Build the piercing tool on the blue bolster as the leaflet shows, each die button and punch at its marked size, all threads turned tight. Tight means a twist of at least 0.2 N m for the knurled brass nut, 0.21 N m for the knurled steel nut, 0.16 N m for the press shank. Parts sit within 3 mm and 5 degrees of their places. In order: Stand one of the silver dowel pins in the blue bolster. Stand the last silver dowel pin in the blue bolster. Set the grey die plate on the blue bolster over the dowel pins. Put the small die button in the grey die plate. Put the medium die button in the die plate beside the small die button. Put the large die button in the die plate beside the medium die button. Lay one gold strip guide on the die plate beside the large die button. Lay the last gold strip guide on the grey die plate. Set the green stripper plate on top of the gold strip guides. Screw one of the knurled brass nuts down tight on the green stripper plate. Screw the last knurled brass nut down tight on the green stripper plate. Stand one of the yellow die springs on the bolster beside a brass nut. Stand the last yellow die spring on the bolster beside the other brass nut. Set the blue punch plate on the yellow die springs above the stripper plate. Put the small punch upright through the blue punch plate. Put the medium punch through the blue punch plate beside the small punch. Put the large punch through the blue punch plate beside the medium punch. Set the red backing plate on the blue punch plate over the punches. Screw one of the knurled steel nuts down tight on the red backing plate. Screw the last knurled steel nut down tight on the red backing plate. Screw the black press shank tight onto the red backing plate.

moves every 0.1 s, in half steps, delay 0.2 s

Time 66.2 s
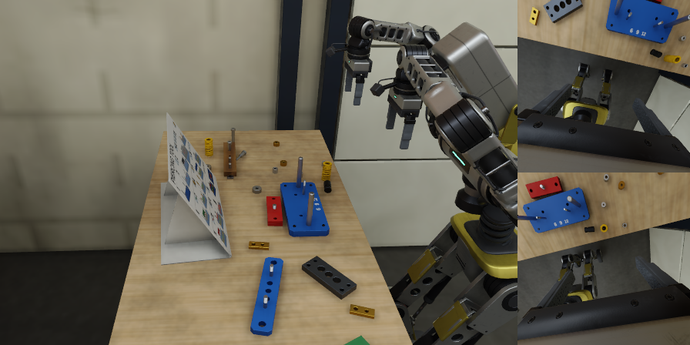C531 R579631593500600500495500600110e640594627 L597633524500600500495500600110e603590453

hold
R500494500 L500494500
R500482500e500482500 L500482500e500482500
R500464500e500464500 L500466500e500464500
R500452500e500454498 L500452500e500456500
R500450500e500456498 L500450500e502456502
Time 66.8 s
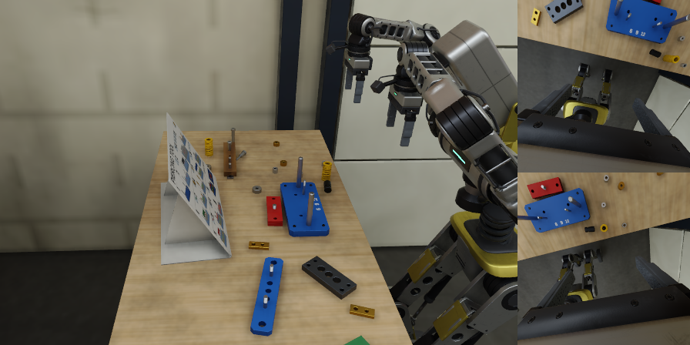C531 R579627593500600500495500600110e640590626 L597629524500600500495500600110e603586453

R500456500e500458498 L500454500e502458502
R500462500e500460500 L500460500e500460500
R500466500e500462502 L500466500e498462498
R500478500e499470504 L500480500e495470497
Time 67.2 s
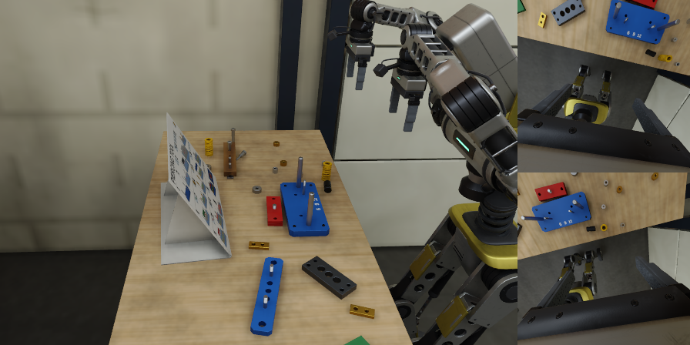C531 R579617593500600500495500600110e640581626 L597618524500600500495500600110e604577453

R500494500
hold
hold
hold
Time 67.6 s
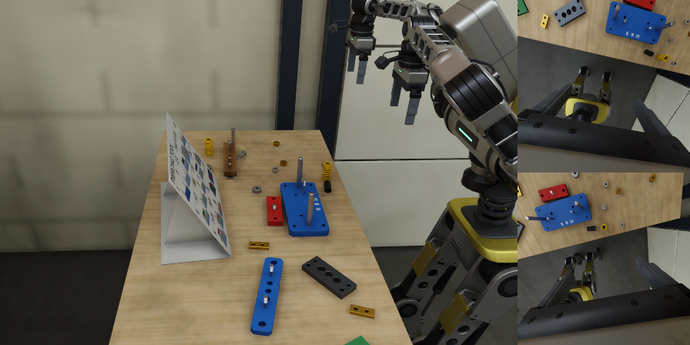C531 R579615593500600500495500600110e640577627 L597616524500600500495500600110e603573453

hold
hold
R501500504500502500500
R503502512500504500500
R506504519500508502500
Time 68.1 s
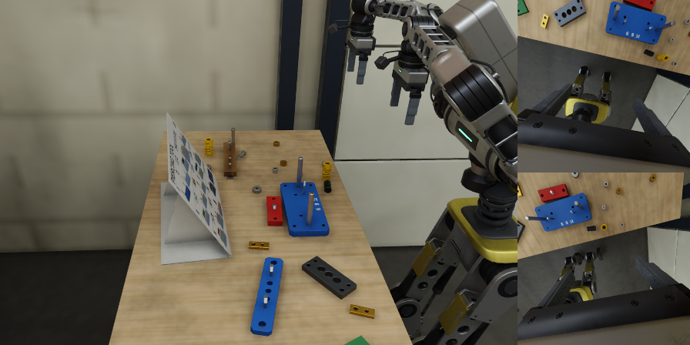C531 R579614593500600500495500600110e640577627 L597616524500600500495500600110e603573453

R507504525498512502500e520508508
R511506530498516502500e524508509
R513510534498518502500e527512513
R514514538498518502500e528518516
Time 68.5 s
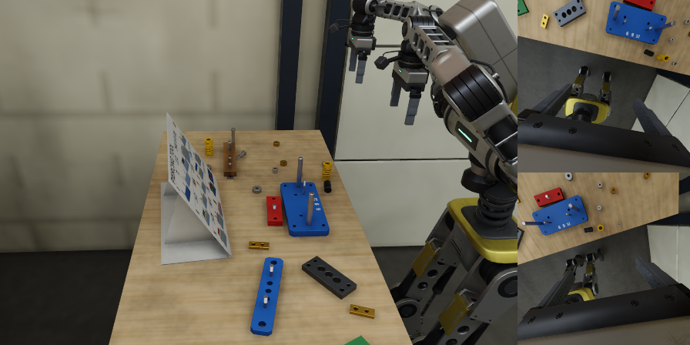C531 R581615598499600499504501600110e644579629 L597616524500600500495500600110e603574453

R515518542496520501500e528524518
R517522543496524501500e531528520
R519528543496524501500e533534522
R521532541494524499500e531538522
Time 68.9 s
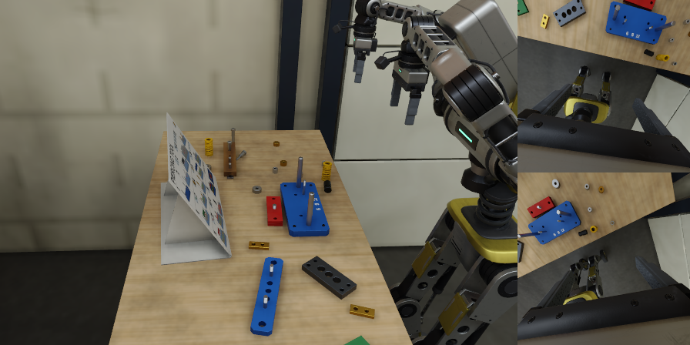C531 R584619607497600497520504598110e651584633 L597616524500600500495500600110e603574453

R520538537492524500500e527544523
R519544531491522498500
R515548523491520498500
R512550516491518498500e514550517
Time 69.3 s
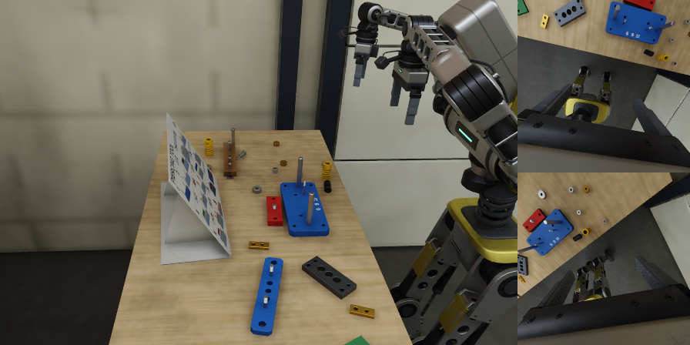C531 R589628615496600491537510593110e657594638 L597616524500600500495500600110e603573453

R509552506491516496500e506556519
R506554499492512493500e498558519
R500554492493510495500e491554514
R496552482495508495500e486554513
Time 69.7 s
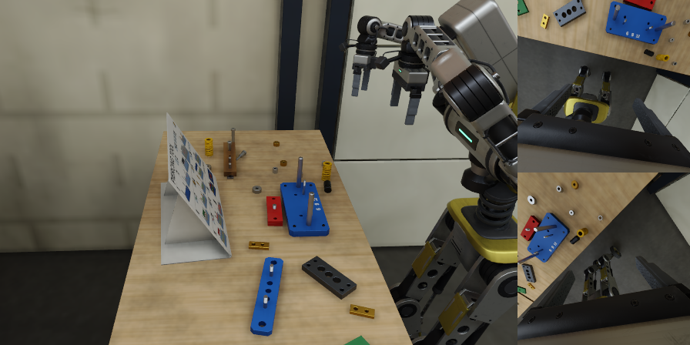C531 R591639617497599485548515587110e659606642 L597616524500600500495500600110e603573453

R493548475495504495500e478548511
R489544470497502497500e473542508
R487540466499500496500e469538507
R487534466502498498500e464530504
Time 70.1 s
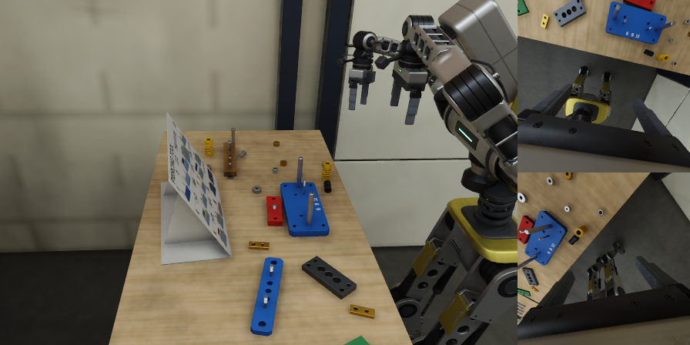C531 R589650612500598481552516584110e655617644 L597616524500600500495500600110e603573453

R486528464503498497500e464522504
R488524464506496499500e464518502
R489520466506496499500e463514498
R487516470506496501500e465510497
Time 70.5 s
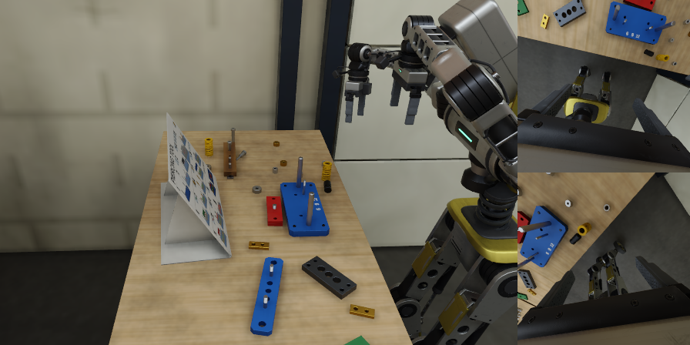C531 R586657604502599484551513585110e647622645 L597616524500600500495500600110e603573453

R488512474509496502500e467506497
R491510477511496502500e466504495
R493508479511496502500e472494496 Le498500498
R492506483509496502500e476490493
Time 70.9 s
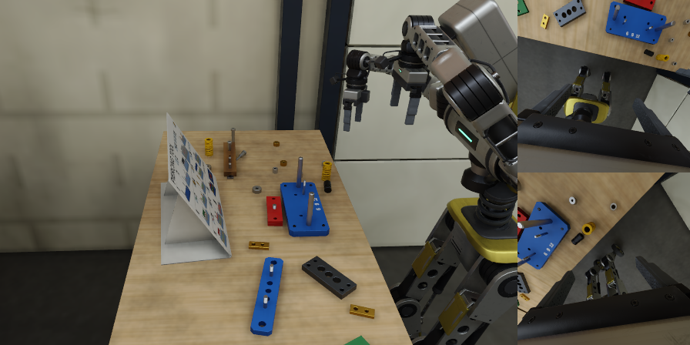C531 R584660598502600491548507587110e639624644 L597616524500600500495500600110e603573453

R493502485509496502500e478488494 Le500502500
R495504487508498500500e483490496
R496502493507500503500e489494496
R497500495504500501500e491494498
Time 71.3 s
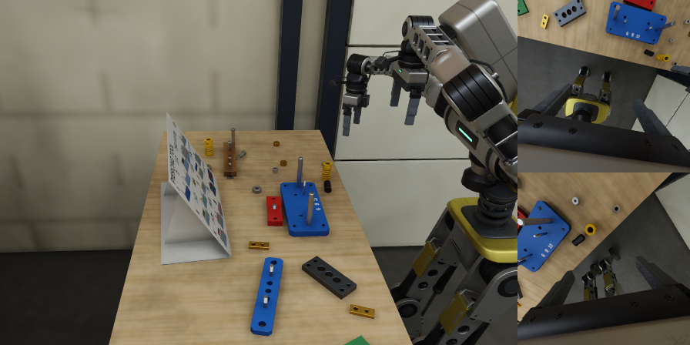C531 R582661595501600497546502589110e634622643 L597616524500600500495500600110e603574453

R499500496502498502500
hold
R500502500502500500500
hold
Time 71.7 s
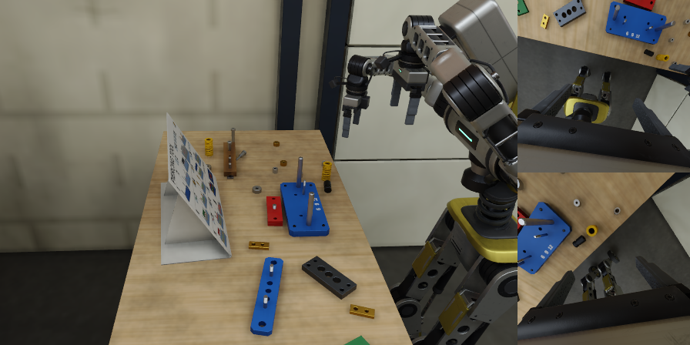C531 R582661594500600500545500589110e633621643 L597616524500600500495500600110e603573453

hold
hold
B501500500
B509500500
B524500500
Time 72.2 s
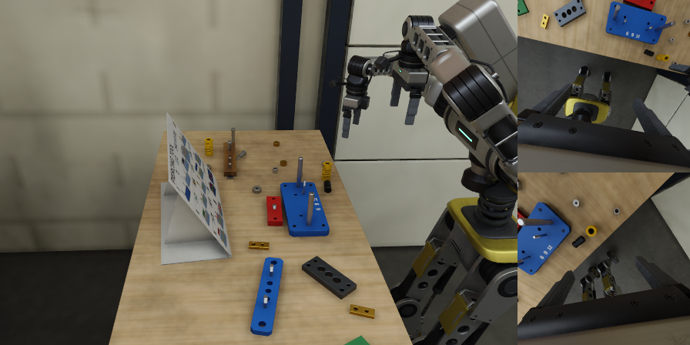C531 R582661594500600500545500589110e633621643 L597616524500600500495500600110e603573453

B539500501
B550500501
B555500501
B555500501
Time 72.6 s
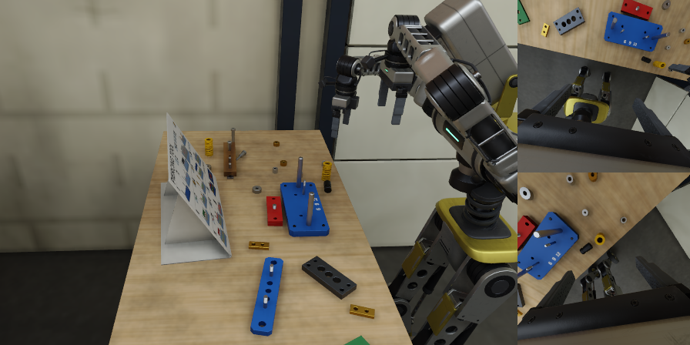C531 R567661593500600500545500589110e618621642 L582616523500600500495500600110e588573452

B550500501
B540500500
B527500500
B511500500
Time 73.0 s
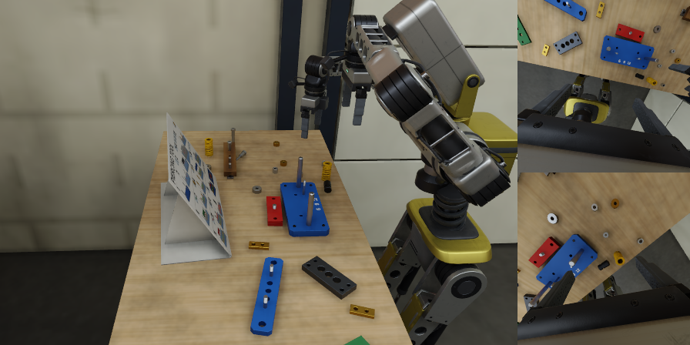C531 R544661592500600500545499589110e595621641 L559616521500600500494500600110e566573451

hold
hold
hold
hold
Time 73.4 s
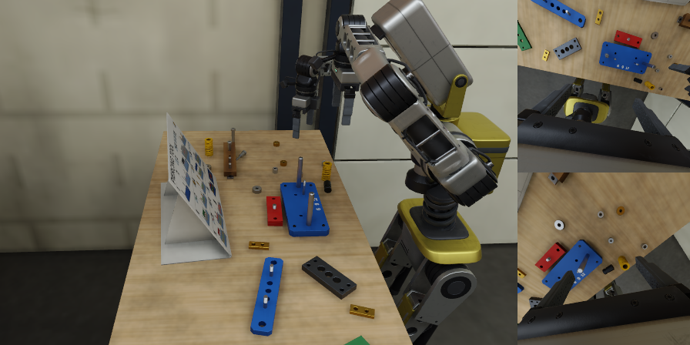C531 R542661591500600500545500589110e593621640 L557616521500600500494500600110e563573450

hold
hold
R475510509500510500491 L498512474500498500500
R445520520500520500475 L496528442500494500500
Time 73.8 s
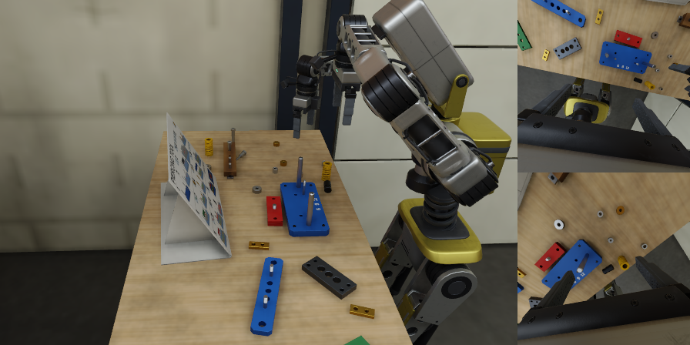C531 R542661591500600500545500589110e593621640 L557616521500600500494500600110e563573450

R418528526500528500500 L494540415500490500500
R402534531500534500484 L493548401500490500500e512528401
R395540537500538500500 L494550395500490500500e521534397
R394540539500538502485 L496550395500490498500e525542398
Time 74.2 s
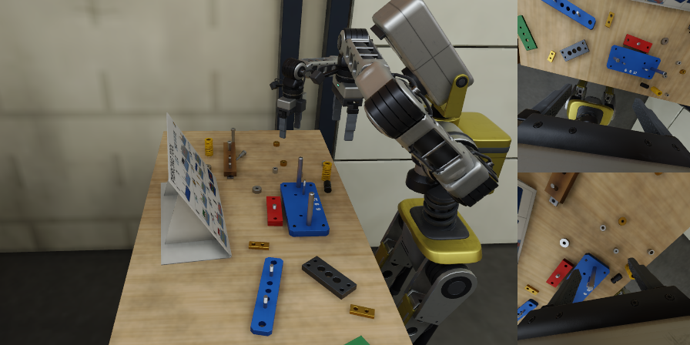C531 R526667597501600500562500578069e584621638 L556624504500600500488500599110e564578433

R393538537500538502500 L494550395500488498500e532546403
R393538537500538502485 L493550393498488500500
R395542537502536502500 L493550393498490500500
R401546535502534502488 L494550395498490500500
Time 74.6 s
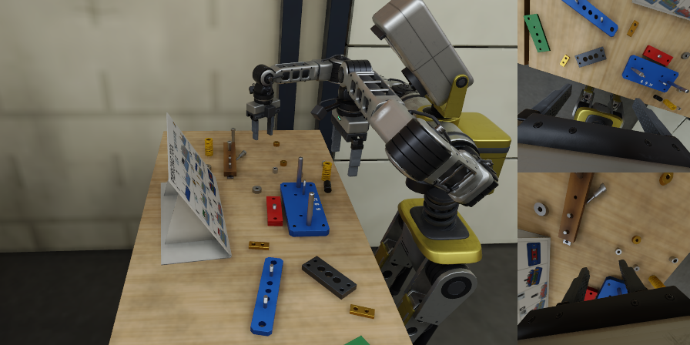C531 R503675605501600499582500557039e570622631 L554635481500600501480499598110e571589411

R411554531500532502500 L494548397500490500500e564558425
R420558527500528502497 L497548398500490498500e570556434
R443560520500520502500 L495548399498488500500e574558443
R468556511500512502500 L494550395498488500500
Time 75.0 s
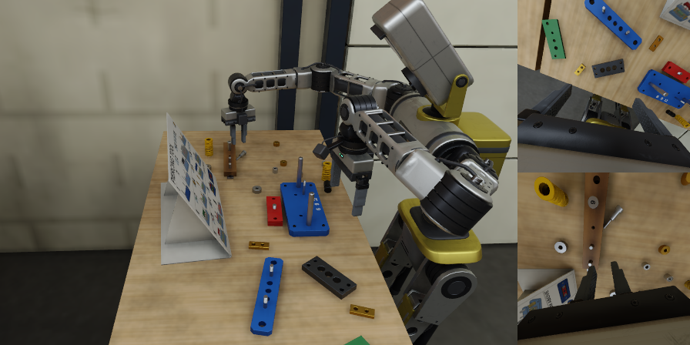C531 R483687612501600499593499536024e554626617 L553646458500600501473499596110e585602394

R485534505 L496548395498490500500
R494512501 L494548397498490500500
L496540413498490500500
L496530435500492500500
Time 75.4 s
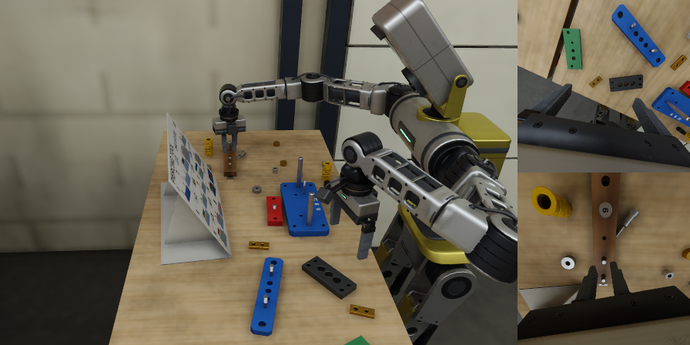C531 R479695614501600499595500531024e550630611 L552657436500600500465500594110e602615385

L496516464
hold
L498500500498500500500
hold
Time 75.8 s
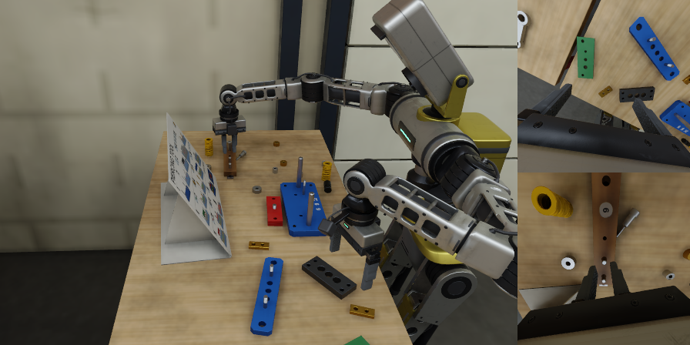C531 R479695614500600499595500531024e550631611 L551661426500600501461499592110e608620383

hold
hold
R500522502502502500500
R503544503
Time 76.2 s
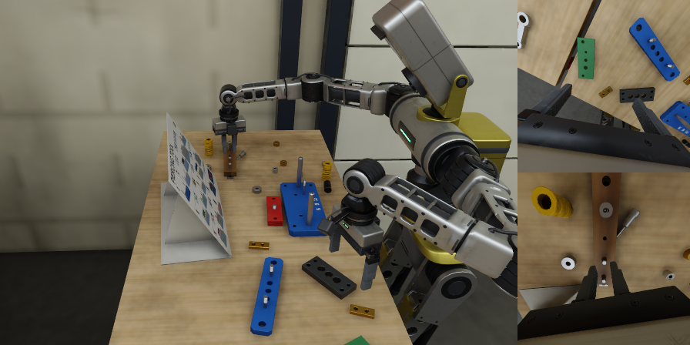C531 R479695614500600499595500531024e550630611 L551661427500600500461500592110e608619384

R502544502
R500530500500500502500
R500516498
R500506500
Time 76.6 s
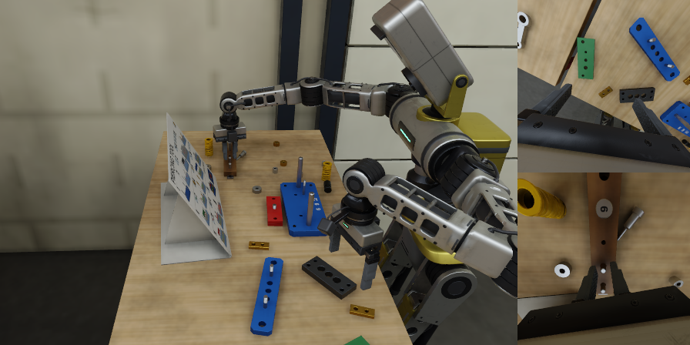C531 R479703614500600500595500531024e550634610 L551661427500600500461500592110e608619384

hold
R500500500500500500476
hold
hold
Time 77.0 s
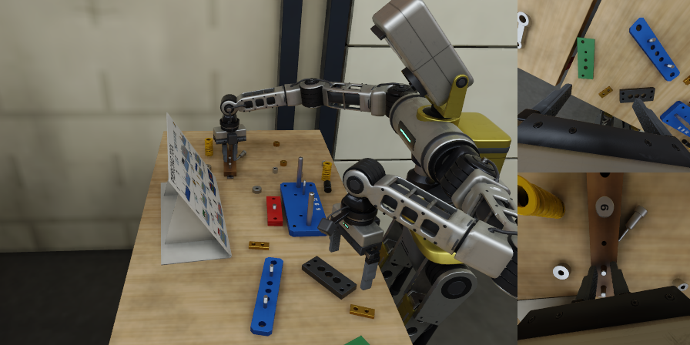C531 R479704614500600501595500531019e550635610 L551661427500600500461500592110e608619384

hold
hold
hold
R500470500
R500442498500498500500
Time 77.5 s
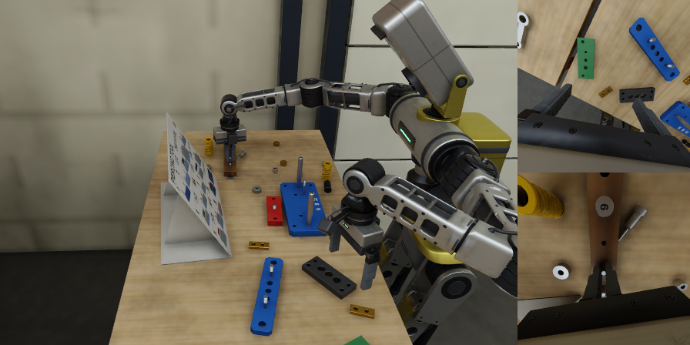C531 R479704614500600501595500531008e550635610 L551661427500600500461500592110e608619384

R509434492500492500500
R519444484500482498500
R538460465500462498500e535472541
R558476445500442500500e541476550
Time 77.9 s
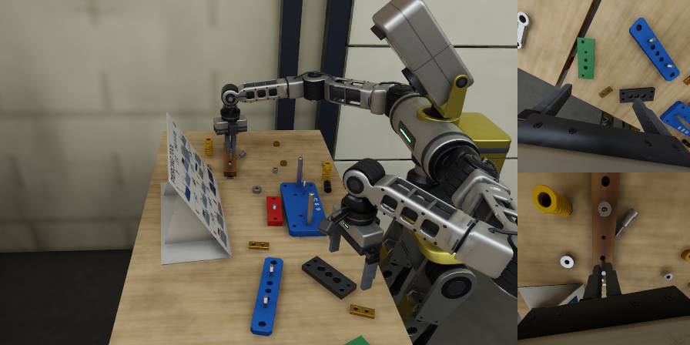C531 R481691613500600501593500537008e553629615 L551661427500600500461500592110e608619384

R575488431500428498500
R584494423498418498500
R585496420498414498500
R587496418500414498500
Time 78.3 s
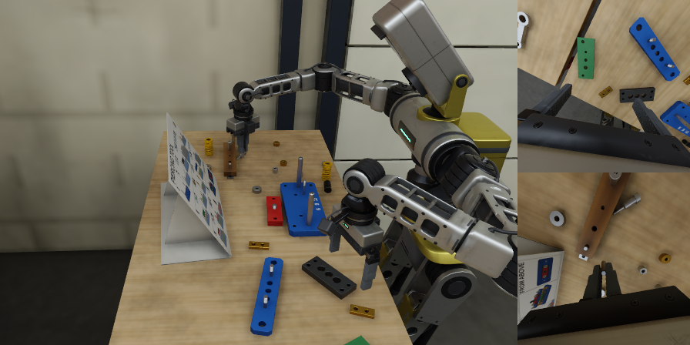C531 R496687598499600501562500578008e563625625 L551661427500600500461500592110e608619384

R587496418500414498500
R587498418500412498500
R587502420500414498500
R585506420500416498500e493498497
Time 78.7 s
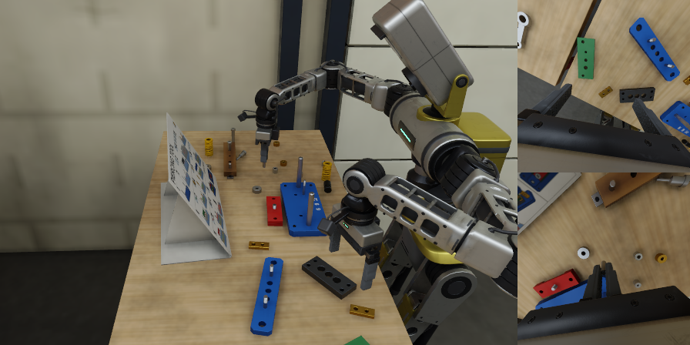C531 R515687581499600501502499600008e568625629 L551661427500600500461500592110e608619384

R578516426500420498500e485498489
R572526434500428498500
R553538450500448498500
R531542471500470498500
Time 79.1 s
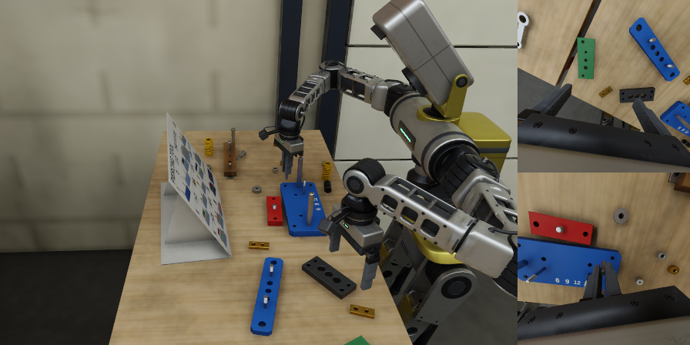C531 R532690565499600501445499584008e566625628 L551661427500600500461500592110e608619384

R514530487500486498500
hold
R500502500
hold
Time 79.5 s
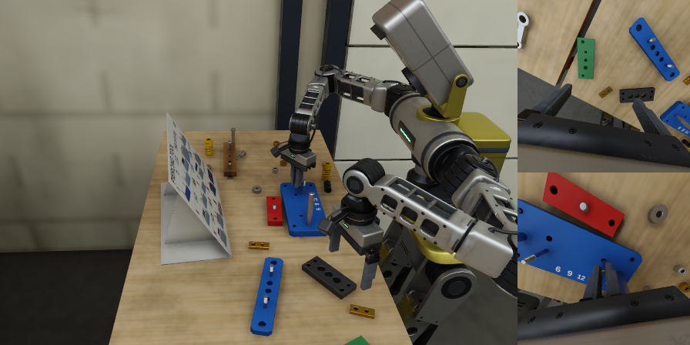C531 R536696561500600500434500575008e564628626 L551661427500600500461500592110e608619384

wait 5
R500508500498500502500
R502516502
R502518502
R500516500
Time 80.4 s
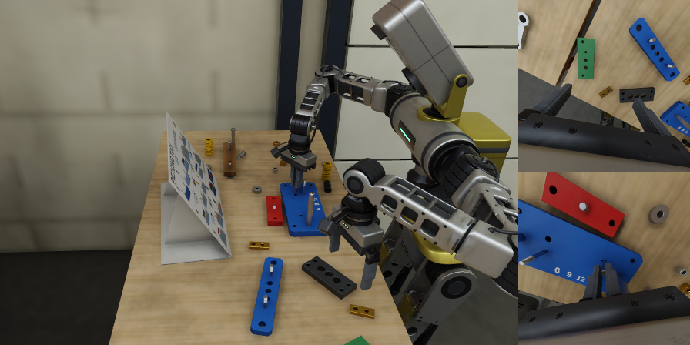C531 R536698561499600500434500575008e564629626 L551661427500600500461500592110e608619384

R500516500
R500516500
R500510500
hold
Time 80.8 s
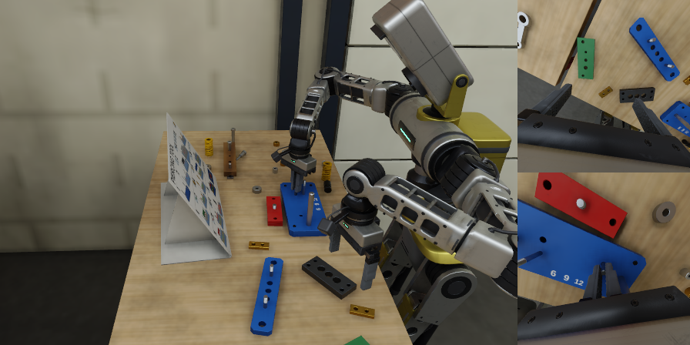C531 R536701561499600500434500575008e564630626 L551661427500600500461500592110e608619384

hold
R500500500500500500510
hold
hold
hold
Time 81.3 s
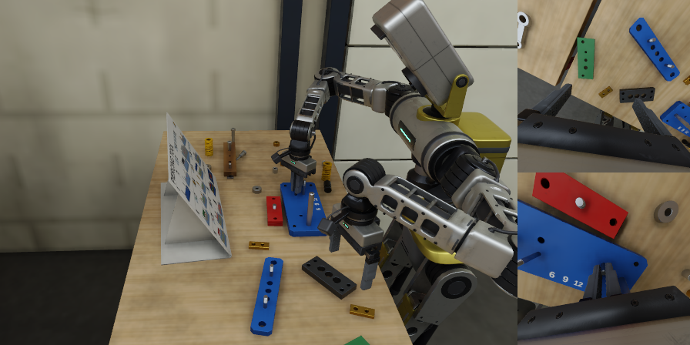C531 R536702561499600500434500575018e564630626 L551661427500600500461500592110e608619384

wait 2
R500472500
R500440500
R498416500
R497406505500504500500
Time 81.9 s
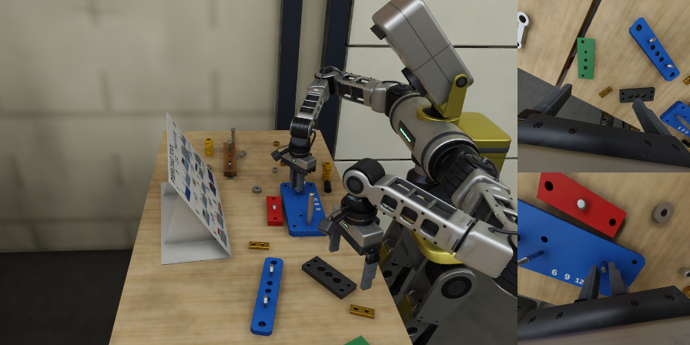C531 R536695561499600500434500575018e565628627 L551661427500600500461500592110e608619384

R490418521500518500500
R482438539500536500500
R468458562500558498500
R456474581500576498500e540492526
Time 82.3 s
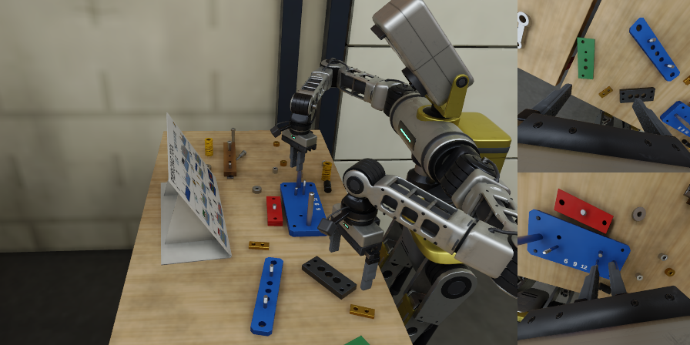C531 R534678565499600500445500584018e568622630 L551661427500600500461500592110e608619384

R451488588500584500500e538496523
R449498587500584500500e525498513
R441500578500584500500
R433500568500584500500
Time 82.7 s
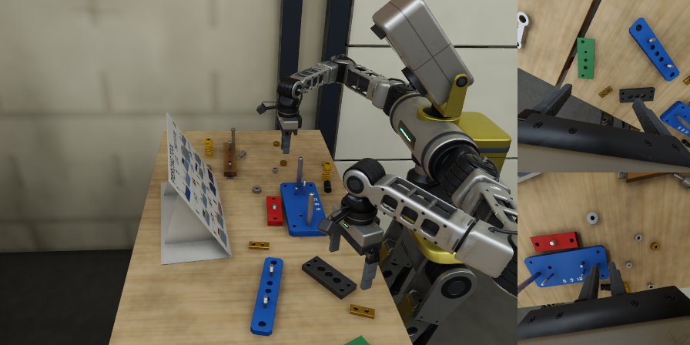C531 R524674584500600500503500600018e576621634 L551661427500600500461500592110e608619384

R426500557500584500500
R420500546502584500503
R411500533502586500500
R403504525500584502500
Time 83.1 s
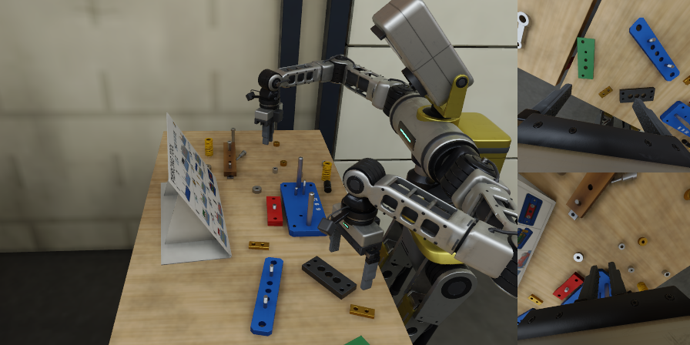C531 R508674597500600500562500578021e571621631 L551661427500600500461500592110e608619384

R402518519500580502500e438498448
R407534516500576502500
R424558510502562502500
R446576505502544502503
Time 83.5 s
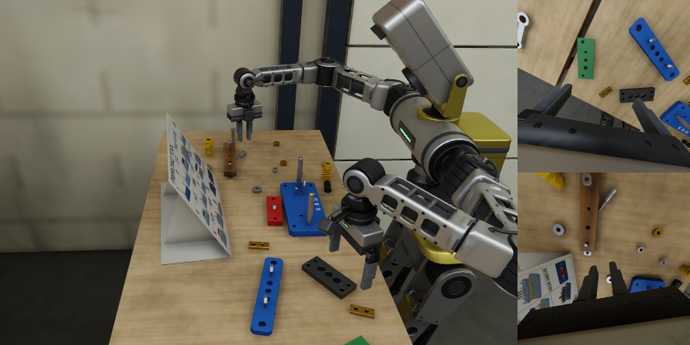C531 R488678602500600499596500527021e558622620 L551661427500600500461500592110e608619384

R470576502500524502500
R486564501500508502500
R496538499
hold
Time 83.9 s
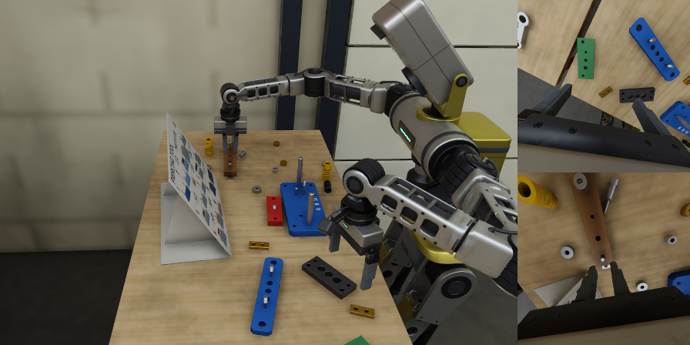C531 R480693603500600500600500505024e551628613 L551661427500600500461500592110e608619384

R500502498500500500500
hold
R500500498
hold
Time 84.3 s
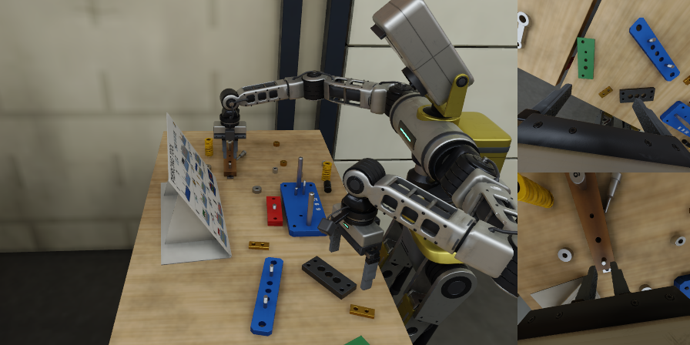C531 R480695603500600500600500505024e551629612 L551661427500600500461500592110e608619384

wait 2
R498524500
R500546500
R500546500
R500532500
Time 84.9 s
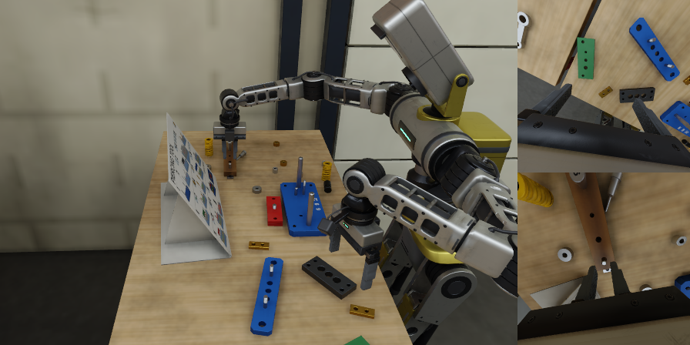C531 R480698603500600500600500505024e550631611 L551661427500600500461500592110e608619384

R502516500
R500504500
hold
R500500500500500500475
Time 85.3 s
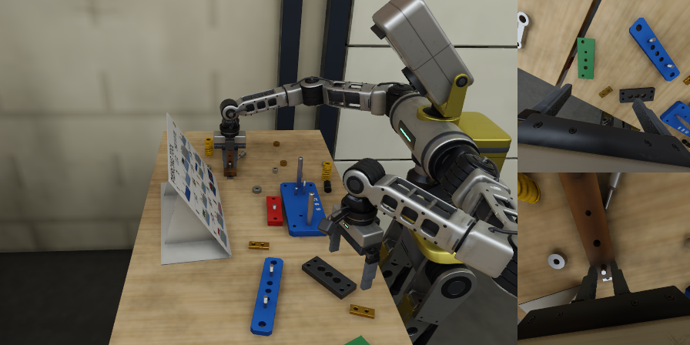C531 R480704603500600500600500505024e550633610 L551661427500600500461500592110e608619384

hold
hold
hold
hold
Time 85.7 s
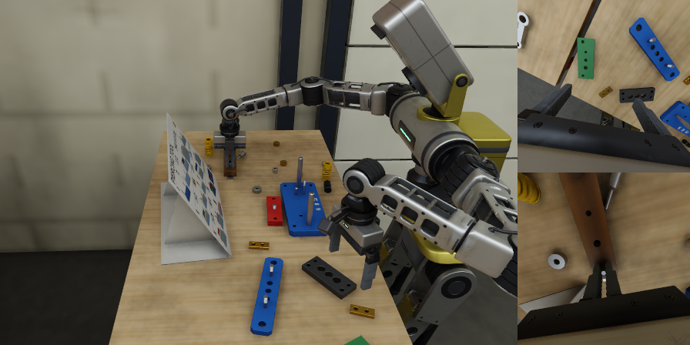C531 R480704603500600500600500505008e550633610 L551661427500600500461500592110e608619384

hold
R500472500
R500444498500498500500
R506434491500496500500
R518442480500492500500
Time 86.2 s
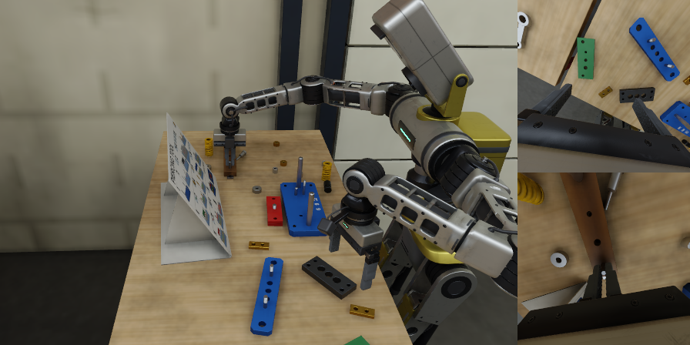C531 R480698603500600500600500506008e551631612 L551661427500600500461500592110e608619384

R539458453500482500500
R562476427500472498500
R572488415500468498500
R575494410500466498500e517490521
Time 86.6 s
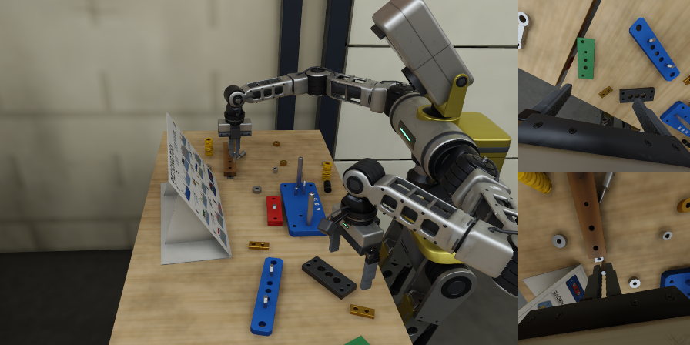C531 R488688593500600500598500519008e555626618 L551661427500600500461500592110e608619384

R574496408500466500500e510490510
R577498410500466498500e503496503
R577498410500466498500e494496493
R576500408498466498500
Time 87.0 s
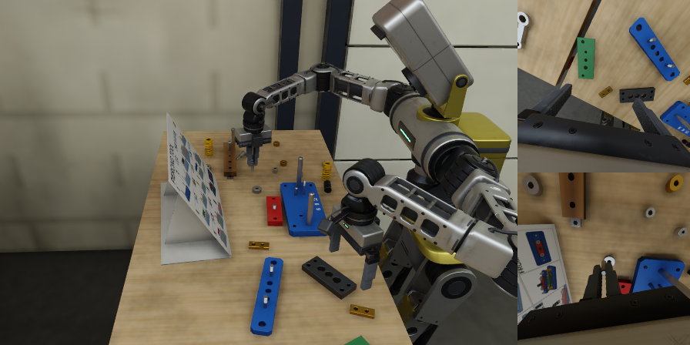C531 R504687574499600501590500543008e558624621 L551661427500600500461500592110e608619384

R574498408498466498500
R574498408500466498500
R575502410500466500500
R573508413500466500500
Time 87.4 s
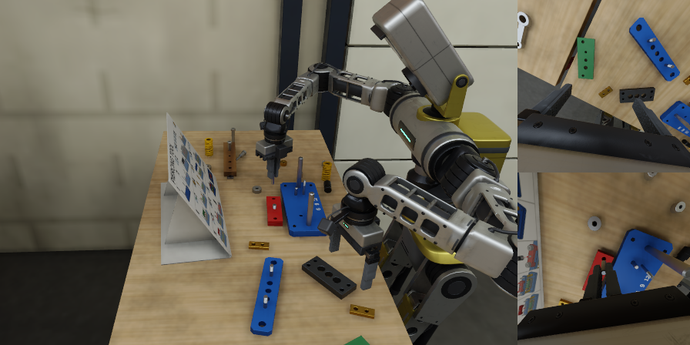C531 R521687554500600500576500565008e554624617 L551661427500600500461500592110e608619384

R566518418500468498500
R560528428500474498500e466512448
R542538450500482498500e477516460
R523540473498490500500e489518476 Le498498502
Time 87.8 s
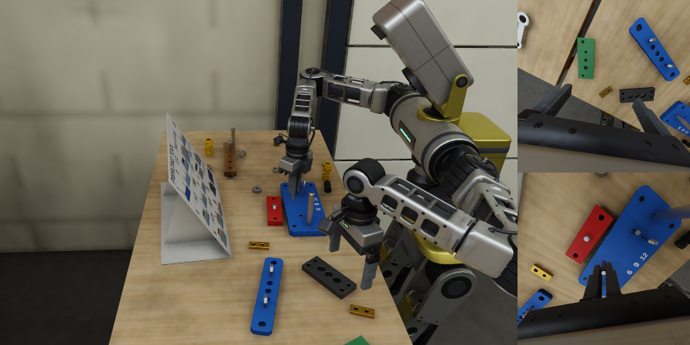C531 R535690536500600501559499581008e547626606 L551661427500600500461500592110e608619384

R510528490498496500500
hold
hold
hold
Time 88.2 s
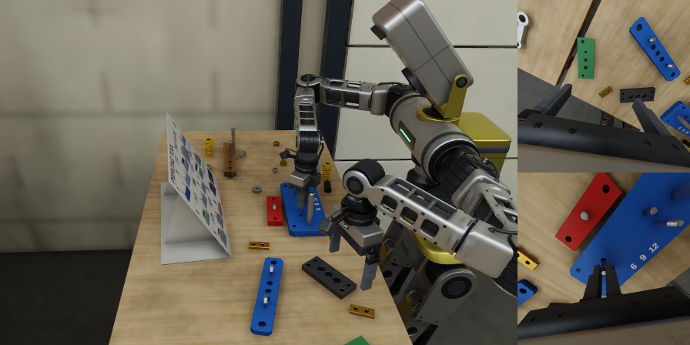C531 R539696532500600500555500583008e545629603 L551661427500600500461500592110e608619384

hold
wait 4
R498508500
R498518500
R500520500
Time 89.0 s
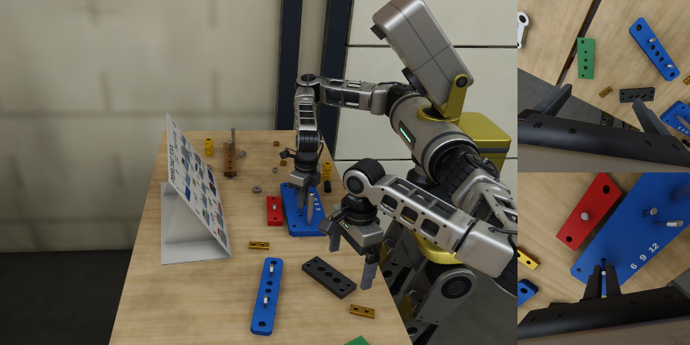C531 R538697532500600500555500583008e545629603 L551661427500600500461500592110e608619384

R502518500
R500516500500500502500
R500514500
R500508500
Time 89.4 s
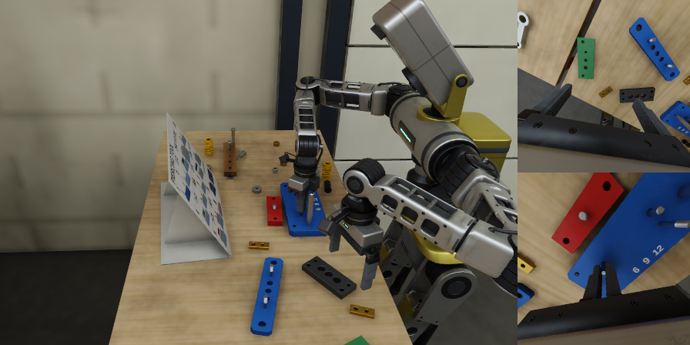C531 R538701532499600500555500583008e545631603 L551661427500600500461500592110e608619384

hold
hold
R500502500500500500510
hold
hold
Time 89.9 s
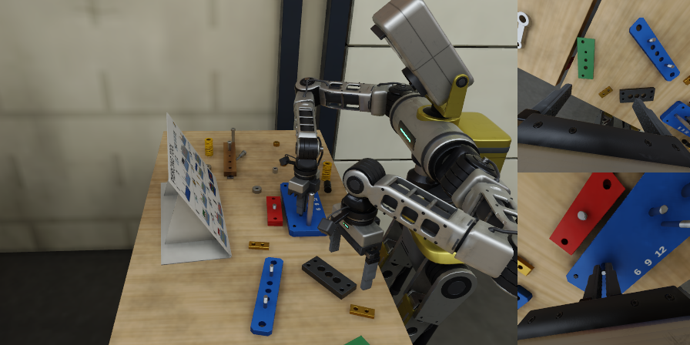C531 R538702532499600500555500583008e545632603 L551661427500600500461500592110e608619384

hold
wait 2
R500468500
R500434500
R500406500
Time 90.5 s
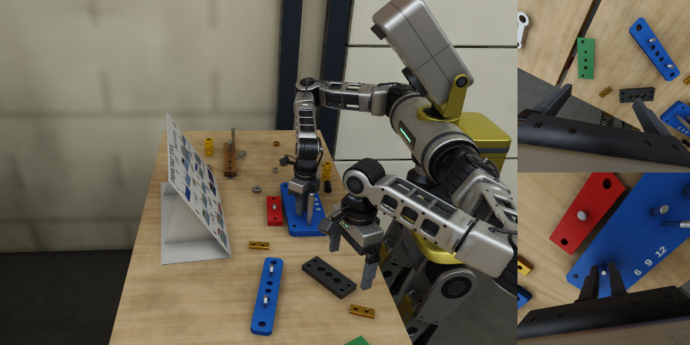C531 R538701532499600500555500583018e545631603 L551661427500600500461500592110e608619384

R499394496500500500504
R504400481500502498500
R510418459500504498514
R516440429502508500500e473460432
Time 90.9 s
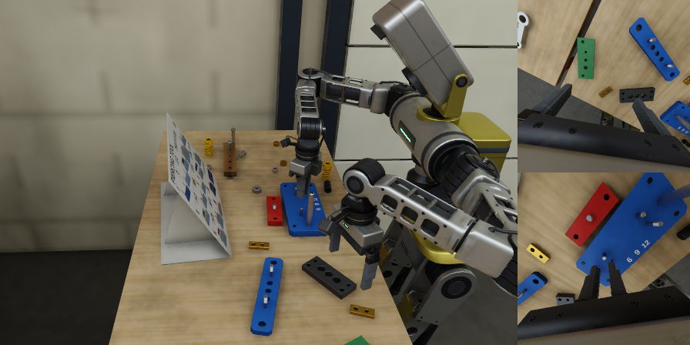C531 R538680532499600500555501583018e545620603 L551661427500600500461500592110e608619384

R520458402502512500525e468462398
R525476386500516500500 L500500498
R526490382498516500511
R526498382498516498500
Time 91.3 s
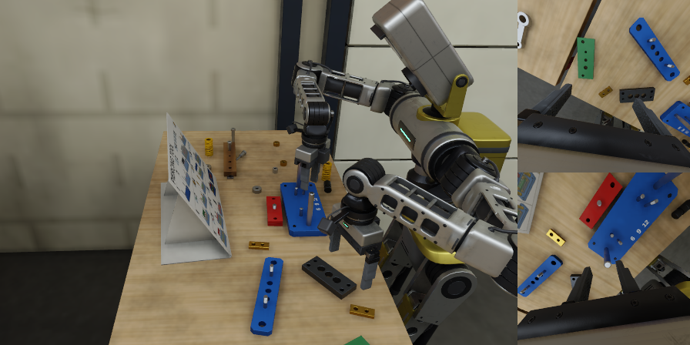C531 R542668514499600501561500579043e539613583 L551661427500600500461500592110e608619384

R526506382500514500510
R525522386500514500500
R523540395498514500506
R518562414498512500500
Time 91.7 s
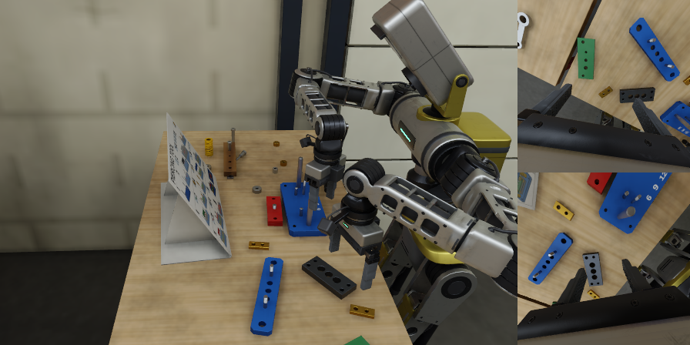C531 R548668489500600501570499571064e538613556 L551661427500600500461500592110e608619384

R512582434498508500500
R507596458498504500500
R503598477498502500500
R502588489
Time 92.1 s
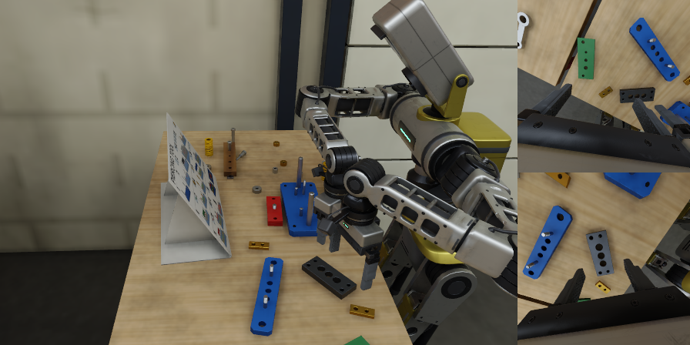C531 R551683471500600501575499566070e542622541 L551661427500600500461500592110e608619384

R499570496
R498540500
hold
hold
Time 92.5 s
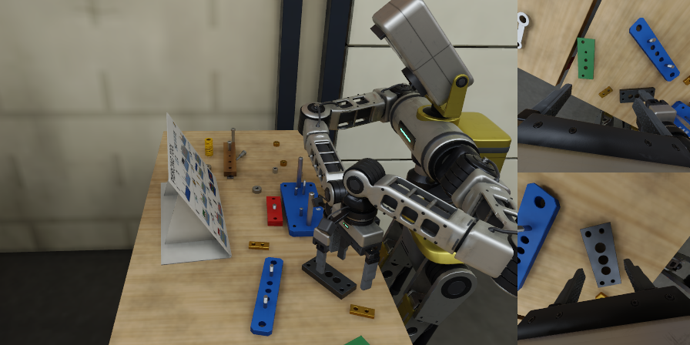C531 R552700469500600501576499565070e543630539 L551661427500600500461500592110e608619384

hold
hold
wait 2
R500524500498502500500
R500546500
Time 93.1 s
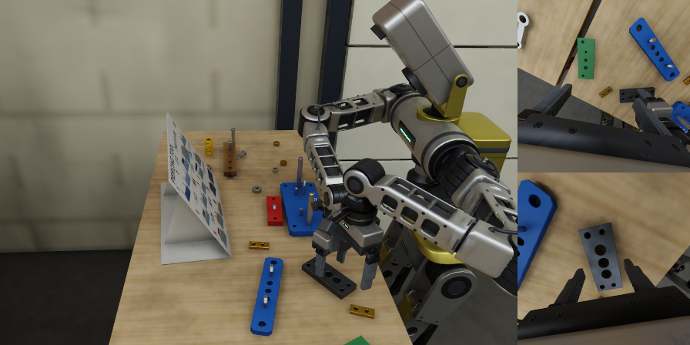C531 R552700469500600500576500565070e543630539 L551661427500600500461500592110e608619384

R500546500
R500532498
hold
R500504500
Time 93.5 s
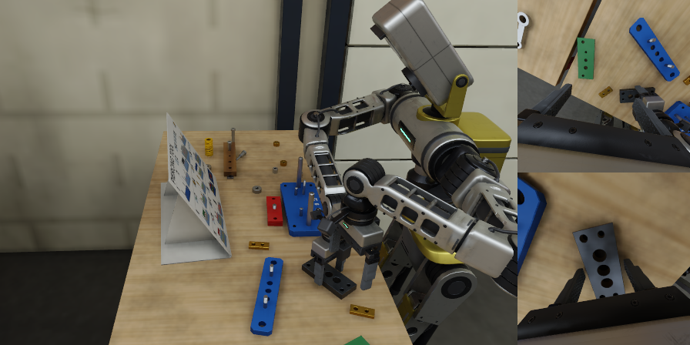C531 R552709469500600500576500565070e543634538 L551661427500600500461500592110e608619384

hold
R500500500500500500460
R500500500500500500460
R500500500500500500460
R500500500500500500490
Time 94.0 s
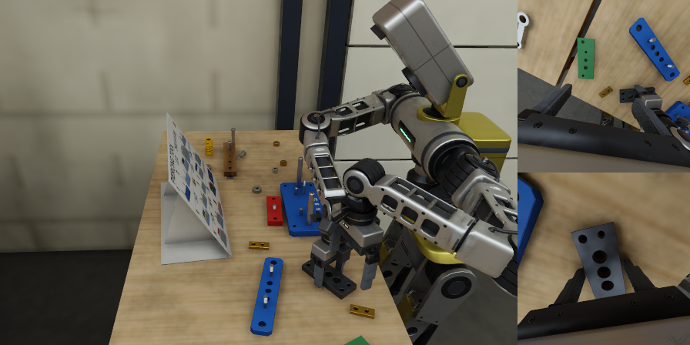C531 R552710469500600500576500565057e543635538 L551661427500600500461500592110e608619384

R500500500500500500490
R500500500500500500490
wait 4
R500470500
R500438500
R500410498
R500398500
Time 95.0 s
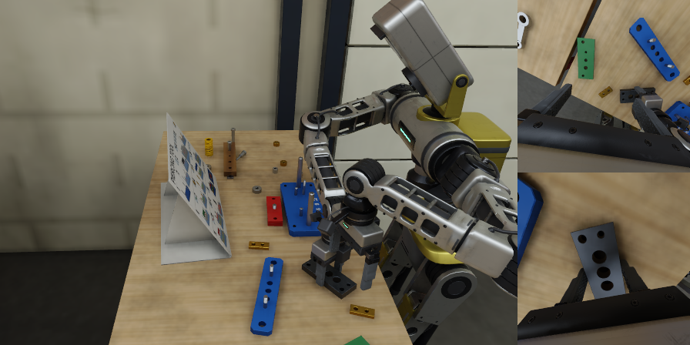C531 R552706469500600500576500565058e543632539 L551661426500600500461500592110e608619384

R497402503500502500500
R488416511500504500500
R460440533500508500500
R432458555500514500500
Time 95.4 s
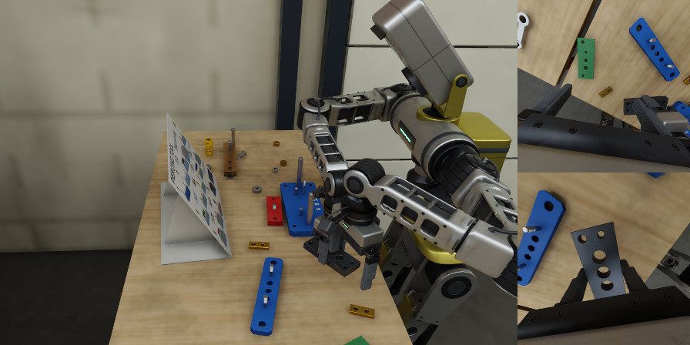C531 R551687470500600500577500564058e541621542 L551661426500600500461500592110e608619384

R411472570500518500500
R406478575500520502500
R409480583500522502500
R417480589500524500500
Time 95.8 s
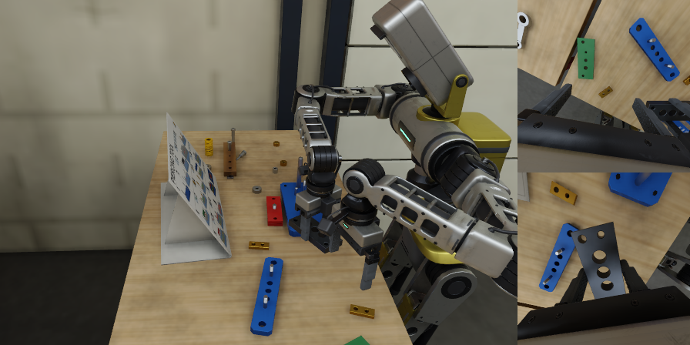C531 R536679482500600500583500555058e537618556 L551661427500600500461500592110e608619384

R438480601500526500500
R465478612500528500500
R500476616500526500500
R529476615502524500500e527480615
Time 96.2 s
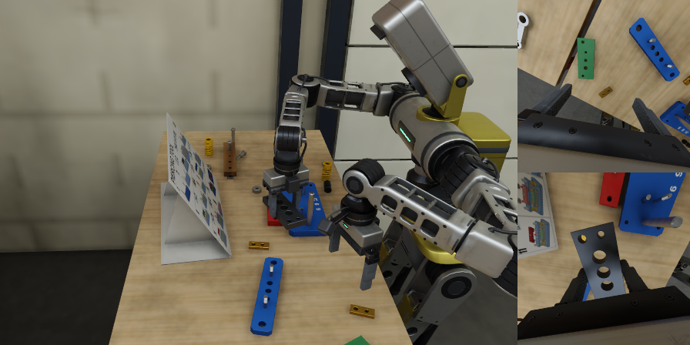C531 R520676503500600499592500538058e537617577 L551661426500600500461500592110e608619384

R554480609502524500500e536482609
R567484602502522500500e543490603
R572492595500520500500e549498596
R568504588500518500500e553504587
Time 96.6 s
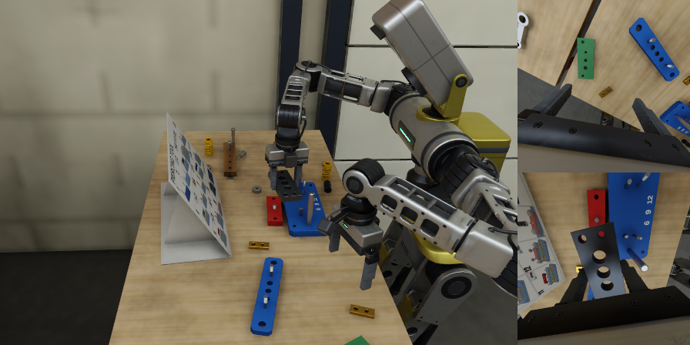C531 R527673528500600500598500520058e545614601 L551661427500600500461500592110e608619384

R553532568502514498500e545514568
R535558548502510498500e529528541
R520568524e512532520
R510560508500502500500e504526507
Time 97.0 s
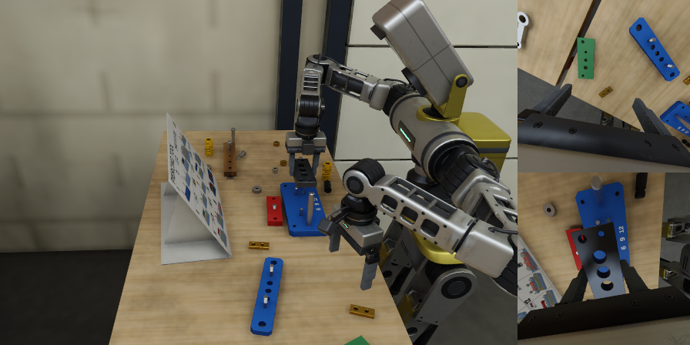C531 R540678545500600500600500508058e555618617 L551661427500600500461500592110e608619384

R504532501e498516498 Le502502500
R502504500e500500500
hold
R502496500
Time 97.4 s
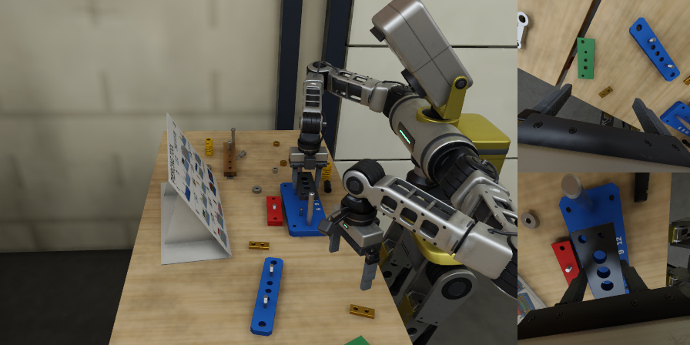C531 R542689547500600500600500506058e555622617 L551661427500600500461500592110e608619384

hold
hold
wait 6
R502494500
hold
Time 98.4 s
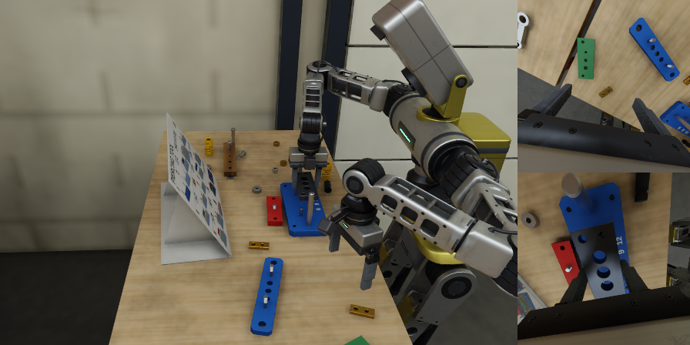C531 R542689547500600500600500507058e555622617 L551661427500600500461500592110e608619384

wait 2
R498502498
R498514498
R500526498
R500534500
R500542500
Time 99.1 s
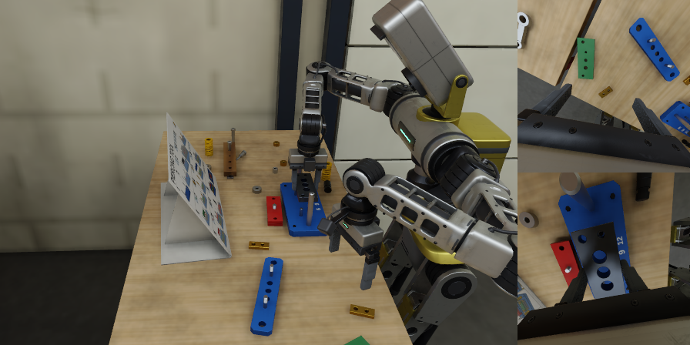C531 R541692547500600500600500507058e554624617 L551661427500600500461500592110e608619384

R500544500
R502534500
R502520500
R500506500
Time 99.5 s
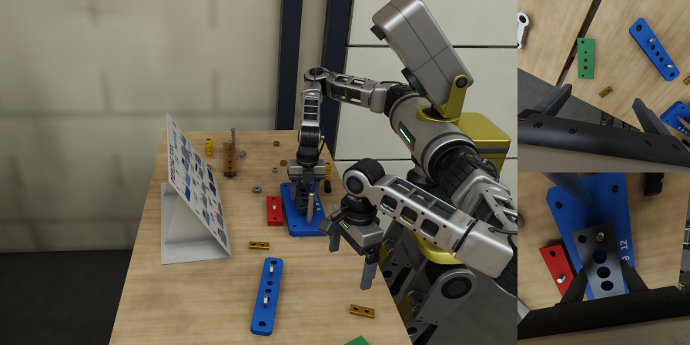C531 R541702547500600500600500507058e554629616 L551661427500600500461500592110e608619384

hold
hold
hold
R502500500500498500510
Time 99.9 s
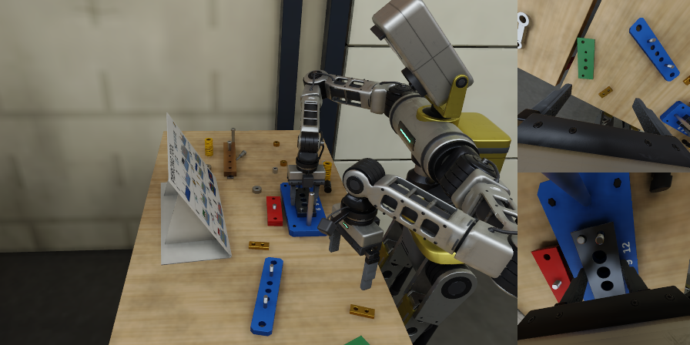C531 R541704547500600500600500506058e553630616 L551661427500600500461500592110e608619384

R502500500500498500508
hold
hold
hold
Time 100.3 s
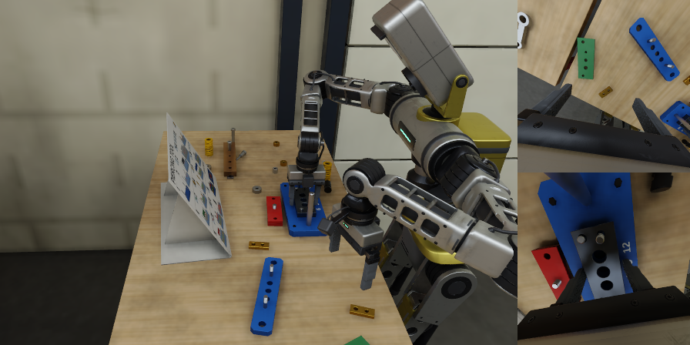C531 R542704547500600500600500507066e553630616 L551661427500600500461500592110e608619384

hold
R500470500
R500436500
R500406500
R500390502502502500497e508442510
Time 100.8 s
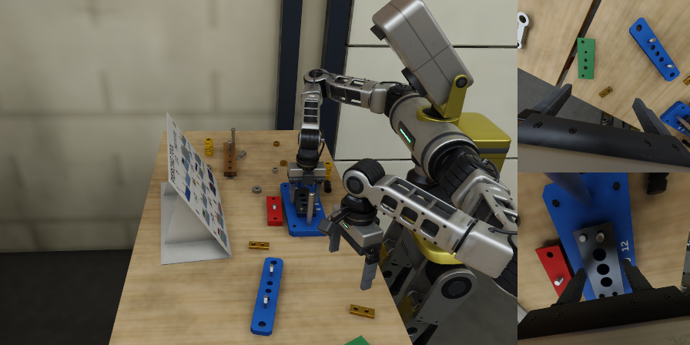C531 R541697547500600499600500507066e554627616 L551661427500600500461500592110e608619384

R499392516502508500500e517446515
R501406535500516500492e535458531
R502430567500528498500e558478551
R502450596500542498492e582496566
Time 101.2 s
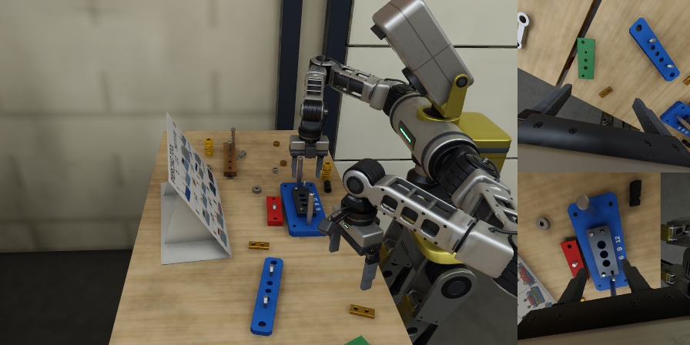C531 R542675550499600500600501501056e559616621 L551661426500600500461500592110e608619384

R504472614500550500500e599510569
R503490620502554500492e606518563
R503510620502552500500
R502530612502550500495
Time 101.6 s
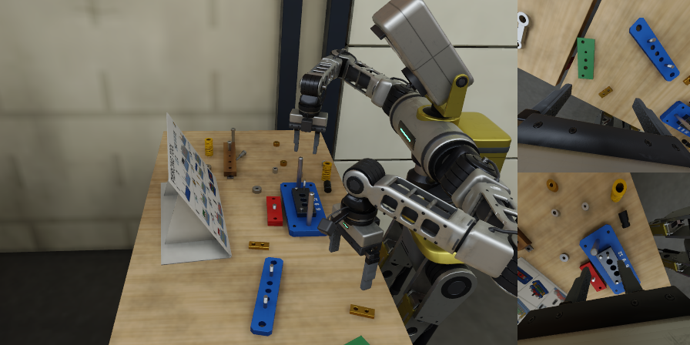C531 R542667574500600500594500466040e580617636 L551661427500600500461500592110e608619384

R502556598502544498500
R502578577502534500500
R501592553502522500500
R500596531500514500500
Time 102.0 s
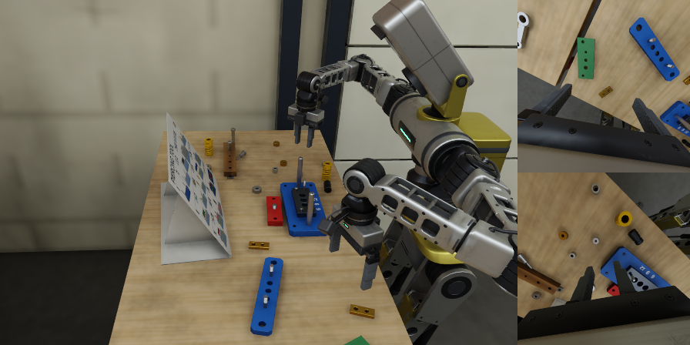C531 R543679595500600500578500438035e598624642 L551661427500600500461500592110e608619384

R499586515
R501568506
R500538502
R500512500
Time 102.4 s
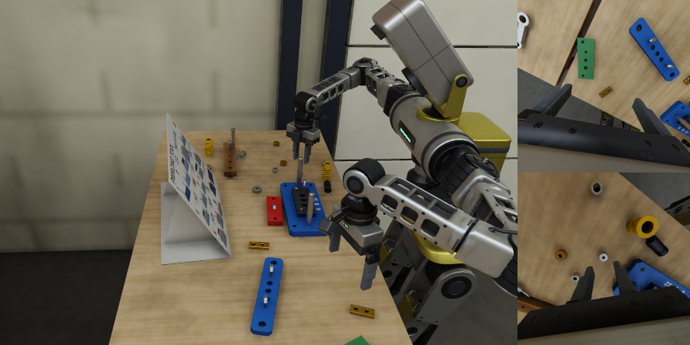C531 R543697599501600500574499433035e599626642 L551661427500600500461500592110e608619384

hold
hold
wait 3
R500522500
R500544498
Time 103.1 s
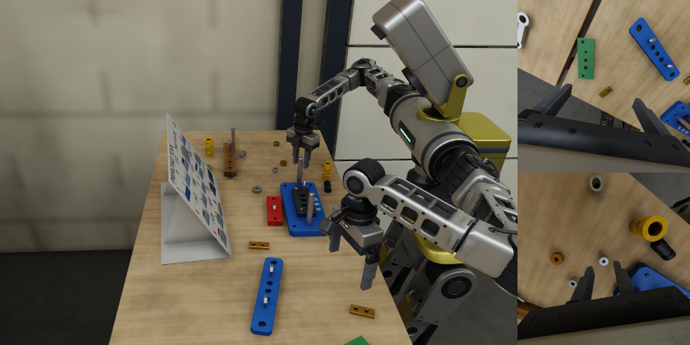C531 R543699599500600500575500433035e599626642 L551661427500600500461500592110e608619384

R500542498
R500528500
R500514500
hold
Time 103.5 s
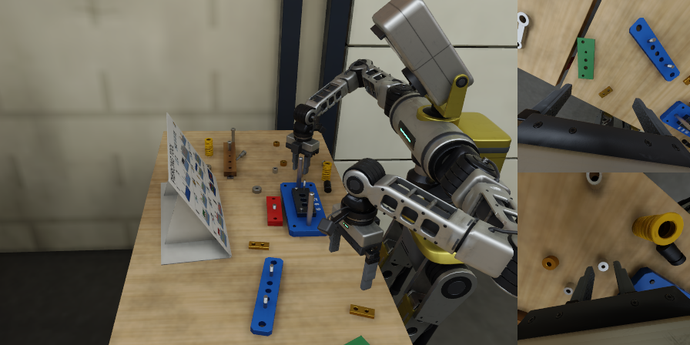C531 R543706599500600500575500433035e596627641 L551661427500600500461500592110e608619384

hold
R500500500500500502465
hold
hold
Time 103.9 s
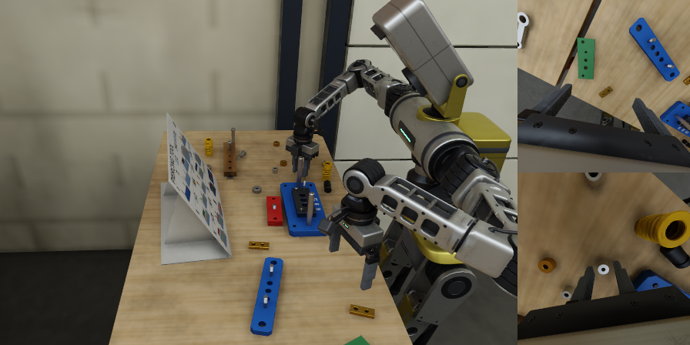C531 R543707599500600500574500433033e596627641 L551661427500600500461500592110e608619384

hold
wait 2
R498466500
R498430500
R500402500
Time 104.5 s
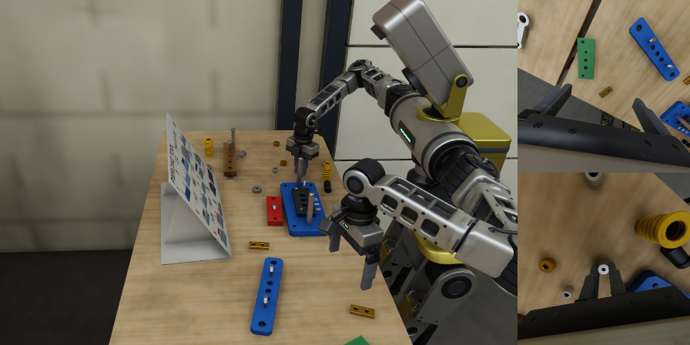C531 R543707599500600500574500433018e597627641 L551661427500600500461500592110e608619384

R501386496
R501388484502494498500
R500400463502486498500
R497420431500474498500e442476488 Le500500502
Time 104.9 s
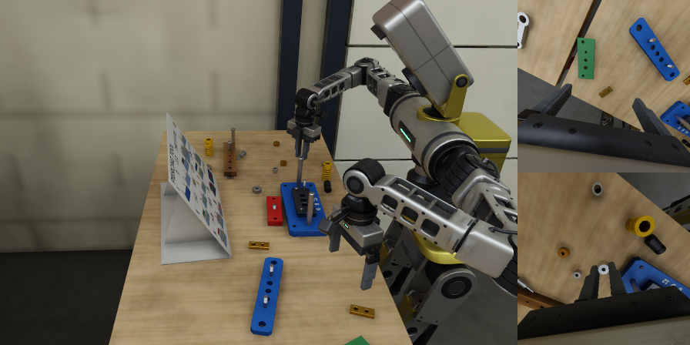C531 R543684598499600500575501434018e600625642 L551661427500600500461500592110e608619384

R498442404500462498500e417466477
R498466388502456500500
R498486378500452500500
R496500376498452498500
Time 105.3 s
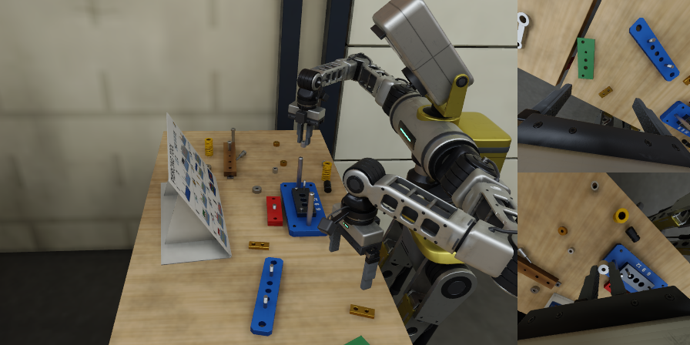C531 R543669582500600501588501452018e583618637 L551661427500600500461500592110e608619384

R497514380498454498500
R499534390498458500500e408492426
R498554402498462500500e421506425
R498576425498470500500e439524435
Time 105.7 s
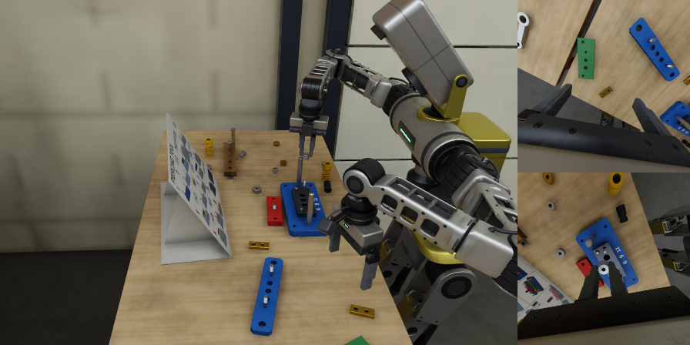C531 R542670555500600501599500486018e560614622 L551661427500600500461500592110e608619384

R497590447498480500500
R498586472498490500500
R499570488498496500500
R500540498
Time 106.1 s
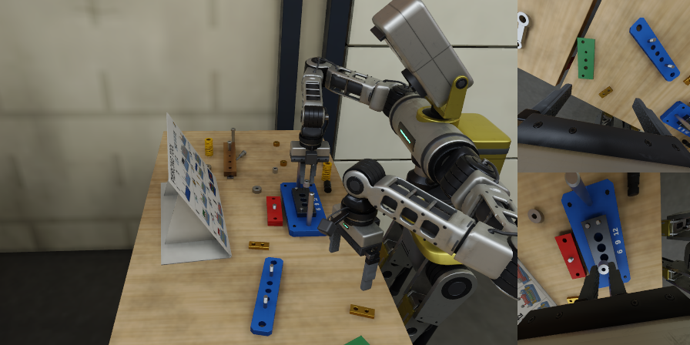C531 R542686541500600501600500506018e550621611 L551661427500600500461500592110e608620384

R500514500
hold
hold
hold
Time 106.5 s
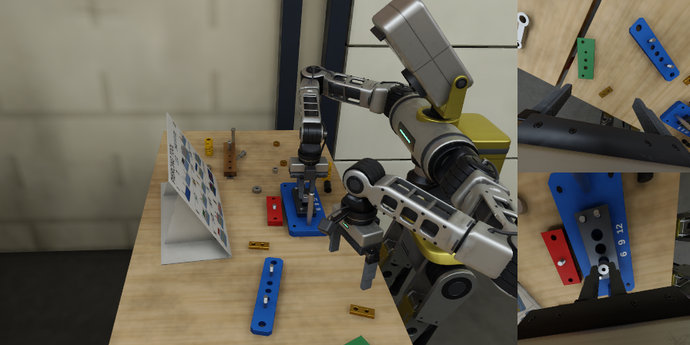C531 R542694540500600500600500506018e549624610 L551661427500600500461500592110e608620384

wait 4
R500510500498500500500
R500520500
R500522502498500500500
R500520500
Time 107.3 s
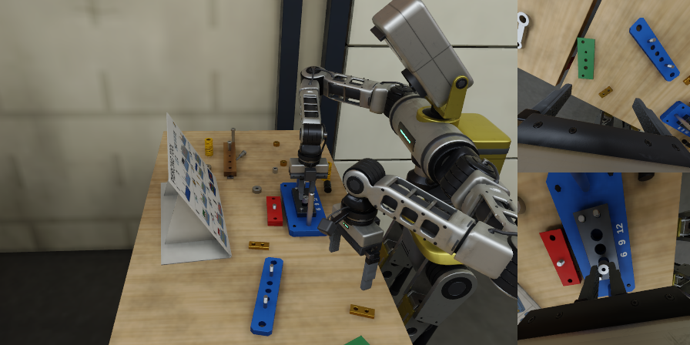C531 R542696540500600499600500506018e550625611 L551661427500600500461500592110e608620384

R500518500
R500514500
R500508500
hold
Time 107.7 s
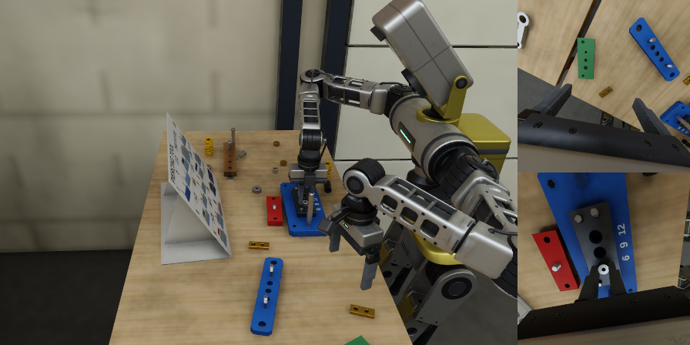C531 R542700540500600499600500506018e550628611 L551661427500600500461500592110e608620384

hold
hold
R500500500500500500510
hold
hold
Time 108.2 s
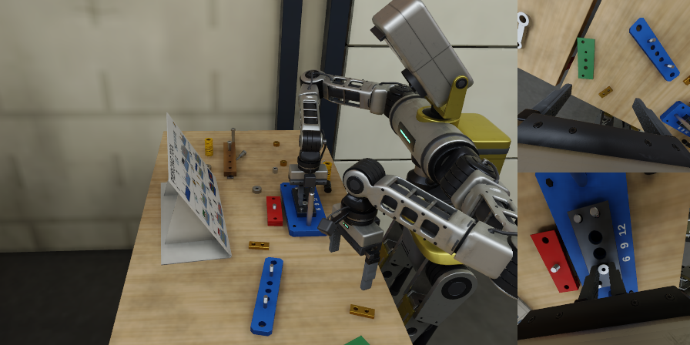C531 R542700540500600499600500506028e550628611 L551661427500600500461500592110e608620384

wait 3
R500472500
R495446503500502500500
R474448524500512500500
R453466547500526500500
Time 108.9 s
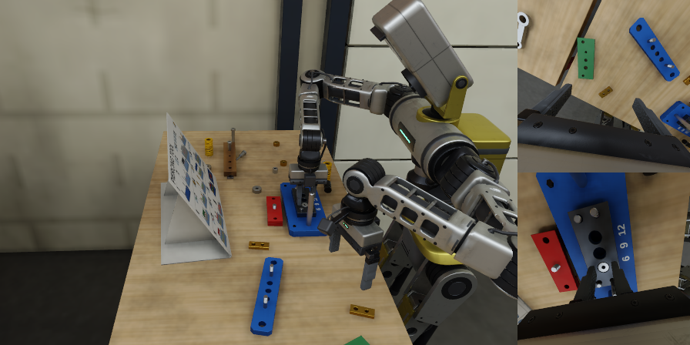C531 R542696540500600499600500506028e550625611 L551661427500600500461500592110e608620384

R431482570500538500500e533486538
R421492582500546500500
R426498594502550500500
R435498600502550500503
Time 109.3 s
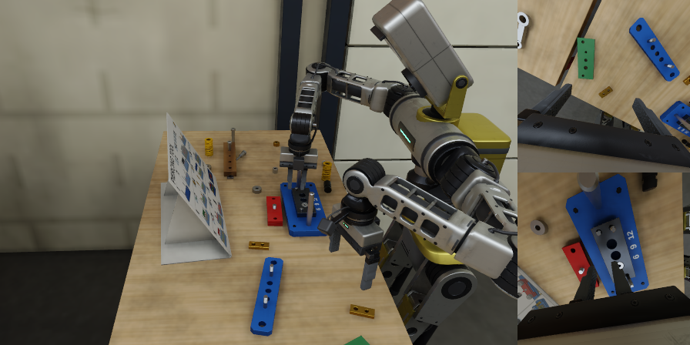C531 R530689552499600499599500484028e557622620 L551661427500600500461500592110e608618383

R452496609500552500500
R474498616500552500500
R495500620502550500500
R509502617502548500500
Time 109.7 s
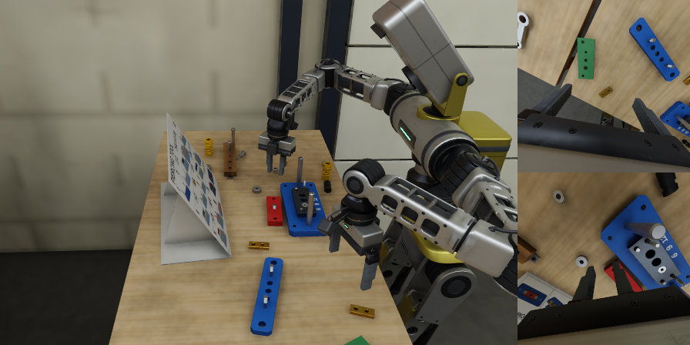C531 R518689575500600499585499447031e568623629 L551661427500600500461500592110e608619383

R513516608502544500500
R513532591502536500500
R509544561502524500503
R505546532500512502500
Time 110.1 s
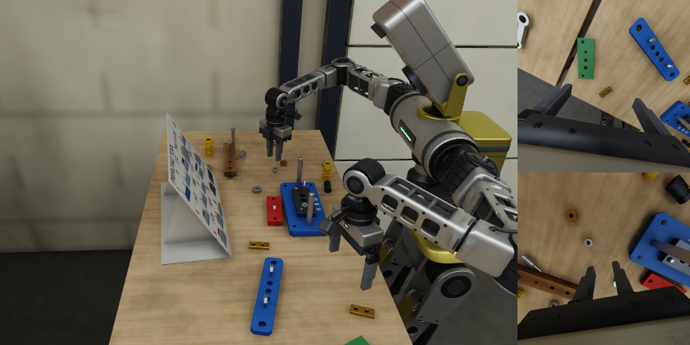C531 R519691599500600500562500421031e581625637 L551661427500600500461500592110e608619383

R503530512
R503510503500502500500
R500500500
hold
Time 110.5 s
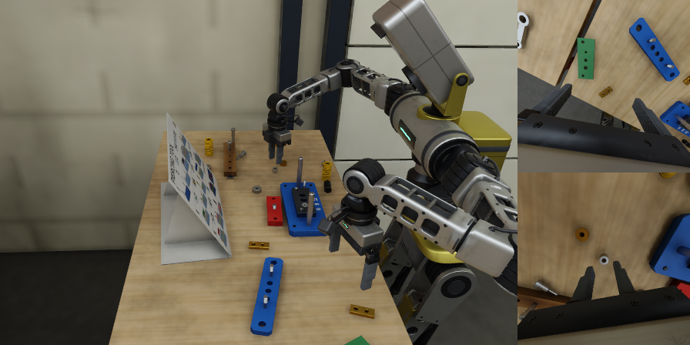C531 R521699606500600500555500417034e583626637 L551661427500600500461500592110e608619383

hold
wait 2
R500522498
R502542498
R502542500502500498500
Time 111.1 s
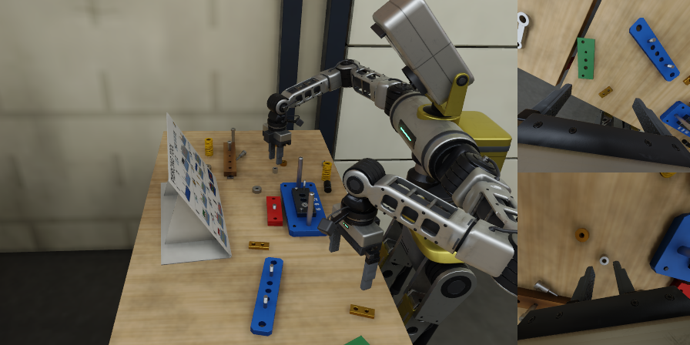C531 R521699606500600500555500416034e583626637 L551661427500600500461500592110e608619383

R500530500
R500516500
hold
hold
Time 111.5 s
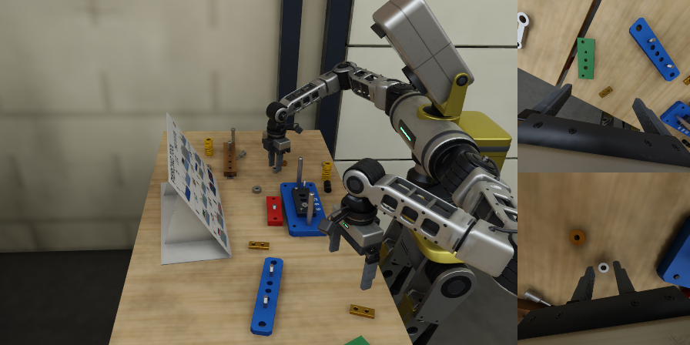C531 R521707605501600500555500416034e581628636 L551661427500600500461500592110e608619383

R500500500500500500466
hold
hold
hold
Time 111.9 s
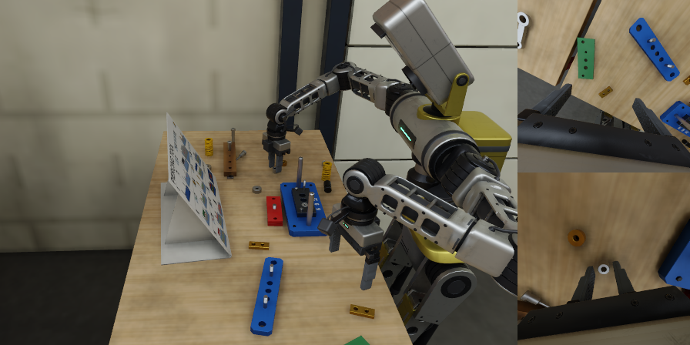C531 R521707605501600500555500416018e581628636 L551661427500600500461500592110e608619383

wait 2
R500472500
R499448494500498500500e508482507
R496446470500490500500e494480499
R490454443500482500500
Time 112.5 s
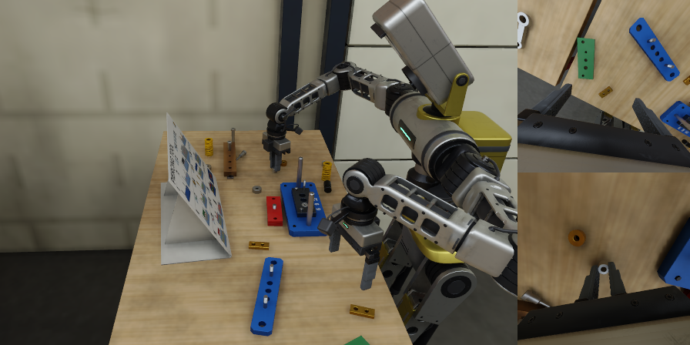C531 R521703605500600500555500416017e582626637 L551661427500600500461500592110e608619383

R486464415500474500500
R484472397500466500500
R492476387500462500500
R505476389500460500500
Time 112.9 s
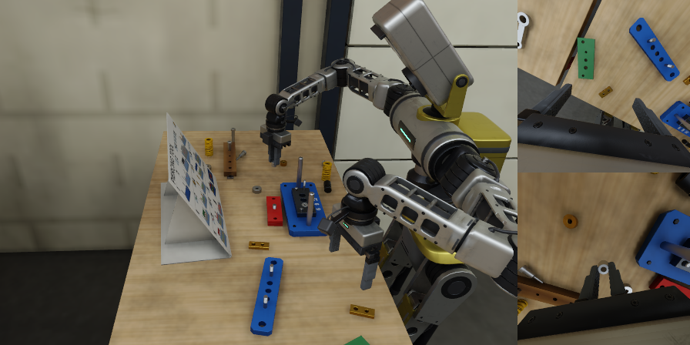C531 R518694591500600501567500426017e573624632 L551661427500600500461500592110e608619384

R526476392498458500500e451486461
R548476400498460500500e462480467
R567480410500462500500e469484472
R577486422500462498500e474492475
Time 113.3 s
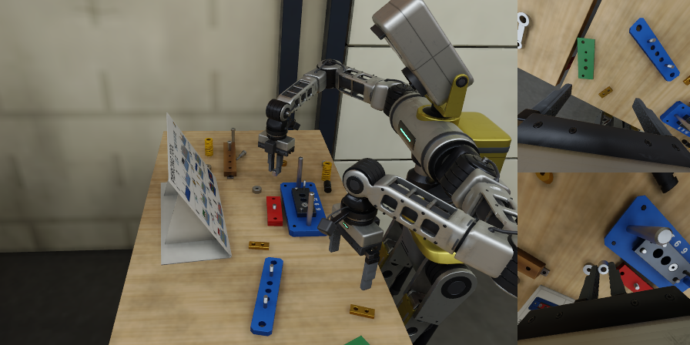C531 R521689567500600500587500450017e562621624 L551661427500600500461500592110e608619384

R572498434498466498500e474500473
R562516444500474498500
R543532462500482498500
R522540481500490500500
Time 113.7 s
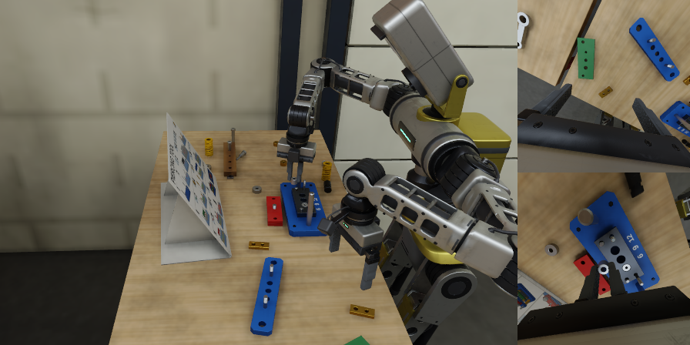C531 R537687551500600500597500475017e555621618 L551661427500600500461500592110e608618383

R509526494
R504508499498500500500
R500500500
hold
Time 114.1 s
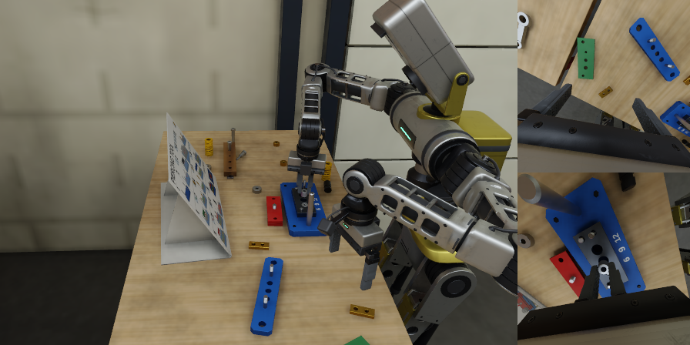C531 R541693547500600501598500481017e554624616 L551661427500600500461500592110e608618383

hold
hold
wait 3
R500510500
R500522502
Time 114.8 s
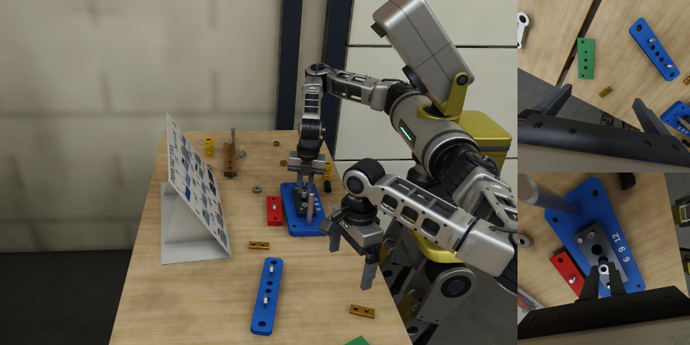C531 R541693547500600500598500481017e554624616 L551661427500600500461500592110e608618383

R500524502
R500520500
R500516498
R500516500
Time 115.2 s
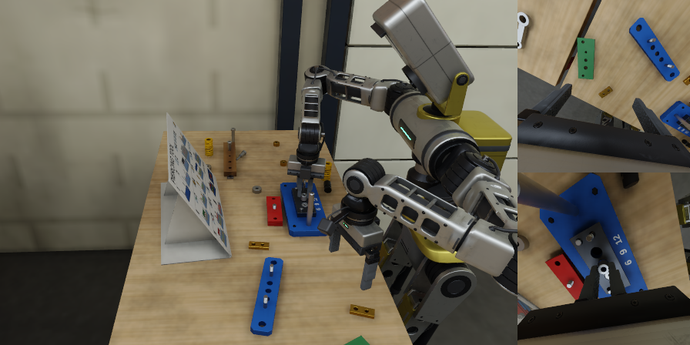C531 R541698547500600500598500481017e554626616 L551661427500600500461500592110e608618383

R500510500
hold
hold
R500500500500500500510
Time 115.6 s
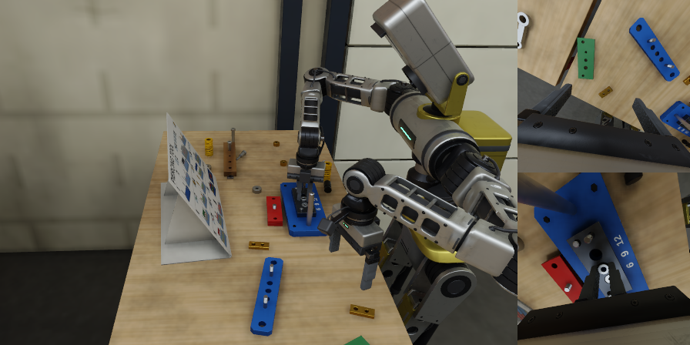C531 R541700547500600500598500481017e553627616 L551661427500600500461500592110e608618383

hold
hold
hold
hold
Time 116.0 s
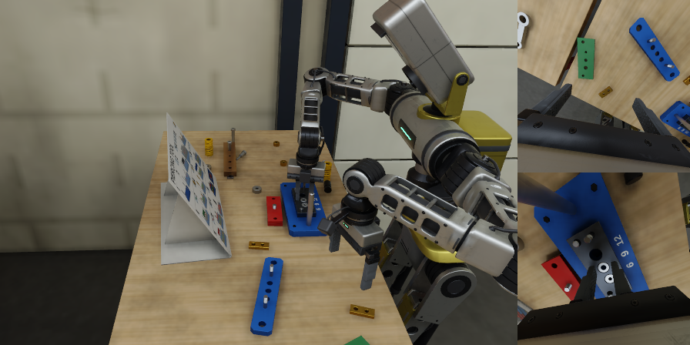C531 R541700547500600500598500481027e553627616 L551661427500600500461500592110e608618383

hold
R500468500
R500434500
R500410500
R501398506500502500500
R507406523500508500500e525452521
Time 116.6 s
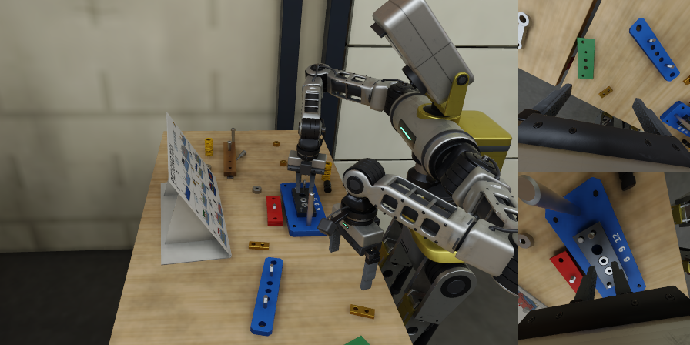C531 R541688547500600500598500481027e554622617 L551661427500600500461500592110e608618383

R515422542500518498500
R525442570500530498500
R535462595502540500503
R540480608502544500500
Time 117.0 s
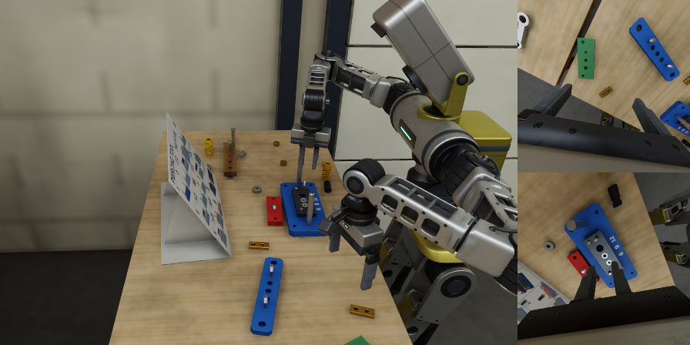C531 R544670556500600499595500468027e564615626 L551661426500600500461500592110e608618383

R540490612500546500500
R538496612500548500500
R538500612502548498500
R540504612502546498500
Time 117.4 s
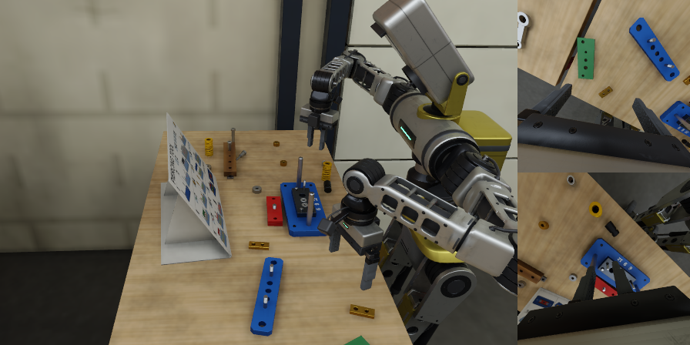C531 R553667580499600499578500438030e593620640 L551661427500600500461500592110e608618383

R540508612502546500503e631538503
R538520609502544500500e621540491
R534536599502542500500
R528560584502536500500
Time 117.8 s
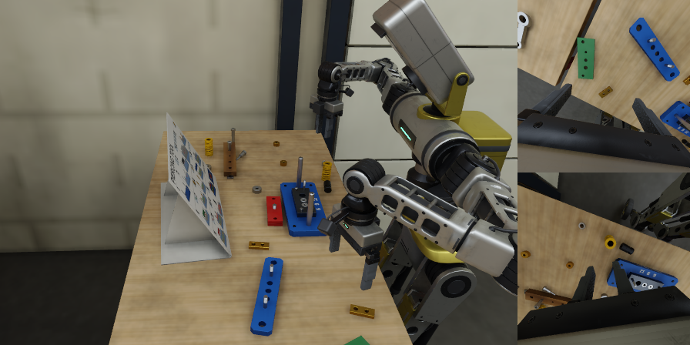C531 R562669604500600499553499415033e622628642 L551661427500600500461500592110e608618383

R525578568502528498500
R516588548502518500500e540506485
R508592529502510500500e519502494
R505582513502504500500e502498500
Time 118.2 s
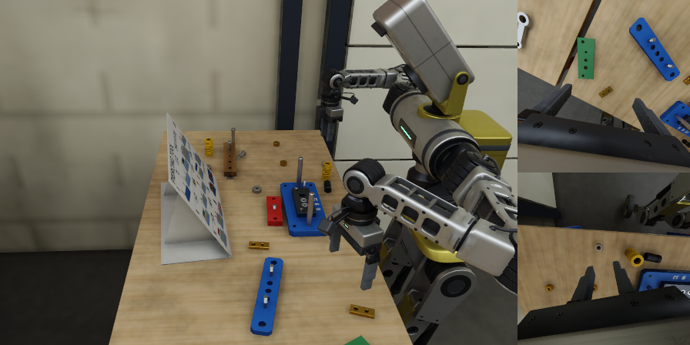C531 R567684618500600499533499406033e637631638 L551661427500600500461500592110e608618383

R503564503
R500536500
hold
hold
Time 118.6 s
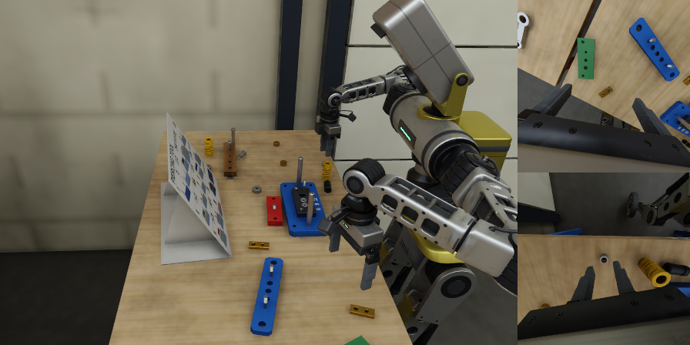C531 R568698620501600500531500405033e636630638 L551661427500600500461500592110e608619383

R500500500
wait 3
R500522500
R502542498
R502542498
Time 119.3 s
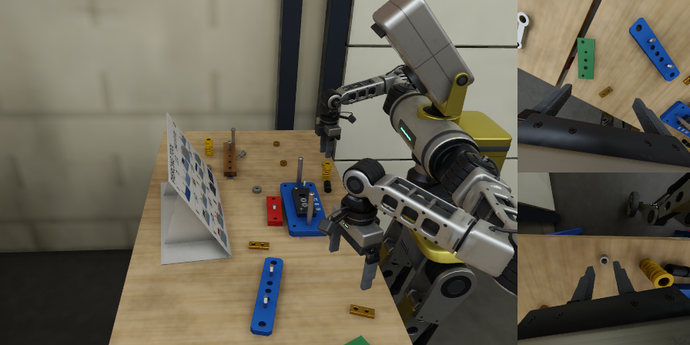C531 R568699620500600500531500405033e636630638 L551661427500600500461500592110e608618383

R500530500
R500514500
R500504500
hold
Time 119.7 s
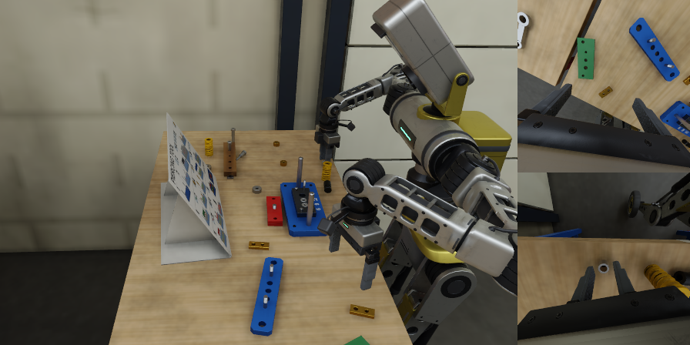C531 R568707620501600500531500405033e633629639 L551661427500600500461500592110e608618383

R500500500500500500466
hold
hold
hold
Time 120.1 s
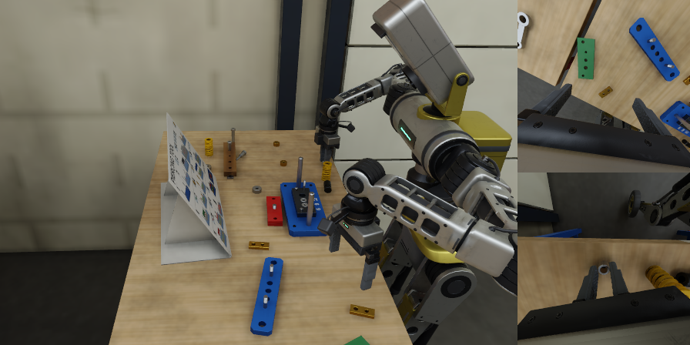C531 R568707620501600500531500405018e633629639 L551661427500600500461500592110e608619383

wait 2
R500466500e517510494
R500430500
R500402500500502500500
R500388498500500500500e513504495
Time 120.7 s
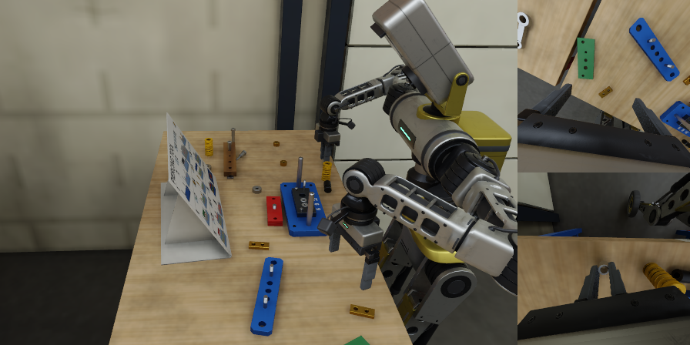C531 R568700620500600500531500405018e636630638 L551661427500600500461500592110e608618383

R495388485500492500500e492508502
R487398466500484498500e464500514
R474420438500472498500e433488522
R463442414500460498500e405480526
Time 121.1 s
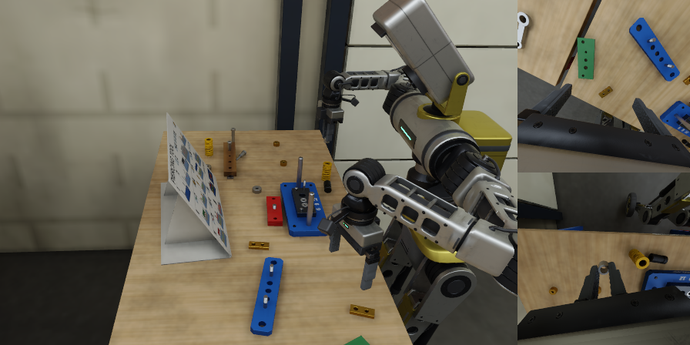C531 R566676616499600500536500407018e635631639 L551661427500600500461500592110e608618383

R457464397500452500500e384470521
R456482389500450500500
R453492385500448500500
R453500383498446500500
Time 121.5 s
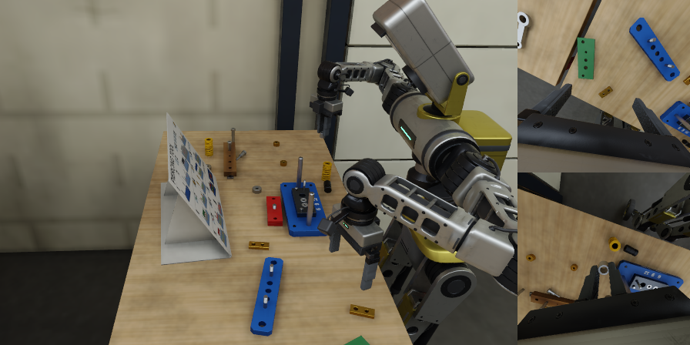C531 R558667595500600501565501424018e610625643 L551661427500600500461500592110e608618383

R453506385498448500500
R456514389498450500500
R460534398498454500500
R462556410498458500500e401498437
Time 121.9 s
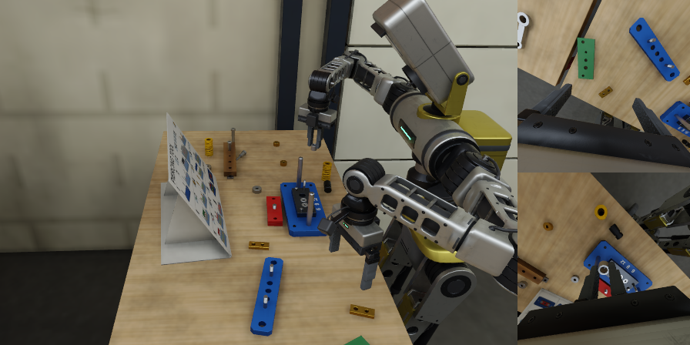C531 R548669571500600501589500455018e579617635 L551661427500600500461500592110e608618383

R471576431498468500500
R480588453498478500500
R489584476498488500500
R494570489
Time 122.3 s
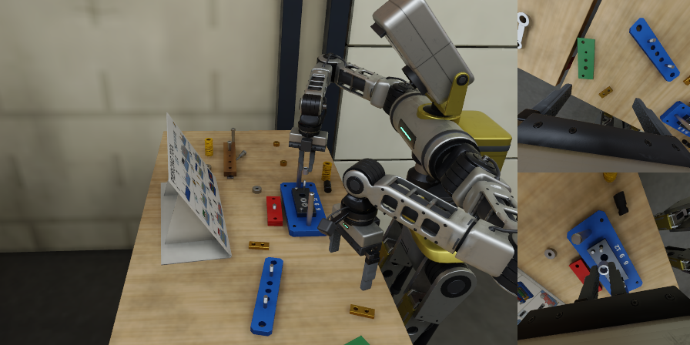C531 R541684555501600501598499478018e561620624 L551661426500600500461500592110e608618383

R497540497498498502500
R500514500
R500502502500500500500
hold
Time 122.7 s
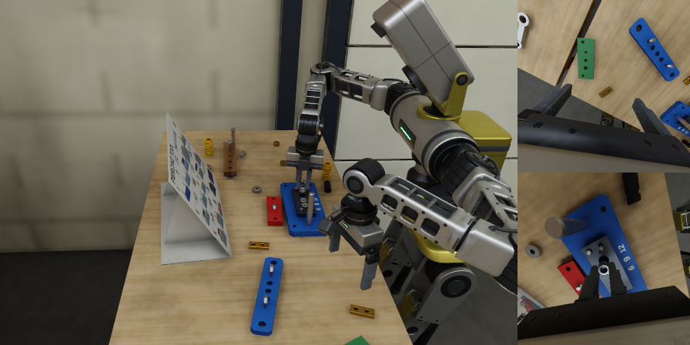C531 R541693553500600500598500481018e559624622 L551661427500600500461500592110e608618383

hold
hold
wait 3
R500510500
R502522500
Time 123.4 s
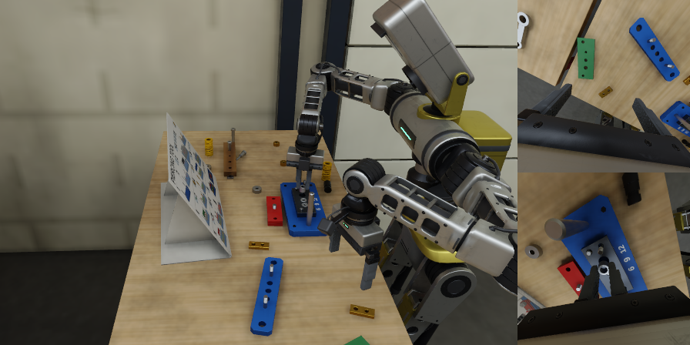C531 R541693554500600500598500481018e559624622 L551661427500600500461500592110e608618383

R502524502
R500520502
R500518500498500500500
R500516498
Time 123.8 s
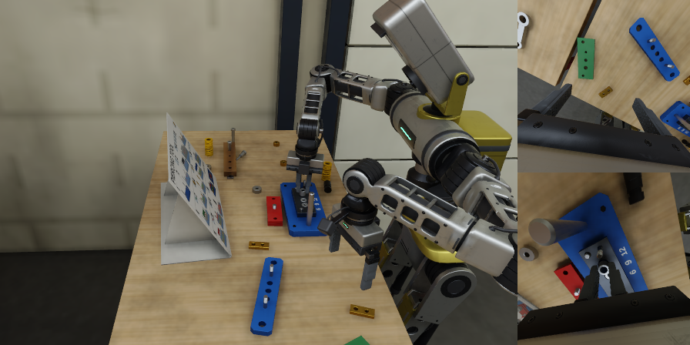C531 R541698554500600500598500481018e559627622 L551661427500600500461500592110e608618383

R500510500
hold
hold
hold
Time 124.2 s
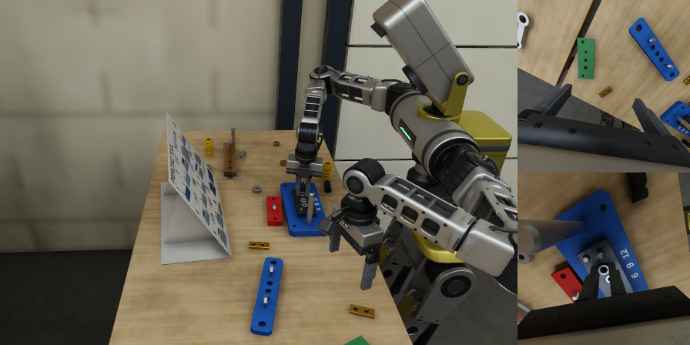C531 R541700554500600499598500481018e559628622 L551661427500600500461500592110e608618383

R500500500500500500510
hold
hold
hold
hold
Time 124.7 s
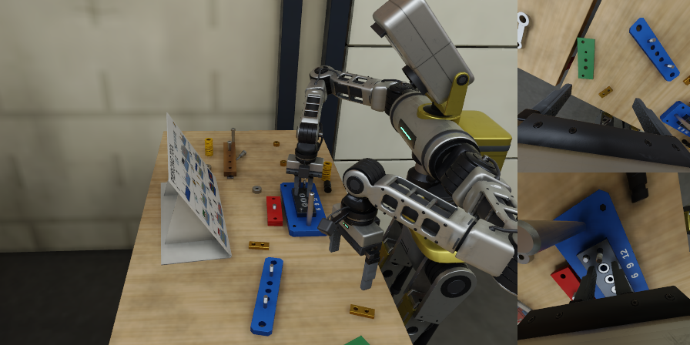C531 R541700554500600499598500481028e559628622 L551661427500600500461500592110e608618383

hold
R500470500e500478502 L486508521500490500497
R500438500 L471518545500480500492
R498418502 L457528568500472500500
R500412510 L448534583500464500495
R501414535 L444536590500460500500
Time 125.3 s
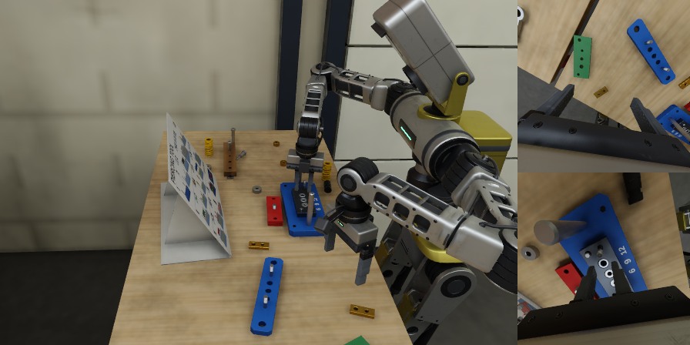C531 R541691554500600499598500481028e560622623 L547664433500600500452500588102e598615386

R501422561 L444538592500460502495
R502432584 L444538592500460502500e402486560
R504442595502500500500 L442536592502460502495
R504452604 L442536592502460502500
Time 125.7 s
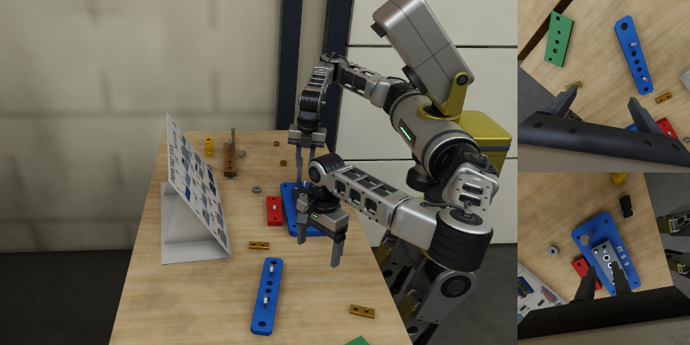C531 R541673563499600499598500481028e572617632 L535672453500600499429501570092e575612397

R502460604 L442536592500460502494
R502470587 L442536590500460502500
R501480563 L442538590500462502496
R501490533 L443540588500462502500e444518590
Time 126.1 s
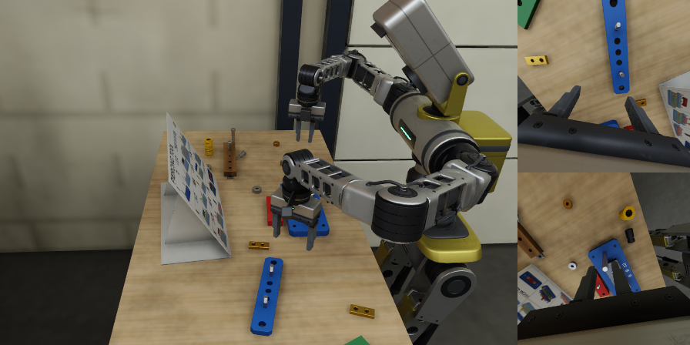C531 R542663585499600499598500481028e591619640 L523680473501600499411501546081e557613414

R500496510 L446544583500462502496e453524588
L451552576502466502500e463532584
L457560566502472502500e472538578
L469560546500480502500
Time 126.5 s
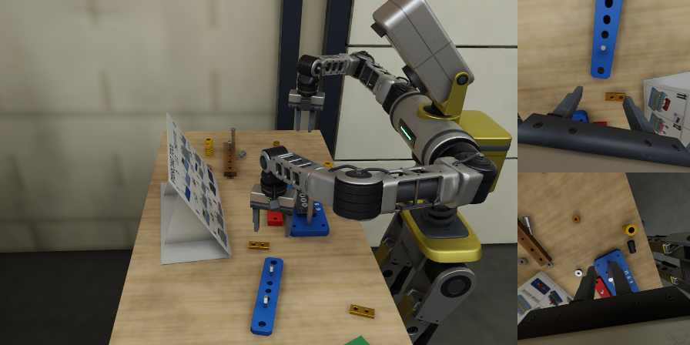C531 R542661591500600500598500481028e594620641 L511689492500600499402501519073e546619434

L483552524500488502500
R500500500 L491530508
hold
L500500498500500500500
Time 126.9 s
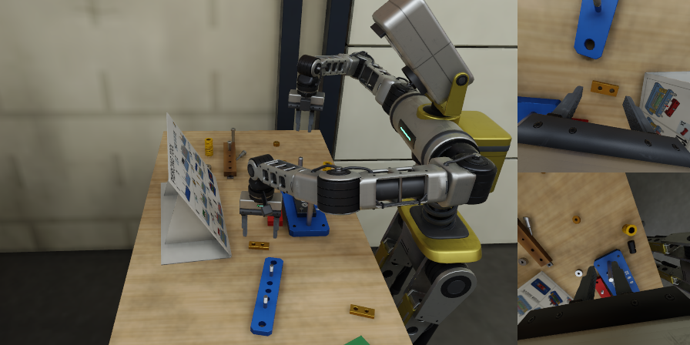C531 R542661591500600500598500481028e593620641 L506701500500600500400500506073e544626443

hold
hold
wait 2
L500522500
L500542500
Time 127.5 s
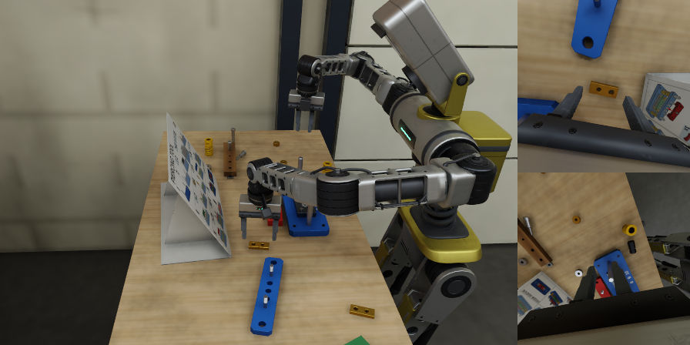C531 R542661591500600500598500481028e593620641 L506702500500600500400500506073e544626443

L500542502
L498528502
L500514500
hold
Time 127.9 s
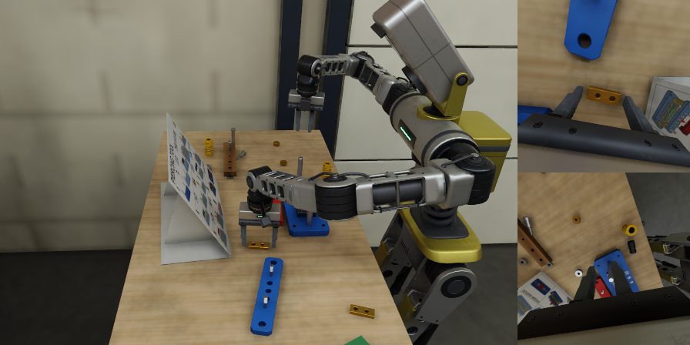C531 R542661591500600500598500481028e593620641 L506709500500600500400500506073e544630444

hold
L500500500500502500460
L500500500500502500460
L500500500500500500460
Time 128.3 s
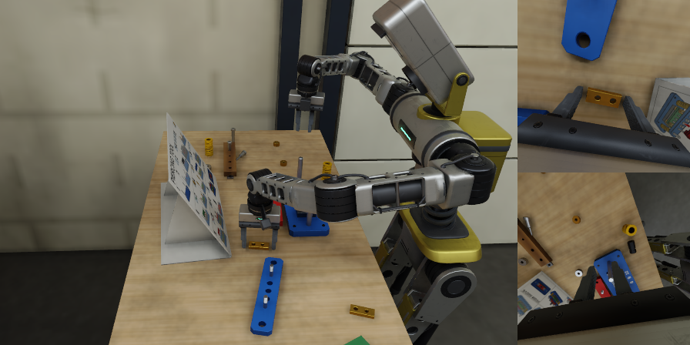C531 R542661591500600500598500481028e593620641 L506710500500600500400500507068e544630444

L500500500500500500490
L500500500500500500490
L500500500500500500490
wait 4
L502474500
L507450494500498500500
L527442472500496500500
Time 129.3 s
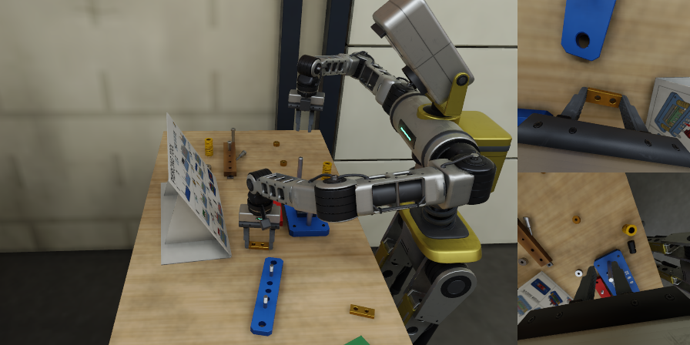C531 R542661591500600500598500481028e593620641 L506710500500600500400500507057e544629444

L548446447500494500500
L563446431500492500500
L570446428500490500500
L572450427500490498500e549458412
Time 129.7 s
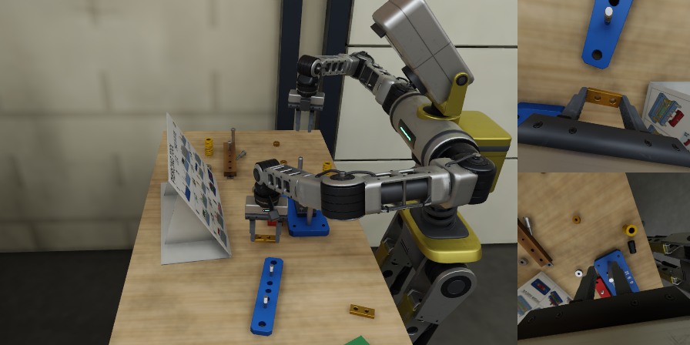C531 R542661591500600500598500481028e593620641 L513697492499600500400499503057e548620429

L570452428500490498500
L560460438500492498500
L544472456500494498500
L524486477
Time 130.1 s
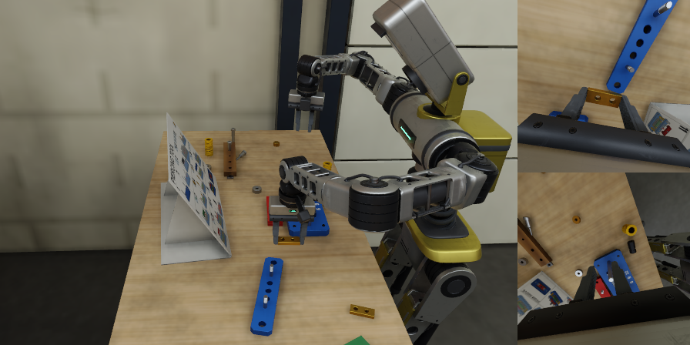C531 R542661591500600500598500481028e593620641 L528687477499600500400499496057e559613411

hold
hold
hold
L500498500 B495500500
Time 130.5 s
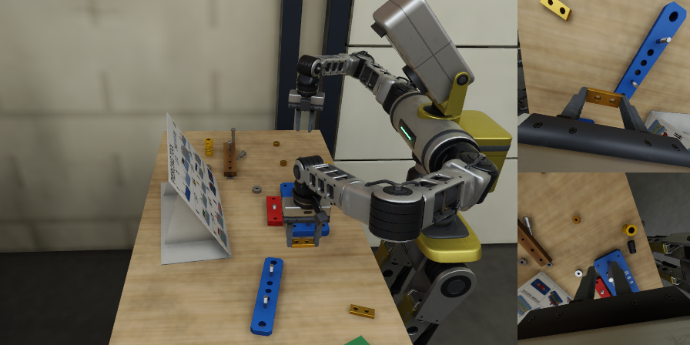C531 R542661591500600500598500481028e593620641 L533684472500600500400500494057e562612408

B485500500
B475500500
R504498501500500500500 B473500501
B483500501
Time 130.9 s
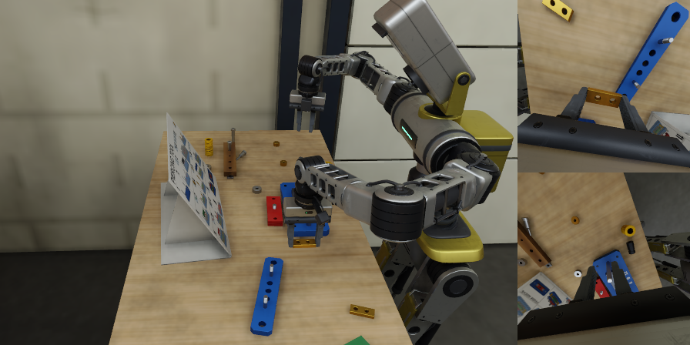C531 R546661592500600500598500481028e599620641 L536684472500600500400500494057e568612409

B495500503
B501500510
B502500521
R502498498 B501500532
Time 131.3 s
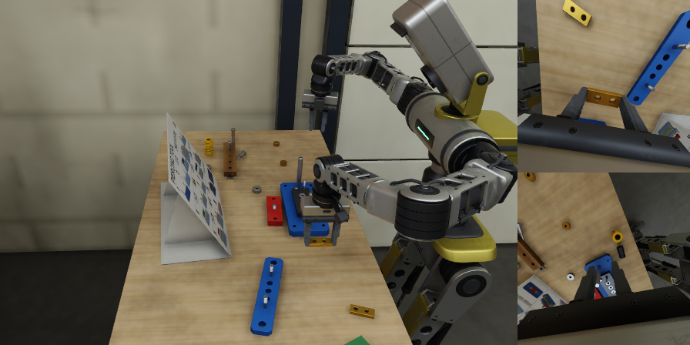C531 R552661591500600500598500482028e602620641 L543684472500600500400500493057e574612408

L502500498 B500500541
B499500549
B500500557
B500500564
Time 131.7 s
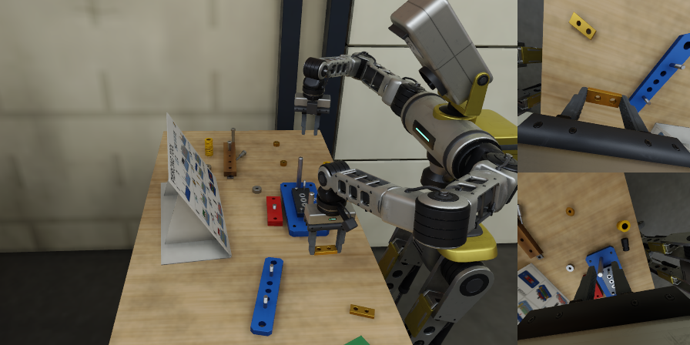C531 R544661582500600500600500492028e586620636 L548684462500600500401500483057e587612401

R500500498 B500500570
B500500574
B500500577
B500500579
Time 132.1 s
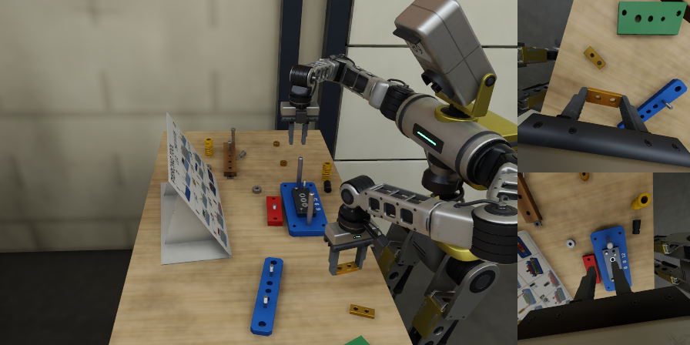C531 R532661562500600500599500512028e562620622 L560684446500600500407500463057e611612393

B500500579
B500500578
R500500500 B500500577
B500500574
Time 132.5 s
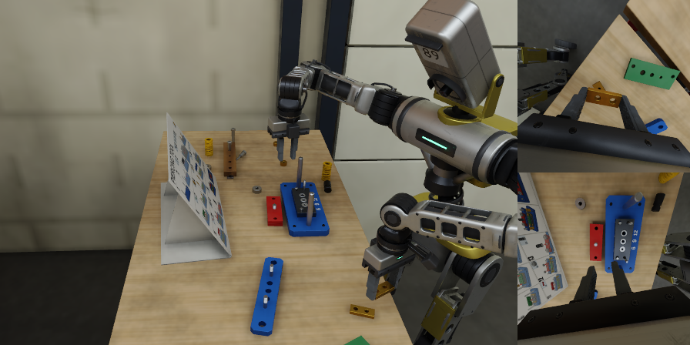C531 R524661535500600500593500536028e538620601 L579684429500600500418500442057e641612391

B500500569
B500500562
B500500556
B500500548
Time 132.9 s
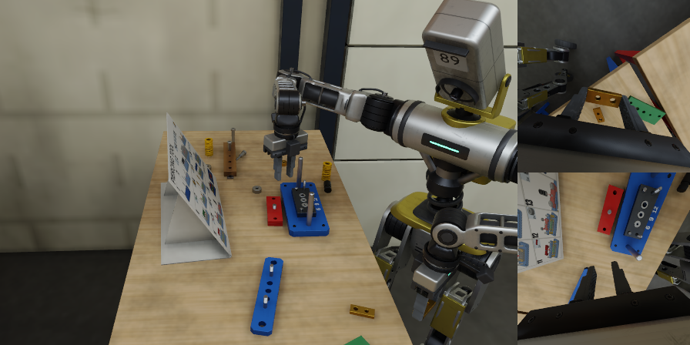C531 R522661510500600500583500555028e522619578 L599684419500600500433500426057e667612394

R500500502 B500500540
B500500530
B500500520
B500500510
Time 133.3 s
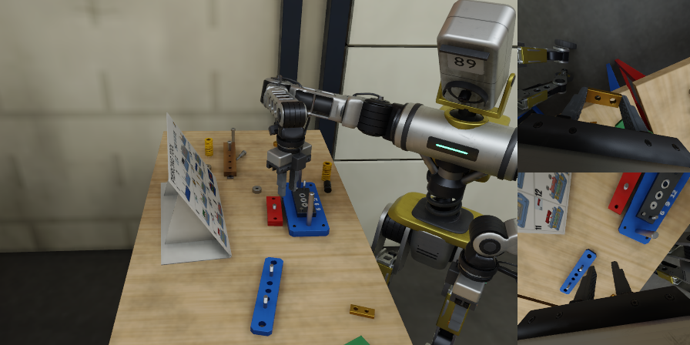C531 R524661494500600500575500566028e515620564 L612684414500600500444500417057e682612399

R498500502 L498498500 B496500503
B485500500
B471500500
B457500500
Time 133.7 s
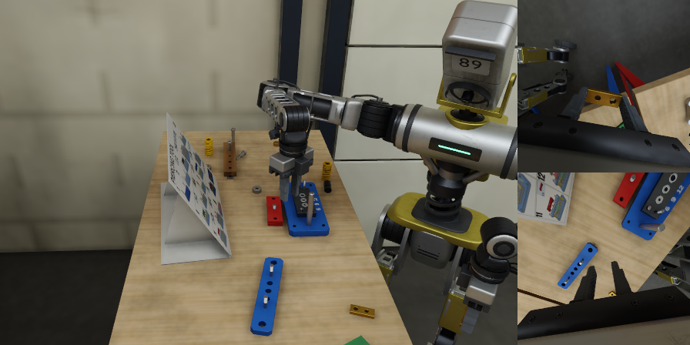C531 R524661492500600500573500568028e515620564 L615684414500600500446500416057e685612402

B448500500
B442500500
B441500500
B444500500
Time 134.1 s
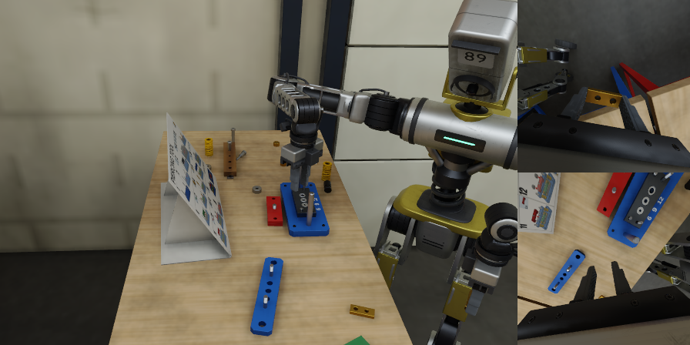C531 R535661509500600500573500568028e527620582 L626684431500600500446500416057e697612420

L500500500 B451500500
B461500500
B474500500
B489500500
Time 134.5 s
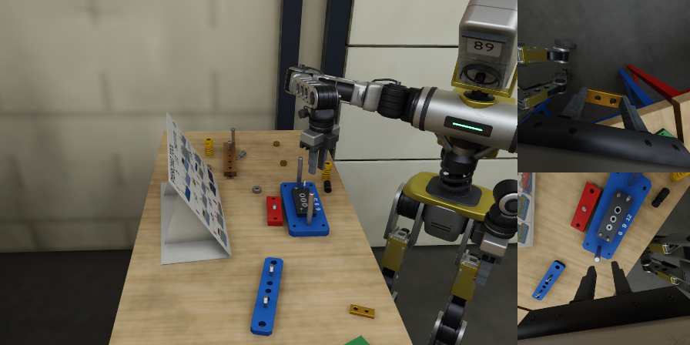C531 R548661529500600500573500568028e539620601 L639684451500600500446500416057e709612439

B499500497
L497502497 B502500489
B501500478
B499500467
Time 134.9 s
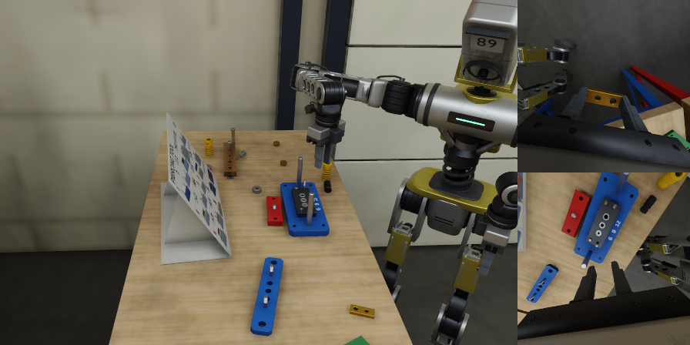C531 R550661533500600500574500568028e541620604 L640684455500600500446500416057e708612440

L498498502 B499500458
R500500502 B499500450
B500500443
B500500437
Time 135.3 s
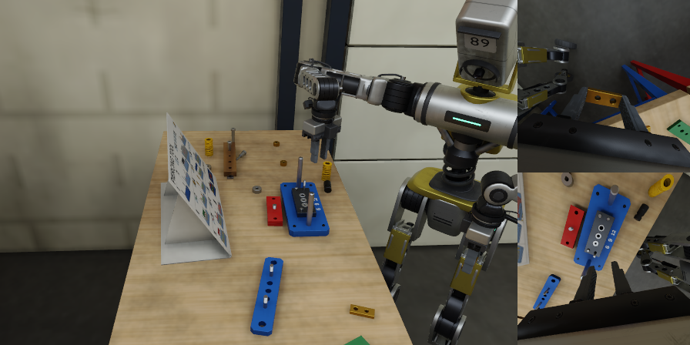C531 R549661546500600500580500559028e548620619 L630684458500600500437500422057e694612436

R498500502 B500500431
L498500500 B499500426
R500500502500502500500 B500500423
B500500421
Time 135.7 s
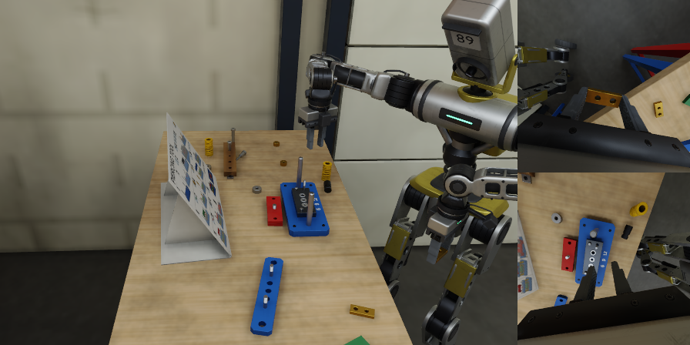C531 R549661569500600500591500542028e564620642 L611684467500600500423500437057e668612432

B500500421
B500500421
B500500423
B500500427
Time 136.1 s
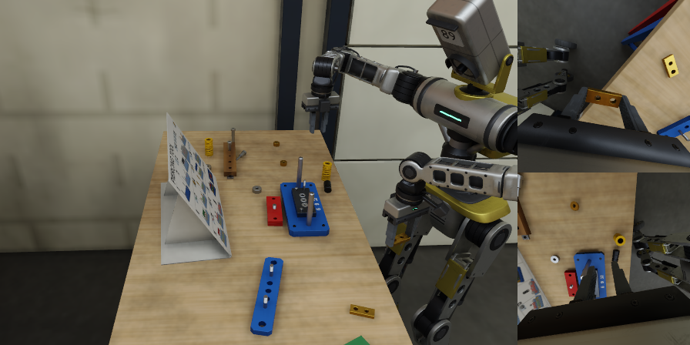C531 R556661596500600500598500518028e588620663 L591684482500600500410500457057e638612434

B500500432
B500500437
B500500444
B500500451
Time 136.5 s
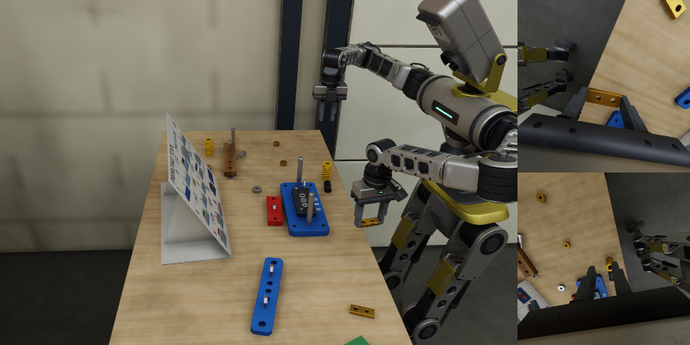C531 R567661618500600500600500497028e613620676 L577684499500600500403500478057e614612442

R498500498 B500500460
L502500498 B500500469
R500500498 B500500479
B500500489
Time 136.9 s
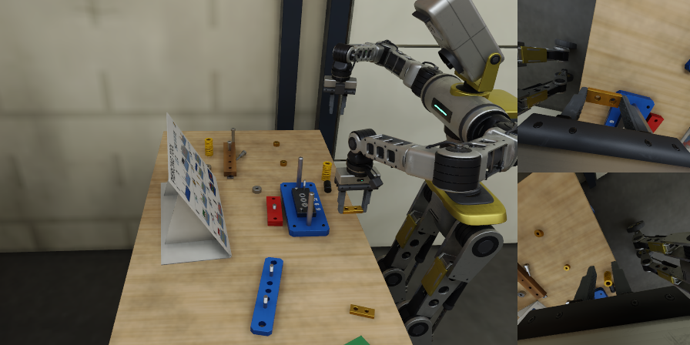C531 R577661631500600500598500483028e628620682 L570684512500600500400500492057e600612449

R500500498500498500500
hold
hold
L500498500
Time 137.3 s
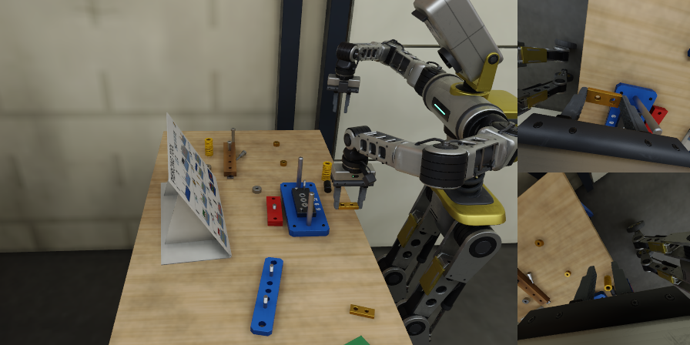C531 R579661633500600500598500481028e630620682 L569684514500600500400500494057e598613450

hold
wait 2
Re498510498 L487498523
L470494549
L454492573
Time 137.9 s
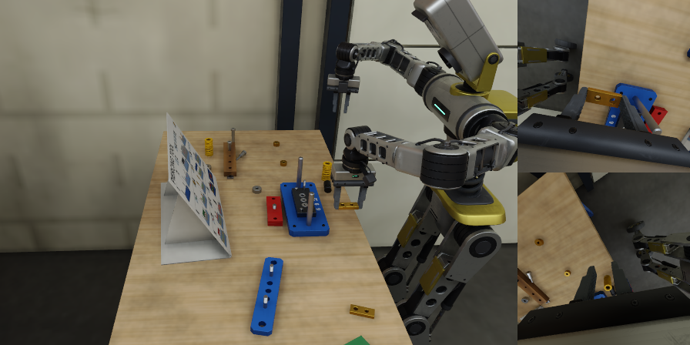C531 R579661633500600500598500481028e630620682 L568684515500600500400500494057e597613452

L445490587
L444492592500498500500
L442492594
L442496592
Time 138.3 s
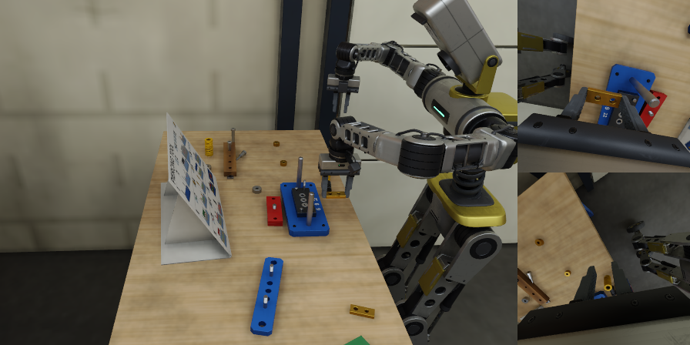C531 R579661633500600500598500480028e630621682 L558682531501600500400501494057e586614470

L444500590
L449512585
L455522575500498502500
L466532552
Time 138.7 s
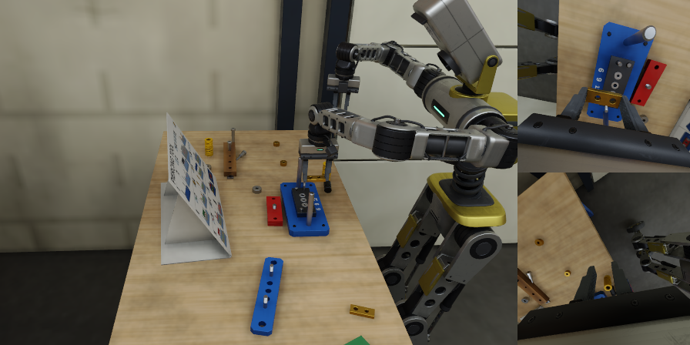C531 R579661633500600500598500481028e630621682 L546682551501600500400501493057e580617492

L479536527
L492526510
hold
L500500500
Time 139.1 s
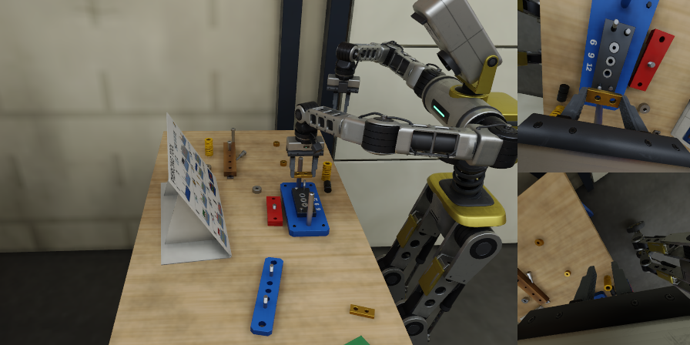C531 R579661633500600500598500481028e630621682 L540688561501600500400501493057e579622502

hold
hold
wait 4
L500510500
L502522498498502500500
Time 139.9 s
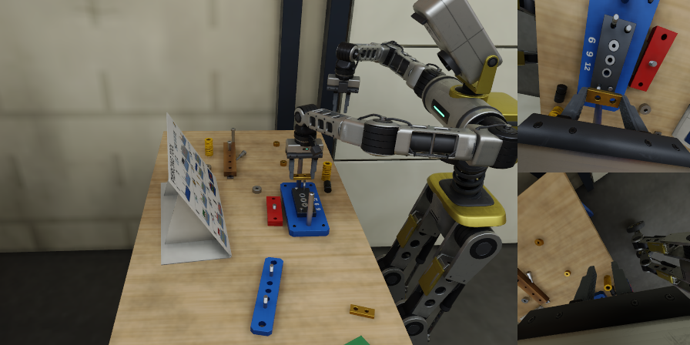C531 R579661633500600500598500481028e630621682 L540689561500600500400500493057e579622502

L502536498
L500544500
L500540500
L500528500
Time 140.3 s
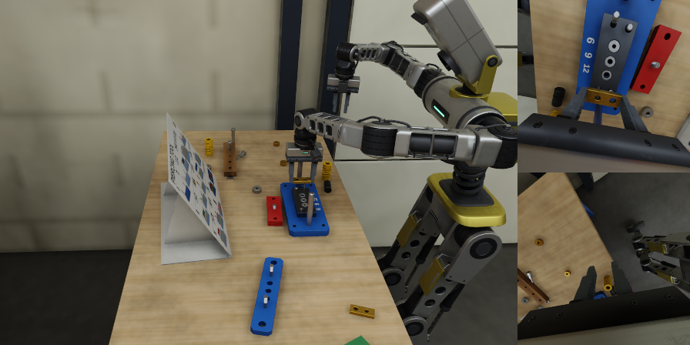C531 R579661633500600500598500481028e630621682 L540695561500600499400500494057e579626503

L500514500
hold
hold
L500500500500500500510
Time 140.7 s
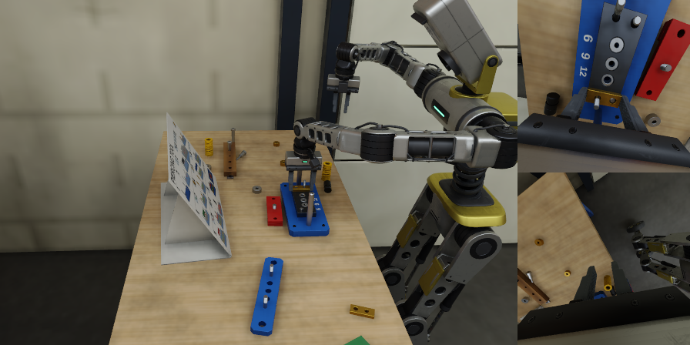C531 R579661633500600500598500481028e630621682 L540700561500600499400500494057e579628503

L500500500500500500509
hold
hold
hold
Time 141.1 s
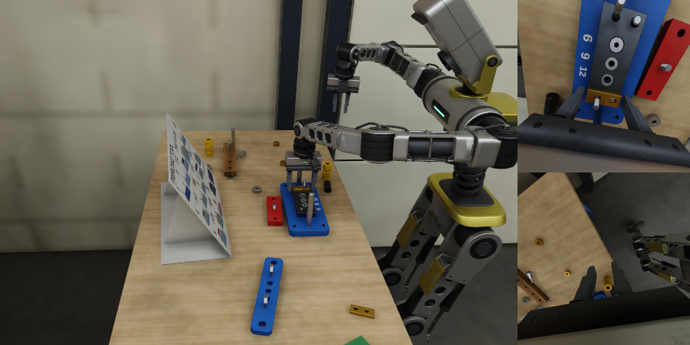C531 R579661633500600500598500481028e630621682 L540700561500600499400500494066e579628503

hold
L500470500
L500442500
L499426496e500450492
L498428490500494500500e503452485
L488446462500476500500
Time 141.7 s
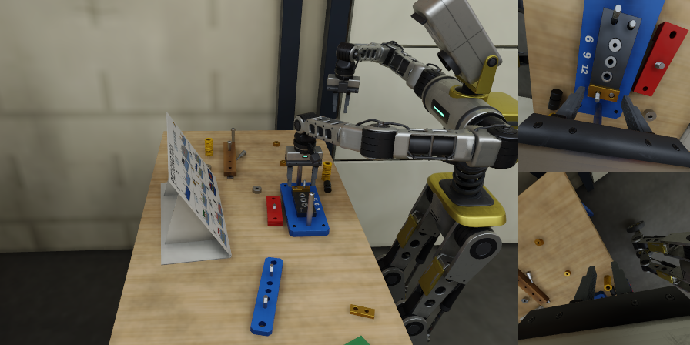C531 R579661633500600500598500481028e630621682 L540692561500600499400500494066e579622502

L477472429500458500500
L469490404500446500500
L464498391500438500500
L464504387500434498500
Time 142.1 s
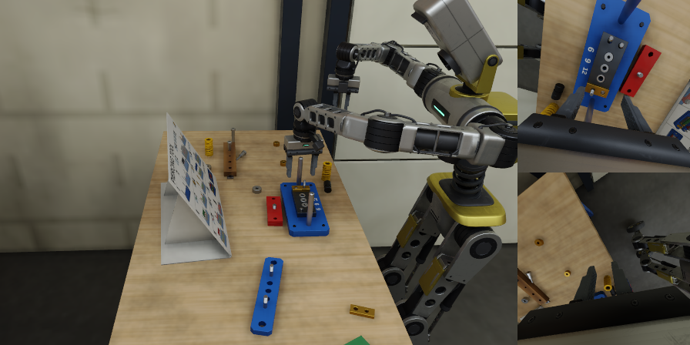C531 R579661633500600500598500481028e630621682 L537682550500600499404499472066e580616491

L466506387500432498500
L469506386500432500500
L473506385500432500500
L483506383500428500500
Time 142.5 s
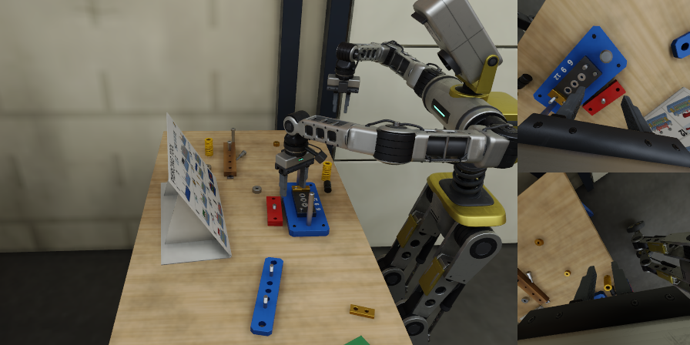C531 R579661633500600500598500481028e630621682 L529683526501600499430500429066e583617477

L495506382500426500500
L512504383498424500500
L524506384498424500503e546490427
L538506390500424500500e554488425
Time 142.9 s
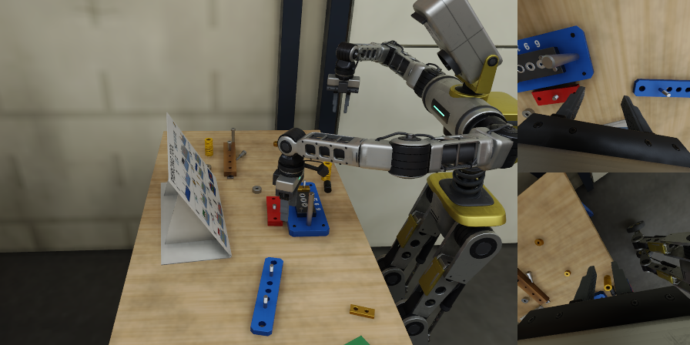C531 R579661633500600500598500481028e630621682 L526684500501600500478500402066e589617462

L551504395500426500500
L565506402500428500500
L572506407500430500500
L577506412500432500500
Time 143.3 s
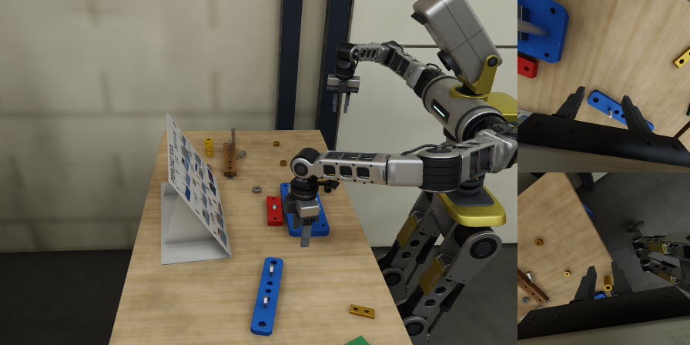C531 R579661633500600500598500481028e630621682 L535685476500600500535500406069e602615445

L580506415500434498500
L581512419500436498500
L577522422498438498503
L569538430498444500500
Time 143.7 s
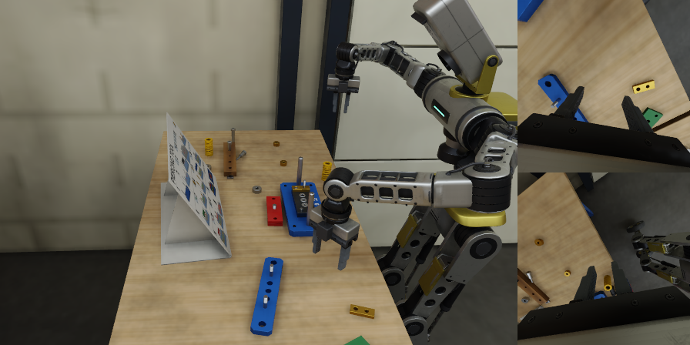C531 R579661633500600500598500481028e630621682 L552687457500600501576501435069e622617432

L559552440500454500500
L539558461500470498500
L519554482500484498500
L505532493
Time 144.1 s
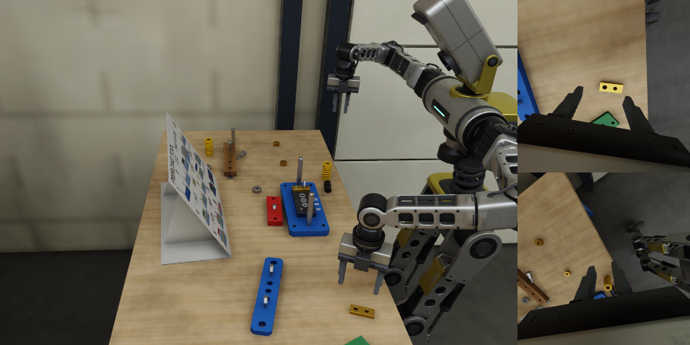C531 R579661633500600500598500481028e630621682 L567696442500600500595500469072e635622427

L502510498
hold
hold
hold
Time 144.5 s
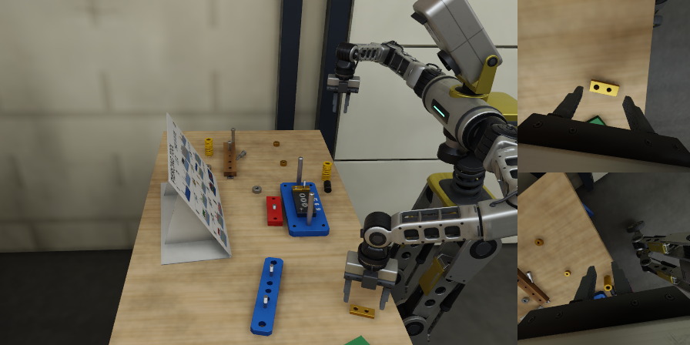C531 R579661633500600500598500481028e630621682 L568702441500600500596500473072e635623427

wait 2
L500522502
L500542502e485502505
L500542502e486502503
L498528500e491500504
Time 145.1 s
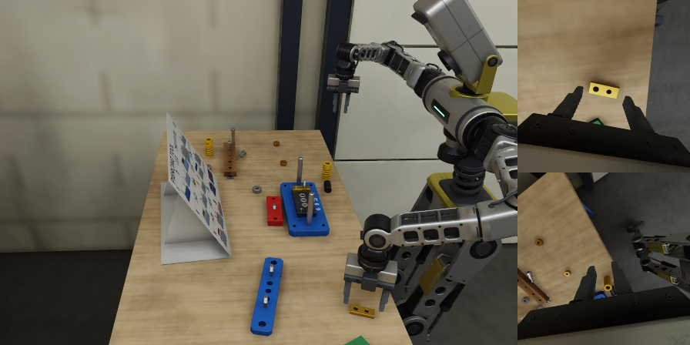C531 R579661633500600500598500481028e630621682 L568706441500600500596500473072e633624427

L500516500
hold
hold
L500500500502500502460
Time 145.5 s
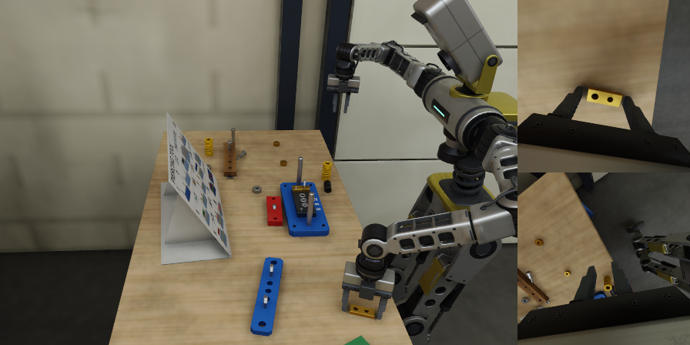C531 R579661633500600500598500481028e630621682 L568710441500600500596500473072e631624428

L500500500502500502460
L500500500500500500460
L500500500500500500490
L500500500500500500490
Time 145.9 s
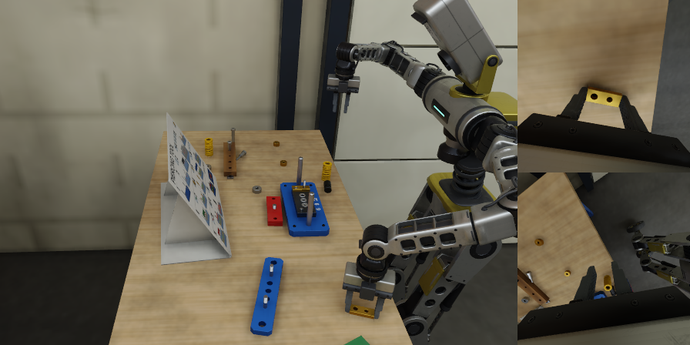C531 R579661633500600500598500481028e630621682 L568710441500600501596501473057e632624428

L500500500500500500490
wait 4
L500468500
L500434500
L500406500
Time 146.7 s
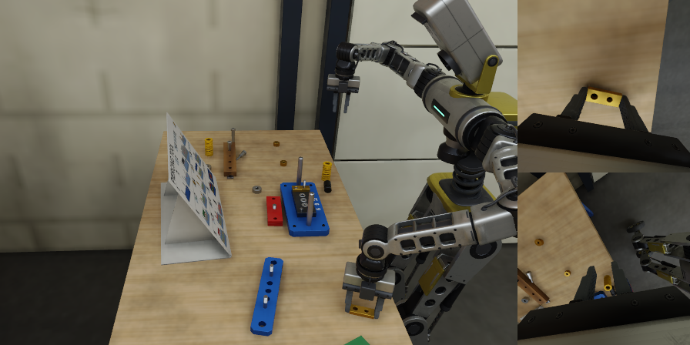C531 R579661633500600500598500481028e630621682 L568708441500600501596501473057e633623427

L500390500
L498382502
L498384511500498498500
L494392528500496498500
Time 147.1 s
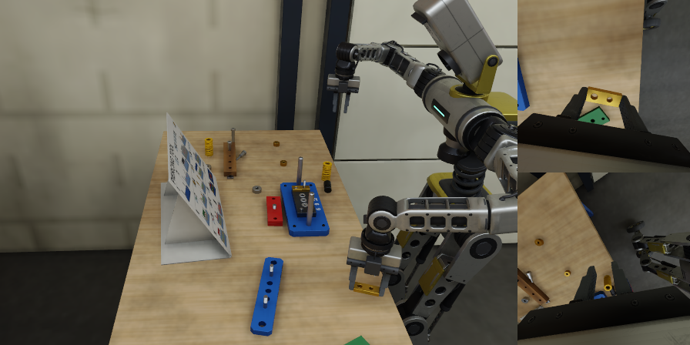C531 R579661633500600500598500481028e630621682 L568685441499600501596501473057e638621426

L485404552500494500500e473464510
L477426576500492500500
L471448596500490498500
L468472607500490498500
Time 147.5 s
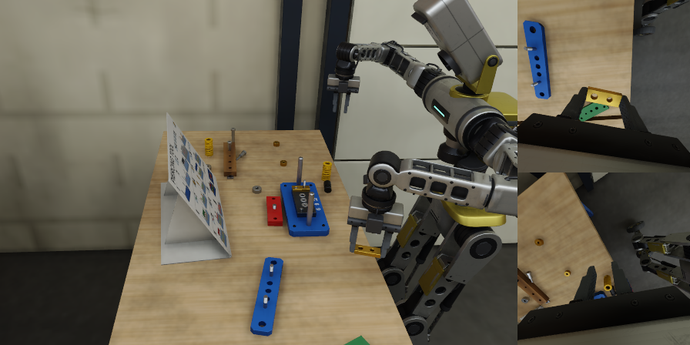C531 R579661633500600500598500481028e630621682 L565664452499600500597501478057e633614428

L467488611500488500500
L469496613502488502500
L469498613502488502500e427470550
L467500613500488500500e427470559
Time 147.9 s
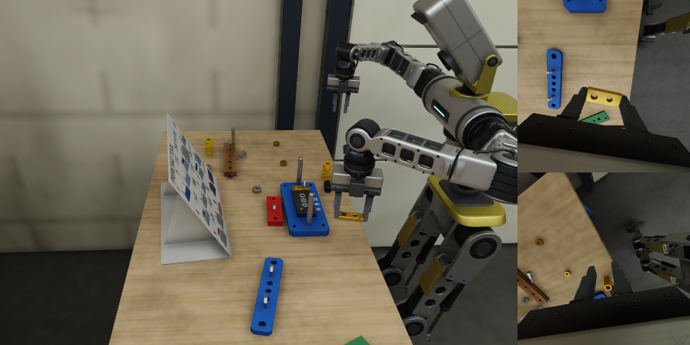C531 R579661633500600500598500481028e630621682 L558660476500600500599500486057e618607436

L467500613500488500500e428476565
L467500613502488500500e431482570
L467502611502488502500
L468510609500490502500
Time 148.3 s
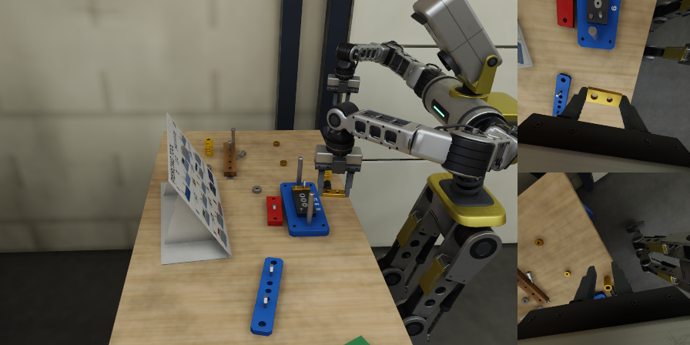C531 R579661633500600500598500481028e630621682 L551661501500600500600500496057e602602450

L471524604500490500500
L475544591500490500500
L477564576500492502500
L483580555500494502500
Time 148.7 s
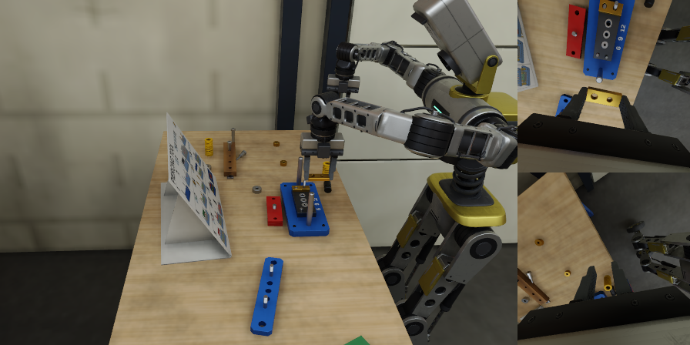C531 R579661633500600500598500481028e630621682 L545666524500600500600500504057e589603468

L489588535
L493582516
L497566505
L500536500
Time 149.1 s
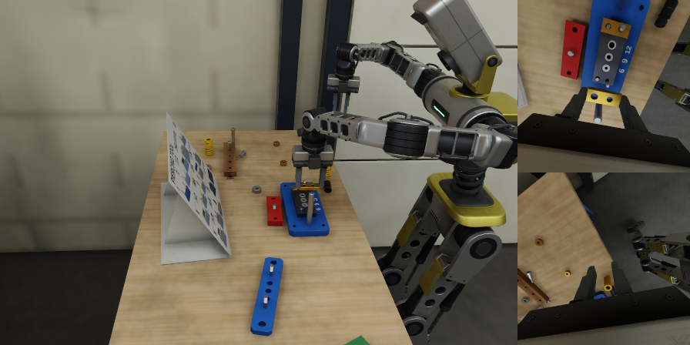C531 R579661633500600500598500481028e630621682 L542684533500600500600500506057e584611476

hold
hold
hold
hold
hold
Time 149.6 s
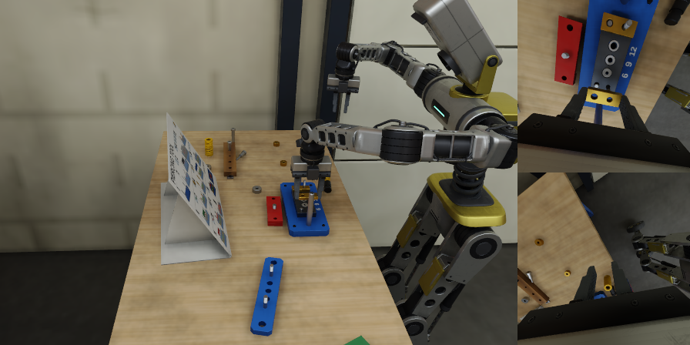C531 R579661633500600500598500481028e630621682 L542688533500600500600500506057e583614477

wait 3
L500508498500498500500
L502518498
L502524498
L500526500
L500532500
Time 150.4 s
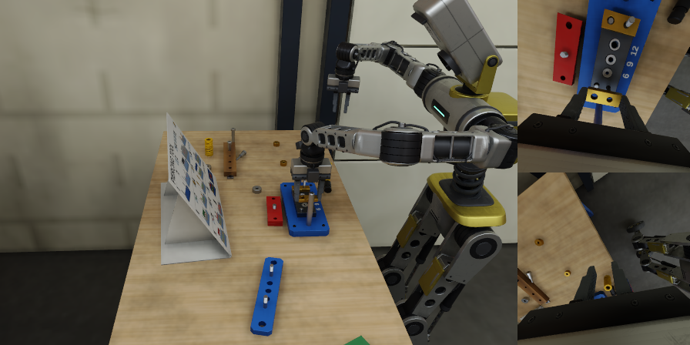C531 R579661633500600500598500481028e630621682 L542692532500600500600500507057e583615476

L500536500
L500530500
L500520500
L502510500
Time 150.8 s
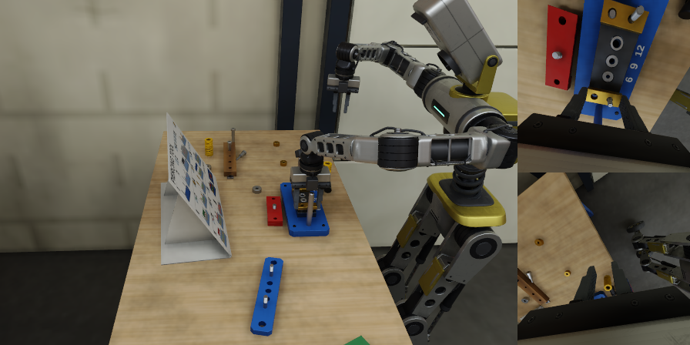C531 R579661633500600500598500481028e630621682 L542699532500600500600500507057e582619477

hold
L500500500
hold
hold
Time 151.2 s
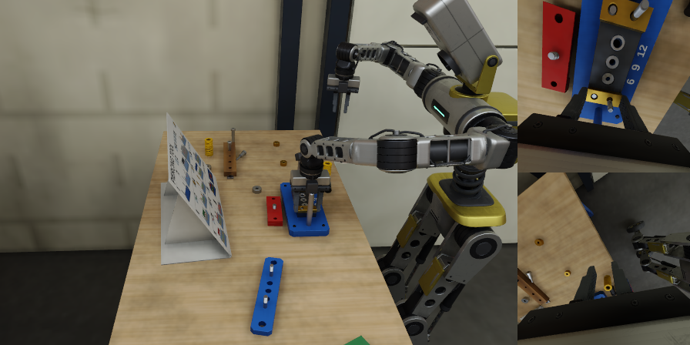C531 R579661633500600500598500481028e630621682 L542700532499600500600501507057e582620478

L500500500500500498510
L500500500500500498509
L500500500500500500500
hold
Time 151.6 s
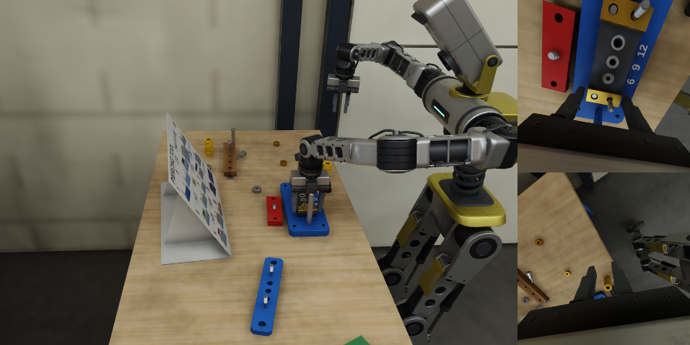C531 R579661633500600500598500481028e630621682 L542700532500600500600500507067e582620478

hold
hold
L500470500
L500438500e505462495
L500414500e510446492
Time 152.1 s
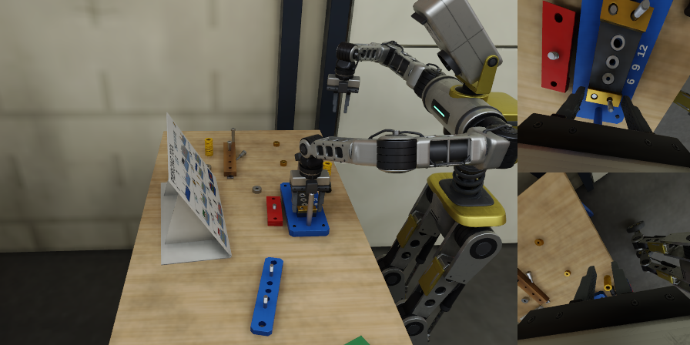C531 R579661633500600500598500481028e630621682 L542700532500600500600500507066e582619477

L500406498
L500410492500502500500
L504424479500506500500
L505440446500514500500
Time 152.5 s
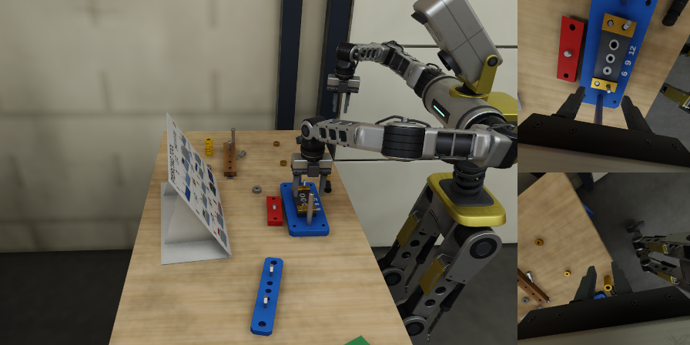C531 R579661633500600500598500481028e630621682 L542681532500600500600500507066e585608475

L508456414500522498500
L510474392500526498500
L510488383500530500500
L511494379500530500500
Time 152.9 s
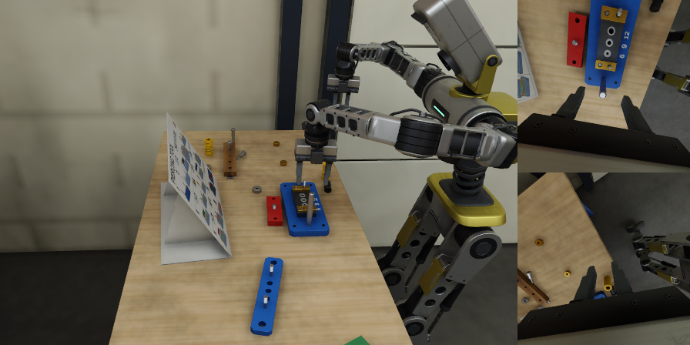C531 R579661633500600500598500481028e630621682 L544669518500600500600500494066e592604462

L511498379500530500503
L511502379500530500500
L511502379500532498500
L511500379498532498500e555510453
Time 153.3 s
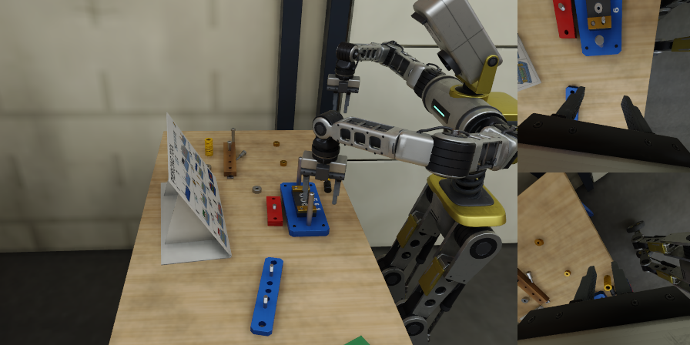C531 R579661633500600500598500481028e630621682 L546668492499600501596501472069e604608445

L511500379498530500500e553510460
L511500379500530500500e550514465
L511502379500530500500e545518470
L511502379498530500500e536512478
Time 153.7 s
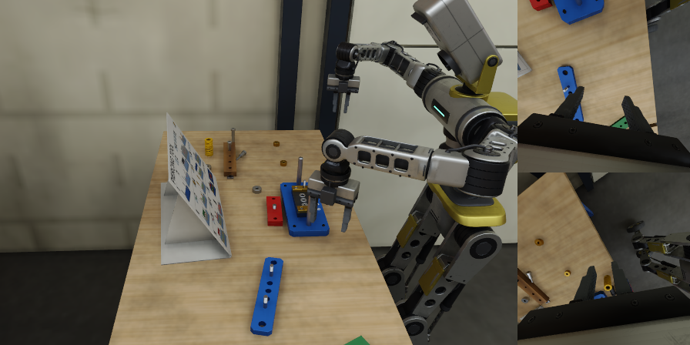C531 R579661633500600500598500481028e630621682 L548668465500600501587500450069e616611436

L511502379498532500503
L511502381500532500500
L512508383500530500500
L511524389498528500500
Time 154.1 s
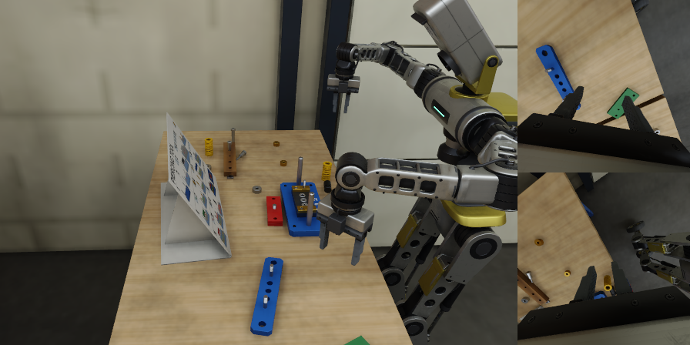C531 R579661633500600500598500481028e630621682 L550668438500600501573501432072e623614432

L509544398498526500500
L507566417498522500500
L504584440498516500500
L502594463498510500500
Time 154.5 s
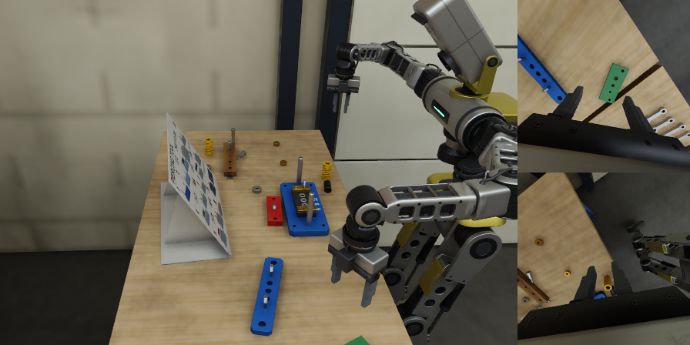C531 R579661633500600500598500481028e630621682 L553675415500600501558501419072e622618432

L500596480500506500500
L500586492
L500568500
L500536502
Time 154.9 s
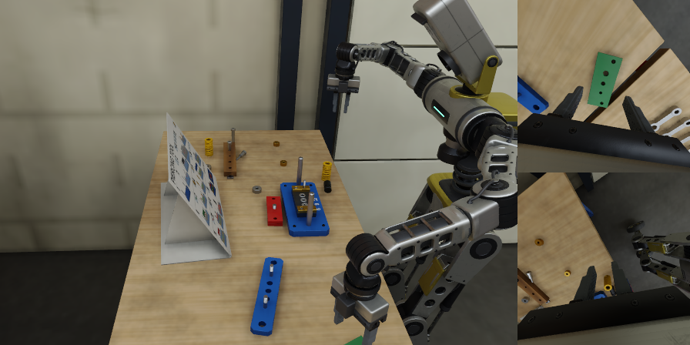C531 R579661633500600500598500481028e630621682 L553695407501600501552500415072e618626433

L498510500
hold
L500500500
hold
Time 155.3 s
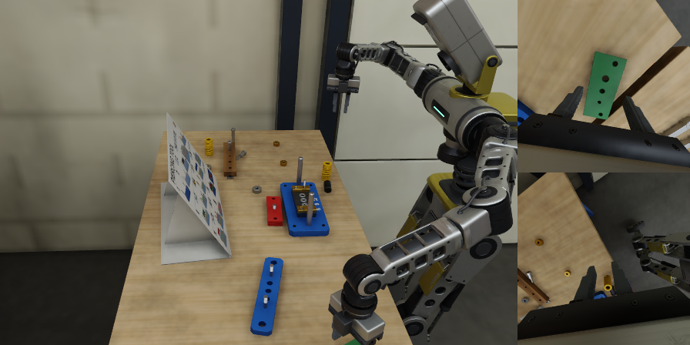C531 R579661633500600500598500481028e630621682 L553702407500600501552500415072e617628434

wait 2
L496522501498502500500
L494540501e482512510
L495540503500502500500
L498526500
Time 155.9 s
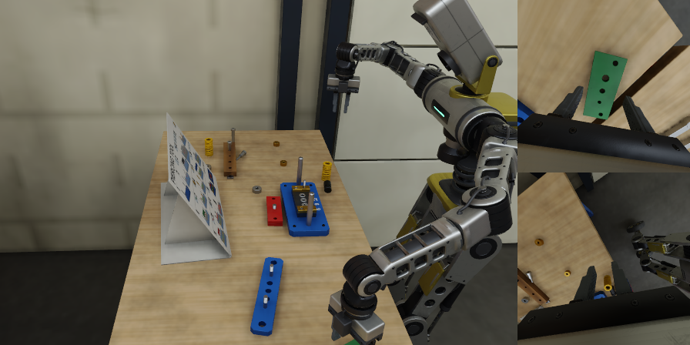C531 R579661633500600500598500481028e630621682 L553705407500600500551500414072e615629435

L500514500
hold
L500500500
L500500500500500500460
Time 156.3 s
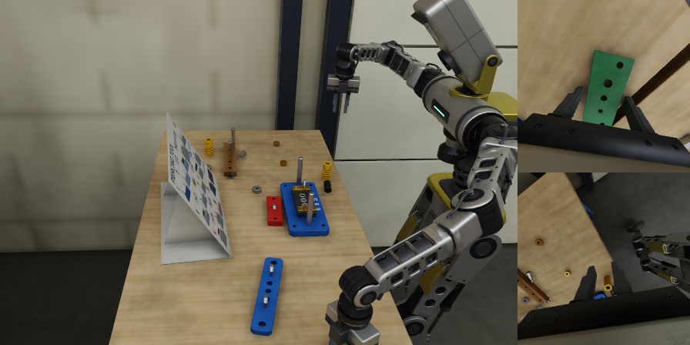C531 R579661633500600500598500481028e630621682 L552710408500600500551500414072e614631436

L500500500500500500460
L500500500500500500460
L500500500500500500490
L500500500500500500490
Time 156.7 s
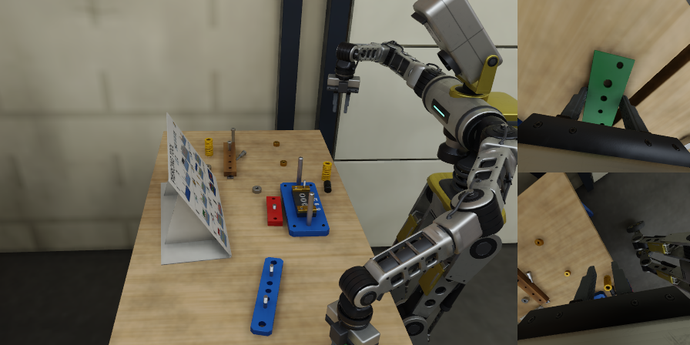C531 R579661633500600500598500481028e630621682 L552710408500600500551500414058e614631436

L500500500500500500490
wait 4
L500468500
L500432500
L500396500
L498376502
L497372507
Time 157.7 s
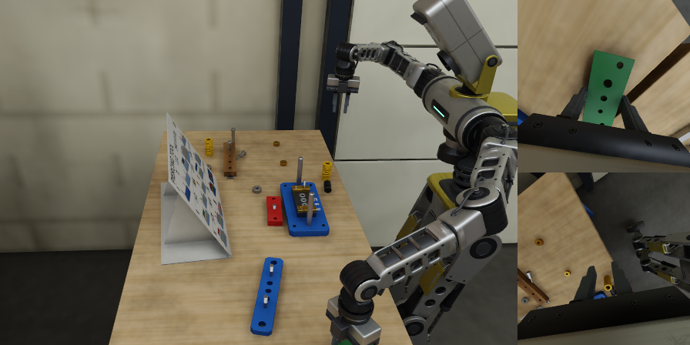C531 R579661633500600500598500481028e630621682 L552701407500600500551500414058e617625434

L499376515500498500500
L497386535500492500500
L495400560500486500500
L492426588500480500500e510470500
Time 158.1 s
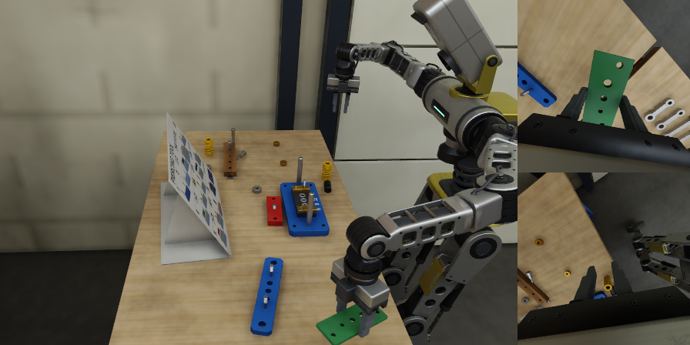C531 R579661633500600500598500481028e630621682 L552675410500600500552500415058e621616432

L490450606500476500500e507474503
L491472619500474500500e499482504
L490486623500474500500e490488508
L490494623502474500500e480488512
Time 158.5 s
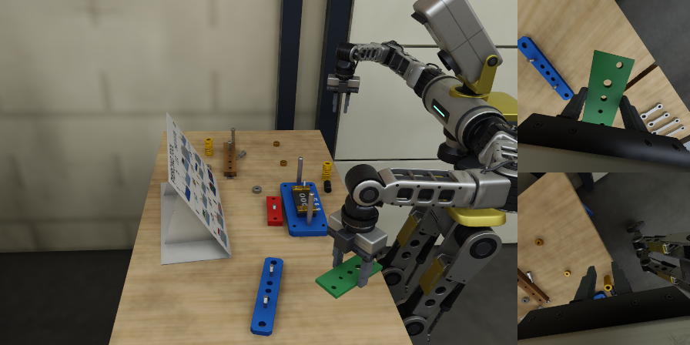C531 R579661633500600500598500481028e630621682 L551661429500600499565499424058e622611432

L490496623502472500500e471486518
L490498625500472502500e462482524
L490496625500474502500
L490496623502474500500
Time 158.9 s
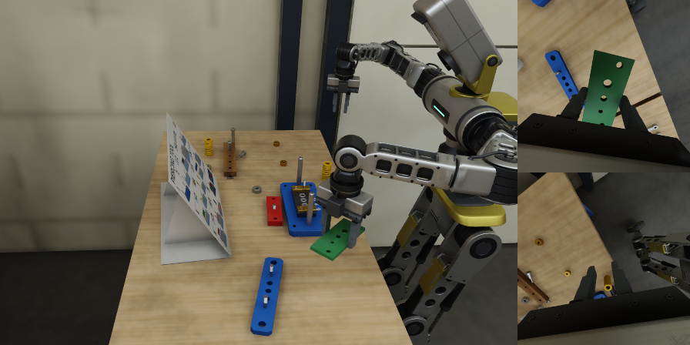C531 R579661633500600500598500481028e630621682 L549661456500600499580499439058e617608436

L490496623502472500500
L489496621500472500500
L491496623500472500500
L491496623502472500500e446478565
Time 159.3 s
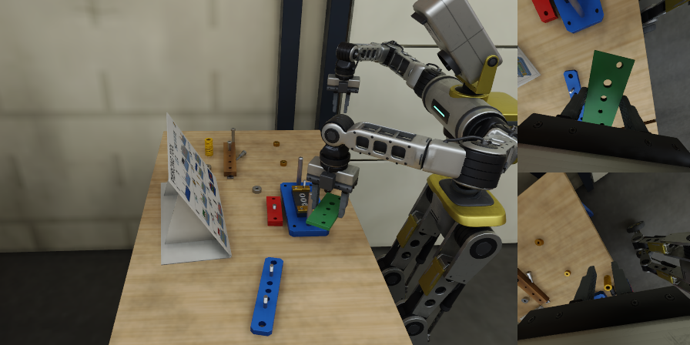C531 R579661633500600500598500481028e630621682 L546661483500600499590500457058e606605445

L491496621502472500500e448478571
L489496619500472502500e449484576
L489498621500474502500e452486584
L491508619500474500500
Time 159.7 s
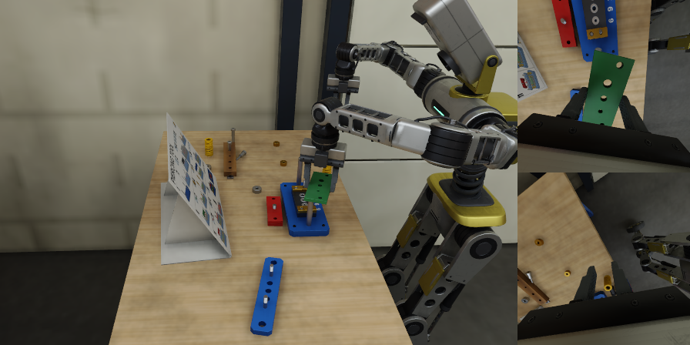C531 R579661633500600500598500481028e630621682 L545661509501600500597499477058e594601461

L491518612500474500500
L493540600500478502500
L493560583500482502500
L494578559500486500500
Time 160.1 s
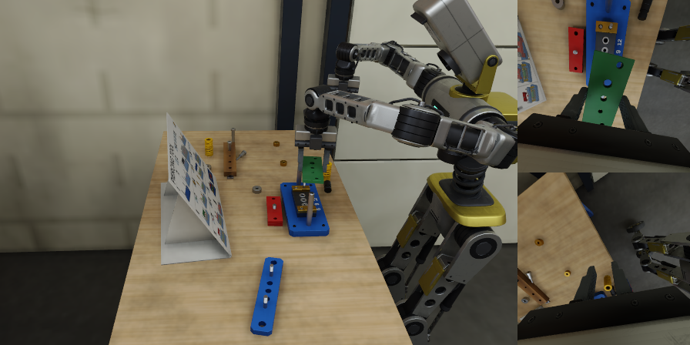C531 R579661633500600500598500481028e630621682 L542664535500600499600500497058e585602480

L496586538502490500500
L498580519
L499564506
L500534498
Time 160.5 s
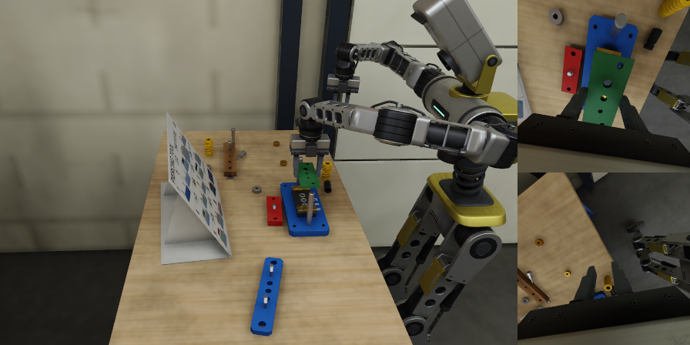C531 R579661633500600500598500481028e630621682 L542682547500600500600500506058e581611489

L502510498
hold
hold
hold
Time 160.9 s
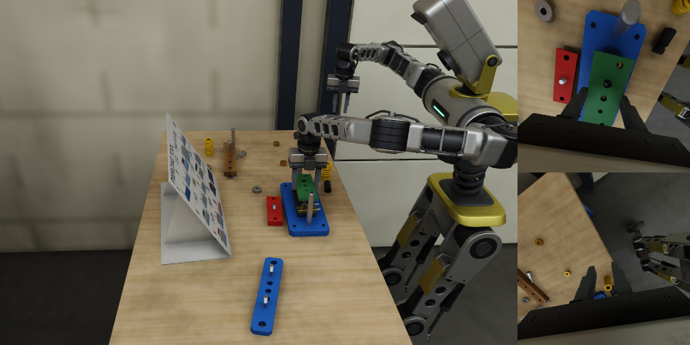C531 R579661633500600500598500481028e630621682 L542689547500600500600500506058e580614490

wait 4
L498504498498498500500
L498514498
L498526498
L500530500
L500526500
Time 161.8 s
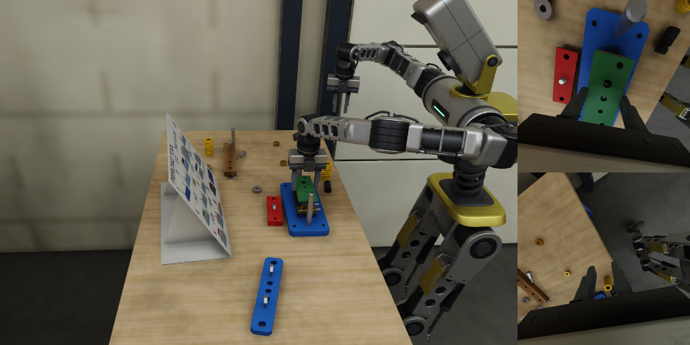C531 R579661633500600500598500481028e630621682 L541692547500600499600500507058e580616491

L500518500
L500508500
hold
hold
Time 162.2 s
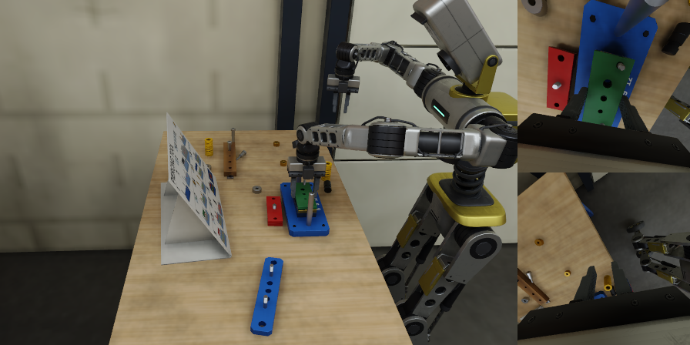C531 R579661633500600500598500481028e630621682 L541698547500600499600500507058e579619491

L500500500500500500510
L500500500500500500508
hold
hold
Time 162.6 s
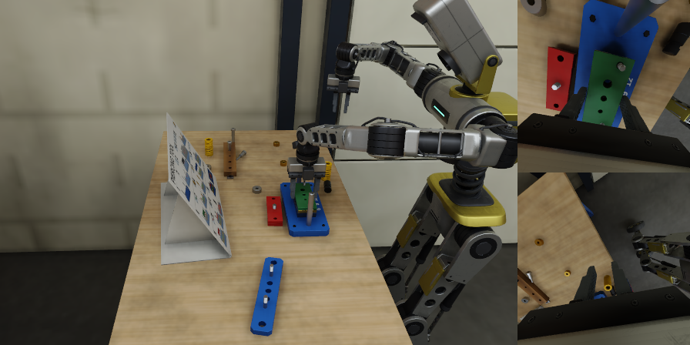C531 R579661633500600500598500481028e630621682 L541698547500600500600500507068e579619491

hold
hold
R476516493500490500500 L502472500
R448532487500476500504 L505442497
R422548480500466500500 L522436481
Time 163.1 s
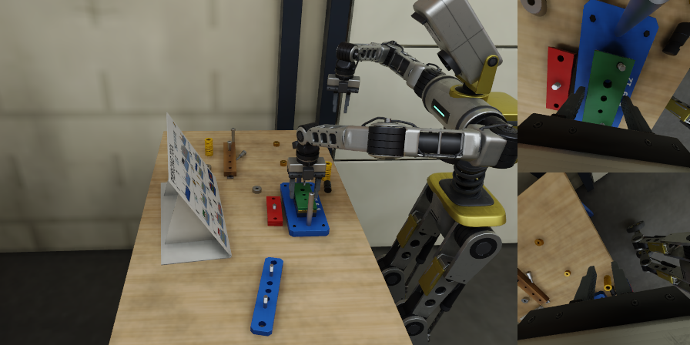C531 R577662633500600500599500483028e628621682 L541695547500600499600500507066e580617491

R407558475500458500500 L549448461
R400562470500454500503 L571456442
R400562470500454502505 L587460430
R402564474500456502500 L592466423
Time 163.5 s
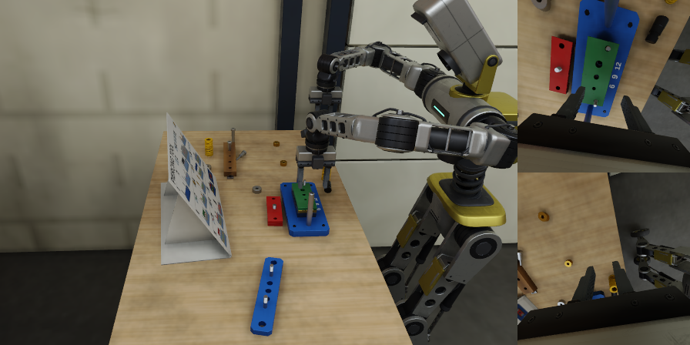C531 R558674628501600500599499513035e612621675 L551683539499600500600501507066e584608479

R405566475500458502500 L591468417e558464410
R413572476500462502500 L581468409
R424574479500466502503 L569468401
R446570485500474502500 L559468393
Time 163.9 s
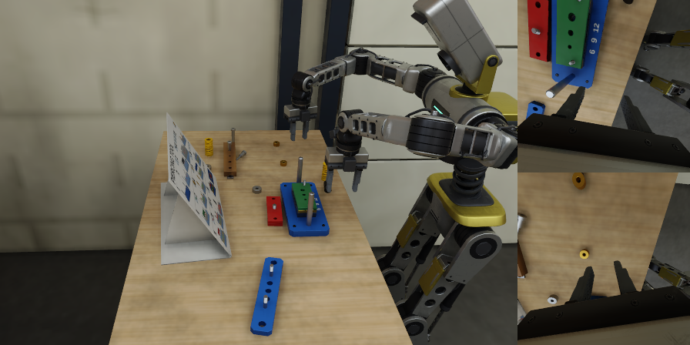C531 R538689622501600500590499543037e596626664 L569676521499600500600501507066e597600457

R468560493500484502500 L552468389
R485534499 L545468386
R496510501e495498495 L541468385
R500500500 L534470382
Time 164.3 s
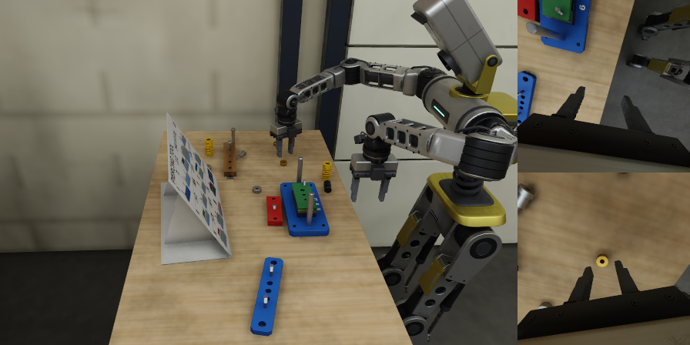C531 R530701620501600500584499555040e590631656 L581668498499600500600501507066e618603437

L529472385
L522476401
L515482425
L508490459
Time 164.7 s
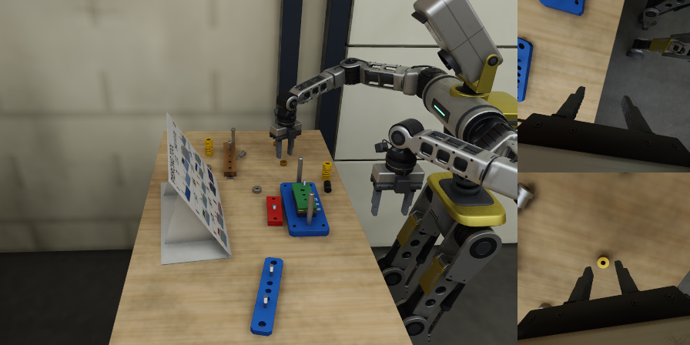C531 R530701620500600500584500554040e590630656 L587662474499600500600500507066e641614426

hold
L500500498
hold
hold
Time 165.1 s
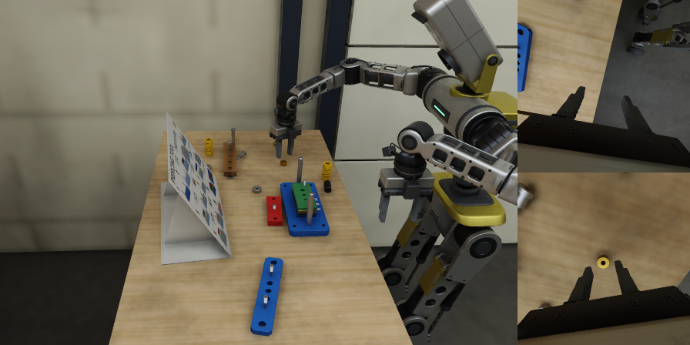C531 R530701620500600500584500554040e590630657 L588661469500600500600500507066e644617425

hold
R498500500
hold
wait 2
R500524498
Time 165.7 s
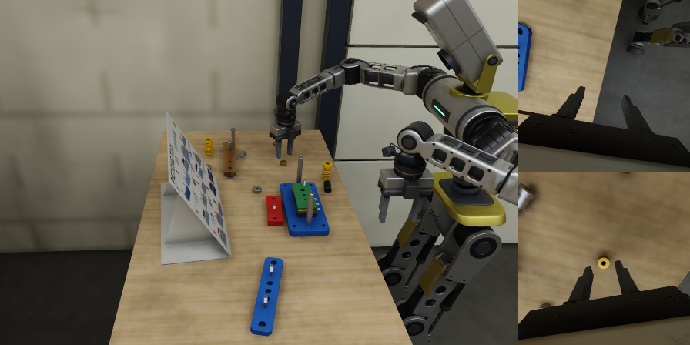C531 R529701620500600500584500554040e590630656 L588661469500600500600500507066e644616425

R498544498498500500500
R498544500
R500530500
R500514500500500502500
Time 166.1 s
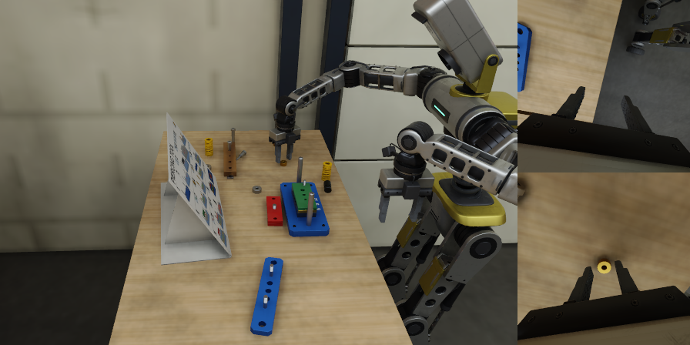C531 R529708620500600500584500554040e589633655 L588661469500600500600500507066e644616425

hold
hold
R500500500500500500460
hold
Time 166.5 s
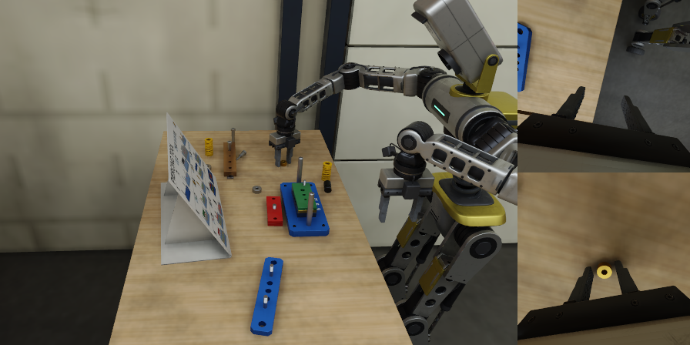C531 R529710620499600500584501555040e589634655 L588661469500600500600500507066e644616425

hold
hold
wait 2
R500474500
R499448496500498500500
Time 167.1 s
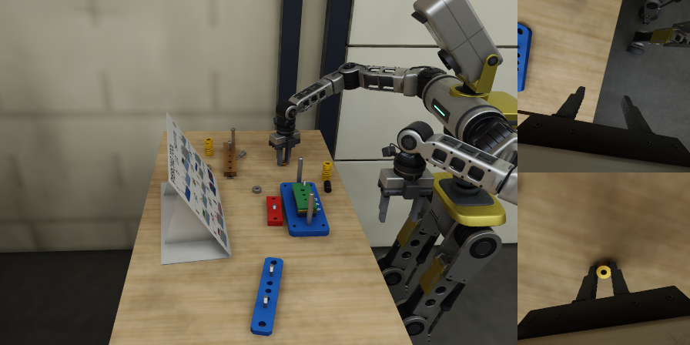C531 R529710620499600500584501555023e589634655 L588661469500600500600500507066e644616425

R494444473500486500500
R490454443500472500500
R484462415500460500500
R480468398500452500500
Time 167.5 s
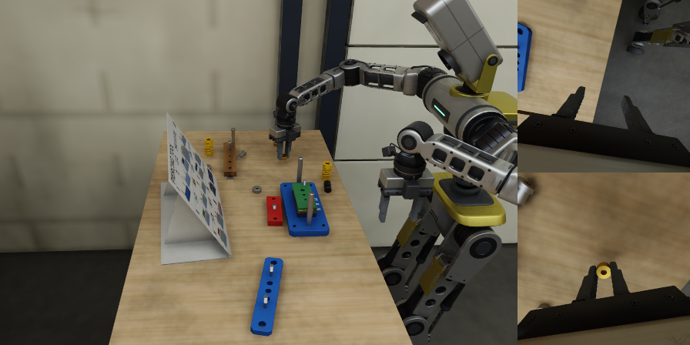C531 R528700616499600499580501561023e587630653 L588661469500600499600500507066e644616425

R480470390502446500500
R482472389500446500500
R493474389500446500500
R503474389500444500500
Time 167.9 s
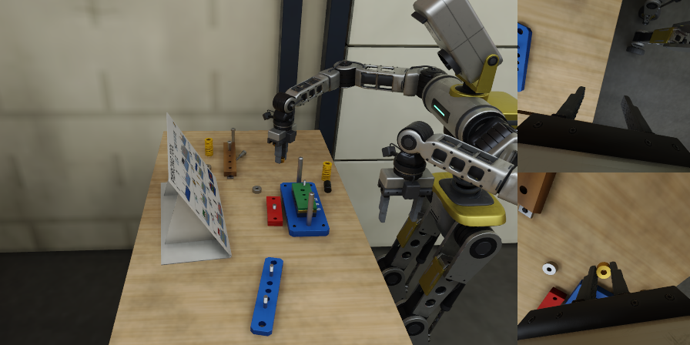C531 R524693594500600500552500586023e578628637 L588661469500600499600500507066e644616425

R513472389500442500500
R524472391500442500500
R537474396498444500500
R546476400498446500500
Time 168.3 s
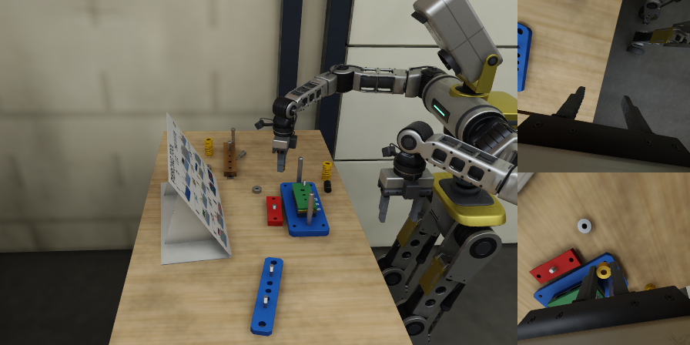C531 R525687569500600500511500599023e574626620 L588661469500600499600500507066e644616425

R553478403500446500500
R558484406500448500500
R555496413500452500500
R548512426500458500500
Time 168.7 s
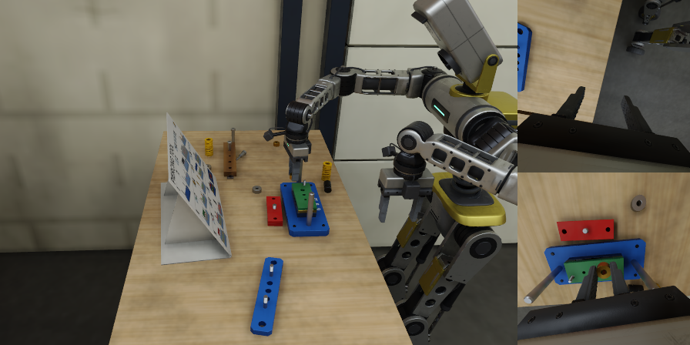C531 R536682547500600500470500595023e573624608 L588661469500600499600500507066e644616425

R532528450500472500500
R516536472498486500500
R506524489498494500500 L500500500
R502508498500498500500
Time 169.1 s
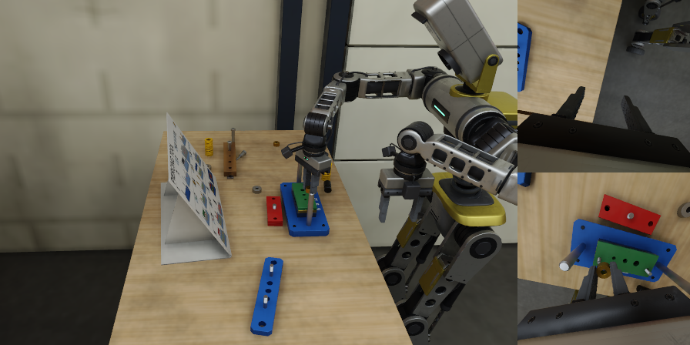C531 R545686533500600500446500584023e574627599 L588661469500600500600500507066e644616425

hold
hold
hold
hold
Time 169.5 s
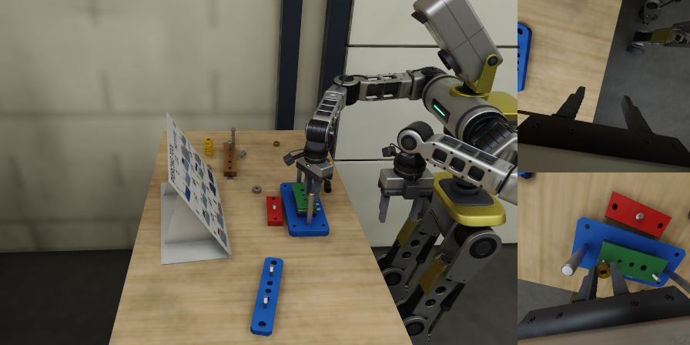C531 R545688533500600500444500583023e574627599 L588661469500600500600500507066e644617425

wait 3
R500508502
R500518502
R500520500
R498516500
R500518502
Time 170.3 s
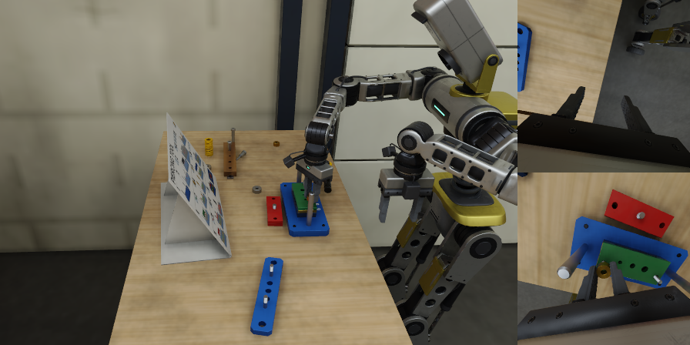C531 R545691533500600499444500583023e574629599 L588661469500600500600500507066e644617425

R500518500
hold
R500504502
hold
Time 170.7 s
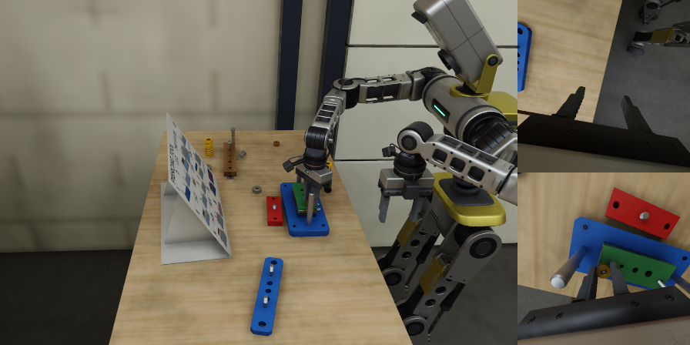C531 R545694533500600499444501583023e574630598 L588661469500600500600500507066e644617425

hold
R500504502502546500500
R500504502502592500500e499494494
R500504502502610498500 Le502500500
R500504502500612498500
R500504500500612500500
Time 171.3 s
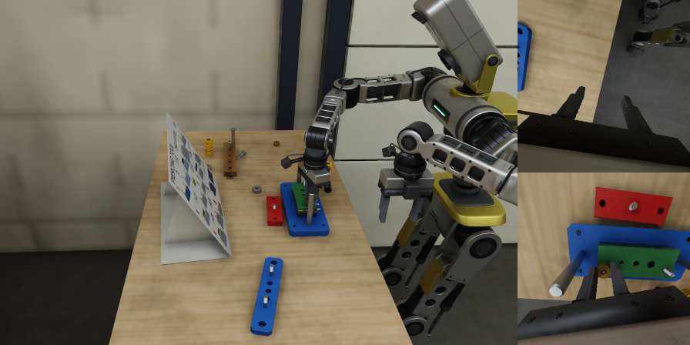C531 R545694533500600500484500599023e574629598 L588661469500600500600500507066e644617425

R500504500500612500500
R500504500500612500500
R500504498500610500500
R500504498500610500500
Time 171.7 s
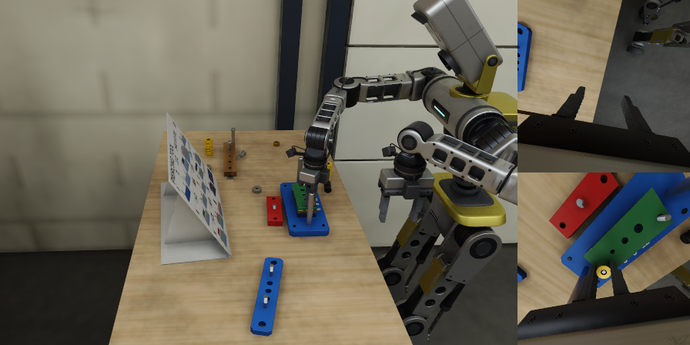C531 R545694533500600500563500577023e574629598 L588661469500600500600500507066e644616425

R500504498500612500500
R500502498500612500500
R498502498500612500500
R498502498498612500500
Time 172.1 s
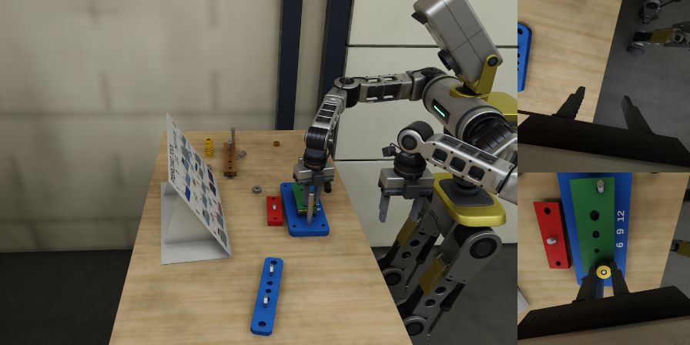C531 R545694533500600500600500505023e574629598 L588661469500600499600500507066e644616425

R498502498498610500500
R496502499500610500500
R496502499500612500500
R496502499500612500500
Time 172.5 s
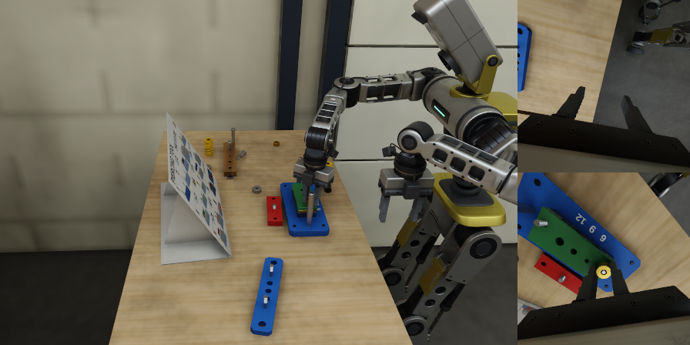C531 R545694533500600500571500430023e574629598 L588661469500600500600500507066e644616425

R496502499500612502500
R496502501500612502500
R496502501500612502500
R496500501500612502500
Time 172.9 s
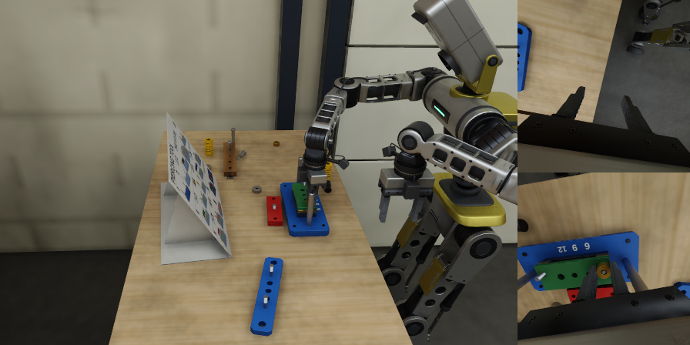C531 R545694533500600500496501400023e574629598 L588661469500600499600500507066e644616425

R496500501500612500500
R497500503500612502500
R497500503500612502500
R497500503500610500500
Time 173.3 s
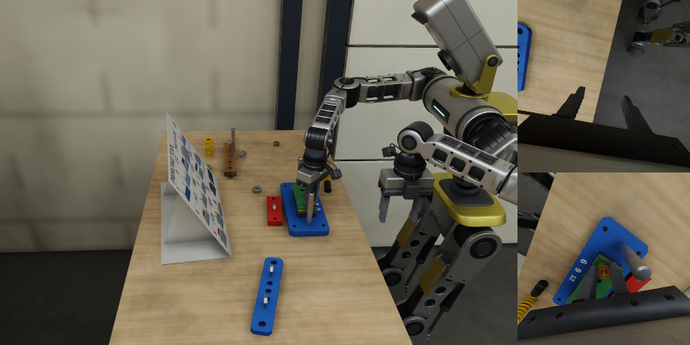C531 R545694533501600500423501437023e574629598 L588661469500600500600500507066e644616425

R497500503500602500500
R498500502500566500500
hold
hold
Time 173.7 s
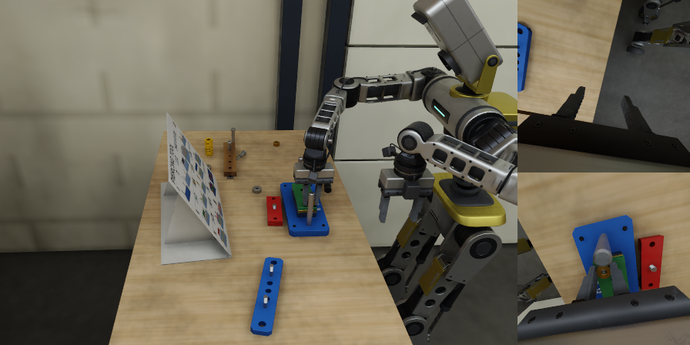C531 R545694533500600500400500508023e574629598 L588661469500600500600500507066e644616425

hold
R498500502500500500510
hold
R498500502
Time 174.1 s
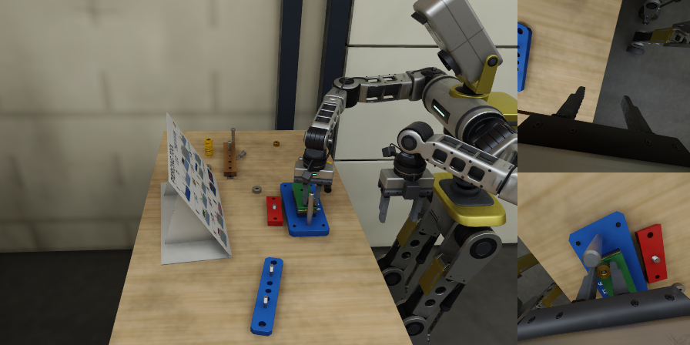C531 R545694533500600500401500512028e574629598 L588661469500600500600500507066e644616425

hold
R500500500500474500500
R500500500500430500500
R500500500500400500500
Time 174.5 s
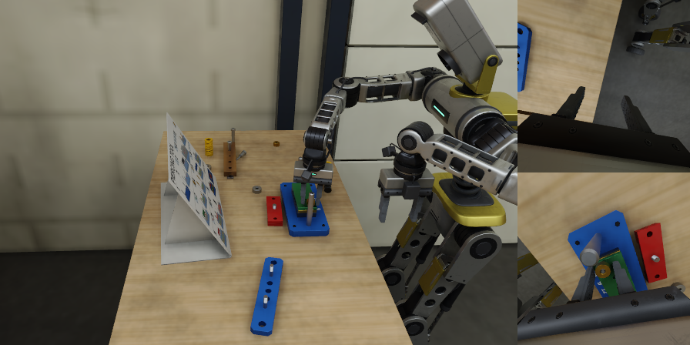C531 R545694533500600500400500505033e574629598 L588661469500600500600500507066e644616425

R500500498500392500500
R500500498500390500500
R500500500500390502500
R500500500500390502500
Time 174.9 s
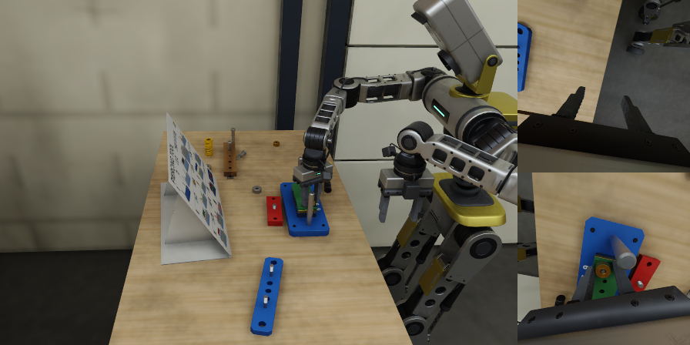C531 R545694533501600500426501433033e574629598 L588661469500600500600500507066e644616425

R500498500500390500500
R500498500500390500500
R500500500500390500500
R500500500500390500500
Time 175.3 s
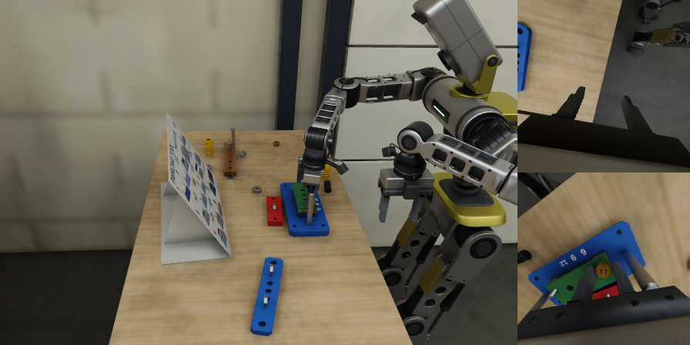C531 R545694533500600500500500400033e574629598 L588661469500600500600500507066e644616425

R500500498500390500500
R500500498500390500500
R500500500500390500500
R500500500500390500500
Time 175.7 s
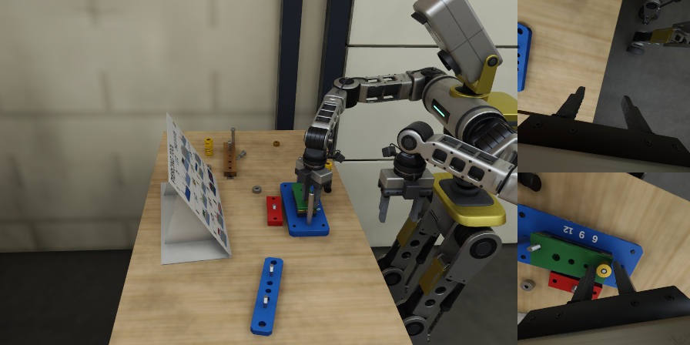C531 R545694532500600500574500432033e574629598 L588661469500600500600500507066e644616425

R500500500500390500500
R500500500500390500500
R502500500500390500500
R500500502500390500500
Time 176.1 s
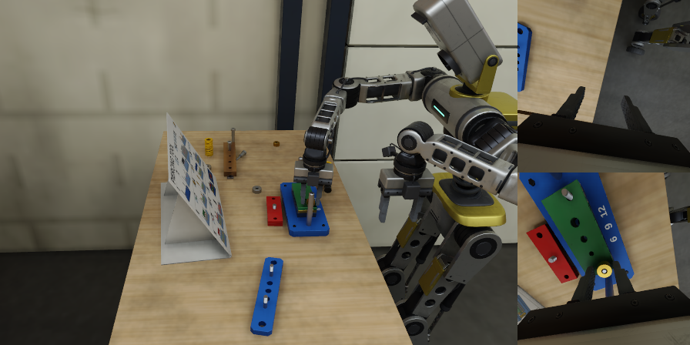C531 R545694533500600500600500509033e574629598 L588661469500600500600500507066e644616425

R500500502500390500500
R500500500500390500500
R500500500502390500500
R500500500502390500500
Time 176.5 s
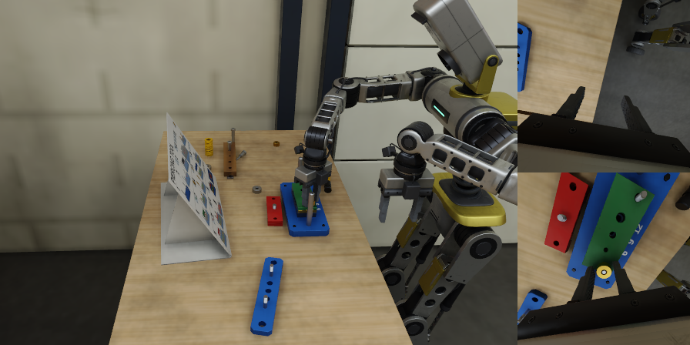C531 R545694533500600500560500580033e574629598 L588661469500600500600500507066e644616425

R500500500500390500500
R500500500500390500500
R500500500500390500500
R500500500500390500500
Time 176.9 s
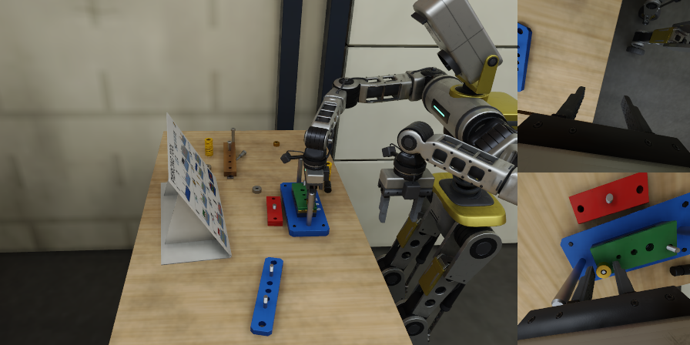C531 R545694533500600500482500598033e574629598 L588661469500600500600500507066e644616425

R500500500500390500500
R500500500500414500467
R500500500500458500500
hold
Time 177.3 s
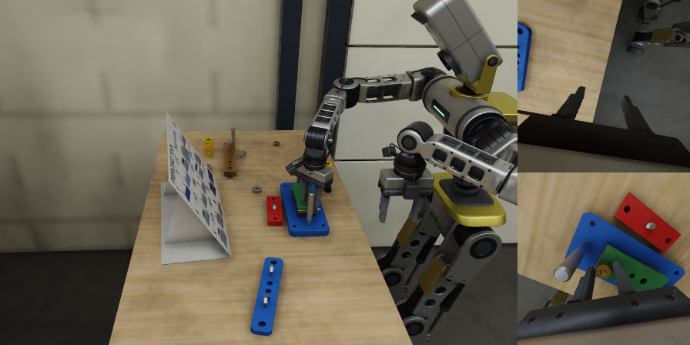C531 R545694533500600500419500558025e574630598 L588661469500600500600500507066e644616425

hold
R498500500500526500500
R498500500500570500500
R498500500500600500500
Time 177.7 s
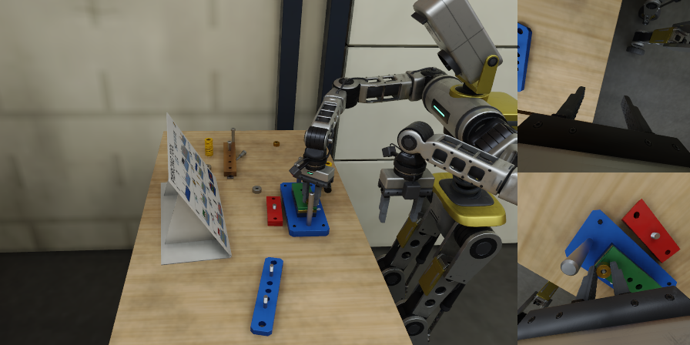C531 R545694533500600500420500560024e574630598 L588661469500600500600500507066e644616425

R498500500500610500500
R498500500500612500500
R498500500500612500500
R498500500500612500500
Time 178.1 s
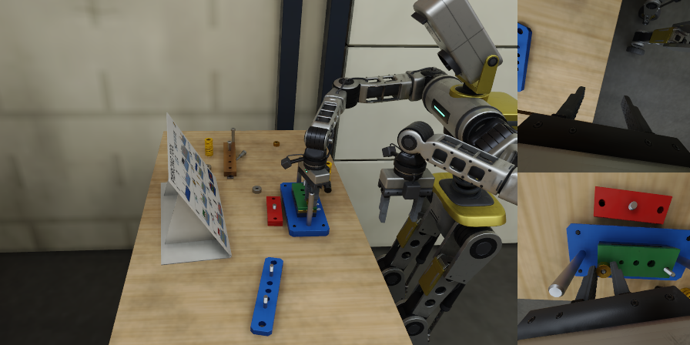C531 R545694533500600500486500599024e574630598 L588661469500600500600500507066e644616425

R498500500500612500500
R498500500500614500500
R498500500500614500500
R498500500500612500500
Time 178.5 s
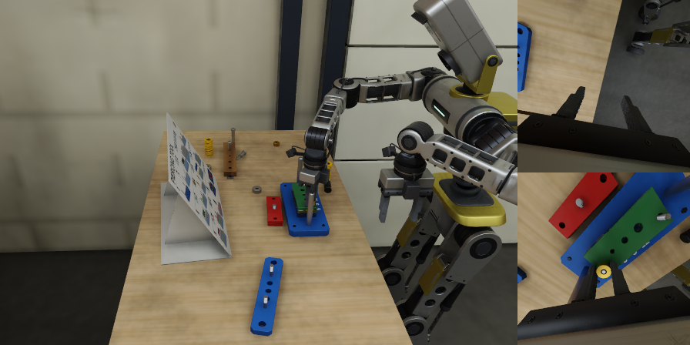C531 R545694533500600500564500577024e574630598 L588661469500600500600500507066e644616425

R498500500500612500500
R498500500500612500500
R498500500500612500500
R498500500500612500500
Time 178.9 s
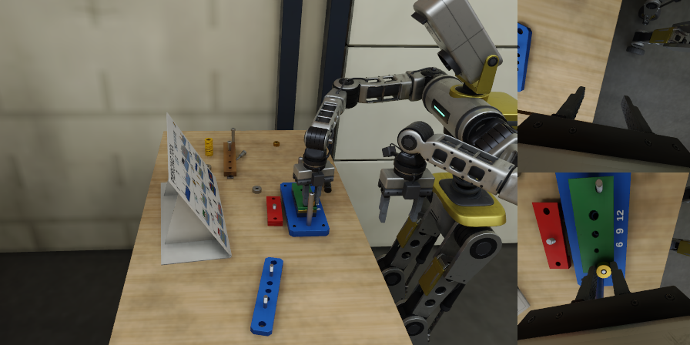C531 R545694533500600500600500504024e574630598 L588661469500600500600500507066e644616425

R498500500500612500500
R498500500500612500500
R498500500500612500500
R498500500500612500500
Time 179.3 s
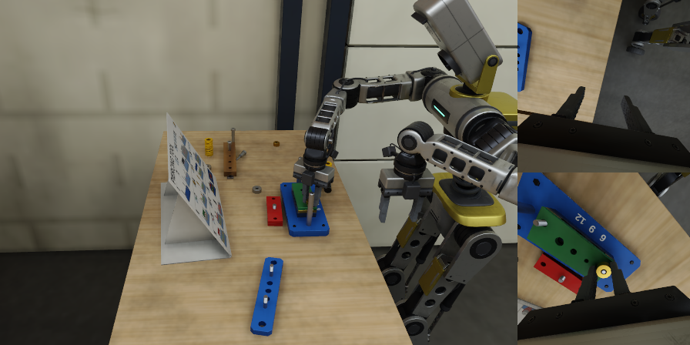C531 R545694533500600500571500429024e574630598 L588661469500600500600500507066e644616425

R498500500500612500500
R498500500500612500500
R498500500500612500500
R498500500500614500500
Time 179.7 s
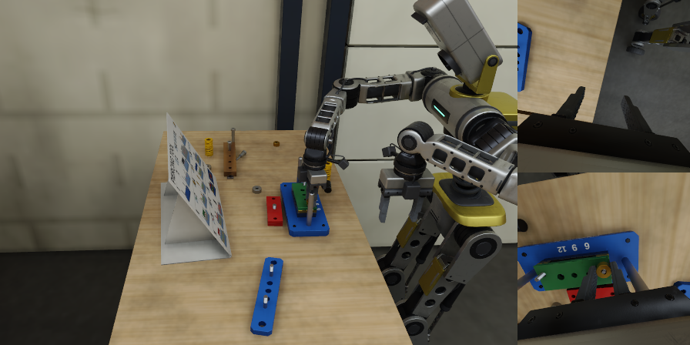C531 R545694533500600500495500400024e574630598 L588661469500600500600500507066e644616425

R498500500500614500500
R498500500500612500500
R498500500500610500500
R498500500500610500500
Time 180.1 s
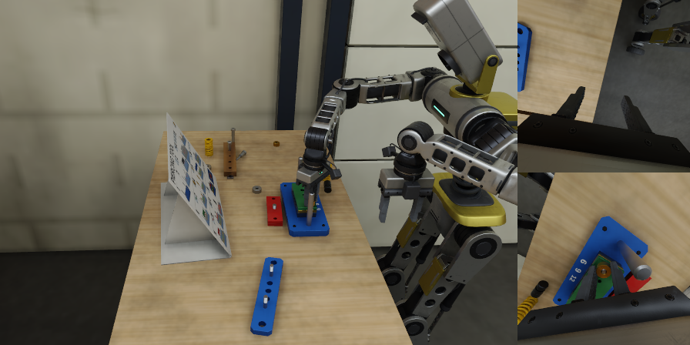C531 R545694533500600500422500437024e574630598 L588661469500600500600500507066e644616425

R498500500500610500500e500492500
R498500500500586500500
R498500500500542500500
hold
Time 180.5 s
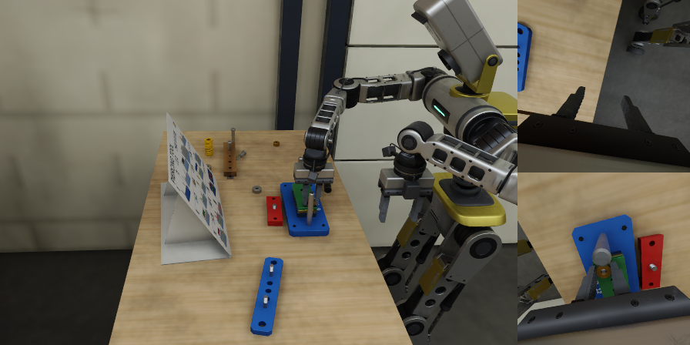C531 R545694533500600500400500508024e574629598 L588661469500600500600500507066e644616425

hold
R498500500500500500510
R498500500500500500508
R500500500500490500500
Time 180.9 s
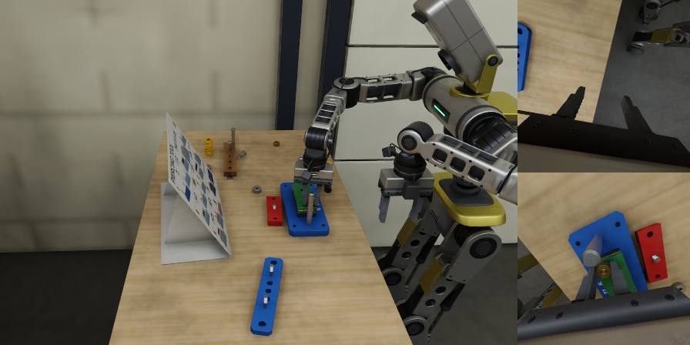C531 R545694533500600500401500513035e574629598 L588661469500600500600500507066e644616425

R502500500500452500500
R500500500500412500500
R500500500500394500500
R500500500500390500500
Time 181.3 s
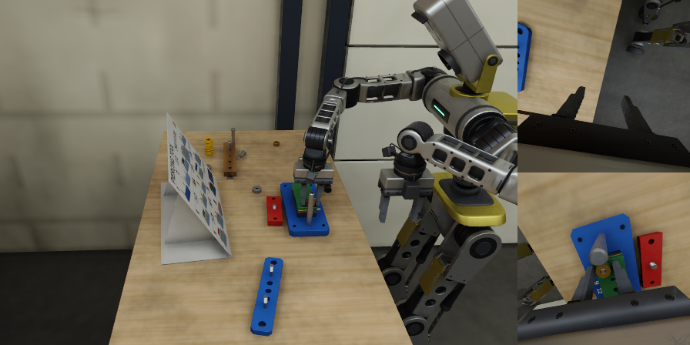C531 R545694533500600500402500479032e574629598 L588661469500600500600500507066e644616425

R502500500500390500500
R500500500500390500500
R500500500500390500500
R500500500500390500500
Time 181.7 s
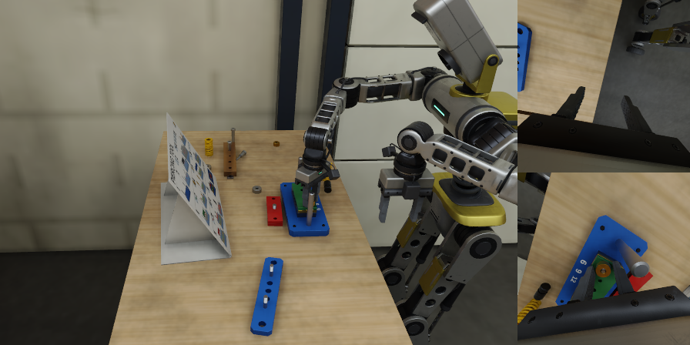C531 R545694533500600500449500414032e574629598 L588661469500600500600500507066e644616425

R500500500500388500500
R500500500500388500500
R500500500500390500500
R500500500500390500500
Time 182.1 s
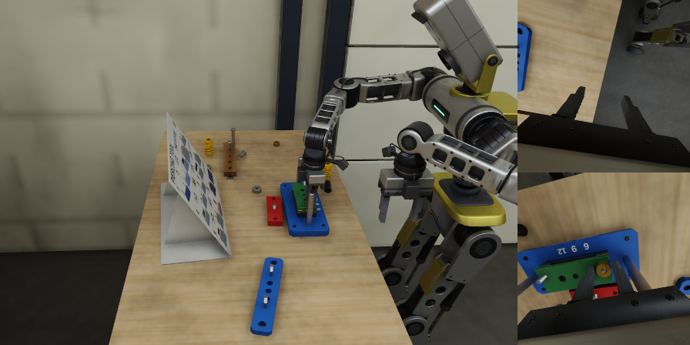C531 R545694533500600500530500405032e574629598 L588661469500600500600500507066e644616425

R500500500500390500500
R500500500500390500500
R500500500500390500500
R500500500500390500500
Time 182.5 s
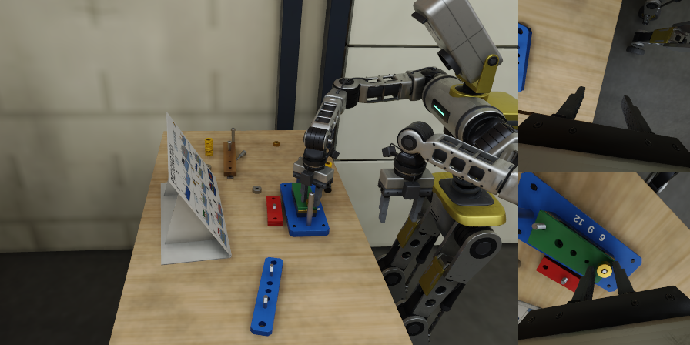C531 R545694533500600501591500458032e574629598 L588661469500600500600500507066e644616425

R500500500500390500500
R500500500500390500500
R500500500500390500500
R500500500500390498500
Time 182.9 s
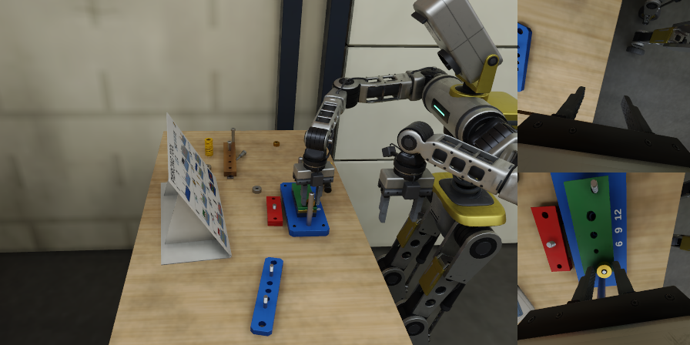C531 R545694533500600500592500539032e574629598 L588661469500600500600500507066e644616425

R500500500500390498500
R500500500500390500500
R500500500500390500500
R500500500500390500500
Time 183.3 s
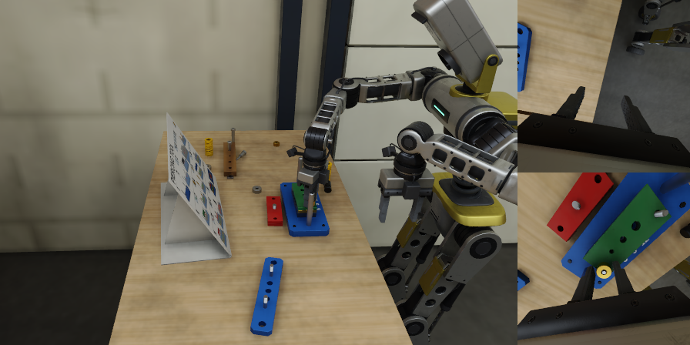C531 R545694533500600500533500594032e574630598 L588661469500600500600500507066e644616425

R500500500500390500500
R500500500500390500500
R500500500500390500500
R500500500500398500467
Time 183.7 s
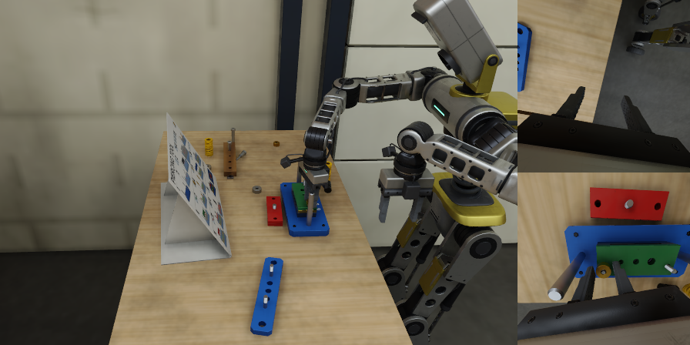C531 R545694533500600500452500588032e574630598 L588661469500600500600500507066e644616425

R500500500500436500500
hold
R498500500500496500500
R498500500500508500500
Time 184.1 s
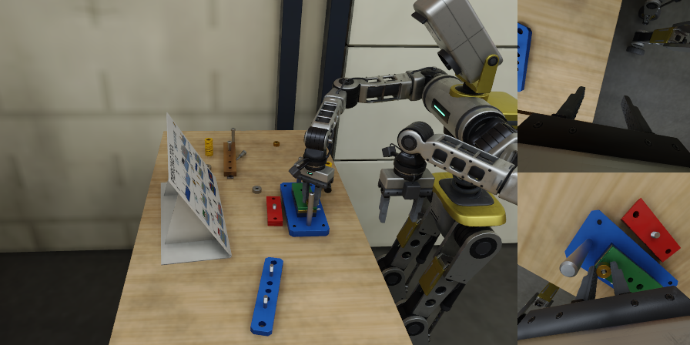C531 R545694533500600500416500555025e574630598 L588661469500600500600500507066e644616425

R498500500500546500500
R498500500500588500500
R498500500500608500500
R498500500500612500500
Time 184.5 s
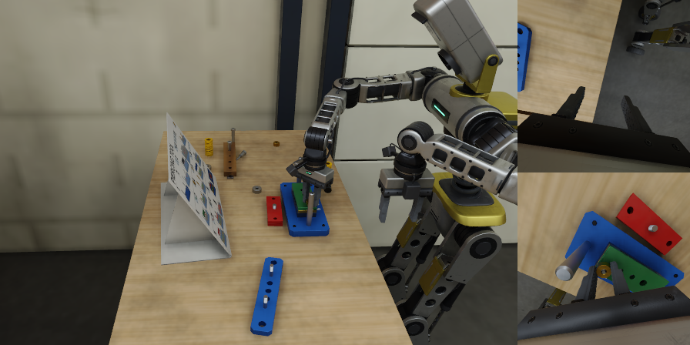C531 R545694533500600500439500579025e574630598 L588661469500600500600500507066e644616425

R498500500500612500500
R498500500500612500500
R498500500500612500500
R498500500500612500500
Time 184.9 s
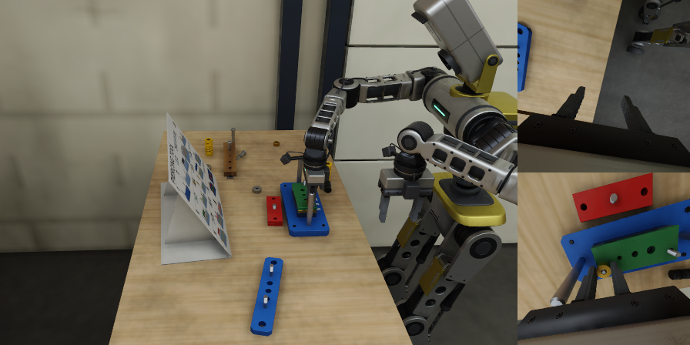C531 R545694533500600500517500598025e574630598 L588661469500600500600500507066e644616425

R498500500500612500500
R498500500500612500500
R498500500500612500500
R498500500500612500500
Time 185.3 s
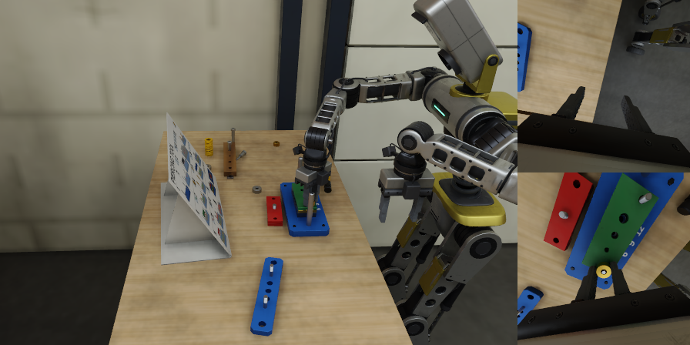C531 R545694533500600500585500553025e574630598 L588661469500600500600500507066e644616425

R498500498500612500500
R498500498500612500500
R498500498500612500500
R498500498500612500500
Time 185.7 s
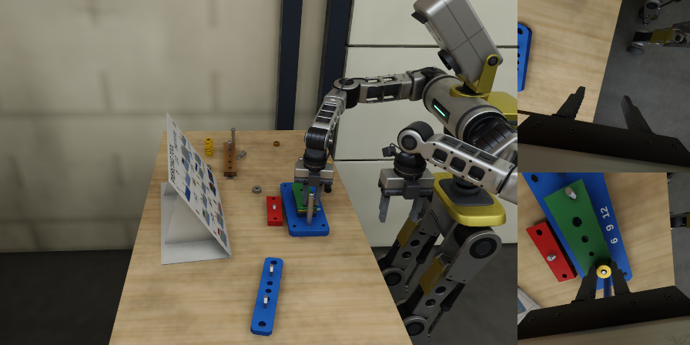C531 R545694533500600500596500473025e574630598 L588661469500600500600500507066e644616425

R498500498500612500500
R498500498500612500500
R498500498500612500500
R498500500500612502500
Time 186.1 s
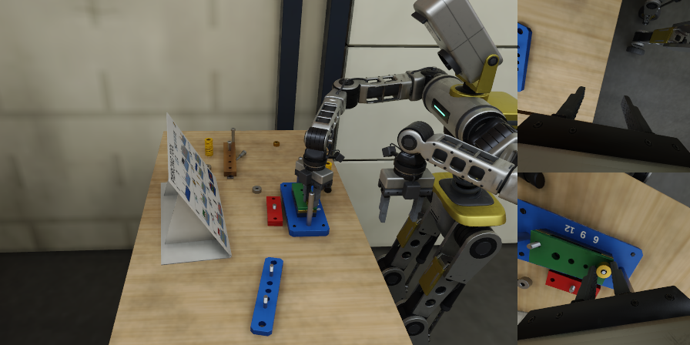C531 R545694533501600500545500411025e574630598 L588661469500600500600500507066e644616425

R496500501500612502500
R496500501500610502500
R496500501500610502500
R496500501500612500500
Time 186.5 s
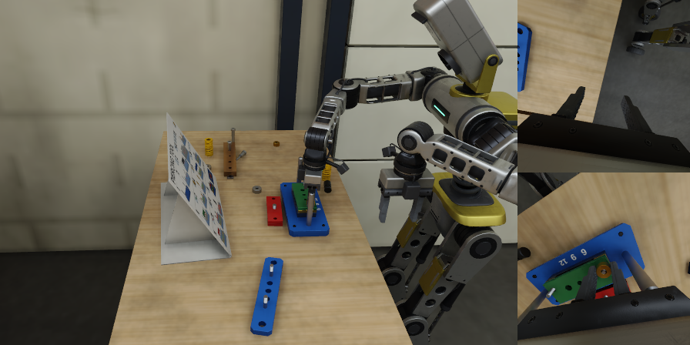C531 R545694533500600500464500407025e574630598 L588661469500600500600500507066e644616425

R498500500500612500500
R498500500500610502500e500492500
R498500500500610502500
R498500500500602500500
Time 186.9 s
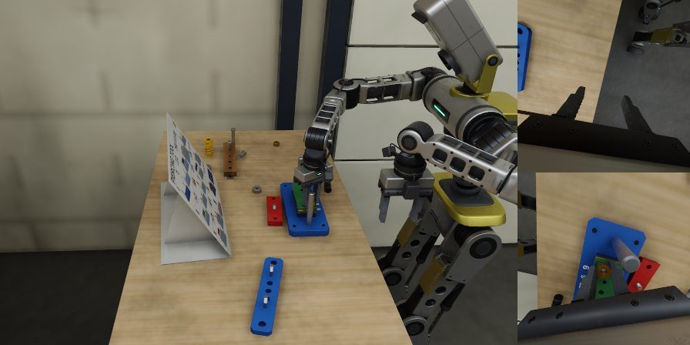C531 R545694533500600500407500464025e574630598 L588661469500600500600500507066e644616425

R498500500500564500500
R498500500500524500500
hold
hold
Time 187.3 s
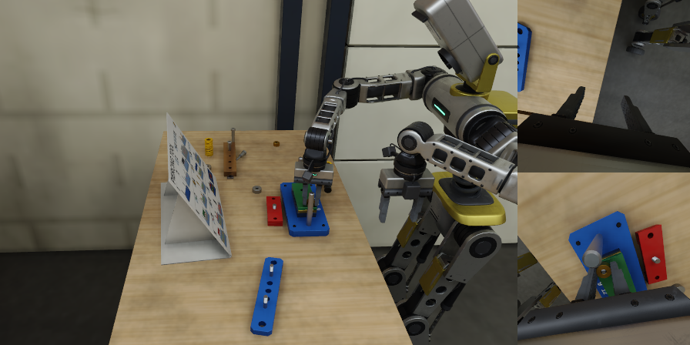C531 R545694533500600500401500513025e574630598 L588661469500600500600500507066e644616425

R498500500500498500510
R498500500500498500508
hold
hold
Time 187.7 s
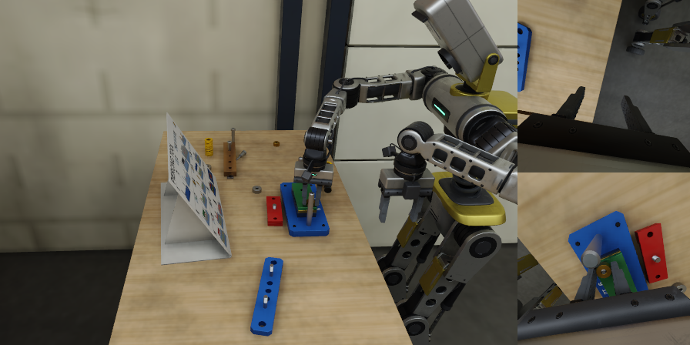C531 R545694533500600500401500513033e574630598 L588661469500600500600500507066e644616425

R502500500500492500500
R500500500500454500500
R500500500500412500500
R500500500500394500500
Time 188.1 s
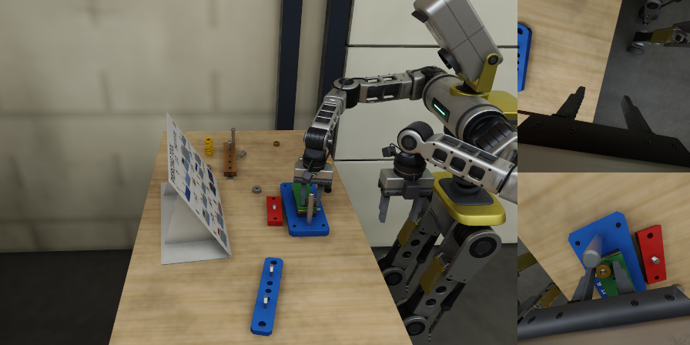C531 R545694533500600500400500498033e574630598 L588661469500600500600500507066e644616425

R502500500500390500500
R500500500500390500500
R500500500500390500500
R500500500500390502500
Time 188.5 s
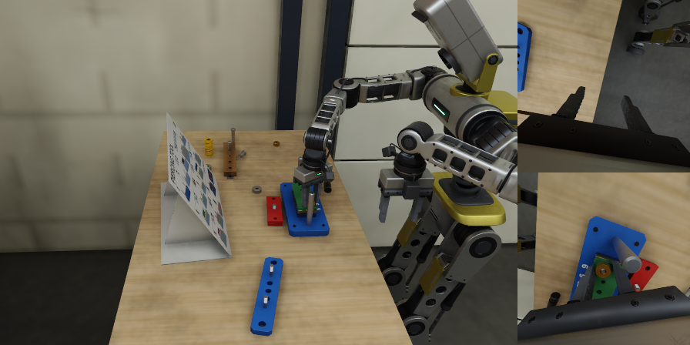C531 R545694533500600500433500426033e574630598 L588661469500600500600500507066e644616425

R500500500500388502500
R500500500500390500500
R500500500500390500500
R500500500500390500500
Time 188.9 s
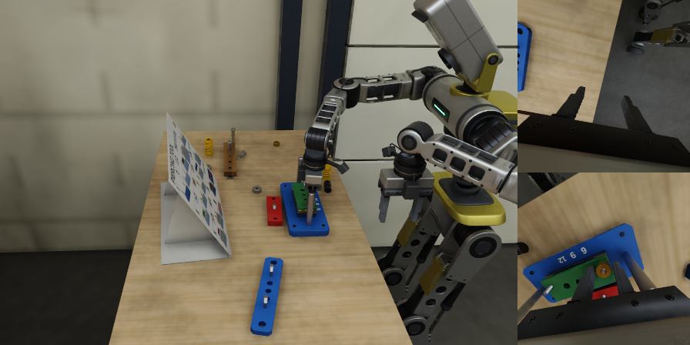C531 R545694533500600500510500400033e574629598 L588661469500600500600500507066e644616425

R498500500500390500500
R498500500500390500500
R500500500500390500500
R502500500500390500500
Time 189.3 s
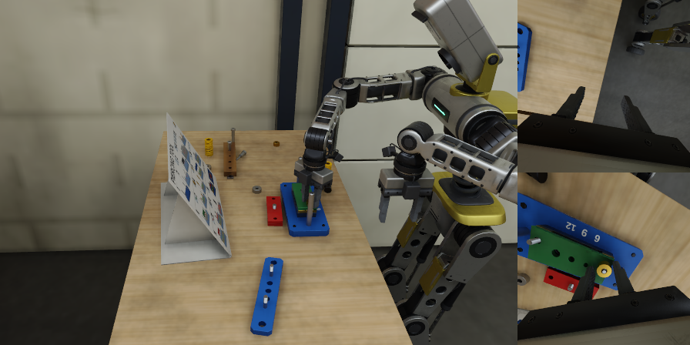C531 R545694533500600500580500440033e574629598 L588661469500600500600500507066e644616425

R500500500500390500500
R500500500500390500500
R500500500500390500500
R500500500500390500500
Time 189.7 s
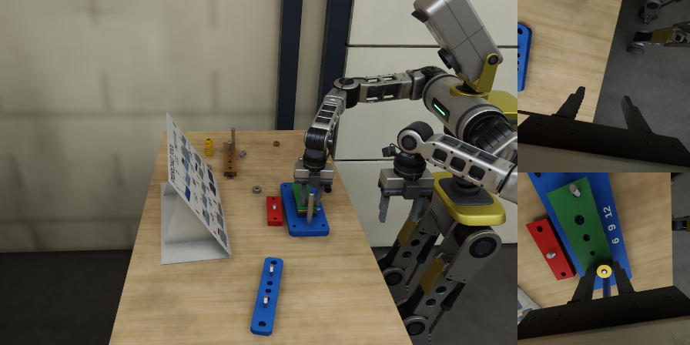C531 R545694533500600500598500519033e574629598 L588661469500600500600500507066e644616425

R500500500500390500500
R500500500500390500500
R500500500500390500500
R500500500500390500500
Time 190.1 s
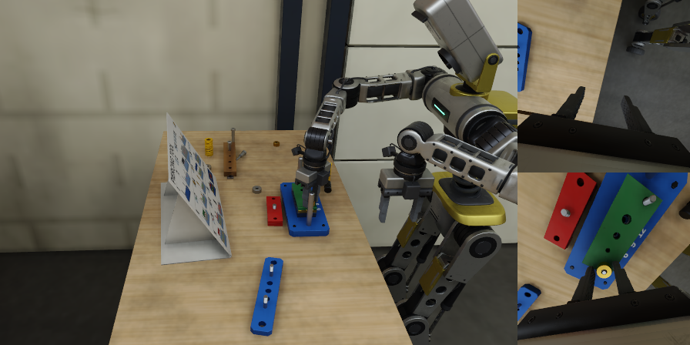C531 R545694533500600500552500585033e574629598 L588661469500600500600500507066e644616425

R500500500500388500500
R500500500502388500500
R500500500502390500500
R500500500500390500500
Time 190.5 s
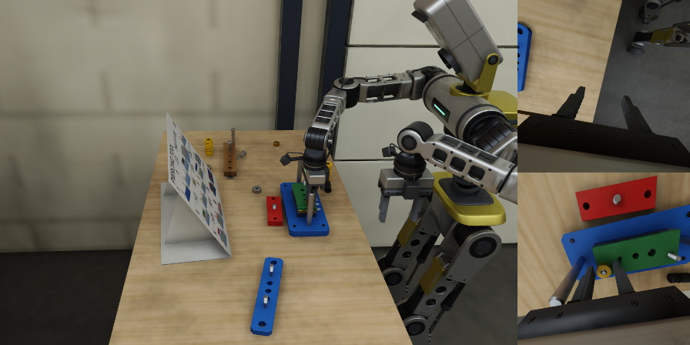C531 R545694533500600500471500596033e574629598 L588661469500600500600500507066e644616425

R500500500500398500467
R500500500500436500500
hold
hold
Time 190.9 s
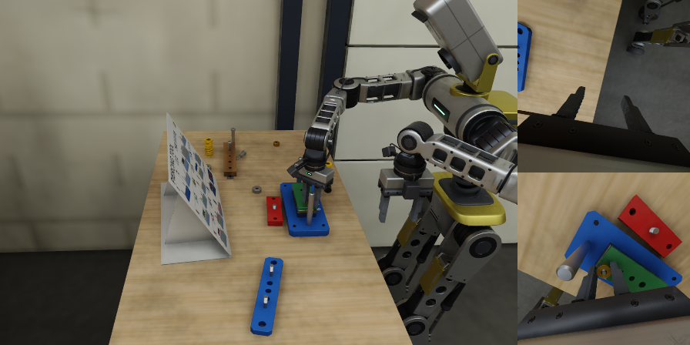C531 R545694532500600500417500556024e574629598 L588661469500600500600500507066e644616425

R498500502500508500500
R498500502500546500500
R498500502500588500500
R498500502500608500500
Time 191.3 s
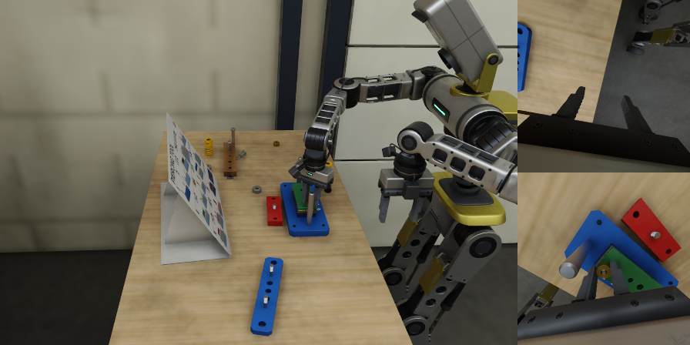C531 R545694532500600500425500566024e574629598 L588661469500600500600500507066e644616425

R500500502500612500500
R500500500500612500500
R500500500500610500500
R500500500500610500500
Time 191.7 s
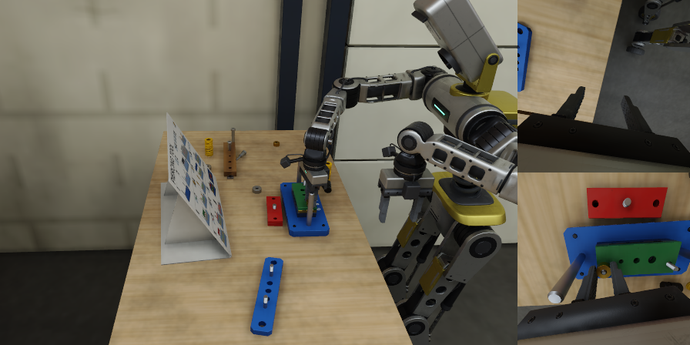C531 R545694533500600500497500600024e574629598 L588661469500600500600500507066e644616425

R500500500500610500500
R500500500500610500500
R500500500500610500500
R500500498500610500500
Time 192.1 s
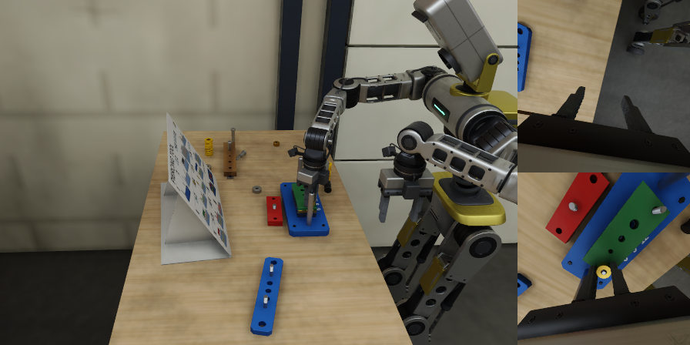C531 R545694533500600500572500570024e574630598 L588661469500600500600500507066e644616425

R500500498500610500500
R498500498500612500500
R498500498500612500500
R498500498500610500500
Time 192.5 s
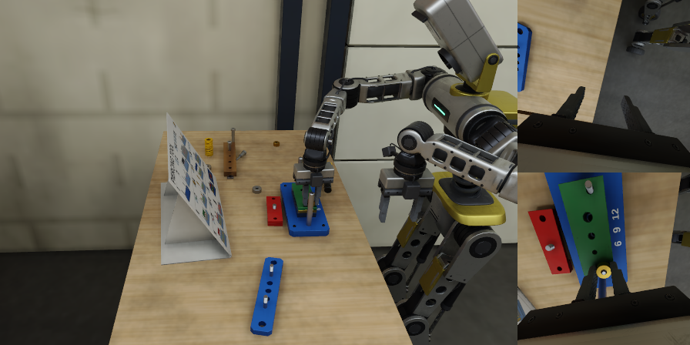C531 R545694533500600500600500494024e574630598 L588661469500600500600500507066e644616425

R498500500500610502500
R498500500500610502500
R498500500500610502500
R498500500500610502500
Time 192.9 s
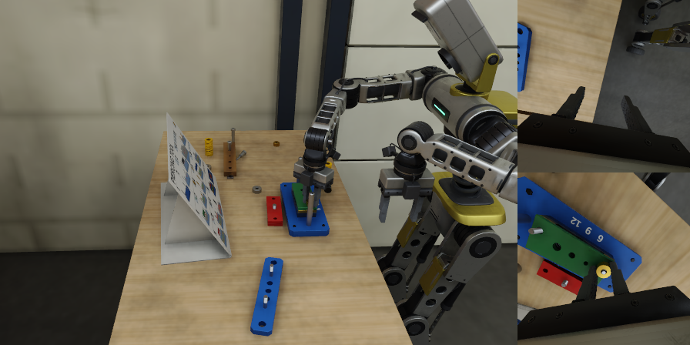C531 R545694533501600500562500422023e574630598 L588661469500600500600500507066e644616425

R498500500500610500500
R498500500500610500500
R498500500500612500500
R498500500500612500500
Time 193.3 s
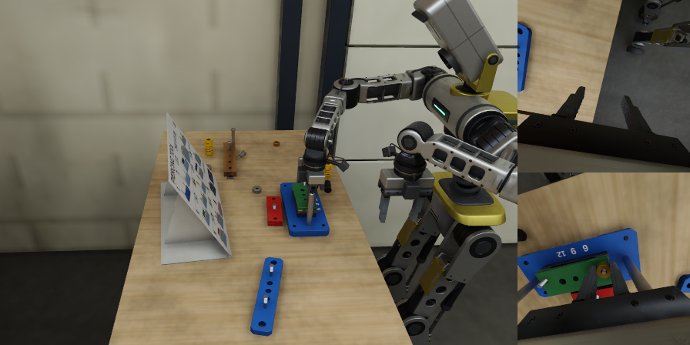C531 R545694533500600500485500401023e574630598 L588661469500600500600500507066e644616425

R498500500500610500500
R498502500500610500500
R498502500500610500500
R498502500500610500500
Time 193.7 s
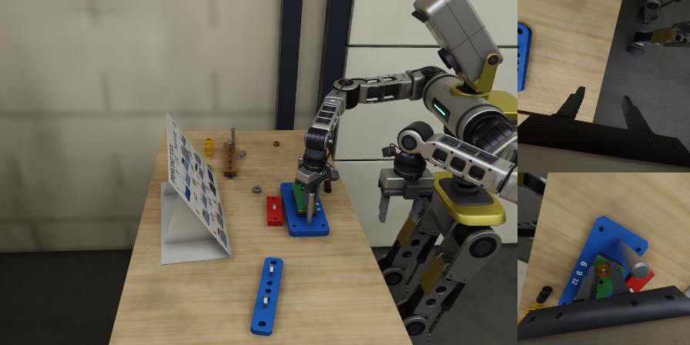C531 R545694533500600500416500445023e574631598 L588661469500600500600500507066e644616425

R498502500500604500500
R498500500500564500500
R498500500500522500500
R498500500500504500500
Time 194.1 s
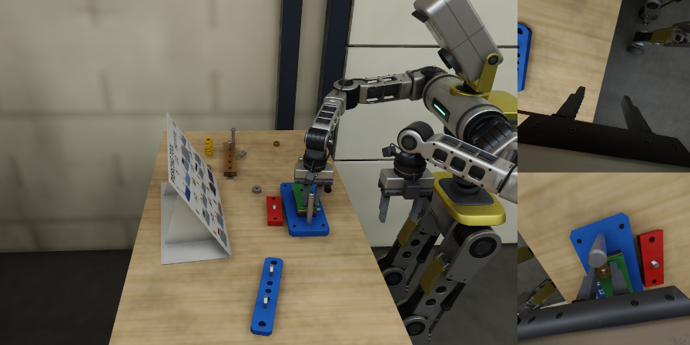C531 R545695533500600500401500511023e574631598 L588661469500600500600500507066e644616425

hold
R498500500500500500510
hold
hold
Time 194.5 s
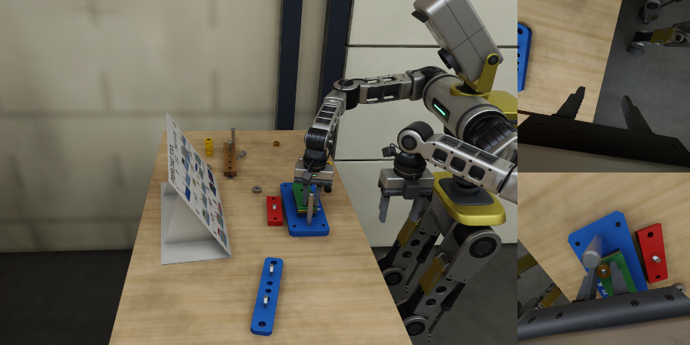C531 R545695533500600500401500513033e574631598 L588661469500600500600500507066e644616425

hold
R502502500500490500500
R500502500500450500500
R500500500500408500500
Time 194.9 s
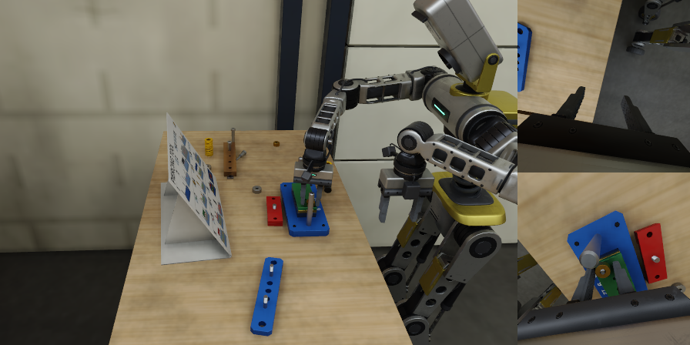C531 R545695533500600500401500510033e574631598 L588661469500600500600500507066e644616425

R500500500500388500500
R500500500500382500500
R500500500502382500500
R500500500500384500500
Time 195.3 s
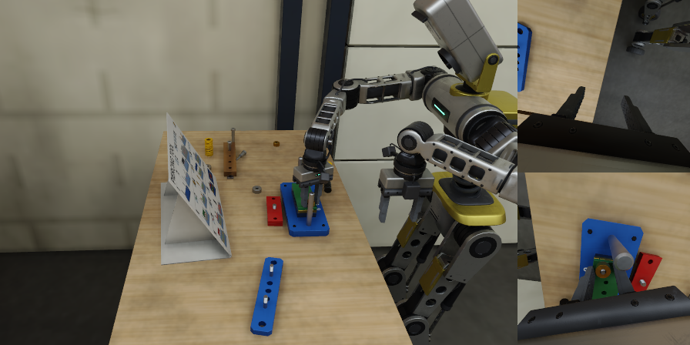C531 R545695533500600500422500437033e574631598 L588661469500600500600500507066e644616425

R500500500500384500500
R500500500500382500500
R500500500500382500500
R500500500500384500500
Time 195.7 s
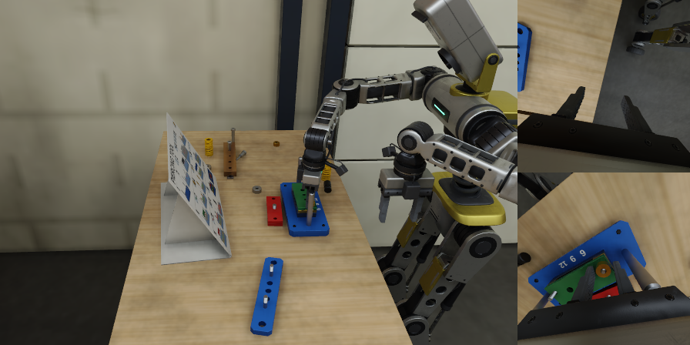C531 R545695533500600500499500400033e574630598 L588661469500600500600500507066e644616425

R500500500500384500500
R500500500500382500500
R500500500500382500500
R500500500500382500500
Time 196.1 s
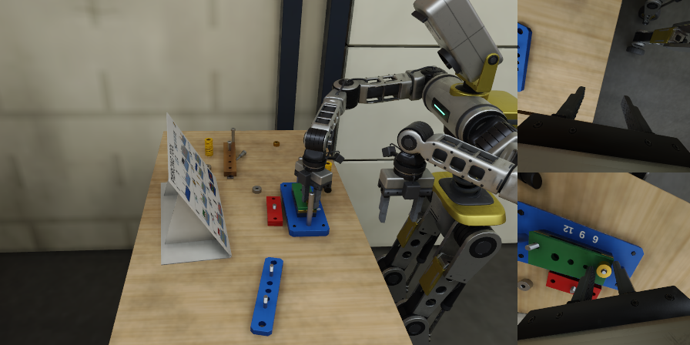C531 R545695533500600500577500436033e574630598 L588661469500600500600500507066e644616425

R500500500500384500500
R500498500500384500500
R500498500500382500500
R500500500500382500500
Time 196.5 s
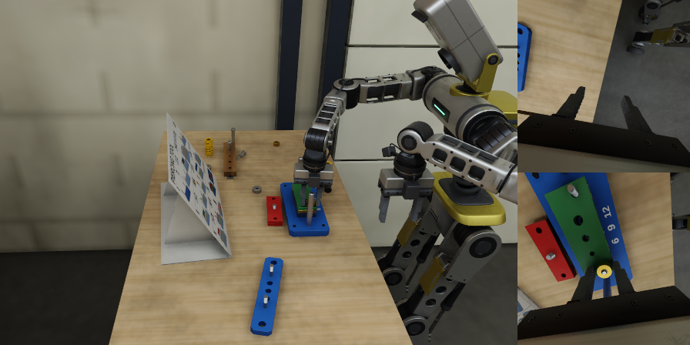C531 R545695533500600500598500518033e574630598 L588661469500600500600500507066e644616425

R500500500500384500500
R500500500500384500500
R500500500500382500500
R500500500500382500500
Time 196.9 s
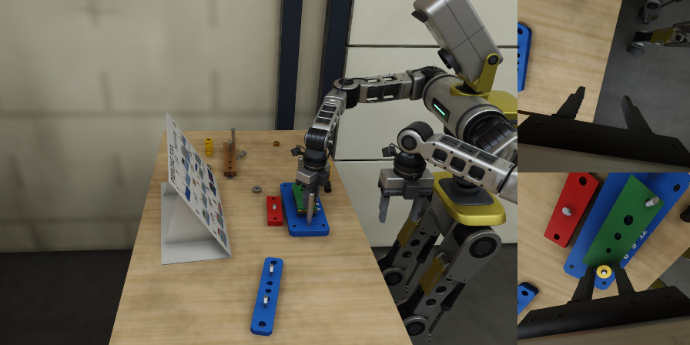C531 R545695533500600500548500588033e574630598 L588661469500600500600500507066e644616425

R500500500500384500500
R500500500502392500467
R498500500502432500500
R498500500500476500500
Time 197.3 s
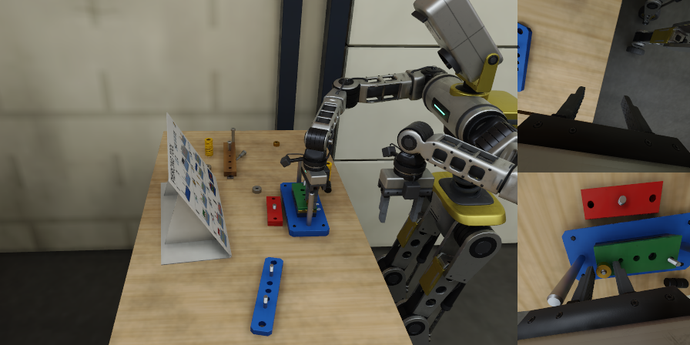C531 R545695533500600500465500594025e574630598 L588661469500600500600500507066e644616425

hold
R498500500500508500500
R498500500500548500500
R498500500500592500500
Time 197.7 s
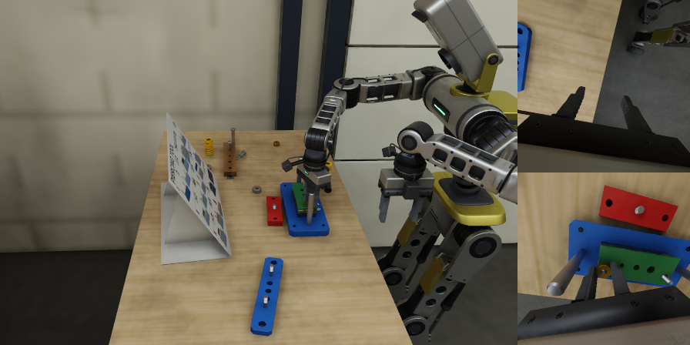C531 R545695533500600500457500590025e574630598 L588661469500600500600500507066e644616425

R498500500500612500500
R498500500500616500500
R500500500500616500500
R500500500500616500500
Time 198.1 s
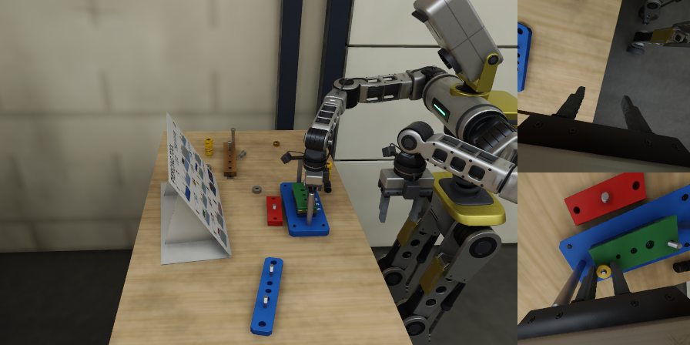C531 R545695533500600500530500595025e574630598 L588661469500600500600500507066e644616425

R498500500500616500500
R498500500500616500500
R498500500500614500500
R498500498500614500500
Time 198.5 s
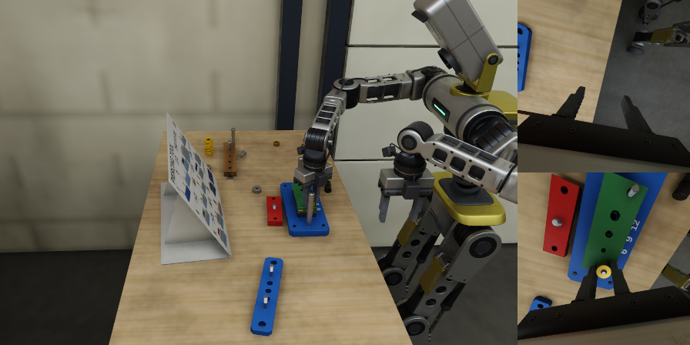C531 R545695533500600500592500538025e574630598 L588661469500600500600500507066e644616425

R498500498500614500500
R498500498500614500500
R498500498500616500500
R498500498500616500500
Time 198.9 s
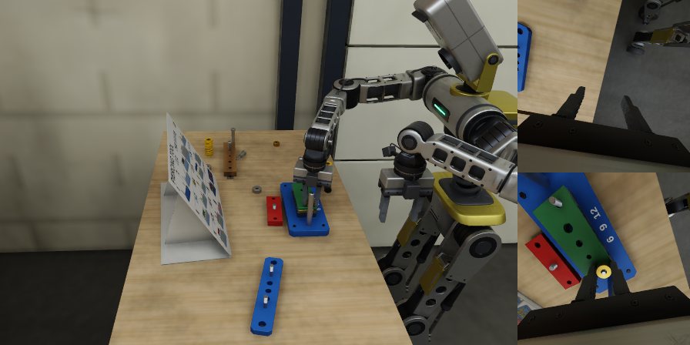C531 R545695533500600500589500455025e574630598 L588661469500600500600500507066e644616425

R498500498500614502500
R498500500500616502500
R500502502500616500500
R500502502500616500500
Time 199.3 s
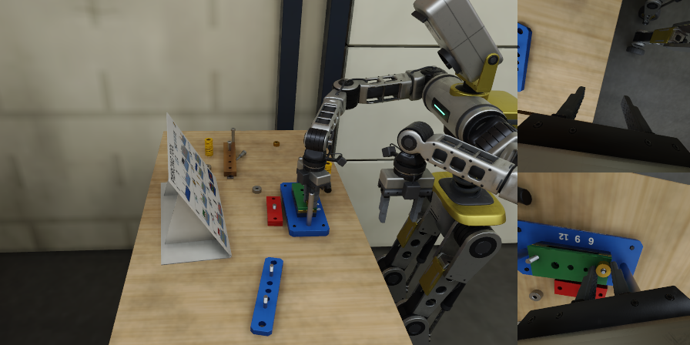C531 R544695533500600500524500403023e574630598 L588661469500600500600500507066e644616425

R500502500500616500500
R500502500500618500500e500494498
R502500500500618500500
R502500498500608500500
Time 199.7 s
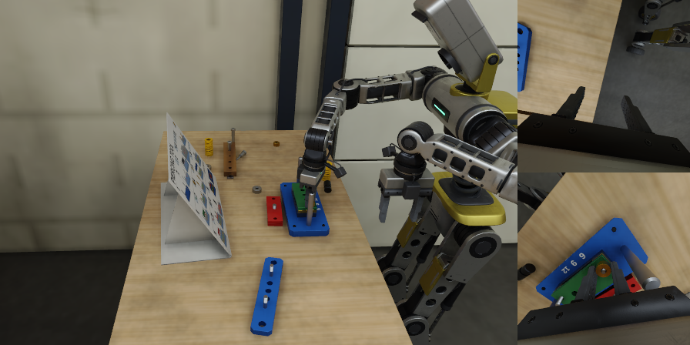C531 R545695533500600500442500418025e574630598 L588661469500600500600500507066e644616425

R500500498500568500500
R498500500498528500500
hold
hold
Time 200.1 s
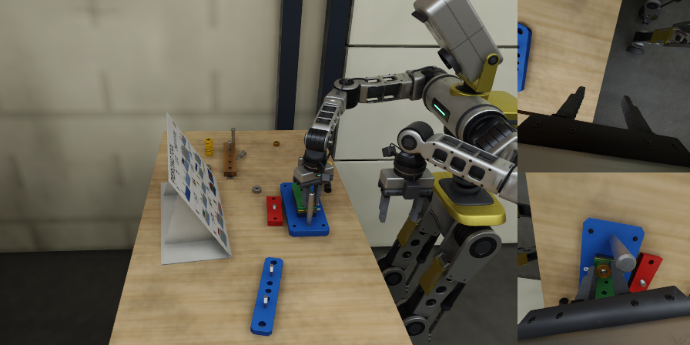C531 R545695533500600500410500457025e574630598 L588661469500600500600500507066e644616425

R498500500500536500500
R498500500500566500500
R500500498500548500500
R500500498500518500500
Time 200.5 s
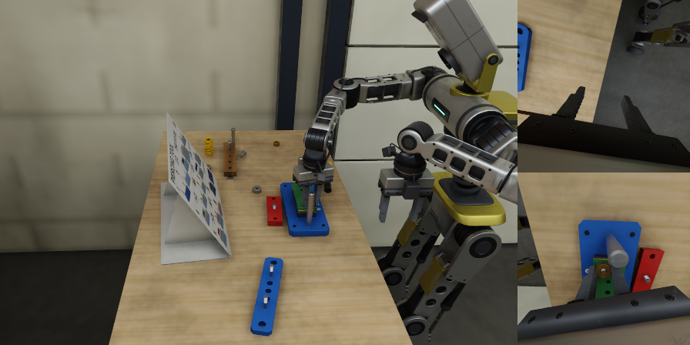C531 R545695533500600500402500481025e574630598 L588661469500600500600500507066e644616425

hold
R498500498
hold
R498500498500498500510
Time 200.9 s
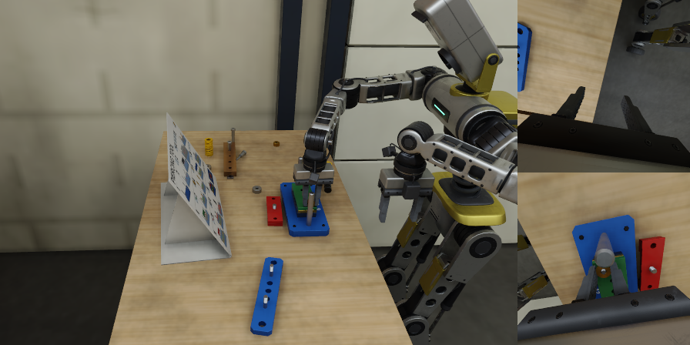C531 R545695533500600500401500489023e574630598 L588661469500600500600500507066e644616425

hold
hold
hold
hold
hold
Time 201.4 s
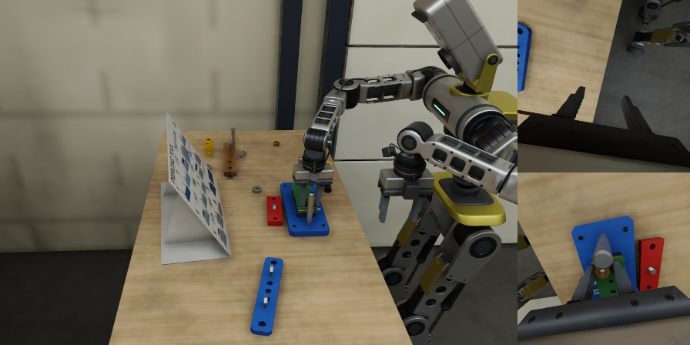C531 R545695533500600500401500489033e574630598 L588661469500600500600500507066e644616425

R500470500
R503442505
R513444530500498500500
R523464559
R531482587500498500500
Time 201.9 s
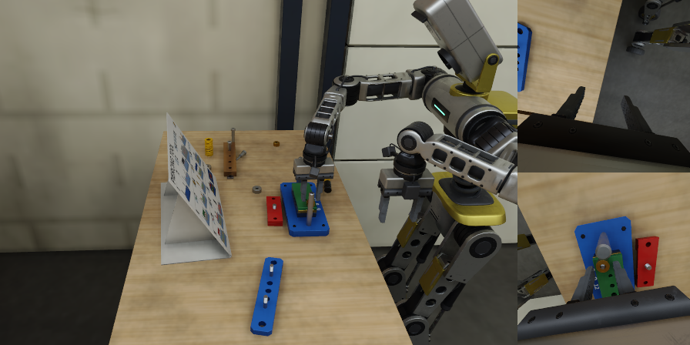C531 R545687534500600500401500488033e573625602 L588661469500600500600500507066e644616425

R539496606500496500500
R543504616500494500500
R543506616500494498500
R541508616502496498500
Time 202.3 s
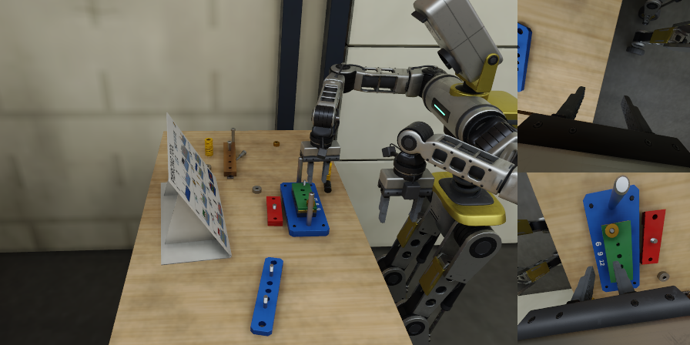C531 R553684554499600500401499486033e575623626 L588661469500600500600500507066e644616425

R538510619502496498500
R528510621502494498500
R518510623502494498500
R504510624502494500500
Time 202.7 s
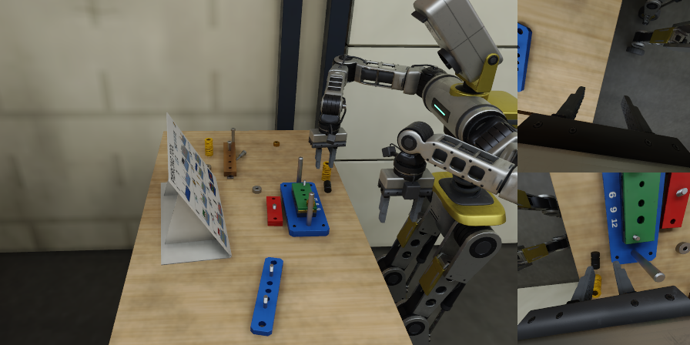C531 R561685579500600500402499482033e585624651 L588661469500600500600500507066e644616425

R491510623500494500500e572498579
R474508618e566496561
R459506615502496500503e554500544
R448508611502494500500e539502529
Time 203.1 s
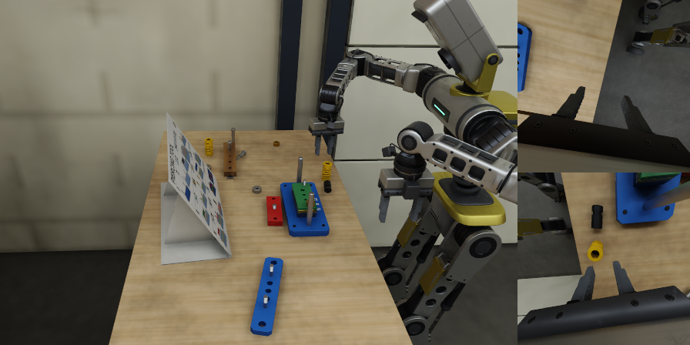C531 R561687606500600499403500478033e601624668 L588661469500600500600500507066e644616425

R439508605500494500500e522502516
R430508601500496500500e505502503
R424508596502496500500
R424510592502496500500
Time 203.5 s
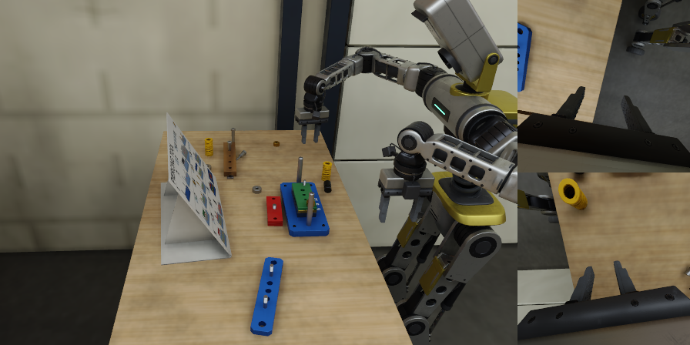C531 R549689630500600499403500474036e607624672 L588661469500600500600500507066e644616425

R425514588500496502503
R428526585500496502500
R436538575502496502500
R454546551502496502500
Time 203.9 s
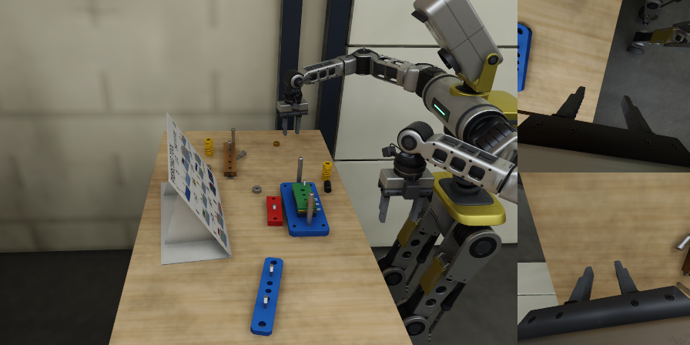C531 R533691650501600499404500471039e601626668 L588661469500600500600500507066e644616425

R473548526
R488530509
hold
hold
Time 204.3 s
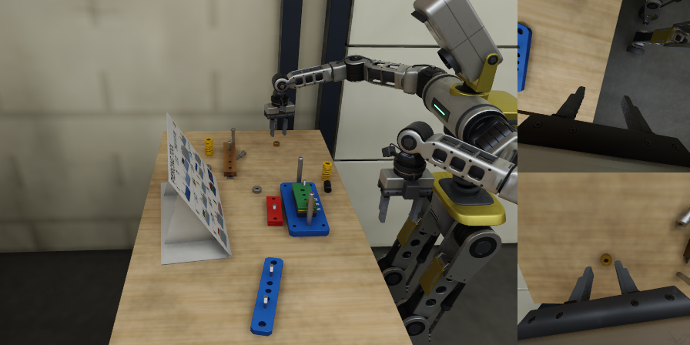C531 R525701660501600500405501469039e595631662 L588661469500600500600500507066e644616425

hold
hold
hold
hold
R498524498
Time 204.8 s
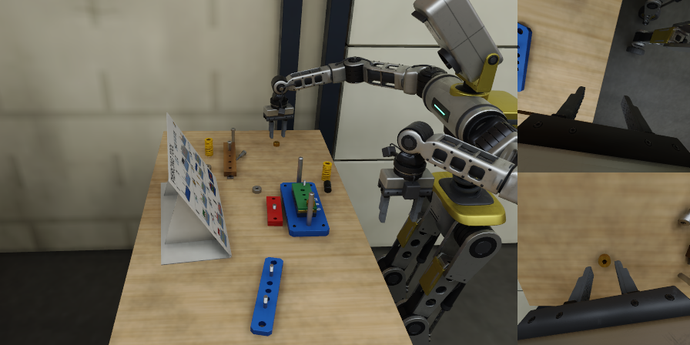C531 R525701660500600500405500469039e595631662 L588661469500600500600500507066e644616425

R497544497
R497542497
R500528498
R500514500
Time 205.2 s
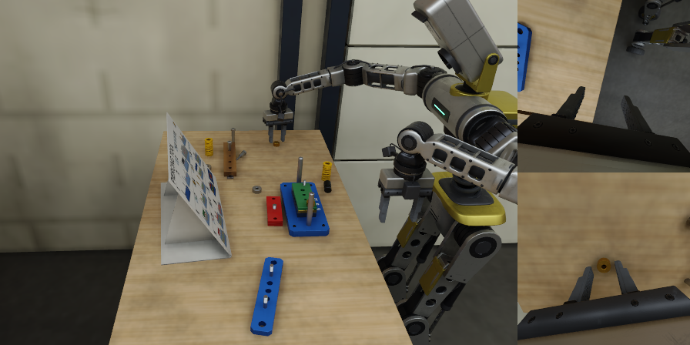C531 R524708660500600500405500469039e594634660 L588661469500600500600500507066e644616425

hold
R500500498
R500500498500500500460
R500500500
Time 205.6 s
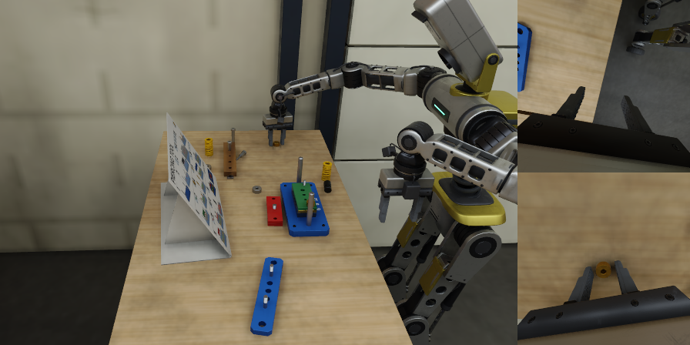C531 R524710659500600500405500469039e593635660 L588661469500600500600500507066e644616425

hold
hold
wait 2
R500470500
R500436500
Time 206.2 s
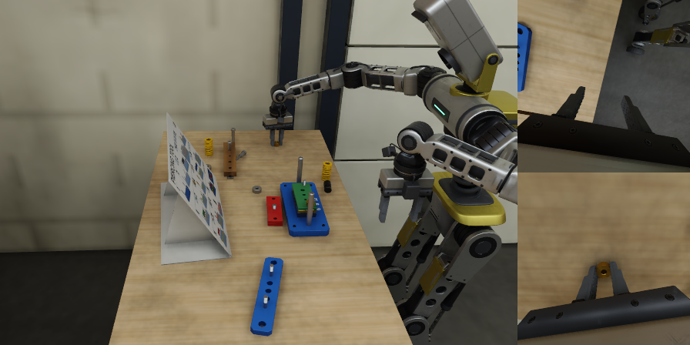C531 R524710659500600500405500469023e593635660 L588661469500600500600500507066e644616425

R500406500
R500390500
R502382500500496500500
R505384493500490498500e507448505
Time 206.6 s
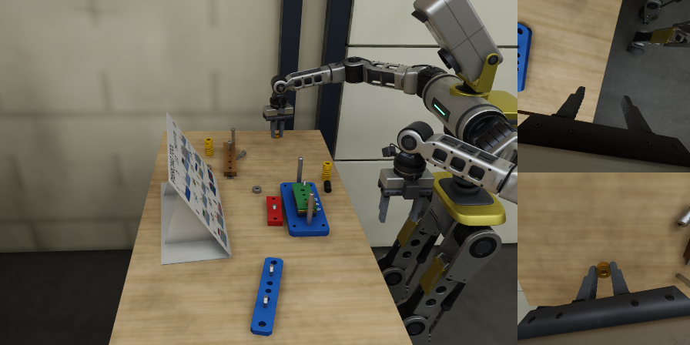C531 R524695659500600500405500469023e596627663 L588661469500600500600500507066e644616425

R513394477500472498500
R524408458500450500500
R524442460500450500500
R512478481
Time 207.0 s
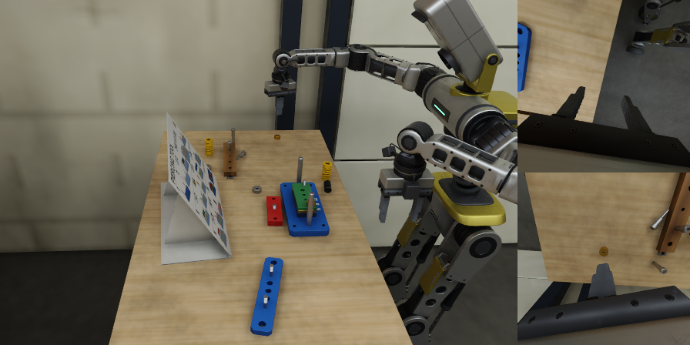C531 R526670656500600500411500455000e598617666 L588661469500600500600500507066e644616425

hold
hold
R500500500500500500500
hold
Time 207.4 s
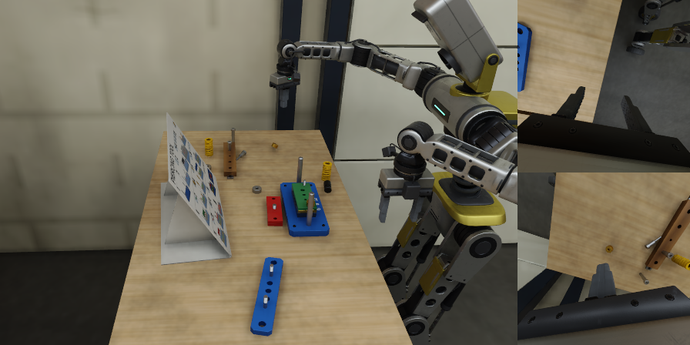C531 R528665652500600500420500441000e599616666 L588661469500600500600500507066e644616425

R498508500500492500510
R494524501500474500508
R490544500500452500516
R484564501500430500500
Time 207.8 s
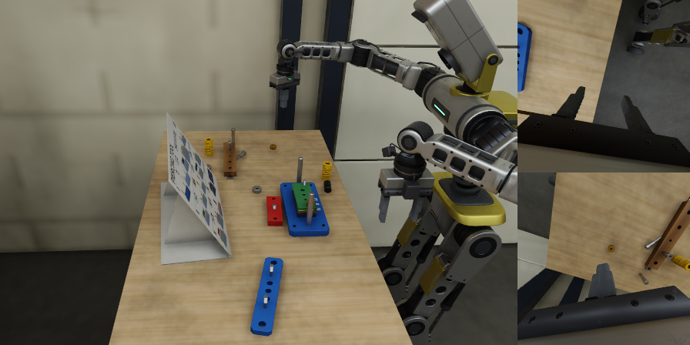C531 R528666652500600500423500436000e599617666 L588661469500600500600500507066e644616425

R482574502500418500526
R480578502500416500500
R480580502500416500510
R482582502500416500500
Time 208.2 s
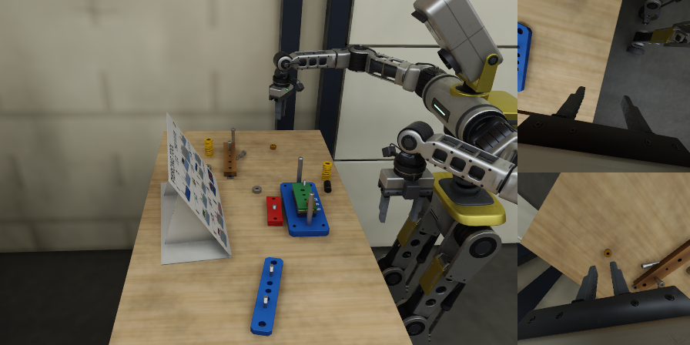C531 R525680652500600500466500406026e595623663 L588661469500600500600500507066e644616425

R484576501500428502504
R488562501500448502500
R494542501500468500500
R498518500
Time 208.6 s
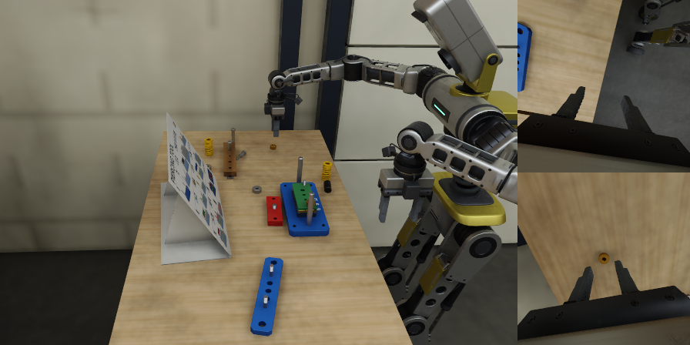C531 R521697653500600500522500402040e592631659 L588661469500600500600500507066e644616425

hold
hold
hold
R500500500
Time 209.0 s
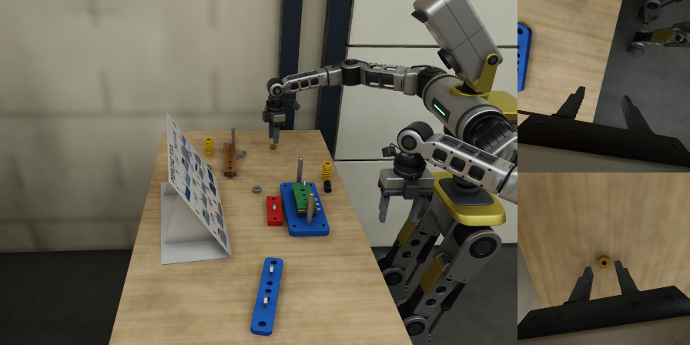C531 R521701653500600500531500405040e591632658 L588661469500600500600500507066e644616425

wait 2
R500522498
R498544498
R498544498
R500528500
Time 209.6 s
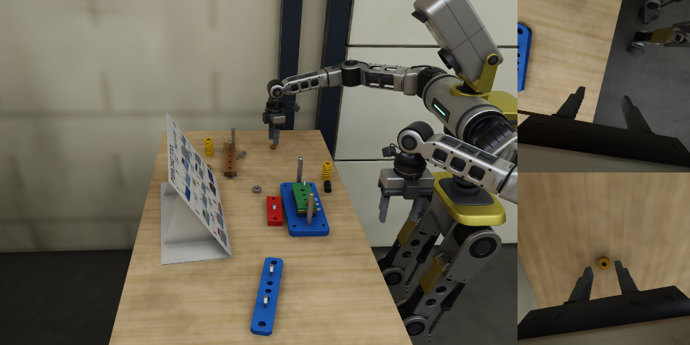C531 R520706653500600500531500405040e590634657 L588661469500600500600500507066e644616425

R502514500
hold
hold
R500500500500500502460
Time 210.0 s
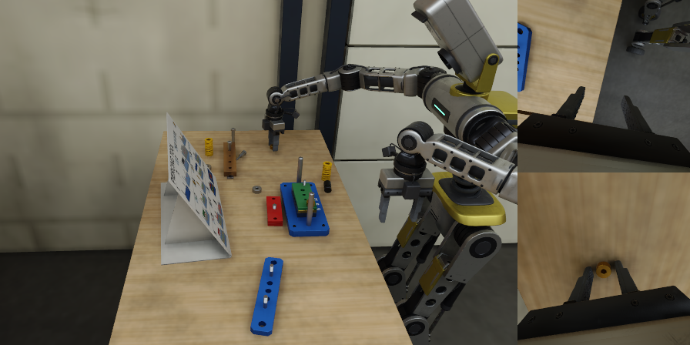C531 R521710653500600500531500405040e590636656 L588661469500600500600500507066e644616425

hold
hold
hold
hold
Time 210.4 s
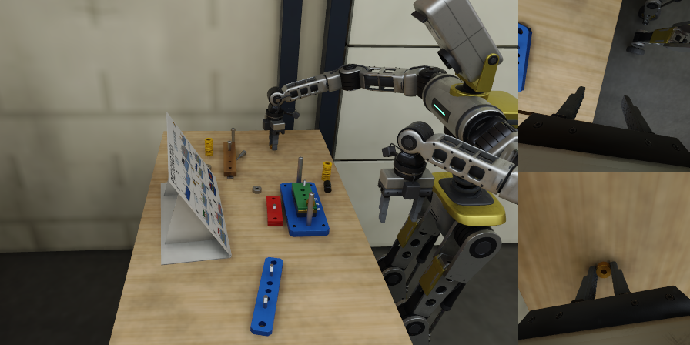C531 R521710653499600500531500405024e590636656 L588661469500600500600500507066e644616425

hold
R500468500
R500434500
R500406500
R500390500
R500382500500498498500
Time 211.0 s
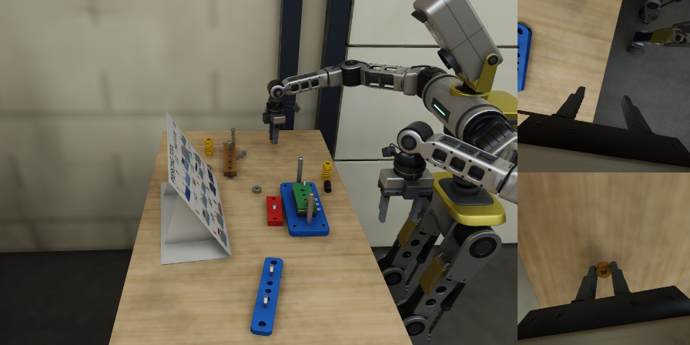C531 R520698653499600500531500405024e592630659 L588661469500600500600500507066e644616425

R501382496500496498500e500444500
R504386483500490498500
R508390470500478500500
R513406446500460500500
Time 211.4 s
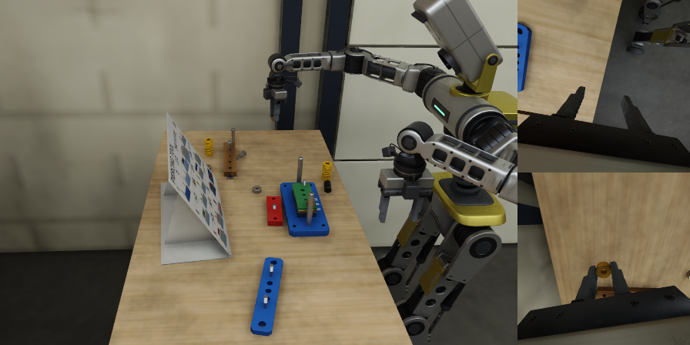C531 R521672651500600500534500406024e593619660 L588661469500600499600500507066e644616425

R521424424502442500500
R524450403502428500500
R526470392500420498500
R527488388500416498500
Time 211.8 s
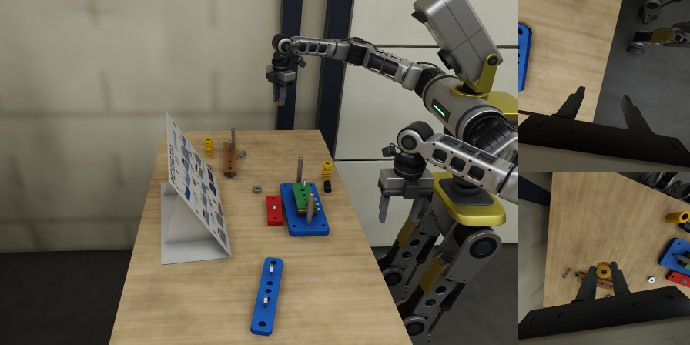C531 R525655635499600501569501428024e592612659 L588661469500600500600500507066e644616425

R529496385498416498500
R529500385500416498500
R529500385500414500500
R529502385500414500500
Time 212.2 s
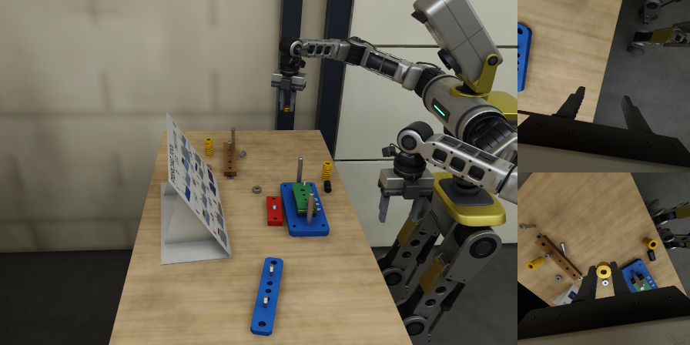C531 R531653611500600501599500484024e588611653 L588661469500600499600500507066e644616425

R529502387498414500500
R529506387498416498500e471492443
R528514390500418498500e472496438
R525530398500424500500
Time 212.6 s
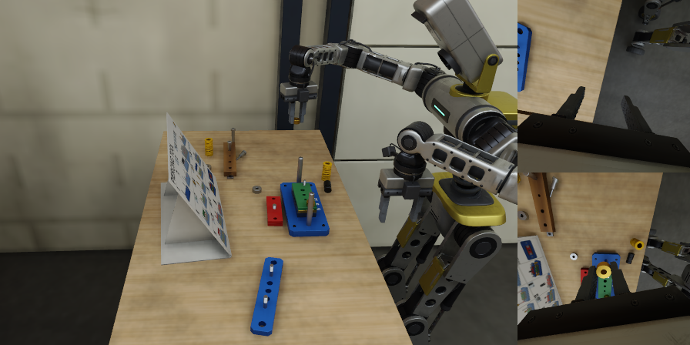C531 R537654585500600500588500547024e581611641 L588661469500600499600500507066e644616425

R522550411500434500500
R518570431500448500500
R512584450498462500500
R506592470498476500500
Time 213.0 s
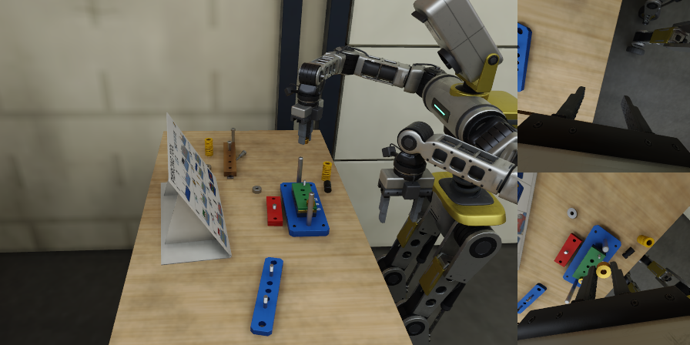C531 R542664566500600501554499584024e576615629 L588661469500600500600500507066e644616425

R503592485500488500500
R503582493
R502564498
R500536502
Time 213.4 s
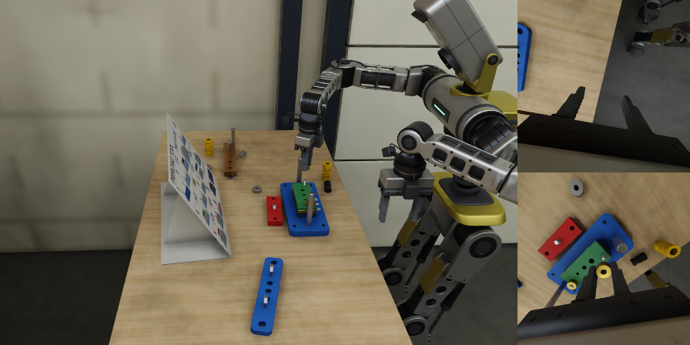C531 R543684561500600500544499590024e575625626 L588661469500600500600500507066e644616425

hold
hold
hold
hold
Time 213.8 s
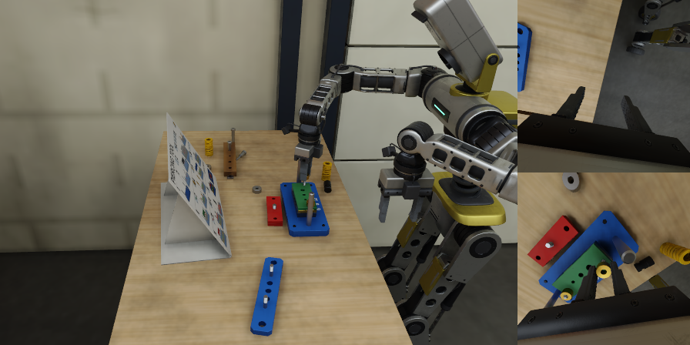C531 R543688562500600500544500590024e575627626 L588661469500600500600500507066e644616425

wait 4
R500508498
R498516498498500500500
R500518500
R500516502
R500518500
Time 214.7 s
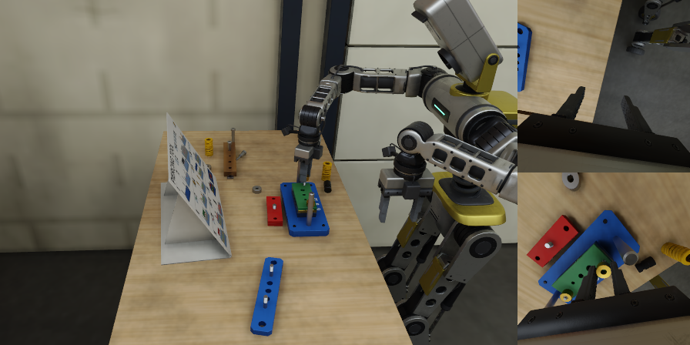C531 R543691561500600499544501590024e575628626 L588661469500600500600500507066e644616425

R500516498
R500510500
R498504500500500500500
hold
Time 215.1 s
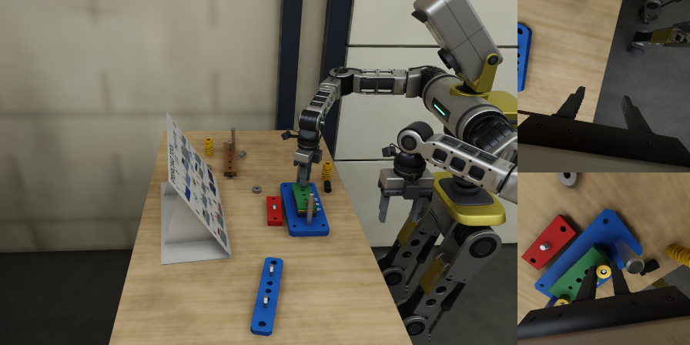C531 R543694562500600500544500590024e575630626 L588661469500600500600500507066e644616425

hold
R498504500500548500500
R498504500500598500500
R498504500498618500500
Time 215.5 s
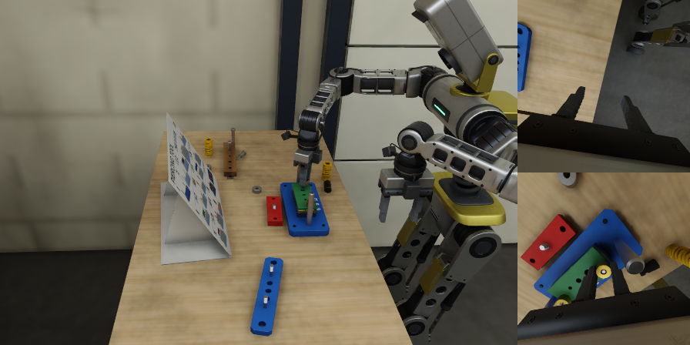C531 R543694562500600500556500583024e575630626 L588661469500600500600500507066e644616425

R498504500498618500500
R498504500500618500500
R498504500500620500500
R498504500500620500500e500498500
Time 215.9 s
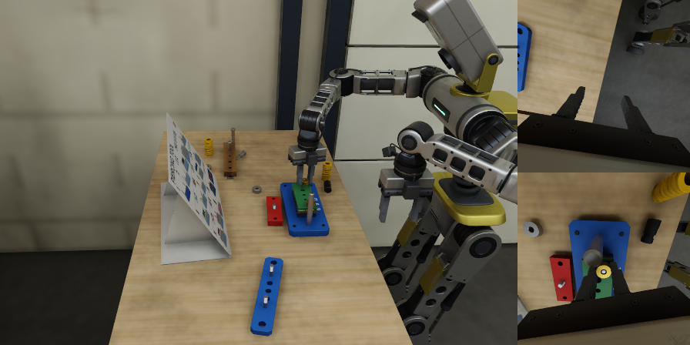C531 R543694562500600499599500510024e575631626 L588661469500600500600500507066e644616425

R498502500500618500500
R498502500498618500500
R498502500498620500500
R498502500500620500500
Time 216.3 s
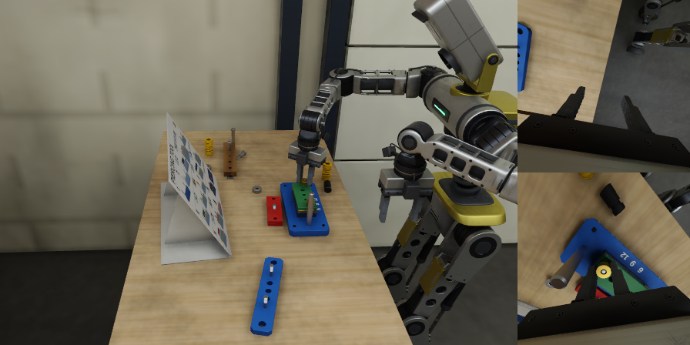C531 R543694562499600499571500429024e575631626 L588661469500600500600500507066e644616425

R498502500500618500500
R498502500500618500500
R500502500500618500500
R500502500498618500500
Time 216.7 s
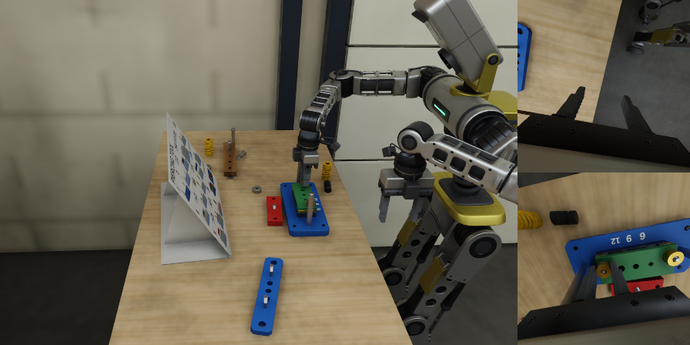C531 R543694562499600500489500401024e575632626 L588661469500600500600500507066e644616425

R500502500498618500500
R500502500498618500500
R500500500500616500500
R500500500500616500500e500500498
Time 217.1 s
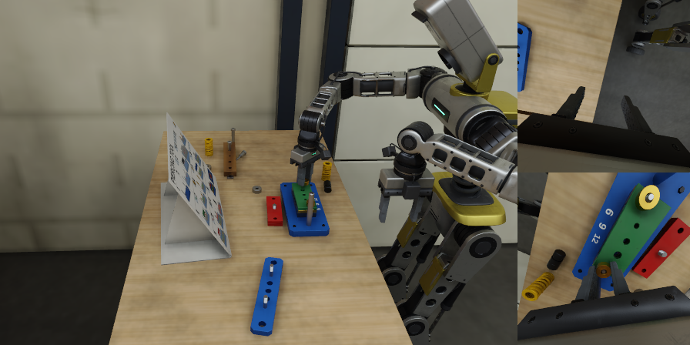C531 R543694562499600501416500446024e575634626 L588661469500600500600500507066e644616425

R500500500498610500500
R500500500498570500500
hold
hold
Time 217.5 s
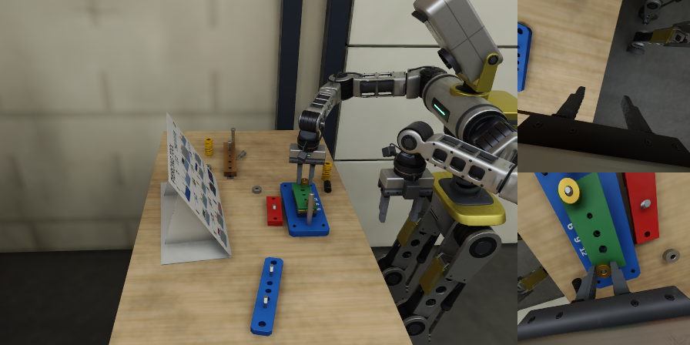C531 R543694562500600500401500516024e575634626 L588661469500600500600500507066e644616425

R498500500500500500500
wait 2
R500500500500500500510
R500500500500500500508
hold
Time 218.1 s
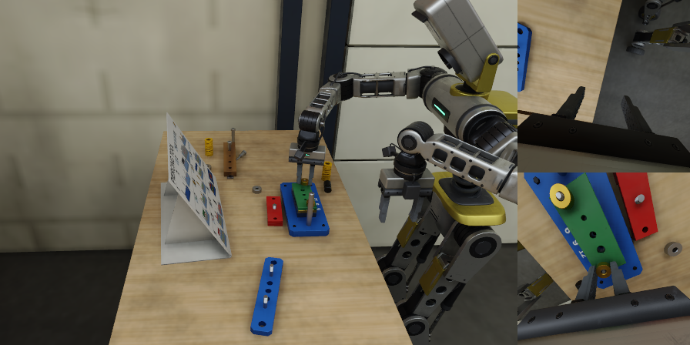C531 R543694562500600500401500517030e575634626 L588661469500600500600500507066e644616425

hold
R500500500500492500500
R500500500500454500500
R500500498500412500500
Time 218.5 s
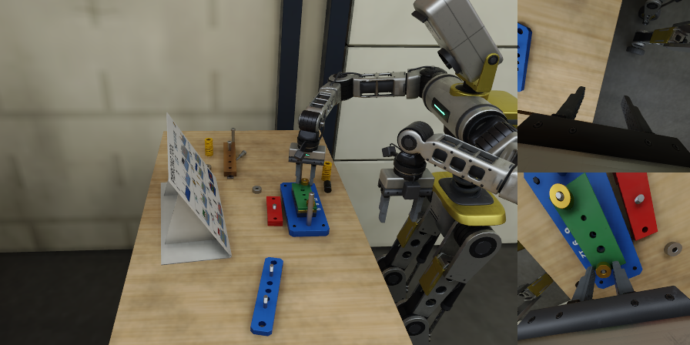C531 R543694562500600500401500515032e575634626 L588661469500600500600500507066e644616425

R500500498500394500500
R500500500500390500500
R500500500500390500500
R500500500500390500500
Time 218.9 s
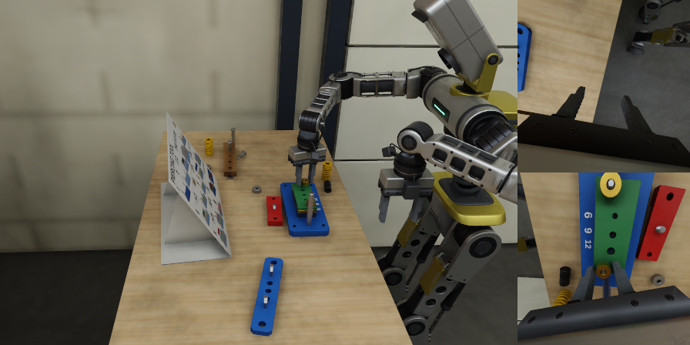C531 R543694561500600500417500445032e575633626 L588661469500600500600500507066e644616425

R500500500500390502500
R500500500500390502500
R500500500500390500500
R500500500500390500500
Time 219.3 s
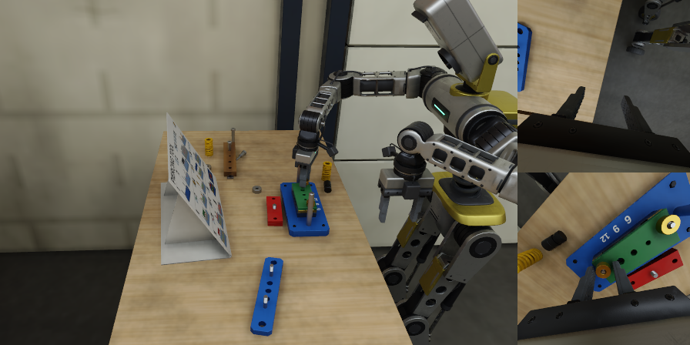C531 R543694561499600500484500401032e575632626 L588661469500600500600500507066e644616425

R500500500500390500500
R500500500500390500500
R500500500500390500500
R500500500500390500500
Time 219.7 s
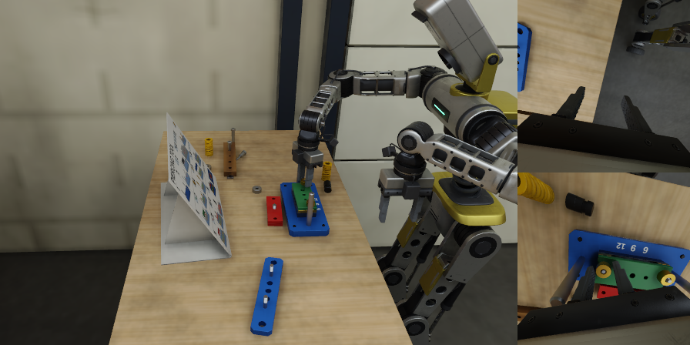C531 R543694561500600499563500422032e575632626 L588661469500600500600500507066e644616425

R500498500500390500500
R500498500500390500500
R500500500500390502500
R500500500500390502500
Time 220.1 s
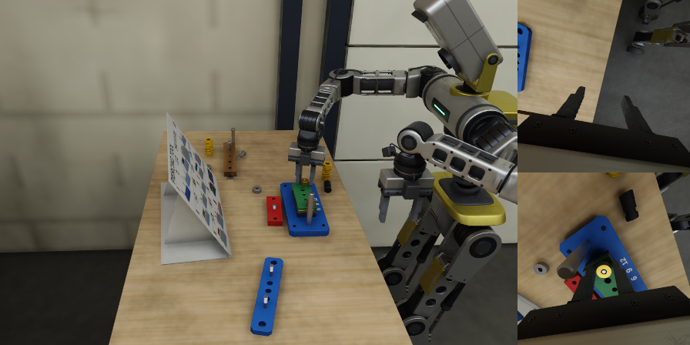C531 R543694562500600499600500494032e575631626 L588661469500600500600500507066e644616425

R500500500500390500500
R500500500502390500500
R500500500502390500500
R500500500500390500500
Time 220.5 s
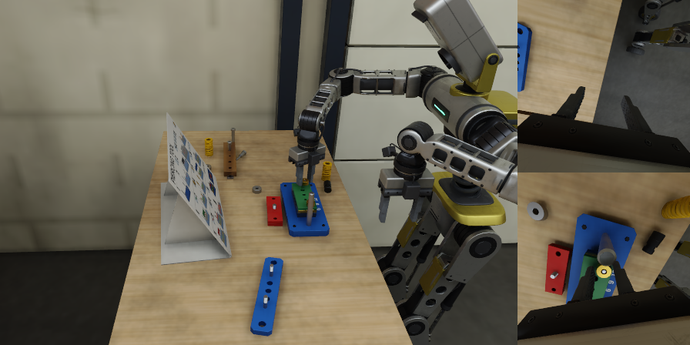C531 R543694562500600500572500570032e575630626 L588661469500600500600500507066e644616425

R500500500500390500500
R500500500500390500500
R500500500500390500500
R500500500500390500500
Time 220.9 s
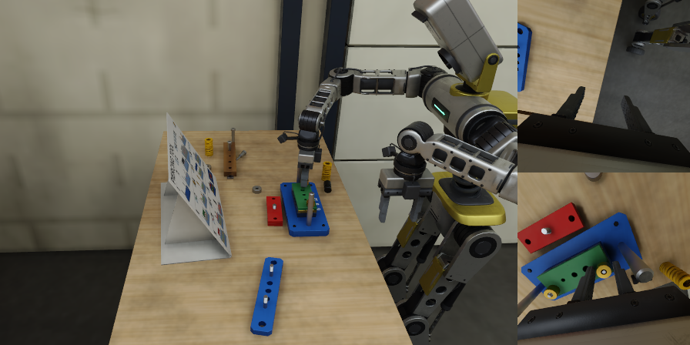C531 R543694561500600500497500600032e575630626 L588661469500600500600500507066e644616425

R500500500500390500500
R500500500500398502467
R500500500500436502500
R500500500500476500500
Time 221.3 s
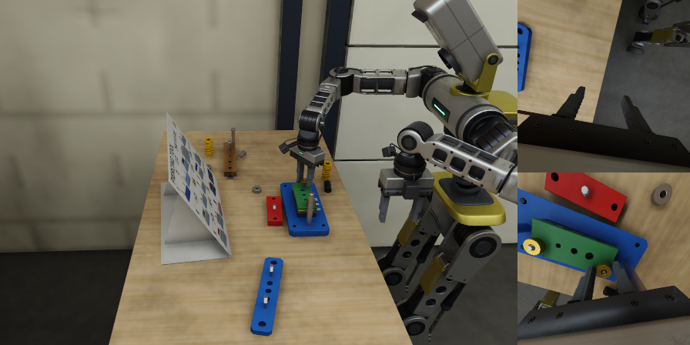C531 R543694561500600500426500567024e575630626 L588661469500600500600500507066e644616425

hold
R500500500500508500500
R500500500500548500500
R500500500500588500500e500496500
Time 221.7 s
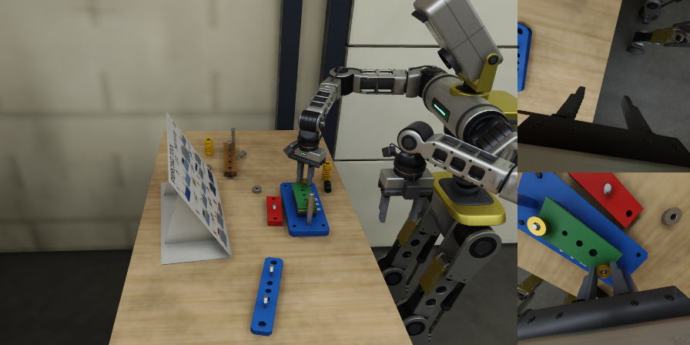C531 R543694561500600500420500560023e575630626 L588661469500600500600500507066e644616425

R500500500500606500500
R500500500500610498500
R500500500500610498500
R500500500500610500500
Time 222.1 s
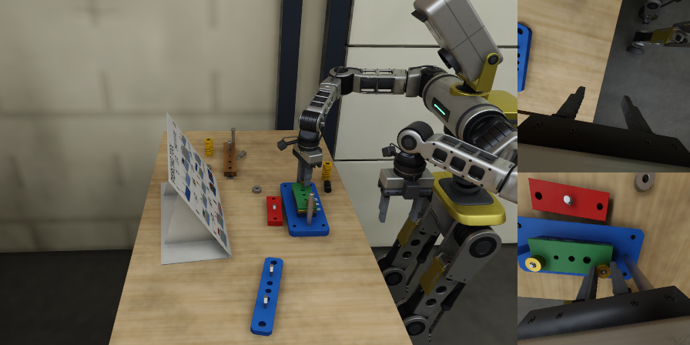C531 R543694562500600500481500598023e575629626 L588661469500600500600500507066e644616425

R500500500498610500500
R500500500498610500500
R500500498500612500500
R500500498498612500500
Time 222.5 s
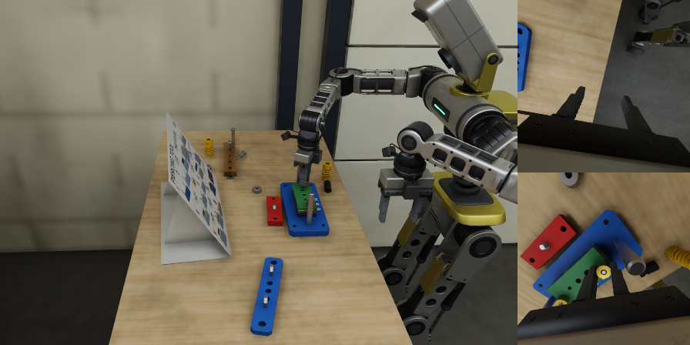C531 R543694562500600500560500580023e575630626 L588661469500600500600500507066e644616425

R500500498498610500500e501498504
R500500498498610500500
R500500498498610500500
R500500498498610500500
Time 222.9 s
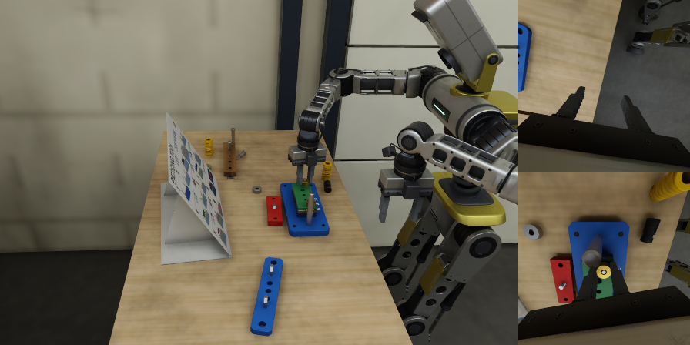C531 R543694562500600500600500509023e575630626 L588661469500600500600500507066e644616425

R500500498498610500500
R498500498498610500500
R498500498498610500500
R498500498500610500500
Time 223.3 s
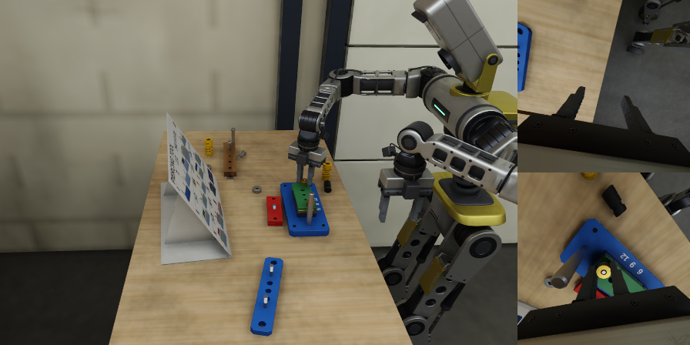C531 R543694562500600500574500433023e575631626 L588661469500600500600500507066e644616425

R498500498500610500500
R498500498498610502500
R498500498498612502500
R498500498500612500500e500496500
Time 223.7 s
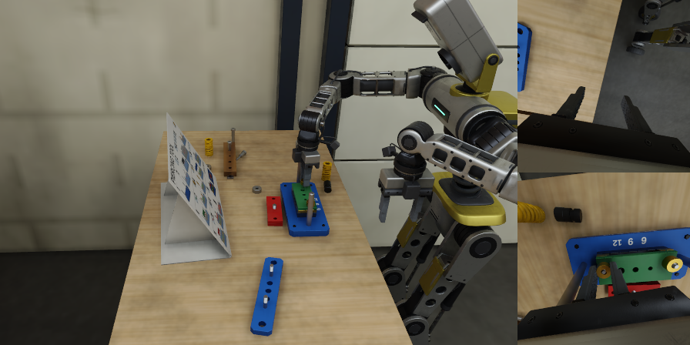C531 R543694562500600500500500400023e575633626 L588661469500600500600500507066e644616425

R498500500500610500500
R498500500500610500500
R498500500500610500500
R498500500500610500500
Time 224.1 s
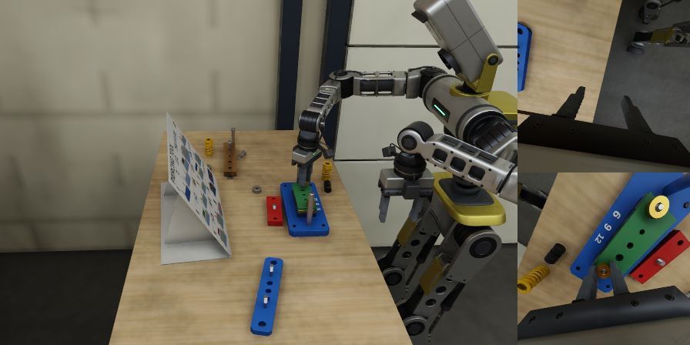C531 R543694561500600500426500433023e575633626 L588661469500600500600500507066e644616425

R498500500500610500500
R498500500500604500500
R498500500500564500500
R498500500500522500500
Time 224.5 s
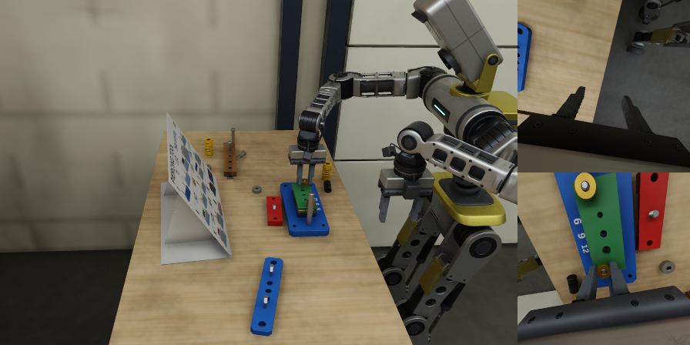C531 R543694561500600500400500508023e575634626 L588661469500600500600500507066e644616425

hold
hold
R498500500500500500510
hold
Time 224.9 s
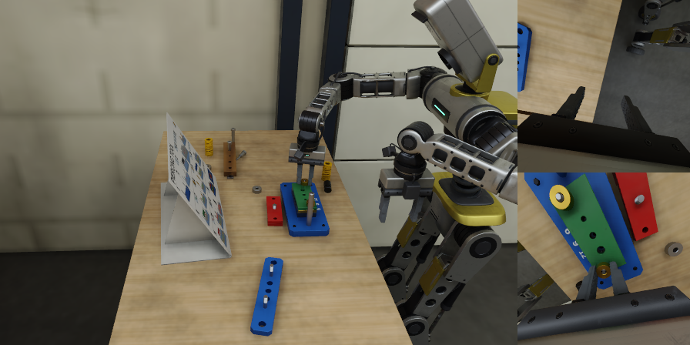C531 R543694561500600500402500518023e575634626 L588661469500600500600500507066e644616425

hold
hold
R502500500500492500500
R502500500500454500500
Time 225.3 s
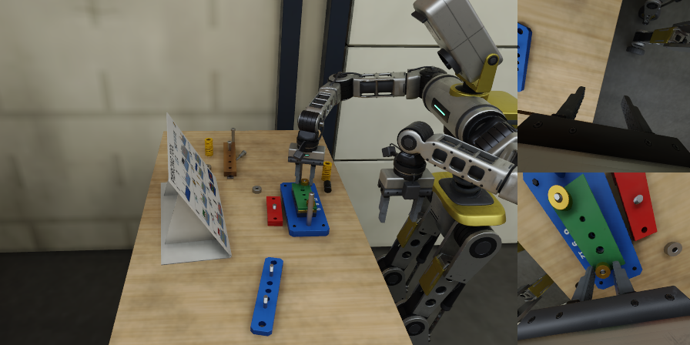C531 R543694562500600500402500518033e575634626 L588661469500600500600500507066e644616425

R500500500500412500500
R500500500500392500500
R500500500500390502500
R500500500500390502500
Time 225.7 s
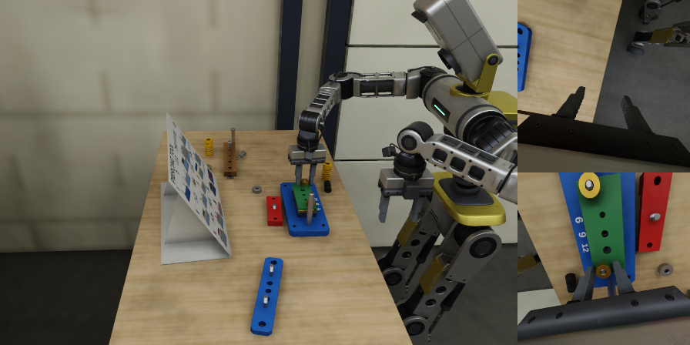C531 R543694561500600500407500464033e575634626 L588661469500600500600500507066e644616425

R500500502500390500500
R500500500500390500500
R500500500500390500500
R500500500500390500500
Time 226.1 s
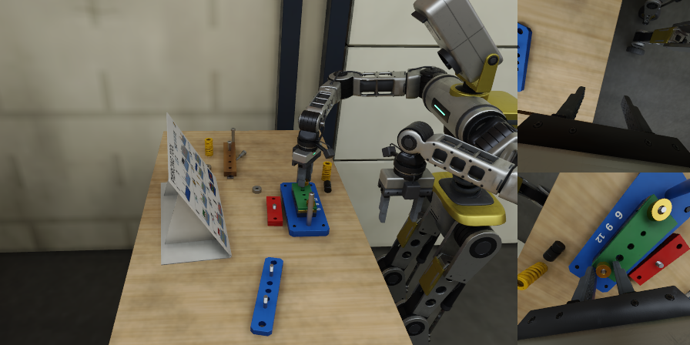C531 R543694562500600500464500407033e575633626 L588661469500600500600500507066e644616425

R500500500500390500500
R500500500500390500500
R500500500500390500500
R500500500500390500500
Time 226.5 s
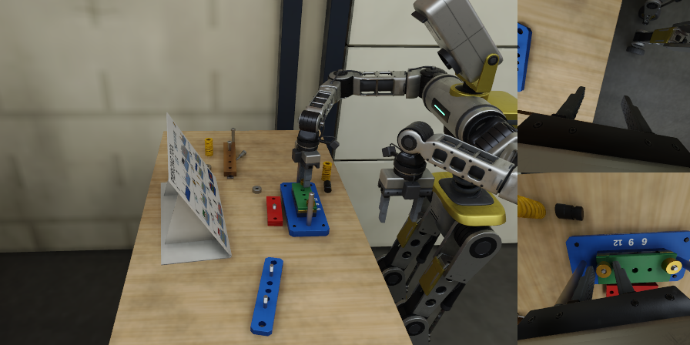C531 R543694562500600500545500410033e575632626 L588661469500600500600500507066e644616425

R500500500500390502500
R500500500500390502500
R500500500500390500500
R500500500500390500500
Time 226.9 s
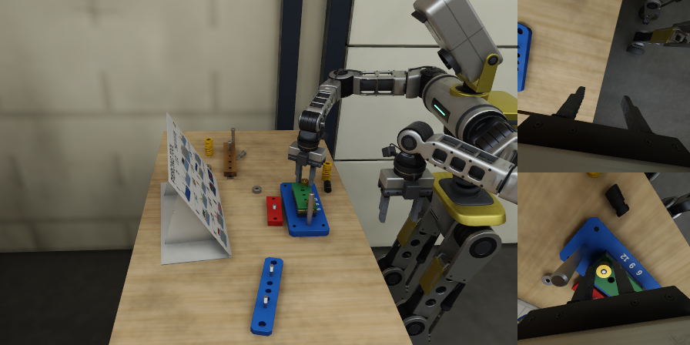C531 R543694562499600500596501473033e575631626 L588661469500600500600500507066e644616425

R500500500500388500500
R500500500500388500500
R500500500500390500500
R500500500500390500500
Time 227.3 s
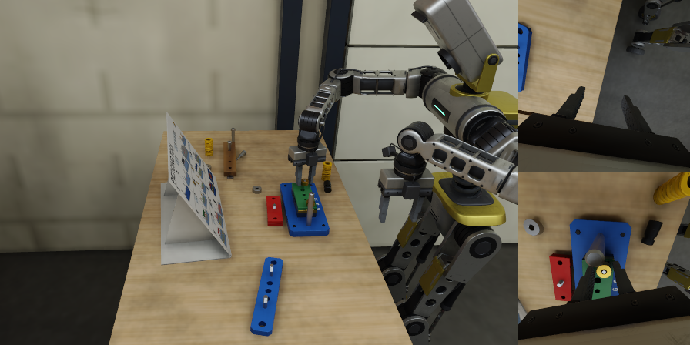C531 R543694562500600499585500553033e575631626 L588661469500600500600500507066e644616425

R500500500500390500500
R500500500500390500500
R500500500500390502500
R500500500500390502500
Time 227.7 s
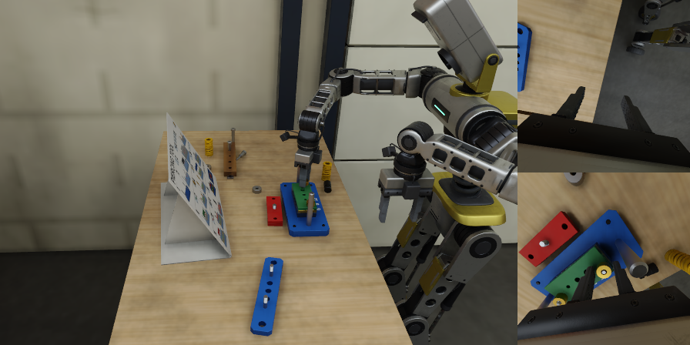C531 R543694562500600499518501598033e575630626 L588661469500600500600500507066e644616425

R500500500502390500500
R500500500502390500500
R500500500500398500467
R500500500500436500500
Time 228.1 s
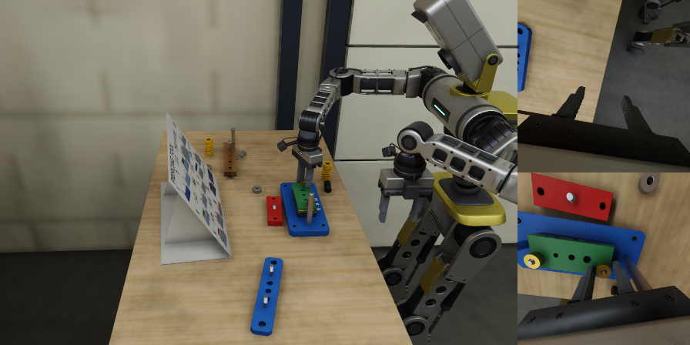C531 R543694561500600500439500579033e575630626 L588661469500600500600500507066e644616425

hold
hold
R500500500500508500500e500492502
R500500500500546500500
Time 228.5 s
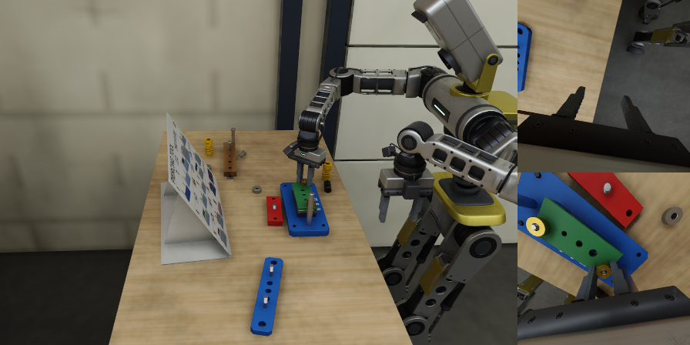C531 R543694561500600500419500559024e575630626 L588661469500600500600500507066e644616425

R500500500500588500500
R500500500500606500500
R500500500500610500500
R500500500500610500500
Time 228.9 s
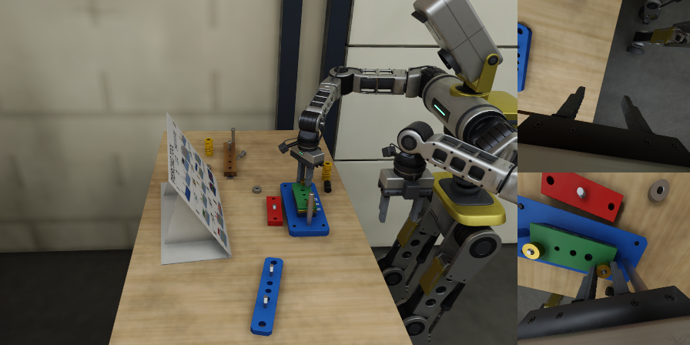C531 R543694562500600500462500592024e575629626 L588661469500600500600500507066e644616425

R500500500500610500500
R500500500500610500500
R500500500500610500500
R500500498500610500500
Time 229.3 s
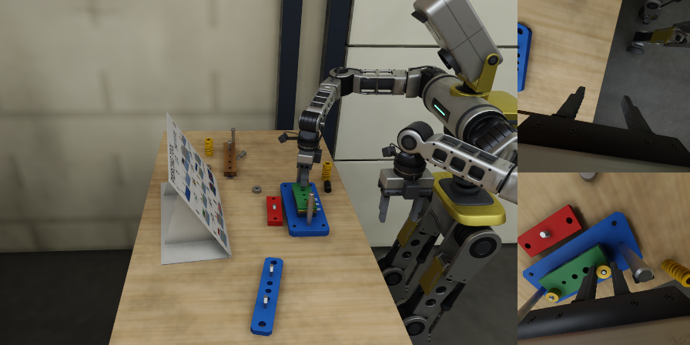C531 R543694562500600500542500591024e575630626 L588661469500600500600500507066e644616425

R500500498498610500500
R500500498498610500500
R500500498500610500500
R500500498500610500500
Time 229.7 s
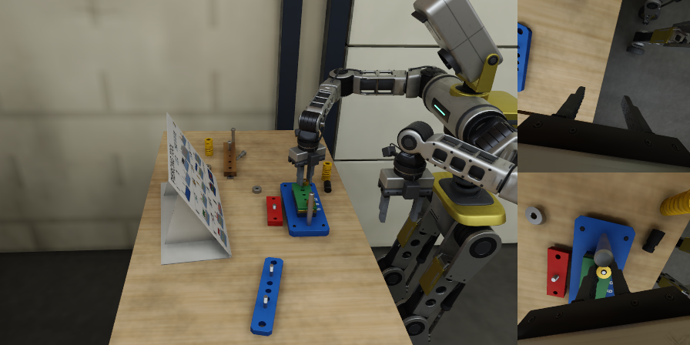C531 R543694562500600500595500530024e575631626 L588661469500600500600500507066e644616425

R500500498498610500500e500496502
R500500498498612500500
R498500498500612500500
R498500498500610500500
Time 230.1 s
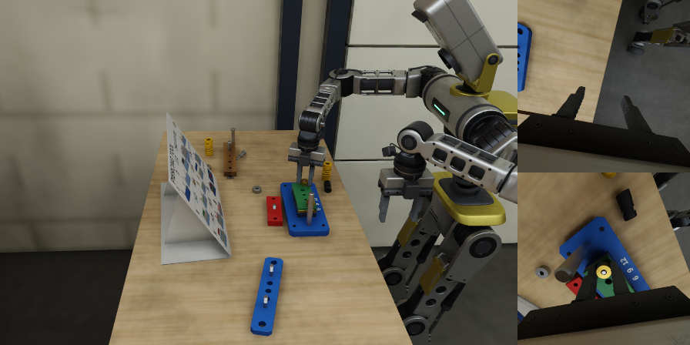C531 R543694562500600500586500449024e575631626 L588661469500600500600500507066e644616425

R498500498498610500500
R498500498498610500500
R498500498500610500500
R498500498500610500500
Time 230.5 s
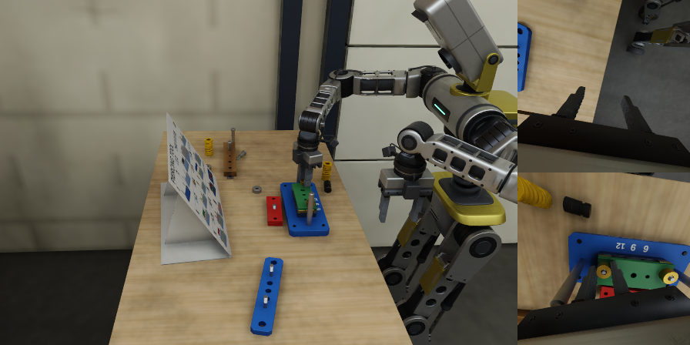C531 R543694562500600500520500402024e575632626 L588661469500600500600500507066e644616425

R498500498500610500500
R498500500500610502500
R498500500500612502500
R498500500500612500500
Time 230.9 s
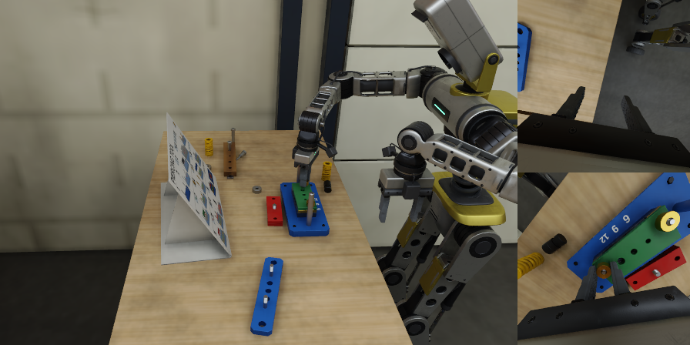C531 R543694561500600500442500419024e575633626 L588661469500600500600500507066e644616425

R498500500498610500500
R498500500498610500500e501502504
R498500500500602500500
R498500500500564500500
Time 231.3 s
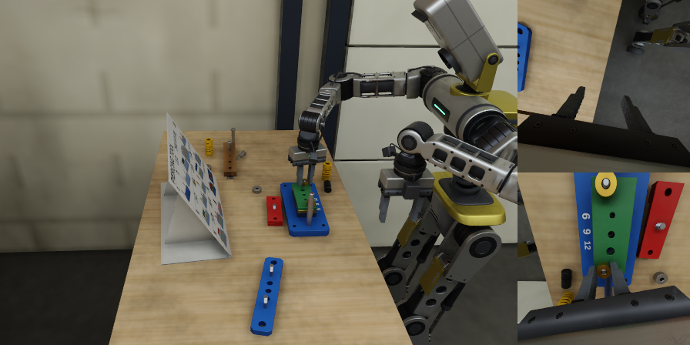C531 R543694561500600500401500489024e575634626 L588661469500600500600500507066e644616425

R498500500500524500500
hold
hold
R498500500500498500510
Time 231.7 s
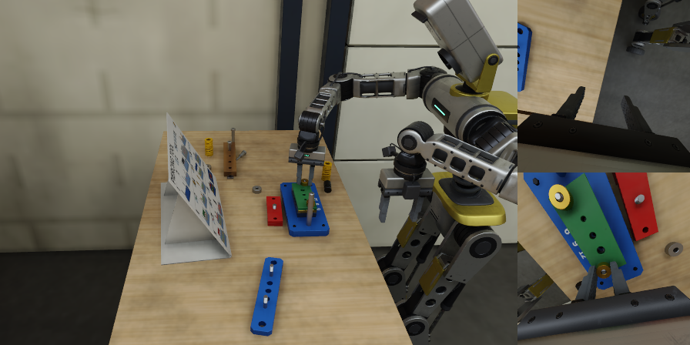C531 R543694561500600500402500518024e575635626 L588661469500600500600500507066e644616425

R498500500500498500508
R500500500500492500500
R502500500500454500500
R502500500500412500500
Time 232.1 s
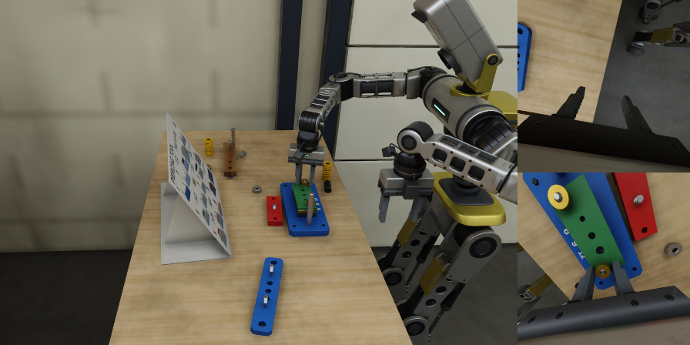C531 R543694562500600500401500516032e575635626 L588661469500600500600500507066e644616425

R500500500500392500500
R500500500500390500500
R500500500500390500500
R500500500500390502500
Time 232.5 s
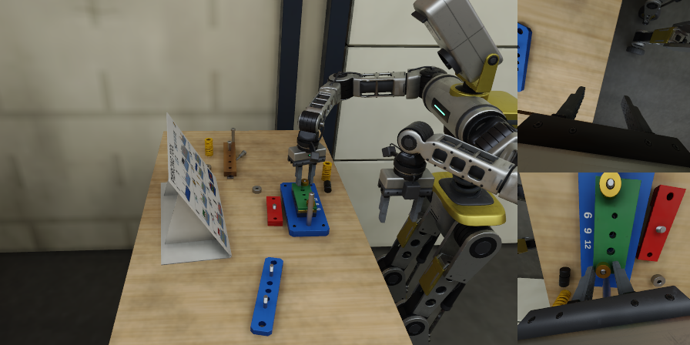C531 R543694561500600500416500445032e575634626 L588661469500600500600500507066e644616425

R500500500500390502500
R500500500500390500500
R500500500500390500500
R500500500500390500500
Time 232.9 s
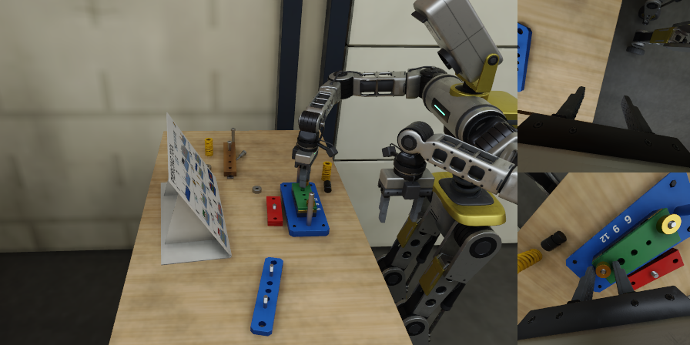C531 R543694561500600500484500401032e575633626 L588661469500600500600500507066e644616425

R500500500500390500500
R500500500500388500500
R500500500500388502500
R500500500500390502500
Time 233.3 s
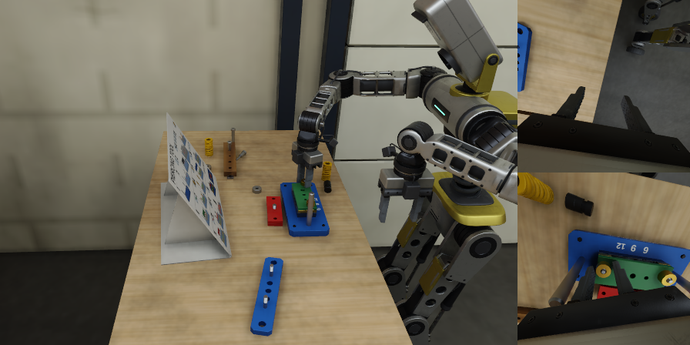C531 R543694561500600500563500422032e575632626 L588661469500600500600500507066e644616425

R500500500500390500500
R500500500500390500500
R500500500500390500500
R500500500500390500500
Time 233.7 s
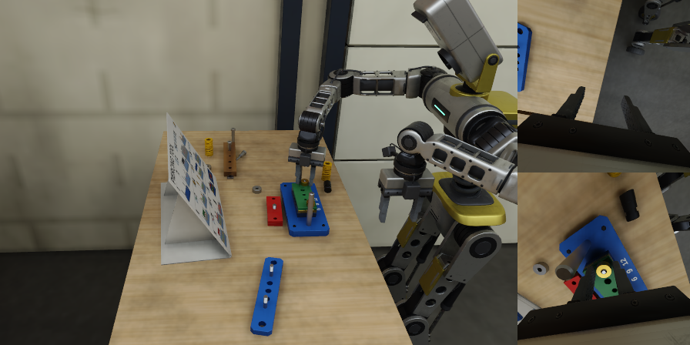C531 R543694561500600500600500494032e575631626 L588661469500600500600500507066e644616425

R500500500500390500500
R500500500500390500500
R500500500500390500500
R500500500500390502500
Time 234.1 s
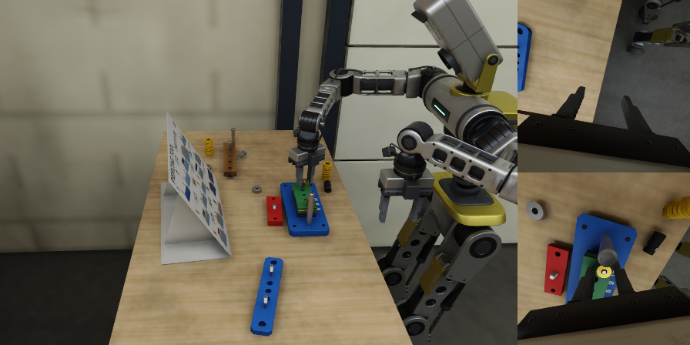C531 R543694561500600499572500570032e575631626 L588661469500600500600500507066e644616425

R500500500500390502500
R500500500502390500500
R500500500502390500500e500492498
R500500500500390500500
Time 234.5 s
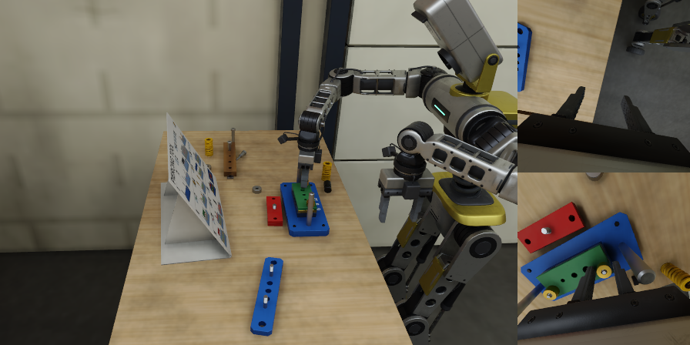C531 R543694561500600500497500600032e575630626 L588661469500600500600500507066e644616425

R500500502500390500500
R500500502500396500467
R500500500500434500500
hold
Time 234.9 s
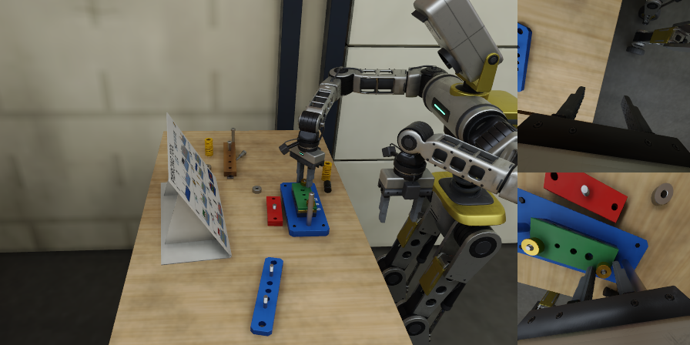C531 R543694562500600499425500566025e575629626 L588661469500600500600500507066e644616425

hold
R498500500500508500500
R498500500500546500500
R498500500500588500500
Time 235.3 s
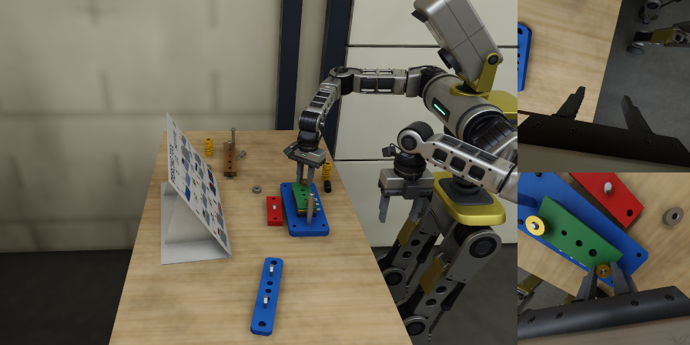C531 R543694562500600499420500560025e575629626 L588661469500600500600500507066e644616425

R498500500500608500500
R498500500500610500500
R498500500500610500500
R498500500500612500500
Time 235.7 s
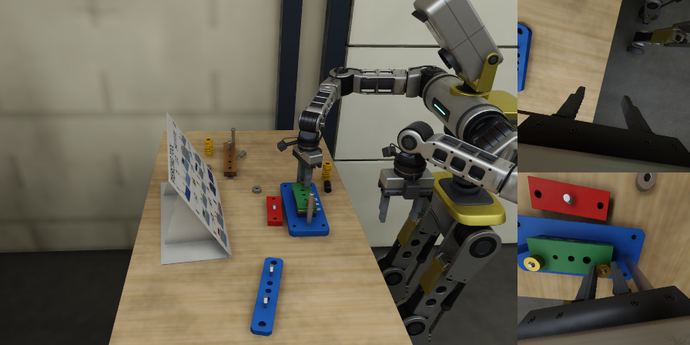C531 R543694562500600500480500598025e575630626 L588661469500600500600500507066e644616425

R498500500500612500500e500498500
R498500500500612500500
R498500500500612500500
R498500500500612500500
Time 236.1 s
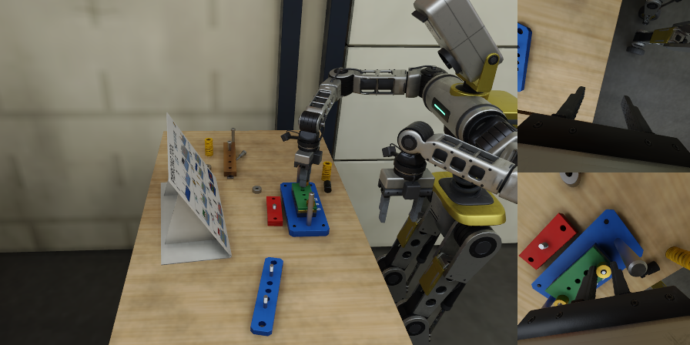C531 R543694562500600500559500581025e575630626 L588661469500600500600500507066e644616425

R498500500500612500500
R498500500498610500500
R498500500498610500500
R498500500500612500500e500498500
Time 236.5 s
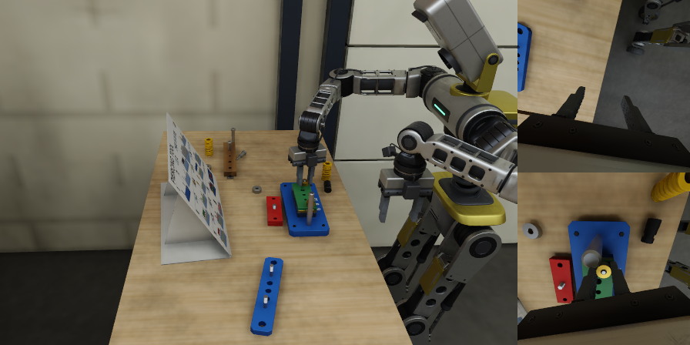C531 R543694562500600500599500510025e575631626 L588661469500600500600500507066e644616425

R498500500500612500500
R498500500500610500500
R498500500498610500500
R498500500498610500500
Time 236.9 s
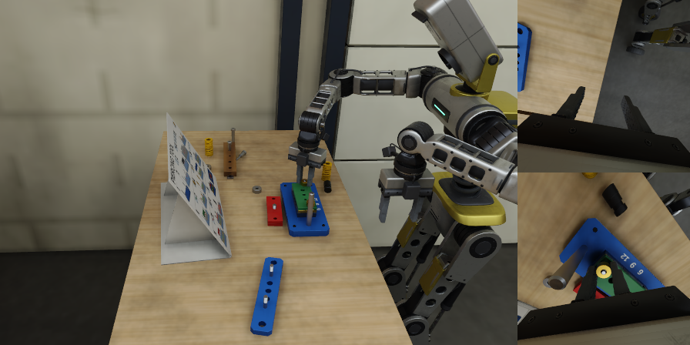C531 R543695562500600500574500433025e575631626 L588661469500600500600500507066e644616425

R498500500500610500500
R500500500500610500500
R500500500498612500500
R498500500498612500500
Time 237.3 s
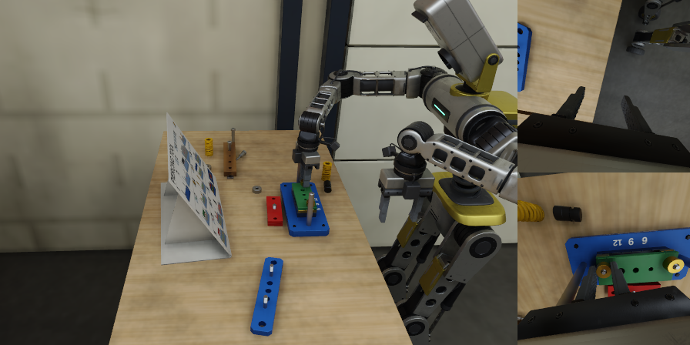C531 R543695562500600500501500400025e575633626 L588661469500600500600500507066e644616425

R498500500498610500500
R498500500498610500500e500500502
R498500500498610500500
R500500500498610500500
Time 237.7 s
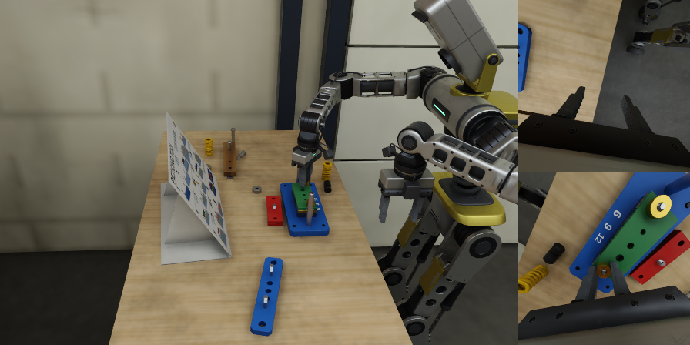C531 R543695562500600500426500432025e575633626 L588661469500600500600500507066e644616425

R498500500500610500500
R498500500500602500500
R498500500500564500500
R498500500500524500500
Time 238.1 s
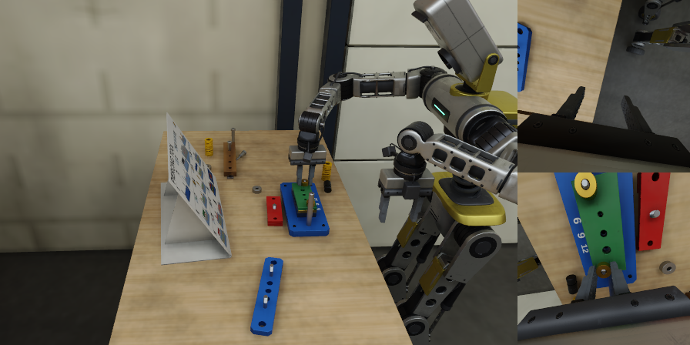C531 R543695562500600500400500507025e576635626 L588661469500600500600500507066e644616425

hold
hold
R498500500500498500510
R498500500500498500508
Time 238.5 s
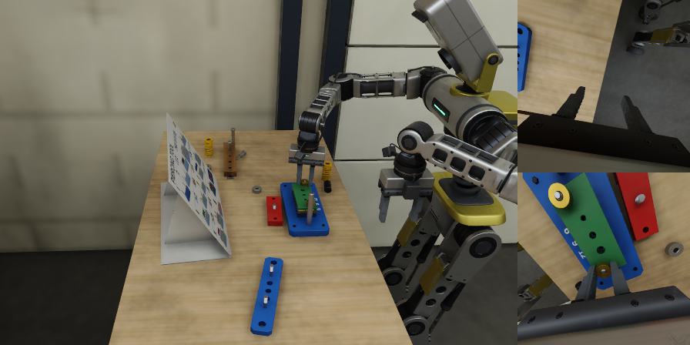C531 R543695562500600500402500517025e576635626 L588661469500600500600500507066e644616425

hold
R502500498
R502500498500492500500
R500500500500454500500
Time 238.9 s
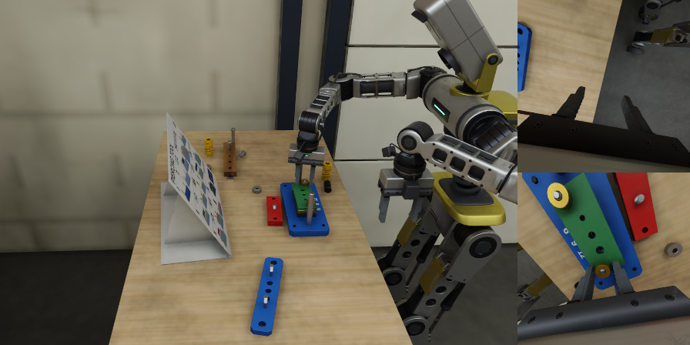C531 R543695562500600500401500517033e576635626 L588661469500600500600500507066e644616425

R500500500500412500500
R500500500500394500500
R500500500500390500500
R500500500500390500500
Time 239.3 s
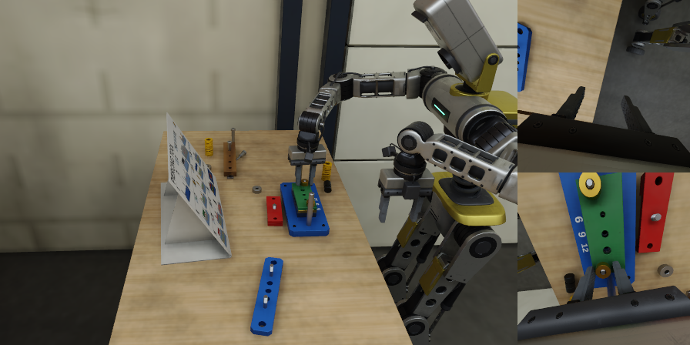C531 R543695561500600500407500463033e575634626 L588661469500600500600500507066e644616425

R500500500500390500500
R500500500500390500500
R500500500500390500500
R500500500500390500500
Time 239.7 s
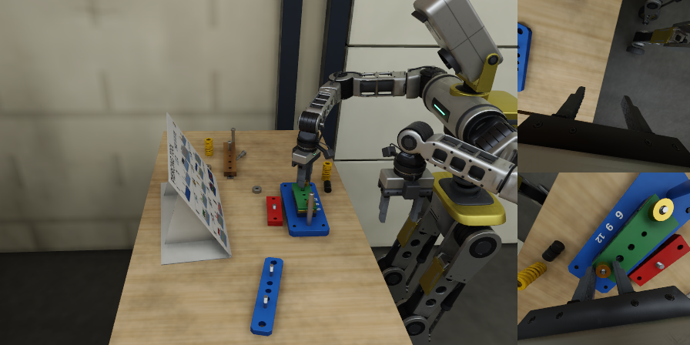C531 R543695561500600500465500406033e575633626 L588661469500600500600500507066e644616425

R500500500500390500500
R500500500500390500500
R500500500500390500500
R500500500500390500500
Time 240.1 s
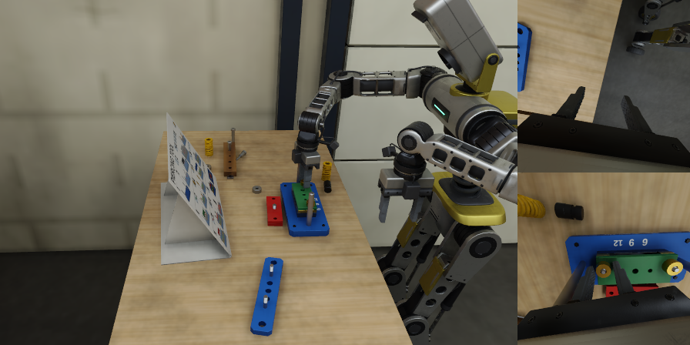C531 R543695561500600500545500411033e575632625 L588661469500600500600500507066e644616425

R500500500500390500500
R500500500500390500500
R500500500500390500500
R500500500500390500500
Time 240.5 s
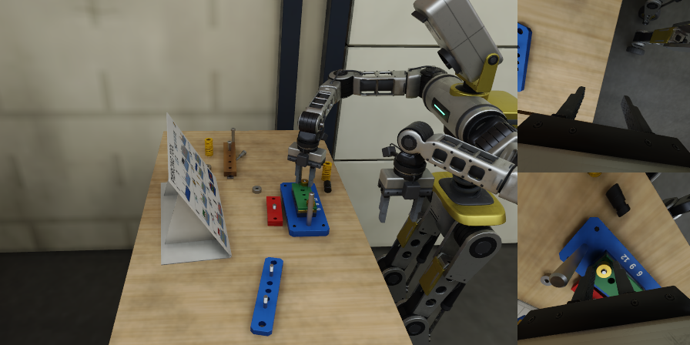C531 R543695561500600500596500474033e575632625 L588661469500600500600500507066e644616425

R500500500500390500500
R500500500500390500500
R500500500500390500500
R500500500500390500500
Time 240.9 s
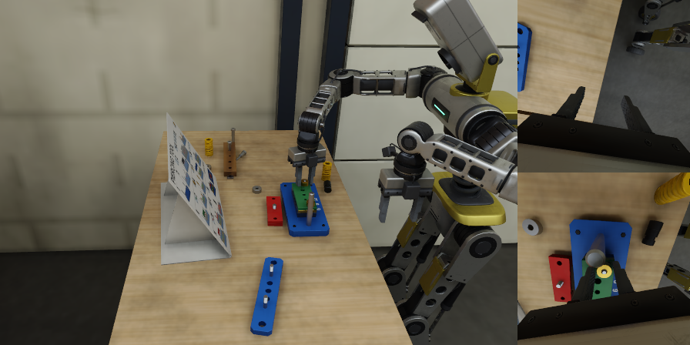C531 R543695561500600500585500553033e575631625 L588661469500600500600500507066e644616425

R500500500500390500500
R500500500500390500500
R500500500500390500500
R500500500500390500500
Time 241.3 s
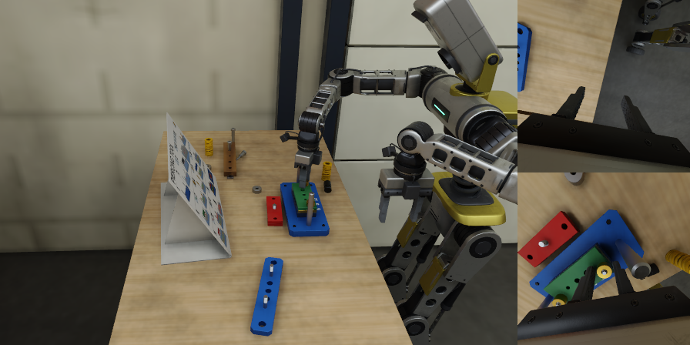C531 R543695561500600500517500598033e575630626 L588661469500600500600500507066e644616425

R500500502500390500500
R500500502500390500500
R500500500500396500467
R500500498500436500500
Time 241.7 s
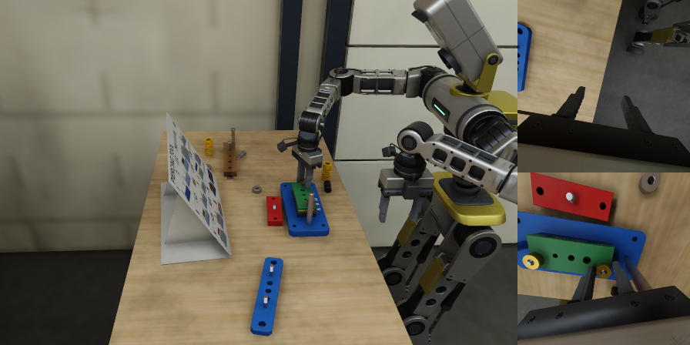C531 R543695562500600499439500579033e575630626 L588661469500600500600500507066e644616425

R500500500502478502500e500490500
hold
R500500500500508500500
R500500500500550500500
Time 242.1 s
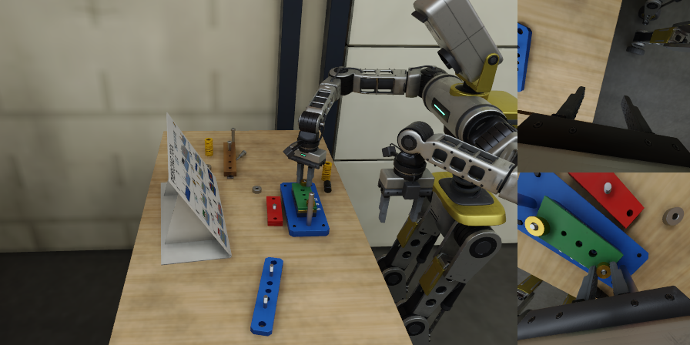C531 R543695561500600500419500558023e575629626 L588661469500600500600500507066e644616425

R500500500500594500500
R500500500500612500500
R500500500500616500500
R500500500500618500500
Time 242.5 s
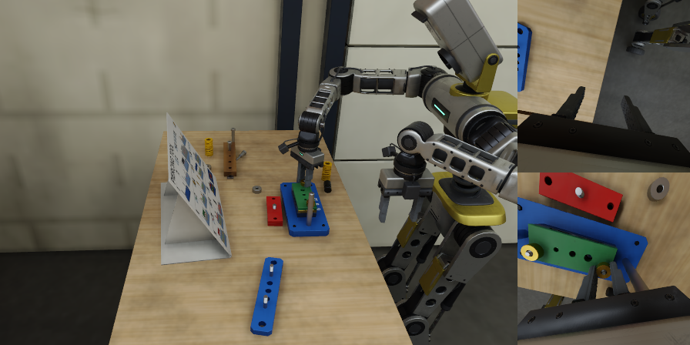C531 R543695562500600500464500593023e575629626 L588661469500600500600500507066e644616425

R500500500500618500500
R500500500498616500500
R500500500498616500500
R500500498498618500500
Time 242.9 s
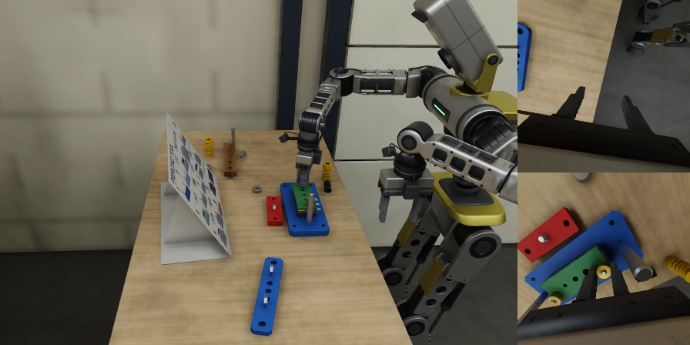C531 R543695562500600500549500587023e575630626 L588661469500600500600500507066e644616425

R500500498498618500500
R500500498498616500500e500498502
R500500498498616500500
R500500498498618500500
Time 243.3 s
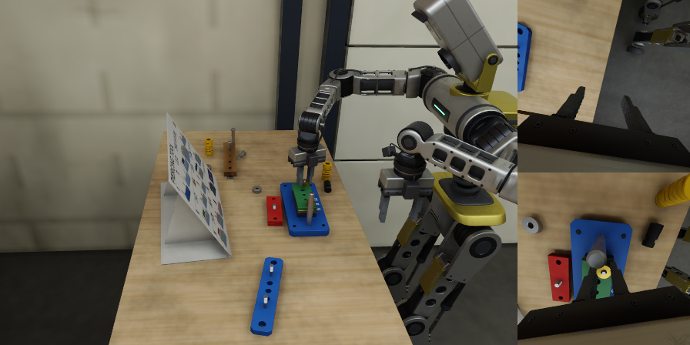C531 R543695562500600500599500517023e575631625 L588661469500600500600500507066e644616425

R500500498498618500500
R498500498498618500500
R498500498498616500500
R498500498498616500500
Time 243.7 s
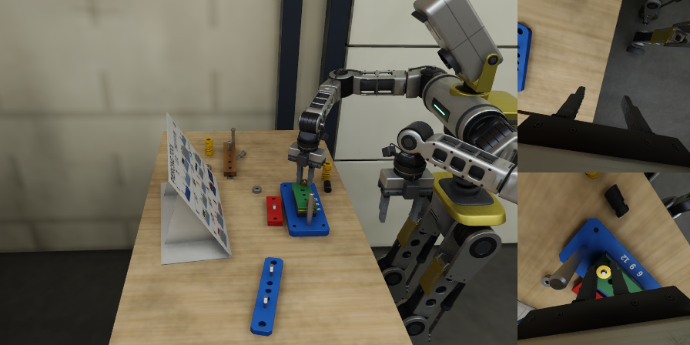C531 R543695562500600500575500434023e575632626 L588661469500600500600500507066e644616425

R498500498498618502500
R498500498498618502500
R498500498500620500500
R498500500500622500500
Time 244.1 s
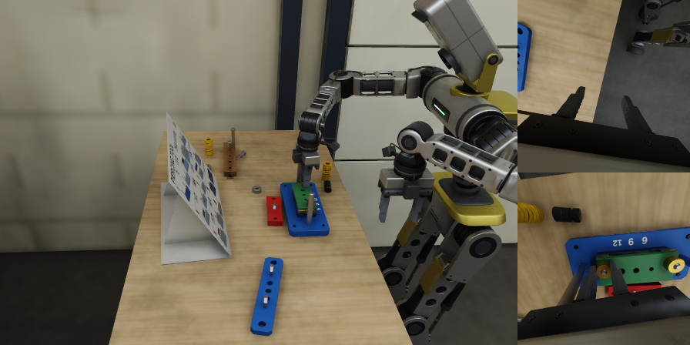C531 R543695562500600500499500400024e575633626 L588661469500600500600500507066e644616425

R500500500498620500500e501500504
R502500498498620500500
R500500498500620500500
R500500498500620500500
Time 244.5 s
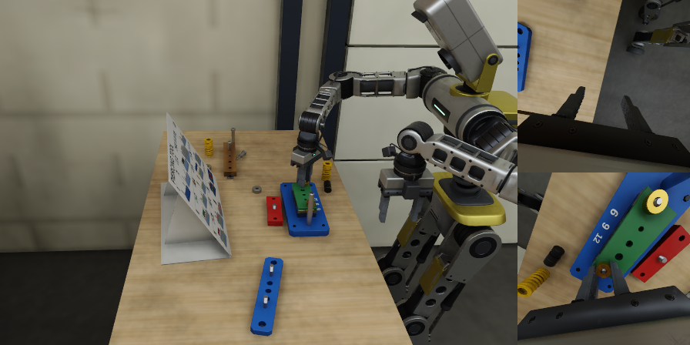C531 R543695562500600500422500438025e575633626 L588661469500600500600500507066e644616425

R498502500498612500500
R498502500498570500500
R498502502500524500500
hold
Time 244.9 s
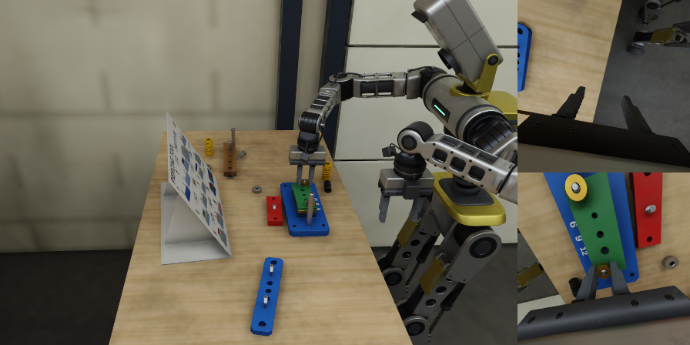C531 R543695561500600500400500506024e576635626 L588661469500600500600500507066e644616425

hold
R498500500500502500510
R498500500500502500509
R500500500500502500500
hold
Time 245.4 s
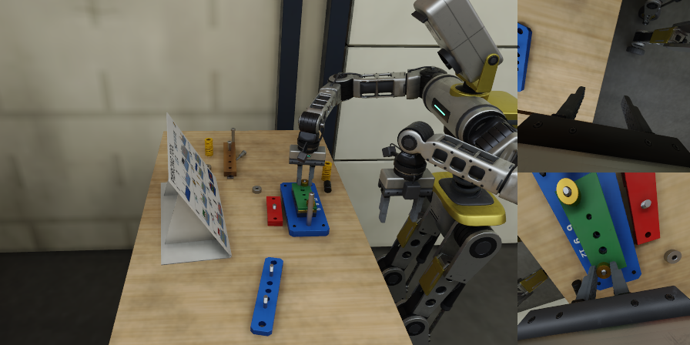C531 R543695562500600500400500508034e575635626 L588661469500600500600500507066e644616425

hold
hold
R500476500
R504452501
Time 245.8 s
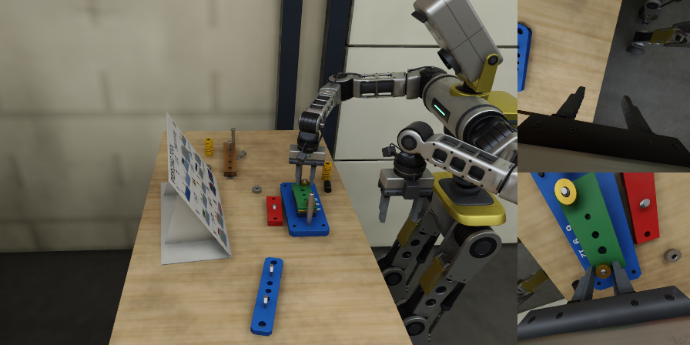C531 R543695562500600500400500509033e575635626 L588661469500600500600500507066e644616425

R524450505500496500500
R548462514500490500500
R574474523500482500500
R590484530500478500503
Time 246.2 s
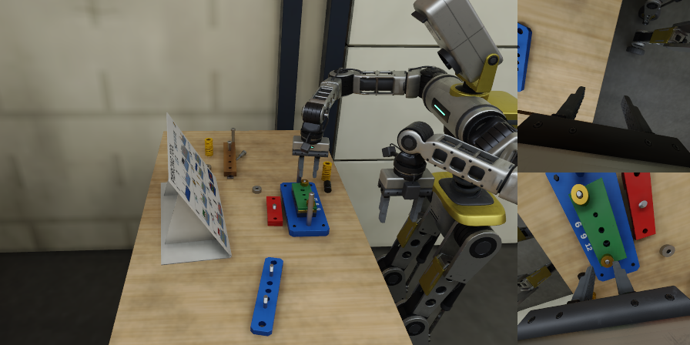C531 R548685563499600500400499505033e576631630 L588661469500600500600500507066e644616425

R583490544500476498500
R564492560500476498505
R538494580502476498500e540490579
R516496595502476498504e548488582
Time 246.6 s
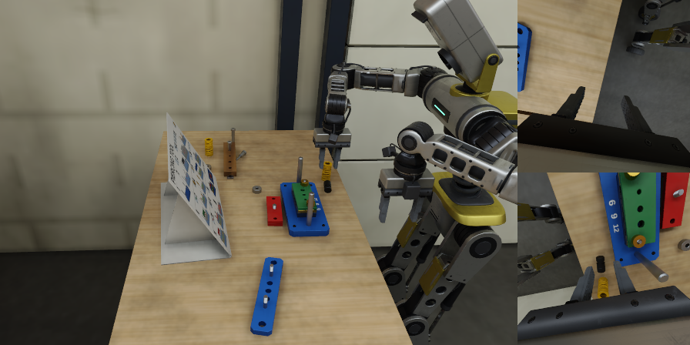C531 R565682572499600499401499488041e581630643 L588661469500600500600500507066e644616425

R502506594502478500500
R495518581500482500500
R495530552500488498500
R498538527
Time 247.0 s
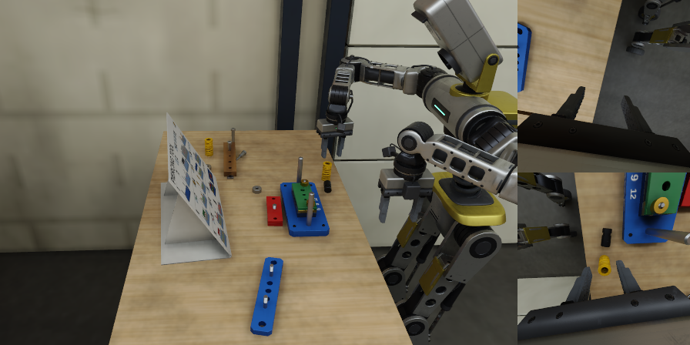C531 R567684592499600499404499472045e592629660 L588661469500600500600500507066e644616425

R498526511
hold
hold
hold
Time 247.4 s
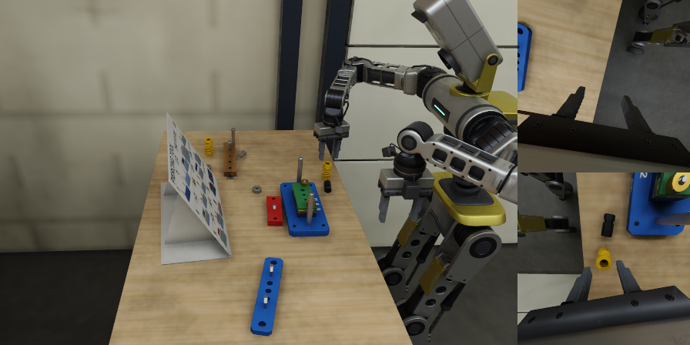C531 R566689595500600499405500470045e595631662 L588661469500600500600500507066e644616425

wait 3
R498516498500498502500
R498534498
R500542500
R500542500
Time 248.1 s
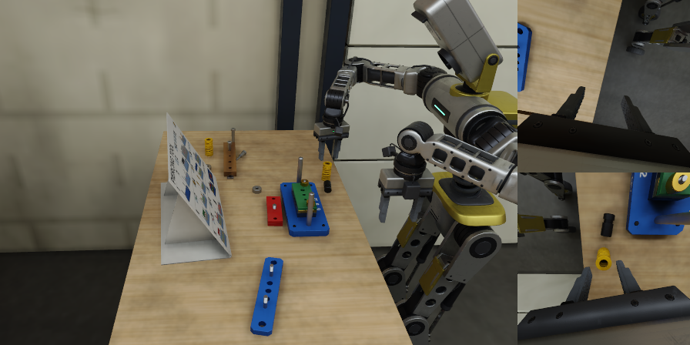C531 R566691595499600500405499469045e594632662 L588661469500600500600500507066e644616425

R500532500
R500520500
R500510500
hold
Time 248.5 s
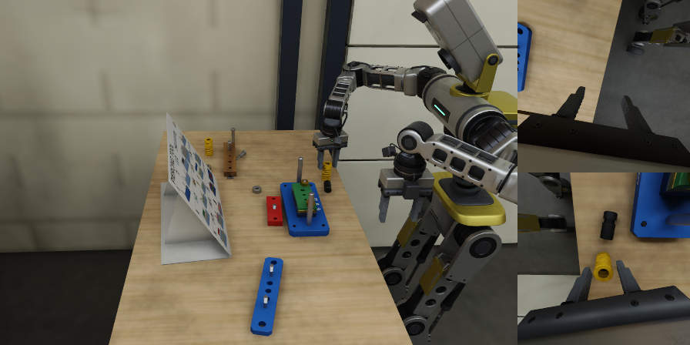C531 R566699595499600500405499469045e595635661 L588661469500600500600500507066e644616425

hold
R500500500500500500460
R500500500500500500460
R500500500500500500469
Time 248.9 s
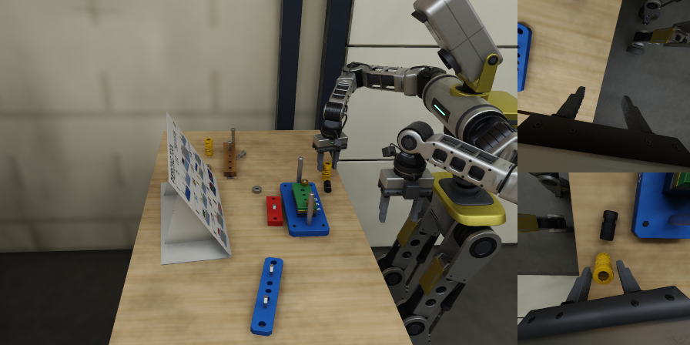C531 R566700595499600500405499469042e595636661 L588661469500600500600500507066e644616425

hold
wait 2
R500472500
R499446496
R492436471e477470480
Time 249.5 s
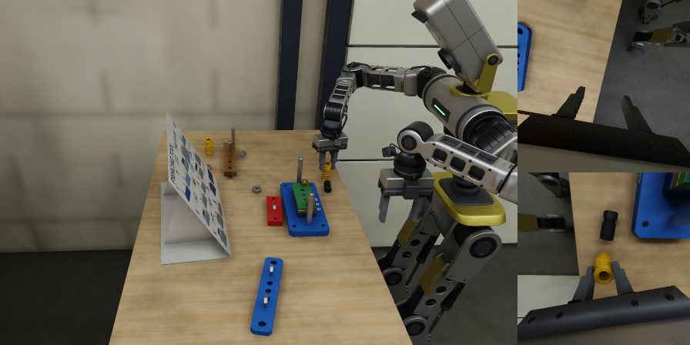C531 R566698595500600500405500469031e595635661 L588661469500600500600500507066e644616425

R484440444
R475442421
R472446408
R470448400500498500500
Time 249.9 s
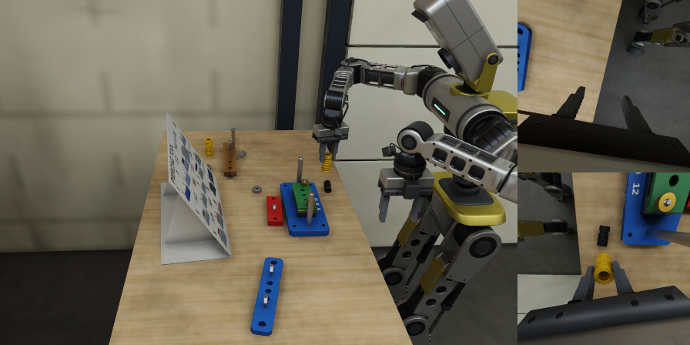C531 R563685584500600500405500469031e587629653 L588661469500600499600500507066e644616425

R470450398
R470450398
R470450400
R470452400
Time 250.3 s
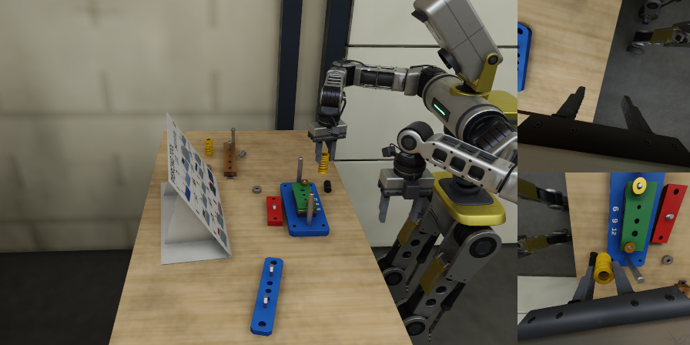C531 R556673562500600500405500468031e576625631 L588661469500600499600500507066e644616425

R470452400
R470454400
R471460402
R470472406
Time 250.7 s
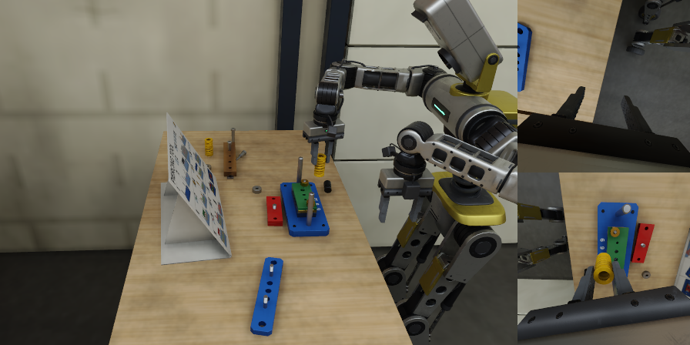C531 R550663540500600500405500468031e573618608 L588661469500600499600500507066e644616425

R471486414500498502500
R481510439
R489528466
R491522488
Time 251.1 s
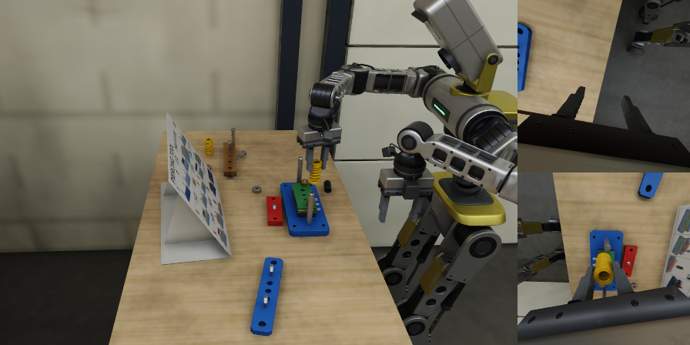C531 R544660522500600501405501467031e578615585 L588661469500600499600500507066e644616425

R495508497498500500500
hold
hold
hold
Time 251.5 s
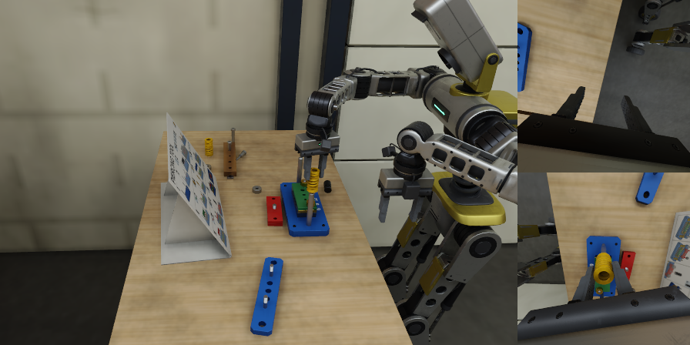C531 R543664521500600500406500467031e578617583 L588661469500600500600500507066e644616425

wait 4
R500510502
R500522502
R498532502
R498540502
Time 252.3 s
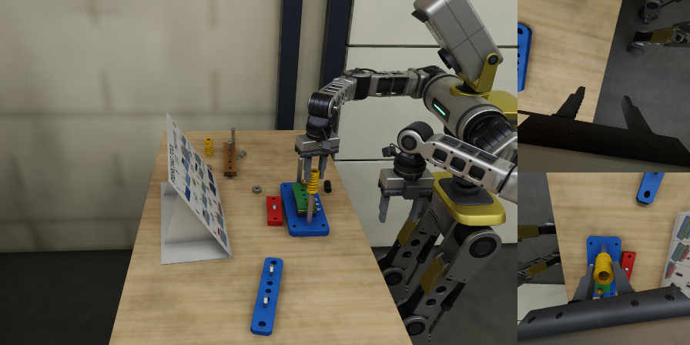C531 R543666521500600500406500467031e578618584 L588661469500600500600500507066e644616425

R500552502
R500558500
R500562500
R500562502
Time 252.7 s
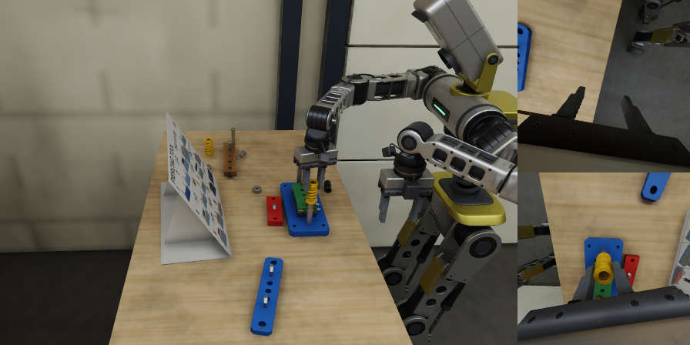C531 R543677521500600500405500467031e577624585 L588661469500600500600500507066e644616425

R500562502
R500558502
R500544502
R500528502
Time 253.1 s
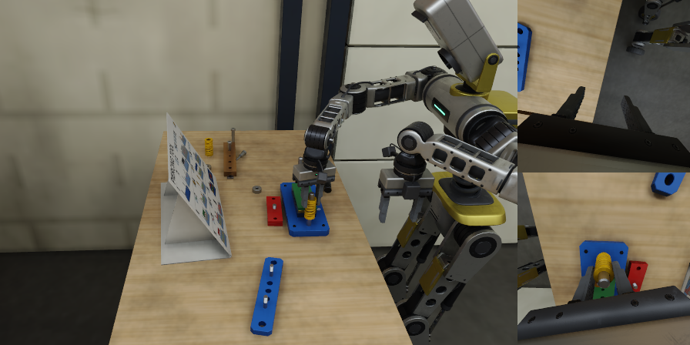C531 R543690521500600500406500467031e578631584 L588661469500600500600500507066e644616425

R500514502
hold
hold
R500500502500500500510
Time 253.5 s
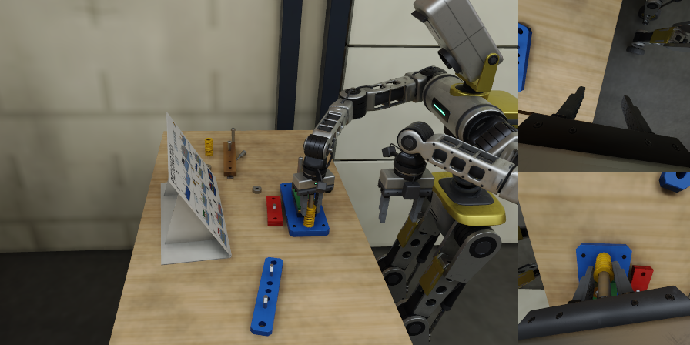C531 R543694521500600500406500467031e578633584 L588661469500600500600500507066e644616425

R500500502500500500509
hold
hold
hold
hold
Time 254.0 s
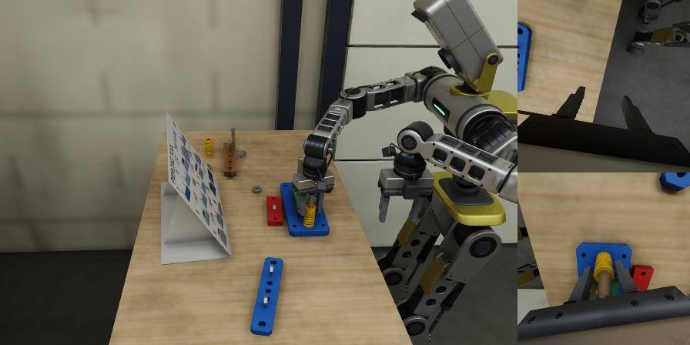C531 R543694521500600500406500467040e578633584 L588661469500600500600500507066e644616425

R500470498
R500438498
R500418500
R500414502
R505420503500494498500
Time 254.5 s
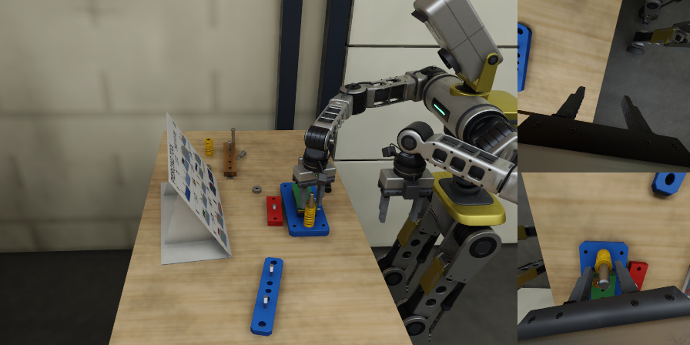C531 R543683521499600500406499467040e577627585 L588661469500600500600500507066e644616425

R515432505500484500500
R541458512500460500500
R568484522500434500500
R584498527500418500500
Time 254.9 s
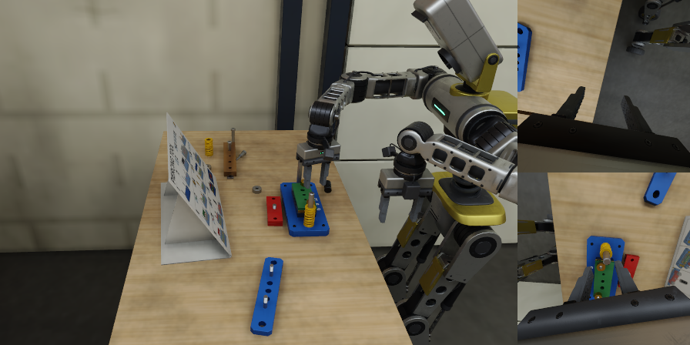C531 R548669522499600500412499453040e576620589 L588661469500600500600500507066e644616425

R590504528502412500500
R592510529502410498500
R592512529502410498500
R590512530500410498500
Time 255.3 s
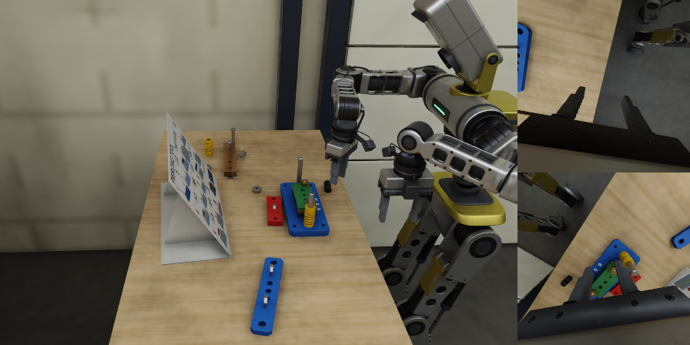C531 R567669528499600500458499409040e574621600 L588661469500600500600500507066e644616425

R588512530500408498500
R581512534502408500500
R569512536502410500500
R556512541502410498500
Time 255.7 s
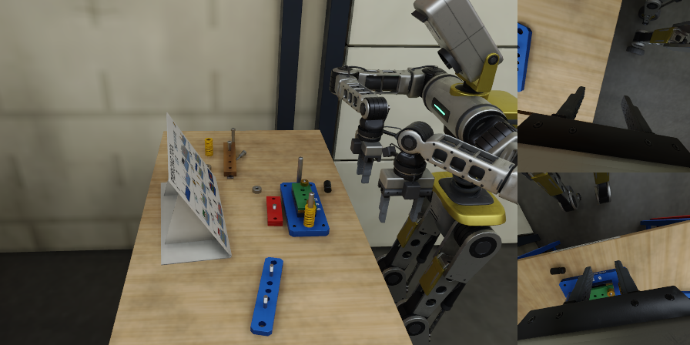C531 R585671535499600500525500403040e573622606 L588661469500600500600500507066e644616425

R545512546502410498500
R535512550500412500500
R525510552500412500500
R516510556502410500500
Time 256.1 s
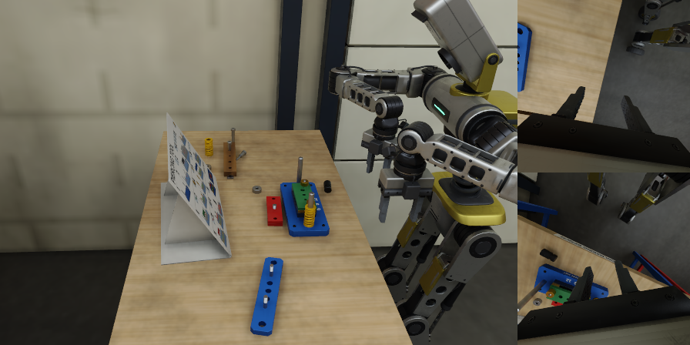C531 R596674545500600500580500440040e573624613 L588661469500600500600500507066e644616425

R509512560502410500500
R501512561500410498500
R495510564500410498500
R488508566500410500500
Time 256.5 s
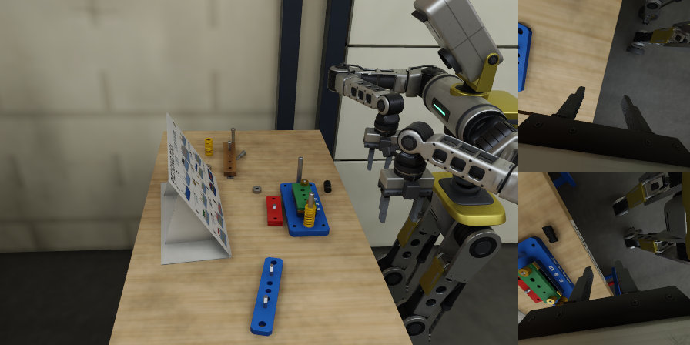C531 R598676558500600500600500504040e575627626 L588661469500600500600500507066e644616425

R482510567502410500500
R476510571502410500500
R472510571500410500500
R467510575500408500500
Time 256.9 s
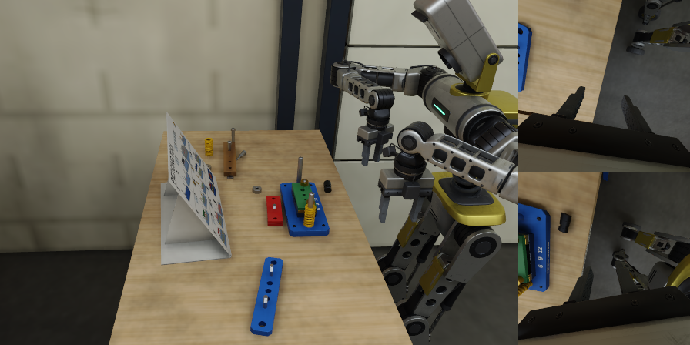C531 R594679573500600500575500566040e581628644 L588661469500600500600500507066e644616425

R463510575500408502500
R459510576500410502500
R455510577502410500500
R451510578502410500500
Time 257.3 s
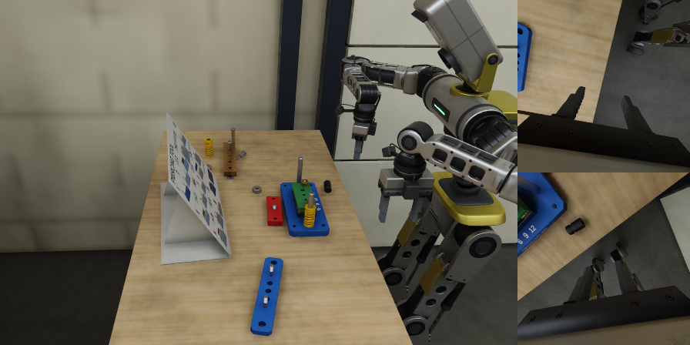C531 R587681589500600499517501599040e594629662 L588661469500600500600500507066e644616425

R453510576502414500500
R462508561500430502500
R474506542500450502500
R486502521500474500500
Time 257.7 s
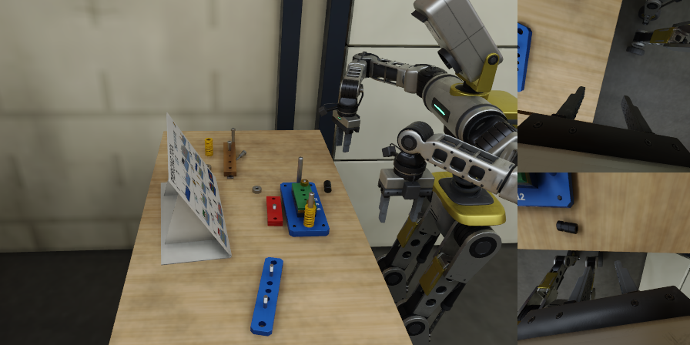C531 R577683605500600500457501590040e606628672 L588661469500600500600500507066e644616425

R495500507502492500500
hold
hold
B500500499
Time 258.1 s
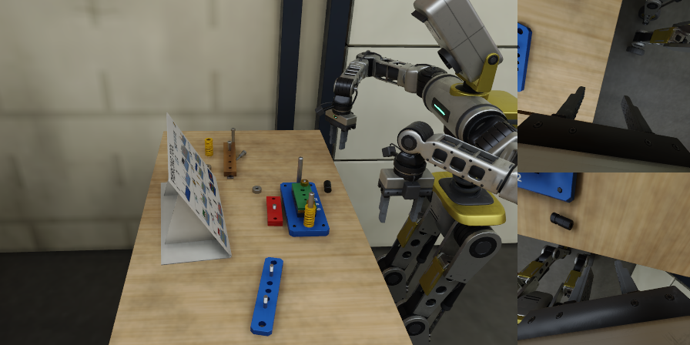C531 R575683608500600500447500585040e608628673 L588661469500600500600500507066e644616425

B500500490
B500500474
B500500457
R500502502 L498500502 B500500444
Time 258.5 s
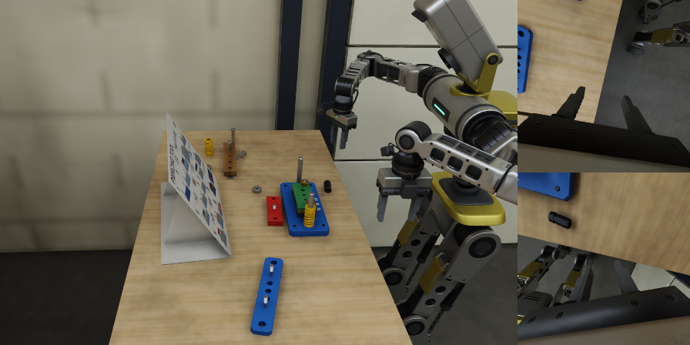C531 R577683611500600500450500587040e612628674 L585661471500600500600500503066e640616426

L498500502 B500500438
R500500502 B500500439
B500500447
B500500460
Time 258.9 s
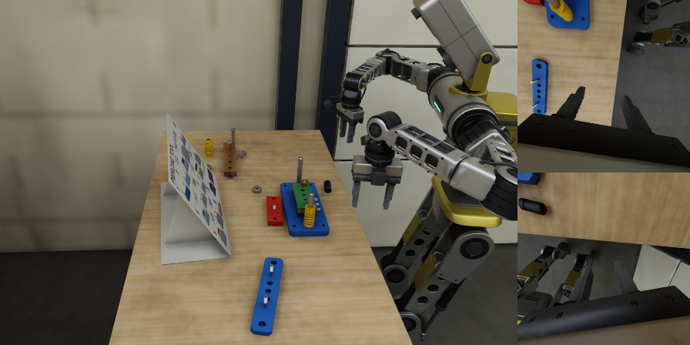C531 R589683626500600500466500594040e634628682 L571661487500600499599500485066e617615432

R500500498 B500500476
B503500492
R500500498 L502500498 B513500501
R498500498 B528500502
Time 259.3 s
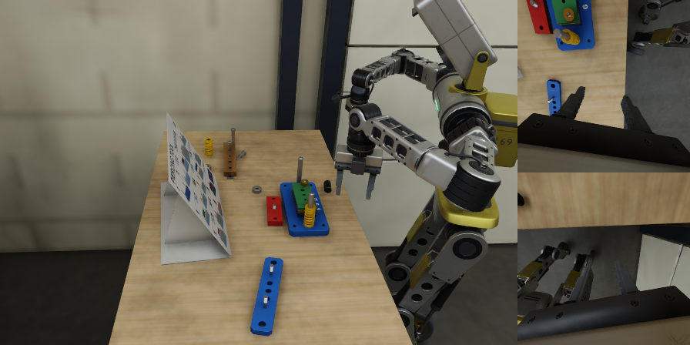C531 R595683632500600500474500597040e644628684 L566661495500600499597500477066e606615437

B542500500
B552500499
B556500500
B555500500
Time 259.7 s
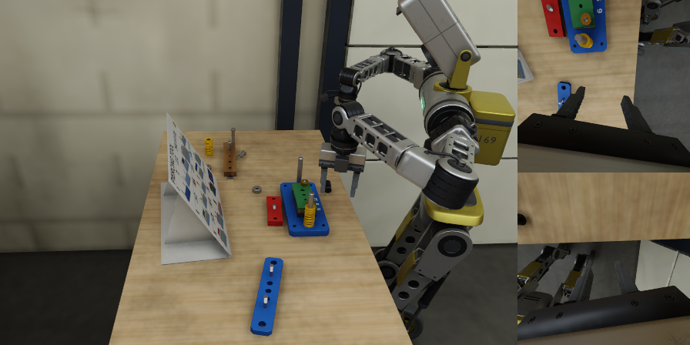C531 R578683635500600500474500597040e628628688 L550661498500600500597500477066e591616440

B549500500
B539500500
B525500500
hold
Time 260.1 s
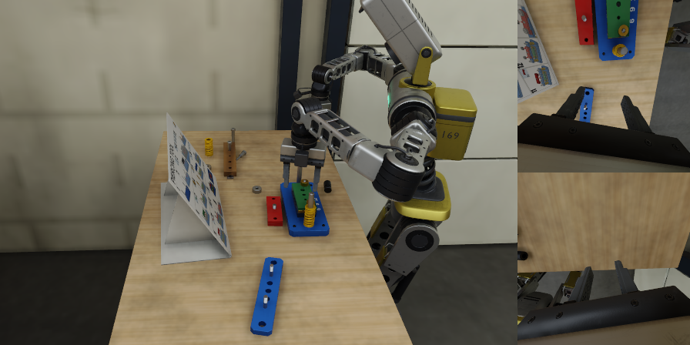C531 R557683641501600500474500597040e606628693 L528661504500600499597500478066e570616446

B500500507
B498500520
L500500498 B500500534
R496502499500498500500 B500500546
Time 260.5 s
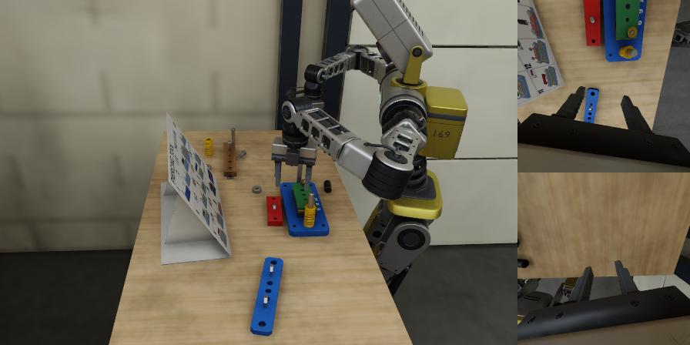C531 R553683639500600500471500596040e601628693 L529661502500600499598500480066e571616445

L500500498 B501500557
B501500565
R500500498 B500500570
L500500500 B500500573
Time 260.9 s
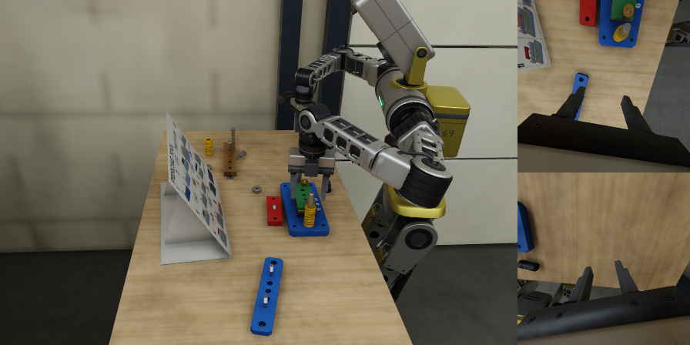C531 R541683626500600500455500589040e580628687 L540661487500600500600500497066e592616438

B500500573
L502500500 B500500570
B500500564
L500500500 B500500555
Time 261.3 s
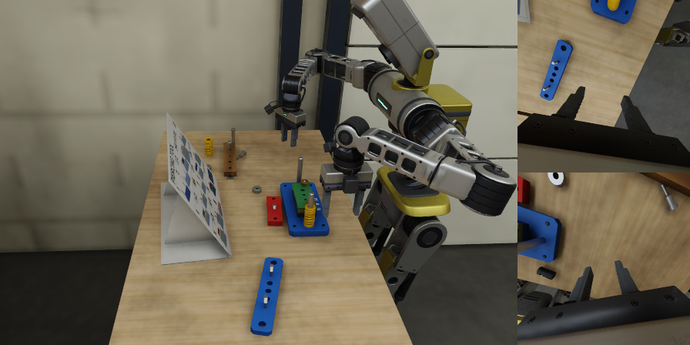C531 R530683607500600500437500577040e554628675 L559661470500600500598500519066e621616434

B500500544
B500500532
R500500502 L498500500 B500500519
hold
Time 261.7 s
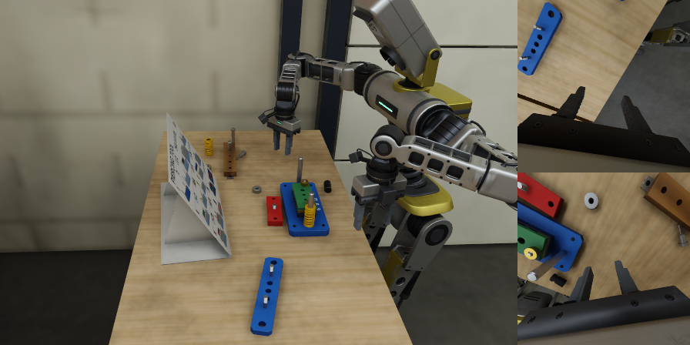C531 R525683593500600500426500568040e539628664 L573661462500600500595500532066e639616435

R500500502 L498500502
hold
hold
hold
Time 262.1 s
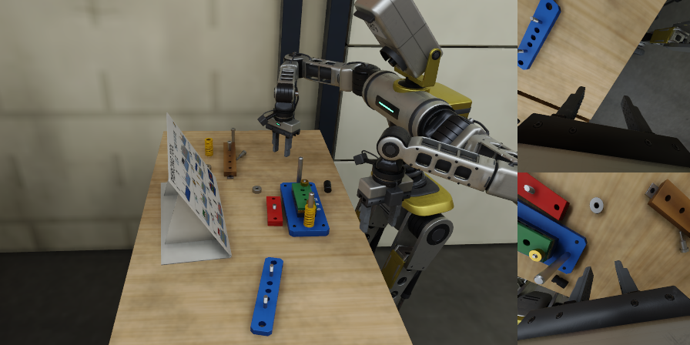C531 R525683592500600500426500567040e538628663 L574661462500600500594500533066e640616435

R479498515500512500500
R455496530500526500500
R432494545500538500500
R414494557500548500503
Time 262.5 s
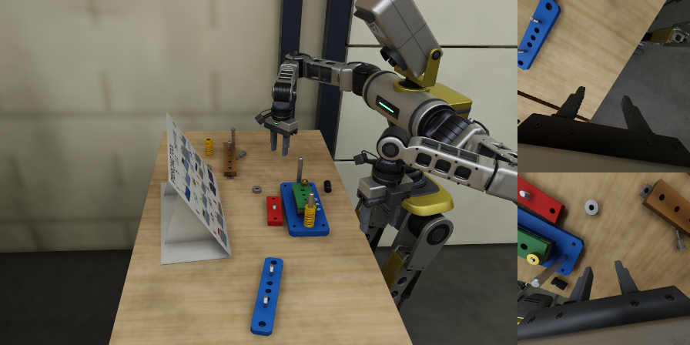C531 R520683595500600500432500574040e540628665 L574661462500600500594500533066e640616435

R407492563500552500500
R405492563500552500500
R405492561500552502500
R405492561500554502500
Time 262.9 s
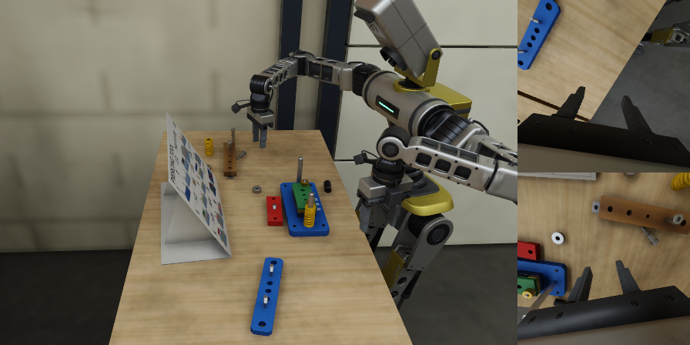C531 R500681609501600500464500593043e542627667 L574661462500600500594500533066e640616435

R405492563500554502500
R405494563502554500503
R405498561502552500500
R408504559500550502500
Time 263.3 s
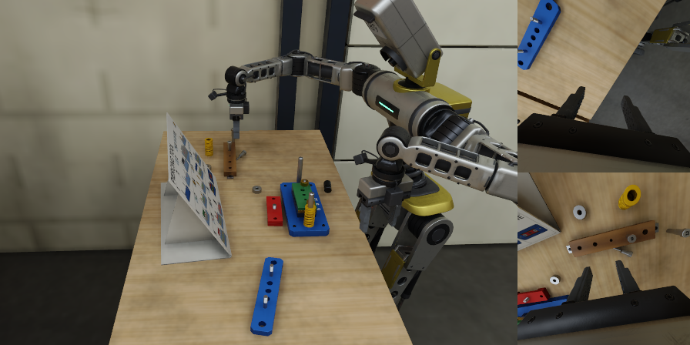C531 R480680623501600500505500600046e539627664 L574661462500600500594500533066e640616435

R416514555500546502500
R424526547502542502500
R447538532502528502500
R473542516502514502500
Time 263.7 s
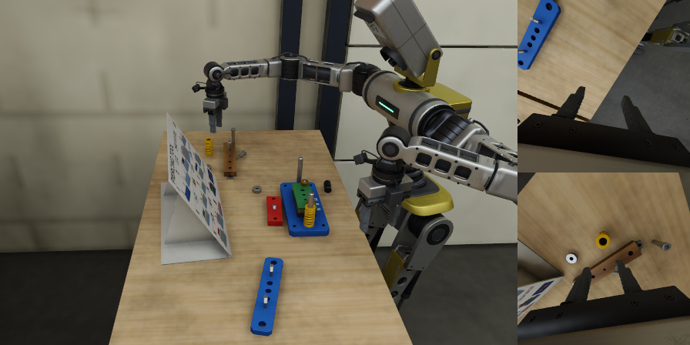C531 R462683635501600499539500592046e531628653 L574661462500600500594500533066e640616435

R489528506
R496510501500502502500
hold
hold
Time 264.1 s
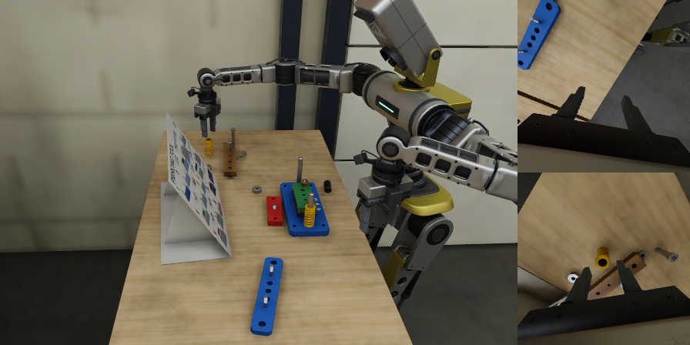C531 R458688637501600500546500589046e529630649 L574661462500600500594500533066e640616435

hold
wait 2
R498518498
R498536498
R500544498
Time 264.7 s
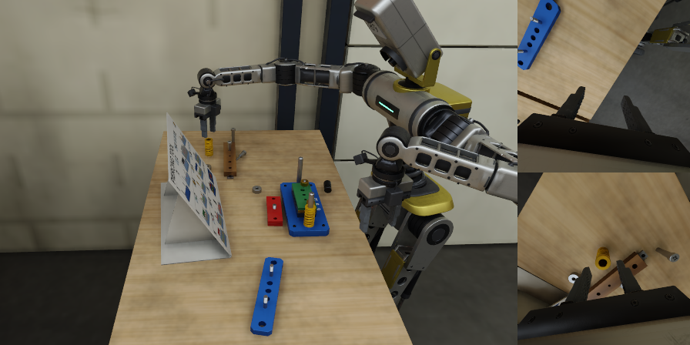C531 R458690637500600500546500589046e529631649 L574661462500600500594500533066e640616435

R500540498500498502500
R500532500
R500522500500500500500
hold
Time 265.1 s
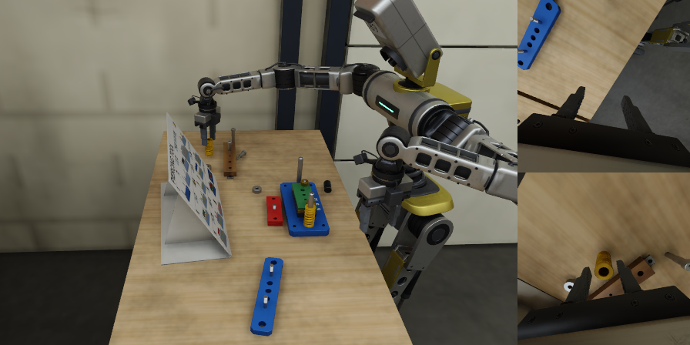C531 R458698637500600500545500589046e529635648 L574661462500600500594500533066e640616435

R500502500
hold
R500500500500500500460
R500500500500500500460
R500500500500500500465
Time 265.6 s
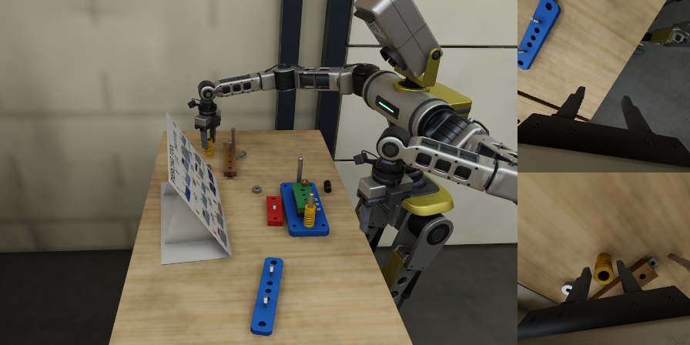C531 R458700637500600500545500589046e528635648 L574661462500600500594500533066e640616435

hold
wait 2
R500474500
R503448497500498500500
R521438483500488500500e515468532
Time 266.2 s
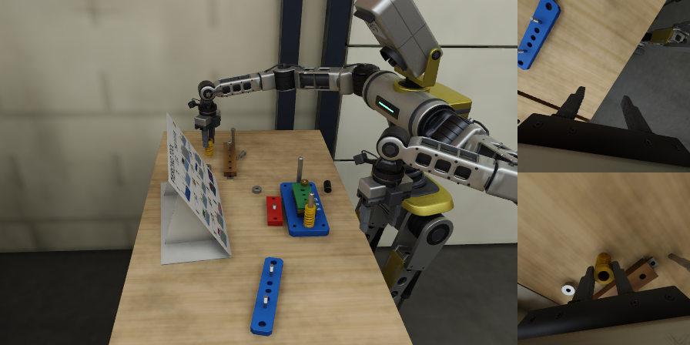C531 R458699637500600500545500589031e529634648 L574661462500600500594500533066e640616435

R545444464500474500500
R567452449500462500500
R581456440500456498500
R586458435500454498500
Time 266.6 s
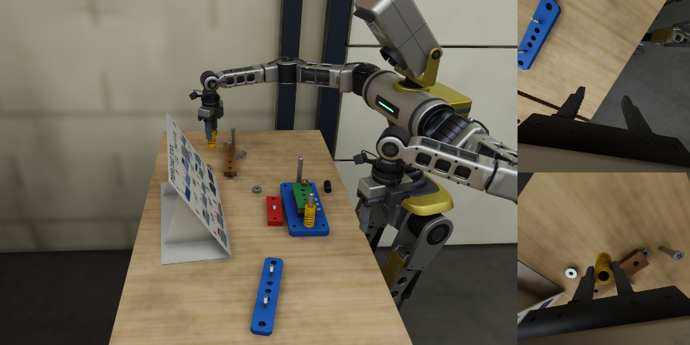C531 R464687632499600500533500594031e534629657 L574661462500600500594500533066e640615435

R588458432500452498500
R588460432500452498500
R588460432498450498500
R588462432498450498500
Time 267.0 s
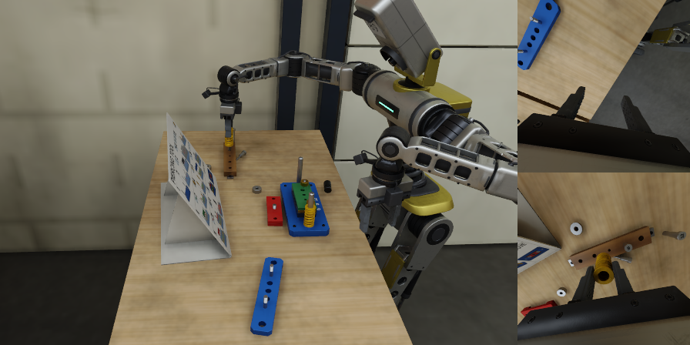C531 R483678617500600501498499600031e539626664 L574661462500600500594500533066e640615435

R587462430500452498500
R587460430500452500500e488486490
R587460430500450500500e484484481
R588462432500450498500e478482472
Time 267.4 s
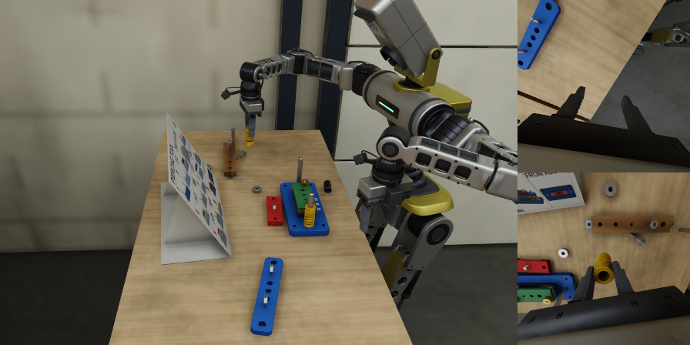C531 R502670603500600500463500593031e539624664 L574661462500600500594500533066e640616435

R588462432500452498500
R588466432500452498500
R586470433500452498500
R580482436500454498500
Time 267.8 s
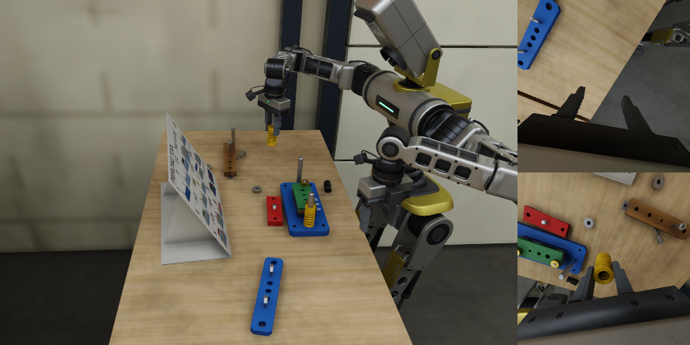C531 R521662588499600500432499573031e533620656 L574661462500600500594500533066e640616435

R573498441500460500500
R552518458500472500500
R528530478500484498500
R510522492
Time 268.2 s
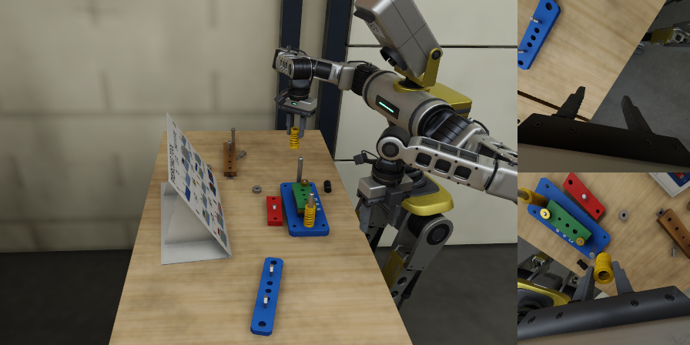C531 R537660575499600501412499548031e526620644 L574661462500600500594500533066e640616435

R503506497498498498500
hold
hold
hold
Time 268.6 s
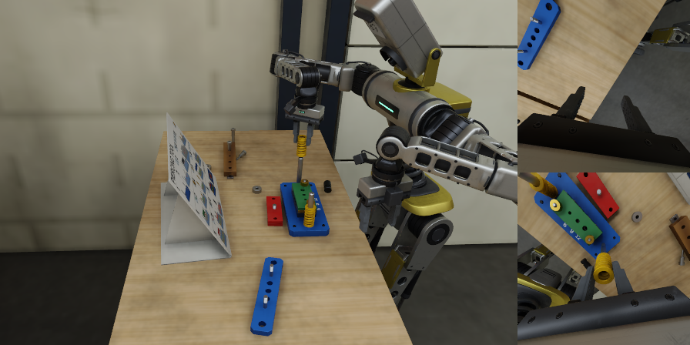C531 R540663573500600500410500544031e525621643 L574661462500600500594500533066e640616435

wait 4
R500510500500500502500
R500522500
R500534500
R498542500e503512503
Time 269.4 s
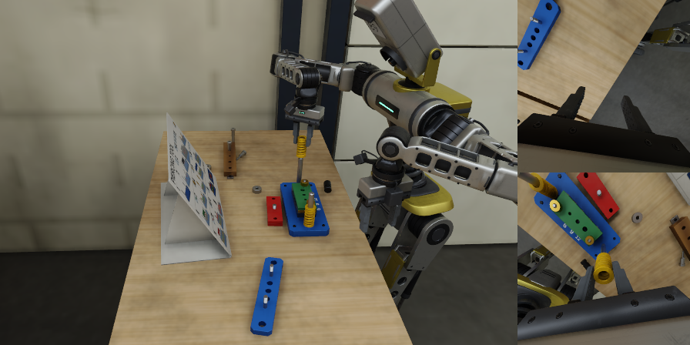C531 R540666573499600500410499544031e525622643 L574661462500600500594500533066e640616435

R500550500e503516503
R500558500
R500562500
R500562500
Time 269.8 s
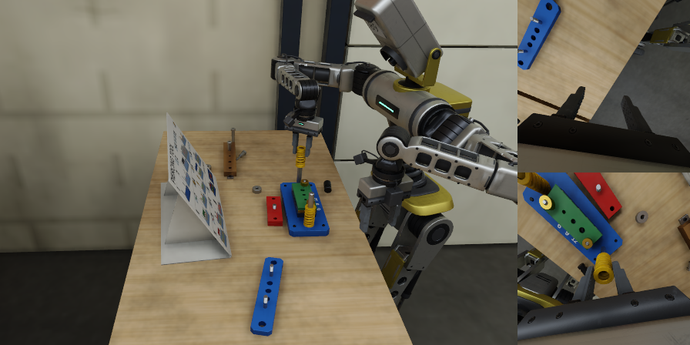C531 R540677573500600500410499544031e526627644 L574661462500600500594500533066e640615435

R500560500
R500556500
R500544500
R500528502
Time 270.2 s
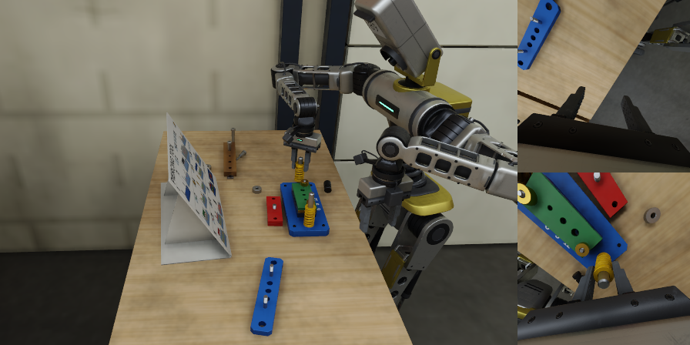C531 R540691573500600500410500544031e527634644 L574661462500600500594500533066e640615435

R500512502
hold
hold
R500502500500500502510
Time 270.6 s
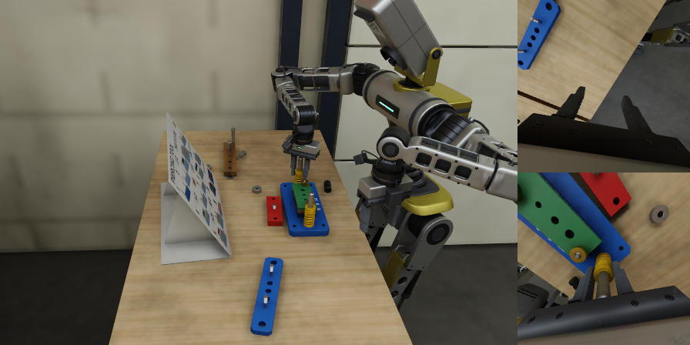C531 R540694573500600500410500544031e527636644 L574661462500600500594500533066e640615435

R500502500500500502509
hold
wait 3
R500470500 L473512498500506500500
R500438500 L443526494500512500500
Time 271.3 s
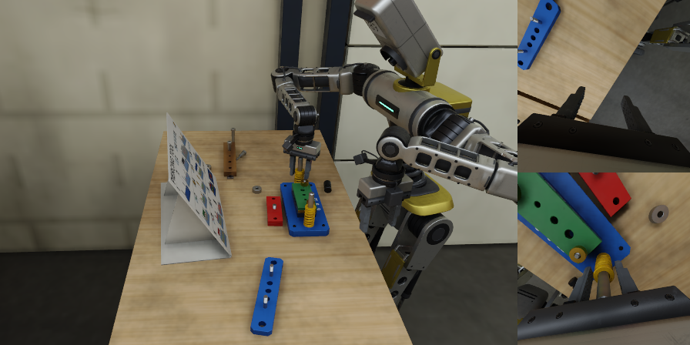C531 R540695573499600500410499544040e527636644 L574661462500600500594500533066e640615435

R498420500 L418540489500518500500
R498416500 L403548486500522500500
R496420509500504498500 L397550487500524500500
R490432522500510498500 L395550488500524502500
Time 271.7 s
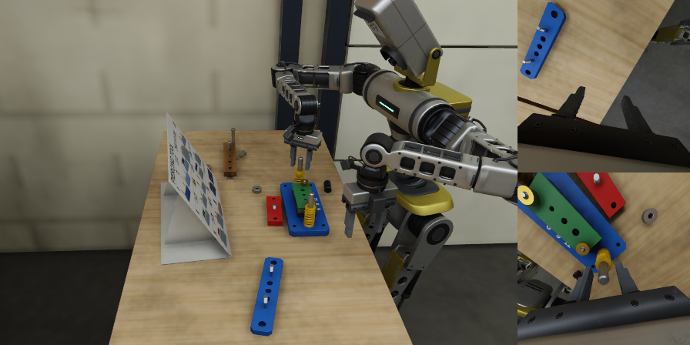C531 R539681573498600500410499544040e526628644 L561667460501600500597499523066e625610435

R477450556500522500500 L393550488500524502500e401496523
R464466588502536500500e557480592 L393552486500524502500e400504530
R456474608502542498500 L397552487500524502500
R454478610500544498500 L403556488500524502500
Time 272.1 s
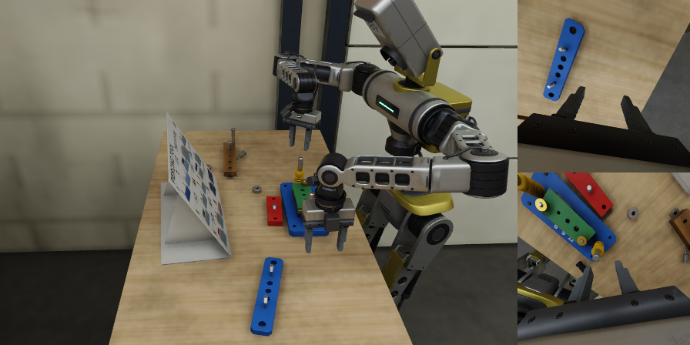C531 R536668582499600500416499555040e533623656 L538679457501600500600499505066e603609440

R454480610500546500500 L412564490500520502500
R455482606502544500500 L422570490498518502500
R464486588502536500500 L447566493498512502500
R475490563502526500500 L471558496500506502500
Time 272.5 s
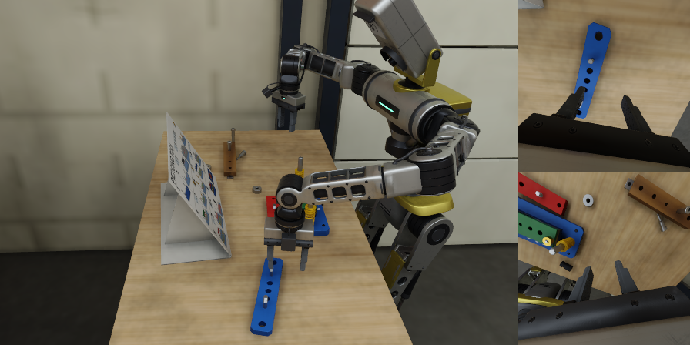C531 R526663606500600499439500580040e551622675 L518691455501600501599499489066e584617449

R486494532500514502500 L487534497
R496498509
hold
R500500500
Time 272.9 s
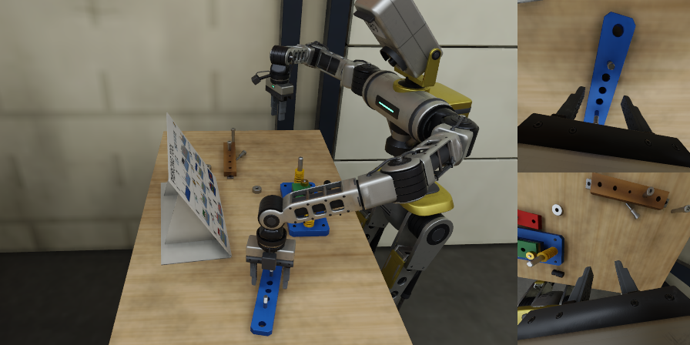C531 R521661618499600500453500588040e557622679 L512701454501600501599500485066e580623452

L500500500
hold
hold
L500524500498502500500
L498544500
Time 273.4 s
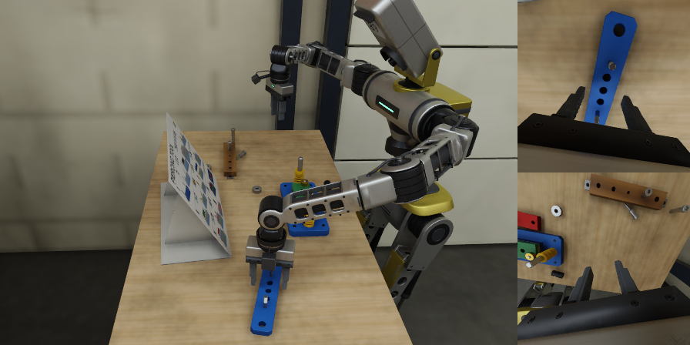C531 R521661618499600500453500588040e557622678 L512701454500600501599500485066e580623452

L498544500
L500530500
L500516502
hold
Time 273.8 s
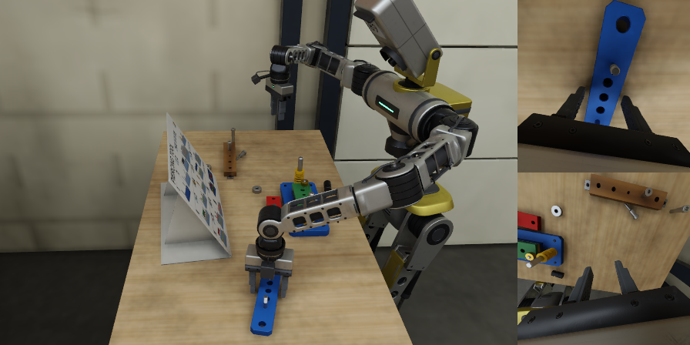C531 R521661618499600500453500588040e557622678 L512709454500600500599500484066e578627454

hold
L500500500500500500460
L500500500500500500460
L500500500500500500460
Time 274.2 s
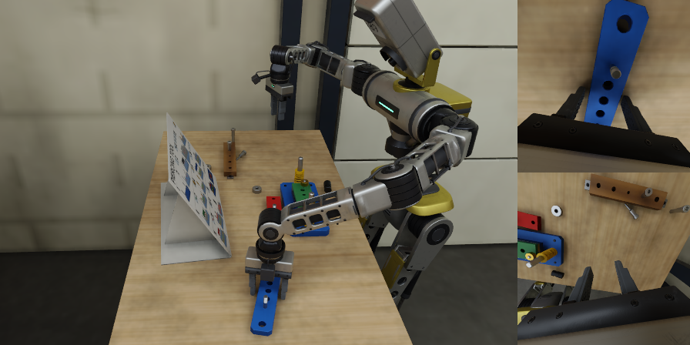C531 R521661618499600500453500588040e557622678 L511710454500600500599500484054e578628454

L500500500500500500490
L500500500500500500490
L500500500500500500490
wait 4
L500470500
L500440502500502500500
L494418520500516502500
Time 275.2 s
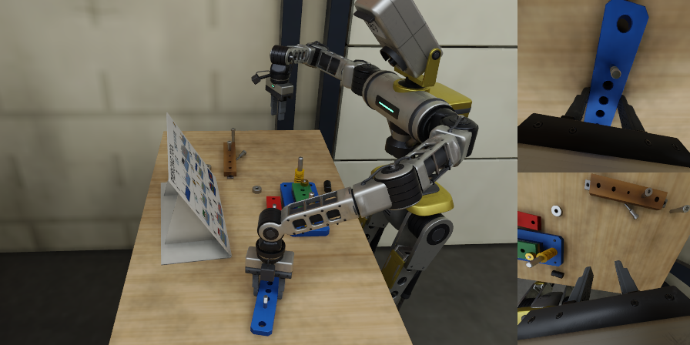C531 R521661617499600500453500588040e557622678 L512710454501600500599499484050e579627453

R503500503500500500500 L494410546500534502500
L494422577500558502500e495450507
L494434597500578502500
L497446611500588500500
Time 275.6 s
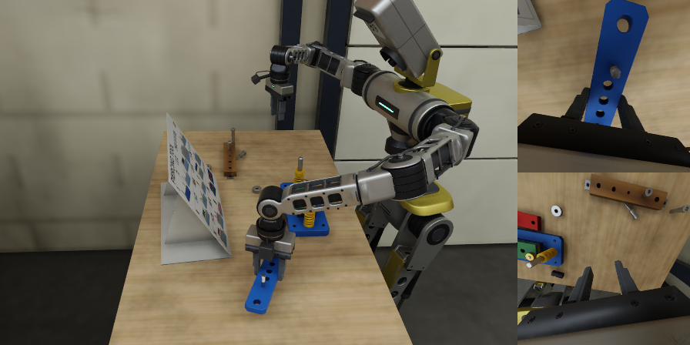C531 R521661617500600500453500588040e557623678 L511694463500600500591500459050e580618453

L495450611500588500500
L501454610500588500500
L507456609500588500500
L516456605500588500500
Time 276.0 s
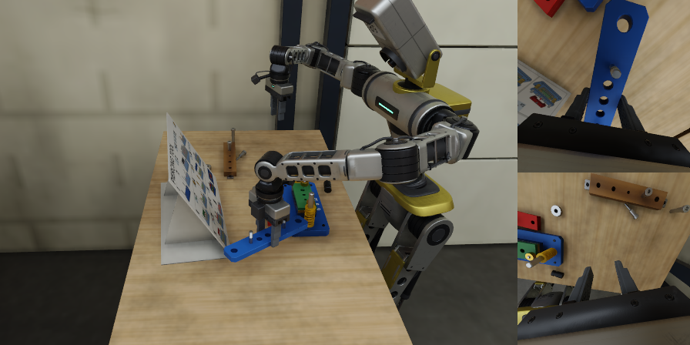C531 R521661618500600500453500588040e557623678 L511686487500600500544499410050e575613458

L524456603500586500500
L534456599500586502500
L541458598502588500500
L551458593502588500500e485480526
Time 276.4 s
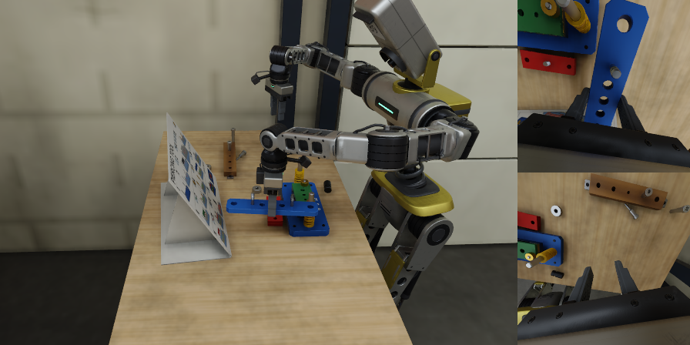C531 R521661618500600500453500588040e557623678 L516678510500600499478499402050e571609464

L559458592500588500500e487474527
L564460591500588500500e486476532
L566466588500586498500e485482534
L563478583500580500500e481490537
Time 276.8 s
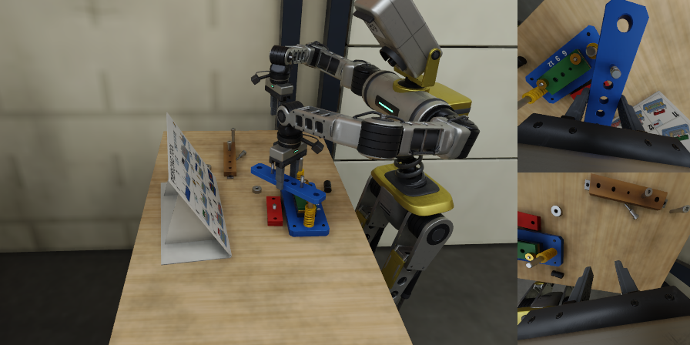C531 R521661618500600500453500588040e557622678 L529671530500600499421500439050e567605470

L557494574502572500500e481498537
L542514552502552500500e484510528
L523524530500528500500e488514519
L508516510500510500500e494508509
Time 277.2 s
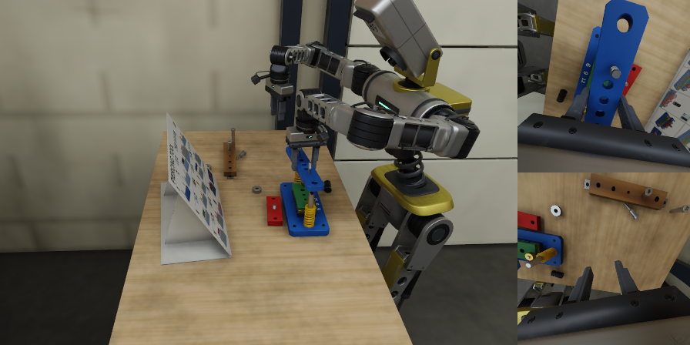C531 R521661618500600500453500588040e557622678 L541671546500600500401500489050e563605478

Le498502502
hold
L502490500
L502492502500500500500
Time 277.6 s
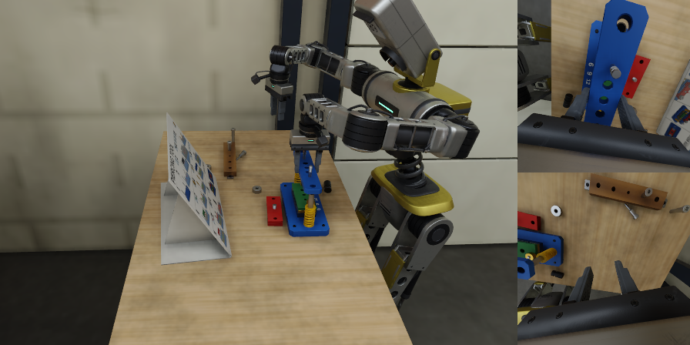C531 R521661618500600500453500588040e557622678 L541674547500600500400500493050e562607479

hold
L500490500
hold
hold
hold
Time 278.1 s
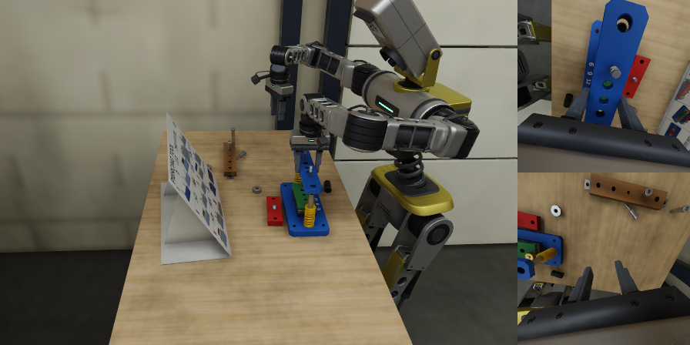C531 R521661618500600500453500588040e557622678 L542674547500600500400500493050e562607479

L500500500502500500500
L498510500504500499500
L500520500
L500526500
L500534502
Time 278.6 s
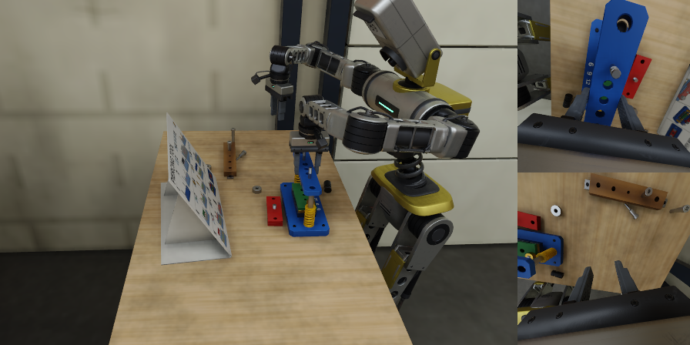C531 R521661618500600500453500588040e557622678 L541677547500600501400501493050e562610478

L500536500
L502528500e497510505
L502514500e498506502
L500500502e498504502
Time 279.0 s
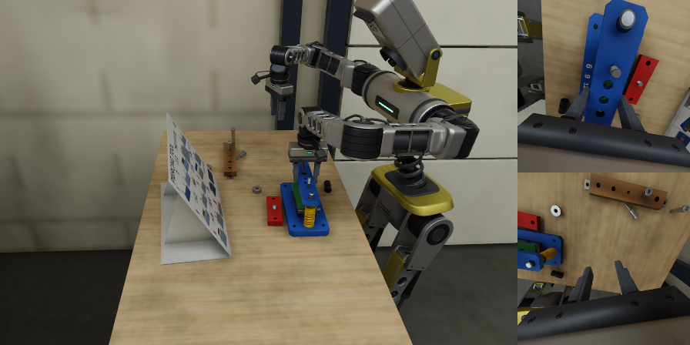C531 R521661618500600500453500588040e557622678 L541686547500600501400501493050e561614479

L500494502502500500500
hold
hold
L500502500502500500510
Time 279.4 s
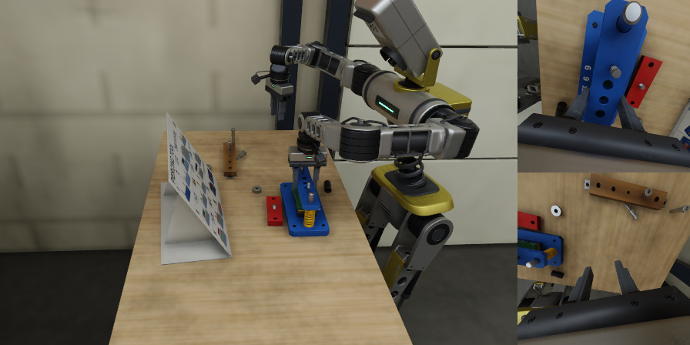C531 R521661618500600500453500588040e557622678 L541688547501600500400501493050e561615480

L500502500502500500508
hold
hold
hold
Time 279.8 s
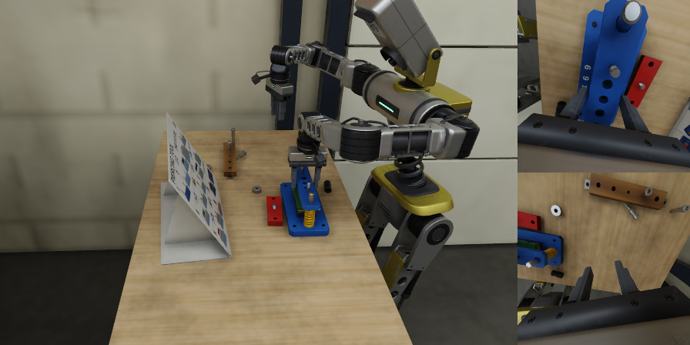C531 R521661618499600500453500588040e557622678 L541688547500600501400500493058e561615480

L502502500
hold
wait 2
R505502515500520500500 L500472500
R511508532500544502500 L500444500e507462496
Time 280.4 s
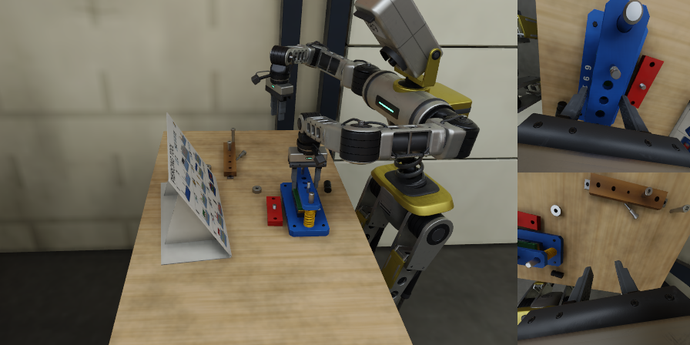C531 R521661618500600500453500588040e557622678 L541688547501600501400501493058e561615479

R518512547498566502500 L502426498
R520514555498580502500 L506426489
R519516559499586504500 L514438462
R518516557501588504500 L525454433
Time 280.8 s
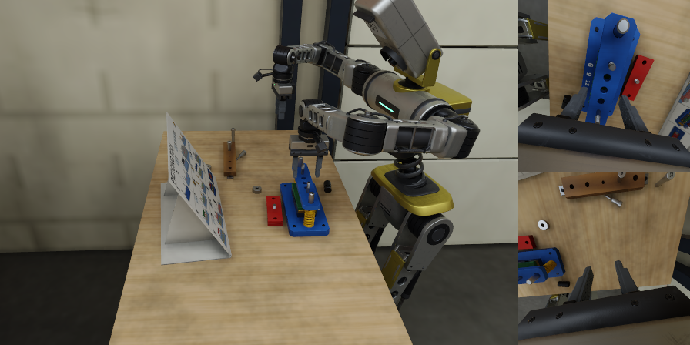C531 R525663627498600500497500600040e568622684 L542674546501600501400501493058e563607478

R518514555501588504500e561504516 L534468411
R518516554502588502500e554506513 L539478397
R515516552502588502500e549502508 L541486395
R513516550503586503500e544498505 L541490393
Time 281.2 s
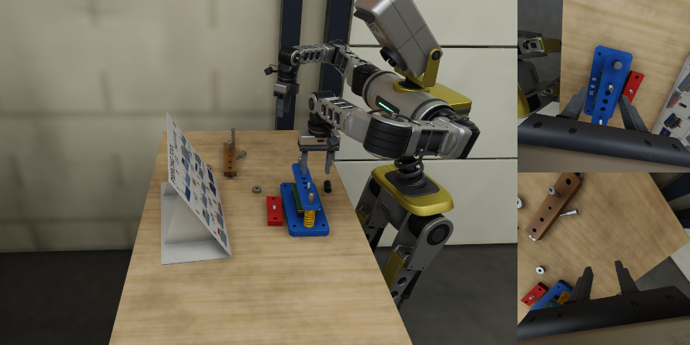C531 R529667639496600503560500580040e582623687 L548666528500600502400500493058e575604461

R510516549502586502500 L542494393
R510516545502588502500 L542494393498500500500
R509516541504588501500 L541492393
R506516540504588501500e516500501 L541492393e615520453
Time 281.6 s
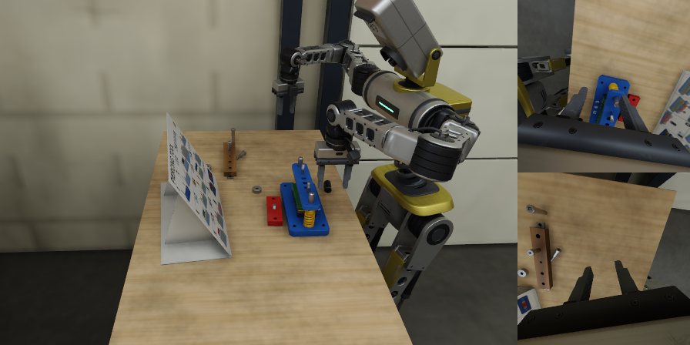C531 R531671650498600506597500526040e591622688 L557664505500600501400500493058e597607443

R504516536502588502500e510502500 L540492391498500498500e613522466
R501514533502586500500e504500501 L541492393e611526476
R498516529503586497500e500498502 L541494393
R495516524503588497500e494498501 L539494396
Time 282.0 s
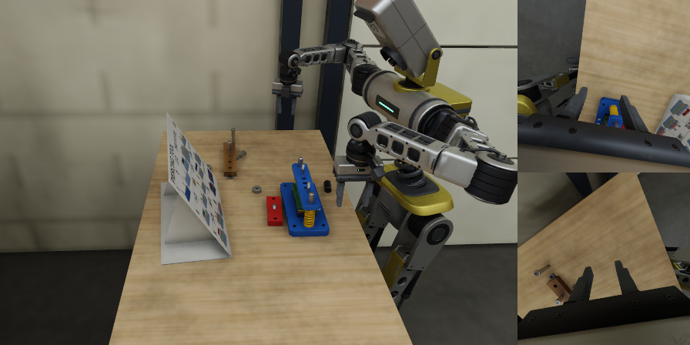C531 R532674658503600508592500461040e594622688 L566662481500600501400500493058e622612435

R492516518502588500500e487498499 L533494413
R489516515502588500497e485500499 L525496435
R484516510502588498500e482504500 L513498465
R480516504502588498500
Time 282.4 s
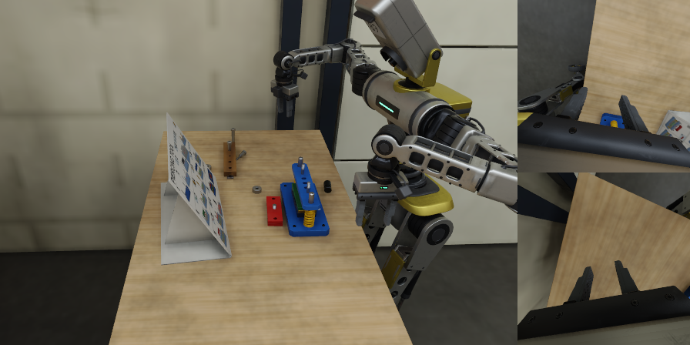C531 R531678662510599505548500412039e592621688 L574661463500600501400500493058e639618434

R475516497501586496500
R469516488499586496500
R461516480500588498500 L500500498
R455516473500588498500
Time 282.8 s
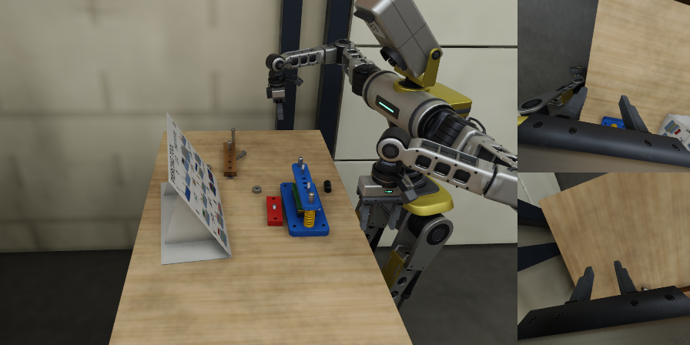C531 R525681662514599498484500401037e585622688 L574661461500600500400500493058e640619435

R450516466498588498500
R443516461498588498497
R440516460498588498500
R440518460498588498500
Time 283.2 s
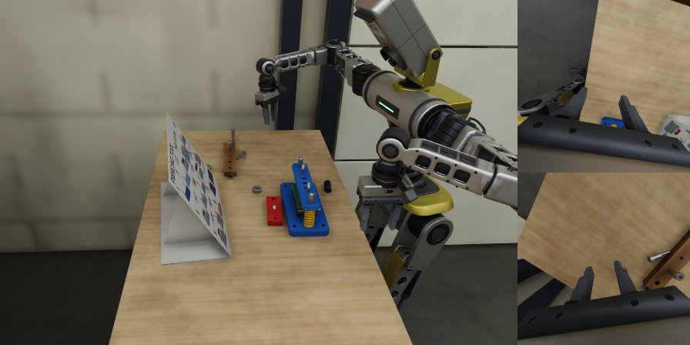C531 R514685655511599488426500433034e576622686 L574661461500600500400500493058e640619435

R442522459498588500500
R443524461496588501500
R441528462496586501500
R443536465496582501500
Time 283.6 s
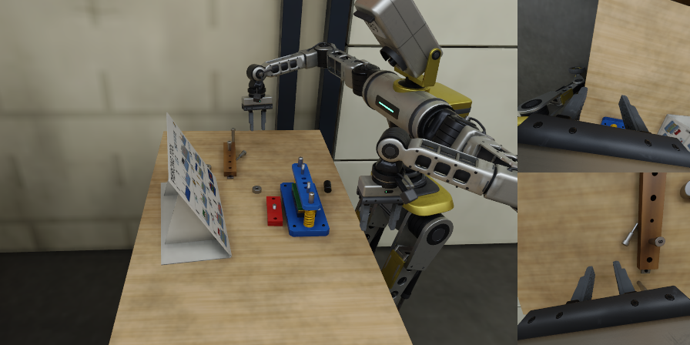C531 R501690646501598482400500493034e567624683 L574661461500600500400500493058e640619435

R457540472498562500500
R474538483498540500500
R486524493498520502500
hold
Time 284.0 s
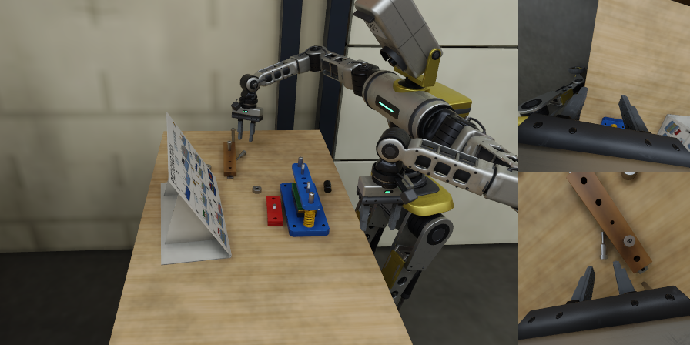C531 R492698640492598481408500539034e559627680 L574661461500600500400500493058e640619435

hold
hold
hold
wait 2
R503510497500512498500
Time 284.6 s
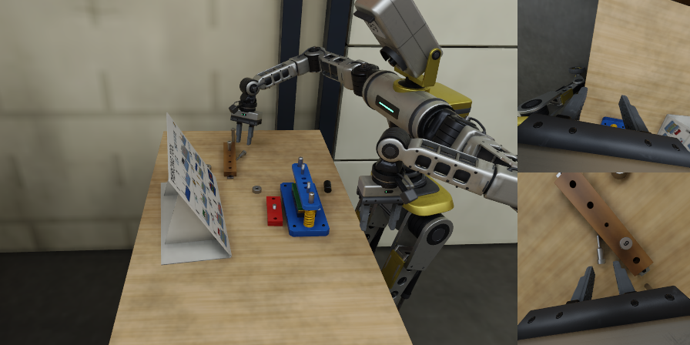C531 R491699640491598481409500542034e559627680 L574661461500600500400500493058e640619435

R507524494500522498500
R505536495500516498500
R503542497
R502536500
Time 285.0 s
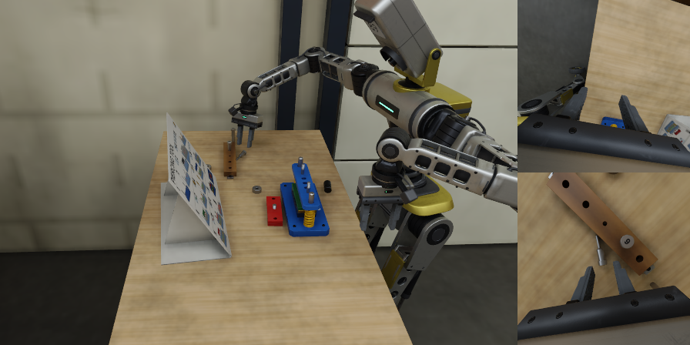C531 R492703639490598482414501551034e559628679 L574661461500600500400500493058e640619435

R500524500
R500510500
hold
hold
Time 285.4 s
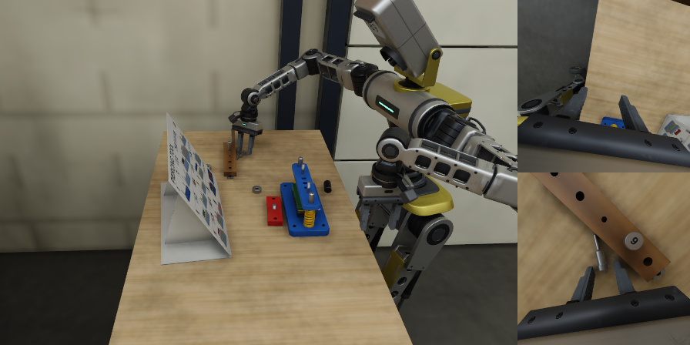C531 R492709639490598482414501551034e558629679 L574661461500600500400500493058e640619435

R500500500500500500466
hold
hold
hold
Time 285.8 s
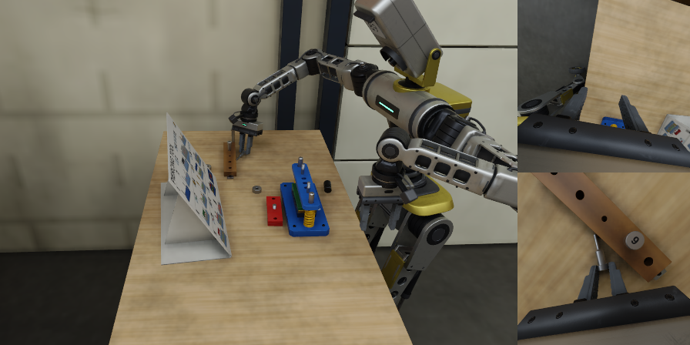C531 R492709639490598482414501551018e558629679 L574661461500600500400500493058e640619435

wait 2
R500470500
R500442498502500500500
R498432490504492499500
R497438478507478496500
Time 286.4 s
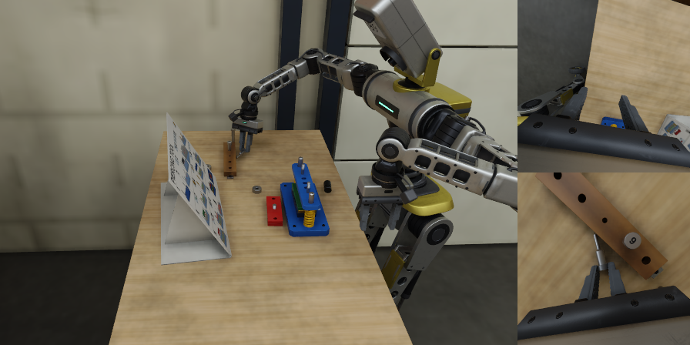C531 R492703639490598482414501551017e559628679 L574661461500600500400500493058e640619435

R494452454515454495500
R492464432523432493500
R487472421527420494500
R485474419528416498500
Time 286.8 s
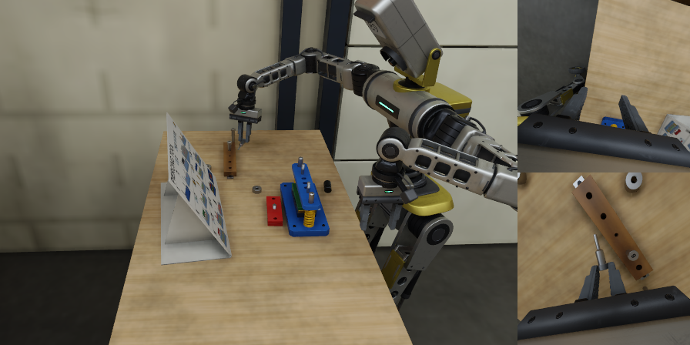C531 R491692630498600491402500520017e551628675 L574661461500600500400500493058e640619435

R485476421528416504500e433496437
R483478420526418509500
R481476420525418513500
R485478419522418516500
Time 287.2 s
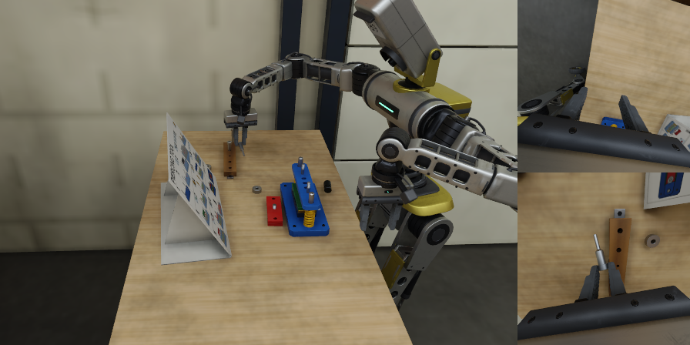C531 R487686612495599512409501458017e536628661 L574661461500600500400500493058e640619435

R489476419519418521500
R493476420515416523500
R500476422512416526500e490488484
R508476423508418527500e497488497
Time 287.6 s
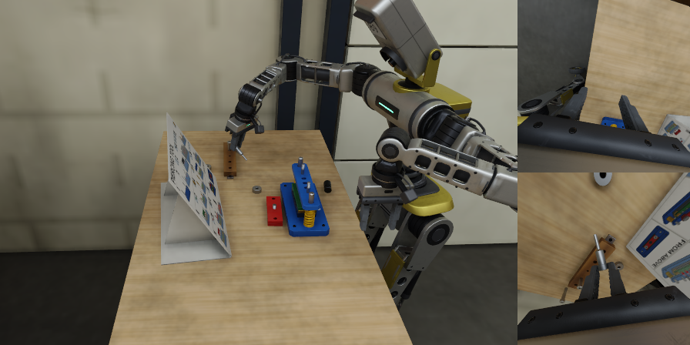C531 R485681594471594516452500412017e530627651 L574661461500600500400500493058e640619435

R516476423504418528500e501490506
R525476425500416529500
R534474427494416528500
R542472428489418527500
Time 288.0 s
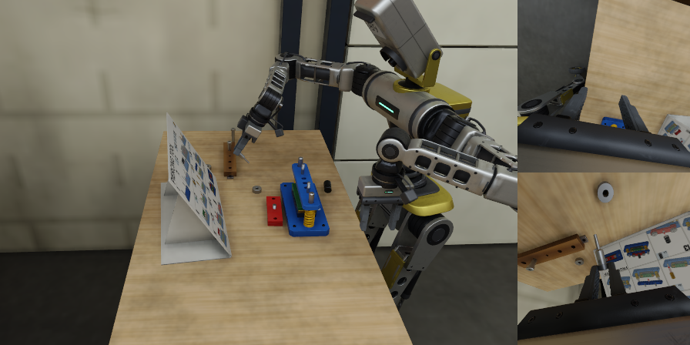C531 R488676577447585494513501401017e530625652 L574661461501600500400501493058e640620435

R551476432487418523500
R560474434482416522500e531498540
R571474438478416519500
R580474444477418515500
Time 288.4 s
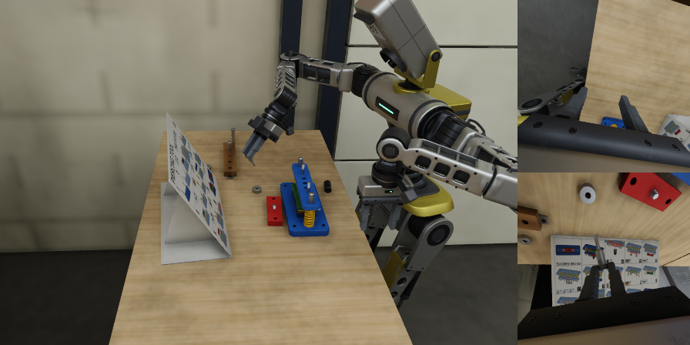C531 R499670562449572452569501428017e535626660 L574661461500600500400500493058e640619435

R574478453477430509500e519490521
R562482464480442504500
R553484470482448504500
R551488473482452502500
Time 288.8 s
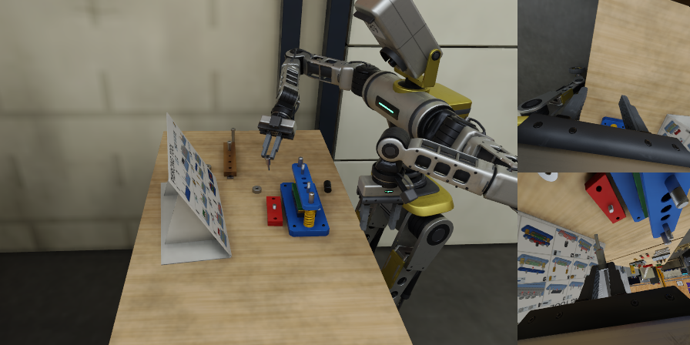C531 R515665551479558421597500474017e540624665 L574661461500600500400500493058e640618435

R551488473482454500500e494528491
R552488475484454499500e493554487
R556490474484450499500e490566480
R571498470479438496500e479566459
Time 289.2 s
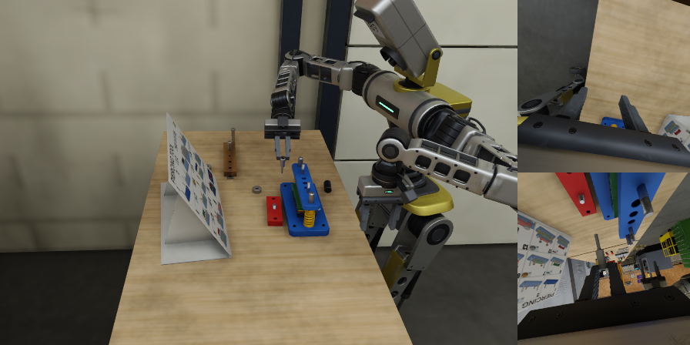C531 R526663546508547412600499509017e539630664 L574661461500600500400500493058e640619435

R579506469476432493500e474568444
R560518477482448492500
R536528488489468494500
R518520496
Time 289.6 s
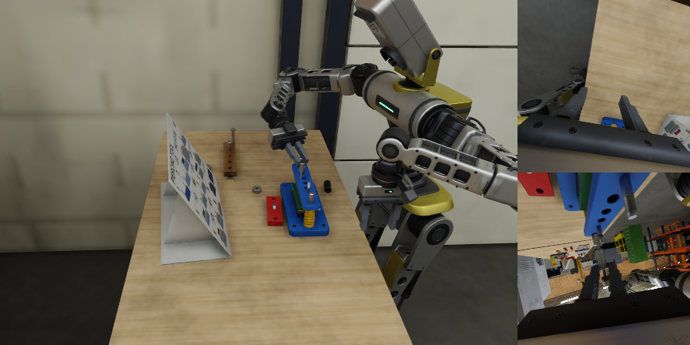C531 R540664540548533419586499550017e534644654 L574661461500600500400500493058e640618435

hold
R500502500
hold
hold
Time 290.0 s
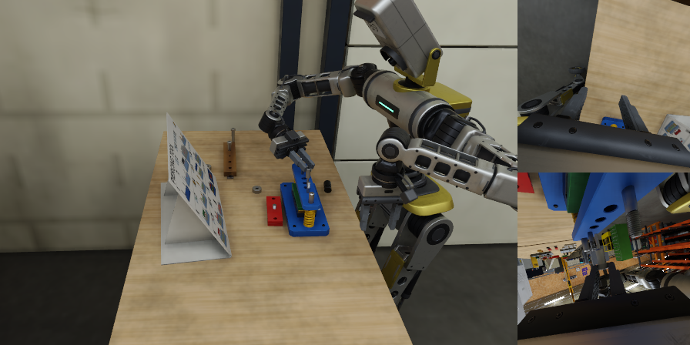C531 R542667539553531421583500555017e534646652 L574661461500600500400500493058e640618435

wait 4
R500510502502498502500
R501520504504498501500
R500528502
R500534500
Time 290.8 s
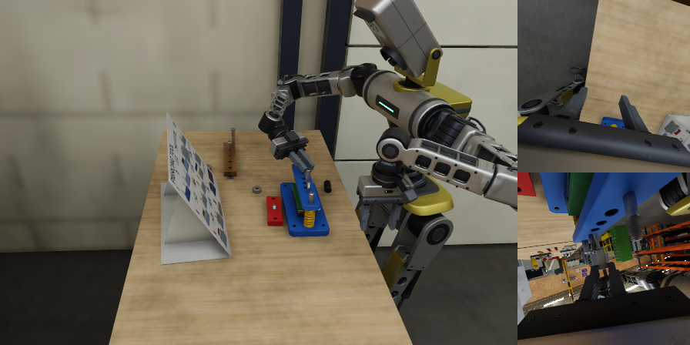C531 R542669539553532422583499556017e534647651 L574661461500600500400500493058e640618435

R500544500
R500550500
R500540500
R500526500502500502500
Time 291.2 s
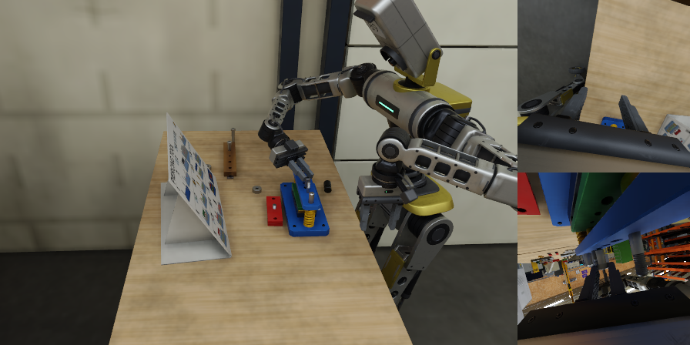C531 R542678539553532422583499556017e535651651 L574661461500600500400500493058e640618435

R500512500
R500504500
hold
hold
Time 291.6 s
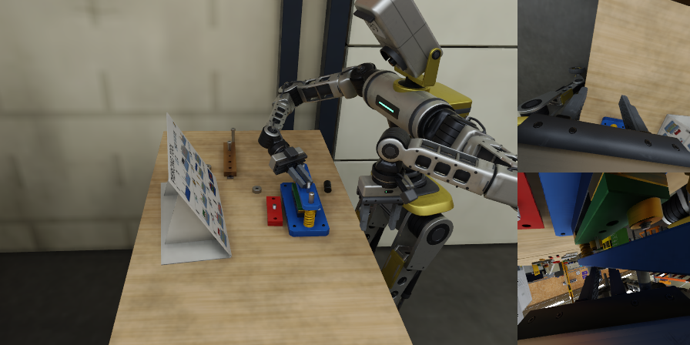C531 R542682539553534422583499556017e535652650 L574661461500600500400500493058e640618435

R500500500500500500510
hold
hold
hold
hold
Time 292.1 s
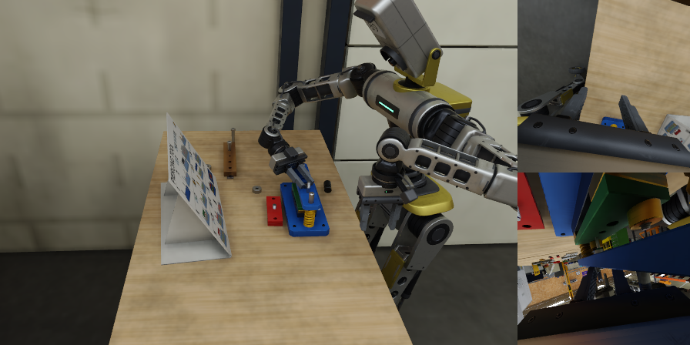C531 R542682539553534422583499556027e535652650 L574661461500600500400500493058e640618435

hold
R500470500
R495444503500502500500
R473450518507510505500
R447470538516520509500
R420488556525530513500
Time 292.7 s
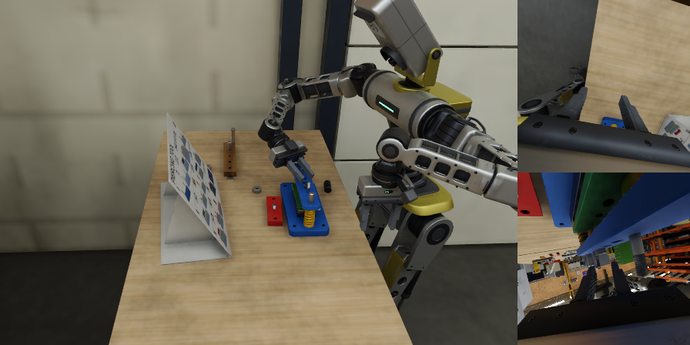C531 R540673541550536421585499553027e535647653 L574661461500600500400500493058e640618435

R402500568530536516500e518438547
R396508576534538513500
R396510579535540511500
R402512584539540508500
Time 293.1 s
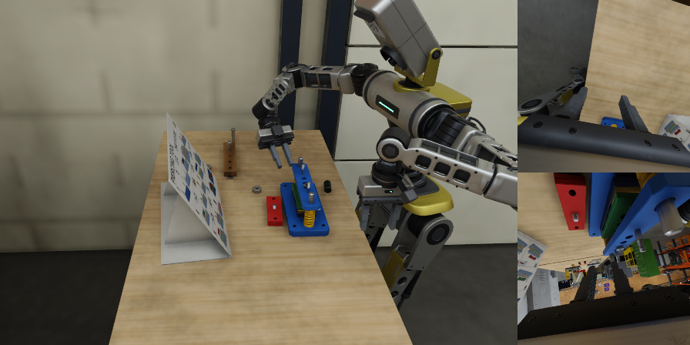C531 R520673555525557422595499530027e539635663 L574661461500600500400500493058e640618435

R405510590538540506500
R412510597540542504500
R422510603541542499500
R431508609540540497500
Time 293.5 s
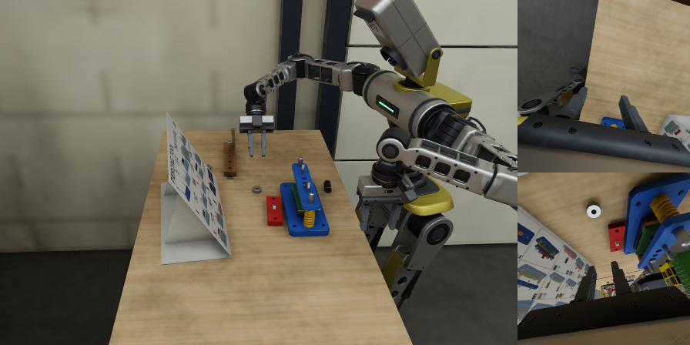C531 R500675575500578438600499499027e542629667 L574661461500600500400500493058e640618435

R439508615540540494503
R448508620537540490500
R458508621536540488500e503484505
R465510622536540486500e498486500
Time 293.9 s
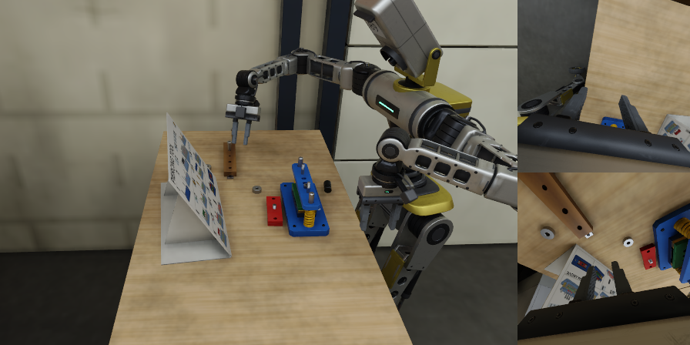C531 R486676600489593465595499468030e544626669 L574661461500600500400500493058e640618435

R468514619534538485500e493494495
R472528610529534482500e490500492
R478536597525530482500e485502487
R486546568520520488503
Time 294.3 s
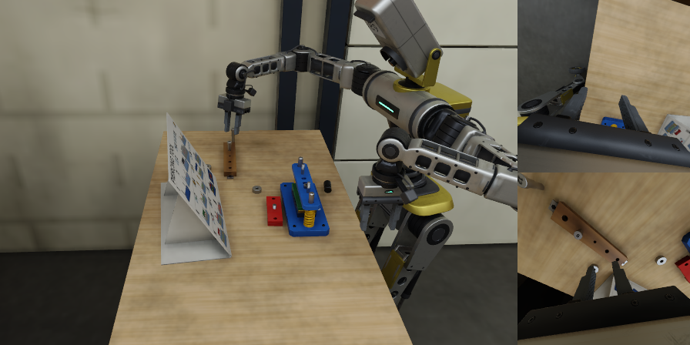C531 R479680626494599491582499442030e544624669 L574661461500600500400500493058e640619435

R493546536511512494500
R497530513
hold
hold
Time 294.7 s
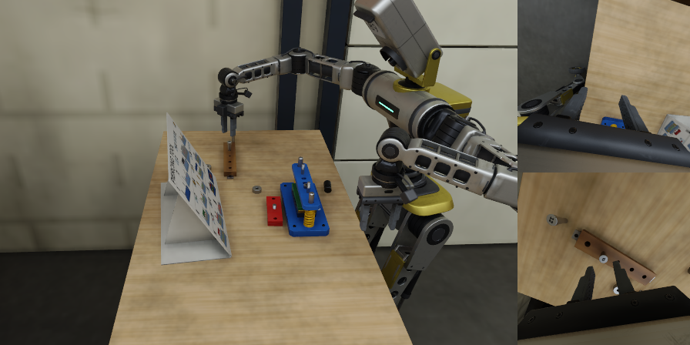C531 R477688636500600500574500433033e542625667 L574661461500600500400500493058e640619435

R500500500
hold
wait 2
R502524500500500498500
R504544501
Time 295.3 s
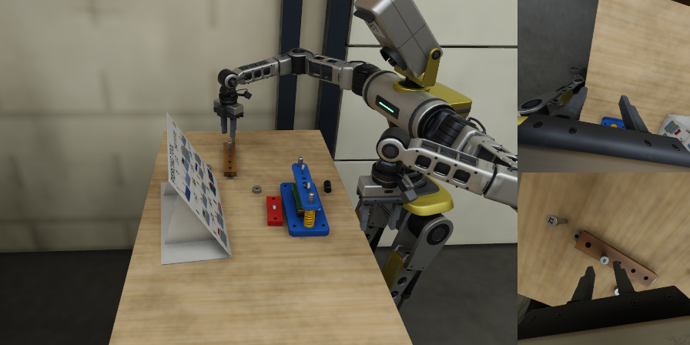C531 R477688636500600500575500434033e542625667 L574661461500600500400500493058e640619435

R504544501
R502530500500502500500
R500516500
R500506500500500500500
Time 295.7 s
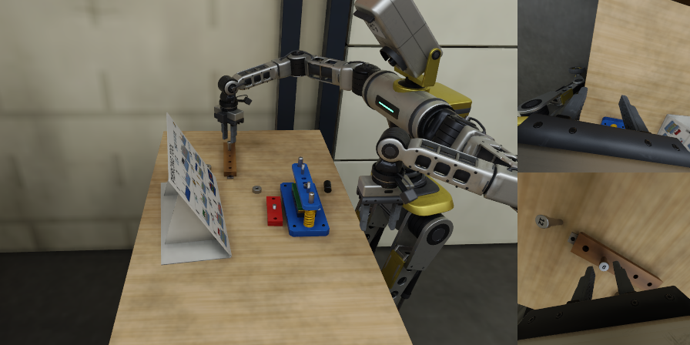C531 R478696636501600500575499433033e541628666 L574661461500600500400500493058e640619435

hold
R500498500500500500466
hold
hold
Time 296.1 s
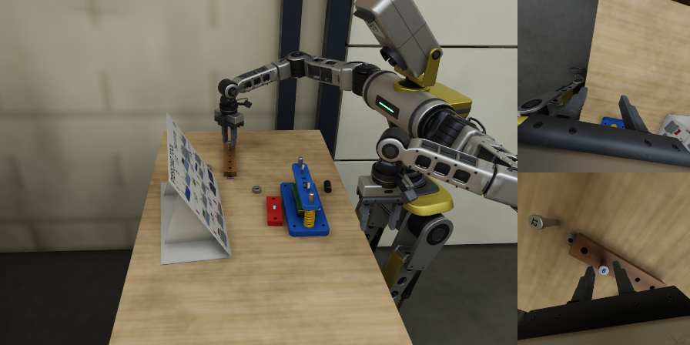C531 R478697636501600500574499433033e541628666 L574661461500600500400500493058e640619435

hold
hold
hold
hold
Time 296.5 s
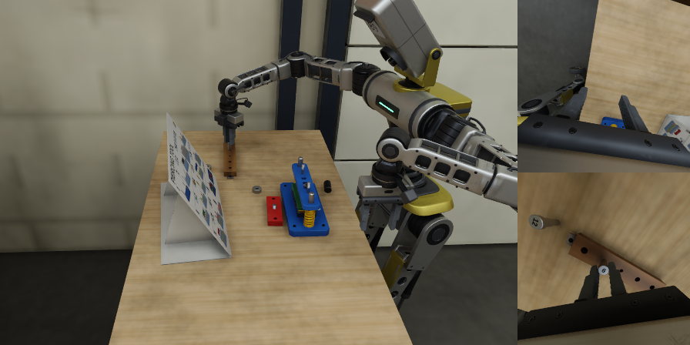C531 R477697636501600500574499433017e541628666 L574661461500600500400500493058e640619435

hold
R500470500
R502440498
R508430488500496500500
R518436472500492500500
R539448445500486500500
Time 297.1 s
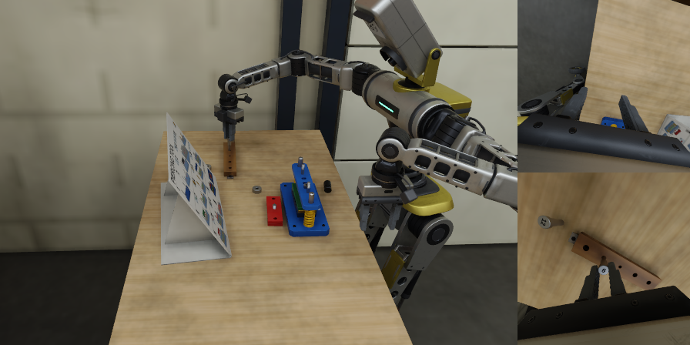C531 R478689636501600500574500433017e542626668 L574661461500600500400500493058e640619435

R558460418500480500500
R568468406500476498500
R571472401500474498500e487486486 Le498500500
R571474401500474498500
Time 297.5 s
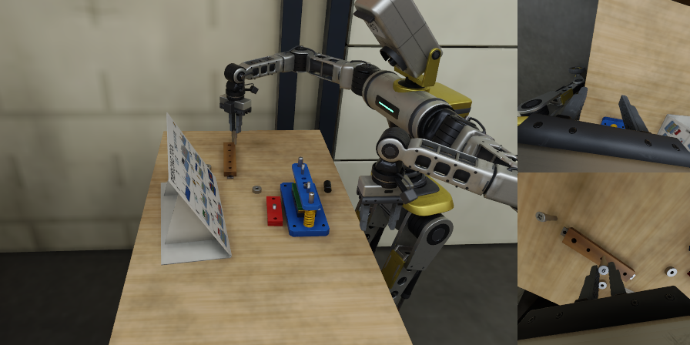C531 R487678622500600500582500443017e543623668 L574661461500600500400500493058e640619435

R571474401500474498500
R571474401500476498500
R571476401500476500500
R571476401498474500500e459484443
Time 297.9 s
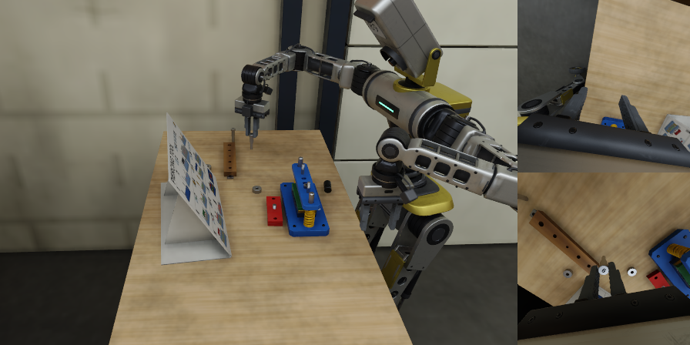C531 R503673601501600500592500460017e537621662 L574661461500600500400500493058e640619435

R571474401498474498500e460476435
R569474401500474498500e457478423
R569476403500476500500
R569478403498476500500
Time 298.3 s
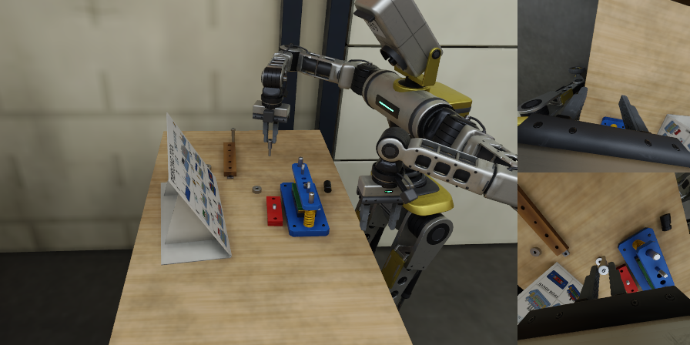C531 R518667579500600500598500478017e528617648 L574661461500600500400500493058e640619435

R570484405500476498500
R566492408500476498500
R558508416498478500500
R543526442498484500500
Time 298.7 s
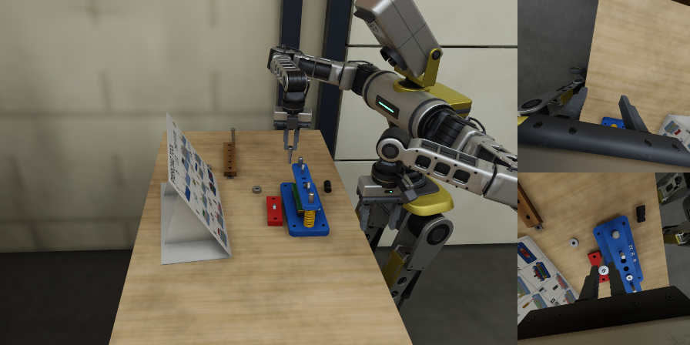C531 R533663558501600501600499497017e521614626 L574661461500600500400500493058e640619435

R524536468
R510526488500498498500
hold
hold
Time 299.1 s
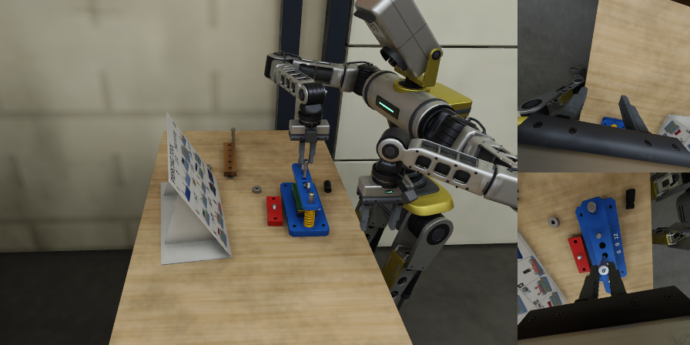C531 R541668547501600501600499506017e520616615 L574661461500600500400500493058e640619435

hold
hold
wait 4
R500510500498500502500
R500522500
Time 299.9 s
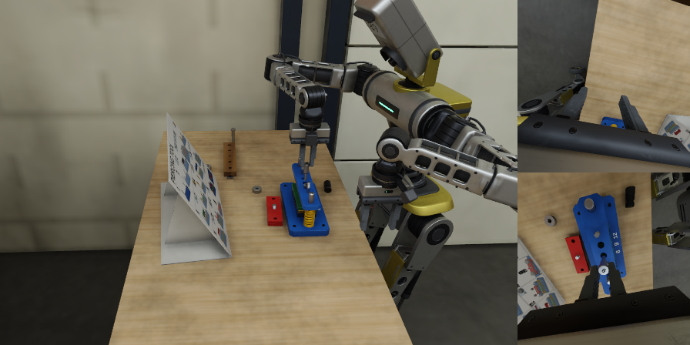C531 R541669547501600500600499507017e520616616 L574661461500600500400500493058e640619435

R500530502
R500534500e498512502
R498544500e500518498
R500550500e498522502
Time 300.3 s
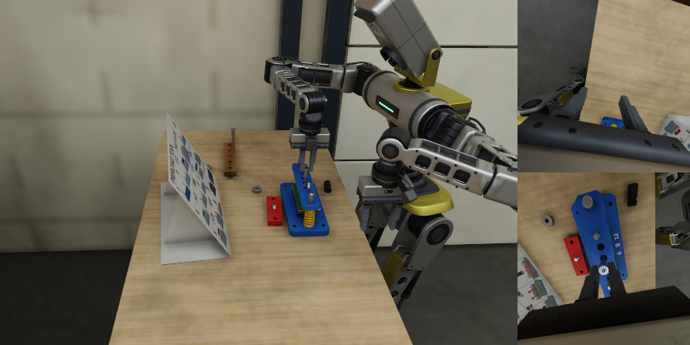C531 R541675547500600500600500506017e519619616 L574661461500600500400500493058e640619435

R500542500
R500526500
R500512500
hold
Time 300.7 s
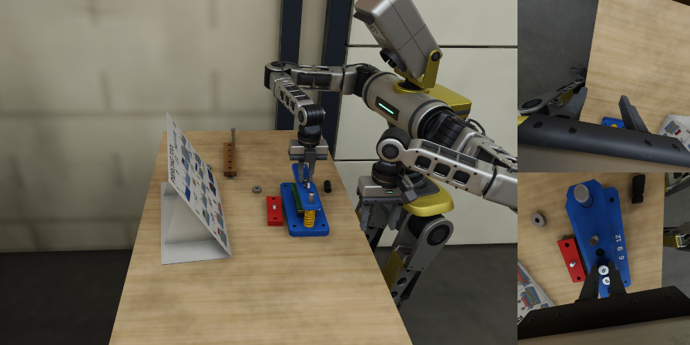C531 R541684547500600500600500507017e519623616 L574661461500600500400500493058e640619435

hold
R500500500498500500510
hold
hold
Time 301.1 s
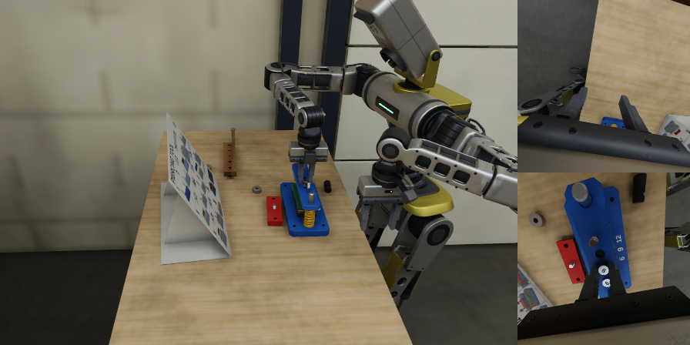C531 R541684547500600499600500507028e519623616 L574661461500600500400500493058e640619435

hold
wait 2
R500472500
R498442502
R494434511502504502500
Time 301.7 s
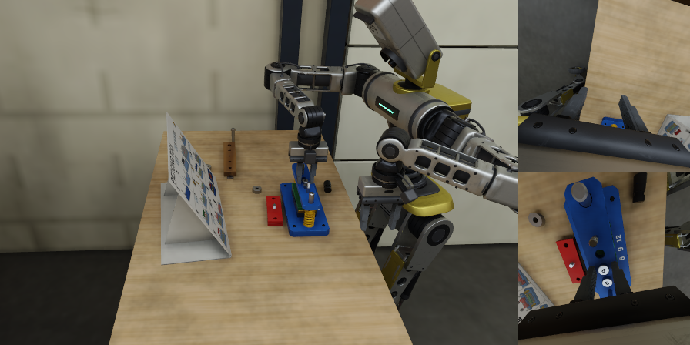C531 R541682547500600499600500506027e519622616 L574661461500600500400500493058e640619435

R487442525502512500500
R471458553500524500500
R456474583500536500500
R449486597500542500500
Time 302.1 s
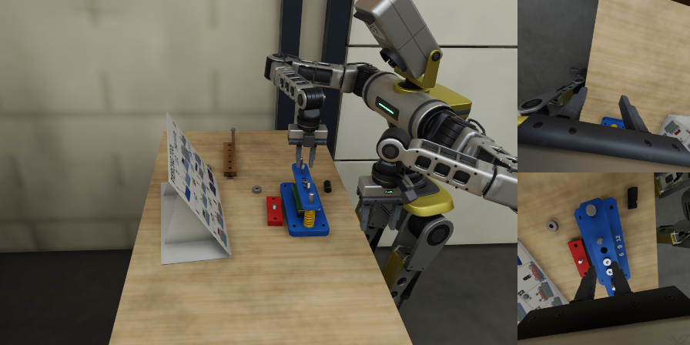C531 R538669553499600500600501497027e520616624 L574661461500600500400500493058e640619435

R446494602500546500500
R444498602500546500500e543504607
R446500603502546500500e550502598
R446502603502546500500
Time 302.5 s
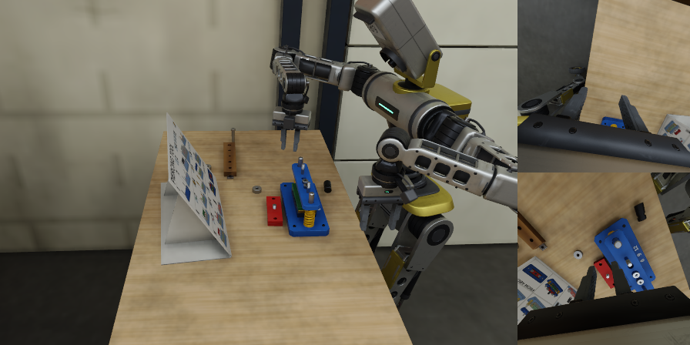C531 R526667575499600499593500464027e528617648 L574661461500600500400500493058e640619435

R446502602500546500503
R444500602500546500500
R445500604502546500500
R446500602502544500500
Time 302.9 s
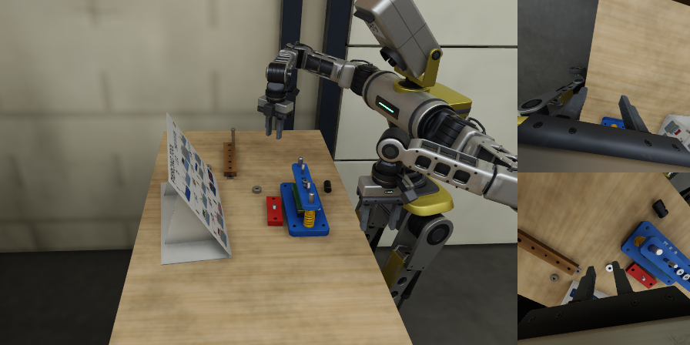C531 R515667598499600499575500434030e540619666 L574661461500600500400500493058e640619435

R446500602500544500500
R446500602500546500500
R446500603502546500500
R444500602502546502500
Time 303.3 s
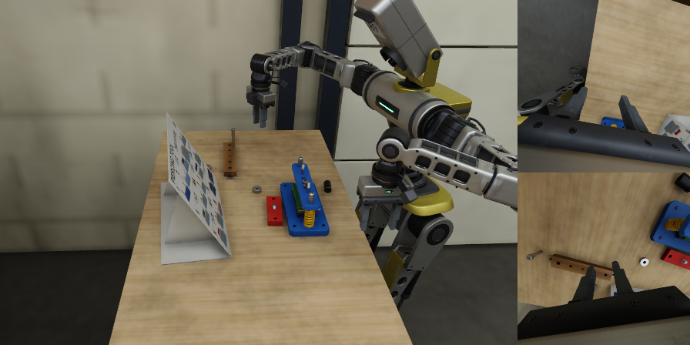C531 R503667620500600499548499412030e551621674 L574661461500600500400500493058e640619435

R446500602500546502500
R446502602500544500500
R448508599500544500500e500496498
R448522593502542500500e495498495
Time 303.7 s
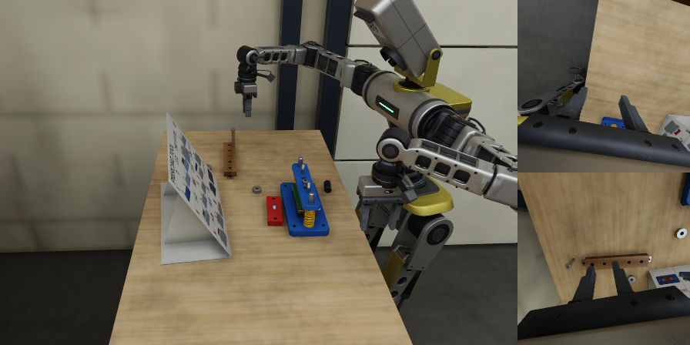C531 R491668643500600499515499401030e554622677 L574661461500600500400500493058e640619435

R453538586502538502503e488500490
R462560570502532502500
R470574549500524502500
R482574528500514502500
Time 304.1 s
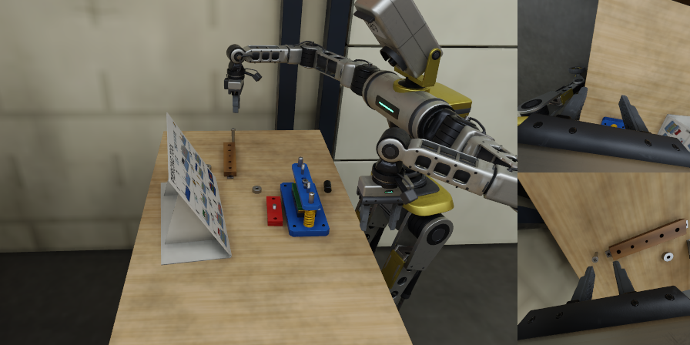C531 R481676662500600499486500401033e552622676 L574661461500600500400500493058e640619435

R492562512
R496536501
hold
R500502498
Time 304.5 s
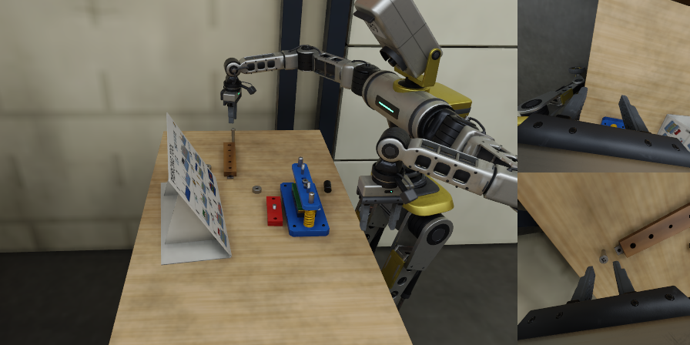C531 R479689666500600500479499402033e551625674 L574661461500600500400500493058e640619435

hold
hold
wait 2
R504522499
R506542499502500498500
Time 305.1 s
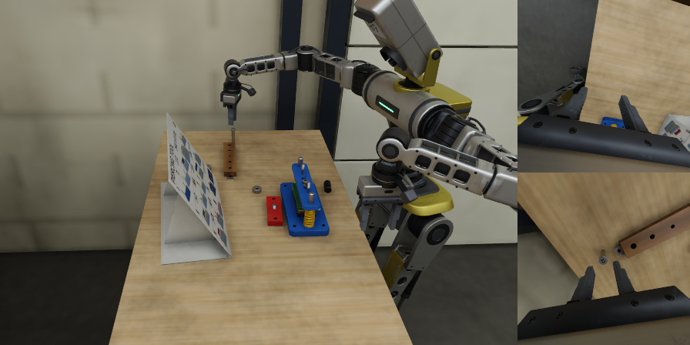C531 R479689666499600500480500402033e551625674 L574661461500600500400500493058e640619435

R504542499
R500528500
R500514500
R500504500
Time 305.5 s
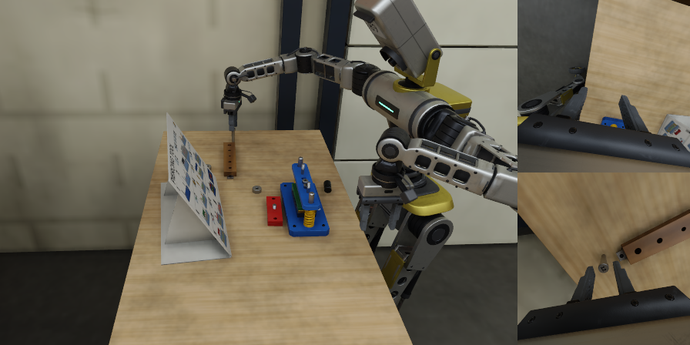C531 R480697666501600500480501402033e550627674 L574661461500600500400500493058e640619435

hold
R500500500500500500466
hold
hold
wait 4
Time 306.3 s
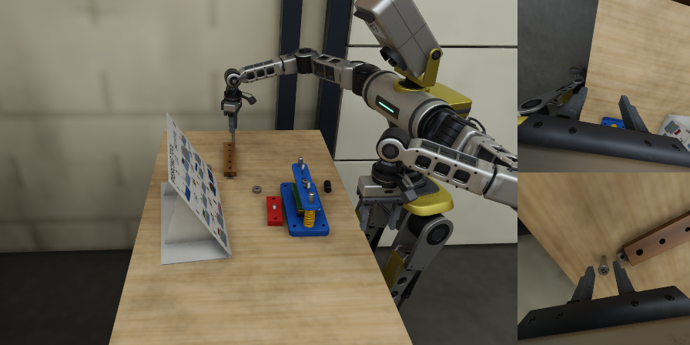C531 R480697666500600500480500402028e550627674 L574661461500600500400500493058e640619435

hold
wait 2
R500472500
R499446494500498500500
R498442464500488500500
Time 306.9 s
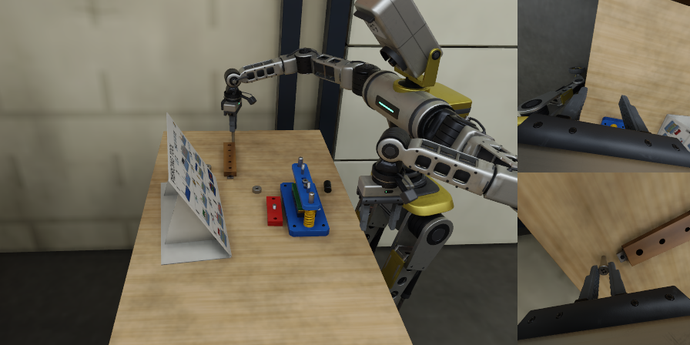C531 R480695666500600500480500402018e550626674 L574661461500600500400500493058e640619435

R499454429500476500500 L500500500
R497464400500466500500
R496470386500460500500
R495474380498456498500e461490470
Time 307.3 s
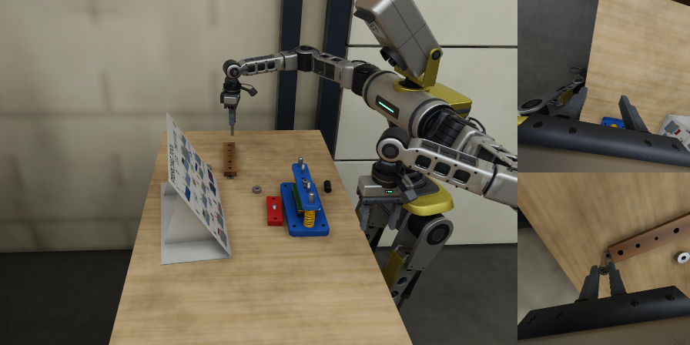C531 R479685652500600501496501400018e548624673 L574661461500600500400500493058e640619435

R497476380498456498500e459488462
R501478379500456500500e458490456
R505478380500456500500e457488452
R514476383500456500500e461488453
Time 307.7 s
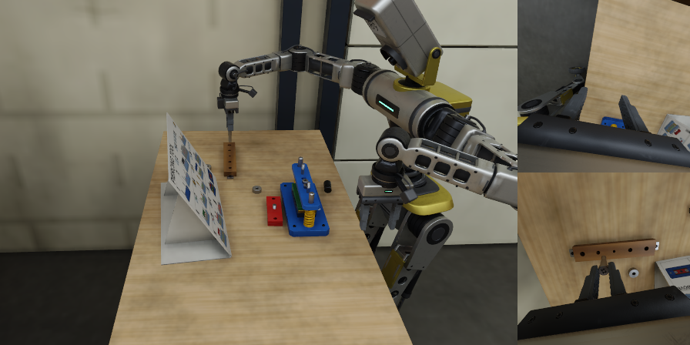C531 R479679626500600500529500404018e539622665 L574661461500600500400500493058e640618435

R524474384498454500500
R537474388498452500500
R549474393500450498500
R562474399500452498500
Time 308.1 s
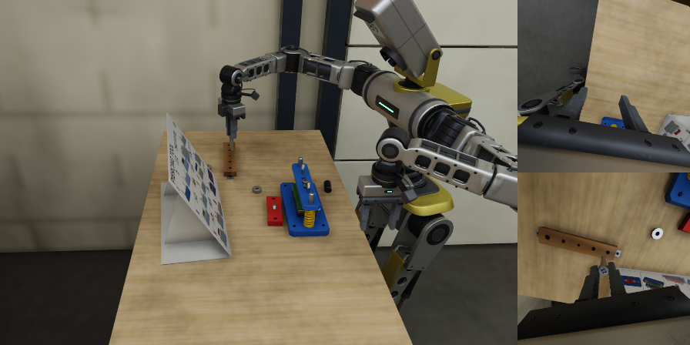C531 R484674600500600500560500420018e532620655 L574661461500600500400500493058e640619435

R574472406500452500500
R584474416500452500500
R590476423498454498500
R596476430498456498500e487484468
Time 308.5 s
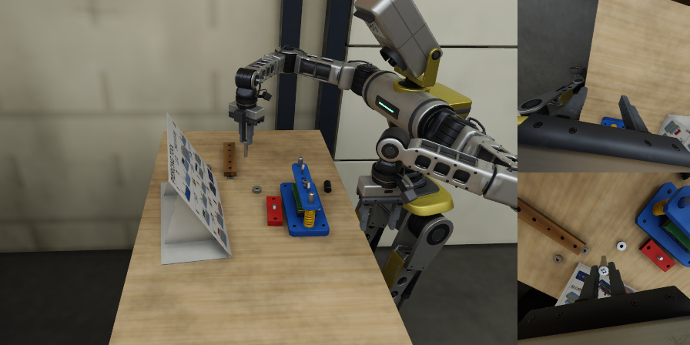C531 R499668580500600501585500448018e527618646 L574661461500600500400500493058e640619435

R601476435500458498500e486480462
R604480439500458500500e485480450
R600486440500458500500
R594498443500460498500
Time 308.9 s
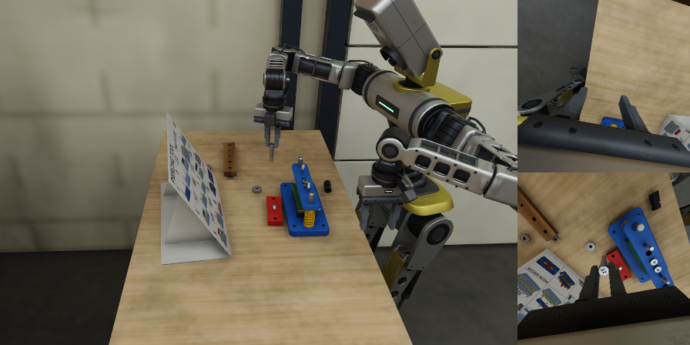C531 R521663565500600500598500479018e524614637 L574661461500600500400500493058e640619435

R585510449500464498500
R562526464500476498500
R535536480500488498500
R513526493500494500500
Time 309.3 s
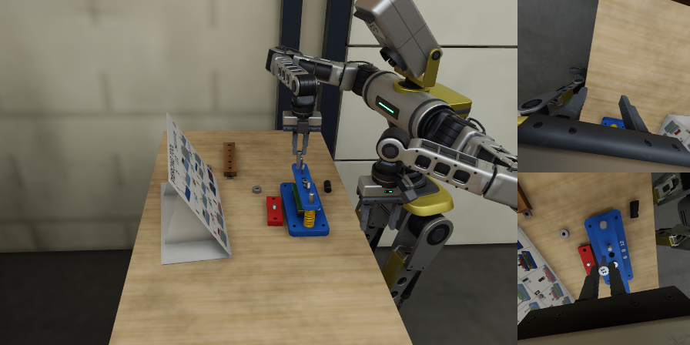C531 R539665554500600500600500504018e521614624 L574661461500600500400500493058e640619435

hold
R500500500
hold
hold
R500500500
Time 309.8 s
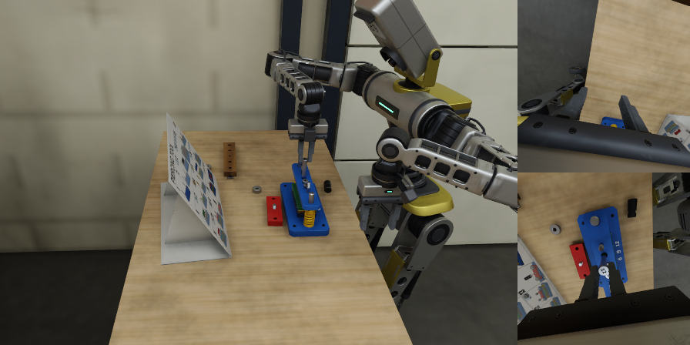C531 R541669554500600500600500507018e520615623 L574661461500600500400500493058e640619435

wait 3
R502510502498500498500
R502522502
R500530502
R500534502
R500544500
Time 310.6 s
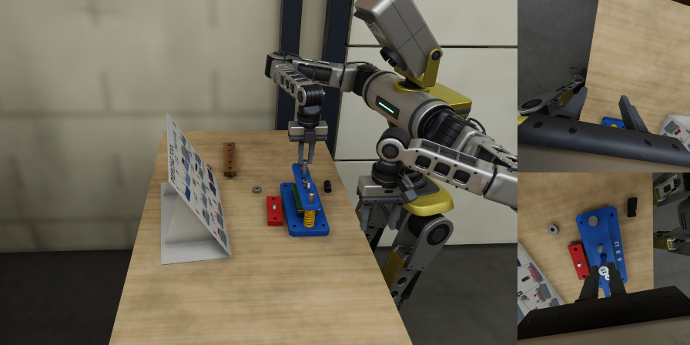C531 R541672554501600499600499507018e520618623 L574661461500600500400500493058e640619435

R500550500
R500542500
R500526500
R500512500
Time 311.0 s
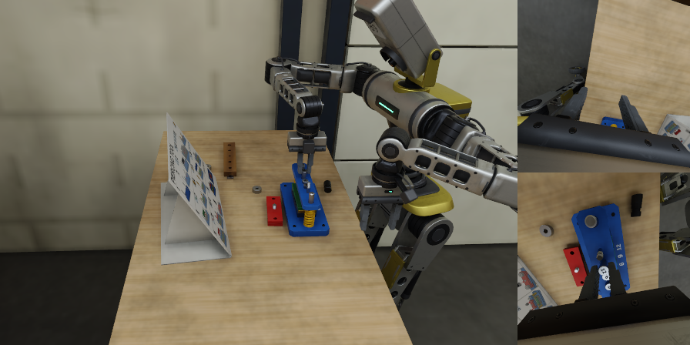C531 R541682554501600500600499507018e520623623 L574661461500600500400500493058e640619435

hold
hold
R500500500500500500510
R500500500500500500509
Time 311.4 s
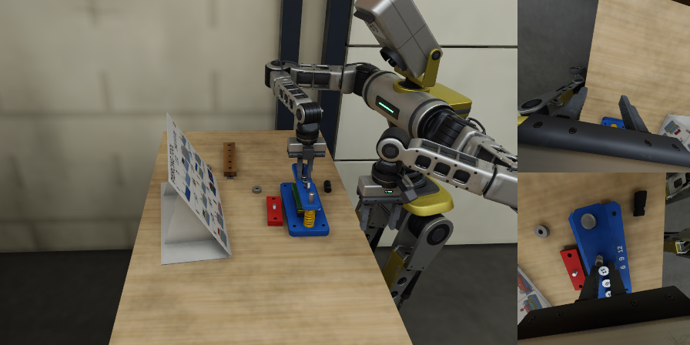C531 R541684554501600499600499507018e520624623 L574661461500600500400500493058e640619435

hold
hold
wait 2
R500478498500502500500
R495458497500510500500
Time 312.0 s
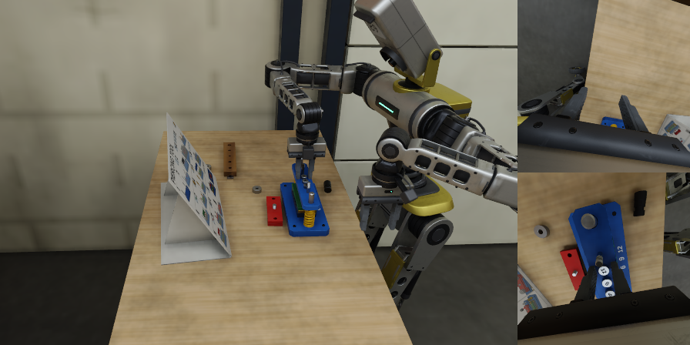C531 R541684554501600499600499507027e520624623 L574661461500600500400500493058e640619435

R482466492500536500500
R468488484500564500500e500484492
R461502480500580500500e499494486
R459506478500584500500e499502484
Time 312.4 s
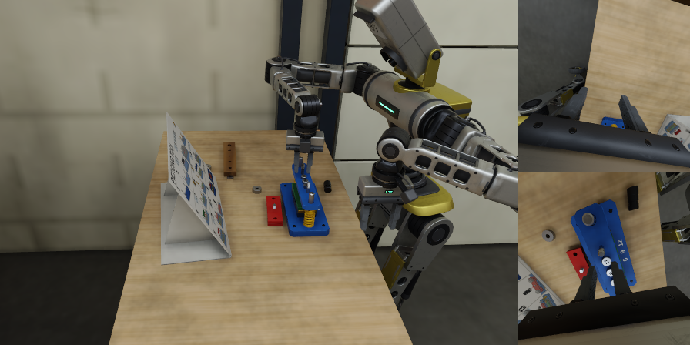C531 R537678552501600499598499480027e520620622 L574661461500600500400500493058e640619435

R459508478500586500500e499502484
R459512478500586500500
R459516478500586500500
R459526478500584500500
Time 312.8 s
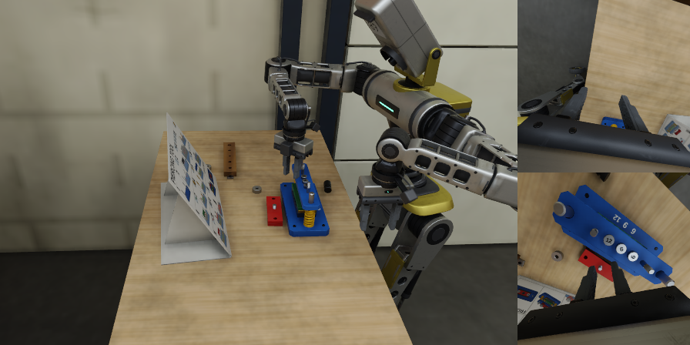C531 R528680547500600499566499425027e519621619 L574661461500600500400500493058e640619435

R461544480500580500500
R466560483500570500500
R477564489500548500500
R491556494500524500500
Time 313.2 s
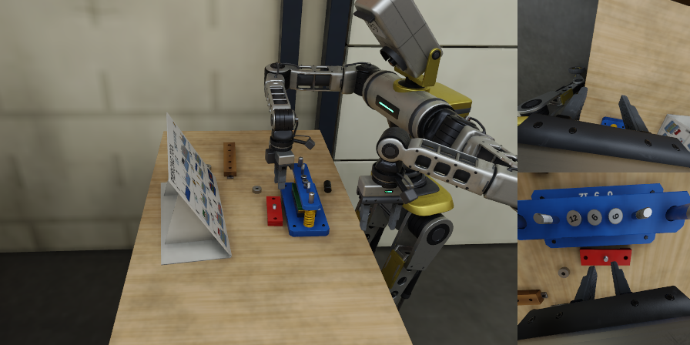C531 R519689543501600500513499401027e519626615 L574661461500600500400500493058e640619435

R497534497
hold
hold
hold
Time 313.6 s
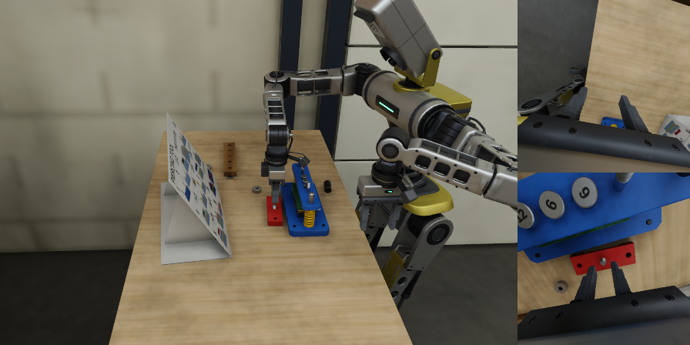C531 R518697542501600500502500400027e519630613 L574661461500600500400500493058e640619435

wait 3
R500522502
R500542502500502502500
R500542502
R500526500
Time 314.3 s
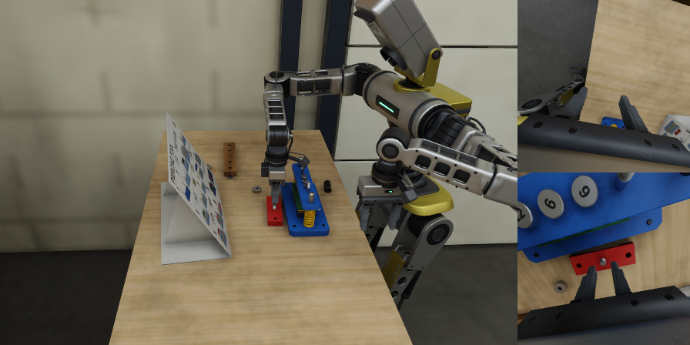C531 R518700542500600500502500400027e520632613 L574661461500600500400500493058e640619435

R500514500
hold
hold
R500500500500500500473
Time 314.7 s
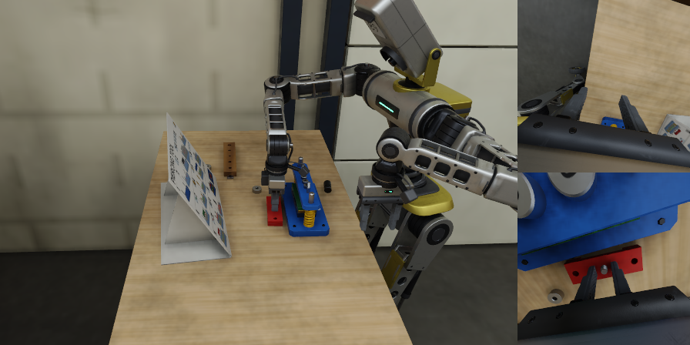C531 R518705542500600500501500400027e520634613 L574661461500600500400500493058e640619435

hold
hold
hold
hold
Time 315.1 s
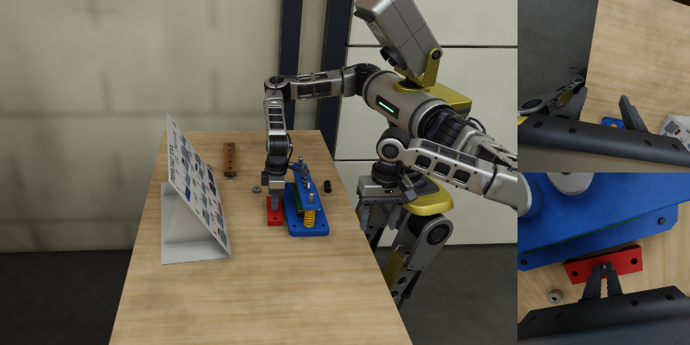C531 R518705542500600500501500400011e520634613 L574661461500600500400500493058e640619435

hold
R500474500
R500446500
R499416496
R502398500e497446503
R509392502e497440507 Le500496502
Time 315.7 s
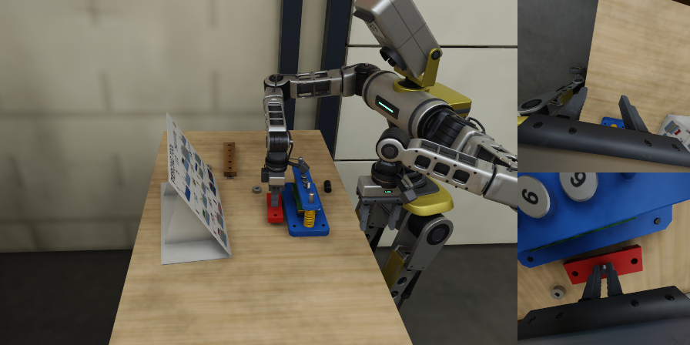C531 R518698542500600500501500400011e519630614 L574661461500600500400500493058e640619435

R521396504500498500500e500448510
R545410509500496500500e502456510
R564422513500496500500e504458507
R577442516500496500500e504466507
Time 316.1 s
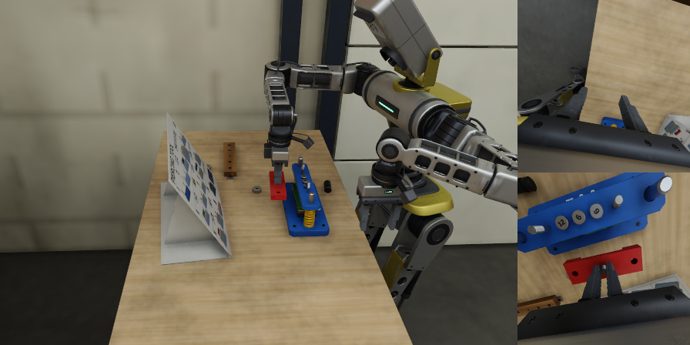C531 R521676543500600500502500400011e519618616 L574661461500600500400500493058e640618435

R579458516500494500500e503474503
R564486513e502488498
R541508508
R519510504
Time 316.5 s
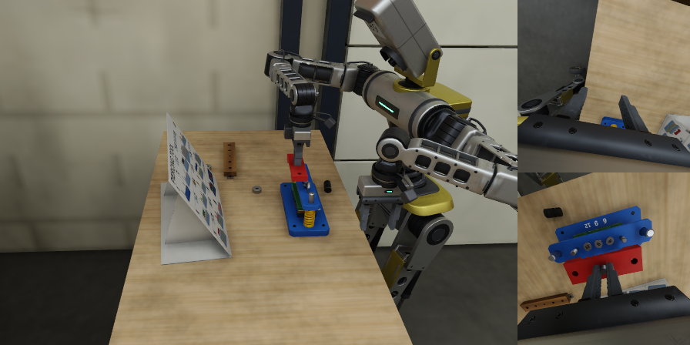C531 R538666546499600500506500400011e520613616 L574661461500600500400500493058e640618435

R506502501
hold
R500496500500498500500
R500496500
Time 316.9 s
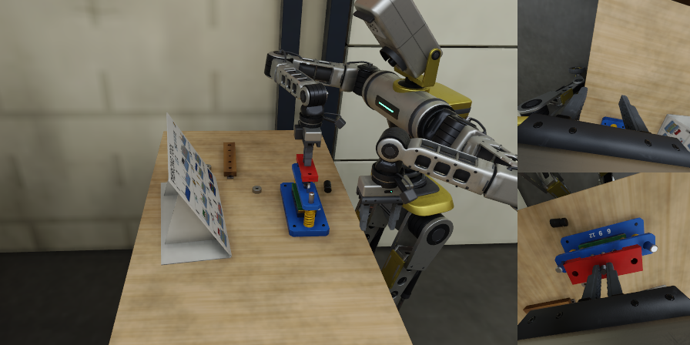C531 R541668547500600500506500400011e520614616 L574661461500600500400500493058e640618435

hold
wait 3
R500504500500502498500
R500514500
R498520500500500498500
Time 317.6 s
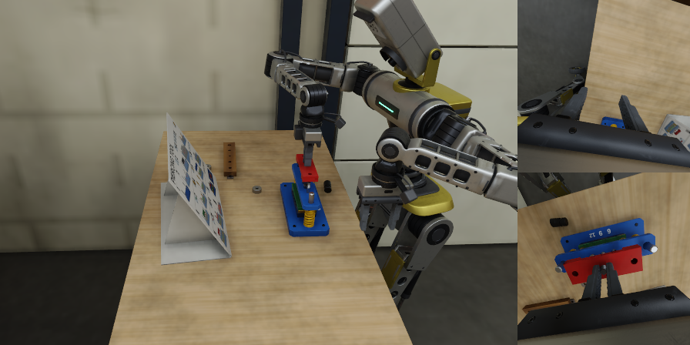C531 R541668547500600500506500400011e520614616 L574661461500600500400500493058e640618435

R500522500
R500528500
R502532500
R502526500
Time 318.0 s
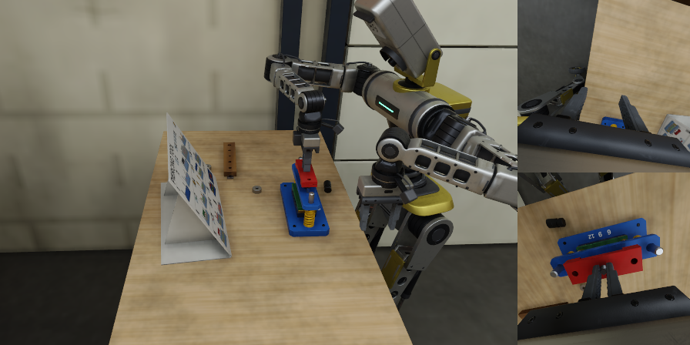C531 R541674547501600500506500400011e519618616 L574661461500600500400500493058e640618435

R500516500
R500506500
hold
hold
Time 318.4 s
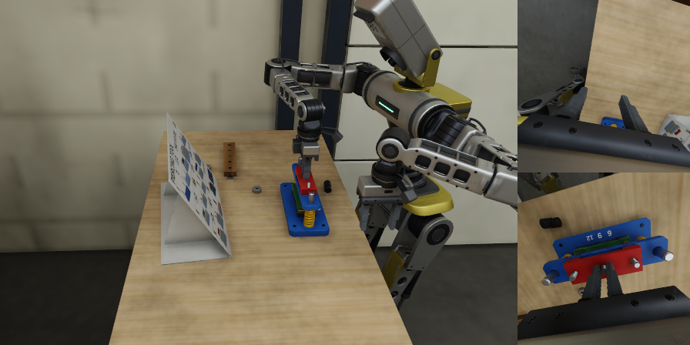C531 R541679547501600500506500400011e519620616 L574661461500600500400500493058e640618435

R500502502500500500510
R500502502500500500509
hold
hold
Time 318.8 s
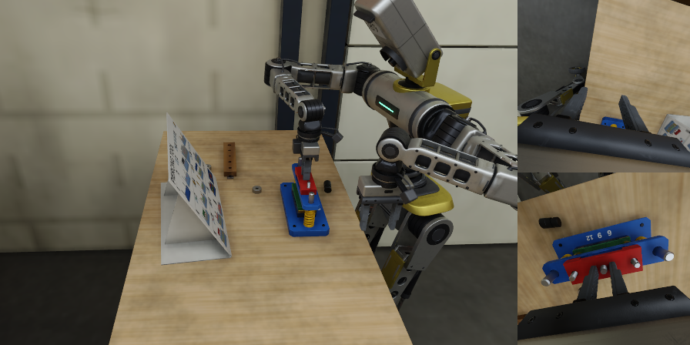C531 R541679547501600500506500400020e519620616 L574661461500600500400500493058e640618435

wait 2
R500474500
R498450498
R485452497500488500500
R467474499500474500500
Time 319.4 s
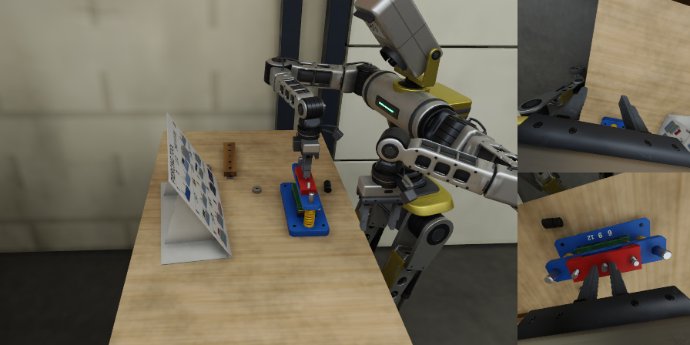C531 R541674547501600500506499400020e519618616 L574661461500600500400500493058e640618435

R440502498500454500500
R418524499500436500500
R411538505500426500500
R413544513500420502508
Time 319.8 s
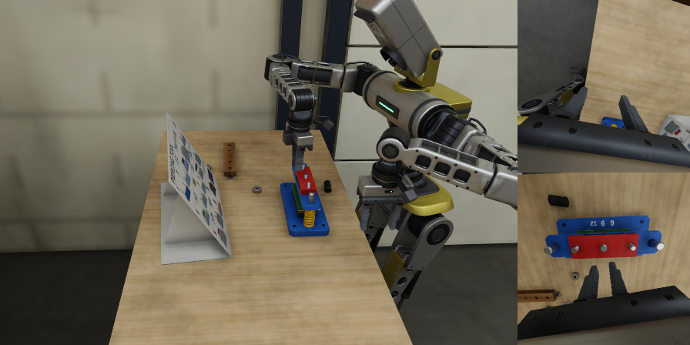C531 R529673547501600500538499408020e519619618 L574661461500600500400500493058e640618435

R423546531498418502500
R435546549498418500509
R450546570498420502500e509512561
R462548582500422502507
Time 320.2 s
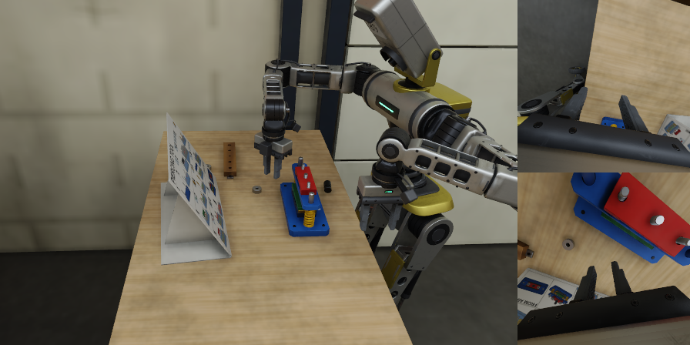C531 R512683553501600500584499446037e520624625 L574661461500600500400500493058e640618435

R472552580500430502500
R478560570500440500500
R486558548500460500500
R493550524500480500500
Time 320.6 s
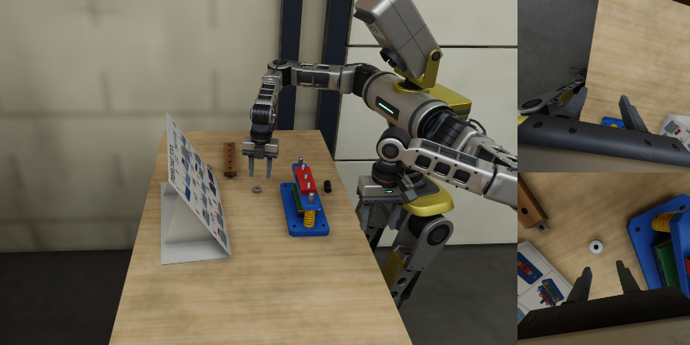C531 R505695570500600500600500495044e524628639 L574661461500600500400500493058e640619435

R498528509500492500500
R498508502500498500503
R500500500
hold
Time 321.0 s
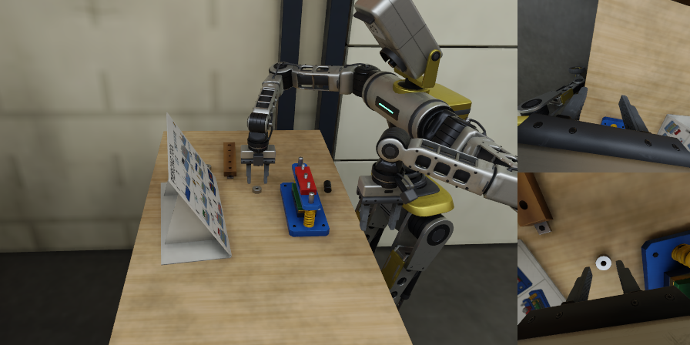C531 R504701573500600500600500505047e525631641 L574661461500600500400500493058e640619435

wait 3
R500522498
R499542496498498500500
R500540498
R500528500
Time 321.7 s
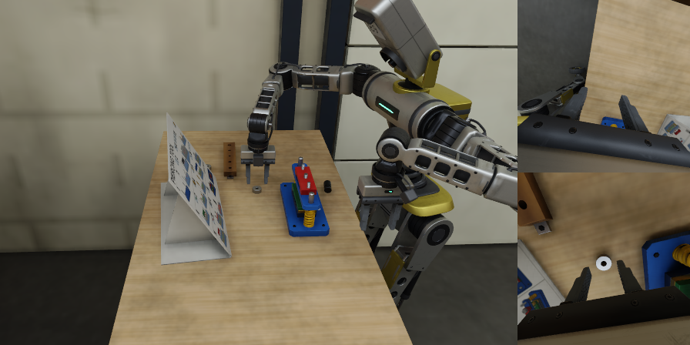C531 R504705573500600500600500505047e525633640 L574661461500600500400500493058e640619435

R500514500
hold
hold
R500500500500500502460
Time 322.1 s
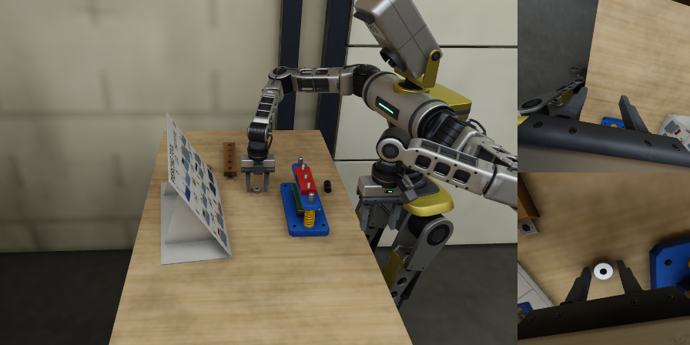C531 R504710573500600499600500506047e525635640 L574661461500600500400500493058e640619435

R500500500500500502460
R500500500500500500461
hold
hold
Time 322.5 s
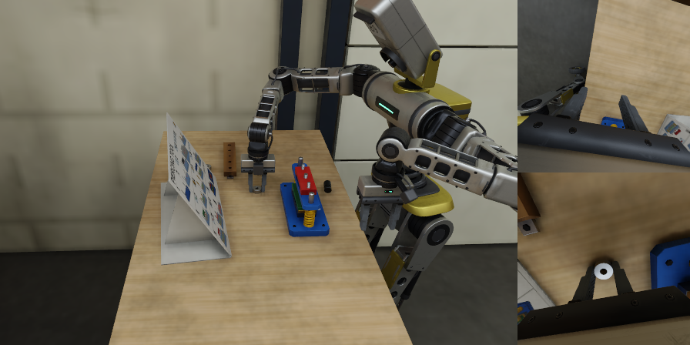C531 R504710573500600500600500506031e525635640 L574661461500600500400500493058e640619435

hold
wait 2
R500472500
R499446494500496500500
R496442472500476500500
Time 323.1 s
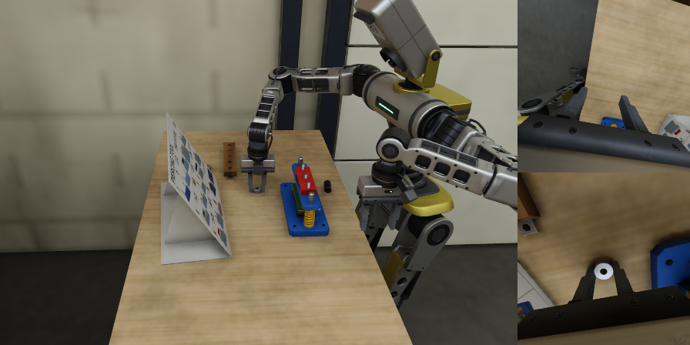C531 R504708573500600499600500506031e525634640 L574661461500600500400500493058e640619435

R493450446502452500500
R486454423502432500500
R485456409500418500500
R486458407500414500500e485474409
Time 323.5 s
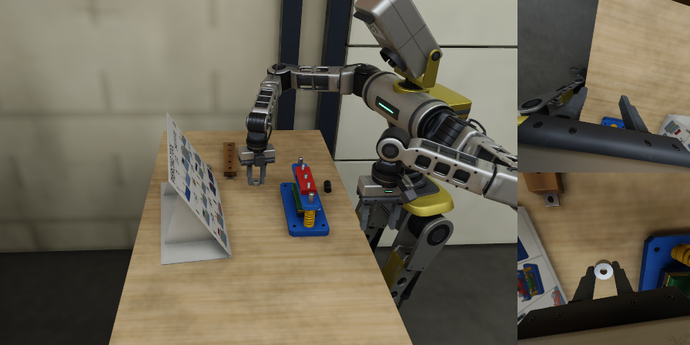C531 R502696562500600500593500537031e521630631 L574661461500600500400500493058e640619435

R489460408500414500500e491474412
R497460417498414502500e498482423
R507462427498412500500
R518460441500412500500
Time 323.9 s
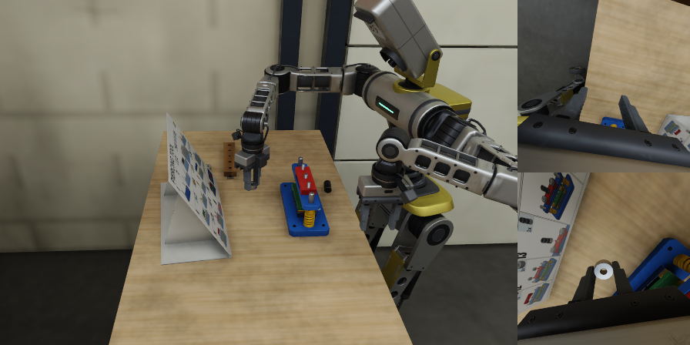C531 R500687543500600500551500586031e519625612 L574661461500600500400500493058e640619435

R531462453500414500500
R545462464500414502500
R556462476500414500500
R569462489500414500500
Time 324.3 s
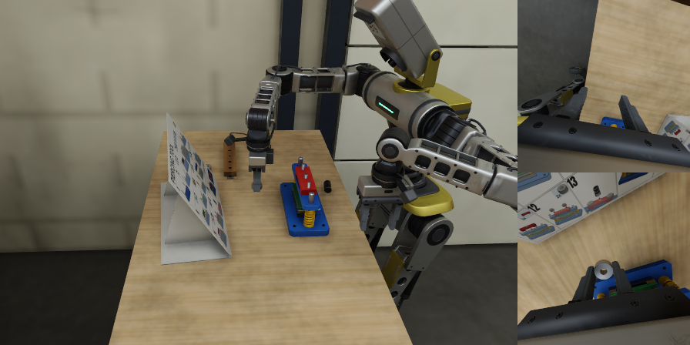C531 R507679532500600500487500599031e520621603 L574661461500600500400500493058e640619435

R580462501500414500500
R590464509500414500500
R592470511500414498500
R588482512502418500500
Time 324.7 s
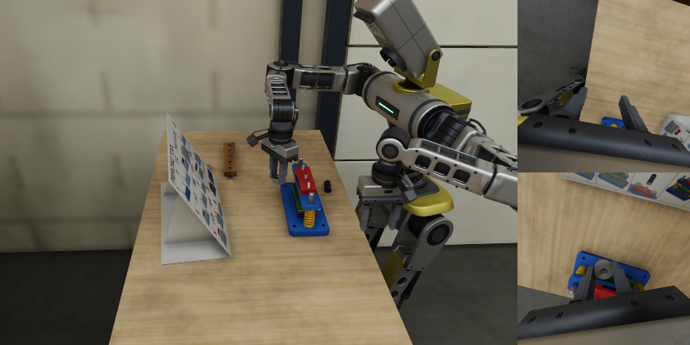C531 R524671531499600500429500571029e520618603 L574661461500600500400500493058e640619435

R581496513502426500500
R559514510500448498500
R534528505500470498500
R515522501
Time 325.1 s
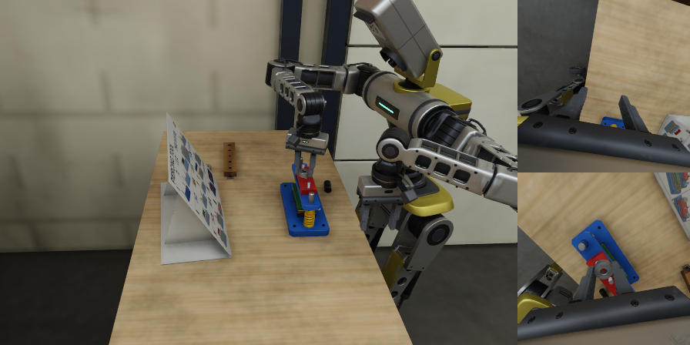C531 R541669533500600500403500525029e520618603 L574661461500600500400500493058e640619435

R504508499500496500500
hold
hold
hold
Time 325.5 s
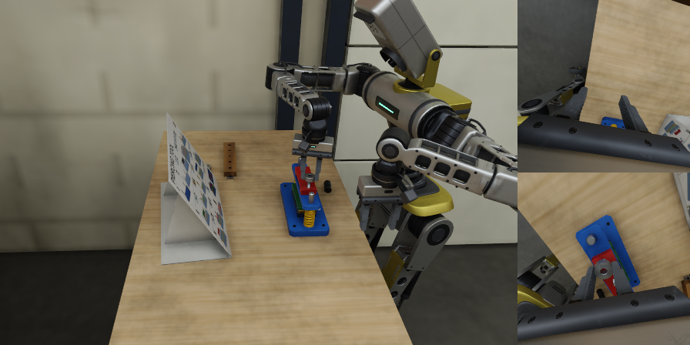C531 R542672534500600500402500518029e520619602 L574661461500600500400500493058e640619435

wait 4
R500508502502500500500
R500516502
R500518500
R500514500
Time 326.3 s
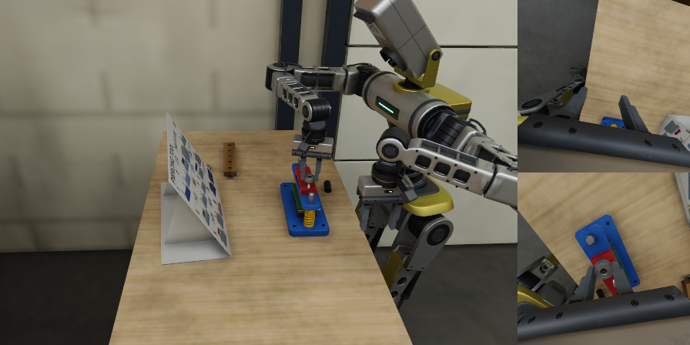C531 R542674534500600501402500519029e520620602 L574661461500600500400500493058e640619435

R500514500
R498516500
hold
hold
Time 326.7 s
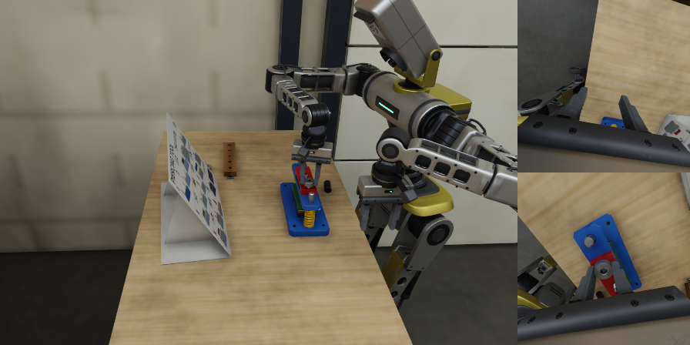C531 R542677534500600500402500519029e520622602 L574661461500600500400500493058e640619435

hold
R500504500500548500500
R500504500500594500500e500494500
R500504500500610500500
R500504500500614500500
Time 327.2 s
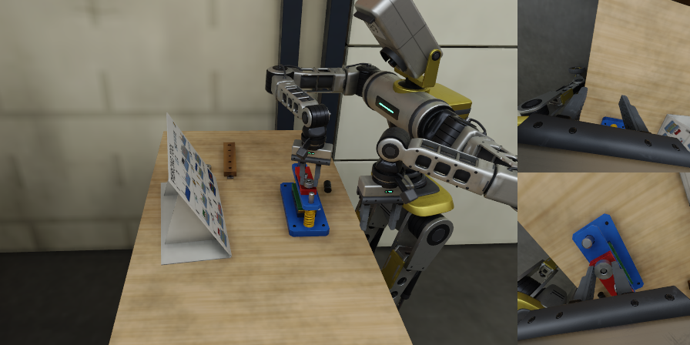C531 R542677534500600500409500541029e520621602 L574661461500600500400500493058e640618435

R500504500500614500500
R500504498500614500500
R500504498500614500500
R500504498500612500500
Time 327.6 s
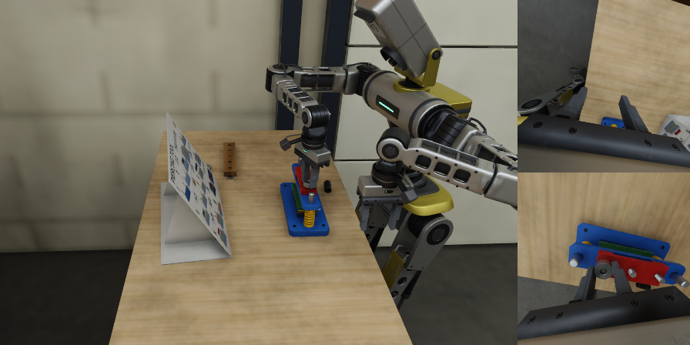C531 R542677534500600501470499595029e520621602 L574661461500600500400500493058e640618435

R500504498500612500500
R498504498500614500500e500490502
R498502498500614500500
R498502498500614500500
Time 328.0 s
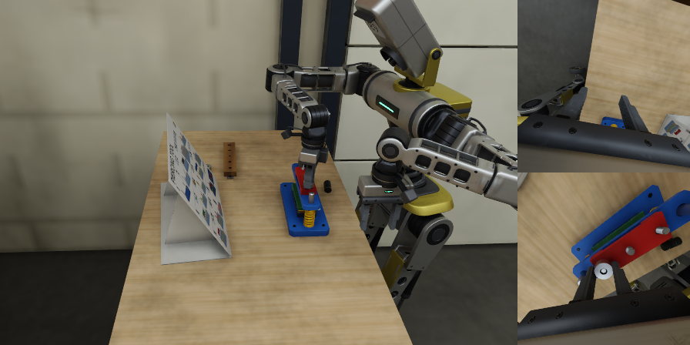C531 R542677534501600500551499586029e520620602 L574661461500600500400500493058e640618435

R498502498498614500500
R498502498498614500500
R498502498500612500500
R498502500500612500500
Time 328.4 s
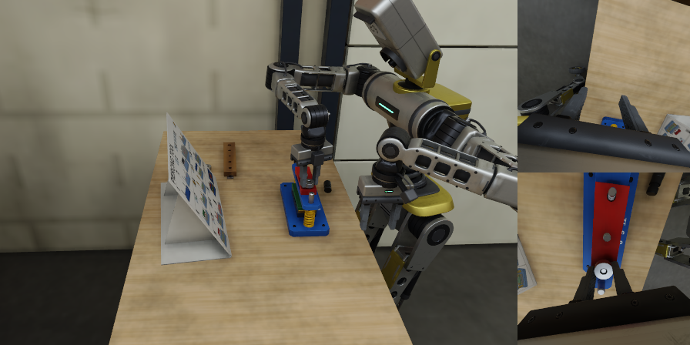C531 R542678533501600500598500519029e520619602 L574661461500600500400500493058e640619435

R498502500500614502500
R496502501500614500500
R498502500500612500500
R498502500500612502500
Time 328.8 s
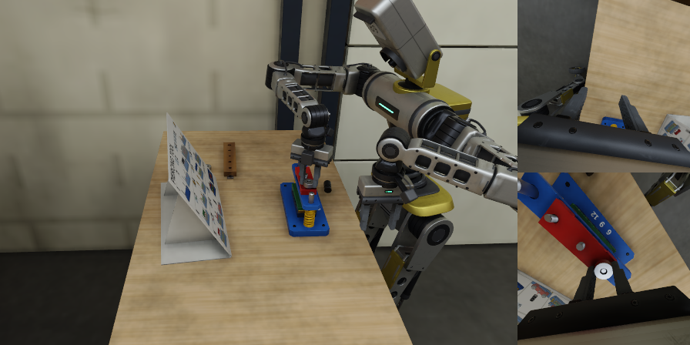C531 R542678533500600500579500439029e520618602 L574661461500600500400500493058e640619435

R498500502500612502500
R498500502500612500500
R498500502500612500500
R498500502500612500500
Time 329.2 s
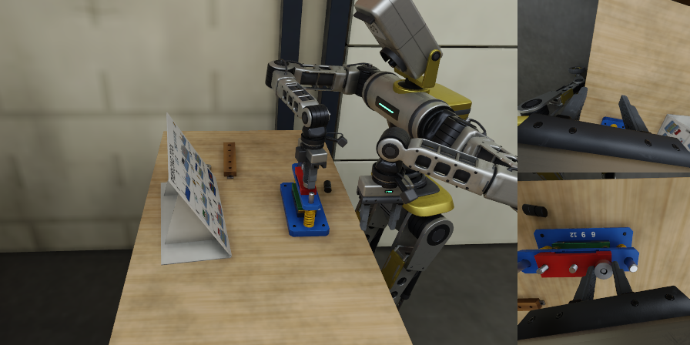C531 R542678534500600500507500400029e520617602 L574661461500600500400500493058e640619435

R498500502500612500500
R500500502500604500500
R500500502500566500500
hold
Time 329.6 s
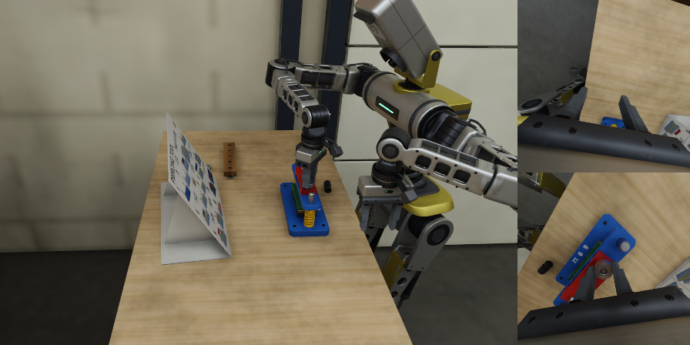C531 R542678534500600500430500428029e520616602 L574661461500600500400500493058e640619435

hold
R498500502500500500500
R498500502500500500510
hold
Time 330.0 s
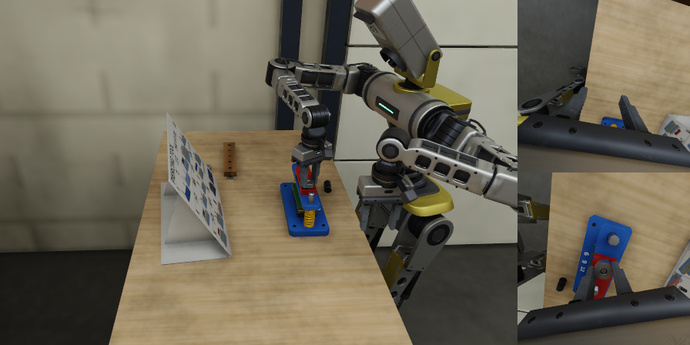C531 R542678534500600500418500443029e521616602 L574661461500600500400500493058e640619435

R500500500
hold
R502500498500492500500
R500500500500454500500
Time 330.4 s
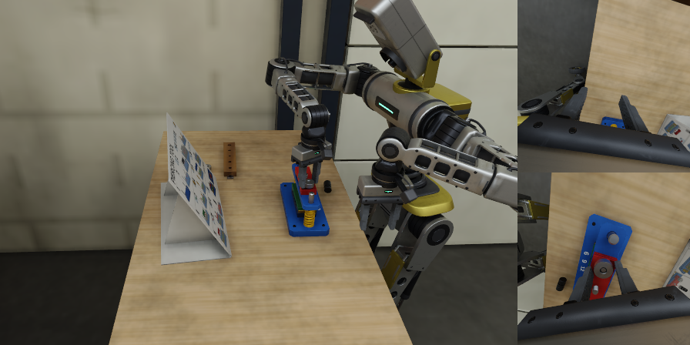C531 R542678534499600500418500443039e520616602 L574661461500600500400500493058e640619435

R498500500500412500500
R498500500500394500500
R500500498500390500500
R500500498500390500500e500500498
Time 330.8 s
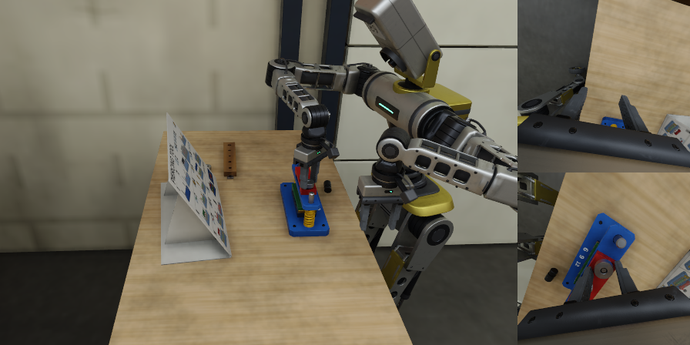C531 R542678534500600500450500413039e520617603 L574661461500600500400500493058e640619435

R500500498500390500500
R500500500500390500500
R502500500500390500500
R500498500500390500500
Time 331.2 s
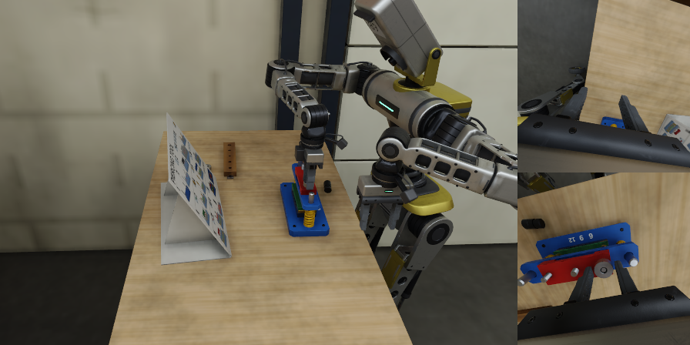C531 R542678534500600500530500405039e520618602 L574661461500600500400500493058e640618435

R500500500500390500500
R500500500500390500500
R502500500500390500500
R502500498500390500500
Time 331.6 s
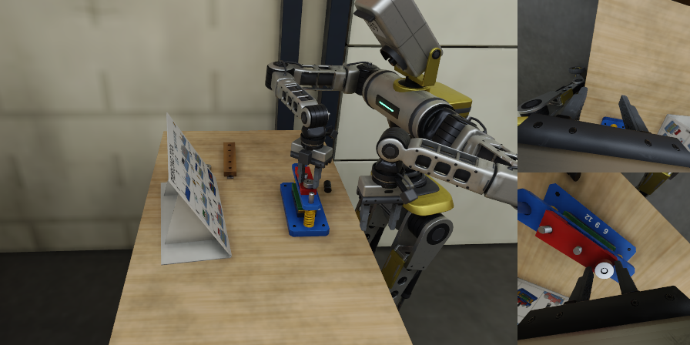C531 R542678534500600500591500458039e520619602 L574661461500600500400500493058e640618435

R500500500500388500500
R500500500500390500500
R500500500500390500500
R500500500500390500500
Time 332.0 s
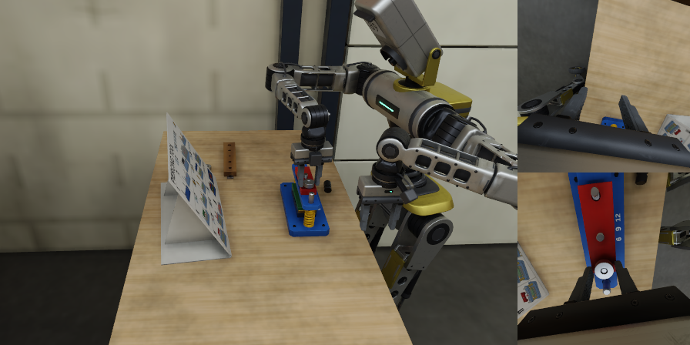C531 R542678533500600500592500540039e520620602 L574661461500600500400500493058e640618435

R500500502500390500500
R500500502500390500500
R500500500500390500500
R500500500500390500500
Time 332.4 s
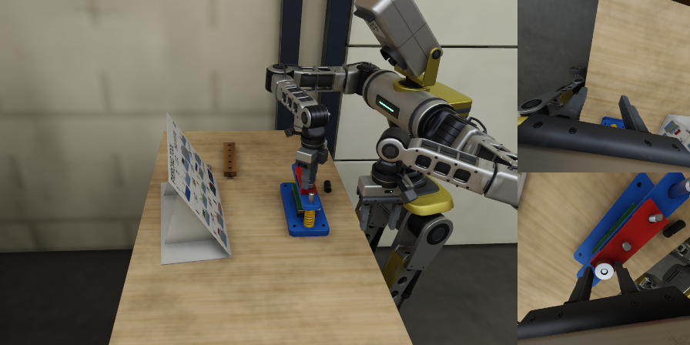C531 R542678534500600500533500595039e520621602 L574661461500600500400500493058e640618435

R500500500500390500500
R500498500500390500500
R500498500500390500500
R500500500500390500500
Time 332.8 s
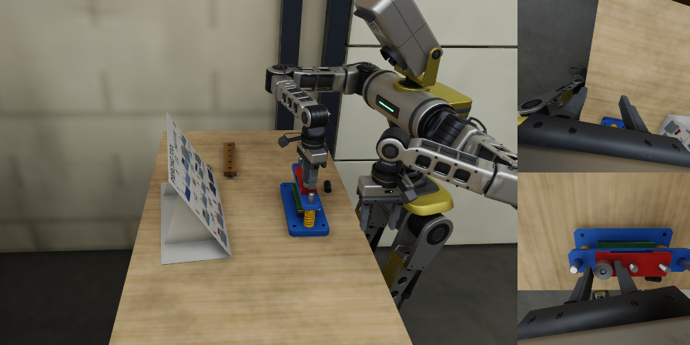C531 R542678534500600500452500588039e520622602 L574661461500600500400500493058e640618435

R500500500500390500500
R500500500500390500500
R500500500500396500461
R500500500500436502500
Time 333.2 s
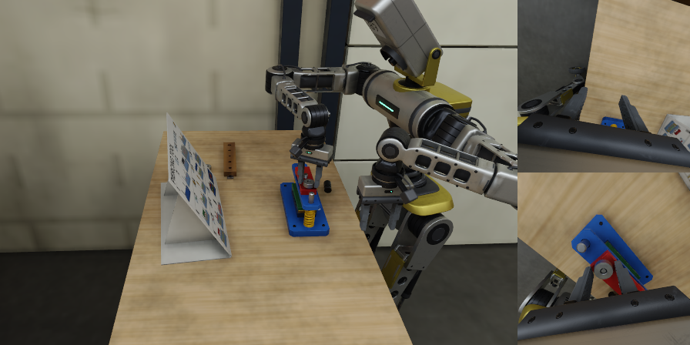C531 R542677534500600500403500524039e520622602 L574661461500600500400500493058e640618435

R500500500500478502500
hold
R498500500500508500500
R498500500500546500500e502492498
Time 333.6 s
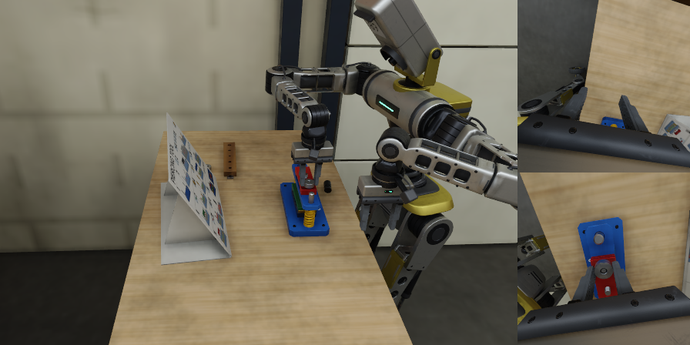C531 R542677534500600500401500485031e520622602 L574661461500600500400500493058e640618435

R500500500500588500500
R500500500500608500500
R498500500500610500500
R498500500500610500500
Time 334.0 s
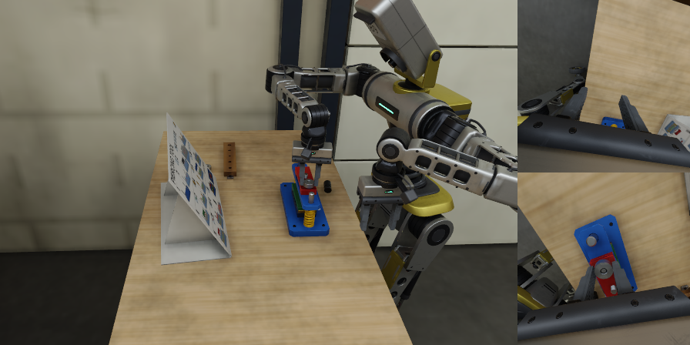C531 R542677534500600500404500528031e520621602 L574661461500600500400500493058e640619435

R498500500500610500500
R498500500500610502500
R498500500500612502500
R498500500500612500500
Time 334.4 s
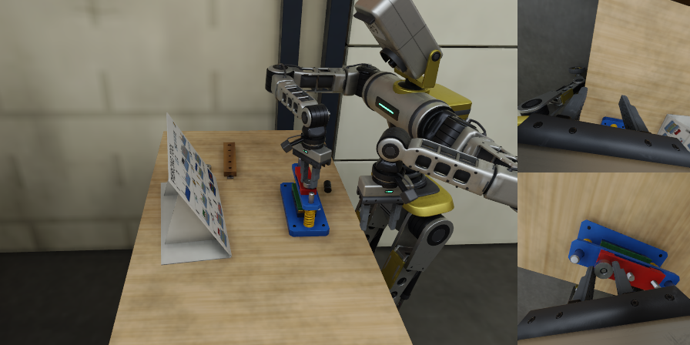C531 R542677534500600500456500590031e520621602 L574661461500600500400500493058e640619435

R498500500500610500500
R498500500500610500500
R498500500500610500500
R498500500500610500500
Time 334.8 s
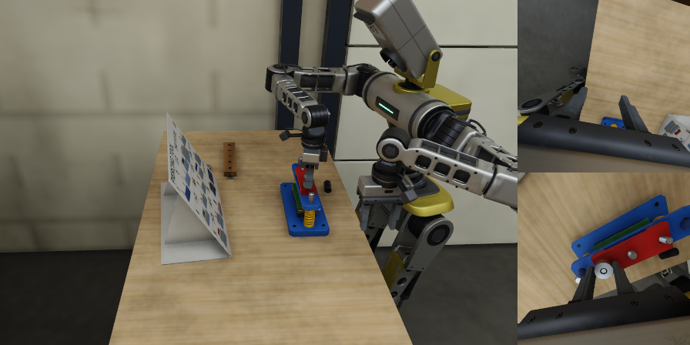C531 R542677534500600500537500593031e520621602 L574661461500600500400500493058e640619435

R498500500500610500500
R498500500500610500500
R498500500500612500500e500490500
R498500500500612500500
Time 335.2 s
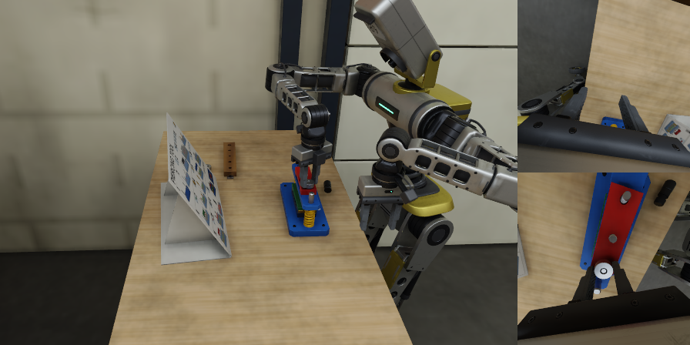C531 R542677534500600500594500535031e520620602 L574661461500600500400500493058e640619435

R500500500500610502500
R500500500500610500500
R498500500500610500500
R500500500500610500500
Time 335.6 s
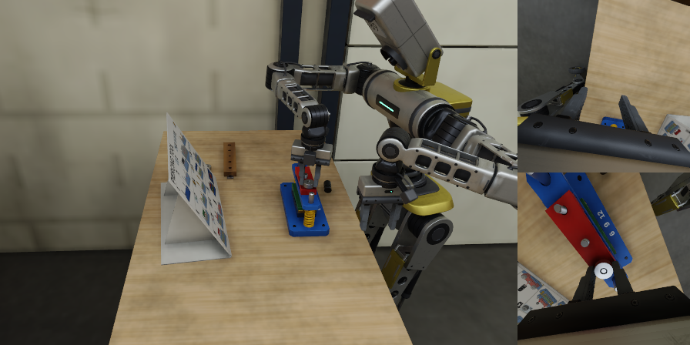C531 R542678534500600500589500454031e520619602 L574661461500600500400500493058e640618435

R500500500500610500500
R500500500500610500500e502488498
R500500500500610500500
R500500500500610500500
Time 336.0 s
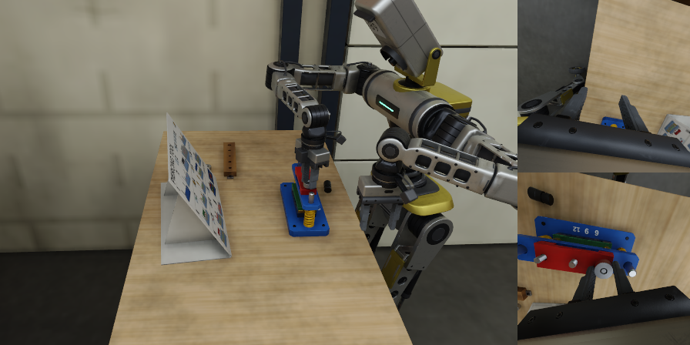C531 R542678534500600500526500403031e520617602 L574661461500600500400500493058e640618435

R500500500500610500500
R500500500500612500500
R500500500500604500500
R500500500500564500500
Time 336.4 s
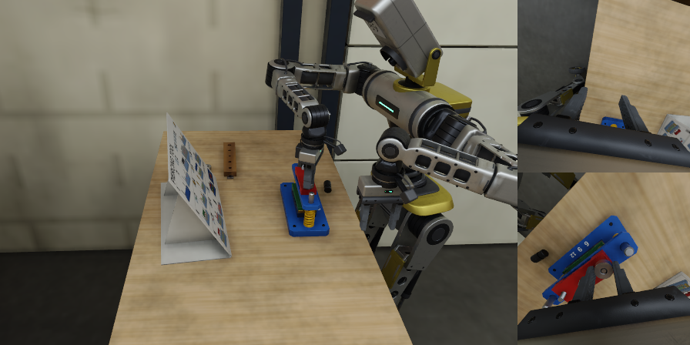C531 R542678534500600500446500416031e520616602 L574661461500600500400500493058e640618435

R500500500500522500500
hold
hold
R500500500500500500510
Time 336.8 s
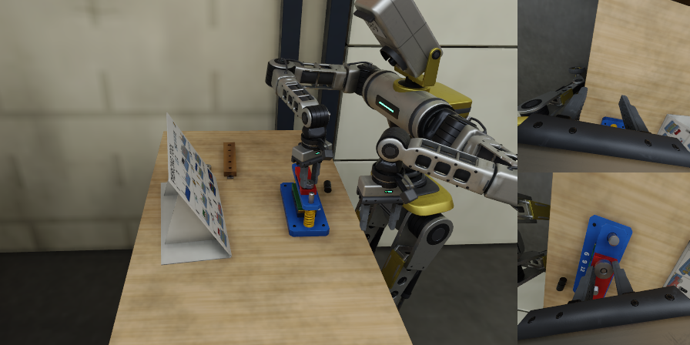C531 R542678534500600500418500443031e520616602 L574661461500600500400500493058e640618435

R500500500500500500508
hold
hold
R500500500500476500500
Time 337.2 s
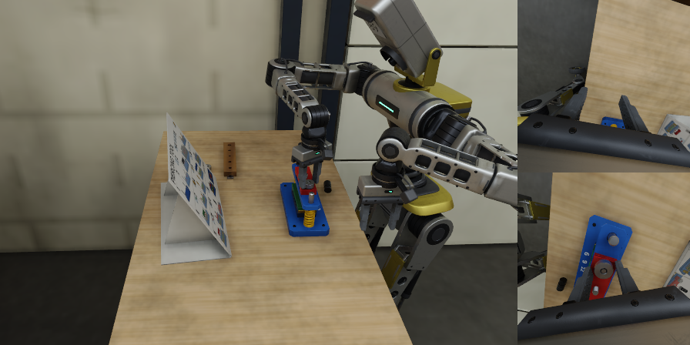C531 R542678534500600500418500443039e520616602 L574661461500600500400500493058e640618435

R500500500500432500500
R500500500500400500500
R500500500500390500500
R500500500500390500500
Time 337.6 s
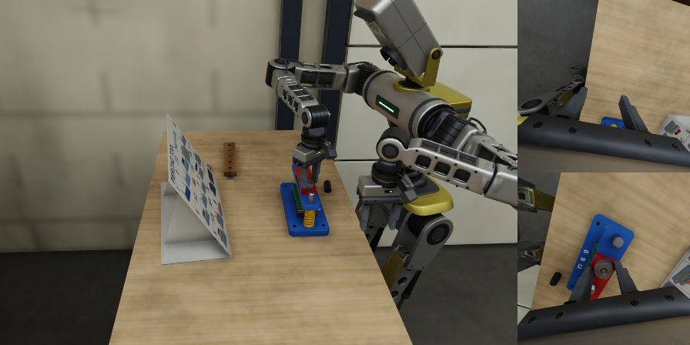C531 R542678534500600500441500419039e520617602 L574661461500600500400500493058e640618435

R500500500500390500500
R500500500500390500500
R500500500500390500500
R500500500500390500500
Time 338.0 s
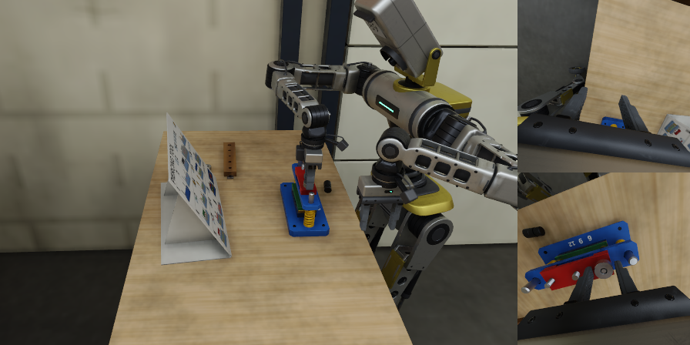C531 R542678534500600500520500402039e520618602 L574661461500600500400500493058e640618435

R500500500500390500500
R500500500500390500500
R500500500500390500500
R500500500500390500500e500498500
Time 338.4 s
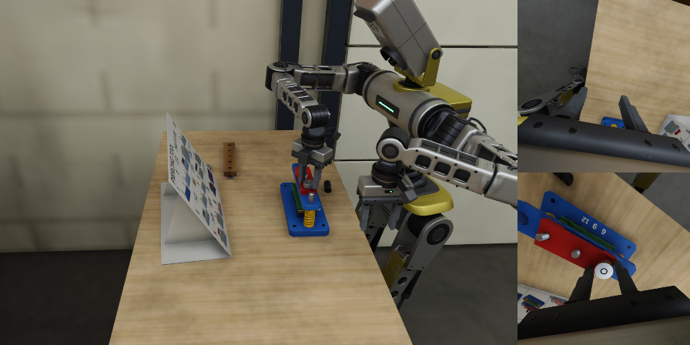C531 R542678534500600500586500449039e520619602 L574661461500600500400500493058e640618435

R500500500500390500500
R500500500500390500500
R500500500500390500500
R498500500500390500500
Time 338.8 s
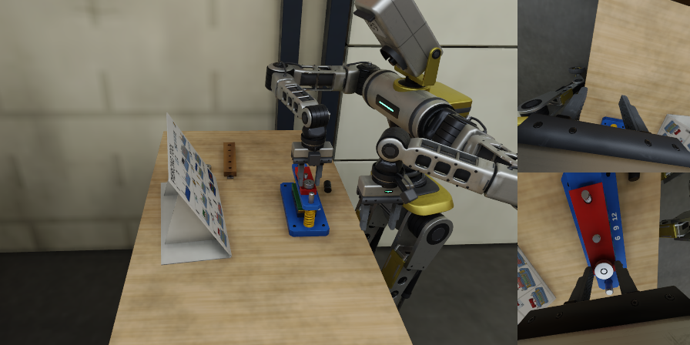C531 R542678534500600500596500529039e520620602 L574661461500600500400500493058e640618435

R500500500502390500500
R500500500502390500500
R500500500500390500500
R500502500500390500500
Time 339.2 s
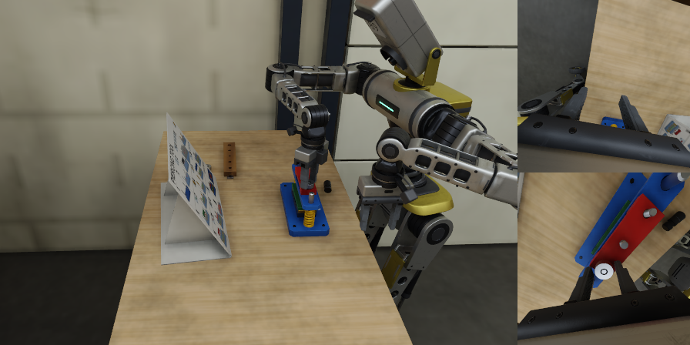C531 R542678534500600501543500590039e520620602 L574661461500600500400500493058e640618435

R500502500500390500500
R500500500500390500500
R500498500500390500500
R500500500500390500500
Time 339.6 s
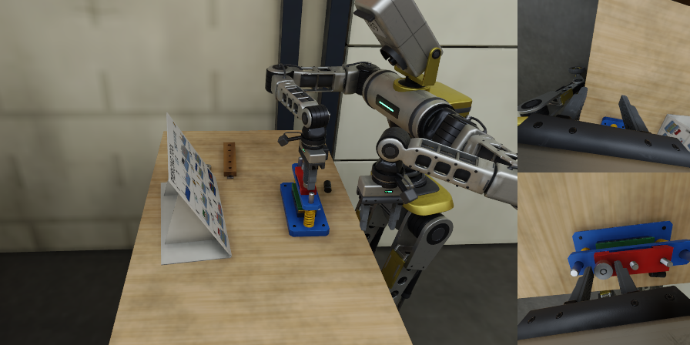C531 R542678534500600500462500592039e520621602 L574661461500600500400500493058e640618435

R500500500500390500500
R500500500500390500500
R500500500502390500500
R500500500502414500461
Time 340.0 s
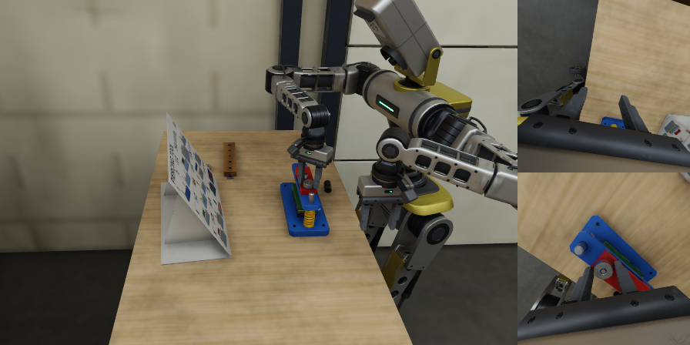C531 R542678534500600500406500534039e520622603 L574661461500600500400500493058e640618435

R500500498500458500500
hold
hold
R500500500500526500500
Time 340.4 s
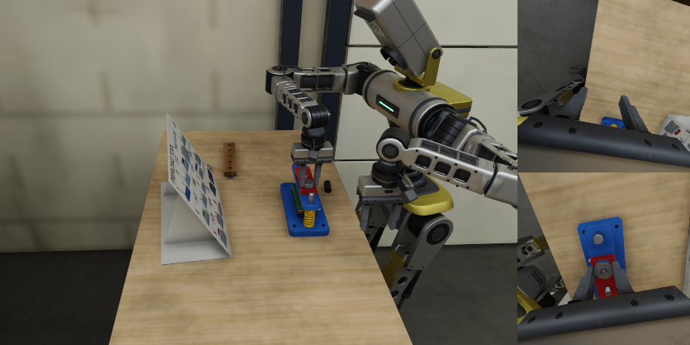C531 R542678534500600500401500485031e520622602 L574661461500600500400500493058e640618435

R500500500500570500500
R500500500500600500500
R498500500500610500500e502492498
R498500500500610500500
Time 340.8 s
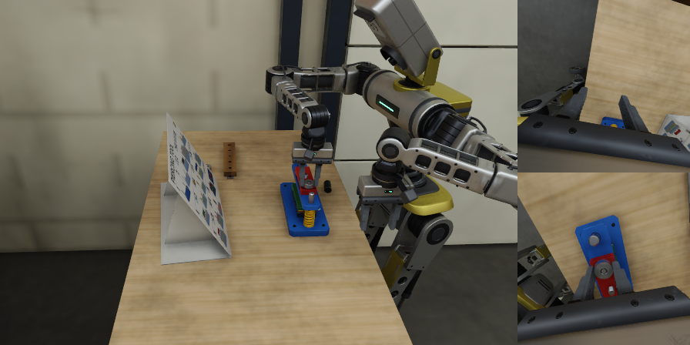C531 R542678534500600500402500519031e520622602 L574661461500600500400500493058e640618435

R498500500500610500500
R498500500500610502500
R498500500500610502500
R498500500500610500500
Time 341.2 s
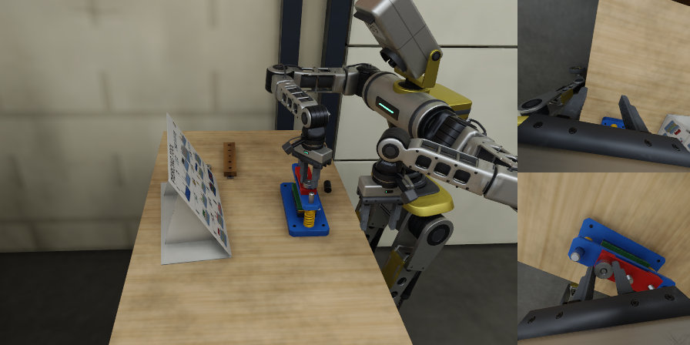C531 R542678534501600500448500585031e520621602 L574661461500600500400500493058e640619435

R498500500500612500500
R498500500500612502500
R498500500500610502500
R498500500500610500500
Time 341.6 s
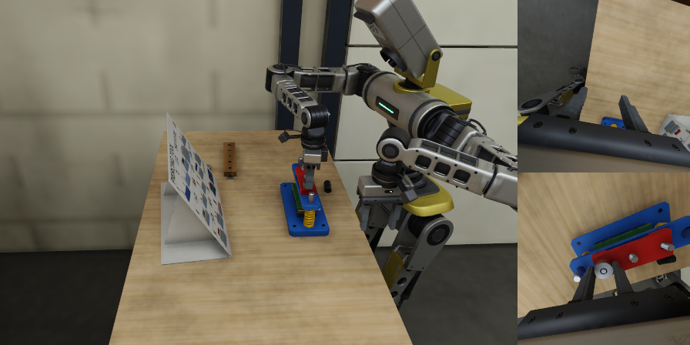C531 R542678534500600500528500596031e520621602 L574661461500600500400500493058e640619435

R498500500500610500500
R498500500500610502500
R498500500500610502500
R498500500500610500500e500492500
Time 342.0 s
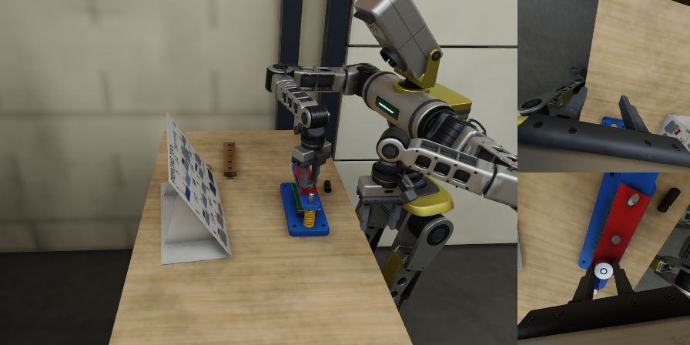C531 R542678534500600500590500544031e520620602 L574661461500600500400500493058e640619435

R498500500500610500500
R500500500500610500500
R500500500500610500500
R500500500500610500500
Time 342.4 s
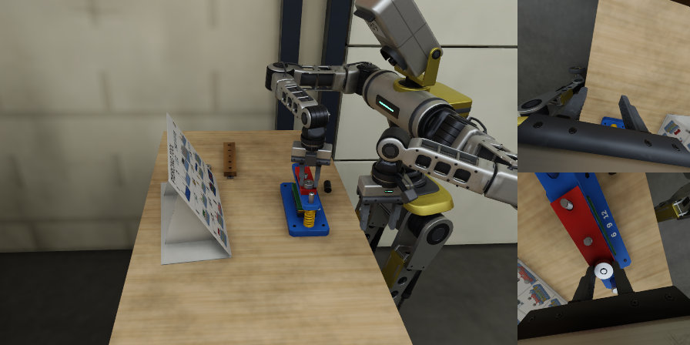C531 R542678534500600500593500463031e520619602 L574661461500600500400500493058e640618435

R500500500500612500500
R500500500500612500500e502490498
R500500500500610500500
R500500500500610500500
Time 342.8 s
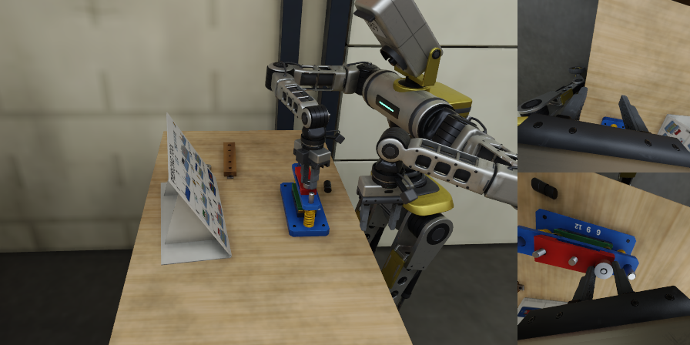C531 R542678534500600500535500406031e520618602 L574661461500600500400500493058e640618435

R500500500500610500500
R500500500500610500500
R500500500500610500500
R500500500500586500500
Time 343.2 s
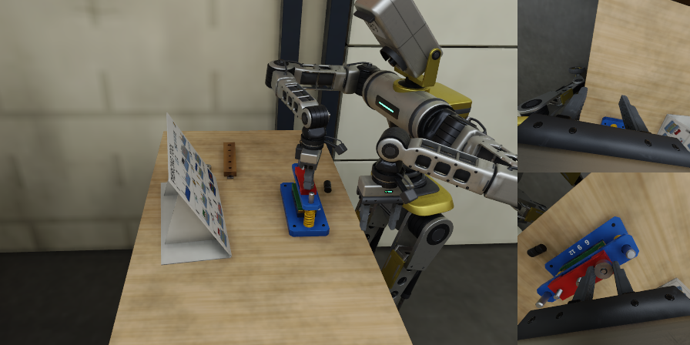C531 R542678534500600500454500411031e520617602 L574661461500600500400500493058e640618435

R500500500500542500500
hold
hold
R500500500500500500510
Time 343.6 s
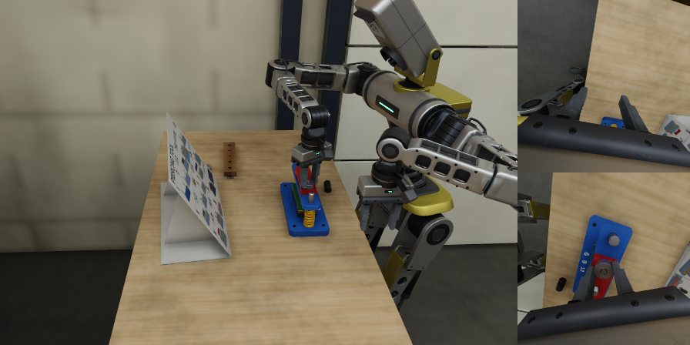C531 R542678534500600500417500444031e520617602 L574661461500600500400500493058e640618435

R500500500500500500508
hold
hold
R500500500500492500500
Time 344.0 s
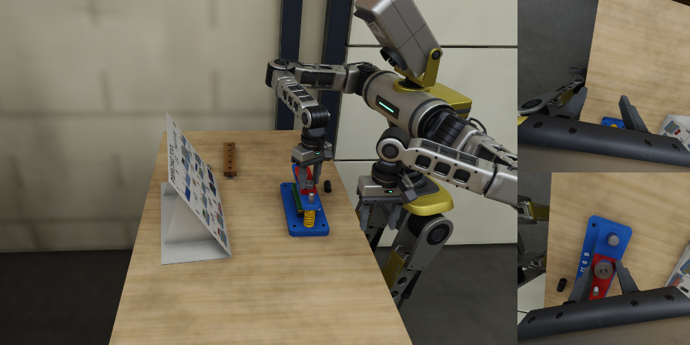C531 R542678534500600500417500444039e520617602 L574661461500600500400500493058e640618435

R500500500500454500500
R500500500500412500500
R500500500500392500500
R500500500500390500500
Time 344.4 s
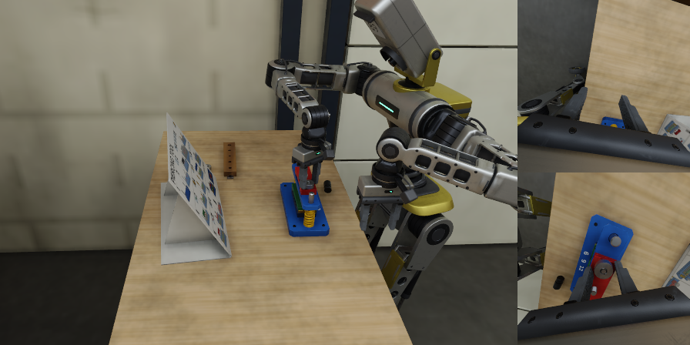C531 R542678534500600500433500426039e520617602 L574661461500600500400500493058e640618435

R500500500500390500500
R500500500500390500500
R498500500500390500500e500500500
R498500500500390500500
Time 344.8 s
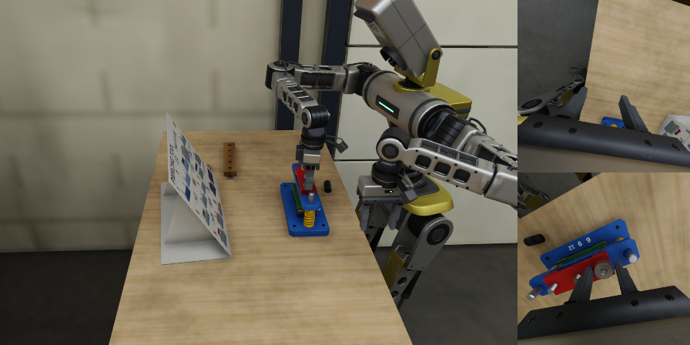C531 R542678534500600500510500401039e520619602 L574661461500600500400500493058e640618435

R500500500500390500500
R500500500500390500500
R500500500500390500500
R500500500500390500500
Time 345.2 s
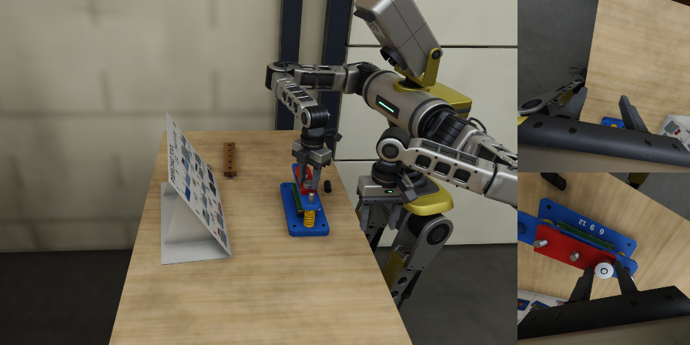C531 R542678534500600500580500440039e520619602 L574661461500600500400500493058e640618435

R500500500500390500500
R502500500500390500500
R502500500500388500500
R500500500500388500500
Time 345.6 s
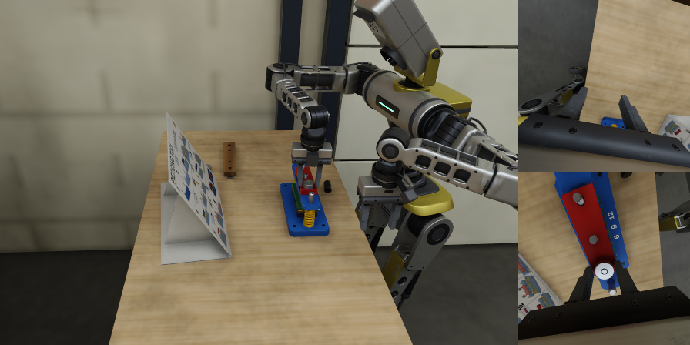C531 R542678534500600500598500519039e520620602 L574661461500600500400500493058e640618435

R500500500500390500500
R500500500500390500500
R500500500500390500500
R498500500500390500500
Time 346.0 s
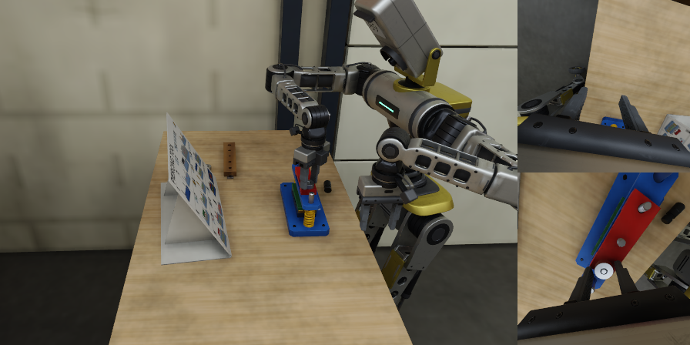C531 R542678534500600500551500586039e520621602 L574661461500600500400500493058e640618435

R500500500500390500500
R500500500502390500500
R500500500502390500500
R500500500500390500500e500498500
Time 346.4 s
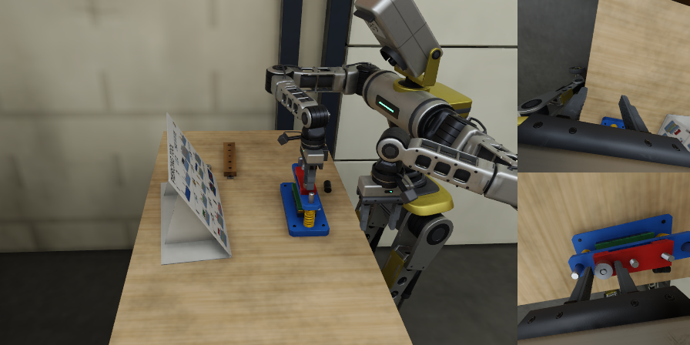C531 R542678534500600500471500596039e520622602 L574661461500600500400500493058e640618435

R500500500500390500500
R500500500500390500500
R500500500500390500500
R500500500500398500461
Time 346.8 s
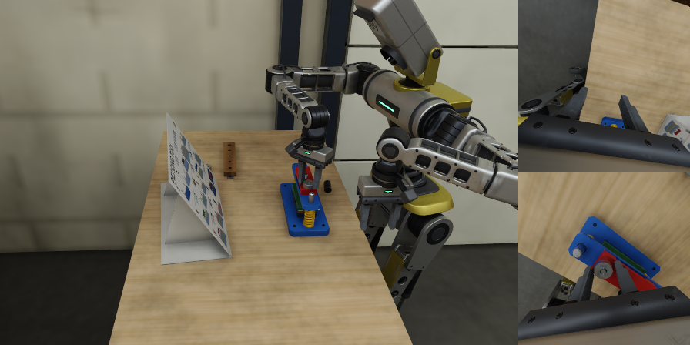C531 R542678534500600500410500543039e520622602 L574661461500600500400500493058e640618435

R500500500500436500500
R500500500500476500500
hold
R500500500500508500500
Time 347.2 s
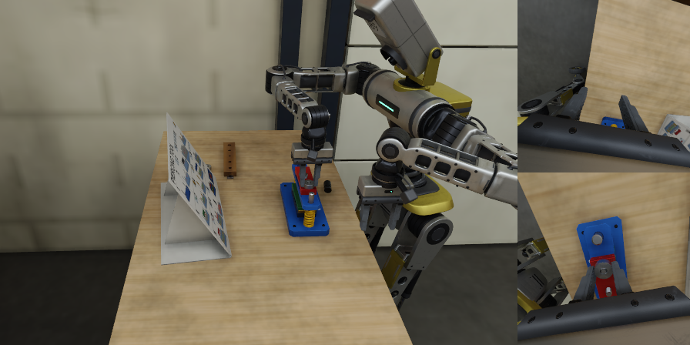C531 R542678534500600500401500485029e520622602 L574661461500600500400500493058e640618435

R500500500500548500500
R500500500500588500500
R500500498500606500500
R498500498500610500500e500494500
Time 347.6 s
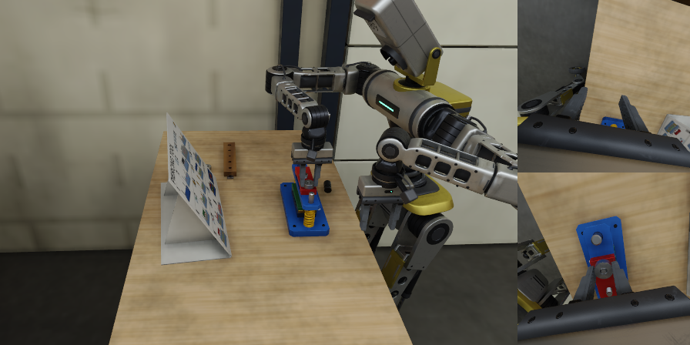C531 R542678534500600500400500509029e520622602 L574661461500600500400500493058e640618435

R498500500500610500500 Le498508498
R498500500500610500500
R498500500500612500500
R498500500500612500500
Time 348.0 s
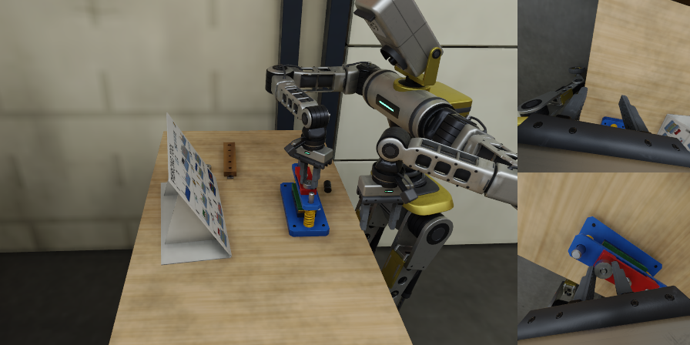C531 R542678534500600500438500579029e520622602 L574661461500600500400500493058e640619435

R498500500500610500500e500494500
R498500500500610500500
R498500500500610500500
R498500500500610502500
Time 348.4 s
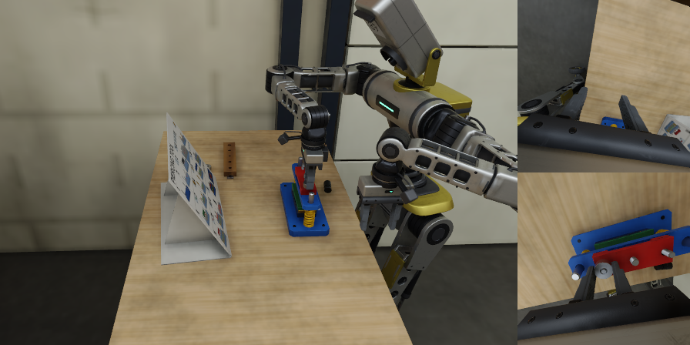C531 R542678534500600500517500599029e520621602 L574661461500600500400500493058e640618435

R498500500500610502500
R498500500500612500500e500488502
R498500500500612500500
R498500500500610502500
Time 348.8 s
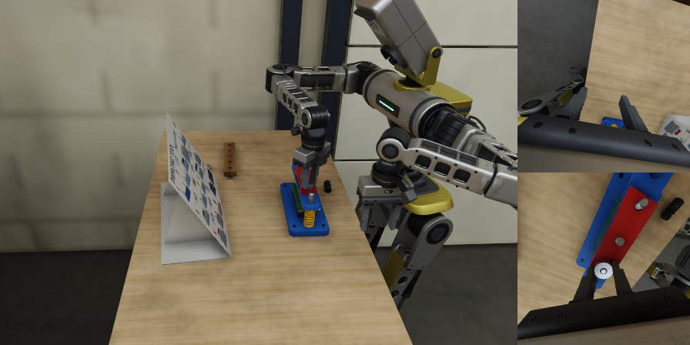C531 R542678533500600500584500554029e520620602 L574661461500600500400500493058e640618435

R498500502500610502500
R498500502500610500500
R498500502500610500500
R500500502500610500500
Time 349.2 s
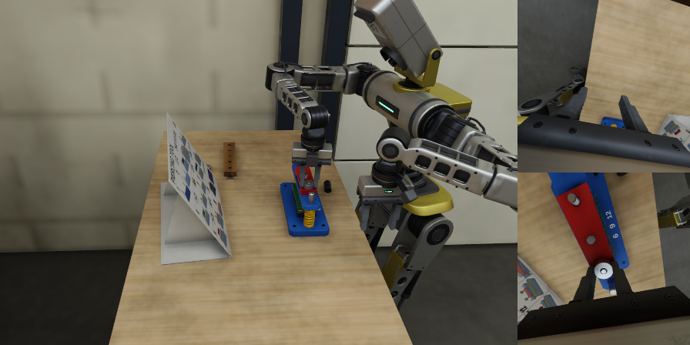C531 R542678533500600500596500473029e520619602 L574661461500600500400500493058e640619435

R500500500500610500500
R500500500500610500500
R500500500500610500500
R500500500500610500500
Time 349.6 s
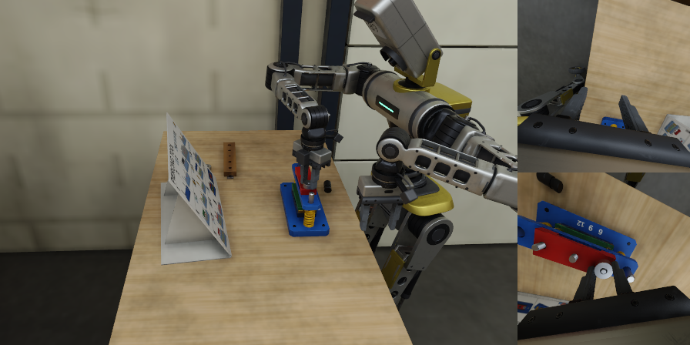C531 R542678534500600500545500411029e520619602 L574661461500600500400500493058e640619435

R500500500500610500500
R500500500500610500500
R500500500500612500500
R500500500500604500500e502488498
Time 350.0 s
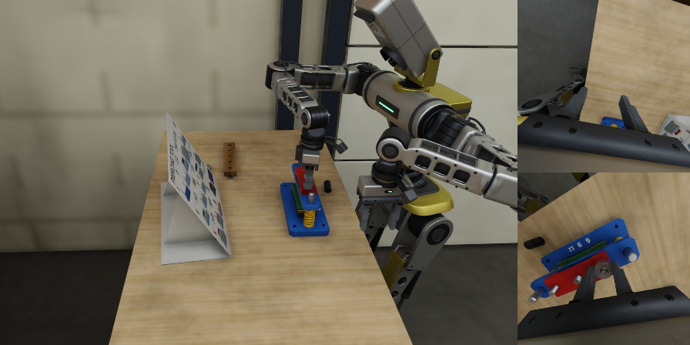C531 R542678534500600500465500406029e520618602 L574661461500600500400500493058e640619435

R500500500500564500500
R500500500500522500500
hold
hold
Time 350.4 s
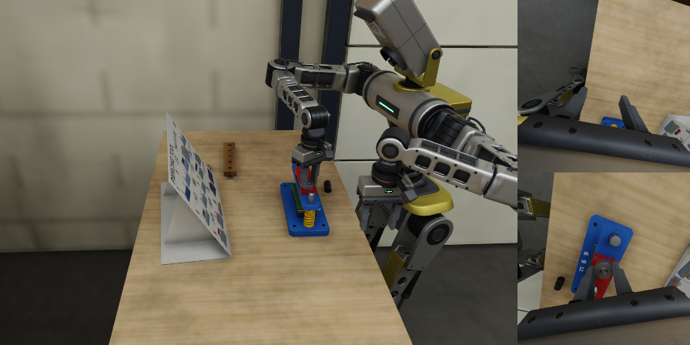C531 R542678534500600500418500443029e520617602 L574661461500600500400500493058e640619435

R500500500500500500510
hold
hold
hold
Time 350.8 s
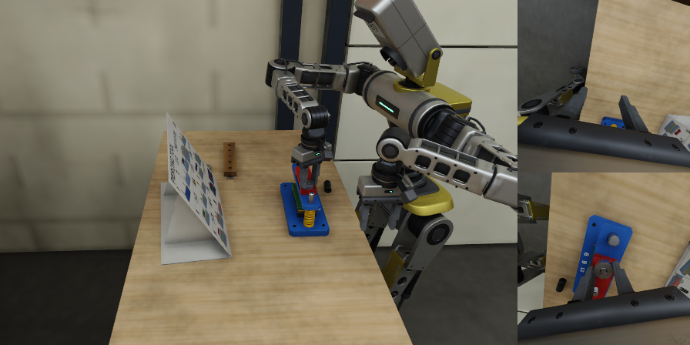C531 R542678534500600500418500443039e520617602 L574661461500600500400500493058e640619435

R500500500500474500500
R500500500500428500500
R500500500500396500500
R500500500500386500500
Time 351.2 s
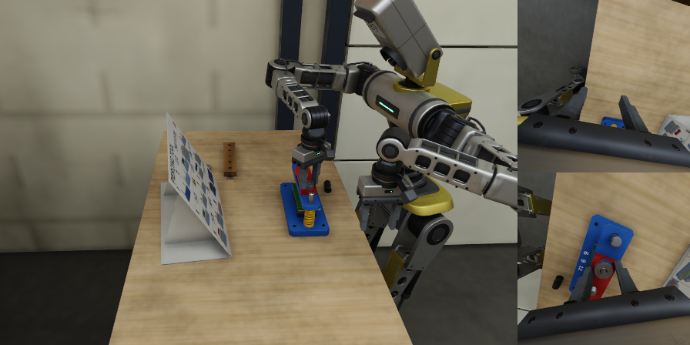C531 R542678534500600500435500424039e520617602 L574661461500600500400500493058e640619435

R500500500500384500500
R500500500500384500500
R500500500500384500500
R500500500500384500500
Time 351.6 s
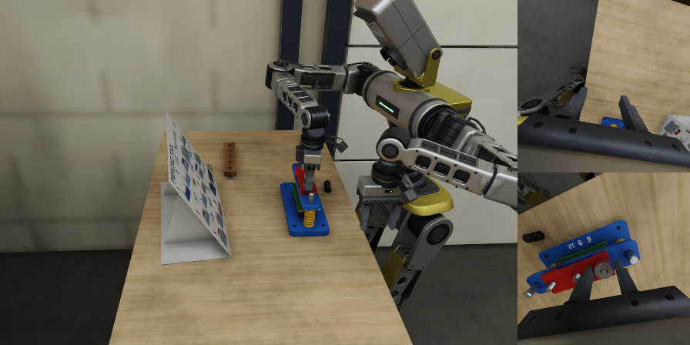C531 R542678534500600500515500401039e520619602 L574661461500600500400500493058e640619435

R500500500500384500500
R500500500500384500500
R500500498500384500500
R500500498500384500500
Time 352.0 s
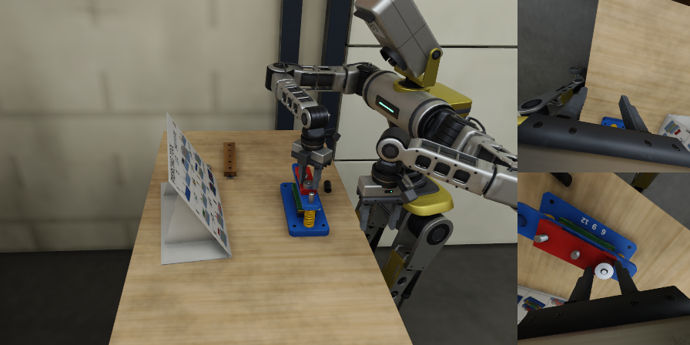C531 R542678534500600500586500449039e520620602 L574661461500600500400500493058e640619435

R500500500500384500500
R500500500500384500500
R500500500500386500500
R500500500500386500500
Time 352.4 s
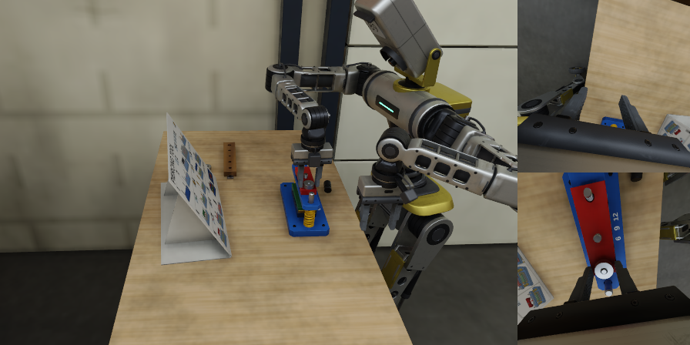C531 R542678534500600500594500533039e520621602 L574661461500600500400500493058e640619435

R500500502500384500500e500494502
R500500502500384500500
R500500500500384500500
R500500498500384500500
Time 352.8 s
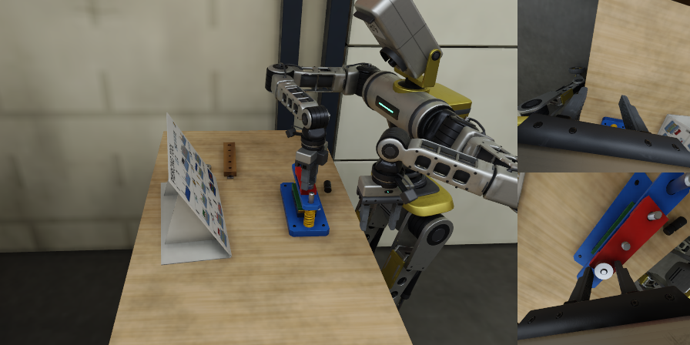C531 R542678534500600500536500593039e520620602 L574661461500600500400500493058e640620435

R500500500502384500500
R500500500502384500500
R500500500500384500500
R500500500500384500500
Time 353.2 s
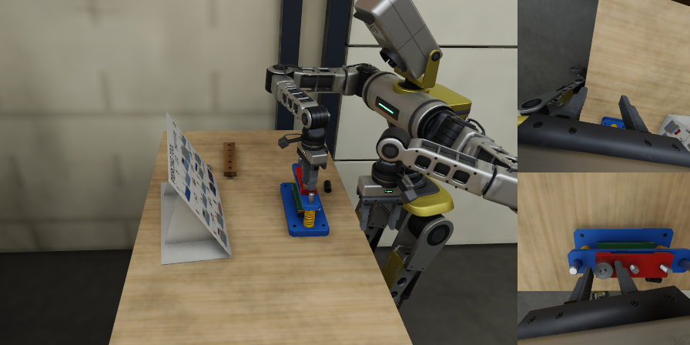C531 R542678534500600501451499587039e520621602 L574661461500600500400500493058e640619435

R500500500500412500461
R500500500500458500500
hold
hold
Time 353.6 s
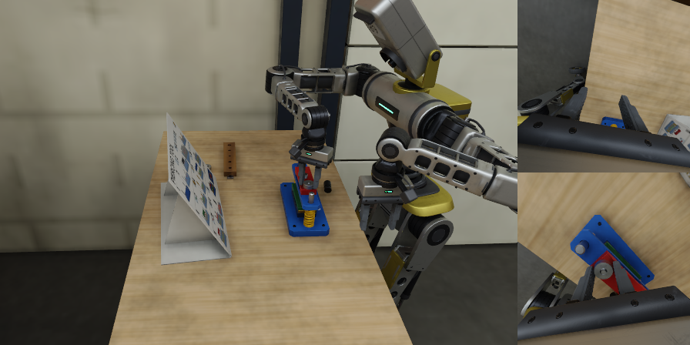C531 R542678534500600500409500542031e520622602 L574661461500600500400500493058e640619435

R500500500500526500500
R500500500500570500500
R500500500500602500500e500490500
R500500500500612500500
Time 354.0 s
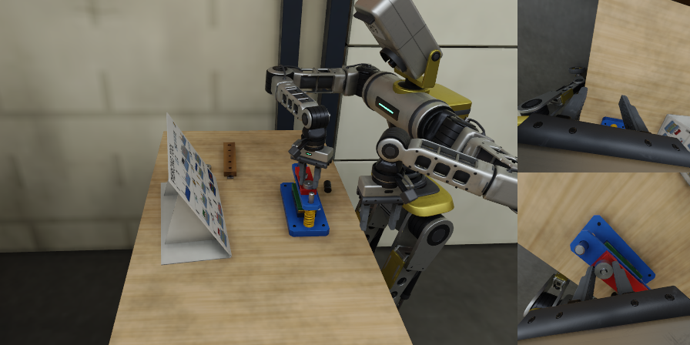C531 R542678534500600500422500563031e520622602 L574661461500600500400500493058e640619435

R500500500500612500500
R500500500500612500500
R500500500500614500500
R500500500500614500500
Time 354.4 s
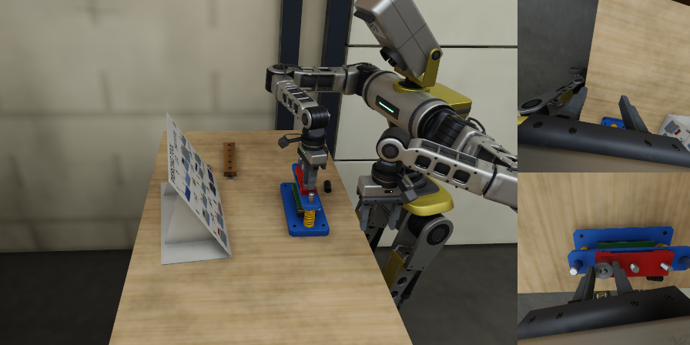C531 R542678534500600500495500600031e520621602 L574661461500600500400500493058e640619435

R500500500500612500500
R500500500500612500500
R500500500500614500500
R500500500500614500500
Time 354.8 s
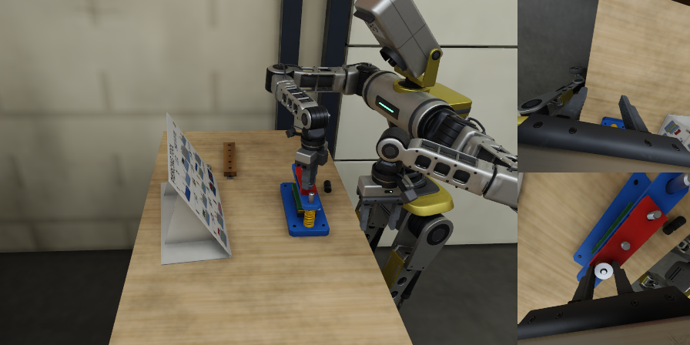C531 R542678534500600501572499570031e520621602 L574661461500600500400500493058e640619435

R500500500500612500500
R500500500500612502500
R500500500500614502500
R500500500500616500500e500492500
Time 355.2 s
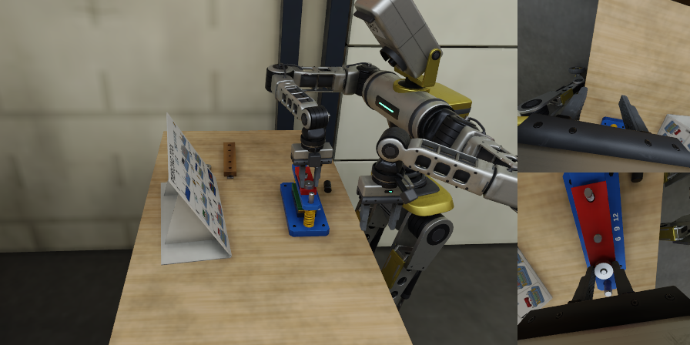C531 R542679534500600500600500493032e520620602 L574661461500600500400500493058e640619435

R500500500500616500500
R500500500500616500500
R498500500500616500500
R498500500500616502500
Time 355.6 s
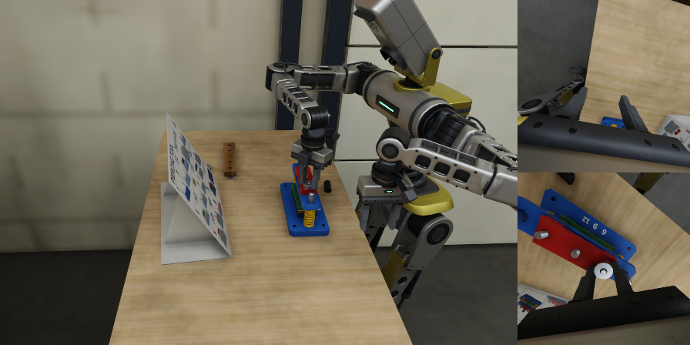C531 R542679534500600500560500420032e520619602 L574661461500600500400500493058e640618435

R498502500500616502500
R500502500500616500500
R500500500500592500500e500490502
R500500500500546500500
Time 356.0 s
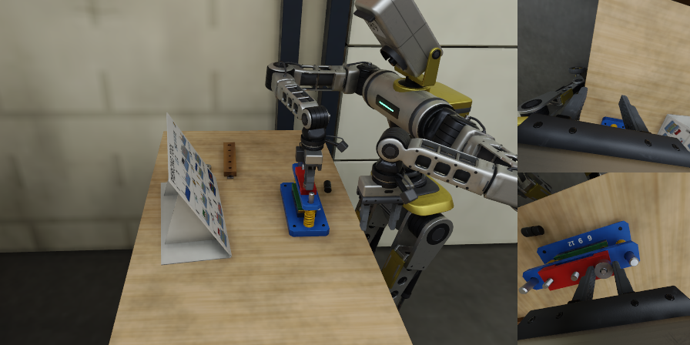C531 R542679534500600500479500402032e520619602 L574661461500600500400500493058e640618435

hold
hold
hold
R500500500500528500500
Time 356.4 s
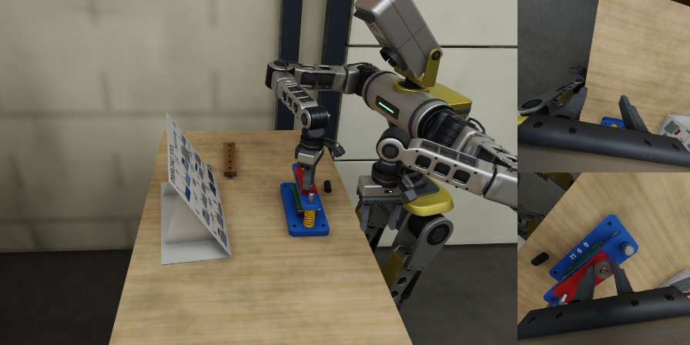C531 R542679534500600500460500408031e520618602 L574661461500600500400500493058e640619435

R500500500500554500500
R500500500500540500500
hold
hold
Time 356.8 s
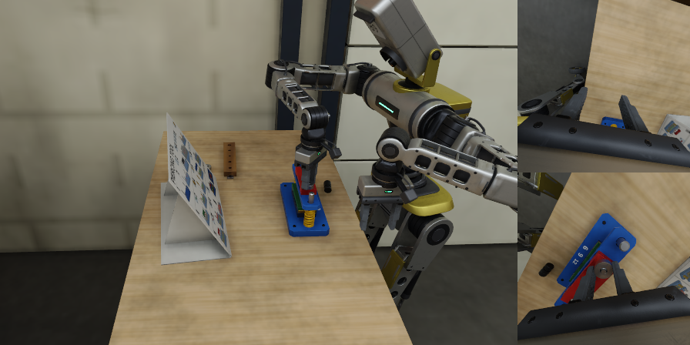C531 R542679534500600500440500420030e520618602 L574661461500600500400500493058e640619435

R500500500500506500510
hold
hold
hold
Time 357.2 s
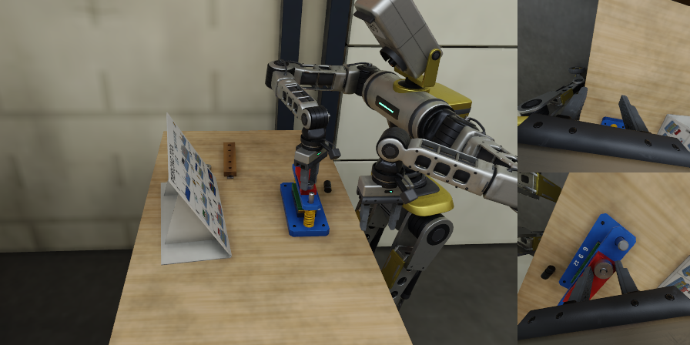C531 R542679534500600500438500421040e520618602 L574661461500600500400500493058e640619435

hold
hold
R500470500
R497444503500498500500
R478450519500490500500
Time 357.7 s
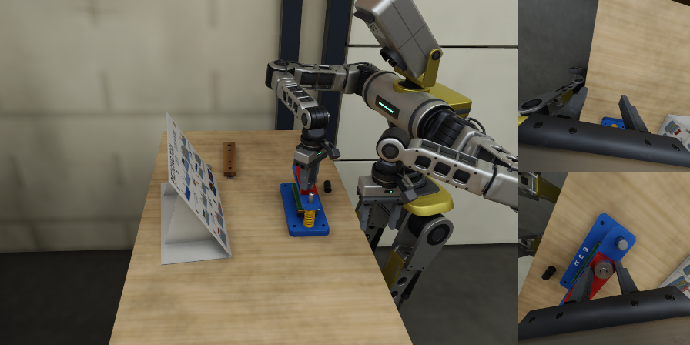C531 R542678534500600500438500422040e520616602 L574661461500600500400500493058e640619435

R455474540500480500500
R431496562500472500500
R415512573500466500500
R411522580500462500500
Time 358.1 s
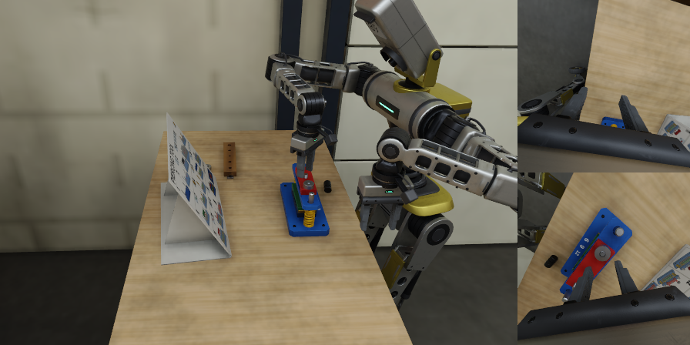C531 R535669540500600500446500416040e520614613 L574661461500600500400500493058e640619435

R411526580502460500503
R411526580502462502500
R411526580500462502500
R409524581500462500500
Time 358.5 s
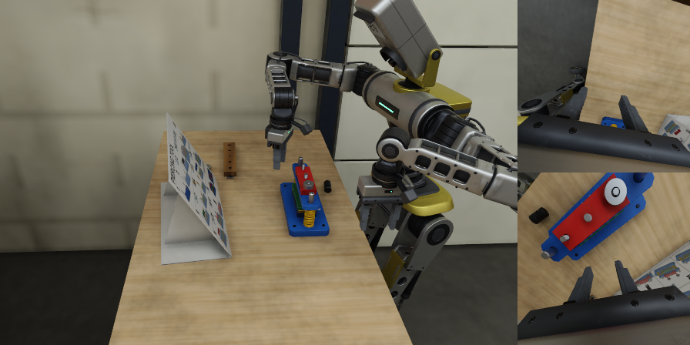C531 R516674557500600500472500404043e521619631 L574661461500600500400500493058e640619435

R410524578500460500500
R410526578500460500500e514504538
R410526578500462502500e513504532
R410524578500462502500
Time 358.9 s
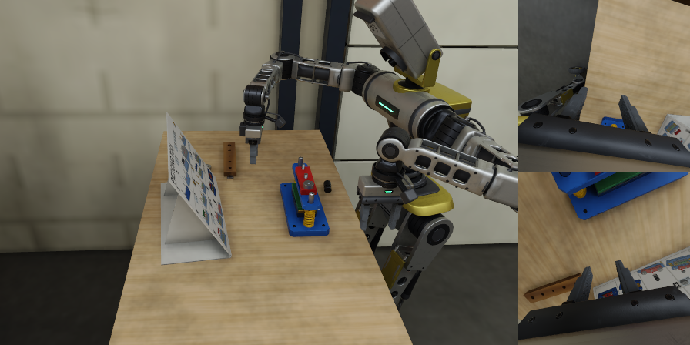C531 R496679575501600500501500400043e525621642 L574661461500600500400500493058e640619435

R411526580500462500503
R412530578500462500500
R416532575500462502500
R422542568500464502500
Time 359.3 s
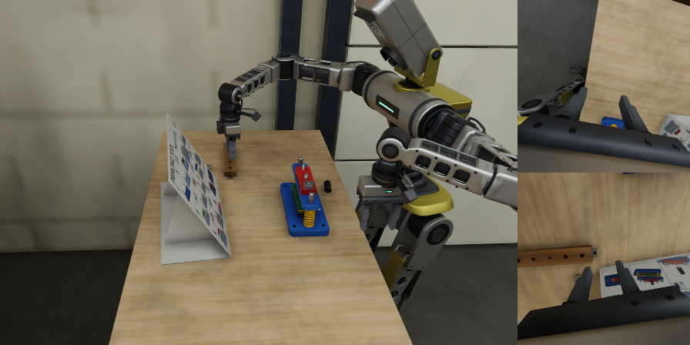C531 R477685593501600500529500404046e526624645 L574661461500600500400500493058e640619435

R431550560500470502500
R450556541500478502500
R472554522500488502500
R489534506500494502500
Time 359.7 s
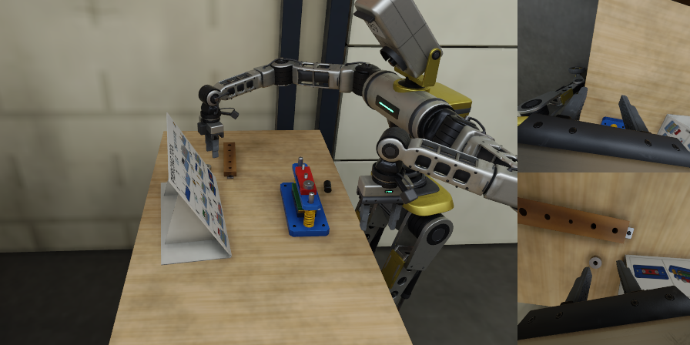C531 R461695608501600500551500414046e524630639 L574661461500600500400500493058e640619435

hold
hold
hold
hold
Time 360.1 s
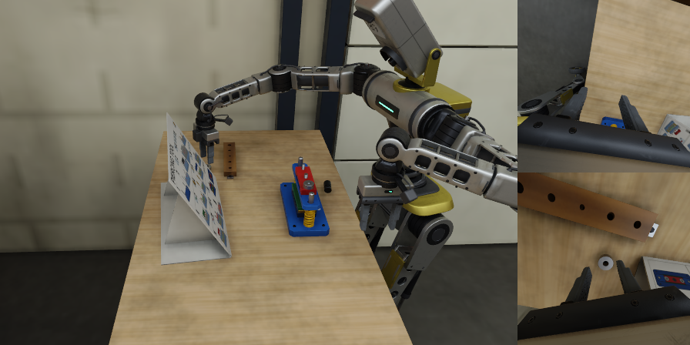C531 R459701609500600500554500416046e524632638 L574661461500600500400500493058e640619435

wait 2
R497522497
R496544493500500498500
R499546494
R500530498
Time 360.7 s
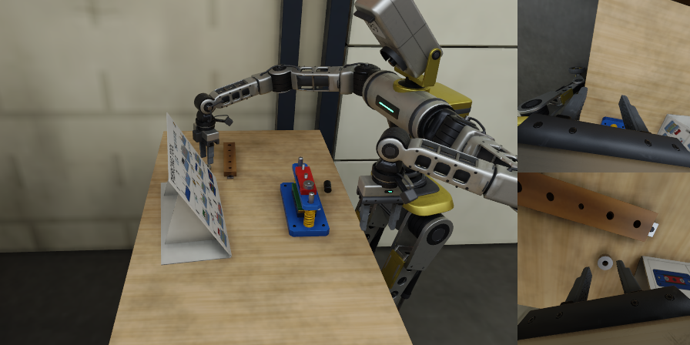C531 R458704609500600500554500416046e523634635 L574661461500600500400500493058e640619435

R500514500
hold
hold
R502500500500500500460
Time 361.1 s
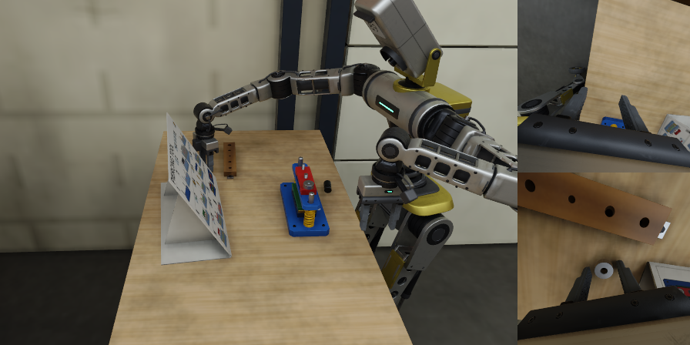C531 R458710608501600500554500416046e523636633 L574661461500600500400500493058e640619435

R500500500500500500460
R500500500500500500460
R500500500500500500490
R500500500500500500490
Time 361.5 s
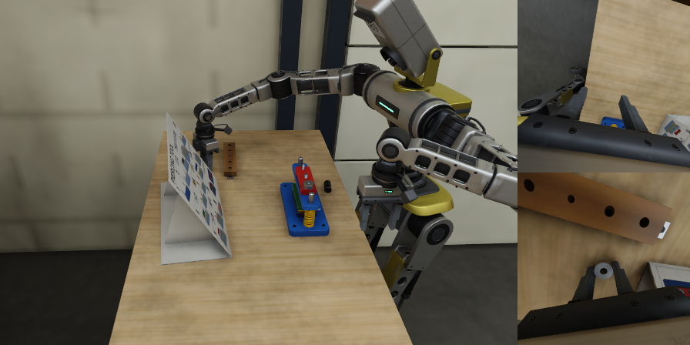C531 R458710608501600500554500416031e523637633 L574661461500600500400500493058e640619435

R500500500500500500490
R500500500
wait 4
R500472500
R504446501500494500500
R526442505500474500500
R553454507500450500500
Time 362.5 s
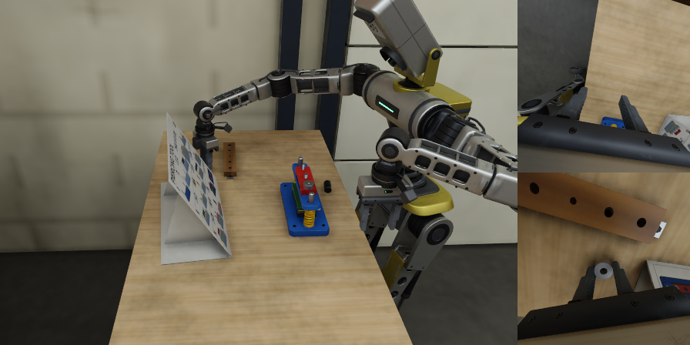C531 R458704608500600500556500417031e523634636 L574661461500600500400500493058e640619435

R574460513500432500500
R589464514500418498500
R593466513500412498500
R593468513500412498500
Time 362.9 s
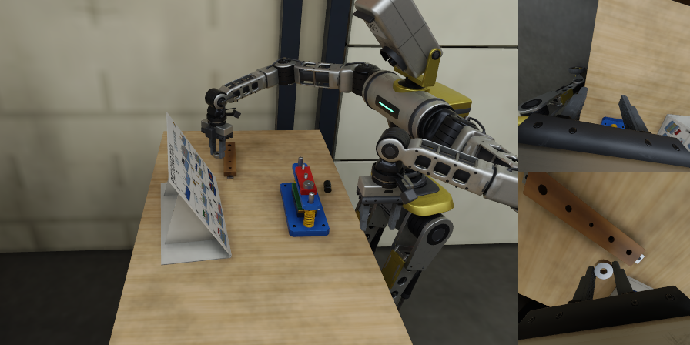C531 R473695610500600500588500452031e531628653 L574661461500600500400500493058e640619435

R592470511500412498500e545482558
R592472509500412498500e546482554
R586472502500412498500
R583472495500410498500
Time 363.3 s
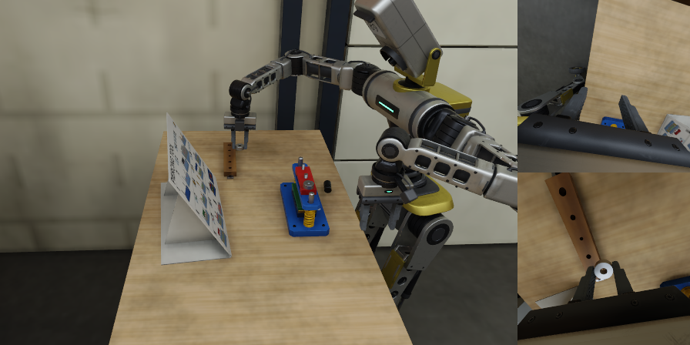C531 R493688613499600500599501516031e541624666 L574661461500600500400500493058e640619435

R577472486500410498500
R573472478502412498500
R567472469502412498500
R563472460500412498500
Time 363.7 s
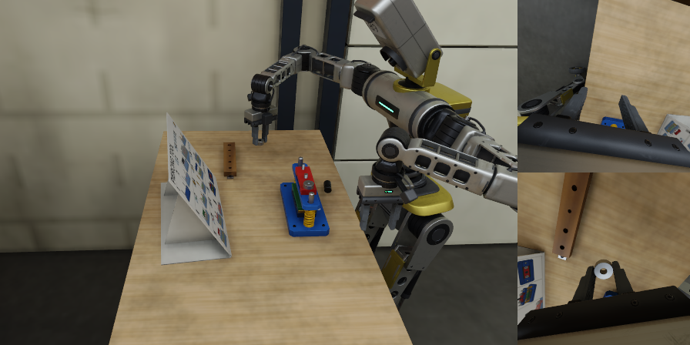C531 R510682610500600500567500574031e547623672 L574661461500600500400500493058e640619435

R557470451500412498500e482486483
R551472444500412500500
R545472435500412500500
R544472427500414498500
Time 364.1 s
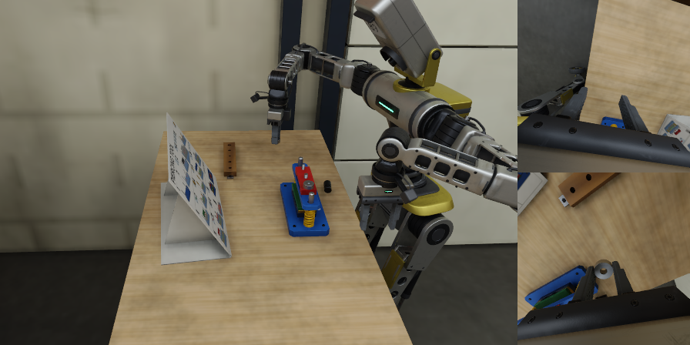C531 R523675600500600500506500600031e544621669 L574661461500600500400500493058e640619435

R540472420500414498500
R535472415500412500500e442482422
R535476413500412500500e447476413
R533480413498414498500
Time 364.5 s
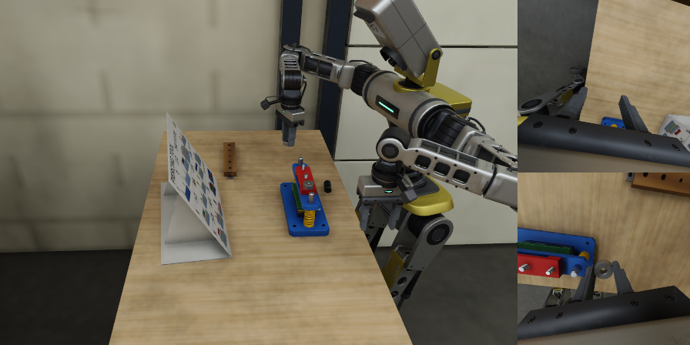C531 R532669583500600501443500582031e531618654 L574661461500600500400500493058e640619435

R533492417498418498500
R531504424500424500500
R521522446500446500500
R512532469498468500500
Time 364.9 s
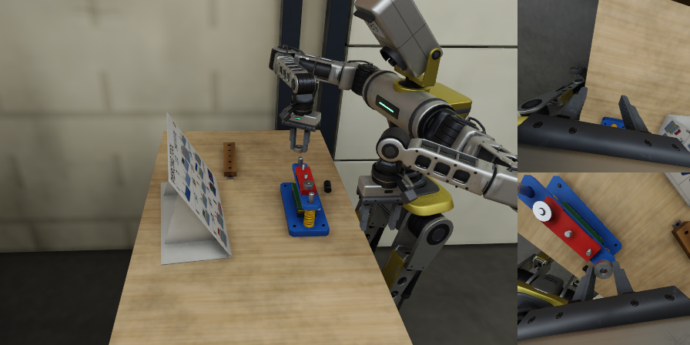C531 R539667565500600501406500533031e523616634 L574661461500600500400500493058e640619435

R506524489498486500500
R502508498
hold
hold
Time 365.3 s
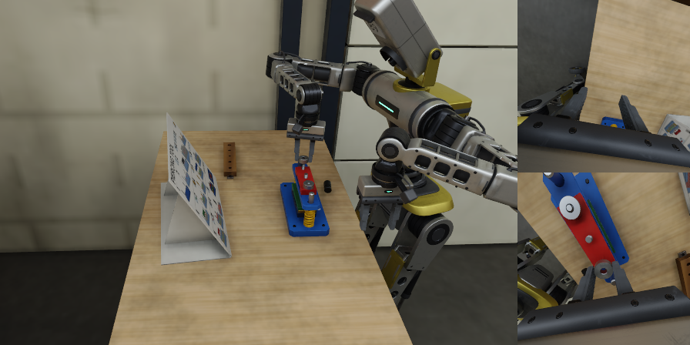C531 R540672560500600500402500519031e521619630 L574661461500600500400500493058e640619435

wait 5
R500508502
R503516503498500500500
R502518502
R502516500
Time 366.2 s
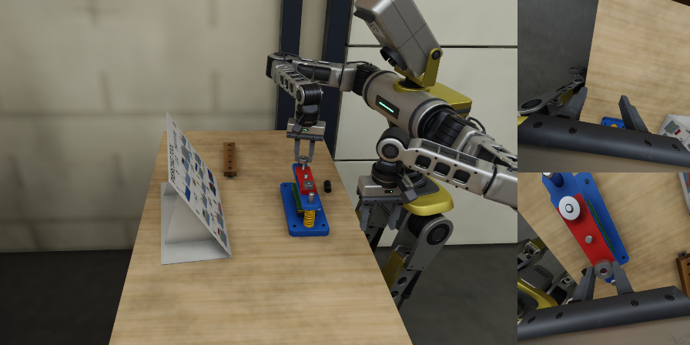C531 R540673561500600500402500519031e521620630 L574661461500600500400500493058e640619435

R500516500
R500516500
R500510500
R500506500
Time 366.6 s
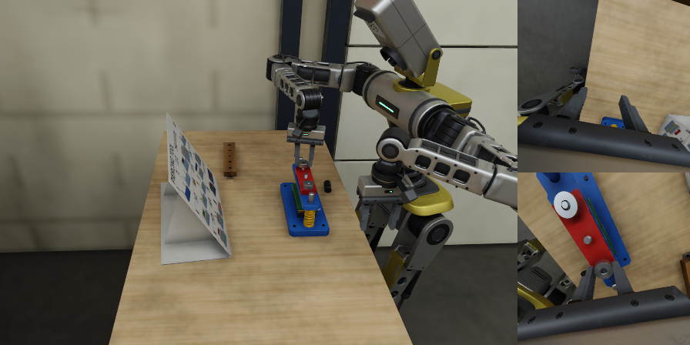C531 R541677561500600499402500519031e521622631 L574661461500600500400500493058e640619435

hold
hold
R500506500500546498500e500498502
R500506500500594498500
R500506500500612500500
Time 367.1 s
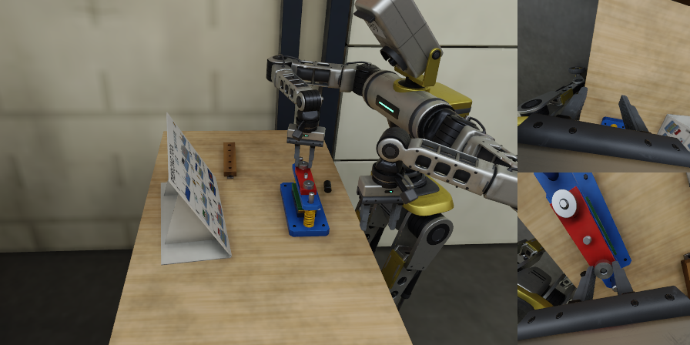C531 R541677561500600499405500532031e521621631 L574661461500600500400500493058e640619435

R500504498500614500500
R500504498500614498500e500498498
R500504498500614498500
R500504498500614500500
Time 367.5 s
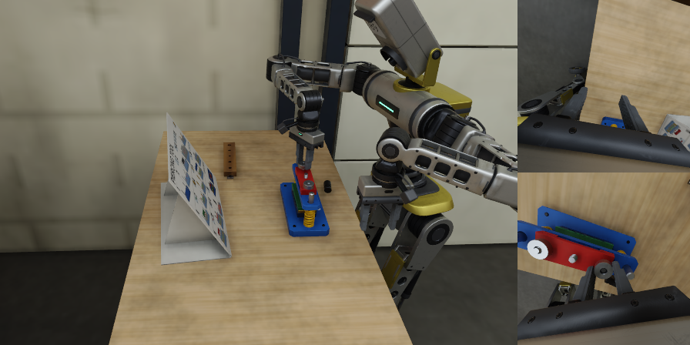C531 R541677561500600500461500592031e521621630 L574661461500600500400500493058e640618435

R500504498500614500500
R500504498500614500500e500494498
R500504498498614500500
R498504498498614500500
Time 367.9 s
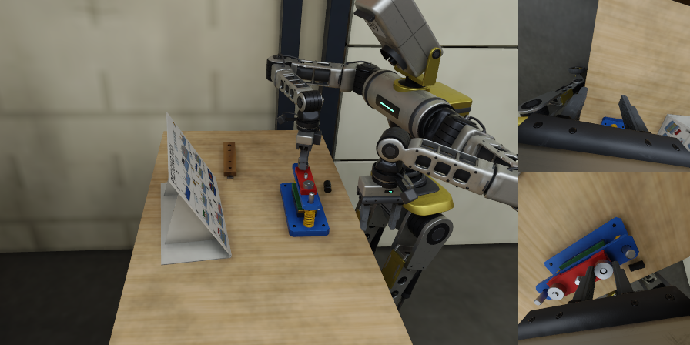C531 R541677560499600500543500590031e521620630 L574661461500600500400500493058e640619435

R498504498500614498500
R498502498500614498500
R498502498500614500500
R498502498500614500500e500494500
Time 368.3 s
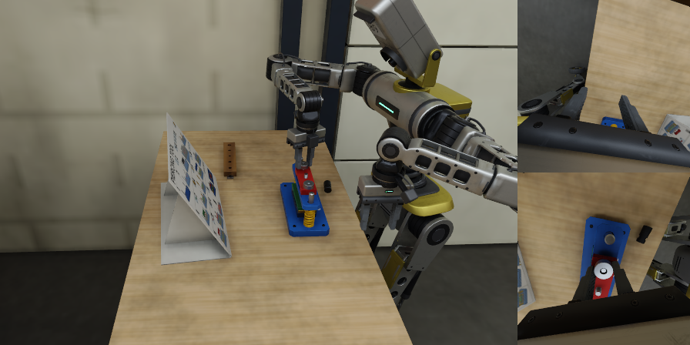C531 R541677560500600500596500527031e521620630 L574661461500600500400500493058e640619435

R498502498500614500500
R498502498500614500500
R498502498500614500500
R498502500500614500500
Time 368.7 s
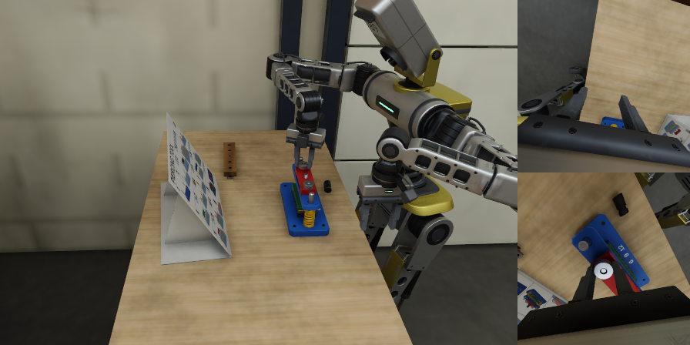C531 R540678560500600500584500446031e521620630 L574661461500600500400500493058e640619435

R498502500500614500500e501492504
R498502500500614500500
R498502500500614500500
R498500500500614500500
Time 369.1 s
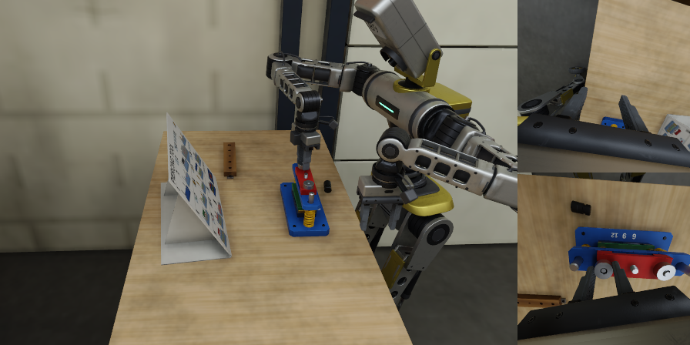C531 R540678561501600500514500401031e521619630 L574661461500600500400500493058e640619435

R498500500500612500500
R498500500500612500500
R500500500500606500500
R498500500500566500500
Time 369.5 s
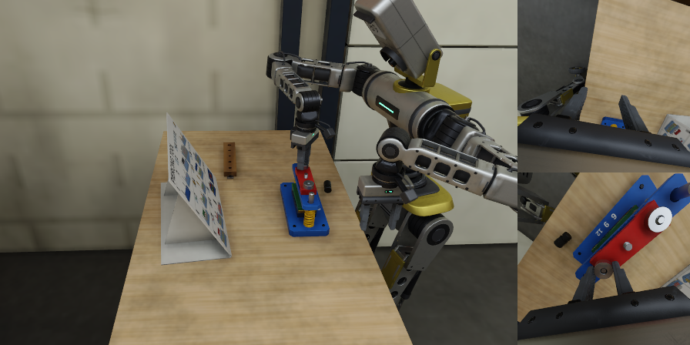C531 R540678561501600500435500424031e521619630 L574661461500600500400500493058e640619435

hold
R498500500500504500500
hold
hold
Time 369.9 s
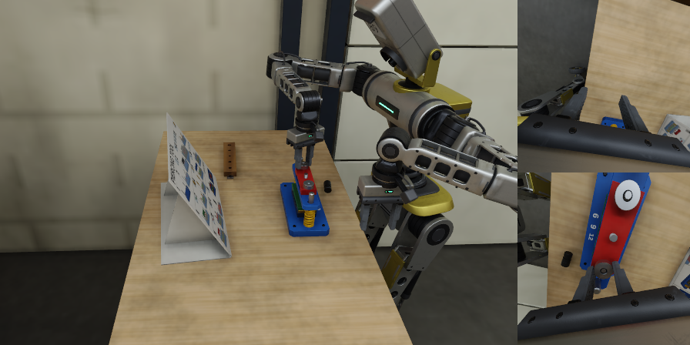C531 R540678561501600500416500446031e521619631 L574661461500600500400500493058e640619435

R498500500500500500510
R498500500500500500508
R500500500500492500500
R500500500500452500500e500494500
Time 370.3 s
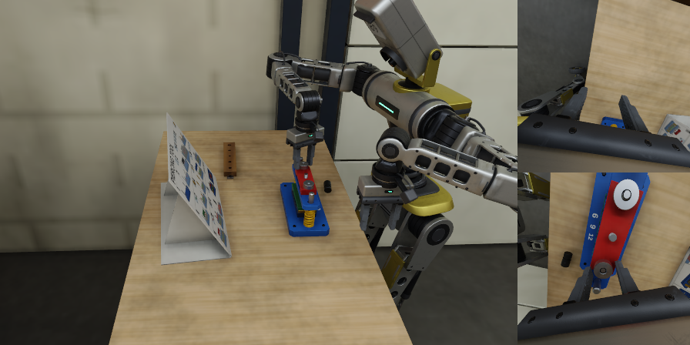C531 R540678561501600500415500447039e521619631 L574661461500600500400500493058e640619435

R500500498500412500500
R500500498500394500500
R500500500500390500500
R500500500500390500500
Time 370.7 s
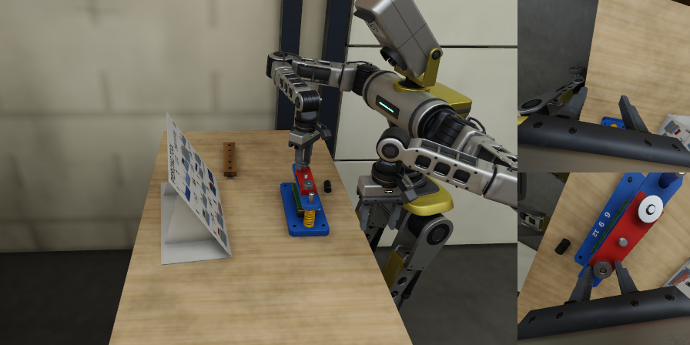C531 R540678561501600500456500410039e521619630 L574661461500600500400500493058e640619435

R500500498498390500500e500500500
R500500498498390500500
R500500500500390502500
R502500500500390502500
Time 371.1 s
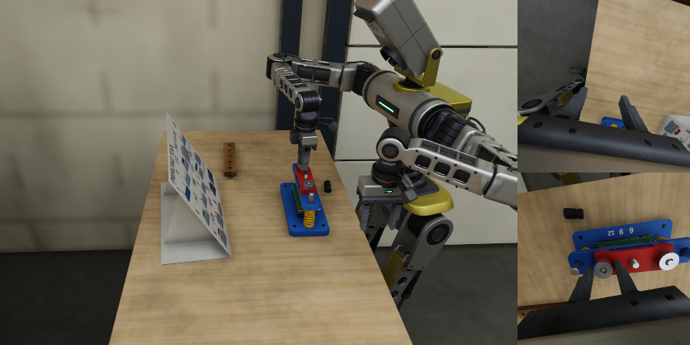C531 R540678560501600500537500407039e521619630 L574661461500600500400500493058e640618435

R502500500500390500500
R500500500500390500500e500496502
R500500500500390500500
R502498500500390500500
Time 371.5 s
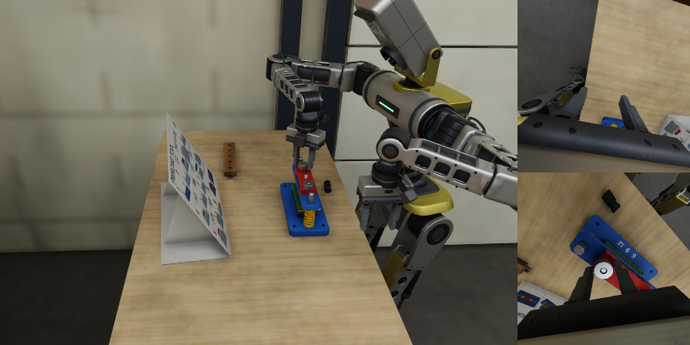C531 R540678560500600500593500464039e521620630 L574661461500600500400500493058e640619435

R502498500500390500500
R500500500500390500500
R500502500500390500500e500500500
R500500500500390500500
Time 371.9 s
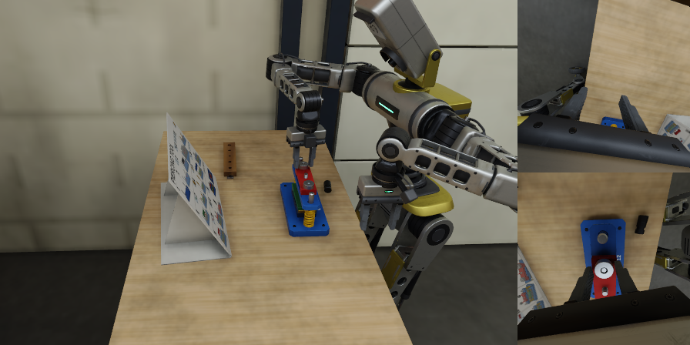C531 R540677560500600500589500545039e521621630 L574661461500600500400500493058e640619435

R500500502500390500500
R500500502500390500500
R500500500500390500500
R500500500500390500500e500496502
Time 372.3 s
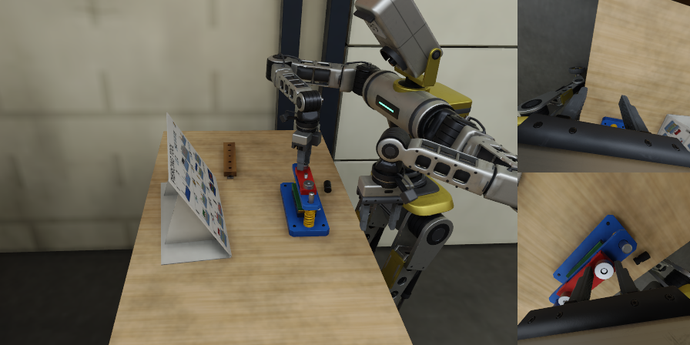C531 R540677560500600500527500596039e521621630 L574661461500600500400500493058e640619435

R500500500500390500500
R500498500500390500500
R500500500500390500500
R498500500500390500500
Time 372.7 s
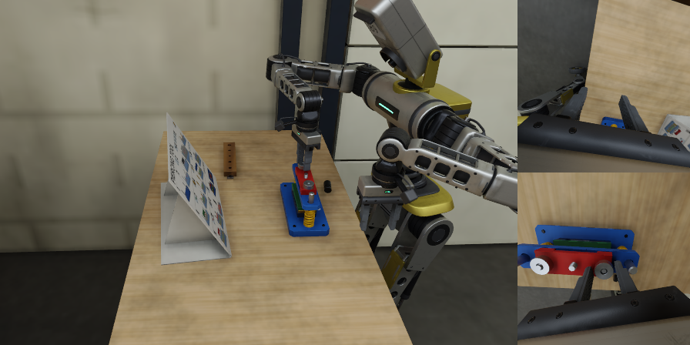C531 R541677560500600500447500585039e521621630 L574661461500600500400500493058e640619435

R498500500500390500500e500498500
R500500500500390500500
R502500500500398502461
R500500500500436502500
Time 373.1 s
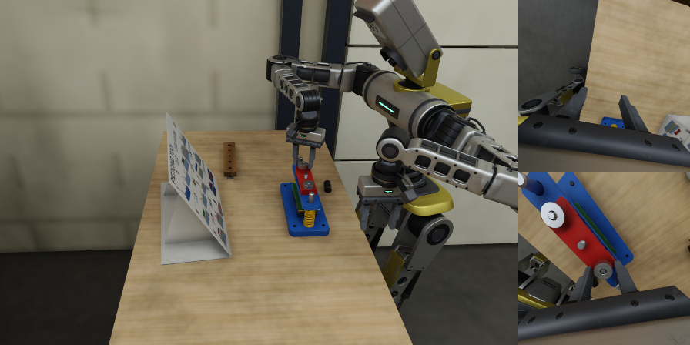C531 R540677561501600500402501518039e521621630 L574661461500600500400500493058e640618435

hold
R498500500500496500500
R498500500500508500500
R500500500500548500500
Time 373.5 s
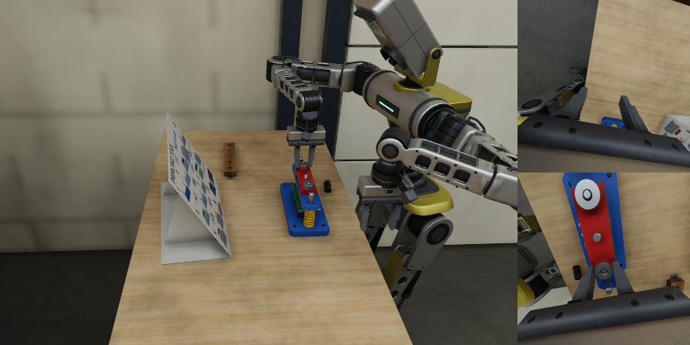C531 R540677560500600500401500489031e521622630 L574661461500600500400500493058e640618435

R500500500500588500500
R500500500500606500500e500496500
R500500500500610500500
R500500500500610500500
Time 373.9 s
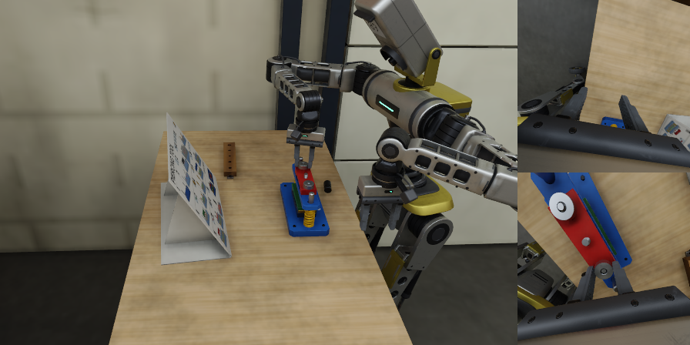C531 R540677560500600500409500543031e521622630 L574661461500600500400500493058e640618435

R500500500500610500500e500494500
R500500500500610500500
R500500500500610498500
R500500498500610498500
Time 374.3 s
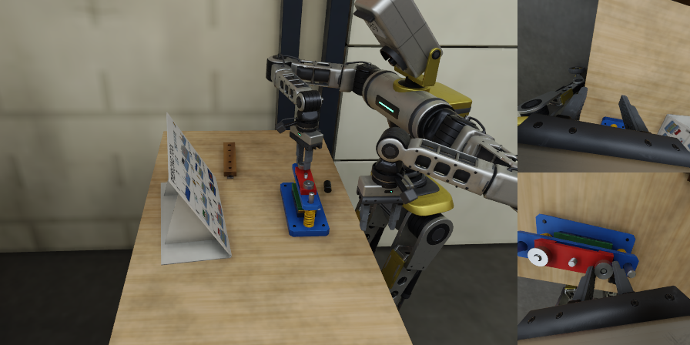C531 R540677561500600500470500596031e521621630 L574661461500600500400500493058e640619435

R500500498500610500500
R500500498500610500500e500490500
R500500498500612500500
R500500498500612500500
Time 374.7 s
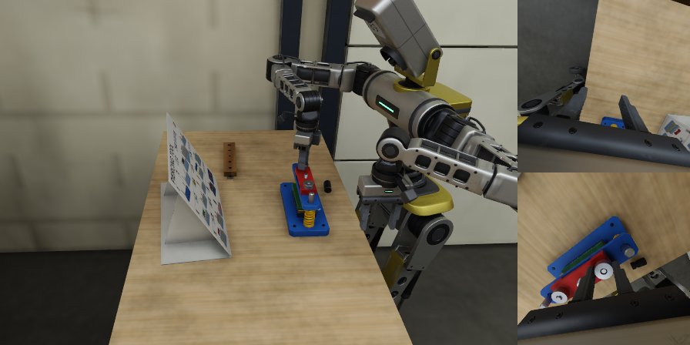C531 R540677561500600500550500586031e521621630 L574661461500600500400500493058e640619435

R500500498500610500500
R500500498500610500500
R500500498500610500500
R500500498500610500500
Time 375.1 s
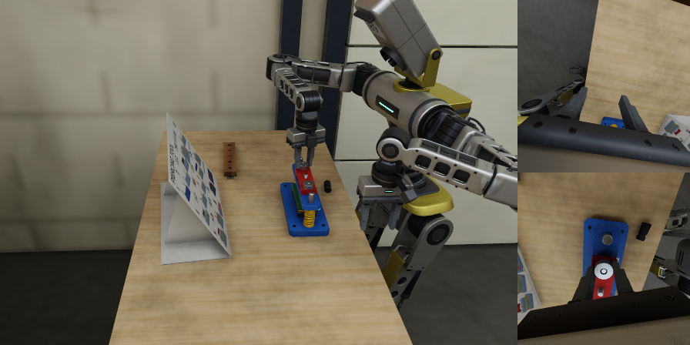C531 R540678561500600500598500520031e521620630 L574661461500600500400500493058e640619435

R500500498500610500500e500492500
R500500498500610500500
R500500498500610500500
R498500498500610500500
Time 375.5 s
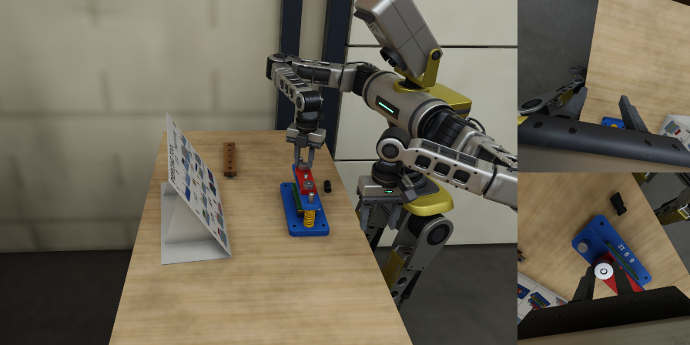C531 R541678561500600500581500441031e521620630 L574661461500600500400500493058e640619435

R498500498500612500500
R498500498498612500500
R498500498498610500500e501490504
R498500498500610500500
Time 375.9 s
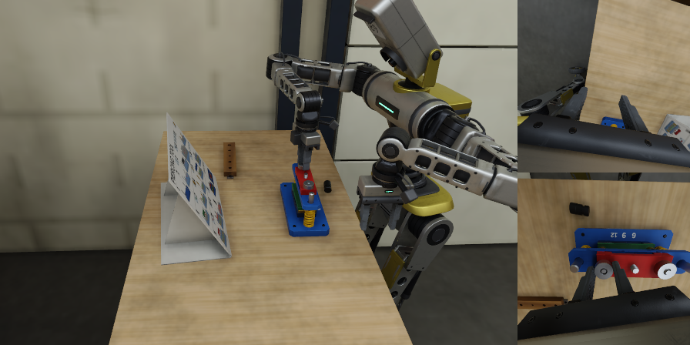C531 R541678561500600500511500401031e521620630 L574661461500600500400500493058e640619435

R498500498500610500500
R498500498500610500500
R498500498500604500500
R498500498500566500500
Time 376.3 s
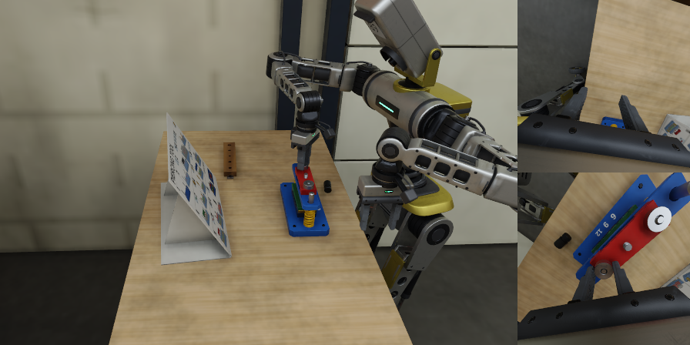C531 R541678561500600500434500425031e521619630 L574661461500600500400500493058e640619435

hold
hold
hold
R498500500500500500510
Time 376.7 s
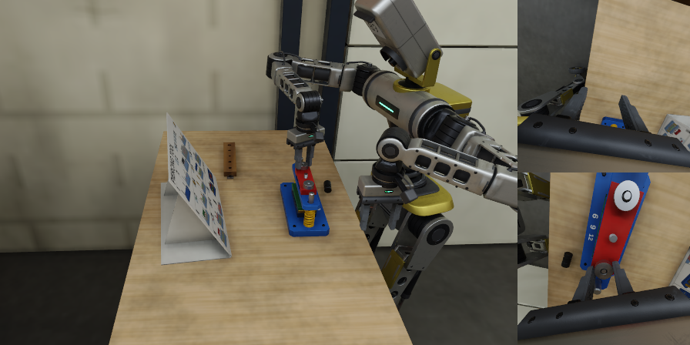C531 R541678560500600500415500447031e521619630 L574661461500600500400500493058e640619435

R498500500500500500508
hold
R500500500
R500500500500474500500
R500500500500430500500
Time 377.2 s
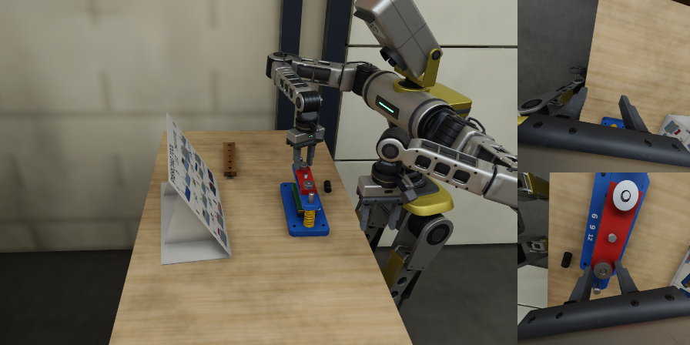C531 R540678560500600500415500447039e521619630 L574661461500600500400500493058e640619435

R500500500500400500500e500498500
R500500500498392500500
R500500500498390500500
R500500500500390500500
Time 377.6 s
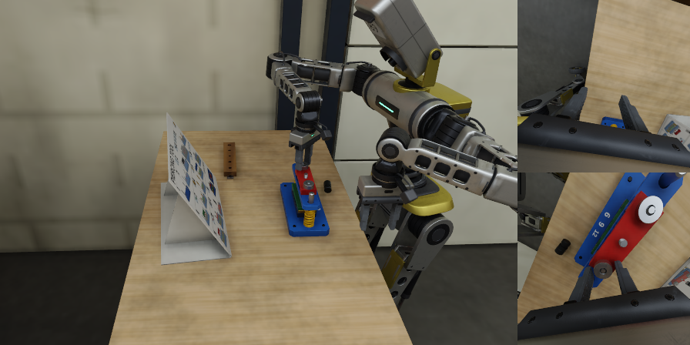C531 R540678560500600500455500411039e521619630 L574661461500600500400500493058e640619435

R502500500500390502500
R502500500500390500500e500500498
R500500500500388500500
R500500500500388500500
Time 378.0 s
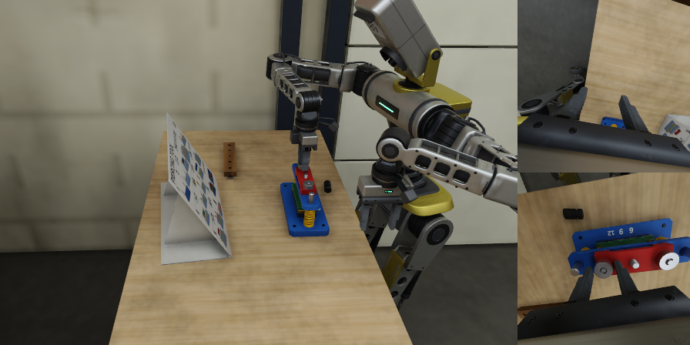C531 R540678560500600500536500407039e521620630 L574661461500600500400500493058e640619435

R500500500500390500500
R500500500500390500500e500500500
R500500500500390500500
R500500500500390500500
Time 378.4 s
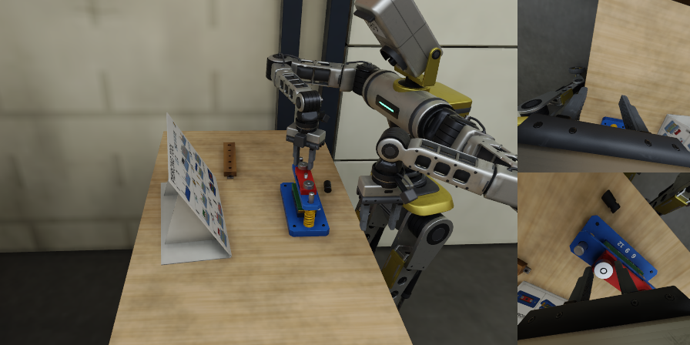C531 R540678560500600500593500464039e521620630 L574661461500600500400500493058e640619435

R500500500500390500500
R500500500498390500500e501496504
R500500500498390500500
R500500500500390500500
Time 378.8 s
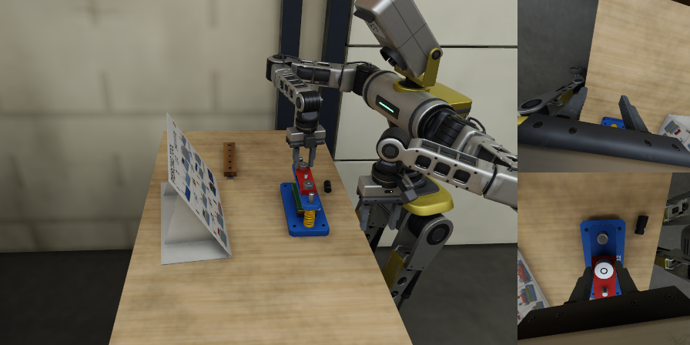C531 R540678560500600500589500545039e521621630 L574661461500600500400500493058e640619435

R500500500500390500500
R500500500500390500500
R500500500500390502500
R500500500500390502500e500498498
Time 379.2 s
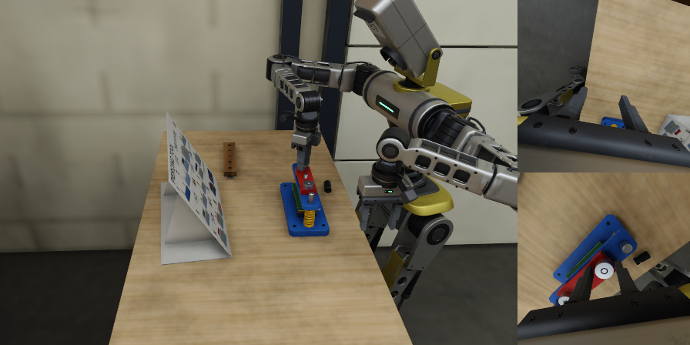C531 R540678560500600500527500596039e521621630 L574661461500600500400500493058e640619435

R500500500500390500500
R500500500500390500500
R500500500500390500500
R500500500500390500500
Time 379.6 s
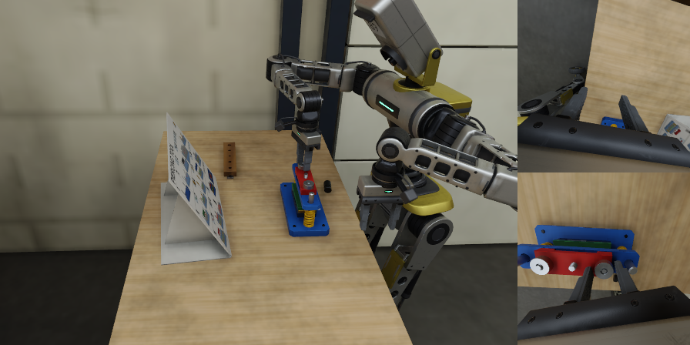C531 R540678560500600500447500585039e521622630 L574661461500600500400500493058e640618435

R500500500500390500500e500498500
R498500500500390500500
R498500500500414502461
R500500500500458502500
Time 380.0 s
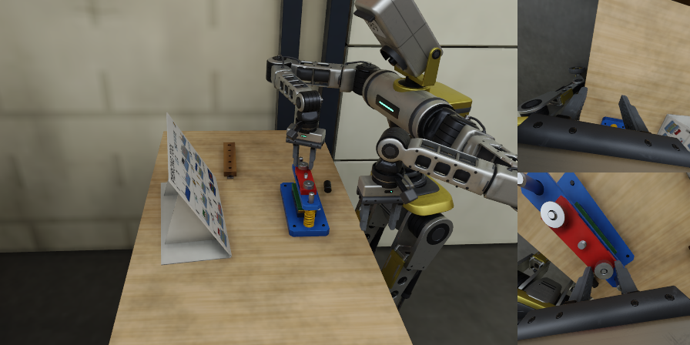C531 R540678560500600500402500518039e521622630 L574661461500600500400500493058e640618435

hold
hold
R500500500500526498500
R500500500500570498500
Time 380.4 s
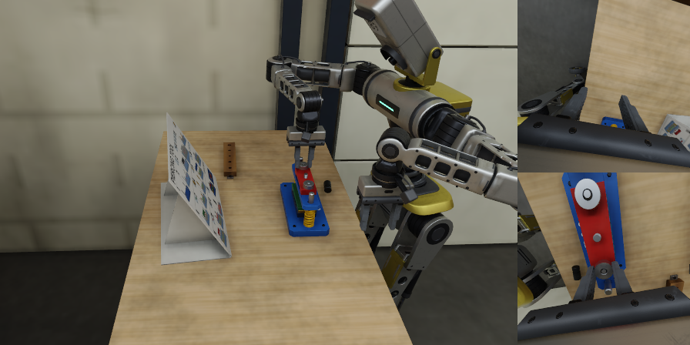C531 R540678560500600500401500489029e521622630 L574661461500600500400500493058e640618435

R500500500500600500500e500496500
R500500500500608500500
R500500500500610498500
R500500500500610498500e502496498
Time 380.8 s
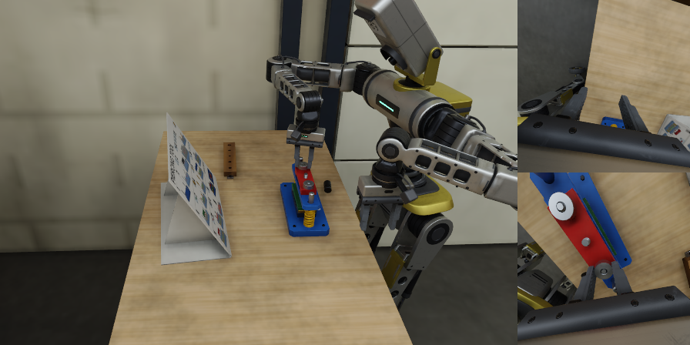C531 R540678560500600500409500542029e521622630 L574661461500600500400500493058e640618435

R500500500500610498500
R500500500500610500500
R500500500500610500500
R500500500498610500500
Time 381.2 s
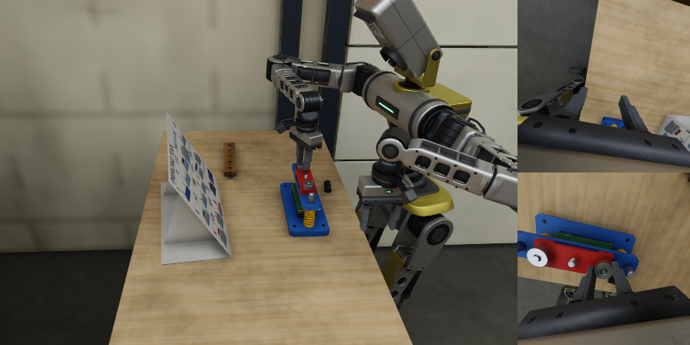C531 R540678561500600500470500595029e521621630 L574661461500600500400500493058e640619435

R500500498500612500500e500496498
R500500498500610500500
R500500498498610500500
R500500498498610500500e500494502
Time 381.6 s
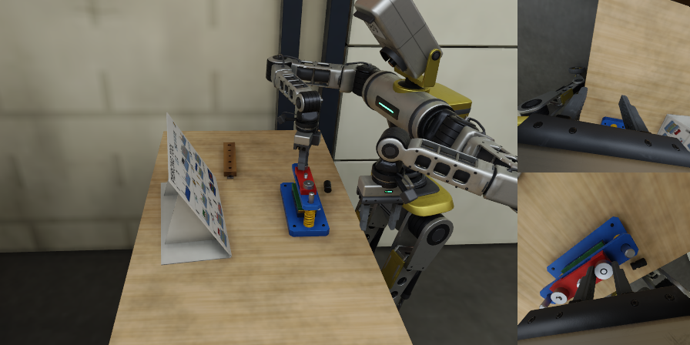C531 R540678561500600500551500586029e521621630 L574661461500600500400500493058e640619435

R500500498500610500500
R500500498500610500500
R500500498498612500500
R500500498498612500500
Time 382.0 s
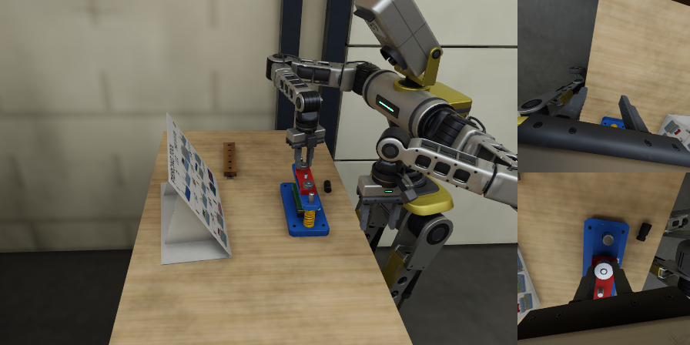C531 R540678561500600500598500521029e521620630 L574661461500600500400500493058e640618435

R500500498500610500500e500494500
R500500498500610500500
R500500498500610500500
R500500498500610500500
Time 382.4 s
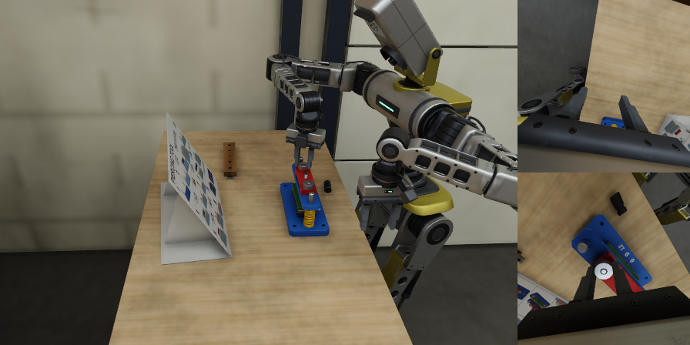C531 R540678561500600500581500442029e521620630 L574661461500600500400500493058e640619435

R500500498500610500500
R500500498500610500500e500494500
R500500498500610500500
R500500498500610500500
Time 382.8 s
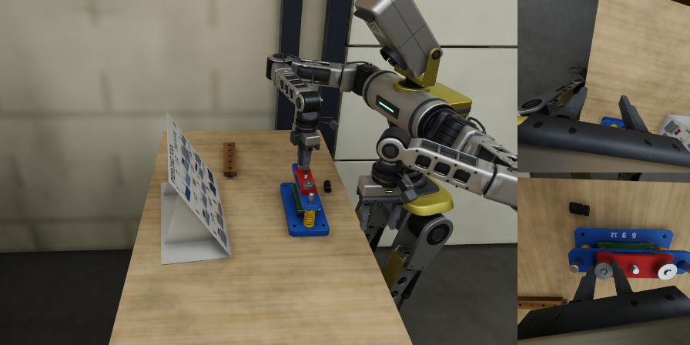C531 R540678561500600500512500401029e521620630 L574661461500600500400500493058e640619435

R500500498500610500500
R500500500500610500500
R500500500500586500500e500496500
R500500500500542500500
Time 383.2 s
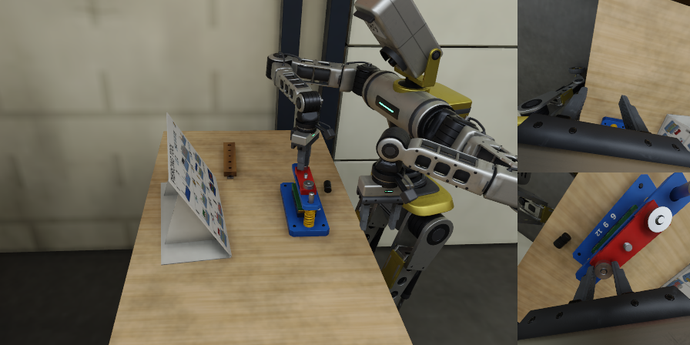C531 R540678560500600500434500424029e521620630 L574661461500600500400500493058e640619435

hold
hold
hold
R500500500500500500510
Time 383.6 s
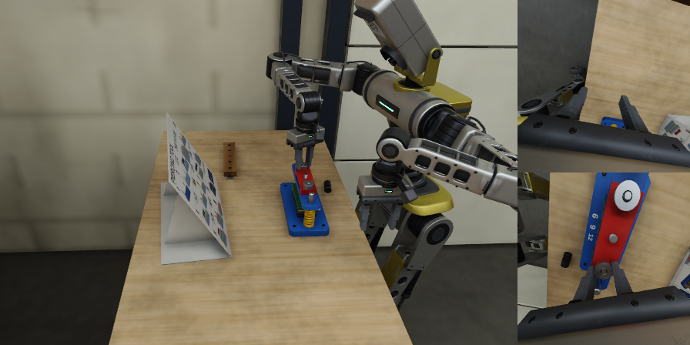C531 R540678560500600500416500446029e521619630 L574661461500600500400500493058e640618435

hold
hold
hold
R500500500500476500500
R500500500500430500500
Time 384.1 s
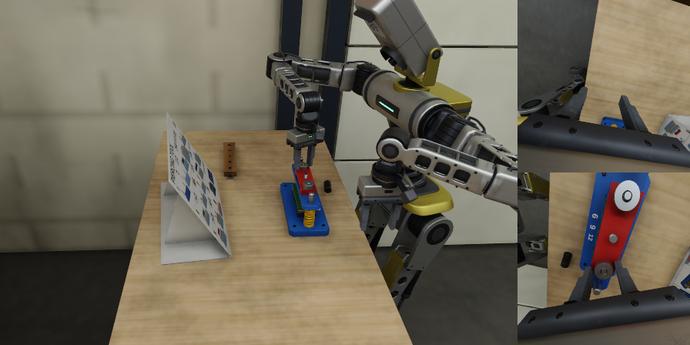C531 R540678560500600500416500446039e521619630 L574661461500600500400500493058e640618435

R500500500500400500500
R500500500500392500500
R500500500500390500500e500496500
R500500500500390500500
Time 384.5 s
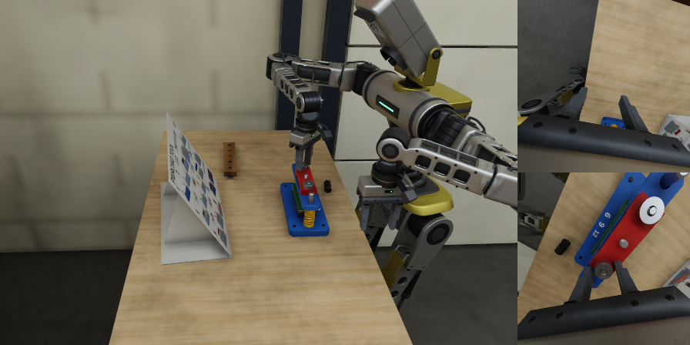C531 R540678560500600500456500410039e521620630 L574661461500600500400500493058e640618435

R500500500500390500500
R500500500500390500500
R500500498498390500500
R500500500498390500500
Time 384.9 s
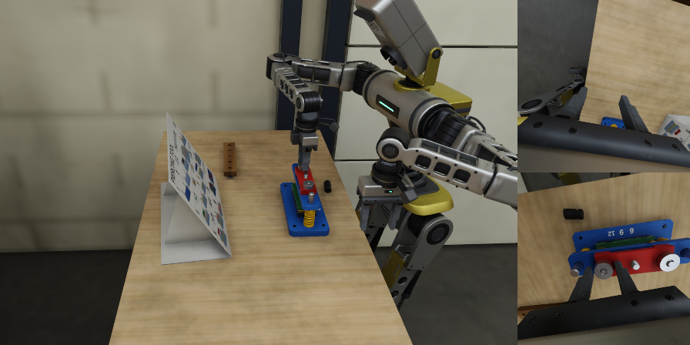C531 R540678561500600500536500407039e521620630 L574661461500600500400500493058e640618435

R500500500500390500500e500498500
R500500500500390502500
R500500500500390500500
R500500500500390500500
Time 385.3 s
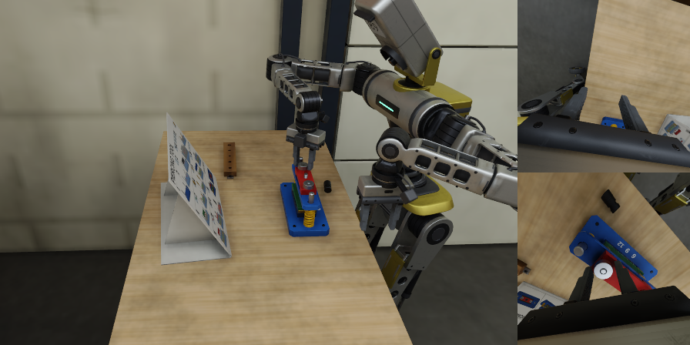C531 R540678560500600500593500464039e521620630 L574661461500600500400500493058e640619435

R498500500500390500500
R500500500500388500500e500496500
R500500500500390500500
R500500500500390500500
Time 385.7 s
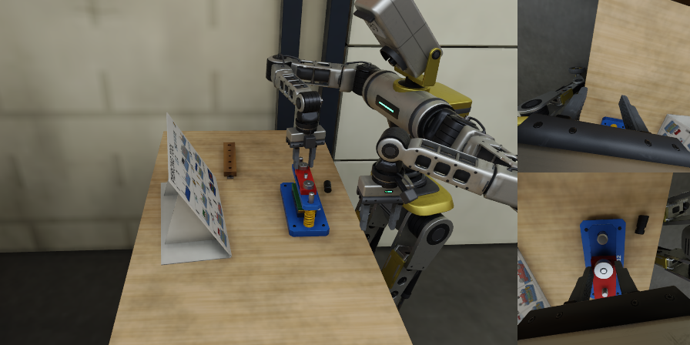C531 R540678560500600500589500545039e521621630 L574661461500600500400500493058e640618435

R500500500500390500500
R500500500500390500500
R500500500500390500500
R500500500500390500500e500498500
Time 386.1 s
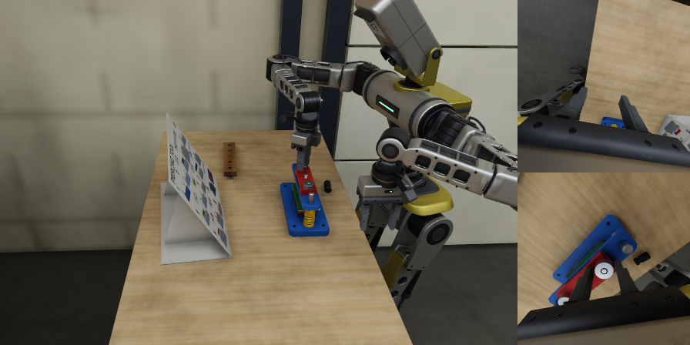C531 R540678560500600500527500596039e521621630 L574661461500600500400500493058e640618435

R500500500500390500500
R500500500500390500500
R500500500500390500500
R500500500500390500500e500500500
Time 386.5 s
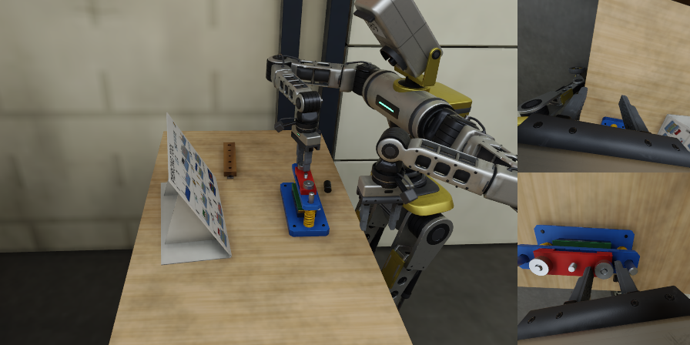C531 R540678560500600500447500585039e521622630 L574661461500600500400500493058e640619435

R500500500500390500500
R500500500500390500500
R500500500500414500461
R500500500500458500500
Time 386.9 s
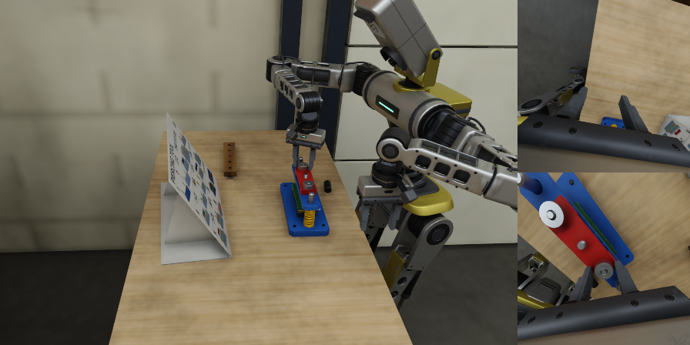C531 R540678560500600500402500518039e521622630 L574661461500600500400500493058e640619435

hold
R500500500
R500500500500526500500e500494500
R500500500500570500500
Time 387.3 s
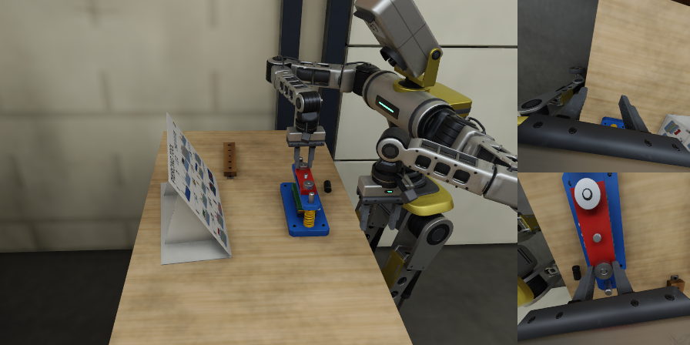C531 R540678560500600500401500489031e521622630 L574661461500600500400500493058e640619435

R500500500500600500500
R500500500500608500500
R500500500500610500500e500492502
R500500500500610500500
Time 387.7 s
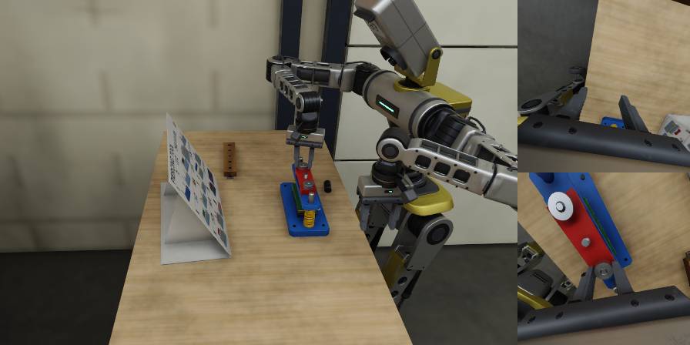C531 R540678560500600500409500542031e521622630 L574661461500600500400500493058e640618435

R500500500500610500500
R500500500500610500500
R502500500500610500500
R502500500500610500500
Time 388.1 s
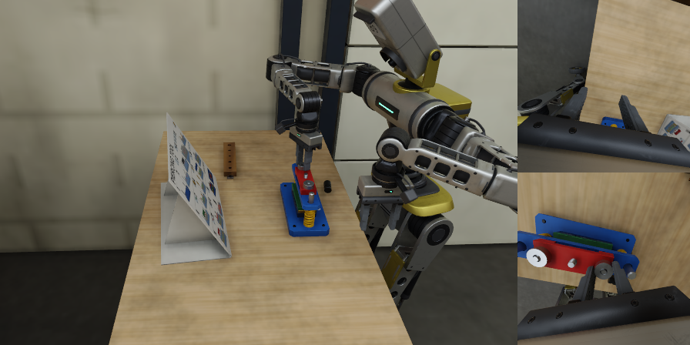C531 R540678560500600500470500595031e521621630 L574661461500600500400500493058e640619435

R502500500500610500500
R502500498500610500500e498494502
R502500498500610500500
R502500498500612500500
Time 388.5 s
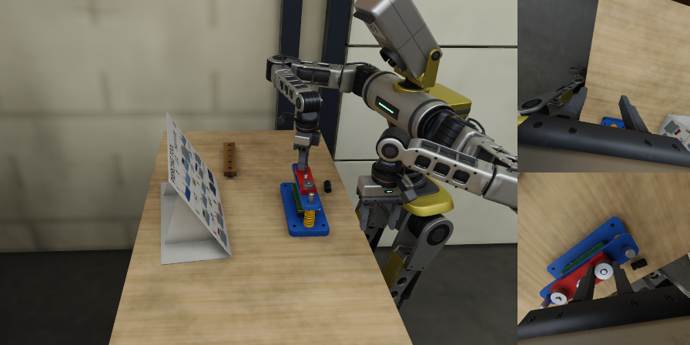C531 R540678561500600500550500587031e521621630 L574661461500600500400500493058e640619435

R500500498500612498500
R500500498500610498500e500496502
R500500498500610500500
R500500498500610500500
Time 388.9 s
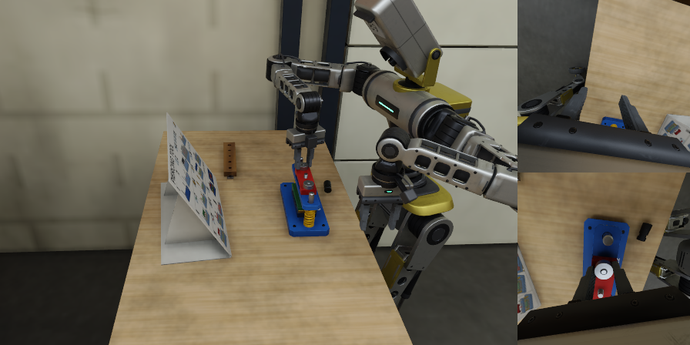C531 R540678561500600500598500521031e521621630 L574661461500600500400500493058e640619435

R500500498500610500500
R500500498500610500500
R500500498498610500500e500496502
R500500498498610500500
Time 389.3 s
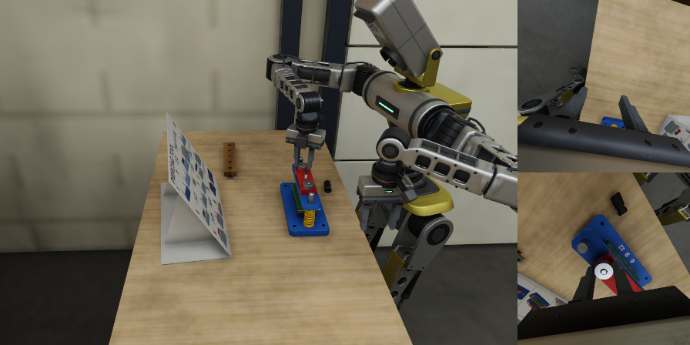C531 R540678561500600500581500442031e521621630 L574661461500600500400500493058e640619435

R500500498500612500500
R500500498500612500500
R500500498500610500500e500496498
R498500498500610500500
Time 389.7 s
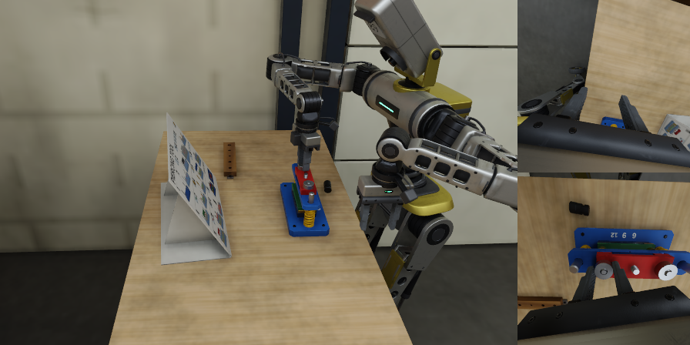C531 R541678561500600500511500401031e521620630 L574661461500600500400500493058e640619435

R498500498500610500500
R500500500500610500500e500498500
R500500500500586500500
R500500500500542500500
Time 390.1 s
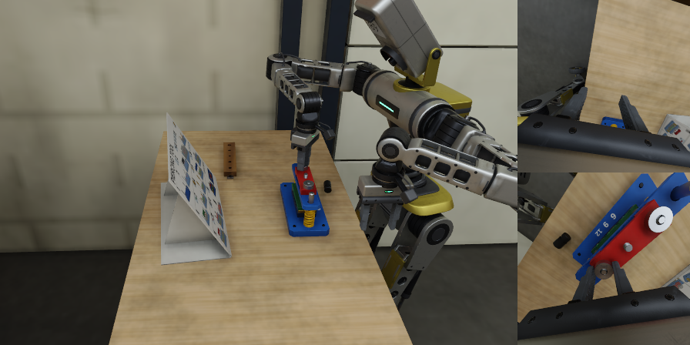C531 R540678560500600500434500425031e521620630 L574661461500600500400500493058e640619435

hold
hold
R500500500500500500510
R500500500500500500508
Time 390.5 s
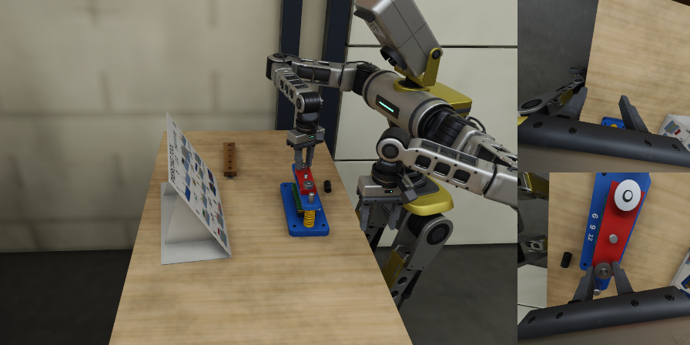C531 R540678560500600500416500447031e521620630 L574661461500600500400500493058e640618435

hold
hold
R500500500500492500500
R500500500500452500500
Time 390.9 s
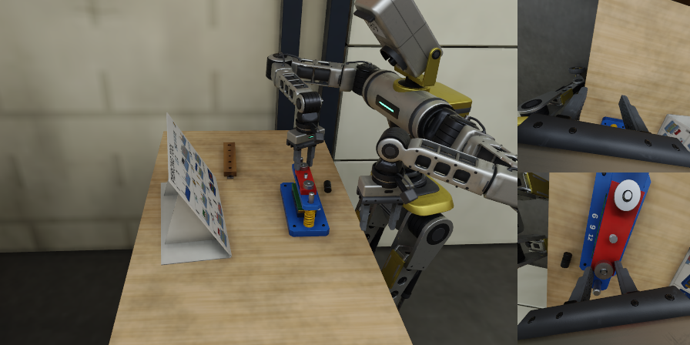C531 R540678560500600500415500447039e521620630 L574661461500600500400500493058e640618435

R500500500500408500500
R500500500500388500500e500494502
R498500500500386500500
R500500500500386500500
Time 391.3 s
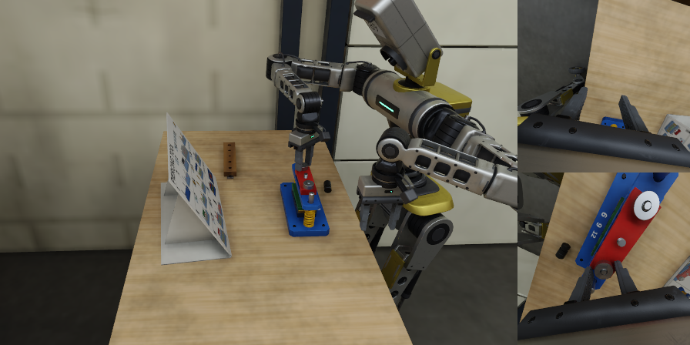C531 R540678560500600500448500414039e521620630 L574661461500600500400500493058e640619435

R500500500500384500500
R500500500500384500500
R500500500500386500500
R500500500500386500500e500498500
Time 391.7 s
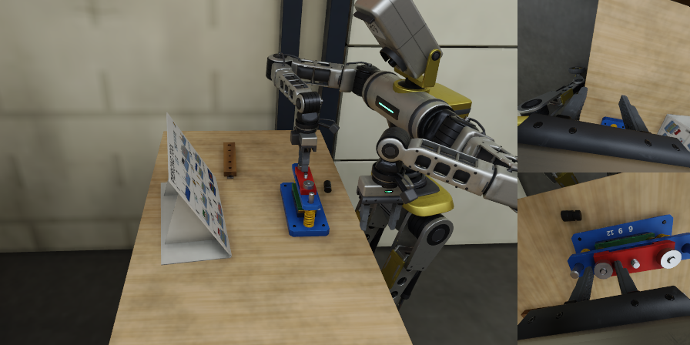C531 R540678560500600500532500405039e521620630 L574661461500600500400500493058e640619435

R500500500500384500500
R500500500498384500500
R500500500500384500500
R500500500500386500500
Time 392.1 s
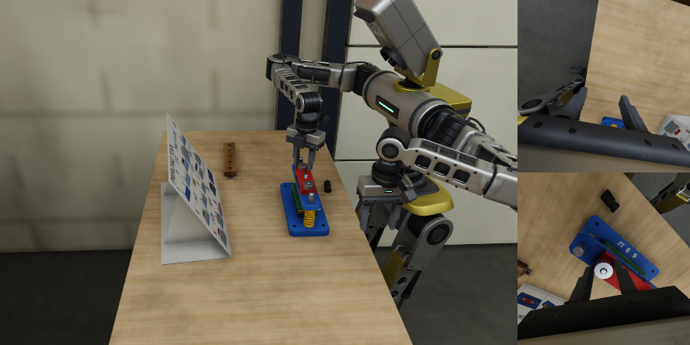C531 R540678560500600500593500463039e521621630 L574661461500600500400500493058e640619435

R500500500500386500500e500498500
R500500500500384500500
R500500500500384500500
R500500500500386500500
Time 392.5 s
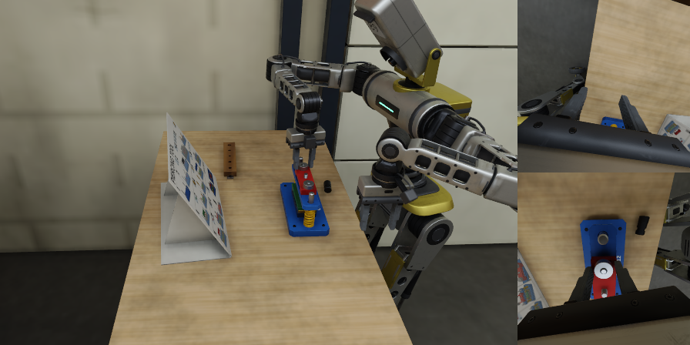C531 R540678560500600500588500547039e521621630 L574661461500600500400500493058e640618435

R500500500500386500500
R500500500500384500500e500498500
R500500500500384500500
R500500500500386500500
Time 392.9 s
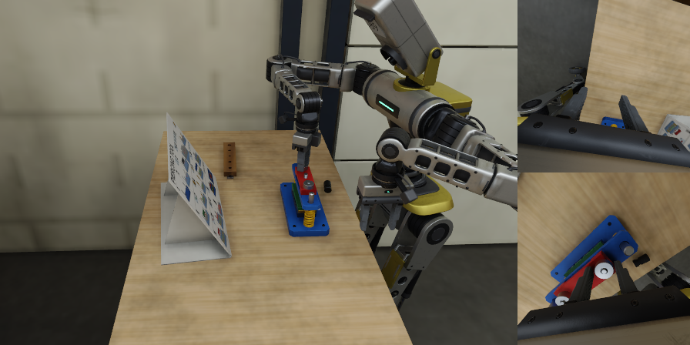C531 R540678560500600500521500598039e521622630 L574661461500600500400500493058e640618435

R500500500500386500500
R500500500500384500500
R500500500500392500461e500498500
R500500500500434500500
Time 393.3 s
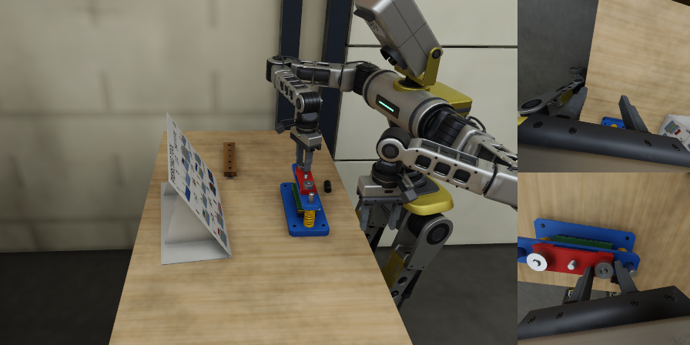C531 R540678560500600500439500579039e521622630 L574661461500600500400500493058e640618435

R500500500500476500500
hold
R500500500500508500500
R500500500500548500500
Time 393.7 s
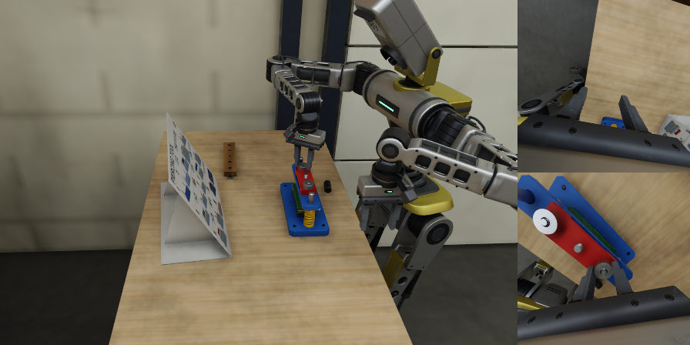C531 R540678560500600500412500547029e521622630 L574661461500600500400500493058e640618435

R500500500500590500500
R500500500500608500500e500492502
R500500500500612500500
R500500500500612500500
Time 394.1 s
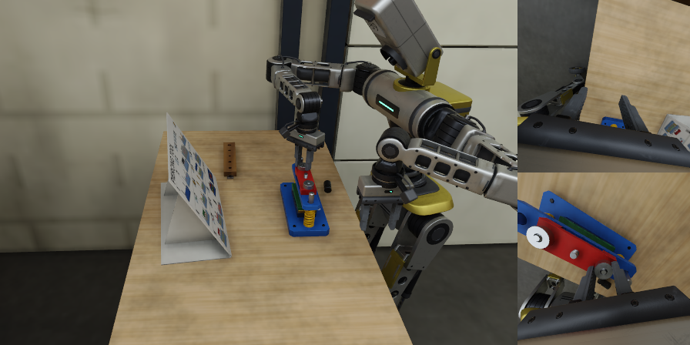C531 R540678561500600500442500581029e521621630 L574661461500600500400500493058e640619435

R500500500500612500500
R500500500500612500500
R500500498500612500500
R500500498500612500500
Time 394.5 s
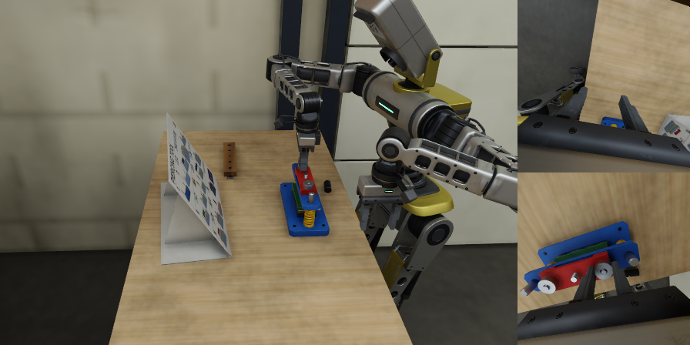C531 R540678561500600500522500598029e521621630 L574661461500600500400500493058e640619435

R500500498500612500500e500494498
R500500498500612500500
R500500498500612500500
R500500498500612500500
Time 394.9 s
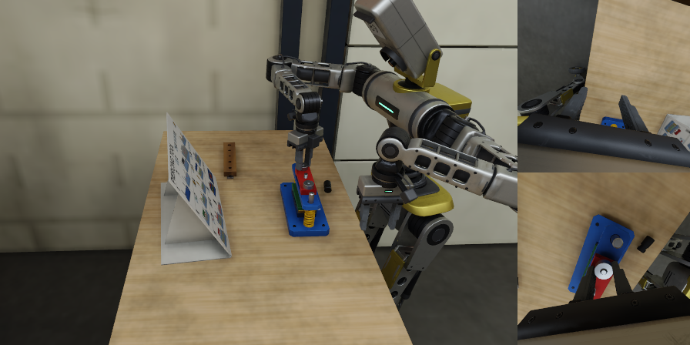C531 R540679561500600500588500548029e521621630 L574661461500600500400500493058e640619435

R500500498500614500500e500496498
R500500498500616500500
R498500500500618500500
R500500502500616500500
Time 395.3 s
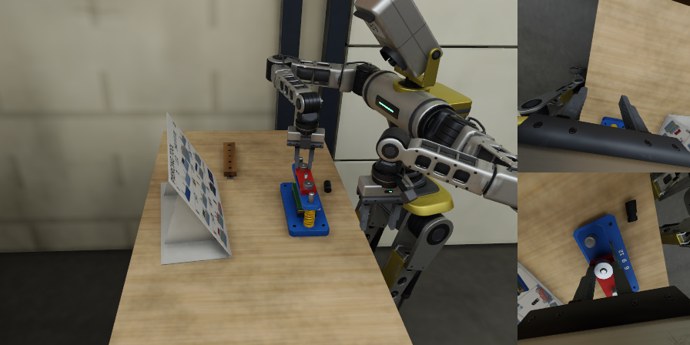C531 R540679560500600500595500468031e521621630 L574661461500600500400500493058e640618435

R500500502500616500500e500496502
R500500500500616500500
R500500500500616500500
R500500498500616500500e500494500
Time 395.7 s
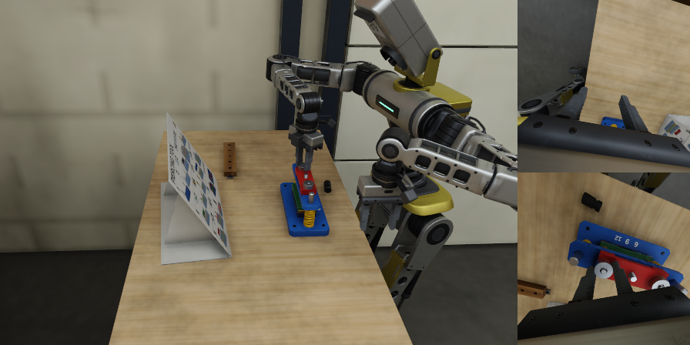C531 R540679561500600500538500408032e521620630 L574661461500600500400500493058e640618435

R500500500500606498500
R500500498500568500500
hold
hold
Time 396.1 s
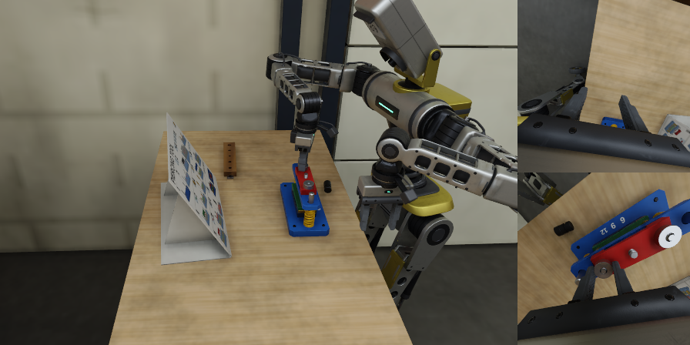C531 R540679561500600500463500407032e521620630 L574661461500600500400500493058e640619435

hold
R500500498498504500510
R500500498498502500508
hold
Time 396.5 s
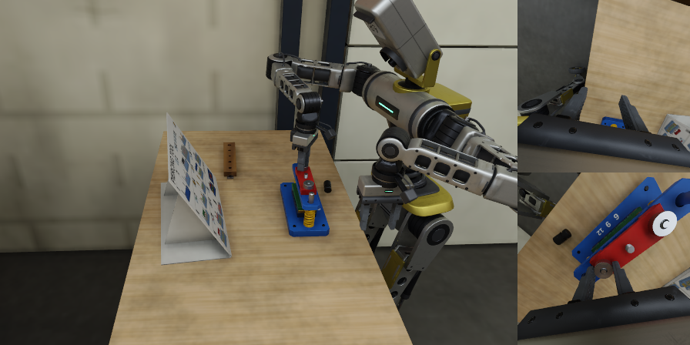C531 R540679561500600500458500409036e521620630 L574661461500600500400500493058e640619435

hold
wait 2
R502474500
R506450499499494496500
R527458490497470486500
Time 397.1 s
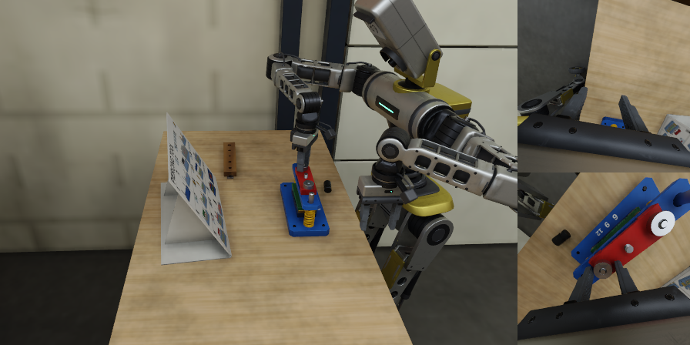C531 R540677560500600500458500409039e521619630 L574661461500600500400500493058e640619435

R550482483495444477500
R563498480496428470500
R568504483499420467500
R564504492503418467500
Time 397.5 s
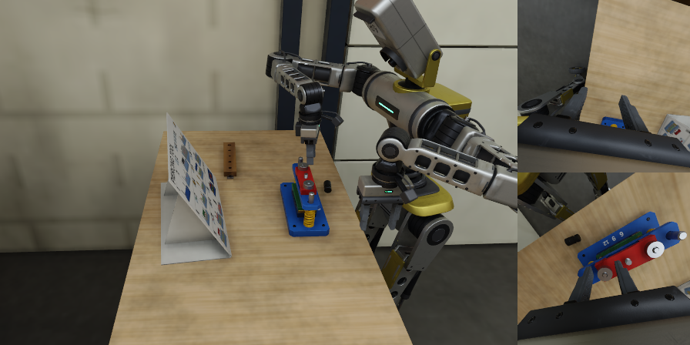C531 R550671557515599500493501400039e520619627 L574661461500600500400500493058e640619435

R556502504509418465500
R546502523514418468500
R535504540518416472500e500510445
R524504554523416475500e501480449
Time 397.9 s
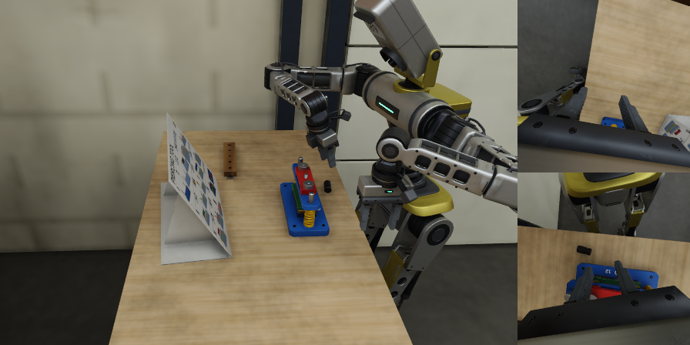C531 R562672559534592522553501415039e519625614 L574661461500600500400500493058e640619435

R514506565526418478500e506446450
R506522568527424484500e509440447
R502544565528430488500e515454435
R498570549521446493500e512496440
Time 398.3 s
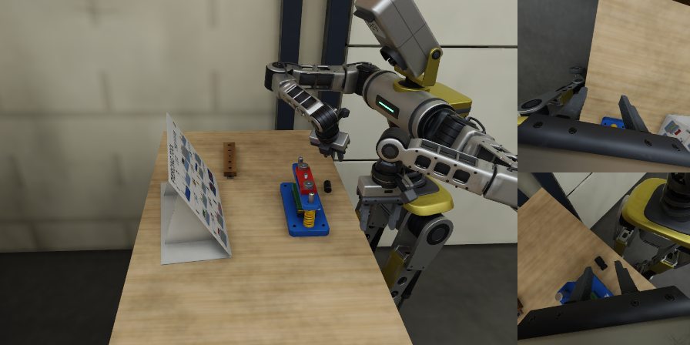C531 R566674572524578557592500461039e520617603 L574661461500600500400500493058e640619435

R497588533514464497500
R497584517508480498500
R499568506502492500500
R500538500
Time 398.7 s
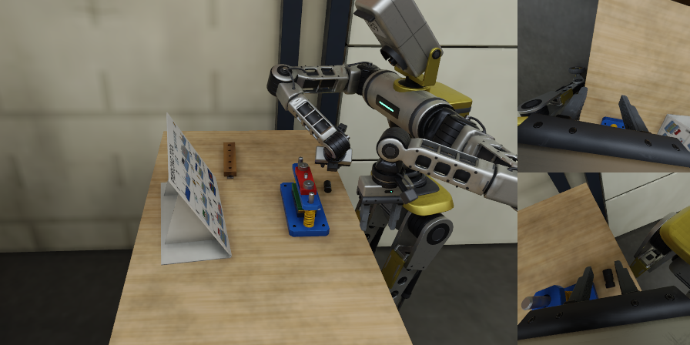C531 R565691580507569572600499491039e522622593 L574661461500600500400500493058e640618435

R500512500
hold
R500500500500500500500
hold
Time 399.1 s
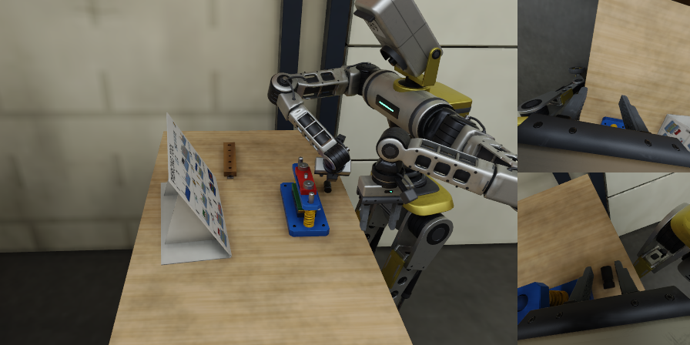C531 R565696580506570572600500492039e522625592 L574661461500600500400500493058e640618435

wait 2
R502518500 Le498510500
R500538502
R500544502
R500542500
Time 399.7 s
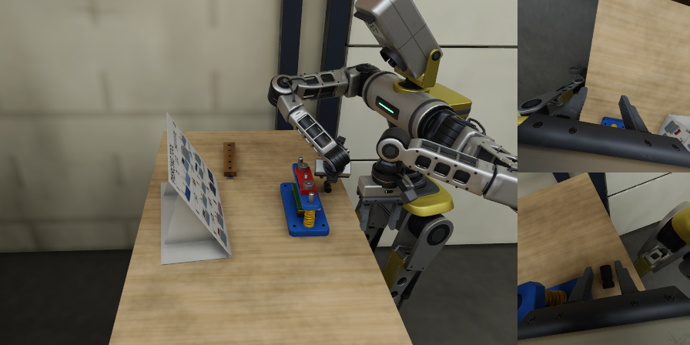C531 R566700580506570572600500492039e523629591 L574661461500600500400500493058e640620435

R500536500
R500524500
hold
R500502500
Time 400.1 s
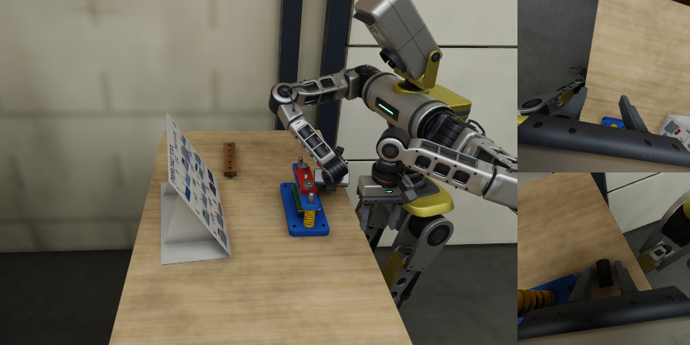C531 R566708580506569572600500492039e523634590 L574661461500600500400500493058e640620435

R500500498500500502461
hold
R500500500500500500500
hold
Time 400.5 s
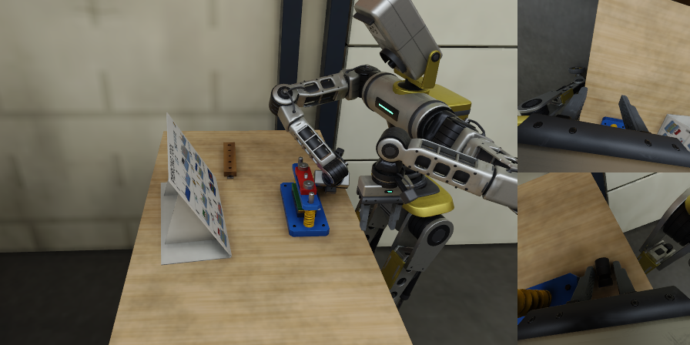C531 R566708580506569572600500492025e524634590 L574661461500600500400500493058e640620435

hold
hold
R500476498498500500500
R500452490492498500500
R500444463472496502500
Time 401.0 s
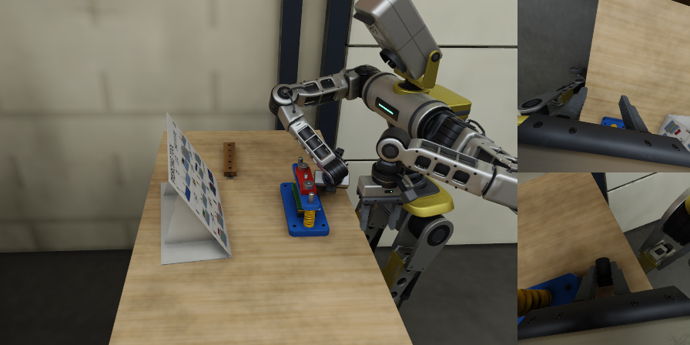C531 R566707580506570572600500492025e523633590 L574661461500600500400500493058e640620435

R498446435449496503500
R496442413431494503500
R494438403419494503500
R481436410415492502500
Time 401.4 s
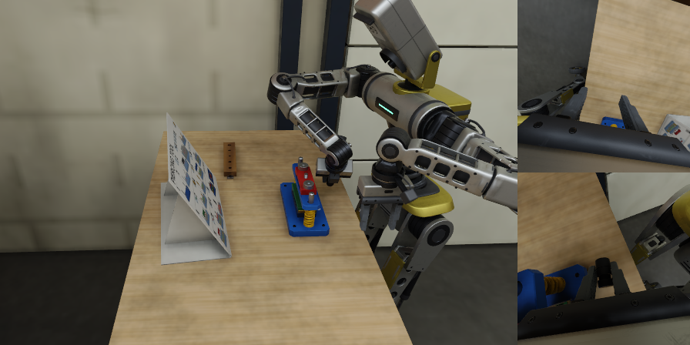C531 R565695570503587549600500495025e521621597 L574661461500600500400500493058e640620435

R466432426416492500500
R447428444416492500500
R432428459416492498500e524518681
R427436475420492497500
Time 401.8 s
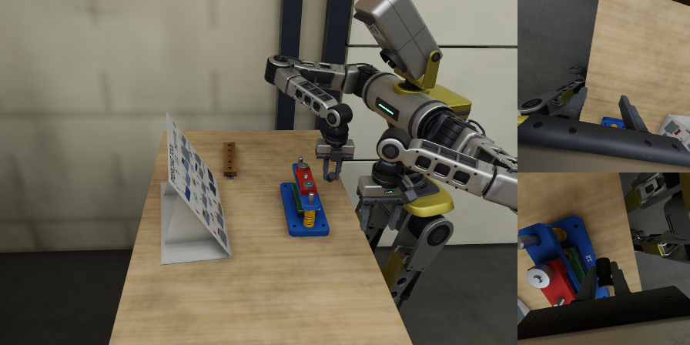C531 R560681552500599488600500501025e520616622 L574661461500600500400500493058e640620435

R429448484430494497500
R445478491449496499500
R464504495467498499500
R485512497
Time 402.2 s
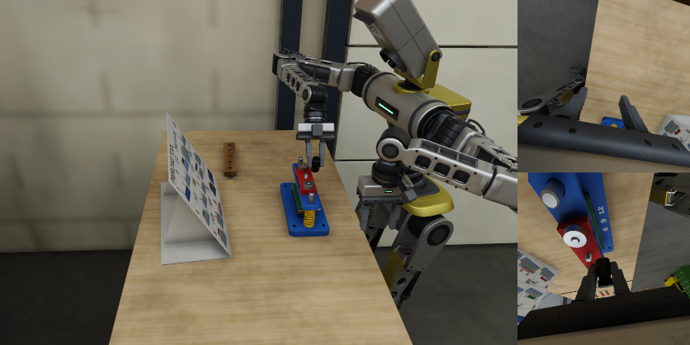C531 R545668547504578437600500506025e531625654 L574661461500600500400500493058e640620435

R496506501496500499500
R500500500
hold
hold
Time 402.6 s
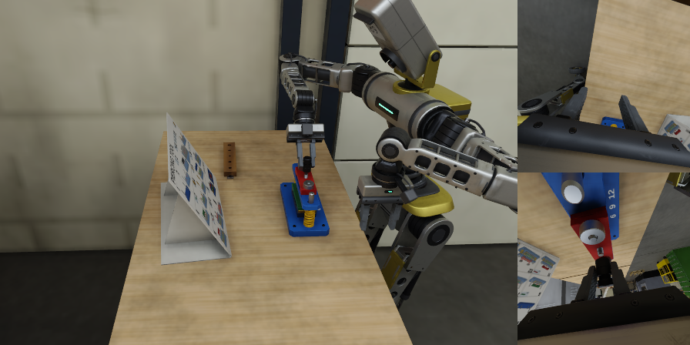C531 R542670546505571429600500507025e533627657 L574661461500600500400500493058e640620435

hold
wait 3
R500510500502500502500
R498520500503500503500
R500522500
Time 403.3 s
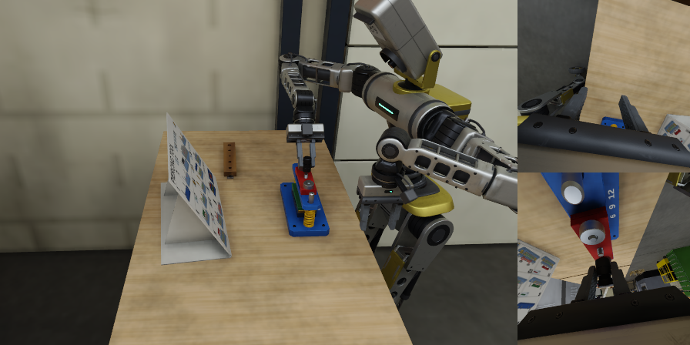C531 R542671546505571430600500507025e533628657 L574661461500600500400500493058e640619435

R500518502
R500512502
hold
hold
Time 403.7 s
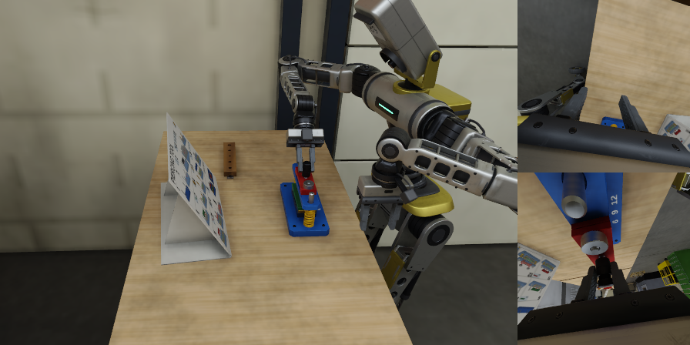C531 R541674546504571430600501507025e533629656 L574661461500600500400500493058e640619435

R500504502502500500511
hold
R500502500
hold
R500500500502500502500
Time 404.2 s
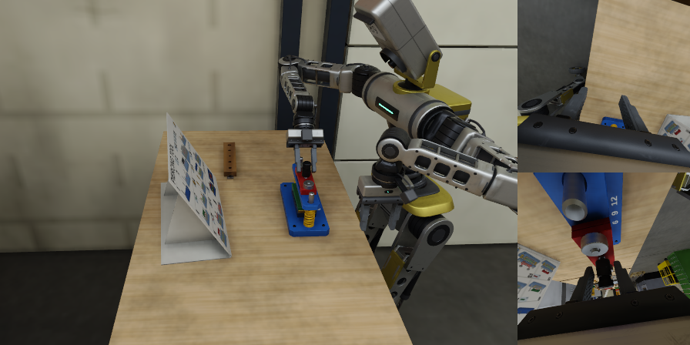C531 R541675546504572430600501507036e533630656 L574661461500600500400500493058e640620435

R500502500513500501500
R500504500527500500500
R500508498541500501500e458464429
R500508498550500504500e456450409
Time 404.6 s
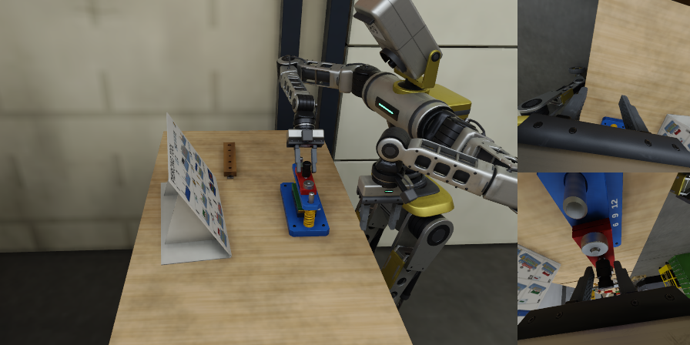C531 R542675546504578438600501507036e530628652 L574661461500600500400500493058e640619435

R500506502556502504500
R501506504558502504500
R500504502554500503500
R500502502546500503500
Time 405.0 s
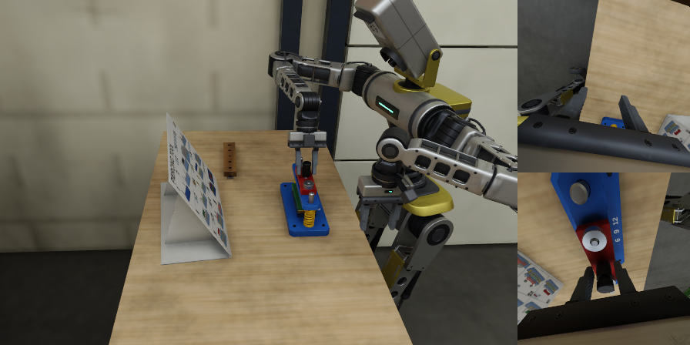C531 R542677547501597474600500507036e521617630 L574661461500600500400500493058e640619435

R500500502531500503500
R500500502519492502500
R500500500508452500500
R498500500502410500500
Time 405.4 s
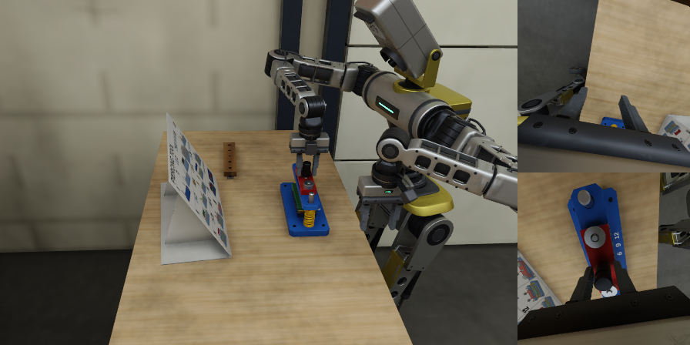C531 R542677547500600499600500509036e520613616 L574661461500600500400500493058e640619435

R500500500500390500500
R500502500500388500500e500506500
R500500500500386500500
R500500500500386500500
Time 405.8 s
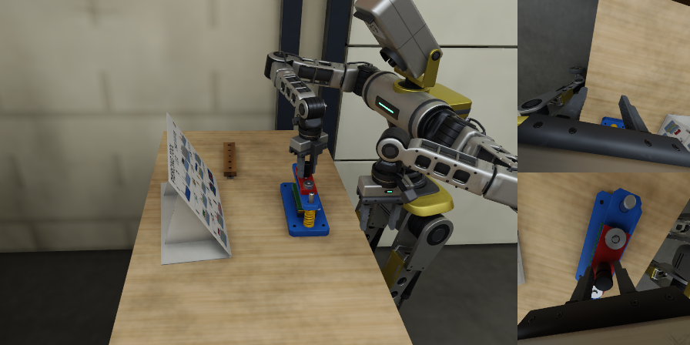C531 R541677547500600501566500575036e520615615 L574661461500600500400500493058e640619435

R500500500500386500500
R500500500500386500500e500502500
R500500500500386500500
R500500500500388500500
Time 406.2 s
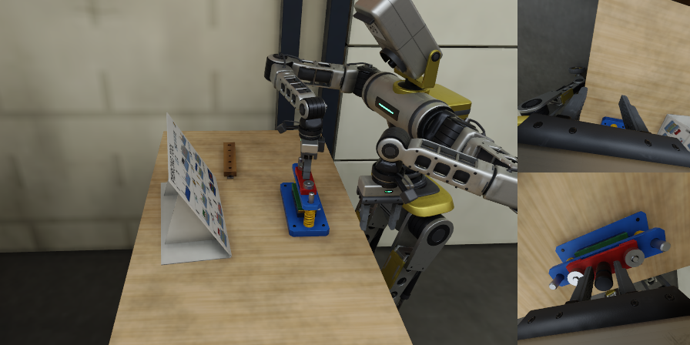C531 R541677547500600500486500599036e520616615 L574661461500600500400500493058e640619435

R500500500500388500500
R500500500500386500500
R500500500500386500500
R500500500502394500464e500500498
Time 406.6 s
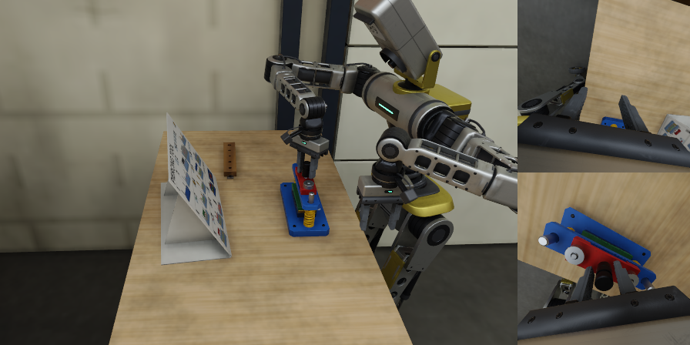C531 R541677547500600500416500555036e520618616 L574661461500600500400500493058e640620435

R500500500502434500500
R500500500500476500500
hold
hold
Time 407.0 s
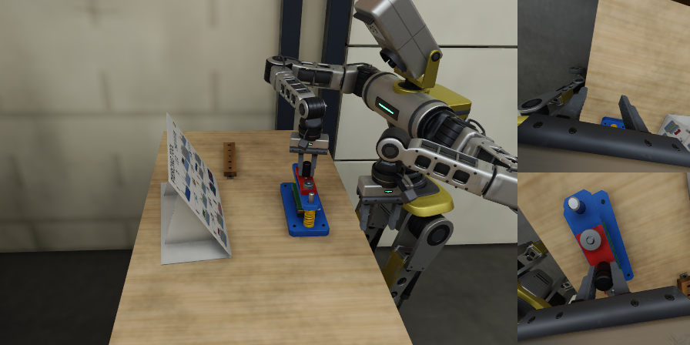C531 R541677547500600500400500507025e519618616 L574661461500600500400500493058e640619435

hold
R500500498500546500500
R500500498500594500500
R500500498500614500500
R500500498500614500500e502488498
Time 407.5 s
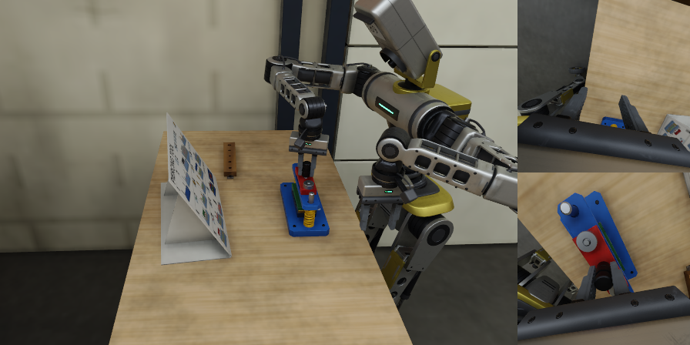C531 R541677547500600500409500541025e519618615 L574661461500600500400500493058e640619435

R500500500500614500500
R500500500500614500500
R500500500500614500500
R500500500500614502500
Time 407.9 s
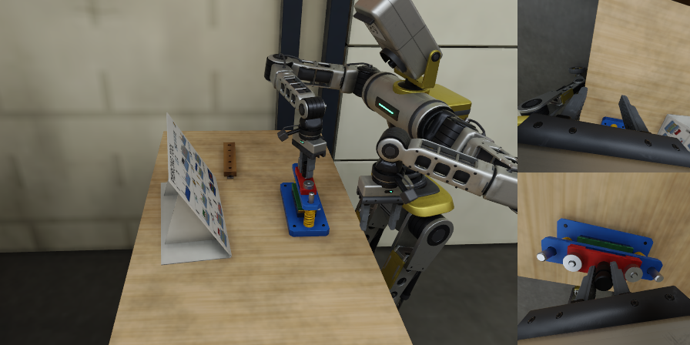C531 R541677547500600500471500596025e520616615 L574661461500600500400500493058e640620435

R500500500500614502500
R500500500500614500500e502488500
R500500500500614500500
R500500500500614500500
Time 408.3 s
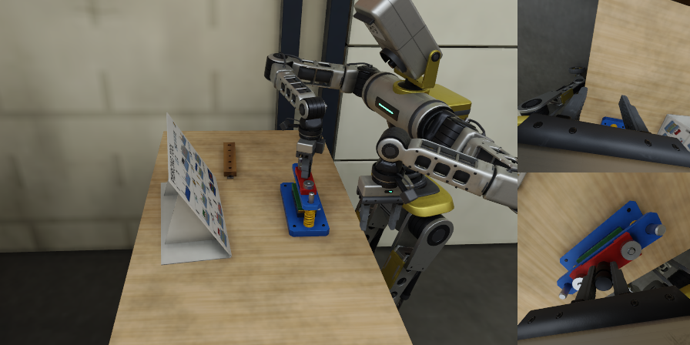C531 R541677547500600500554500584025e520615615 L574661461500600500400500493058e640620435

R500500500500614500500
R500500500500616500500
R500500500500616500500e502486500
R500500500500614500500
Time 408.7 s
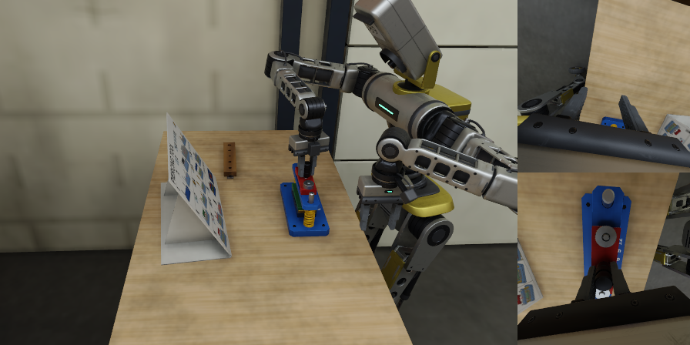C531 R541677547500600500599500514025e520613615 L574661461500600500400500493058e640620435

R500500500500614500500
R500500500500614500500
R500500500500614500500
R500500500500614500500e503486497
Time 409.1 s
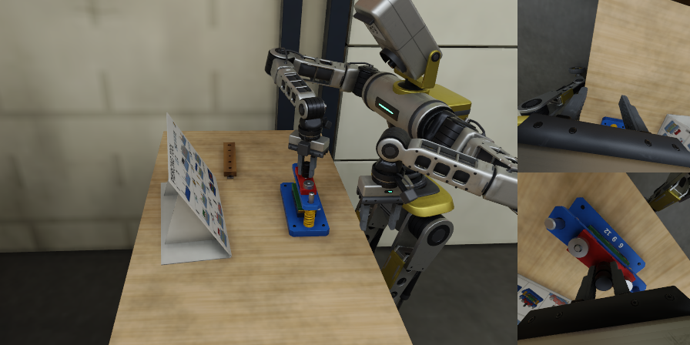C531 R541677547500600500575500434025e520611615 L574661461500600500400500493058e640620435

R500500500500614500500
R500500500500614500500
R500500500500614500500
R502500500500614500500
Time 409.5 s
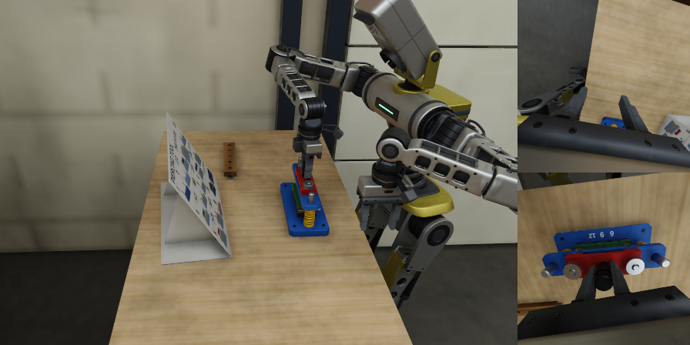C531 R541677547500600500498500400025e521609615 L574661461500600500400500493058e640620435

R502500500500614500500e503482497
R500500500500606500500
R500500500500566500500
R500500500500524500500
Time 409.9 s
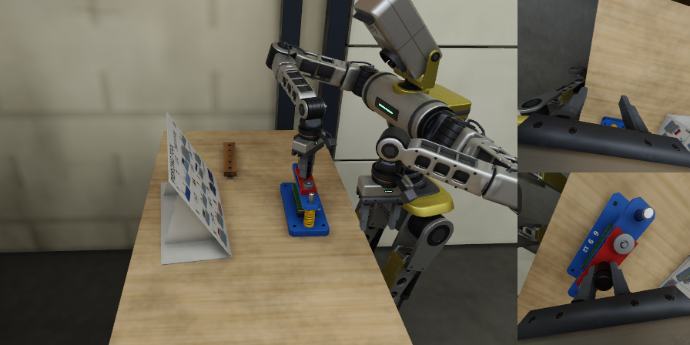C531 R541677547500600500425500434025e522606614 L574661461500600500400500493058e640619435

hold
hold
R500500500500500500510
R500500500500500500508
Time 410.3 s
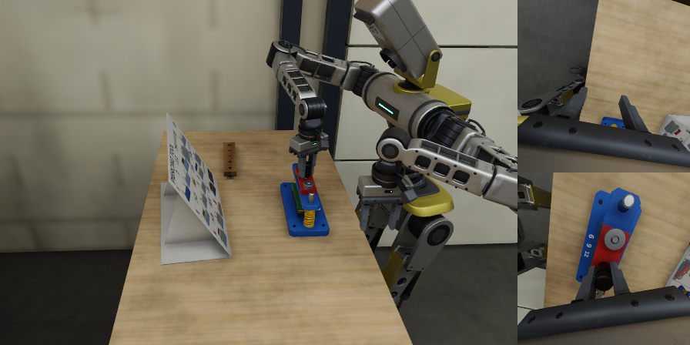C531 R541677547500600500418500443025e522605614 L574661461500600500400500493058e640619435

hold
hold
R500500500500492500500
R500500500500454500500
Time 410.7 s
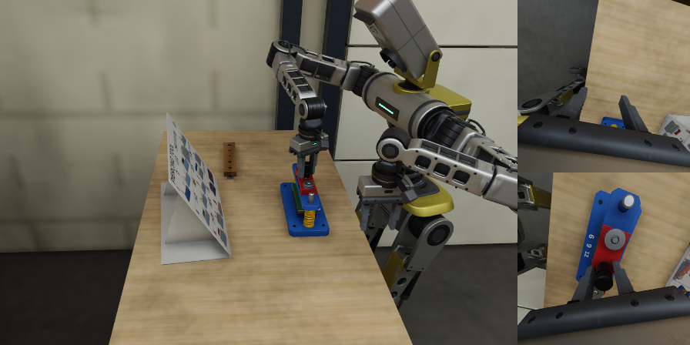C531 R541677547500600500418500443033e522605614 L574661461500600500400500493058e640619435

R500500500500414500500
R500500500500394500500
R500500498500390500500
R500500500500390500500
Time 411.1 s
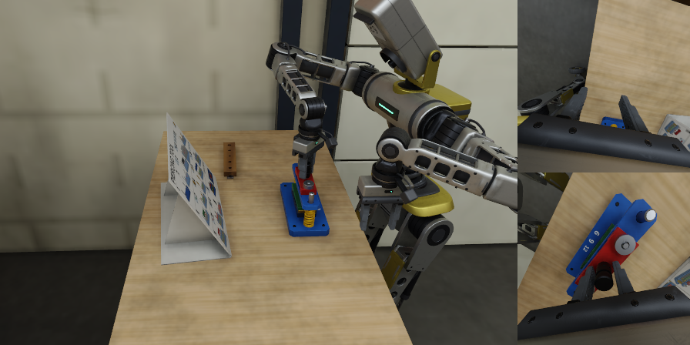C531 R541677547500600500459500409033e521608615 L574661461500600500400500493058e640619435

R500500500500390500500e498506502
R500500500500390500500
R500500500500390500500
R500500500500392500500
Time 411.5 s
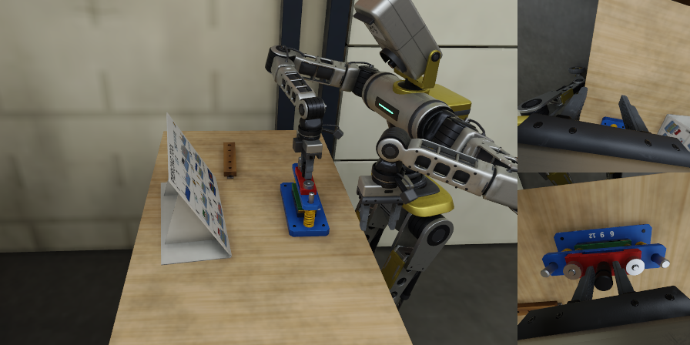C531 R541677547500600500540500408033e521610615 L574661461500600500400500493058e640620435

R500500500500392500500
R500500500500390500500e500504498
R500500500500390500500
R500500500500390500500
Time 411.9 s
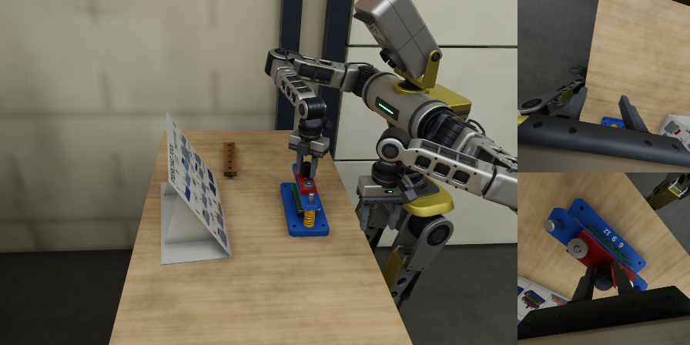C531 R541677547500600500595500467033e520612615 L574661461500600500400500493058e640619435

R500502500500390500500
R500500500500390500500
R500500500500390500500
R500500500500390500500e500502500
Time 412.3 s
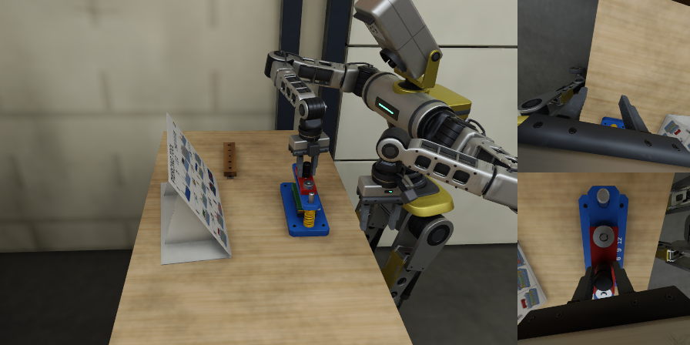C531 R541677547500600500588500548033e520614615 L574661461500600500400500493058e640619435

R500500500500390500500
R502500500500392500500
R502500500500392500500
R500500500500390500500
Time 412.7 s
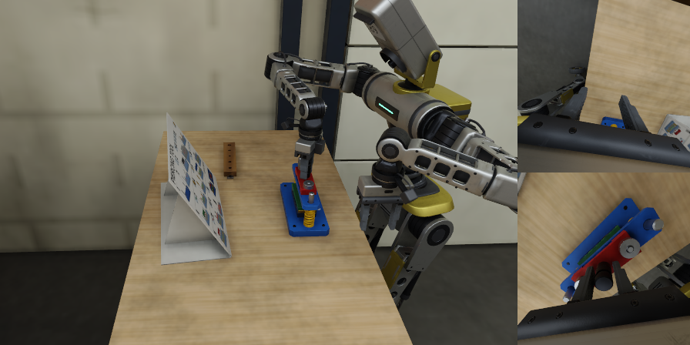C531 R542677547500600500524500597033e520615615 L574661461500600500400500493058e640619435

R498500500502390500500
R498500500500390500500e500504500
R500500500500390500500
R500500500500390500500
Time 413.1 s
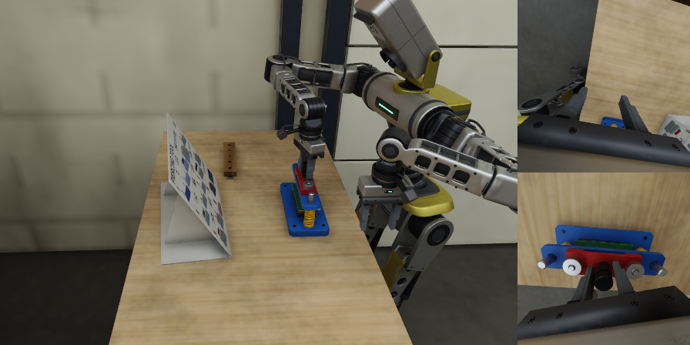C531 R541677547500600500445500583033e520617616 L574661461500600500400500493058e640619435

R500500500500390500500
R500500500500392500500
R500500500500398500467e501498496
R500500500500436500500
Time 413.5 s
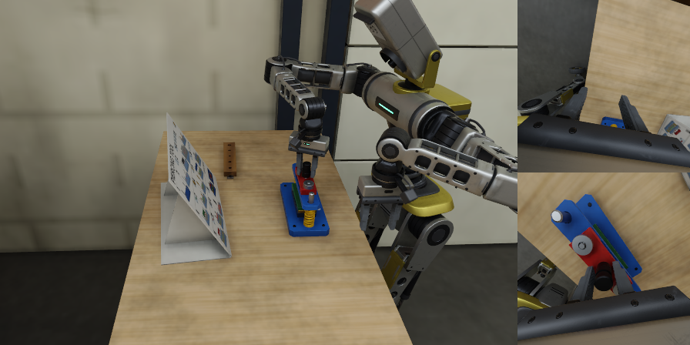C531 R541677547500600500401500516033e519619616 L574661461500600500400500493058e640619435

hold
hold
R500500500500508500500
R500500500500546500500
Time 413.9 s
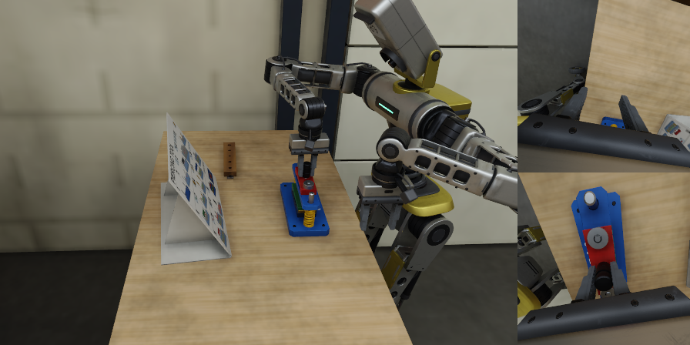C531 R541677547500600500401500488025e519618616 L574661461500600500400500493058e640619435

R500500500500588500500
R500500500500606500500
R500500500500608500500
R500500500500610500500e502490498
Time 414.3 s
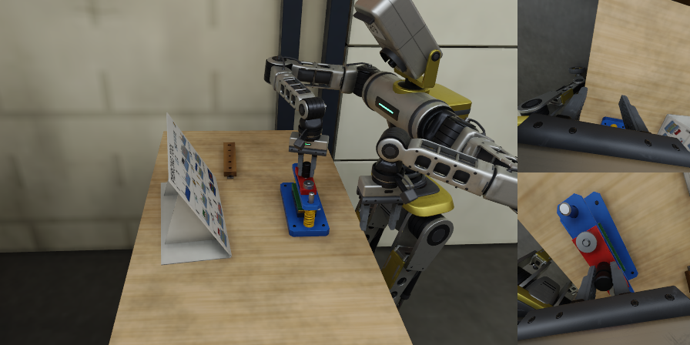C531 R541677547500600500409500541025e519618616 L574661461500600500400500493058e640619435

R500500500500610500500
R500500500500610500500
R500500500500610500500
R502500500500610500500
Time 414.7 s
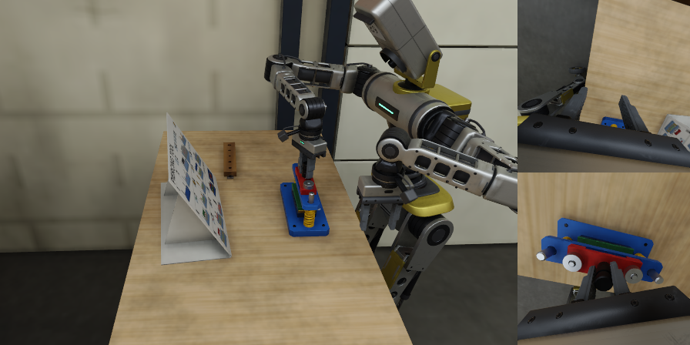C531 R541677547500600500468500595025e520617616 L574661461500600500400500493058e640619435

R502500500500610500500e502488498
R502500500500610500500
R502500500500612500500
R500500500500612500500
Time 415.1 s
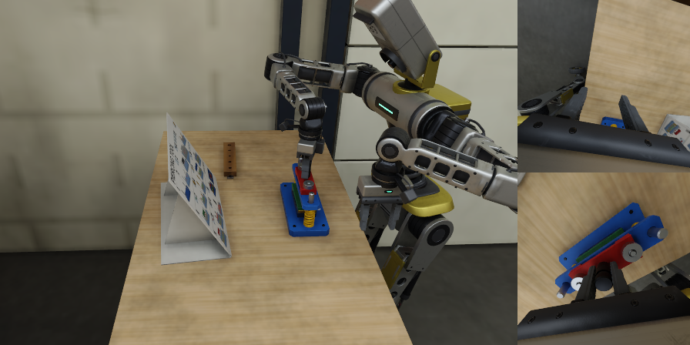C531 R541678547500600500549500587025e520615615 L574661461500600500400500493058e640619435

R502500500500610500500
R502500500500610500500e502490498
R500500498500610500500
R500500498500610500500
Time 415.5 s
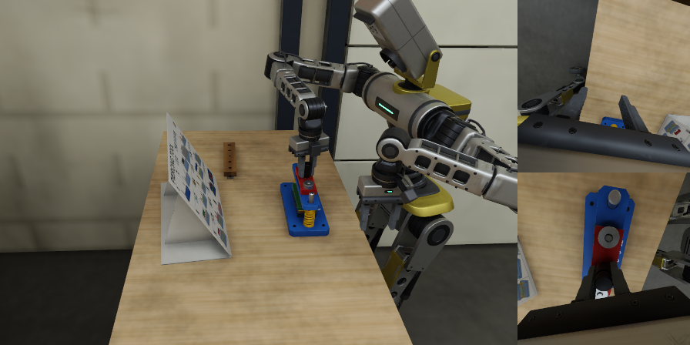C531 R541678547500600500598500522025e520614615 L574661461500600500400500493058e640619435

R500500498498610500500e502490500
R500500498500610500500
R500500498500610500500
R500500498498610500500
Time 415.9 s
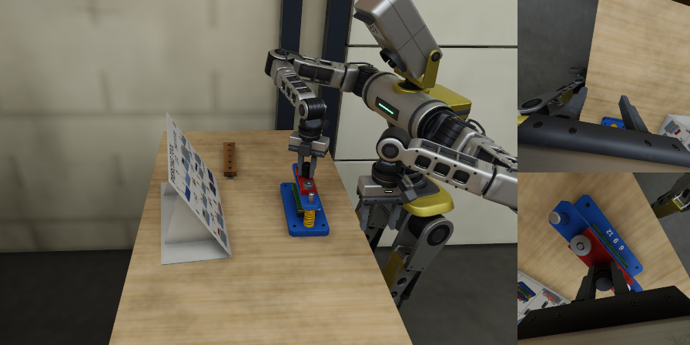C531 R541678547500600500582500443025e520612615 L574661461500600500400500493058e640619435

R500500498500610500500e503484497
R500500500500612500500
R500500500500612502500
R500500500500610500500
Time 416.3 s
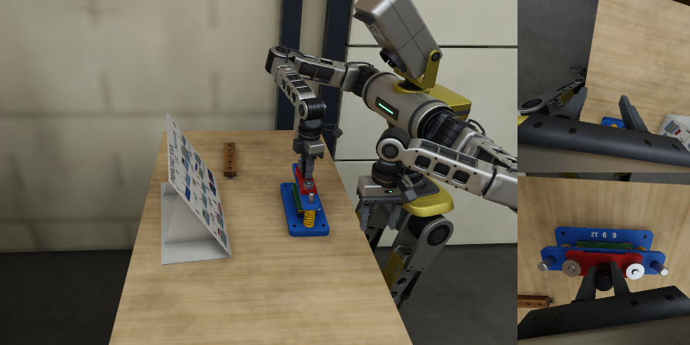C531 R541678547500600500513500401025e521609615 L574661461500600500400500493058e640620435

R500500500500610500500
R500500500500610502500
R500500500500602500500
R500500500500564500500
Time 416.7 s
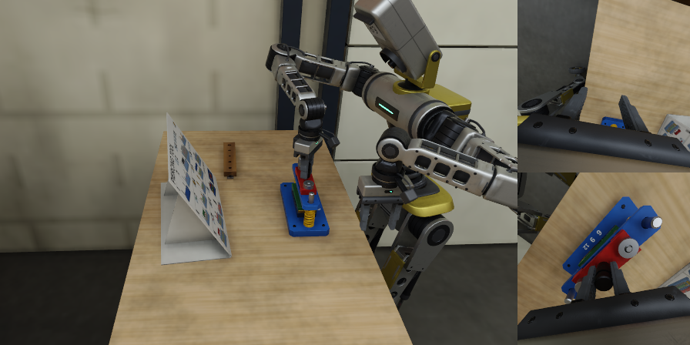C531 R541678547500600500435500424025e521607614 L574661461500600500400500493058e640620435

hold
R500500500500504500500
hold
hold
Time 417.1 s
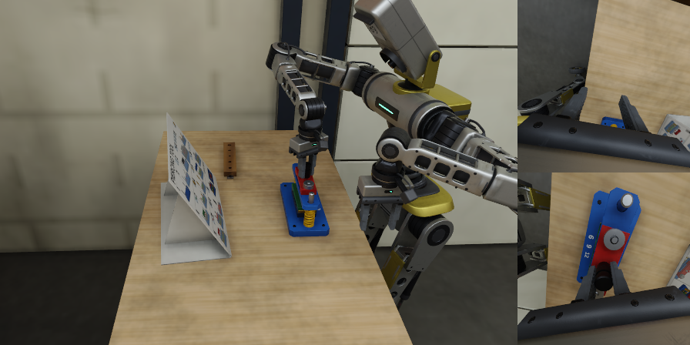C531 R541678547500600500416500445025e521607614 L574661461500600500400500493058e640620435

R500500500500500500510
R500500500500500502508
hold
hold
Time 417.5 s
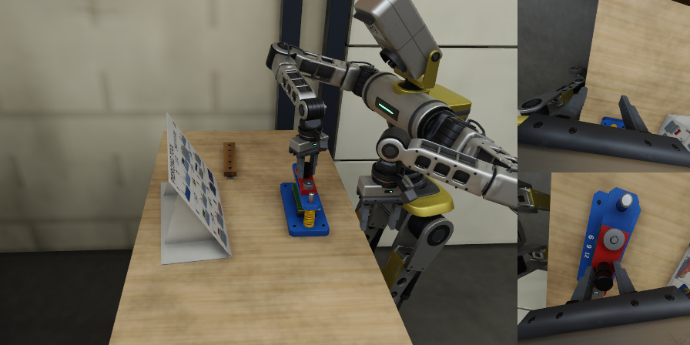C531 R541678547500600500416500446035e521607614 L574661461500600500400500493058e640620435

R500500500500492500500
R500500500500452500500e500498500
R500500500500412500500
R500500500500394500500
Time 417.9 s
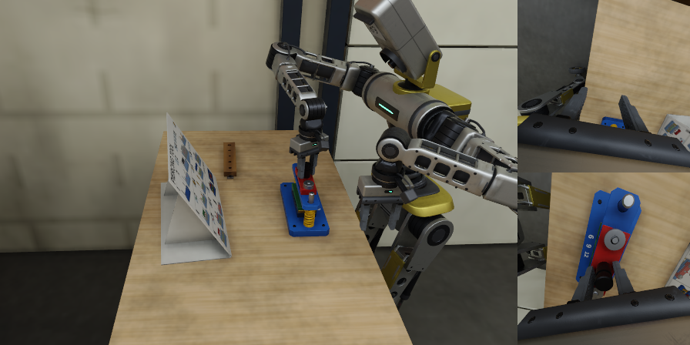C531 R541678547499600500425500433033e521606614 L574661461500600500400500493058e640619435

R500500500502390500500
R500500500502390500500
R500500500500390500500
R500500500500390500500
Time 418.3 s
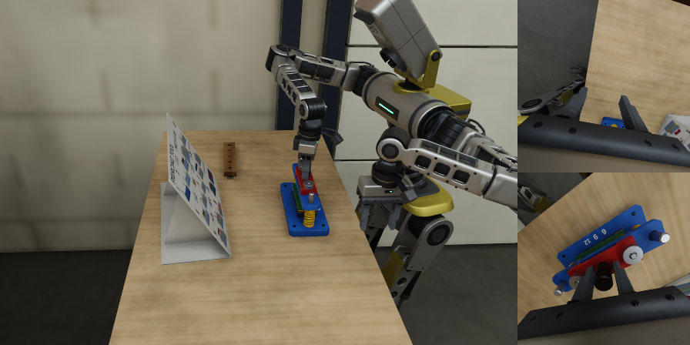C531 R542678547500600501497501400033e521609614 L574661461500600500400500493058e640619435

R500500500500390500500e498508502
R500500500500390500500
R500500500500390500500
R500500500500390500500
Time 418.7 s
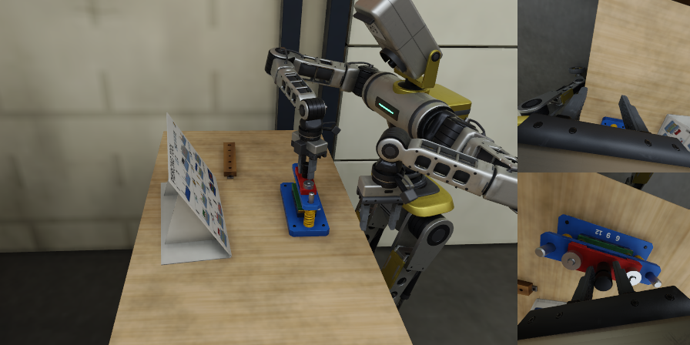C531 R541678547500600500572500431033e520611615 L574661461500600500400500493058e640620435

R500500500500390500500e500504500
R500500500500388500500
R500500500500388500500
R500500500500390500500
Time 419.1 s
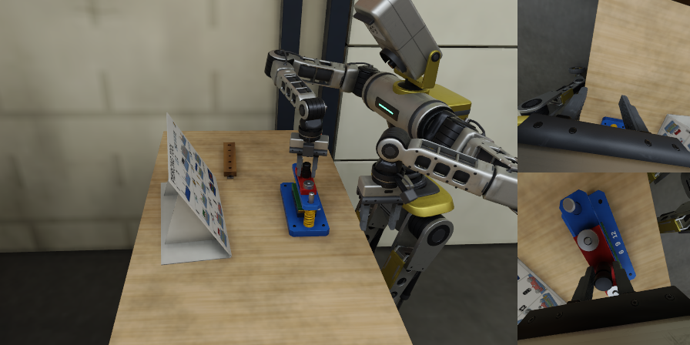C531 R541678547500600500600500507033e520613615 L574661461500600500400500493058e640620435

R500500500500390500500
R500500500502390500500e499506496
R500500500500390500500
R500500500500390500500
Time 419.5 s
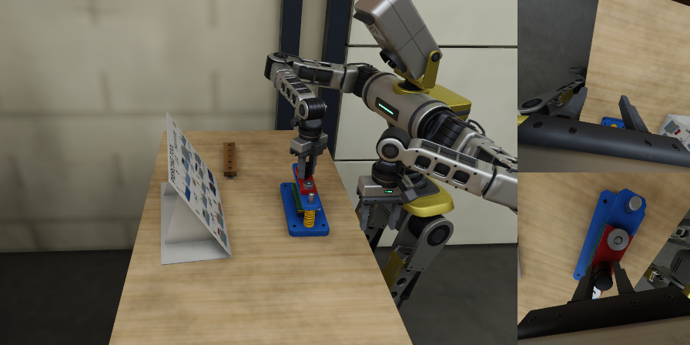C531 R541678547500600500562500579033e520615615 L574661461500600500400500493058e640620435

R500500500500390500500
R500500500500390500500e500502500
R500500500500390500500
R500500500500390500500
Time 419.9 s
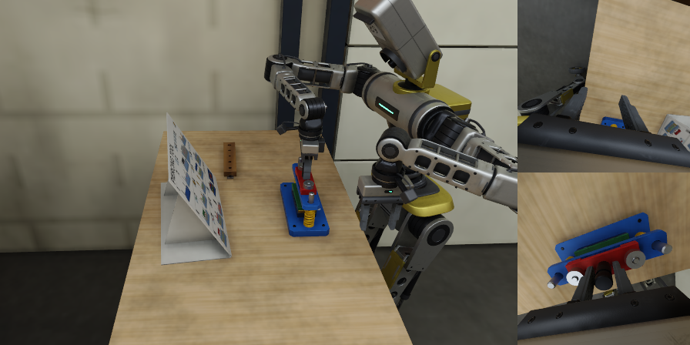C531 R541678547500600500483500599033e520617616 L574661461500600500400500493058e640619435

R500500500500390500500
R500500500500390500500
R500500500500390502500e500498500
R500502500500390502500
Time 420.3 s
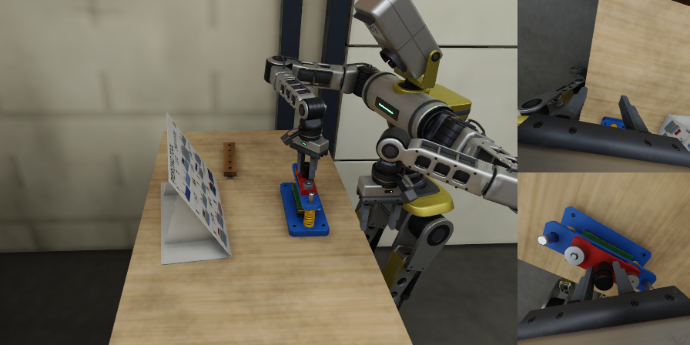C531 R542678547500600500416500554033e519618616 L574661461500600500400500493058e640619435

R500500500502396500467
R500500500502436500500
R500500500500478500500
hold
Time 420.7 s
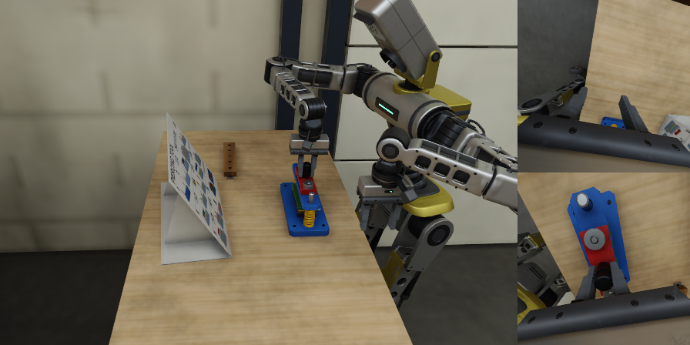C531 R541678547500600500401500488025e519619615 L574661461500600500400500493058e640620435

R500500500500508500500
R500500500500546500500
R500500500500588500500
R500500500500606500500
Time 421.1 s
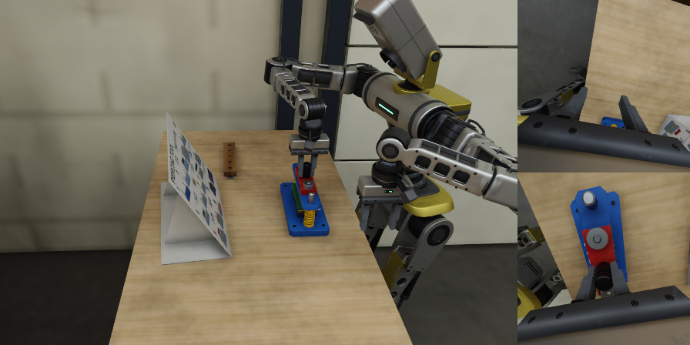C531 R541678547500600500400500501025e519619615 L574661461500600500400500493058e640620435

R500500500500610500500e500488502
R500500500500610500500
R500500500500610500500
R500500500500610500500
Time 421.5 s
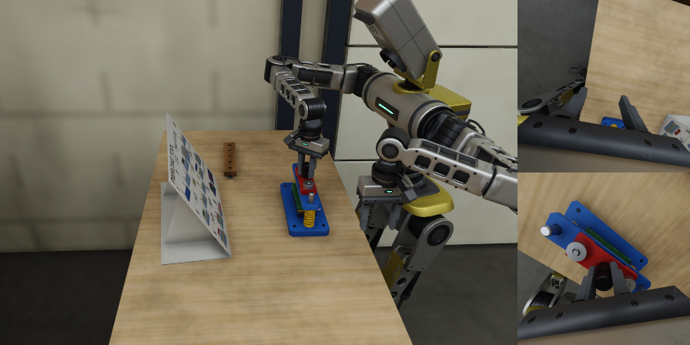C531 R541678547500600500432500574025e520617615 L574661461500600500400500493058e640620435

R502500500500610500500
R502500500500610500500
R502500500500610500500e502488498
R502500500500610500500
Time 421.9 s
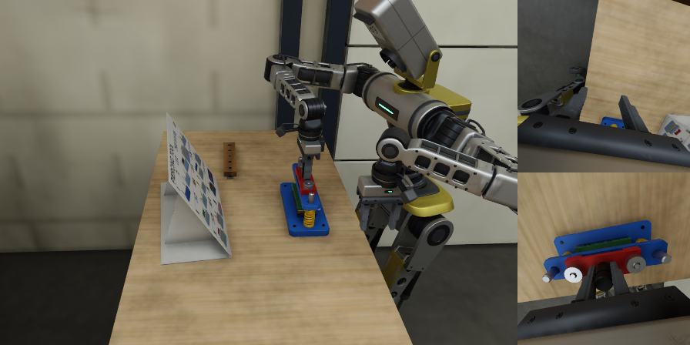C531 R541678547500600500509500600025e520617615 L574661461500600500400500493058e640620435

R502500500500610500500
R502500500500610500500
R502500500500610500500
R502500498500612500500e502488498
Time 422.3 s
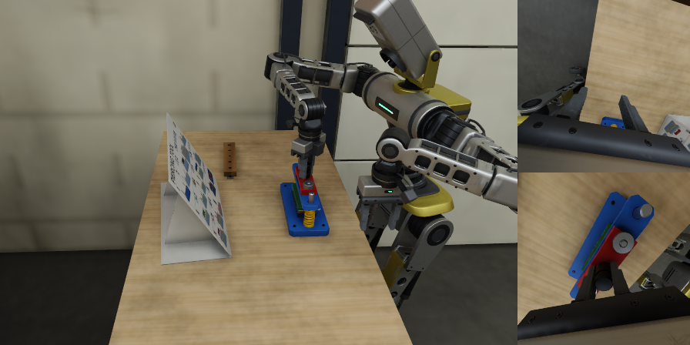C531 R541678547500600500580500561025e520615615 L574661461500600500400500493058e640619435

R500500498500612500500
R500500498500610500500
R500500498500610500500
R500500498500610500500
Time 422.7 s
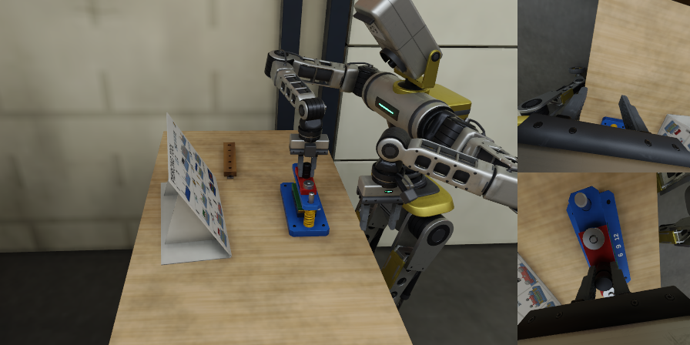C531 R541678547500600500598500481025e520613615 L574661461500600500400500493058e640619435

R500500498500610500500e502486500
R500500498500610500500
R500500498500610500500
R500500498500610500500
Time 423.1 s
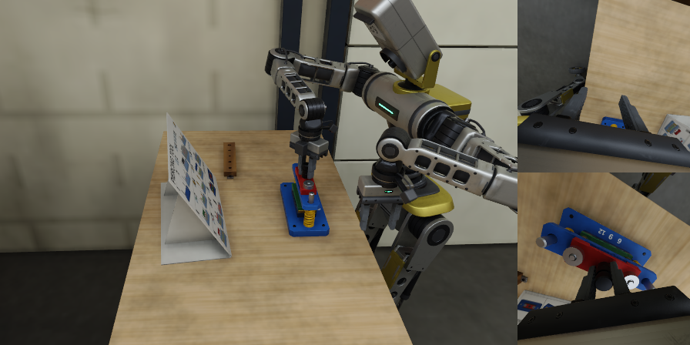C531 R542678547500600500553500415025e520611615 L574661461500600500400500493058e640620435

R500500498500610500500
R500500500500610500500
R500500500500610500500e503484497
R500500500500610500500
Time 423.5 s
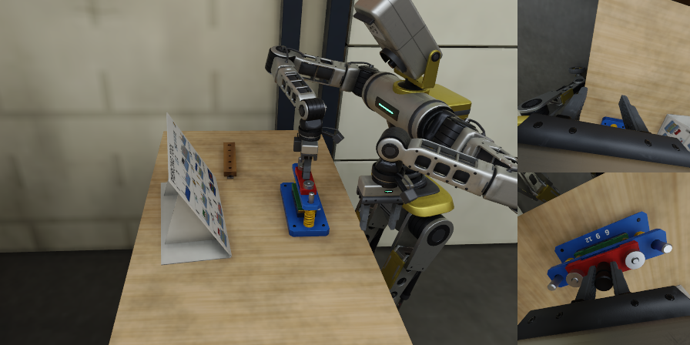C531 R542678547500600500473500404025e521609615 L574661461500600500400500493058e640620435

R500500500500604500500
R500500500500566500500
hold
hold
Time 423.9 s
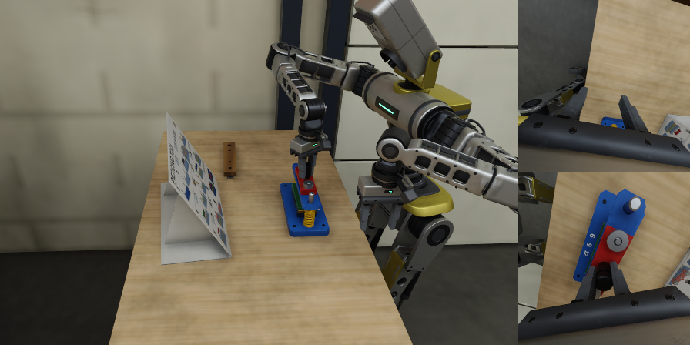C531 R541678547500600500417500444025e521607614 L574661461500600500400500493058e640619435

hold
R500500500500500500510
R500500500500500500508
hold
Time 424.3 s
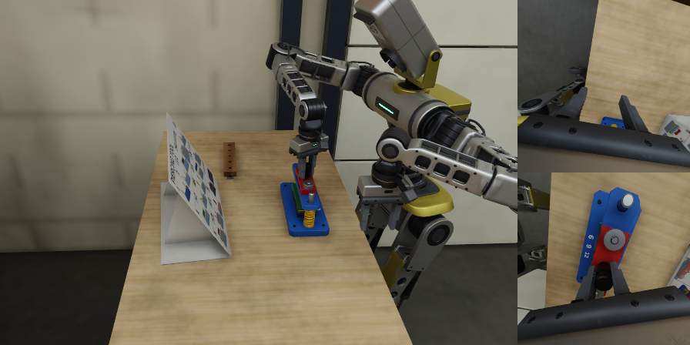C531 R541678547500600500417500445035e521607614 L574661461500600500400500493058e640619435

hold
R500500500500476500500
R500500500500430500500
R500500500500400500500
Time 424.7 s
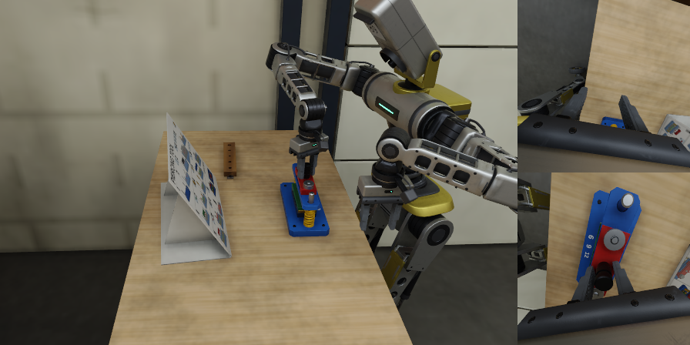C531 R542678547500600500421500439033e521607614 L574661461500600500400500493058e640619435

R500500500500392500500
R500500500500390500500e498506502
R500500500500390500500
R500500500500390500500
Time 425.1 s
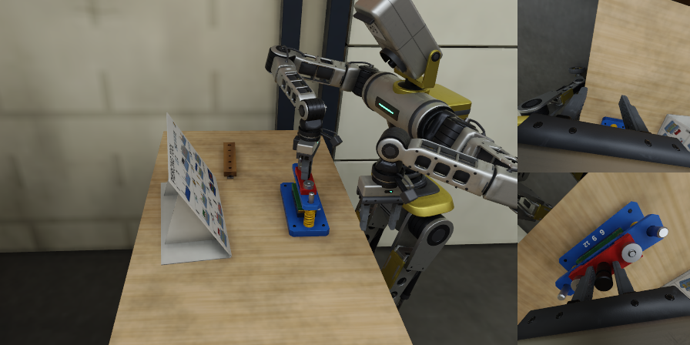C531 R542678547500600500488500401033e521609615 L574661461500600500400500493058e640619435

R498500500500390500500
R500500500500390500500
R500500500500390500500
R500500500500390500500e500502500
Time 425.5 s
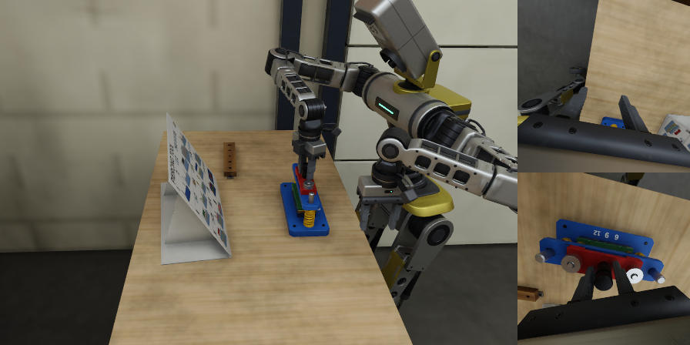C531 R541678547500600500565500424033e520612615 L574661461500600500400500493058e640619435

R500500500500390500500
R500500500500390500500
R500502500500390500500
R500500500500390500500
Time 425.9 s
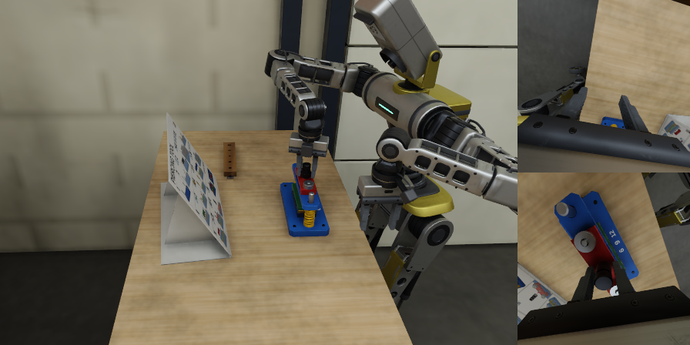C531 R541678547500600500600500497033e520613615 L574661461500600500400500493058e640620435

R500500500500388500500
R500500500500388500500e500502500
R500500500500390500500
R502500500500390500500
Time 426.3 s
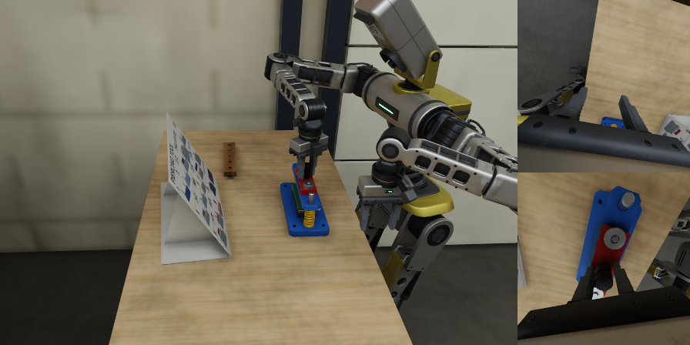C531 R541678547500600500569500572033e520615615 L574661461500600500400500493058e640620435

R500500500500390500500
R500500500500390500500
R500500500500390500500
R500500500500390500500e500500500
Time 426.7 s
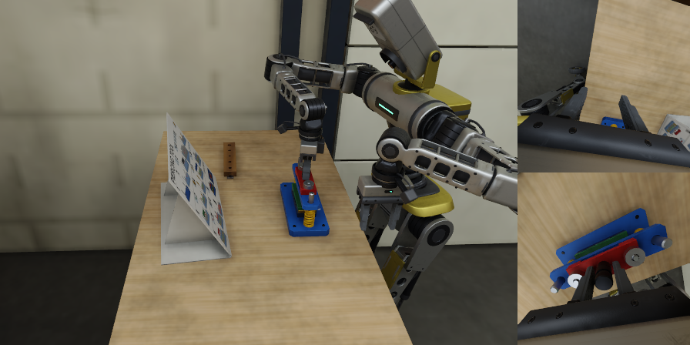C531 R542678547500600500493500600033e520617615 L574661461500600500400500493058e640620435

R500500500500390500500
R500500500500390500500
R500500500502390500500
R500500500500390500500
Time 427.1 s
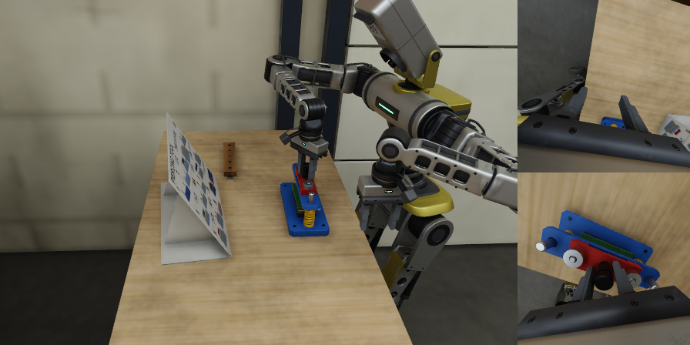C531 R542678547500600500422500562033e520618616 L574661461500600500400500493058e640619435

R500500500500390500500
R500500500500414502467
R500500500500458502500
R500500500500490500500
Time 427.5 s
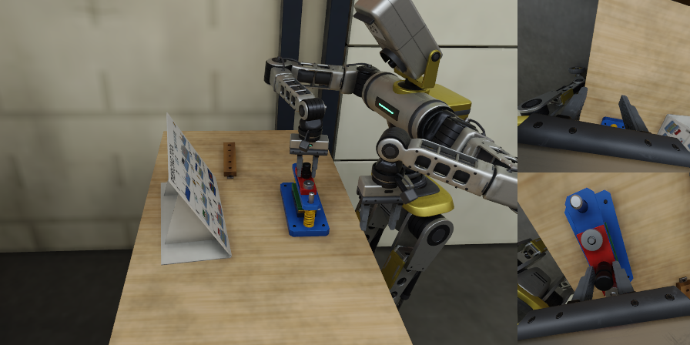C531 R541678547500600500400500491025e519619615 L574661461500600500400500493058e640619435

hold
R500500500500526500500e502490498
R500500500500570500500
R500500500500600500500
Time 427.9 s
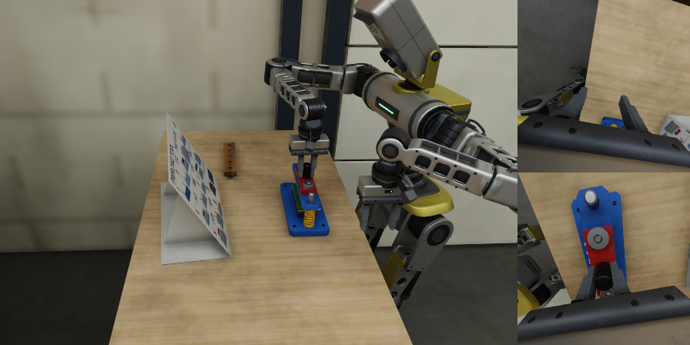C531 R541678547500600500400500494025e519619616 L574661461500600500400500493058e640620435

R500500500500608500500
R500500500500610500500
R500500500500610500500
R500500500500610500500e502488498
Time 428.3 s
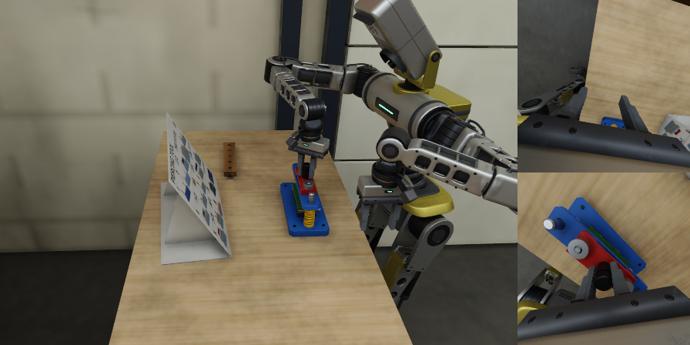C531 R541678547500600500425500566025e520618615 L574661461500600500400500493058e640620435

R500500500500610500500
R500500500500612500500
R500500500500612500500
R502500500500610500500
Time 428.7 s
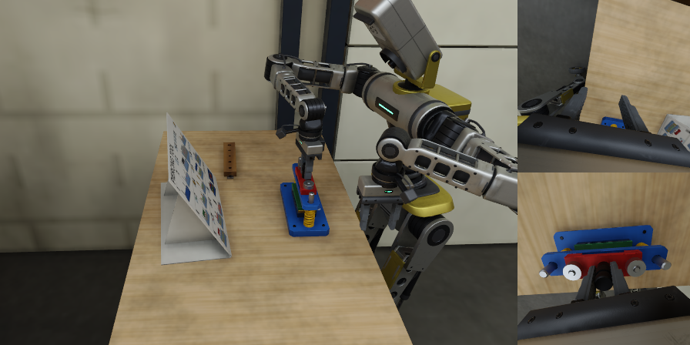C531 R541678547500600500499500600025e520616615 L574661461500600500400500493058e640620435

R502500500500610500500
R500500500500610500500e502490498
R500500500500610500500
R500500500500610500500
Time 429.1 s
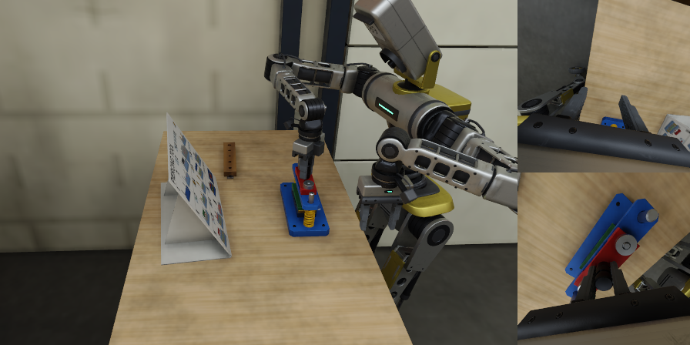C531 R541678547500600500573500568025e520615615 L574661461500600500400500493058e640620435

R500500500500610500500
R500500500500610500500
R500500498500610500500e502484500
R500500498500610500500
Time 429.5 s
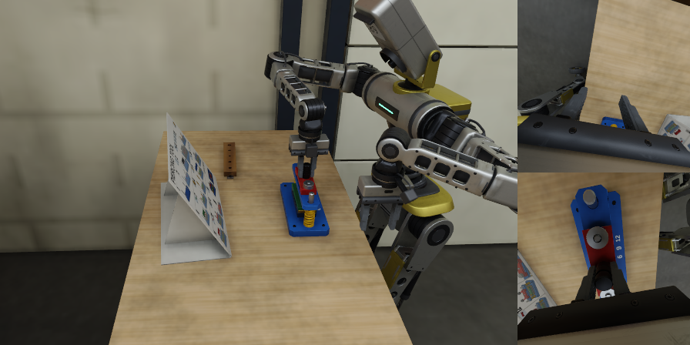C531 R541678547500600500600500492025e520614615 L574661461500600500400500493058e640619435

R500500498500610500500
R500500500500610500500
R500500500500612500500
R500500500500612500500
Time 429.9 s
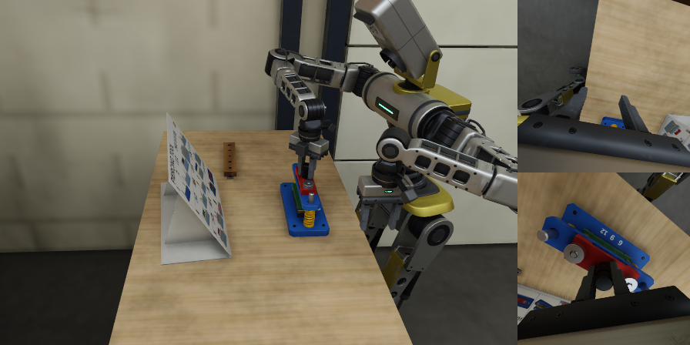C531 R541678547500600500561500421025e520612615 L574661461500600500400500493058e640620435

R500500500500610500500
R500500500500610500500
R500500500500610500500e503484497
R500500500500610500500
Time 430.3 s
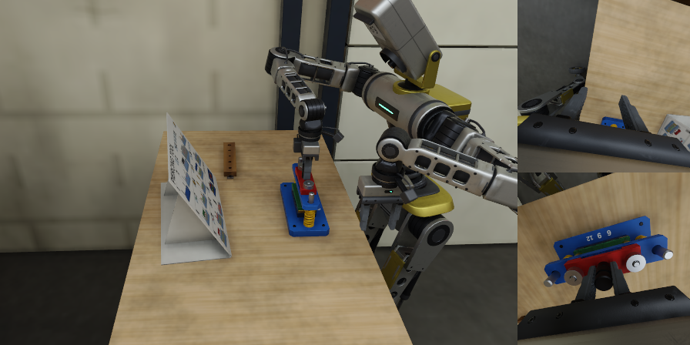C531 R541678547500600500482500402025e521610615 L574661461500600500400500493058e640620435

R500500500500610500500
R500500500500586500500
R500500500500542500500
hold
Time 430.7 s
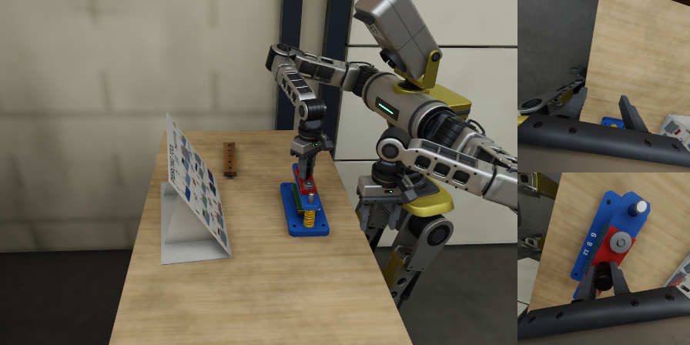C531 R541678547500600500419500441025e521608614 L574661461500600500400500493058e640620435

hold
R500500500500500500510
R500500500500500500508
R500500500500492500500
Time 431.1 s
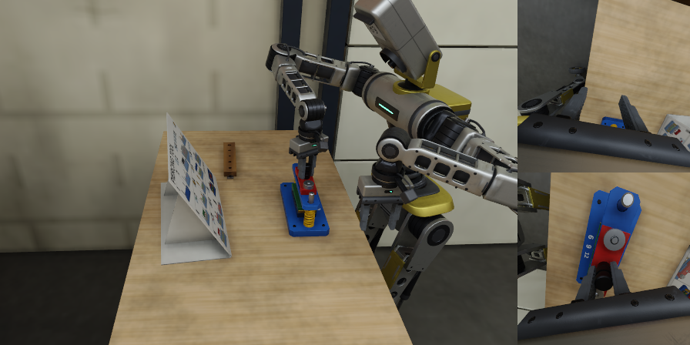C531 R541678547500600500417500445035e521608614 L574661461500600500400500493058e640620435

R500500500500452500500
R500500500500410500500
R500500500500390500500
R500500500500386500500e498504502
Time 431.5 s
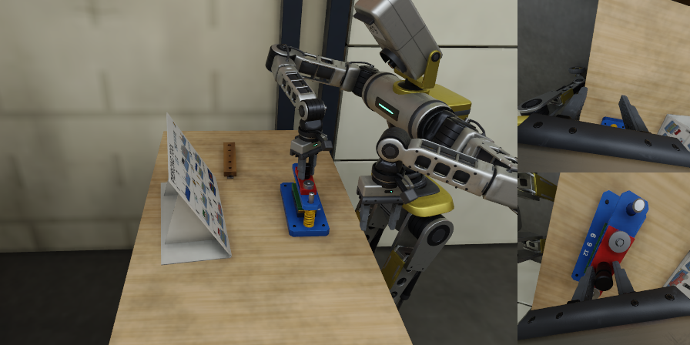C531 R542678547500600500441500420033e521609615 L574661461500600500400500493058e640620435

R500500500500386500500
R500500500500388502500
R500500500500388500500
R500500500500386500500
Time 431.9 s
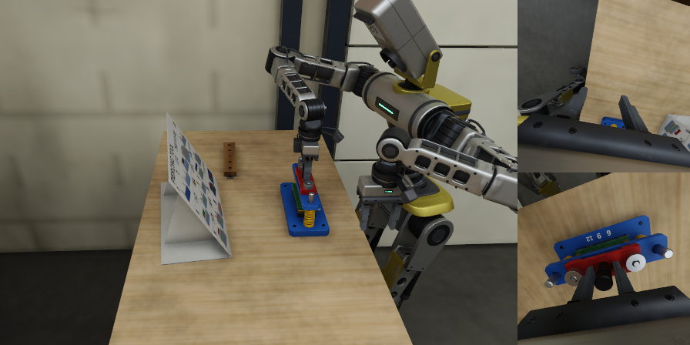C531 R541678547500600500522500402033e521611615 L574661461500600500400500493058e640619435

R500500500500386500500
R500500500500386500500
R500500500500388500500e500502500
R500500500500388500500
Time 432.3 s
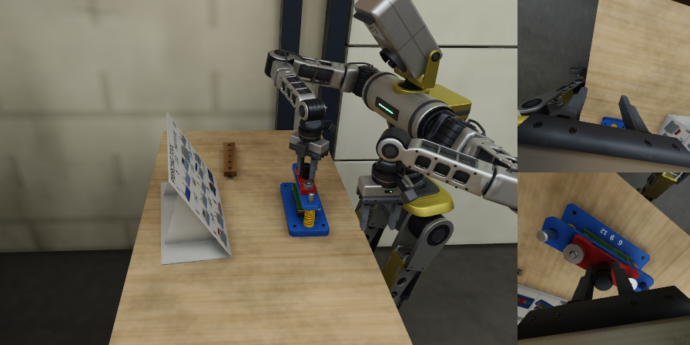C531 R542678547500600500588500453033e520613615 L574661461500600500400500493058e640620435

R500500500500386500500
R500500500500386500500
R500500500500388500500
R500500500500388500500
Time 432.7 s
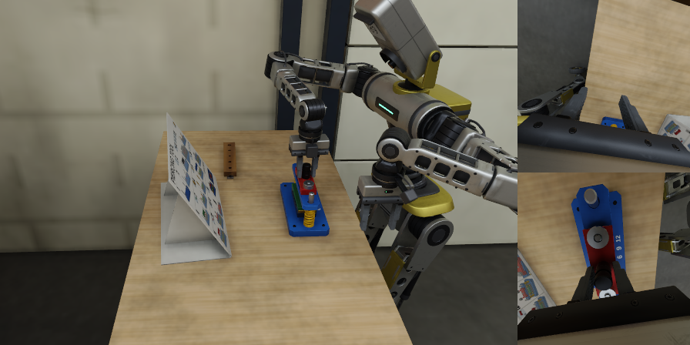C531 R541678547500600500594500535033e520615615 L574661461500600500400500493058e640620435

R500500500500386500500e500502500
R500500500500386500500
R500500500500386500500
R500500500500388500500
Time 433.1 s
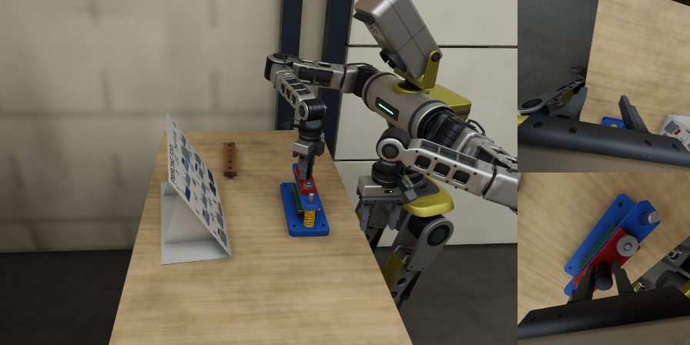C531 R542678547500600500535500594033e520616615 L574661461500600500400500493058e640620435

R500502500500388500500
R500500500500386500500e500500500
R500500500500386500500
R500500500500394500467
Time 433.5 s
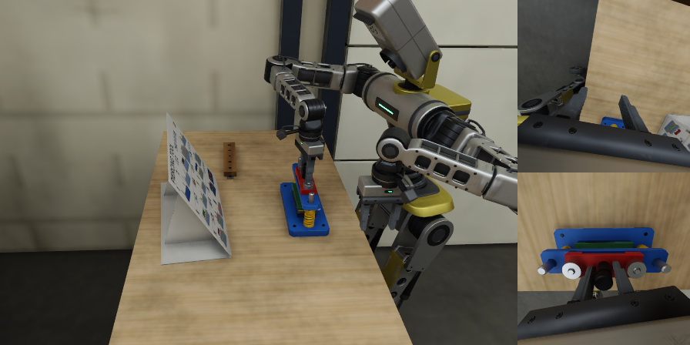C531 R542678547500600500452500588033e520618616 L574661461500600500400500493058e640620435

R500500500502434500500
R500500498500478500500
hold
R500500498500508502500
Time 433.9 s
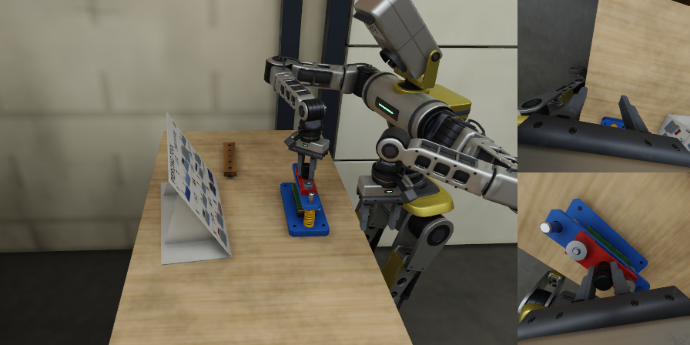C531 R541678547500600500415500553025e519618616 L574661461500600500400500493058e640620435

R500500498500546500500
R500500498500588500500
R500500500500608500500e502490498
R500500500500610500500
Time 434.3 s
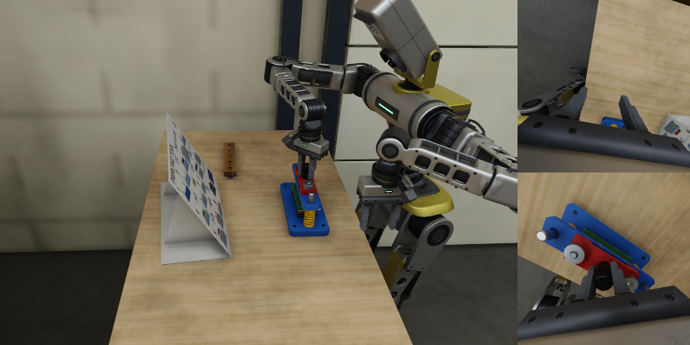C531 R541679547500600500438500578025e519618615 L574661461500600500400500493058e640620435

R500500500500610500500
R500500500500610500500
R500500500500610500500
R500500500500610500500e502490498
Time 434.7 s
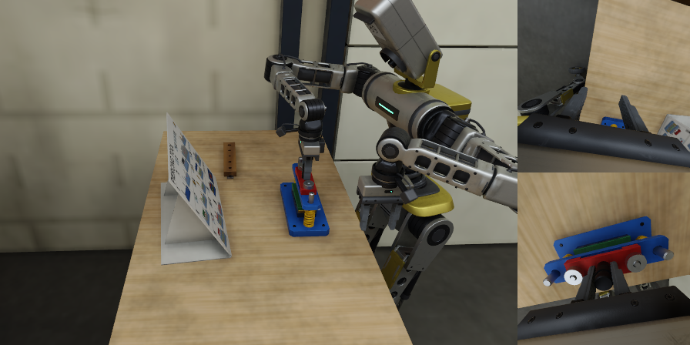C531 R542679547500600500516500599025e520617615 L574661461500600500400500493058e640619435

R500500500500610500500
R500500500500610500500
R500500500500610500500
R500500500500610500500
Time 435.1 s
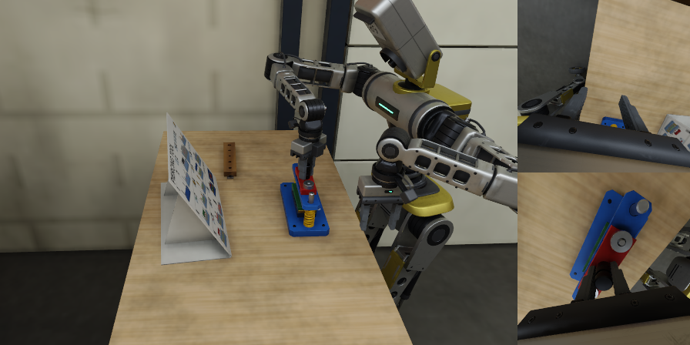C531 R541679547500600500584500555025e520615615 L574661461500600500400500493058e640619435

R500500500500612500500e502486500
R500500500500612500500
R500500500500610500500
R500500500500612500500
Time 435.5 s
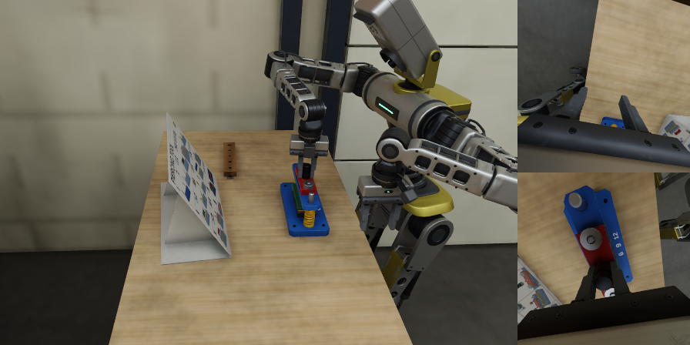C531 R541679547500600500597500476025e520613615 L574661461500600500400500493058e640620435

R500500500500614500500
R502500502502612500500
R502500500500614500500e502486500
R500500500500612500500
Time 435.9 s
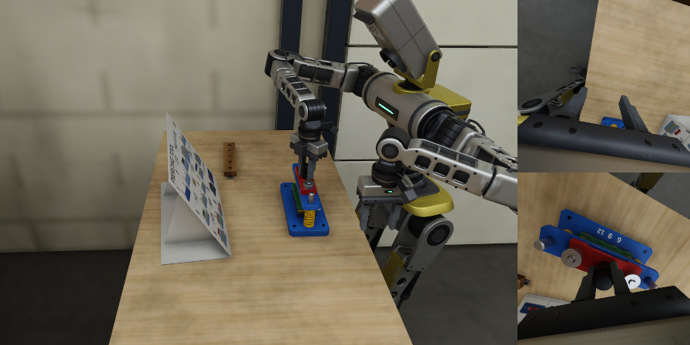C531 R541679547500600500548500412026e520612615 L574661461500600500400500493058e640620435

R500500500500612500500
R500500500498606500500
R502500500500566500500
hold
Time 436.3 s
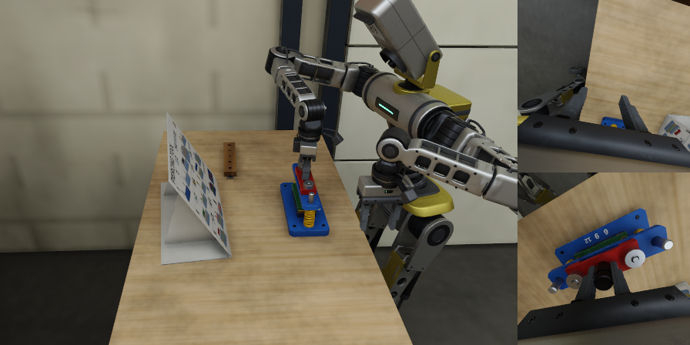C531 R541679547500600500470500405025e521610615 L574661461500600500400500493058e640620435

R498500500500506500500
hold
R498500500500508500500
R498500500500536500500
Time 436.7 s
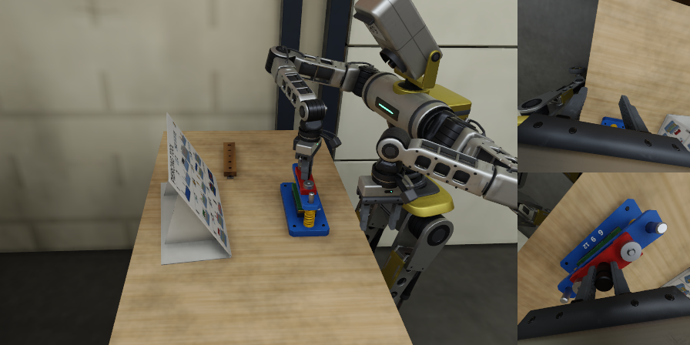C531 R542679547500600500460500408025e521610614 L574661461500600500400500493058e640620435

R500500500500562500500
R500500500500548500500
hold
hold
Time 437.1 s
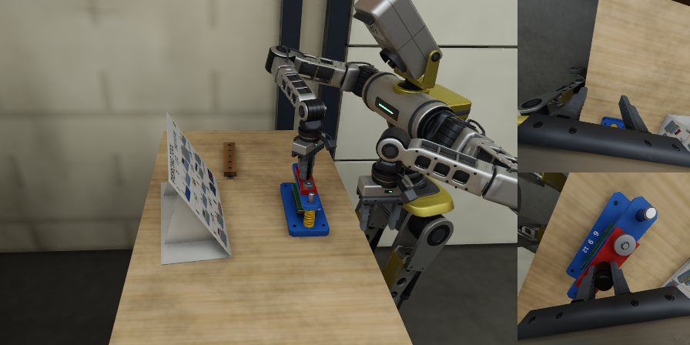C531 R541679547500600500434500424025e521609614 L574661461500600500400500493058e640620435

hold
R500500500500504500510
R500500500500504500508
hold
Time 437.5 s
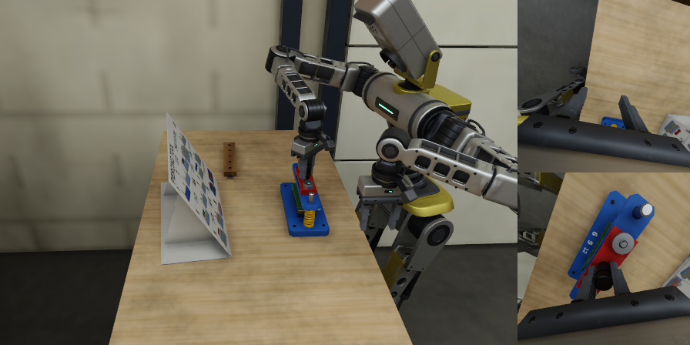C531 R541679547500600500433500425035e521609615 L574661461500600500400500493058e640620435

hold
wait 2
R500470500
R500438500e510462508
R500420500
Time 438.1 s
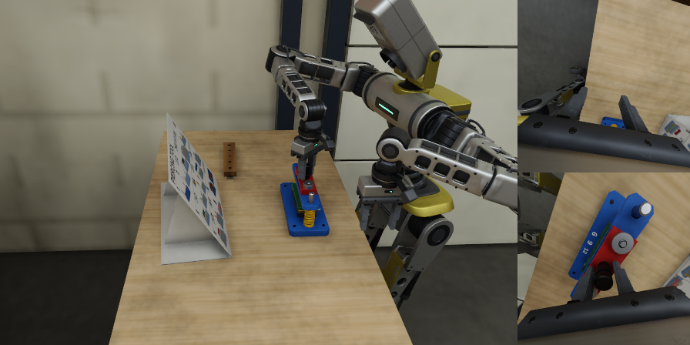C531 R541678547500600500433500426033e521608615 L574661461500600500400500493058e640620435

R500422508500500500504
R489444543
R476470581500500500505
R469488605
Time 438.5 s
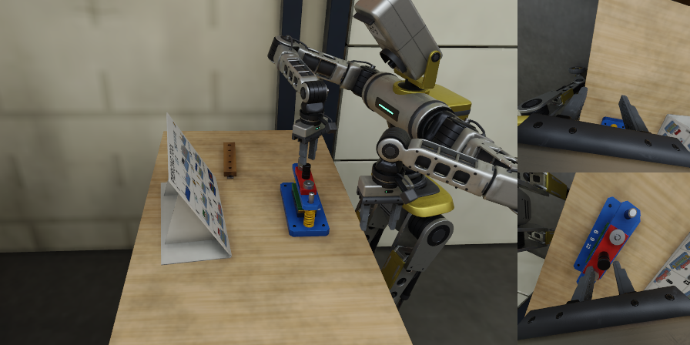C531 R541662549499600500433500426037e524600621 L574661461500600500400500493058e640620435

R467498615500498500505
R466502620
R464504620502500500505
R464504620
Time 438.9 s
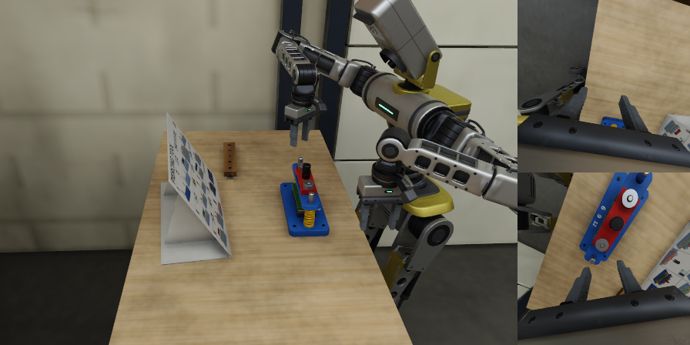C531 R534659572500600499433499426047e531605648 L574661461500600500400500493058e640620435

R466506620502500500505e575536601
R466504620e580536589
R466504618502500500503
R470504598
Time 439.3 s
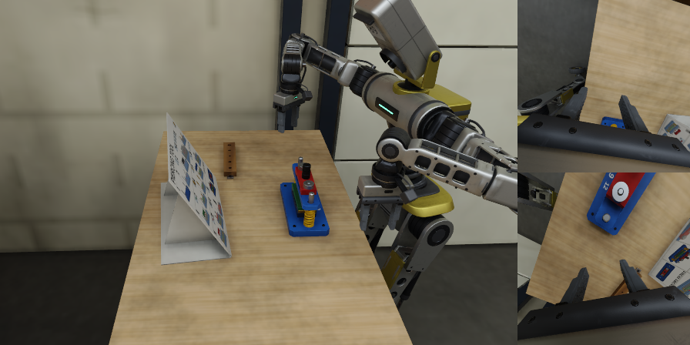C531 R527660598500600499433499426057e547614670 L574661461500600500400500493058e640620435

R479504574
R488502539
R495502513
hold
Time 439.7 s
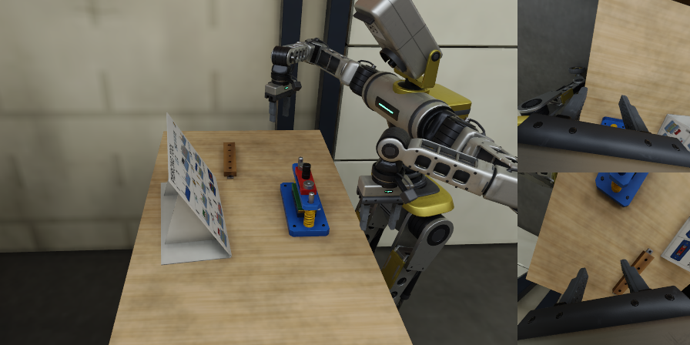C531 R522661617500600499433500426060e558620679 L574661461500600500400500493058e640619435

hold
hold
hold
hold
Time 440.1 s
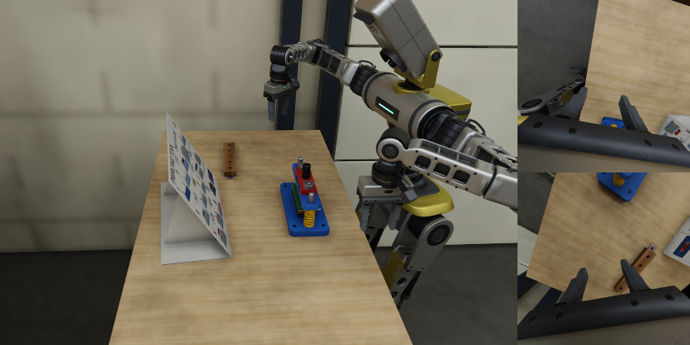C531 R522661618500600500433500426060e558620679 L574661461500600500400500493058e640619435

hold
hold
hold
hold
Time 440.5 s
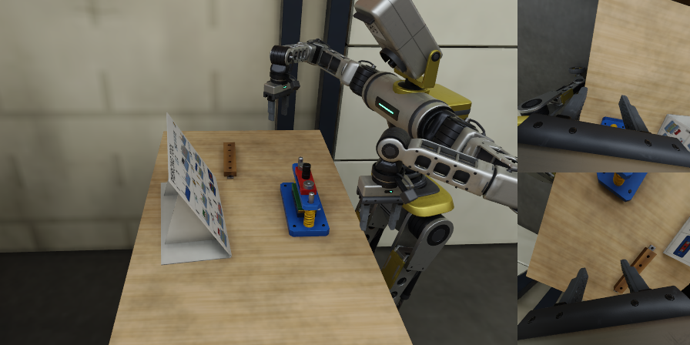C531 R522661618500600500433500426060e558620679 L574661461500600500400500493058e640619435

hold
hold
hold
hold
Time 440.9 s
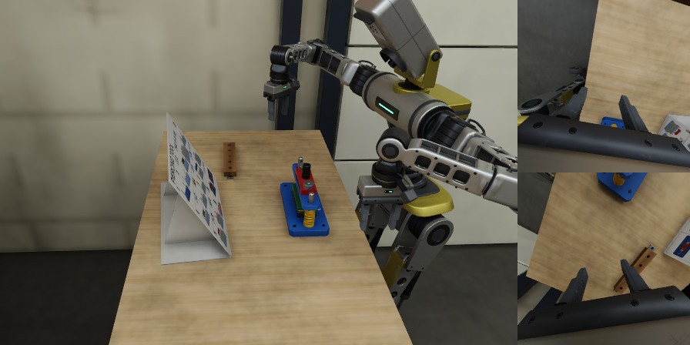C531 R522661618500600500433500426060e558620679 L574661461500600500400500493058e640619435

done
